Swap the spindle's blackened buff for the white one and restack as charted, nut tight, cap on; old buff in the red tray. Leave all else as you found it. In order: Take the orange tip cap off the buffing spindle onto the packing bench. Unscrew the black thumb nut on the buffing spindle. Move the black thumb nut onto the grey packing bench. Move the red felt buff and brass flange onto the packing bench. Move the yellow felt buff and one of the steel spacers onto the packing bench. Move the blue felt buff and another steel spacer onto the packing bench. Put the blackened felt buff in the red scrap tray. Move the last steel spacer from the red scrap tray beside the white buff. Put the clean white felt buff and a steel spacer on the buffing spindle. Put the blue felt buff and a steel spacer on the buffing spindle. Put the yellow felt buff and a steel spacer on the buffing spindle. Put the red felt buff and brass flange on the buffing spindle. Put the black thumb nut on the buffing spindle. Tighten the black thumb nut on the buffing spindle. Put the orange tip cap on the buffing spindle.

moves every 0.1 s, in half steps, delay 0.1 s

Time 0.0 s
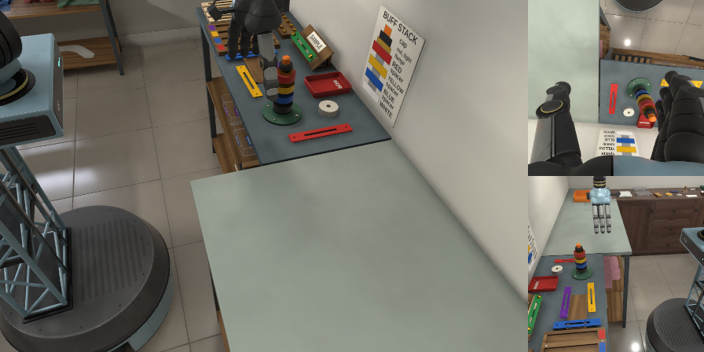C548 R499611435500600500465500593152t500408676i530590678m500590678r470590678e403481414

hold
Ri500503499r500503499
Ri500513494r500513494
Ri500520490r500520490
Ri500528483r500528483
Ri500521485r500521485
Ri500511491r500511491
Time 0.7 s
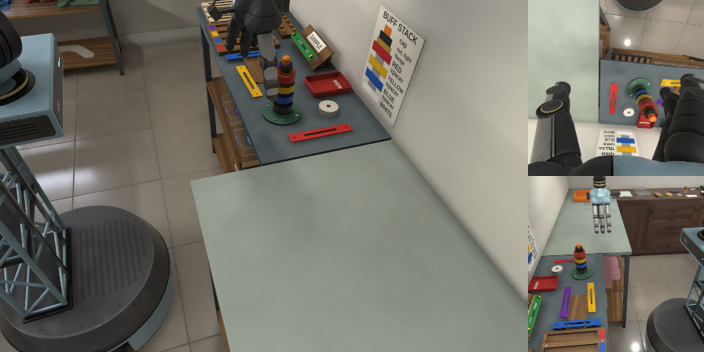C548 R499611435500600500465500593152t500407676i530619662m500590678r470619662e403481414

Ri500505496r500505496
hold
Ri500507494r500507494
R503498507t500504500m500497500
R510496520500502500500t500507500m500493500
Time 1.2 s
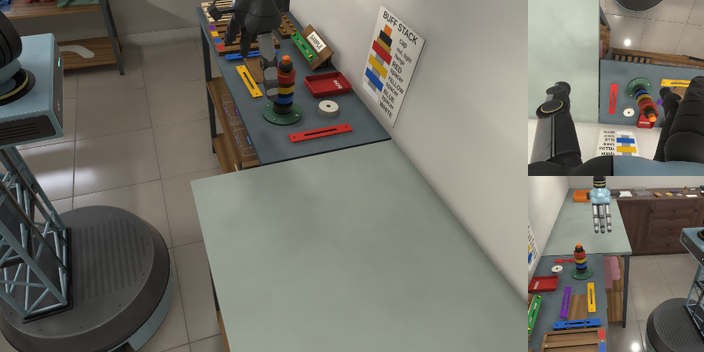C548 R499611435500600500465500594152t500408676i530623658m500589678r470623658e403481414

R523494547500506500500t500510500m500490500
R537490574500510500500t500510499m500490499
R547484598500512500500t500510499m500490499
R554482610500514500500t500508500m500490500
R554484610500514500500t500507500m500490500
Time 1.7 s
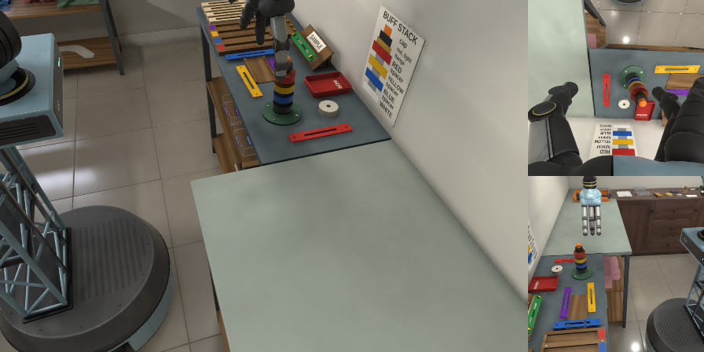C548 R509607455500600500473500596127t500423676i530625657m500573678r470625657e412485420

R551486602500514500500t500506500m500489500
R540488581499510498500t500507500m500489500
R525490557501506497500t500507500m500489500
R512494530t500508499m500489500
Rt500508500m500488500
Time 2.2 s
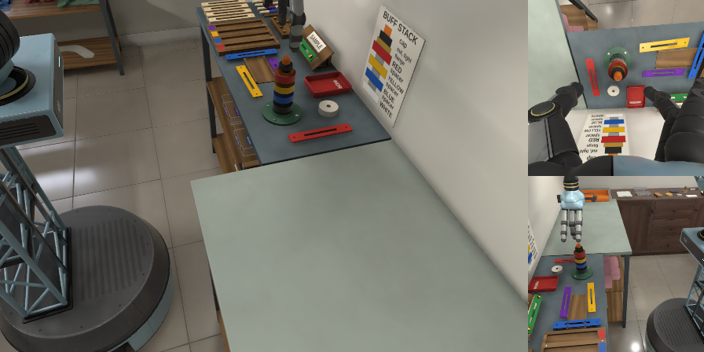C548 R517605473500600499481501598104t500431676i530625657m500558678r470625657e421490427

R501500502t500509500m500488500
Rt500509500m500488500
R500500500t500509500m500489500
Rt500509500m500489500
Rt500509500m500488500
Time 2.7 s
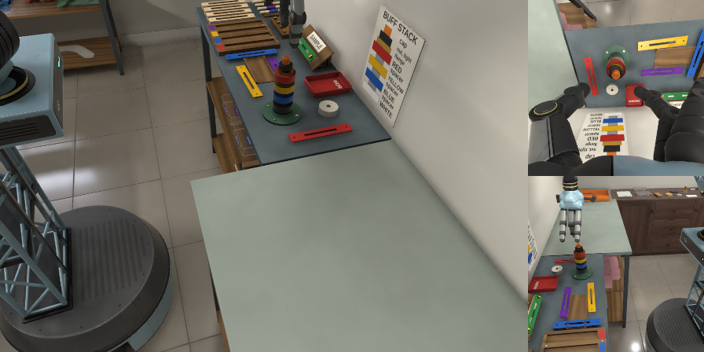C548 R518605473500600500481500598074t500443676i530625657m500541678r470625657e421491427

Rt500510500m500488500
Rt500511500m500495500
Rt500511500m500495500
Rt500512500
Rt500512500
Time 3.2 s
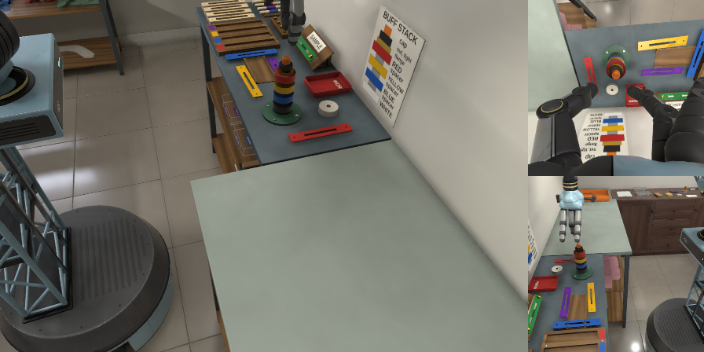C548 R518605473500600500481500598046t500459676i530625657m500528678r470625657e421491427

Rt500512500
Rt500505499i500499501m500490498r500499501
Rt500517494i500496503m500472489r500496503
R500506500t500503500i500500499m500499501r500500499
R500514500t500501500i500501498m500504502r500502498
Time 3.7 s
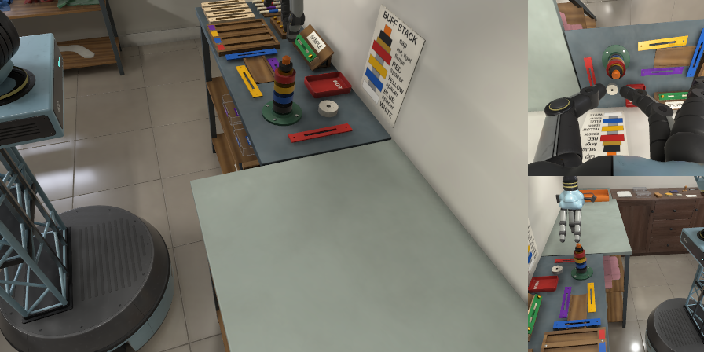C548 R518605473500600500481500598012t500475674i530622660m500510673r470622660e422491427

R500532500t500498502i500503497m500514505
R500550500i500502499
R500558500i500501500
R500550500
R499542498
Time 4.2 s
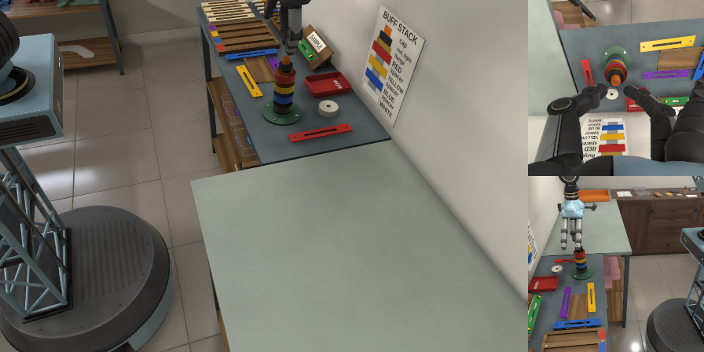C548 R518615474500600500481500598027t500473675i530625656m500524678r470625656e425493428

R499536498
R499534498
R500528500
R500520500
hold
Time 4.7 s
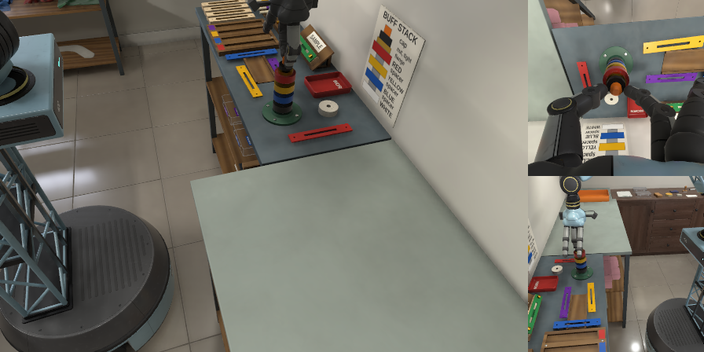C548 R518625473500600500481500598027t500473675i530625657m500524678r470625656e429496428

hold
Rt500501500m500499500
Rt500504500m500496500
hold
Rt500504500m500496500
Rt500504500m500496500
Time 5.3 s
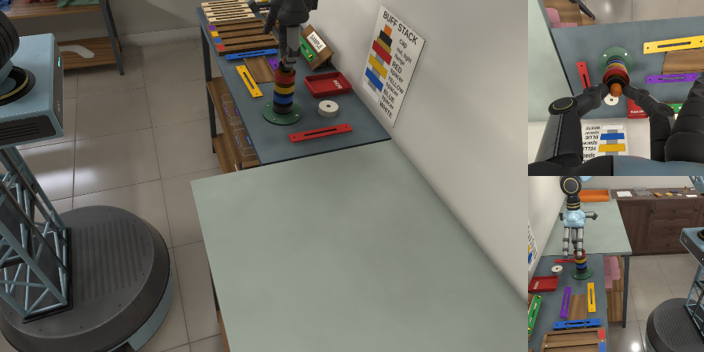C548 R518625473500600500481500598022t500476675i530625657m500521678r470625656e429496428

Rt500504500m500501500
Rt500505498m500490496r500499501
Rt500520491i500497503m500468484r500494505
Rt500532482i500493506m500450468r500493506
Rt500536479i500491507m500444461r500493506
Ri500492506r500492506
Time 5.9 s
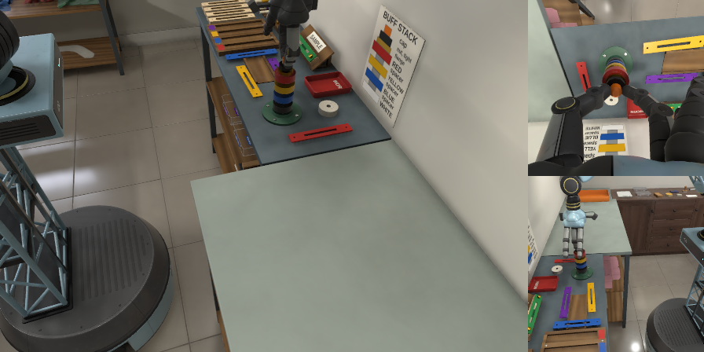C548 R518625473500600501481499598017t500480674i530619662m500520678r470619662e429496428

Rt500535480i500492506r500492506
Ri500492505r500492506
Ri500492505r500492505
Ri500492505r500492505
R500498500i500492505r500493504
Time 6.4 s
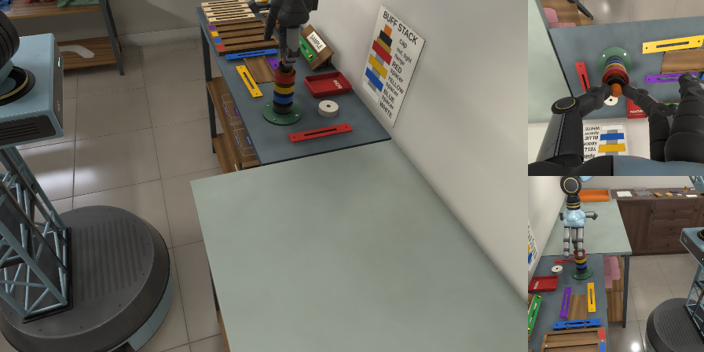C548 R518625473500600502481498598016t500481674i530607670m500520678r470607671e429496427

R500492500i500492505r500492504
R500486500
R500478500i500496502m500444460r500494503
R500470500i500499500r500495502
R500462500
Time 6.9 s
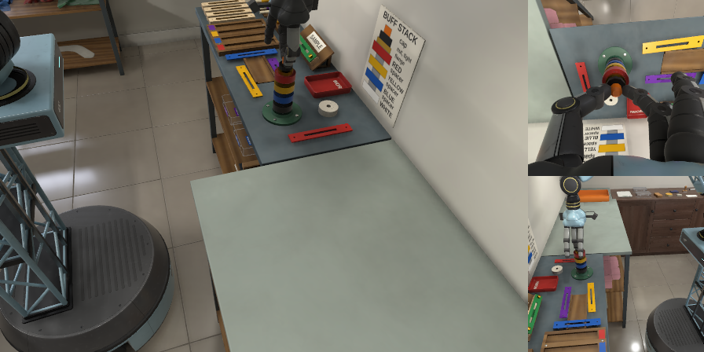C548 R518625473499600501481499598016t500481674i530598675m500520679r470598675e429496428

R500458500497500499500i500498500m500447461
R498482501
Ri500497501
R499502498
hold
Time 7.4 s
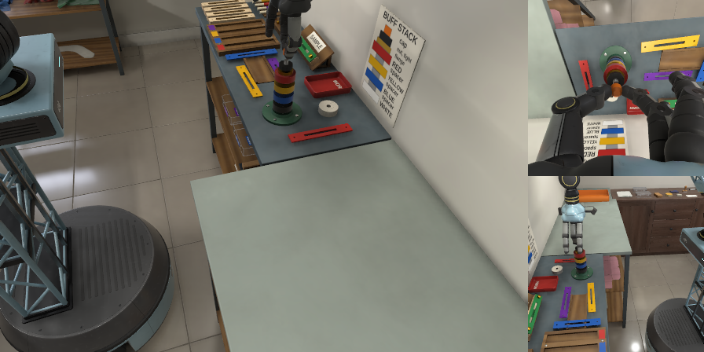C548 R518618474500600500481500598013t500482674i530596676m500518678r470595676e427494428

hold
hold
R499486498t500529485i500498501m500452468r500498501
R498470496t500525488i500496502m500458474r500496502
R494456481500502500500t500520492i500493503m500465481r500494503
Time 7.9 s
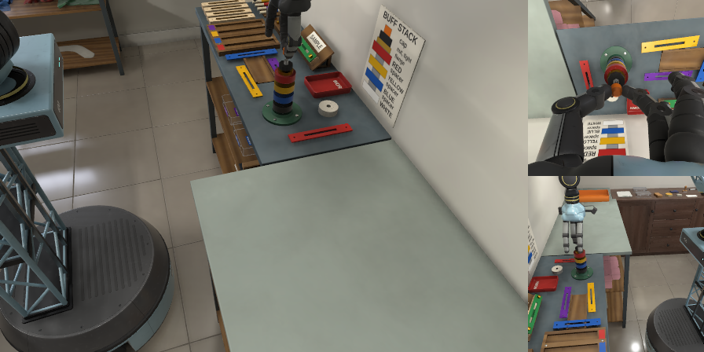C548 R518617473500600500481500598013t500482674i530594676m500518678r470594676e427494428

R486456460t500515494i500493503m500472486r500493503
R476480430500502500500t500509497m500480491r500496501
R467510410500504500500t500506498i500501500m500486494r500500499
R462540397t500505499i500504498m500488495r500504498
R463556394500504500500t500505499i500505498m500489496r500505498
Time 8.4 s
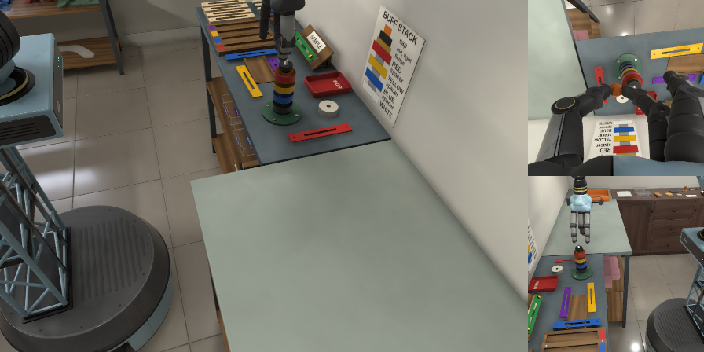C548 R511614455500600500483500599016t500479675i530589679m500518678r470589678e417488421

R463566394t500504498i500504498m500491496r500504499
R464568396500504500500t500504499m500492497r500503499
R463570399i500502499m500493497
R462570397498504501500r500502499
R462570397498504501500i500502499m500494498
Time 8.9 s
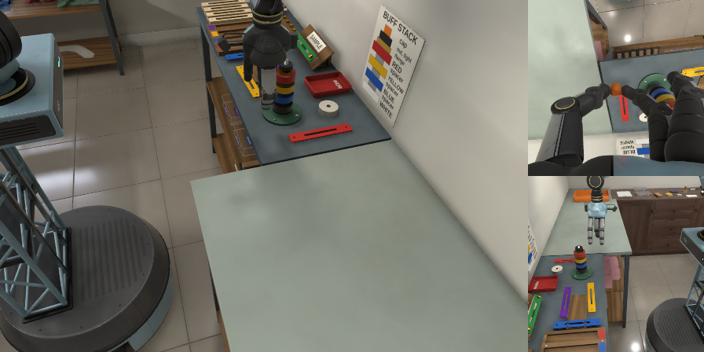C548 R502632428500600500486500599017t500478675i530594677m500518678r470594677e416488411

R465570400500504500500i500503499r500502499
R467576403500504500500r500503499
R467582410
R471588423498502501500i500502499r500503499
R477590438
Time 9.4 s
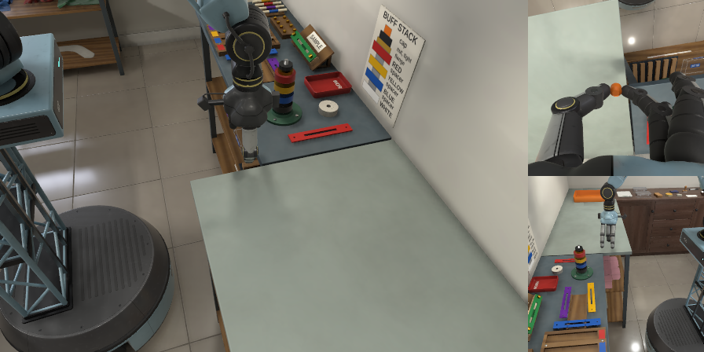C548 R494652404500600500489500599017t500479675i530597675m500519678r470598675e422493400

R487576464500502500500i500502499m500494498
R494556485r500501499
R497534499
R499522503
R500510500
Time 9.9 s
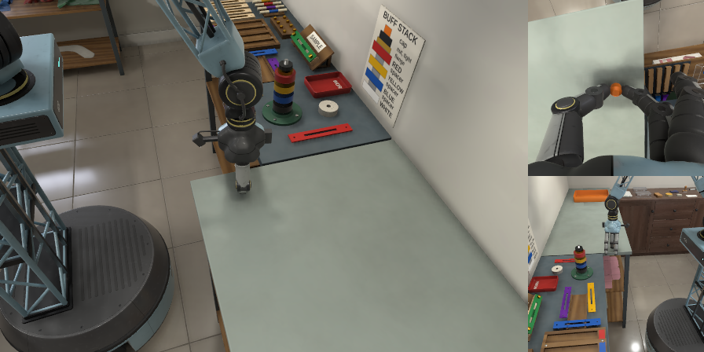C548 R492666399500600500490500599017t500479675i530598675m500519678r470599674e429500397

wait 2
R500502500
R500498500t500502499i500501499m500495498
Rt500501500i500501500m500498500
R500498500t500499500i500499500m500501500
Ri500499500
Rt500499500i500499500m500501500
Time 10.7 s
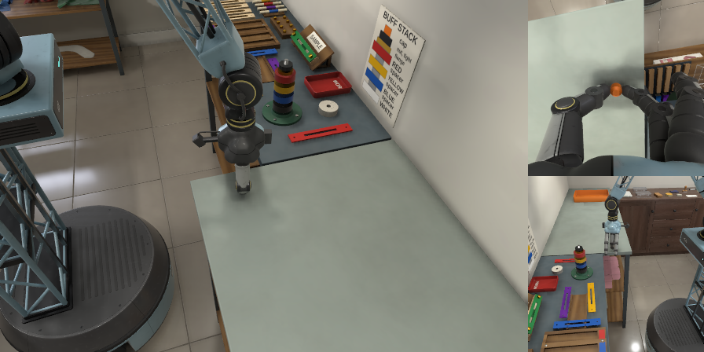C548 R492666399500600500490500599019t500478675i530598675m500520678r470599674e429500397

Rt500499500
Rt500497500m500503500
Rt500494500i500509496m500506500r500508496
Ri500514492r500515491
Ri500516490r500516490
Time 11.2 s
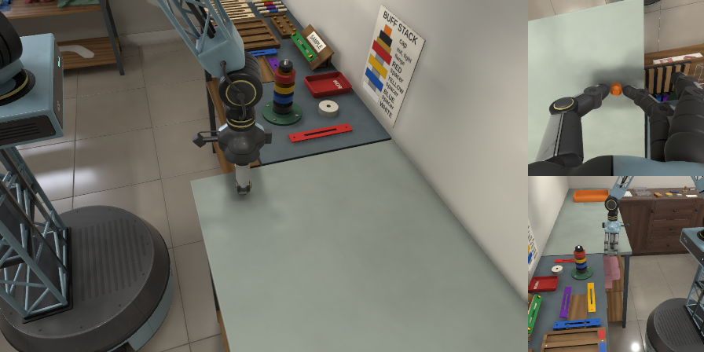C548 R492666399500600500490500599027t500474676i530603672m500524678r470603672e429500397

Ri500516489r500515490
Ri500512491r500511492
Ri500509493r500507494
Rr500503497
R500498500r500505496
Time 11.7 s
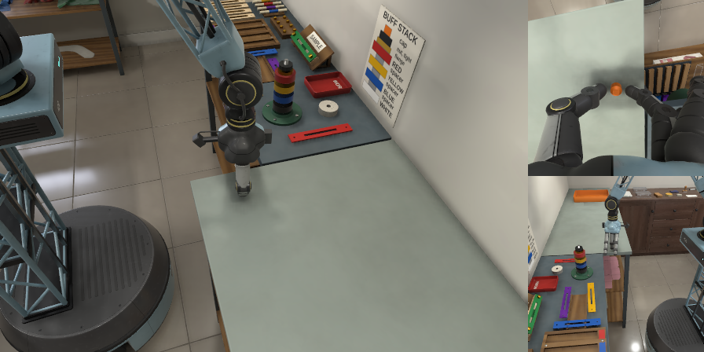C548 R492666399500600500490500599032t500472676i530622659m500527678r470621660e429500397

R500490500r500503497
R500480500r500504496
R500464500
R500452500
R501456502
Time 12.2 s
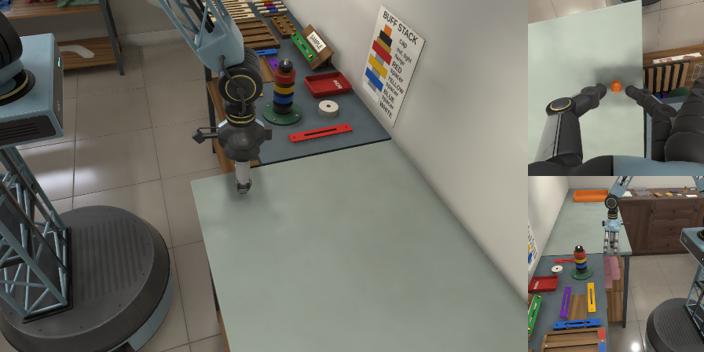C548 R492662399500600500490500599032t500472676i530624657m500527678r470624657e427498397

R500470500
R500488500
hold
hold
hold
Rt500496502i500499501m500503501
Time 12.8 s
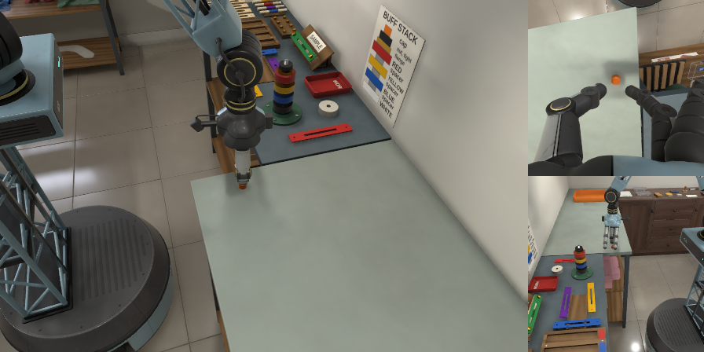C548 R492655400500600500490500599032t500472676i530624657m500527678r470625657e422494398

Rt500481506i500491507m500518504
Rt500458506i500479515m500540505
Rt500445500i500472518m500554500
Rt500456496i500475513m500541496
Rm500527494
Rt500486495
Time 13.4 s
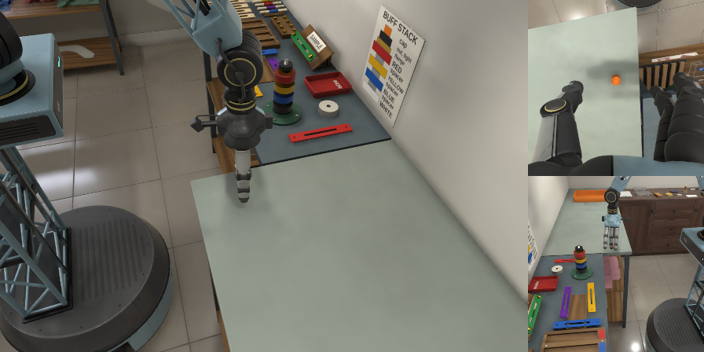C548 R492655400500600500490500599134t500422681i530597675m500578682r470625657e422494398

Rt500492497
hold
R502496504500508500500t500500499i500496501m500497500
R504492509500522500500t500506500i500492501m500493500
R508484520500546500500t500509500i500490500m500491500
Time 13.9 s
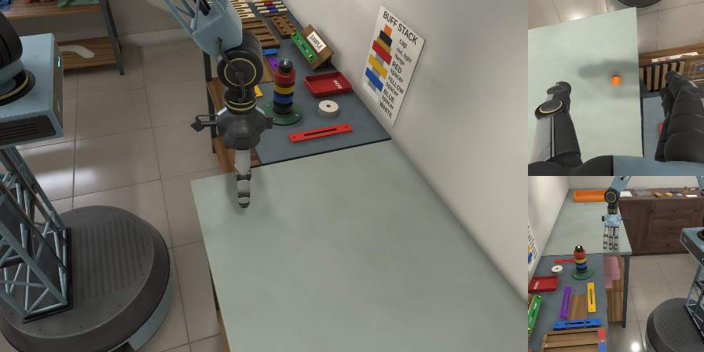C548 R493655400500600500494500600152t500410676i530588678m500588679r470625657e422494399

R513474531500572500500t500510499i500489499m500490499
R517468541498590501500t500509499i500490499m500490499
R517468543498596501500t500508500i500490500m500490500
R517468543500596500500t500507500i500490500m500490500
R514468540500594500500t500507500i500489500m500489500
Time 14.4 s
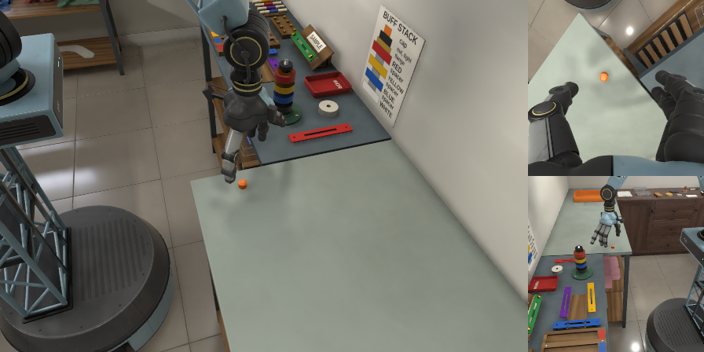C548 R496648409500600500560500580125t500423676i530571678m500572678r470625657e421491413

R510468541500592500500t500507499i500489500m500489500
R511470543500590500500t500507499i500489500m500489500
R513470542500590500500t500508500i500489500m500489500
R511470543500588500500t500509500i500488500m500488500
R511470543500588500500t500510500i500488500m500488500
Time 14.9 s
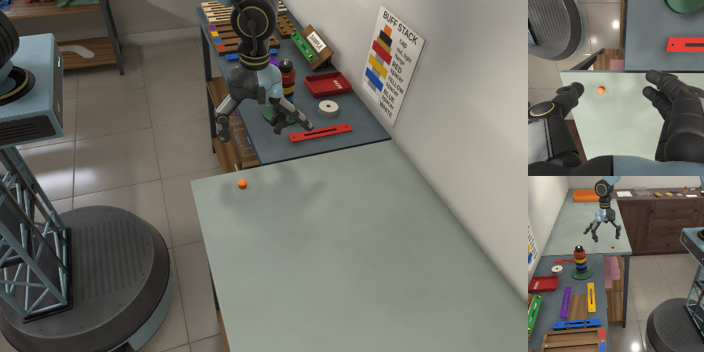C548 R499640420500600500599500511098t500433676i530554678m500555678r470625657e418488427

R509470544500586500500t500510500i500488500m500488500
R512470545500586500500t500510500i500489500m500488500
R512472545500586500500t500510500i500489500m500489500
R510472546498586501500t500510500i500495500m500495500
R511472547500584500500t500510500i500495500m500495500
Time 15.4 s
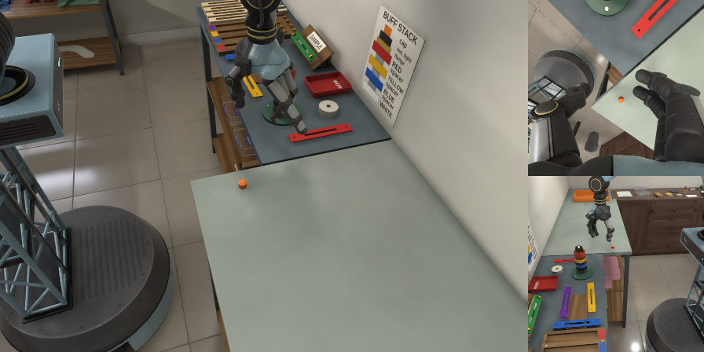C548 R502633430500600500583500444070t500446676i530539678m500539678r470625657e415488437

R513470547500584500500t500511500i500496500m500495500
R513472547500586500500t500512500
R515472548500586500500t500502500m500498500
R516472550500584500500t500513497i500489497m500489497r500496504
R515472548500584500500t500502500i500499500m500499500r500500501e491504536
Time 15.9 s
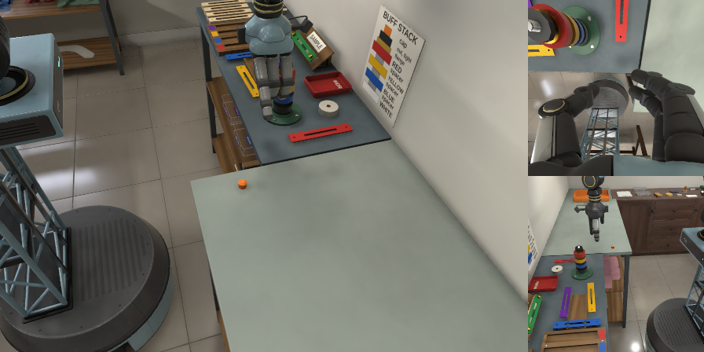C548 R505625444500600500514500401050t500459676i530533678m500533678r470625657e411488450

R517472547500584500500t500505500m500502500
R517474547500584500500i500505501r500501499
R520474548500584500500
R520476548500586500500
R519478546500588500500r500502498
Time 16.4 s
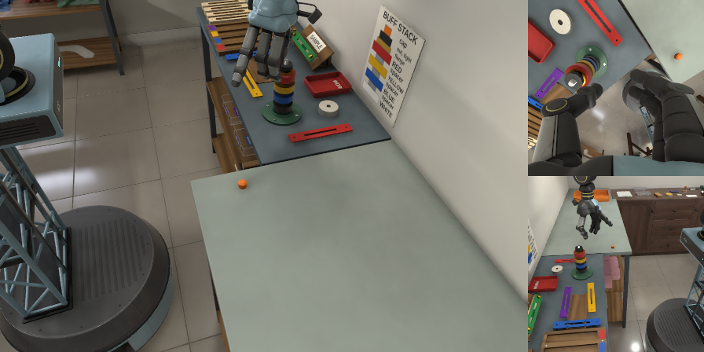C548 R509618455500600500448500414044t500465676i530532678m500532678r470623658e410490459

R522482547499588498500
R522486547499588498500
R522490547500588500500
R521496541500578500500
R513504527500552500500r500503497e505530554
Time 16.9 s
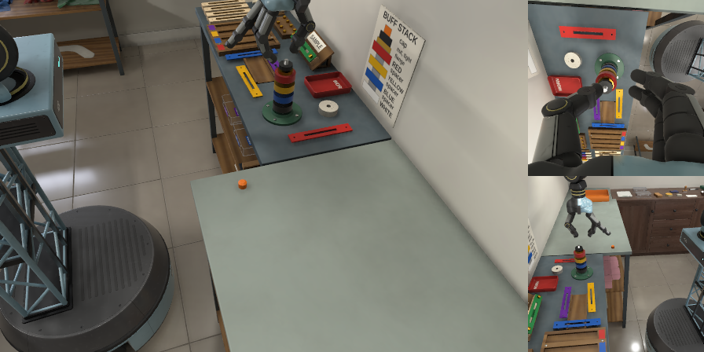C548 R514614467500600500403500476044t500465676i530532678m500533678r470623659e410495472

R507508512500530500500e501534560
R505510507500522500500e498542570
R506510508500520500500e499550576
R505510511500520500500e499558581
R506510508500520500500e499566582
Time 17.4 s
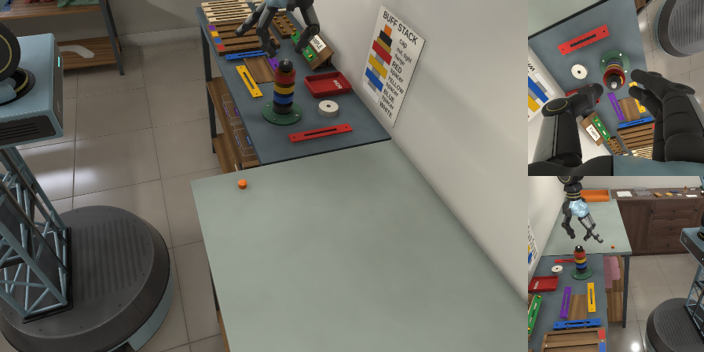C548 R517616472500600500400500509044t500465676i530532678m500533678r470622659e410505489

R506510508500520500500e502576584
R506510508500520500500e505588585
R506516508499518498500e505592580
R505542507499514498500e510580561
R502560504500510500500e513560538
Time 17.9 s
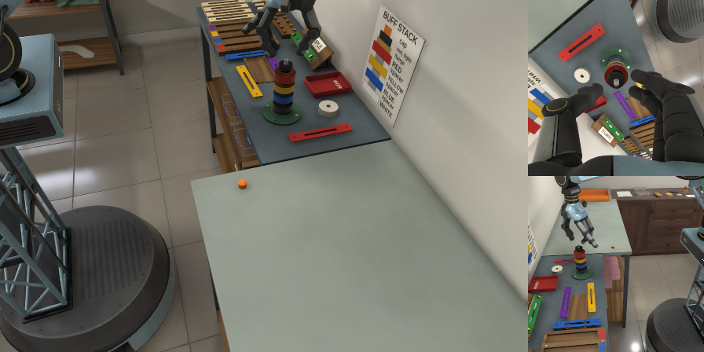C548 R518618475500600500404500526044t500465676i530532678m500533678r470622659e411525510

R502554499e514538518
R499532498t500502500i500498500m500498500r500502498
R499514498t500505500i500496500m500496500
hold
Rt500504500i500496500m500496500
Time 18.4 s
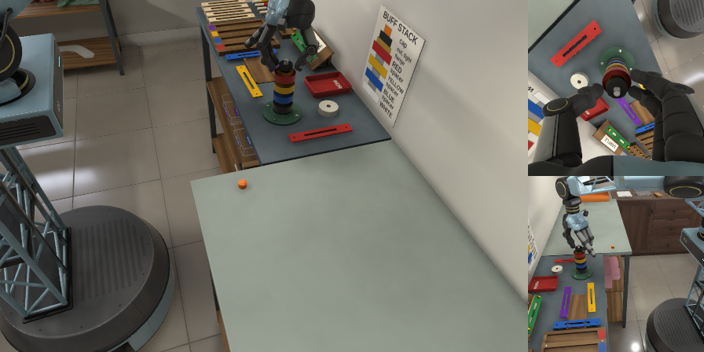C548 R518629475500600500405500531039t500468676i530530678m500530678r470622660e413534515

Rt500504500i500496500m500501500
Rt500504500i500496500
Rt500504500i500496500
Rt500499500i500496500
Ri500496500
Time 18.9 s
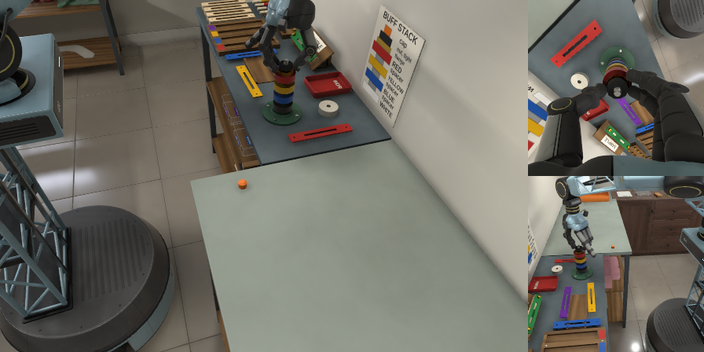C548 R518629475500600500405500531036t500471676i530523678m500531678r470621660e413534515

Ri500496500
Ri500496500
Ri500496500
Ri500496500
Ri500496500
Ri500496500
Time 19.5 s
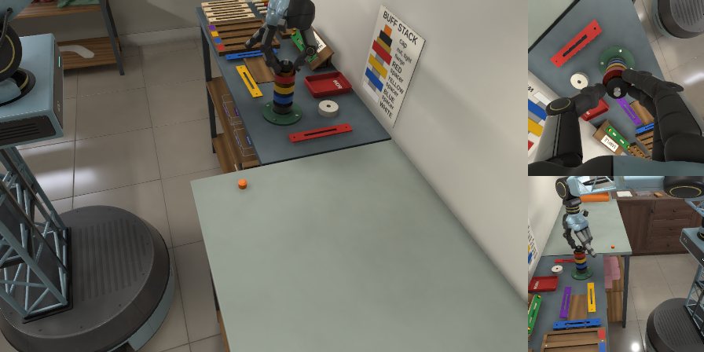C548 R518629475500600500405500531037t500470676i530517678m500531678r470621660e413534515

Ri500496500
Ri500496500
Ri500496500
Ri500496500
Ri500496500
Ri500495500
Rt500508498i500494498m500494499r500502498
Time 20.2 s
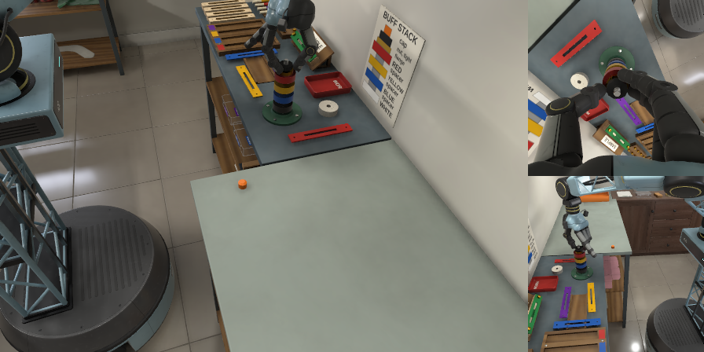C548 R518629475500600500405500531037t500470676i530510678m500531678r470621660e413534515

Rt500518494i500488494m500486497r500498501
Rt500520493i500487493m500485496r500494505
Rt500523491i500488493m500482494r500493505
Rt500526489i500490495m500478493r500494504
Rt500529487i500491496m500474491r500496503
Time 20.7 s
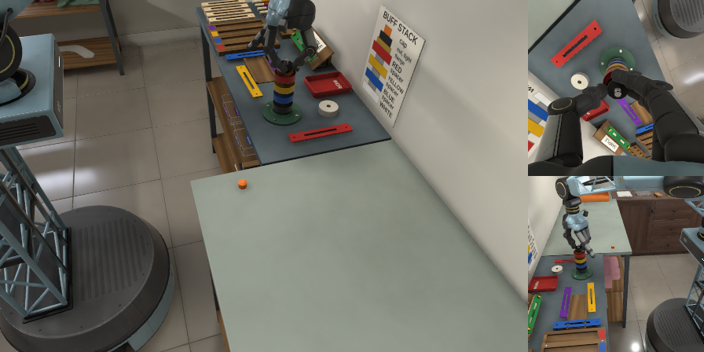C548 R519629475500600500405500531031t500475675i530500673m500529677r470614666e413534515

Rt500532484m500470489r500499500
Rt500534482i500489493m500468487
R494498502500492500500t500534482m500467487r500501499
R493498503500470500500t500536481i500491495m500465486r500495503
R490498502500446500500t500535482i500496499r500493504
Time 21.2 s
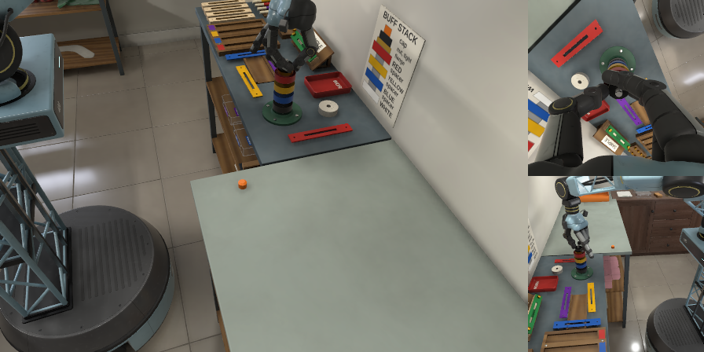C548 R519629475500600500404500529030t500477674i530485665m500530678r470608670e414534515

R489498500500424500500i500499501e491466482
R487498499500412500500e491462478
R486498497500406500500r500496502e491458473
R484498493500404500500
R484498492498404501500
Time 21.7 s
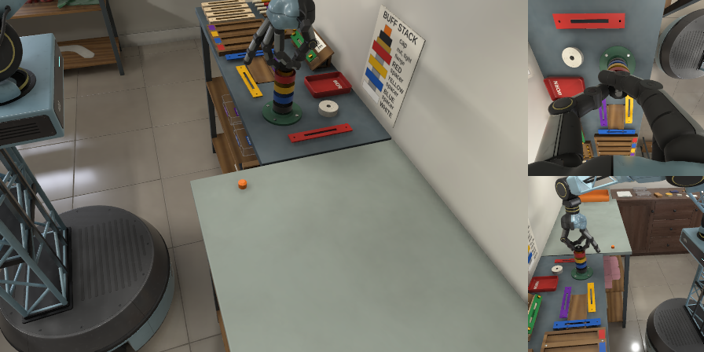C548 R518629476500600500409500458030t500476674i530482665m500529677r470600674e413524508

R485498489498404501500t500536481m500466487r500497501
R486498486500404500500e497458460
R487498484501404502500
R488498481501404502500r500498501
R492498480500404500500
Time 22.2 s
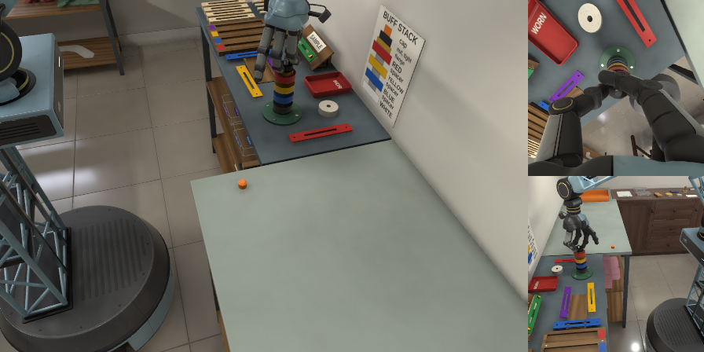C548 R517629476500600500464500407030t500476674i530482665m500529677r470596676e413516500

R493498477500404500500e505466455
R499498477498402501500i500499499
R503500477498402501500
R506498478500402500500
R509498479500400500500
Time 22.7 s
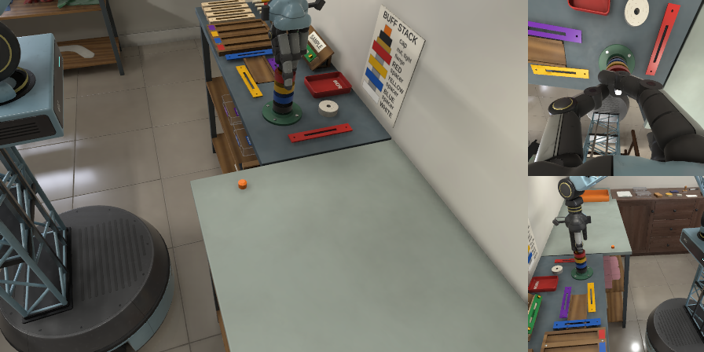C548 R516629474500600500555500417028t500477674i530482664m500528677r470595677e415506486

R510500483500400500500e515480453
R513498484500400500500e515484457
R514500488500402500500
R515500489500402500500
R516498491500400500500
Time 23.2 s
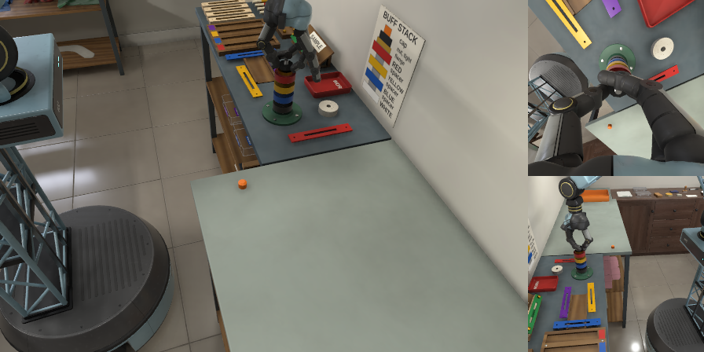C548 R516629472500600500598500481027t500477674i530482664m500528677r470595677e417502477

R516498498500400500500
R515498500500400500500t500534482e515494463
R514498503500400500500e515496468
R514498507500400500500e514494466
R511498511500400500500e516494465
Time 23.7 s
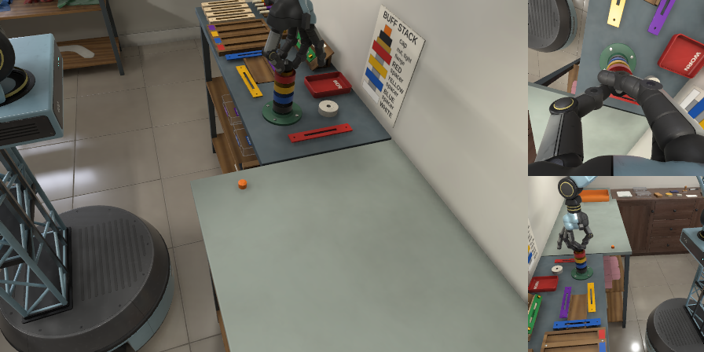C548 R518629471500600500577500564026t500479674i530482664m500529677r470595677e420499466

R507498512501400502500e514496466
R505498513501400502500e512496467
R502500514500400500500e510496468
R500500515500398500500e509496468
R495498515500398500500e507496469
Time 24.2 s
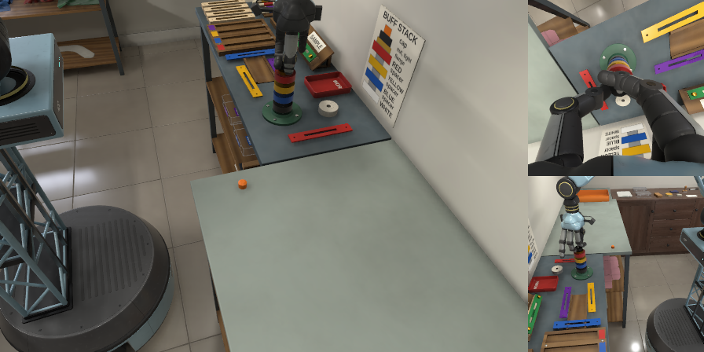C548 R520629473500600500491500600027t500480674i530482664m500530678r470595677e424497456

R493498514500400500500e507496469
R489498511500400500500e507496469
R487500510498398501500
R486500508498398501500
R483498507498400501500
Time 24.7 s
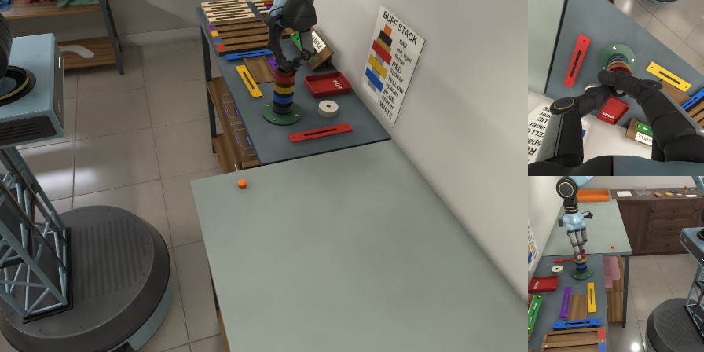C548 R520629475500600500417500556027t500480674i530482664m500530678r470595677e426496447

R482498503500404500500
R482500499500406500500
R481500497500412500500
R483500496498432501500e509500453
R484500493498456501500e515504437
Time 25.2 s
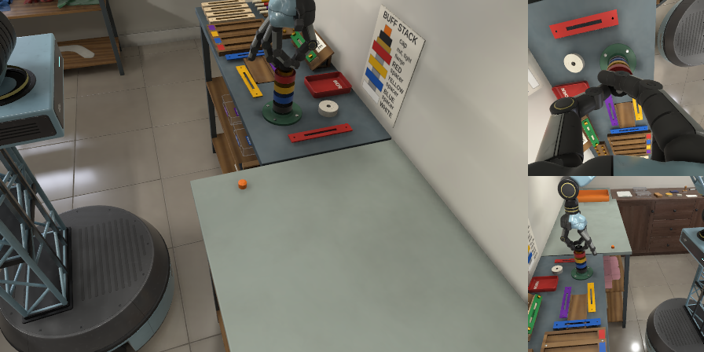C548 R519628476500600500401500484027t500479674i530482664m500529678r470595677e428496440

R486500493501470502500e521510424
R488500492501474502500e522512422
R488500492500474500500e524518421
R488500492500474500500e523522419
R488500492500474500500e526528416
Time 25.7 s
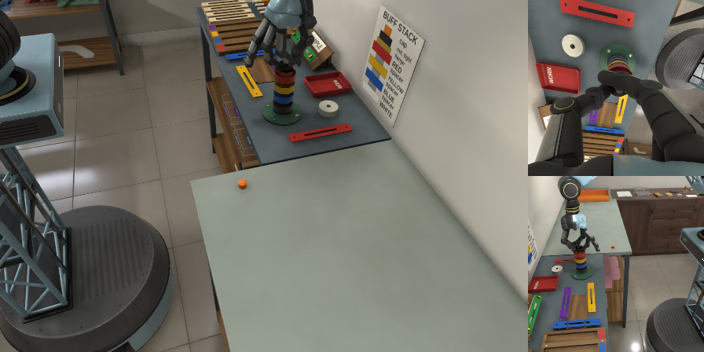C548 R518628476500600500411500454027t500480674i530482664m500529678r470595677e434499423

R490500491501474502500e528534415
R490500491501474502500e530540414
R490500491500476500500t500519491m500481494e530548414
R490500491502478499500t500502499m500498500e530552416
R490500491502478499500t500499500i500501500m500501500e530558421
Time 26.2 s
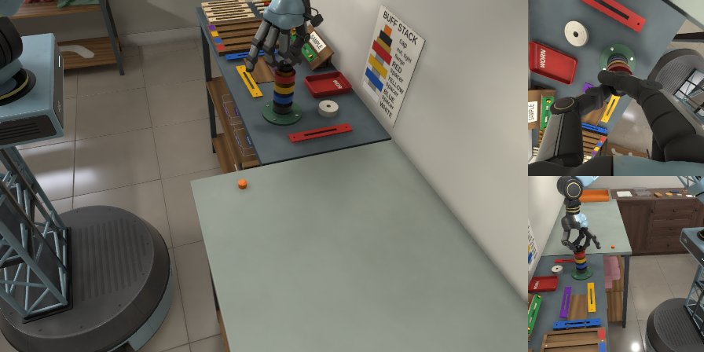C548 R517629476500600499425500434027t500479674i530482664m500529678r470595677e443512399

R493500494500478500500e533566424
R496500495500480500500t500502499i500502500m500502500e539580426
R498500496501480502500i500502501m500502500e541592427
R498500496500484500500t500500499i500505501m500505500e533578443
R498500496500492500500t500494500i500521508m500508500r500515492
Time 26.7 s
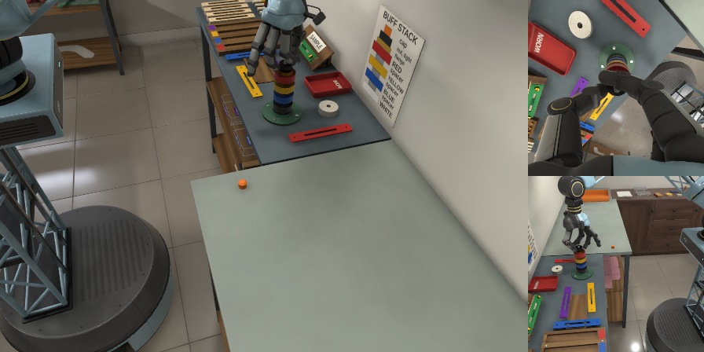C548 R516628475500600500437500422034t500474675i530483664m500531678r470595677e451527384

R499492498t500489500i500532511m500509500r500522487
R499484498t500487500i500531511r500522486e498502496
R494482500t500493501i500543511m500502500r500515489e498502496
Rt500499501i500543507r500510492
Rt500503501i500527503m500498500
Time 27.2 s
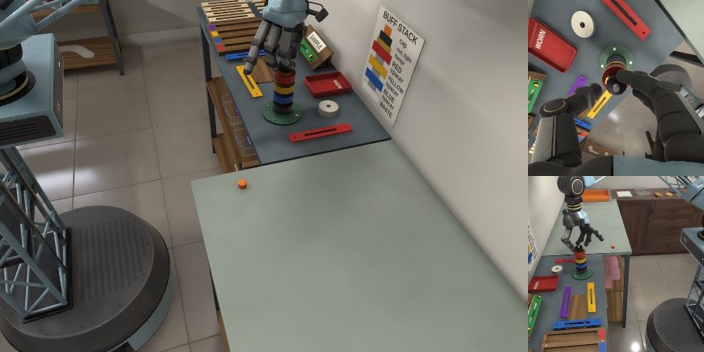C548 R516626474500600500440500420055t500462675i530523677m500540678r470619661e453532380

Rt500504500i500504500m500497500r500504497
Rt500503500i500492500m500497500
Rm500497500
Ri500495500m500497500
Rt500497502i500504502m500501502
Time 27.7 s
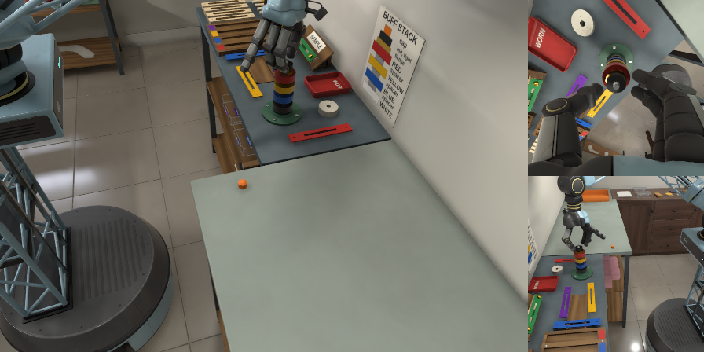C548 R516626474500600500440500420048t500465676i530533678m500536678r470624658e453533380

Rt500481506i500524504m500517505r500501499
Rt500465506i500558498m500537504
Rt500453500i500572486m500547499
Rt500458495i500564476m500538495r500502498
Rt500473494m500521495
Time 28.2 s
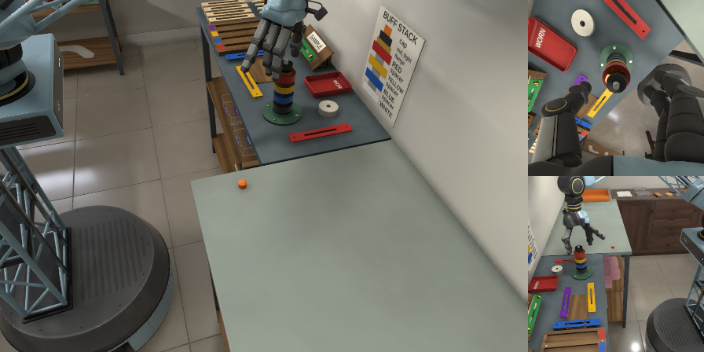C548 R516626474500600500440500420126t500428681i530597675m500577682r470623658e453533380

Rt500485495i500517487
Ri500507494
Rt500497499r500502498
R500500500500514500500t500502500m500497500
R502500499500538500500t500507500m500493500
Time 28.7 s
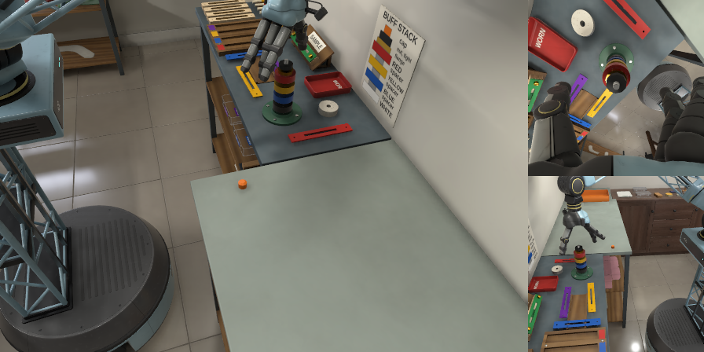C548 R516626474500600500440500420152t500408676i530624657m500590678r470623659e453533380

R502500499500564500500t500510500m500490500
R502500499500580500500t500510499m500490499e486468519
R501502497500590500500t500509499m500490499
R501502497500594500500t500508500m500490500
R502500499500596500500t500506500m500490500e484462528
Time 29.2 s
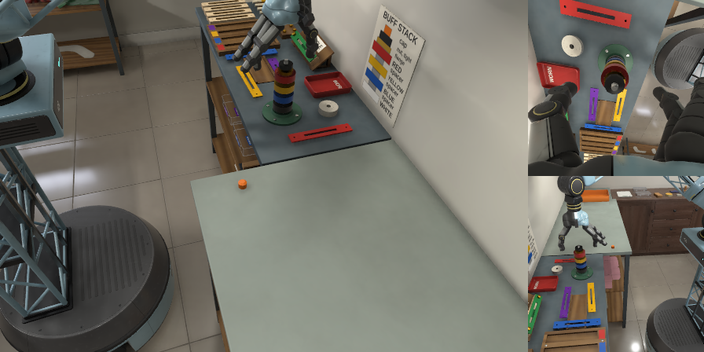C548 R517626474500600500404500473129t500422676i530625657m500574678r470622659e449523386

R503500501500596500500t500506500m500489500
R504500498500596500500t500507500m500489500
R502500499500596500500t500508499m500489500e481466534
R499500498500596500500t500508499m500489500
R503502497501596502500t500508500m500488500
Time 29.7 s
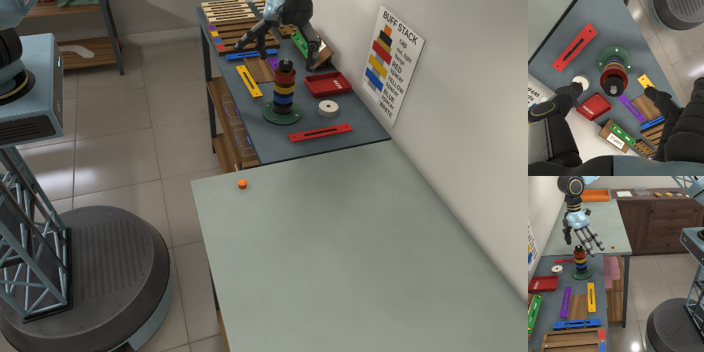C548 R517626474500600500417500556103t500432676i530625657m500558678r470622659e444514395

R504500498500596500500t500508500m500488500
R502500499500596500500t500509500m500488500e484474535
R502500499500596500500t500509500m500488500
R501502497500596500500t500510500m500488500
R502502499500598500500t500509500m500490500
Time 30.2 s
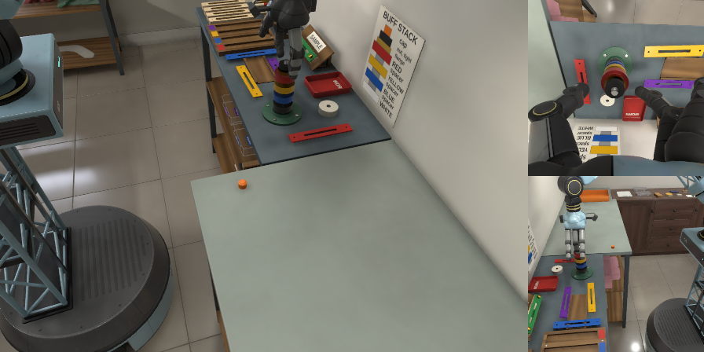C548 R518627473500600500489500599074t500443676i530625657m500540678r470622659e440507405

R498500501500600500500t500510500m500495500e483476537
R499500498500600500500t500510500m500497500
R501502497500600500500t500511500
R500502500500600500500t500512500
R500500500500600500500t500502500m500496500r500502498e485484537
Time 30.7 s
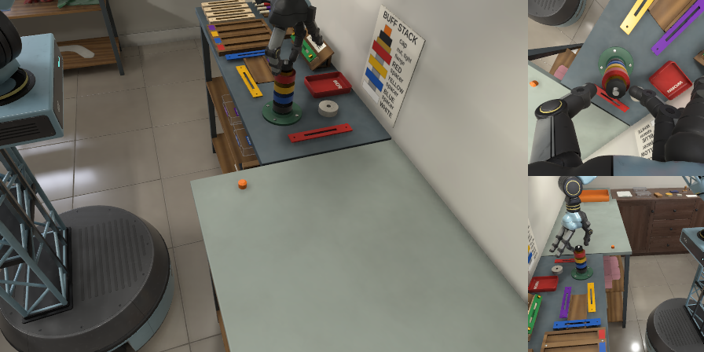C548 R518627473500600500571500571052t500457676i530625657m500533678r470622659e436501415

R499500498500600500500t500501500m500499500
R501502497500600500500t500502500
R500502500500598500500t500505500r500503497
R500502500500598500500t500505500m500501500e488490535
R499500498500596500500t500504499i500498502m500494499r500503498
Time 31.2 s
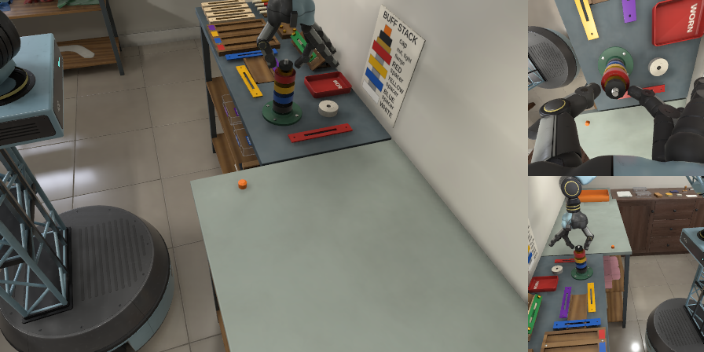C548 R518628473500600500599500489046t500463676i530625657m500531678r470621660e432498425

R499500498500596500500t500502500i500500501m500501500r500505496
R500500500500596500500m500501500r500503497
R500502500498596501500e490494532
R499502498498596501500r500501499
R499502498499596498500i500501499r500504497
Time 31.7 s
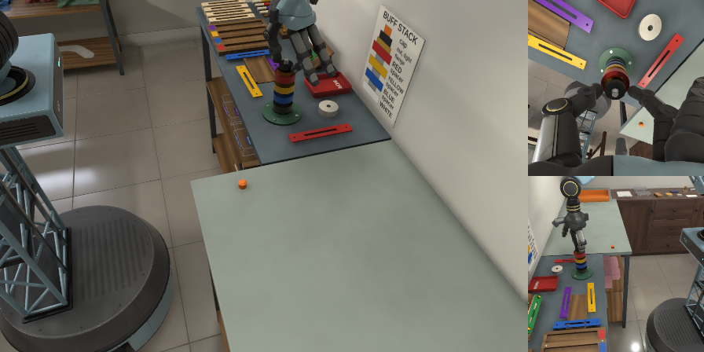C548 R518628473500600500563501423043t500465676i530624658m500531678r470622659e430497432

R498500501499596498500
R498500501500596500500r500502498
R500502500500596500500e492500529
R500502500500596500500i500502498
R500500500500596500500
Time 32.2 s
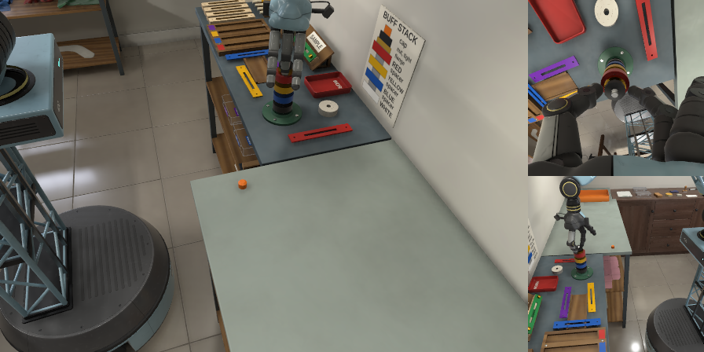C548 R518628473500600500482500402043t500465676i530623658m500531678r470625656e427496441

R500500500498596501500
R500502500498596501500
R500502500500584500500t500504500i500502498m500498500e494500526
R500500500499556498500t500505500m500496500
R499500498500534500500t500505500m500496500
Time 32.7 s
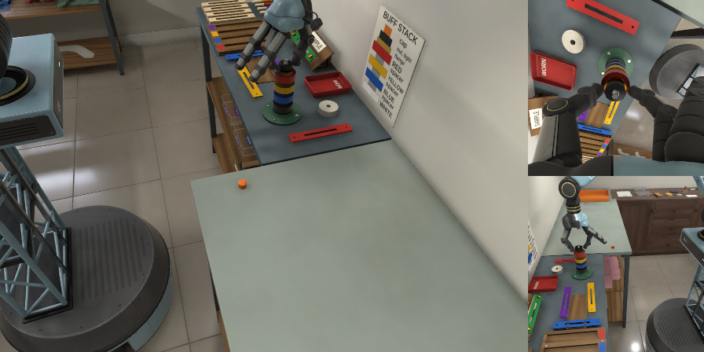C548 R518629473500600501412500452041t500467676i530623659m500531678r470625657e424496450

R498502501500526500500t500505500m500496500
R499502498498526501500t500501500m500496500e491504532
R499500498498518501500m500500501e491504536
Rt500506498i500502498m500495498r500498502
Rt500511497i500498502m500487496r500493506
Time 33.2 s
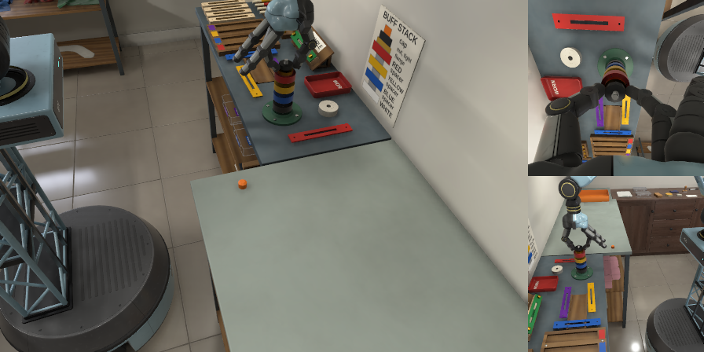C548 R518629473500600500404500471035t500469676i530622659m500527678r470625657e423496456

Rt500515495i500494505m500480493r500493506
R500498500500498500500i500492506r500493506
R499498498500480500500t500515495i500492506r500492506e496502510
R499498498500456500500i500494504r500492506
R500498500500430500500i500498501r500492506
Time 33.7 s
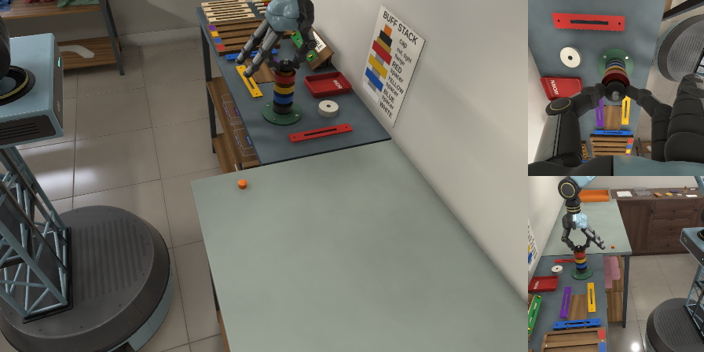C548 R518629473500600500407500463031t500471676i530609669m500525677r470615665e423497456

R499498498500414500500r500492505
R499498498500404500500
R499498498500402500500
R499498498500402500500i500504497r500496502
R497498499501402502500r500495503
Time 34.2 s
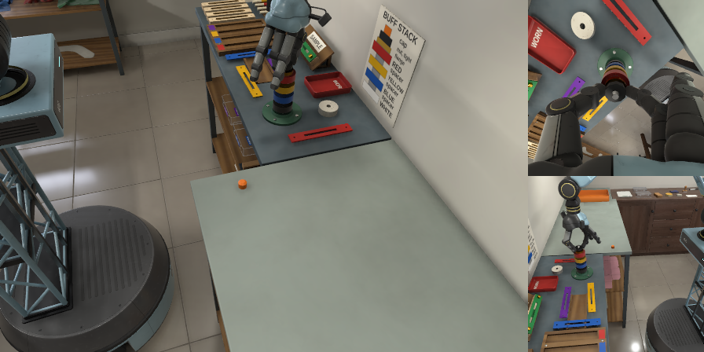C548 R518629473500600499460499408031t500471676i530603673m500525677r470605672e425496449

R497498499501402502500
R498498496501402502500r500496502
R498498496502402499500
R498498496502400499500
R498498496500400500500r500498501
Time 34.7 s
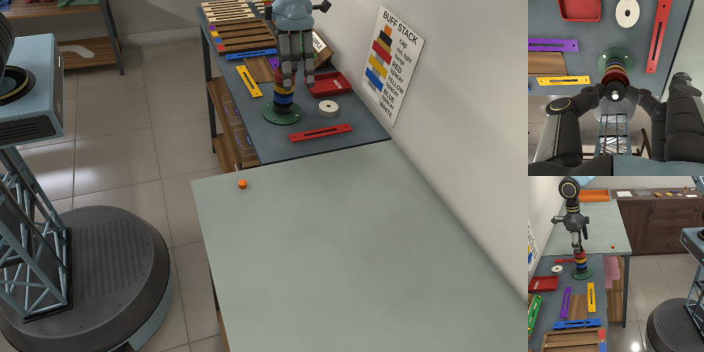C548 R518629474500600500544500410031t500471676i530602674m500525677r470599675e427496441

R498498496500402500500
R498498496500404500500e513504458
R498498496501402502500
R498498496501402502500
R498498496500402500500
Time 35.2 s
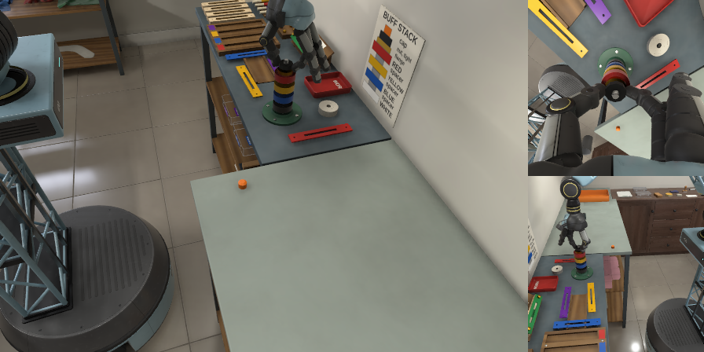C548 R518629474500600500594500467031t500471676i530602674m500525677r470597676e430497434

R500498496500402500500
R501498497500400500500
R501498497500400500500
R501498497500398500500e515512457
R501498497500398500500
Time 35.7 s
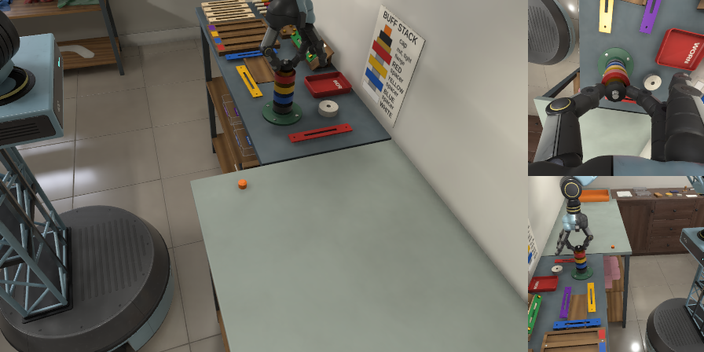C548 R518629474500600500586500551031t500471676i530602674m500525678r470597676e432498425

R501498497500398500500
R501498497500398500500
R502498499500398500500
R502498499500398500500e520522453
R502498499500398500500
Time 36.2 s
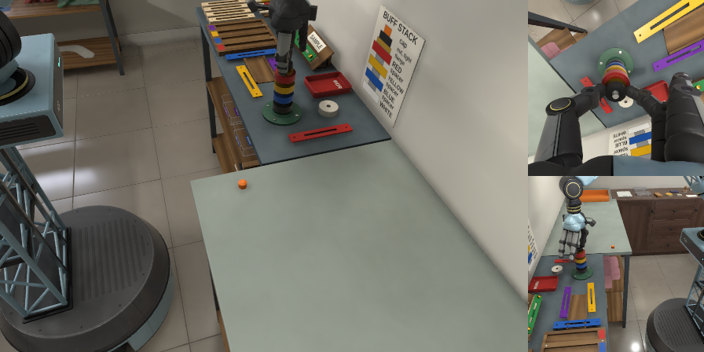C548 R517629473500600500505500600031t500471676i530602674m500525678r470597676e437503412

R503496501500398500500
R503496501500398500500
R501498502500400500500
R501498502502402499500e519530456
R501496502501406497500e524538447
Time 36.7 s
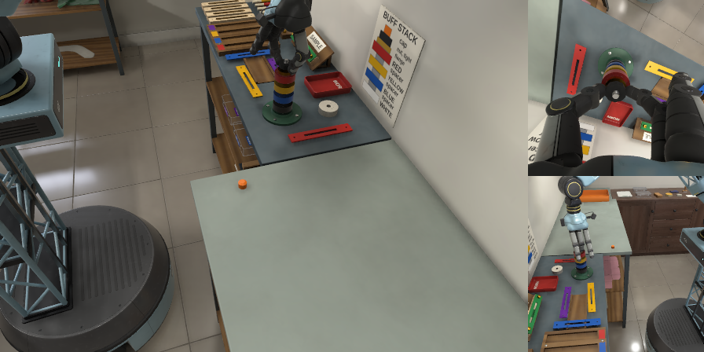C548 R518629473499600500426500567031t500471676i530602674m500525678r470597676e442509402

R502496504501410497500
R502498504500410500500
R500496504500408500500
R500496504500404500500e519538462
R500496504502402499500
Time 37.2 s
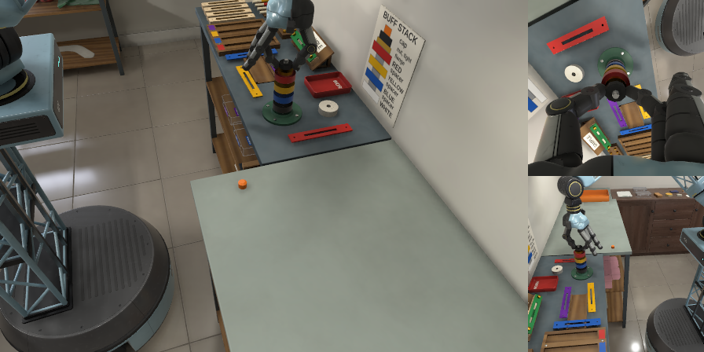C548 R518629473499600500400499492031t500471676i530602674m500525678r470597676e447519391

R500496504502404499500
R497496503501416497500t500508498i500504498m500488496
R497496503499442498500t500501500i500501500m500498500
R497496503500466500500t500499500m500501500
R498498505500478500500e507516491
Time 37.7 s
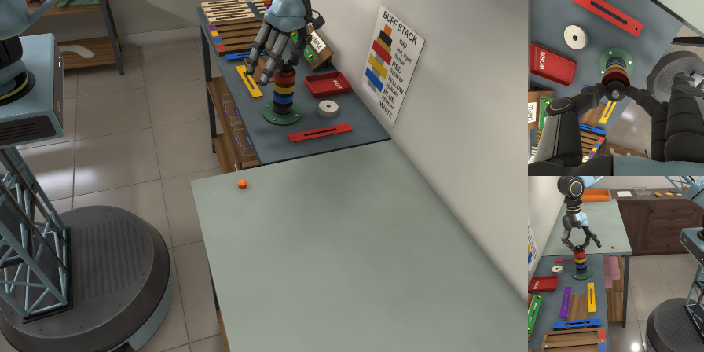C548 R518628473500600499427500431033t500470676i530603674m500526678r470597676e450525386

R499498503500480500500t500499499m500500499
R499500503500480500500m500500499e517542473
R500498500500482500500t500496500i500506497m500504500r500505497e526566459
hold
R501500497500508500500t500498500m500503500
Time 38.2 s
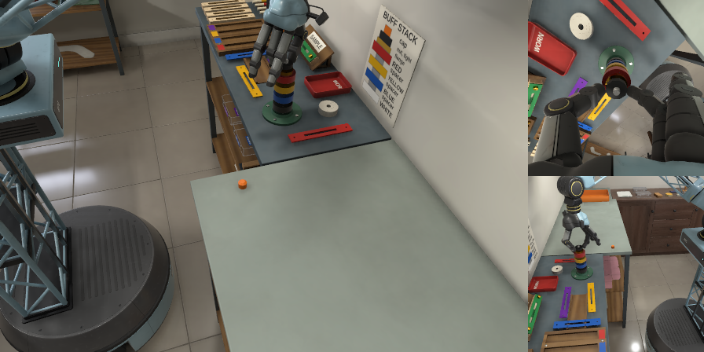C548 R518628473500600500440500420039t500468675i530603674m500530678r470599674e454535379

R499500503500544500500t500499500i500512492r500513492e496486506
R499500503500576500500i500514490r500516490
R502500499500590500500i500514489r500516489
R498498501500592500500i500510492r500512491e483464522
R498498501500592500500i500509492r500508493
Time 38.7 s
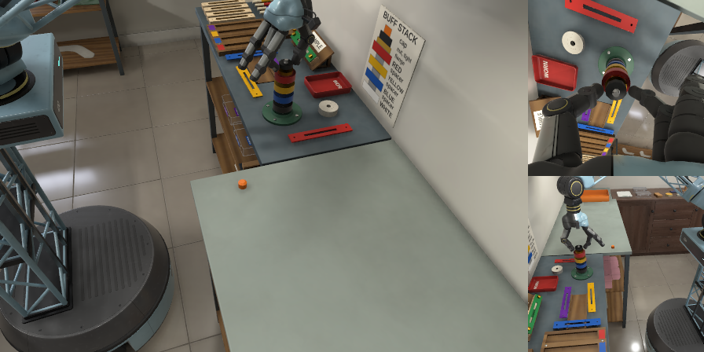C548 R518628473500600500408500461042t500466676i530616664m500532678r470618663e451528384

R500500500500594500500i500508493
R500500500500594500500i500505496e484462528
R500500500500594500500i500504496r500503497
R501500497500594500500i500502498r500503497
R501498502500594500500r500503497e483466533
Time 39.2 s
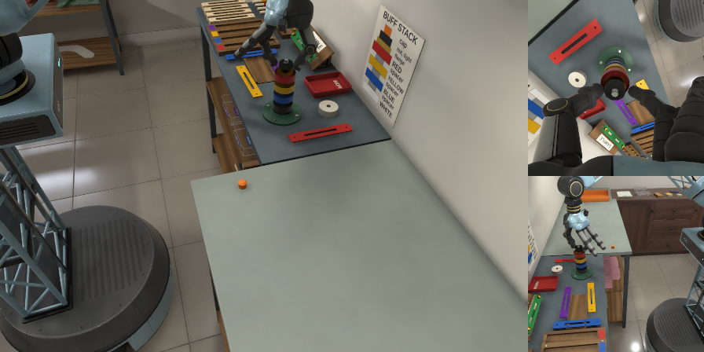C548 R518628473500600500406500535042t500466676i530624658m500532678r470620661e448520389

R499498503500596500500
R501500497500596500500r500503497
R500500500500596500500r500506494
R500498500500596500500e484472535
R502500499500598500500
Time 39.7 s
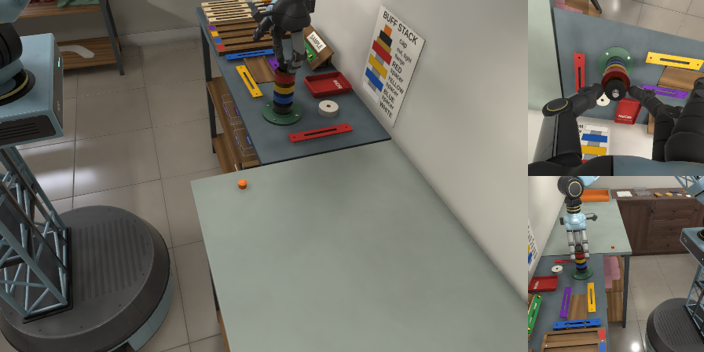C548 R518628473500600500465500594042t500466676i530625657m500532678r470618663e443511399

R501500497500598500500
R500500500500598500500
R500498500500598500500e482478535
R500500500500598500500
R499500498500598500500
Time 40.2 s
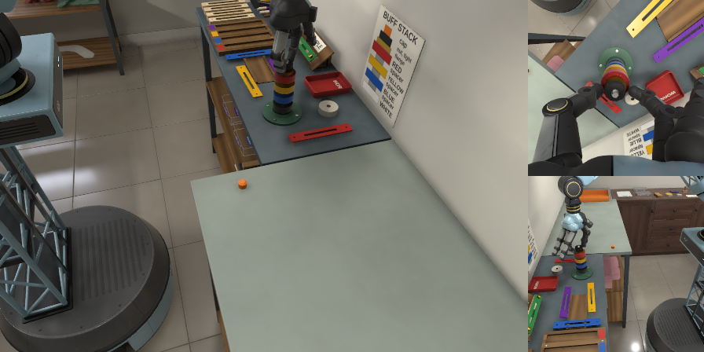C548 R518628473500600500557500582042t500466676i530625657m500532678r470619662e438504411

R500500500500598500500
R499498498500598500500e484484535
R501500497500598500500
R499500498500598500500
R500498500500598500500
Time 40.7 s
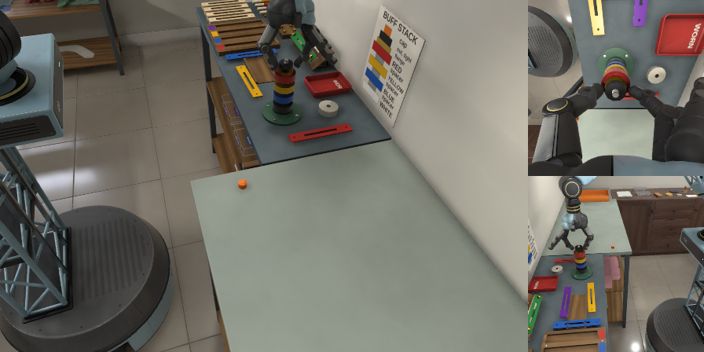C548 R518628473500600500599500516042t500466676i530625657m500532678r470619662e435500419

R500500500500600500500e487488536
R499500498500600500500
R499500498499598498500
R498498501497598499500e487492536
R498500501498598501500
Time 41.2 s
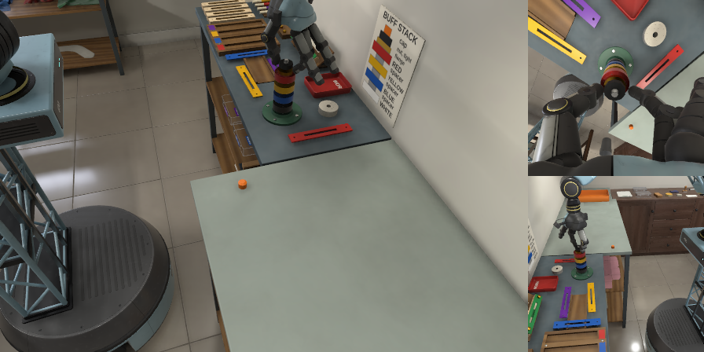C548 R518628473500600500569500428042t500466676i530625657m500532678r470619662e430497431

R501500497500598500500
R499500498500598500500
R498498501500598500500
R500500500500598500500e490496532
R500500500499598498500
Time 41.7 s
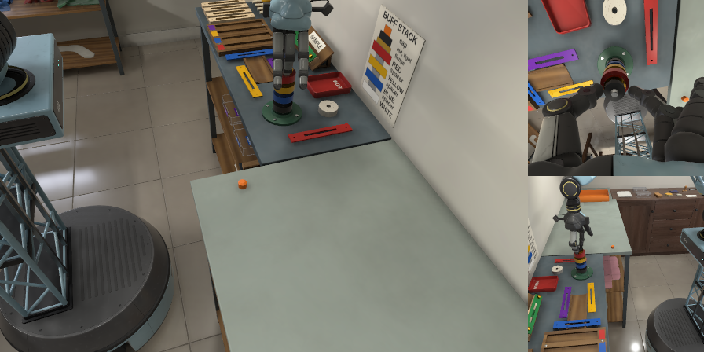C548 R518628473500600500488500401042t500466676i530625657m500532678r470619662e427496440

R500500500497598499500
R499500503500598500500e491500532
R500500500500580500500
R500500496500554500500
R500500500500532500500
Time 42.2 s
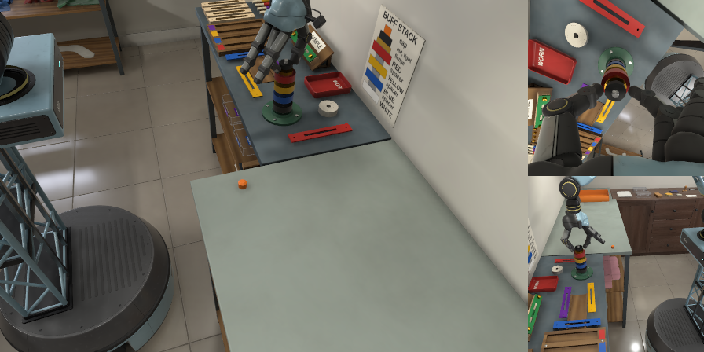C548 R518628473500600500420500440043t500466676i530625657m500532678r470619662e425495447

R500500500500526500500
R500500500500524500500
R500500500498524501500
R500500500498526501500e496502521
R500500500500526500500e489504541
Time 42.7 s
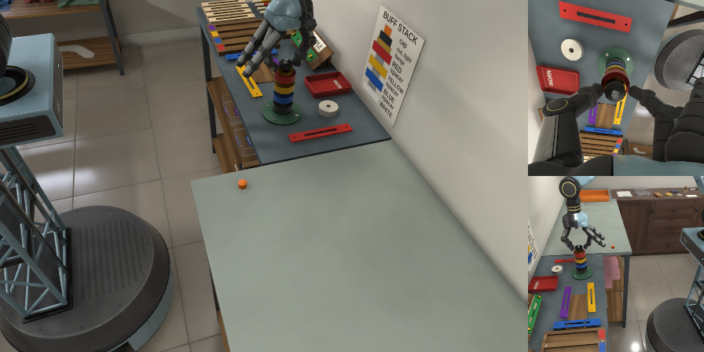C548 R518628473500600500408500460043t500466676i530625657m500532678r470619662e424496450

R497500499500526500500e482506561
R498502501500526500500t500501500m500499500e480512573
R500500500500526500500t500504500m500496500e481516579
R501500497498526501500e480520582
R499500498497528499500t500504500m500496500e481526586
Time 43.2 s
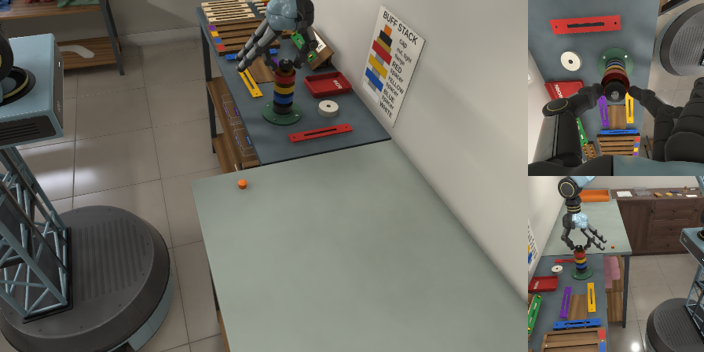C548 R518628473499600501401500483039t500468676i530625657m500530678r470619662e420499468

R500500500497528499500t500499500m500496500e480532588
R499500498500528500500m500496500e481540590
R499500498500528500500m500496500e484548593
R502500499500524500500t500505499i500499501m500495499r500505495e487548583
R503498501499514498500t500510498i500494505m500488496r500502499
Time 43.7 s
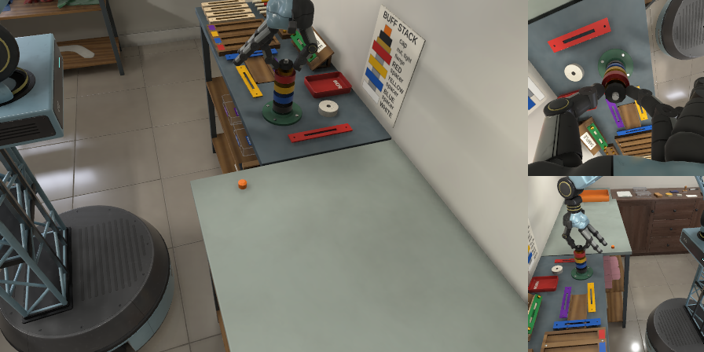C548 R517628473500600500400500506035t500468676i530625657m500526678r470619662e416507486

Rt500514496i500493506m500481493r500498502
R502498499500500500500i500493506m500480493r500494505
Rt500512496i500492506m500479492r500492506
Ri500492506r500493505
R500498500500492500500i500492506r500494504e499506509
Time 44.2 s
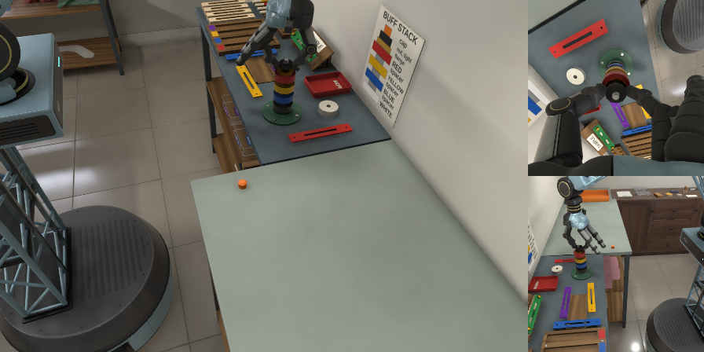C548 R518628473500600500401500512031t500472675i530616664m500526678r470614666e415510492

R501498502500472500500i500492505m500479493r500494504e500504504
R501500502500446500500i500492505r500494504
R500498500500422500500
R500498500500406500500i500494503
R498498501500398500500
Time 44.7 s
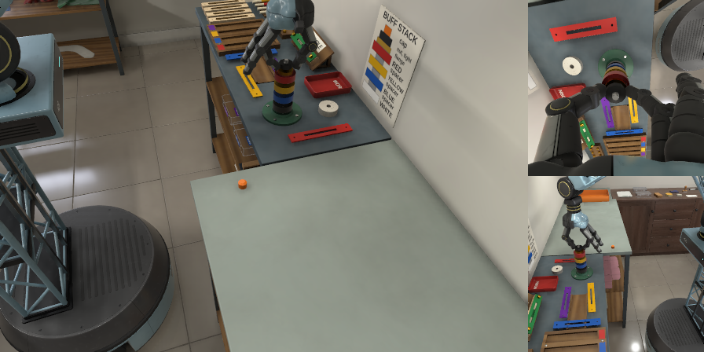C548 R518628473500600500405500470030t500472675i530604672m500525678r470605672e415507488

R498498501501398502500t500513496i500496502
R498500501501398502500i500495502m500481493
R498500501500398500500
R496500500500398500500
R496498500501398502500i500497501
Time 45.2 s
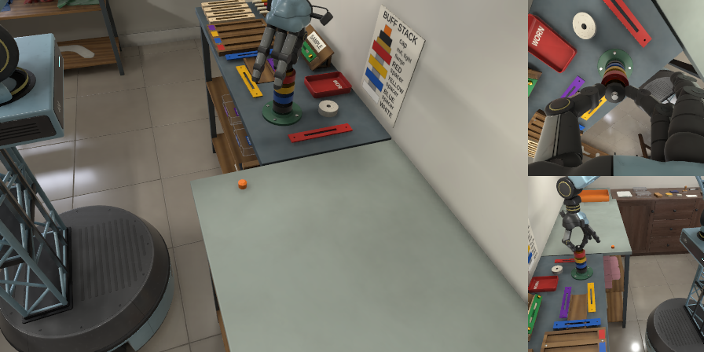C548 R519628473500600500455500410030t500470675i530597675m500524677r470605672e417503478

R495500498499398503500
R495500498500398500500
R492500497500398500500
R493500494501398502500e507488465
R493500494499398503500e508490466
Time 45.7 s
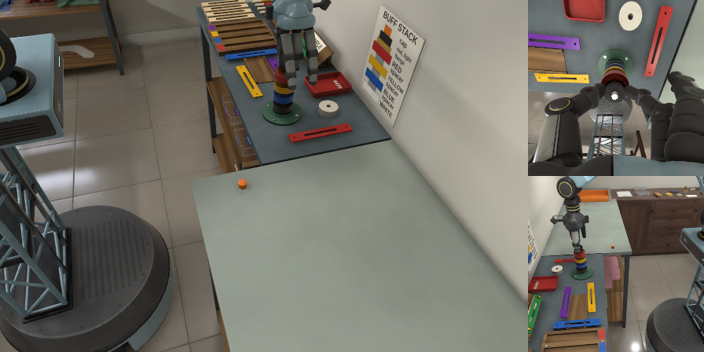C548 R519628474501600500550500414031t500470675i530594676m500524677r470605672e420498466

R493500494498398501500
R494500492500398500500
R496500491500400500500
R496500491498402501500
R498500490498404501500
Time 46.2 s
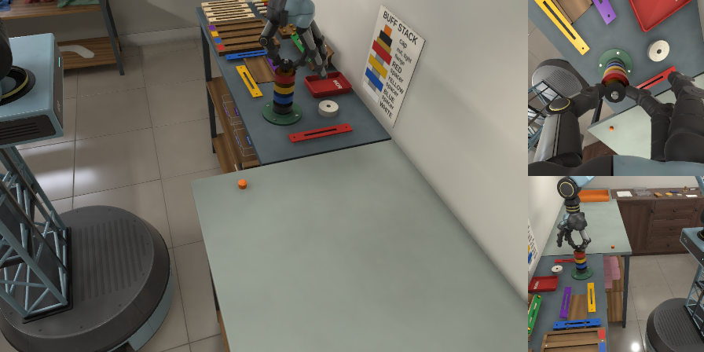C548 R518628475500600500599500485031t500471675i530594676m500525678r470605672e422496457

R498500490498402501500
R500498489500402500500
R502500488500402500500
R503500490500404500500
R504500490500404500500
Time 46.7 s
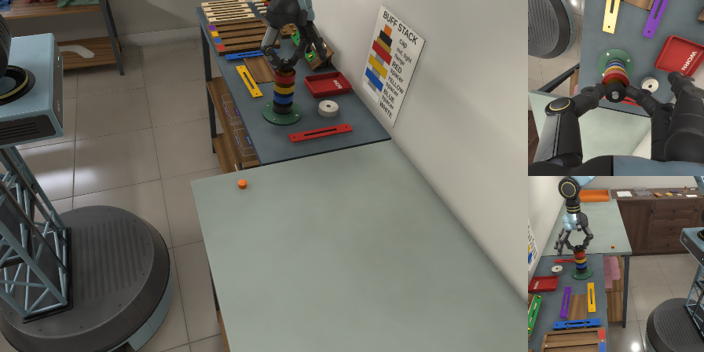C548 R517628475500600500576500565031t500471675i530594676m500525678r470605672e424495448

R505500491500402500500
R506498493500402500500
R506500493500402500500
R507500495500402500500
R507498497499402498500
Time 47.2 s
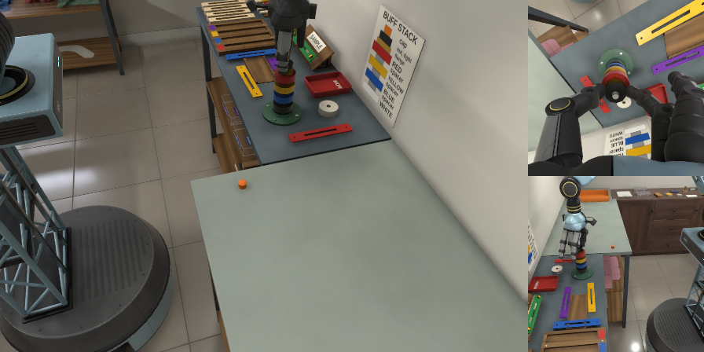C548 R517628474499600500500500600031t500472675i530594676m500525678r470605672e427496439

R507500497501404497500e509504470
R508500499502404499500
R507498501500402500500
R507498501500402500500
R505498502502402499500
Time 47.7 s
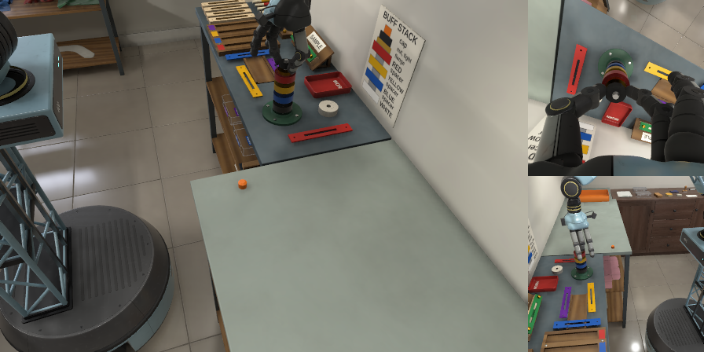C548 R517628473499600499424500565031t500472675i530594676m500526678r470605672e430497431

R504498505502402499500
R502498506501400497500
R502500506501400497500
R500498506502410499500
R500498506500434500500
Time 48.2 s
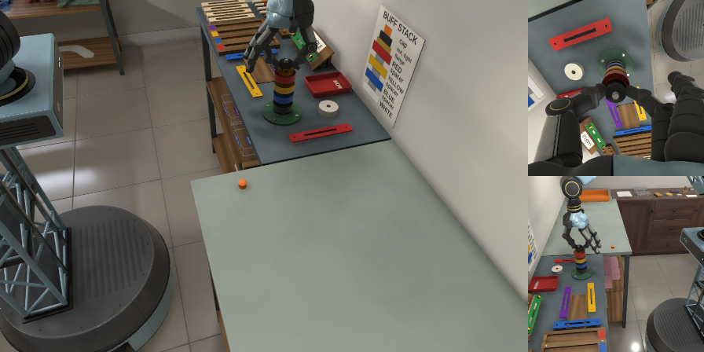C548 R518628472500600500401500485030t500472675i530594676m500525678r470605672e433499421

R499498507500456500500
R496500506500466500500
R496500506503466501500e516516459
R495500509500466500500e531534427
R494500507500466500500e540552403
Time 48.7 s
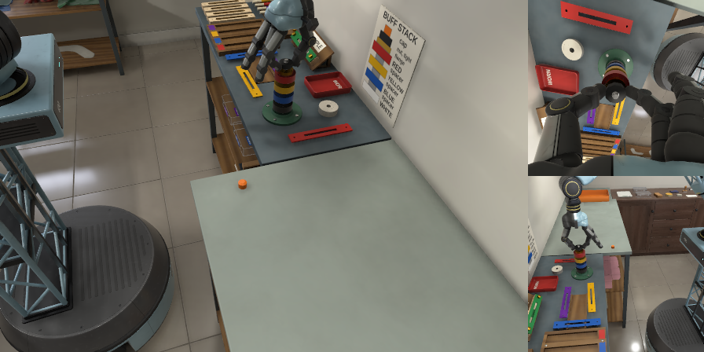C548 R518628472500600499413500451031t500471675i530594676m500525678r470605672e435501416

R495500509502466499500t500509498m500486496e542562398
R495498509503472501500t500503499m500496499e541564410
R494498507503476501500t500499500m500501500e538564424
R495500509502478499500e535568432
R496498506502480499500e536576431
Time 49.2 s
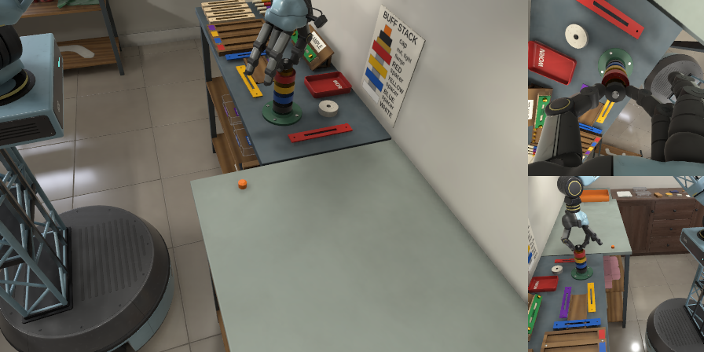C548 R518628473500600500429499429035t500469675i530594676m500527678r470605672e447519391

R499498503500480500500t500499500m500500499e541590431
R502498499500482500500t500497500m500502500e539594436
R502498499502488499500e524566460
R502496499502500499500t500499500m500502500
R501498502500524500500i500509496m500502500r500506496
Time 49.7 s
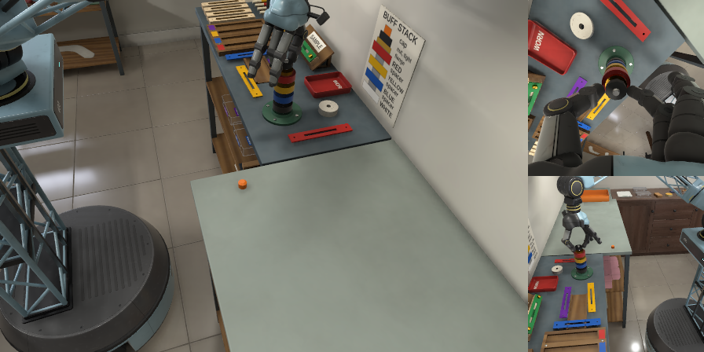C548 R518628473500600500440500420039t500467675i530594676m500530678r470605672e454536379

R501500502498548501500t500499500i500519490r500511492e494482511
R500500500500570500500i500520489r500515489
R498500501500584500500i500517488m500501500
R498498501500592500500i500512490r500509492e484462524
R501498502500594500500i500509493r500506495
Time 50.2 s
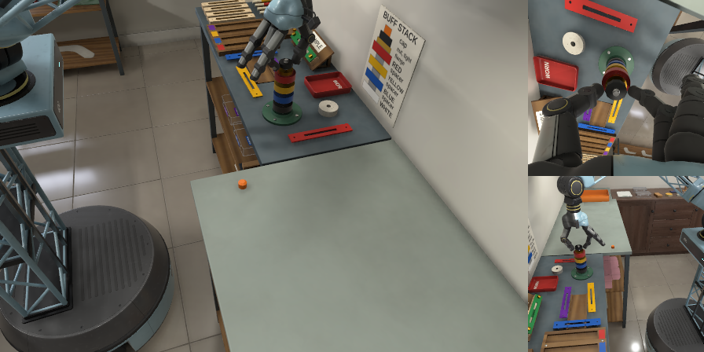C548 R518628473500600500407500462042t500466675i530616664m500531678r470619662e451528384

R501500497500594500500i500506495
R499500498500594500500e484462528
R498500501500594500500i500501499
R500500500500594500500
R500498500500594500500e484466535
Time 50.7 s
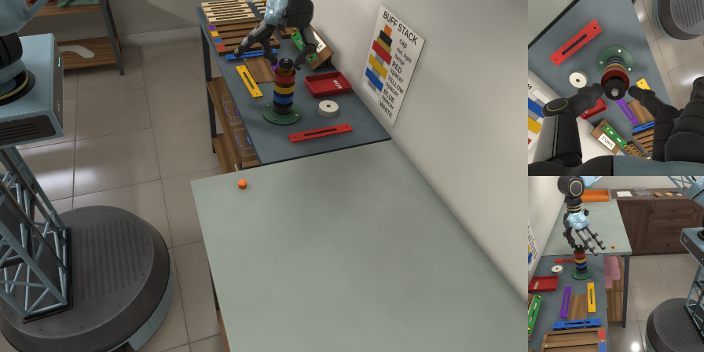C548 R518628473500600500410500545042t500466675i530624657m500532678r470625657e446518392

R501498502501596502500
R502500499501598502500
R500500500500598500500
R498500501500598500500e481470538
R499498498500598500500
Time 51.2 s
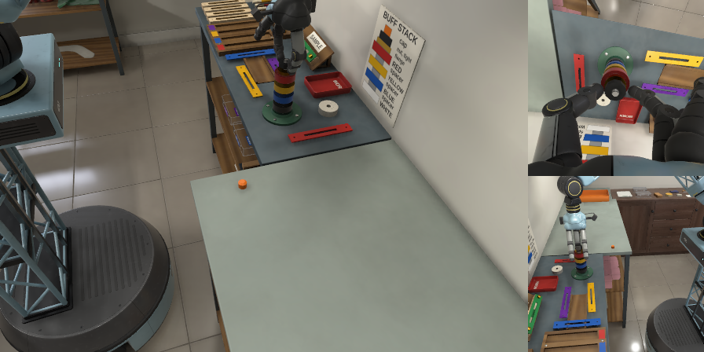C548 R518628474500600500476500597042t500466675i530625657m500532678r470624657e442510401

R501500497500598500500
R500498500500598500500e484476539
R500500500500598500500
R501500497500600500500
R500500500500600500500e486480538
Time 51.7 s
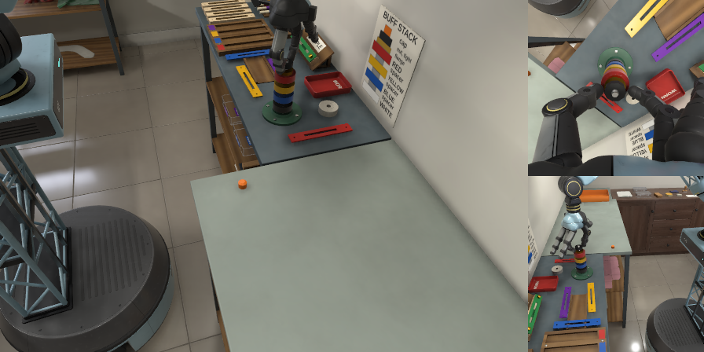C548 R518628473500600500560500580042t500466675i530625657m500532678r470624657e437503412

R498498501500598500500
R501500497500598500500
R501500497500598500500
R500500500500598500500e487488536
R499500498500598500500
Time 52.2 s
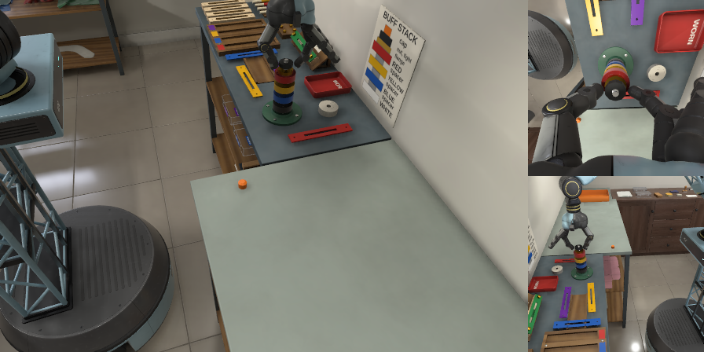C548 R518628473500600500600500504042t500466675i530625657m500532678r470624657e433499422

R499500498500600500500
R498498501500600500500
R498498501500594500500t500501500m500498500e490492532
R500500500500580500500t500504500m500495500
R501502497500562500500
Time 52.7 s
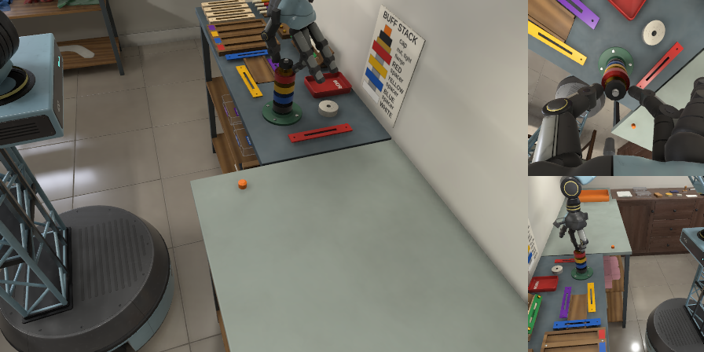C548 R518628473500600500568500426041t500467675i530625657m500531678r470624657e430497430

R500500500498534501500t500504500m500495500
Rt500499500m500495500
Rt500499500m500499500
Rt500505499i500498502m500493498r500499501
R500500500500494500500t500511497i500493506m500486495r500495504
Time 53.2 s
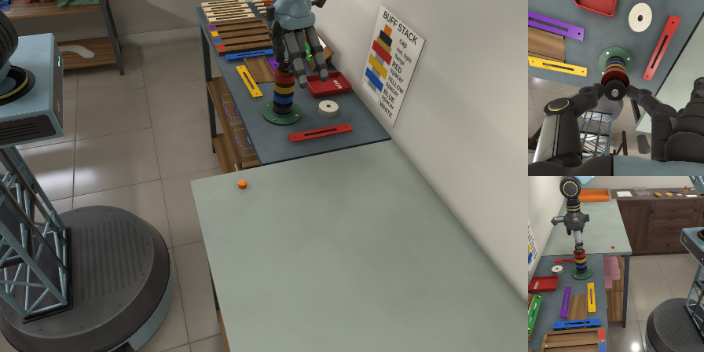C548 R518628473499600500550500414035t500468676i530625657m500526678r470624657e430496432

R500500500500474500500t500515496i500493506m500481493r500491507
R500500500500450500500i500492506r500492506
R500498500502426499500t500514496i500492506m500481493r500492506e509506468
R500498500502408499500i500492506r500492505
R500498500500402500500i500492505r500492505
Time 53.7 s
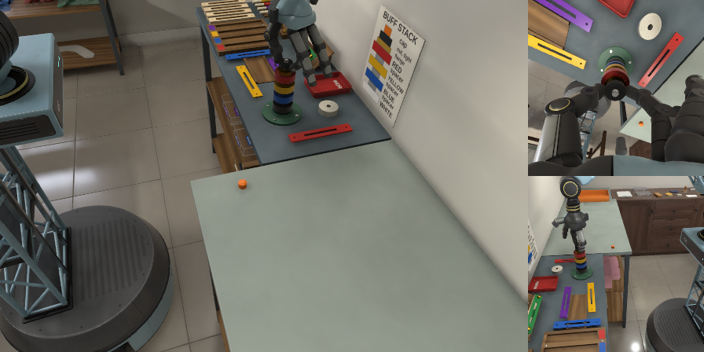C548 R518628473500600500575500434031t500470675i530615665m500525677r470615665e431497429

R501500502500400500500i500492505r500492505e514512462
R499498503500400500500i500492505r500492505
R500498500500400500500i500492505r500492505
R498500501500402500500i500492504r500491504e516516459
R498498501500402500500
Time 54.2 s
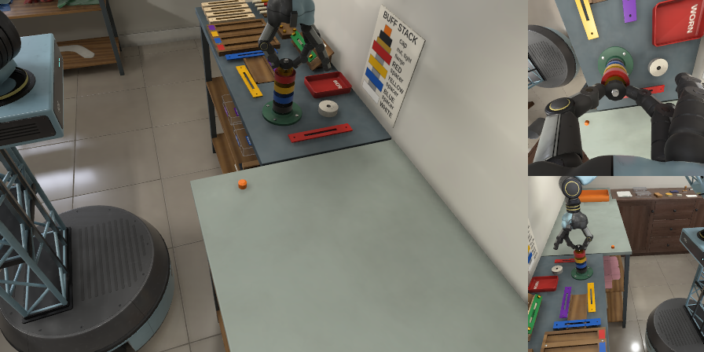C548 R518628473500600499599500517031t500471675i530603673m500525677r470602673e434500420

R498498501501402502500r500495502
R498498501501400502500i500496501
R498498501500400500500e519522456
R498498501500400500500
R498498501500402500500
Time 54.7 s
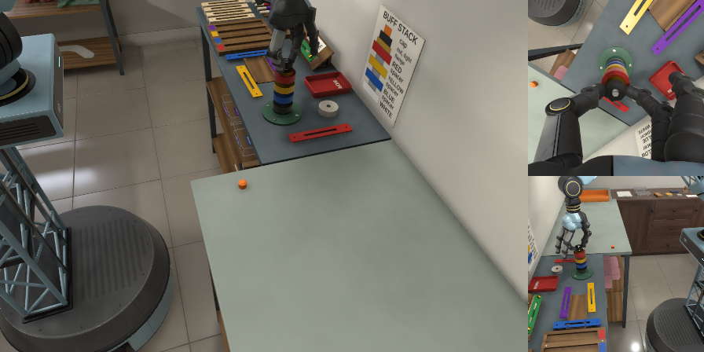C548 R518628473500600500542500591031t500471675i530594676m500525677r470595676e439506407

R498498501500402500500
R498498501500400500500e519530457
R498500501500400500500
R498498501500402500500
R498498501500404500500
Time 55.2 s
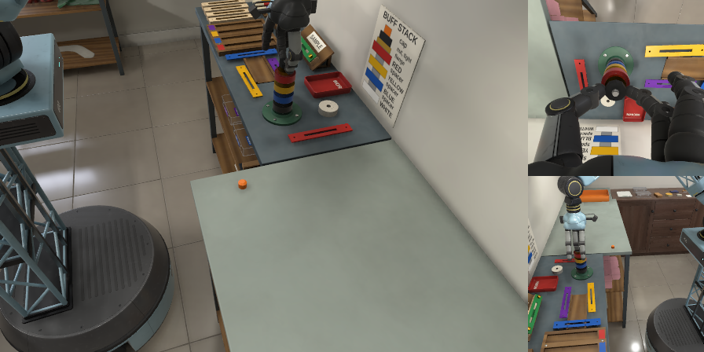C548 R518628473500600500456500590031t500471675i530594676m500525677r470595676e444513397

R498498501500404500500e521538461
R500498500500404500500
R500498500500406500500
R498498501500406500500
R500498500500404500500e519540468
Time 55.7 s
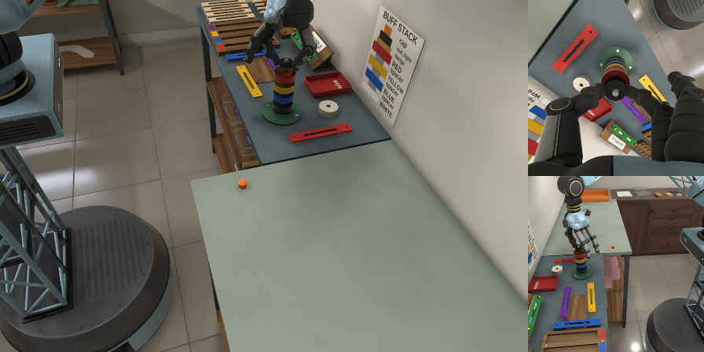C548 R518628473500600500403500526031t500471675i530594676m500525677r470595676e448522388

R500498500500404500500
R501498502500406500500
R501498502500408500500e516540476
R501498502500412500500
R501498502500424500500
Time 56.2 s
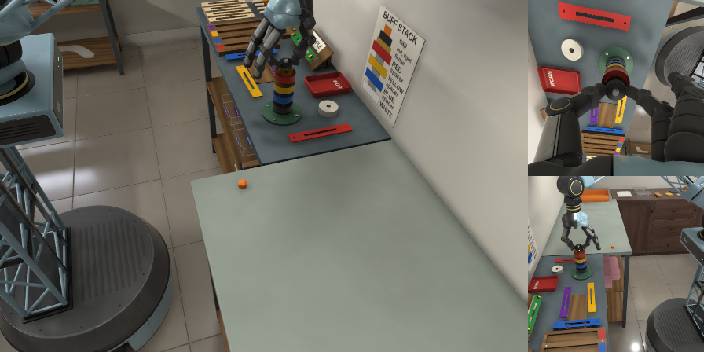C548 R518628473500600500416500445031t500471675i530594676m500526678r470595676e453533381

R499496503499442498500e509524485
R498496501502468499500
R500496500
R500494500500500500500
R500494500
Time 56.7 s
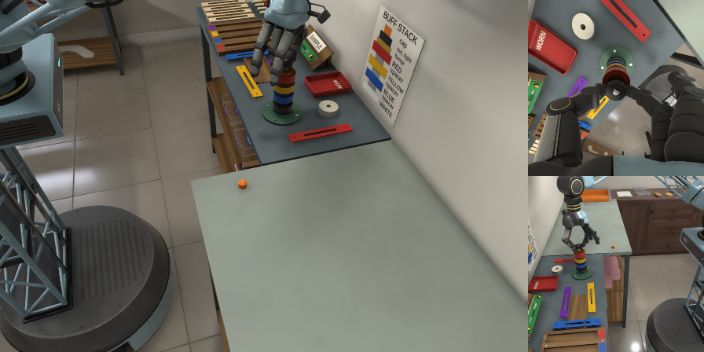C548 R518627473500600500440500420031t500472675i530594676m500526678r470595676e454536378

hold
hold
hold
R498486501e499502498
R498470501t500511497m500481494e498502496
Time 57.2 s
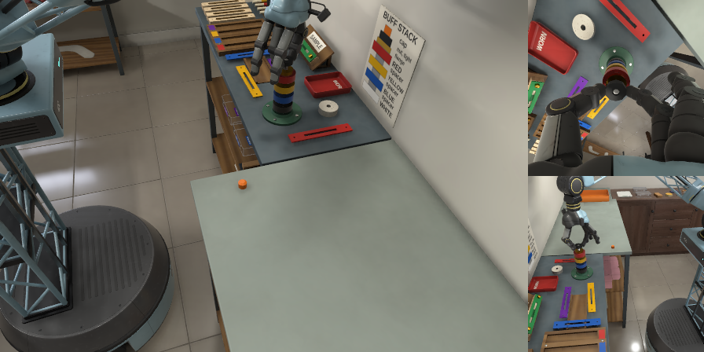C548 R518626473500600500440500420031t500472675i530594676m500526678r470595676e454536379

R500450500e498500494
R502434499e496496495
R506422493500504500500m500482494e490486497
R514422486500512500500t500510497e486476502
R530450468500524500500e487480499
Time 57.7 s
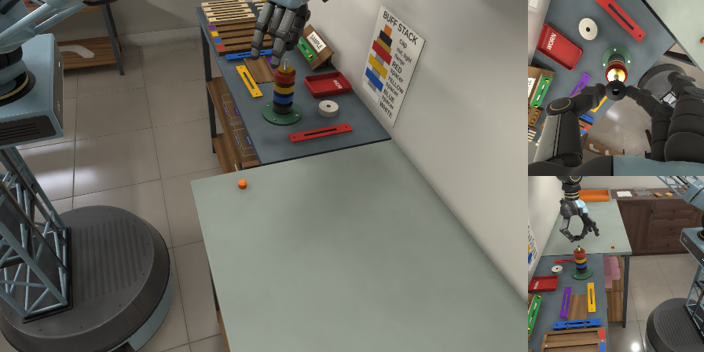C548 R518611472500600500438500421031t500471675i530594676m500526678r470595676e452533377

R545488451500538500500e493494494
R561532432500550500500
R567560425500556500500
R568578422500556500500
R568584424500556500500e517538484
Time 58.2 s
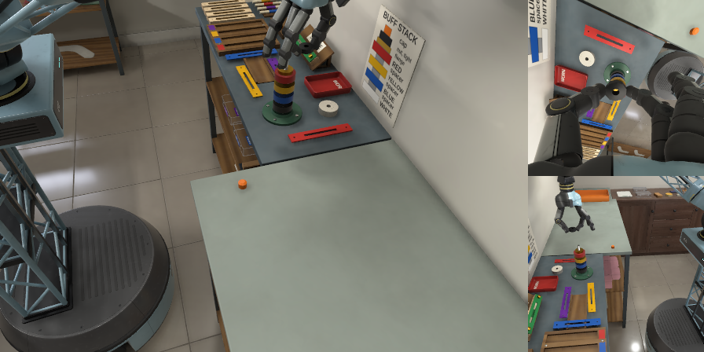C548 R532614457500600500413500451031t500471675i530594676m500526678r470595676e452535374

R567586425500554500500e520544485
R565588426499554498500e521546489
R565586426499554498500e518544492
R565584428499554498500e520546496
R564588428499554498500e523550499
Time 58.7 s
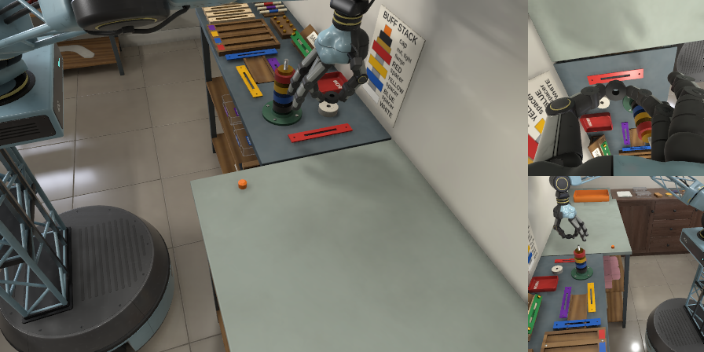C548 R549636438499600501400499497031t500471675i530594676m500526678r470595676e457548372

R562590431499552498500e524554501
R557590438499548498500e525558503
R548588448499540498500e526560505
R529574466499526498500e518548501
R514558486499512498500
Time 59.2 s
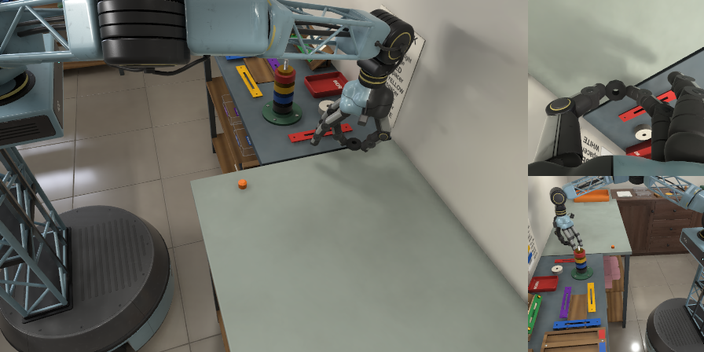C548 R563659422499600500408499538031t500471675i530594676m500526678r470595676e463563372

R504536498
R501522502
R500508500
hold
hold
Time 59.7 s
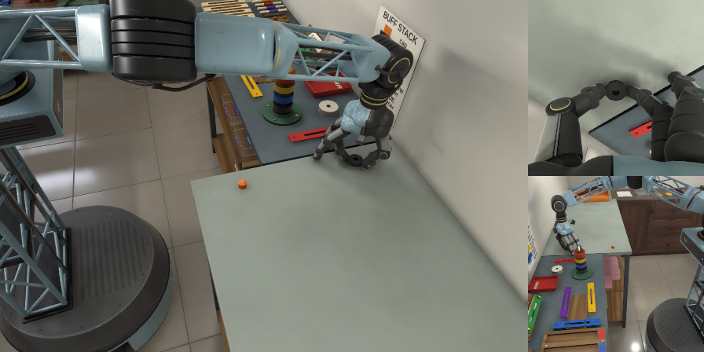C548 R564666421500600500409500541031t500471675i530594676m500526678r470595676e464565373

R500500500
R500498500t500508498m500487496
Rt500503499m500495499
Rt500499500m500501500
hold
Rt500499500
Rt500499500m500500499
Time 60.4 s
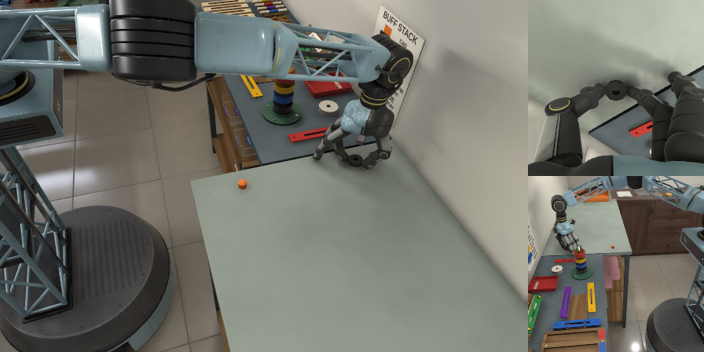C548 R564666421500600500409500541035t500470676i530594676m500528678r470595676e464565373

Rt500497500i500504498m500503500r500504498
Rt500492500i500512494m500508500r500512494
Ri500516491r500520489
Rt500496500i500520488m500505500r500520488
Rr500516489
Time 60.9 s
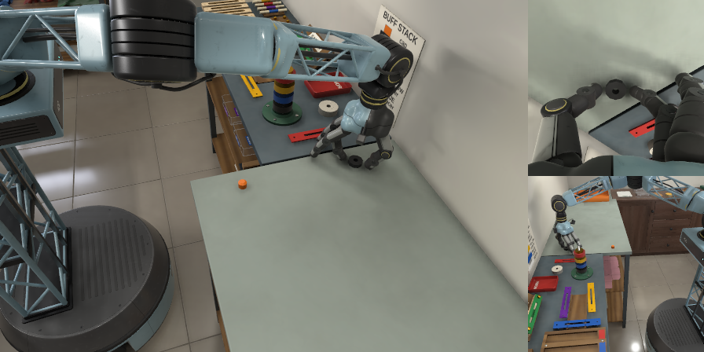C548 R564666421500600500409500541049t500463676i530610667m500535678r470613666e464565373

Ri500510493r500510492
Ri500508494r500506495
Ri500507495r500503497
R500496500r500502498
R500486500
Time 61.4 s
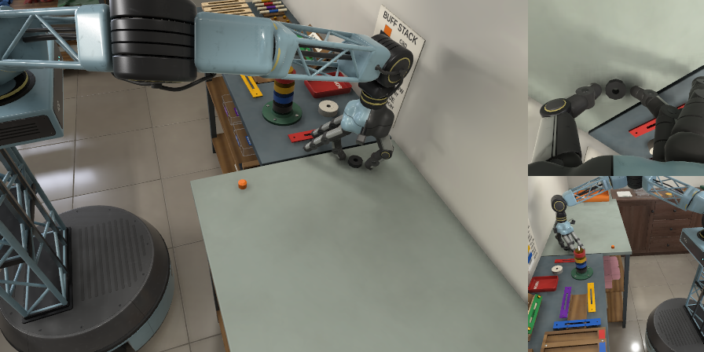C548 R564666421500600500409500541050t500463676i530624657m500536678r470623658e464565373

R500468500t500498500m500502500
R498436501t500494500m500505500r500501499
R498406501t500492500m500508500e485456500
R497382503500502500500m500506500e484448504
R494376507498506501500e482442509
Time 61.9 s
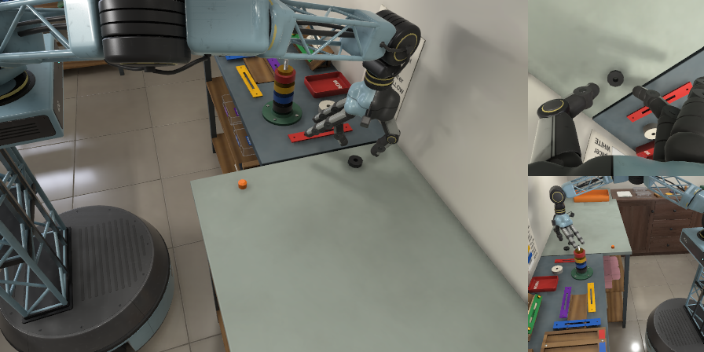C548 R564648422500600500409500541062t500457676i530624657m500542678r470625657e461556373

R476384527498516501500
R454398551500526500500
R435424572501538502500
R421444587501546502500e467426520
R414466596501550502500e469432524
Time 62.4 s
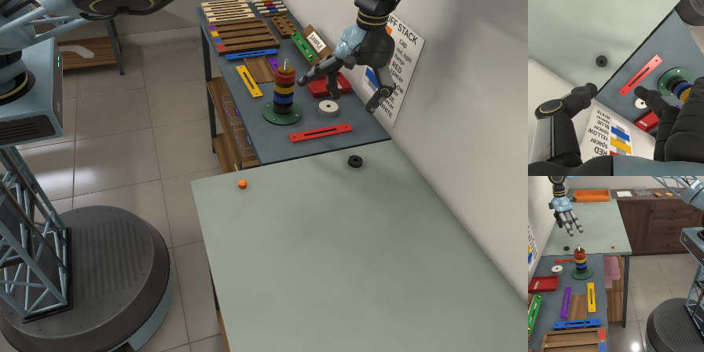C548 R552624436501600500422501563065t500455676i530624657m500543678r470625657e453536377

R411476599501552502500e471436529
R411482599501552502500e472438537
R412486601501552502500e474440541
R410492602501552502500
R414498596503550501500
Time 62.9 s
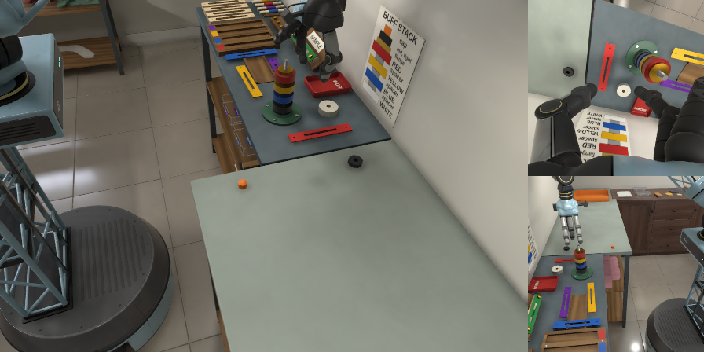C548 R529619461501600499459501591065t500455676i530624657m500543678r470625657e446519387

R431512578503540501500
R450522553503530501500
R475530530501516502500e507504512
R489530511e513514499
R498520501e509512496
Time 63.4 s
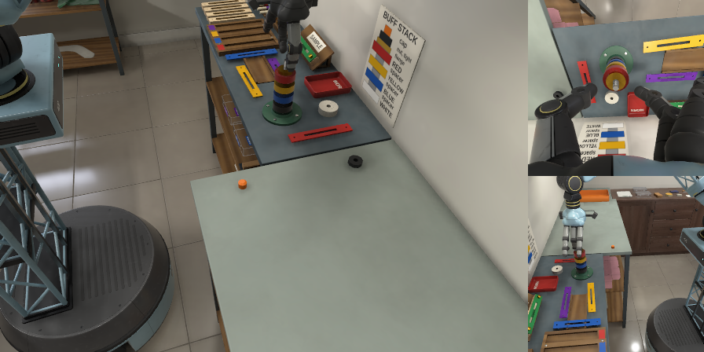C548 R518625473500600499481501598065t500455676i530624657m500543678r470625657e445515394

Re501504497
hold
hold
hold
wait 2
R500510500
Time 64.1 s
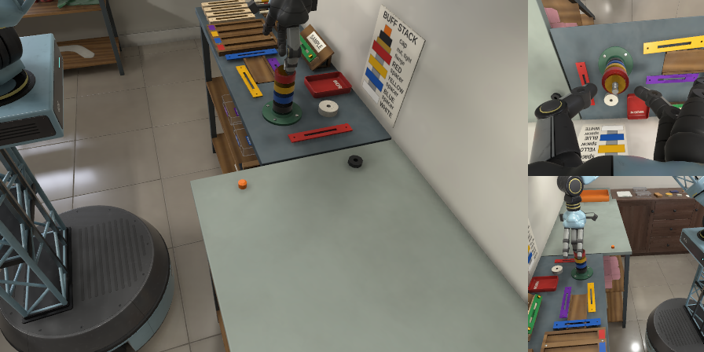C548 R518626473500600500481501598065t500455676i530624657m500543678r470625657e445515394

R502522499
R502536499
R501540497
R499534498
R499524498
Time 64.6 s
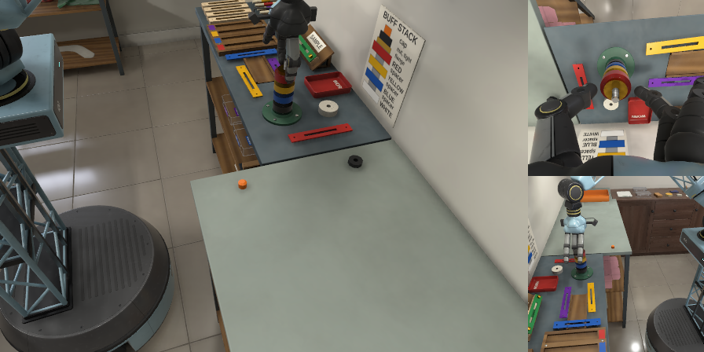C548 R518633473500600499481501598065t500455676i530624657m500543678r470625657e447518394

R500514500
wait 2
Rt500502500m500498500
Rt500505500m500495500
hold
Rt500505500m500495500
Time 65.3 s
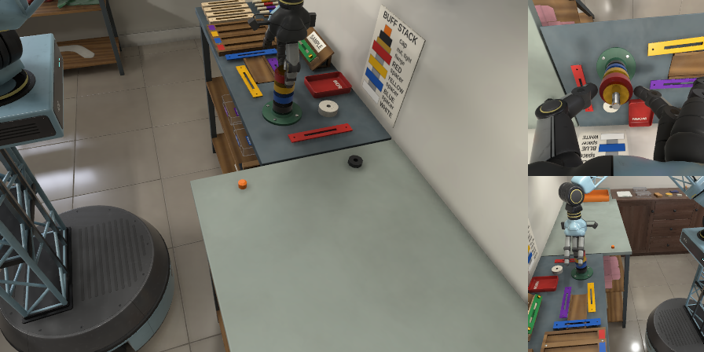C548 R518636473500600499481501598060t500457676i530624657m500540678r470625657e448519394

Rt500505500m500495500
Rt500502500m500497500r500499501
Rt500505499i500498502m500492498r500495504
Rt500508498i500493506m500486497r500493506
Rt500509498i500492507m500485497r500492506
R500498500t500510498i500492507m500485497r500492506
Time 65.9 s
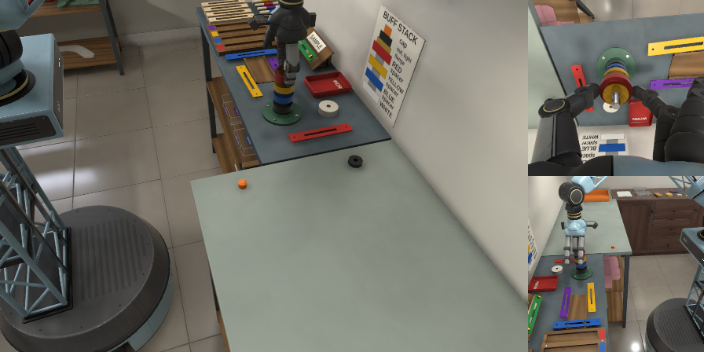C548 R518636473500600499481501598052t500461676i530622659m500536678r470621660e448519394

Rt500510498i500492506r500492506
Rt500510498i500492506r500492505
Ri500493505r500492505
Rr500492505
Ri500498501r500492505
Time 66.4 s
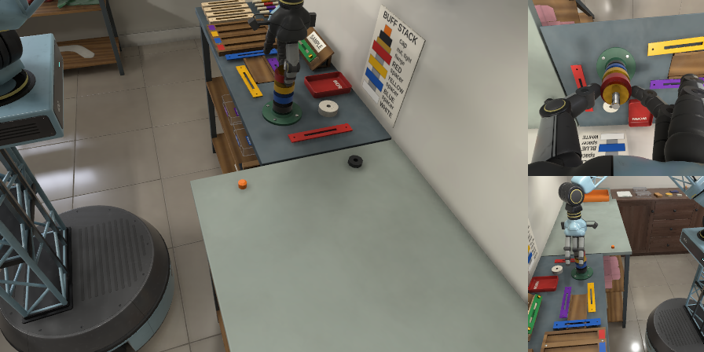C548 R518636473500600499481501598048t500463675i530609669m500534678r470608669e448519394

R500498500r500492505
R500490500i500499501r500492504
R500478500t500508499i500496502
R500456500t500507499i500496502m500489498r500496502
R500438500i500498501m500488497e480480493
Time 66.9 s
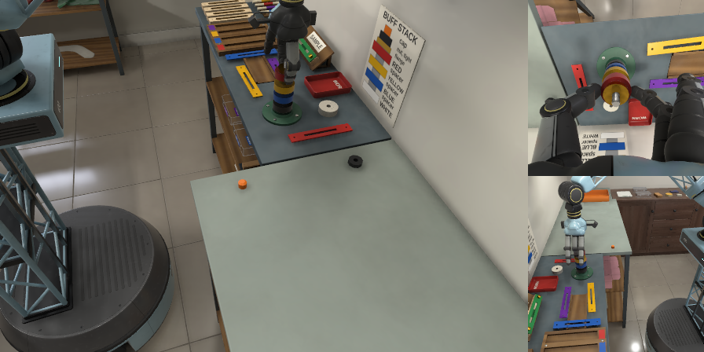C548 R518633473500600500481500598047t500464675i530605672m500534678r470597675e446517394

R500422500t500508498i500497502m500487497r500498501
R501416497t500510498i500496502m500485497
R500410496i500497501
R501412491
R504436472501502502500i500497501e477482486
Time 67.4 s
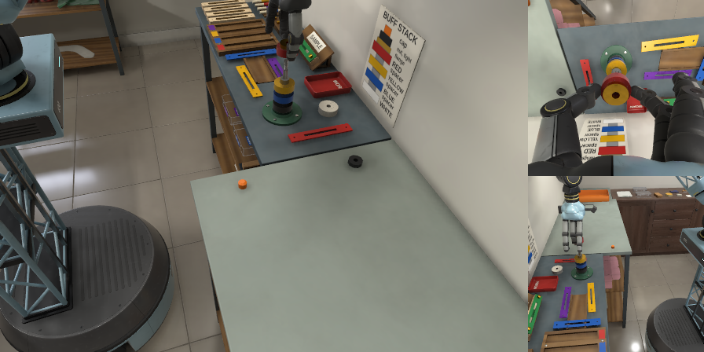C548 R518612473500600500481500598046t500464675i530600674m500533678r470595677e439509394

R510468455i500496502e484494472
R513508432500504500500i500495502e488504461
R514536419
R514558412500504500500
R515570411
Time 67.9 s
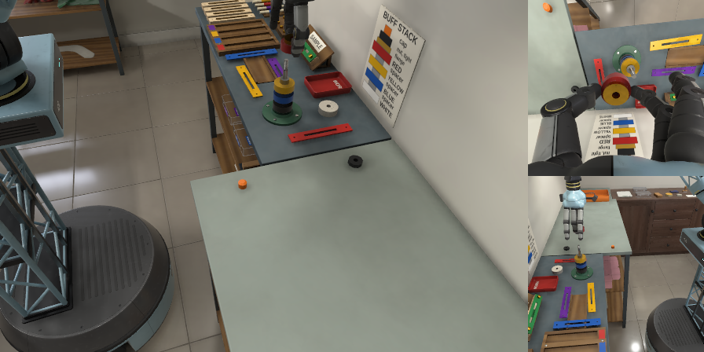C548 R521611458500600500483500599046t500464675i530595676m500533678r470594677e436510384

R514576414500504500500
R513576415e506532452
R513574415500504500500e508534451
R513578415e507536454
R513578417500504500500e507536458
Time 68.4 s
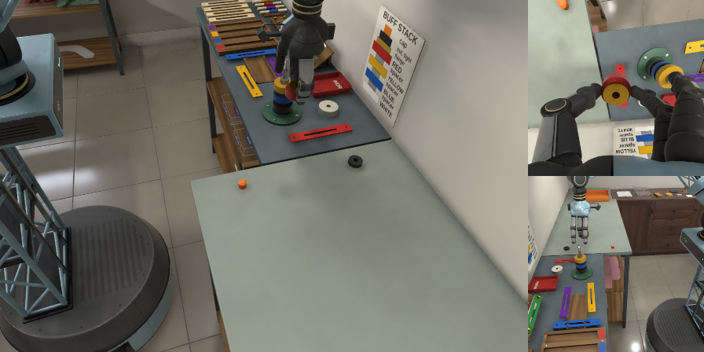C548 R525630435500600500486500599046t500464675i530595676m500533678r470594677e437518372

R512576419e507538460
R514578419499504498500e509540459
R513580421e510542461
R510580431e512544467
R507576443498502501500e514542475
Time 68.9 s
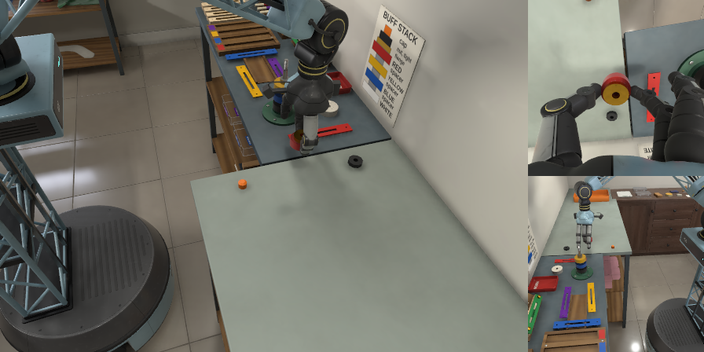C548 R528651414500600500489500599046t500464675i530595676m500533678r470594677e440529362

R504564468e515534485
R503548486
R502530499499500498500
R500518500t500507499m500489497
R500508500t500502499m500496499
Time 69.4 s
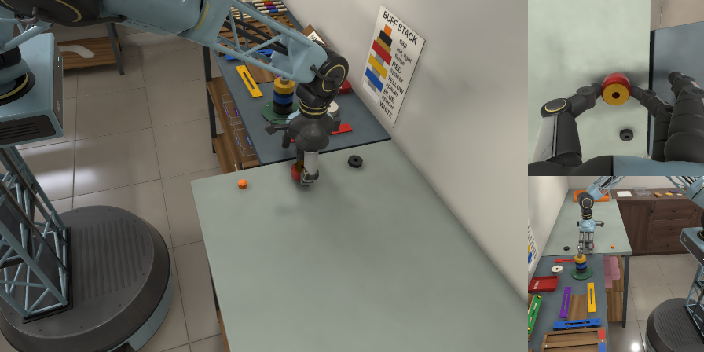C548 R529664408500600500490500599046t500464675i530595676m500533678r470594677e443535360

Rt500499500m500501500
hold
hold
Rt500499500m500500499
Rt500497500m500502500
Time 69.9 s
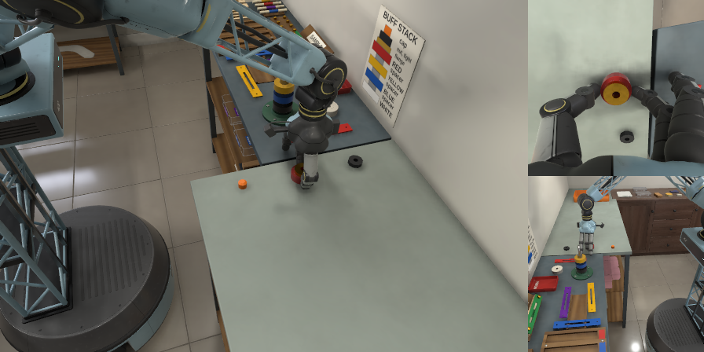C548 R529665408500600500490500599051t500462676i530595676m500536678r470594677e443535360

Rt500493500i500510495m500507500r500510495
Rt500491500i500519489m500509500r500517491
Rt500494500i500520488m500506500r500517490
Rt500498500i500518488m500502500r500516489
Ri500511492r500514490
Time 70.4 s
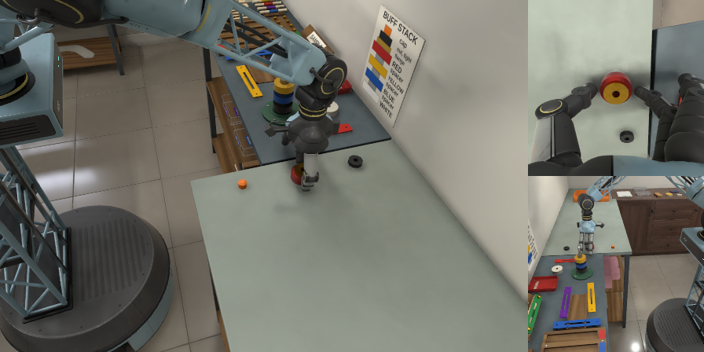C548 R529665408500600500490500599066t500454676i530613666m500544678r470611668e443535360

Ri500508494r500511491
hold
Ri500503497r500503497
Ri500501499
Rr500501499
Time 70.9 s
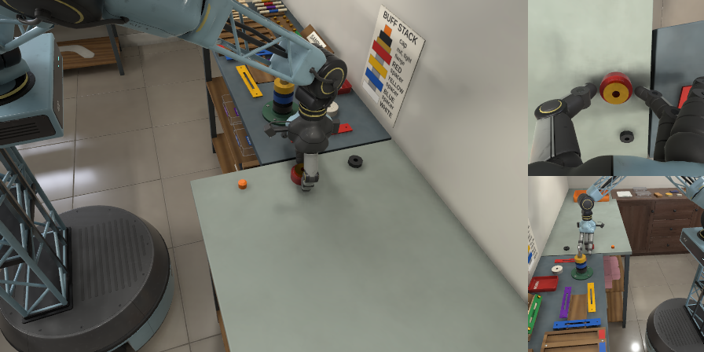C548 R529665408500600500490500599066t500454676i530625657m500544678r470624657e443535360

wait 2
R498486501
R498468501
R498438505
R497414514e473460507
R494398537500498500500e472452516
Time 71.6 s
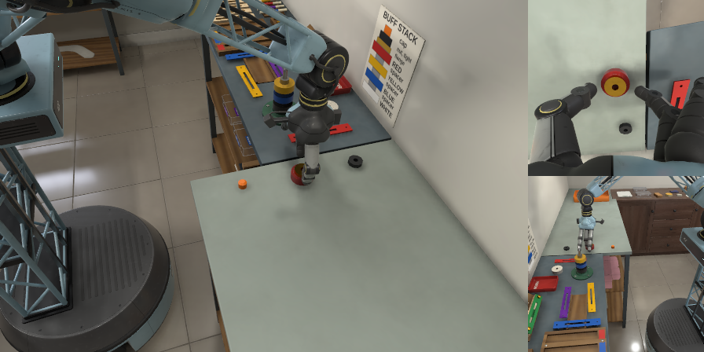C548 R529654410500600500490500599066t500454676i530625657m500544678r470624657e440529361

R490394560e477448529
R487400585500498500500e485448543
R484412597501496502500
R482426605501496502500
R483432611501496502500
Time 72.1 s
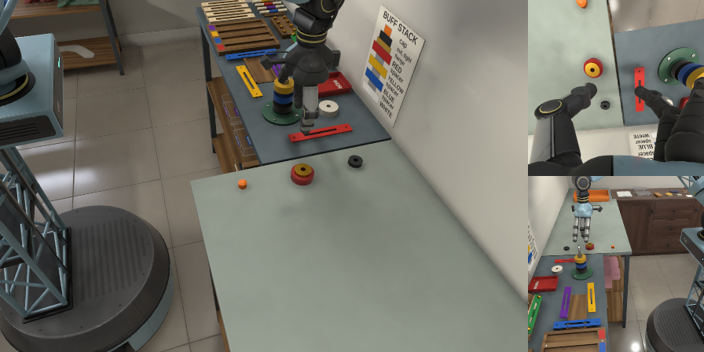C548 R525630430500600500487500599066t500454676i530625657m500544678r470624657e436517372

R481436616500496500500e508472555
R481436616500494500500e509478555
R480444614e513482557
R481458616501496502500e516488560
R484484604501496502500e522498554
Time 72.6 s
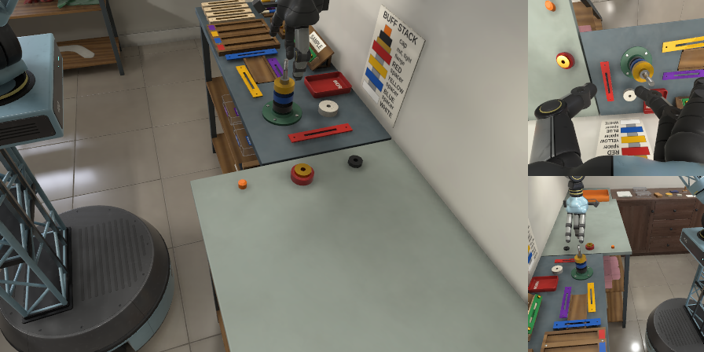C548 R520615460500600500483500599066t500454676i530625657m500544678r470624657e438511387

R487514583500496500500e526510543
R491552551
R494578526
R497590510
R499586503e532536498
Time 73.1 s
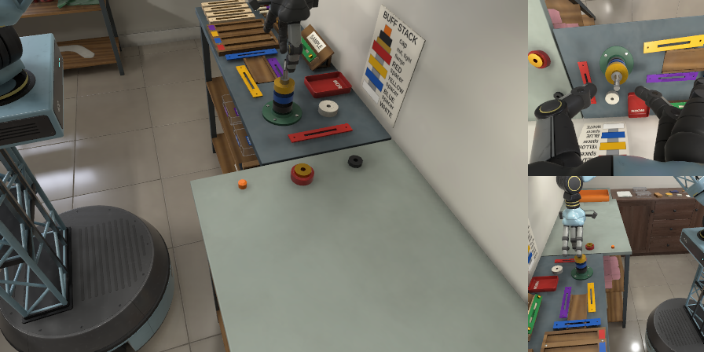C548 R518626473500600499481501598066t500454676i530625657m500544678r470624657e444514394

R498574501
R499562498
R499546498
R500532500t500502500m500498500
R500516500t500505500m500495500
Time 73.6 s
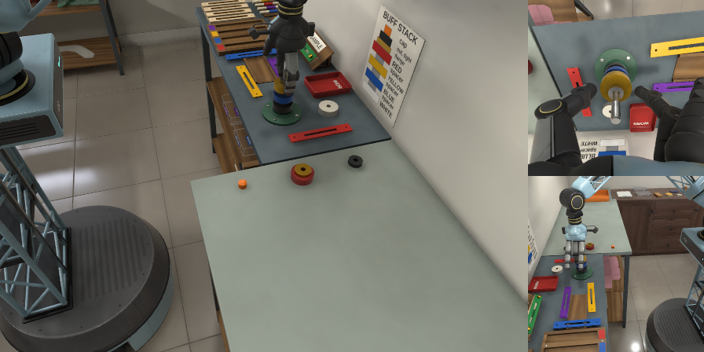C548 R518643473500600499481501598065t500455676i530625657m500543678r470624657e451522395

Rm500495500
Rt500505500m500495500
Rt500505500m500495500
Rt500502500i500499501r500500501
Rt500505499i500496504m500492498r500497503
Rt500506499i500493506m500490498r500493506
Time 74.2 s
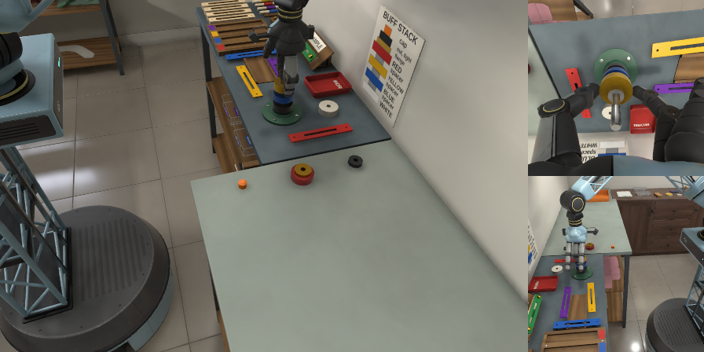C548 R518644473500600500481500598054t500460676i530624657m500537678r470625657e451522395

Ri500492507r500493506
Rt500507499i500490508m500491498r500492506
Rt500507499i500493505m500491498r500492506
Rt500507499i500494504r500492506
Ri500496503m500490498r500492505
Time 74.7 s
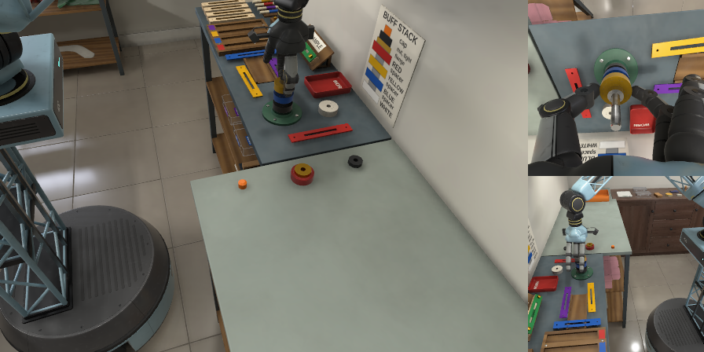C548 R518644473500600500481500598051t500461676i530612667m500535678r470615665e451522395

Ri500495503r500492505
Rr500492505
Ri500498501r500492505
R500492500i500497501r500493504
R500480500
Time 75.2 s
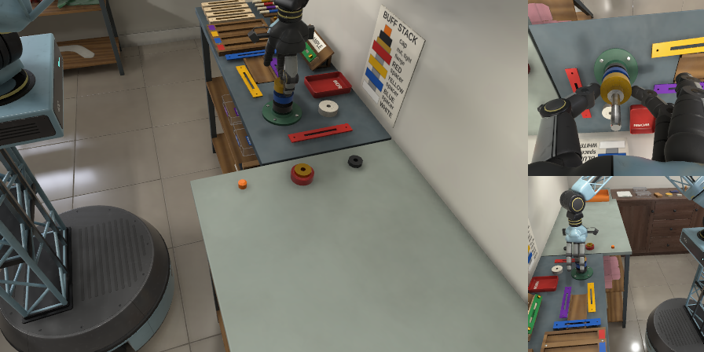C548 R518644473500600500481500598049t500462676i530605672m500535678r470601674e451522395

R500460500i500496502m500492499
R500444500t500505499i500494503
R500430500m500493499e477476492
R500424500i500497501r500500499
R502420499t500506499i500498501m500492498
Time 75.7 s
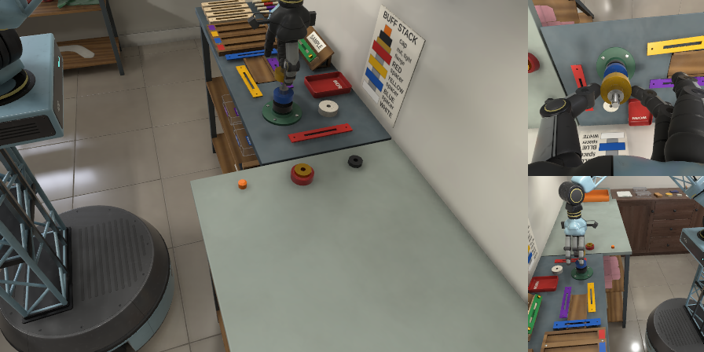C548 R518633473500600500481500598049t500462676i530599675m500534678r470598675e447518394

R500418500i500498501m500491498r500498500
R501414497t500507499i500498501m500490498r500497501
R504412494i500498501e477476497
R509426481501498502500e482486488
R518452465501496502500e489496483
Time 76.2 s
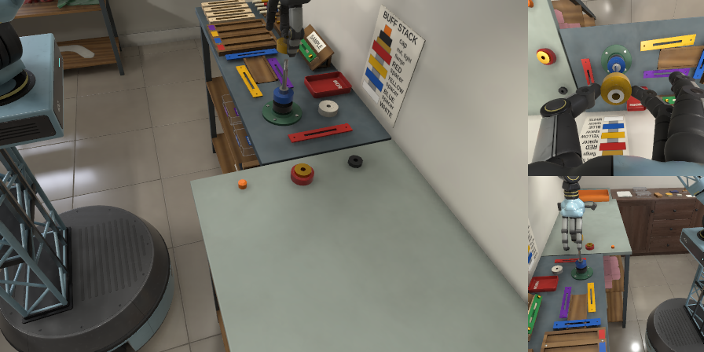C548 R518611473501600500481500598048t500463676i530596676m500534678r470596675e440510394

R529486445500496500500e496506476
R538510428500494500500e503518466
R542536418498494501500e512528461
R543552415498494501500e516536459
R543560420500494500500
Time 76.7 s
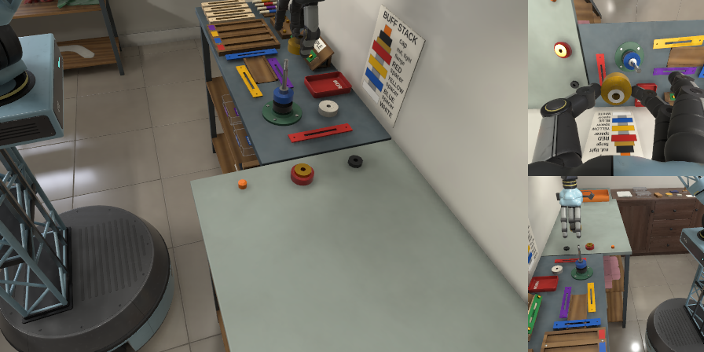C548 R527610456500600500476500597048t500463676i530595676m500534678r470595676e440514384

R540562419500492500500
R538562419499492498500
R539564421499494498500e516542461
R540564423499494498500e518548460
R540568423500494500500
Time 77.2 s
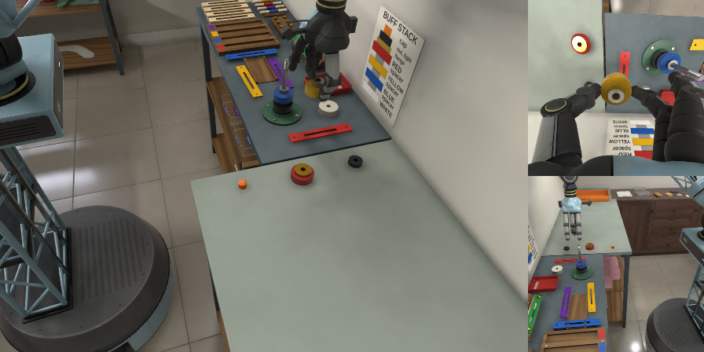C548 R536624437500600500471500596048t500463676i530595676m500534678r470595676e444523376

R537572426499494498500
R535576432499494498500
R531582438e521556472
R526588448499496498500e522560474
R519590462
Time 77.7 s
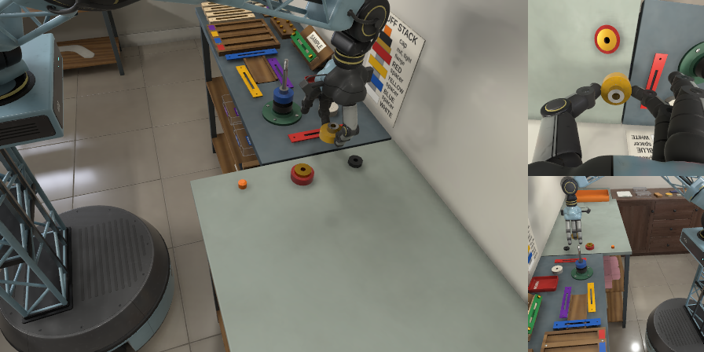C548 R547646417499600500466500594048t500463676i530595676m500534678r470595676e450540367

R512584478499498498500
R505566491
R501546497
R498528501
R498518501t500505499m500492498
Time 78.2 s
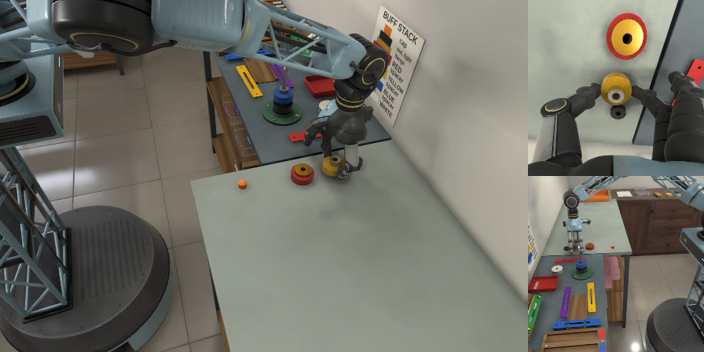C548 R549663413500600500465500594048t500463676i530595676m500534678r470595676e454548366

R500508500t500502500m500497500
Rt500499500m500501500
hold
Rt500499500m500501500
Rt500499500
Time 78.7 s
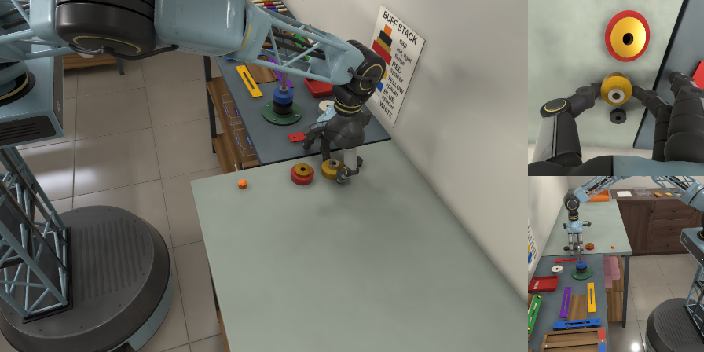C548 R549665413500600500465500594051t500462676i530595676m500536678r470595676e454548366

Rt500497500m500502500
Rt500493499i500510495m500506499r500510495
Rt500492499i500517491m500508499r500519489
Rt500495500i500517490m500505500r500520488
Ri500515490m500502500r500518488
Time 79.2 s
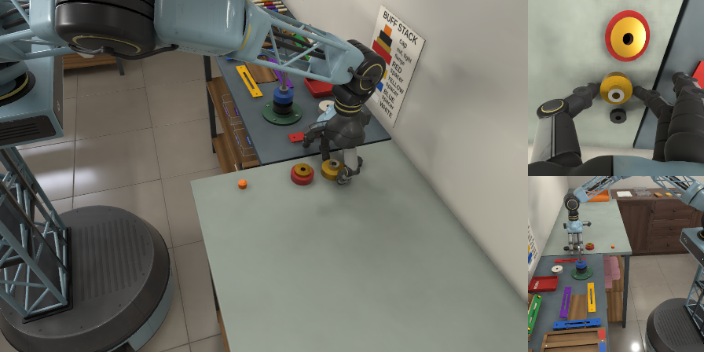C548 R549665413500600500465500594062t500456676i530604672m500542678r470604671e454548366

Ri500511491r500512491
Ri500510491r500508494
Ri500505496
Ri500503497r500502498
Ri500503497
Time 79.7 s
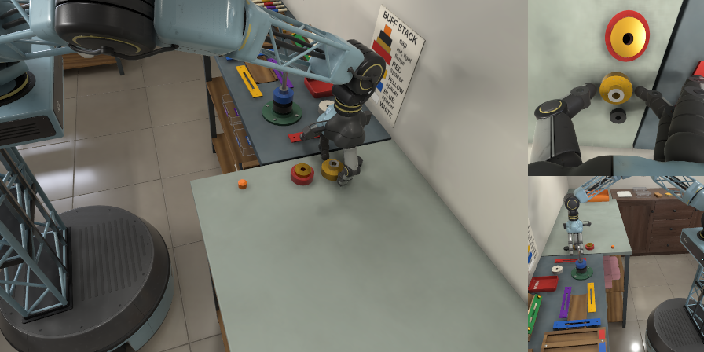C548 R549665413500600500465500594067t500454676i530619662m500544678r470624657e454548366

Ri500505496
Ri500507494
hold
R500498500i500505496
R500486500
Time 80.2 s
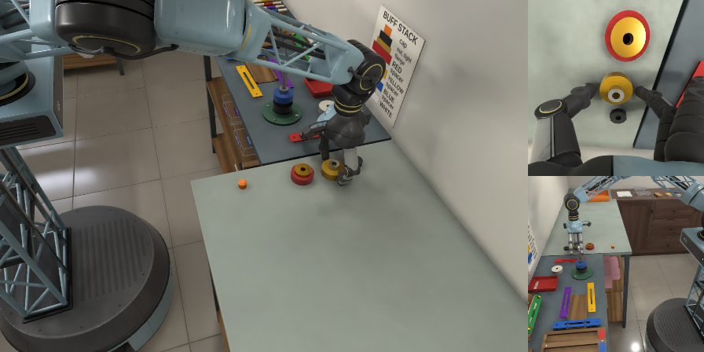C548 R549665413500600500465500594067t500454676i530622659m500544678r470624657e454548366

R500468500e491490495
R498436501
R496410502
R491386519
R481382538501502502500e475438517
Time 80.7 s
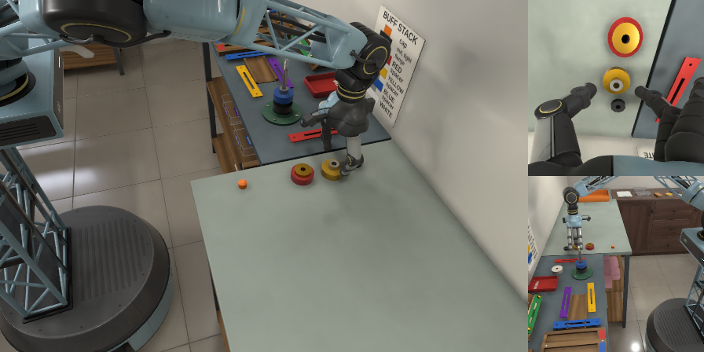C548 R549650413501600500465500594067t500454676i530625657m500544678r470624657e450539367

R469392562501504502500e475438523
R460408581500508500500e477438533
R452422598498508501500e479440543
R446432606501508502500e482446546
R445442607501508502500e485450547
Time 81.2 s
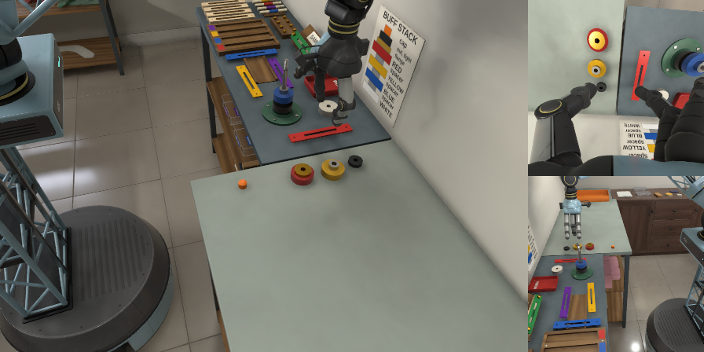C548 R540627430501600500469501595067t500454676i530625657m500544678r470624657e444526373

R445448607501510502500e486454549
R444452612501510502500e489458552
R442460612501510502500e492464553
R446482605501508502500e499474550
R452508593501508502500e506488545
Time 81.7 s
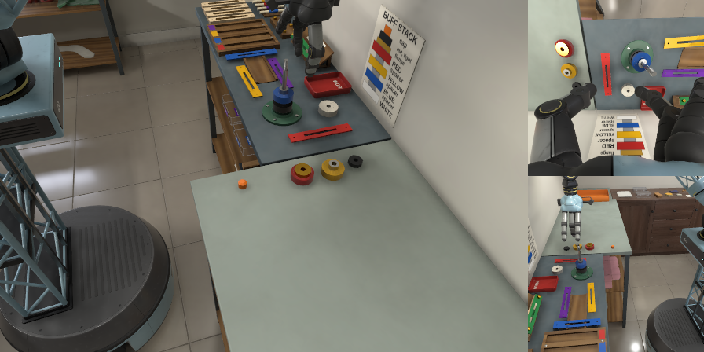C548 R526614458500600500477500597067t500454676i530625657m500544678r470624657e440514386

R468544565e517506530
R481572538e526520515
R491590515e532532504
R498596505502502499500e532536500
R500594500e530538500
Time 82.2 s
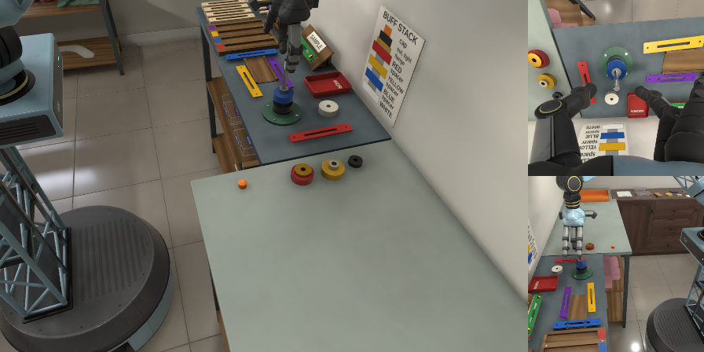C548 R518629473500600500481500598067t500454676i530625657m500544678r470624657e447518394

R499588498e529536501
R499576498e526534500
R498562501
R498546501
R500532500t500502500m500498500
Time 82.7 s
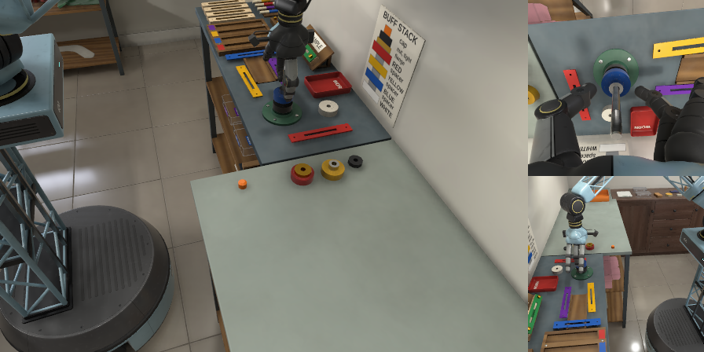C548 R518647473500600500482500598067t500454676i530625657m500544678r470624657e452525394

R499516498t500505500m500495500
hold
R500500500t500505500m500495500
Rt500505500m500495500
Rt500502500m500498500
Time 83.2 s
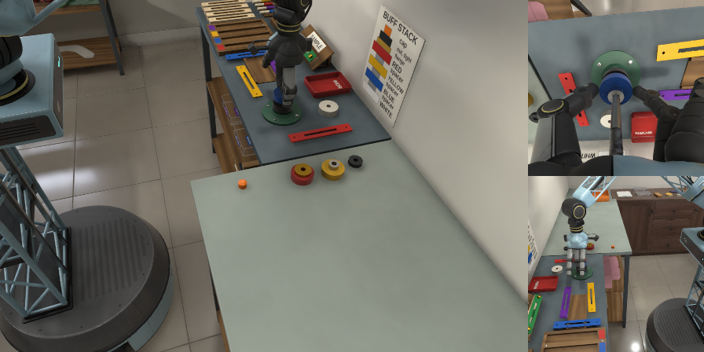C548 R518652473500600500482500598057t500459676i530625657m500539678r470624657e454526395

Rt500505499i500496503m500493499r500497503
Rt500506499i500493506m500490498r500493505
Ri500493506r500493506
Rt500507499i500492506m500490498r500492506
Ri500492506r500492506
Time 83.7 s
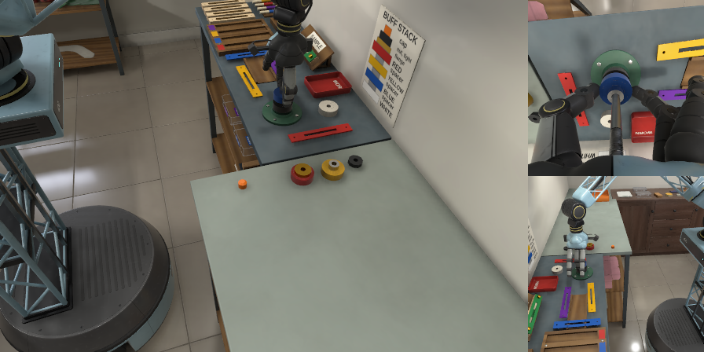C548 R518652473500600500482500598052t500461676i530618662m500536678r470618662e454526395

Rt500507498i500492506r500492505
Ri500492505r500492505
Rt500507499i500492505r500492505
Rt500506499i500492505r500492505
R500498500i500492505r500492504
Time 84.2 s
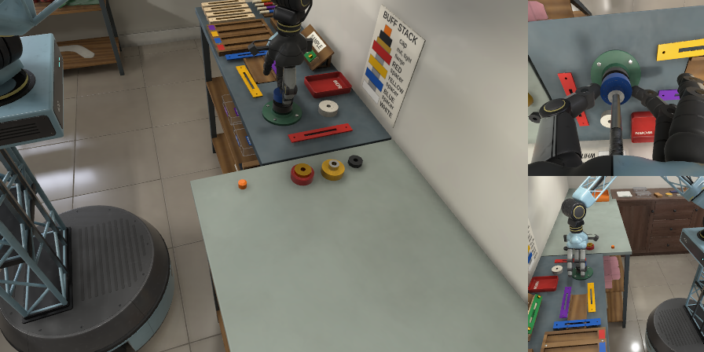C548 R518652473500600500482500598049t500463675i530606671m500535678r470606670e454526395

R500490500i500494503m500491498r500492504
R500478500i500497501r500493504
R500460500
R500442500i500497501r500497502
R500428500e478472494
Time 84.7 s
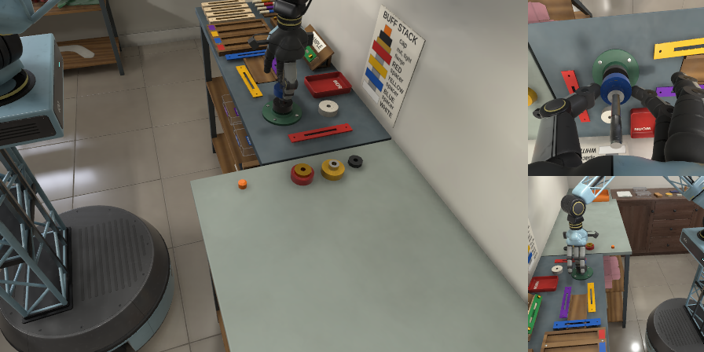C548 R518645473500600500482500598049t500463675i530598675m500535678r470596676e451522395

R500422500i500496502e477472492
R500422500e474472495
R500420500
R502420499
R502416499
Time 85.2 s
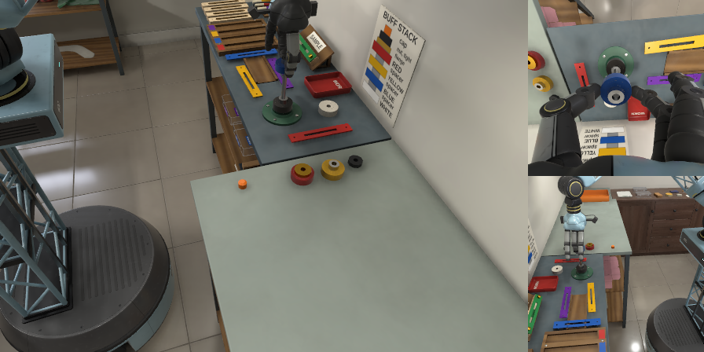C548 R518624473501600500481500598049t500463675i530595677m500535678r470595676e444514393

R500414496e474472500
R499410492e472472496
R497428477
R494454459
R492492434498502501500
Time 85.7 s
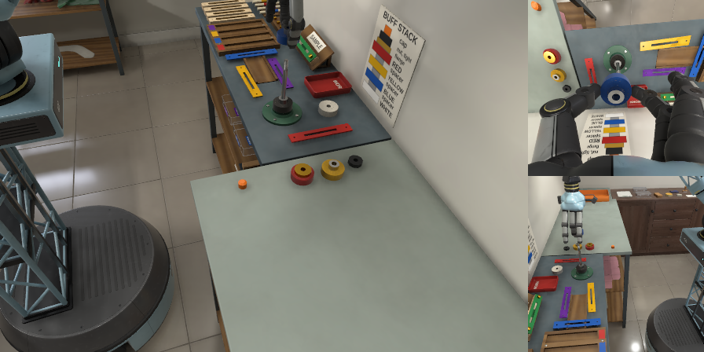C548 R518606470500600500481500598049t500463675i530595677m500535678r470595676e438508392

R489518416
R486544408501504502500e475502445
R485556407501504502500e478508442
R486564408500504500500e482512447
R488564412e482512451
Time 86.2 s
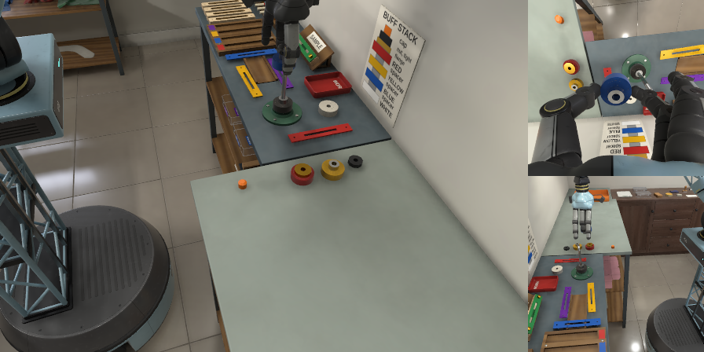C548 R515616446500600500484500599049t500463675i530595677m500535678r470595676e429507378

R488566412500504500500e485514452
R487566410e485514452
R487564410e485516454
R486564413498502501500e487520453
R488568412498504501500
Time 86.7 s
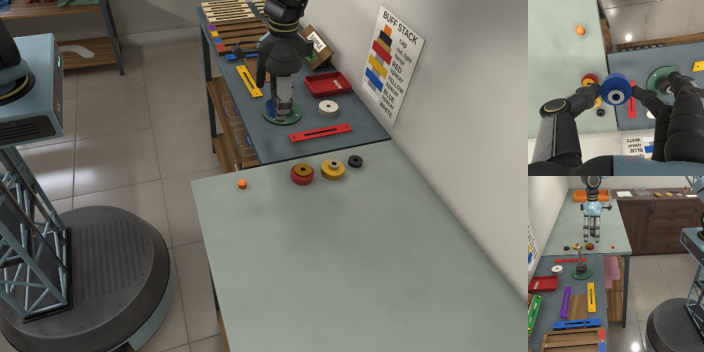C548 R511633423500600500486500599049t500463675i530595677m500535678r470595676e426512366

R487572417500504500500
R489576420
R487578427500502500500
R491580441e508536466
R493580456499502498500e514538471
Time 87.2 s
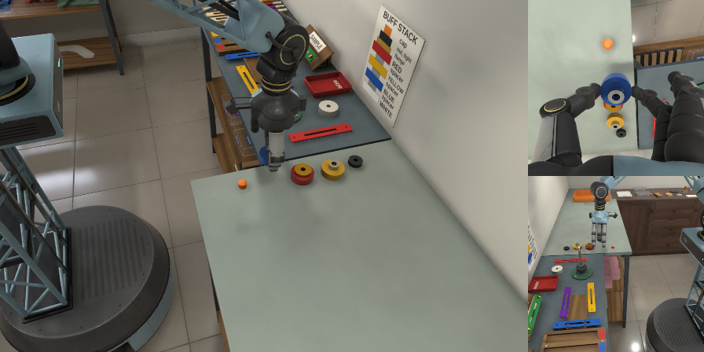C548 R509653403499600500489500599049t500463675i530595677m500535678r470595676e426520355

R496566476499502498500e517532482
R499546492
R498530501
R498518501t500504500m500493499
R500508500t500501500m500498500
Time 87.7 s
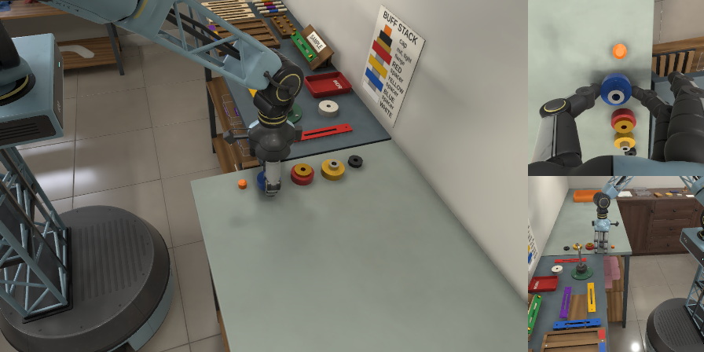C548 R508665400500600500490500599049t500463675i530595677m500535678r470595676e429525353

Rt500499500m500501500
hold
Rt500499500m500501500
Rt500499500
Rt500497500m500503500
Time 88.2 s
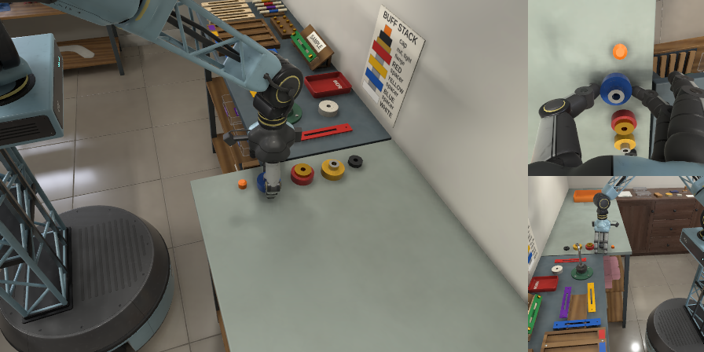C548 R508665400500600500490500599053t500461676i530595677m500537678r470595676e429525353

Rt500493500i500510495m500507500r500510495
Rt500493500i500517491r500517491
Rt500496500i500523486m500504500r500520488
Ri500519487r500516489
Rr500512490
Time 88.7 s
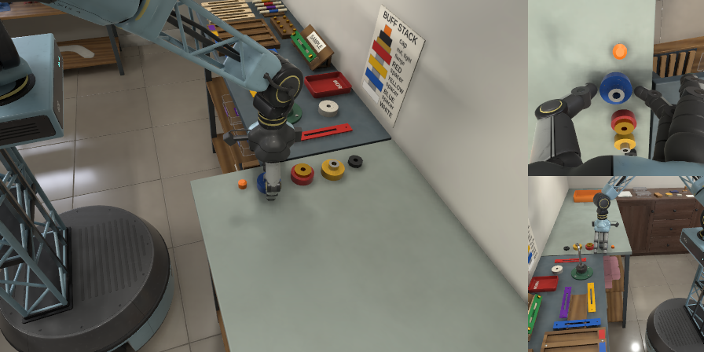C548 R508665400500600500490500599065t500455676i530614666m500543678r470613667e429525353

Ri500506494r500509493
Ri500504496r500506495
Ri500504496
Ri500503497
Rr500503497
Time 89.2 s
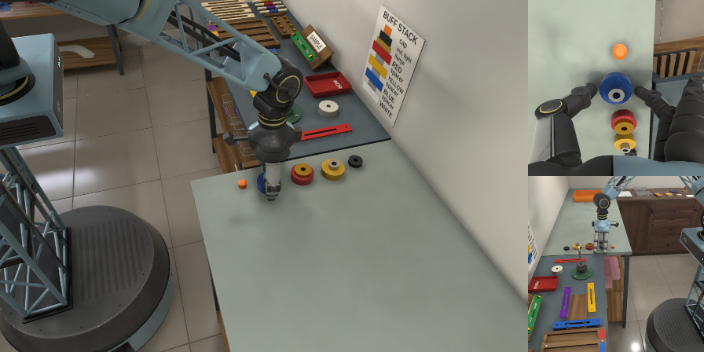C548 R508665400500600500490500599065t500455676i530620661m500543678r470622659e429525353

Ri500503497
Ri500503497
R500498500i500503497
R500486500i500506494
R500470500
R502440510
R504416524e473462513
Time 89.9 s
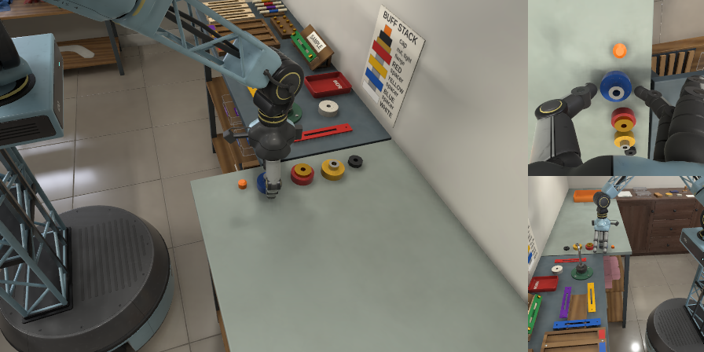C548 R508661400500600500490500599065t500455676i530619662m500543678r470622659e427522354

R506402552500498500500e480458525
R509404574e492460538
R515410593500496500500e503464550
R516416602e511470554
R515420604501496502500e517476556
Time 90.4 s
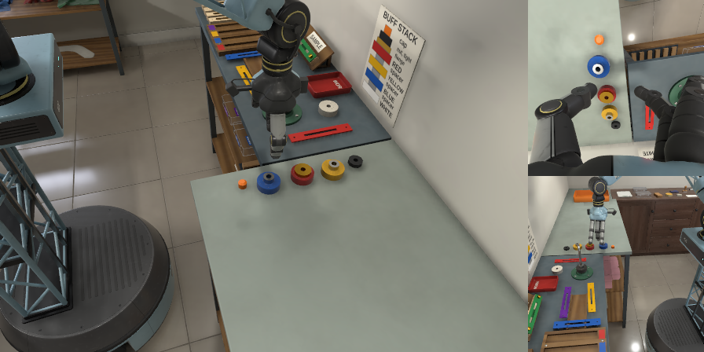C548 R510639415501600500488500599065t500455676i530619662m500543678r470622659e424513361

R515424606501496502500e521480556
R516426608500496500500e524484557
R515426611500496500500e524486557
R515428611500496500500e525490561
R517432610500496500500e528494562
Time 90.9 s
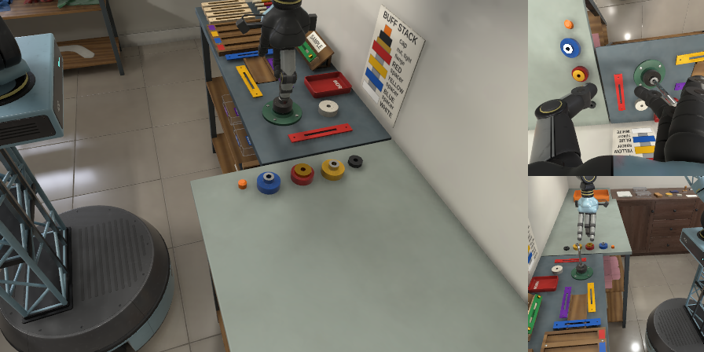C548 R514617445500600500484500599065t500455676i530619662m500543678r470622659e430507379

R516446608500496500500e534500562
R515464604e537508558
R512500586500498500500e539516549
R508536562500498500500
R504568531502498499500i500503497
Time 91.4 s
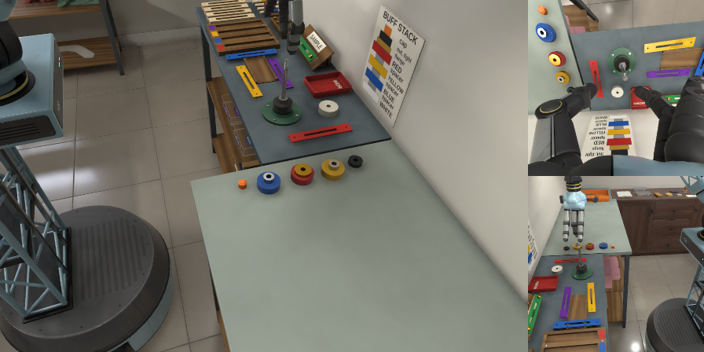C548 R518609470500600499482501598065t500455676i530619662m500543678r470622659e439510393

R503584512
R500572500i500506495
R498548501
R498520501i500508493
Ri500503497
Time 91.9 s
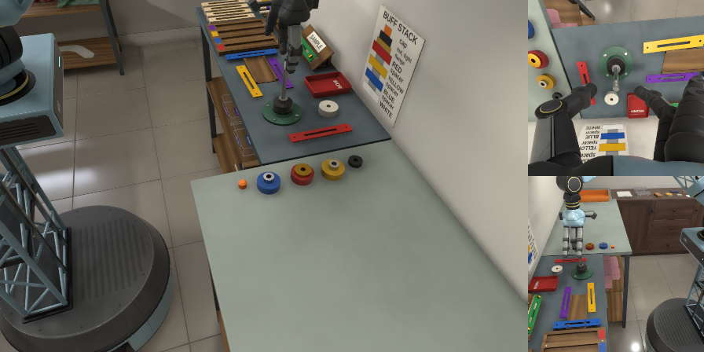C548 R518626473500600500481500598065t500455676i530623659m500543678r470622659e445515394

R499500498
hold
hold
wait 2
R500506500500500496500
R498516501502500488500e490494491
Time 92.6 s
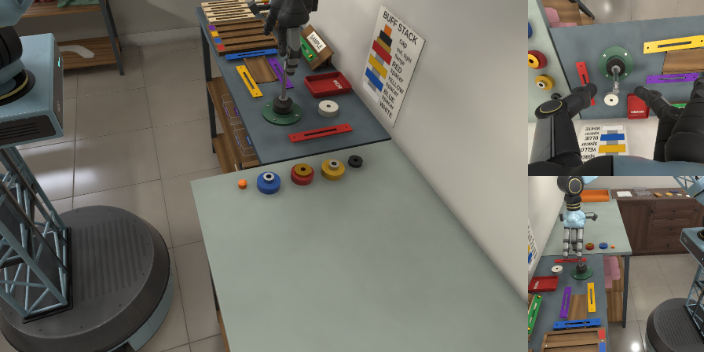C548 R518626473500600500481500598065t500455676i530624657m500543678r470622659e444515394

R496530500503500477500
R493544499506500467500
R490554497509500459500
R490558497510500457500
R490548497509500464500
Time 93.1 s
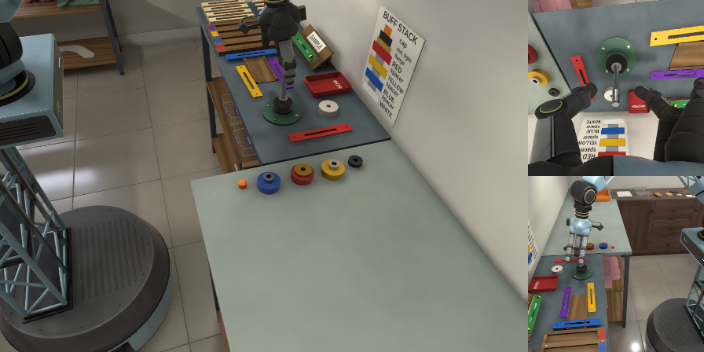C548 R518636473526597504482500598065t500455676i530624657m500543678r470622659e436506396

R492534501505498474500
R496526500504498479500
R497526497503500481500e485476554
R493528499504500483500
R493530499502500484500
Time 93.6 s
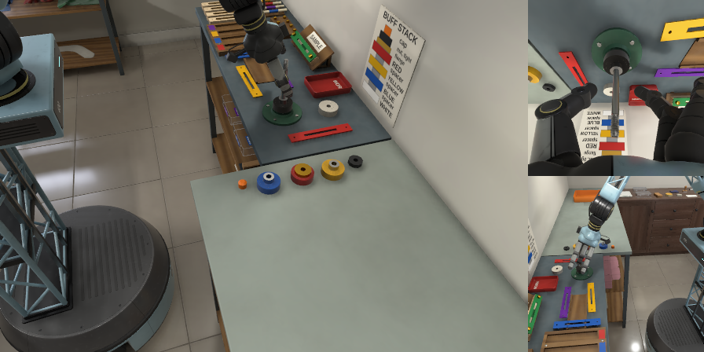C548 R517645473546588508481500598065t500455676i530624657m500543678r470622659e432499409

R493534499503500486500e523520493
R497536497503500486500e536536466
R498540501504500488500
R499546503
R501544502
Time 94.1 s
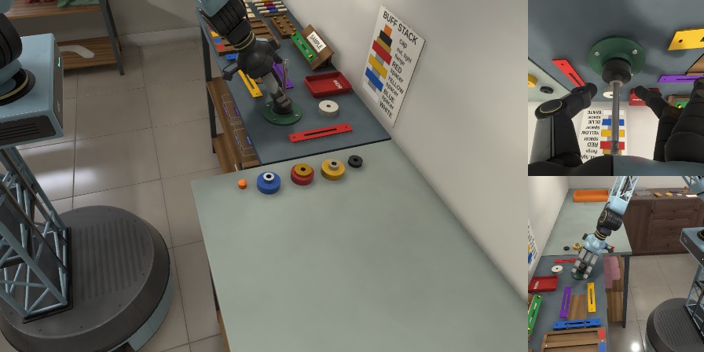C548 R516653472555583511481500598065t500455676i530624657m500543678r470622659e438505405

R502536499r500502498
R500522500t500504500m500496500
Rt500505500m500495500
Rt500505500m500495500r500503497
Rt500505500m500495500
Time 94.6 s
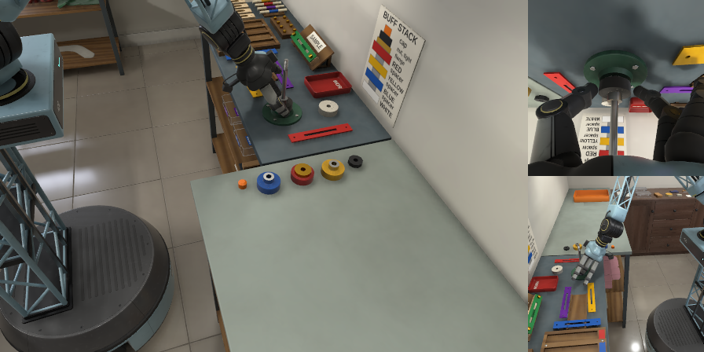C548 R517660473556582511481500598059t500458676i530624657m500540678r470621660e445512402

R499500498t500505500m500495500
Rt500499500m500495500
Rt500502499m500497499r500503497
Rt500504499i500494505m500494498r500500499
Ri500493506m500495499r500497502
Rt500505499i500492506m500495499r500497503
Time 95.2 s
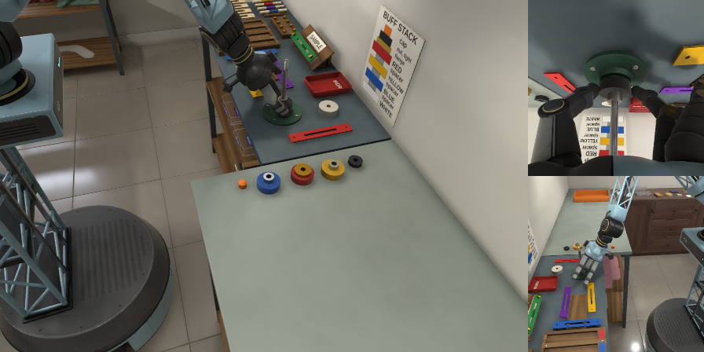C548 R517660473556582511481500598053t500460676i530622659m500536678r470618663e445512402

Ri500492506r500499501
Ri500492506r500500499
Ri500492505m500495499r500499501
Rt500504500i500492505r500498501
Rr500496503
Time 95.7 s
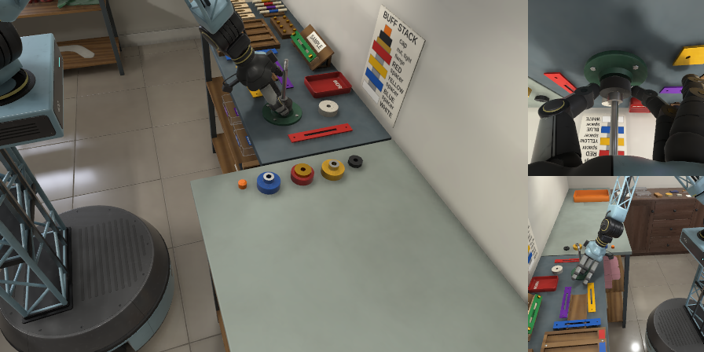C548 R517660473556582511481500598052t500461675i530609668m500536678r470615665e445512402

R500494500r500499501
R500484500
R500468500
R500452500
R500450500500500504500
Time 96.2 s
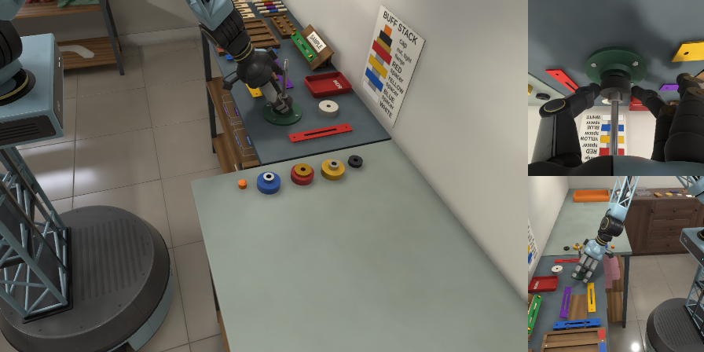C548 R517657473556582511481500598051t500461676i530606671m500536678r470612667e442510403

R502458499498500512500
R504466500495500515500e464462539
R504474500496500517500m500494499e478478520
R504480500496500517500e495496493
R504486500496500517500e508510473
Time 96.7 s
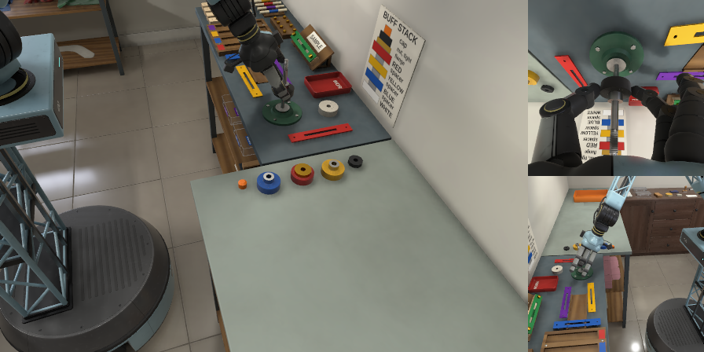C548 R517647473547588509481500598051t500462676i530606671m500536678r470613667e433500409

R504486500496500517500e517522456
R507482501497500523500e528540437
R509476501494502533500e538550435
R511472500493502540500e542552455
R509470501493500542500e545554473
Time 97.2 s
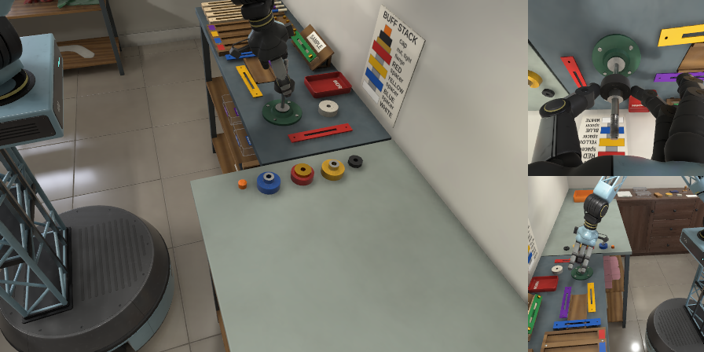C548 R517642473527596505481500598050t500462676i530606671m500535678r470613667e440509397

R509470501491500542500e550558486
R511472500491500542500
R511472500491500542500
R509472501491500541500t500504499m500494499
R504464500
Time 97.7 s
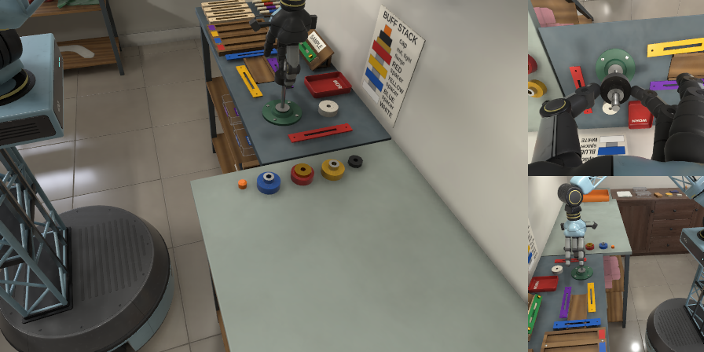C548 R518635473491600499481499598050t500462676i530606671m500535678r470613667e452523397

R500456500499500492500
R494440496504500472500
R494430496505502474500e440436479
R499426498503502486500e453454487
R502416499e464464496
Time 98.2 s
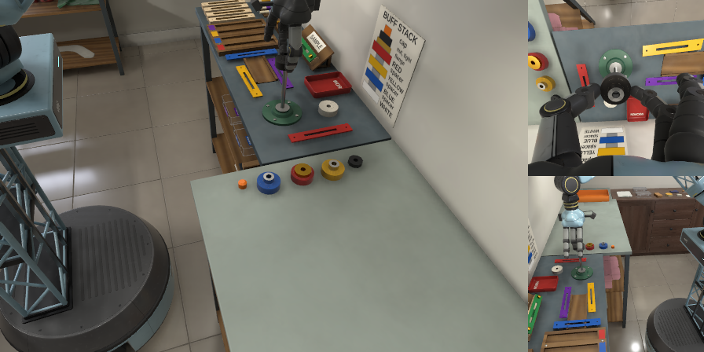C548 R518621473499600500481500598049t500462676i530606671m500535678r470613667e442511396

R506416504499494498500e477476503
R515434515500486500500
R530470526500476500500
R542504539498466501500
R551538550498456501500
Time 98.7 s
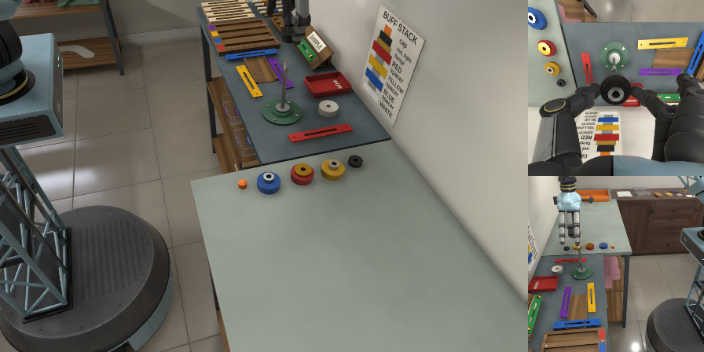C548 R522606477500600500469500595049t500462676i530606671m500534678r470613667e443512398

R558564556500450500500
R558578556500450500500e573586535
R557582554501450497500e569588536
R557584554501452497500e562588541
R557584554501452497500
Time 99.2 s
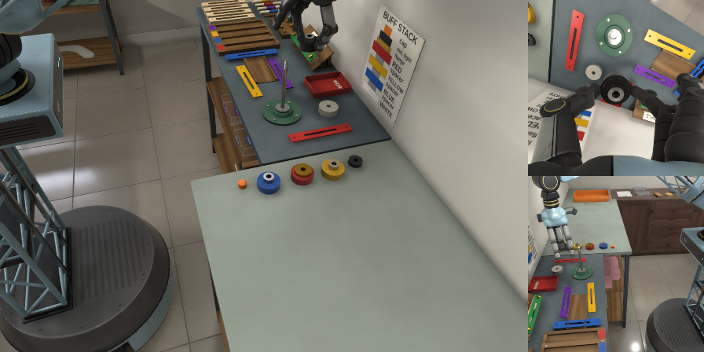C548 R537623491499600500432499573049t500462676i530606671m500534678r470613667e461533409

R555586555501452497500
R555586555501452497500
R553580550499454498500
R548572543499458498500
R536556535501468497500e523564540
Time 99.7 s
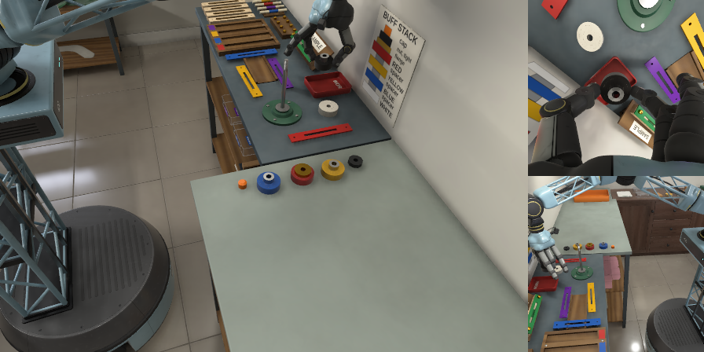C548 R550645504498600499408499539049t500462676i530606671m500534678r470613667e473556424

R524538522500478496500
R513518512501488497500
R507506506501496497500
hold
hold
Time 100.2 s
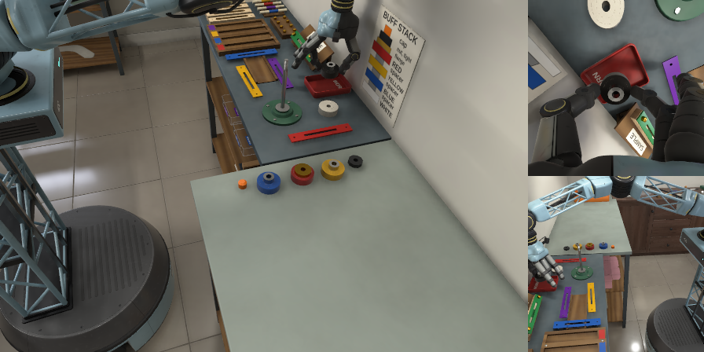C548 R555652508500600500403500526049t500462676i530606671m500534678r470613667e475562428

hold
hold
R499506498496500502500
R499516498492500501500
R499532498488502503500
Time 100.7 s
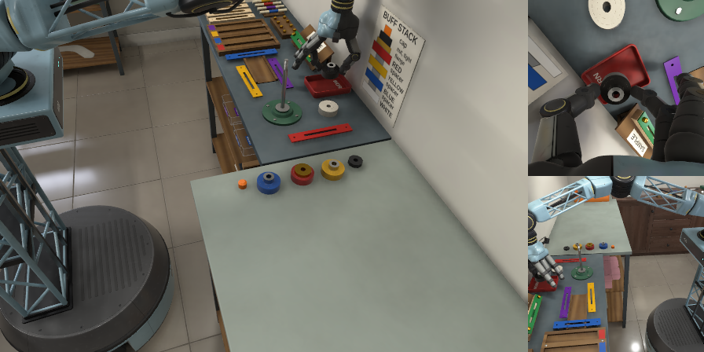C548 R555653508499600499403500526049t500462676i530606671m500535678r470613667e475562429

R500544496484502504500
R500546496488500503500
R499540498
R499524498
R499516498m500496499
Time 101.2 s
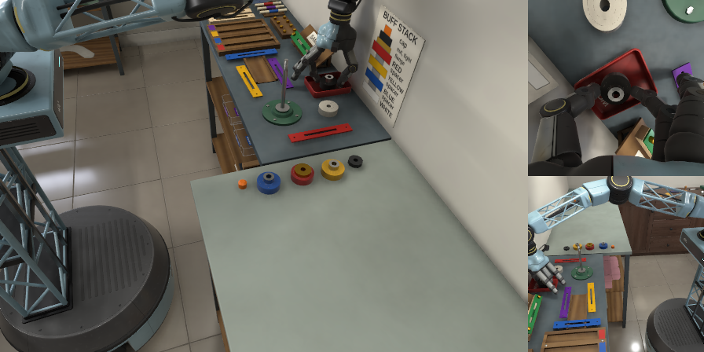C548 R555663507497599490404500526049t500462676i530606671m500534678r470613667e476567436

Rt500501500m500499500r500501500
Rt500499500m500501500
hold
Rt500499500m500501500r500500501
Rt500499500m500501500r500498501
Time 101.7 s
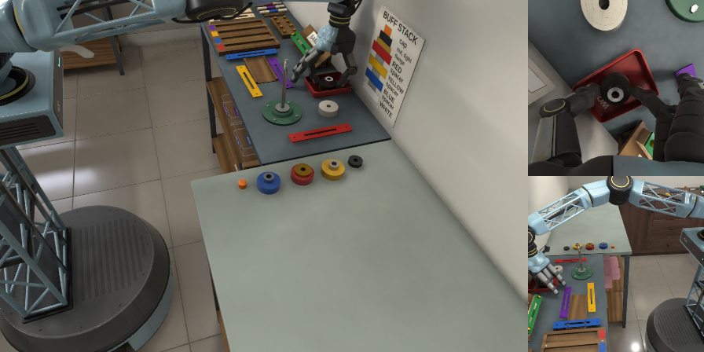C548 R555664507497599490404500526052t500460676i530606671m500536678r470614666e476568436

Rt500497500m500503500r500499501
Rt500494500i500506496m500506500r500505496
Rt500494500i500512492r500510492
Rt500497500i500513491r500510492
Ri500511492r500509493
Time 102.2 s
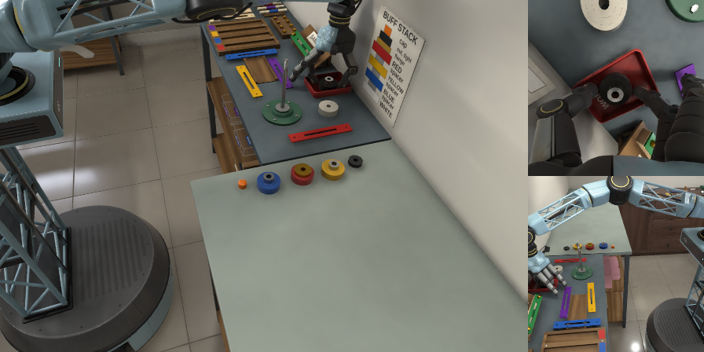C548 R555664507498599490404500526063t500455676i530616664m500541678r470614666e476568436

Rt500501500i500508494r500507494
Ri500506495r500505496
Rr500506495
hold
R500498500i500503497
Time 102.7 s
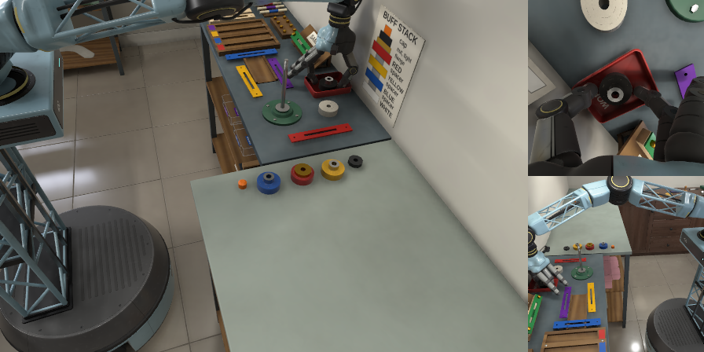C548 R555664507498599490404500526063t500456676i530622660m500542678r470623658e476568436

R500484500
R500466500e499490498
R500432500e495472498
R502404499e492460501
R502386499
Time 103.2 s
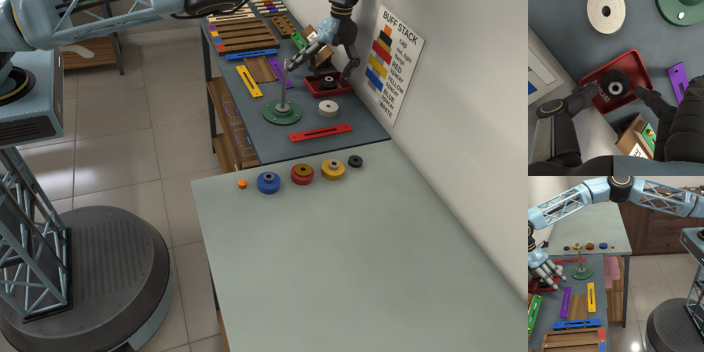C548 R555652507498600490404500526063t500456676i530622659m500542678r470623658e474563435

R500392500
R500418500
R498446501
R500478500
R500492500
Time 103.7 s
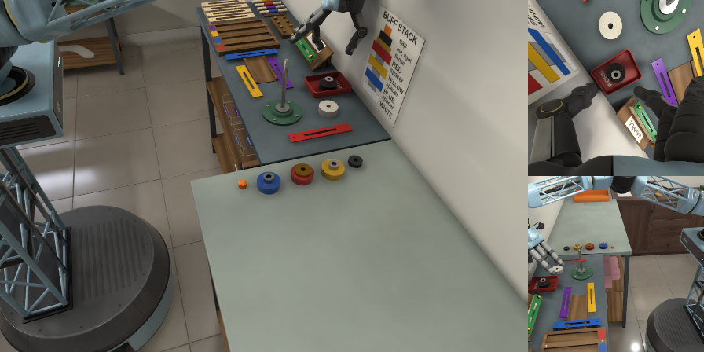C548 R555633507498600491404500526063t500456676i530622659m500542678r470623658e472554436

hold
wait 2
Rt500493502m500507502
Rt500477505m500523504
Rt500462503m500538502
Rt500460498m500539498
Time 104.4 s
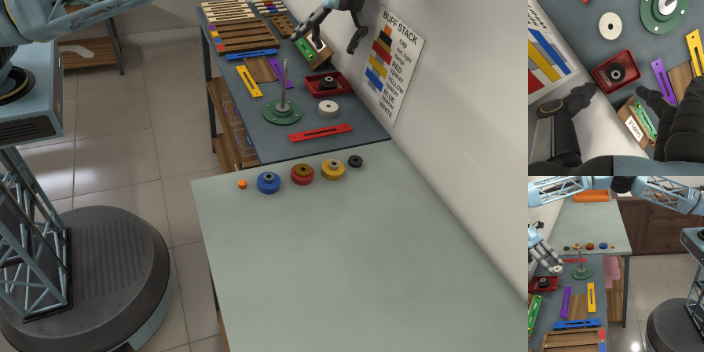C548 R555633507498600490404500526091t500443680i530622659m500557681r470623658e472554436

Rm500527496
Rt500484496
Rt500490497
Rt500491496
R504502498t500494497i500503497m500499500
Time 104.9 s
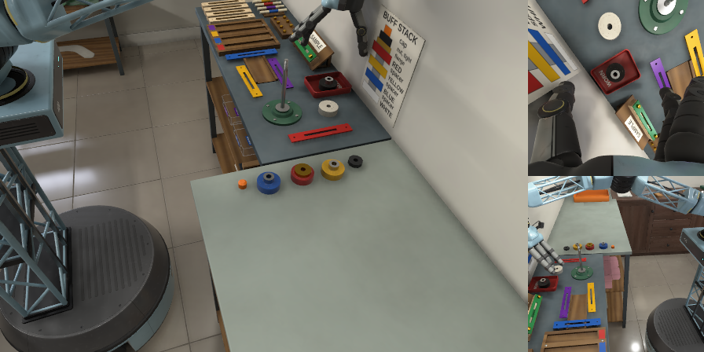C548 R555633507497599490404500527152t500413679i530622659m500590678r470623658e471554436

R504512498500500500500t500499497m500495500
R504526498t500503498m500492500
R502550499t500506498i500503497m500490500e512528497
R500568500t500509499m500490500e514536497
R500578500t500508499m500490500e514538497
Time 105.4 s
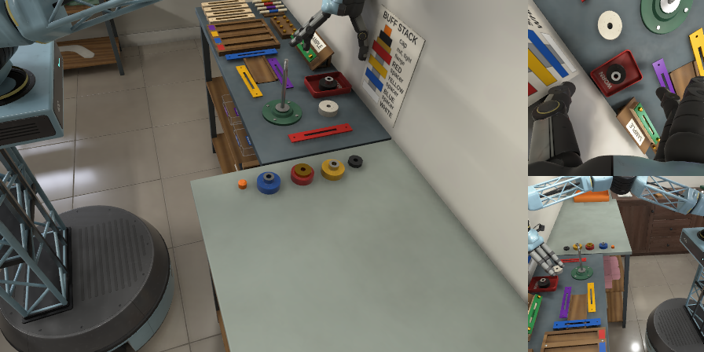C548 R555638507497599490404500527142t500417677i530621660m500582679r470623658e472556436

R500576500500500500500t500507499m500490499e510534498
R500556500t500506499m500490499e508526499
R499538498t500506500m500490500e506518498
R499516498t500507500m500490500
Rt500508500m500489500
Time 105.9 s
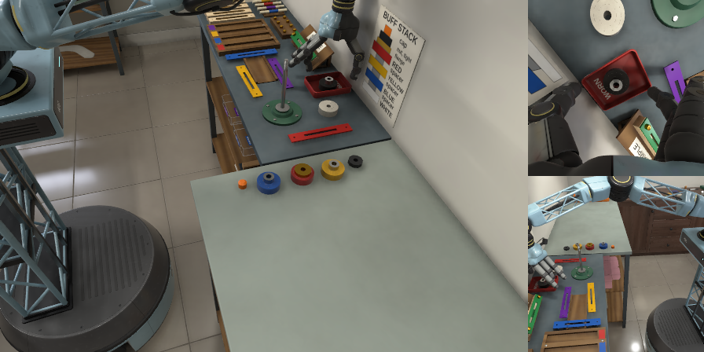C548 R555655507497599490404500527113t500428676i530621660m500564678r470623658e475565435

Rt500508500m500488500
Rt500509500m500488500
Rt500509500m500488496
Rt500509500m500489491
Rt500509500m500489487
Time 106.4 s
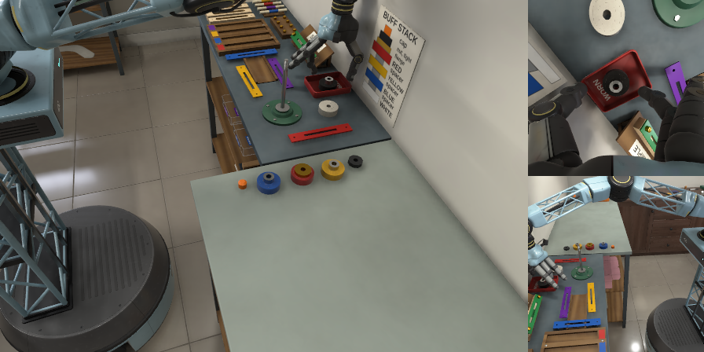C548 R555655507497599490404500527086t500438676i530621660m500548677r470623658e475565435

Rt500509500m500490486
Rt500509499m500490491
Rt500510493m500497495
Rt500511489m500497499
Rt500511485m500498500
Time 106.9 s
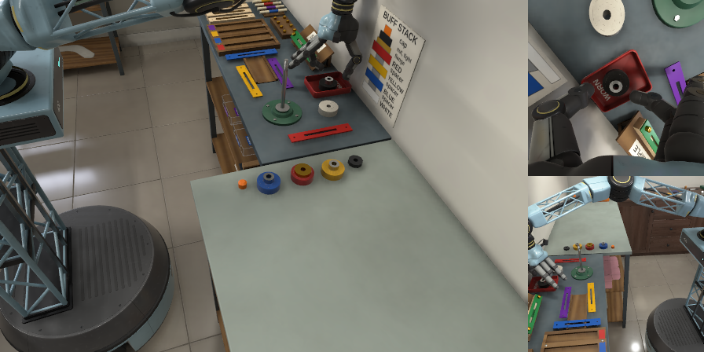C548 R555655507497599490404500527055t500454673i530621660m500532660r470623658e475565435

Rt500510487
Rt500509493m500499500
Rt500498504i500502498m500496499r500499500
Rt500495503i500504496m500499500r500501499
Rt500499499i500504496r500502498
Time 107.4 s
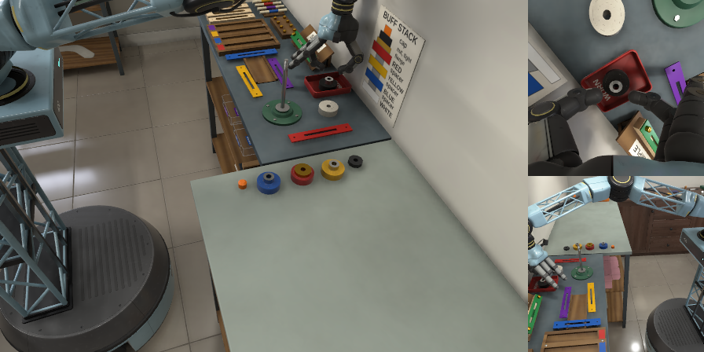C548 R555655507497599490404500527040t500466659i530621661m500529660r470623659e475565435

Rt500504496
hold
hold
R500502500t500503500r500504496
R500510500504500500500t500502500
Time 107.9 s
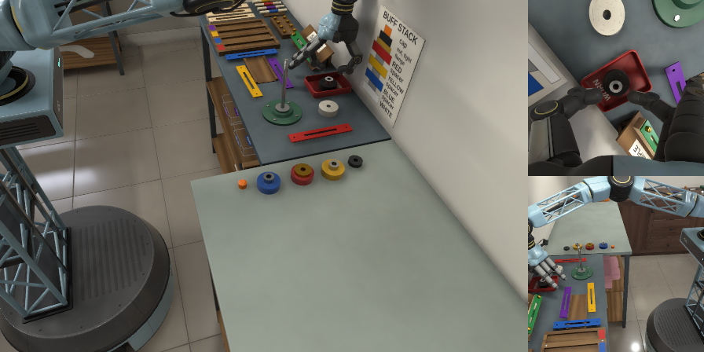C548 R555655507497599490404500527038t500467658i530620661m500529660r470621660e475565435

R500520500510500498500
R498530496514500497500r500503497
R498534496514500497500
R499532498510500498500
R500528500506500498500r500503497
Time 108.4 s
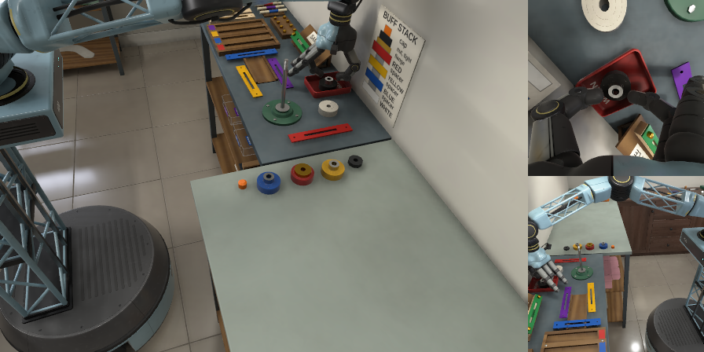C548 R555662507499600499404499527037t500468658i530620661m500529660r470621661e476566429

R500518500
R500512500
Rr500503497
R500504500m500501500
Rt500501500m500500501r500506495
Rt500504500m500496501
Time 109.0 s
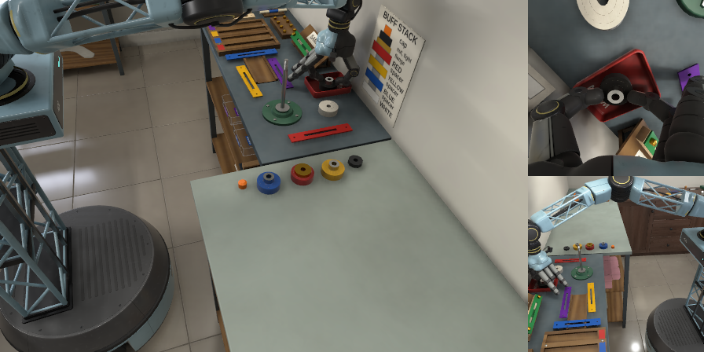C548 R555665507500600500404500527037t500468658i530620661m500528660r470618663e476567427

Rt500505500
Rt500505500m500495500
Rm500495500
Rt500503500m500495500
Rm500495500
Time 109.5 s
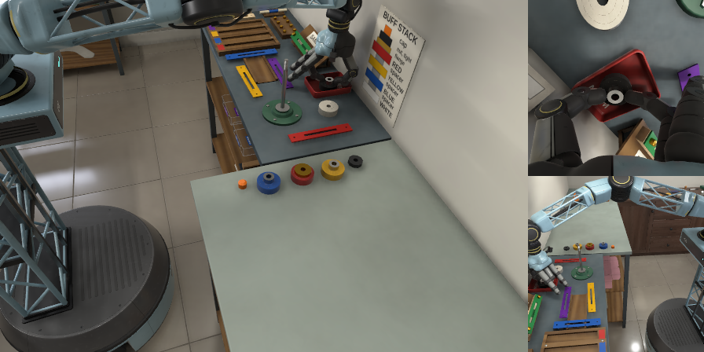C548 R555665507500600500404500527026t500473658i530620661m500523660r470624658e476567427

Rt500503500m500495500
Rt500499500m500499500
Rt500501499i500503497m500497499r500499501
Rt500503498i500499501m500494497r500495504
Ri500495504r500491507
Rt500505498i500493505m500492497r500492507
Ri500493505r500492506
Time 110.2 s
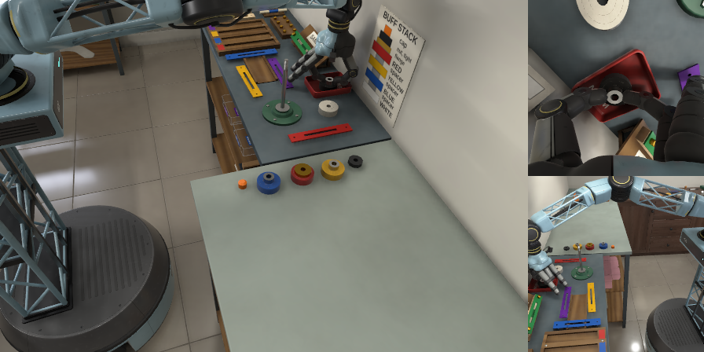C548 R555665507500600500404500527021t500475657i530616664m500519659r470617663e476567427

Ri500493505r500492506
R500502500i500492505r500492505
Rr500492505
hold
R500496500i500496502r500494504
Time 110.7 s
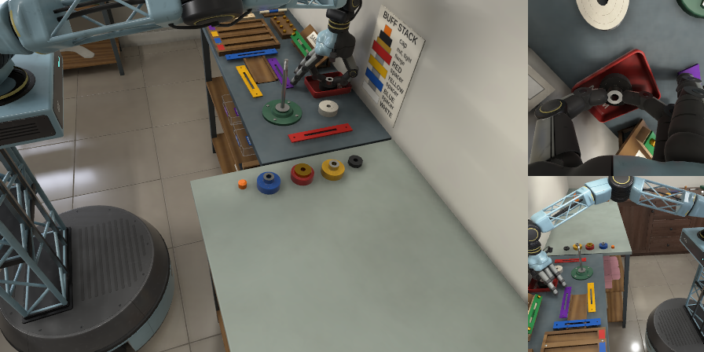C548 R555665507500600500404500527020t500475657i530605672m500519659r470607671e476567427

R500488500i500496502r500495503
R500476500
R500464500i500496502r500499500e496486495
R497446497500506500500e494476492
R495430493500514500500i500496501r500499500e489462489
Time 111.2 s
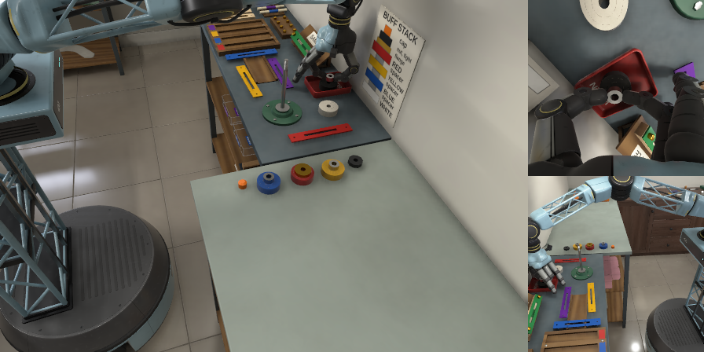C548 R555660507500600500404500527020t500475657i530600674m500519660r470600674e475564426

R486422482500536500500i500497501r500497501e483444481
R474426469501560502500i500497501e478432468
R465442462501576502500i500498501r500496501e475430460
R464462459501582502500e474436463
R464480459499584503500e474444468
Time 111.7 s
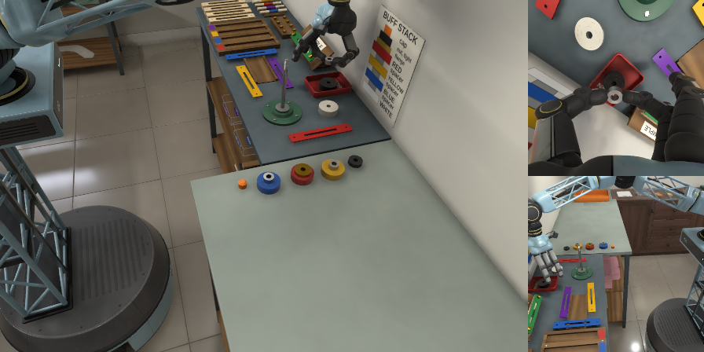C548 R550643500501600500426500567020t500475657i530595676m500519660r470596676e469548418

R465486458499586503500e473446472
R466490460501588502500e473446476
R469494461501588502500e472450479
R476496462501590502500e473454487
R483494464499594503500e474458495
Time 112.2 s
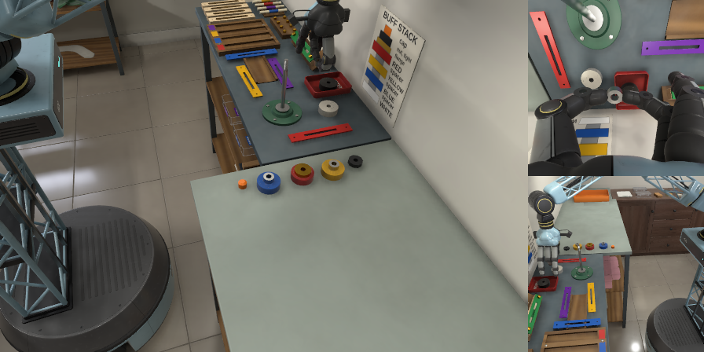C548 R542640491500600500486500599020t500475657i530595676m500519660r470595676e464536413

R490494465498596501500e477462501
R497494467500598500500
R504494468500600500500
R514494471501602502500
R522496476501602502500e492486523
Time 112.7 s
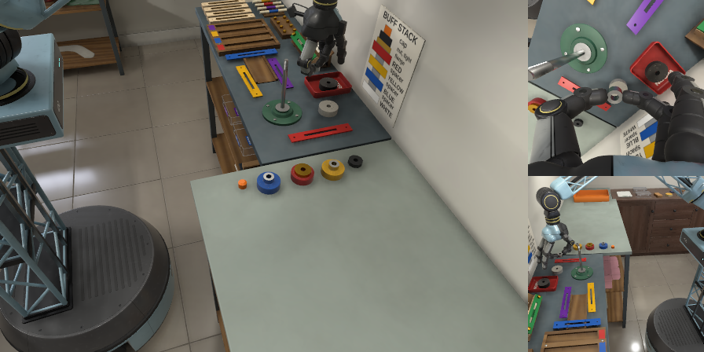C548 R540639482500600500573500569020t500475657i530595676m500519660r470595676e457525415

R529498477500604500500e498494522
R532502478498604501500e502500527
R533518480500602500500e507508532
R535536479500598500500e511516532
R525556483500578500500e517526525
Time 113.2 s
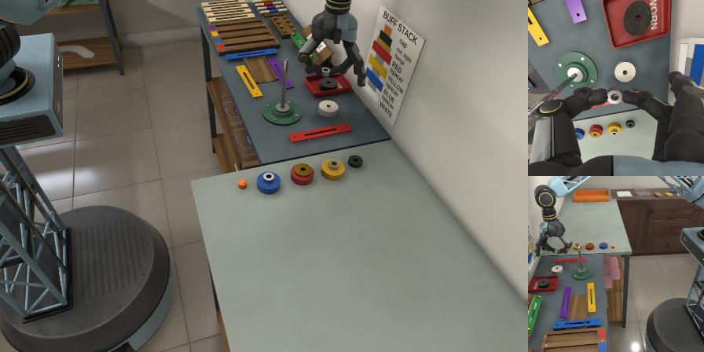C548 R547640477499600500600501492020t500475657i530595676m500519660r470595676e457525421

R518566491499552498500e520530518
R508560494499526498500
R504540498
R500518500
R498506501500500500500
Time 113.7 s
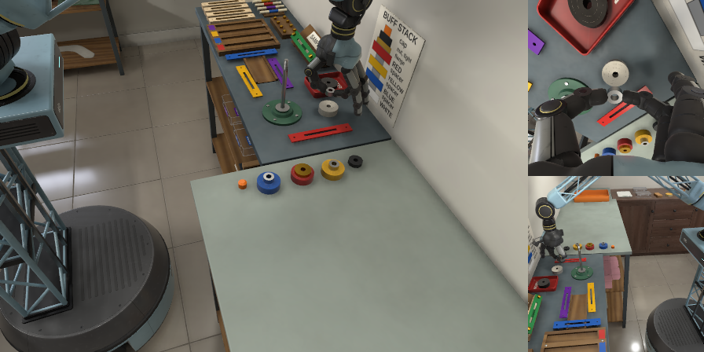C548 R551654474500600500588500452020t500475657i530595676m500519660r470595676e462532425

hold
hold
hold
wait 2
R502508504
R504518509499500498500
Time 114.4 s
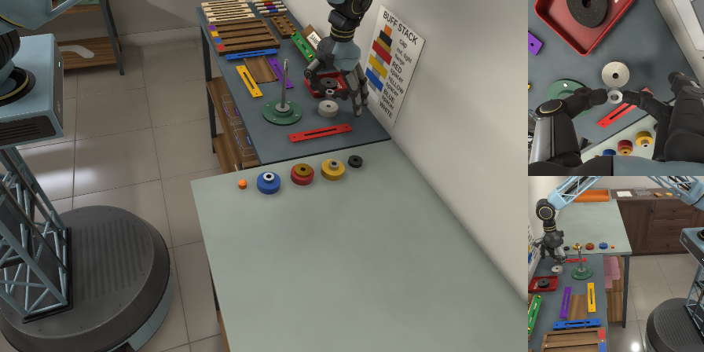C548 R551655474499600500588501452020t500475657i530595676m500519660r470595676e462532425

R508532514
R508538514
R506538510
R502530506
R499520503
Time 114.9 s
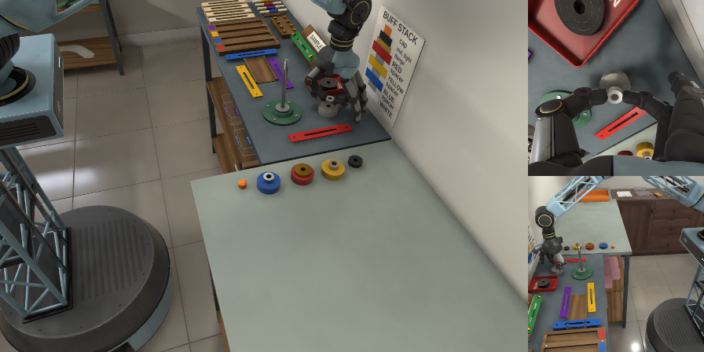C548 R553664477500600500588500452020t500475657i530595676m500519660r470595676e465538428

R500512500t500503499m500494497
R500506500t500501500m500498499
Rt500499500m500501500
hold
Rt500499500m500501500
Rt500499500
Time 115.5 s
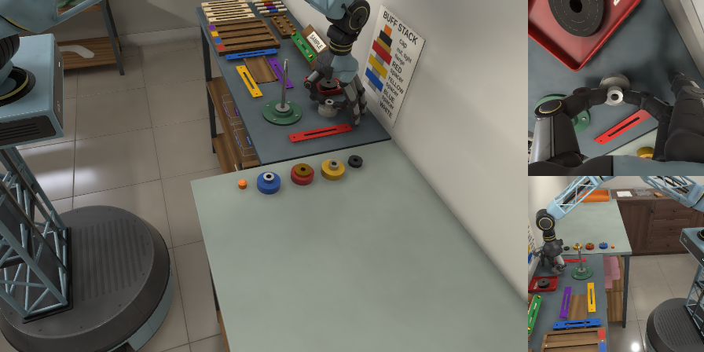C548 R553665477500600500588500452023t500474658i530595676m500520660r470595676e465539428

Rt500497500i500502499m500503500r500502499
Rt500492500i500511494m500509500r500511495
Rt500493500i500519489r500516491
Rt500496500i500520488r500516490
Rt500500501i500518488r500515490
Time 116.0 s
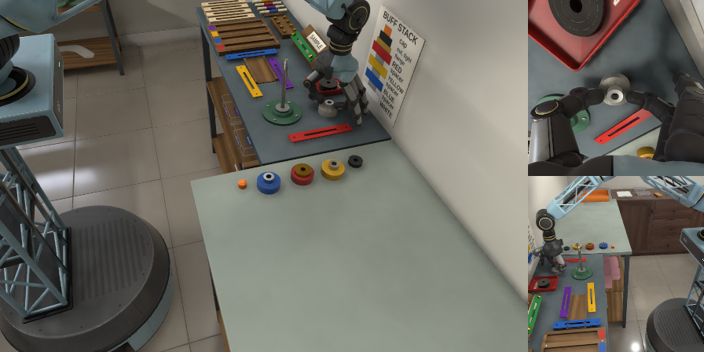C548 R553665477500600500588500452038t500468657i530608669m500528660r470607670e465538428

Ri500511492r500511493
Ri500507494r500508494
R500498500r500506495
R500496500
Ri500502499
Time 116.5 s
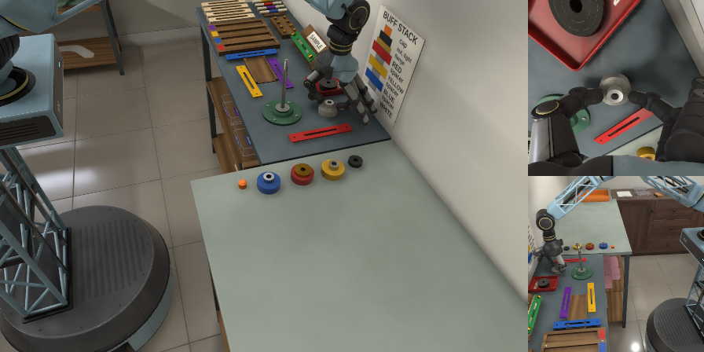C548 R553665477500600500588500452038t500468658i530623658m500530660r470621660e465538428

hold
Rr500501499
hold
Ri500501499
hold
R500498500
R500492500
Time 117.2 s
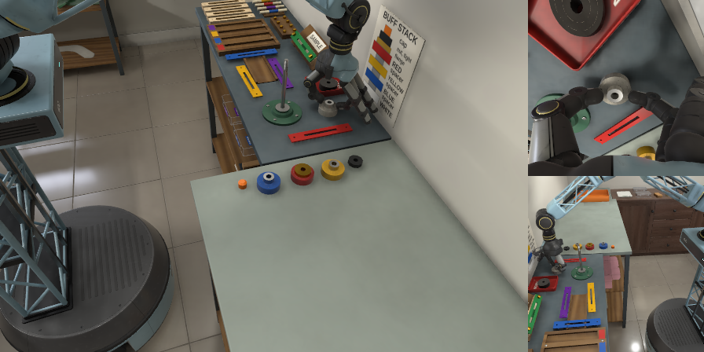C548 R553665477500600500588500452038t500468658i530623658m500530660r470625657e465538428

R500482500
R500466500
R500456500
R500460500e492484490
R500474500
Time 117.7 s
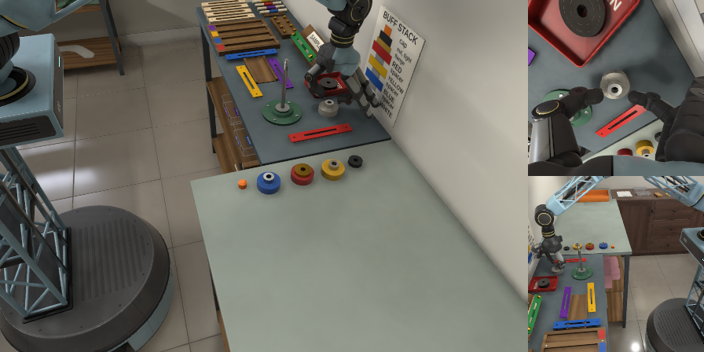C548 R553658477500600500588500452038t500468658i530623658m500530660r470625657e463534428

R499486498
hold
hold
hold
hold
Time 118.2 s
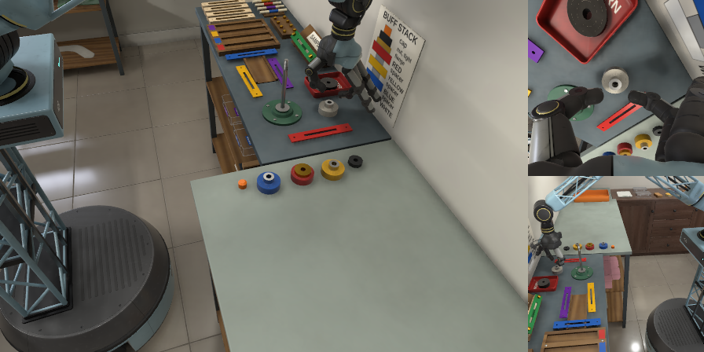C548 R553655477500600500588500452038t500468658i530623658m500530660r470625657e462533427

Rt500493507m500507507
Rt500474518m500526517
Rt500456519m500547518
Rt500449510m500550509
Rt500467502m500533501
Rt500479497m500516498
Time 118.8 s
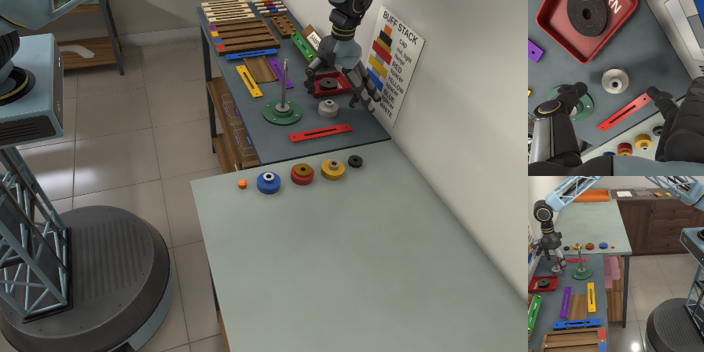C548 R553655477500600500588500452123t500428679i530623658m500575680r470625657e463534427

hold
hold
Rt500500499m500498500
Rt500505500m500494500
Rt500508500m500491500
Rt500510500m500490500
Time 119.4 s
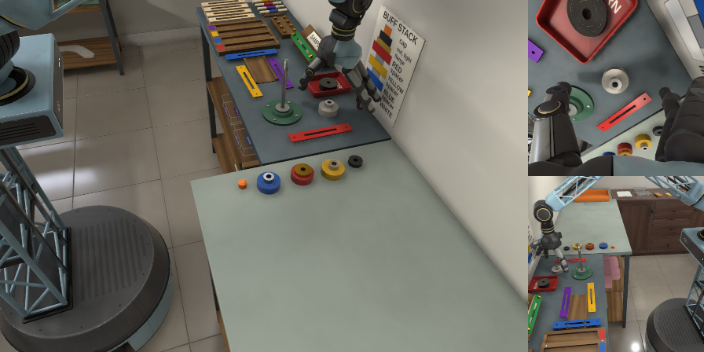C548 R553655477500600500588500452151t500412676i530623658m500586678r470625657e463534427

Rt500510500m500490500
Rt500509500m500490500
Rt500507500m500490500
Rt500506500m500489500
Rt500506499m500489500
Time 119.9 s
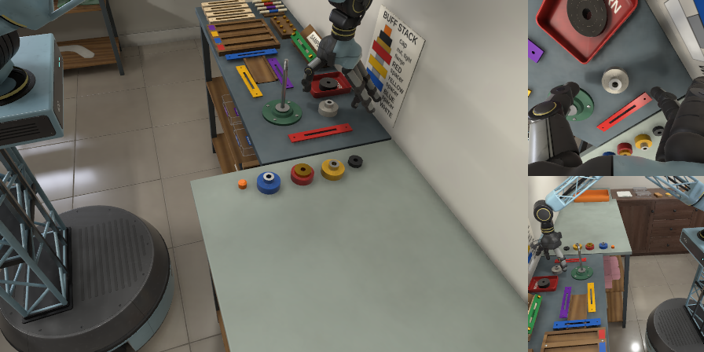C548 R553655477500600500588500452124t500424677i530623658m500571678r470625657e463534427

Rt500507499m500489500
Rt500508499m500489500
Rt500508500m500488500
Rt500508500m500488500
Rt500509500m500489500
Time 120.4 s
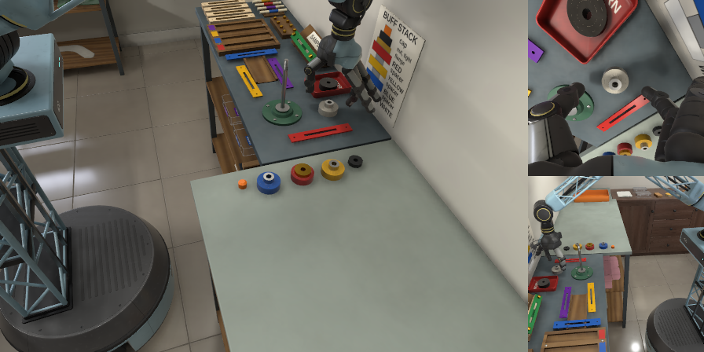C548 R553655477500600500588500452094t500435676i530623658m500552678r470625657e463534427

Rt500509500m500495500
Rt500510500m500496500
Rt500509500
Rt500509500
Rt500501500m500497500
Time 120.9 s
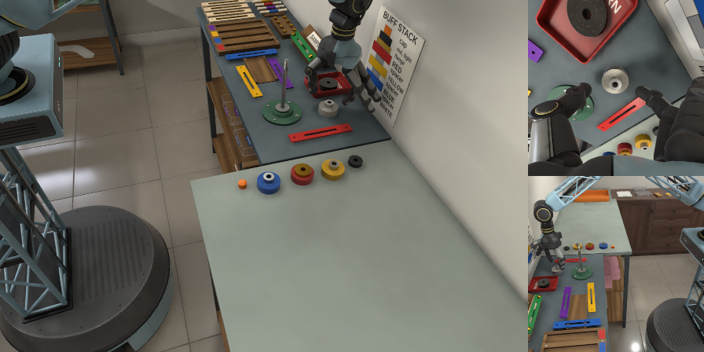C548 R553655477500600500588500452073t500447676i530623658m500544678r470625657e463534427

Rt500503500i500499500m500493499r500497503
Ri500501499m500500499r500500501
Rt500501500i500502498m500501500
Rt500504500i500503497m500504501r500501499
Ri500505496
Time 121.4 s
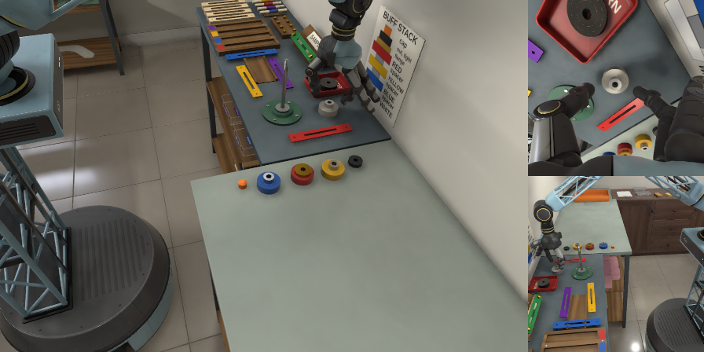C548 R553655477500600500588500452068t500451676i530621660m500542678r470624658e463534427

Rm500501500
hold
Rr500503497
R500502500
R500514500
R500528500
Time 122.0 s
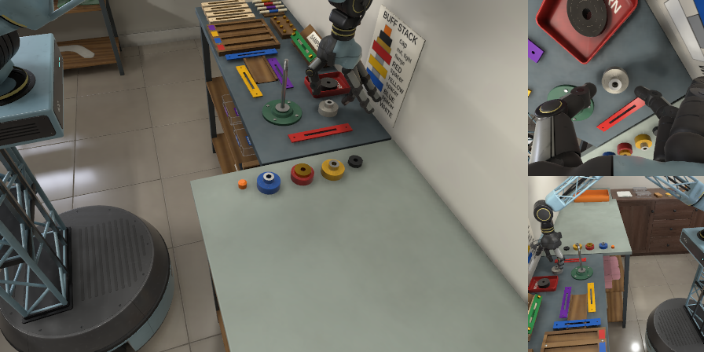C548 R553655477500600500588500452066t500454676i530623658m500543678r470623659e463534427

R498536501
R498536501
R498534501
R500528500
R500516500
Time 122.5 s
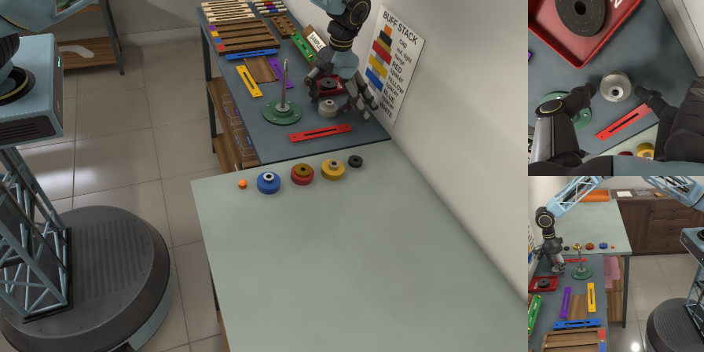C548 R553664477500600500588500452066t500454676i530623658m500543678r470622659e465538428

hold
hold
Rt500502500i500501499m500498500r500502498
Rt500505500m500495500
Rt500505500
Rt500505500i500502498m500495500
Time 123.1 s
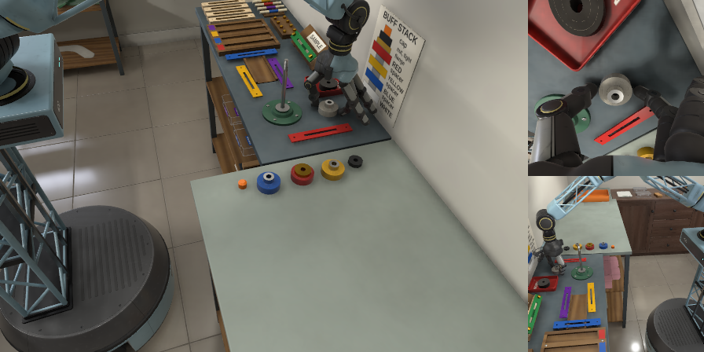C548 R553665477500600500588500452061t500456676i530623659m500541678r470622660e465539428

Rt500505500m500495500
Rt500503499i500502498
Rt500506499i500499500m500492499r500500499
Rt500507499i500495504m500490498r500495504
Rt500506499i500492506r500493506
Rt500508499i500494505m500490498r500494505
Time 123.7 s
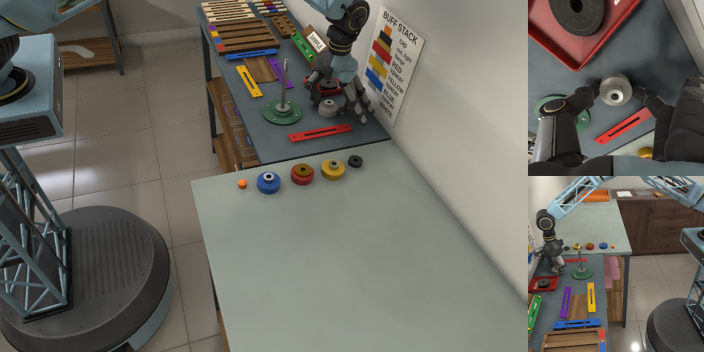C548 R553665477500600500588500452051t500461676i530614666m500535678r470614666e465538428

Ri500496503m500490498r500495503
Ri500498501r500496503
Rt500506499r500498501
Rt500504499m500493498
Rt500503499i500499501m500495499r500503498
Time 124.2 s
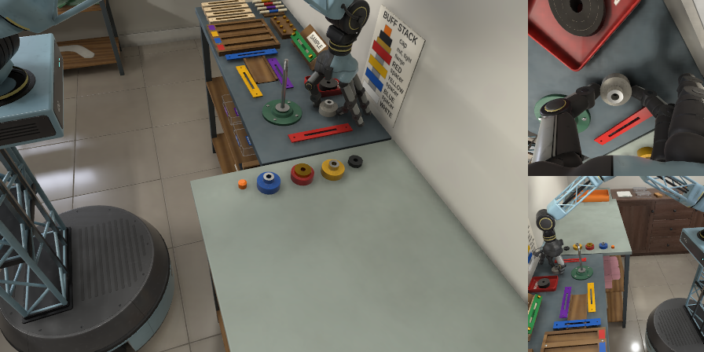C548 R553666477500600500588500452049t500462676i530608670m500534678r470608670e465539428

R500498500i500499500m500494499r500502499
R500490500t500506499m500491498r500499500
R500478500i500501499r500499500
R500454500t500507499i500504497m500490498r500499500
R500432500r500494503
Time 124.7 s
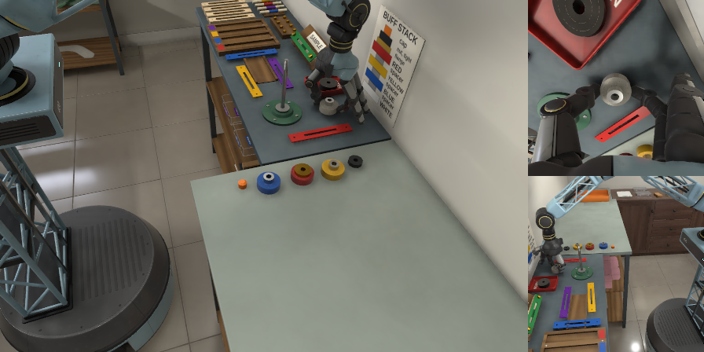C548 R553661477500600500588500452048t500463676i530604673m500534678r470608669e464536428

R500408500i500504497r500492505e478460489
R497394499501496502500r500492505
R490386497501478502500r500494503
R477388497500454500500r500497501
R462408496500430500500
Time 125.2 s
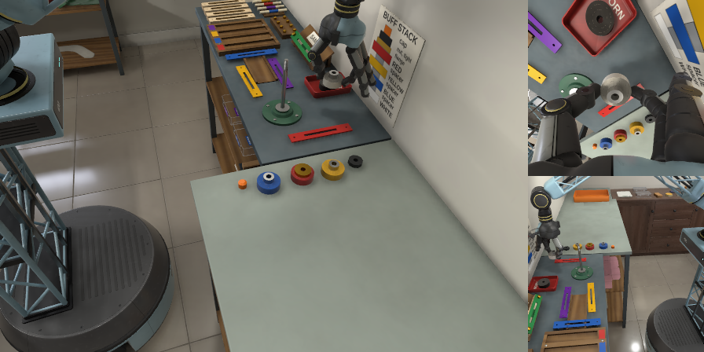C548 R551635477500600500594500466048t500463676i530602674m500534678r470598675e456523424

R452428494498414501500r500497501e467458455
R450448495499404503500
R448458493499402503500
R448466493501400502500
R448472493501400502500e477482449
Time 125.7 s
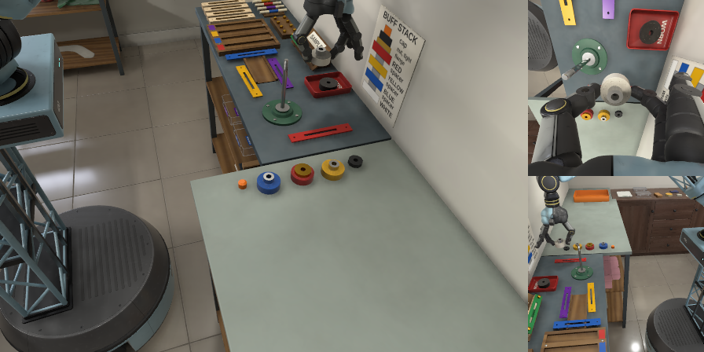C548 R538621476500600500588500547047t500463676i530602674m500534678r470596676e448514413

R448478493501400502500e481488447
R448482493500402500500e481490449
R446482494500402500500e482492451
R448488493498404501500e485496452
R452496494499408503500
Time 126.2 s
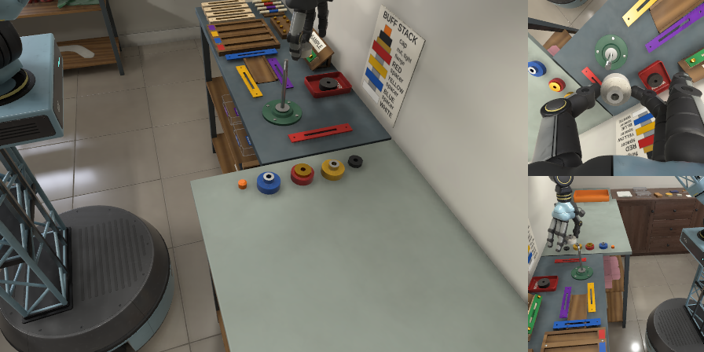C548 R524616474501600500520500598047t500463676i530602674m500534678r470595676e442511400

R462506496501426502500
R475514497501452502500
R487516499500478500500
R494510500501492502500
R498502501
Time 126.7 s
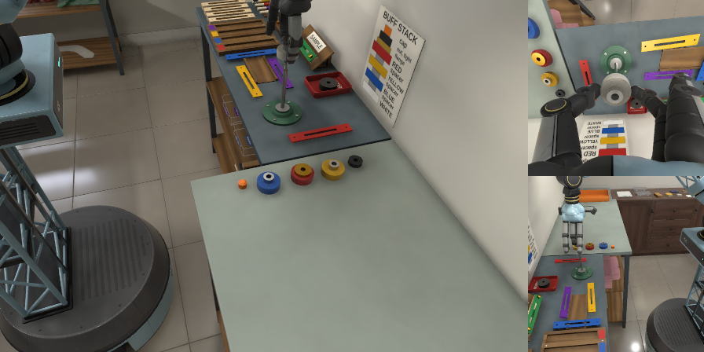C548 R518619473500600500481500598047t500463676i530602674m500534678r470595676e442512394

hold
hold
R498508501
R497514499
R497518499
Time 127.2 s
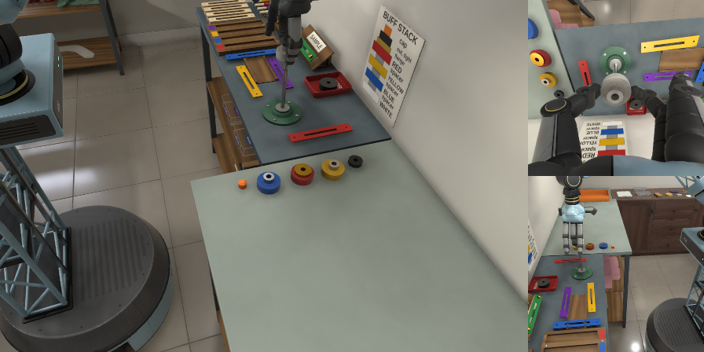C548 R518620473499600500481499598047t500463676i530602674m500534678r470595676e442512394

R498518501t500505499i500507496m500492498
R498520501r500501499
R501520502r500502499
R501518502i500505497e508510499
R500516500e507510497
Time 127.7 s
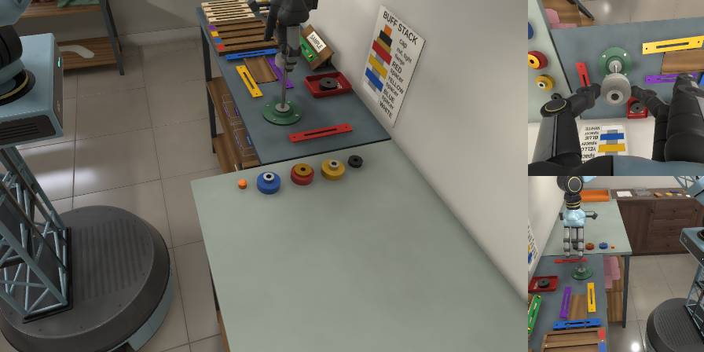C548 R518625473499600500481499598047t500463676i530607671m500534678r470596675e444514394

R500514500i500503498r500502499e506508498
R497512499e504504500
R498508501e502502499
hold
R500500500
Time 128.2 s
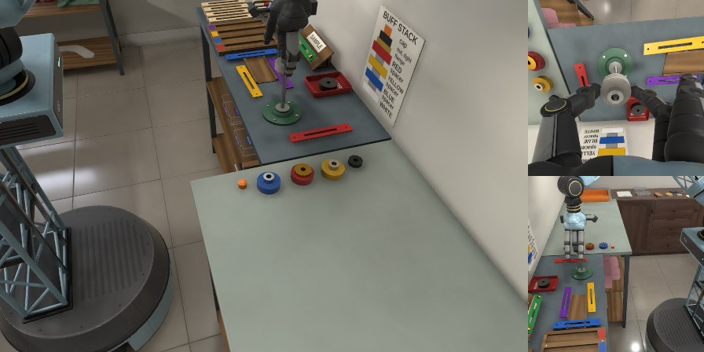C548 R518628473499600500481500598047t500463676i530610669m500534678r470598674e445515394

hold
R500502500
R500512500m500493499r500501500
R500522500499500498500
R497532499501500487500
R495540498505500474500t500504499
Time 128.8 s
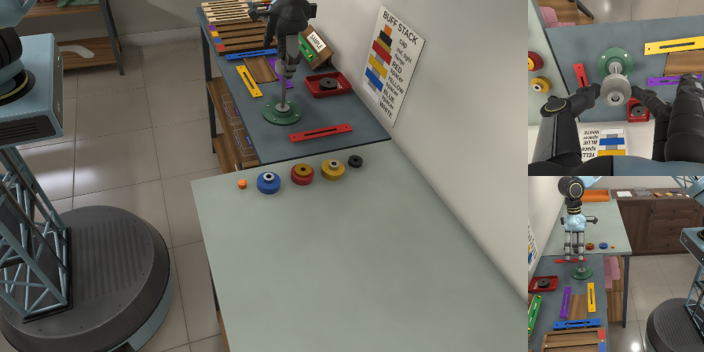C548 R518632473503600500481500598048t500463676i530610669m500534678r470600674e445515394

R491540499507500465500e462460498
R491538499507500460500e458452513
R491540499508500462500e458450530
R491536499507500465500e461452546
R491532499507500469500e468456559
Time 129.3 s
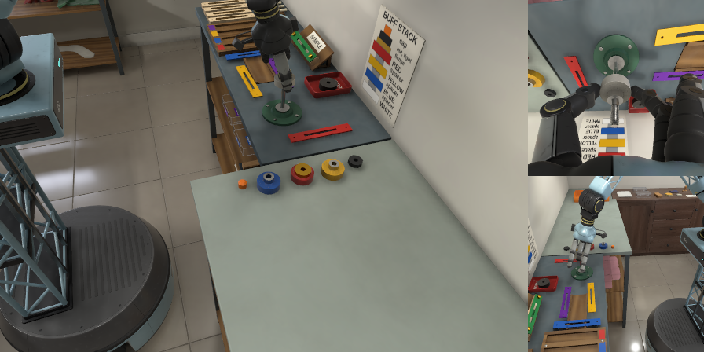C548 R517642473534594506482500598048t500463676i530610669m500534678r470600674e436505399

R491526499505500474500e473462565
R493522499505498481500e479472560
R493520499504498483500e490484543
R492520497502500484500e503500514
R493526499502500484500
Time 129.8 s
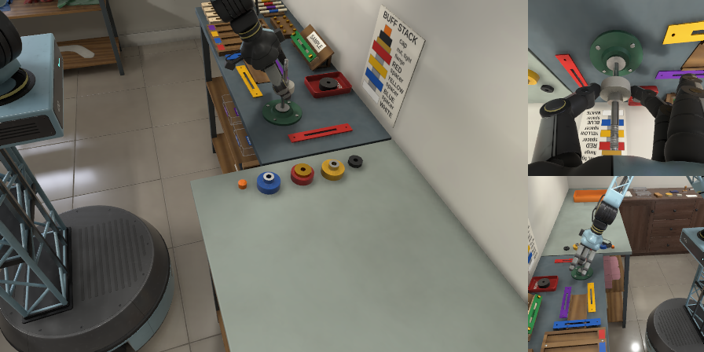C548 R517647473550586510481500598048t500462676i530610669m500534678r470600674e432499411

R493542499502500488500
R496552502503500490500
R496552502
R496540502
R498526501
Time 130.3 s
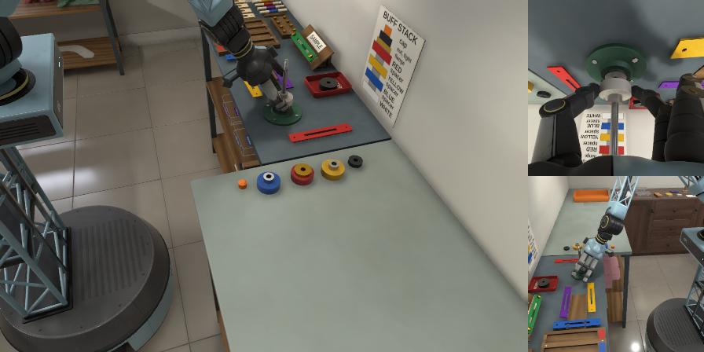C548 R516658473556582511481500598051t500461676i530610669m500535678r470600674e442509405

R498516501t500504500m500495499
Rt500501500m500499500
Rt500500499m500501500
Rt500500499
Rt500499500m500501500
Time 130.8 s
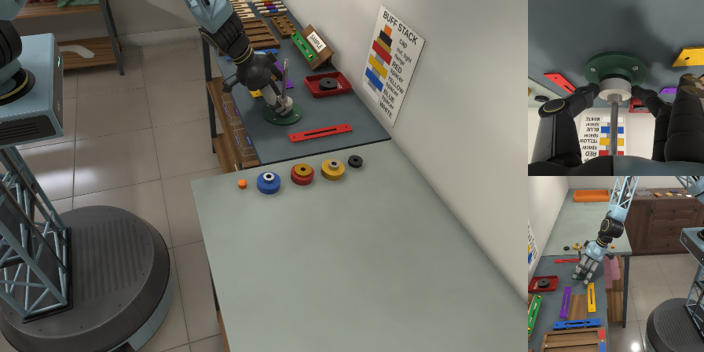C548 R516661473556582511481500598054t500459676i530610669m500536679r470600674e444511404

hold
Rt500496500m500504499
Rt500493500i500507495m500507500r500512493
Rt500495500m500506500r500516490
Rt500498500m500504500r500516489
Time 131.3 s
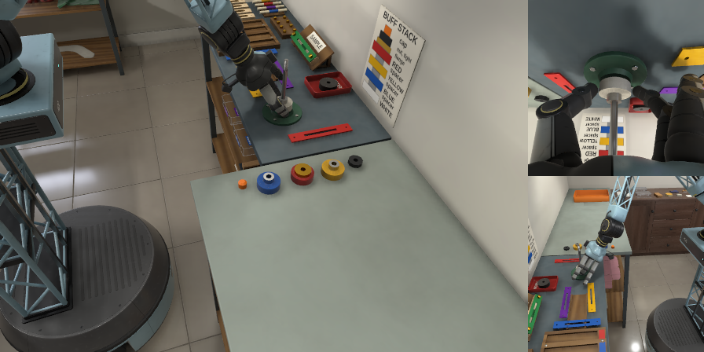C548 R516660473556582511481500598065t500454676i530614666m500542679r470609669e444511404

Ri500505496r500514489
Ri500505496r500510492
Ri500505496r500507495
Ri500505496
Ri500505495r500501499
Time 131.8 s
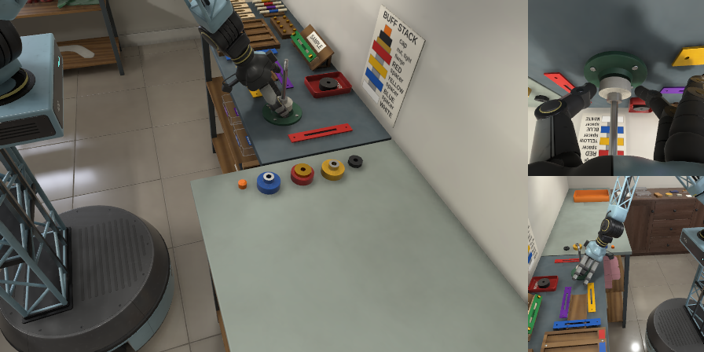C548 R516660473556582511481500598067t500454676i530620661m500544678r470624657e444511404

Ri500504496
Ri500505496
Ri500503497r500501499
Ri500504496
R500494500
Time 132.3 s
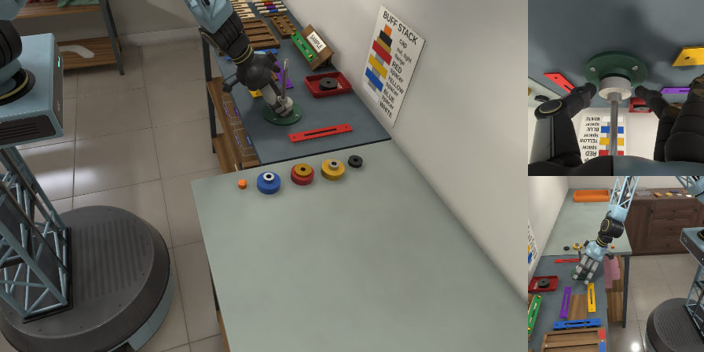C548 R516660473556582511481500598067t500454676i530623658m500544678r470624657e444511404

R500480500
R500458500499500503500
R500434500498500505500
R502426499499500509500e432432539
R504438498498500512500e446452527
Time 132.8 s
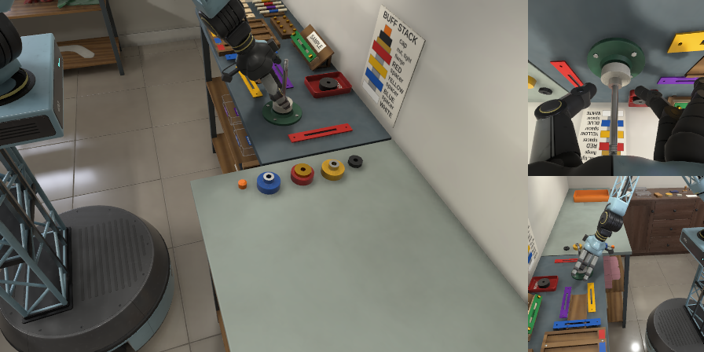C548 R516649473554584510481500598067t500454676i530625657m500544678r470624657e434500410

R504456500497500514500e468474507
R505466502497500514500e484492487
R503466503497502514500e494500470
R504466498497502514500e503510455
R504460500496500517500e508516445
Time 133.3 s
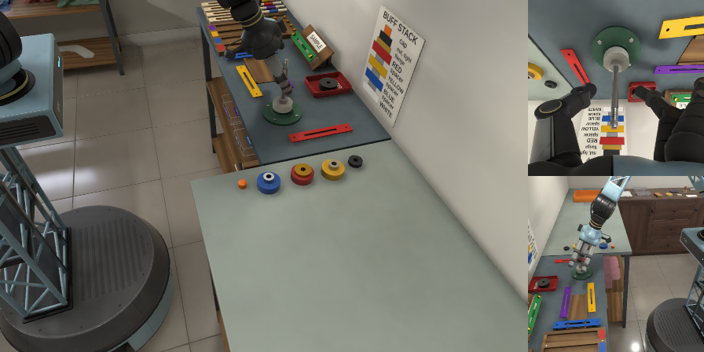C548 R517639473543590508482500598067t500454676i530625657m500544678r470624657e429498406

R506446500496500521500
R506436500496500528500
R506424498496500528500e502510469
R504412494495500524500
R499414477496500517500
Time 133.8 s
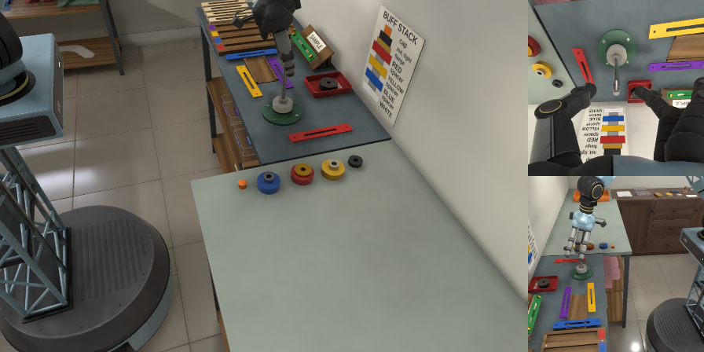C548 R517621472524597505481500598067t500454676i530625657m500544678r470624657e429500396

R497436450498502512500
R493472414497504510500
R489502390497506510500e473500444
R487528378497506510500
R485546374498504512500
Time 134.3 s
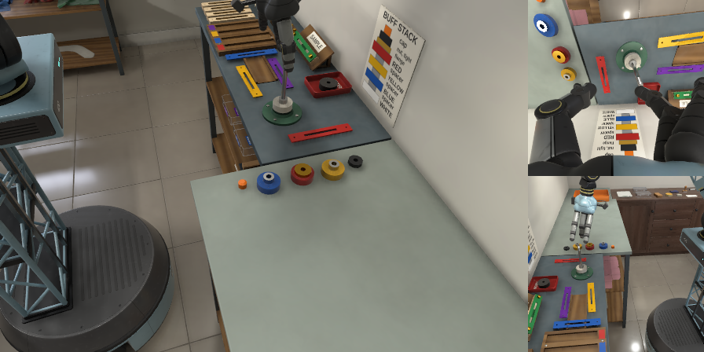C548 R514615451515599503484500599067t500454676i530625657m500544678r470625657e422498384

R487554378498504512500
R485554381497504510500e491524441
R485556381497506510500
R485560381497506510500
R487570391497504510500
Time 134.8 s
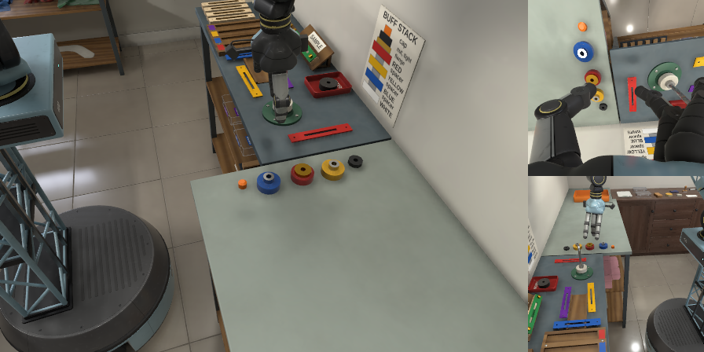C548 R511630420506600501488499599067t500454676i530625657m500544678r470625657e419504369

R489580399497502510500e511542448
R490588418499502507500e520548453
R493592440500502504500e526548463
R495580467499502503500e528538480
R497556486e523526493
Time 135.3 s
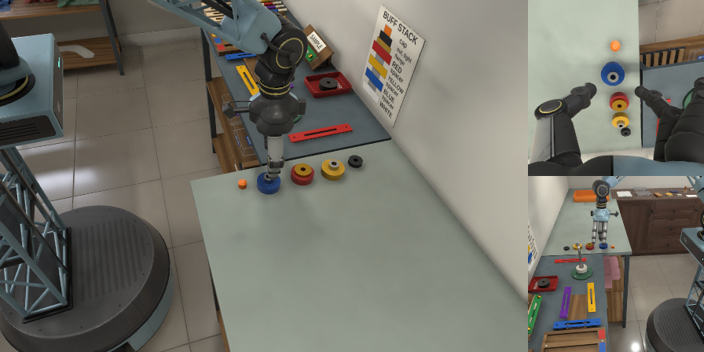C548 R509652401500600501489499599067t500454676i530625657m500544678r470625657e424516358

R498530496e513512499
Re504504500
hold
hold
hold
hold
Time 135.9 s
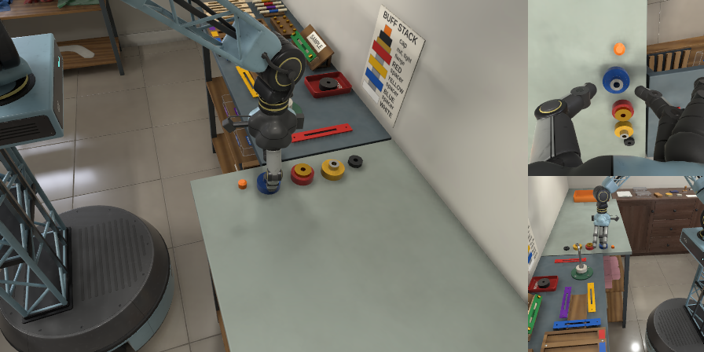C548 R508656400500600500490500599067t500454676i530625657m500544678r470625657e426517358

hold
R501512502
R501526502
R501536502
R500536500
R497532499
R498528501
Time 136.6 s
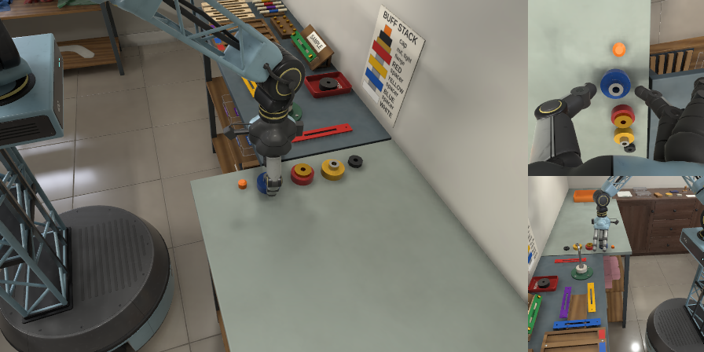C548 R509662400500600500490500599067t500454676i530625657m500544678r470625657e429520358

R498516501
hold
hold
Rt500502500m500498500
Rt500505500m500495500
Rm500495500
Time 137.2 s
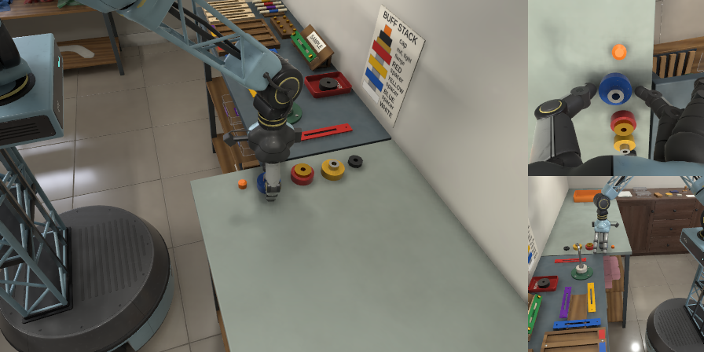C548 R508666401500600500490500599066t500454676i530625657m500543678r470625657e431522358

Rt500505500m500495500
Rt500505500m500495500
Rt500501500m500498500
Rt500505499i500497503m500493498r500497503
Rt500507499i500493506m500489498r500493506
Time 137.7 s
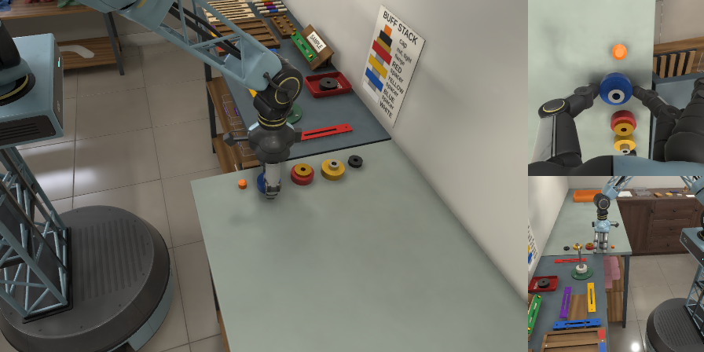C548 R508666400500600500490500599054t500460676i530624657m500537678r470624657e430522358

Ri500493506m500490498r500493506
Rt500507499i500492506m500490498r500492506
Rt500507499i500492506r500492506
Rt500507499i500492506r500492506
Ri500492505r500492505
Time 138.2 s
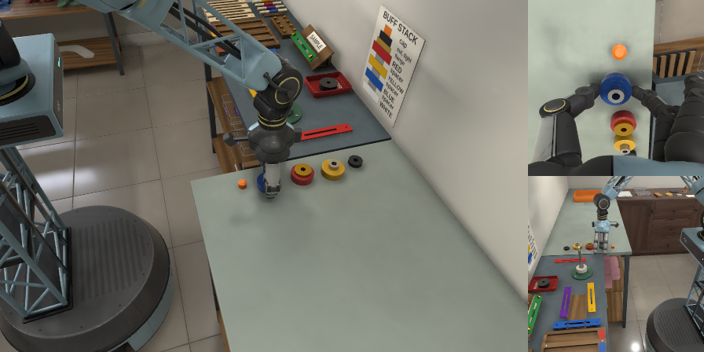C548 R508666401500600500490500599050t500462676i530613667m500535678r470612667e431522358

Ri500492505r500492505
Ri500492505r500492505
R500498500i500492505r500492505
R500492500i500492504r500493504
R500480500t500507498m500490498
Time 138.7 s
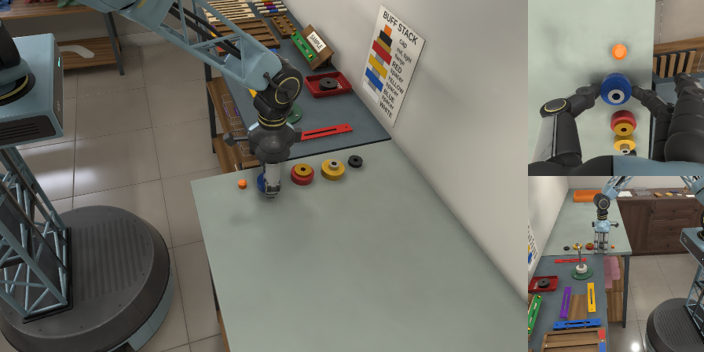C548 R508665401500600500490500599049t500462676i530602673m500535678r470602674e430522358

R501460502e482484499
R500442506i500497501r500498501e475474502
R502424521e473466513
R504412537e476460525
R509412559500498500500e485462532
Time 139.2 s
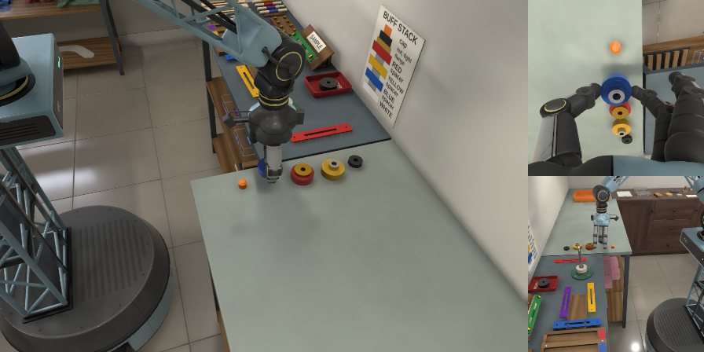C548 R509652403500600500490500599048t500463675i530595676m500534678r470598675e426516359

R511418569500496500500e494466537
R513426579e502472542
R513432585500498500500e507478544
R514438592500496500500e512482545
R513442590e516486545
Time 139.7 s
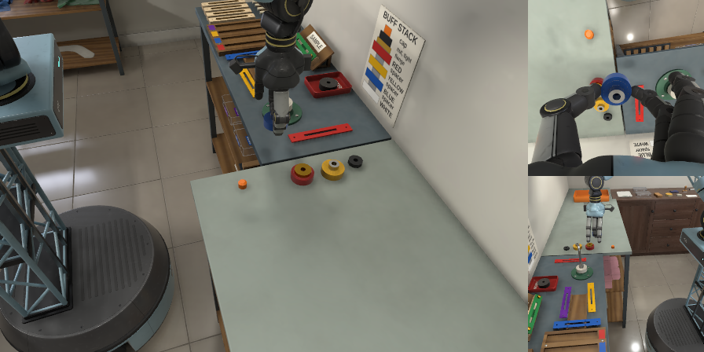C548 R511632423500600500487500599048t500463675i530595676m500534678r470598676e424508369

R512442592501498502500e519488546
R513444594500498500500e519490546
R513444594500496500500
R513446594500496500500
R514450596500496500500
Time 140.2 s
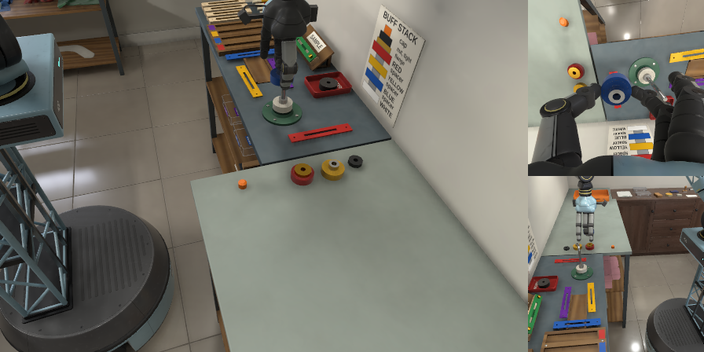C548 R515616449500600500484500599048t500463675i530595676m500534678r470598676e429504384

R514458598
R514476592500496500500
R511496580e538520539
R509524559e536524524
R505542539502498499500
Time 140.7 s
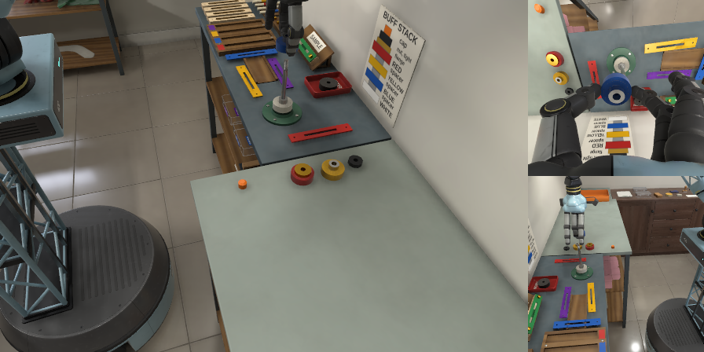C548 R518612471500600499482501598048t500463675i530595676m500534678r470598676e438507396

R501542519
R500530506
R499516498
hold
hold
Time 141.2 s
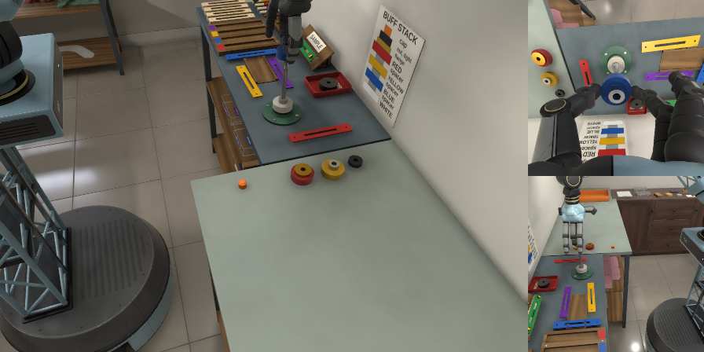C548 R518619473500600500481500598048t500463675i530595676m500534678r470598676e441510397

hold
R497506499
R497514499t500505499m500491498r500499500
R499518498
R500518500i500501500m500492499
R500518500t500504500
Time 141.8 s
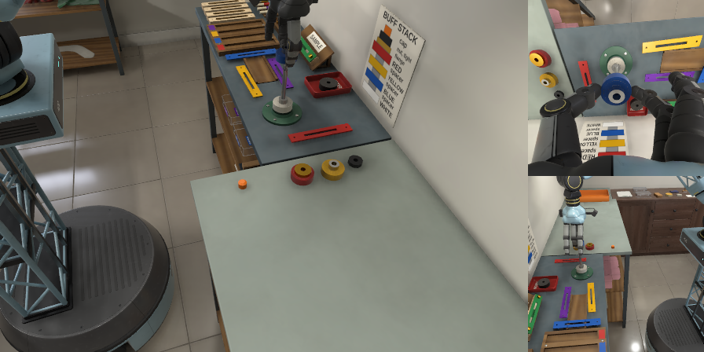C548 R518621473500600500481500598048t500463675i530595676m500534678r470596676e441510397

R499520498i500502499r500501499
R501518497i500502499
R499516498t500504499r500502499
R500516500i500502499
R500514500r500502499
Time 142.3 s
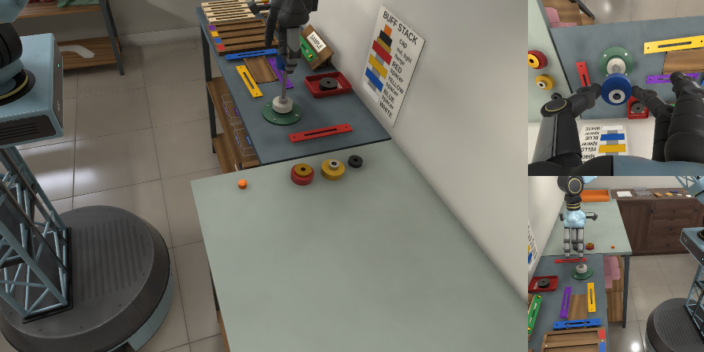C548 R518626473500600500481500598048t500463676i530598675m500535678r470598675e443512397

hold
hold
hold
R500512500
R500526500
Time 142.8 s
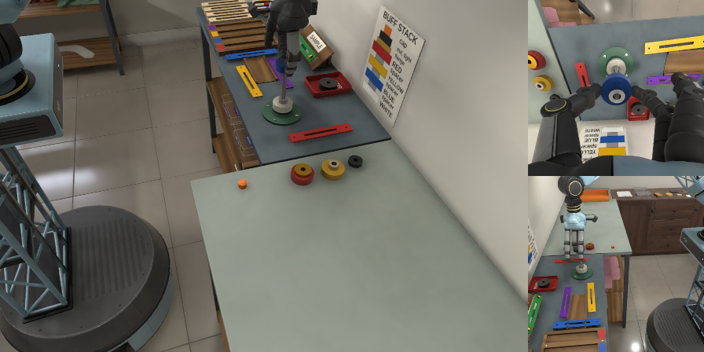C548 R518628473500600500481500598048t500463676i530599674m500535678r470599674e443513397

R498548501e521524498
R497564499
R499574498
R499568498
R500560500500500500500
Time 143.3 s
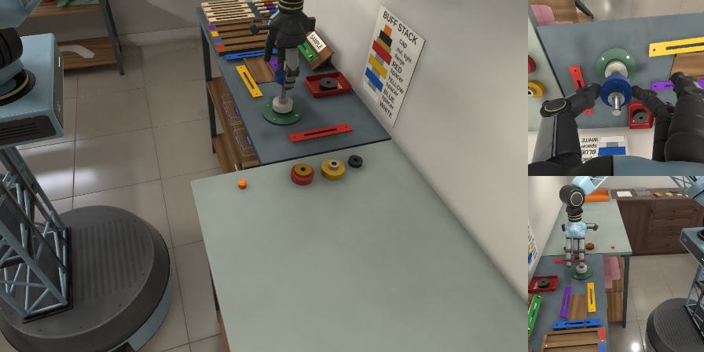C548 R518642473500600500481500598048t500463676i530599674m500535678r470599674e449519397

R500550500
R498534501
R499520498t500503500m500494499
Rt500501500m500498500
Rt500499500m500501500
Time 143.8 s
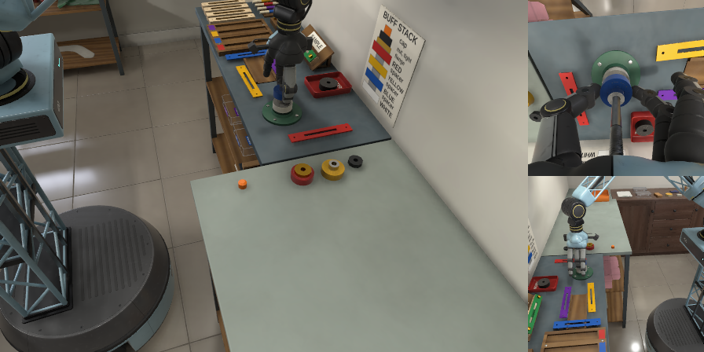C548 R518652473500600500481500598049t500463676i530599674m500535678r470599674e452523398

hold
Rt500499500
Rt500499500m500500499
Rt500496500m500502500
Rt500492500i500509495m500507500r500508495
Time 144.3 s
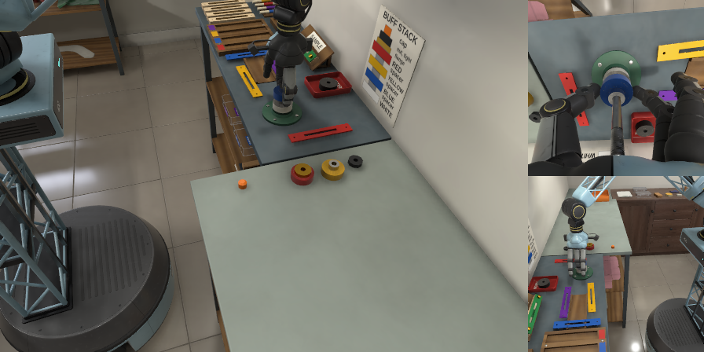C548 R518652473500600500481500598053t500462676i530599674m500537678r470599674e452523398

Ri500516491m500508500r500515491
Rt500495500i500519488m500505500r500516490
Rt500498500i500515489m500501500r500513492
Ri500510492r500510493
Ri500506495r500508494
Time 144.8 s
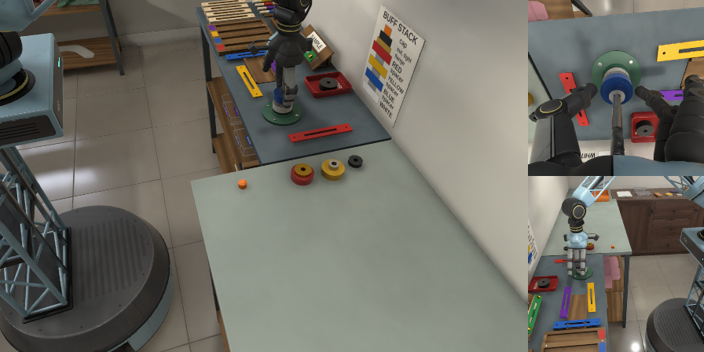C548 R518652473500600500481500598066t500455676i530619662m500544678r470618663e452523398

Ri500504497r500505495
Ri500502498
Rr500501498
Ri500501499r500503497
Ri500504496r500503497
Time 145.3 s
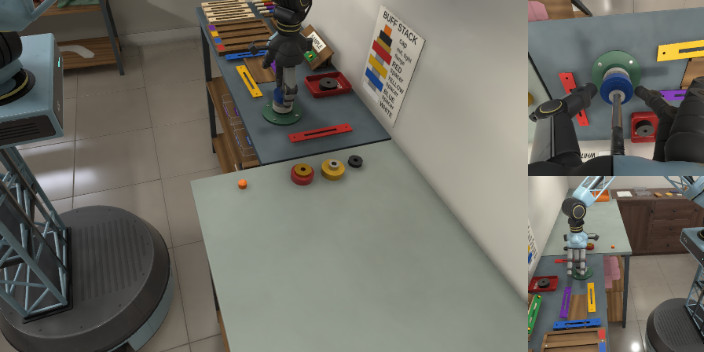C548 R518652473500600500481500598066t500455676i530622660m500544678r470620661e452523398

Rr500503497
R498498501i500503497
R500486500i500504497r500506495
R500466500e490490491
R500434500i500502498r500505496
R499406498r500503497
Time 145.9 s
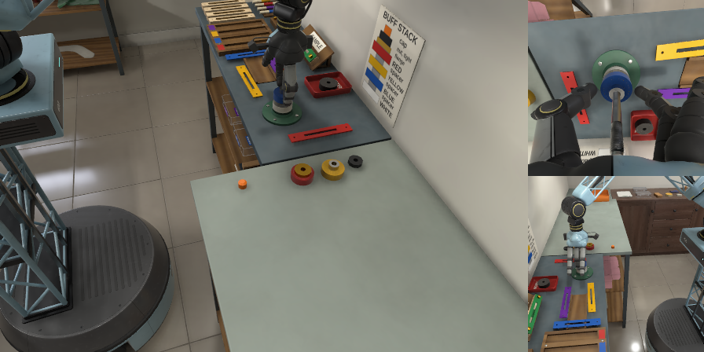C548 R518649473500600500481500598066t500455676i530624657m500544678r470622660e451522398

R501382502
R502376499e456456494
R508388488e463466489
R516410470501498502500
R530446442501496502500
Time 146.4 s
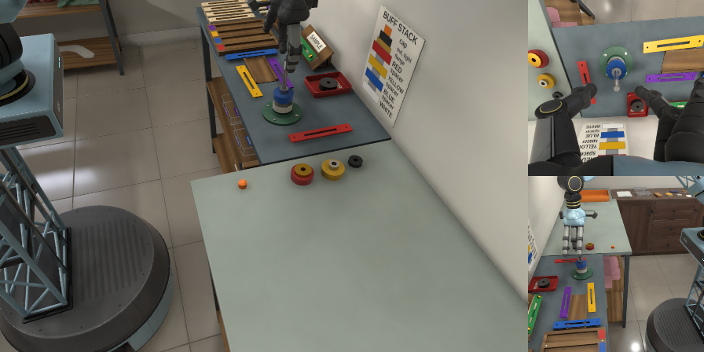C548 R519619471501600500481500598066t500455676i530625657m500544678r470625657e439509395

R544482417498494501500
R554518395498492501500e510528451
R557542390500490500500e518542443
R557556386500490500500e520548444
R556560388500492500500e521550450
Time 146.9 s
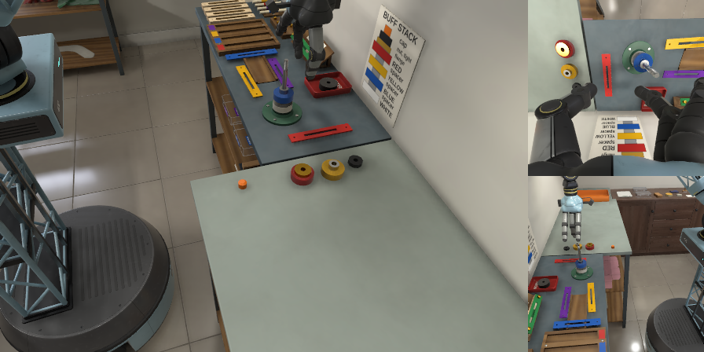C548 R529618451500600500475499597066t500455676i530625657m500544678r470625657e440514385

R555562393500492500500e521552452
R554568395499492498500e522556454
R550578401497492499500e524560458
R543586415499492498500e526564463
R534594436499494498500e525560472
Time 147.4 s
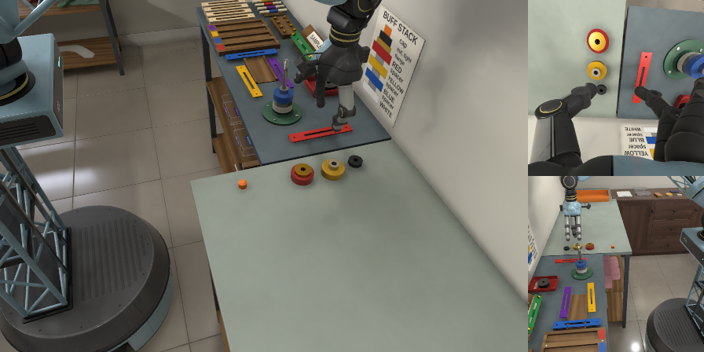C548 R544637421499600500467499594066t500455676i530625657m500544678r470625657e448532371

R524592453e524556479
R512572478
R505548491
R500522500499498498500
hold
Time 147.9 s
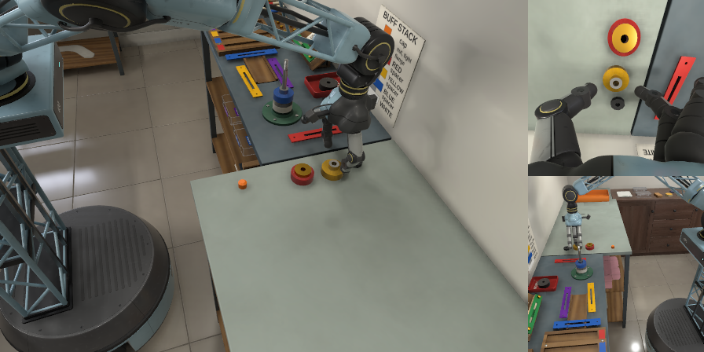C548 R549655413499600500465499594066t500455676i530625657m500544678r470625657e452542368

hold
hold
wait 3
R498512501
R498526501
R500536500
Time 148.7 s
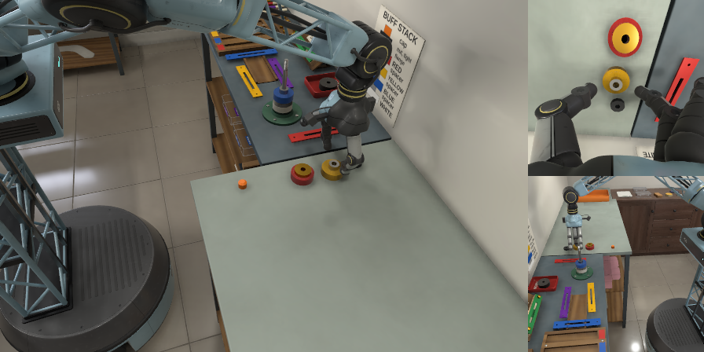C548 R549657413500600500464500593066t500455676i530625657m500544678r470625657e453542368

R500536500
R499534503
R499528503
R500516500
hold
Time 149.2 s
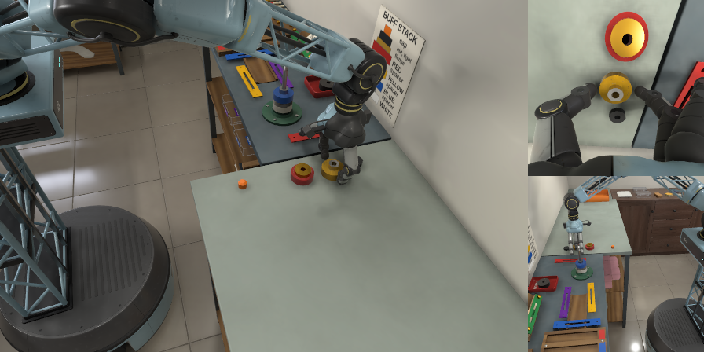C548 R549665413500600500464500593066t500455676i530625657m500544678r470625657e455546369

hold
Rt500502500m500498500
Rt500505500m500495500
Rm500495500
Rt500505500m500494499
Rt500505500m500495500
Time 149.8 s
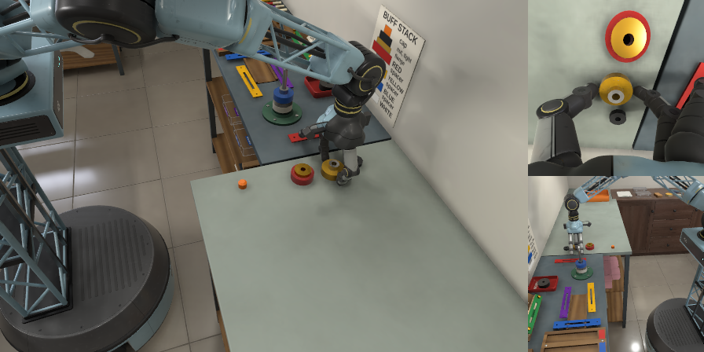C548 R549666413500600500464500593059t500458676i530625657m500540679r470625657e455546369

Rt500503500i500498501m500495499r500498501
Rt500505499i500493506m500491498r500493506
Rt500506499i500493506m500490498r500493506
Rt500507499i500492506m500490498r500492506
Ri500492506r500492506
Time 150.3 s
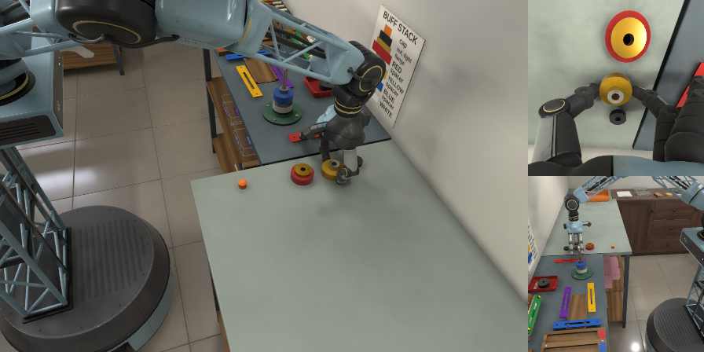C548 R549666413500600500464500593051t500461676i530617663m500535678r470617663e455546369

Ri500492506r500492506
Ri500492505m500491498r500492505
Rt500507498i500492505m500490498r500492505
Ri500492505r500492505
Rt500507499i500492505r500492505
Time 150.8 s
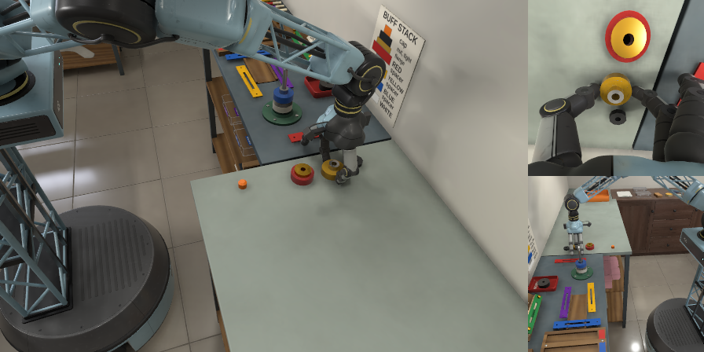C548 R549666413500600500464500593049t500463675i530605671m500535678r470605671e455546369

R500498500t500506499i500492504r500492504
R500490500
R500476500i500496502r500496502e494492496
R500454500i500497501r500497501e488480496
R500434500e483468501
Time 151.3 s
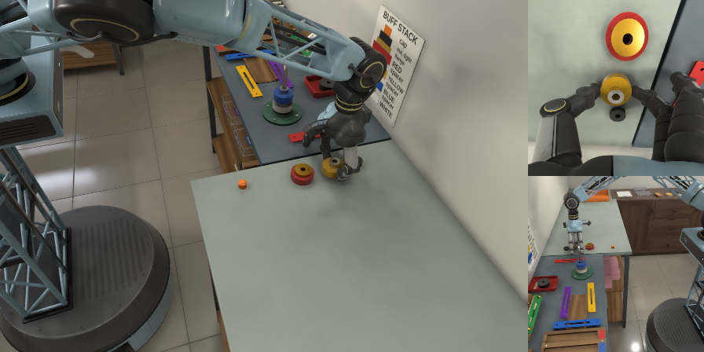C548 R549661413500600500464500593049t500463676i530597676m500535678r470596676e453544368

R501408502e478456505
R497394503e474450506
R493388514500502500500e472446511
R483392533500504500500e473444520
R472406557498506501500e475444528
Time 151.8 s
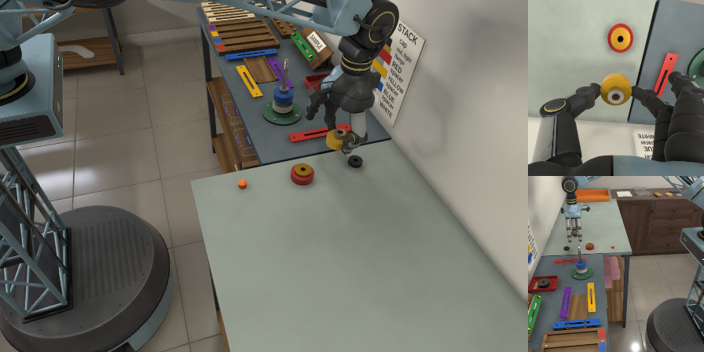C548 R547635416500600500465500594048t500463676i530595676m500534678r470595676e447531370

R461420574498506501500
R456438587501506502500
R454448593501508502500
R451458596501508502500
R449464601501508502500e489464541
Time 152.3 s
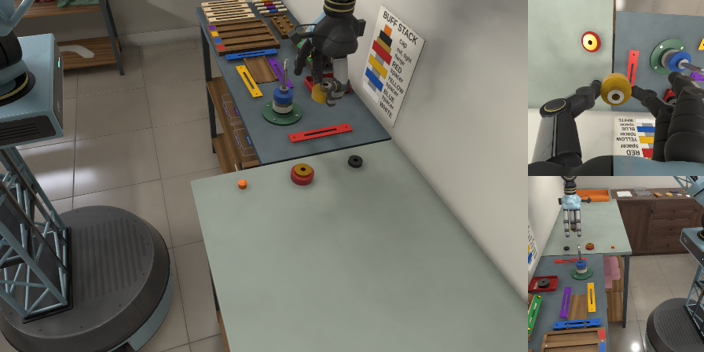C548 R536619438500600500471500596048t500463675i530595676m500534678r470595676e441517381

R449468601501508502500e490468539
R450470600501508502500e491470542
R449476601500508500500e491472547
R450486599500508500500
R456506583501508502500
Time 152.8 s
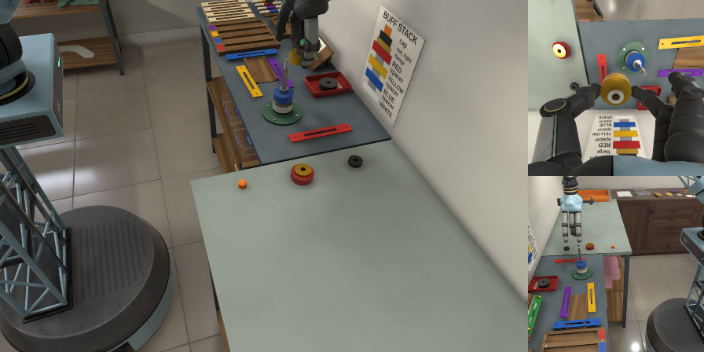C548 R523613464500600499478501598048t500463675i530595676m500534678r470595676e439509392

R468522563503506501500
R480532536
R492526516
R497516503
hold
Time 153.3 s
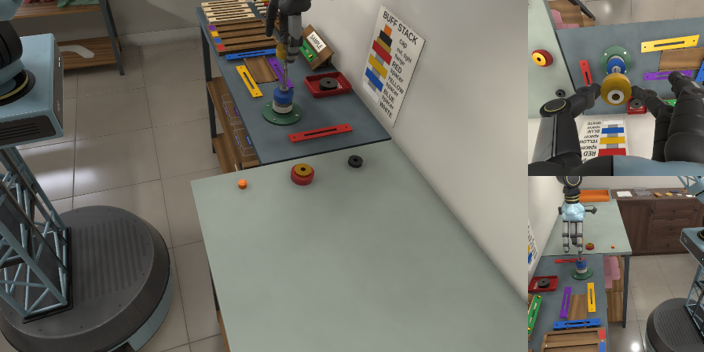C548 R518619473500600500481500598048t500463675i530595676m500534678r470595676e440509397

hold
hold
R500508500
R500514500t500505499m500492499
R499518498
R499518498i500501500m500493499r500501500
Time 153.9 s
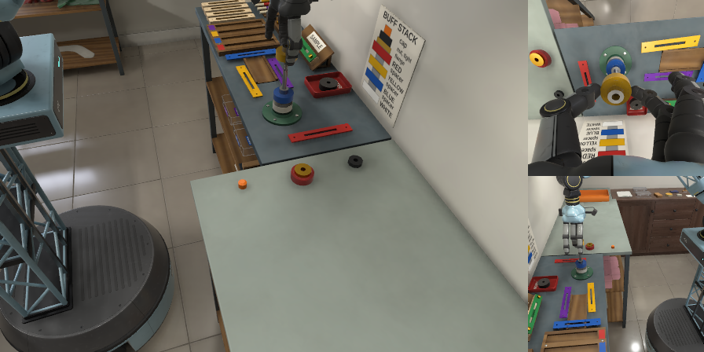C548 R518621473500600500481500598048t500463675i530595676m500534678r470595676e441510397

R498518501i500502499r500502499
R500520500e510510498
R500518500t500504499i500502499r500502499e509510496
R500518500i500502499r500502499e507508497
R498514501i500502499r500502499e504506500
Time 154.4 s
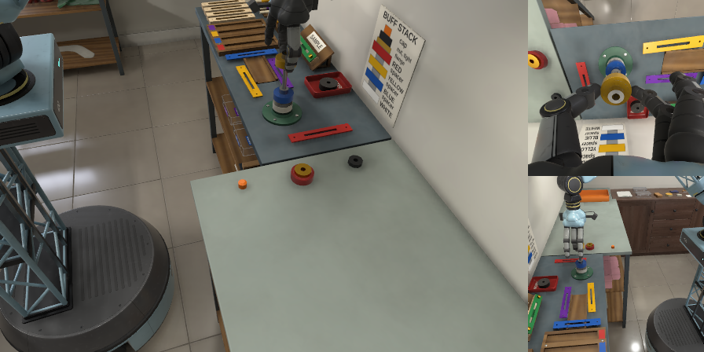C548 R518626473500600500481499598049t500463675i530597675m500535678r470597675e443512397

R498514501r500502499e504504500
Re503502501
hold
hold
hold
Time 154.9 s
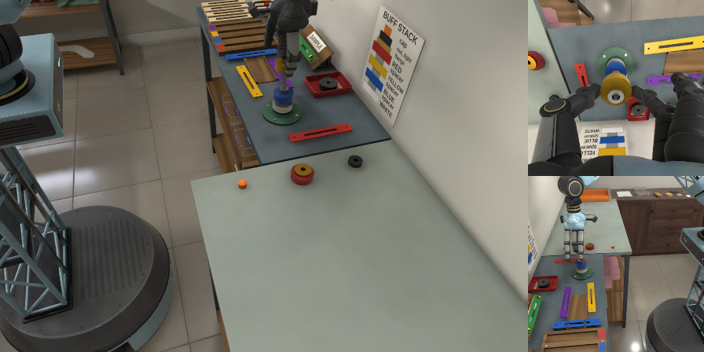C548 R518628473500600500481500598049t500462675i530598674m500535678r470599674e444513397

R500510500
R500524500
R500544500
R500560500
R500556500e522526500
R500544500
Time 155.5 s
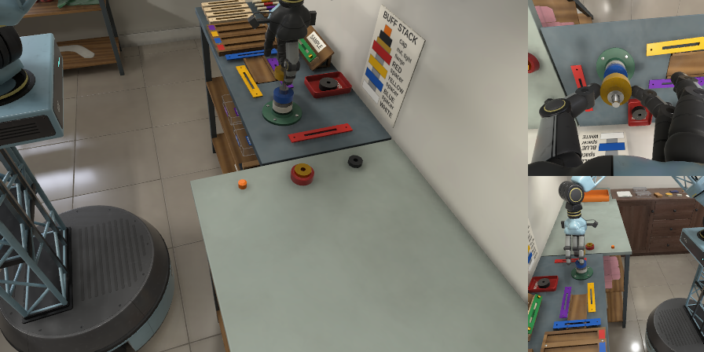C548 R518638473500600500481500598049t500463675i530598674m500535678r470599674e448517397

R497530499
R500518500t500503500i500501500m500495499
R500508500t500501500m500498500
Rt500499500i500499500m500501500
Ri500499500
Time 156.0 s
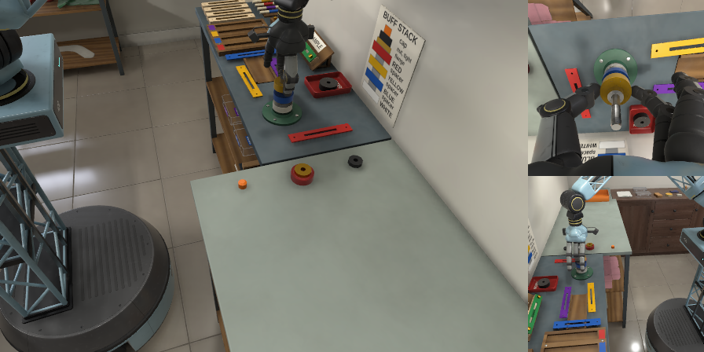C548 R518644473500600500481500598050t500462676i530600674m500535678r470599674e449519397

Rt500499500m500501500
Rt500499500
Rt500497500m500503500
Rt500492500i500509496m500508500r500509496
Ri500515492r500517490
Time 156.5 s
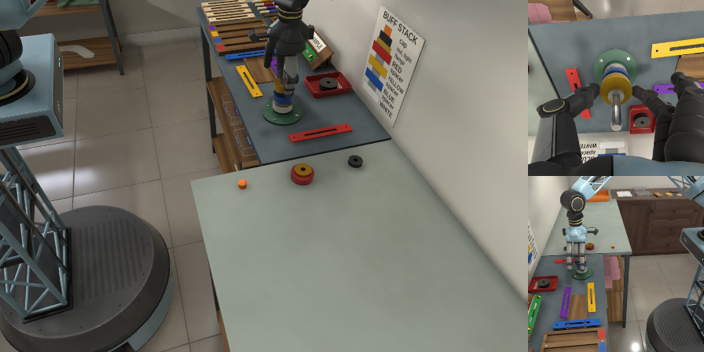C548 R518644473500600500481500598056t500459676i530599674m500538678r470599674e449519397

Rt500496500i500516490m500504499r500518488
Ri500515489r500514490
Ri500512491r500510492
Ri500508493r500506495
Ri500504496
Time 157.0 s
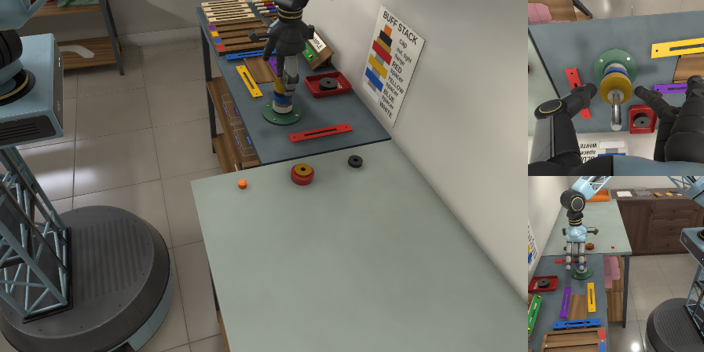C548 R518643473500600500481500598066t500454676i530622659m500543678r470622660e449519397

Ri500501499r500505496
Ri500503497
Ri500503497r500503497
Ri500505496
hold
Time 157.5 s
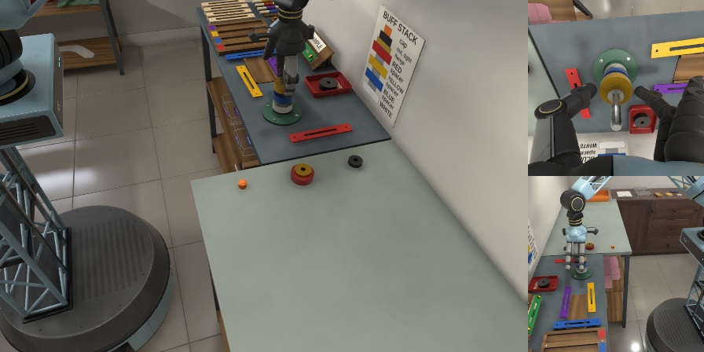C548 R518644473500600500481500598066t500454676i530620661m500543678r470625657e449519397

R498498501i500505496
R500488500i500504496
R500470500i500502498
R499442498
R499418498e470468495
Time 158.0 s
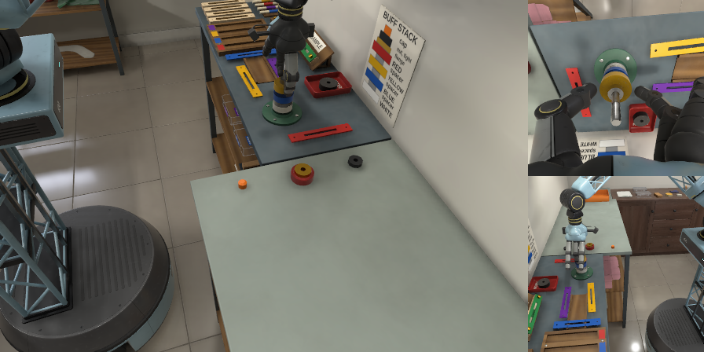C548 R518640473500600500481500598066t500454676i530625657m500543678r470625657e447516397

R501400497e465464495
R504394494e464462496
R504412479e468468490
R508440456498502501500e472480479
R515480427498504501500e478492463
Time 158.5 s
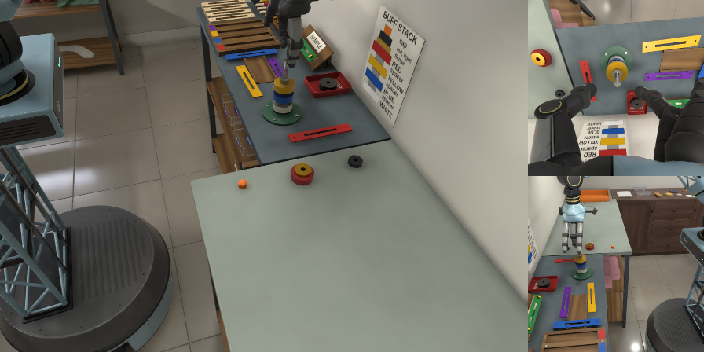C548 R518616470500600500481500598066t500454676i530625657m500543678r470625657e438508394

R519512404e483502453
R518538391500504500500e489512446
R517552389500506500500e494520444
R519560393
R519564393500504500500
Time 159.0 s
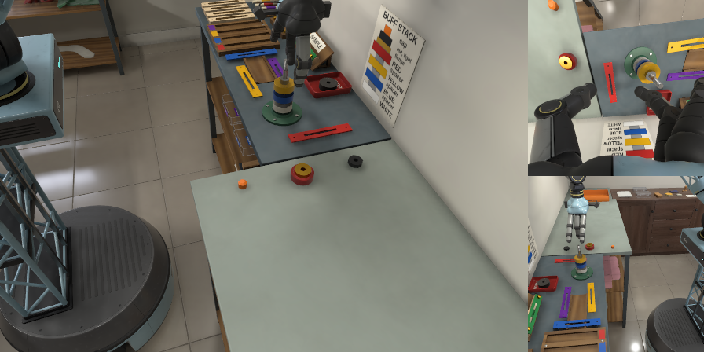C548 R523622445500600500485500599066t500454676i530625657m500543678r470625657e435511381

R518566395500504500500
R518568395500504500500e503534449
R517572400500504500500e507540449
R516578407e509542453
R513578426499504498500e513542464
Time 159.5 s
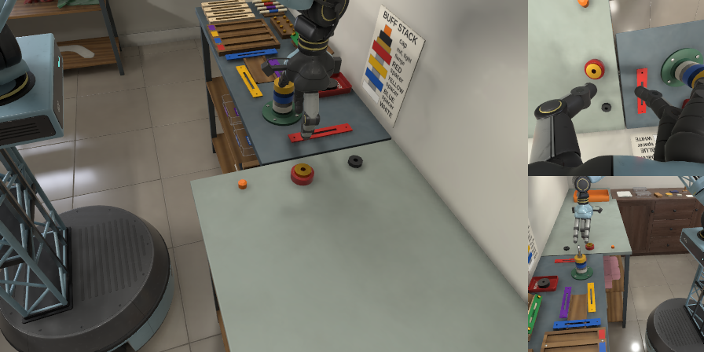C548 R528640418499600501488499599066t500454676i530625657m500543678r470625657e437521368

R508576447e515540472
R505558470
R501538487
R499516498
R500506500
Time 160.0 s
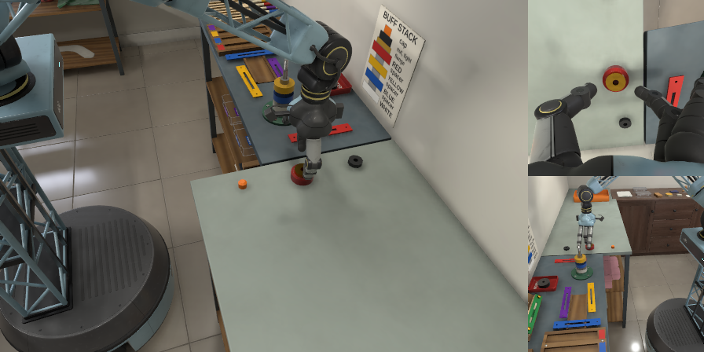C548 R529655408500600501490499599066t500454676i530625657m500543678r470625657e440528364

hold
hold
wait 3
R498514501
R498526501
R500536500
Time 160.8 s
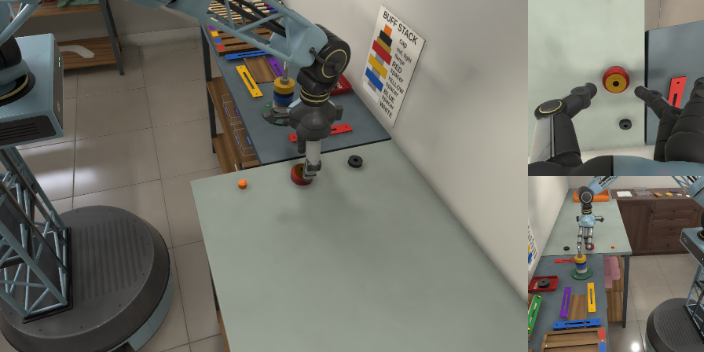C548 R529656408500600500490500599066t500454676i530625657m500543678r470625657e440528364

R501536502
R498534501
R498528501
R500514500
hold
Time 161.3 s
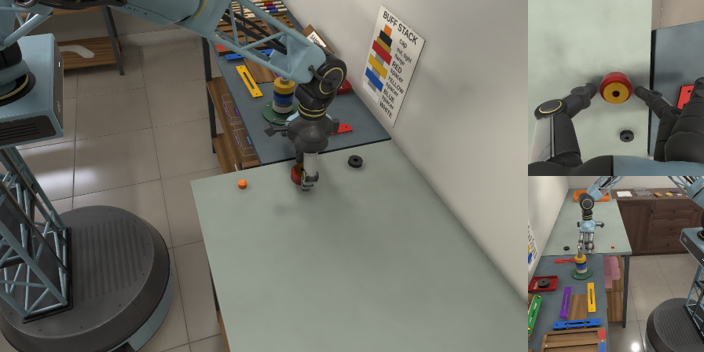C548 R529665408500600500490500599066t500454676i530625657m500543678r470625657e443532364

hold
Rt500503500m500497500
Rt500505500m500496500
Rm500496500
Rt500505500m500496500
Rt500505500m500496500
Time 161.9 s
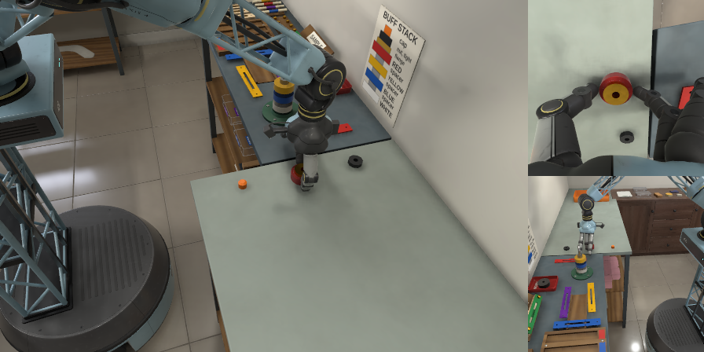C548 R529666408500600500490500599059t500458676i530625657m500540678r470625657e444532364

Rm500496500
Rt500501500m500499500
Rt500504499i500496503m500493499r500496503
Rt500508498i500493506m500488497r500493506
Rt500509498i500493506m500486497r500493506
Rt500511498i500492506m500485497r500492506
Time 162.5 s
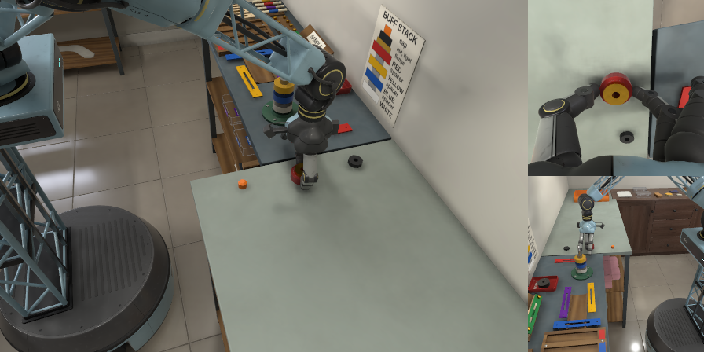C548 R529666408500600500490500599051t500462675i530619661m500536677r470619661e444532364

Ri500492506r500492506
Ri500492506r500492506
Ri500492505r500492505
Ri500492505r500492505
Ri500492505r500492505
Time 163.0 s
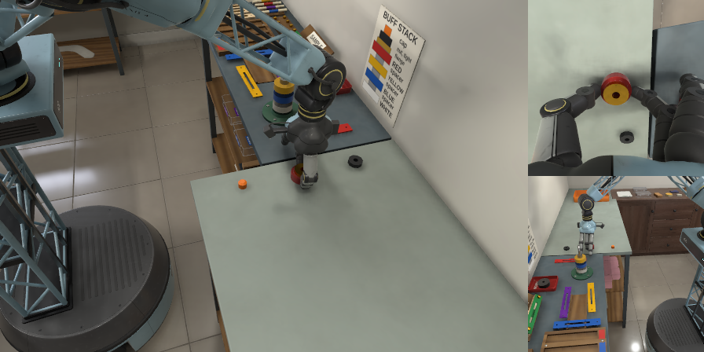C548 R529666408500600500490500599047t500463675i530607670m500534677r470607670e444532364

Ri500492505r500492505
R500494500i500493504r500492504
R500486500t500510498i500496502m500486497r500495502
R499468503e490488496
R498448505i500498501r500497501
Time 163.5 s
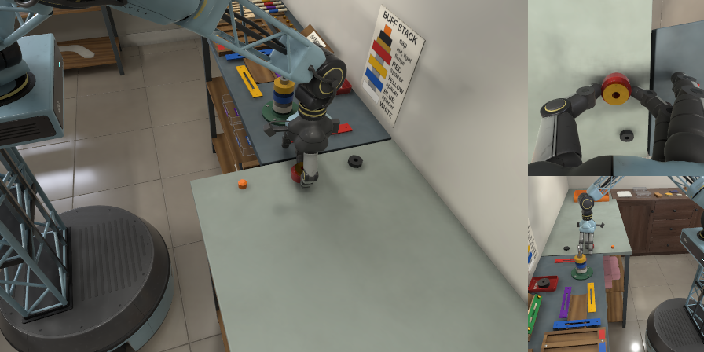C548 R529663408500600500490500599046t500464675i530599675m500534677r470597675e442531364

R498426516
R494410533
R491404551500498500500e476452527
R488408565e482458531
R488416576499496503500
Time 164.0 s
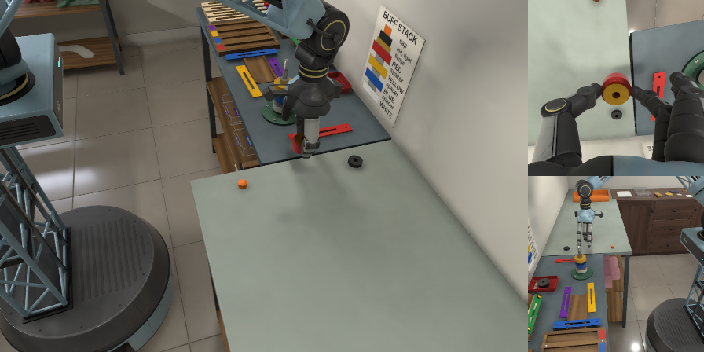C548 R527641418501600500489500599046t500464675i530597676m500534677r470595676e436519369

R487424585
R485430590500496500500
R483434591500496500500
R484436593e498476542
R485436595501496502500
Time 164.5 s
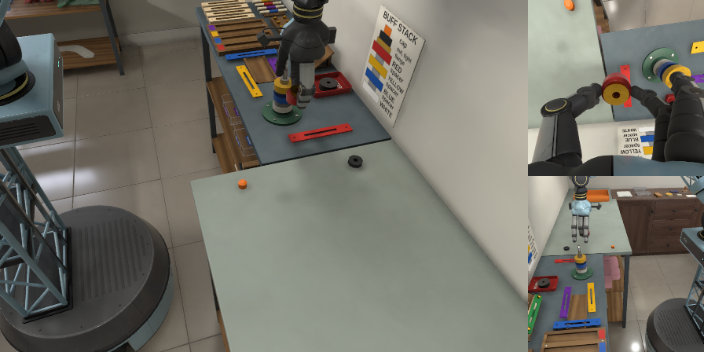C548 R524623441501600500486500599046t500464675i530597676m500534677r470595676e434510381

R485440595501496502500
R484442597500496500500
R486454597500496500500
R485474590e515498541
R487502574503498501500
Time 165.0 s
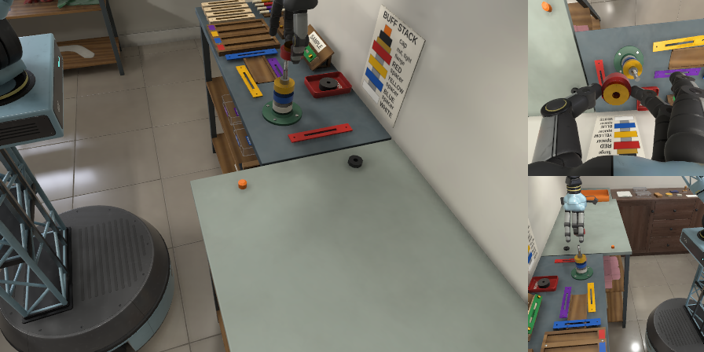C548 R519611465500600500482500598046t500464675i530597676m500534677r470595676e436506393

R491530551502498499500
R493542531500498500500
R497538514
R499524503
R499510498
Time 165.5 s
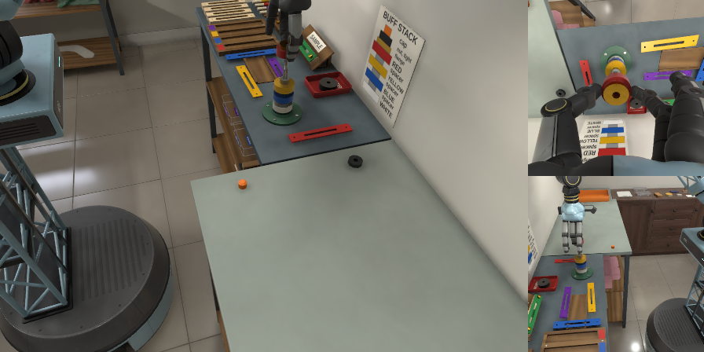C548 R518619473500600499481500598046t500464675i530597676m500534677r470595676e440509397

hold
hold
hold
R499506498t500508498i500499500m500488497
R499514498t500507499m500490498
R499518498t500506499i500499500m500491498
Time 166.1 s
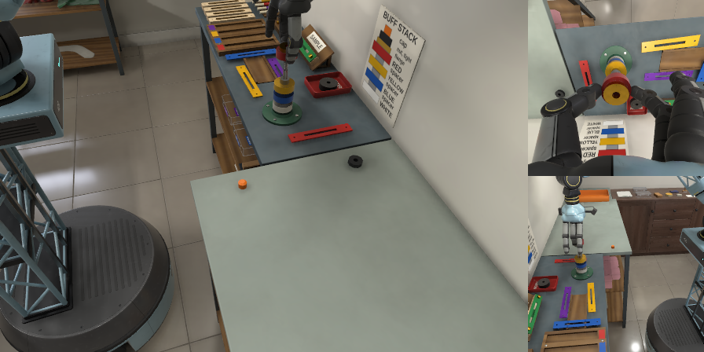C548 R518620473500600500481500598046t500464675i530596676m500534677r470595676e441510397

R499516498t500505499i500498500
R500518500m500492498
R500520500
R500518500t500505499i500502500m500492499r500501500
R500514500i500503499
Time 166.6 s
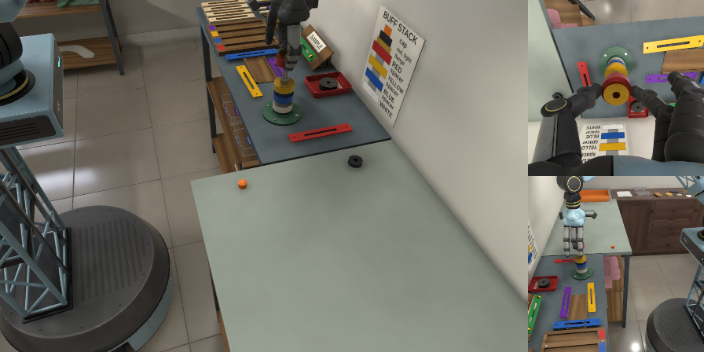C548 R518625473500600500481500598047t500464676i530594676m500534678r470595676e442512397

R500514500t500504499r500502499e508510492
R500514500i500502499r500502499e508510492
Re503504497
Ri500502499m500492498r500502499
hold
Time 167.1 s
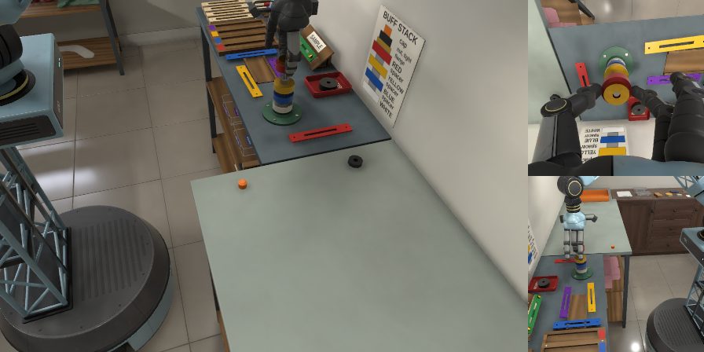C548 R518628473500600500481500598048t500464676i530598675m500535678r470598675e444513397

hold
R500506500
R498512501
R500518500
R499518498
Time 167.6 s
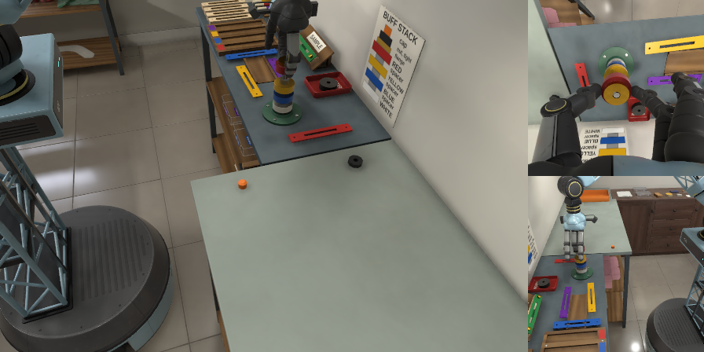C548 R518629473500600500481500598048t500463676i530599674m500534677r470599674e444514397

R499524498
R500528500
R500526500
R499524498t500503500i500501500m500495500
Rt500501500m500498500
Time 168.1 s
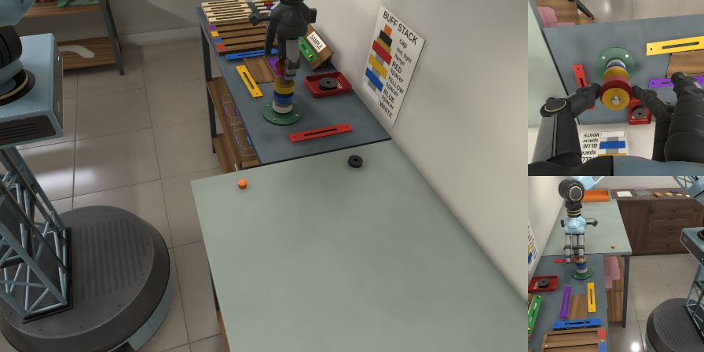C548 R518635473500600500481500598048t500464675i530599674m500535678r470599674e446516397

Rt500499500i500499500m500500499
Ri500499500
Rm500500499
Rt500499500
Rt500497500m500502500
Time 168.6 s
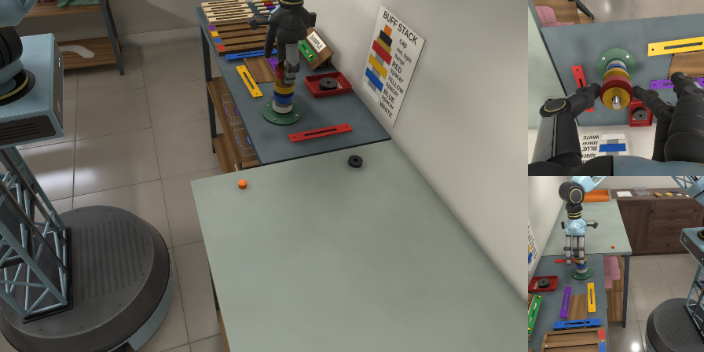C548 R518635473500600500481500598052t500462676i530599674m500537677r470599674e446516397

Rt500492500i500509495m500506500r500509495
Ri500515491m500507500r500516491
Ri500516490m500504500r500519488
Ri500514491r500515489
Ri500510492r500510492
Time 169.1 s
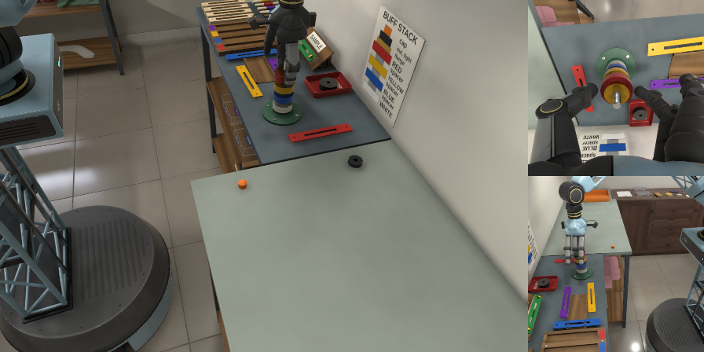C548 R518635473500600500481500598065t500455676i530611667m500543677r470613666e446516397

Ri500508494r500507494
hold
Ri500503497
Ri500501499
Ri500502498
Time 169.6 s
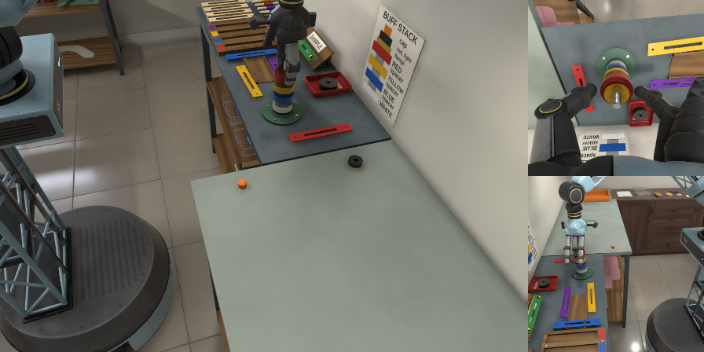C548 R518635473500600500481500598066t500455676i530623658m500543677r470624658e446516397

Ri500503497
Ri500504497
R500498500
R500486500i500502498
R500468500t500502500i500501499m500499500
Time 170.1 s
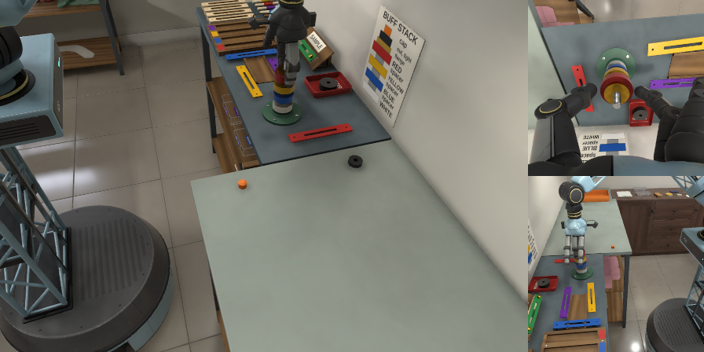C548 R518635473500600500481500598066t500455676i530624657m500543677r470624657e446516397

R500436500t500505500m500496500
R503412497500498500500e471472492
R514410486500492500500t500505500m500496500e476480484
R530430468500482500500t500505500m500496500
R553466444500470500500t500505500m500496500
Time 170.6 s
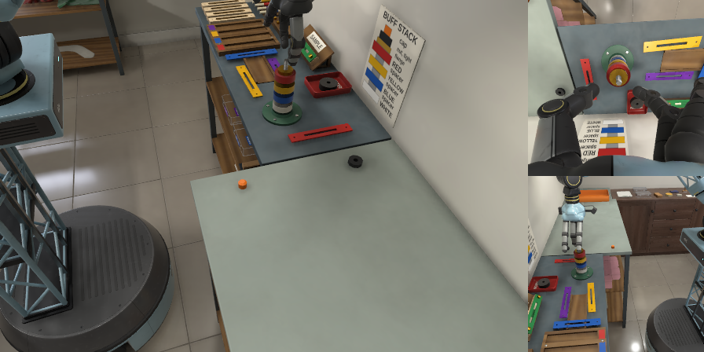C548 R521615470501600500475500597056t500460676i530625657m500539678r470624657e440510395

R569500422501460502500m500496500
R581532408499454503500t500501500m500498500
R585550407498450501500t500504499i500495504m500494499r500496504e544576449
R582560410499450498500t500501500i500500501m500498500r500501500
R581564408499452498500t500502500i500500501m500497500r500499500
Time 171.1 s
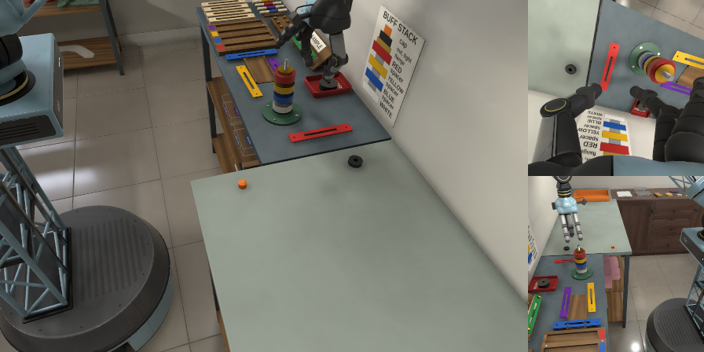C548 R540622448499600500439499579046t500464675i530622659m500533677r470623658e449526383

R581568408499452498500t500499500i500503498m500501501r500502498
R579572413499454498500e537584470
R571580421499458498500r500505496e537588474
R564590428498462496500e535586479
R550598447498470496500r500502498
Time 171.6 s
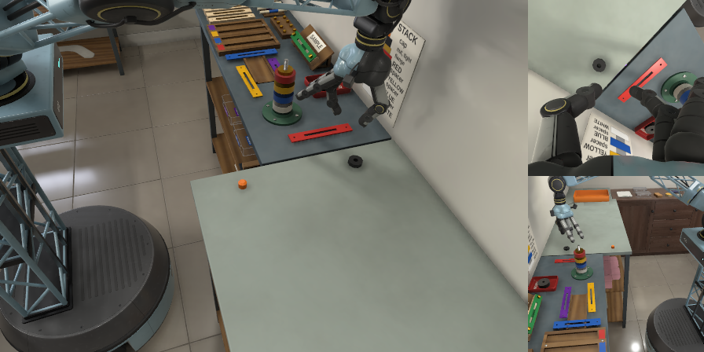C548 R559641427499600501413499550047t500463675i530625657m500534678r470624657e459548376

R535596464498480496500
R518574482499490498500
R506548493499496498500
R500522500
hold
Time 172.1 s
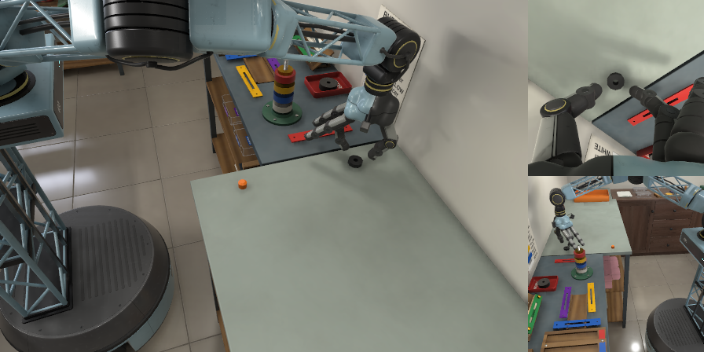C548 R564658421500600500409499541047t500463675i530625657m500534678r470625657e463558375

hold
hold
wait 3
R502510499500498500500
R502520499500496500500
R502528499e505520496
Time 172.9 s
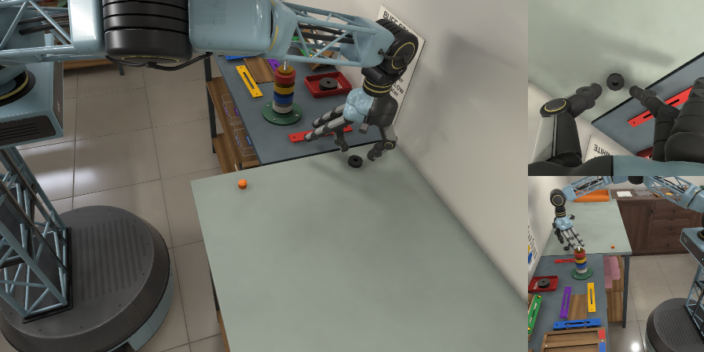C548 R564659421500600500408500540047t500463675i530625657m500534678r470625657e463559375

R500528500e505520496
R500526500
R501522502
R500512500
hold
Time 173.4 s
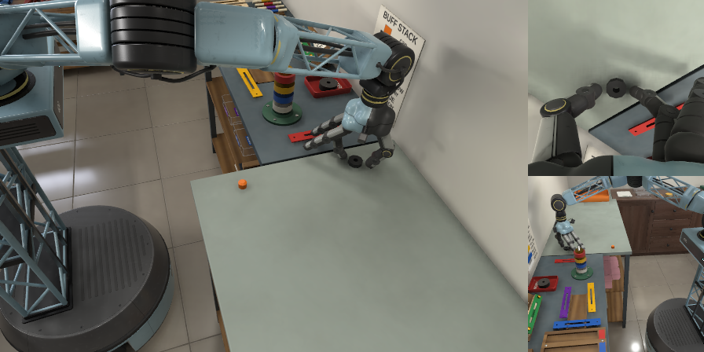C548 R565666421500600500408500539047t500463675i530625657m500534678r470625657e464563375

hold
Rt500501500m500498500
Rt500504500m500495500
hold
Rt500504500m500495500
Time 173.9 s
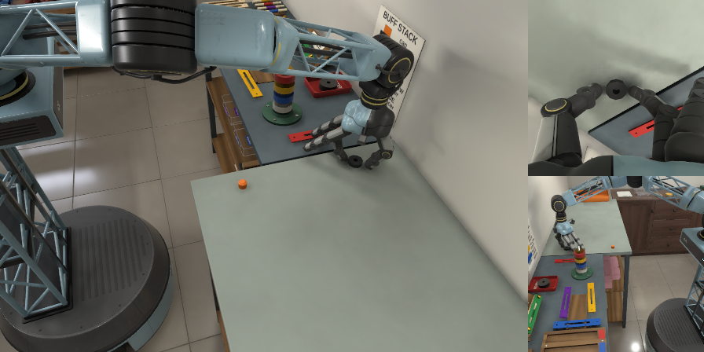C548 R565666421500600500408500539043t500465675i530625657m500531678r470625657e464563374

Rt500504500m500495500
Rt500504500m500495500
Rt500504500m500495500
Rt500501500m500496499
Rt500506498i500497503m500488496r500495504
Rt500512497i500493506m500480493r500493506
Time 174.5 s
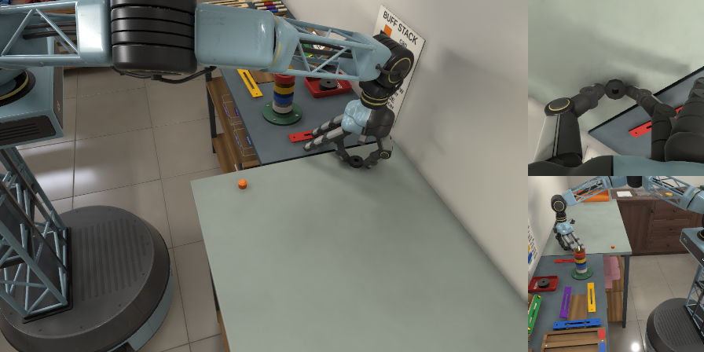C548 R565666421500600500408500539033t500469676i530624657m500525678r470624658e464563374

Rt500514496i500492507m500479492r500493506
Rt500515495i500492506m500479492r500492506
Ri500492506r500492506
Ri500492506r500492506
Rt500514496i500492505r500492505
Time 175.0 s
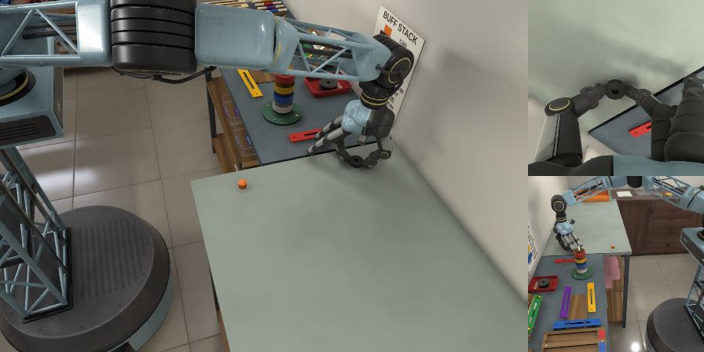C548 R565666421500600500408500539031t500470675i530612667m500524678r470612667e464563374

Ri500493505r500492505
Rr500493504
R500498500i500496502r500493504
R500490500i500501499r500494503
R497478503500498500500
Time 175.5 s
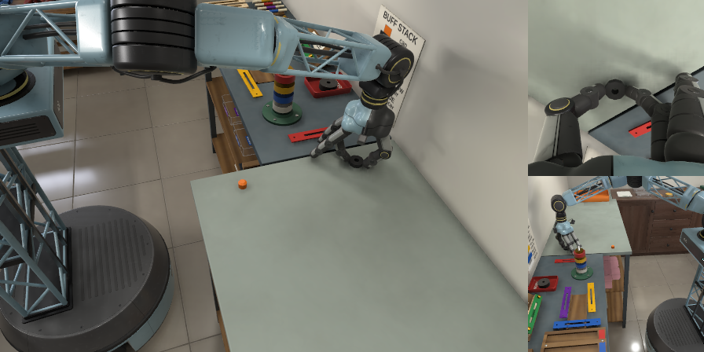C548 R565665421500600500408500539031t500470675i530604672m500524678r470601674e464562375

R489458511500492500500i500498501r500496502
R478442524500482500500
R460428545500468500500r500497501e480452493
R442422565500454500500i500497502e475446493
R432422576500444500500i500497501r500498501e474444495
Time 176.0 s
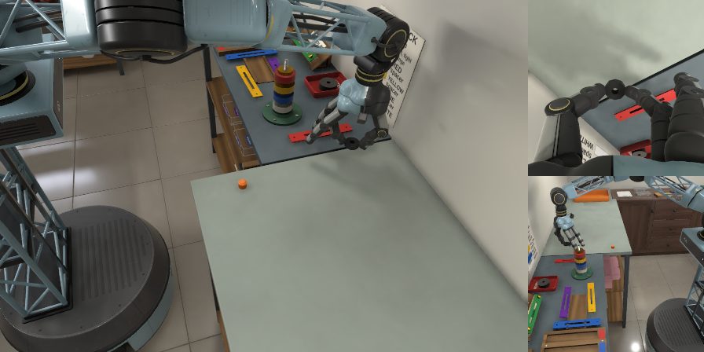C548 R559652428500600500403500523031t500470675i530603673m500524678r470596676e461555374

R428426582500440500500e477448501
R426428582501440502500e480454504
R426430582501440502500i500497501r500499500e481458506
R426430582501440502500i500496502e484462509
R427432584499438503500e487468512
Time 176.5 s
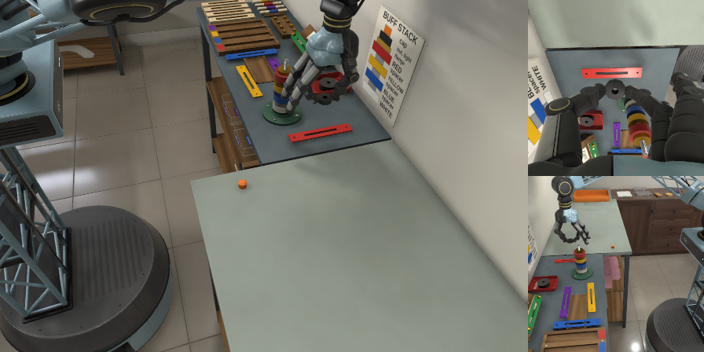C548 R540634448501600500404501471031t500470675i530598675m500524678r470594677e455541374

R427434584501438502500e491472515
R427438584501440502500e492476516
R432450576501446502500e496482517
R444468564501454502500e502492514
R464492543501468502500e509508505
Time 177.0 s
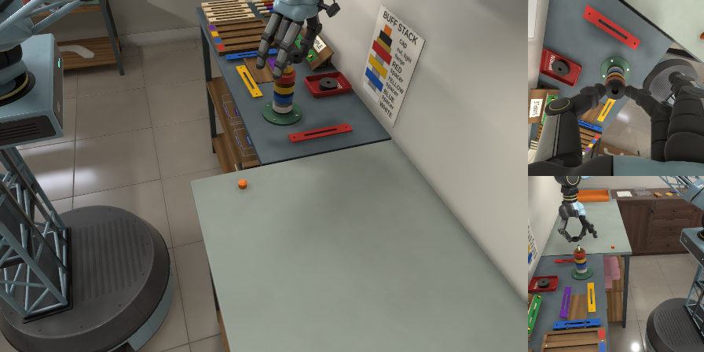C548 R521618470501600500434500425031t500470675i530596676m500524678r470594676e452533378

R481508521501484502500e512520497
R492510508501494502500
hold
hold
hold
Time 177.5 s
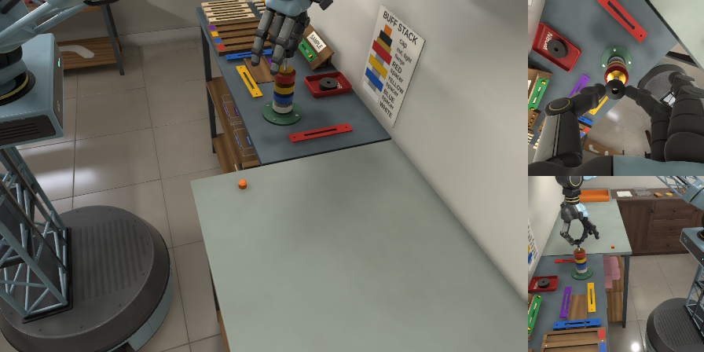C548 R518619473500600500440500420031t500470675i530596676m500524678r470594676e453535378

R499508498
R498514496
R498518496
R499518498
R498520501
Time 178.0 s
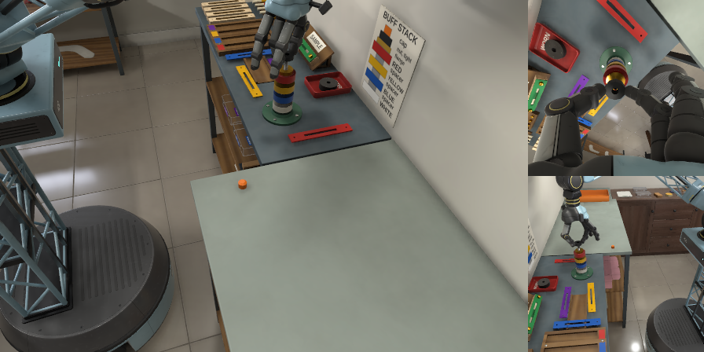C548 R518622472500600500440500420031t500470675i530596676m500524678r470594676e454536377

R498522501
R500520500
R500516500
R500508500
hold
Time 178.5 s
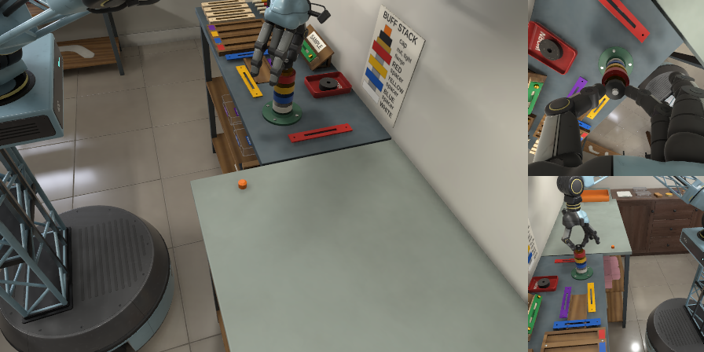C548 R518627472500600500440500420031t500470675i530596676m500524678r470594676e455538377

hold
R500502500
R500504500
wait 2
R500504500500524500500e499496503
R500504500500550500500
R500504500500574500500i500499500m500480493e491474515
R500504500500586500500
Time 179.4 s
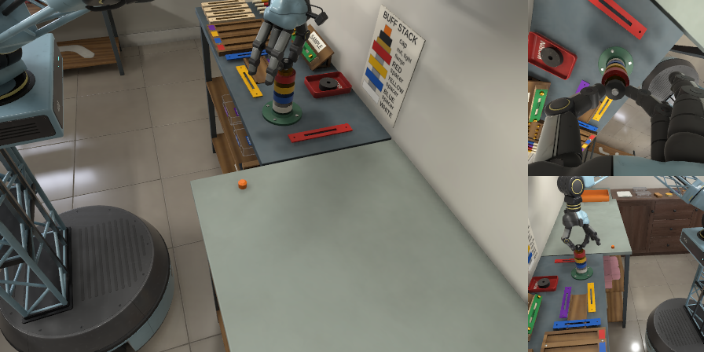C548 R518627472500600500424500435031t500470675i530596676m500524677r470594676e454535379

R500504500500592500500
R500504500500594500500e486464523
R500504500501594502500
R502504499501594502500
R502504499500594500500e484462530
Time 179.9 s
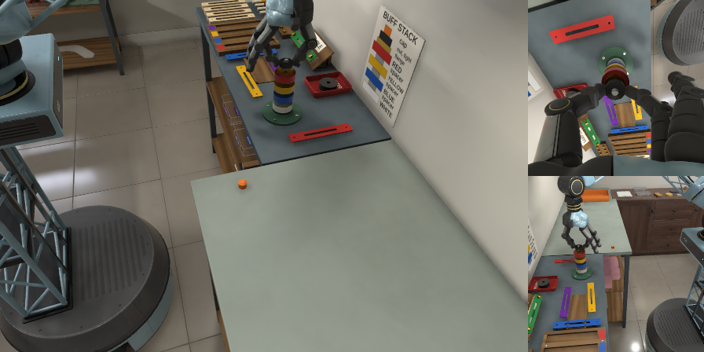C548 R518627473500600500400500503031t500470675i530595676m500524677r470594676e450527383

R500504500500596500500
R501504497500598500500
R501504497501598502500e483466533
R501504497501598502500
R501504497500598500500e484470535
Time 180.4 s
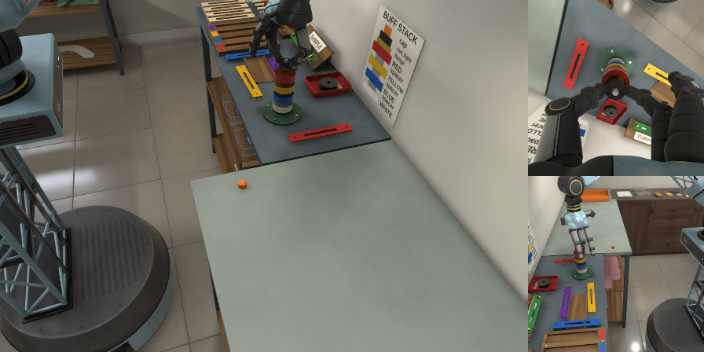C548 R518627473500600500436500577031t500471675i530595676m500525678r470594676e446517392

R499504498498600501500
R499504498500600500500
R501504497500600500500
R501504497500600500500e486474538
R501506497501600502500
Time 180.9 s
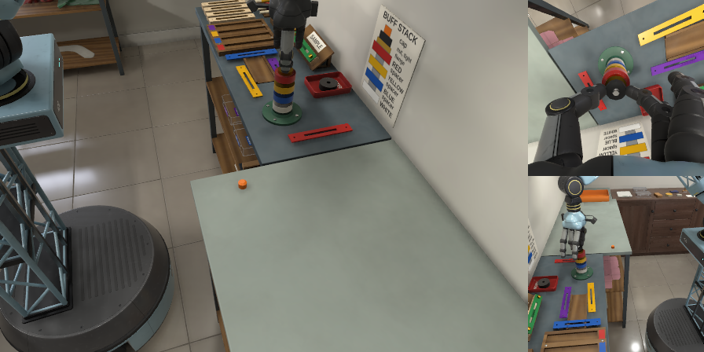C548 R518627473500600500517500598031t500472675i530595676m500526678r470594676e441509402

R501504497501602502500
R501504497500602500500e484480541
R501504497498600501500
R500506496500600500500
R500506496500600500500
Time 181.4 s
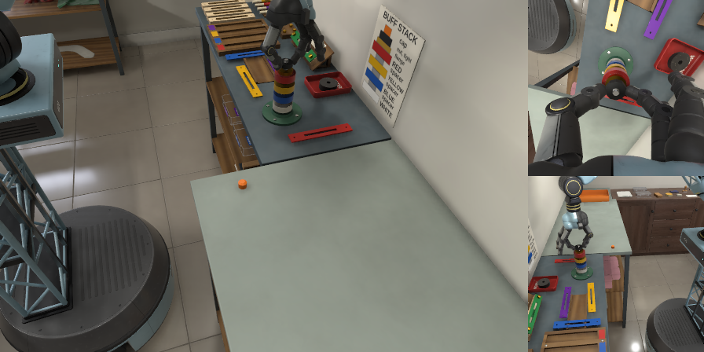C548 R518627473500600500591500541031t500472675i530595676m500526678r470594676e436502414

R500504496500600500500e487486538
R500506496498600501500
R500506496500602500500
R500506496500602500500e488490535
R500504494500600500500
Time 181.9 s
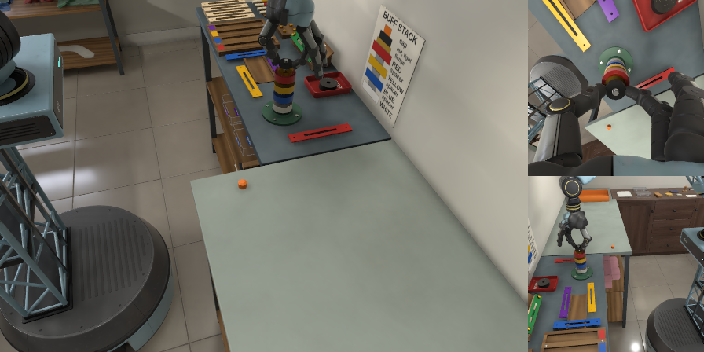C548 R518627473500600500589500455031t500471675i530595676m500525677r470594676e432498424

R500506494498600501500
R500506496498602501500
R500506496500602500500e490494534
R500506496500600500500
R500506496500600500500
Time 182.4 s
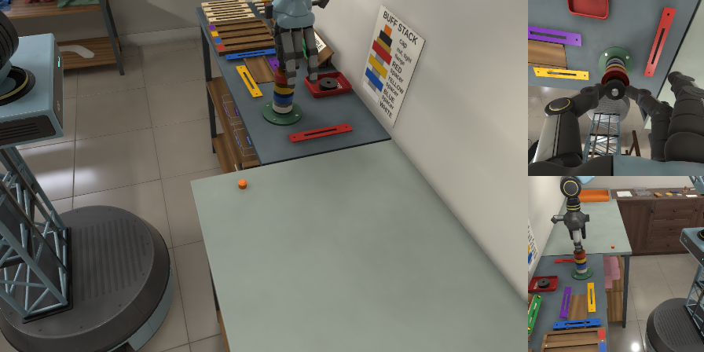C548 R518627473500600500530500405031t500470675i530595676m500524677r470594676e429496431

R500506496498600501500t500514496m500481494
R500506496498602501500e492498534
R500506496498602501500
R500506496500588500500
R500506496500560500500
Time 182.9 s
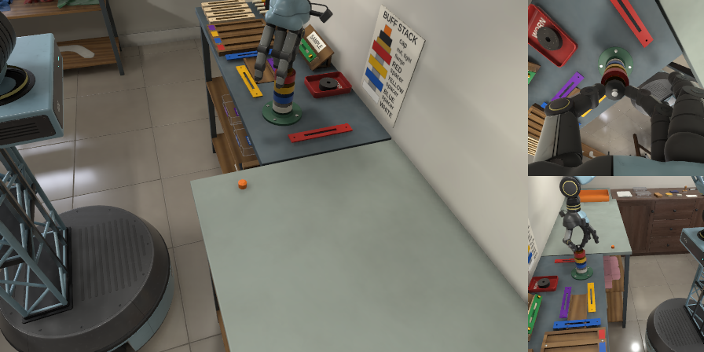C548 R518627473500600500439500421031t500470675i530595676m500524677r470594676e426495441

R502506495500538500500
R502506495498528501500
R502506495498526501500
R502506495498528501500
R502506495500528500500
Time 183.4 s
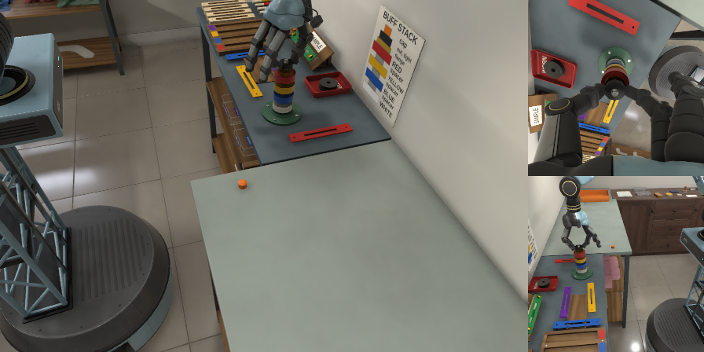C548 R517627473500600500417500444031t500470675i530595676m500524677r470594676e425495445

R502506495500528500500
R501506493500528500500
R501506493498528501500e491504541
R501506493498526501500e485506564
R500506496497526499500e482510577
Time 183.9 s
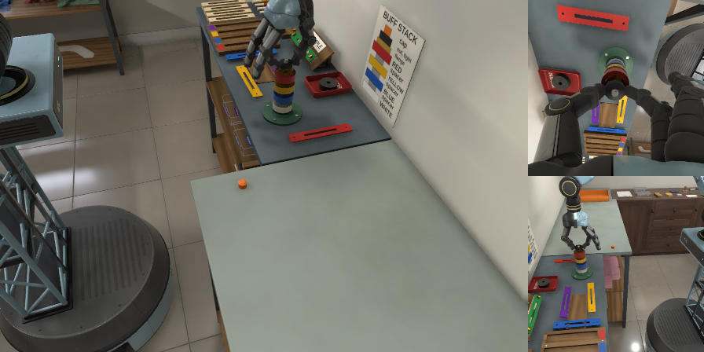C548 R517627473500600501406500466031t500470675i530595676m500524677r470594676e423495452

R501506493497528499500e482512577
R501506493500528500500e483518579
R501506493500526500500e485522580
R501506491498526501500e484528582
R501506491497528499500e485532584
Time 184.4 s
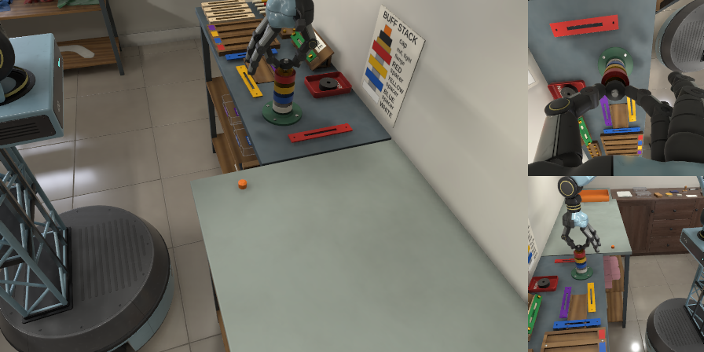C548 R517627474500600501401500485031t500470675i530595676m500524677r470594676e419498467

R503506490497528499500e486538586
R503504490498528501500e488544587
R503504490498526501500t500507498m500490497e488552587
R503504490497524499500t500499500m500499500e489556584
R501504491499524498500m500499500e489562584
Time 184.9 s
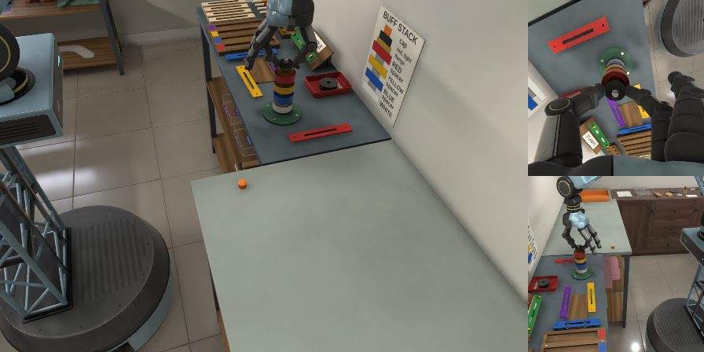C548 R517627474499600500401499510032t500471675i530595676m500526678r470594676e414511492

R501504493500524500500t500499500m500499500e493572587
R501502497500524500500t500499500m500499499e495586588
R503500501499522498500t500498500m500500499e496592584
R503500501499514498500t500496500m500502499e497564555
R503500501500498500500t500498500
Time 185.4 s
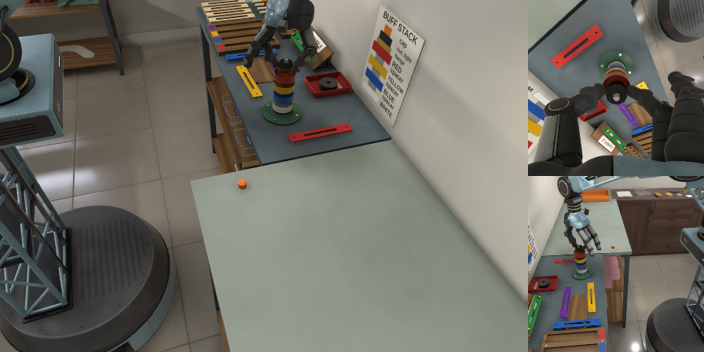C548 R517628472500600500404500529036t500469675i530595676m500528678r470594676e413526509

R502500499500464500500
R499500498500430500500
R498498501500410500500e499464472
R499498498498406501500i500510495m500502500r500510495
R502500499498404501500t500499500i500517491r500519489
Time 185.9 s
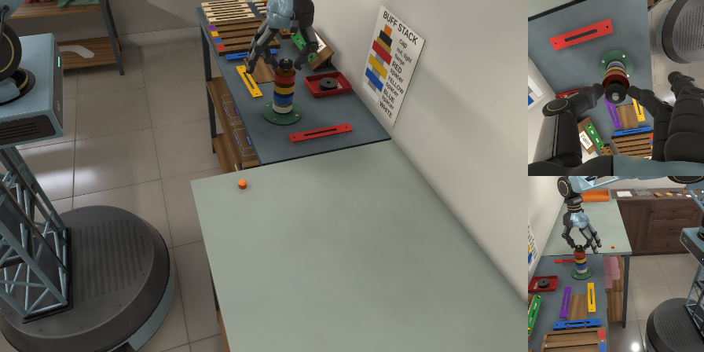C548 R517628473500600500401500490040t500467675i530595676m500530677r470594676e413524508

R500500500500404500500i500517490m500502501r500520488
R500500500501406502500i500516489r500517489e504466462
R500500500501404502500i500511492r500509494
R501500502500402500500r500505496
R499498498500402500500e503466460
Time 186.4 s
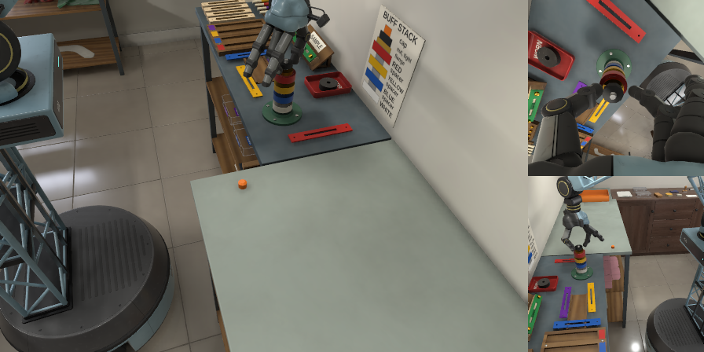C548 R518628473500600500450500413044t500465675i530618662m500532678r470619662e414513496

R499498498500402500500t500501501r500501499
R498502501500402500500
R497500499501402502500t500503500
R499498498501402502500e507476458
R502500499500402500500
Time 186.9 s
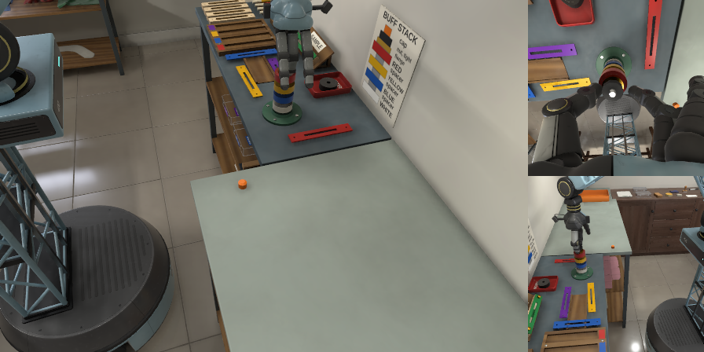C548 R518628473500600500527500404045t500464676i530620661m500532678r470620661e416507487

R499500498500402500500t500503499
R499500498500400500500t500503499
R502500499500400500500t500503499e507482460
R501500502501402502500
R501500502501402502500
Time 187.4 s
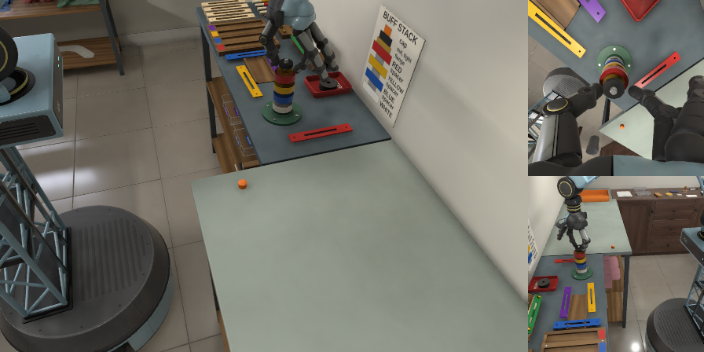C548 R518628473500600500595500468043t500466676i530620661m500532678r470620661e418501474

R500500500500402500500t500501500
R500498500500402500500t500499501i500502499r500502499
R498498501500402500500i500502498e507490465
R500500500500402500500i500503498r500502498
R498500501501402502500t500499500i500503498r500502498
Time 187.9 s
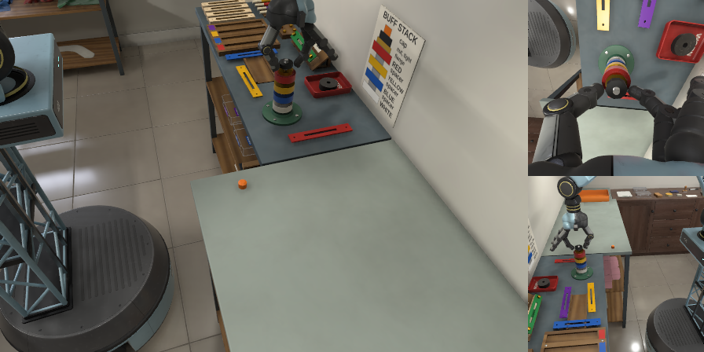C548 R518628473500600500589500545042t500467676i530621660m500532678r470622659e420498466

R498500501501402502500r500503497
R500500500500400500500i500501499r500503497
R500500500500400500500r500505496e507494469
R498498501500402500500i500502498
R498500501500402500500
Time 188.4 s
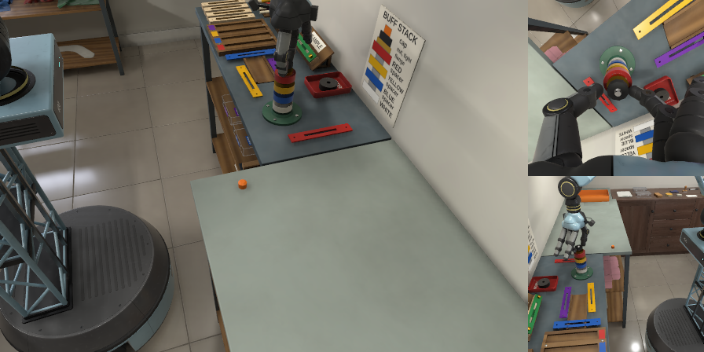C548 R518628473500600500512500599043t500466676i530623659m500532678r470621660e422496455

R499500498500402500500i500503497
R499500498501402502500
R500500500501402502500
R500500500500402500500e509500470
R500500500500402500500
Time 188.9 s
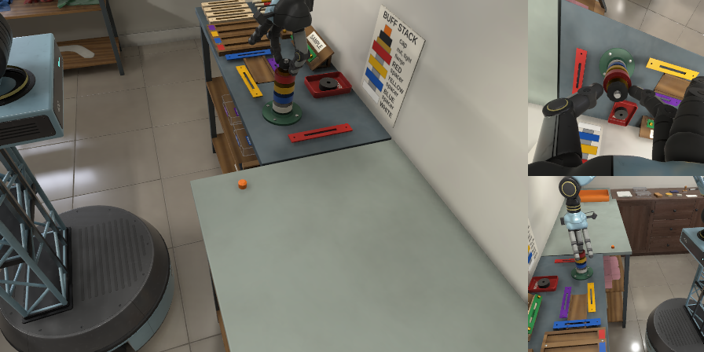C548 R518628473500600500438500578043t500466676i530622659m500532678r470623658e425495447

R499500503500402500500
R502500499500402500500
R499500498500422500500
R500500500500450500500
R498500501501468502500
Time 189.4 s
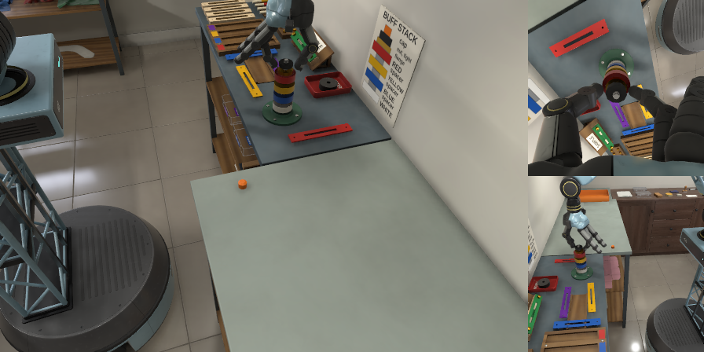C548 R518628473500600500400500502043t500466676i530622659m500532678r470623658e427495438

R500500500501474502500
R499500498502474499500e500500496
R500500500502474499500
R498500501500474500500
R500502500500474500500e514506462
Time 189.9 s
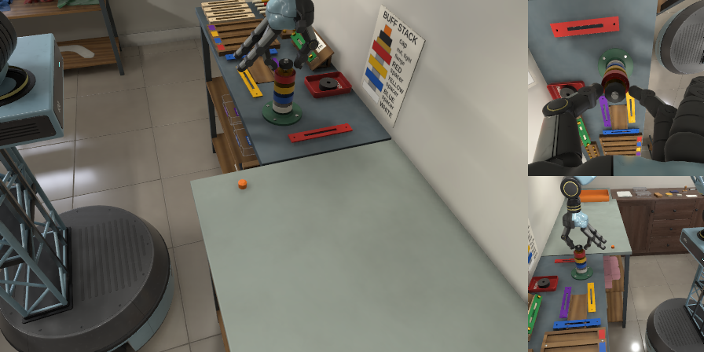C548 R518628473500600500402500480043t500466676i530622659m500532678r470623658e427496437

R500502500500472500500t500501500i500502498m500499500r500501499e523512434
R501500497500472500500t500504500m500496500e527518420
R500498500500472500500t500505500m500494500e529522417
R499500503500472500500t500505500i500503497m500494500r500502498e532528415
R498500501503472501500t500500499m500494500e533534413
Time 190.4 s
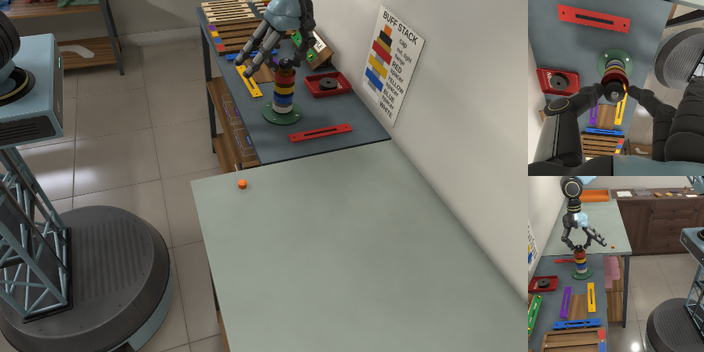C548 R518628473500600499411500454037t500468676i530621660m500528678r470622659e435500418

R498500501503472501500m500494500e535544412
R498500501500472500500t500503499m500498499e539552410
R501500502500472500500t500509498i500502498m500492497r500501499e540560412
R503498501502482499500t500514497i500498501m500484494r500497502e527544439
Rt500516496i500494504m500479492r500493505
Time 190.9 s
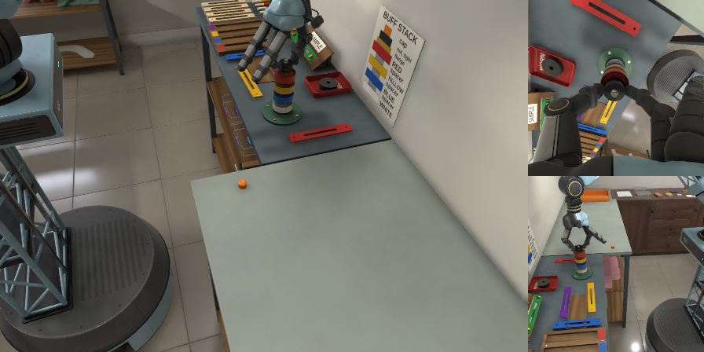C548 R518628473500600500425500434032t500469676i530620661m500525678r470621660e443512397

Rt500514496i500493505r500492506
Rt500514496i500496503r500495504
R500498500500502500500i500499501r500498501
R500500500500522500500i500501499
R500500500500546500500
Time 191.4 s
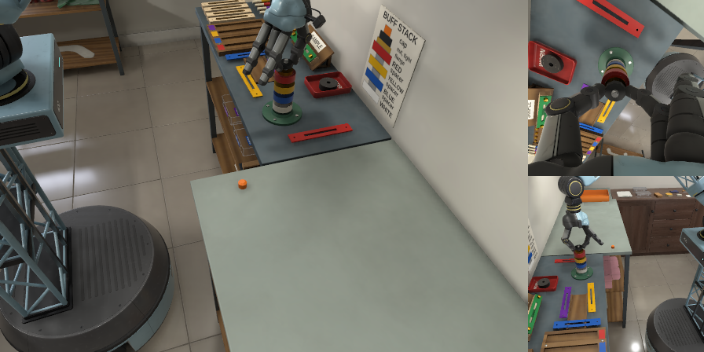C548 R518628473500600500425500433031t500470676i530608671m500525678r470608670e443513397

R498498501500570500500i500500499r500502498
R499500498500586500500
R499500498500596500500
R499500498500598500500
R500500500500600500500
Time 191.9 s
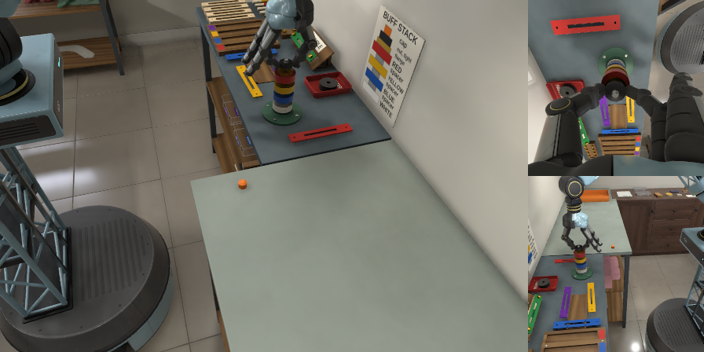C548 R518628473500600500400500498031t500471676i530602674m500525678r470602674e439506406

R502500499500600500500e487480536
R502500499500600500500
R501500497500600500500
R501500497498602501500
R501500497498602501500
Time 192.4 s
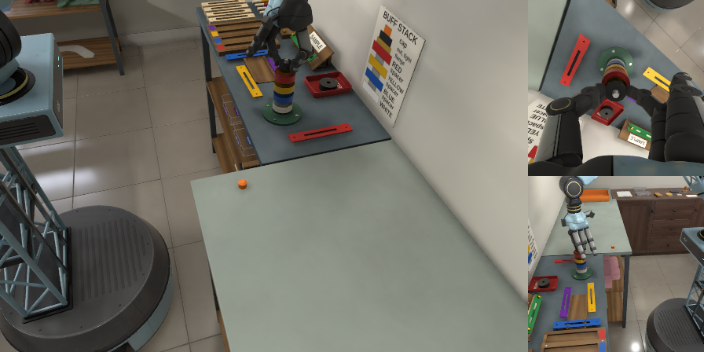C548 R518628473500600500429500571031t500471676i530602674m500526678r470602674e436501414

R501500497500600500500
R501500497500600500500
R503500497500600500500
R503500497500600500500
R502500495500600500500
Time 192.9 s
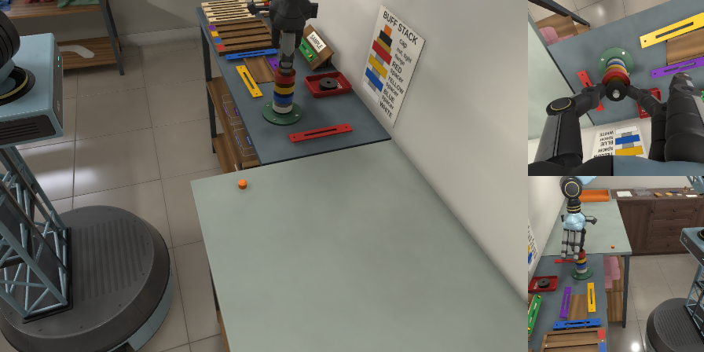C548 R518628473500600500520500598031t500472676i530602674m500526678r470602674e431497427

R502500495498602501500
R502500495498600501500e490496532
R502500495498598501500
R501500493500598500500t500512496i500506496m500477491
R501500493500598500500
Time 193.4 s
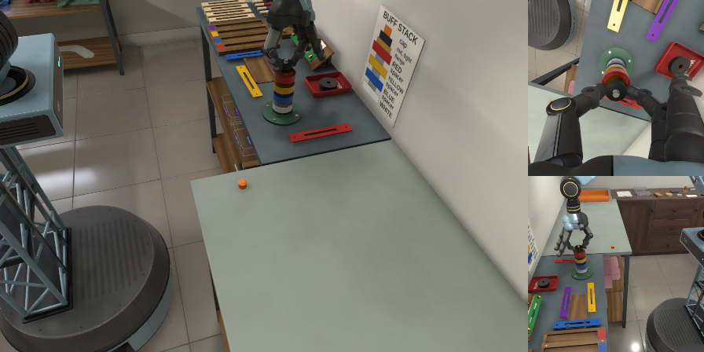C548 R518628473500600500589500546031t500472676i530602674m500526678r470602674e428496436

R501500493497598499500
R501500493498596501500
R501500493500596500500
R501500491500596500500
R499500492498596501500
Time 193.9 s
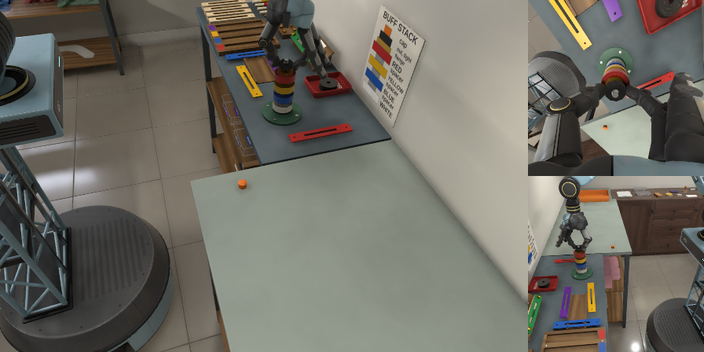C548 R518628473500600501593500462031t500470676i530603673m500524678r470602674e426496445

R499500492498596501500m500479493
R499500492497596499500e490500528
R497500493499598498500
R498500494500598500500
R498500494500596500500
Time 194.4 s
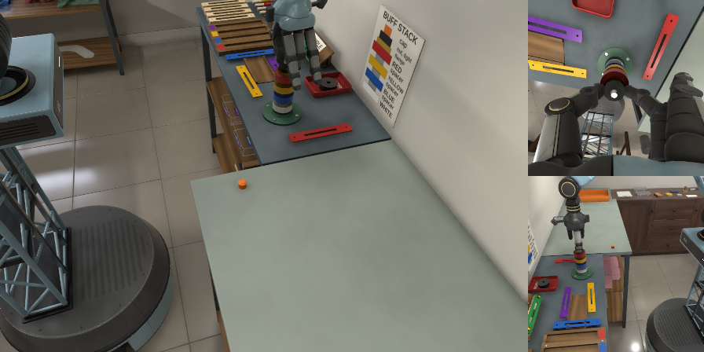C548 R518628473500600501531500405031t500469676i530603673m500523678r470602674e423496452

R498500494498596501500
R498500496498596501500
R500500496498598501500
R500500496500600500500
R500500496500600500500
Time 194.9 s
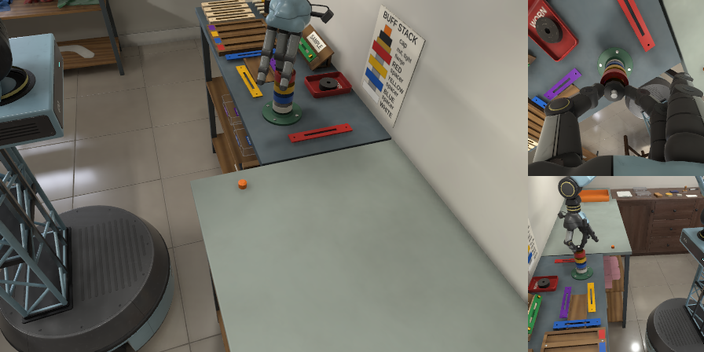C548 R518628473500600500455500410031t500469676i530603673m500523678r470602674e421497460

R500500496498600501500
R502500495498592501500
R502500495497568499500
R502500495497546499500
R502500495500534500500
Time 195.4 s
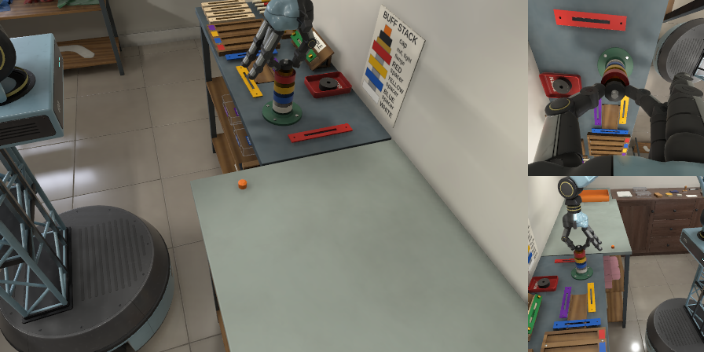C548 R517628473500600500404500473031t500470676i530603673m500524678r470602674e418499470

R501500493500530500500
R501500493500530500500e493518546
R501502493498532501500e487536583
R501502493498532501500t500513496m500480492r500506497e484552602
R503500490498530501500t500506499i500502499m500490497r500503498e485558599
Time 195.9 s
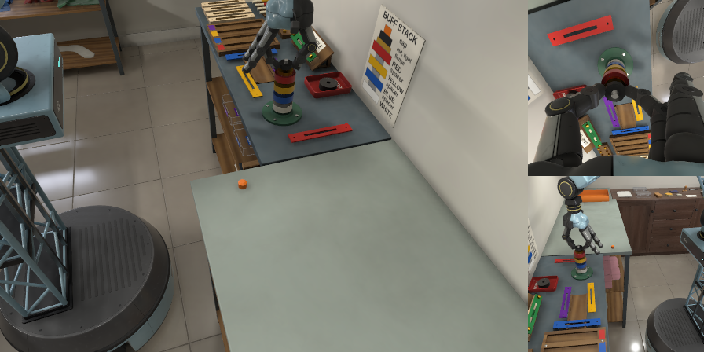C548 R517628474500600501400500499031t500470676i530603673m500525678r470602674e417503479

R503500490497526499500t500499500i500501500m500499500r500499500e488560591
R501500491497522499500m500499500r500496503e490564586
R500500494500520500500t500498500m500499500r500499501e492574586
R501502497500522500500t500498500i500499501m500499499e495588588
R502502499498518501500t500497500i500502499m500500499r500503498e498586579
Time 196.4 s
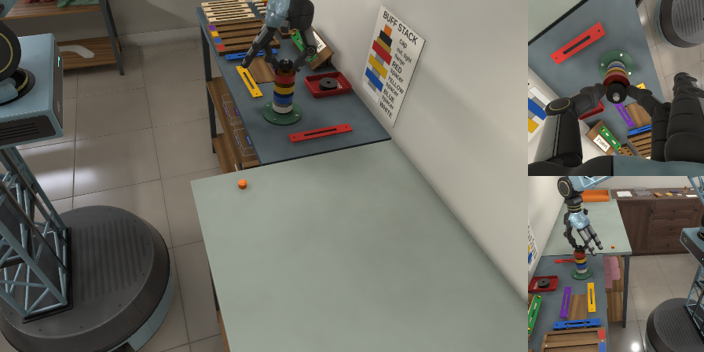C548 R518628472500600500403500522035t500470676i530603673m500528679r470602674e414518502

R501502502498510501500t500495500i500506496m500504499r500505497e498556548
R500502500500492500500t500496500i500509494m500504499r500508495
R499502498500456500500t500498500i500514490m500504499r500515490
R499500498500424500500i500510492m500501499r500510493e501470476
R500500500500408500500t500501500r500513490
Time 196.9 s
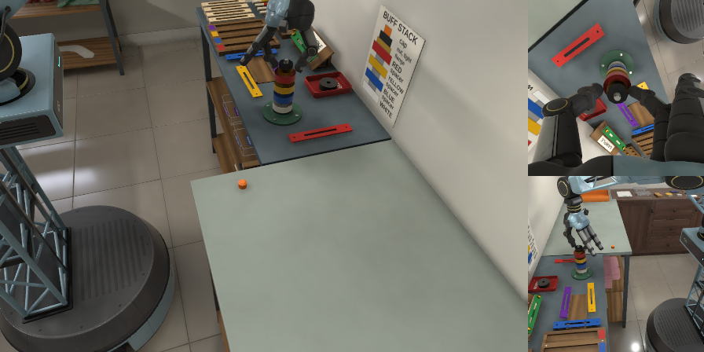C548 R518628473500600500401500511045t500465676i530614666m500533678r470612667e413526509

R499500498501404502500i500508494m500499500r500508493
R499500498501404502500i500509493e503464464
R500500500500406500500r500505496
R499500503500406500500r500503497
R500498500500404500500
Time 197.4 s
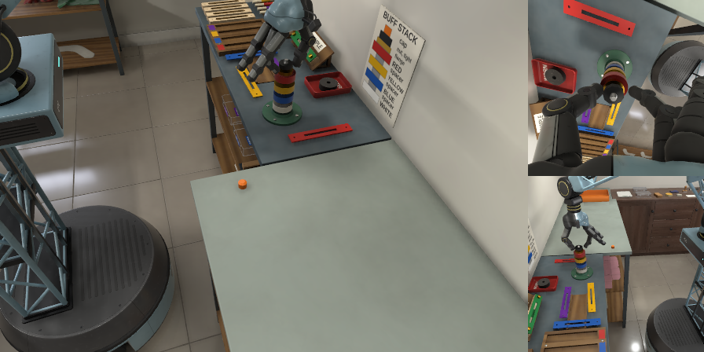C548 R518629473500600500426500433043t500466676i530624657m500532678r470619662e414517500

R501498497500402500500r500505496
R500500500500402500500r500505496e504470462
R498500501500402500500
R497500499500402500500r500504496
R498500496500400500500
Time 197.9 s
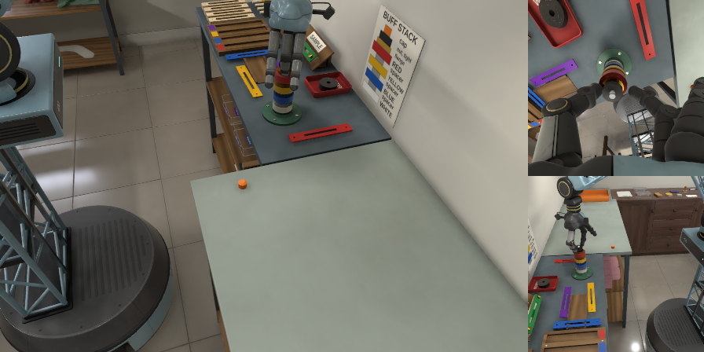C548 R518628473500600500495500400045t500464676i530625657m500532678r470622659e415510491

R499500498500400500500
R500500500498402501500t500503499e508480462
R500500500498402501500
R500500500501402502500
R500500500501402502500t500503500
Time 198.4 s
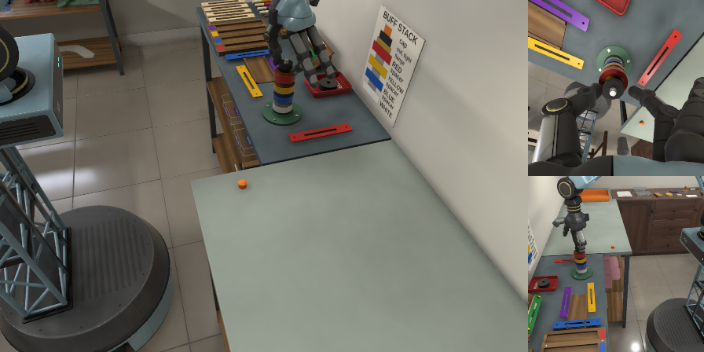C548 R518628473500600499580499440044t500465676i530625657m500532678r470624657e418502478

R500500500500402500500e507484460
R501500502500402500500t500500501
R500500500501402502500t500499500
R501498497501402502500e508488462
R498500501500402500500
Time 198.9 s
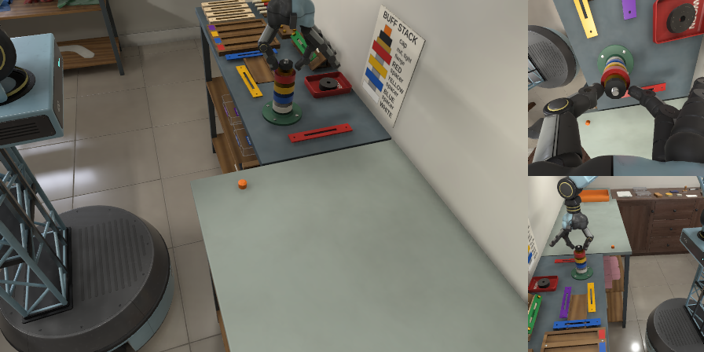C548 R518628473500600500597500524042t500466676i530625657m500532678r470624657e420499467

R497500503500402500500
R500500500500400500500
R502500499501400502500
R498500501501402502500e508494466
R498498501501402502500
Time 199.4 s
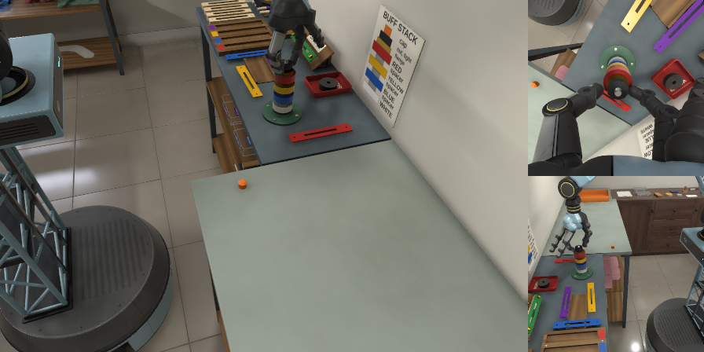C548 R518629473500600500550500586043t500466676i530625657m500532678r470624657e422497459

R498498501500402500500
R500500500500402500500
R500500500500402500500
R500500500500402500500e509498468
R500500500501402502500
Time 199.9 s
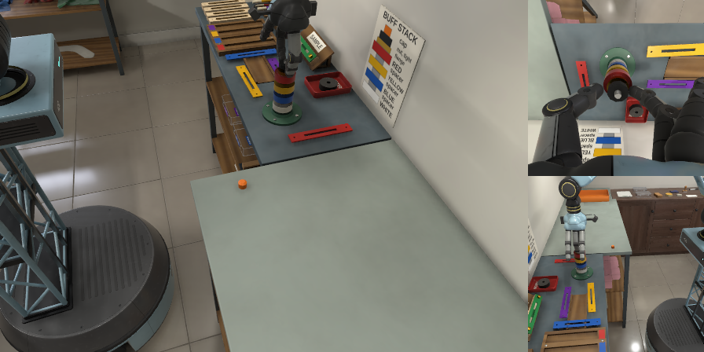C548 R518628473500600499457501590043t500466676i530625657m500532678r470624657e424495449

R498500501501402502500
R500500500500402500500
R499500498502402499500
R500500500500404500500e509500470
R500500500500426500500
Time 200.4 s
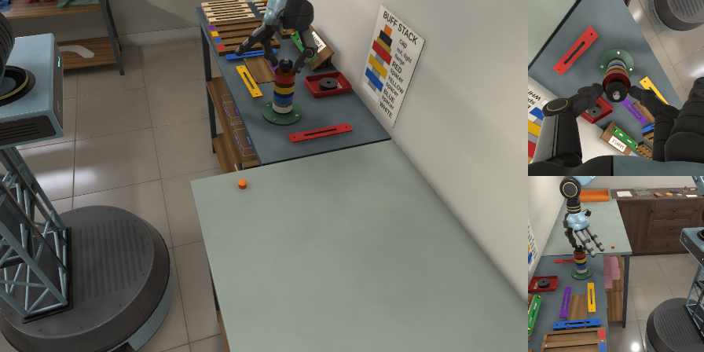C548 R518628473500600500403500525043t500466676i530625657m500532678r470624657e427495440

R498500501500454500500
R500500500501470502500
R500500500501474502500
R500500500500474500500
R499500498500474500500
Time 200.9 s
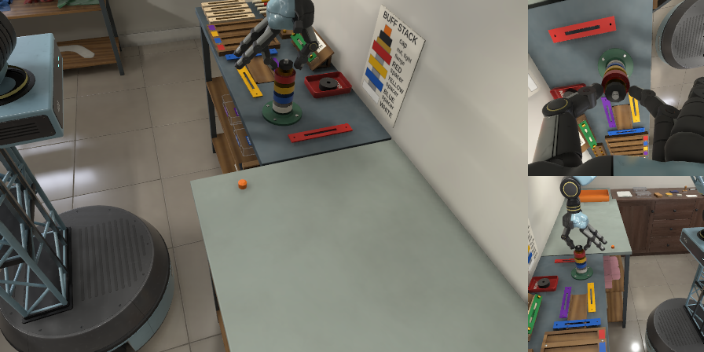C548 R518628473500600500401500488043t500466676i530625657m500532678r470624657e428496437

R500500500500474500500
R500502500500474500500e513508458
R498500501500472500500t500501500m500499500e521512431
R499498498502472499500t500505500m500496500e527518418
R500500500503472501500e529524417
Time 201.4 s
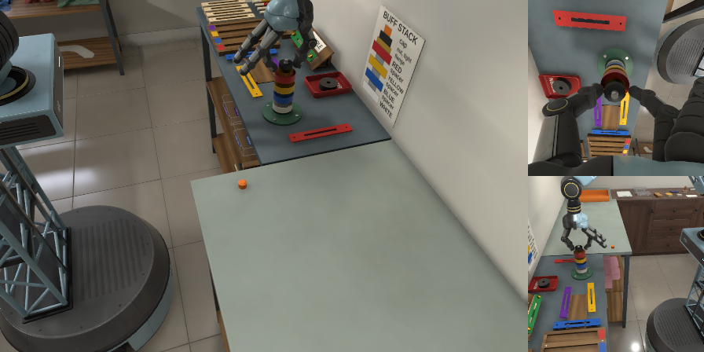C548 R517629473500600499407500464043t500466676i530625657m500532678r470624657e431497429

R499502503501472502500t500505500m500496500e532532415
R501500502500472500500t500499500m500496500e533538413
R499500503502472499500m500496500e535544412
R496500502502472499500m500496501e538554409
R500498500500474500500t500503499m500499499e536556418
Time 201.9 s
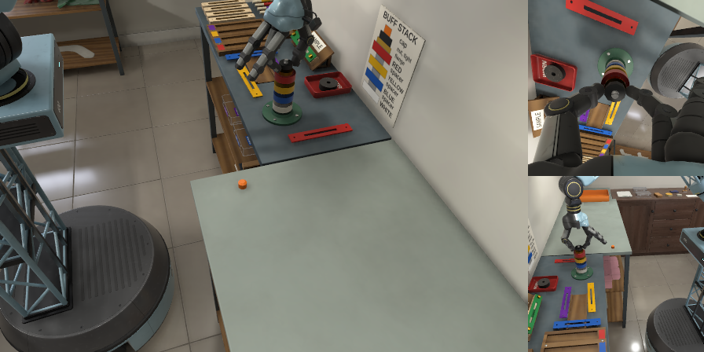C548 R518629473500600500420500440036t500467676i530625657m500527678r470624657e441508403

Rt500509498i500498502m500492497r500496504
Rt500514496i500494505m500484494r500493506
Rt500514496i500492507m500481493r500493506
Rt500514496i500492506m500480493r500492506
R500500500500506500500i500492506r500492506
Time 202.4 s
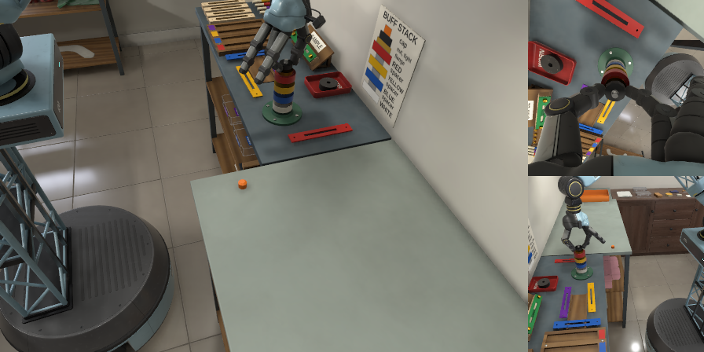C548 R518628472500600500426500433031t500470675i530619662m500525677r470618663e443513397

R498500501500528500500i500492506r500492506
R498500501500554500500i500492505r500492505
R500500500500576500500i500492505r500492505e488480524
R500500500500590500500i500494504r500492505
R500500500500596500500i500493504r500492504
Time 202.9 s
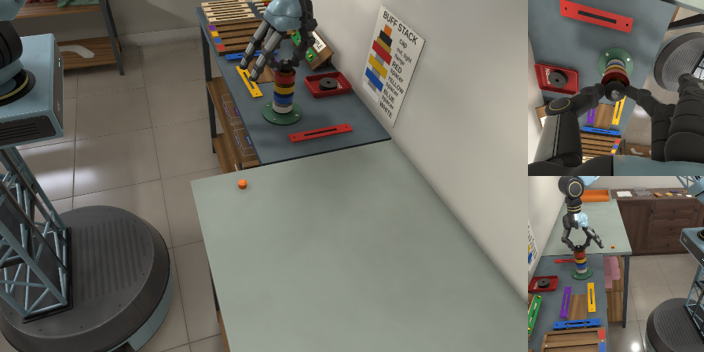C548 R518629473500600500405500469031t500470675i530606671m500525677r470606671e441509403

R500500500500600500500
R500500500500600500500i500497501r500496502
R500500500500600500500i500498501m500481494r500495502
R502500499500600500500i500497501
R502500499500600500500
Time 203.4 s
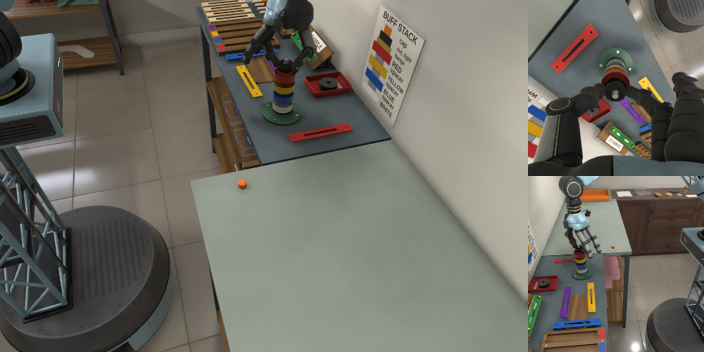C548 R517629473500600500411500546031t500471675i530600674m500525677r470598675e437503411

R501500497500600500500
R501500497500602500500t500512496i500497501m500480493
R501500497500602500500
R503500497498600501500
R503500497498600501500e490492534
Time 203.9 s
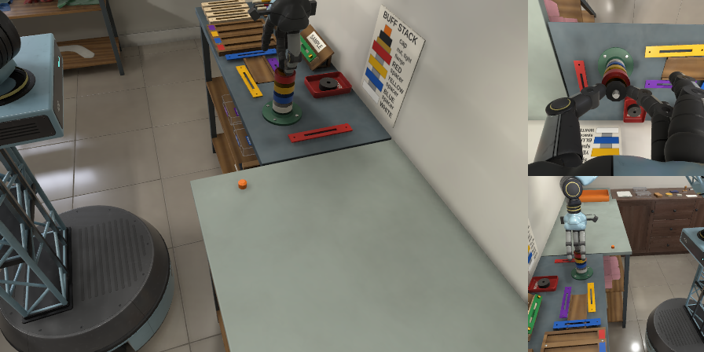C548 R517629473500600501482499598031t500471675i530596676m500526678r470595676e433499422

R503500497497600499500
R502500495499600498500
R502500495500600500500
R502500495500600500500
R504502494498600501500
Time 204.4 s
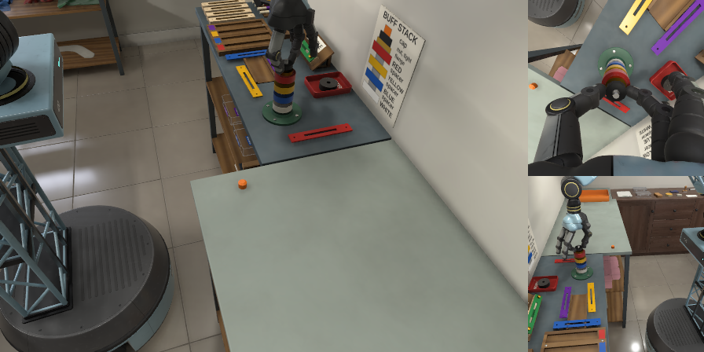C548 R518629474500600501572499570031t500472675i530595676m500526678r470595676e429496433

R501500493498598501500
R501500493498596501500
R501500493500596500500
R501502491500596500500
R501502491498596501500e494500526
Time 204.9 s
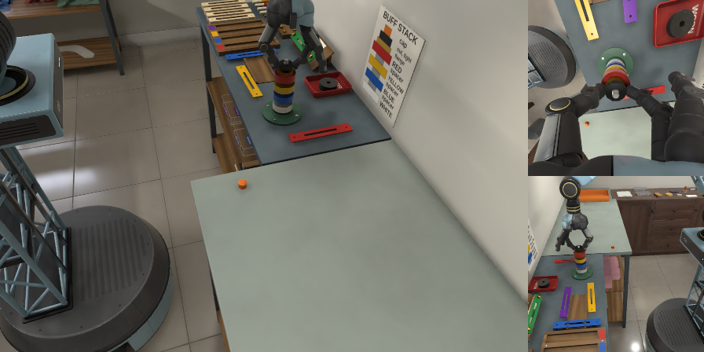C548 R518629474500600501600500499031t500471675i530595676m500525678r470595676e427496440

R501500491498596501500
R499500492498596501500
R499500492500596500500
R497502493500596500500
R497502493498598501500
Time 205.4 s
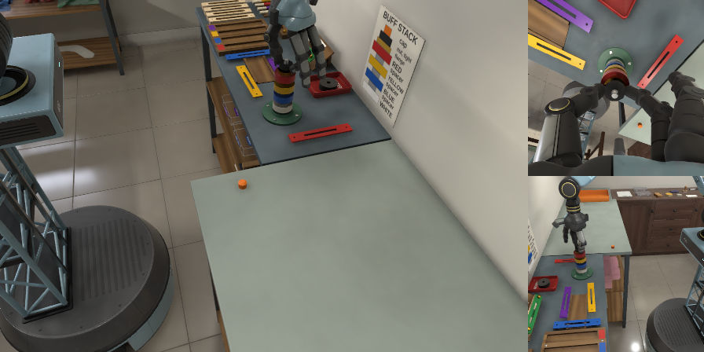C548 R518629473500600501558500418031t500469676i530595676m500524677r470595676e424496450

R497502493498598501500
R498502494498596501500
R498500494500596500500
R498502494500596500500
R498500494500598500500
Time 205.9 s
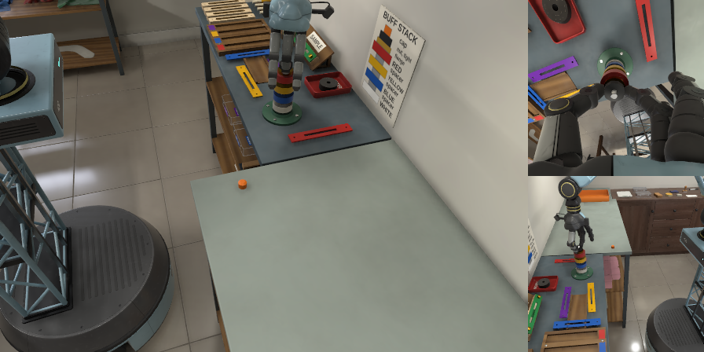C548 R518629473500600501475501403031t500469676i530595676m500523677r470595676e421497459

R498500496498600501500
R500502496498600501500e495510535
R500500496498600501500
R500500496500586500500
R502500495500560500500
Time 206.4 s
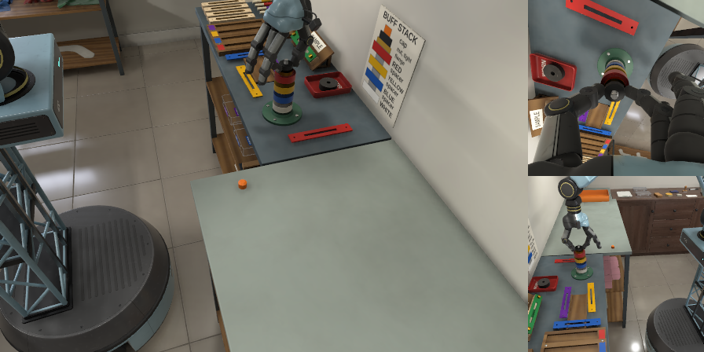C548 R517629473500600500413500451031t500469676i530595676m500524677r470595676e420498467

R502500495500540500500
R502500495498532501500
R501502493498530501500e494510528
R501502493498530501500e489524558
R501502493500532500500e484538587
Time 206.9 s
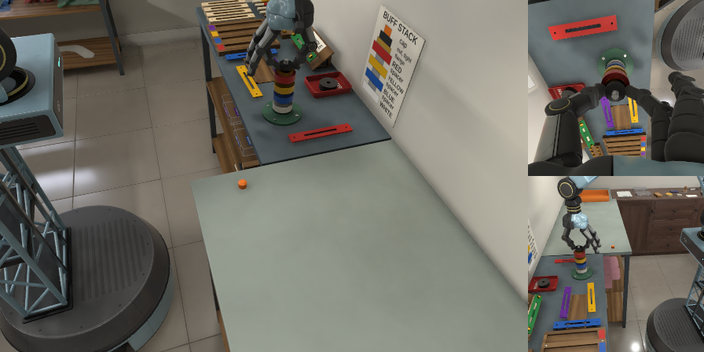C548 R517629473500600500400500492031t500470675i530595676m500525677r470595676e418502476

R501502493497532499500t500510497m500484495e483552600
R501500491497528499500t500504499m500494498e484558597
R501500491498524501500t500499500m500499500e487562590
R501502491500522500500m500499500e492568586
R500502496500522500500t500498500m500499500e494576585
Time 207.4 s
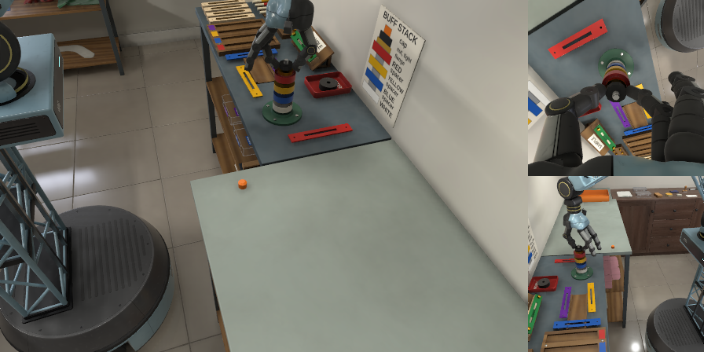C548 R518629473500600500402500518034t500471675i530595676m500527678r470595676e414516499

R499502498498520501500t500498500m500499499e495590588
R500502500498516501500t500496500m500501499e497580571
Rm500501499
R501496497t500498500m500501499
R501486497e498502505
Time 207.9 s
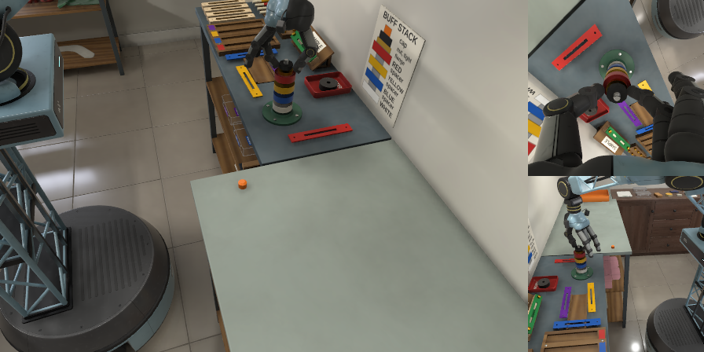C548 R518629473500600500405500531040t500467675i530595676m500530678r470595676e413529512

R500484500e496504506
hold
R499498498500500500500i500508496m500501500r500509496
Ri500517491m500501501r500517491
Ri500517490m500502501r500517490
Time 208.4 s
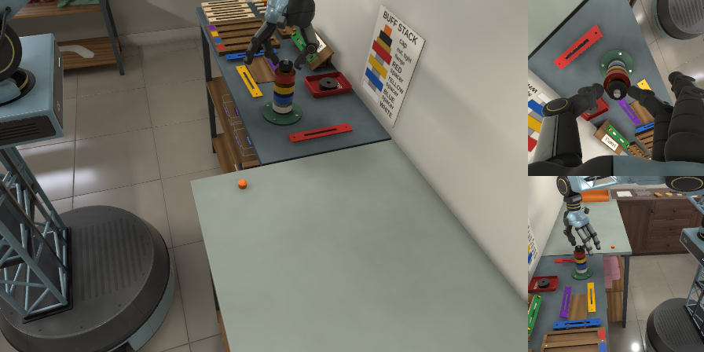C548 R518626473500600500405500531041t500467675i530599674m500530677r470599674e413530512

Rt500496501i500509494m500504501
Rt500482505i500498501m500517504r500508494
Rt500461506i500487508m500538505r500509493
Rt500449500i500482510m500545501r500510492
Rt500460497i500483508m500541496r500508494
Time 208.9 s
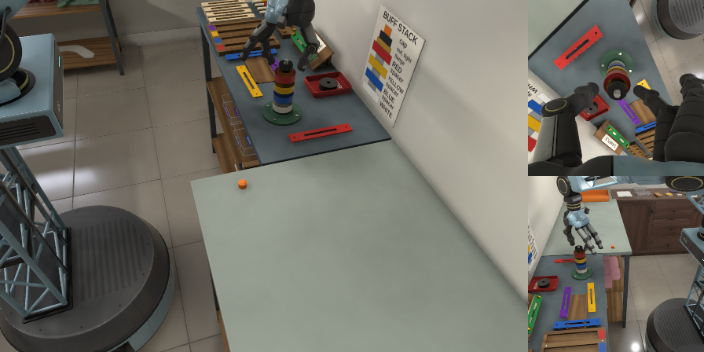C548 R518626473500600500405500531092t500443682i530604672m500558683r470618662e413530512

Rr500505496
Rt500487496i500496502
Ri500499501
hold
R498500501500488500500t500501499i500495500m500498499
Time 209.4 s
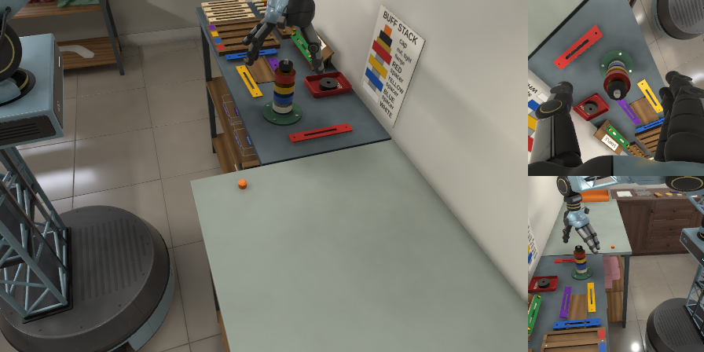C548 R518626473500600500405500531152t500410677i530591678m500589679r470624657e413530512

R499500503500464500500t500505499i500492500m500494499
R497500503500440500500t500509500i500490500m500491500
R496500502500422500500t500510500i500490500m500490500e496466476
R494502500500410500500t500510500i500490500m500490500
R494500500500406500500t500508500i500490500m500490500
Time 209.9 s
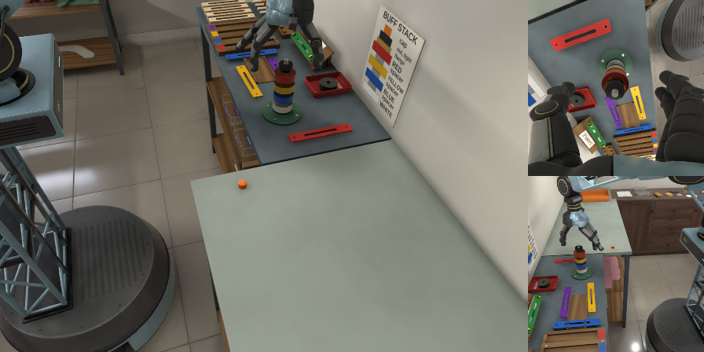C548 R517627473500600500401500485136t500419676i530577678m500578679r470624657e412523507

R496500500500406500500t500507499i500489499m500490499e499462466
R497500499500406500500t500506500i500489500m500489500
R497502499498406501500t500506499i500489500m500489500
R498500496500404500500t500507499i500489500m500489500
R498500496501402502500t500508500i500489500m500489500e505468459
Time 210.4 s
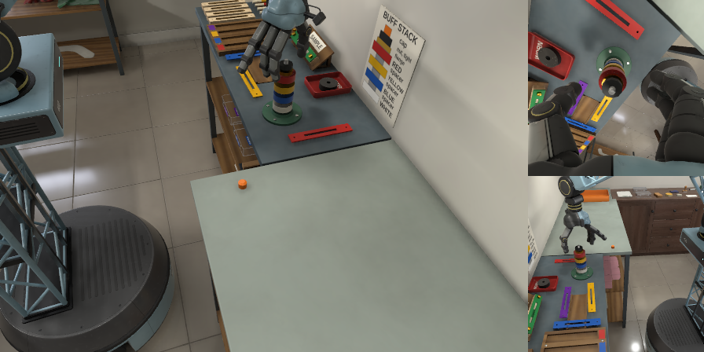C548 R516627473500600500446500416109t500429676i530561678m500562678r470625657e412513497

R500500496501402502500t500509500i500489500m500489500
R501500497500404500500t500510500i500489500m500488500
R500500496500404500500t500510500i500488500m500488500
R502500495500404500500t500510500i500488500m500488500
R505500496500402500500t500510500i500488500m500489500e509480459
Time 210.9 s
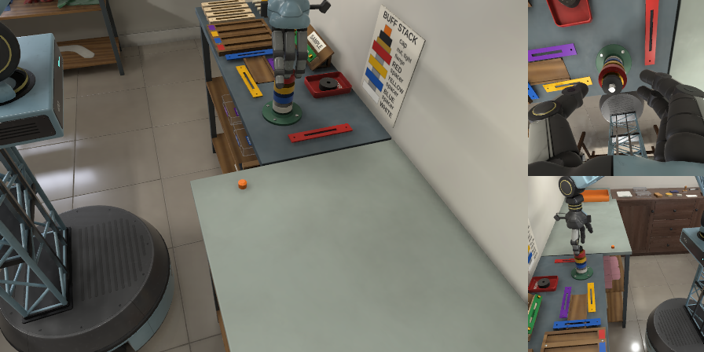C548 R516627472500600500530500405080t500441676i530544678m500544678r470625657e414505485

R505500496500402500500t500510500i500490500m500489500
R503500497500404500500t500510500i500495500m500495500
R505500496500404500500t500511500i500496500m500496500
R507500497501404502500t500512500i500498500
R506500500501402502500t500512500
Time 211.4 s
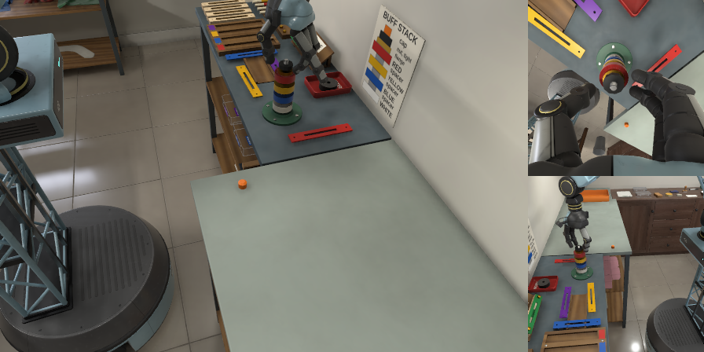C548 R517627471500600500592500461054t500456676i530533678m500533678r470625657e417501474

R507502501500402500500t500509498i500492498m500491498r500497502e512490465
R505500502500402500500t500501500i500499500m500499500r500501500
R505502502500402500500t500502500i500501500m500501500
R505502502500404500500i500504501r500502499
R505500502500404500500
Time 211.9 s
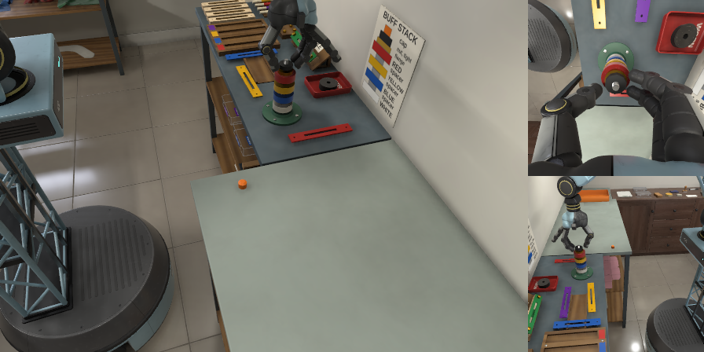C548 R519628471500600500592500538043t500464676i530530678m500530678r470625657e420499467

R505500507500402500500e511496469
R505500507501402502500e510498472
R502502506501404502500e511498469
R500500506500404500500
R499500507500402500500
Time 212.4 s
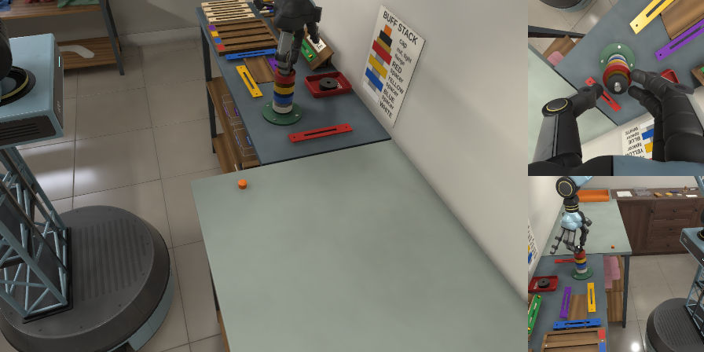C548 R520628473500600500522500598043t500466676i530532678m500532678r470625657e424497456

R499500507500402500500
R498502505500404500500
R496502506500404500500e508496471
R496500506501402502500
R496500506501402502500
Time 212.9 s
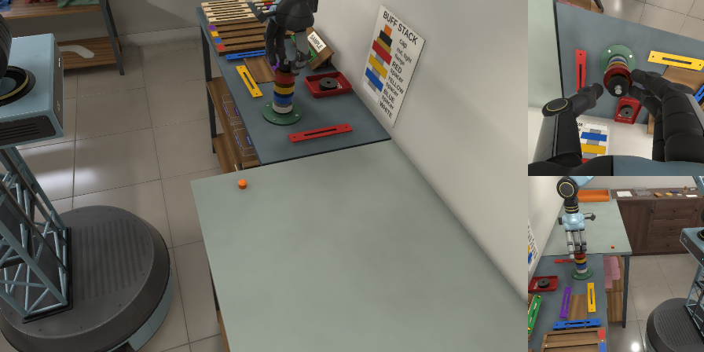C548 R520628474500600500447501585043t500466676i530532678m500532678r470625657e425496450

R494500502500404500500
R492500501502404499500e503498471
R492500501502408499500t500503500i500497500m500498500
R496502500500422500500t500505500i500495500m500496500
R498502501500444500500i500495500m500496500
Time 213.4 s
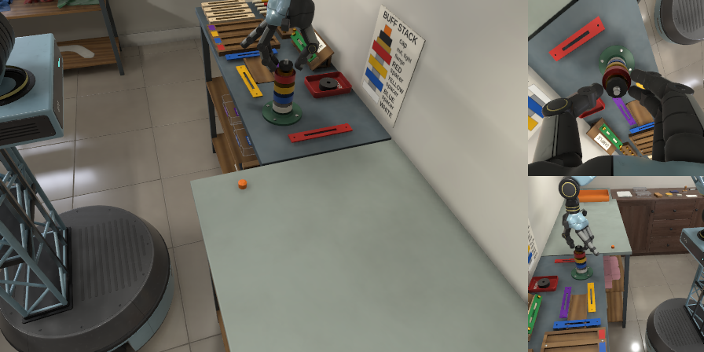C548 R518628475500600500401500515042t500466676i530532678m500532678r470625657e427496441

R498500501501472502500t500505500i500495500m500496500
Rt500505500i500495500m500496500
R498500501500500500500t500499500i500495500m500501500
R498500501t500499500i500495500m500501500
Ri500495500
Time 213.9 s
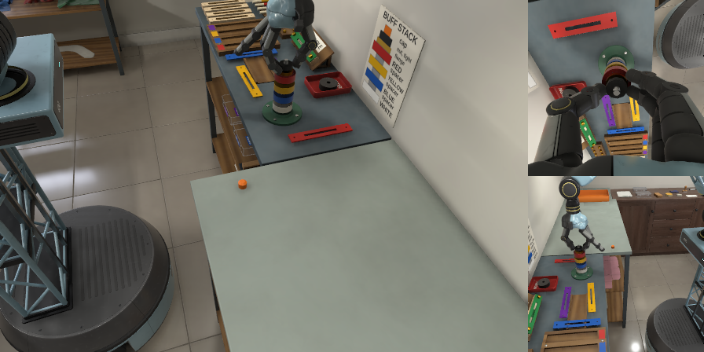C548 R518628475500600500401500489035t500470676i530523678m500528678r470625657e428496439

Ri500495500
Ri500495500
Ri500495500
Ri500495500
Ri500495500
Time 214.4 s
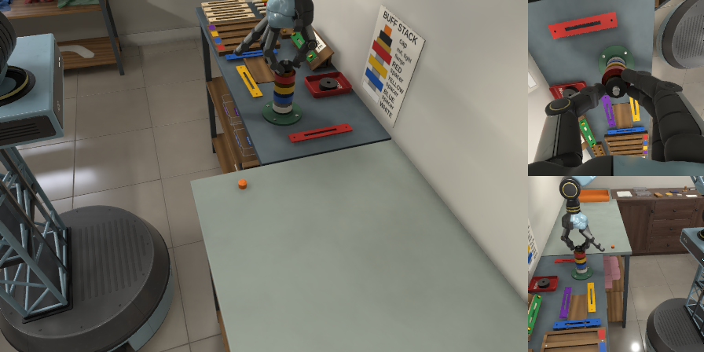C548 R518628475500600500401500489036t500469676i530516678m500529678r470625657e428496439

Ri500495500
Ri500495500
R500500500500508500500t500510497i500493497m500493498r500499501
R502500499500530500500t500519494i500487494m500486496r500495505
R504500500500556500500t500521492i500486492m500484495r500491508
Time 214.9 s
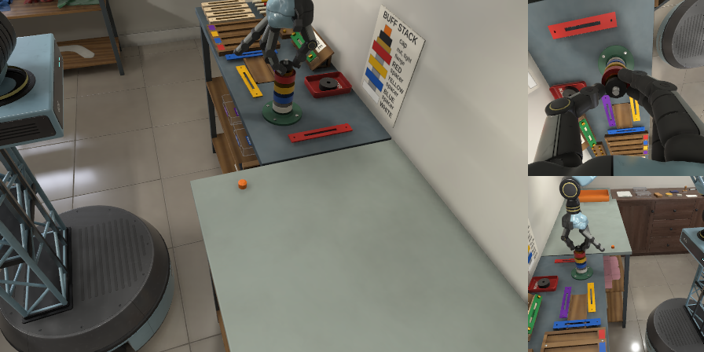C548 R518628475500600500400500493033t500471676i530511678m500527678r470624657e428496439

R506500500500578500500t500524491i500484492m500482494r500491507
R506498500500592500500t500527488i500482491m500478492r500492506
R506498498500596500500t500530486i500482491m500474490r500492506
R506498498499598498500t500533484m500469488r500492505e491500541
R506498498499598498500t500536482i500487493m500465486r500492505
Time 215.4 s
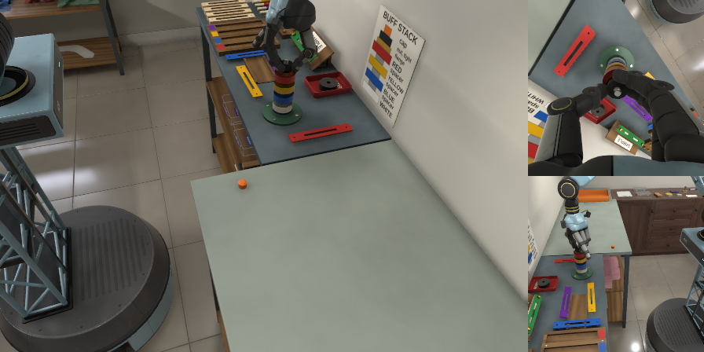C548 R519629474499600500417499555030t500475675i530501673m500528677r470613667e427496445

R503498497499598498500t500533483i500492495m500465486
R503498497500598500500t500534483i500493497m500463486r500493504
R503498497498600501500m500462485
R505498496497602499500m500461484r500495503
R501498497497600499500e486506545
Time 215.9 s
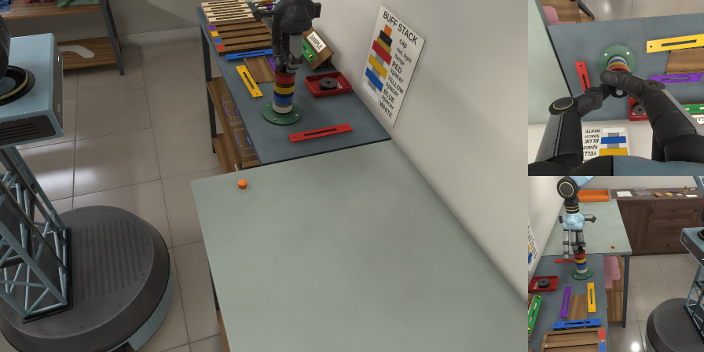C548 R520629472499600501498499600027t500480674i530484665m500530678r470601674e424497455

R499498498499598498500i500499500m500459484r500498501
R499498498499598498500
R501498497498600501500
R501498497498600501500
R502498499497598499500
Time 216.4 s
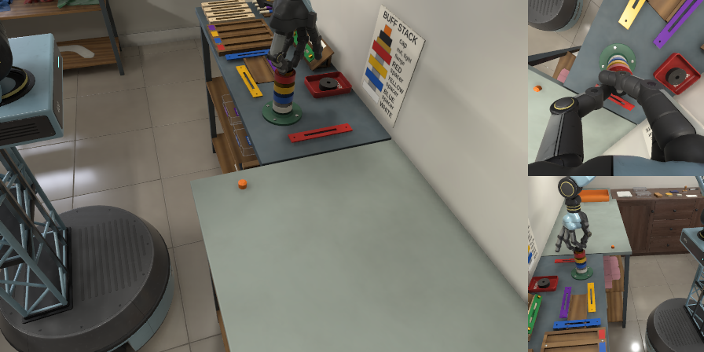C548 R518629471499600500576500565026t500480674i530483665m500529678r470599675e421498464

R500498500499598498500e488510544
R496498506500598500500t500532484i500498500m500464484r500499500
R499498507500600500500i500500501m500464483
R503498507500600500500t500533482m500467486r500498500
R504500509499598498500r500497501
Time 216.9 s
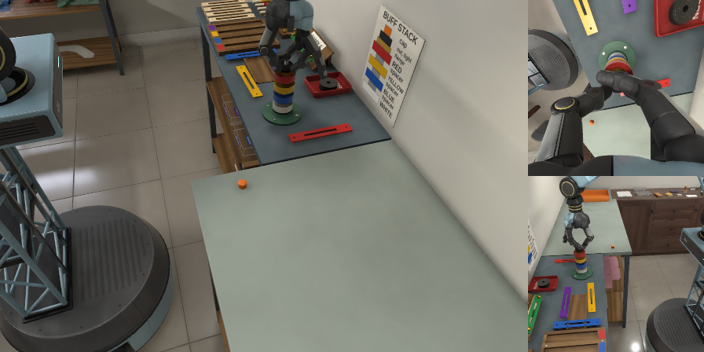C548 R517629470500600500600500492017t500481673i530479663m500521677r470597675e418500472

R505502513499598498500e489522552
R510502513499600498500e491526556
R513502512499600498500e494528554
R517502510499600498500e497530551
R520502507499600498500e499534550
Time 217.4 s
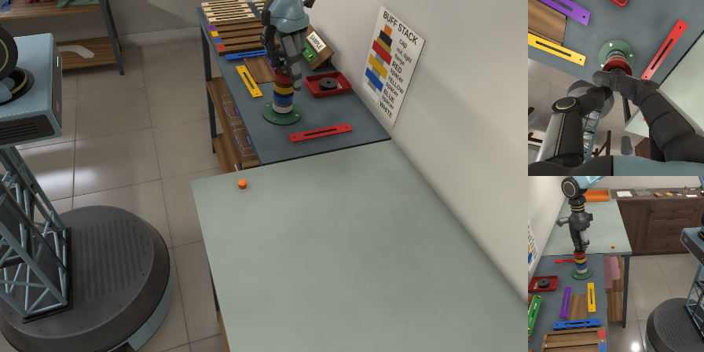C548 R514628471499600500559500419012t500482673i530475660m500517676r470595676e414504483

R523500503499602498500e500536548
R525500498499602498500e503540549
R526500494499602498500
R528500489498600496500
R526500485498598496500
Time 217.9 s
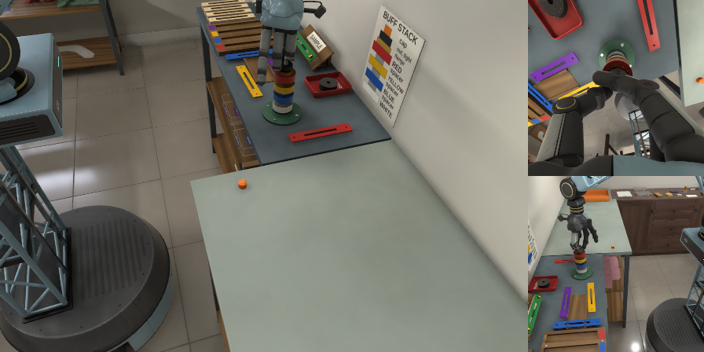C548 R513629476499600500468500405012t500483673i530475660m500518677r470595676e411513498

R526500479499598498500
R524500475499598498500e513546538
R523500471499598498500e513548538
R519500468497600499500e512548534
R518500465497600499500e514546529
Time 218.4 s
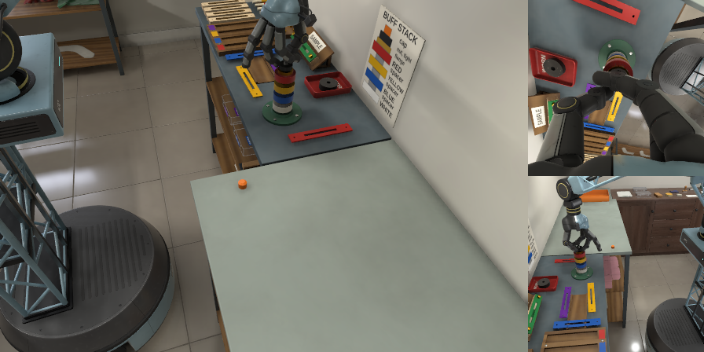C548 R516629479499600501412500452011t500485673i530475660m500519677r470595676e411521507

R512506461497596499500t500526486i500500502m500471487e513544527
R507506460497582499500e514540523
R501504461498564501500e511540521
R496506463497538503500
Rt500526485i500499500m500469486
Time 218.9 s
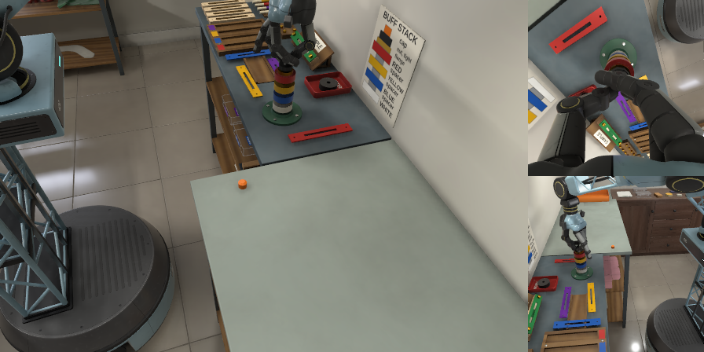C548 R520628479501600502404501528003t500492671i530477663m500518677r470595676e413532514

hold
hold
hold
R486506465t500520489m500475490
Rt500507497m500491497
Rt500499500i500501500m500500501
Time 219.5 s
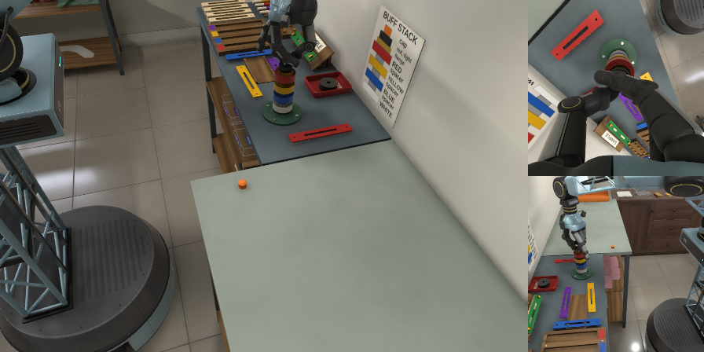C548 R520628479501600501405501530004t500492671i530477663m500519678r470595676e413533515

Rm500501500
Ri500502500
Rt500500499i500502501m500500499
Rt500499500i500504501m500502499
Rt500491502i500516507m500506499r500510495
Rt500482504i500530511m500511500r500517491
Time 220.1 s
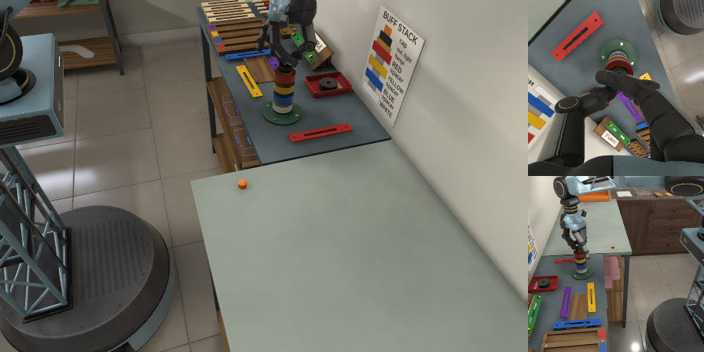C548 R520627478501600501405501530013t500488671i530480664m500524678r470595676e413532514

Rt500476505i500538512m500511499r500517490
Rt500470505i500533508m500513499r500516489
R500510500t500471503i500527504m500510500r500514489
Rt500491500i500517501m500503500r500511492
R498500501t500503499m500497500r500507495
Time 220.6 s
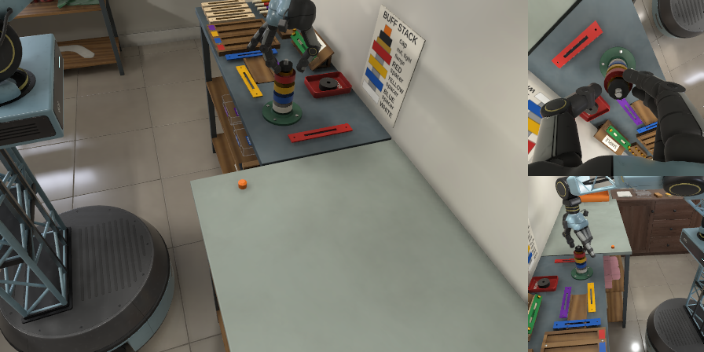C548 R519629475500600500405500531062t500456676i530526678m500541678r470620661e413533514

Rt500509499i500505500m500495500
Rt500508500m500495500
Rm500496500
R501500497m500497500r500501499
R501498497r500502498
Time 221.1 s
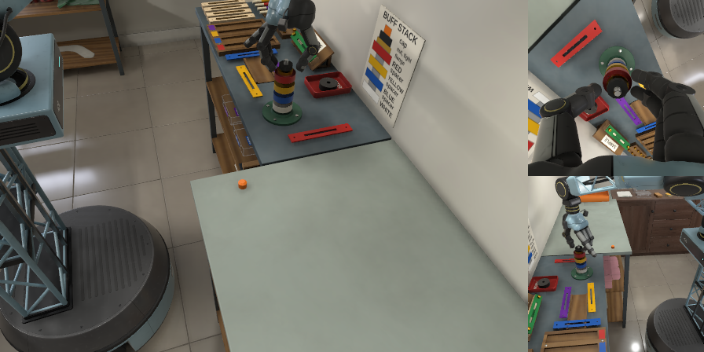C548 R518629475500600500405500531049t500463676i530533678m500536678r470623658e413533514

R501488497
R500478500e495500504
R500472500e494502507
R500474500e493502505
R499484498
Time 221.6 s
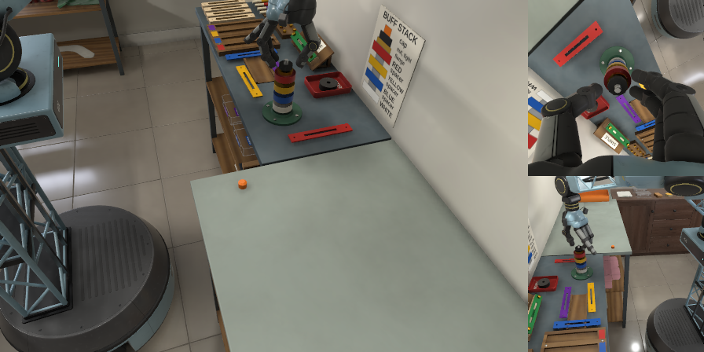C548 R519624475500600500405500530046t500464676i530533678m500534678r470623659e412533515

hold
hold
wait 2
Rt500499500
Rt500492503i500514503m500508503
Rt500473506i500542503m500526505
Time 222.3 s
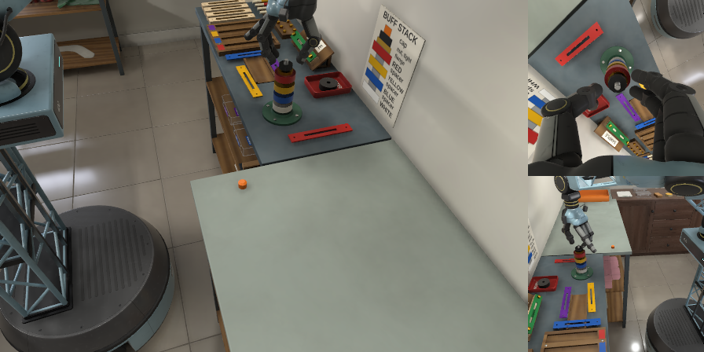C548 R518623475500600500405500531047t500464676i530534678m500534678r470623659e412533515

Rt500456503i500565494m500544502
Rt500452497i500571479m500546497
Rt500466495i500550477m500532495
Rt500480495i500524486
Ri500511491
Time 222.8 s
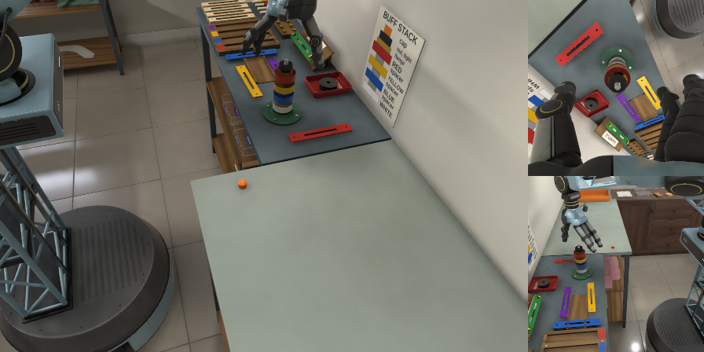C548 R518623475500600500405500531152t500413678i530617663m500588679r470623659e412533515

Ri500505496
R500498500t500501500m500499500r500502498
R500486500t500505500m500495500e497500503
R500468500t500508500m500492500e494496502
R498442496500492500500t500510499m500490499e491480493
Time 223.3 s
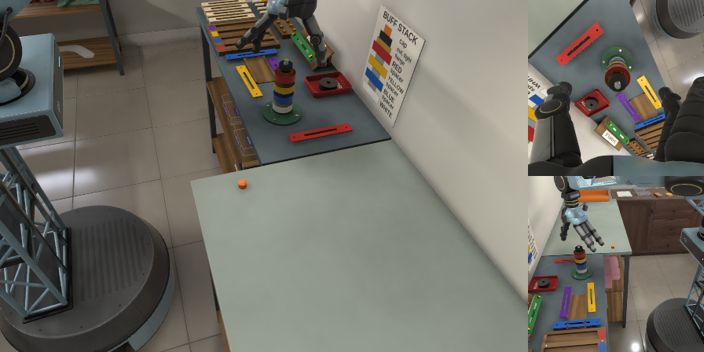C548 R519621475500600500405500531152t500411677i530624658m500586679r470622659e412533515

R496426491500480500500t500510499m500490499e488464481
R492434475500456500500t500509500m500490500e487450469
R487460464500432500500t500507500m500490500e488444461
R486486456501418502500t500506500m500489500e493446457
R484500457501416502500t500506499m500489500e495450457
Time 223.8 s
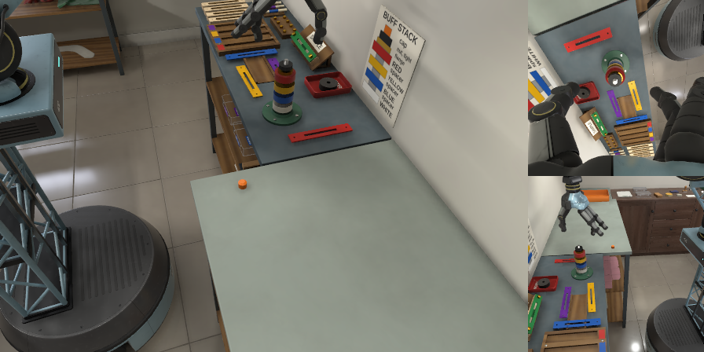C548 R516607468500600500401500486120t500425676i530625657m500568678r470622659e409520507

R484512457500416500500t500507499m500489500e495454457
R485518459500416500500t500508499m500489500e498458458
R484522457498416501500t500508500m500488500
R486526456498416501500t500508500m500488500
R484530457500414500500t500509500m500488500
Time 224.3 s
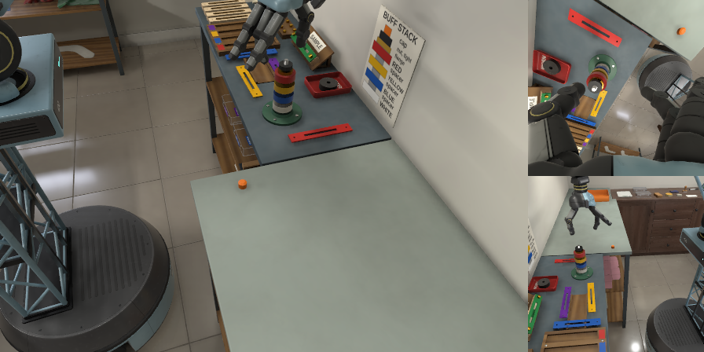C548 R513612458500600500432500427095t500435676i530625657m500553678r470622659e409511498

R484532455500414500500t500509500m500489500
R484534455500414500500t500510500m500489500e505468450
R484534455500414500500t500510500m500488500e508472451
R484534457500414500500t500509500m500488500e509474449
R484532455500414500500t500510500m500489500
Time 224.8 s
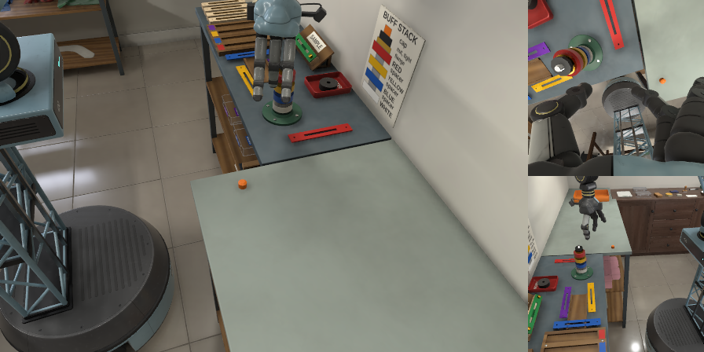C548 R509620446500600500502500400065t500447676i530625657m500536678r470622659e411502484

R484532455498412501500t500511500m500495500
R484534455498412501500t500512500m500496500
R484534457500412500500t500512500
R484534457500414500500t500512500e515484446
R484532457500414500500t500503499m500495499e515488448
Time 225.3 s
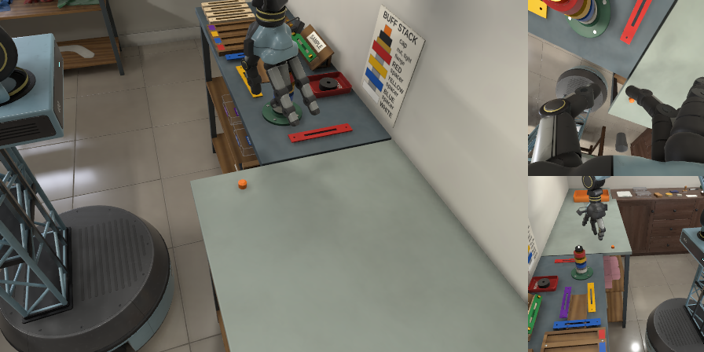C548 R505629435500600500572500431041t500463676i530625657m500527678r470622659e414496469

R483536457500414500500t500514496i500497502m500477492r500500499e515490448
R484534455500412500500t500502500i500500499m500501500r500503497e516490444
R484534455500412500500t500503501i500501499e516492444
R484534457500412500500t500500502r500503497e518494443
R483534457500414500500r500503497
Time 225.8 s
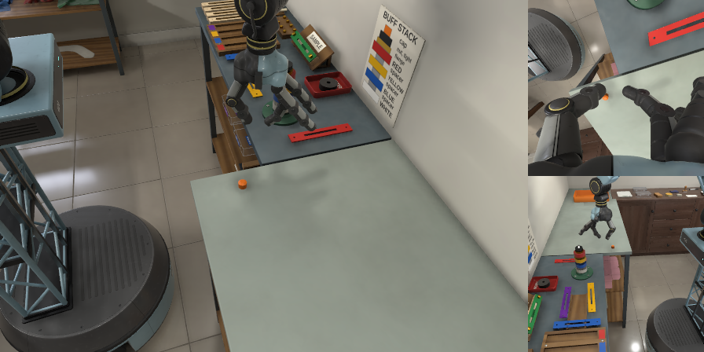C548 R501639423500600500600500510031t500470676i530625657m500525677r470620661e420493452

R484532455500414500500
R484534455500414500500r500503497
R484536457501412502500
R483534457500412500500r500503497
R482534456500412500500r500507494e514504445
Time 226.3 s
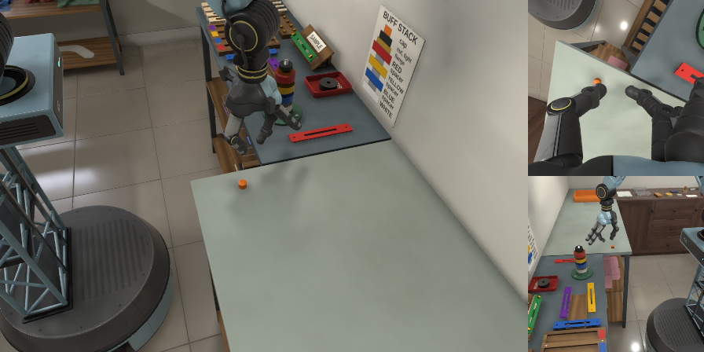C548 R497648411500600500564500577032t500471676i530625657m500527678r470617663e424493436

R482534456500412500500
R484536457500412500500r500508493
R485532459500420500500r500503497
R489522468500438500500
R492514482500462500500
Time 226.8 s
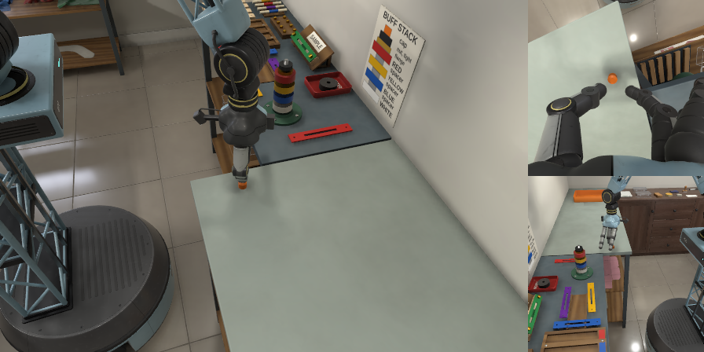C548 R493656401500600500502500600032t500471676i530625657m500527678r470624657e427494424

R497506493500482500500
hold
hold
hold
hold
hold
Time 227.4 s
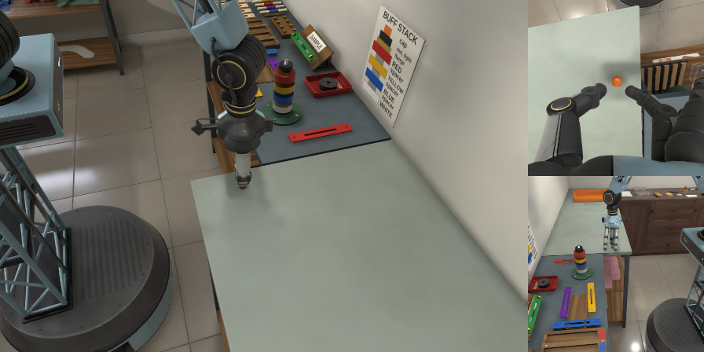C548 R493657400500600500489500599032t500471676i530625657m500527678r470625657e427495420

hold
R501510502
R501522502
R501532502
R501532502
R501528502
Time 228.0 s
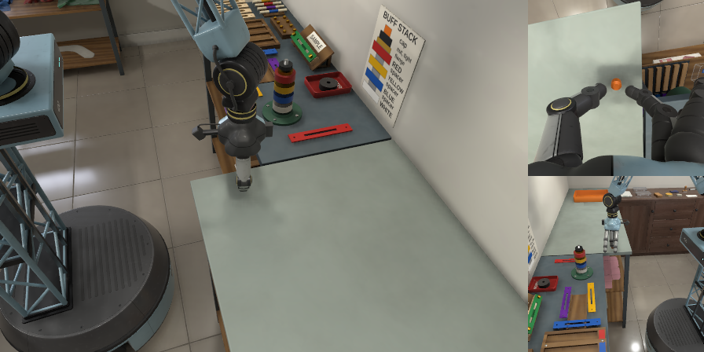C548 R493662400500600500489500599032t500471676i530625657m500527678r470625657e430497419

R500522500
R500514500
hold
hold
Rt500502500m500499500
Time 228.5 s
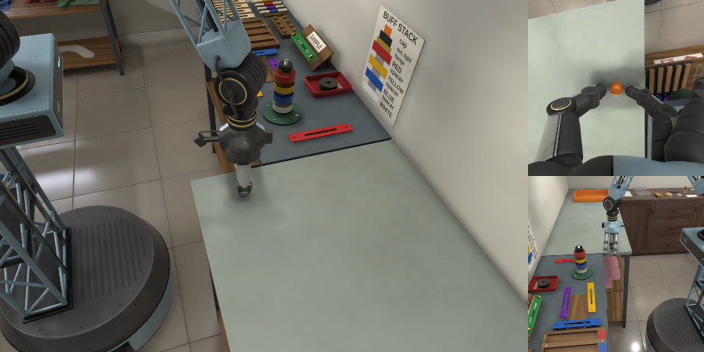C548 R493666400500600500489500599032t500471676i530625657m500527678r470625657e433499419

Rt500505500m500496500
Rt500505500
Rt500505500m500496500
Rt500505500m500496500
Rt500505500m500496500
Rt500505500m500496500
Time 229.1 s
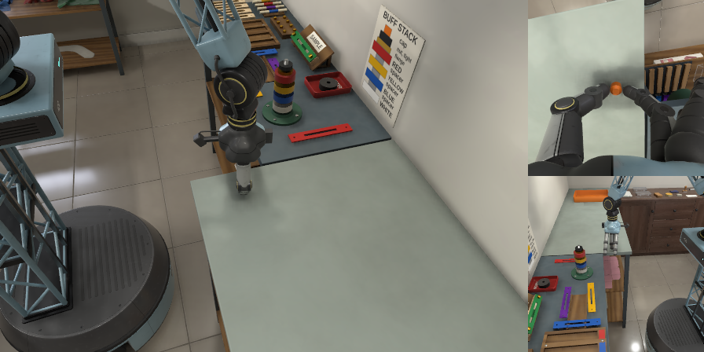C548 R493666400500600500489500599021t500477676i530625657m500522678r470625657e433499418

Rt500501500m500499500
Rt500503498i500497503m500495498r500497503
Rt500504498i500493506m500493497r500493506
Rt500506498i500493506m500492497r500493506
Ri500492506r500492506
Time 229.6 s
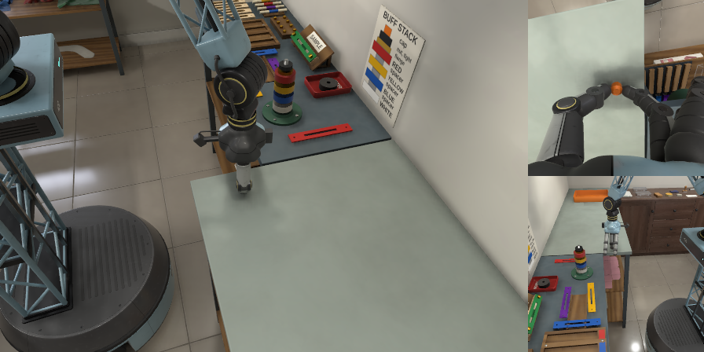C548 R493666400500600500489500599017t500480676i530619662m500520677r470619662e433499418

Ri500492506m500493498r500492506
Ri500492506r500492506
Ri500492505r500492505
Ri500494504r500493504
hold
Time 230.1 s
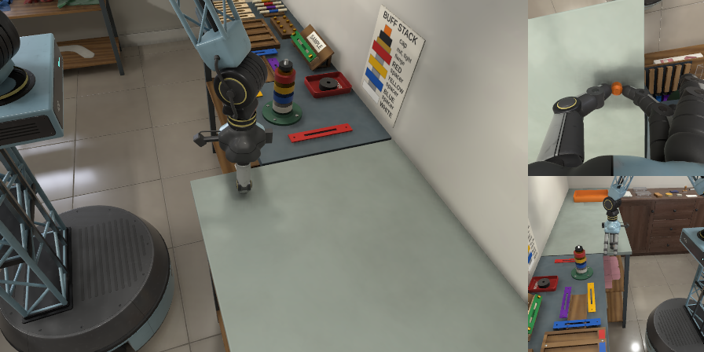C548 R493666400500600500489500599017t500480676i530608669m500520678r470608669e433499418

R500498500t500504499i500495503m500492498r500494503
R500490500i500497502r500494503
R500476500e485486511
R500448500e467474514
R502424504e450462516
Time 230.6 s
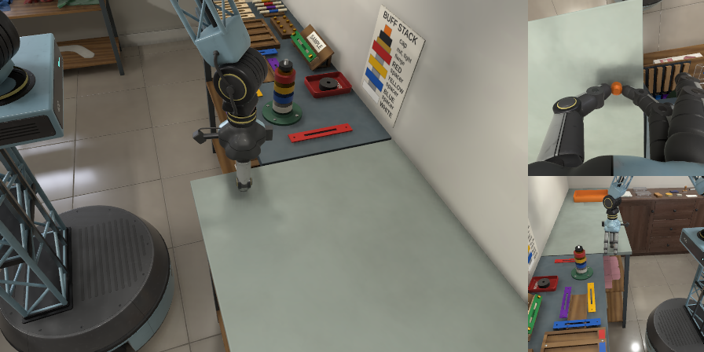C548 R493662400500600500489500599017t500480676i530604672m500520678r470601673e432498419

R507400517e436454522
R514388540
R524394568500498500500
R532408588
R539428605501496502500
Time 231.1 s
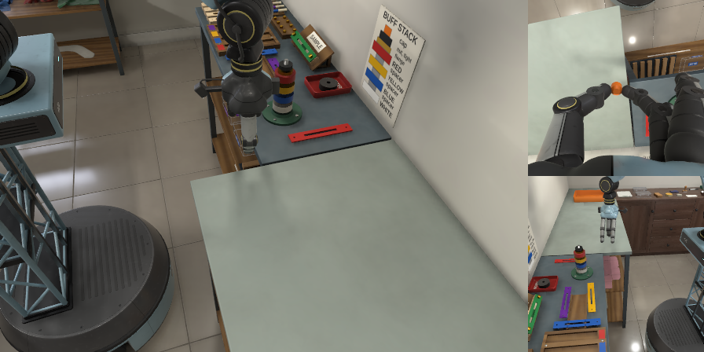C548 R496637410501600500489500599017t500480676i530604672m500520678r470600673e416487425

R543440614501496502500
R542448619500496500500
R542450619500496500500
R542452619500496500500
R544456618500496500500
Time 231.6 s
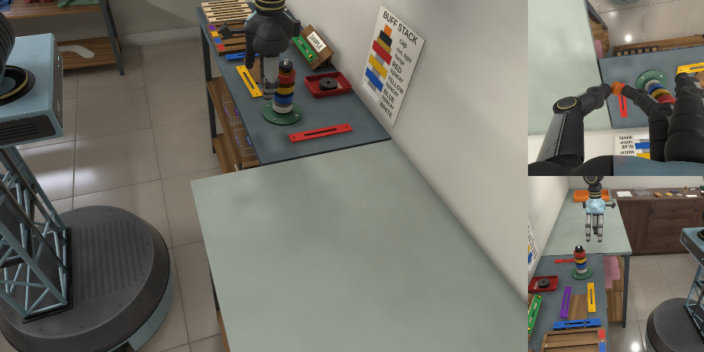C548 R506622439500600500485500599017t500480676i530604672m500520678r470600673e412486435

R543462621500496500500
R542470619502496499500e522520547
R537490606502496499500
R530510583502496499500
R518526549
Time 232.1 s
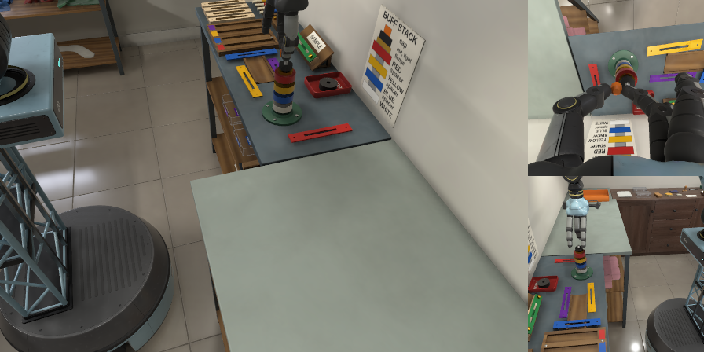C548 R516615469500600500482500598017t500480676i530604672m500520678r470600673e416490447

R508530520
R500520506
hold
R499502498
hold
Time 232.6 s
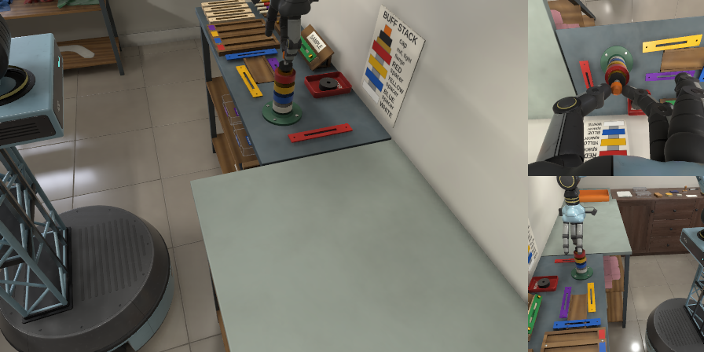C548 R518620473500600500481500598017t500480676i530604672m500520678r470600673e420493450

hold
hold
R502506499
R502512499
R502516499
R499514498
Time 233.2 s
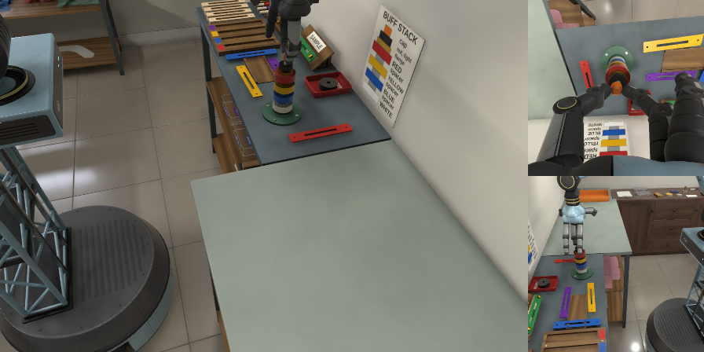C548 R518621473500600500481500598017t500480676i530604672m500520678r470600673e421494450

hold
R500508500
hold
hold
R498508501t500515494i500503498m500480492r500504498
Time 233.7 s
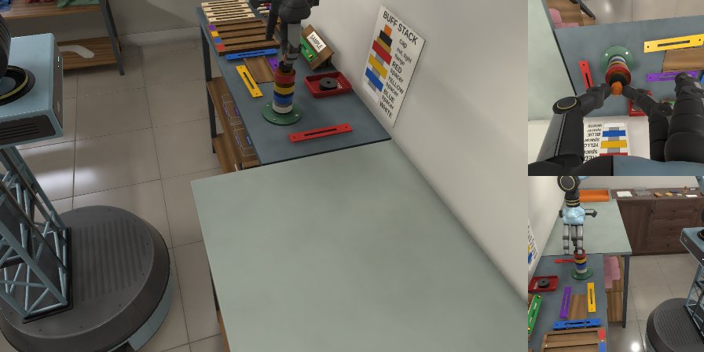C548 R518622473500600500481500598016t500480676i530604672m500519677r470600673e421494450

R498510501t500527487m500462480
R500510500t500539477i500501499m500447464r500501499
R500512500i500498501m500447464r500496502
R500514500i500496502r500494503
R498518501t500536480i500495503r500494503
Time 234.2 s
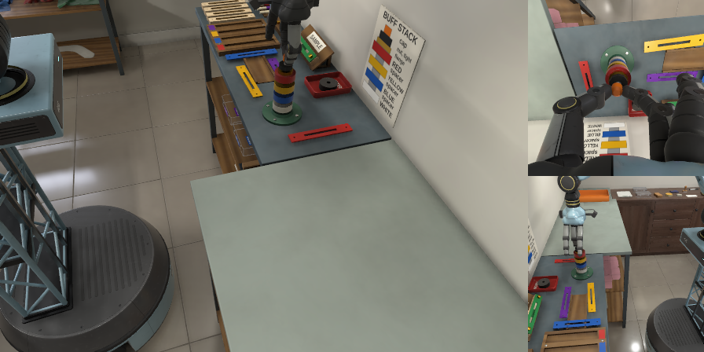C548 R518622473500600500481500598013t500482674i530605671m500519677r470601673e422494450

R498524501i500495503
R498528501t500536479i500495502
R498534501
R498532501
R498532501i500497501r500498501
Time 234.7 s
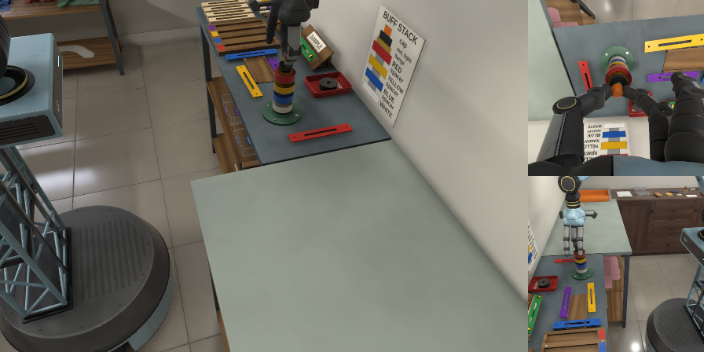C548 R518623473501600501481499598013t500482674i530598675m500518676r470596675e422494450

hold
hold
R498520501
R498510501
R500502500
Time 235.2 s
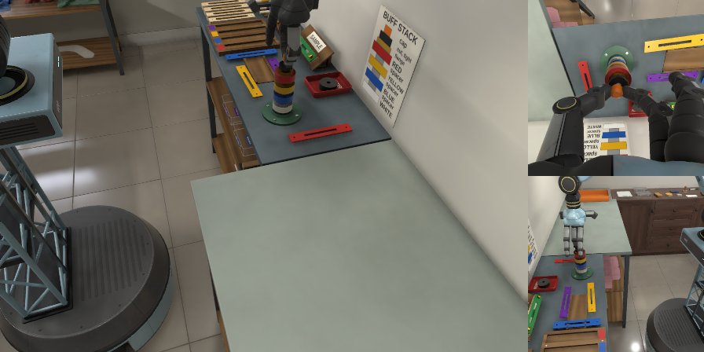C548 R518624473501600501481499598012t500482674i530595676m500518675r470595676e422494450

R500496500
R500496500
R500496500
hold
hold
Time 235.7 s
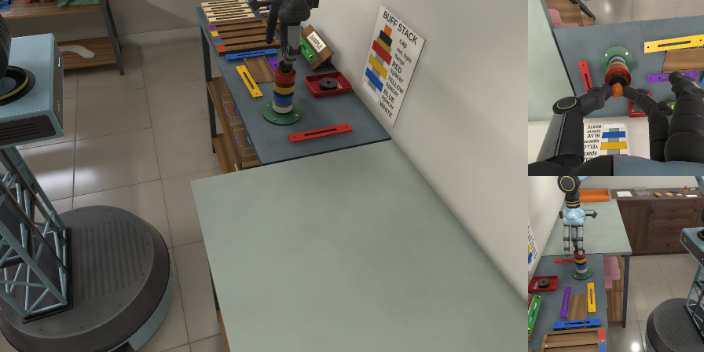C548 R518623473500600500481500598013t500482674i530595676m500518676r470594676e422494450

hold
R500502500t500534481i500499501m500449466
R500504500t500525489i500498501m500462480r500499501
R500504500t500509497i500499500m500486495r500499500
Rt500500499i500501499m500499500r500500499
Rt500500499m500501500r500501500
Rt500500499r500501500
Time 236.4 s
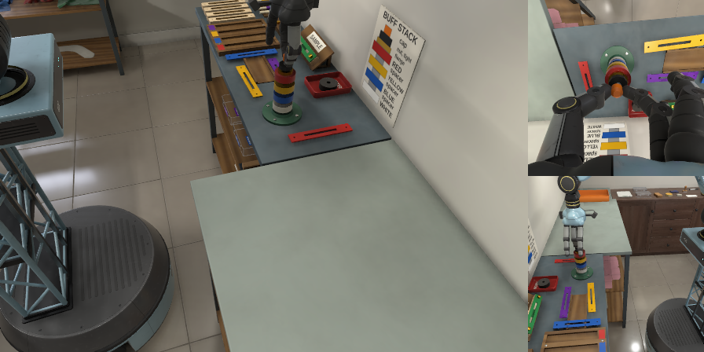C548 R518623473500600500481500598015t500481675i530594676m500520677r470593676e422494450

Rt500500499
Rt500498500m500501500
Rt500498500
Rt500498500m500501500
R498500501
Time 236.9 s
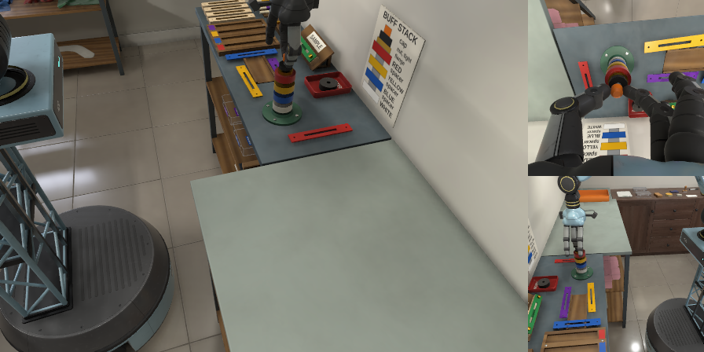C548 R518623473500600500481500598020t500478674i530595675m500522677r470594676e422494450

R498498501t500498502i500529481m500500501r500530480
Rt500501502m500497501
R500498500t500502501
Rt500504500m500495500r500509493
Rt500501500m500499500
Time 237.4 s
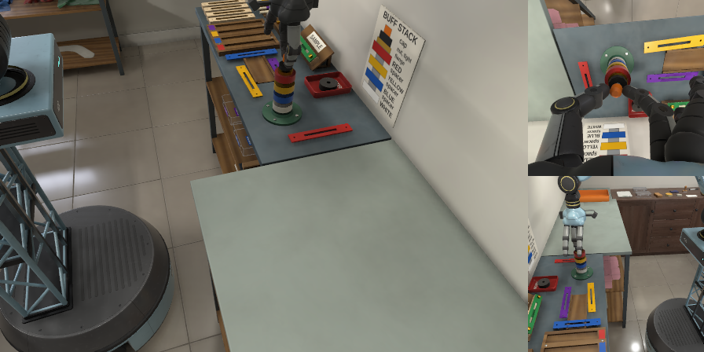C548 R518623473500600500481500598020t500478676i530622659m500521678r470622659e422494450

Rt500503499i500500501m500494498r500499502
Rt500504498i500496503m500492496r500493506
Ri500493506m500492497
Rt500505498i500493506m500492497r500492506
Rt500505499i500492506r500492506
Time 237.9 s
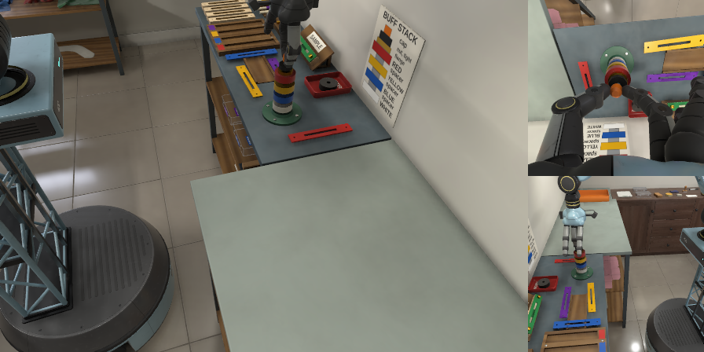C548 R518623473500600500481500598017t500479675i530619661m500519678r470619662e422494450

Ri500492506r500492506
R500498500i500492505r500492505
R500492500i500492505r500492505
R500484500i500492505r500492505
R500480500i500492504r500492504
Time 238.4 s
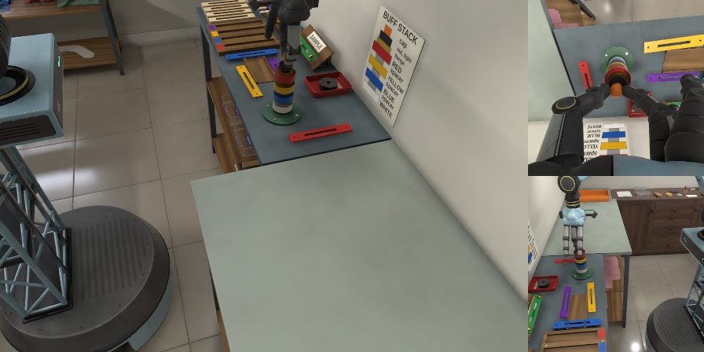C548 R518623473500600500481500598017t500479676i530609668m500519678r470608669e422494450

R500482500i500493504r500494503
R500490500
R500496500
hold
hold
R500506500
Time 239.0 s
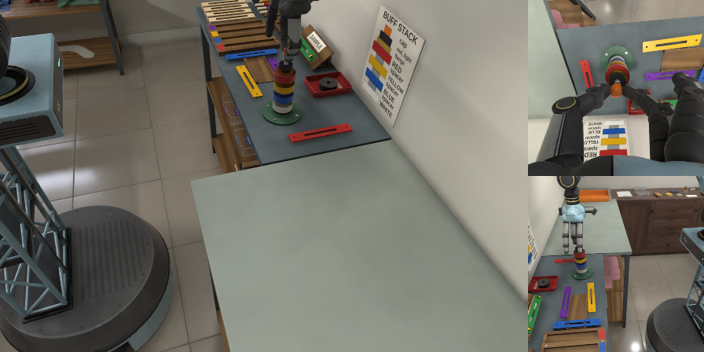C548 R518619473500600500481500598017t500479676i530600674m500519678r470600673e420493449

R498514501
R497518499
R497516499
R500512500
R500510500
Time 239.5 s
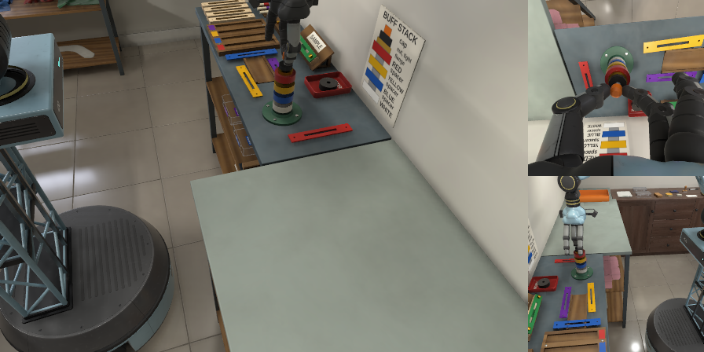C548 R518622473500600500481500598017t500479676i530600674m500519678r470600673e421494450

R500506500
hold
hold
R500502500t500514495i500504498m500479492r500504498
R500504500t500527487i500505497m500461479r500505498
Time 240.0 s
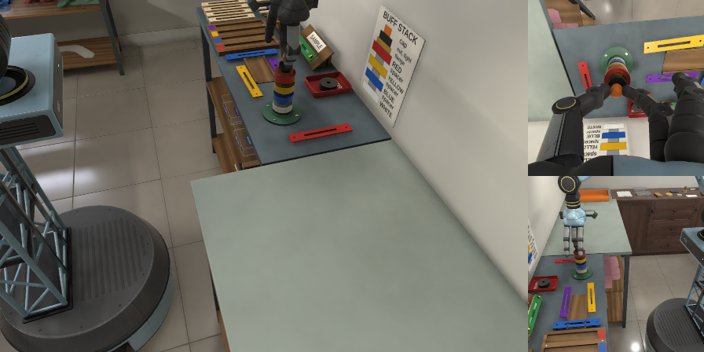C548 R518623473500600500481500598017t500479676i530600674m500519678r470600673e422494450

R500506500t500538478i500502499m500446462r500501499
R499508498i500496502m500445462r500496502
R499508498t500535480i500494503r500494503
R499510498i500494503r500494503
R500514500t500533481i500496502m500445462
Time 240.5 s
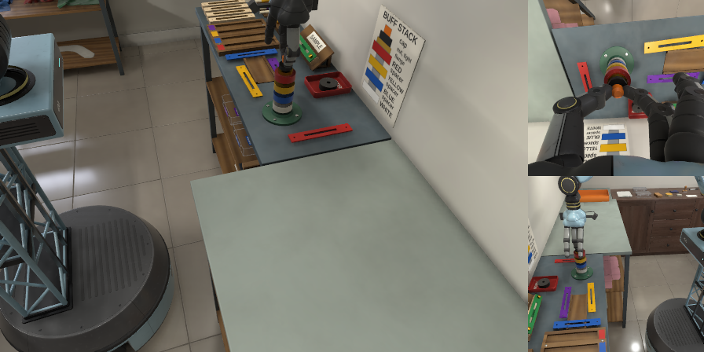C548 R518625473500600500481500598013t500483674i530600674m500519677r470600674e422494450

R500520500
R499524498
R499528498t500534480i500498501r500498501
R499528498
hold
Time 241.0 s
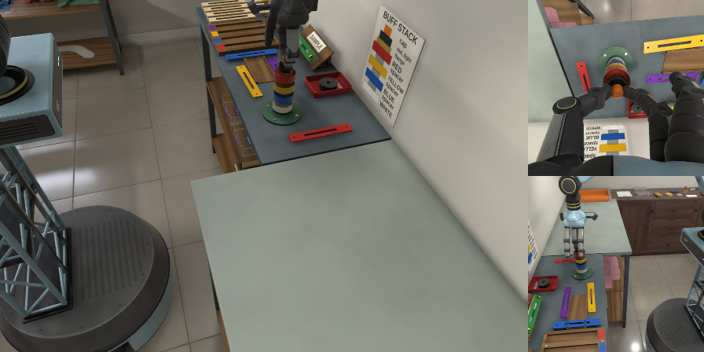C548 R518625473501600502481499598013t500483674i530596676m500518676r470595676e423495449

hold
R501518497
R501510497
R499500498
R499494498
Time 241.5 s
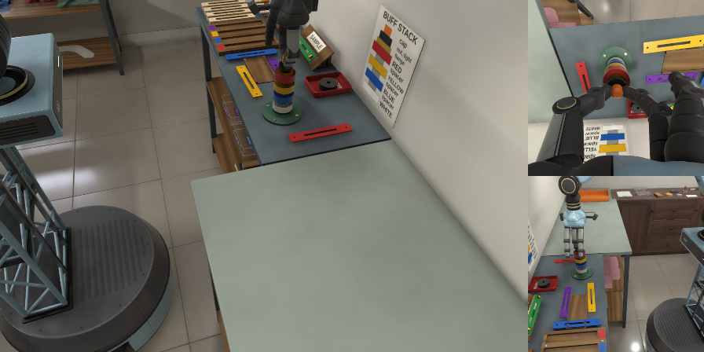C548 R518625473500600501481499598013t500483674i530595676m500518677r470595676e423495449

R499494498
hold
hold
Rt500533482m500444461
hold
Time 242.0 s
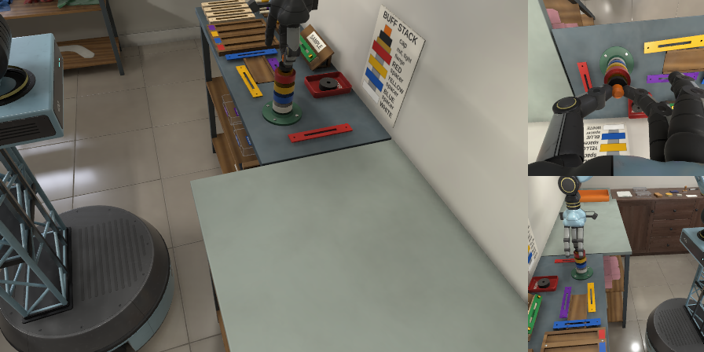C548 R518624473500600500481500598013t500483673i530595676m500519677r470595676e422494450

hold
R499502498t500529485i500498501m500449467r500498501
R500504500t500520491m500462480
Rt500507497i500499500m500486495r500499500
Rt500499500i500501499m500499500r500501499
Rm500501500
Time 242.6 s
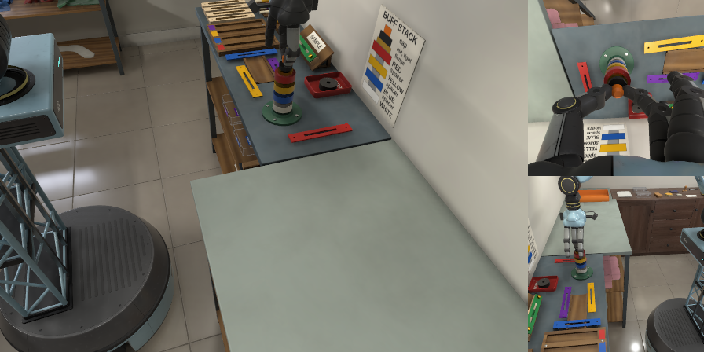C548 R518625473500600500481500598015t500482674i530593677m500520678r470593677e422494450

hold
Rt500500499i500501500r500501500
Rt500498500m500502500
hold
Rt500498500m500503500
hold
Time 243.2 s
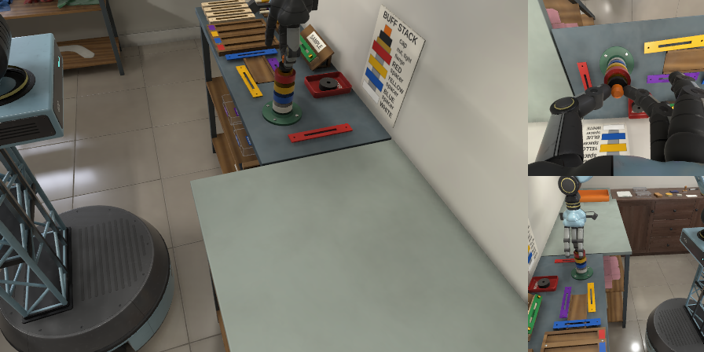C548 R518625473500600500481500598019t500479674i530595676m500522678r470595676e422494450

hold
R500498500t500501500
R500494500
R502490499t500500501i500505498r500505498
R502490499t500497501i500516491r500516491
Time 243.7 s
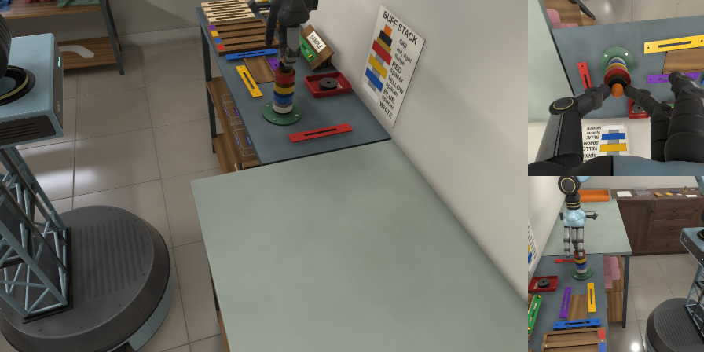C548 R518624473500600500481500598022t500479674i530596676m500524678r470595676e422494450

Rt500496501i500519489r500520489
Rt500496501i500516490r500518488
Rt500499501i500516488m500499500r500516488
Rt500502501i500511491m500496500
Rt500503501
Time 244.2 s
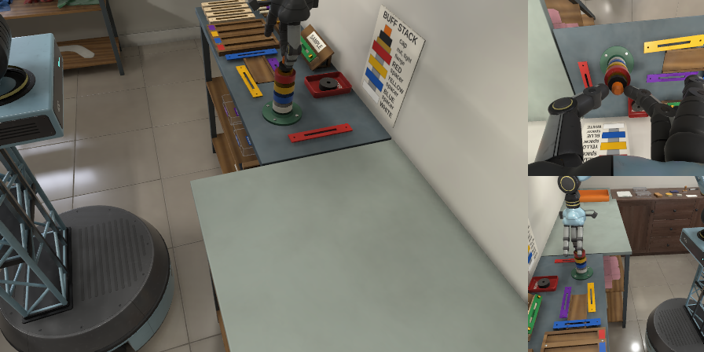C548 R518623473500600500481500598025t500476675i530620661m500524678r470619662e422494449

Rt500504500m500496500
Rt500504500m500501500
Rt500505500
hold
Rt500499500m500498500
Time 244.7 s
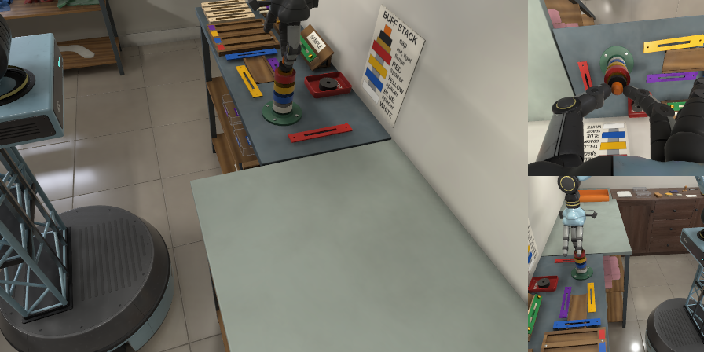C548 R518623473500600500481500598019t500481676i530625657m500523678r470624657e422494449

Rt500501499i500497502m500493498r500498501
Rt500503498i500493506m500491497r500494505
Ri500493506m500492498r500493506
Ri500492506r500492506
Rt500504499i500492506r500492506
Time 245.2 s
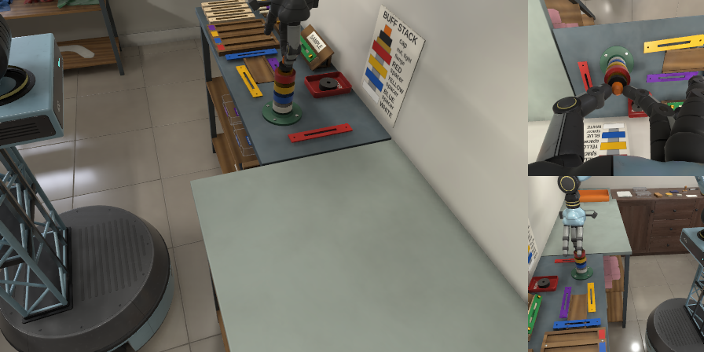C548 R518623473500600500481500598017t500481675i530617663m500521678r470617663e422494449

Ri500492506r500492506
Ri500492505r500492505
Ri500493505r500493505
R500492500
R500484500i500495502r500496502
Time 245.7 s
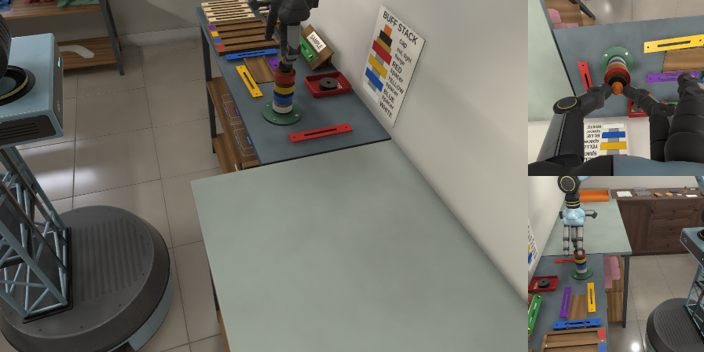C548 R518623473500600500481500598017t500481675i530607671m500521678r470607671e422494449

R499480498i500499500r500499500
R499482498i500499500
R500488500i500497502r500497501
Re497500508
Rr500496502
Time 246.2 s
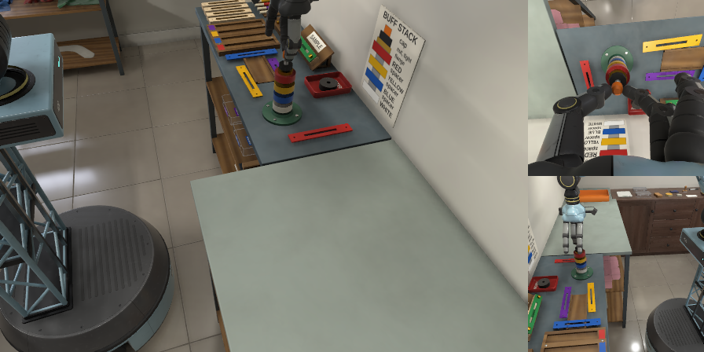C548 R518619473500600500481500598017t500481675i530602673m500521678r470603672e420493449

hold
hold
R501508497
R500514496
R500518496
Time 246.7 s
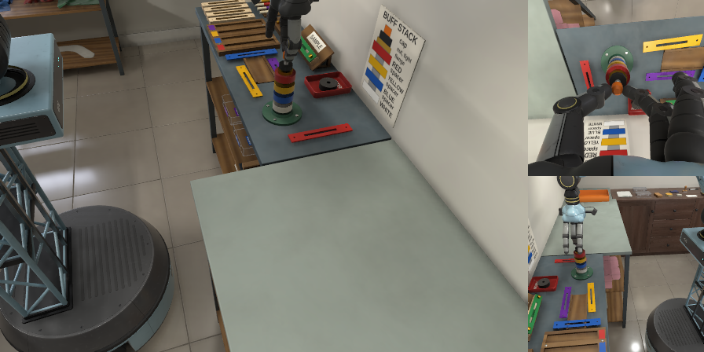C548 R518621472500600500481500598017t500481675i530600674m500521678r470600673e421493450

R499516498
hold
hold
hold
R499508503t500513495i500504497m500481493r500504498
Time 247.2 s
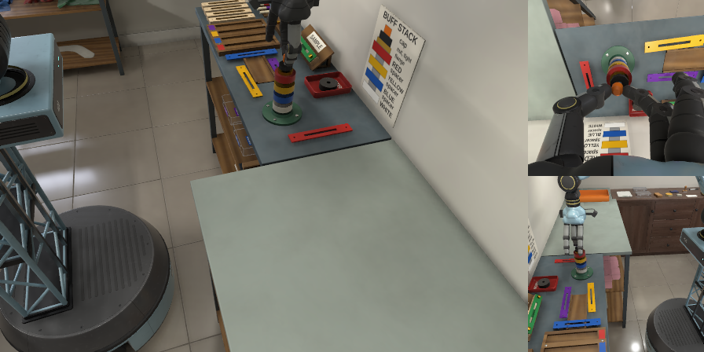C548 R518622472500600500481500598017t500481676i530600674m500520677r470600674e421494450

R501510502t500526487m500462480
R501510502t500538478i500501499m500448465r500501499
R501512502i500496502m500448465r500496502
R498516501i500494503r500494503
R498522501i500494503r500494503
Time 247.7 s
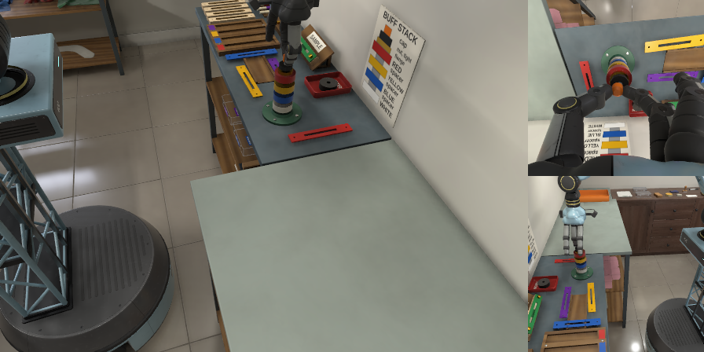C548 R518622472501600500481500598013t500483674i530600674m500520676r470600674e422494450

R499528503t500535480i500496502
R499534503
R500530496t500525485i500498501m500456470r500498501
R501534493t500521488m500458472
R501534493
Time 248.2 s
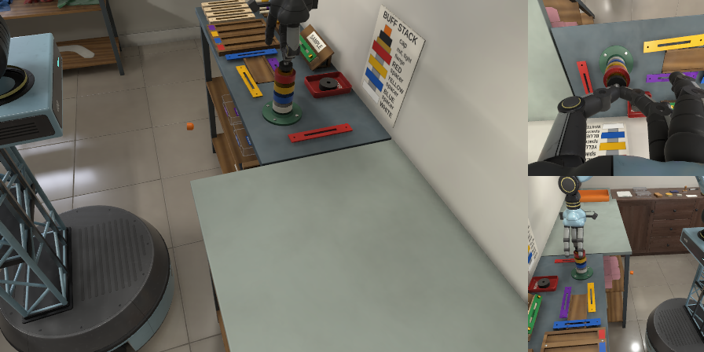C548 R518624473501600501481499598000t500495668i530596676m500511673r470596676e422494450

hold
hold
hold
hold
R501528493
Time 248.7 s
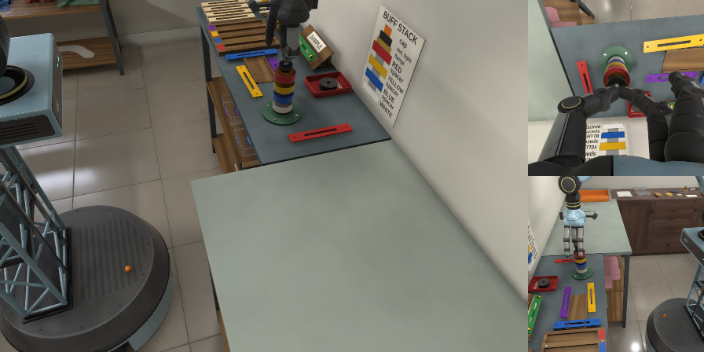C548 R518624473501600501481499598000t500495668i530595676m500511673r470595676e422494450

R501522493
R501514491
R501504491m500457471
R501498491
R501494491498500501500t500498502i500527483m500491498r500527483
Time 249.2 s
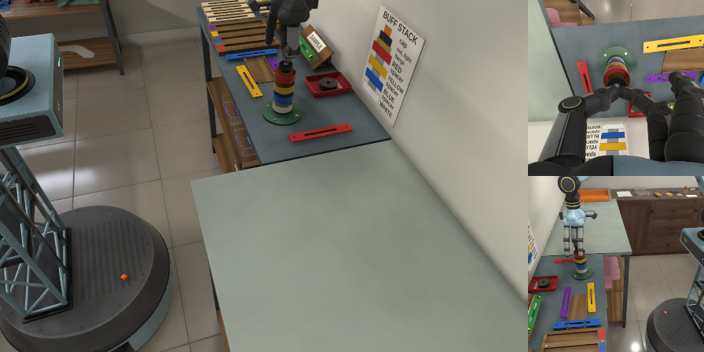C548 R518624473500600501481499598000t500495669i530595676m500511673r470595676e422494450

R501494491t500511495i500521488m500471485r500521488
R501496493t500499501i500521486m500490497r500521486
Rt500513493i500503498m500470483r500503498
Rt500492505i500508493m500507503r500508493
Rt500495505i500506495r500506495
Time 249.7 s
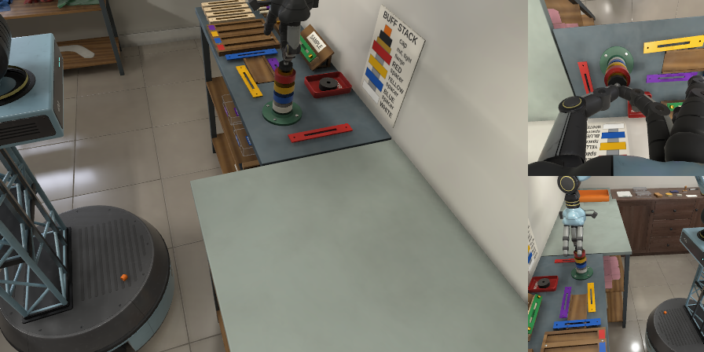C548 R518623473500600500481500598000t500494671i530619662m500512675r470619662e422494450

hold
Rt500500502
Rt500502499i500499501m500494499r500499501
Ri500498502m500493498r500497503
Rt500503499i500497503m500493498r500496503
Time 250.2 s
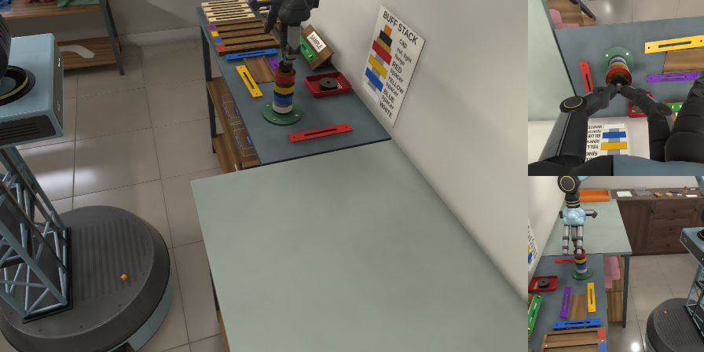C548 R518623472500600500481500598002t500491675i530624658m500516677r470624658e422494450

R501502497i500497503m500494498
R501504497i500497502r500497502
Ri500497502r500495504
R500500500i500498501r500495504
Ri500501499r500495504
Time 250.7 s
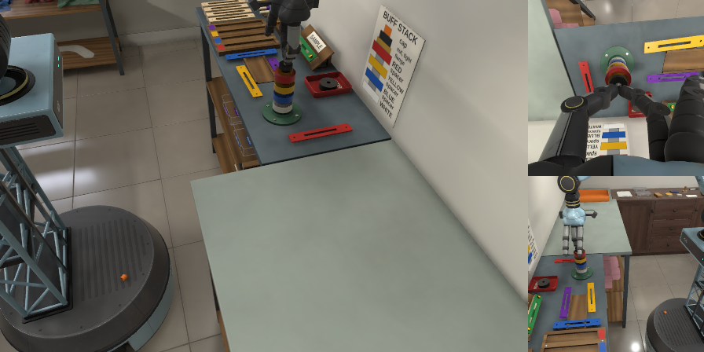C548 R518623473500600500481500598000t500492674i530615665m500514676r470617663e422494450

Rt500501499m500495499r500496503
Rt500502499i500504497m500494499r500496503
Rt500503499i500503498m500493498r500496503
R501498497r500496503
R501488497t500493501i500503498m500502500r500501499
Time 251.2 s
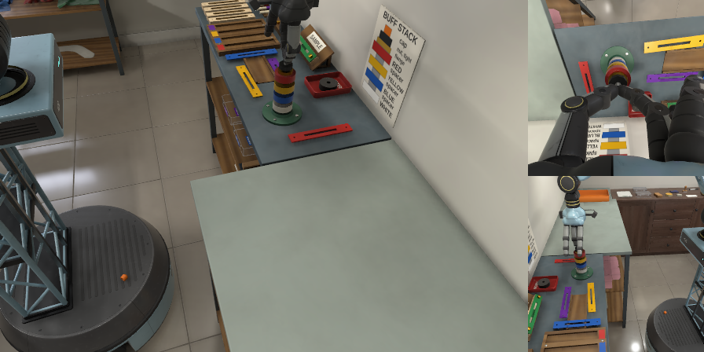C548 R518623473500600500481500598000t500493674i530616664m500513677r470611668e422494450

R498472496t500475502i500506495m500518501r500509493
R486454493501500502500t500470502m500529501r500514489
R470446491500500504500t500469500i500505496m500527501
R450454484499500507500i500505496
R432470476497500510500t500488499
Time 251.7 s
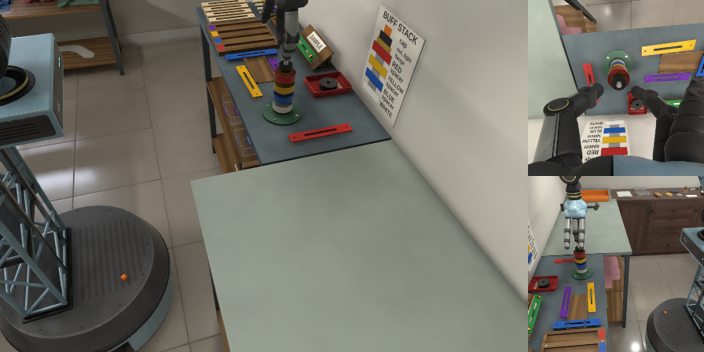C548 R513612470498600500481500598058t500460676i530622659m500541678r470624658e415489447

R408484466497500514500
R390490459496500517500
R380494454497500519500
R378496455497500519500
R378498455496500521500
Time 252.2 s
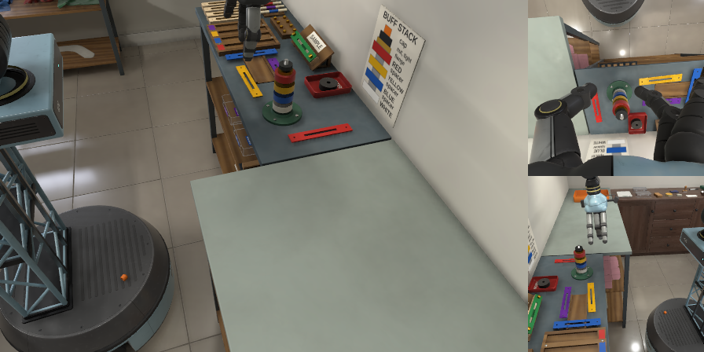C548 R485610460485599497481500598066t500455676i530625657m500543678r470624657e400481440

R378498455496500521500
R384498459497500519500
R396498463496500517500
R424498473497500514500
R452500483497502510500
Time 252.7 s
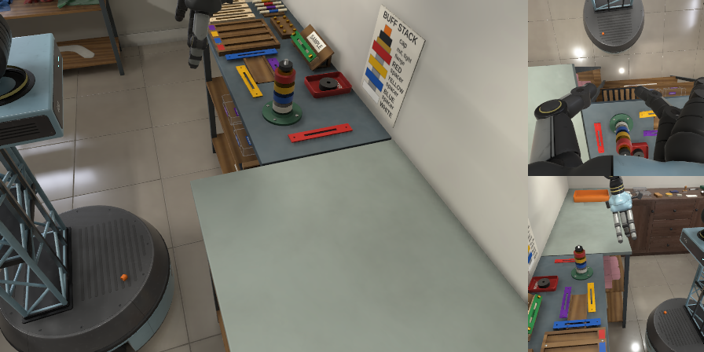C548 R459609451473596495481500598066t500454676i530625657m500543678r470624657e387476435

R479500491
R492500497499500503500
R500500500
hold
hold
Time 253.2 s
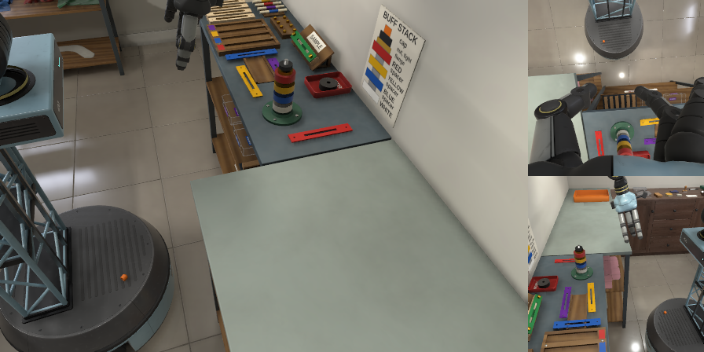C548 R455609449470595494481500598066t500454676i530625657m500543678r470624657e385475434

hold
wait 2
Re505494507
R500502500
Re511486506
Re513484505
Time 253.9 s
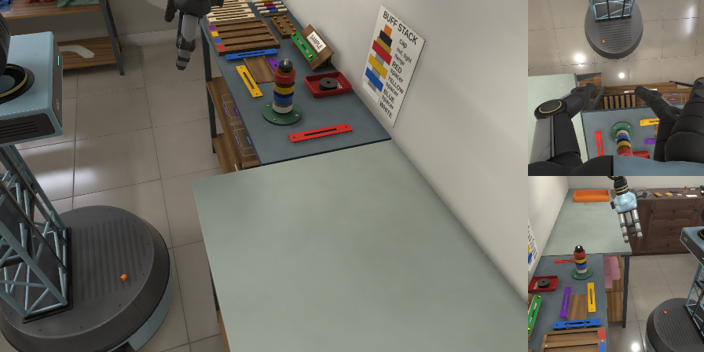C548 R455609449470595494481500598066t500454676i530625657m500543678r470624657e385474434

Re515478505
Re516480507
Re518476506
Re520474507
Re523472508
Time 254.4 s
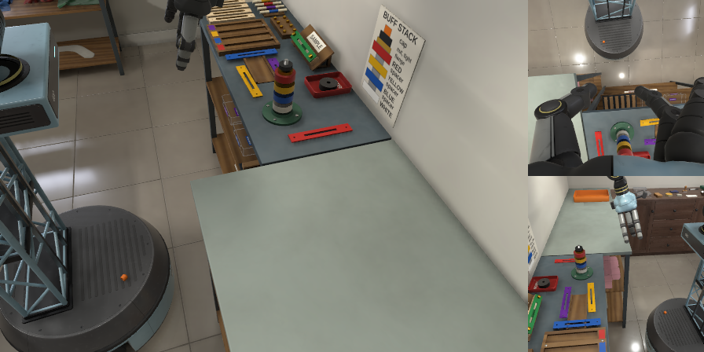C548 R455609449470595494481500598066t500454676i530625657m500543678r470624657e390468436

Re523470510
Re526470511
Re528468510
Re530468509
Re530468509
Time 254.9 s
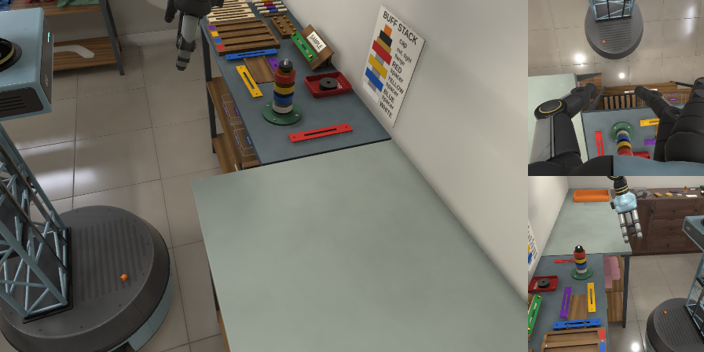C548 R455609449469595494481500598066t500454676i530625657m500543678r470624657e398460439

R500500500e530470509
Re531470511
Re531470511
Re532472510
Re532472509
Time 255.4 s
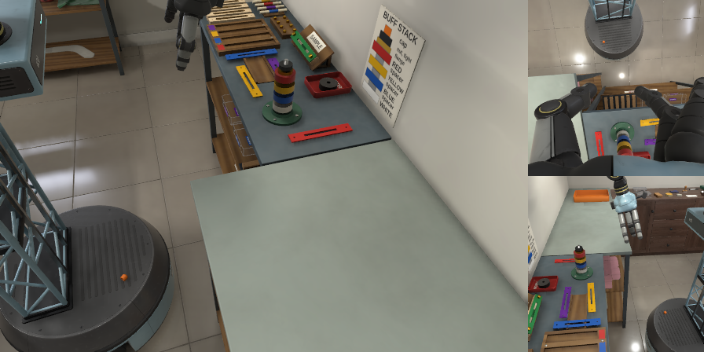C548 R455609449469595494481500598066t500454676i530625657m500543678r470624657e406453442

Re532474510
R500498500e531474511
Re532474510
Re532474510
R497500499e534476510
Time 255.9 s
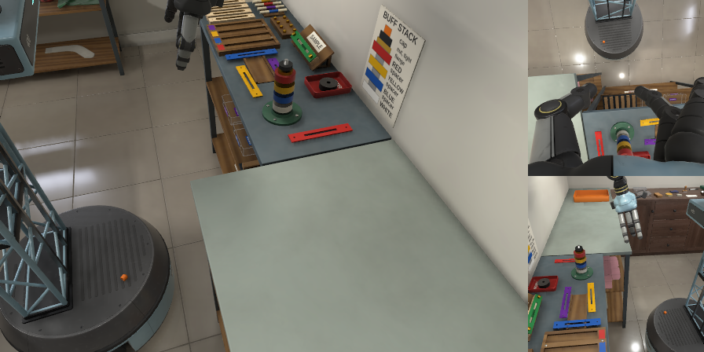C548 R455609449469595494481500598066t500454676i530625657m500543678r470624657e414446445

Re534476508
Re534478508
R500498500e532480509
Re532480509
Re532482509
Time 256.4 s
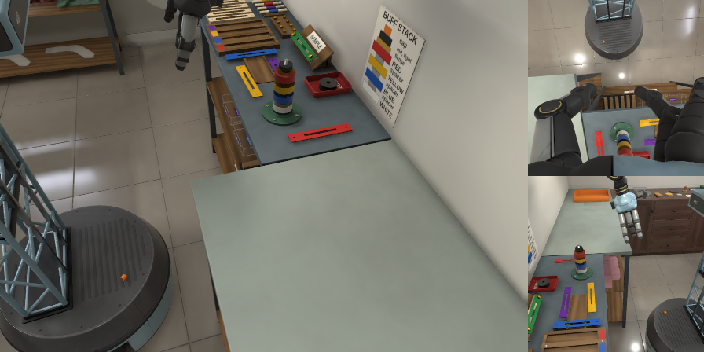C548 R455609449469595494481500598066t500454676i530625657m500543678r470624657e421442447

R499498498e526484506
Re521488504
Re516490502
Re514492503
hold
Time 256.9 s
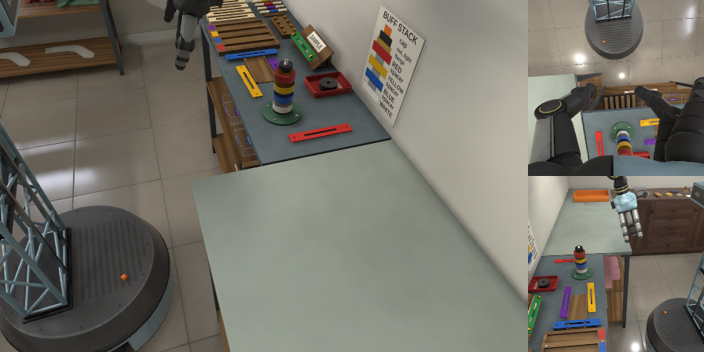C548 R455609449470595494481500598066t500454676i530625657m500543678r470624657e428438448

Re508494503
hold
hold
hold
hold
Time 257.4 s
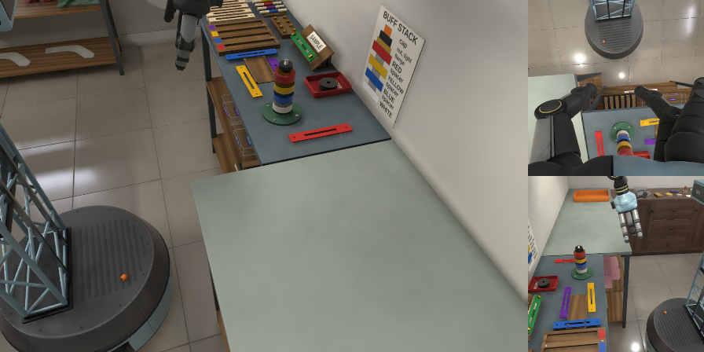C548 R455609449470595494481500598066t500454676i530625657m500543678r470624657e430438449

R495510498501496502500t500501500m500498500
R488528496499492503500t500505500m500495500
R477556492498486505500t500508500m500492500
R467580488499480507500t500511500m500489500
R457598481497476510500t500512500m500488500
R454604478497474510500t500502500i500499500m500497500
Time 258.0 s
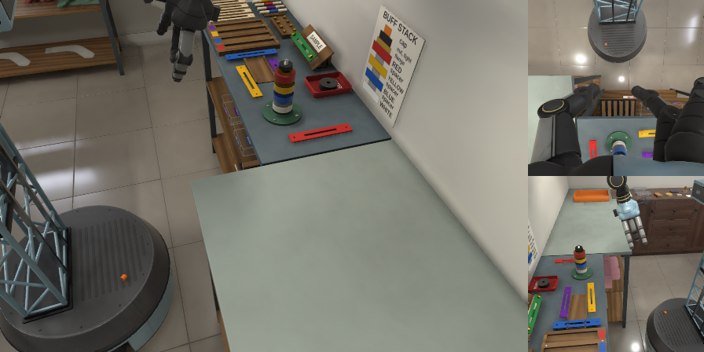C548 R450622447466594490470500595048t500463676i530625657m500534678r470624657e442449453

R450606477497472510500t500505499i500495504m500493498r500495504e568594544
R447606476497472508500t500502500i500501500m500498500r500500499e562600550
R446604473497474508500t500500501m500500501r500501499e555604551
R444602469497476508500t500502500i500500501m500497500r500501500
R441600468497476508500t500501500i500501499m500499500r500502499
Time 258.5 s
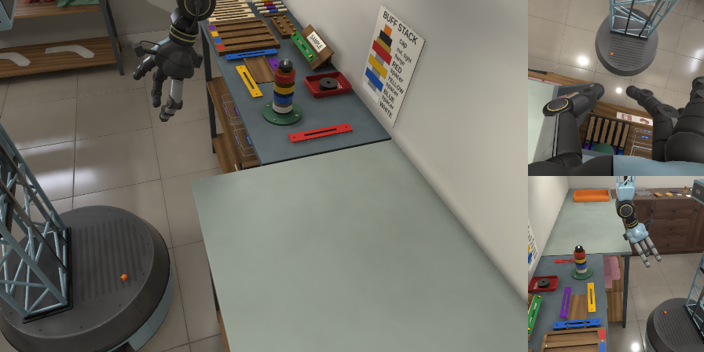C548 R438647441462590479450499587038t500467676i530624658m500529678r470623658e455470462

R441598466495476509500t500501500
R441594466495478509500t500503499i500499501m500496499r500498501
R440588464495480509500t500501500i500501499m500500501r500499500
R439586462497480508500t500501500m500499500
R438584459495482509500t500504500i500497503m500495499r500498502
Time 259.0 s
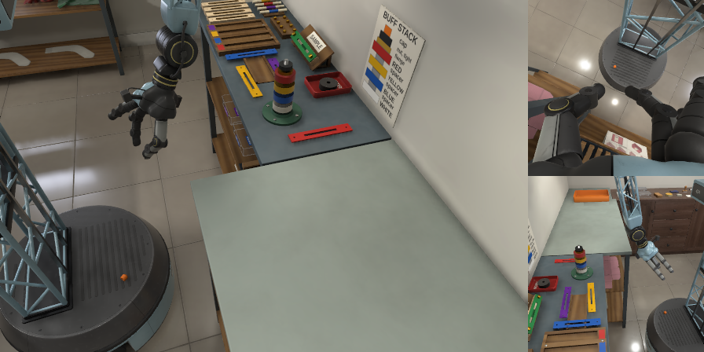C548 R423673432460586468434497575033t500469675i530624658m500525677r470622659e464500475

R438582459495482509500t500501500i500501499m500501500r500502499
R437580457495482509500
R435578453495484509500i500501499
R433576452495484509500
R433576452495484509500i500505496
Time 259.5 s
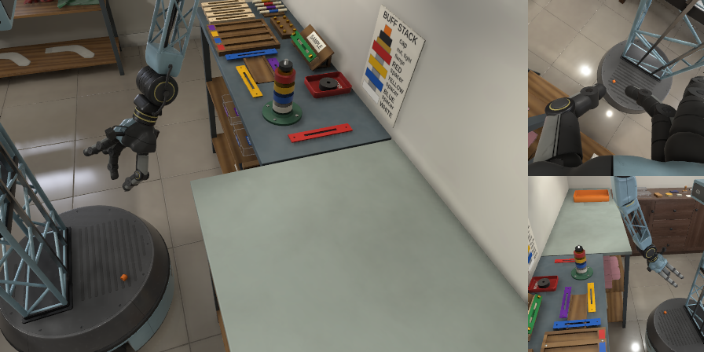C548 R405696419458580457423494563033t500470675i530622660m500527678r470625657e462539487

R433574452495486509500i500503497
R436572455494486507500
R442564459494488507500
R455548469495490504500
R472530479497494503500
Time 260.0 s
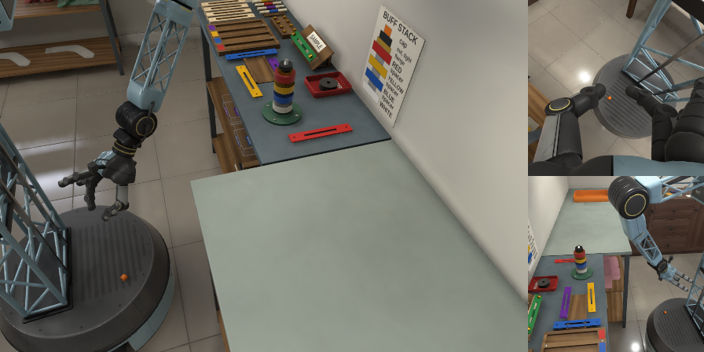C548 R389714407458574448416491554033t500470675i530625657m500527678r470625657e452567495

R489514489
hold
R500500500
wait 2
R500502500
R500508500e497508503
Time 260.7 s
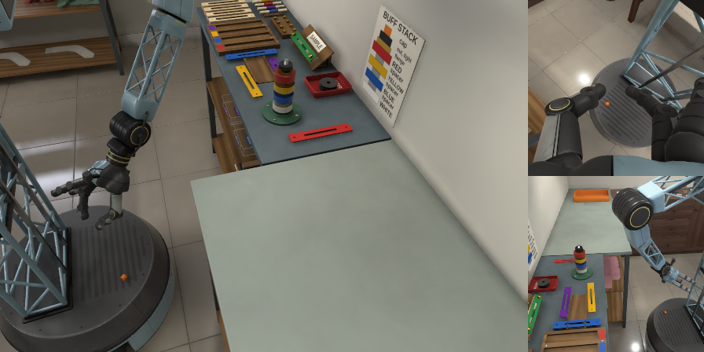C548 R386717405459574446415491552033t500470675i530625657m500527678r470625657e451570495

R500516500e498518505
R500526500e499526503
R500534500e500534500
R500542500e499542498
R500552500e499550498
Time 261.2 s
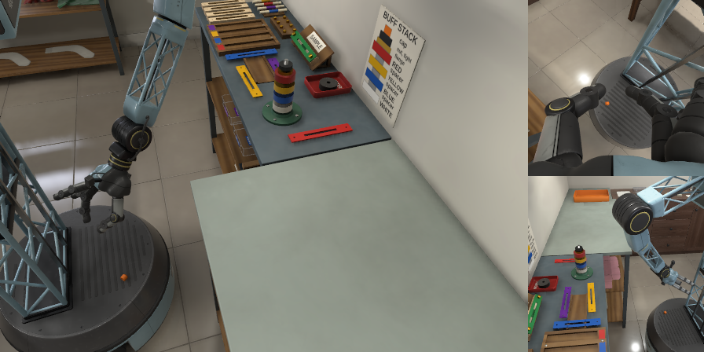C548 R386723405459574446415491552033t500470675i530625656m500527678r470625657e450577495

R500552500e497550499
R500544500e498544501
R500538500e501538502
R500542500e502542499
R500546500e500546500
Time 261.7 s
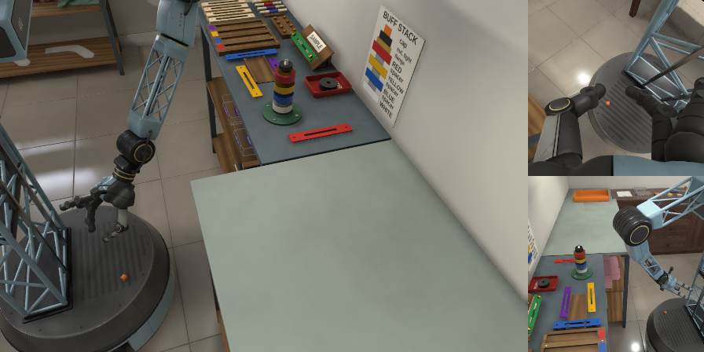C548 R386735405459573446415491552033t500470675i530625656m500527678r470625657e450589495

R500546500e500546500
R500542500e500542500
R502540499e500540500
R500540500e500540500
R500540500e500540500
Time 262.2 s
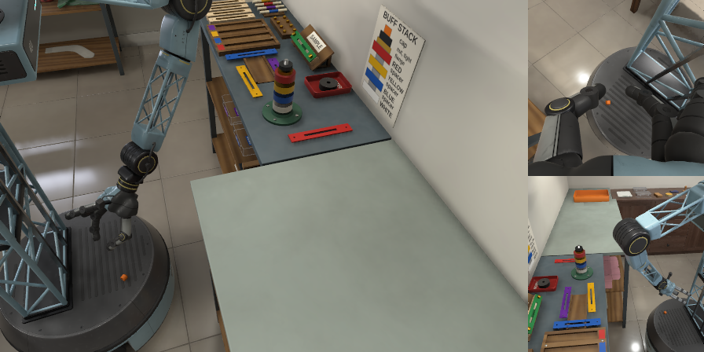C548 R386746405459573446415491552033t500470675i530625656m500527678r470625657e450598495

R500540500e500540500
R500540500e500540500
R500540500e500540500
R500538500e500540500
R500542500e500542500
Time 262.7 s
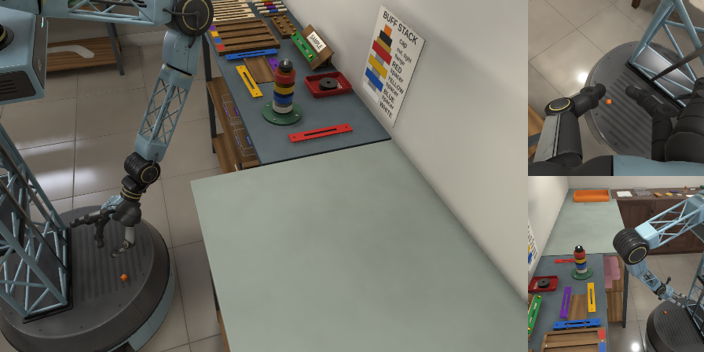C548 R386756405459573446415491552033t500470675i530625656m500527678r470625657e450609495

R500542500e500542500
R500540500e500540500
R500540500e500540500
R500538500e500538500
R500538500e500538500
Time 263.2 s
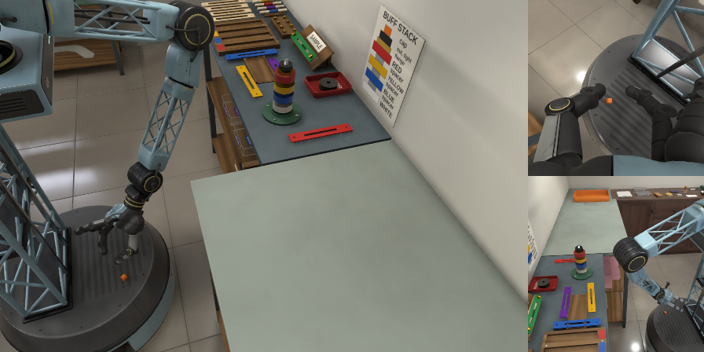C548 R386767405459574446415491552033t500470675i530625656m500527678r470625657e450619495

R500538500e500538500
R500538500e500538500
R500536500e500536500
R500534500e500534500
R500534500e500534500
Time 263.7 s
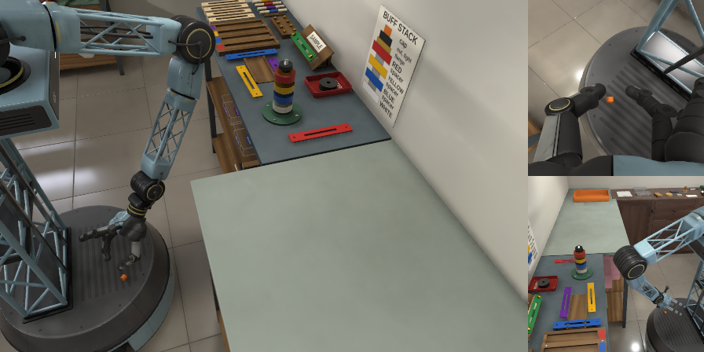C548 R386777405459573446415491552033t500470675i530625656m500527678r470625657e450631495

R500534500e502534499
R500532500e503534501
R500528500e503530503
R500518500
R499508498
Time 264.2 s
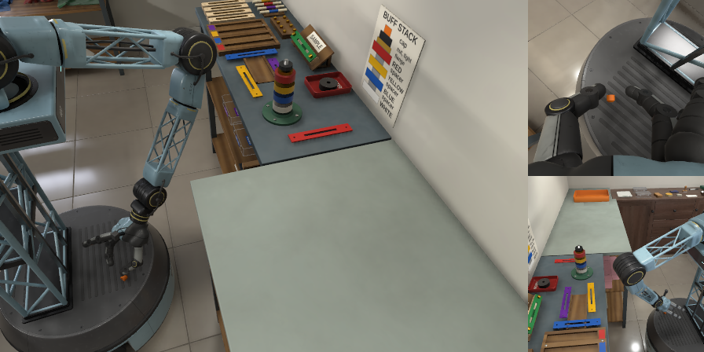C548 R386785405459574446415491552033t500470675i530625656m500527678r470625657e450637495

hold
hold
hold
Rm500501500
Rt500494503m500507502
Rt500475507m500525506
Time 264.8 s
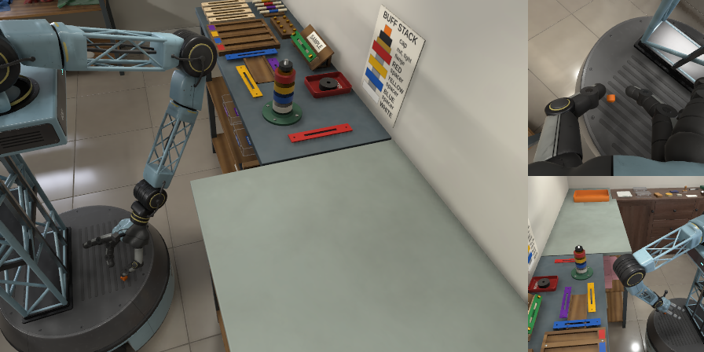C548 R386786405459574446415491552034t500470676i530625656m500527678r470625657e450638495

Rt500456505m500539504
Rt500449499m500547500
Rt500460495m500536496
Rm500522496
Rm500513496
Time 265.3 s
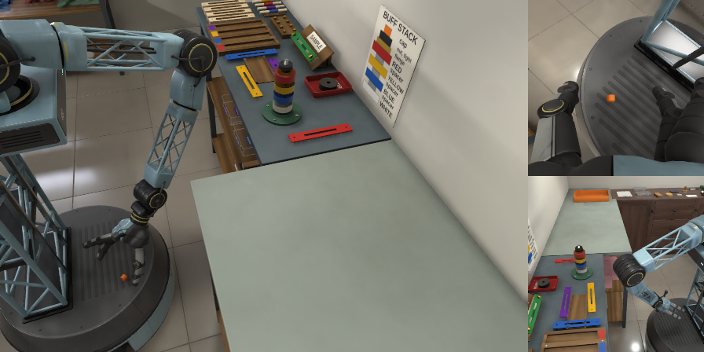C548 R386786405459574446415491552146t500414678i530625656m500583680r470625657e450638495

Rt500493498
Rt500496498m500502498
R500502500503500497500t500502499m500496500
R500502500507500495500t500507499m500492500
R500504500510498494500t500509499m500491500
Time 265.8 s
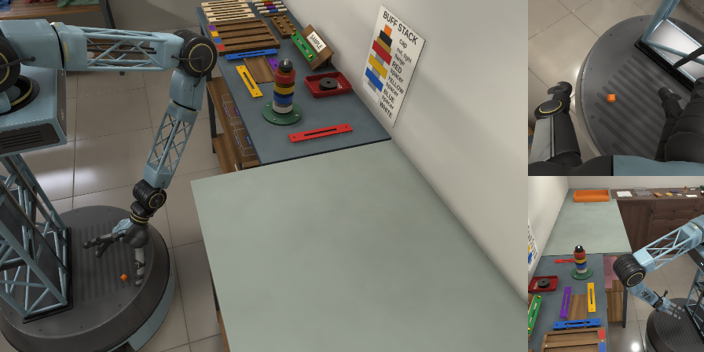C548 R386786405460575448415491552149t500413677i530625656m500585679r470625657e451638495

R502506499512498493500t500510499m500490499
R499506498514498492500t500509500m500490500
R499506498514500492500t500508500m500490500
R500508500516500491500t500507500m500490500
R500506500514498492500t500506500m500489500
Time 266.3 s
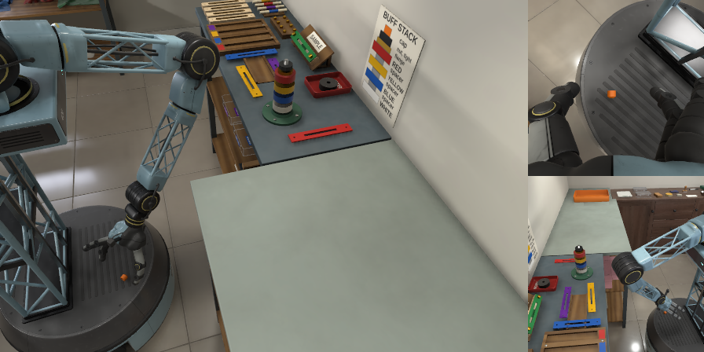C548 R386788405466583457414491550120t500426676i530625656m500569678r470625657e454639491

R499506498513498490500t500507500m500489500
R502506499513500490500t500507499m500488500
R499506498516500491500t500508499m500488500
R499506498516498491500t500508500m500488500
R499508498514498492500t500509500m500489495
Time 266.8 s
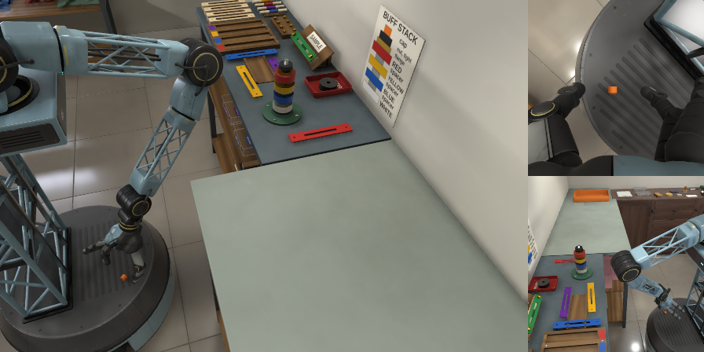C548 R387790405473591467413491548092t500436676i530625656m500551678r470625657e456641485

R499506498513500490500t500509500m500489490
R499508498513500490500t500510500m500489486
R500506500516498491500t500509500m500490487
R502508499516498491500t500509498m500490491
R501506497514500492500t500510493m500490496
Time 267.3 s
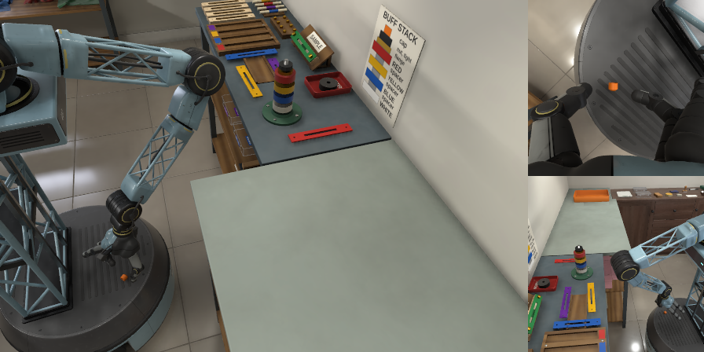C548 R387792405480596479412492546061t500448676i530625656m500533661r470625657e458645479

R497508499514500492500t500511488m500491499
R497506499513500490500t500511485m500495500
R499506498513500490500t500510488m500495500
R502504499512500493500t500509493m500496500
R499504498t500507497
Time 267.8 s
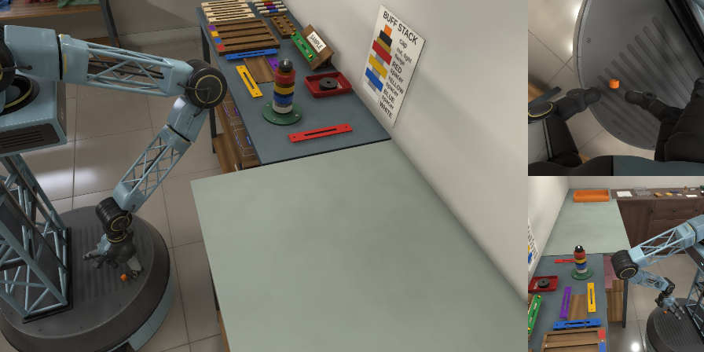C548 R387793405487599490411493545034t500466658i530625656m500523660r470625657e460649471

Rt500506500
Rt500506501
Rt500506501
Rt500505500
Rt500500499i500499501m500498499
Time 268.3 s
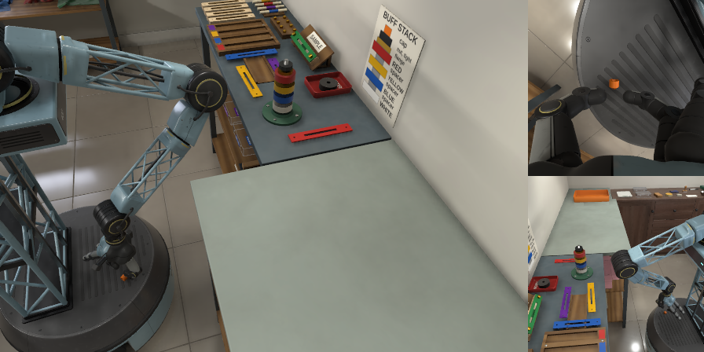C548 R387794405488599491411493545024t500474658i530625656m500521660r470625657e460650470

Rt500501498i500495504m500495498r500497503
Rt500502500i500500501m500500501r500499500
Rt500501500m500499500
Rt500502501m500503501r500502498
Rm500502500
hold
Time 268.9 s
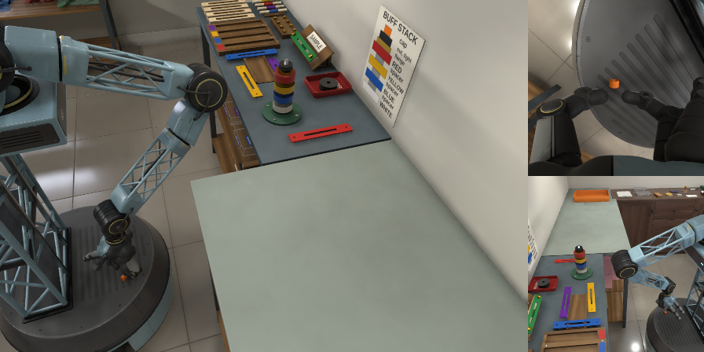C548 R387794405488599491411493545021t500476658i530624657m500521660r470625656e460650470

hold
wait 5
Re511496485
Re519492468
Re521490461
R500500500e518490460
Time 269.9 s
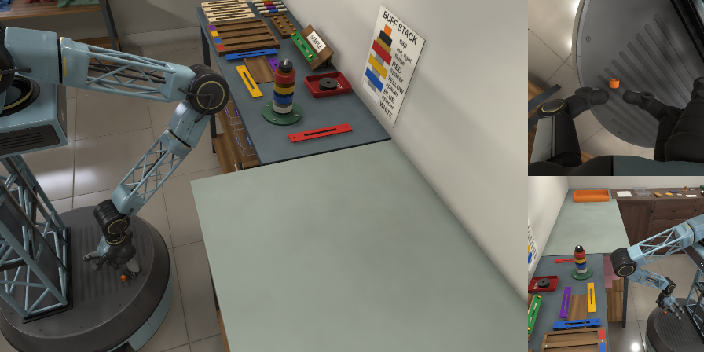C548 R387794405488599491411493545021t500477658i530624657m500521660r470625656e462649467

R500504500502500499500e516494461
R499510498506500498500e510506466
R499518498507500495500e503518464
R498526496508500494500e499528461
R498528496511500495500
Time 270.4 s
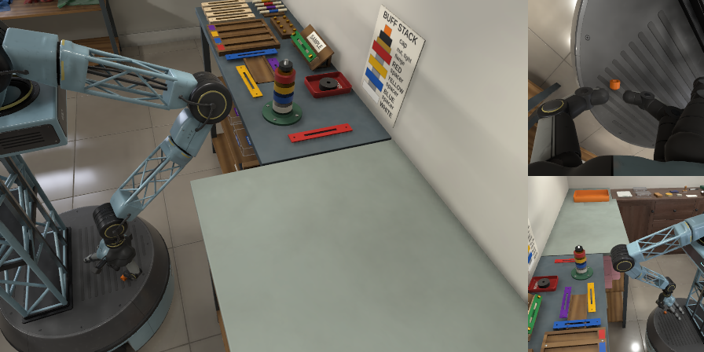C548 R387797404490599495411494545021t500477658i530624657m500521660r470625656e465651456

R498526496507500497500
R499524498504500498500
R497520499e498512479
R500518500e504506468
R500516500e506504467
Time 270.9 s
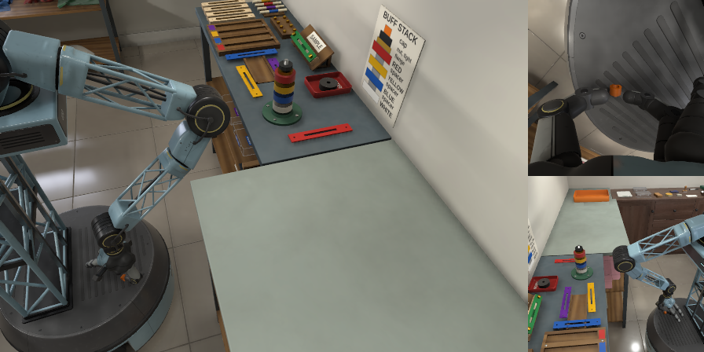C548 R387803404492600498411493544021t500477658i530624657m500521660r470625656e464655451

R501512502e505502474
hold
hold
hold
Rt500503500m500497500
Rt500505500m500495500
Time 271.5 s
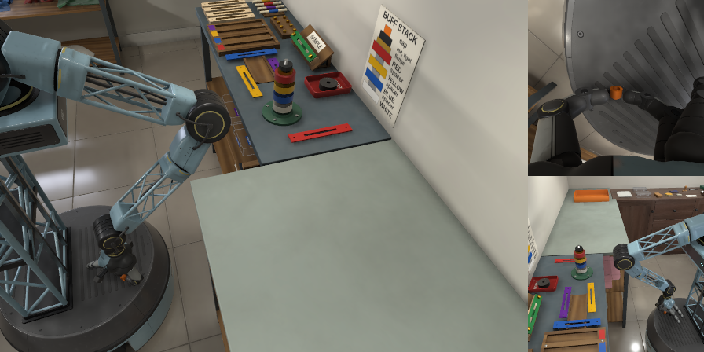C548 R387805404492600499411493544020t500477658i530624657m500521660r470625656e465656446

Rt500505500
Rt500504500m500495500
Rt500499500m500499500
Rt500500499i500499501m500497498r500498502
Rt500502498i500494505m500494497r500493506
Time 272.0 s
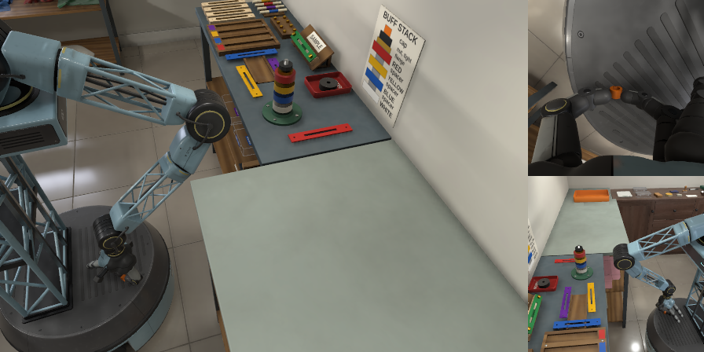C548 R387804404492600499411493544014t500480658i530624657m500517660r470625657e465656446

Ri500493506r500493506
Rt500504498i500492506r500492506
Ri500492506r500492506
Ri500492506r500492506
Ri500492505r500492505
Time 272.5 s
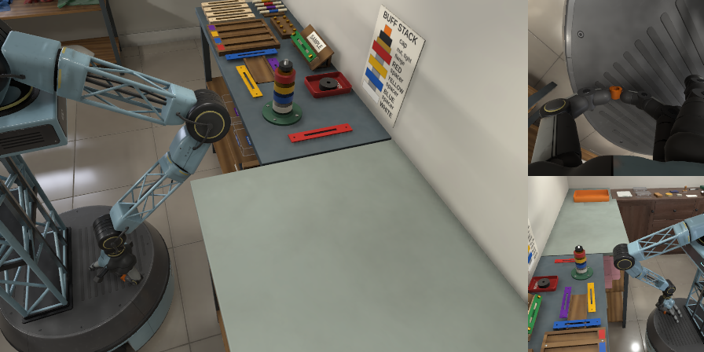C548 R387804404492600499411493544013t500480658i530614665m500517660r470614665e465656446

Ri500492505r500492505
R499498498i500492505r500492505
R499494498i500492505r500492505
R500488500i500492504r500492505
R501484502
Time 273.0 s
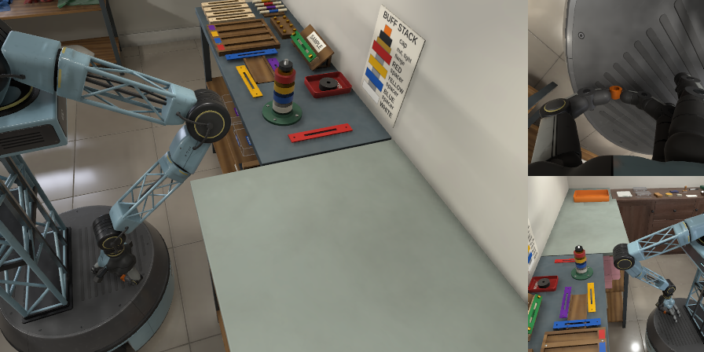C548 R387804404491600498411493544013t500480658i530602673m500517660r470602673e466655446

R500482500i500495502
R500482500
R500486500
R500492500
hold
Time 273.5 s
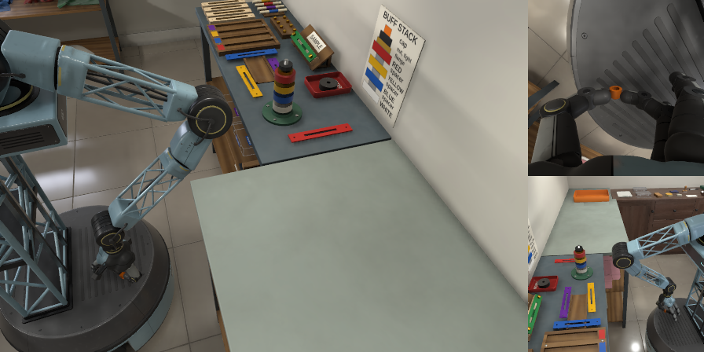C548 R387800404492600498411493544013t500480658i530596676m500517660r470598676e467653447

hold
hold
R498496501
R500488500e500490496
R500480500e500478496
R500472500e500470496
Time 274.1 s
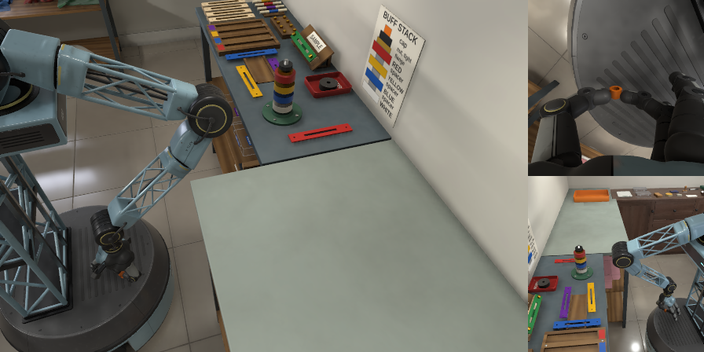C548 R387797404492600499411493544013t500480658i530596676m500517660r470598676e467650446

R500464500e499464498
R500454500e500456500
R500446500e501450502
R500446500e503450501
R500452500e501454502
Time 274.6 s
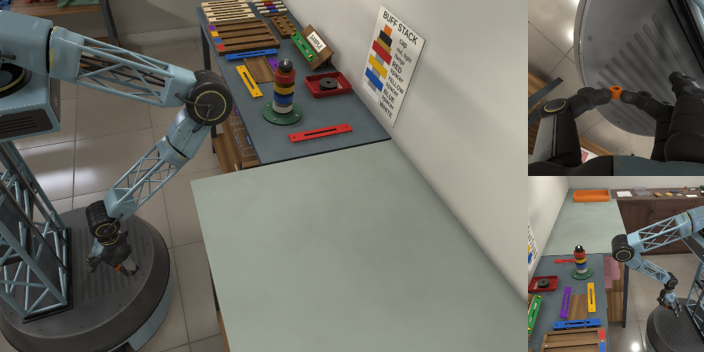C548 R386787404492600498411493544013t500480658i530596676m500517660r470598676e467641447

R500456500e500456500
R500458500e500458500
R500460500e500460500
R500462500e500460500
R500458500e500458500
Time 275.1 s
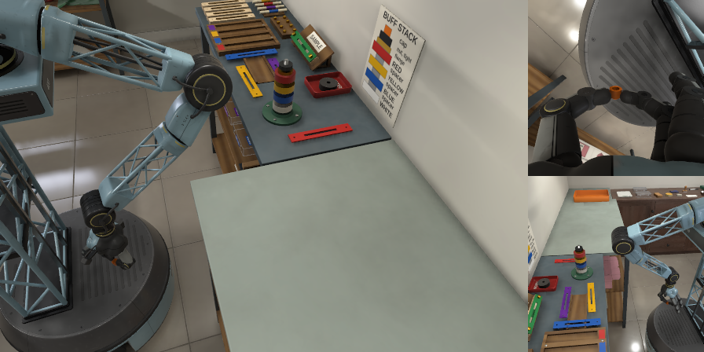C548 R386774404491600498411493544013t500480658i530596676m500517660r470598676e467628447

R500458500e500458500
R500458500e500458500
R501460502e499458498
R500456500e500456500
R500456500e500458500
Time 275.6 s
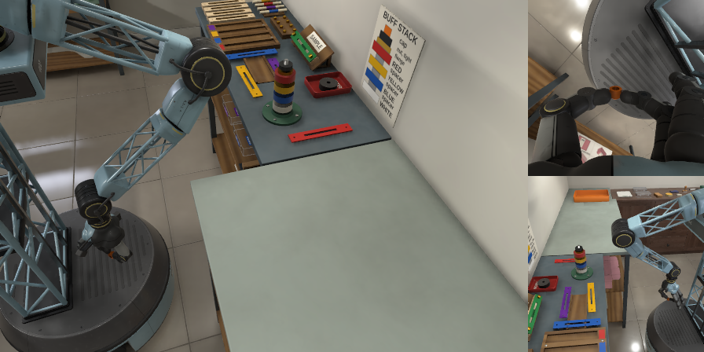C548 R387763404491600498411493544013t500480658i530596676m500517660r470598676e467617447

R500458500e500460500
R500462500e500462500
R500462500e500462500
R500462500e500462500
R500462500e500462500
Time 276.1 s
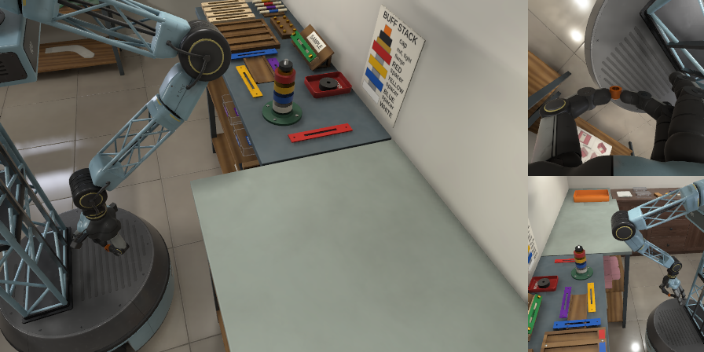C548 R387753404492600498411493544013t500480658i530596676m500517660r470598676e467607447

R500462500e500462500
R500464500e499464498
R500462500e499462498
R500460500e500460500
R500460500e498460501
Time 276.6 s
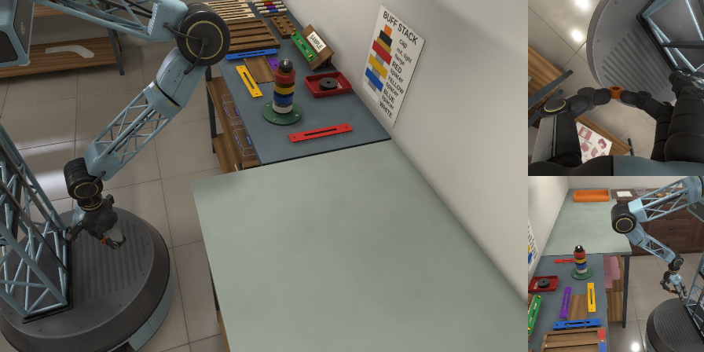C548 R386744404492600499411493544013t500480658i530596676m500517660r470598676e467599447

R500458500e498458501
R500456500e500456500
R500458500e500458500
R500464500e499462498
R500472500e497468497
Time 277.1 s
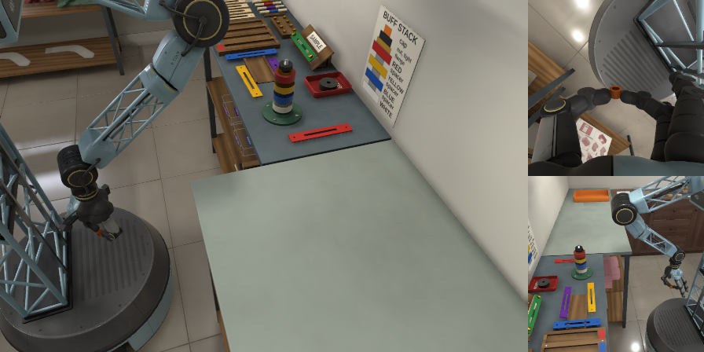C548 R387733404492600498411493544013t500480658i530596676m500517660r470598676e467586447

R500482500e497480497
hold
hold
hold
hold
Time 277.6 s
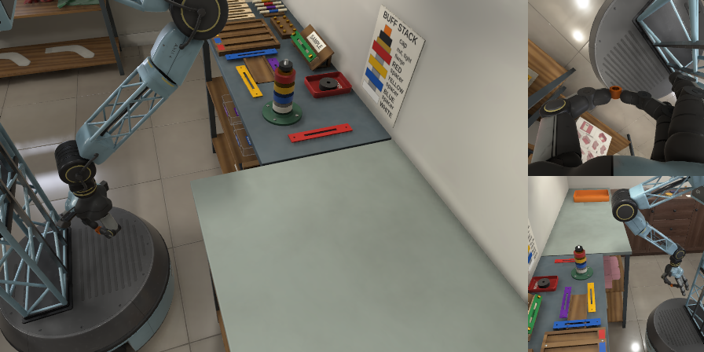C548 R387731404492600499411493544013t500480658i530596676m500517660r470598676e467584446

hold
R505490502500502500500
R511478506
R521458513498506501500
R532442519498508501500
R540422524496512502500e530402509
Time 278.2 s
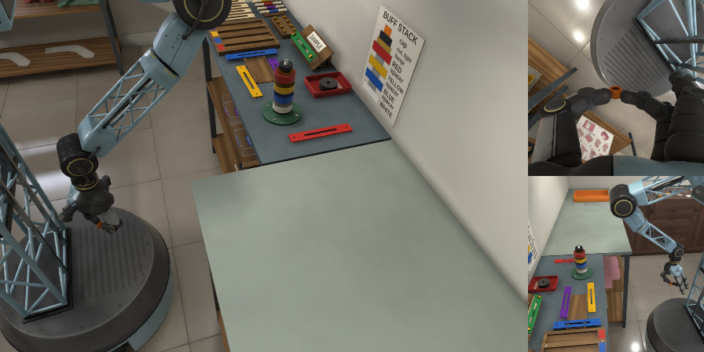C548 R390723407491600498412493548013t500480658i530596676m500517660r470598676e470575448

R546412527496512502500e533382506
R549406530496514502500
R549406530497514503500
R549406530497512503500
R546408529497512503500
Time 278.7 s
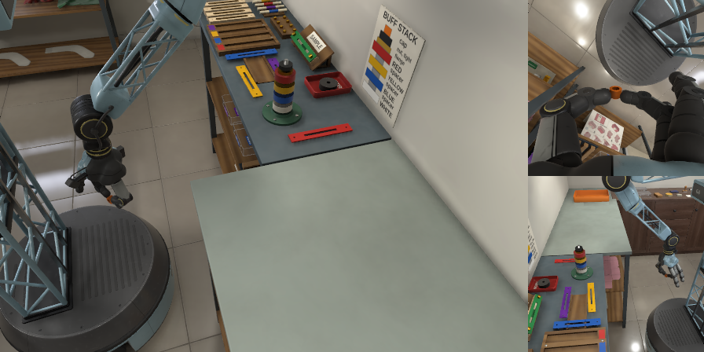C548 R403700414489599496419494558013t500480658i530596676m500517660r470598676e476543451

R546410529497512503500
R548410528497512503500
R549412525499512503500
R549414525499514503500
R555416523499514503500e468366500
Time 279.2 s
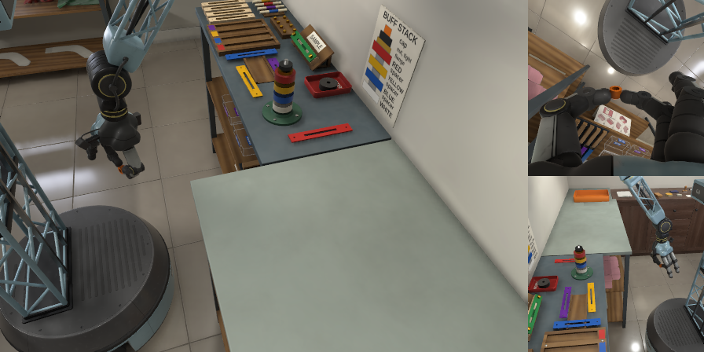C548 R415677421487599495426493567013t500480658i530596676m500517660r470598676e474507450

R561416522497514503500e457366507
R570418519497516503500e457368479
R578422511498518501500e459374437
R587430501500518500500
R592440497502518499500
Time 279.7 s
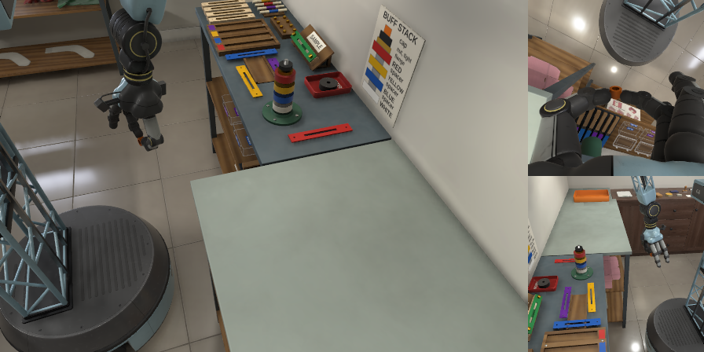C548 R430658425485599495435494576013t500480658i530596676m500517660r470598676e465480446

R602452490502520499500
R606468480504520498500
R610482472503520497500
R611492465504518494500
R609498466504518494500
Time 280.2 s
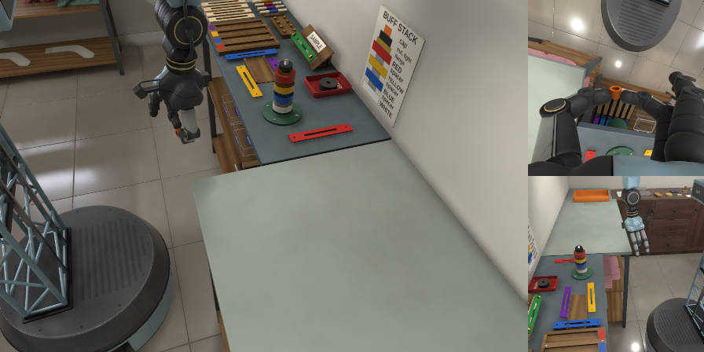C548 R460648420487599500450494586013t500480658i530596676m500517660r470598676e458464413

R608500464504518494500
R610500463504518494500
R610498463503518492500
R608500464501518493500
R607500465501518493500
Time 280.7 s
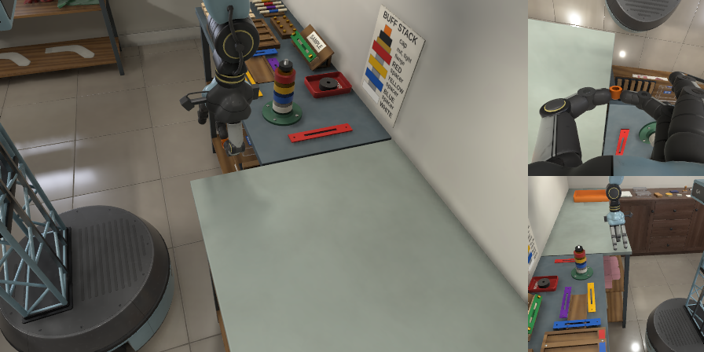C548 R485647411491600504463493593013t500480658i530596676m500517660r470598676e458468397

R607502467501518493500e509530468
R603506466501518493500e513536473
R594510470501514493500e515540479
R583516475502512495500e515540483
R573522479500510496500e517542489
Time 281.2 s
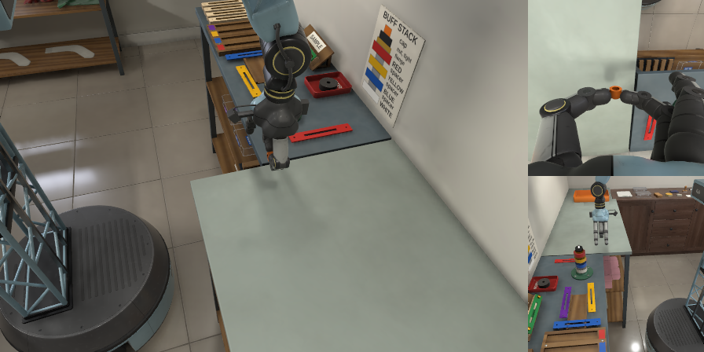C548 R511649403496600506477493597013t500480658i530596676m500517660r470598676e460477389

R566530482500508496500e520548492
R559540485
R551550488
R540550492
R526546496
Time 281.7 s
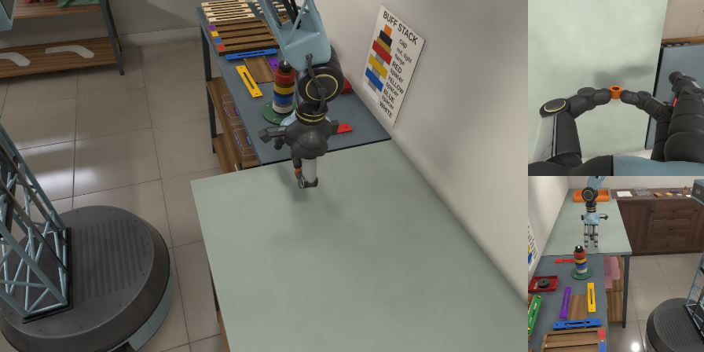C548 R527659399498600507481493598013t500480658i530596676m500517660r470598676e466491386

R514536498
R504530498
R502520499
R498516501i500499501r500501499
R500510500t500502499i500499500m500497499
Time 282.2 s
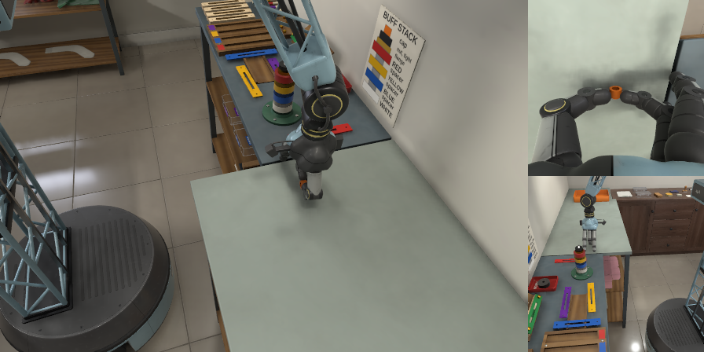C548 R530667399498600507481493598013t500480658i530596676m500517660r470598676e469500386

R500504500t500499500i500500499m500500501r500500501
Ri500501500m500501500r500500501
Ri500501500r500499501
Rt500498500i500507497m500503500r500505496
Rt500494500i500516491m500506500r500512493
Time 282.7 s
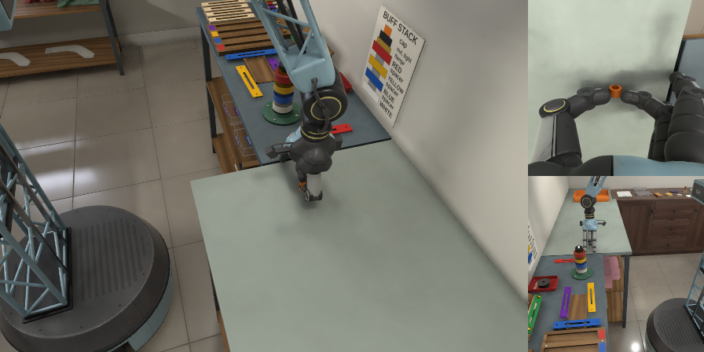C548 R530668399499600507481493598015t500479658i530597675m500518660r470597677e469501386

Ri500517490m500506500r500523485
Ri500516489r500519487
Ri500514490
Ri500511492
Rr500505496
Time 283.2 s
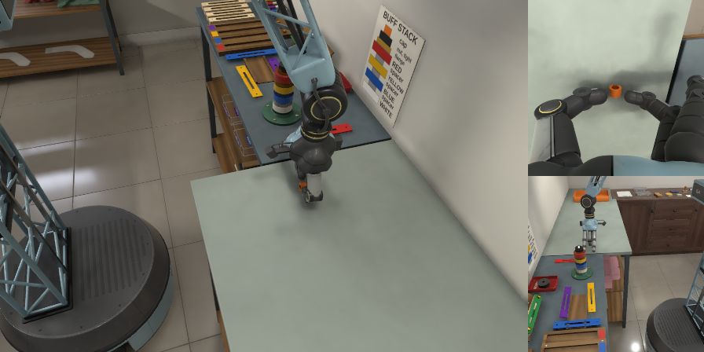C548 R530668399499600507481493598026t500474658i530621661m500523660r470616665e469501386

Ri500502498r500505496
Rr500505496
Ri500501499r500505495
Rr500505496
hold
hold
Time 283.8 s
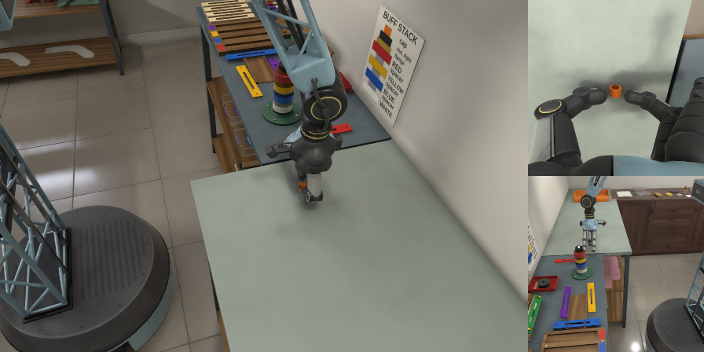C548 R530668399499600507481493598027t500473658i530625657m500524660r470621661e469501386

R500492500r500504496
R500480500
R500462500
R498448501r500504496
R500446500r500503497
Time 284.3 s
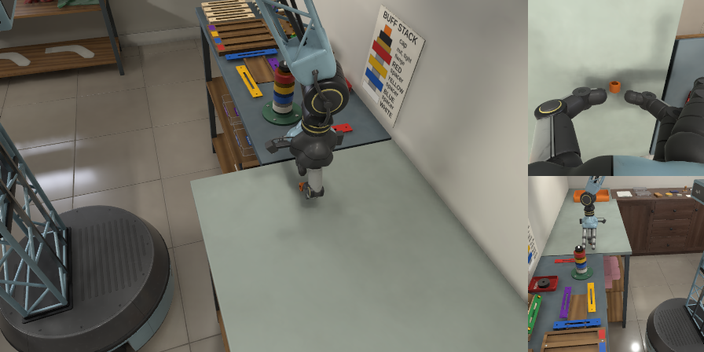C548 R530661399499600507481493598027t500473658i530625657m500524660r470621660e467495386

R500456500
R500474500
hold
R500498500r500503497
hold
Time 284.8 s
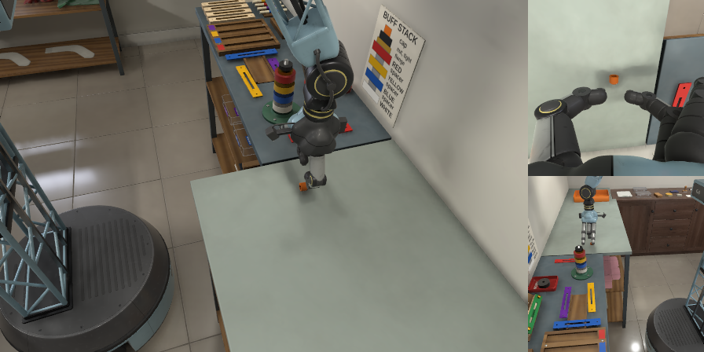C548 R530655399499600507481493598027t500473658i530625657m500524660r470620661e465490386

Rr500505496
Rt500497503m500504503
Rt500483514m500519514
Rt500459521m500543520
Rt500445515m500554514
Rt500454505m500546503
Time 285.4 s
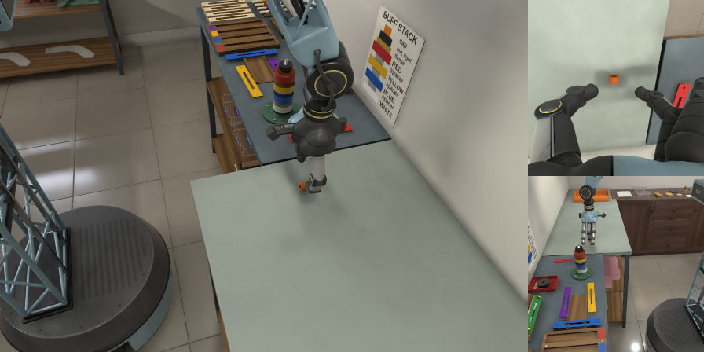C548 R530655399499600507481493598102t500438679i530625657m500564681r470623659e465490386

Rm500527497
Rt500485497
hold
Rm500499500
R500500500499500503500t500503499m500496500
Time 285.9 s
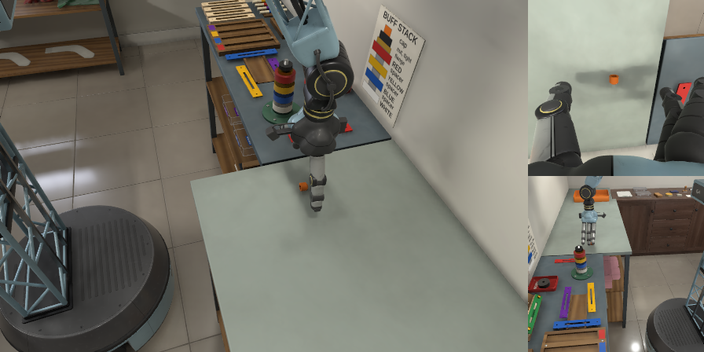C548 R530655399499600507481493598152t500408676i530625657m500590678r470623659e465490386

R501500502498500505500t500507499m500492500
R503502503495500515500t500509499m500491500
R505504502492500523500t500510500m500490500
R507506501491500530500t500510500m500490500
R507508501488500535500t500508500m500490500
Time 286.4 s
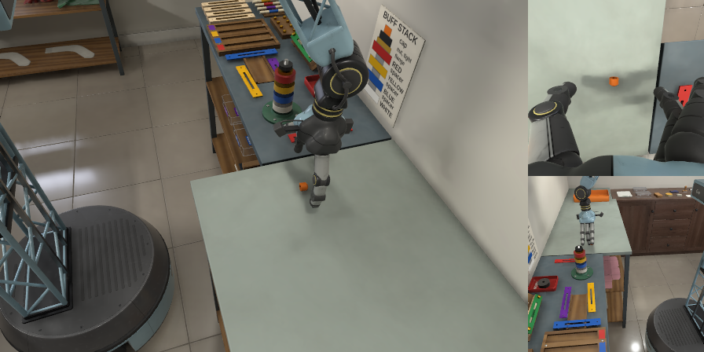C548 R531655399484599502482495598131t500421676i530625657m500575678r470623658e469496391

R505508502489500537500t500506500m500489500
R506508504490498534500t500506500m500489500
R505506502492498527500t500506500m500489500
R502504499494500518500t500507500m500489500
R500502500496500510500t500508499m500489500
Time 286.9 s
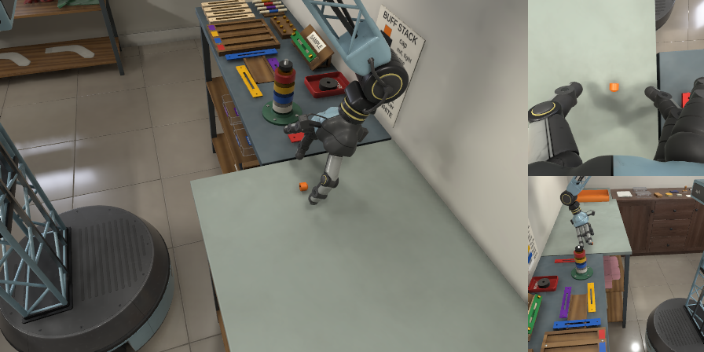C548 R531656399460591495482497598106t500430677i530625657m500559678r470623658e475513400

Rt500509499m500489500
Rt500509500m500488500
Rt500509500m500488500
Rt500509500m500488500
Rt500509500m500488500
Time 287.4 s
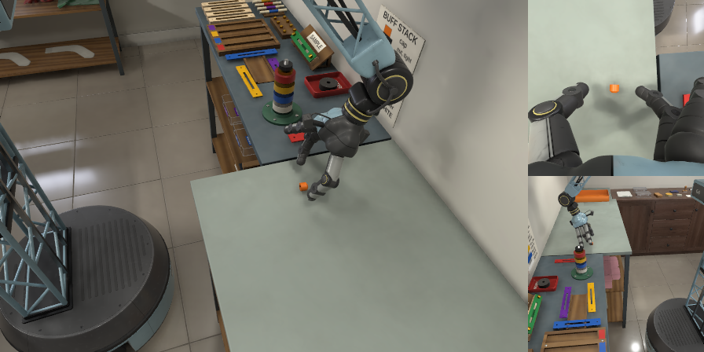C548 R531656399458590494482498598076t500442676i530625657m500542678r470623658e476515401

Rt500509500m500488500
Rt500510500m500488500
Rt500511500m500494500
Rt500512500m500496500
Rt500512500
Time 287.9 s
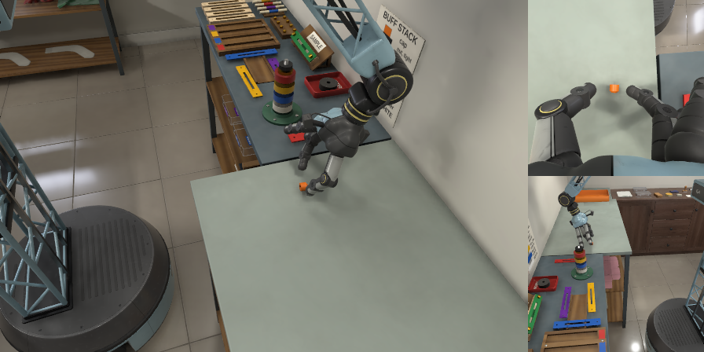C548 R531657399458590494482498598048t500456676i530625657m500528678r470623658e476515401

Rt500512500
Rt500504500m500498500
Rt500503499i500498502m500494498r500500499
Rt500503500i500500499m500500499r500502498
Rt500506500i500500499m500501500r500502498
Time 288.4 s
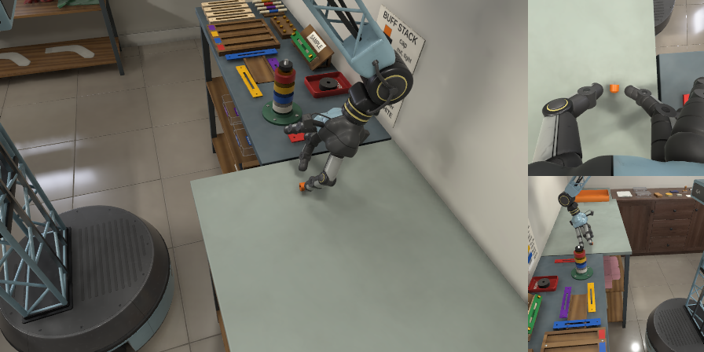C548 R531657399458590494482498598035t500466676i530624658m500524677r470621660e476515401

Ri500501499m500503501
Rt500502499i500501500m500498500
Rt500501500m500501500r500505496
Rt500501500
R500502500r500503497
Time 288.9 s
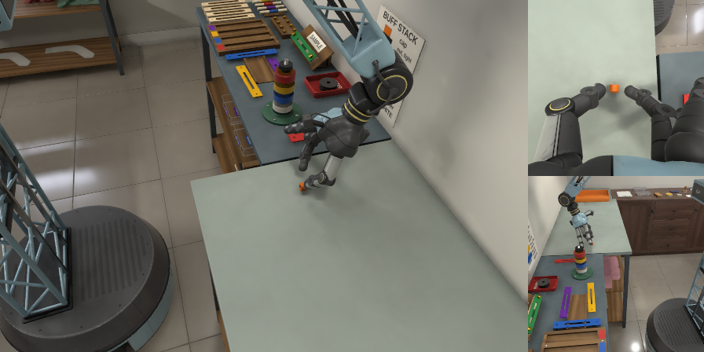C548 R531657399458590494482498598032t500470676i530625657m500525678r470623658e476515401

R499512498
R499522498500498500500
R499528498
R502526499
R500524500
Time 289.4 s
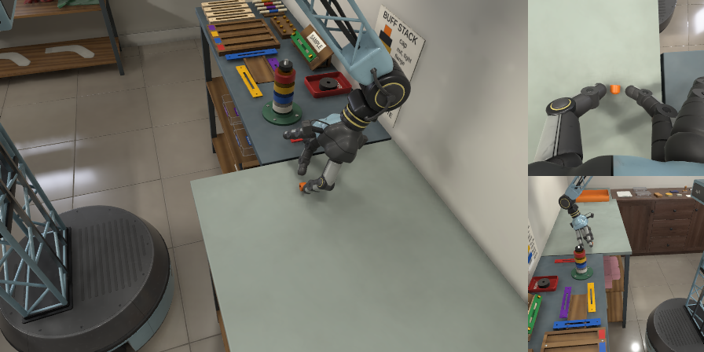C548 R531662399458590494481498598032t500471676i530624657m500527678r470625657e476519401

R500520500
R500518500499498498500
R500514500
R498510501
hold
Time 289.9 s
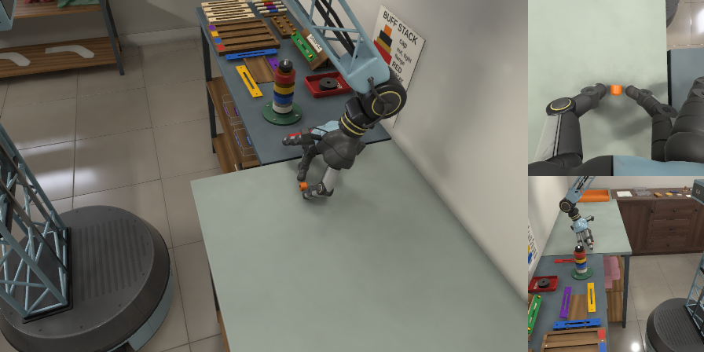C548 R531665399458591493480498598032t500471676i530624657m500527678r470625657e477522401

hold
Rt500502500m500498500
Rt500504500m500496500
Rm500496500
R498504501503500501500t500505500m500496500
Rt500505500m500496500
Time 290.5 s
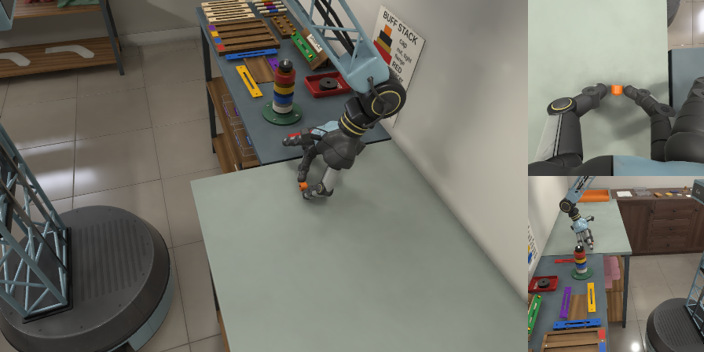C548 R531665399458591493480499598026t500474676i530624657m500523678r470625657e477522402

Rt500505500m500496500
Rt500505500m500496500
Rt500505500m500496500
Rt500505500m500496500
Rt500502500m500499500
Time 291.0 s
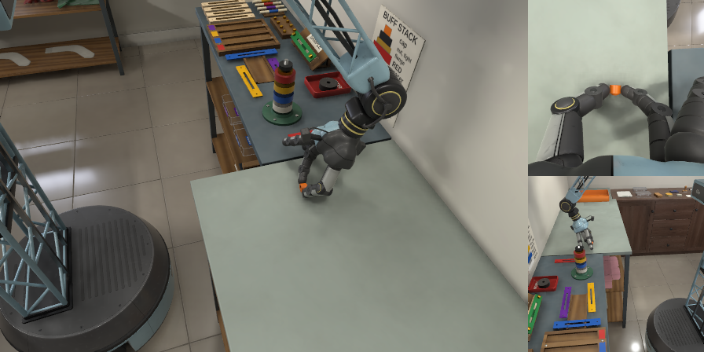C548 R531665398458591493480499598018t500477676i530624657m500518678r470625657e477522401

Rt500503499i500499501m500496499r500498502
Rt500504498i500496504m500494498r500493506
Rt500505498i500493506m500493498r500493506
Ri500493506r500492506
Ri500494505r500492506
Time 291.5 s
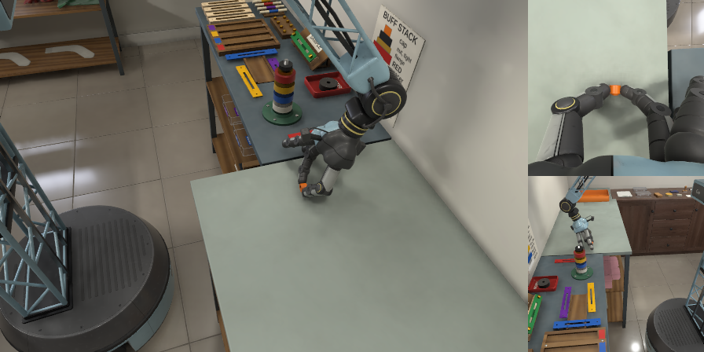C548 R531665399458591493480498598015t500478676i530619662m500517678r470618663e477522401

Rr500492506
Ri500497502r500492505
R499502503
R499496503r500496503
R498488501502500499500i500497502r500497502
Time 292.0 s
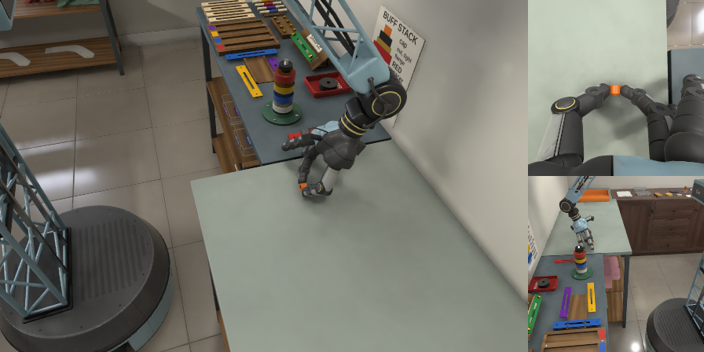C548 R531665399458591493480498598015t500478676i530614666m500517678r470608669e477522401

R498486501502500495500t500504499m500496498r500499501
R497486499504502488500r500501499
R497492499507502475500r500503498
R495494498511502463500t500503499
R490496497514500455500r500502498
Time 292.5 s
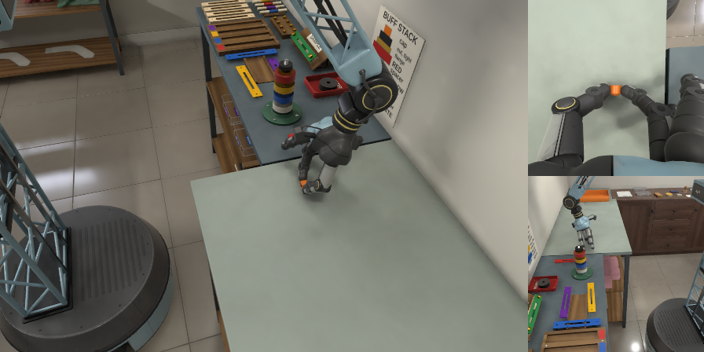C548 R531663399469595497481497598016t500479676i530611668m500518678r470608669e475514398

R490496497515500453500
R490498497515500453500
R491496499515500453500i500500499m500494498
R491498499515500453500t500504499r500500501
R490500497515500453500i500498501m500493498r500498502
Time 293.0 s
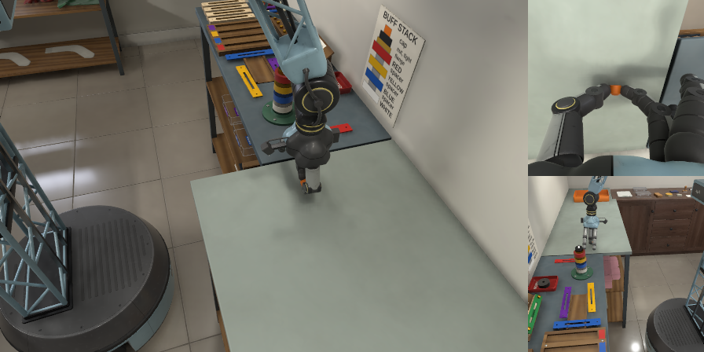C548 R530663399514599510478493597016t500479676i530610668m500517678r470610668e465493382

R492502497515498453500i500496502r500497502
R492502497515498453500i500496503r500496502
R492502497514498451500i500497502
R493502499513498453500
R493504499512498456500
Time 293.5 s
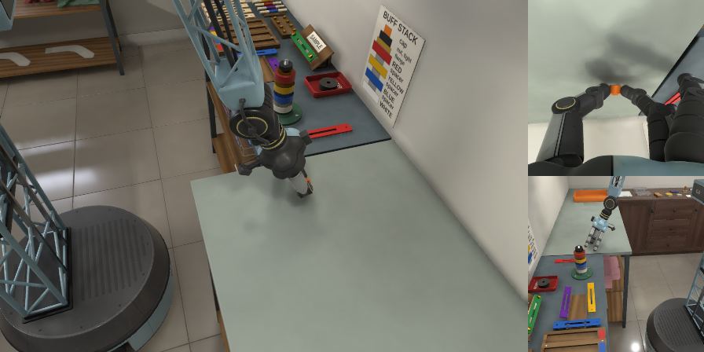C548 R529663398551583521474491596015t500479676i530606670m500517678r470606671e457497363

R496504500511498463500e468562422
R496506500508498473500
R497508499505500485500
R500512500501500493500t500503499m500495498
R500512500t500502500m500496499
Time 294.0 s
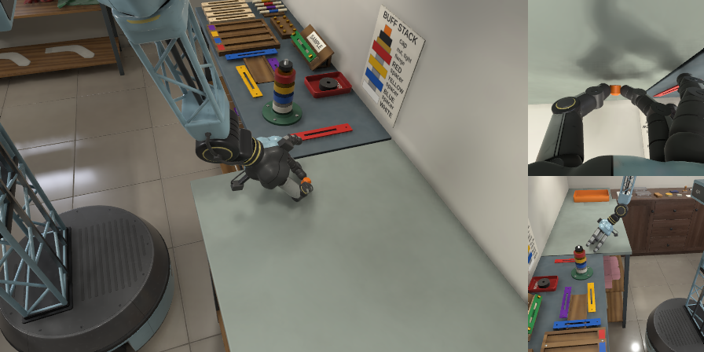C548 R528664398566571526471492595015t500479676i530606670m500517678r470605671e453507352

R500508500t500501500m500499500
Rt500499500m500501500
hold
Rt500499500m500501500
Rt500499500m500501500
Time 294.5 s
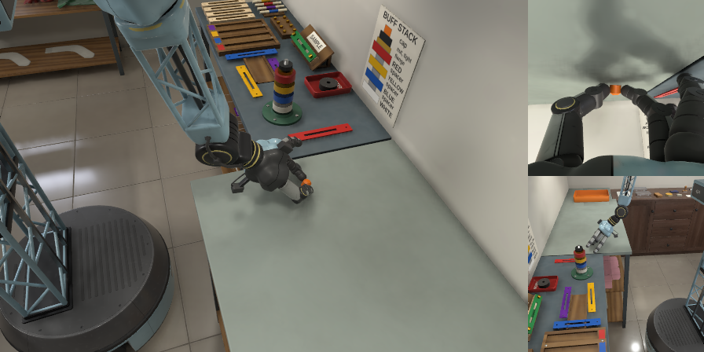C548 R528665398566570526471492595018t500477676i530606670m500519678r470605671e453508352

Rt500496500m500504500
Rt500493500i500508495m500508500r500508495
Ri500513491r500512492
Ri500514490m500505500r500515490
Ri500510492r500511492
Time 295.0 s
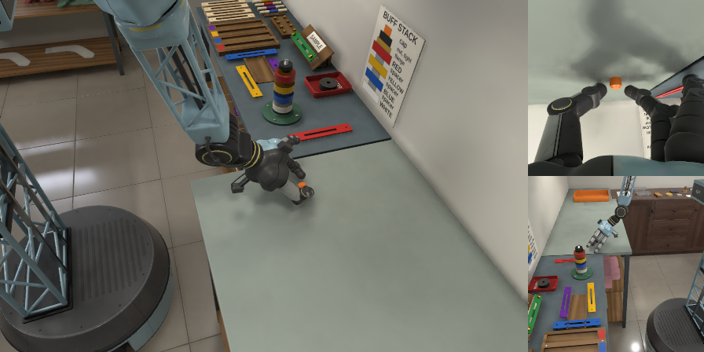C548 R528665398566570526471492595032t500471676i530617663m500526678r470617663e453508352

Ri500506495r500507494
Ri500504497
Rr500504496
Ri500501499r500505496
hold
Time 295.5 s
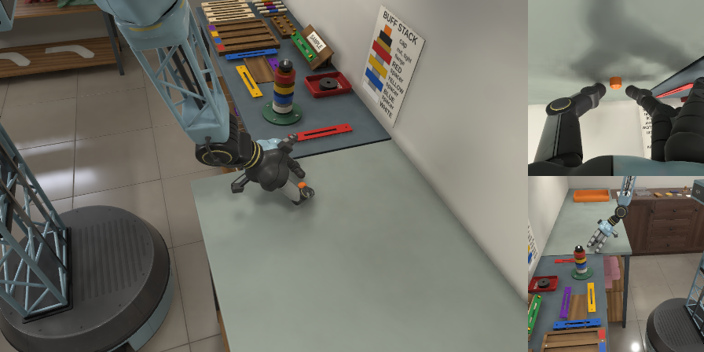C548 R528665398566570526471492595034t500470676i530625657m500527678r470621661e453508352

hold
R500488500r500501499
R500476500t500501500m500499500
R500472500497500510500
R503480501493502520500
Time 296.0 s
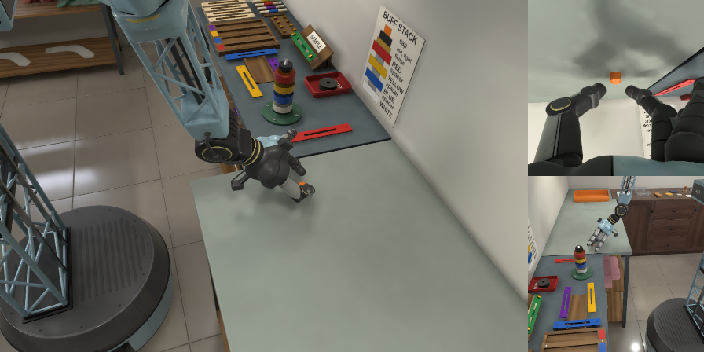C548 R528662398565572526472491596033t500471676i530624657m500527678r470625657e453504353

R507486501490504532500
R509490505486504540500
R508490503484504545500
R508490503482504546500
R510490503482504546500
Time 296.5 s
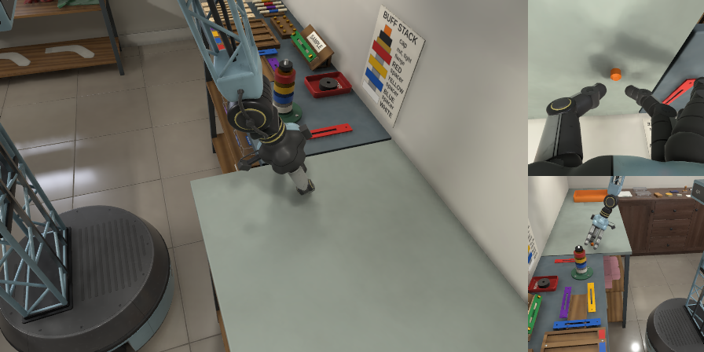C548 R529659398542589516477493597032t500471676i530624657m500526678r470625657e459492370

R510490503482504546500
R508492503484504545500
R510492504484504541500e532512582
R508496503488502533500e527518565
R505498502492500523500
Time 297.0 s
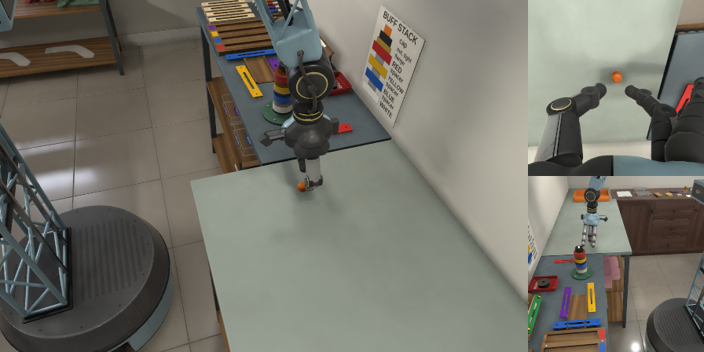C548 R531657399507600503481498598032t500471676i530624657m500526678r470625657e466488391

R500500500
R499498498497500503500
hold
hold
hold
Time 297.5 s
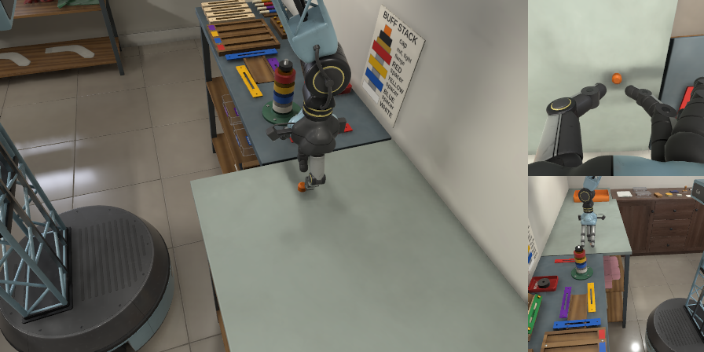C548 R531657399500600500481500598032t500471676i530624657m500526678r470625657e469490397

hold
hold
R496512502
R492524501
R492532501
R496530500
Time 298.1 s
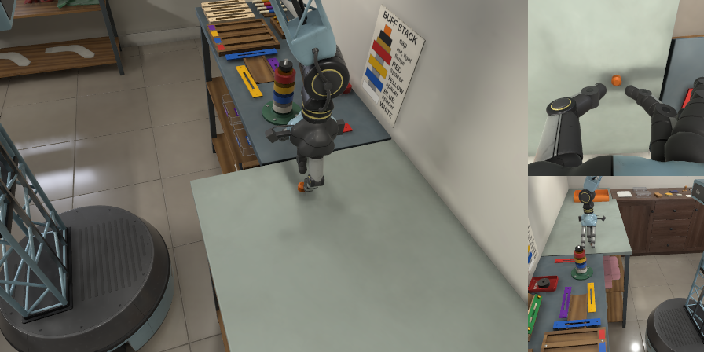C548 R530660399500600500481500598032t500471676i530624657m500526678r470625657e470493397

R498528501
R500524500
hold
R498506501
Rt500502500m500498500
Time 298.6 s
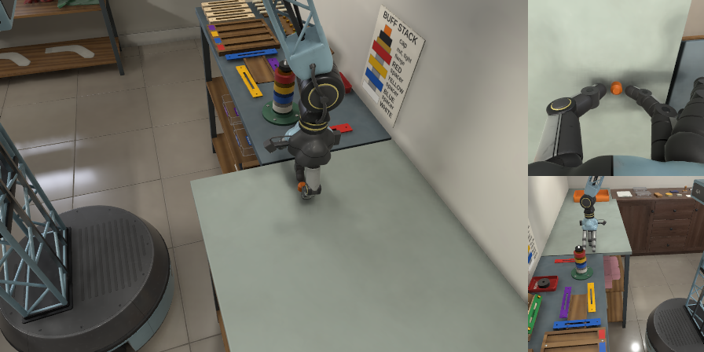C548 R530666399500600500481500598032t500471676i530624657m500526678r470625657e471497397

Rt500506500m500494500
R500500500
Rt500506500m500494500
Rt500506500m500494500
Rt500506500m500494500
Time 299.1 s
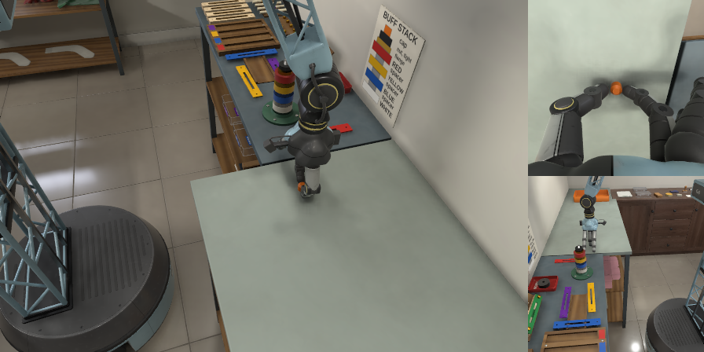C548 R529666399500600500481500598021t500476676i530624657m500521678r470625657e471497397

Rt500502499m500498499
Rt500504498i500497503m500493497r500497502
Rt500505497i500493506m500491496r500493506
Rt500506498i500493506r500493506
Ri500492506r500492506
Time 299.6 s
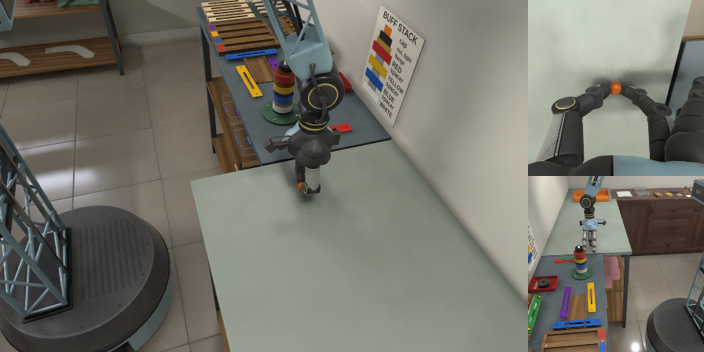C548 R529666399500600500481500598017t500478676i530620661m500518678r470620661e471497397

Ri500492506r500492506
Ri500492506r500492506
Ri500492505r500492505
Ri500493504r500493504
R500498500
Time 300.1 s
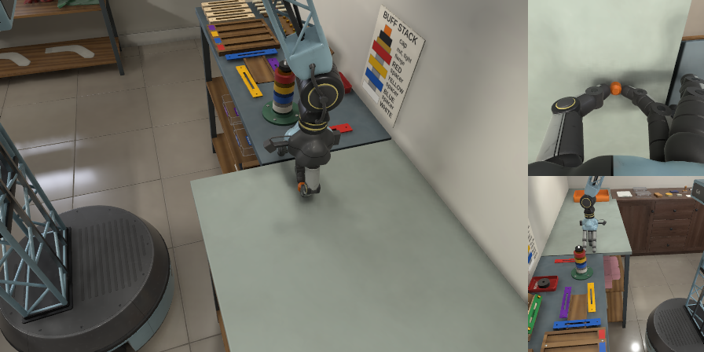C548 R529666399500600500481500598016t500479676i530610669m500518678r470610669e471497397

R500490500i500494503r500494503
R499478503
R497456514
R496436532
R492420555
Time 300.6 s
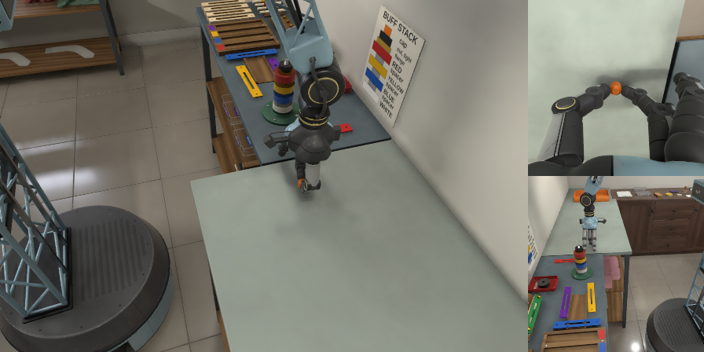C548 R529660401500600500481500598016t500479676i530601673m500518678r470601673e469490399

R487418574
R487420585
R487422590
R487424590
R487426590
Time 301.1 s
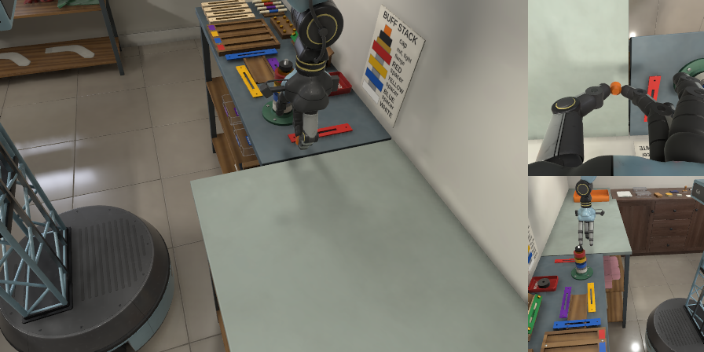C548 R526641418501600500481500598016t500479676i530601673m500518678r470601673e464475410

R486426592
R486426592
R486426592
R488426591
R487428594
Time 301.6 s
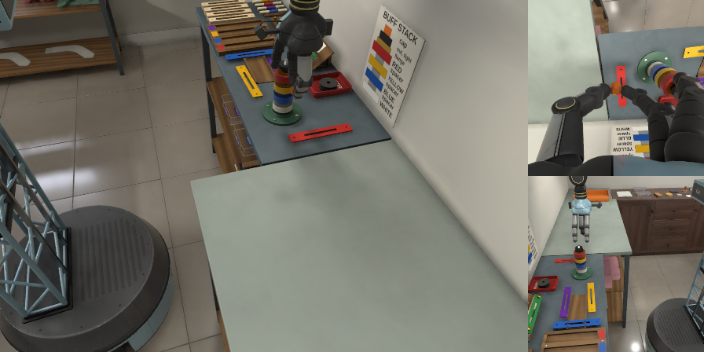C548 R522620444501600500481500598016t500479676i530601673m500518678r470601673e454457427

R487432594
R486446597
R486464592
R490498575
R493530551e510520541
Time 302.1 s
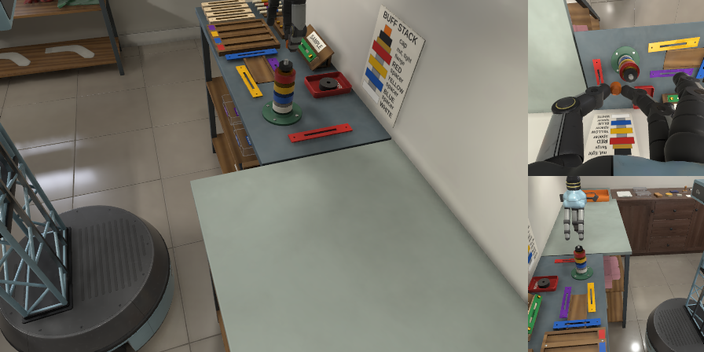C548 R519607466500600500481500598016t500479676i530601673m500518678r470601673e448451437

R495544526
R500536511
R501520502
hold
hold
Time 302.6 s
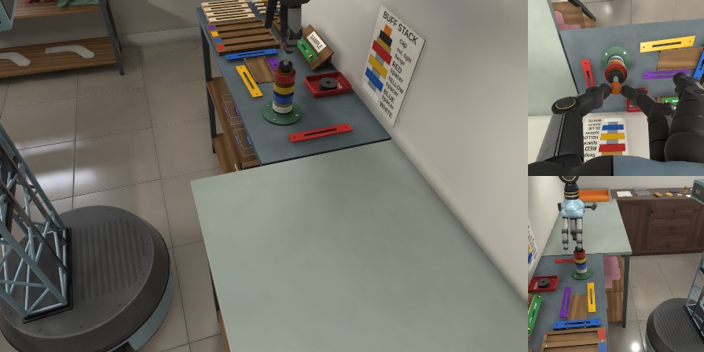C548 R518614473500600500481500598016t500479676i530601673m500518678r470601673e451456443

hold
hold
R500508500
R500518500
R502526499
R502526499
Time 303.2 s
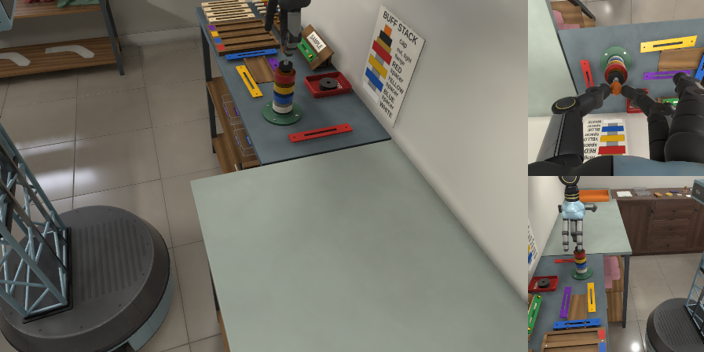C548 R518617473500600500481500598016t500479676i530601673m500518678r470601673e452458444

R500522500
R500518500
R500510500
hold
hold
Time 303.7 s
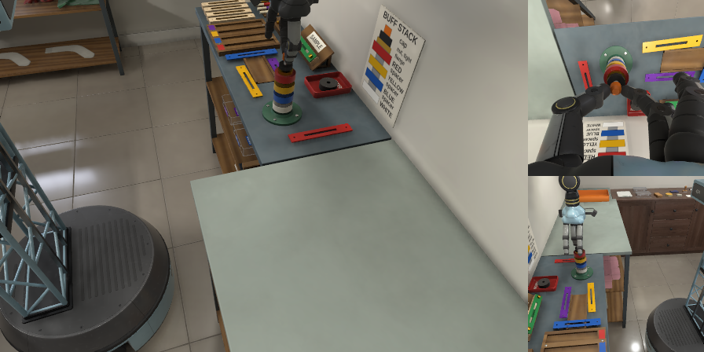C548 R518621473500600500481500598016t500479676i530601673m500518678r470601673e454460444

hold
R501500502
hold
R501504502
R498506501
R500508500
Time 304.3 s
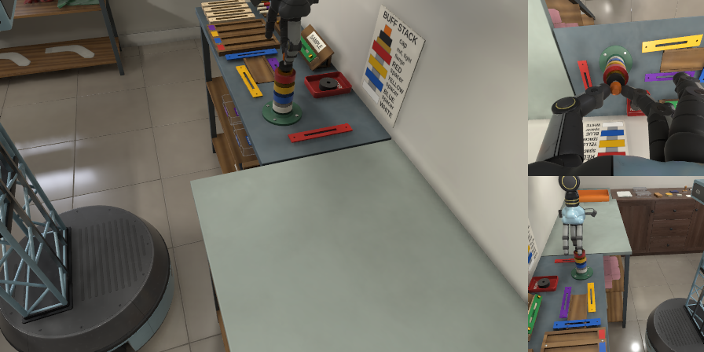C548 R518622474500600500481500598016t500479676i530601673m500518678r470601673e454461444

R500508500
hold
hold
hold
R499500498t500509497i500501500m500486495r500501499
R499504498t500520492i500504498m500469485r500504498
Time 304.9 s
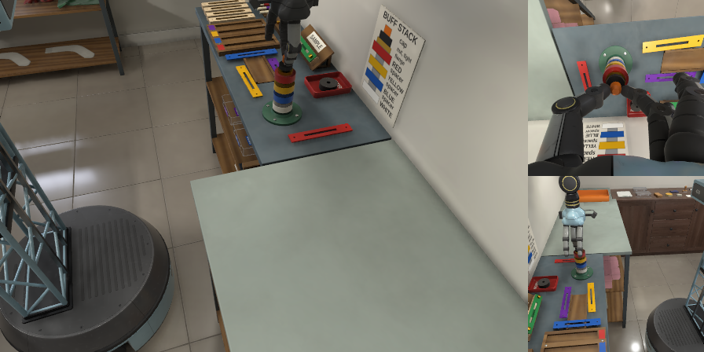C548 R518623474500600500481500598016t500479676i530601673m500518678r470601673e455462445

Rt500533483i500502499m500452469r500503499
R500504500t500538478i500498501m500445460r500498501
R500506500i500494503r500494503
R500510500i500494503r500494503
R500514500i500494503r500495503
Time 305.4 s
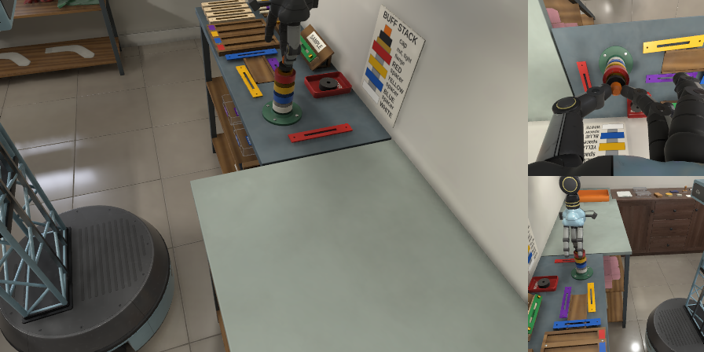C548 R518624474500600500481500598013t500481674i530599674m500518678r470599674e455462445

R500520500t500536480r500496502
R498524501
R498526501
hold
hold
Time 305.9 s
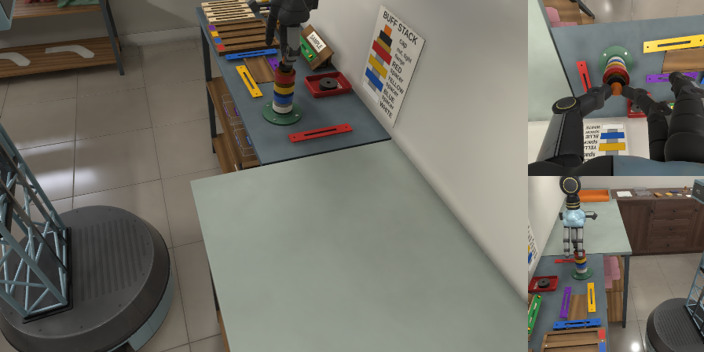C548 R518625474501600500481500598013t500482674i530596676m500518677r470595676e456463445

R498516501
R498508501
R498500501
R498494501
R498494501
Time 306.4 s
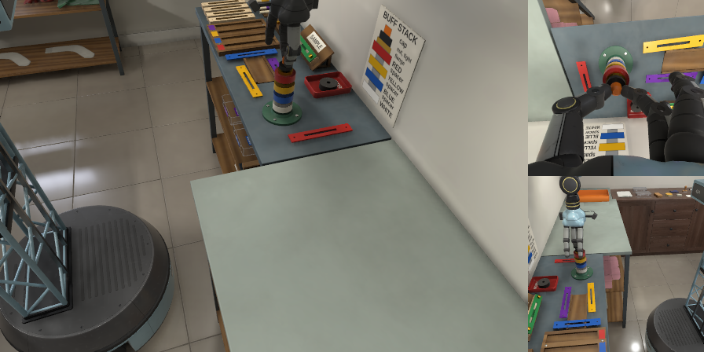C548 R518624474500600500481500598013t500481675i530596676m500517677r470595676e455463444

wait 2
R500496500
R500498500t500529485i500499500m500456474r500499500
Rt500510496m500483494r500499500
Rt500499500i500501500m500499500r500501500
Ri500501500m500500499r500501500
Rm500500499
Rt500500499m500500499
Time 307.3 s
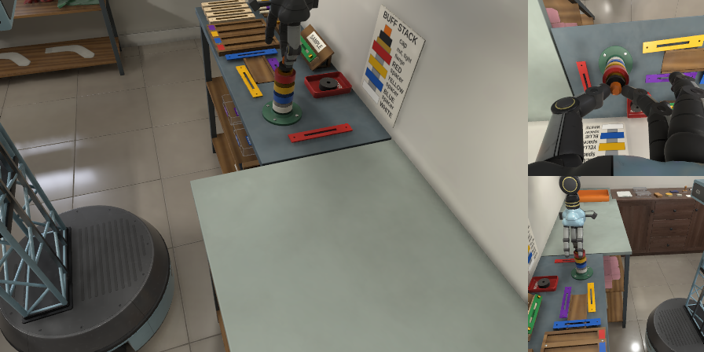C548 R518624474500600500481500598018t500478675i530596676m500519678r470596676e455462444

Rt500498500m500502500
Rt500493500i500509495m500507500r500509495
Rt500491500i500517490m500509500r500517491
Rt500494500i500519489m500506500r500517490
Ri500518488r500516489
Ri500512491r500512490
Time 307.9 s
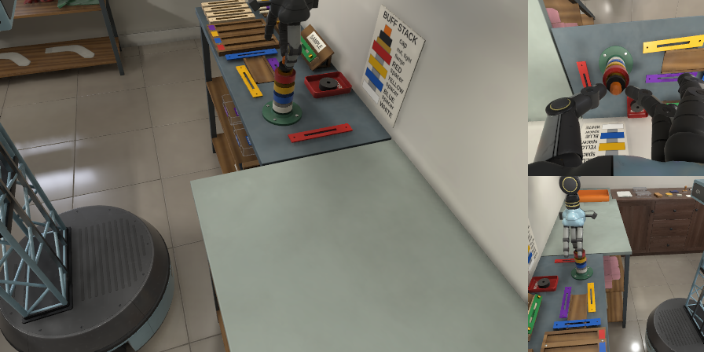C548 R518624474500600500481500598033t500471675i530611668m500527678r470610669e455462445

Ri500507494r500510492
Ri500504496r500507495
hold
R500488500i500504497r500501499
R497474499t500497500m500503500
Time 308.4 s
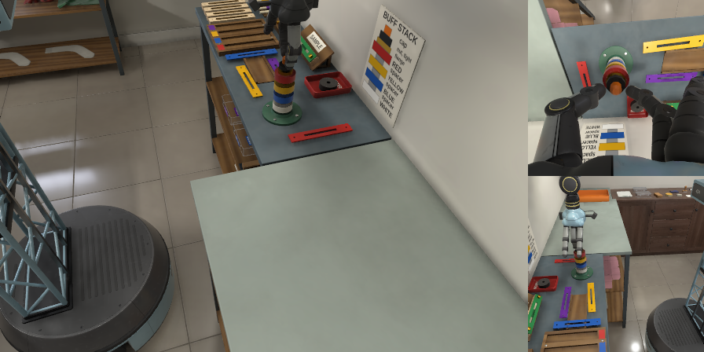C548 R518624474500600500481500598034t500470675i530620661m500528678r470624658e455462444

R493456494t500494500i500504496m500506500r500502498
R485448485t500491500i500501499m500509500r500504496
R465440462t500489500m500511500r500504496
R443440441t500488500m500512500
R428442426t500488500m500512500
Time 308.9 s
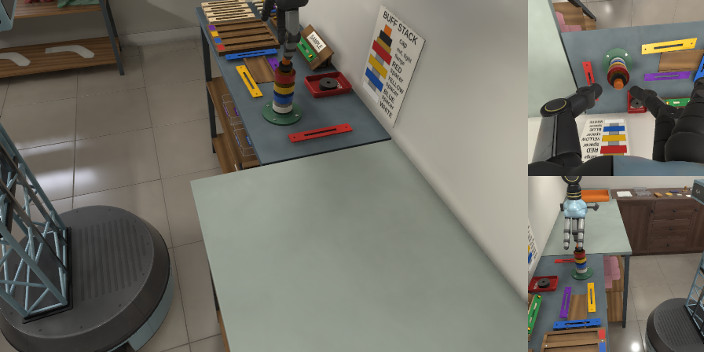C548 R515613470500600500481500598051t500462676i530625657m500536678r470622659e449453441

R422448422t500488500m500512500r500503497
R426456425t500488500m500511500
R434464434t500490500m500508500r500503497
R452474451m500505500r500505496
R470484469
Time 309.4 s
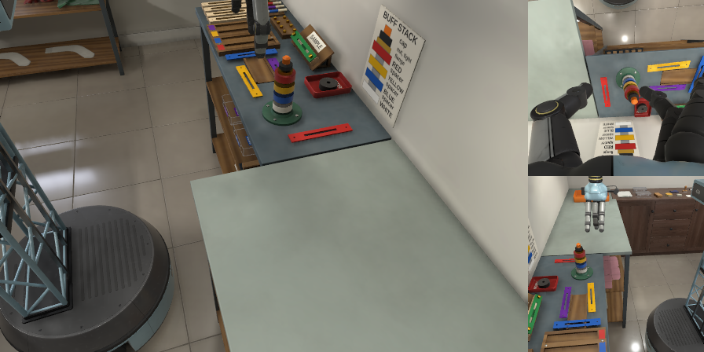C548 R496600450501600500481500598086t500445676i530624657m500554678r470621660e432435428

R488494486r500503497
hold
hold
hold
hold
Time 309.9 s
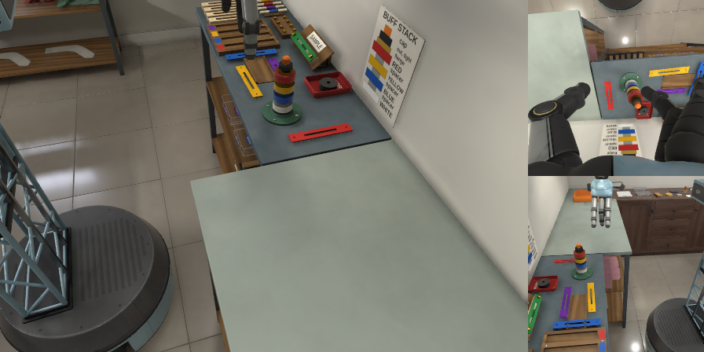C548 R493599447500600500481500598089t500443676i530624657m500555678r470625657e430434427

hold
hold
hold
hold
hold
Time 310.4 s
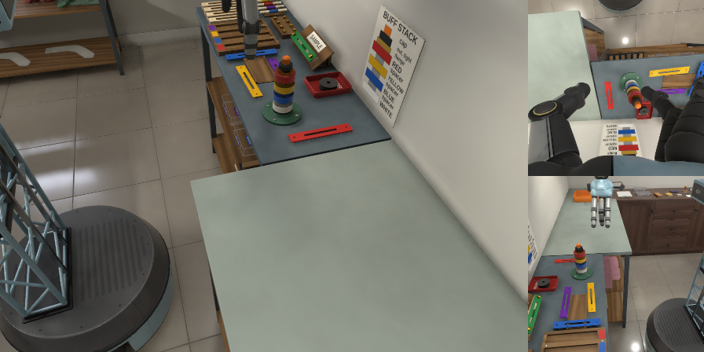C548 R493599447500600500481500598089t500442676i530624657m500555678r470625657e430434427

hold
hold
hold
hold
hold
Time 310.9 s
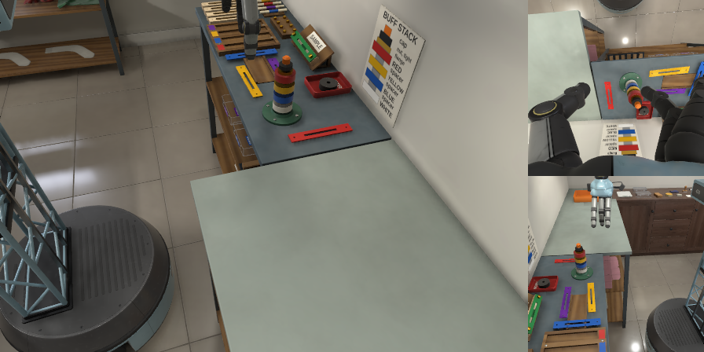C548 R493599447500600500481500598089t500442676i530624657m500555678r470625657e430434427

done
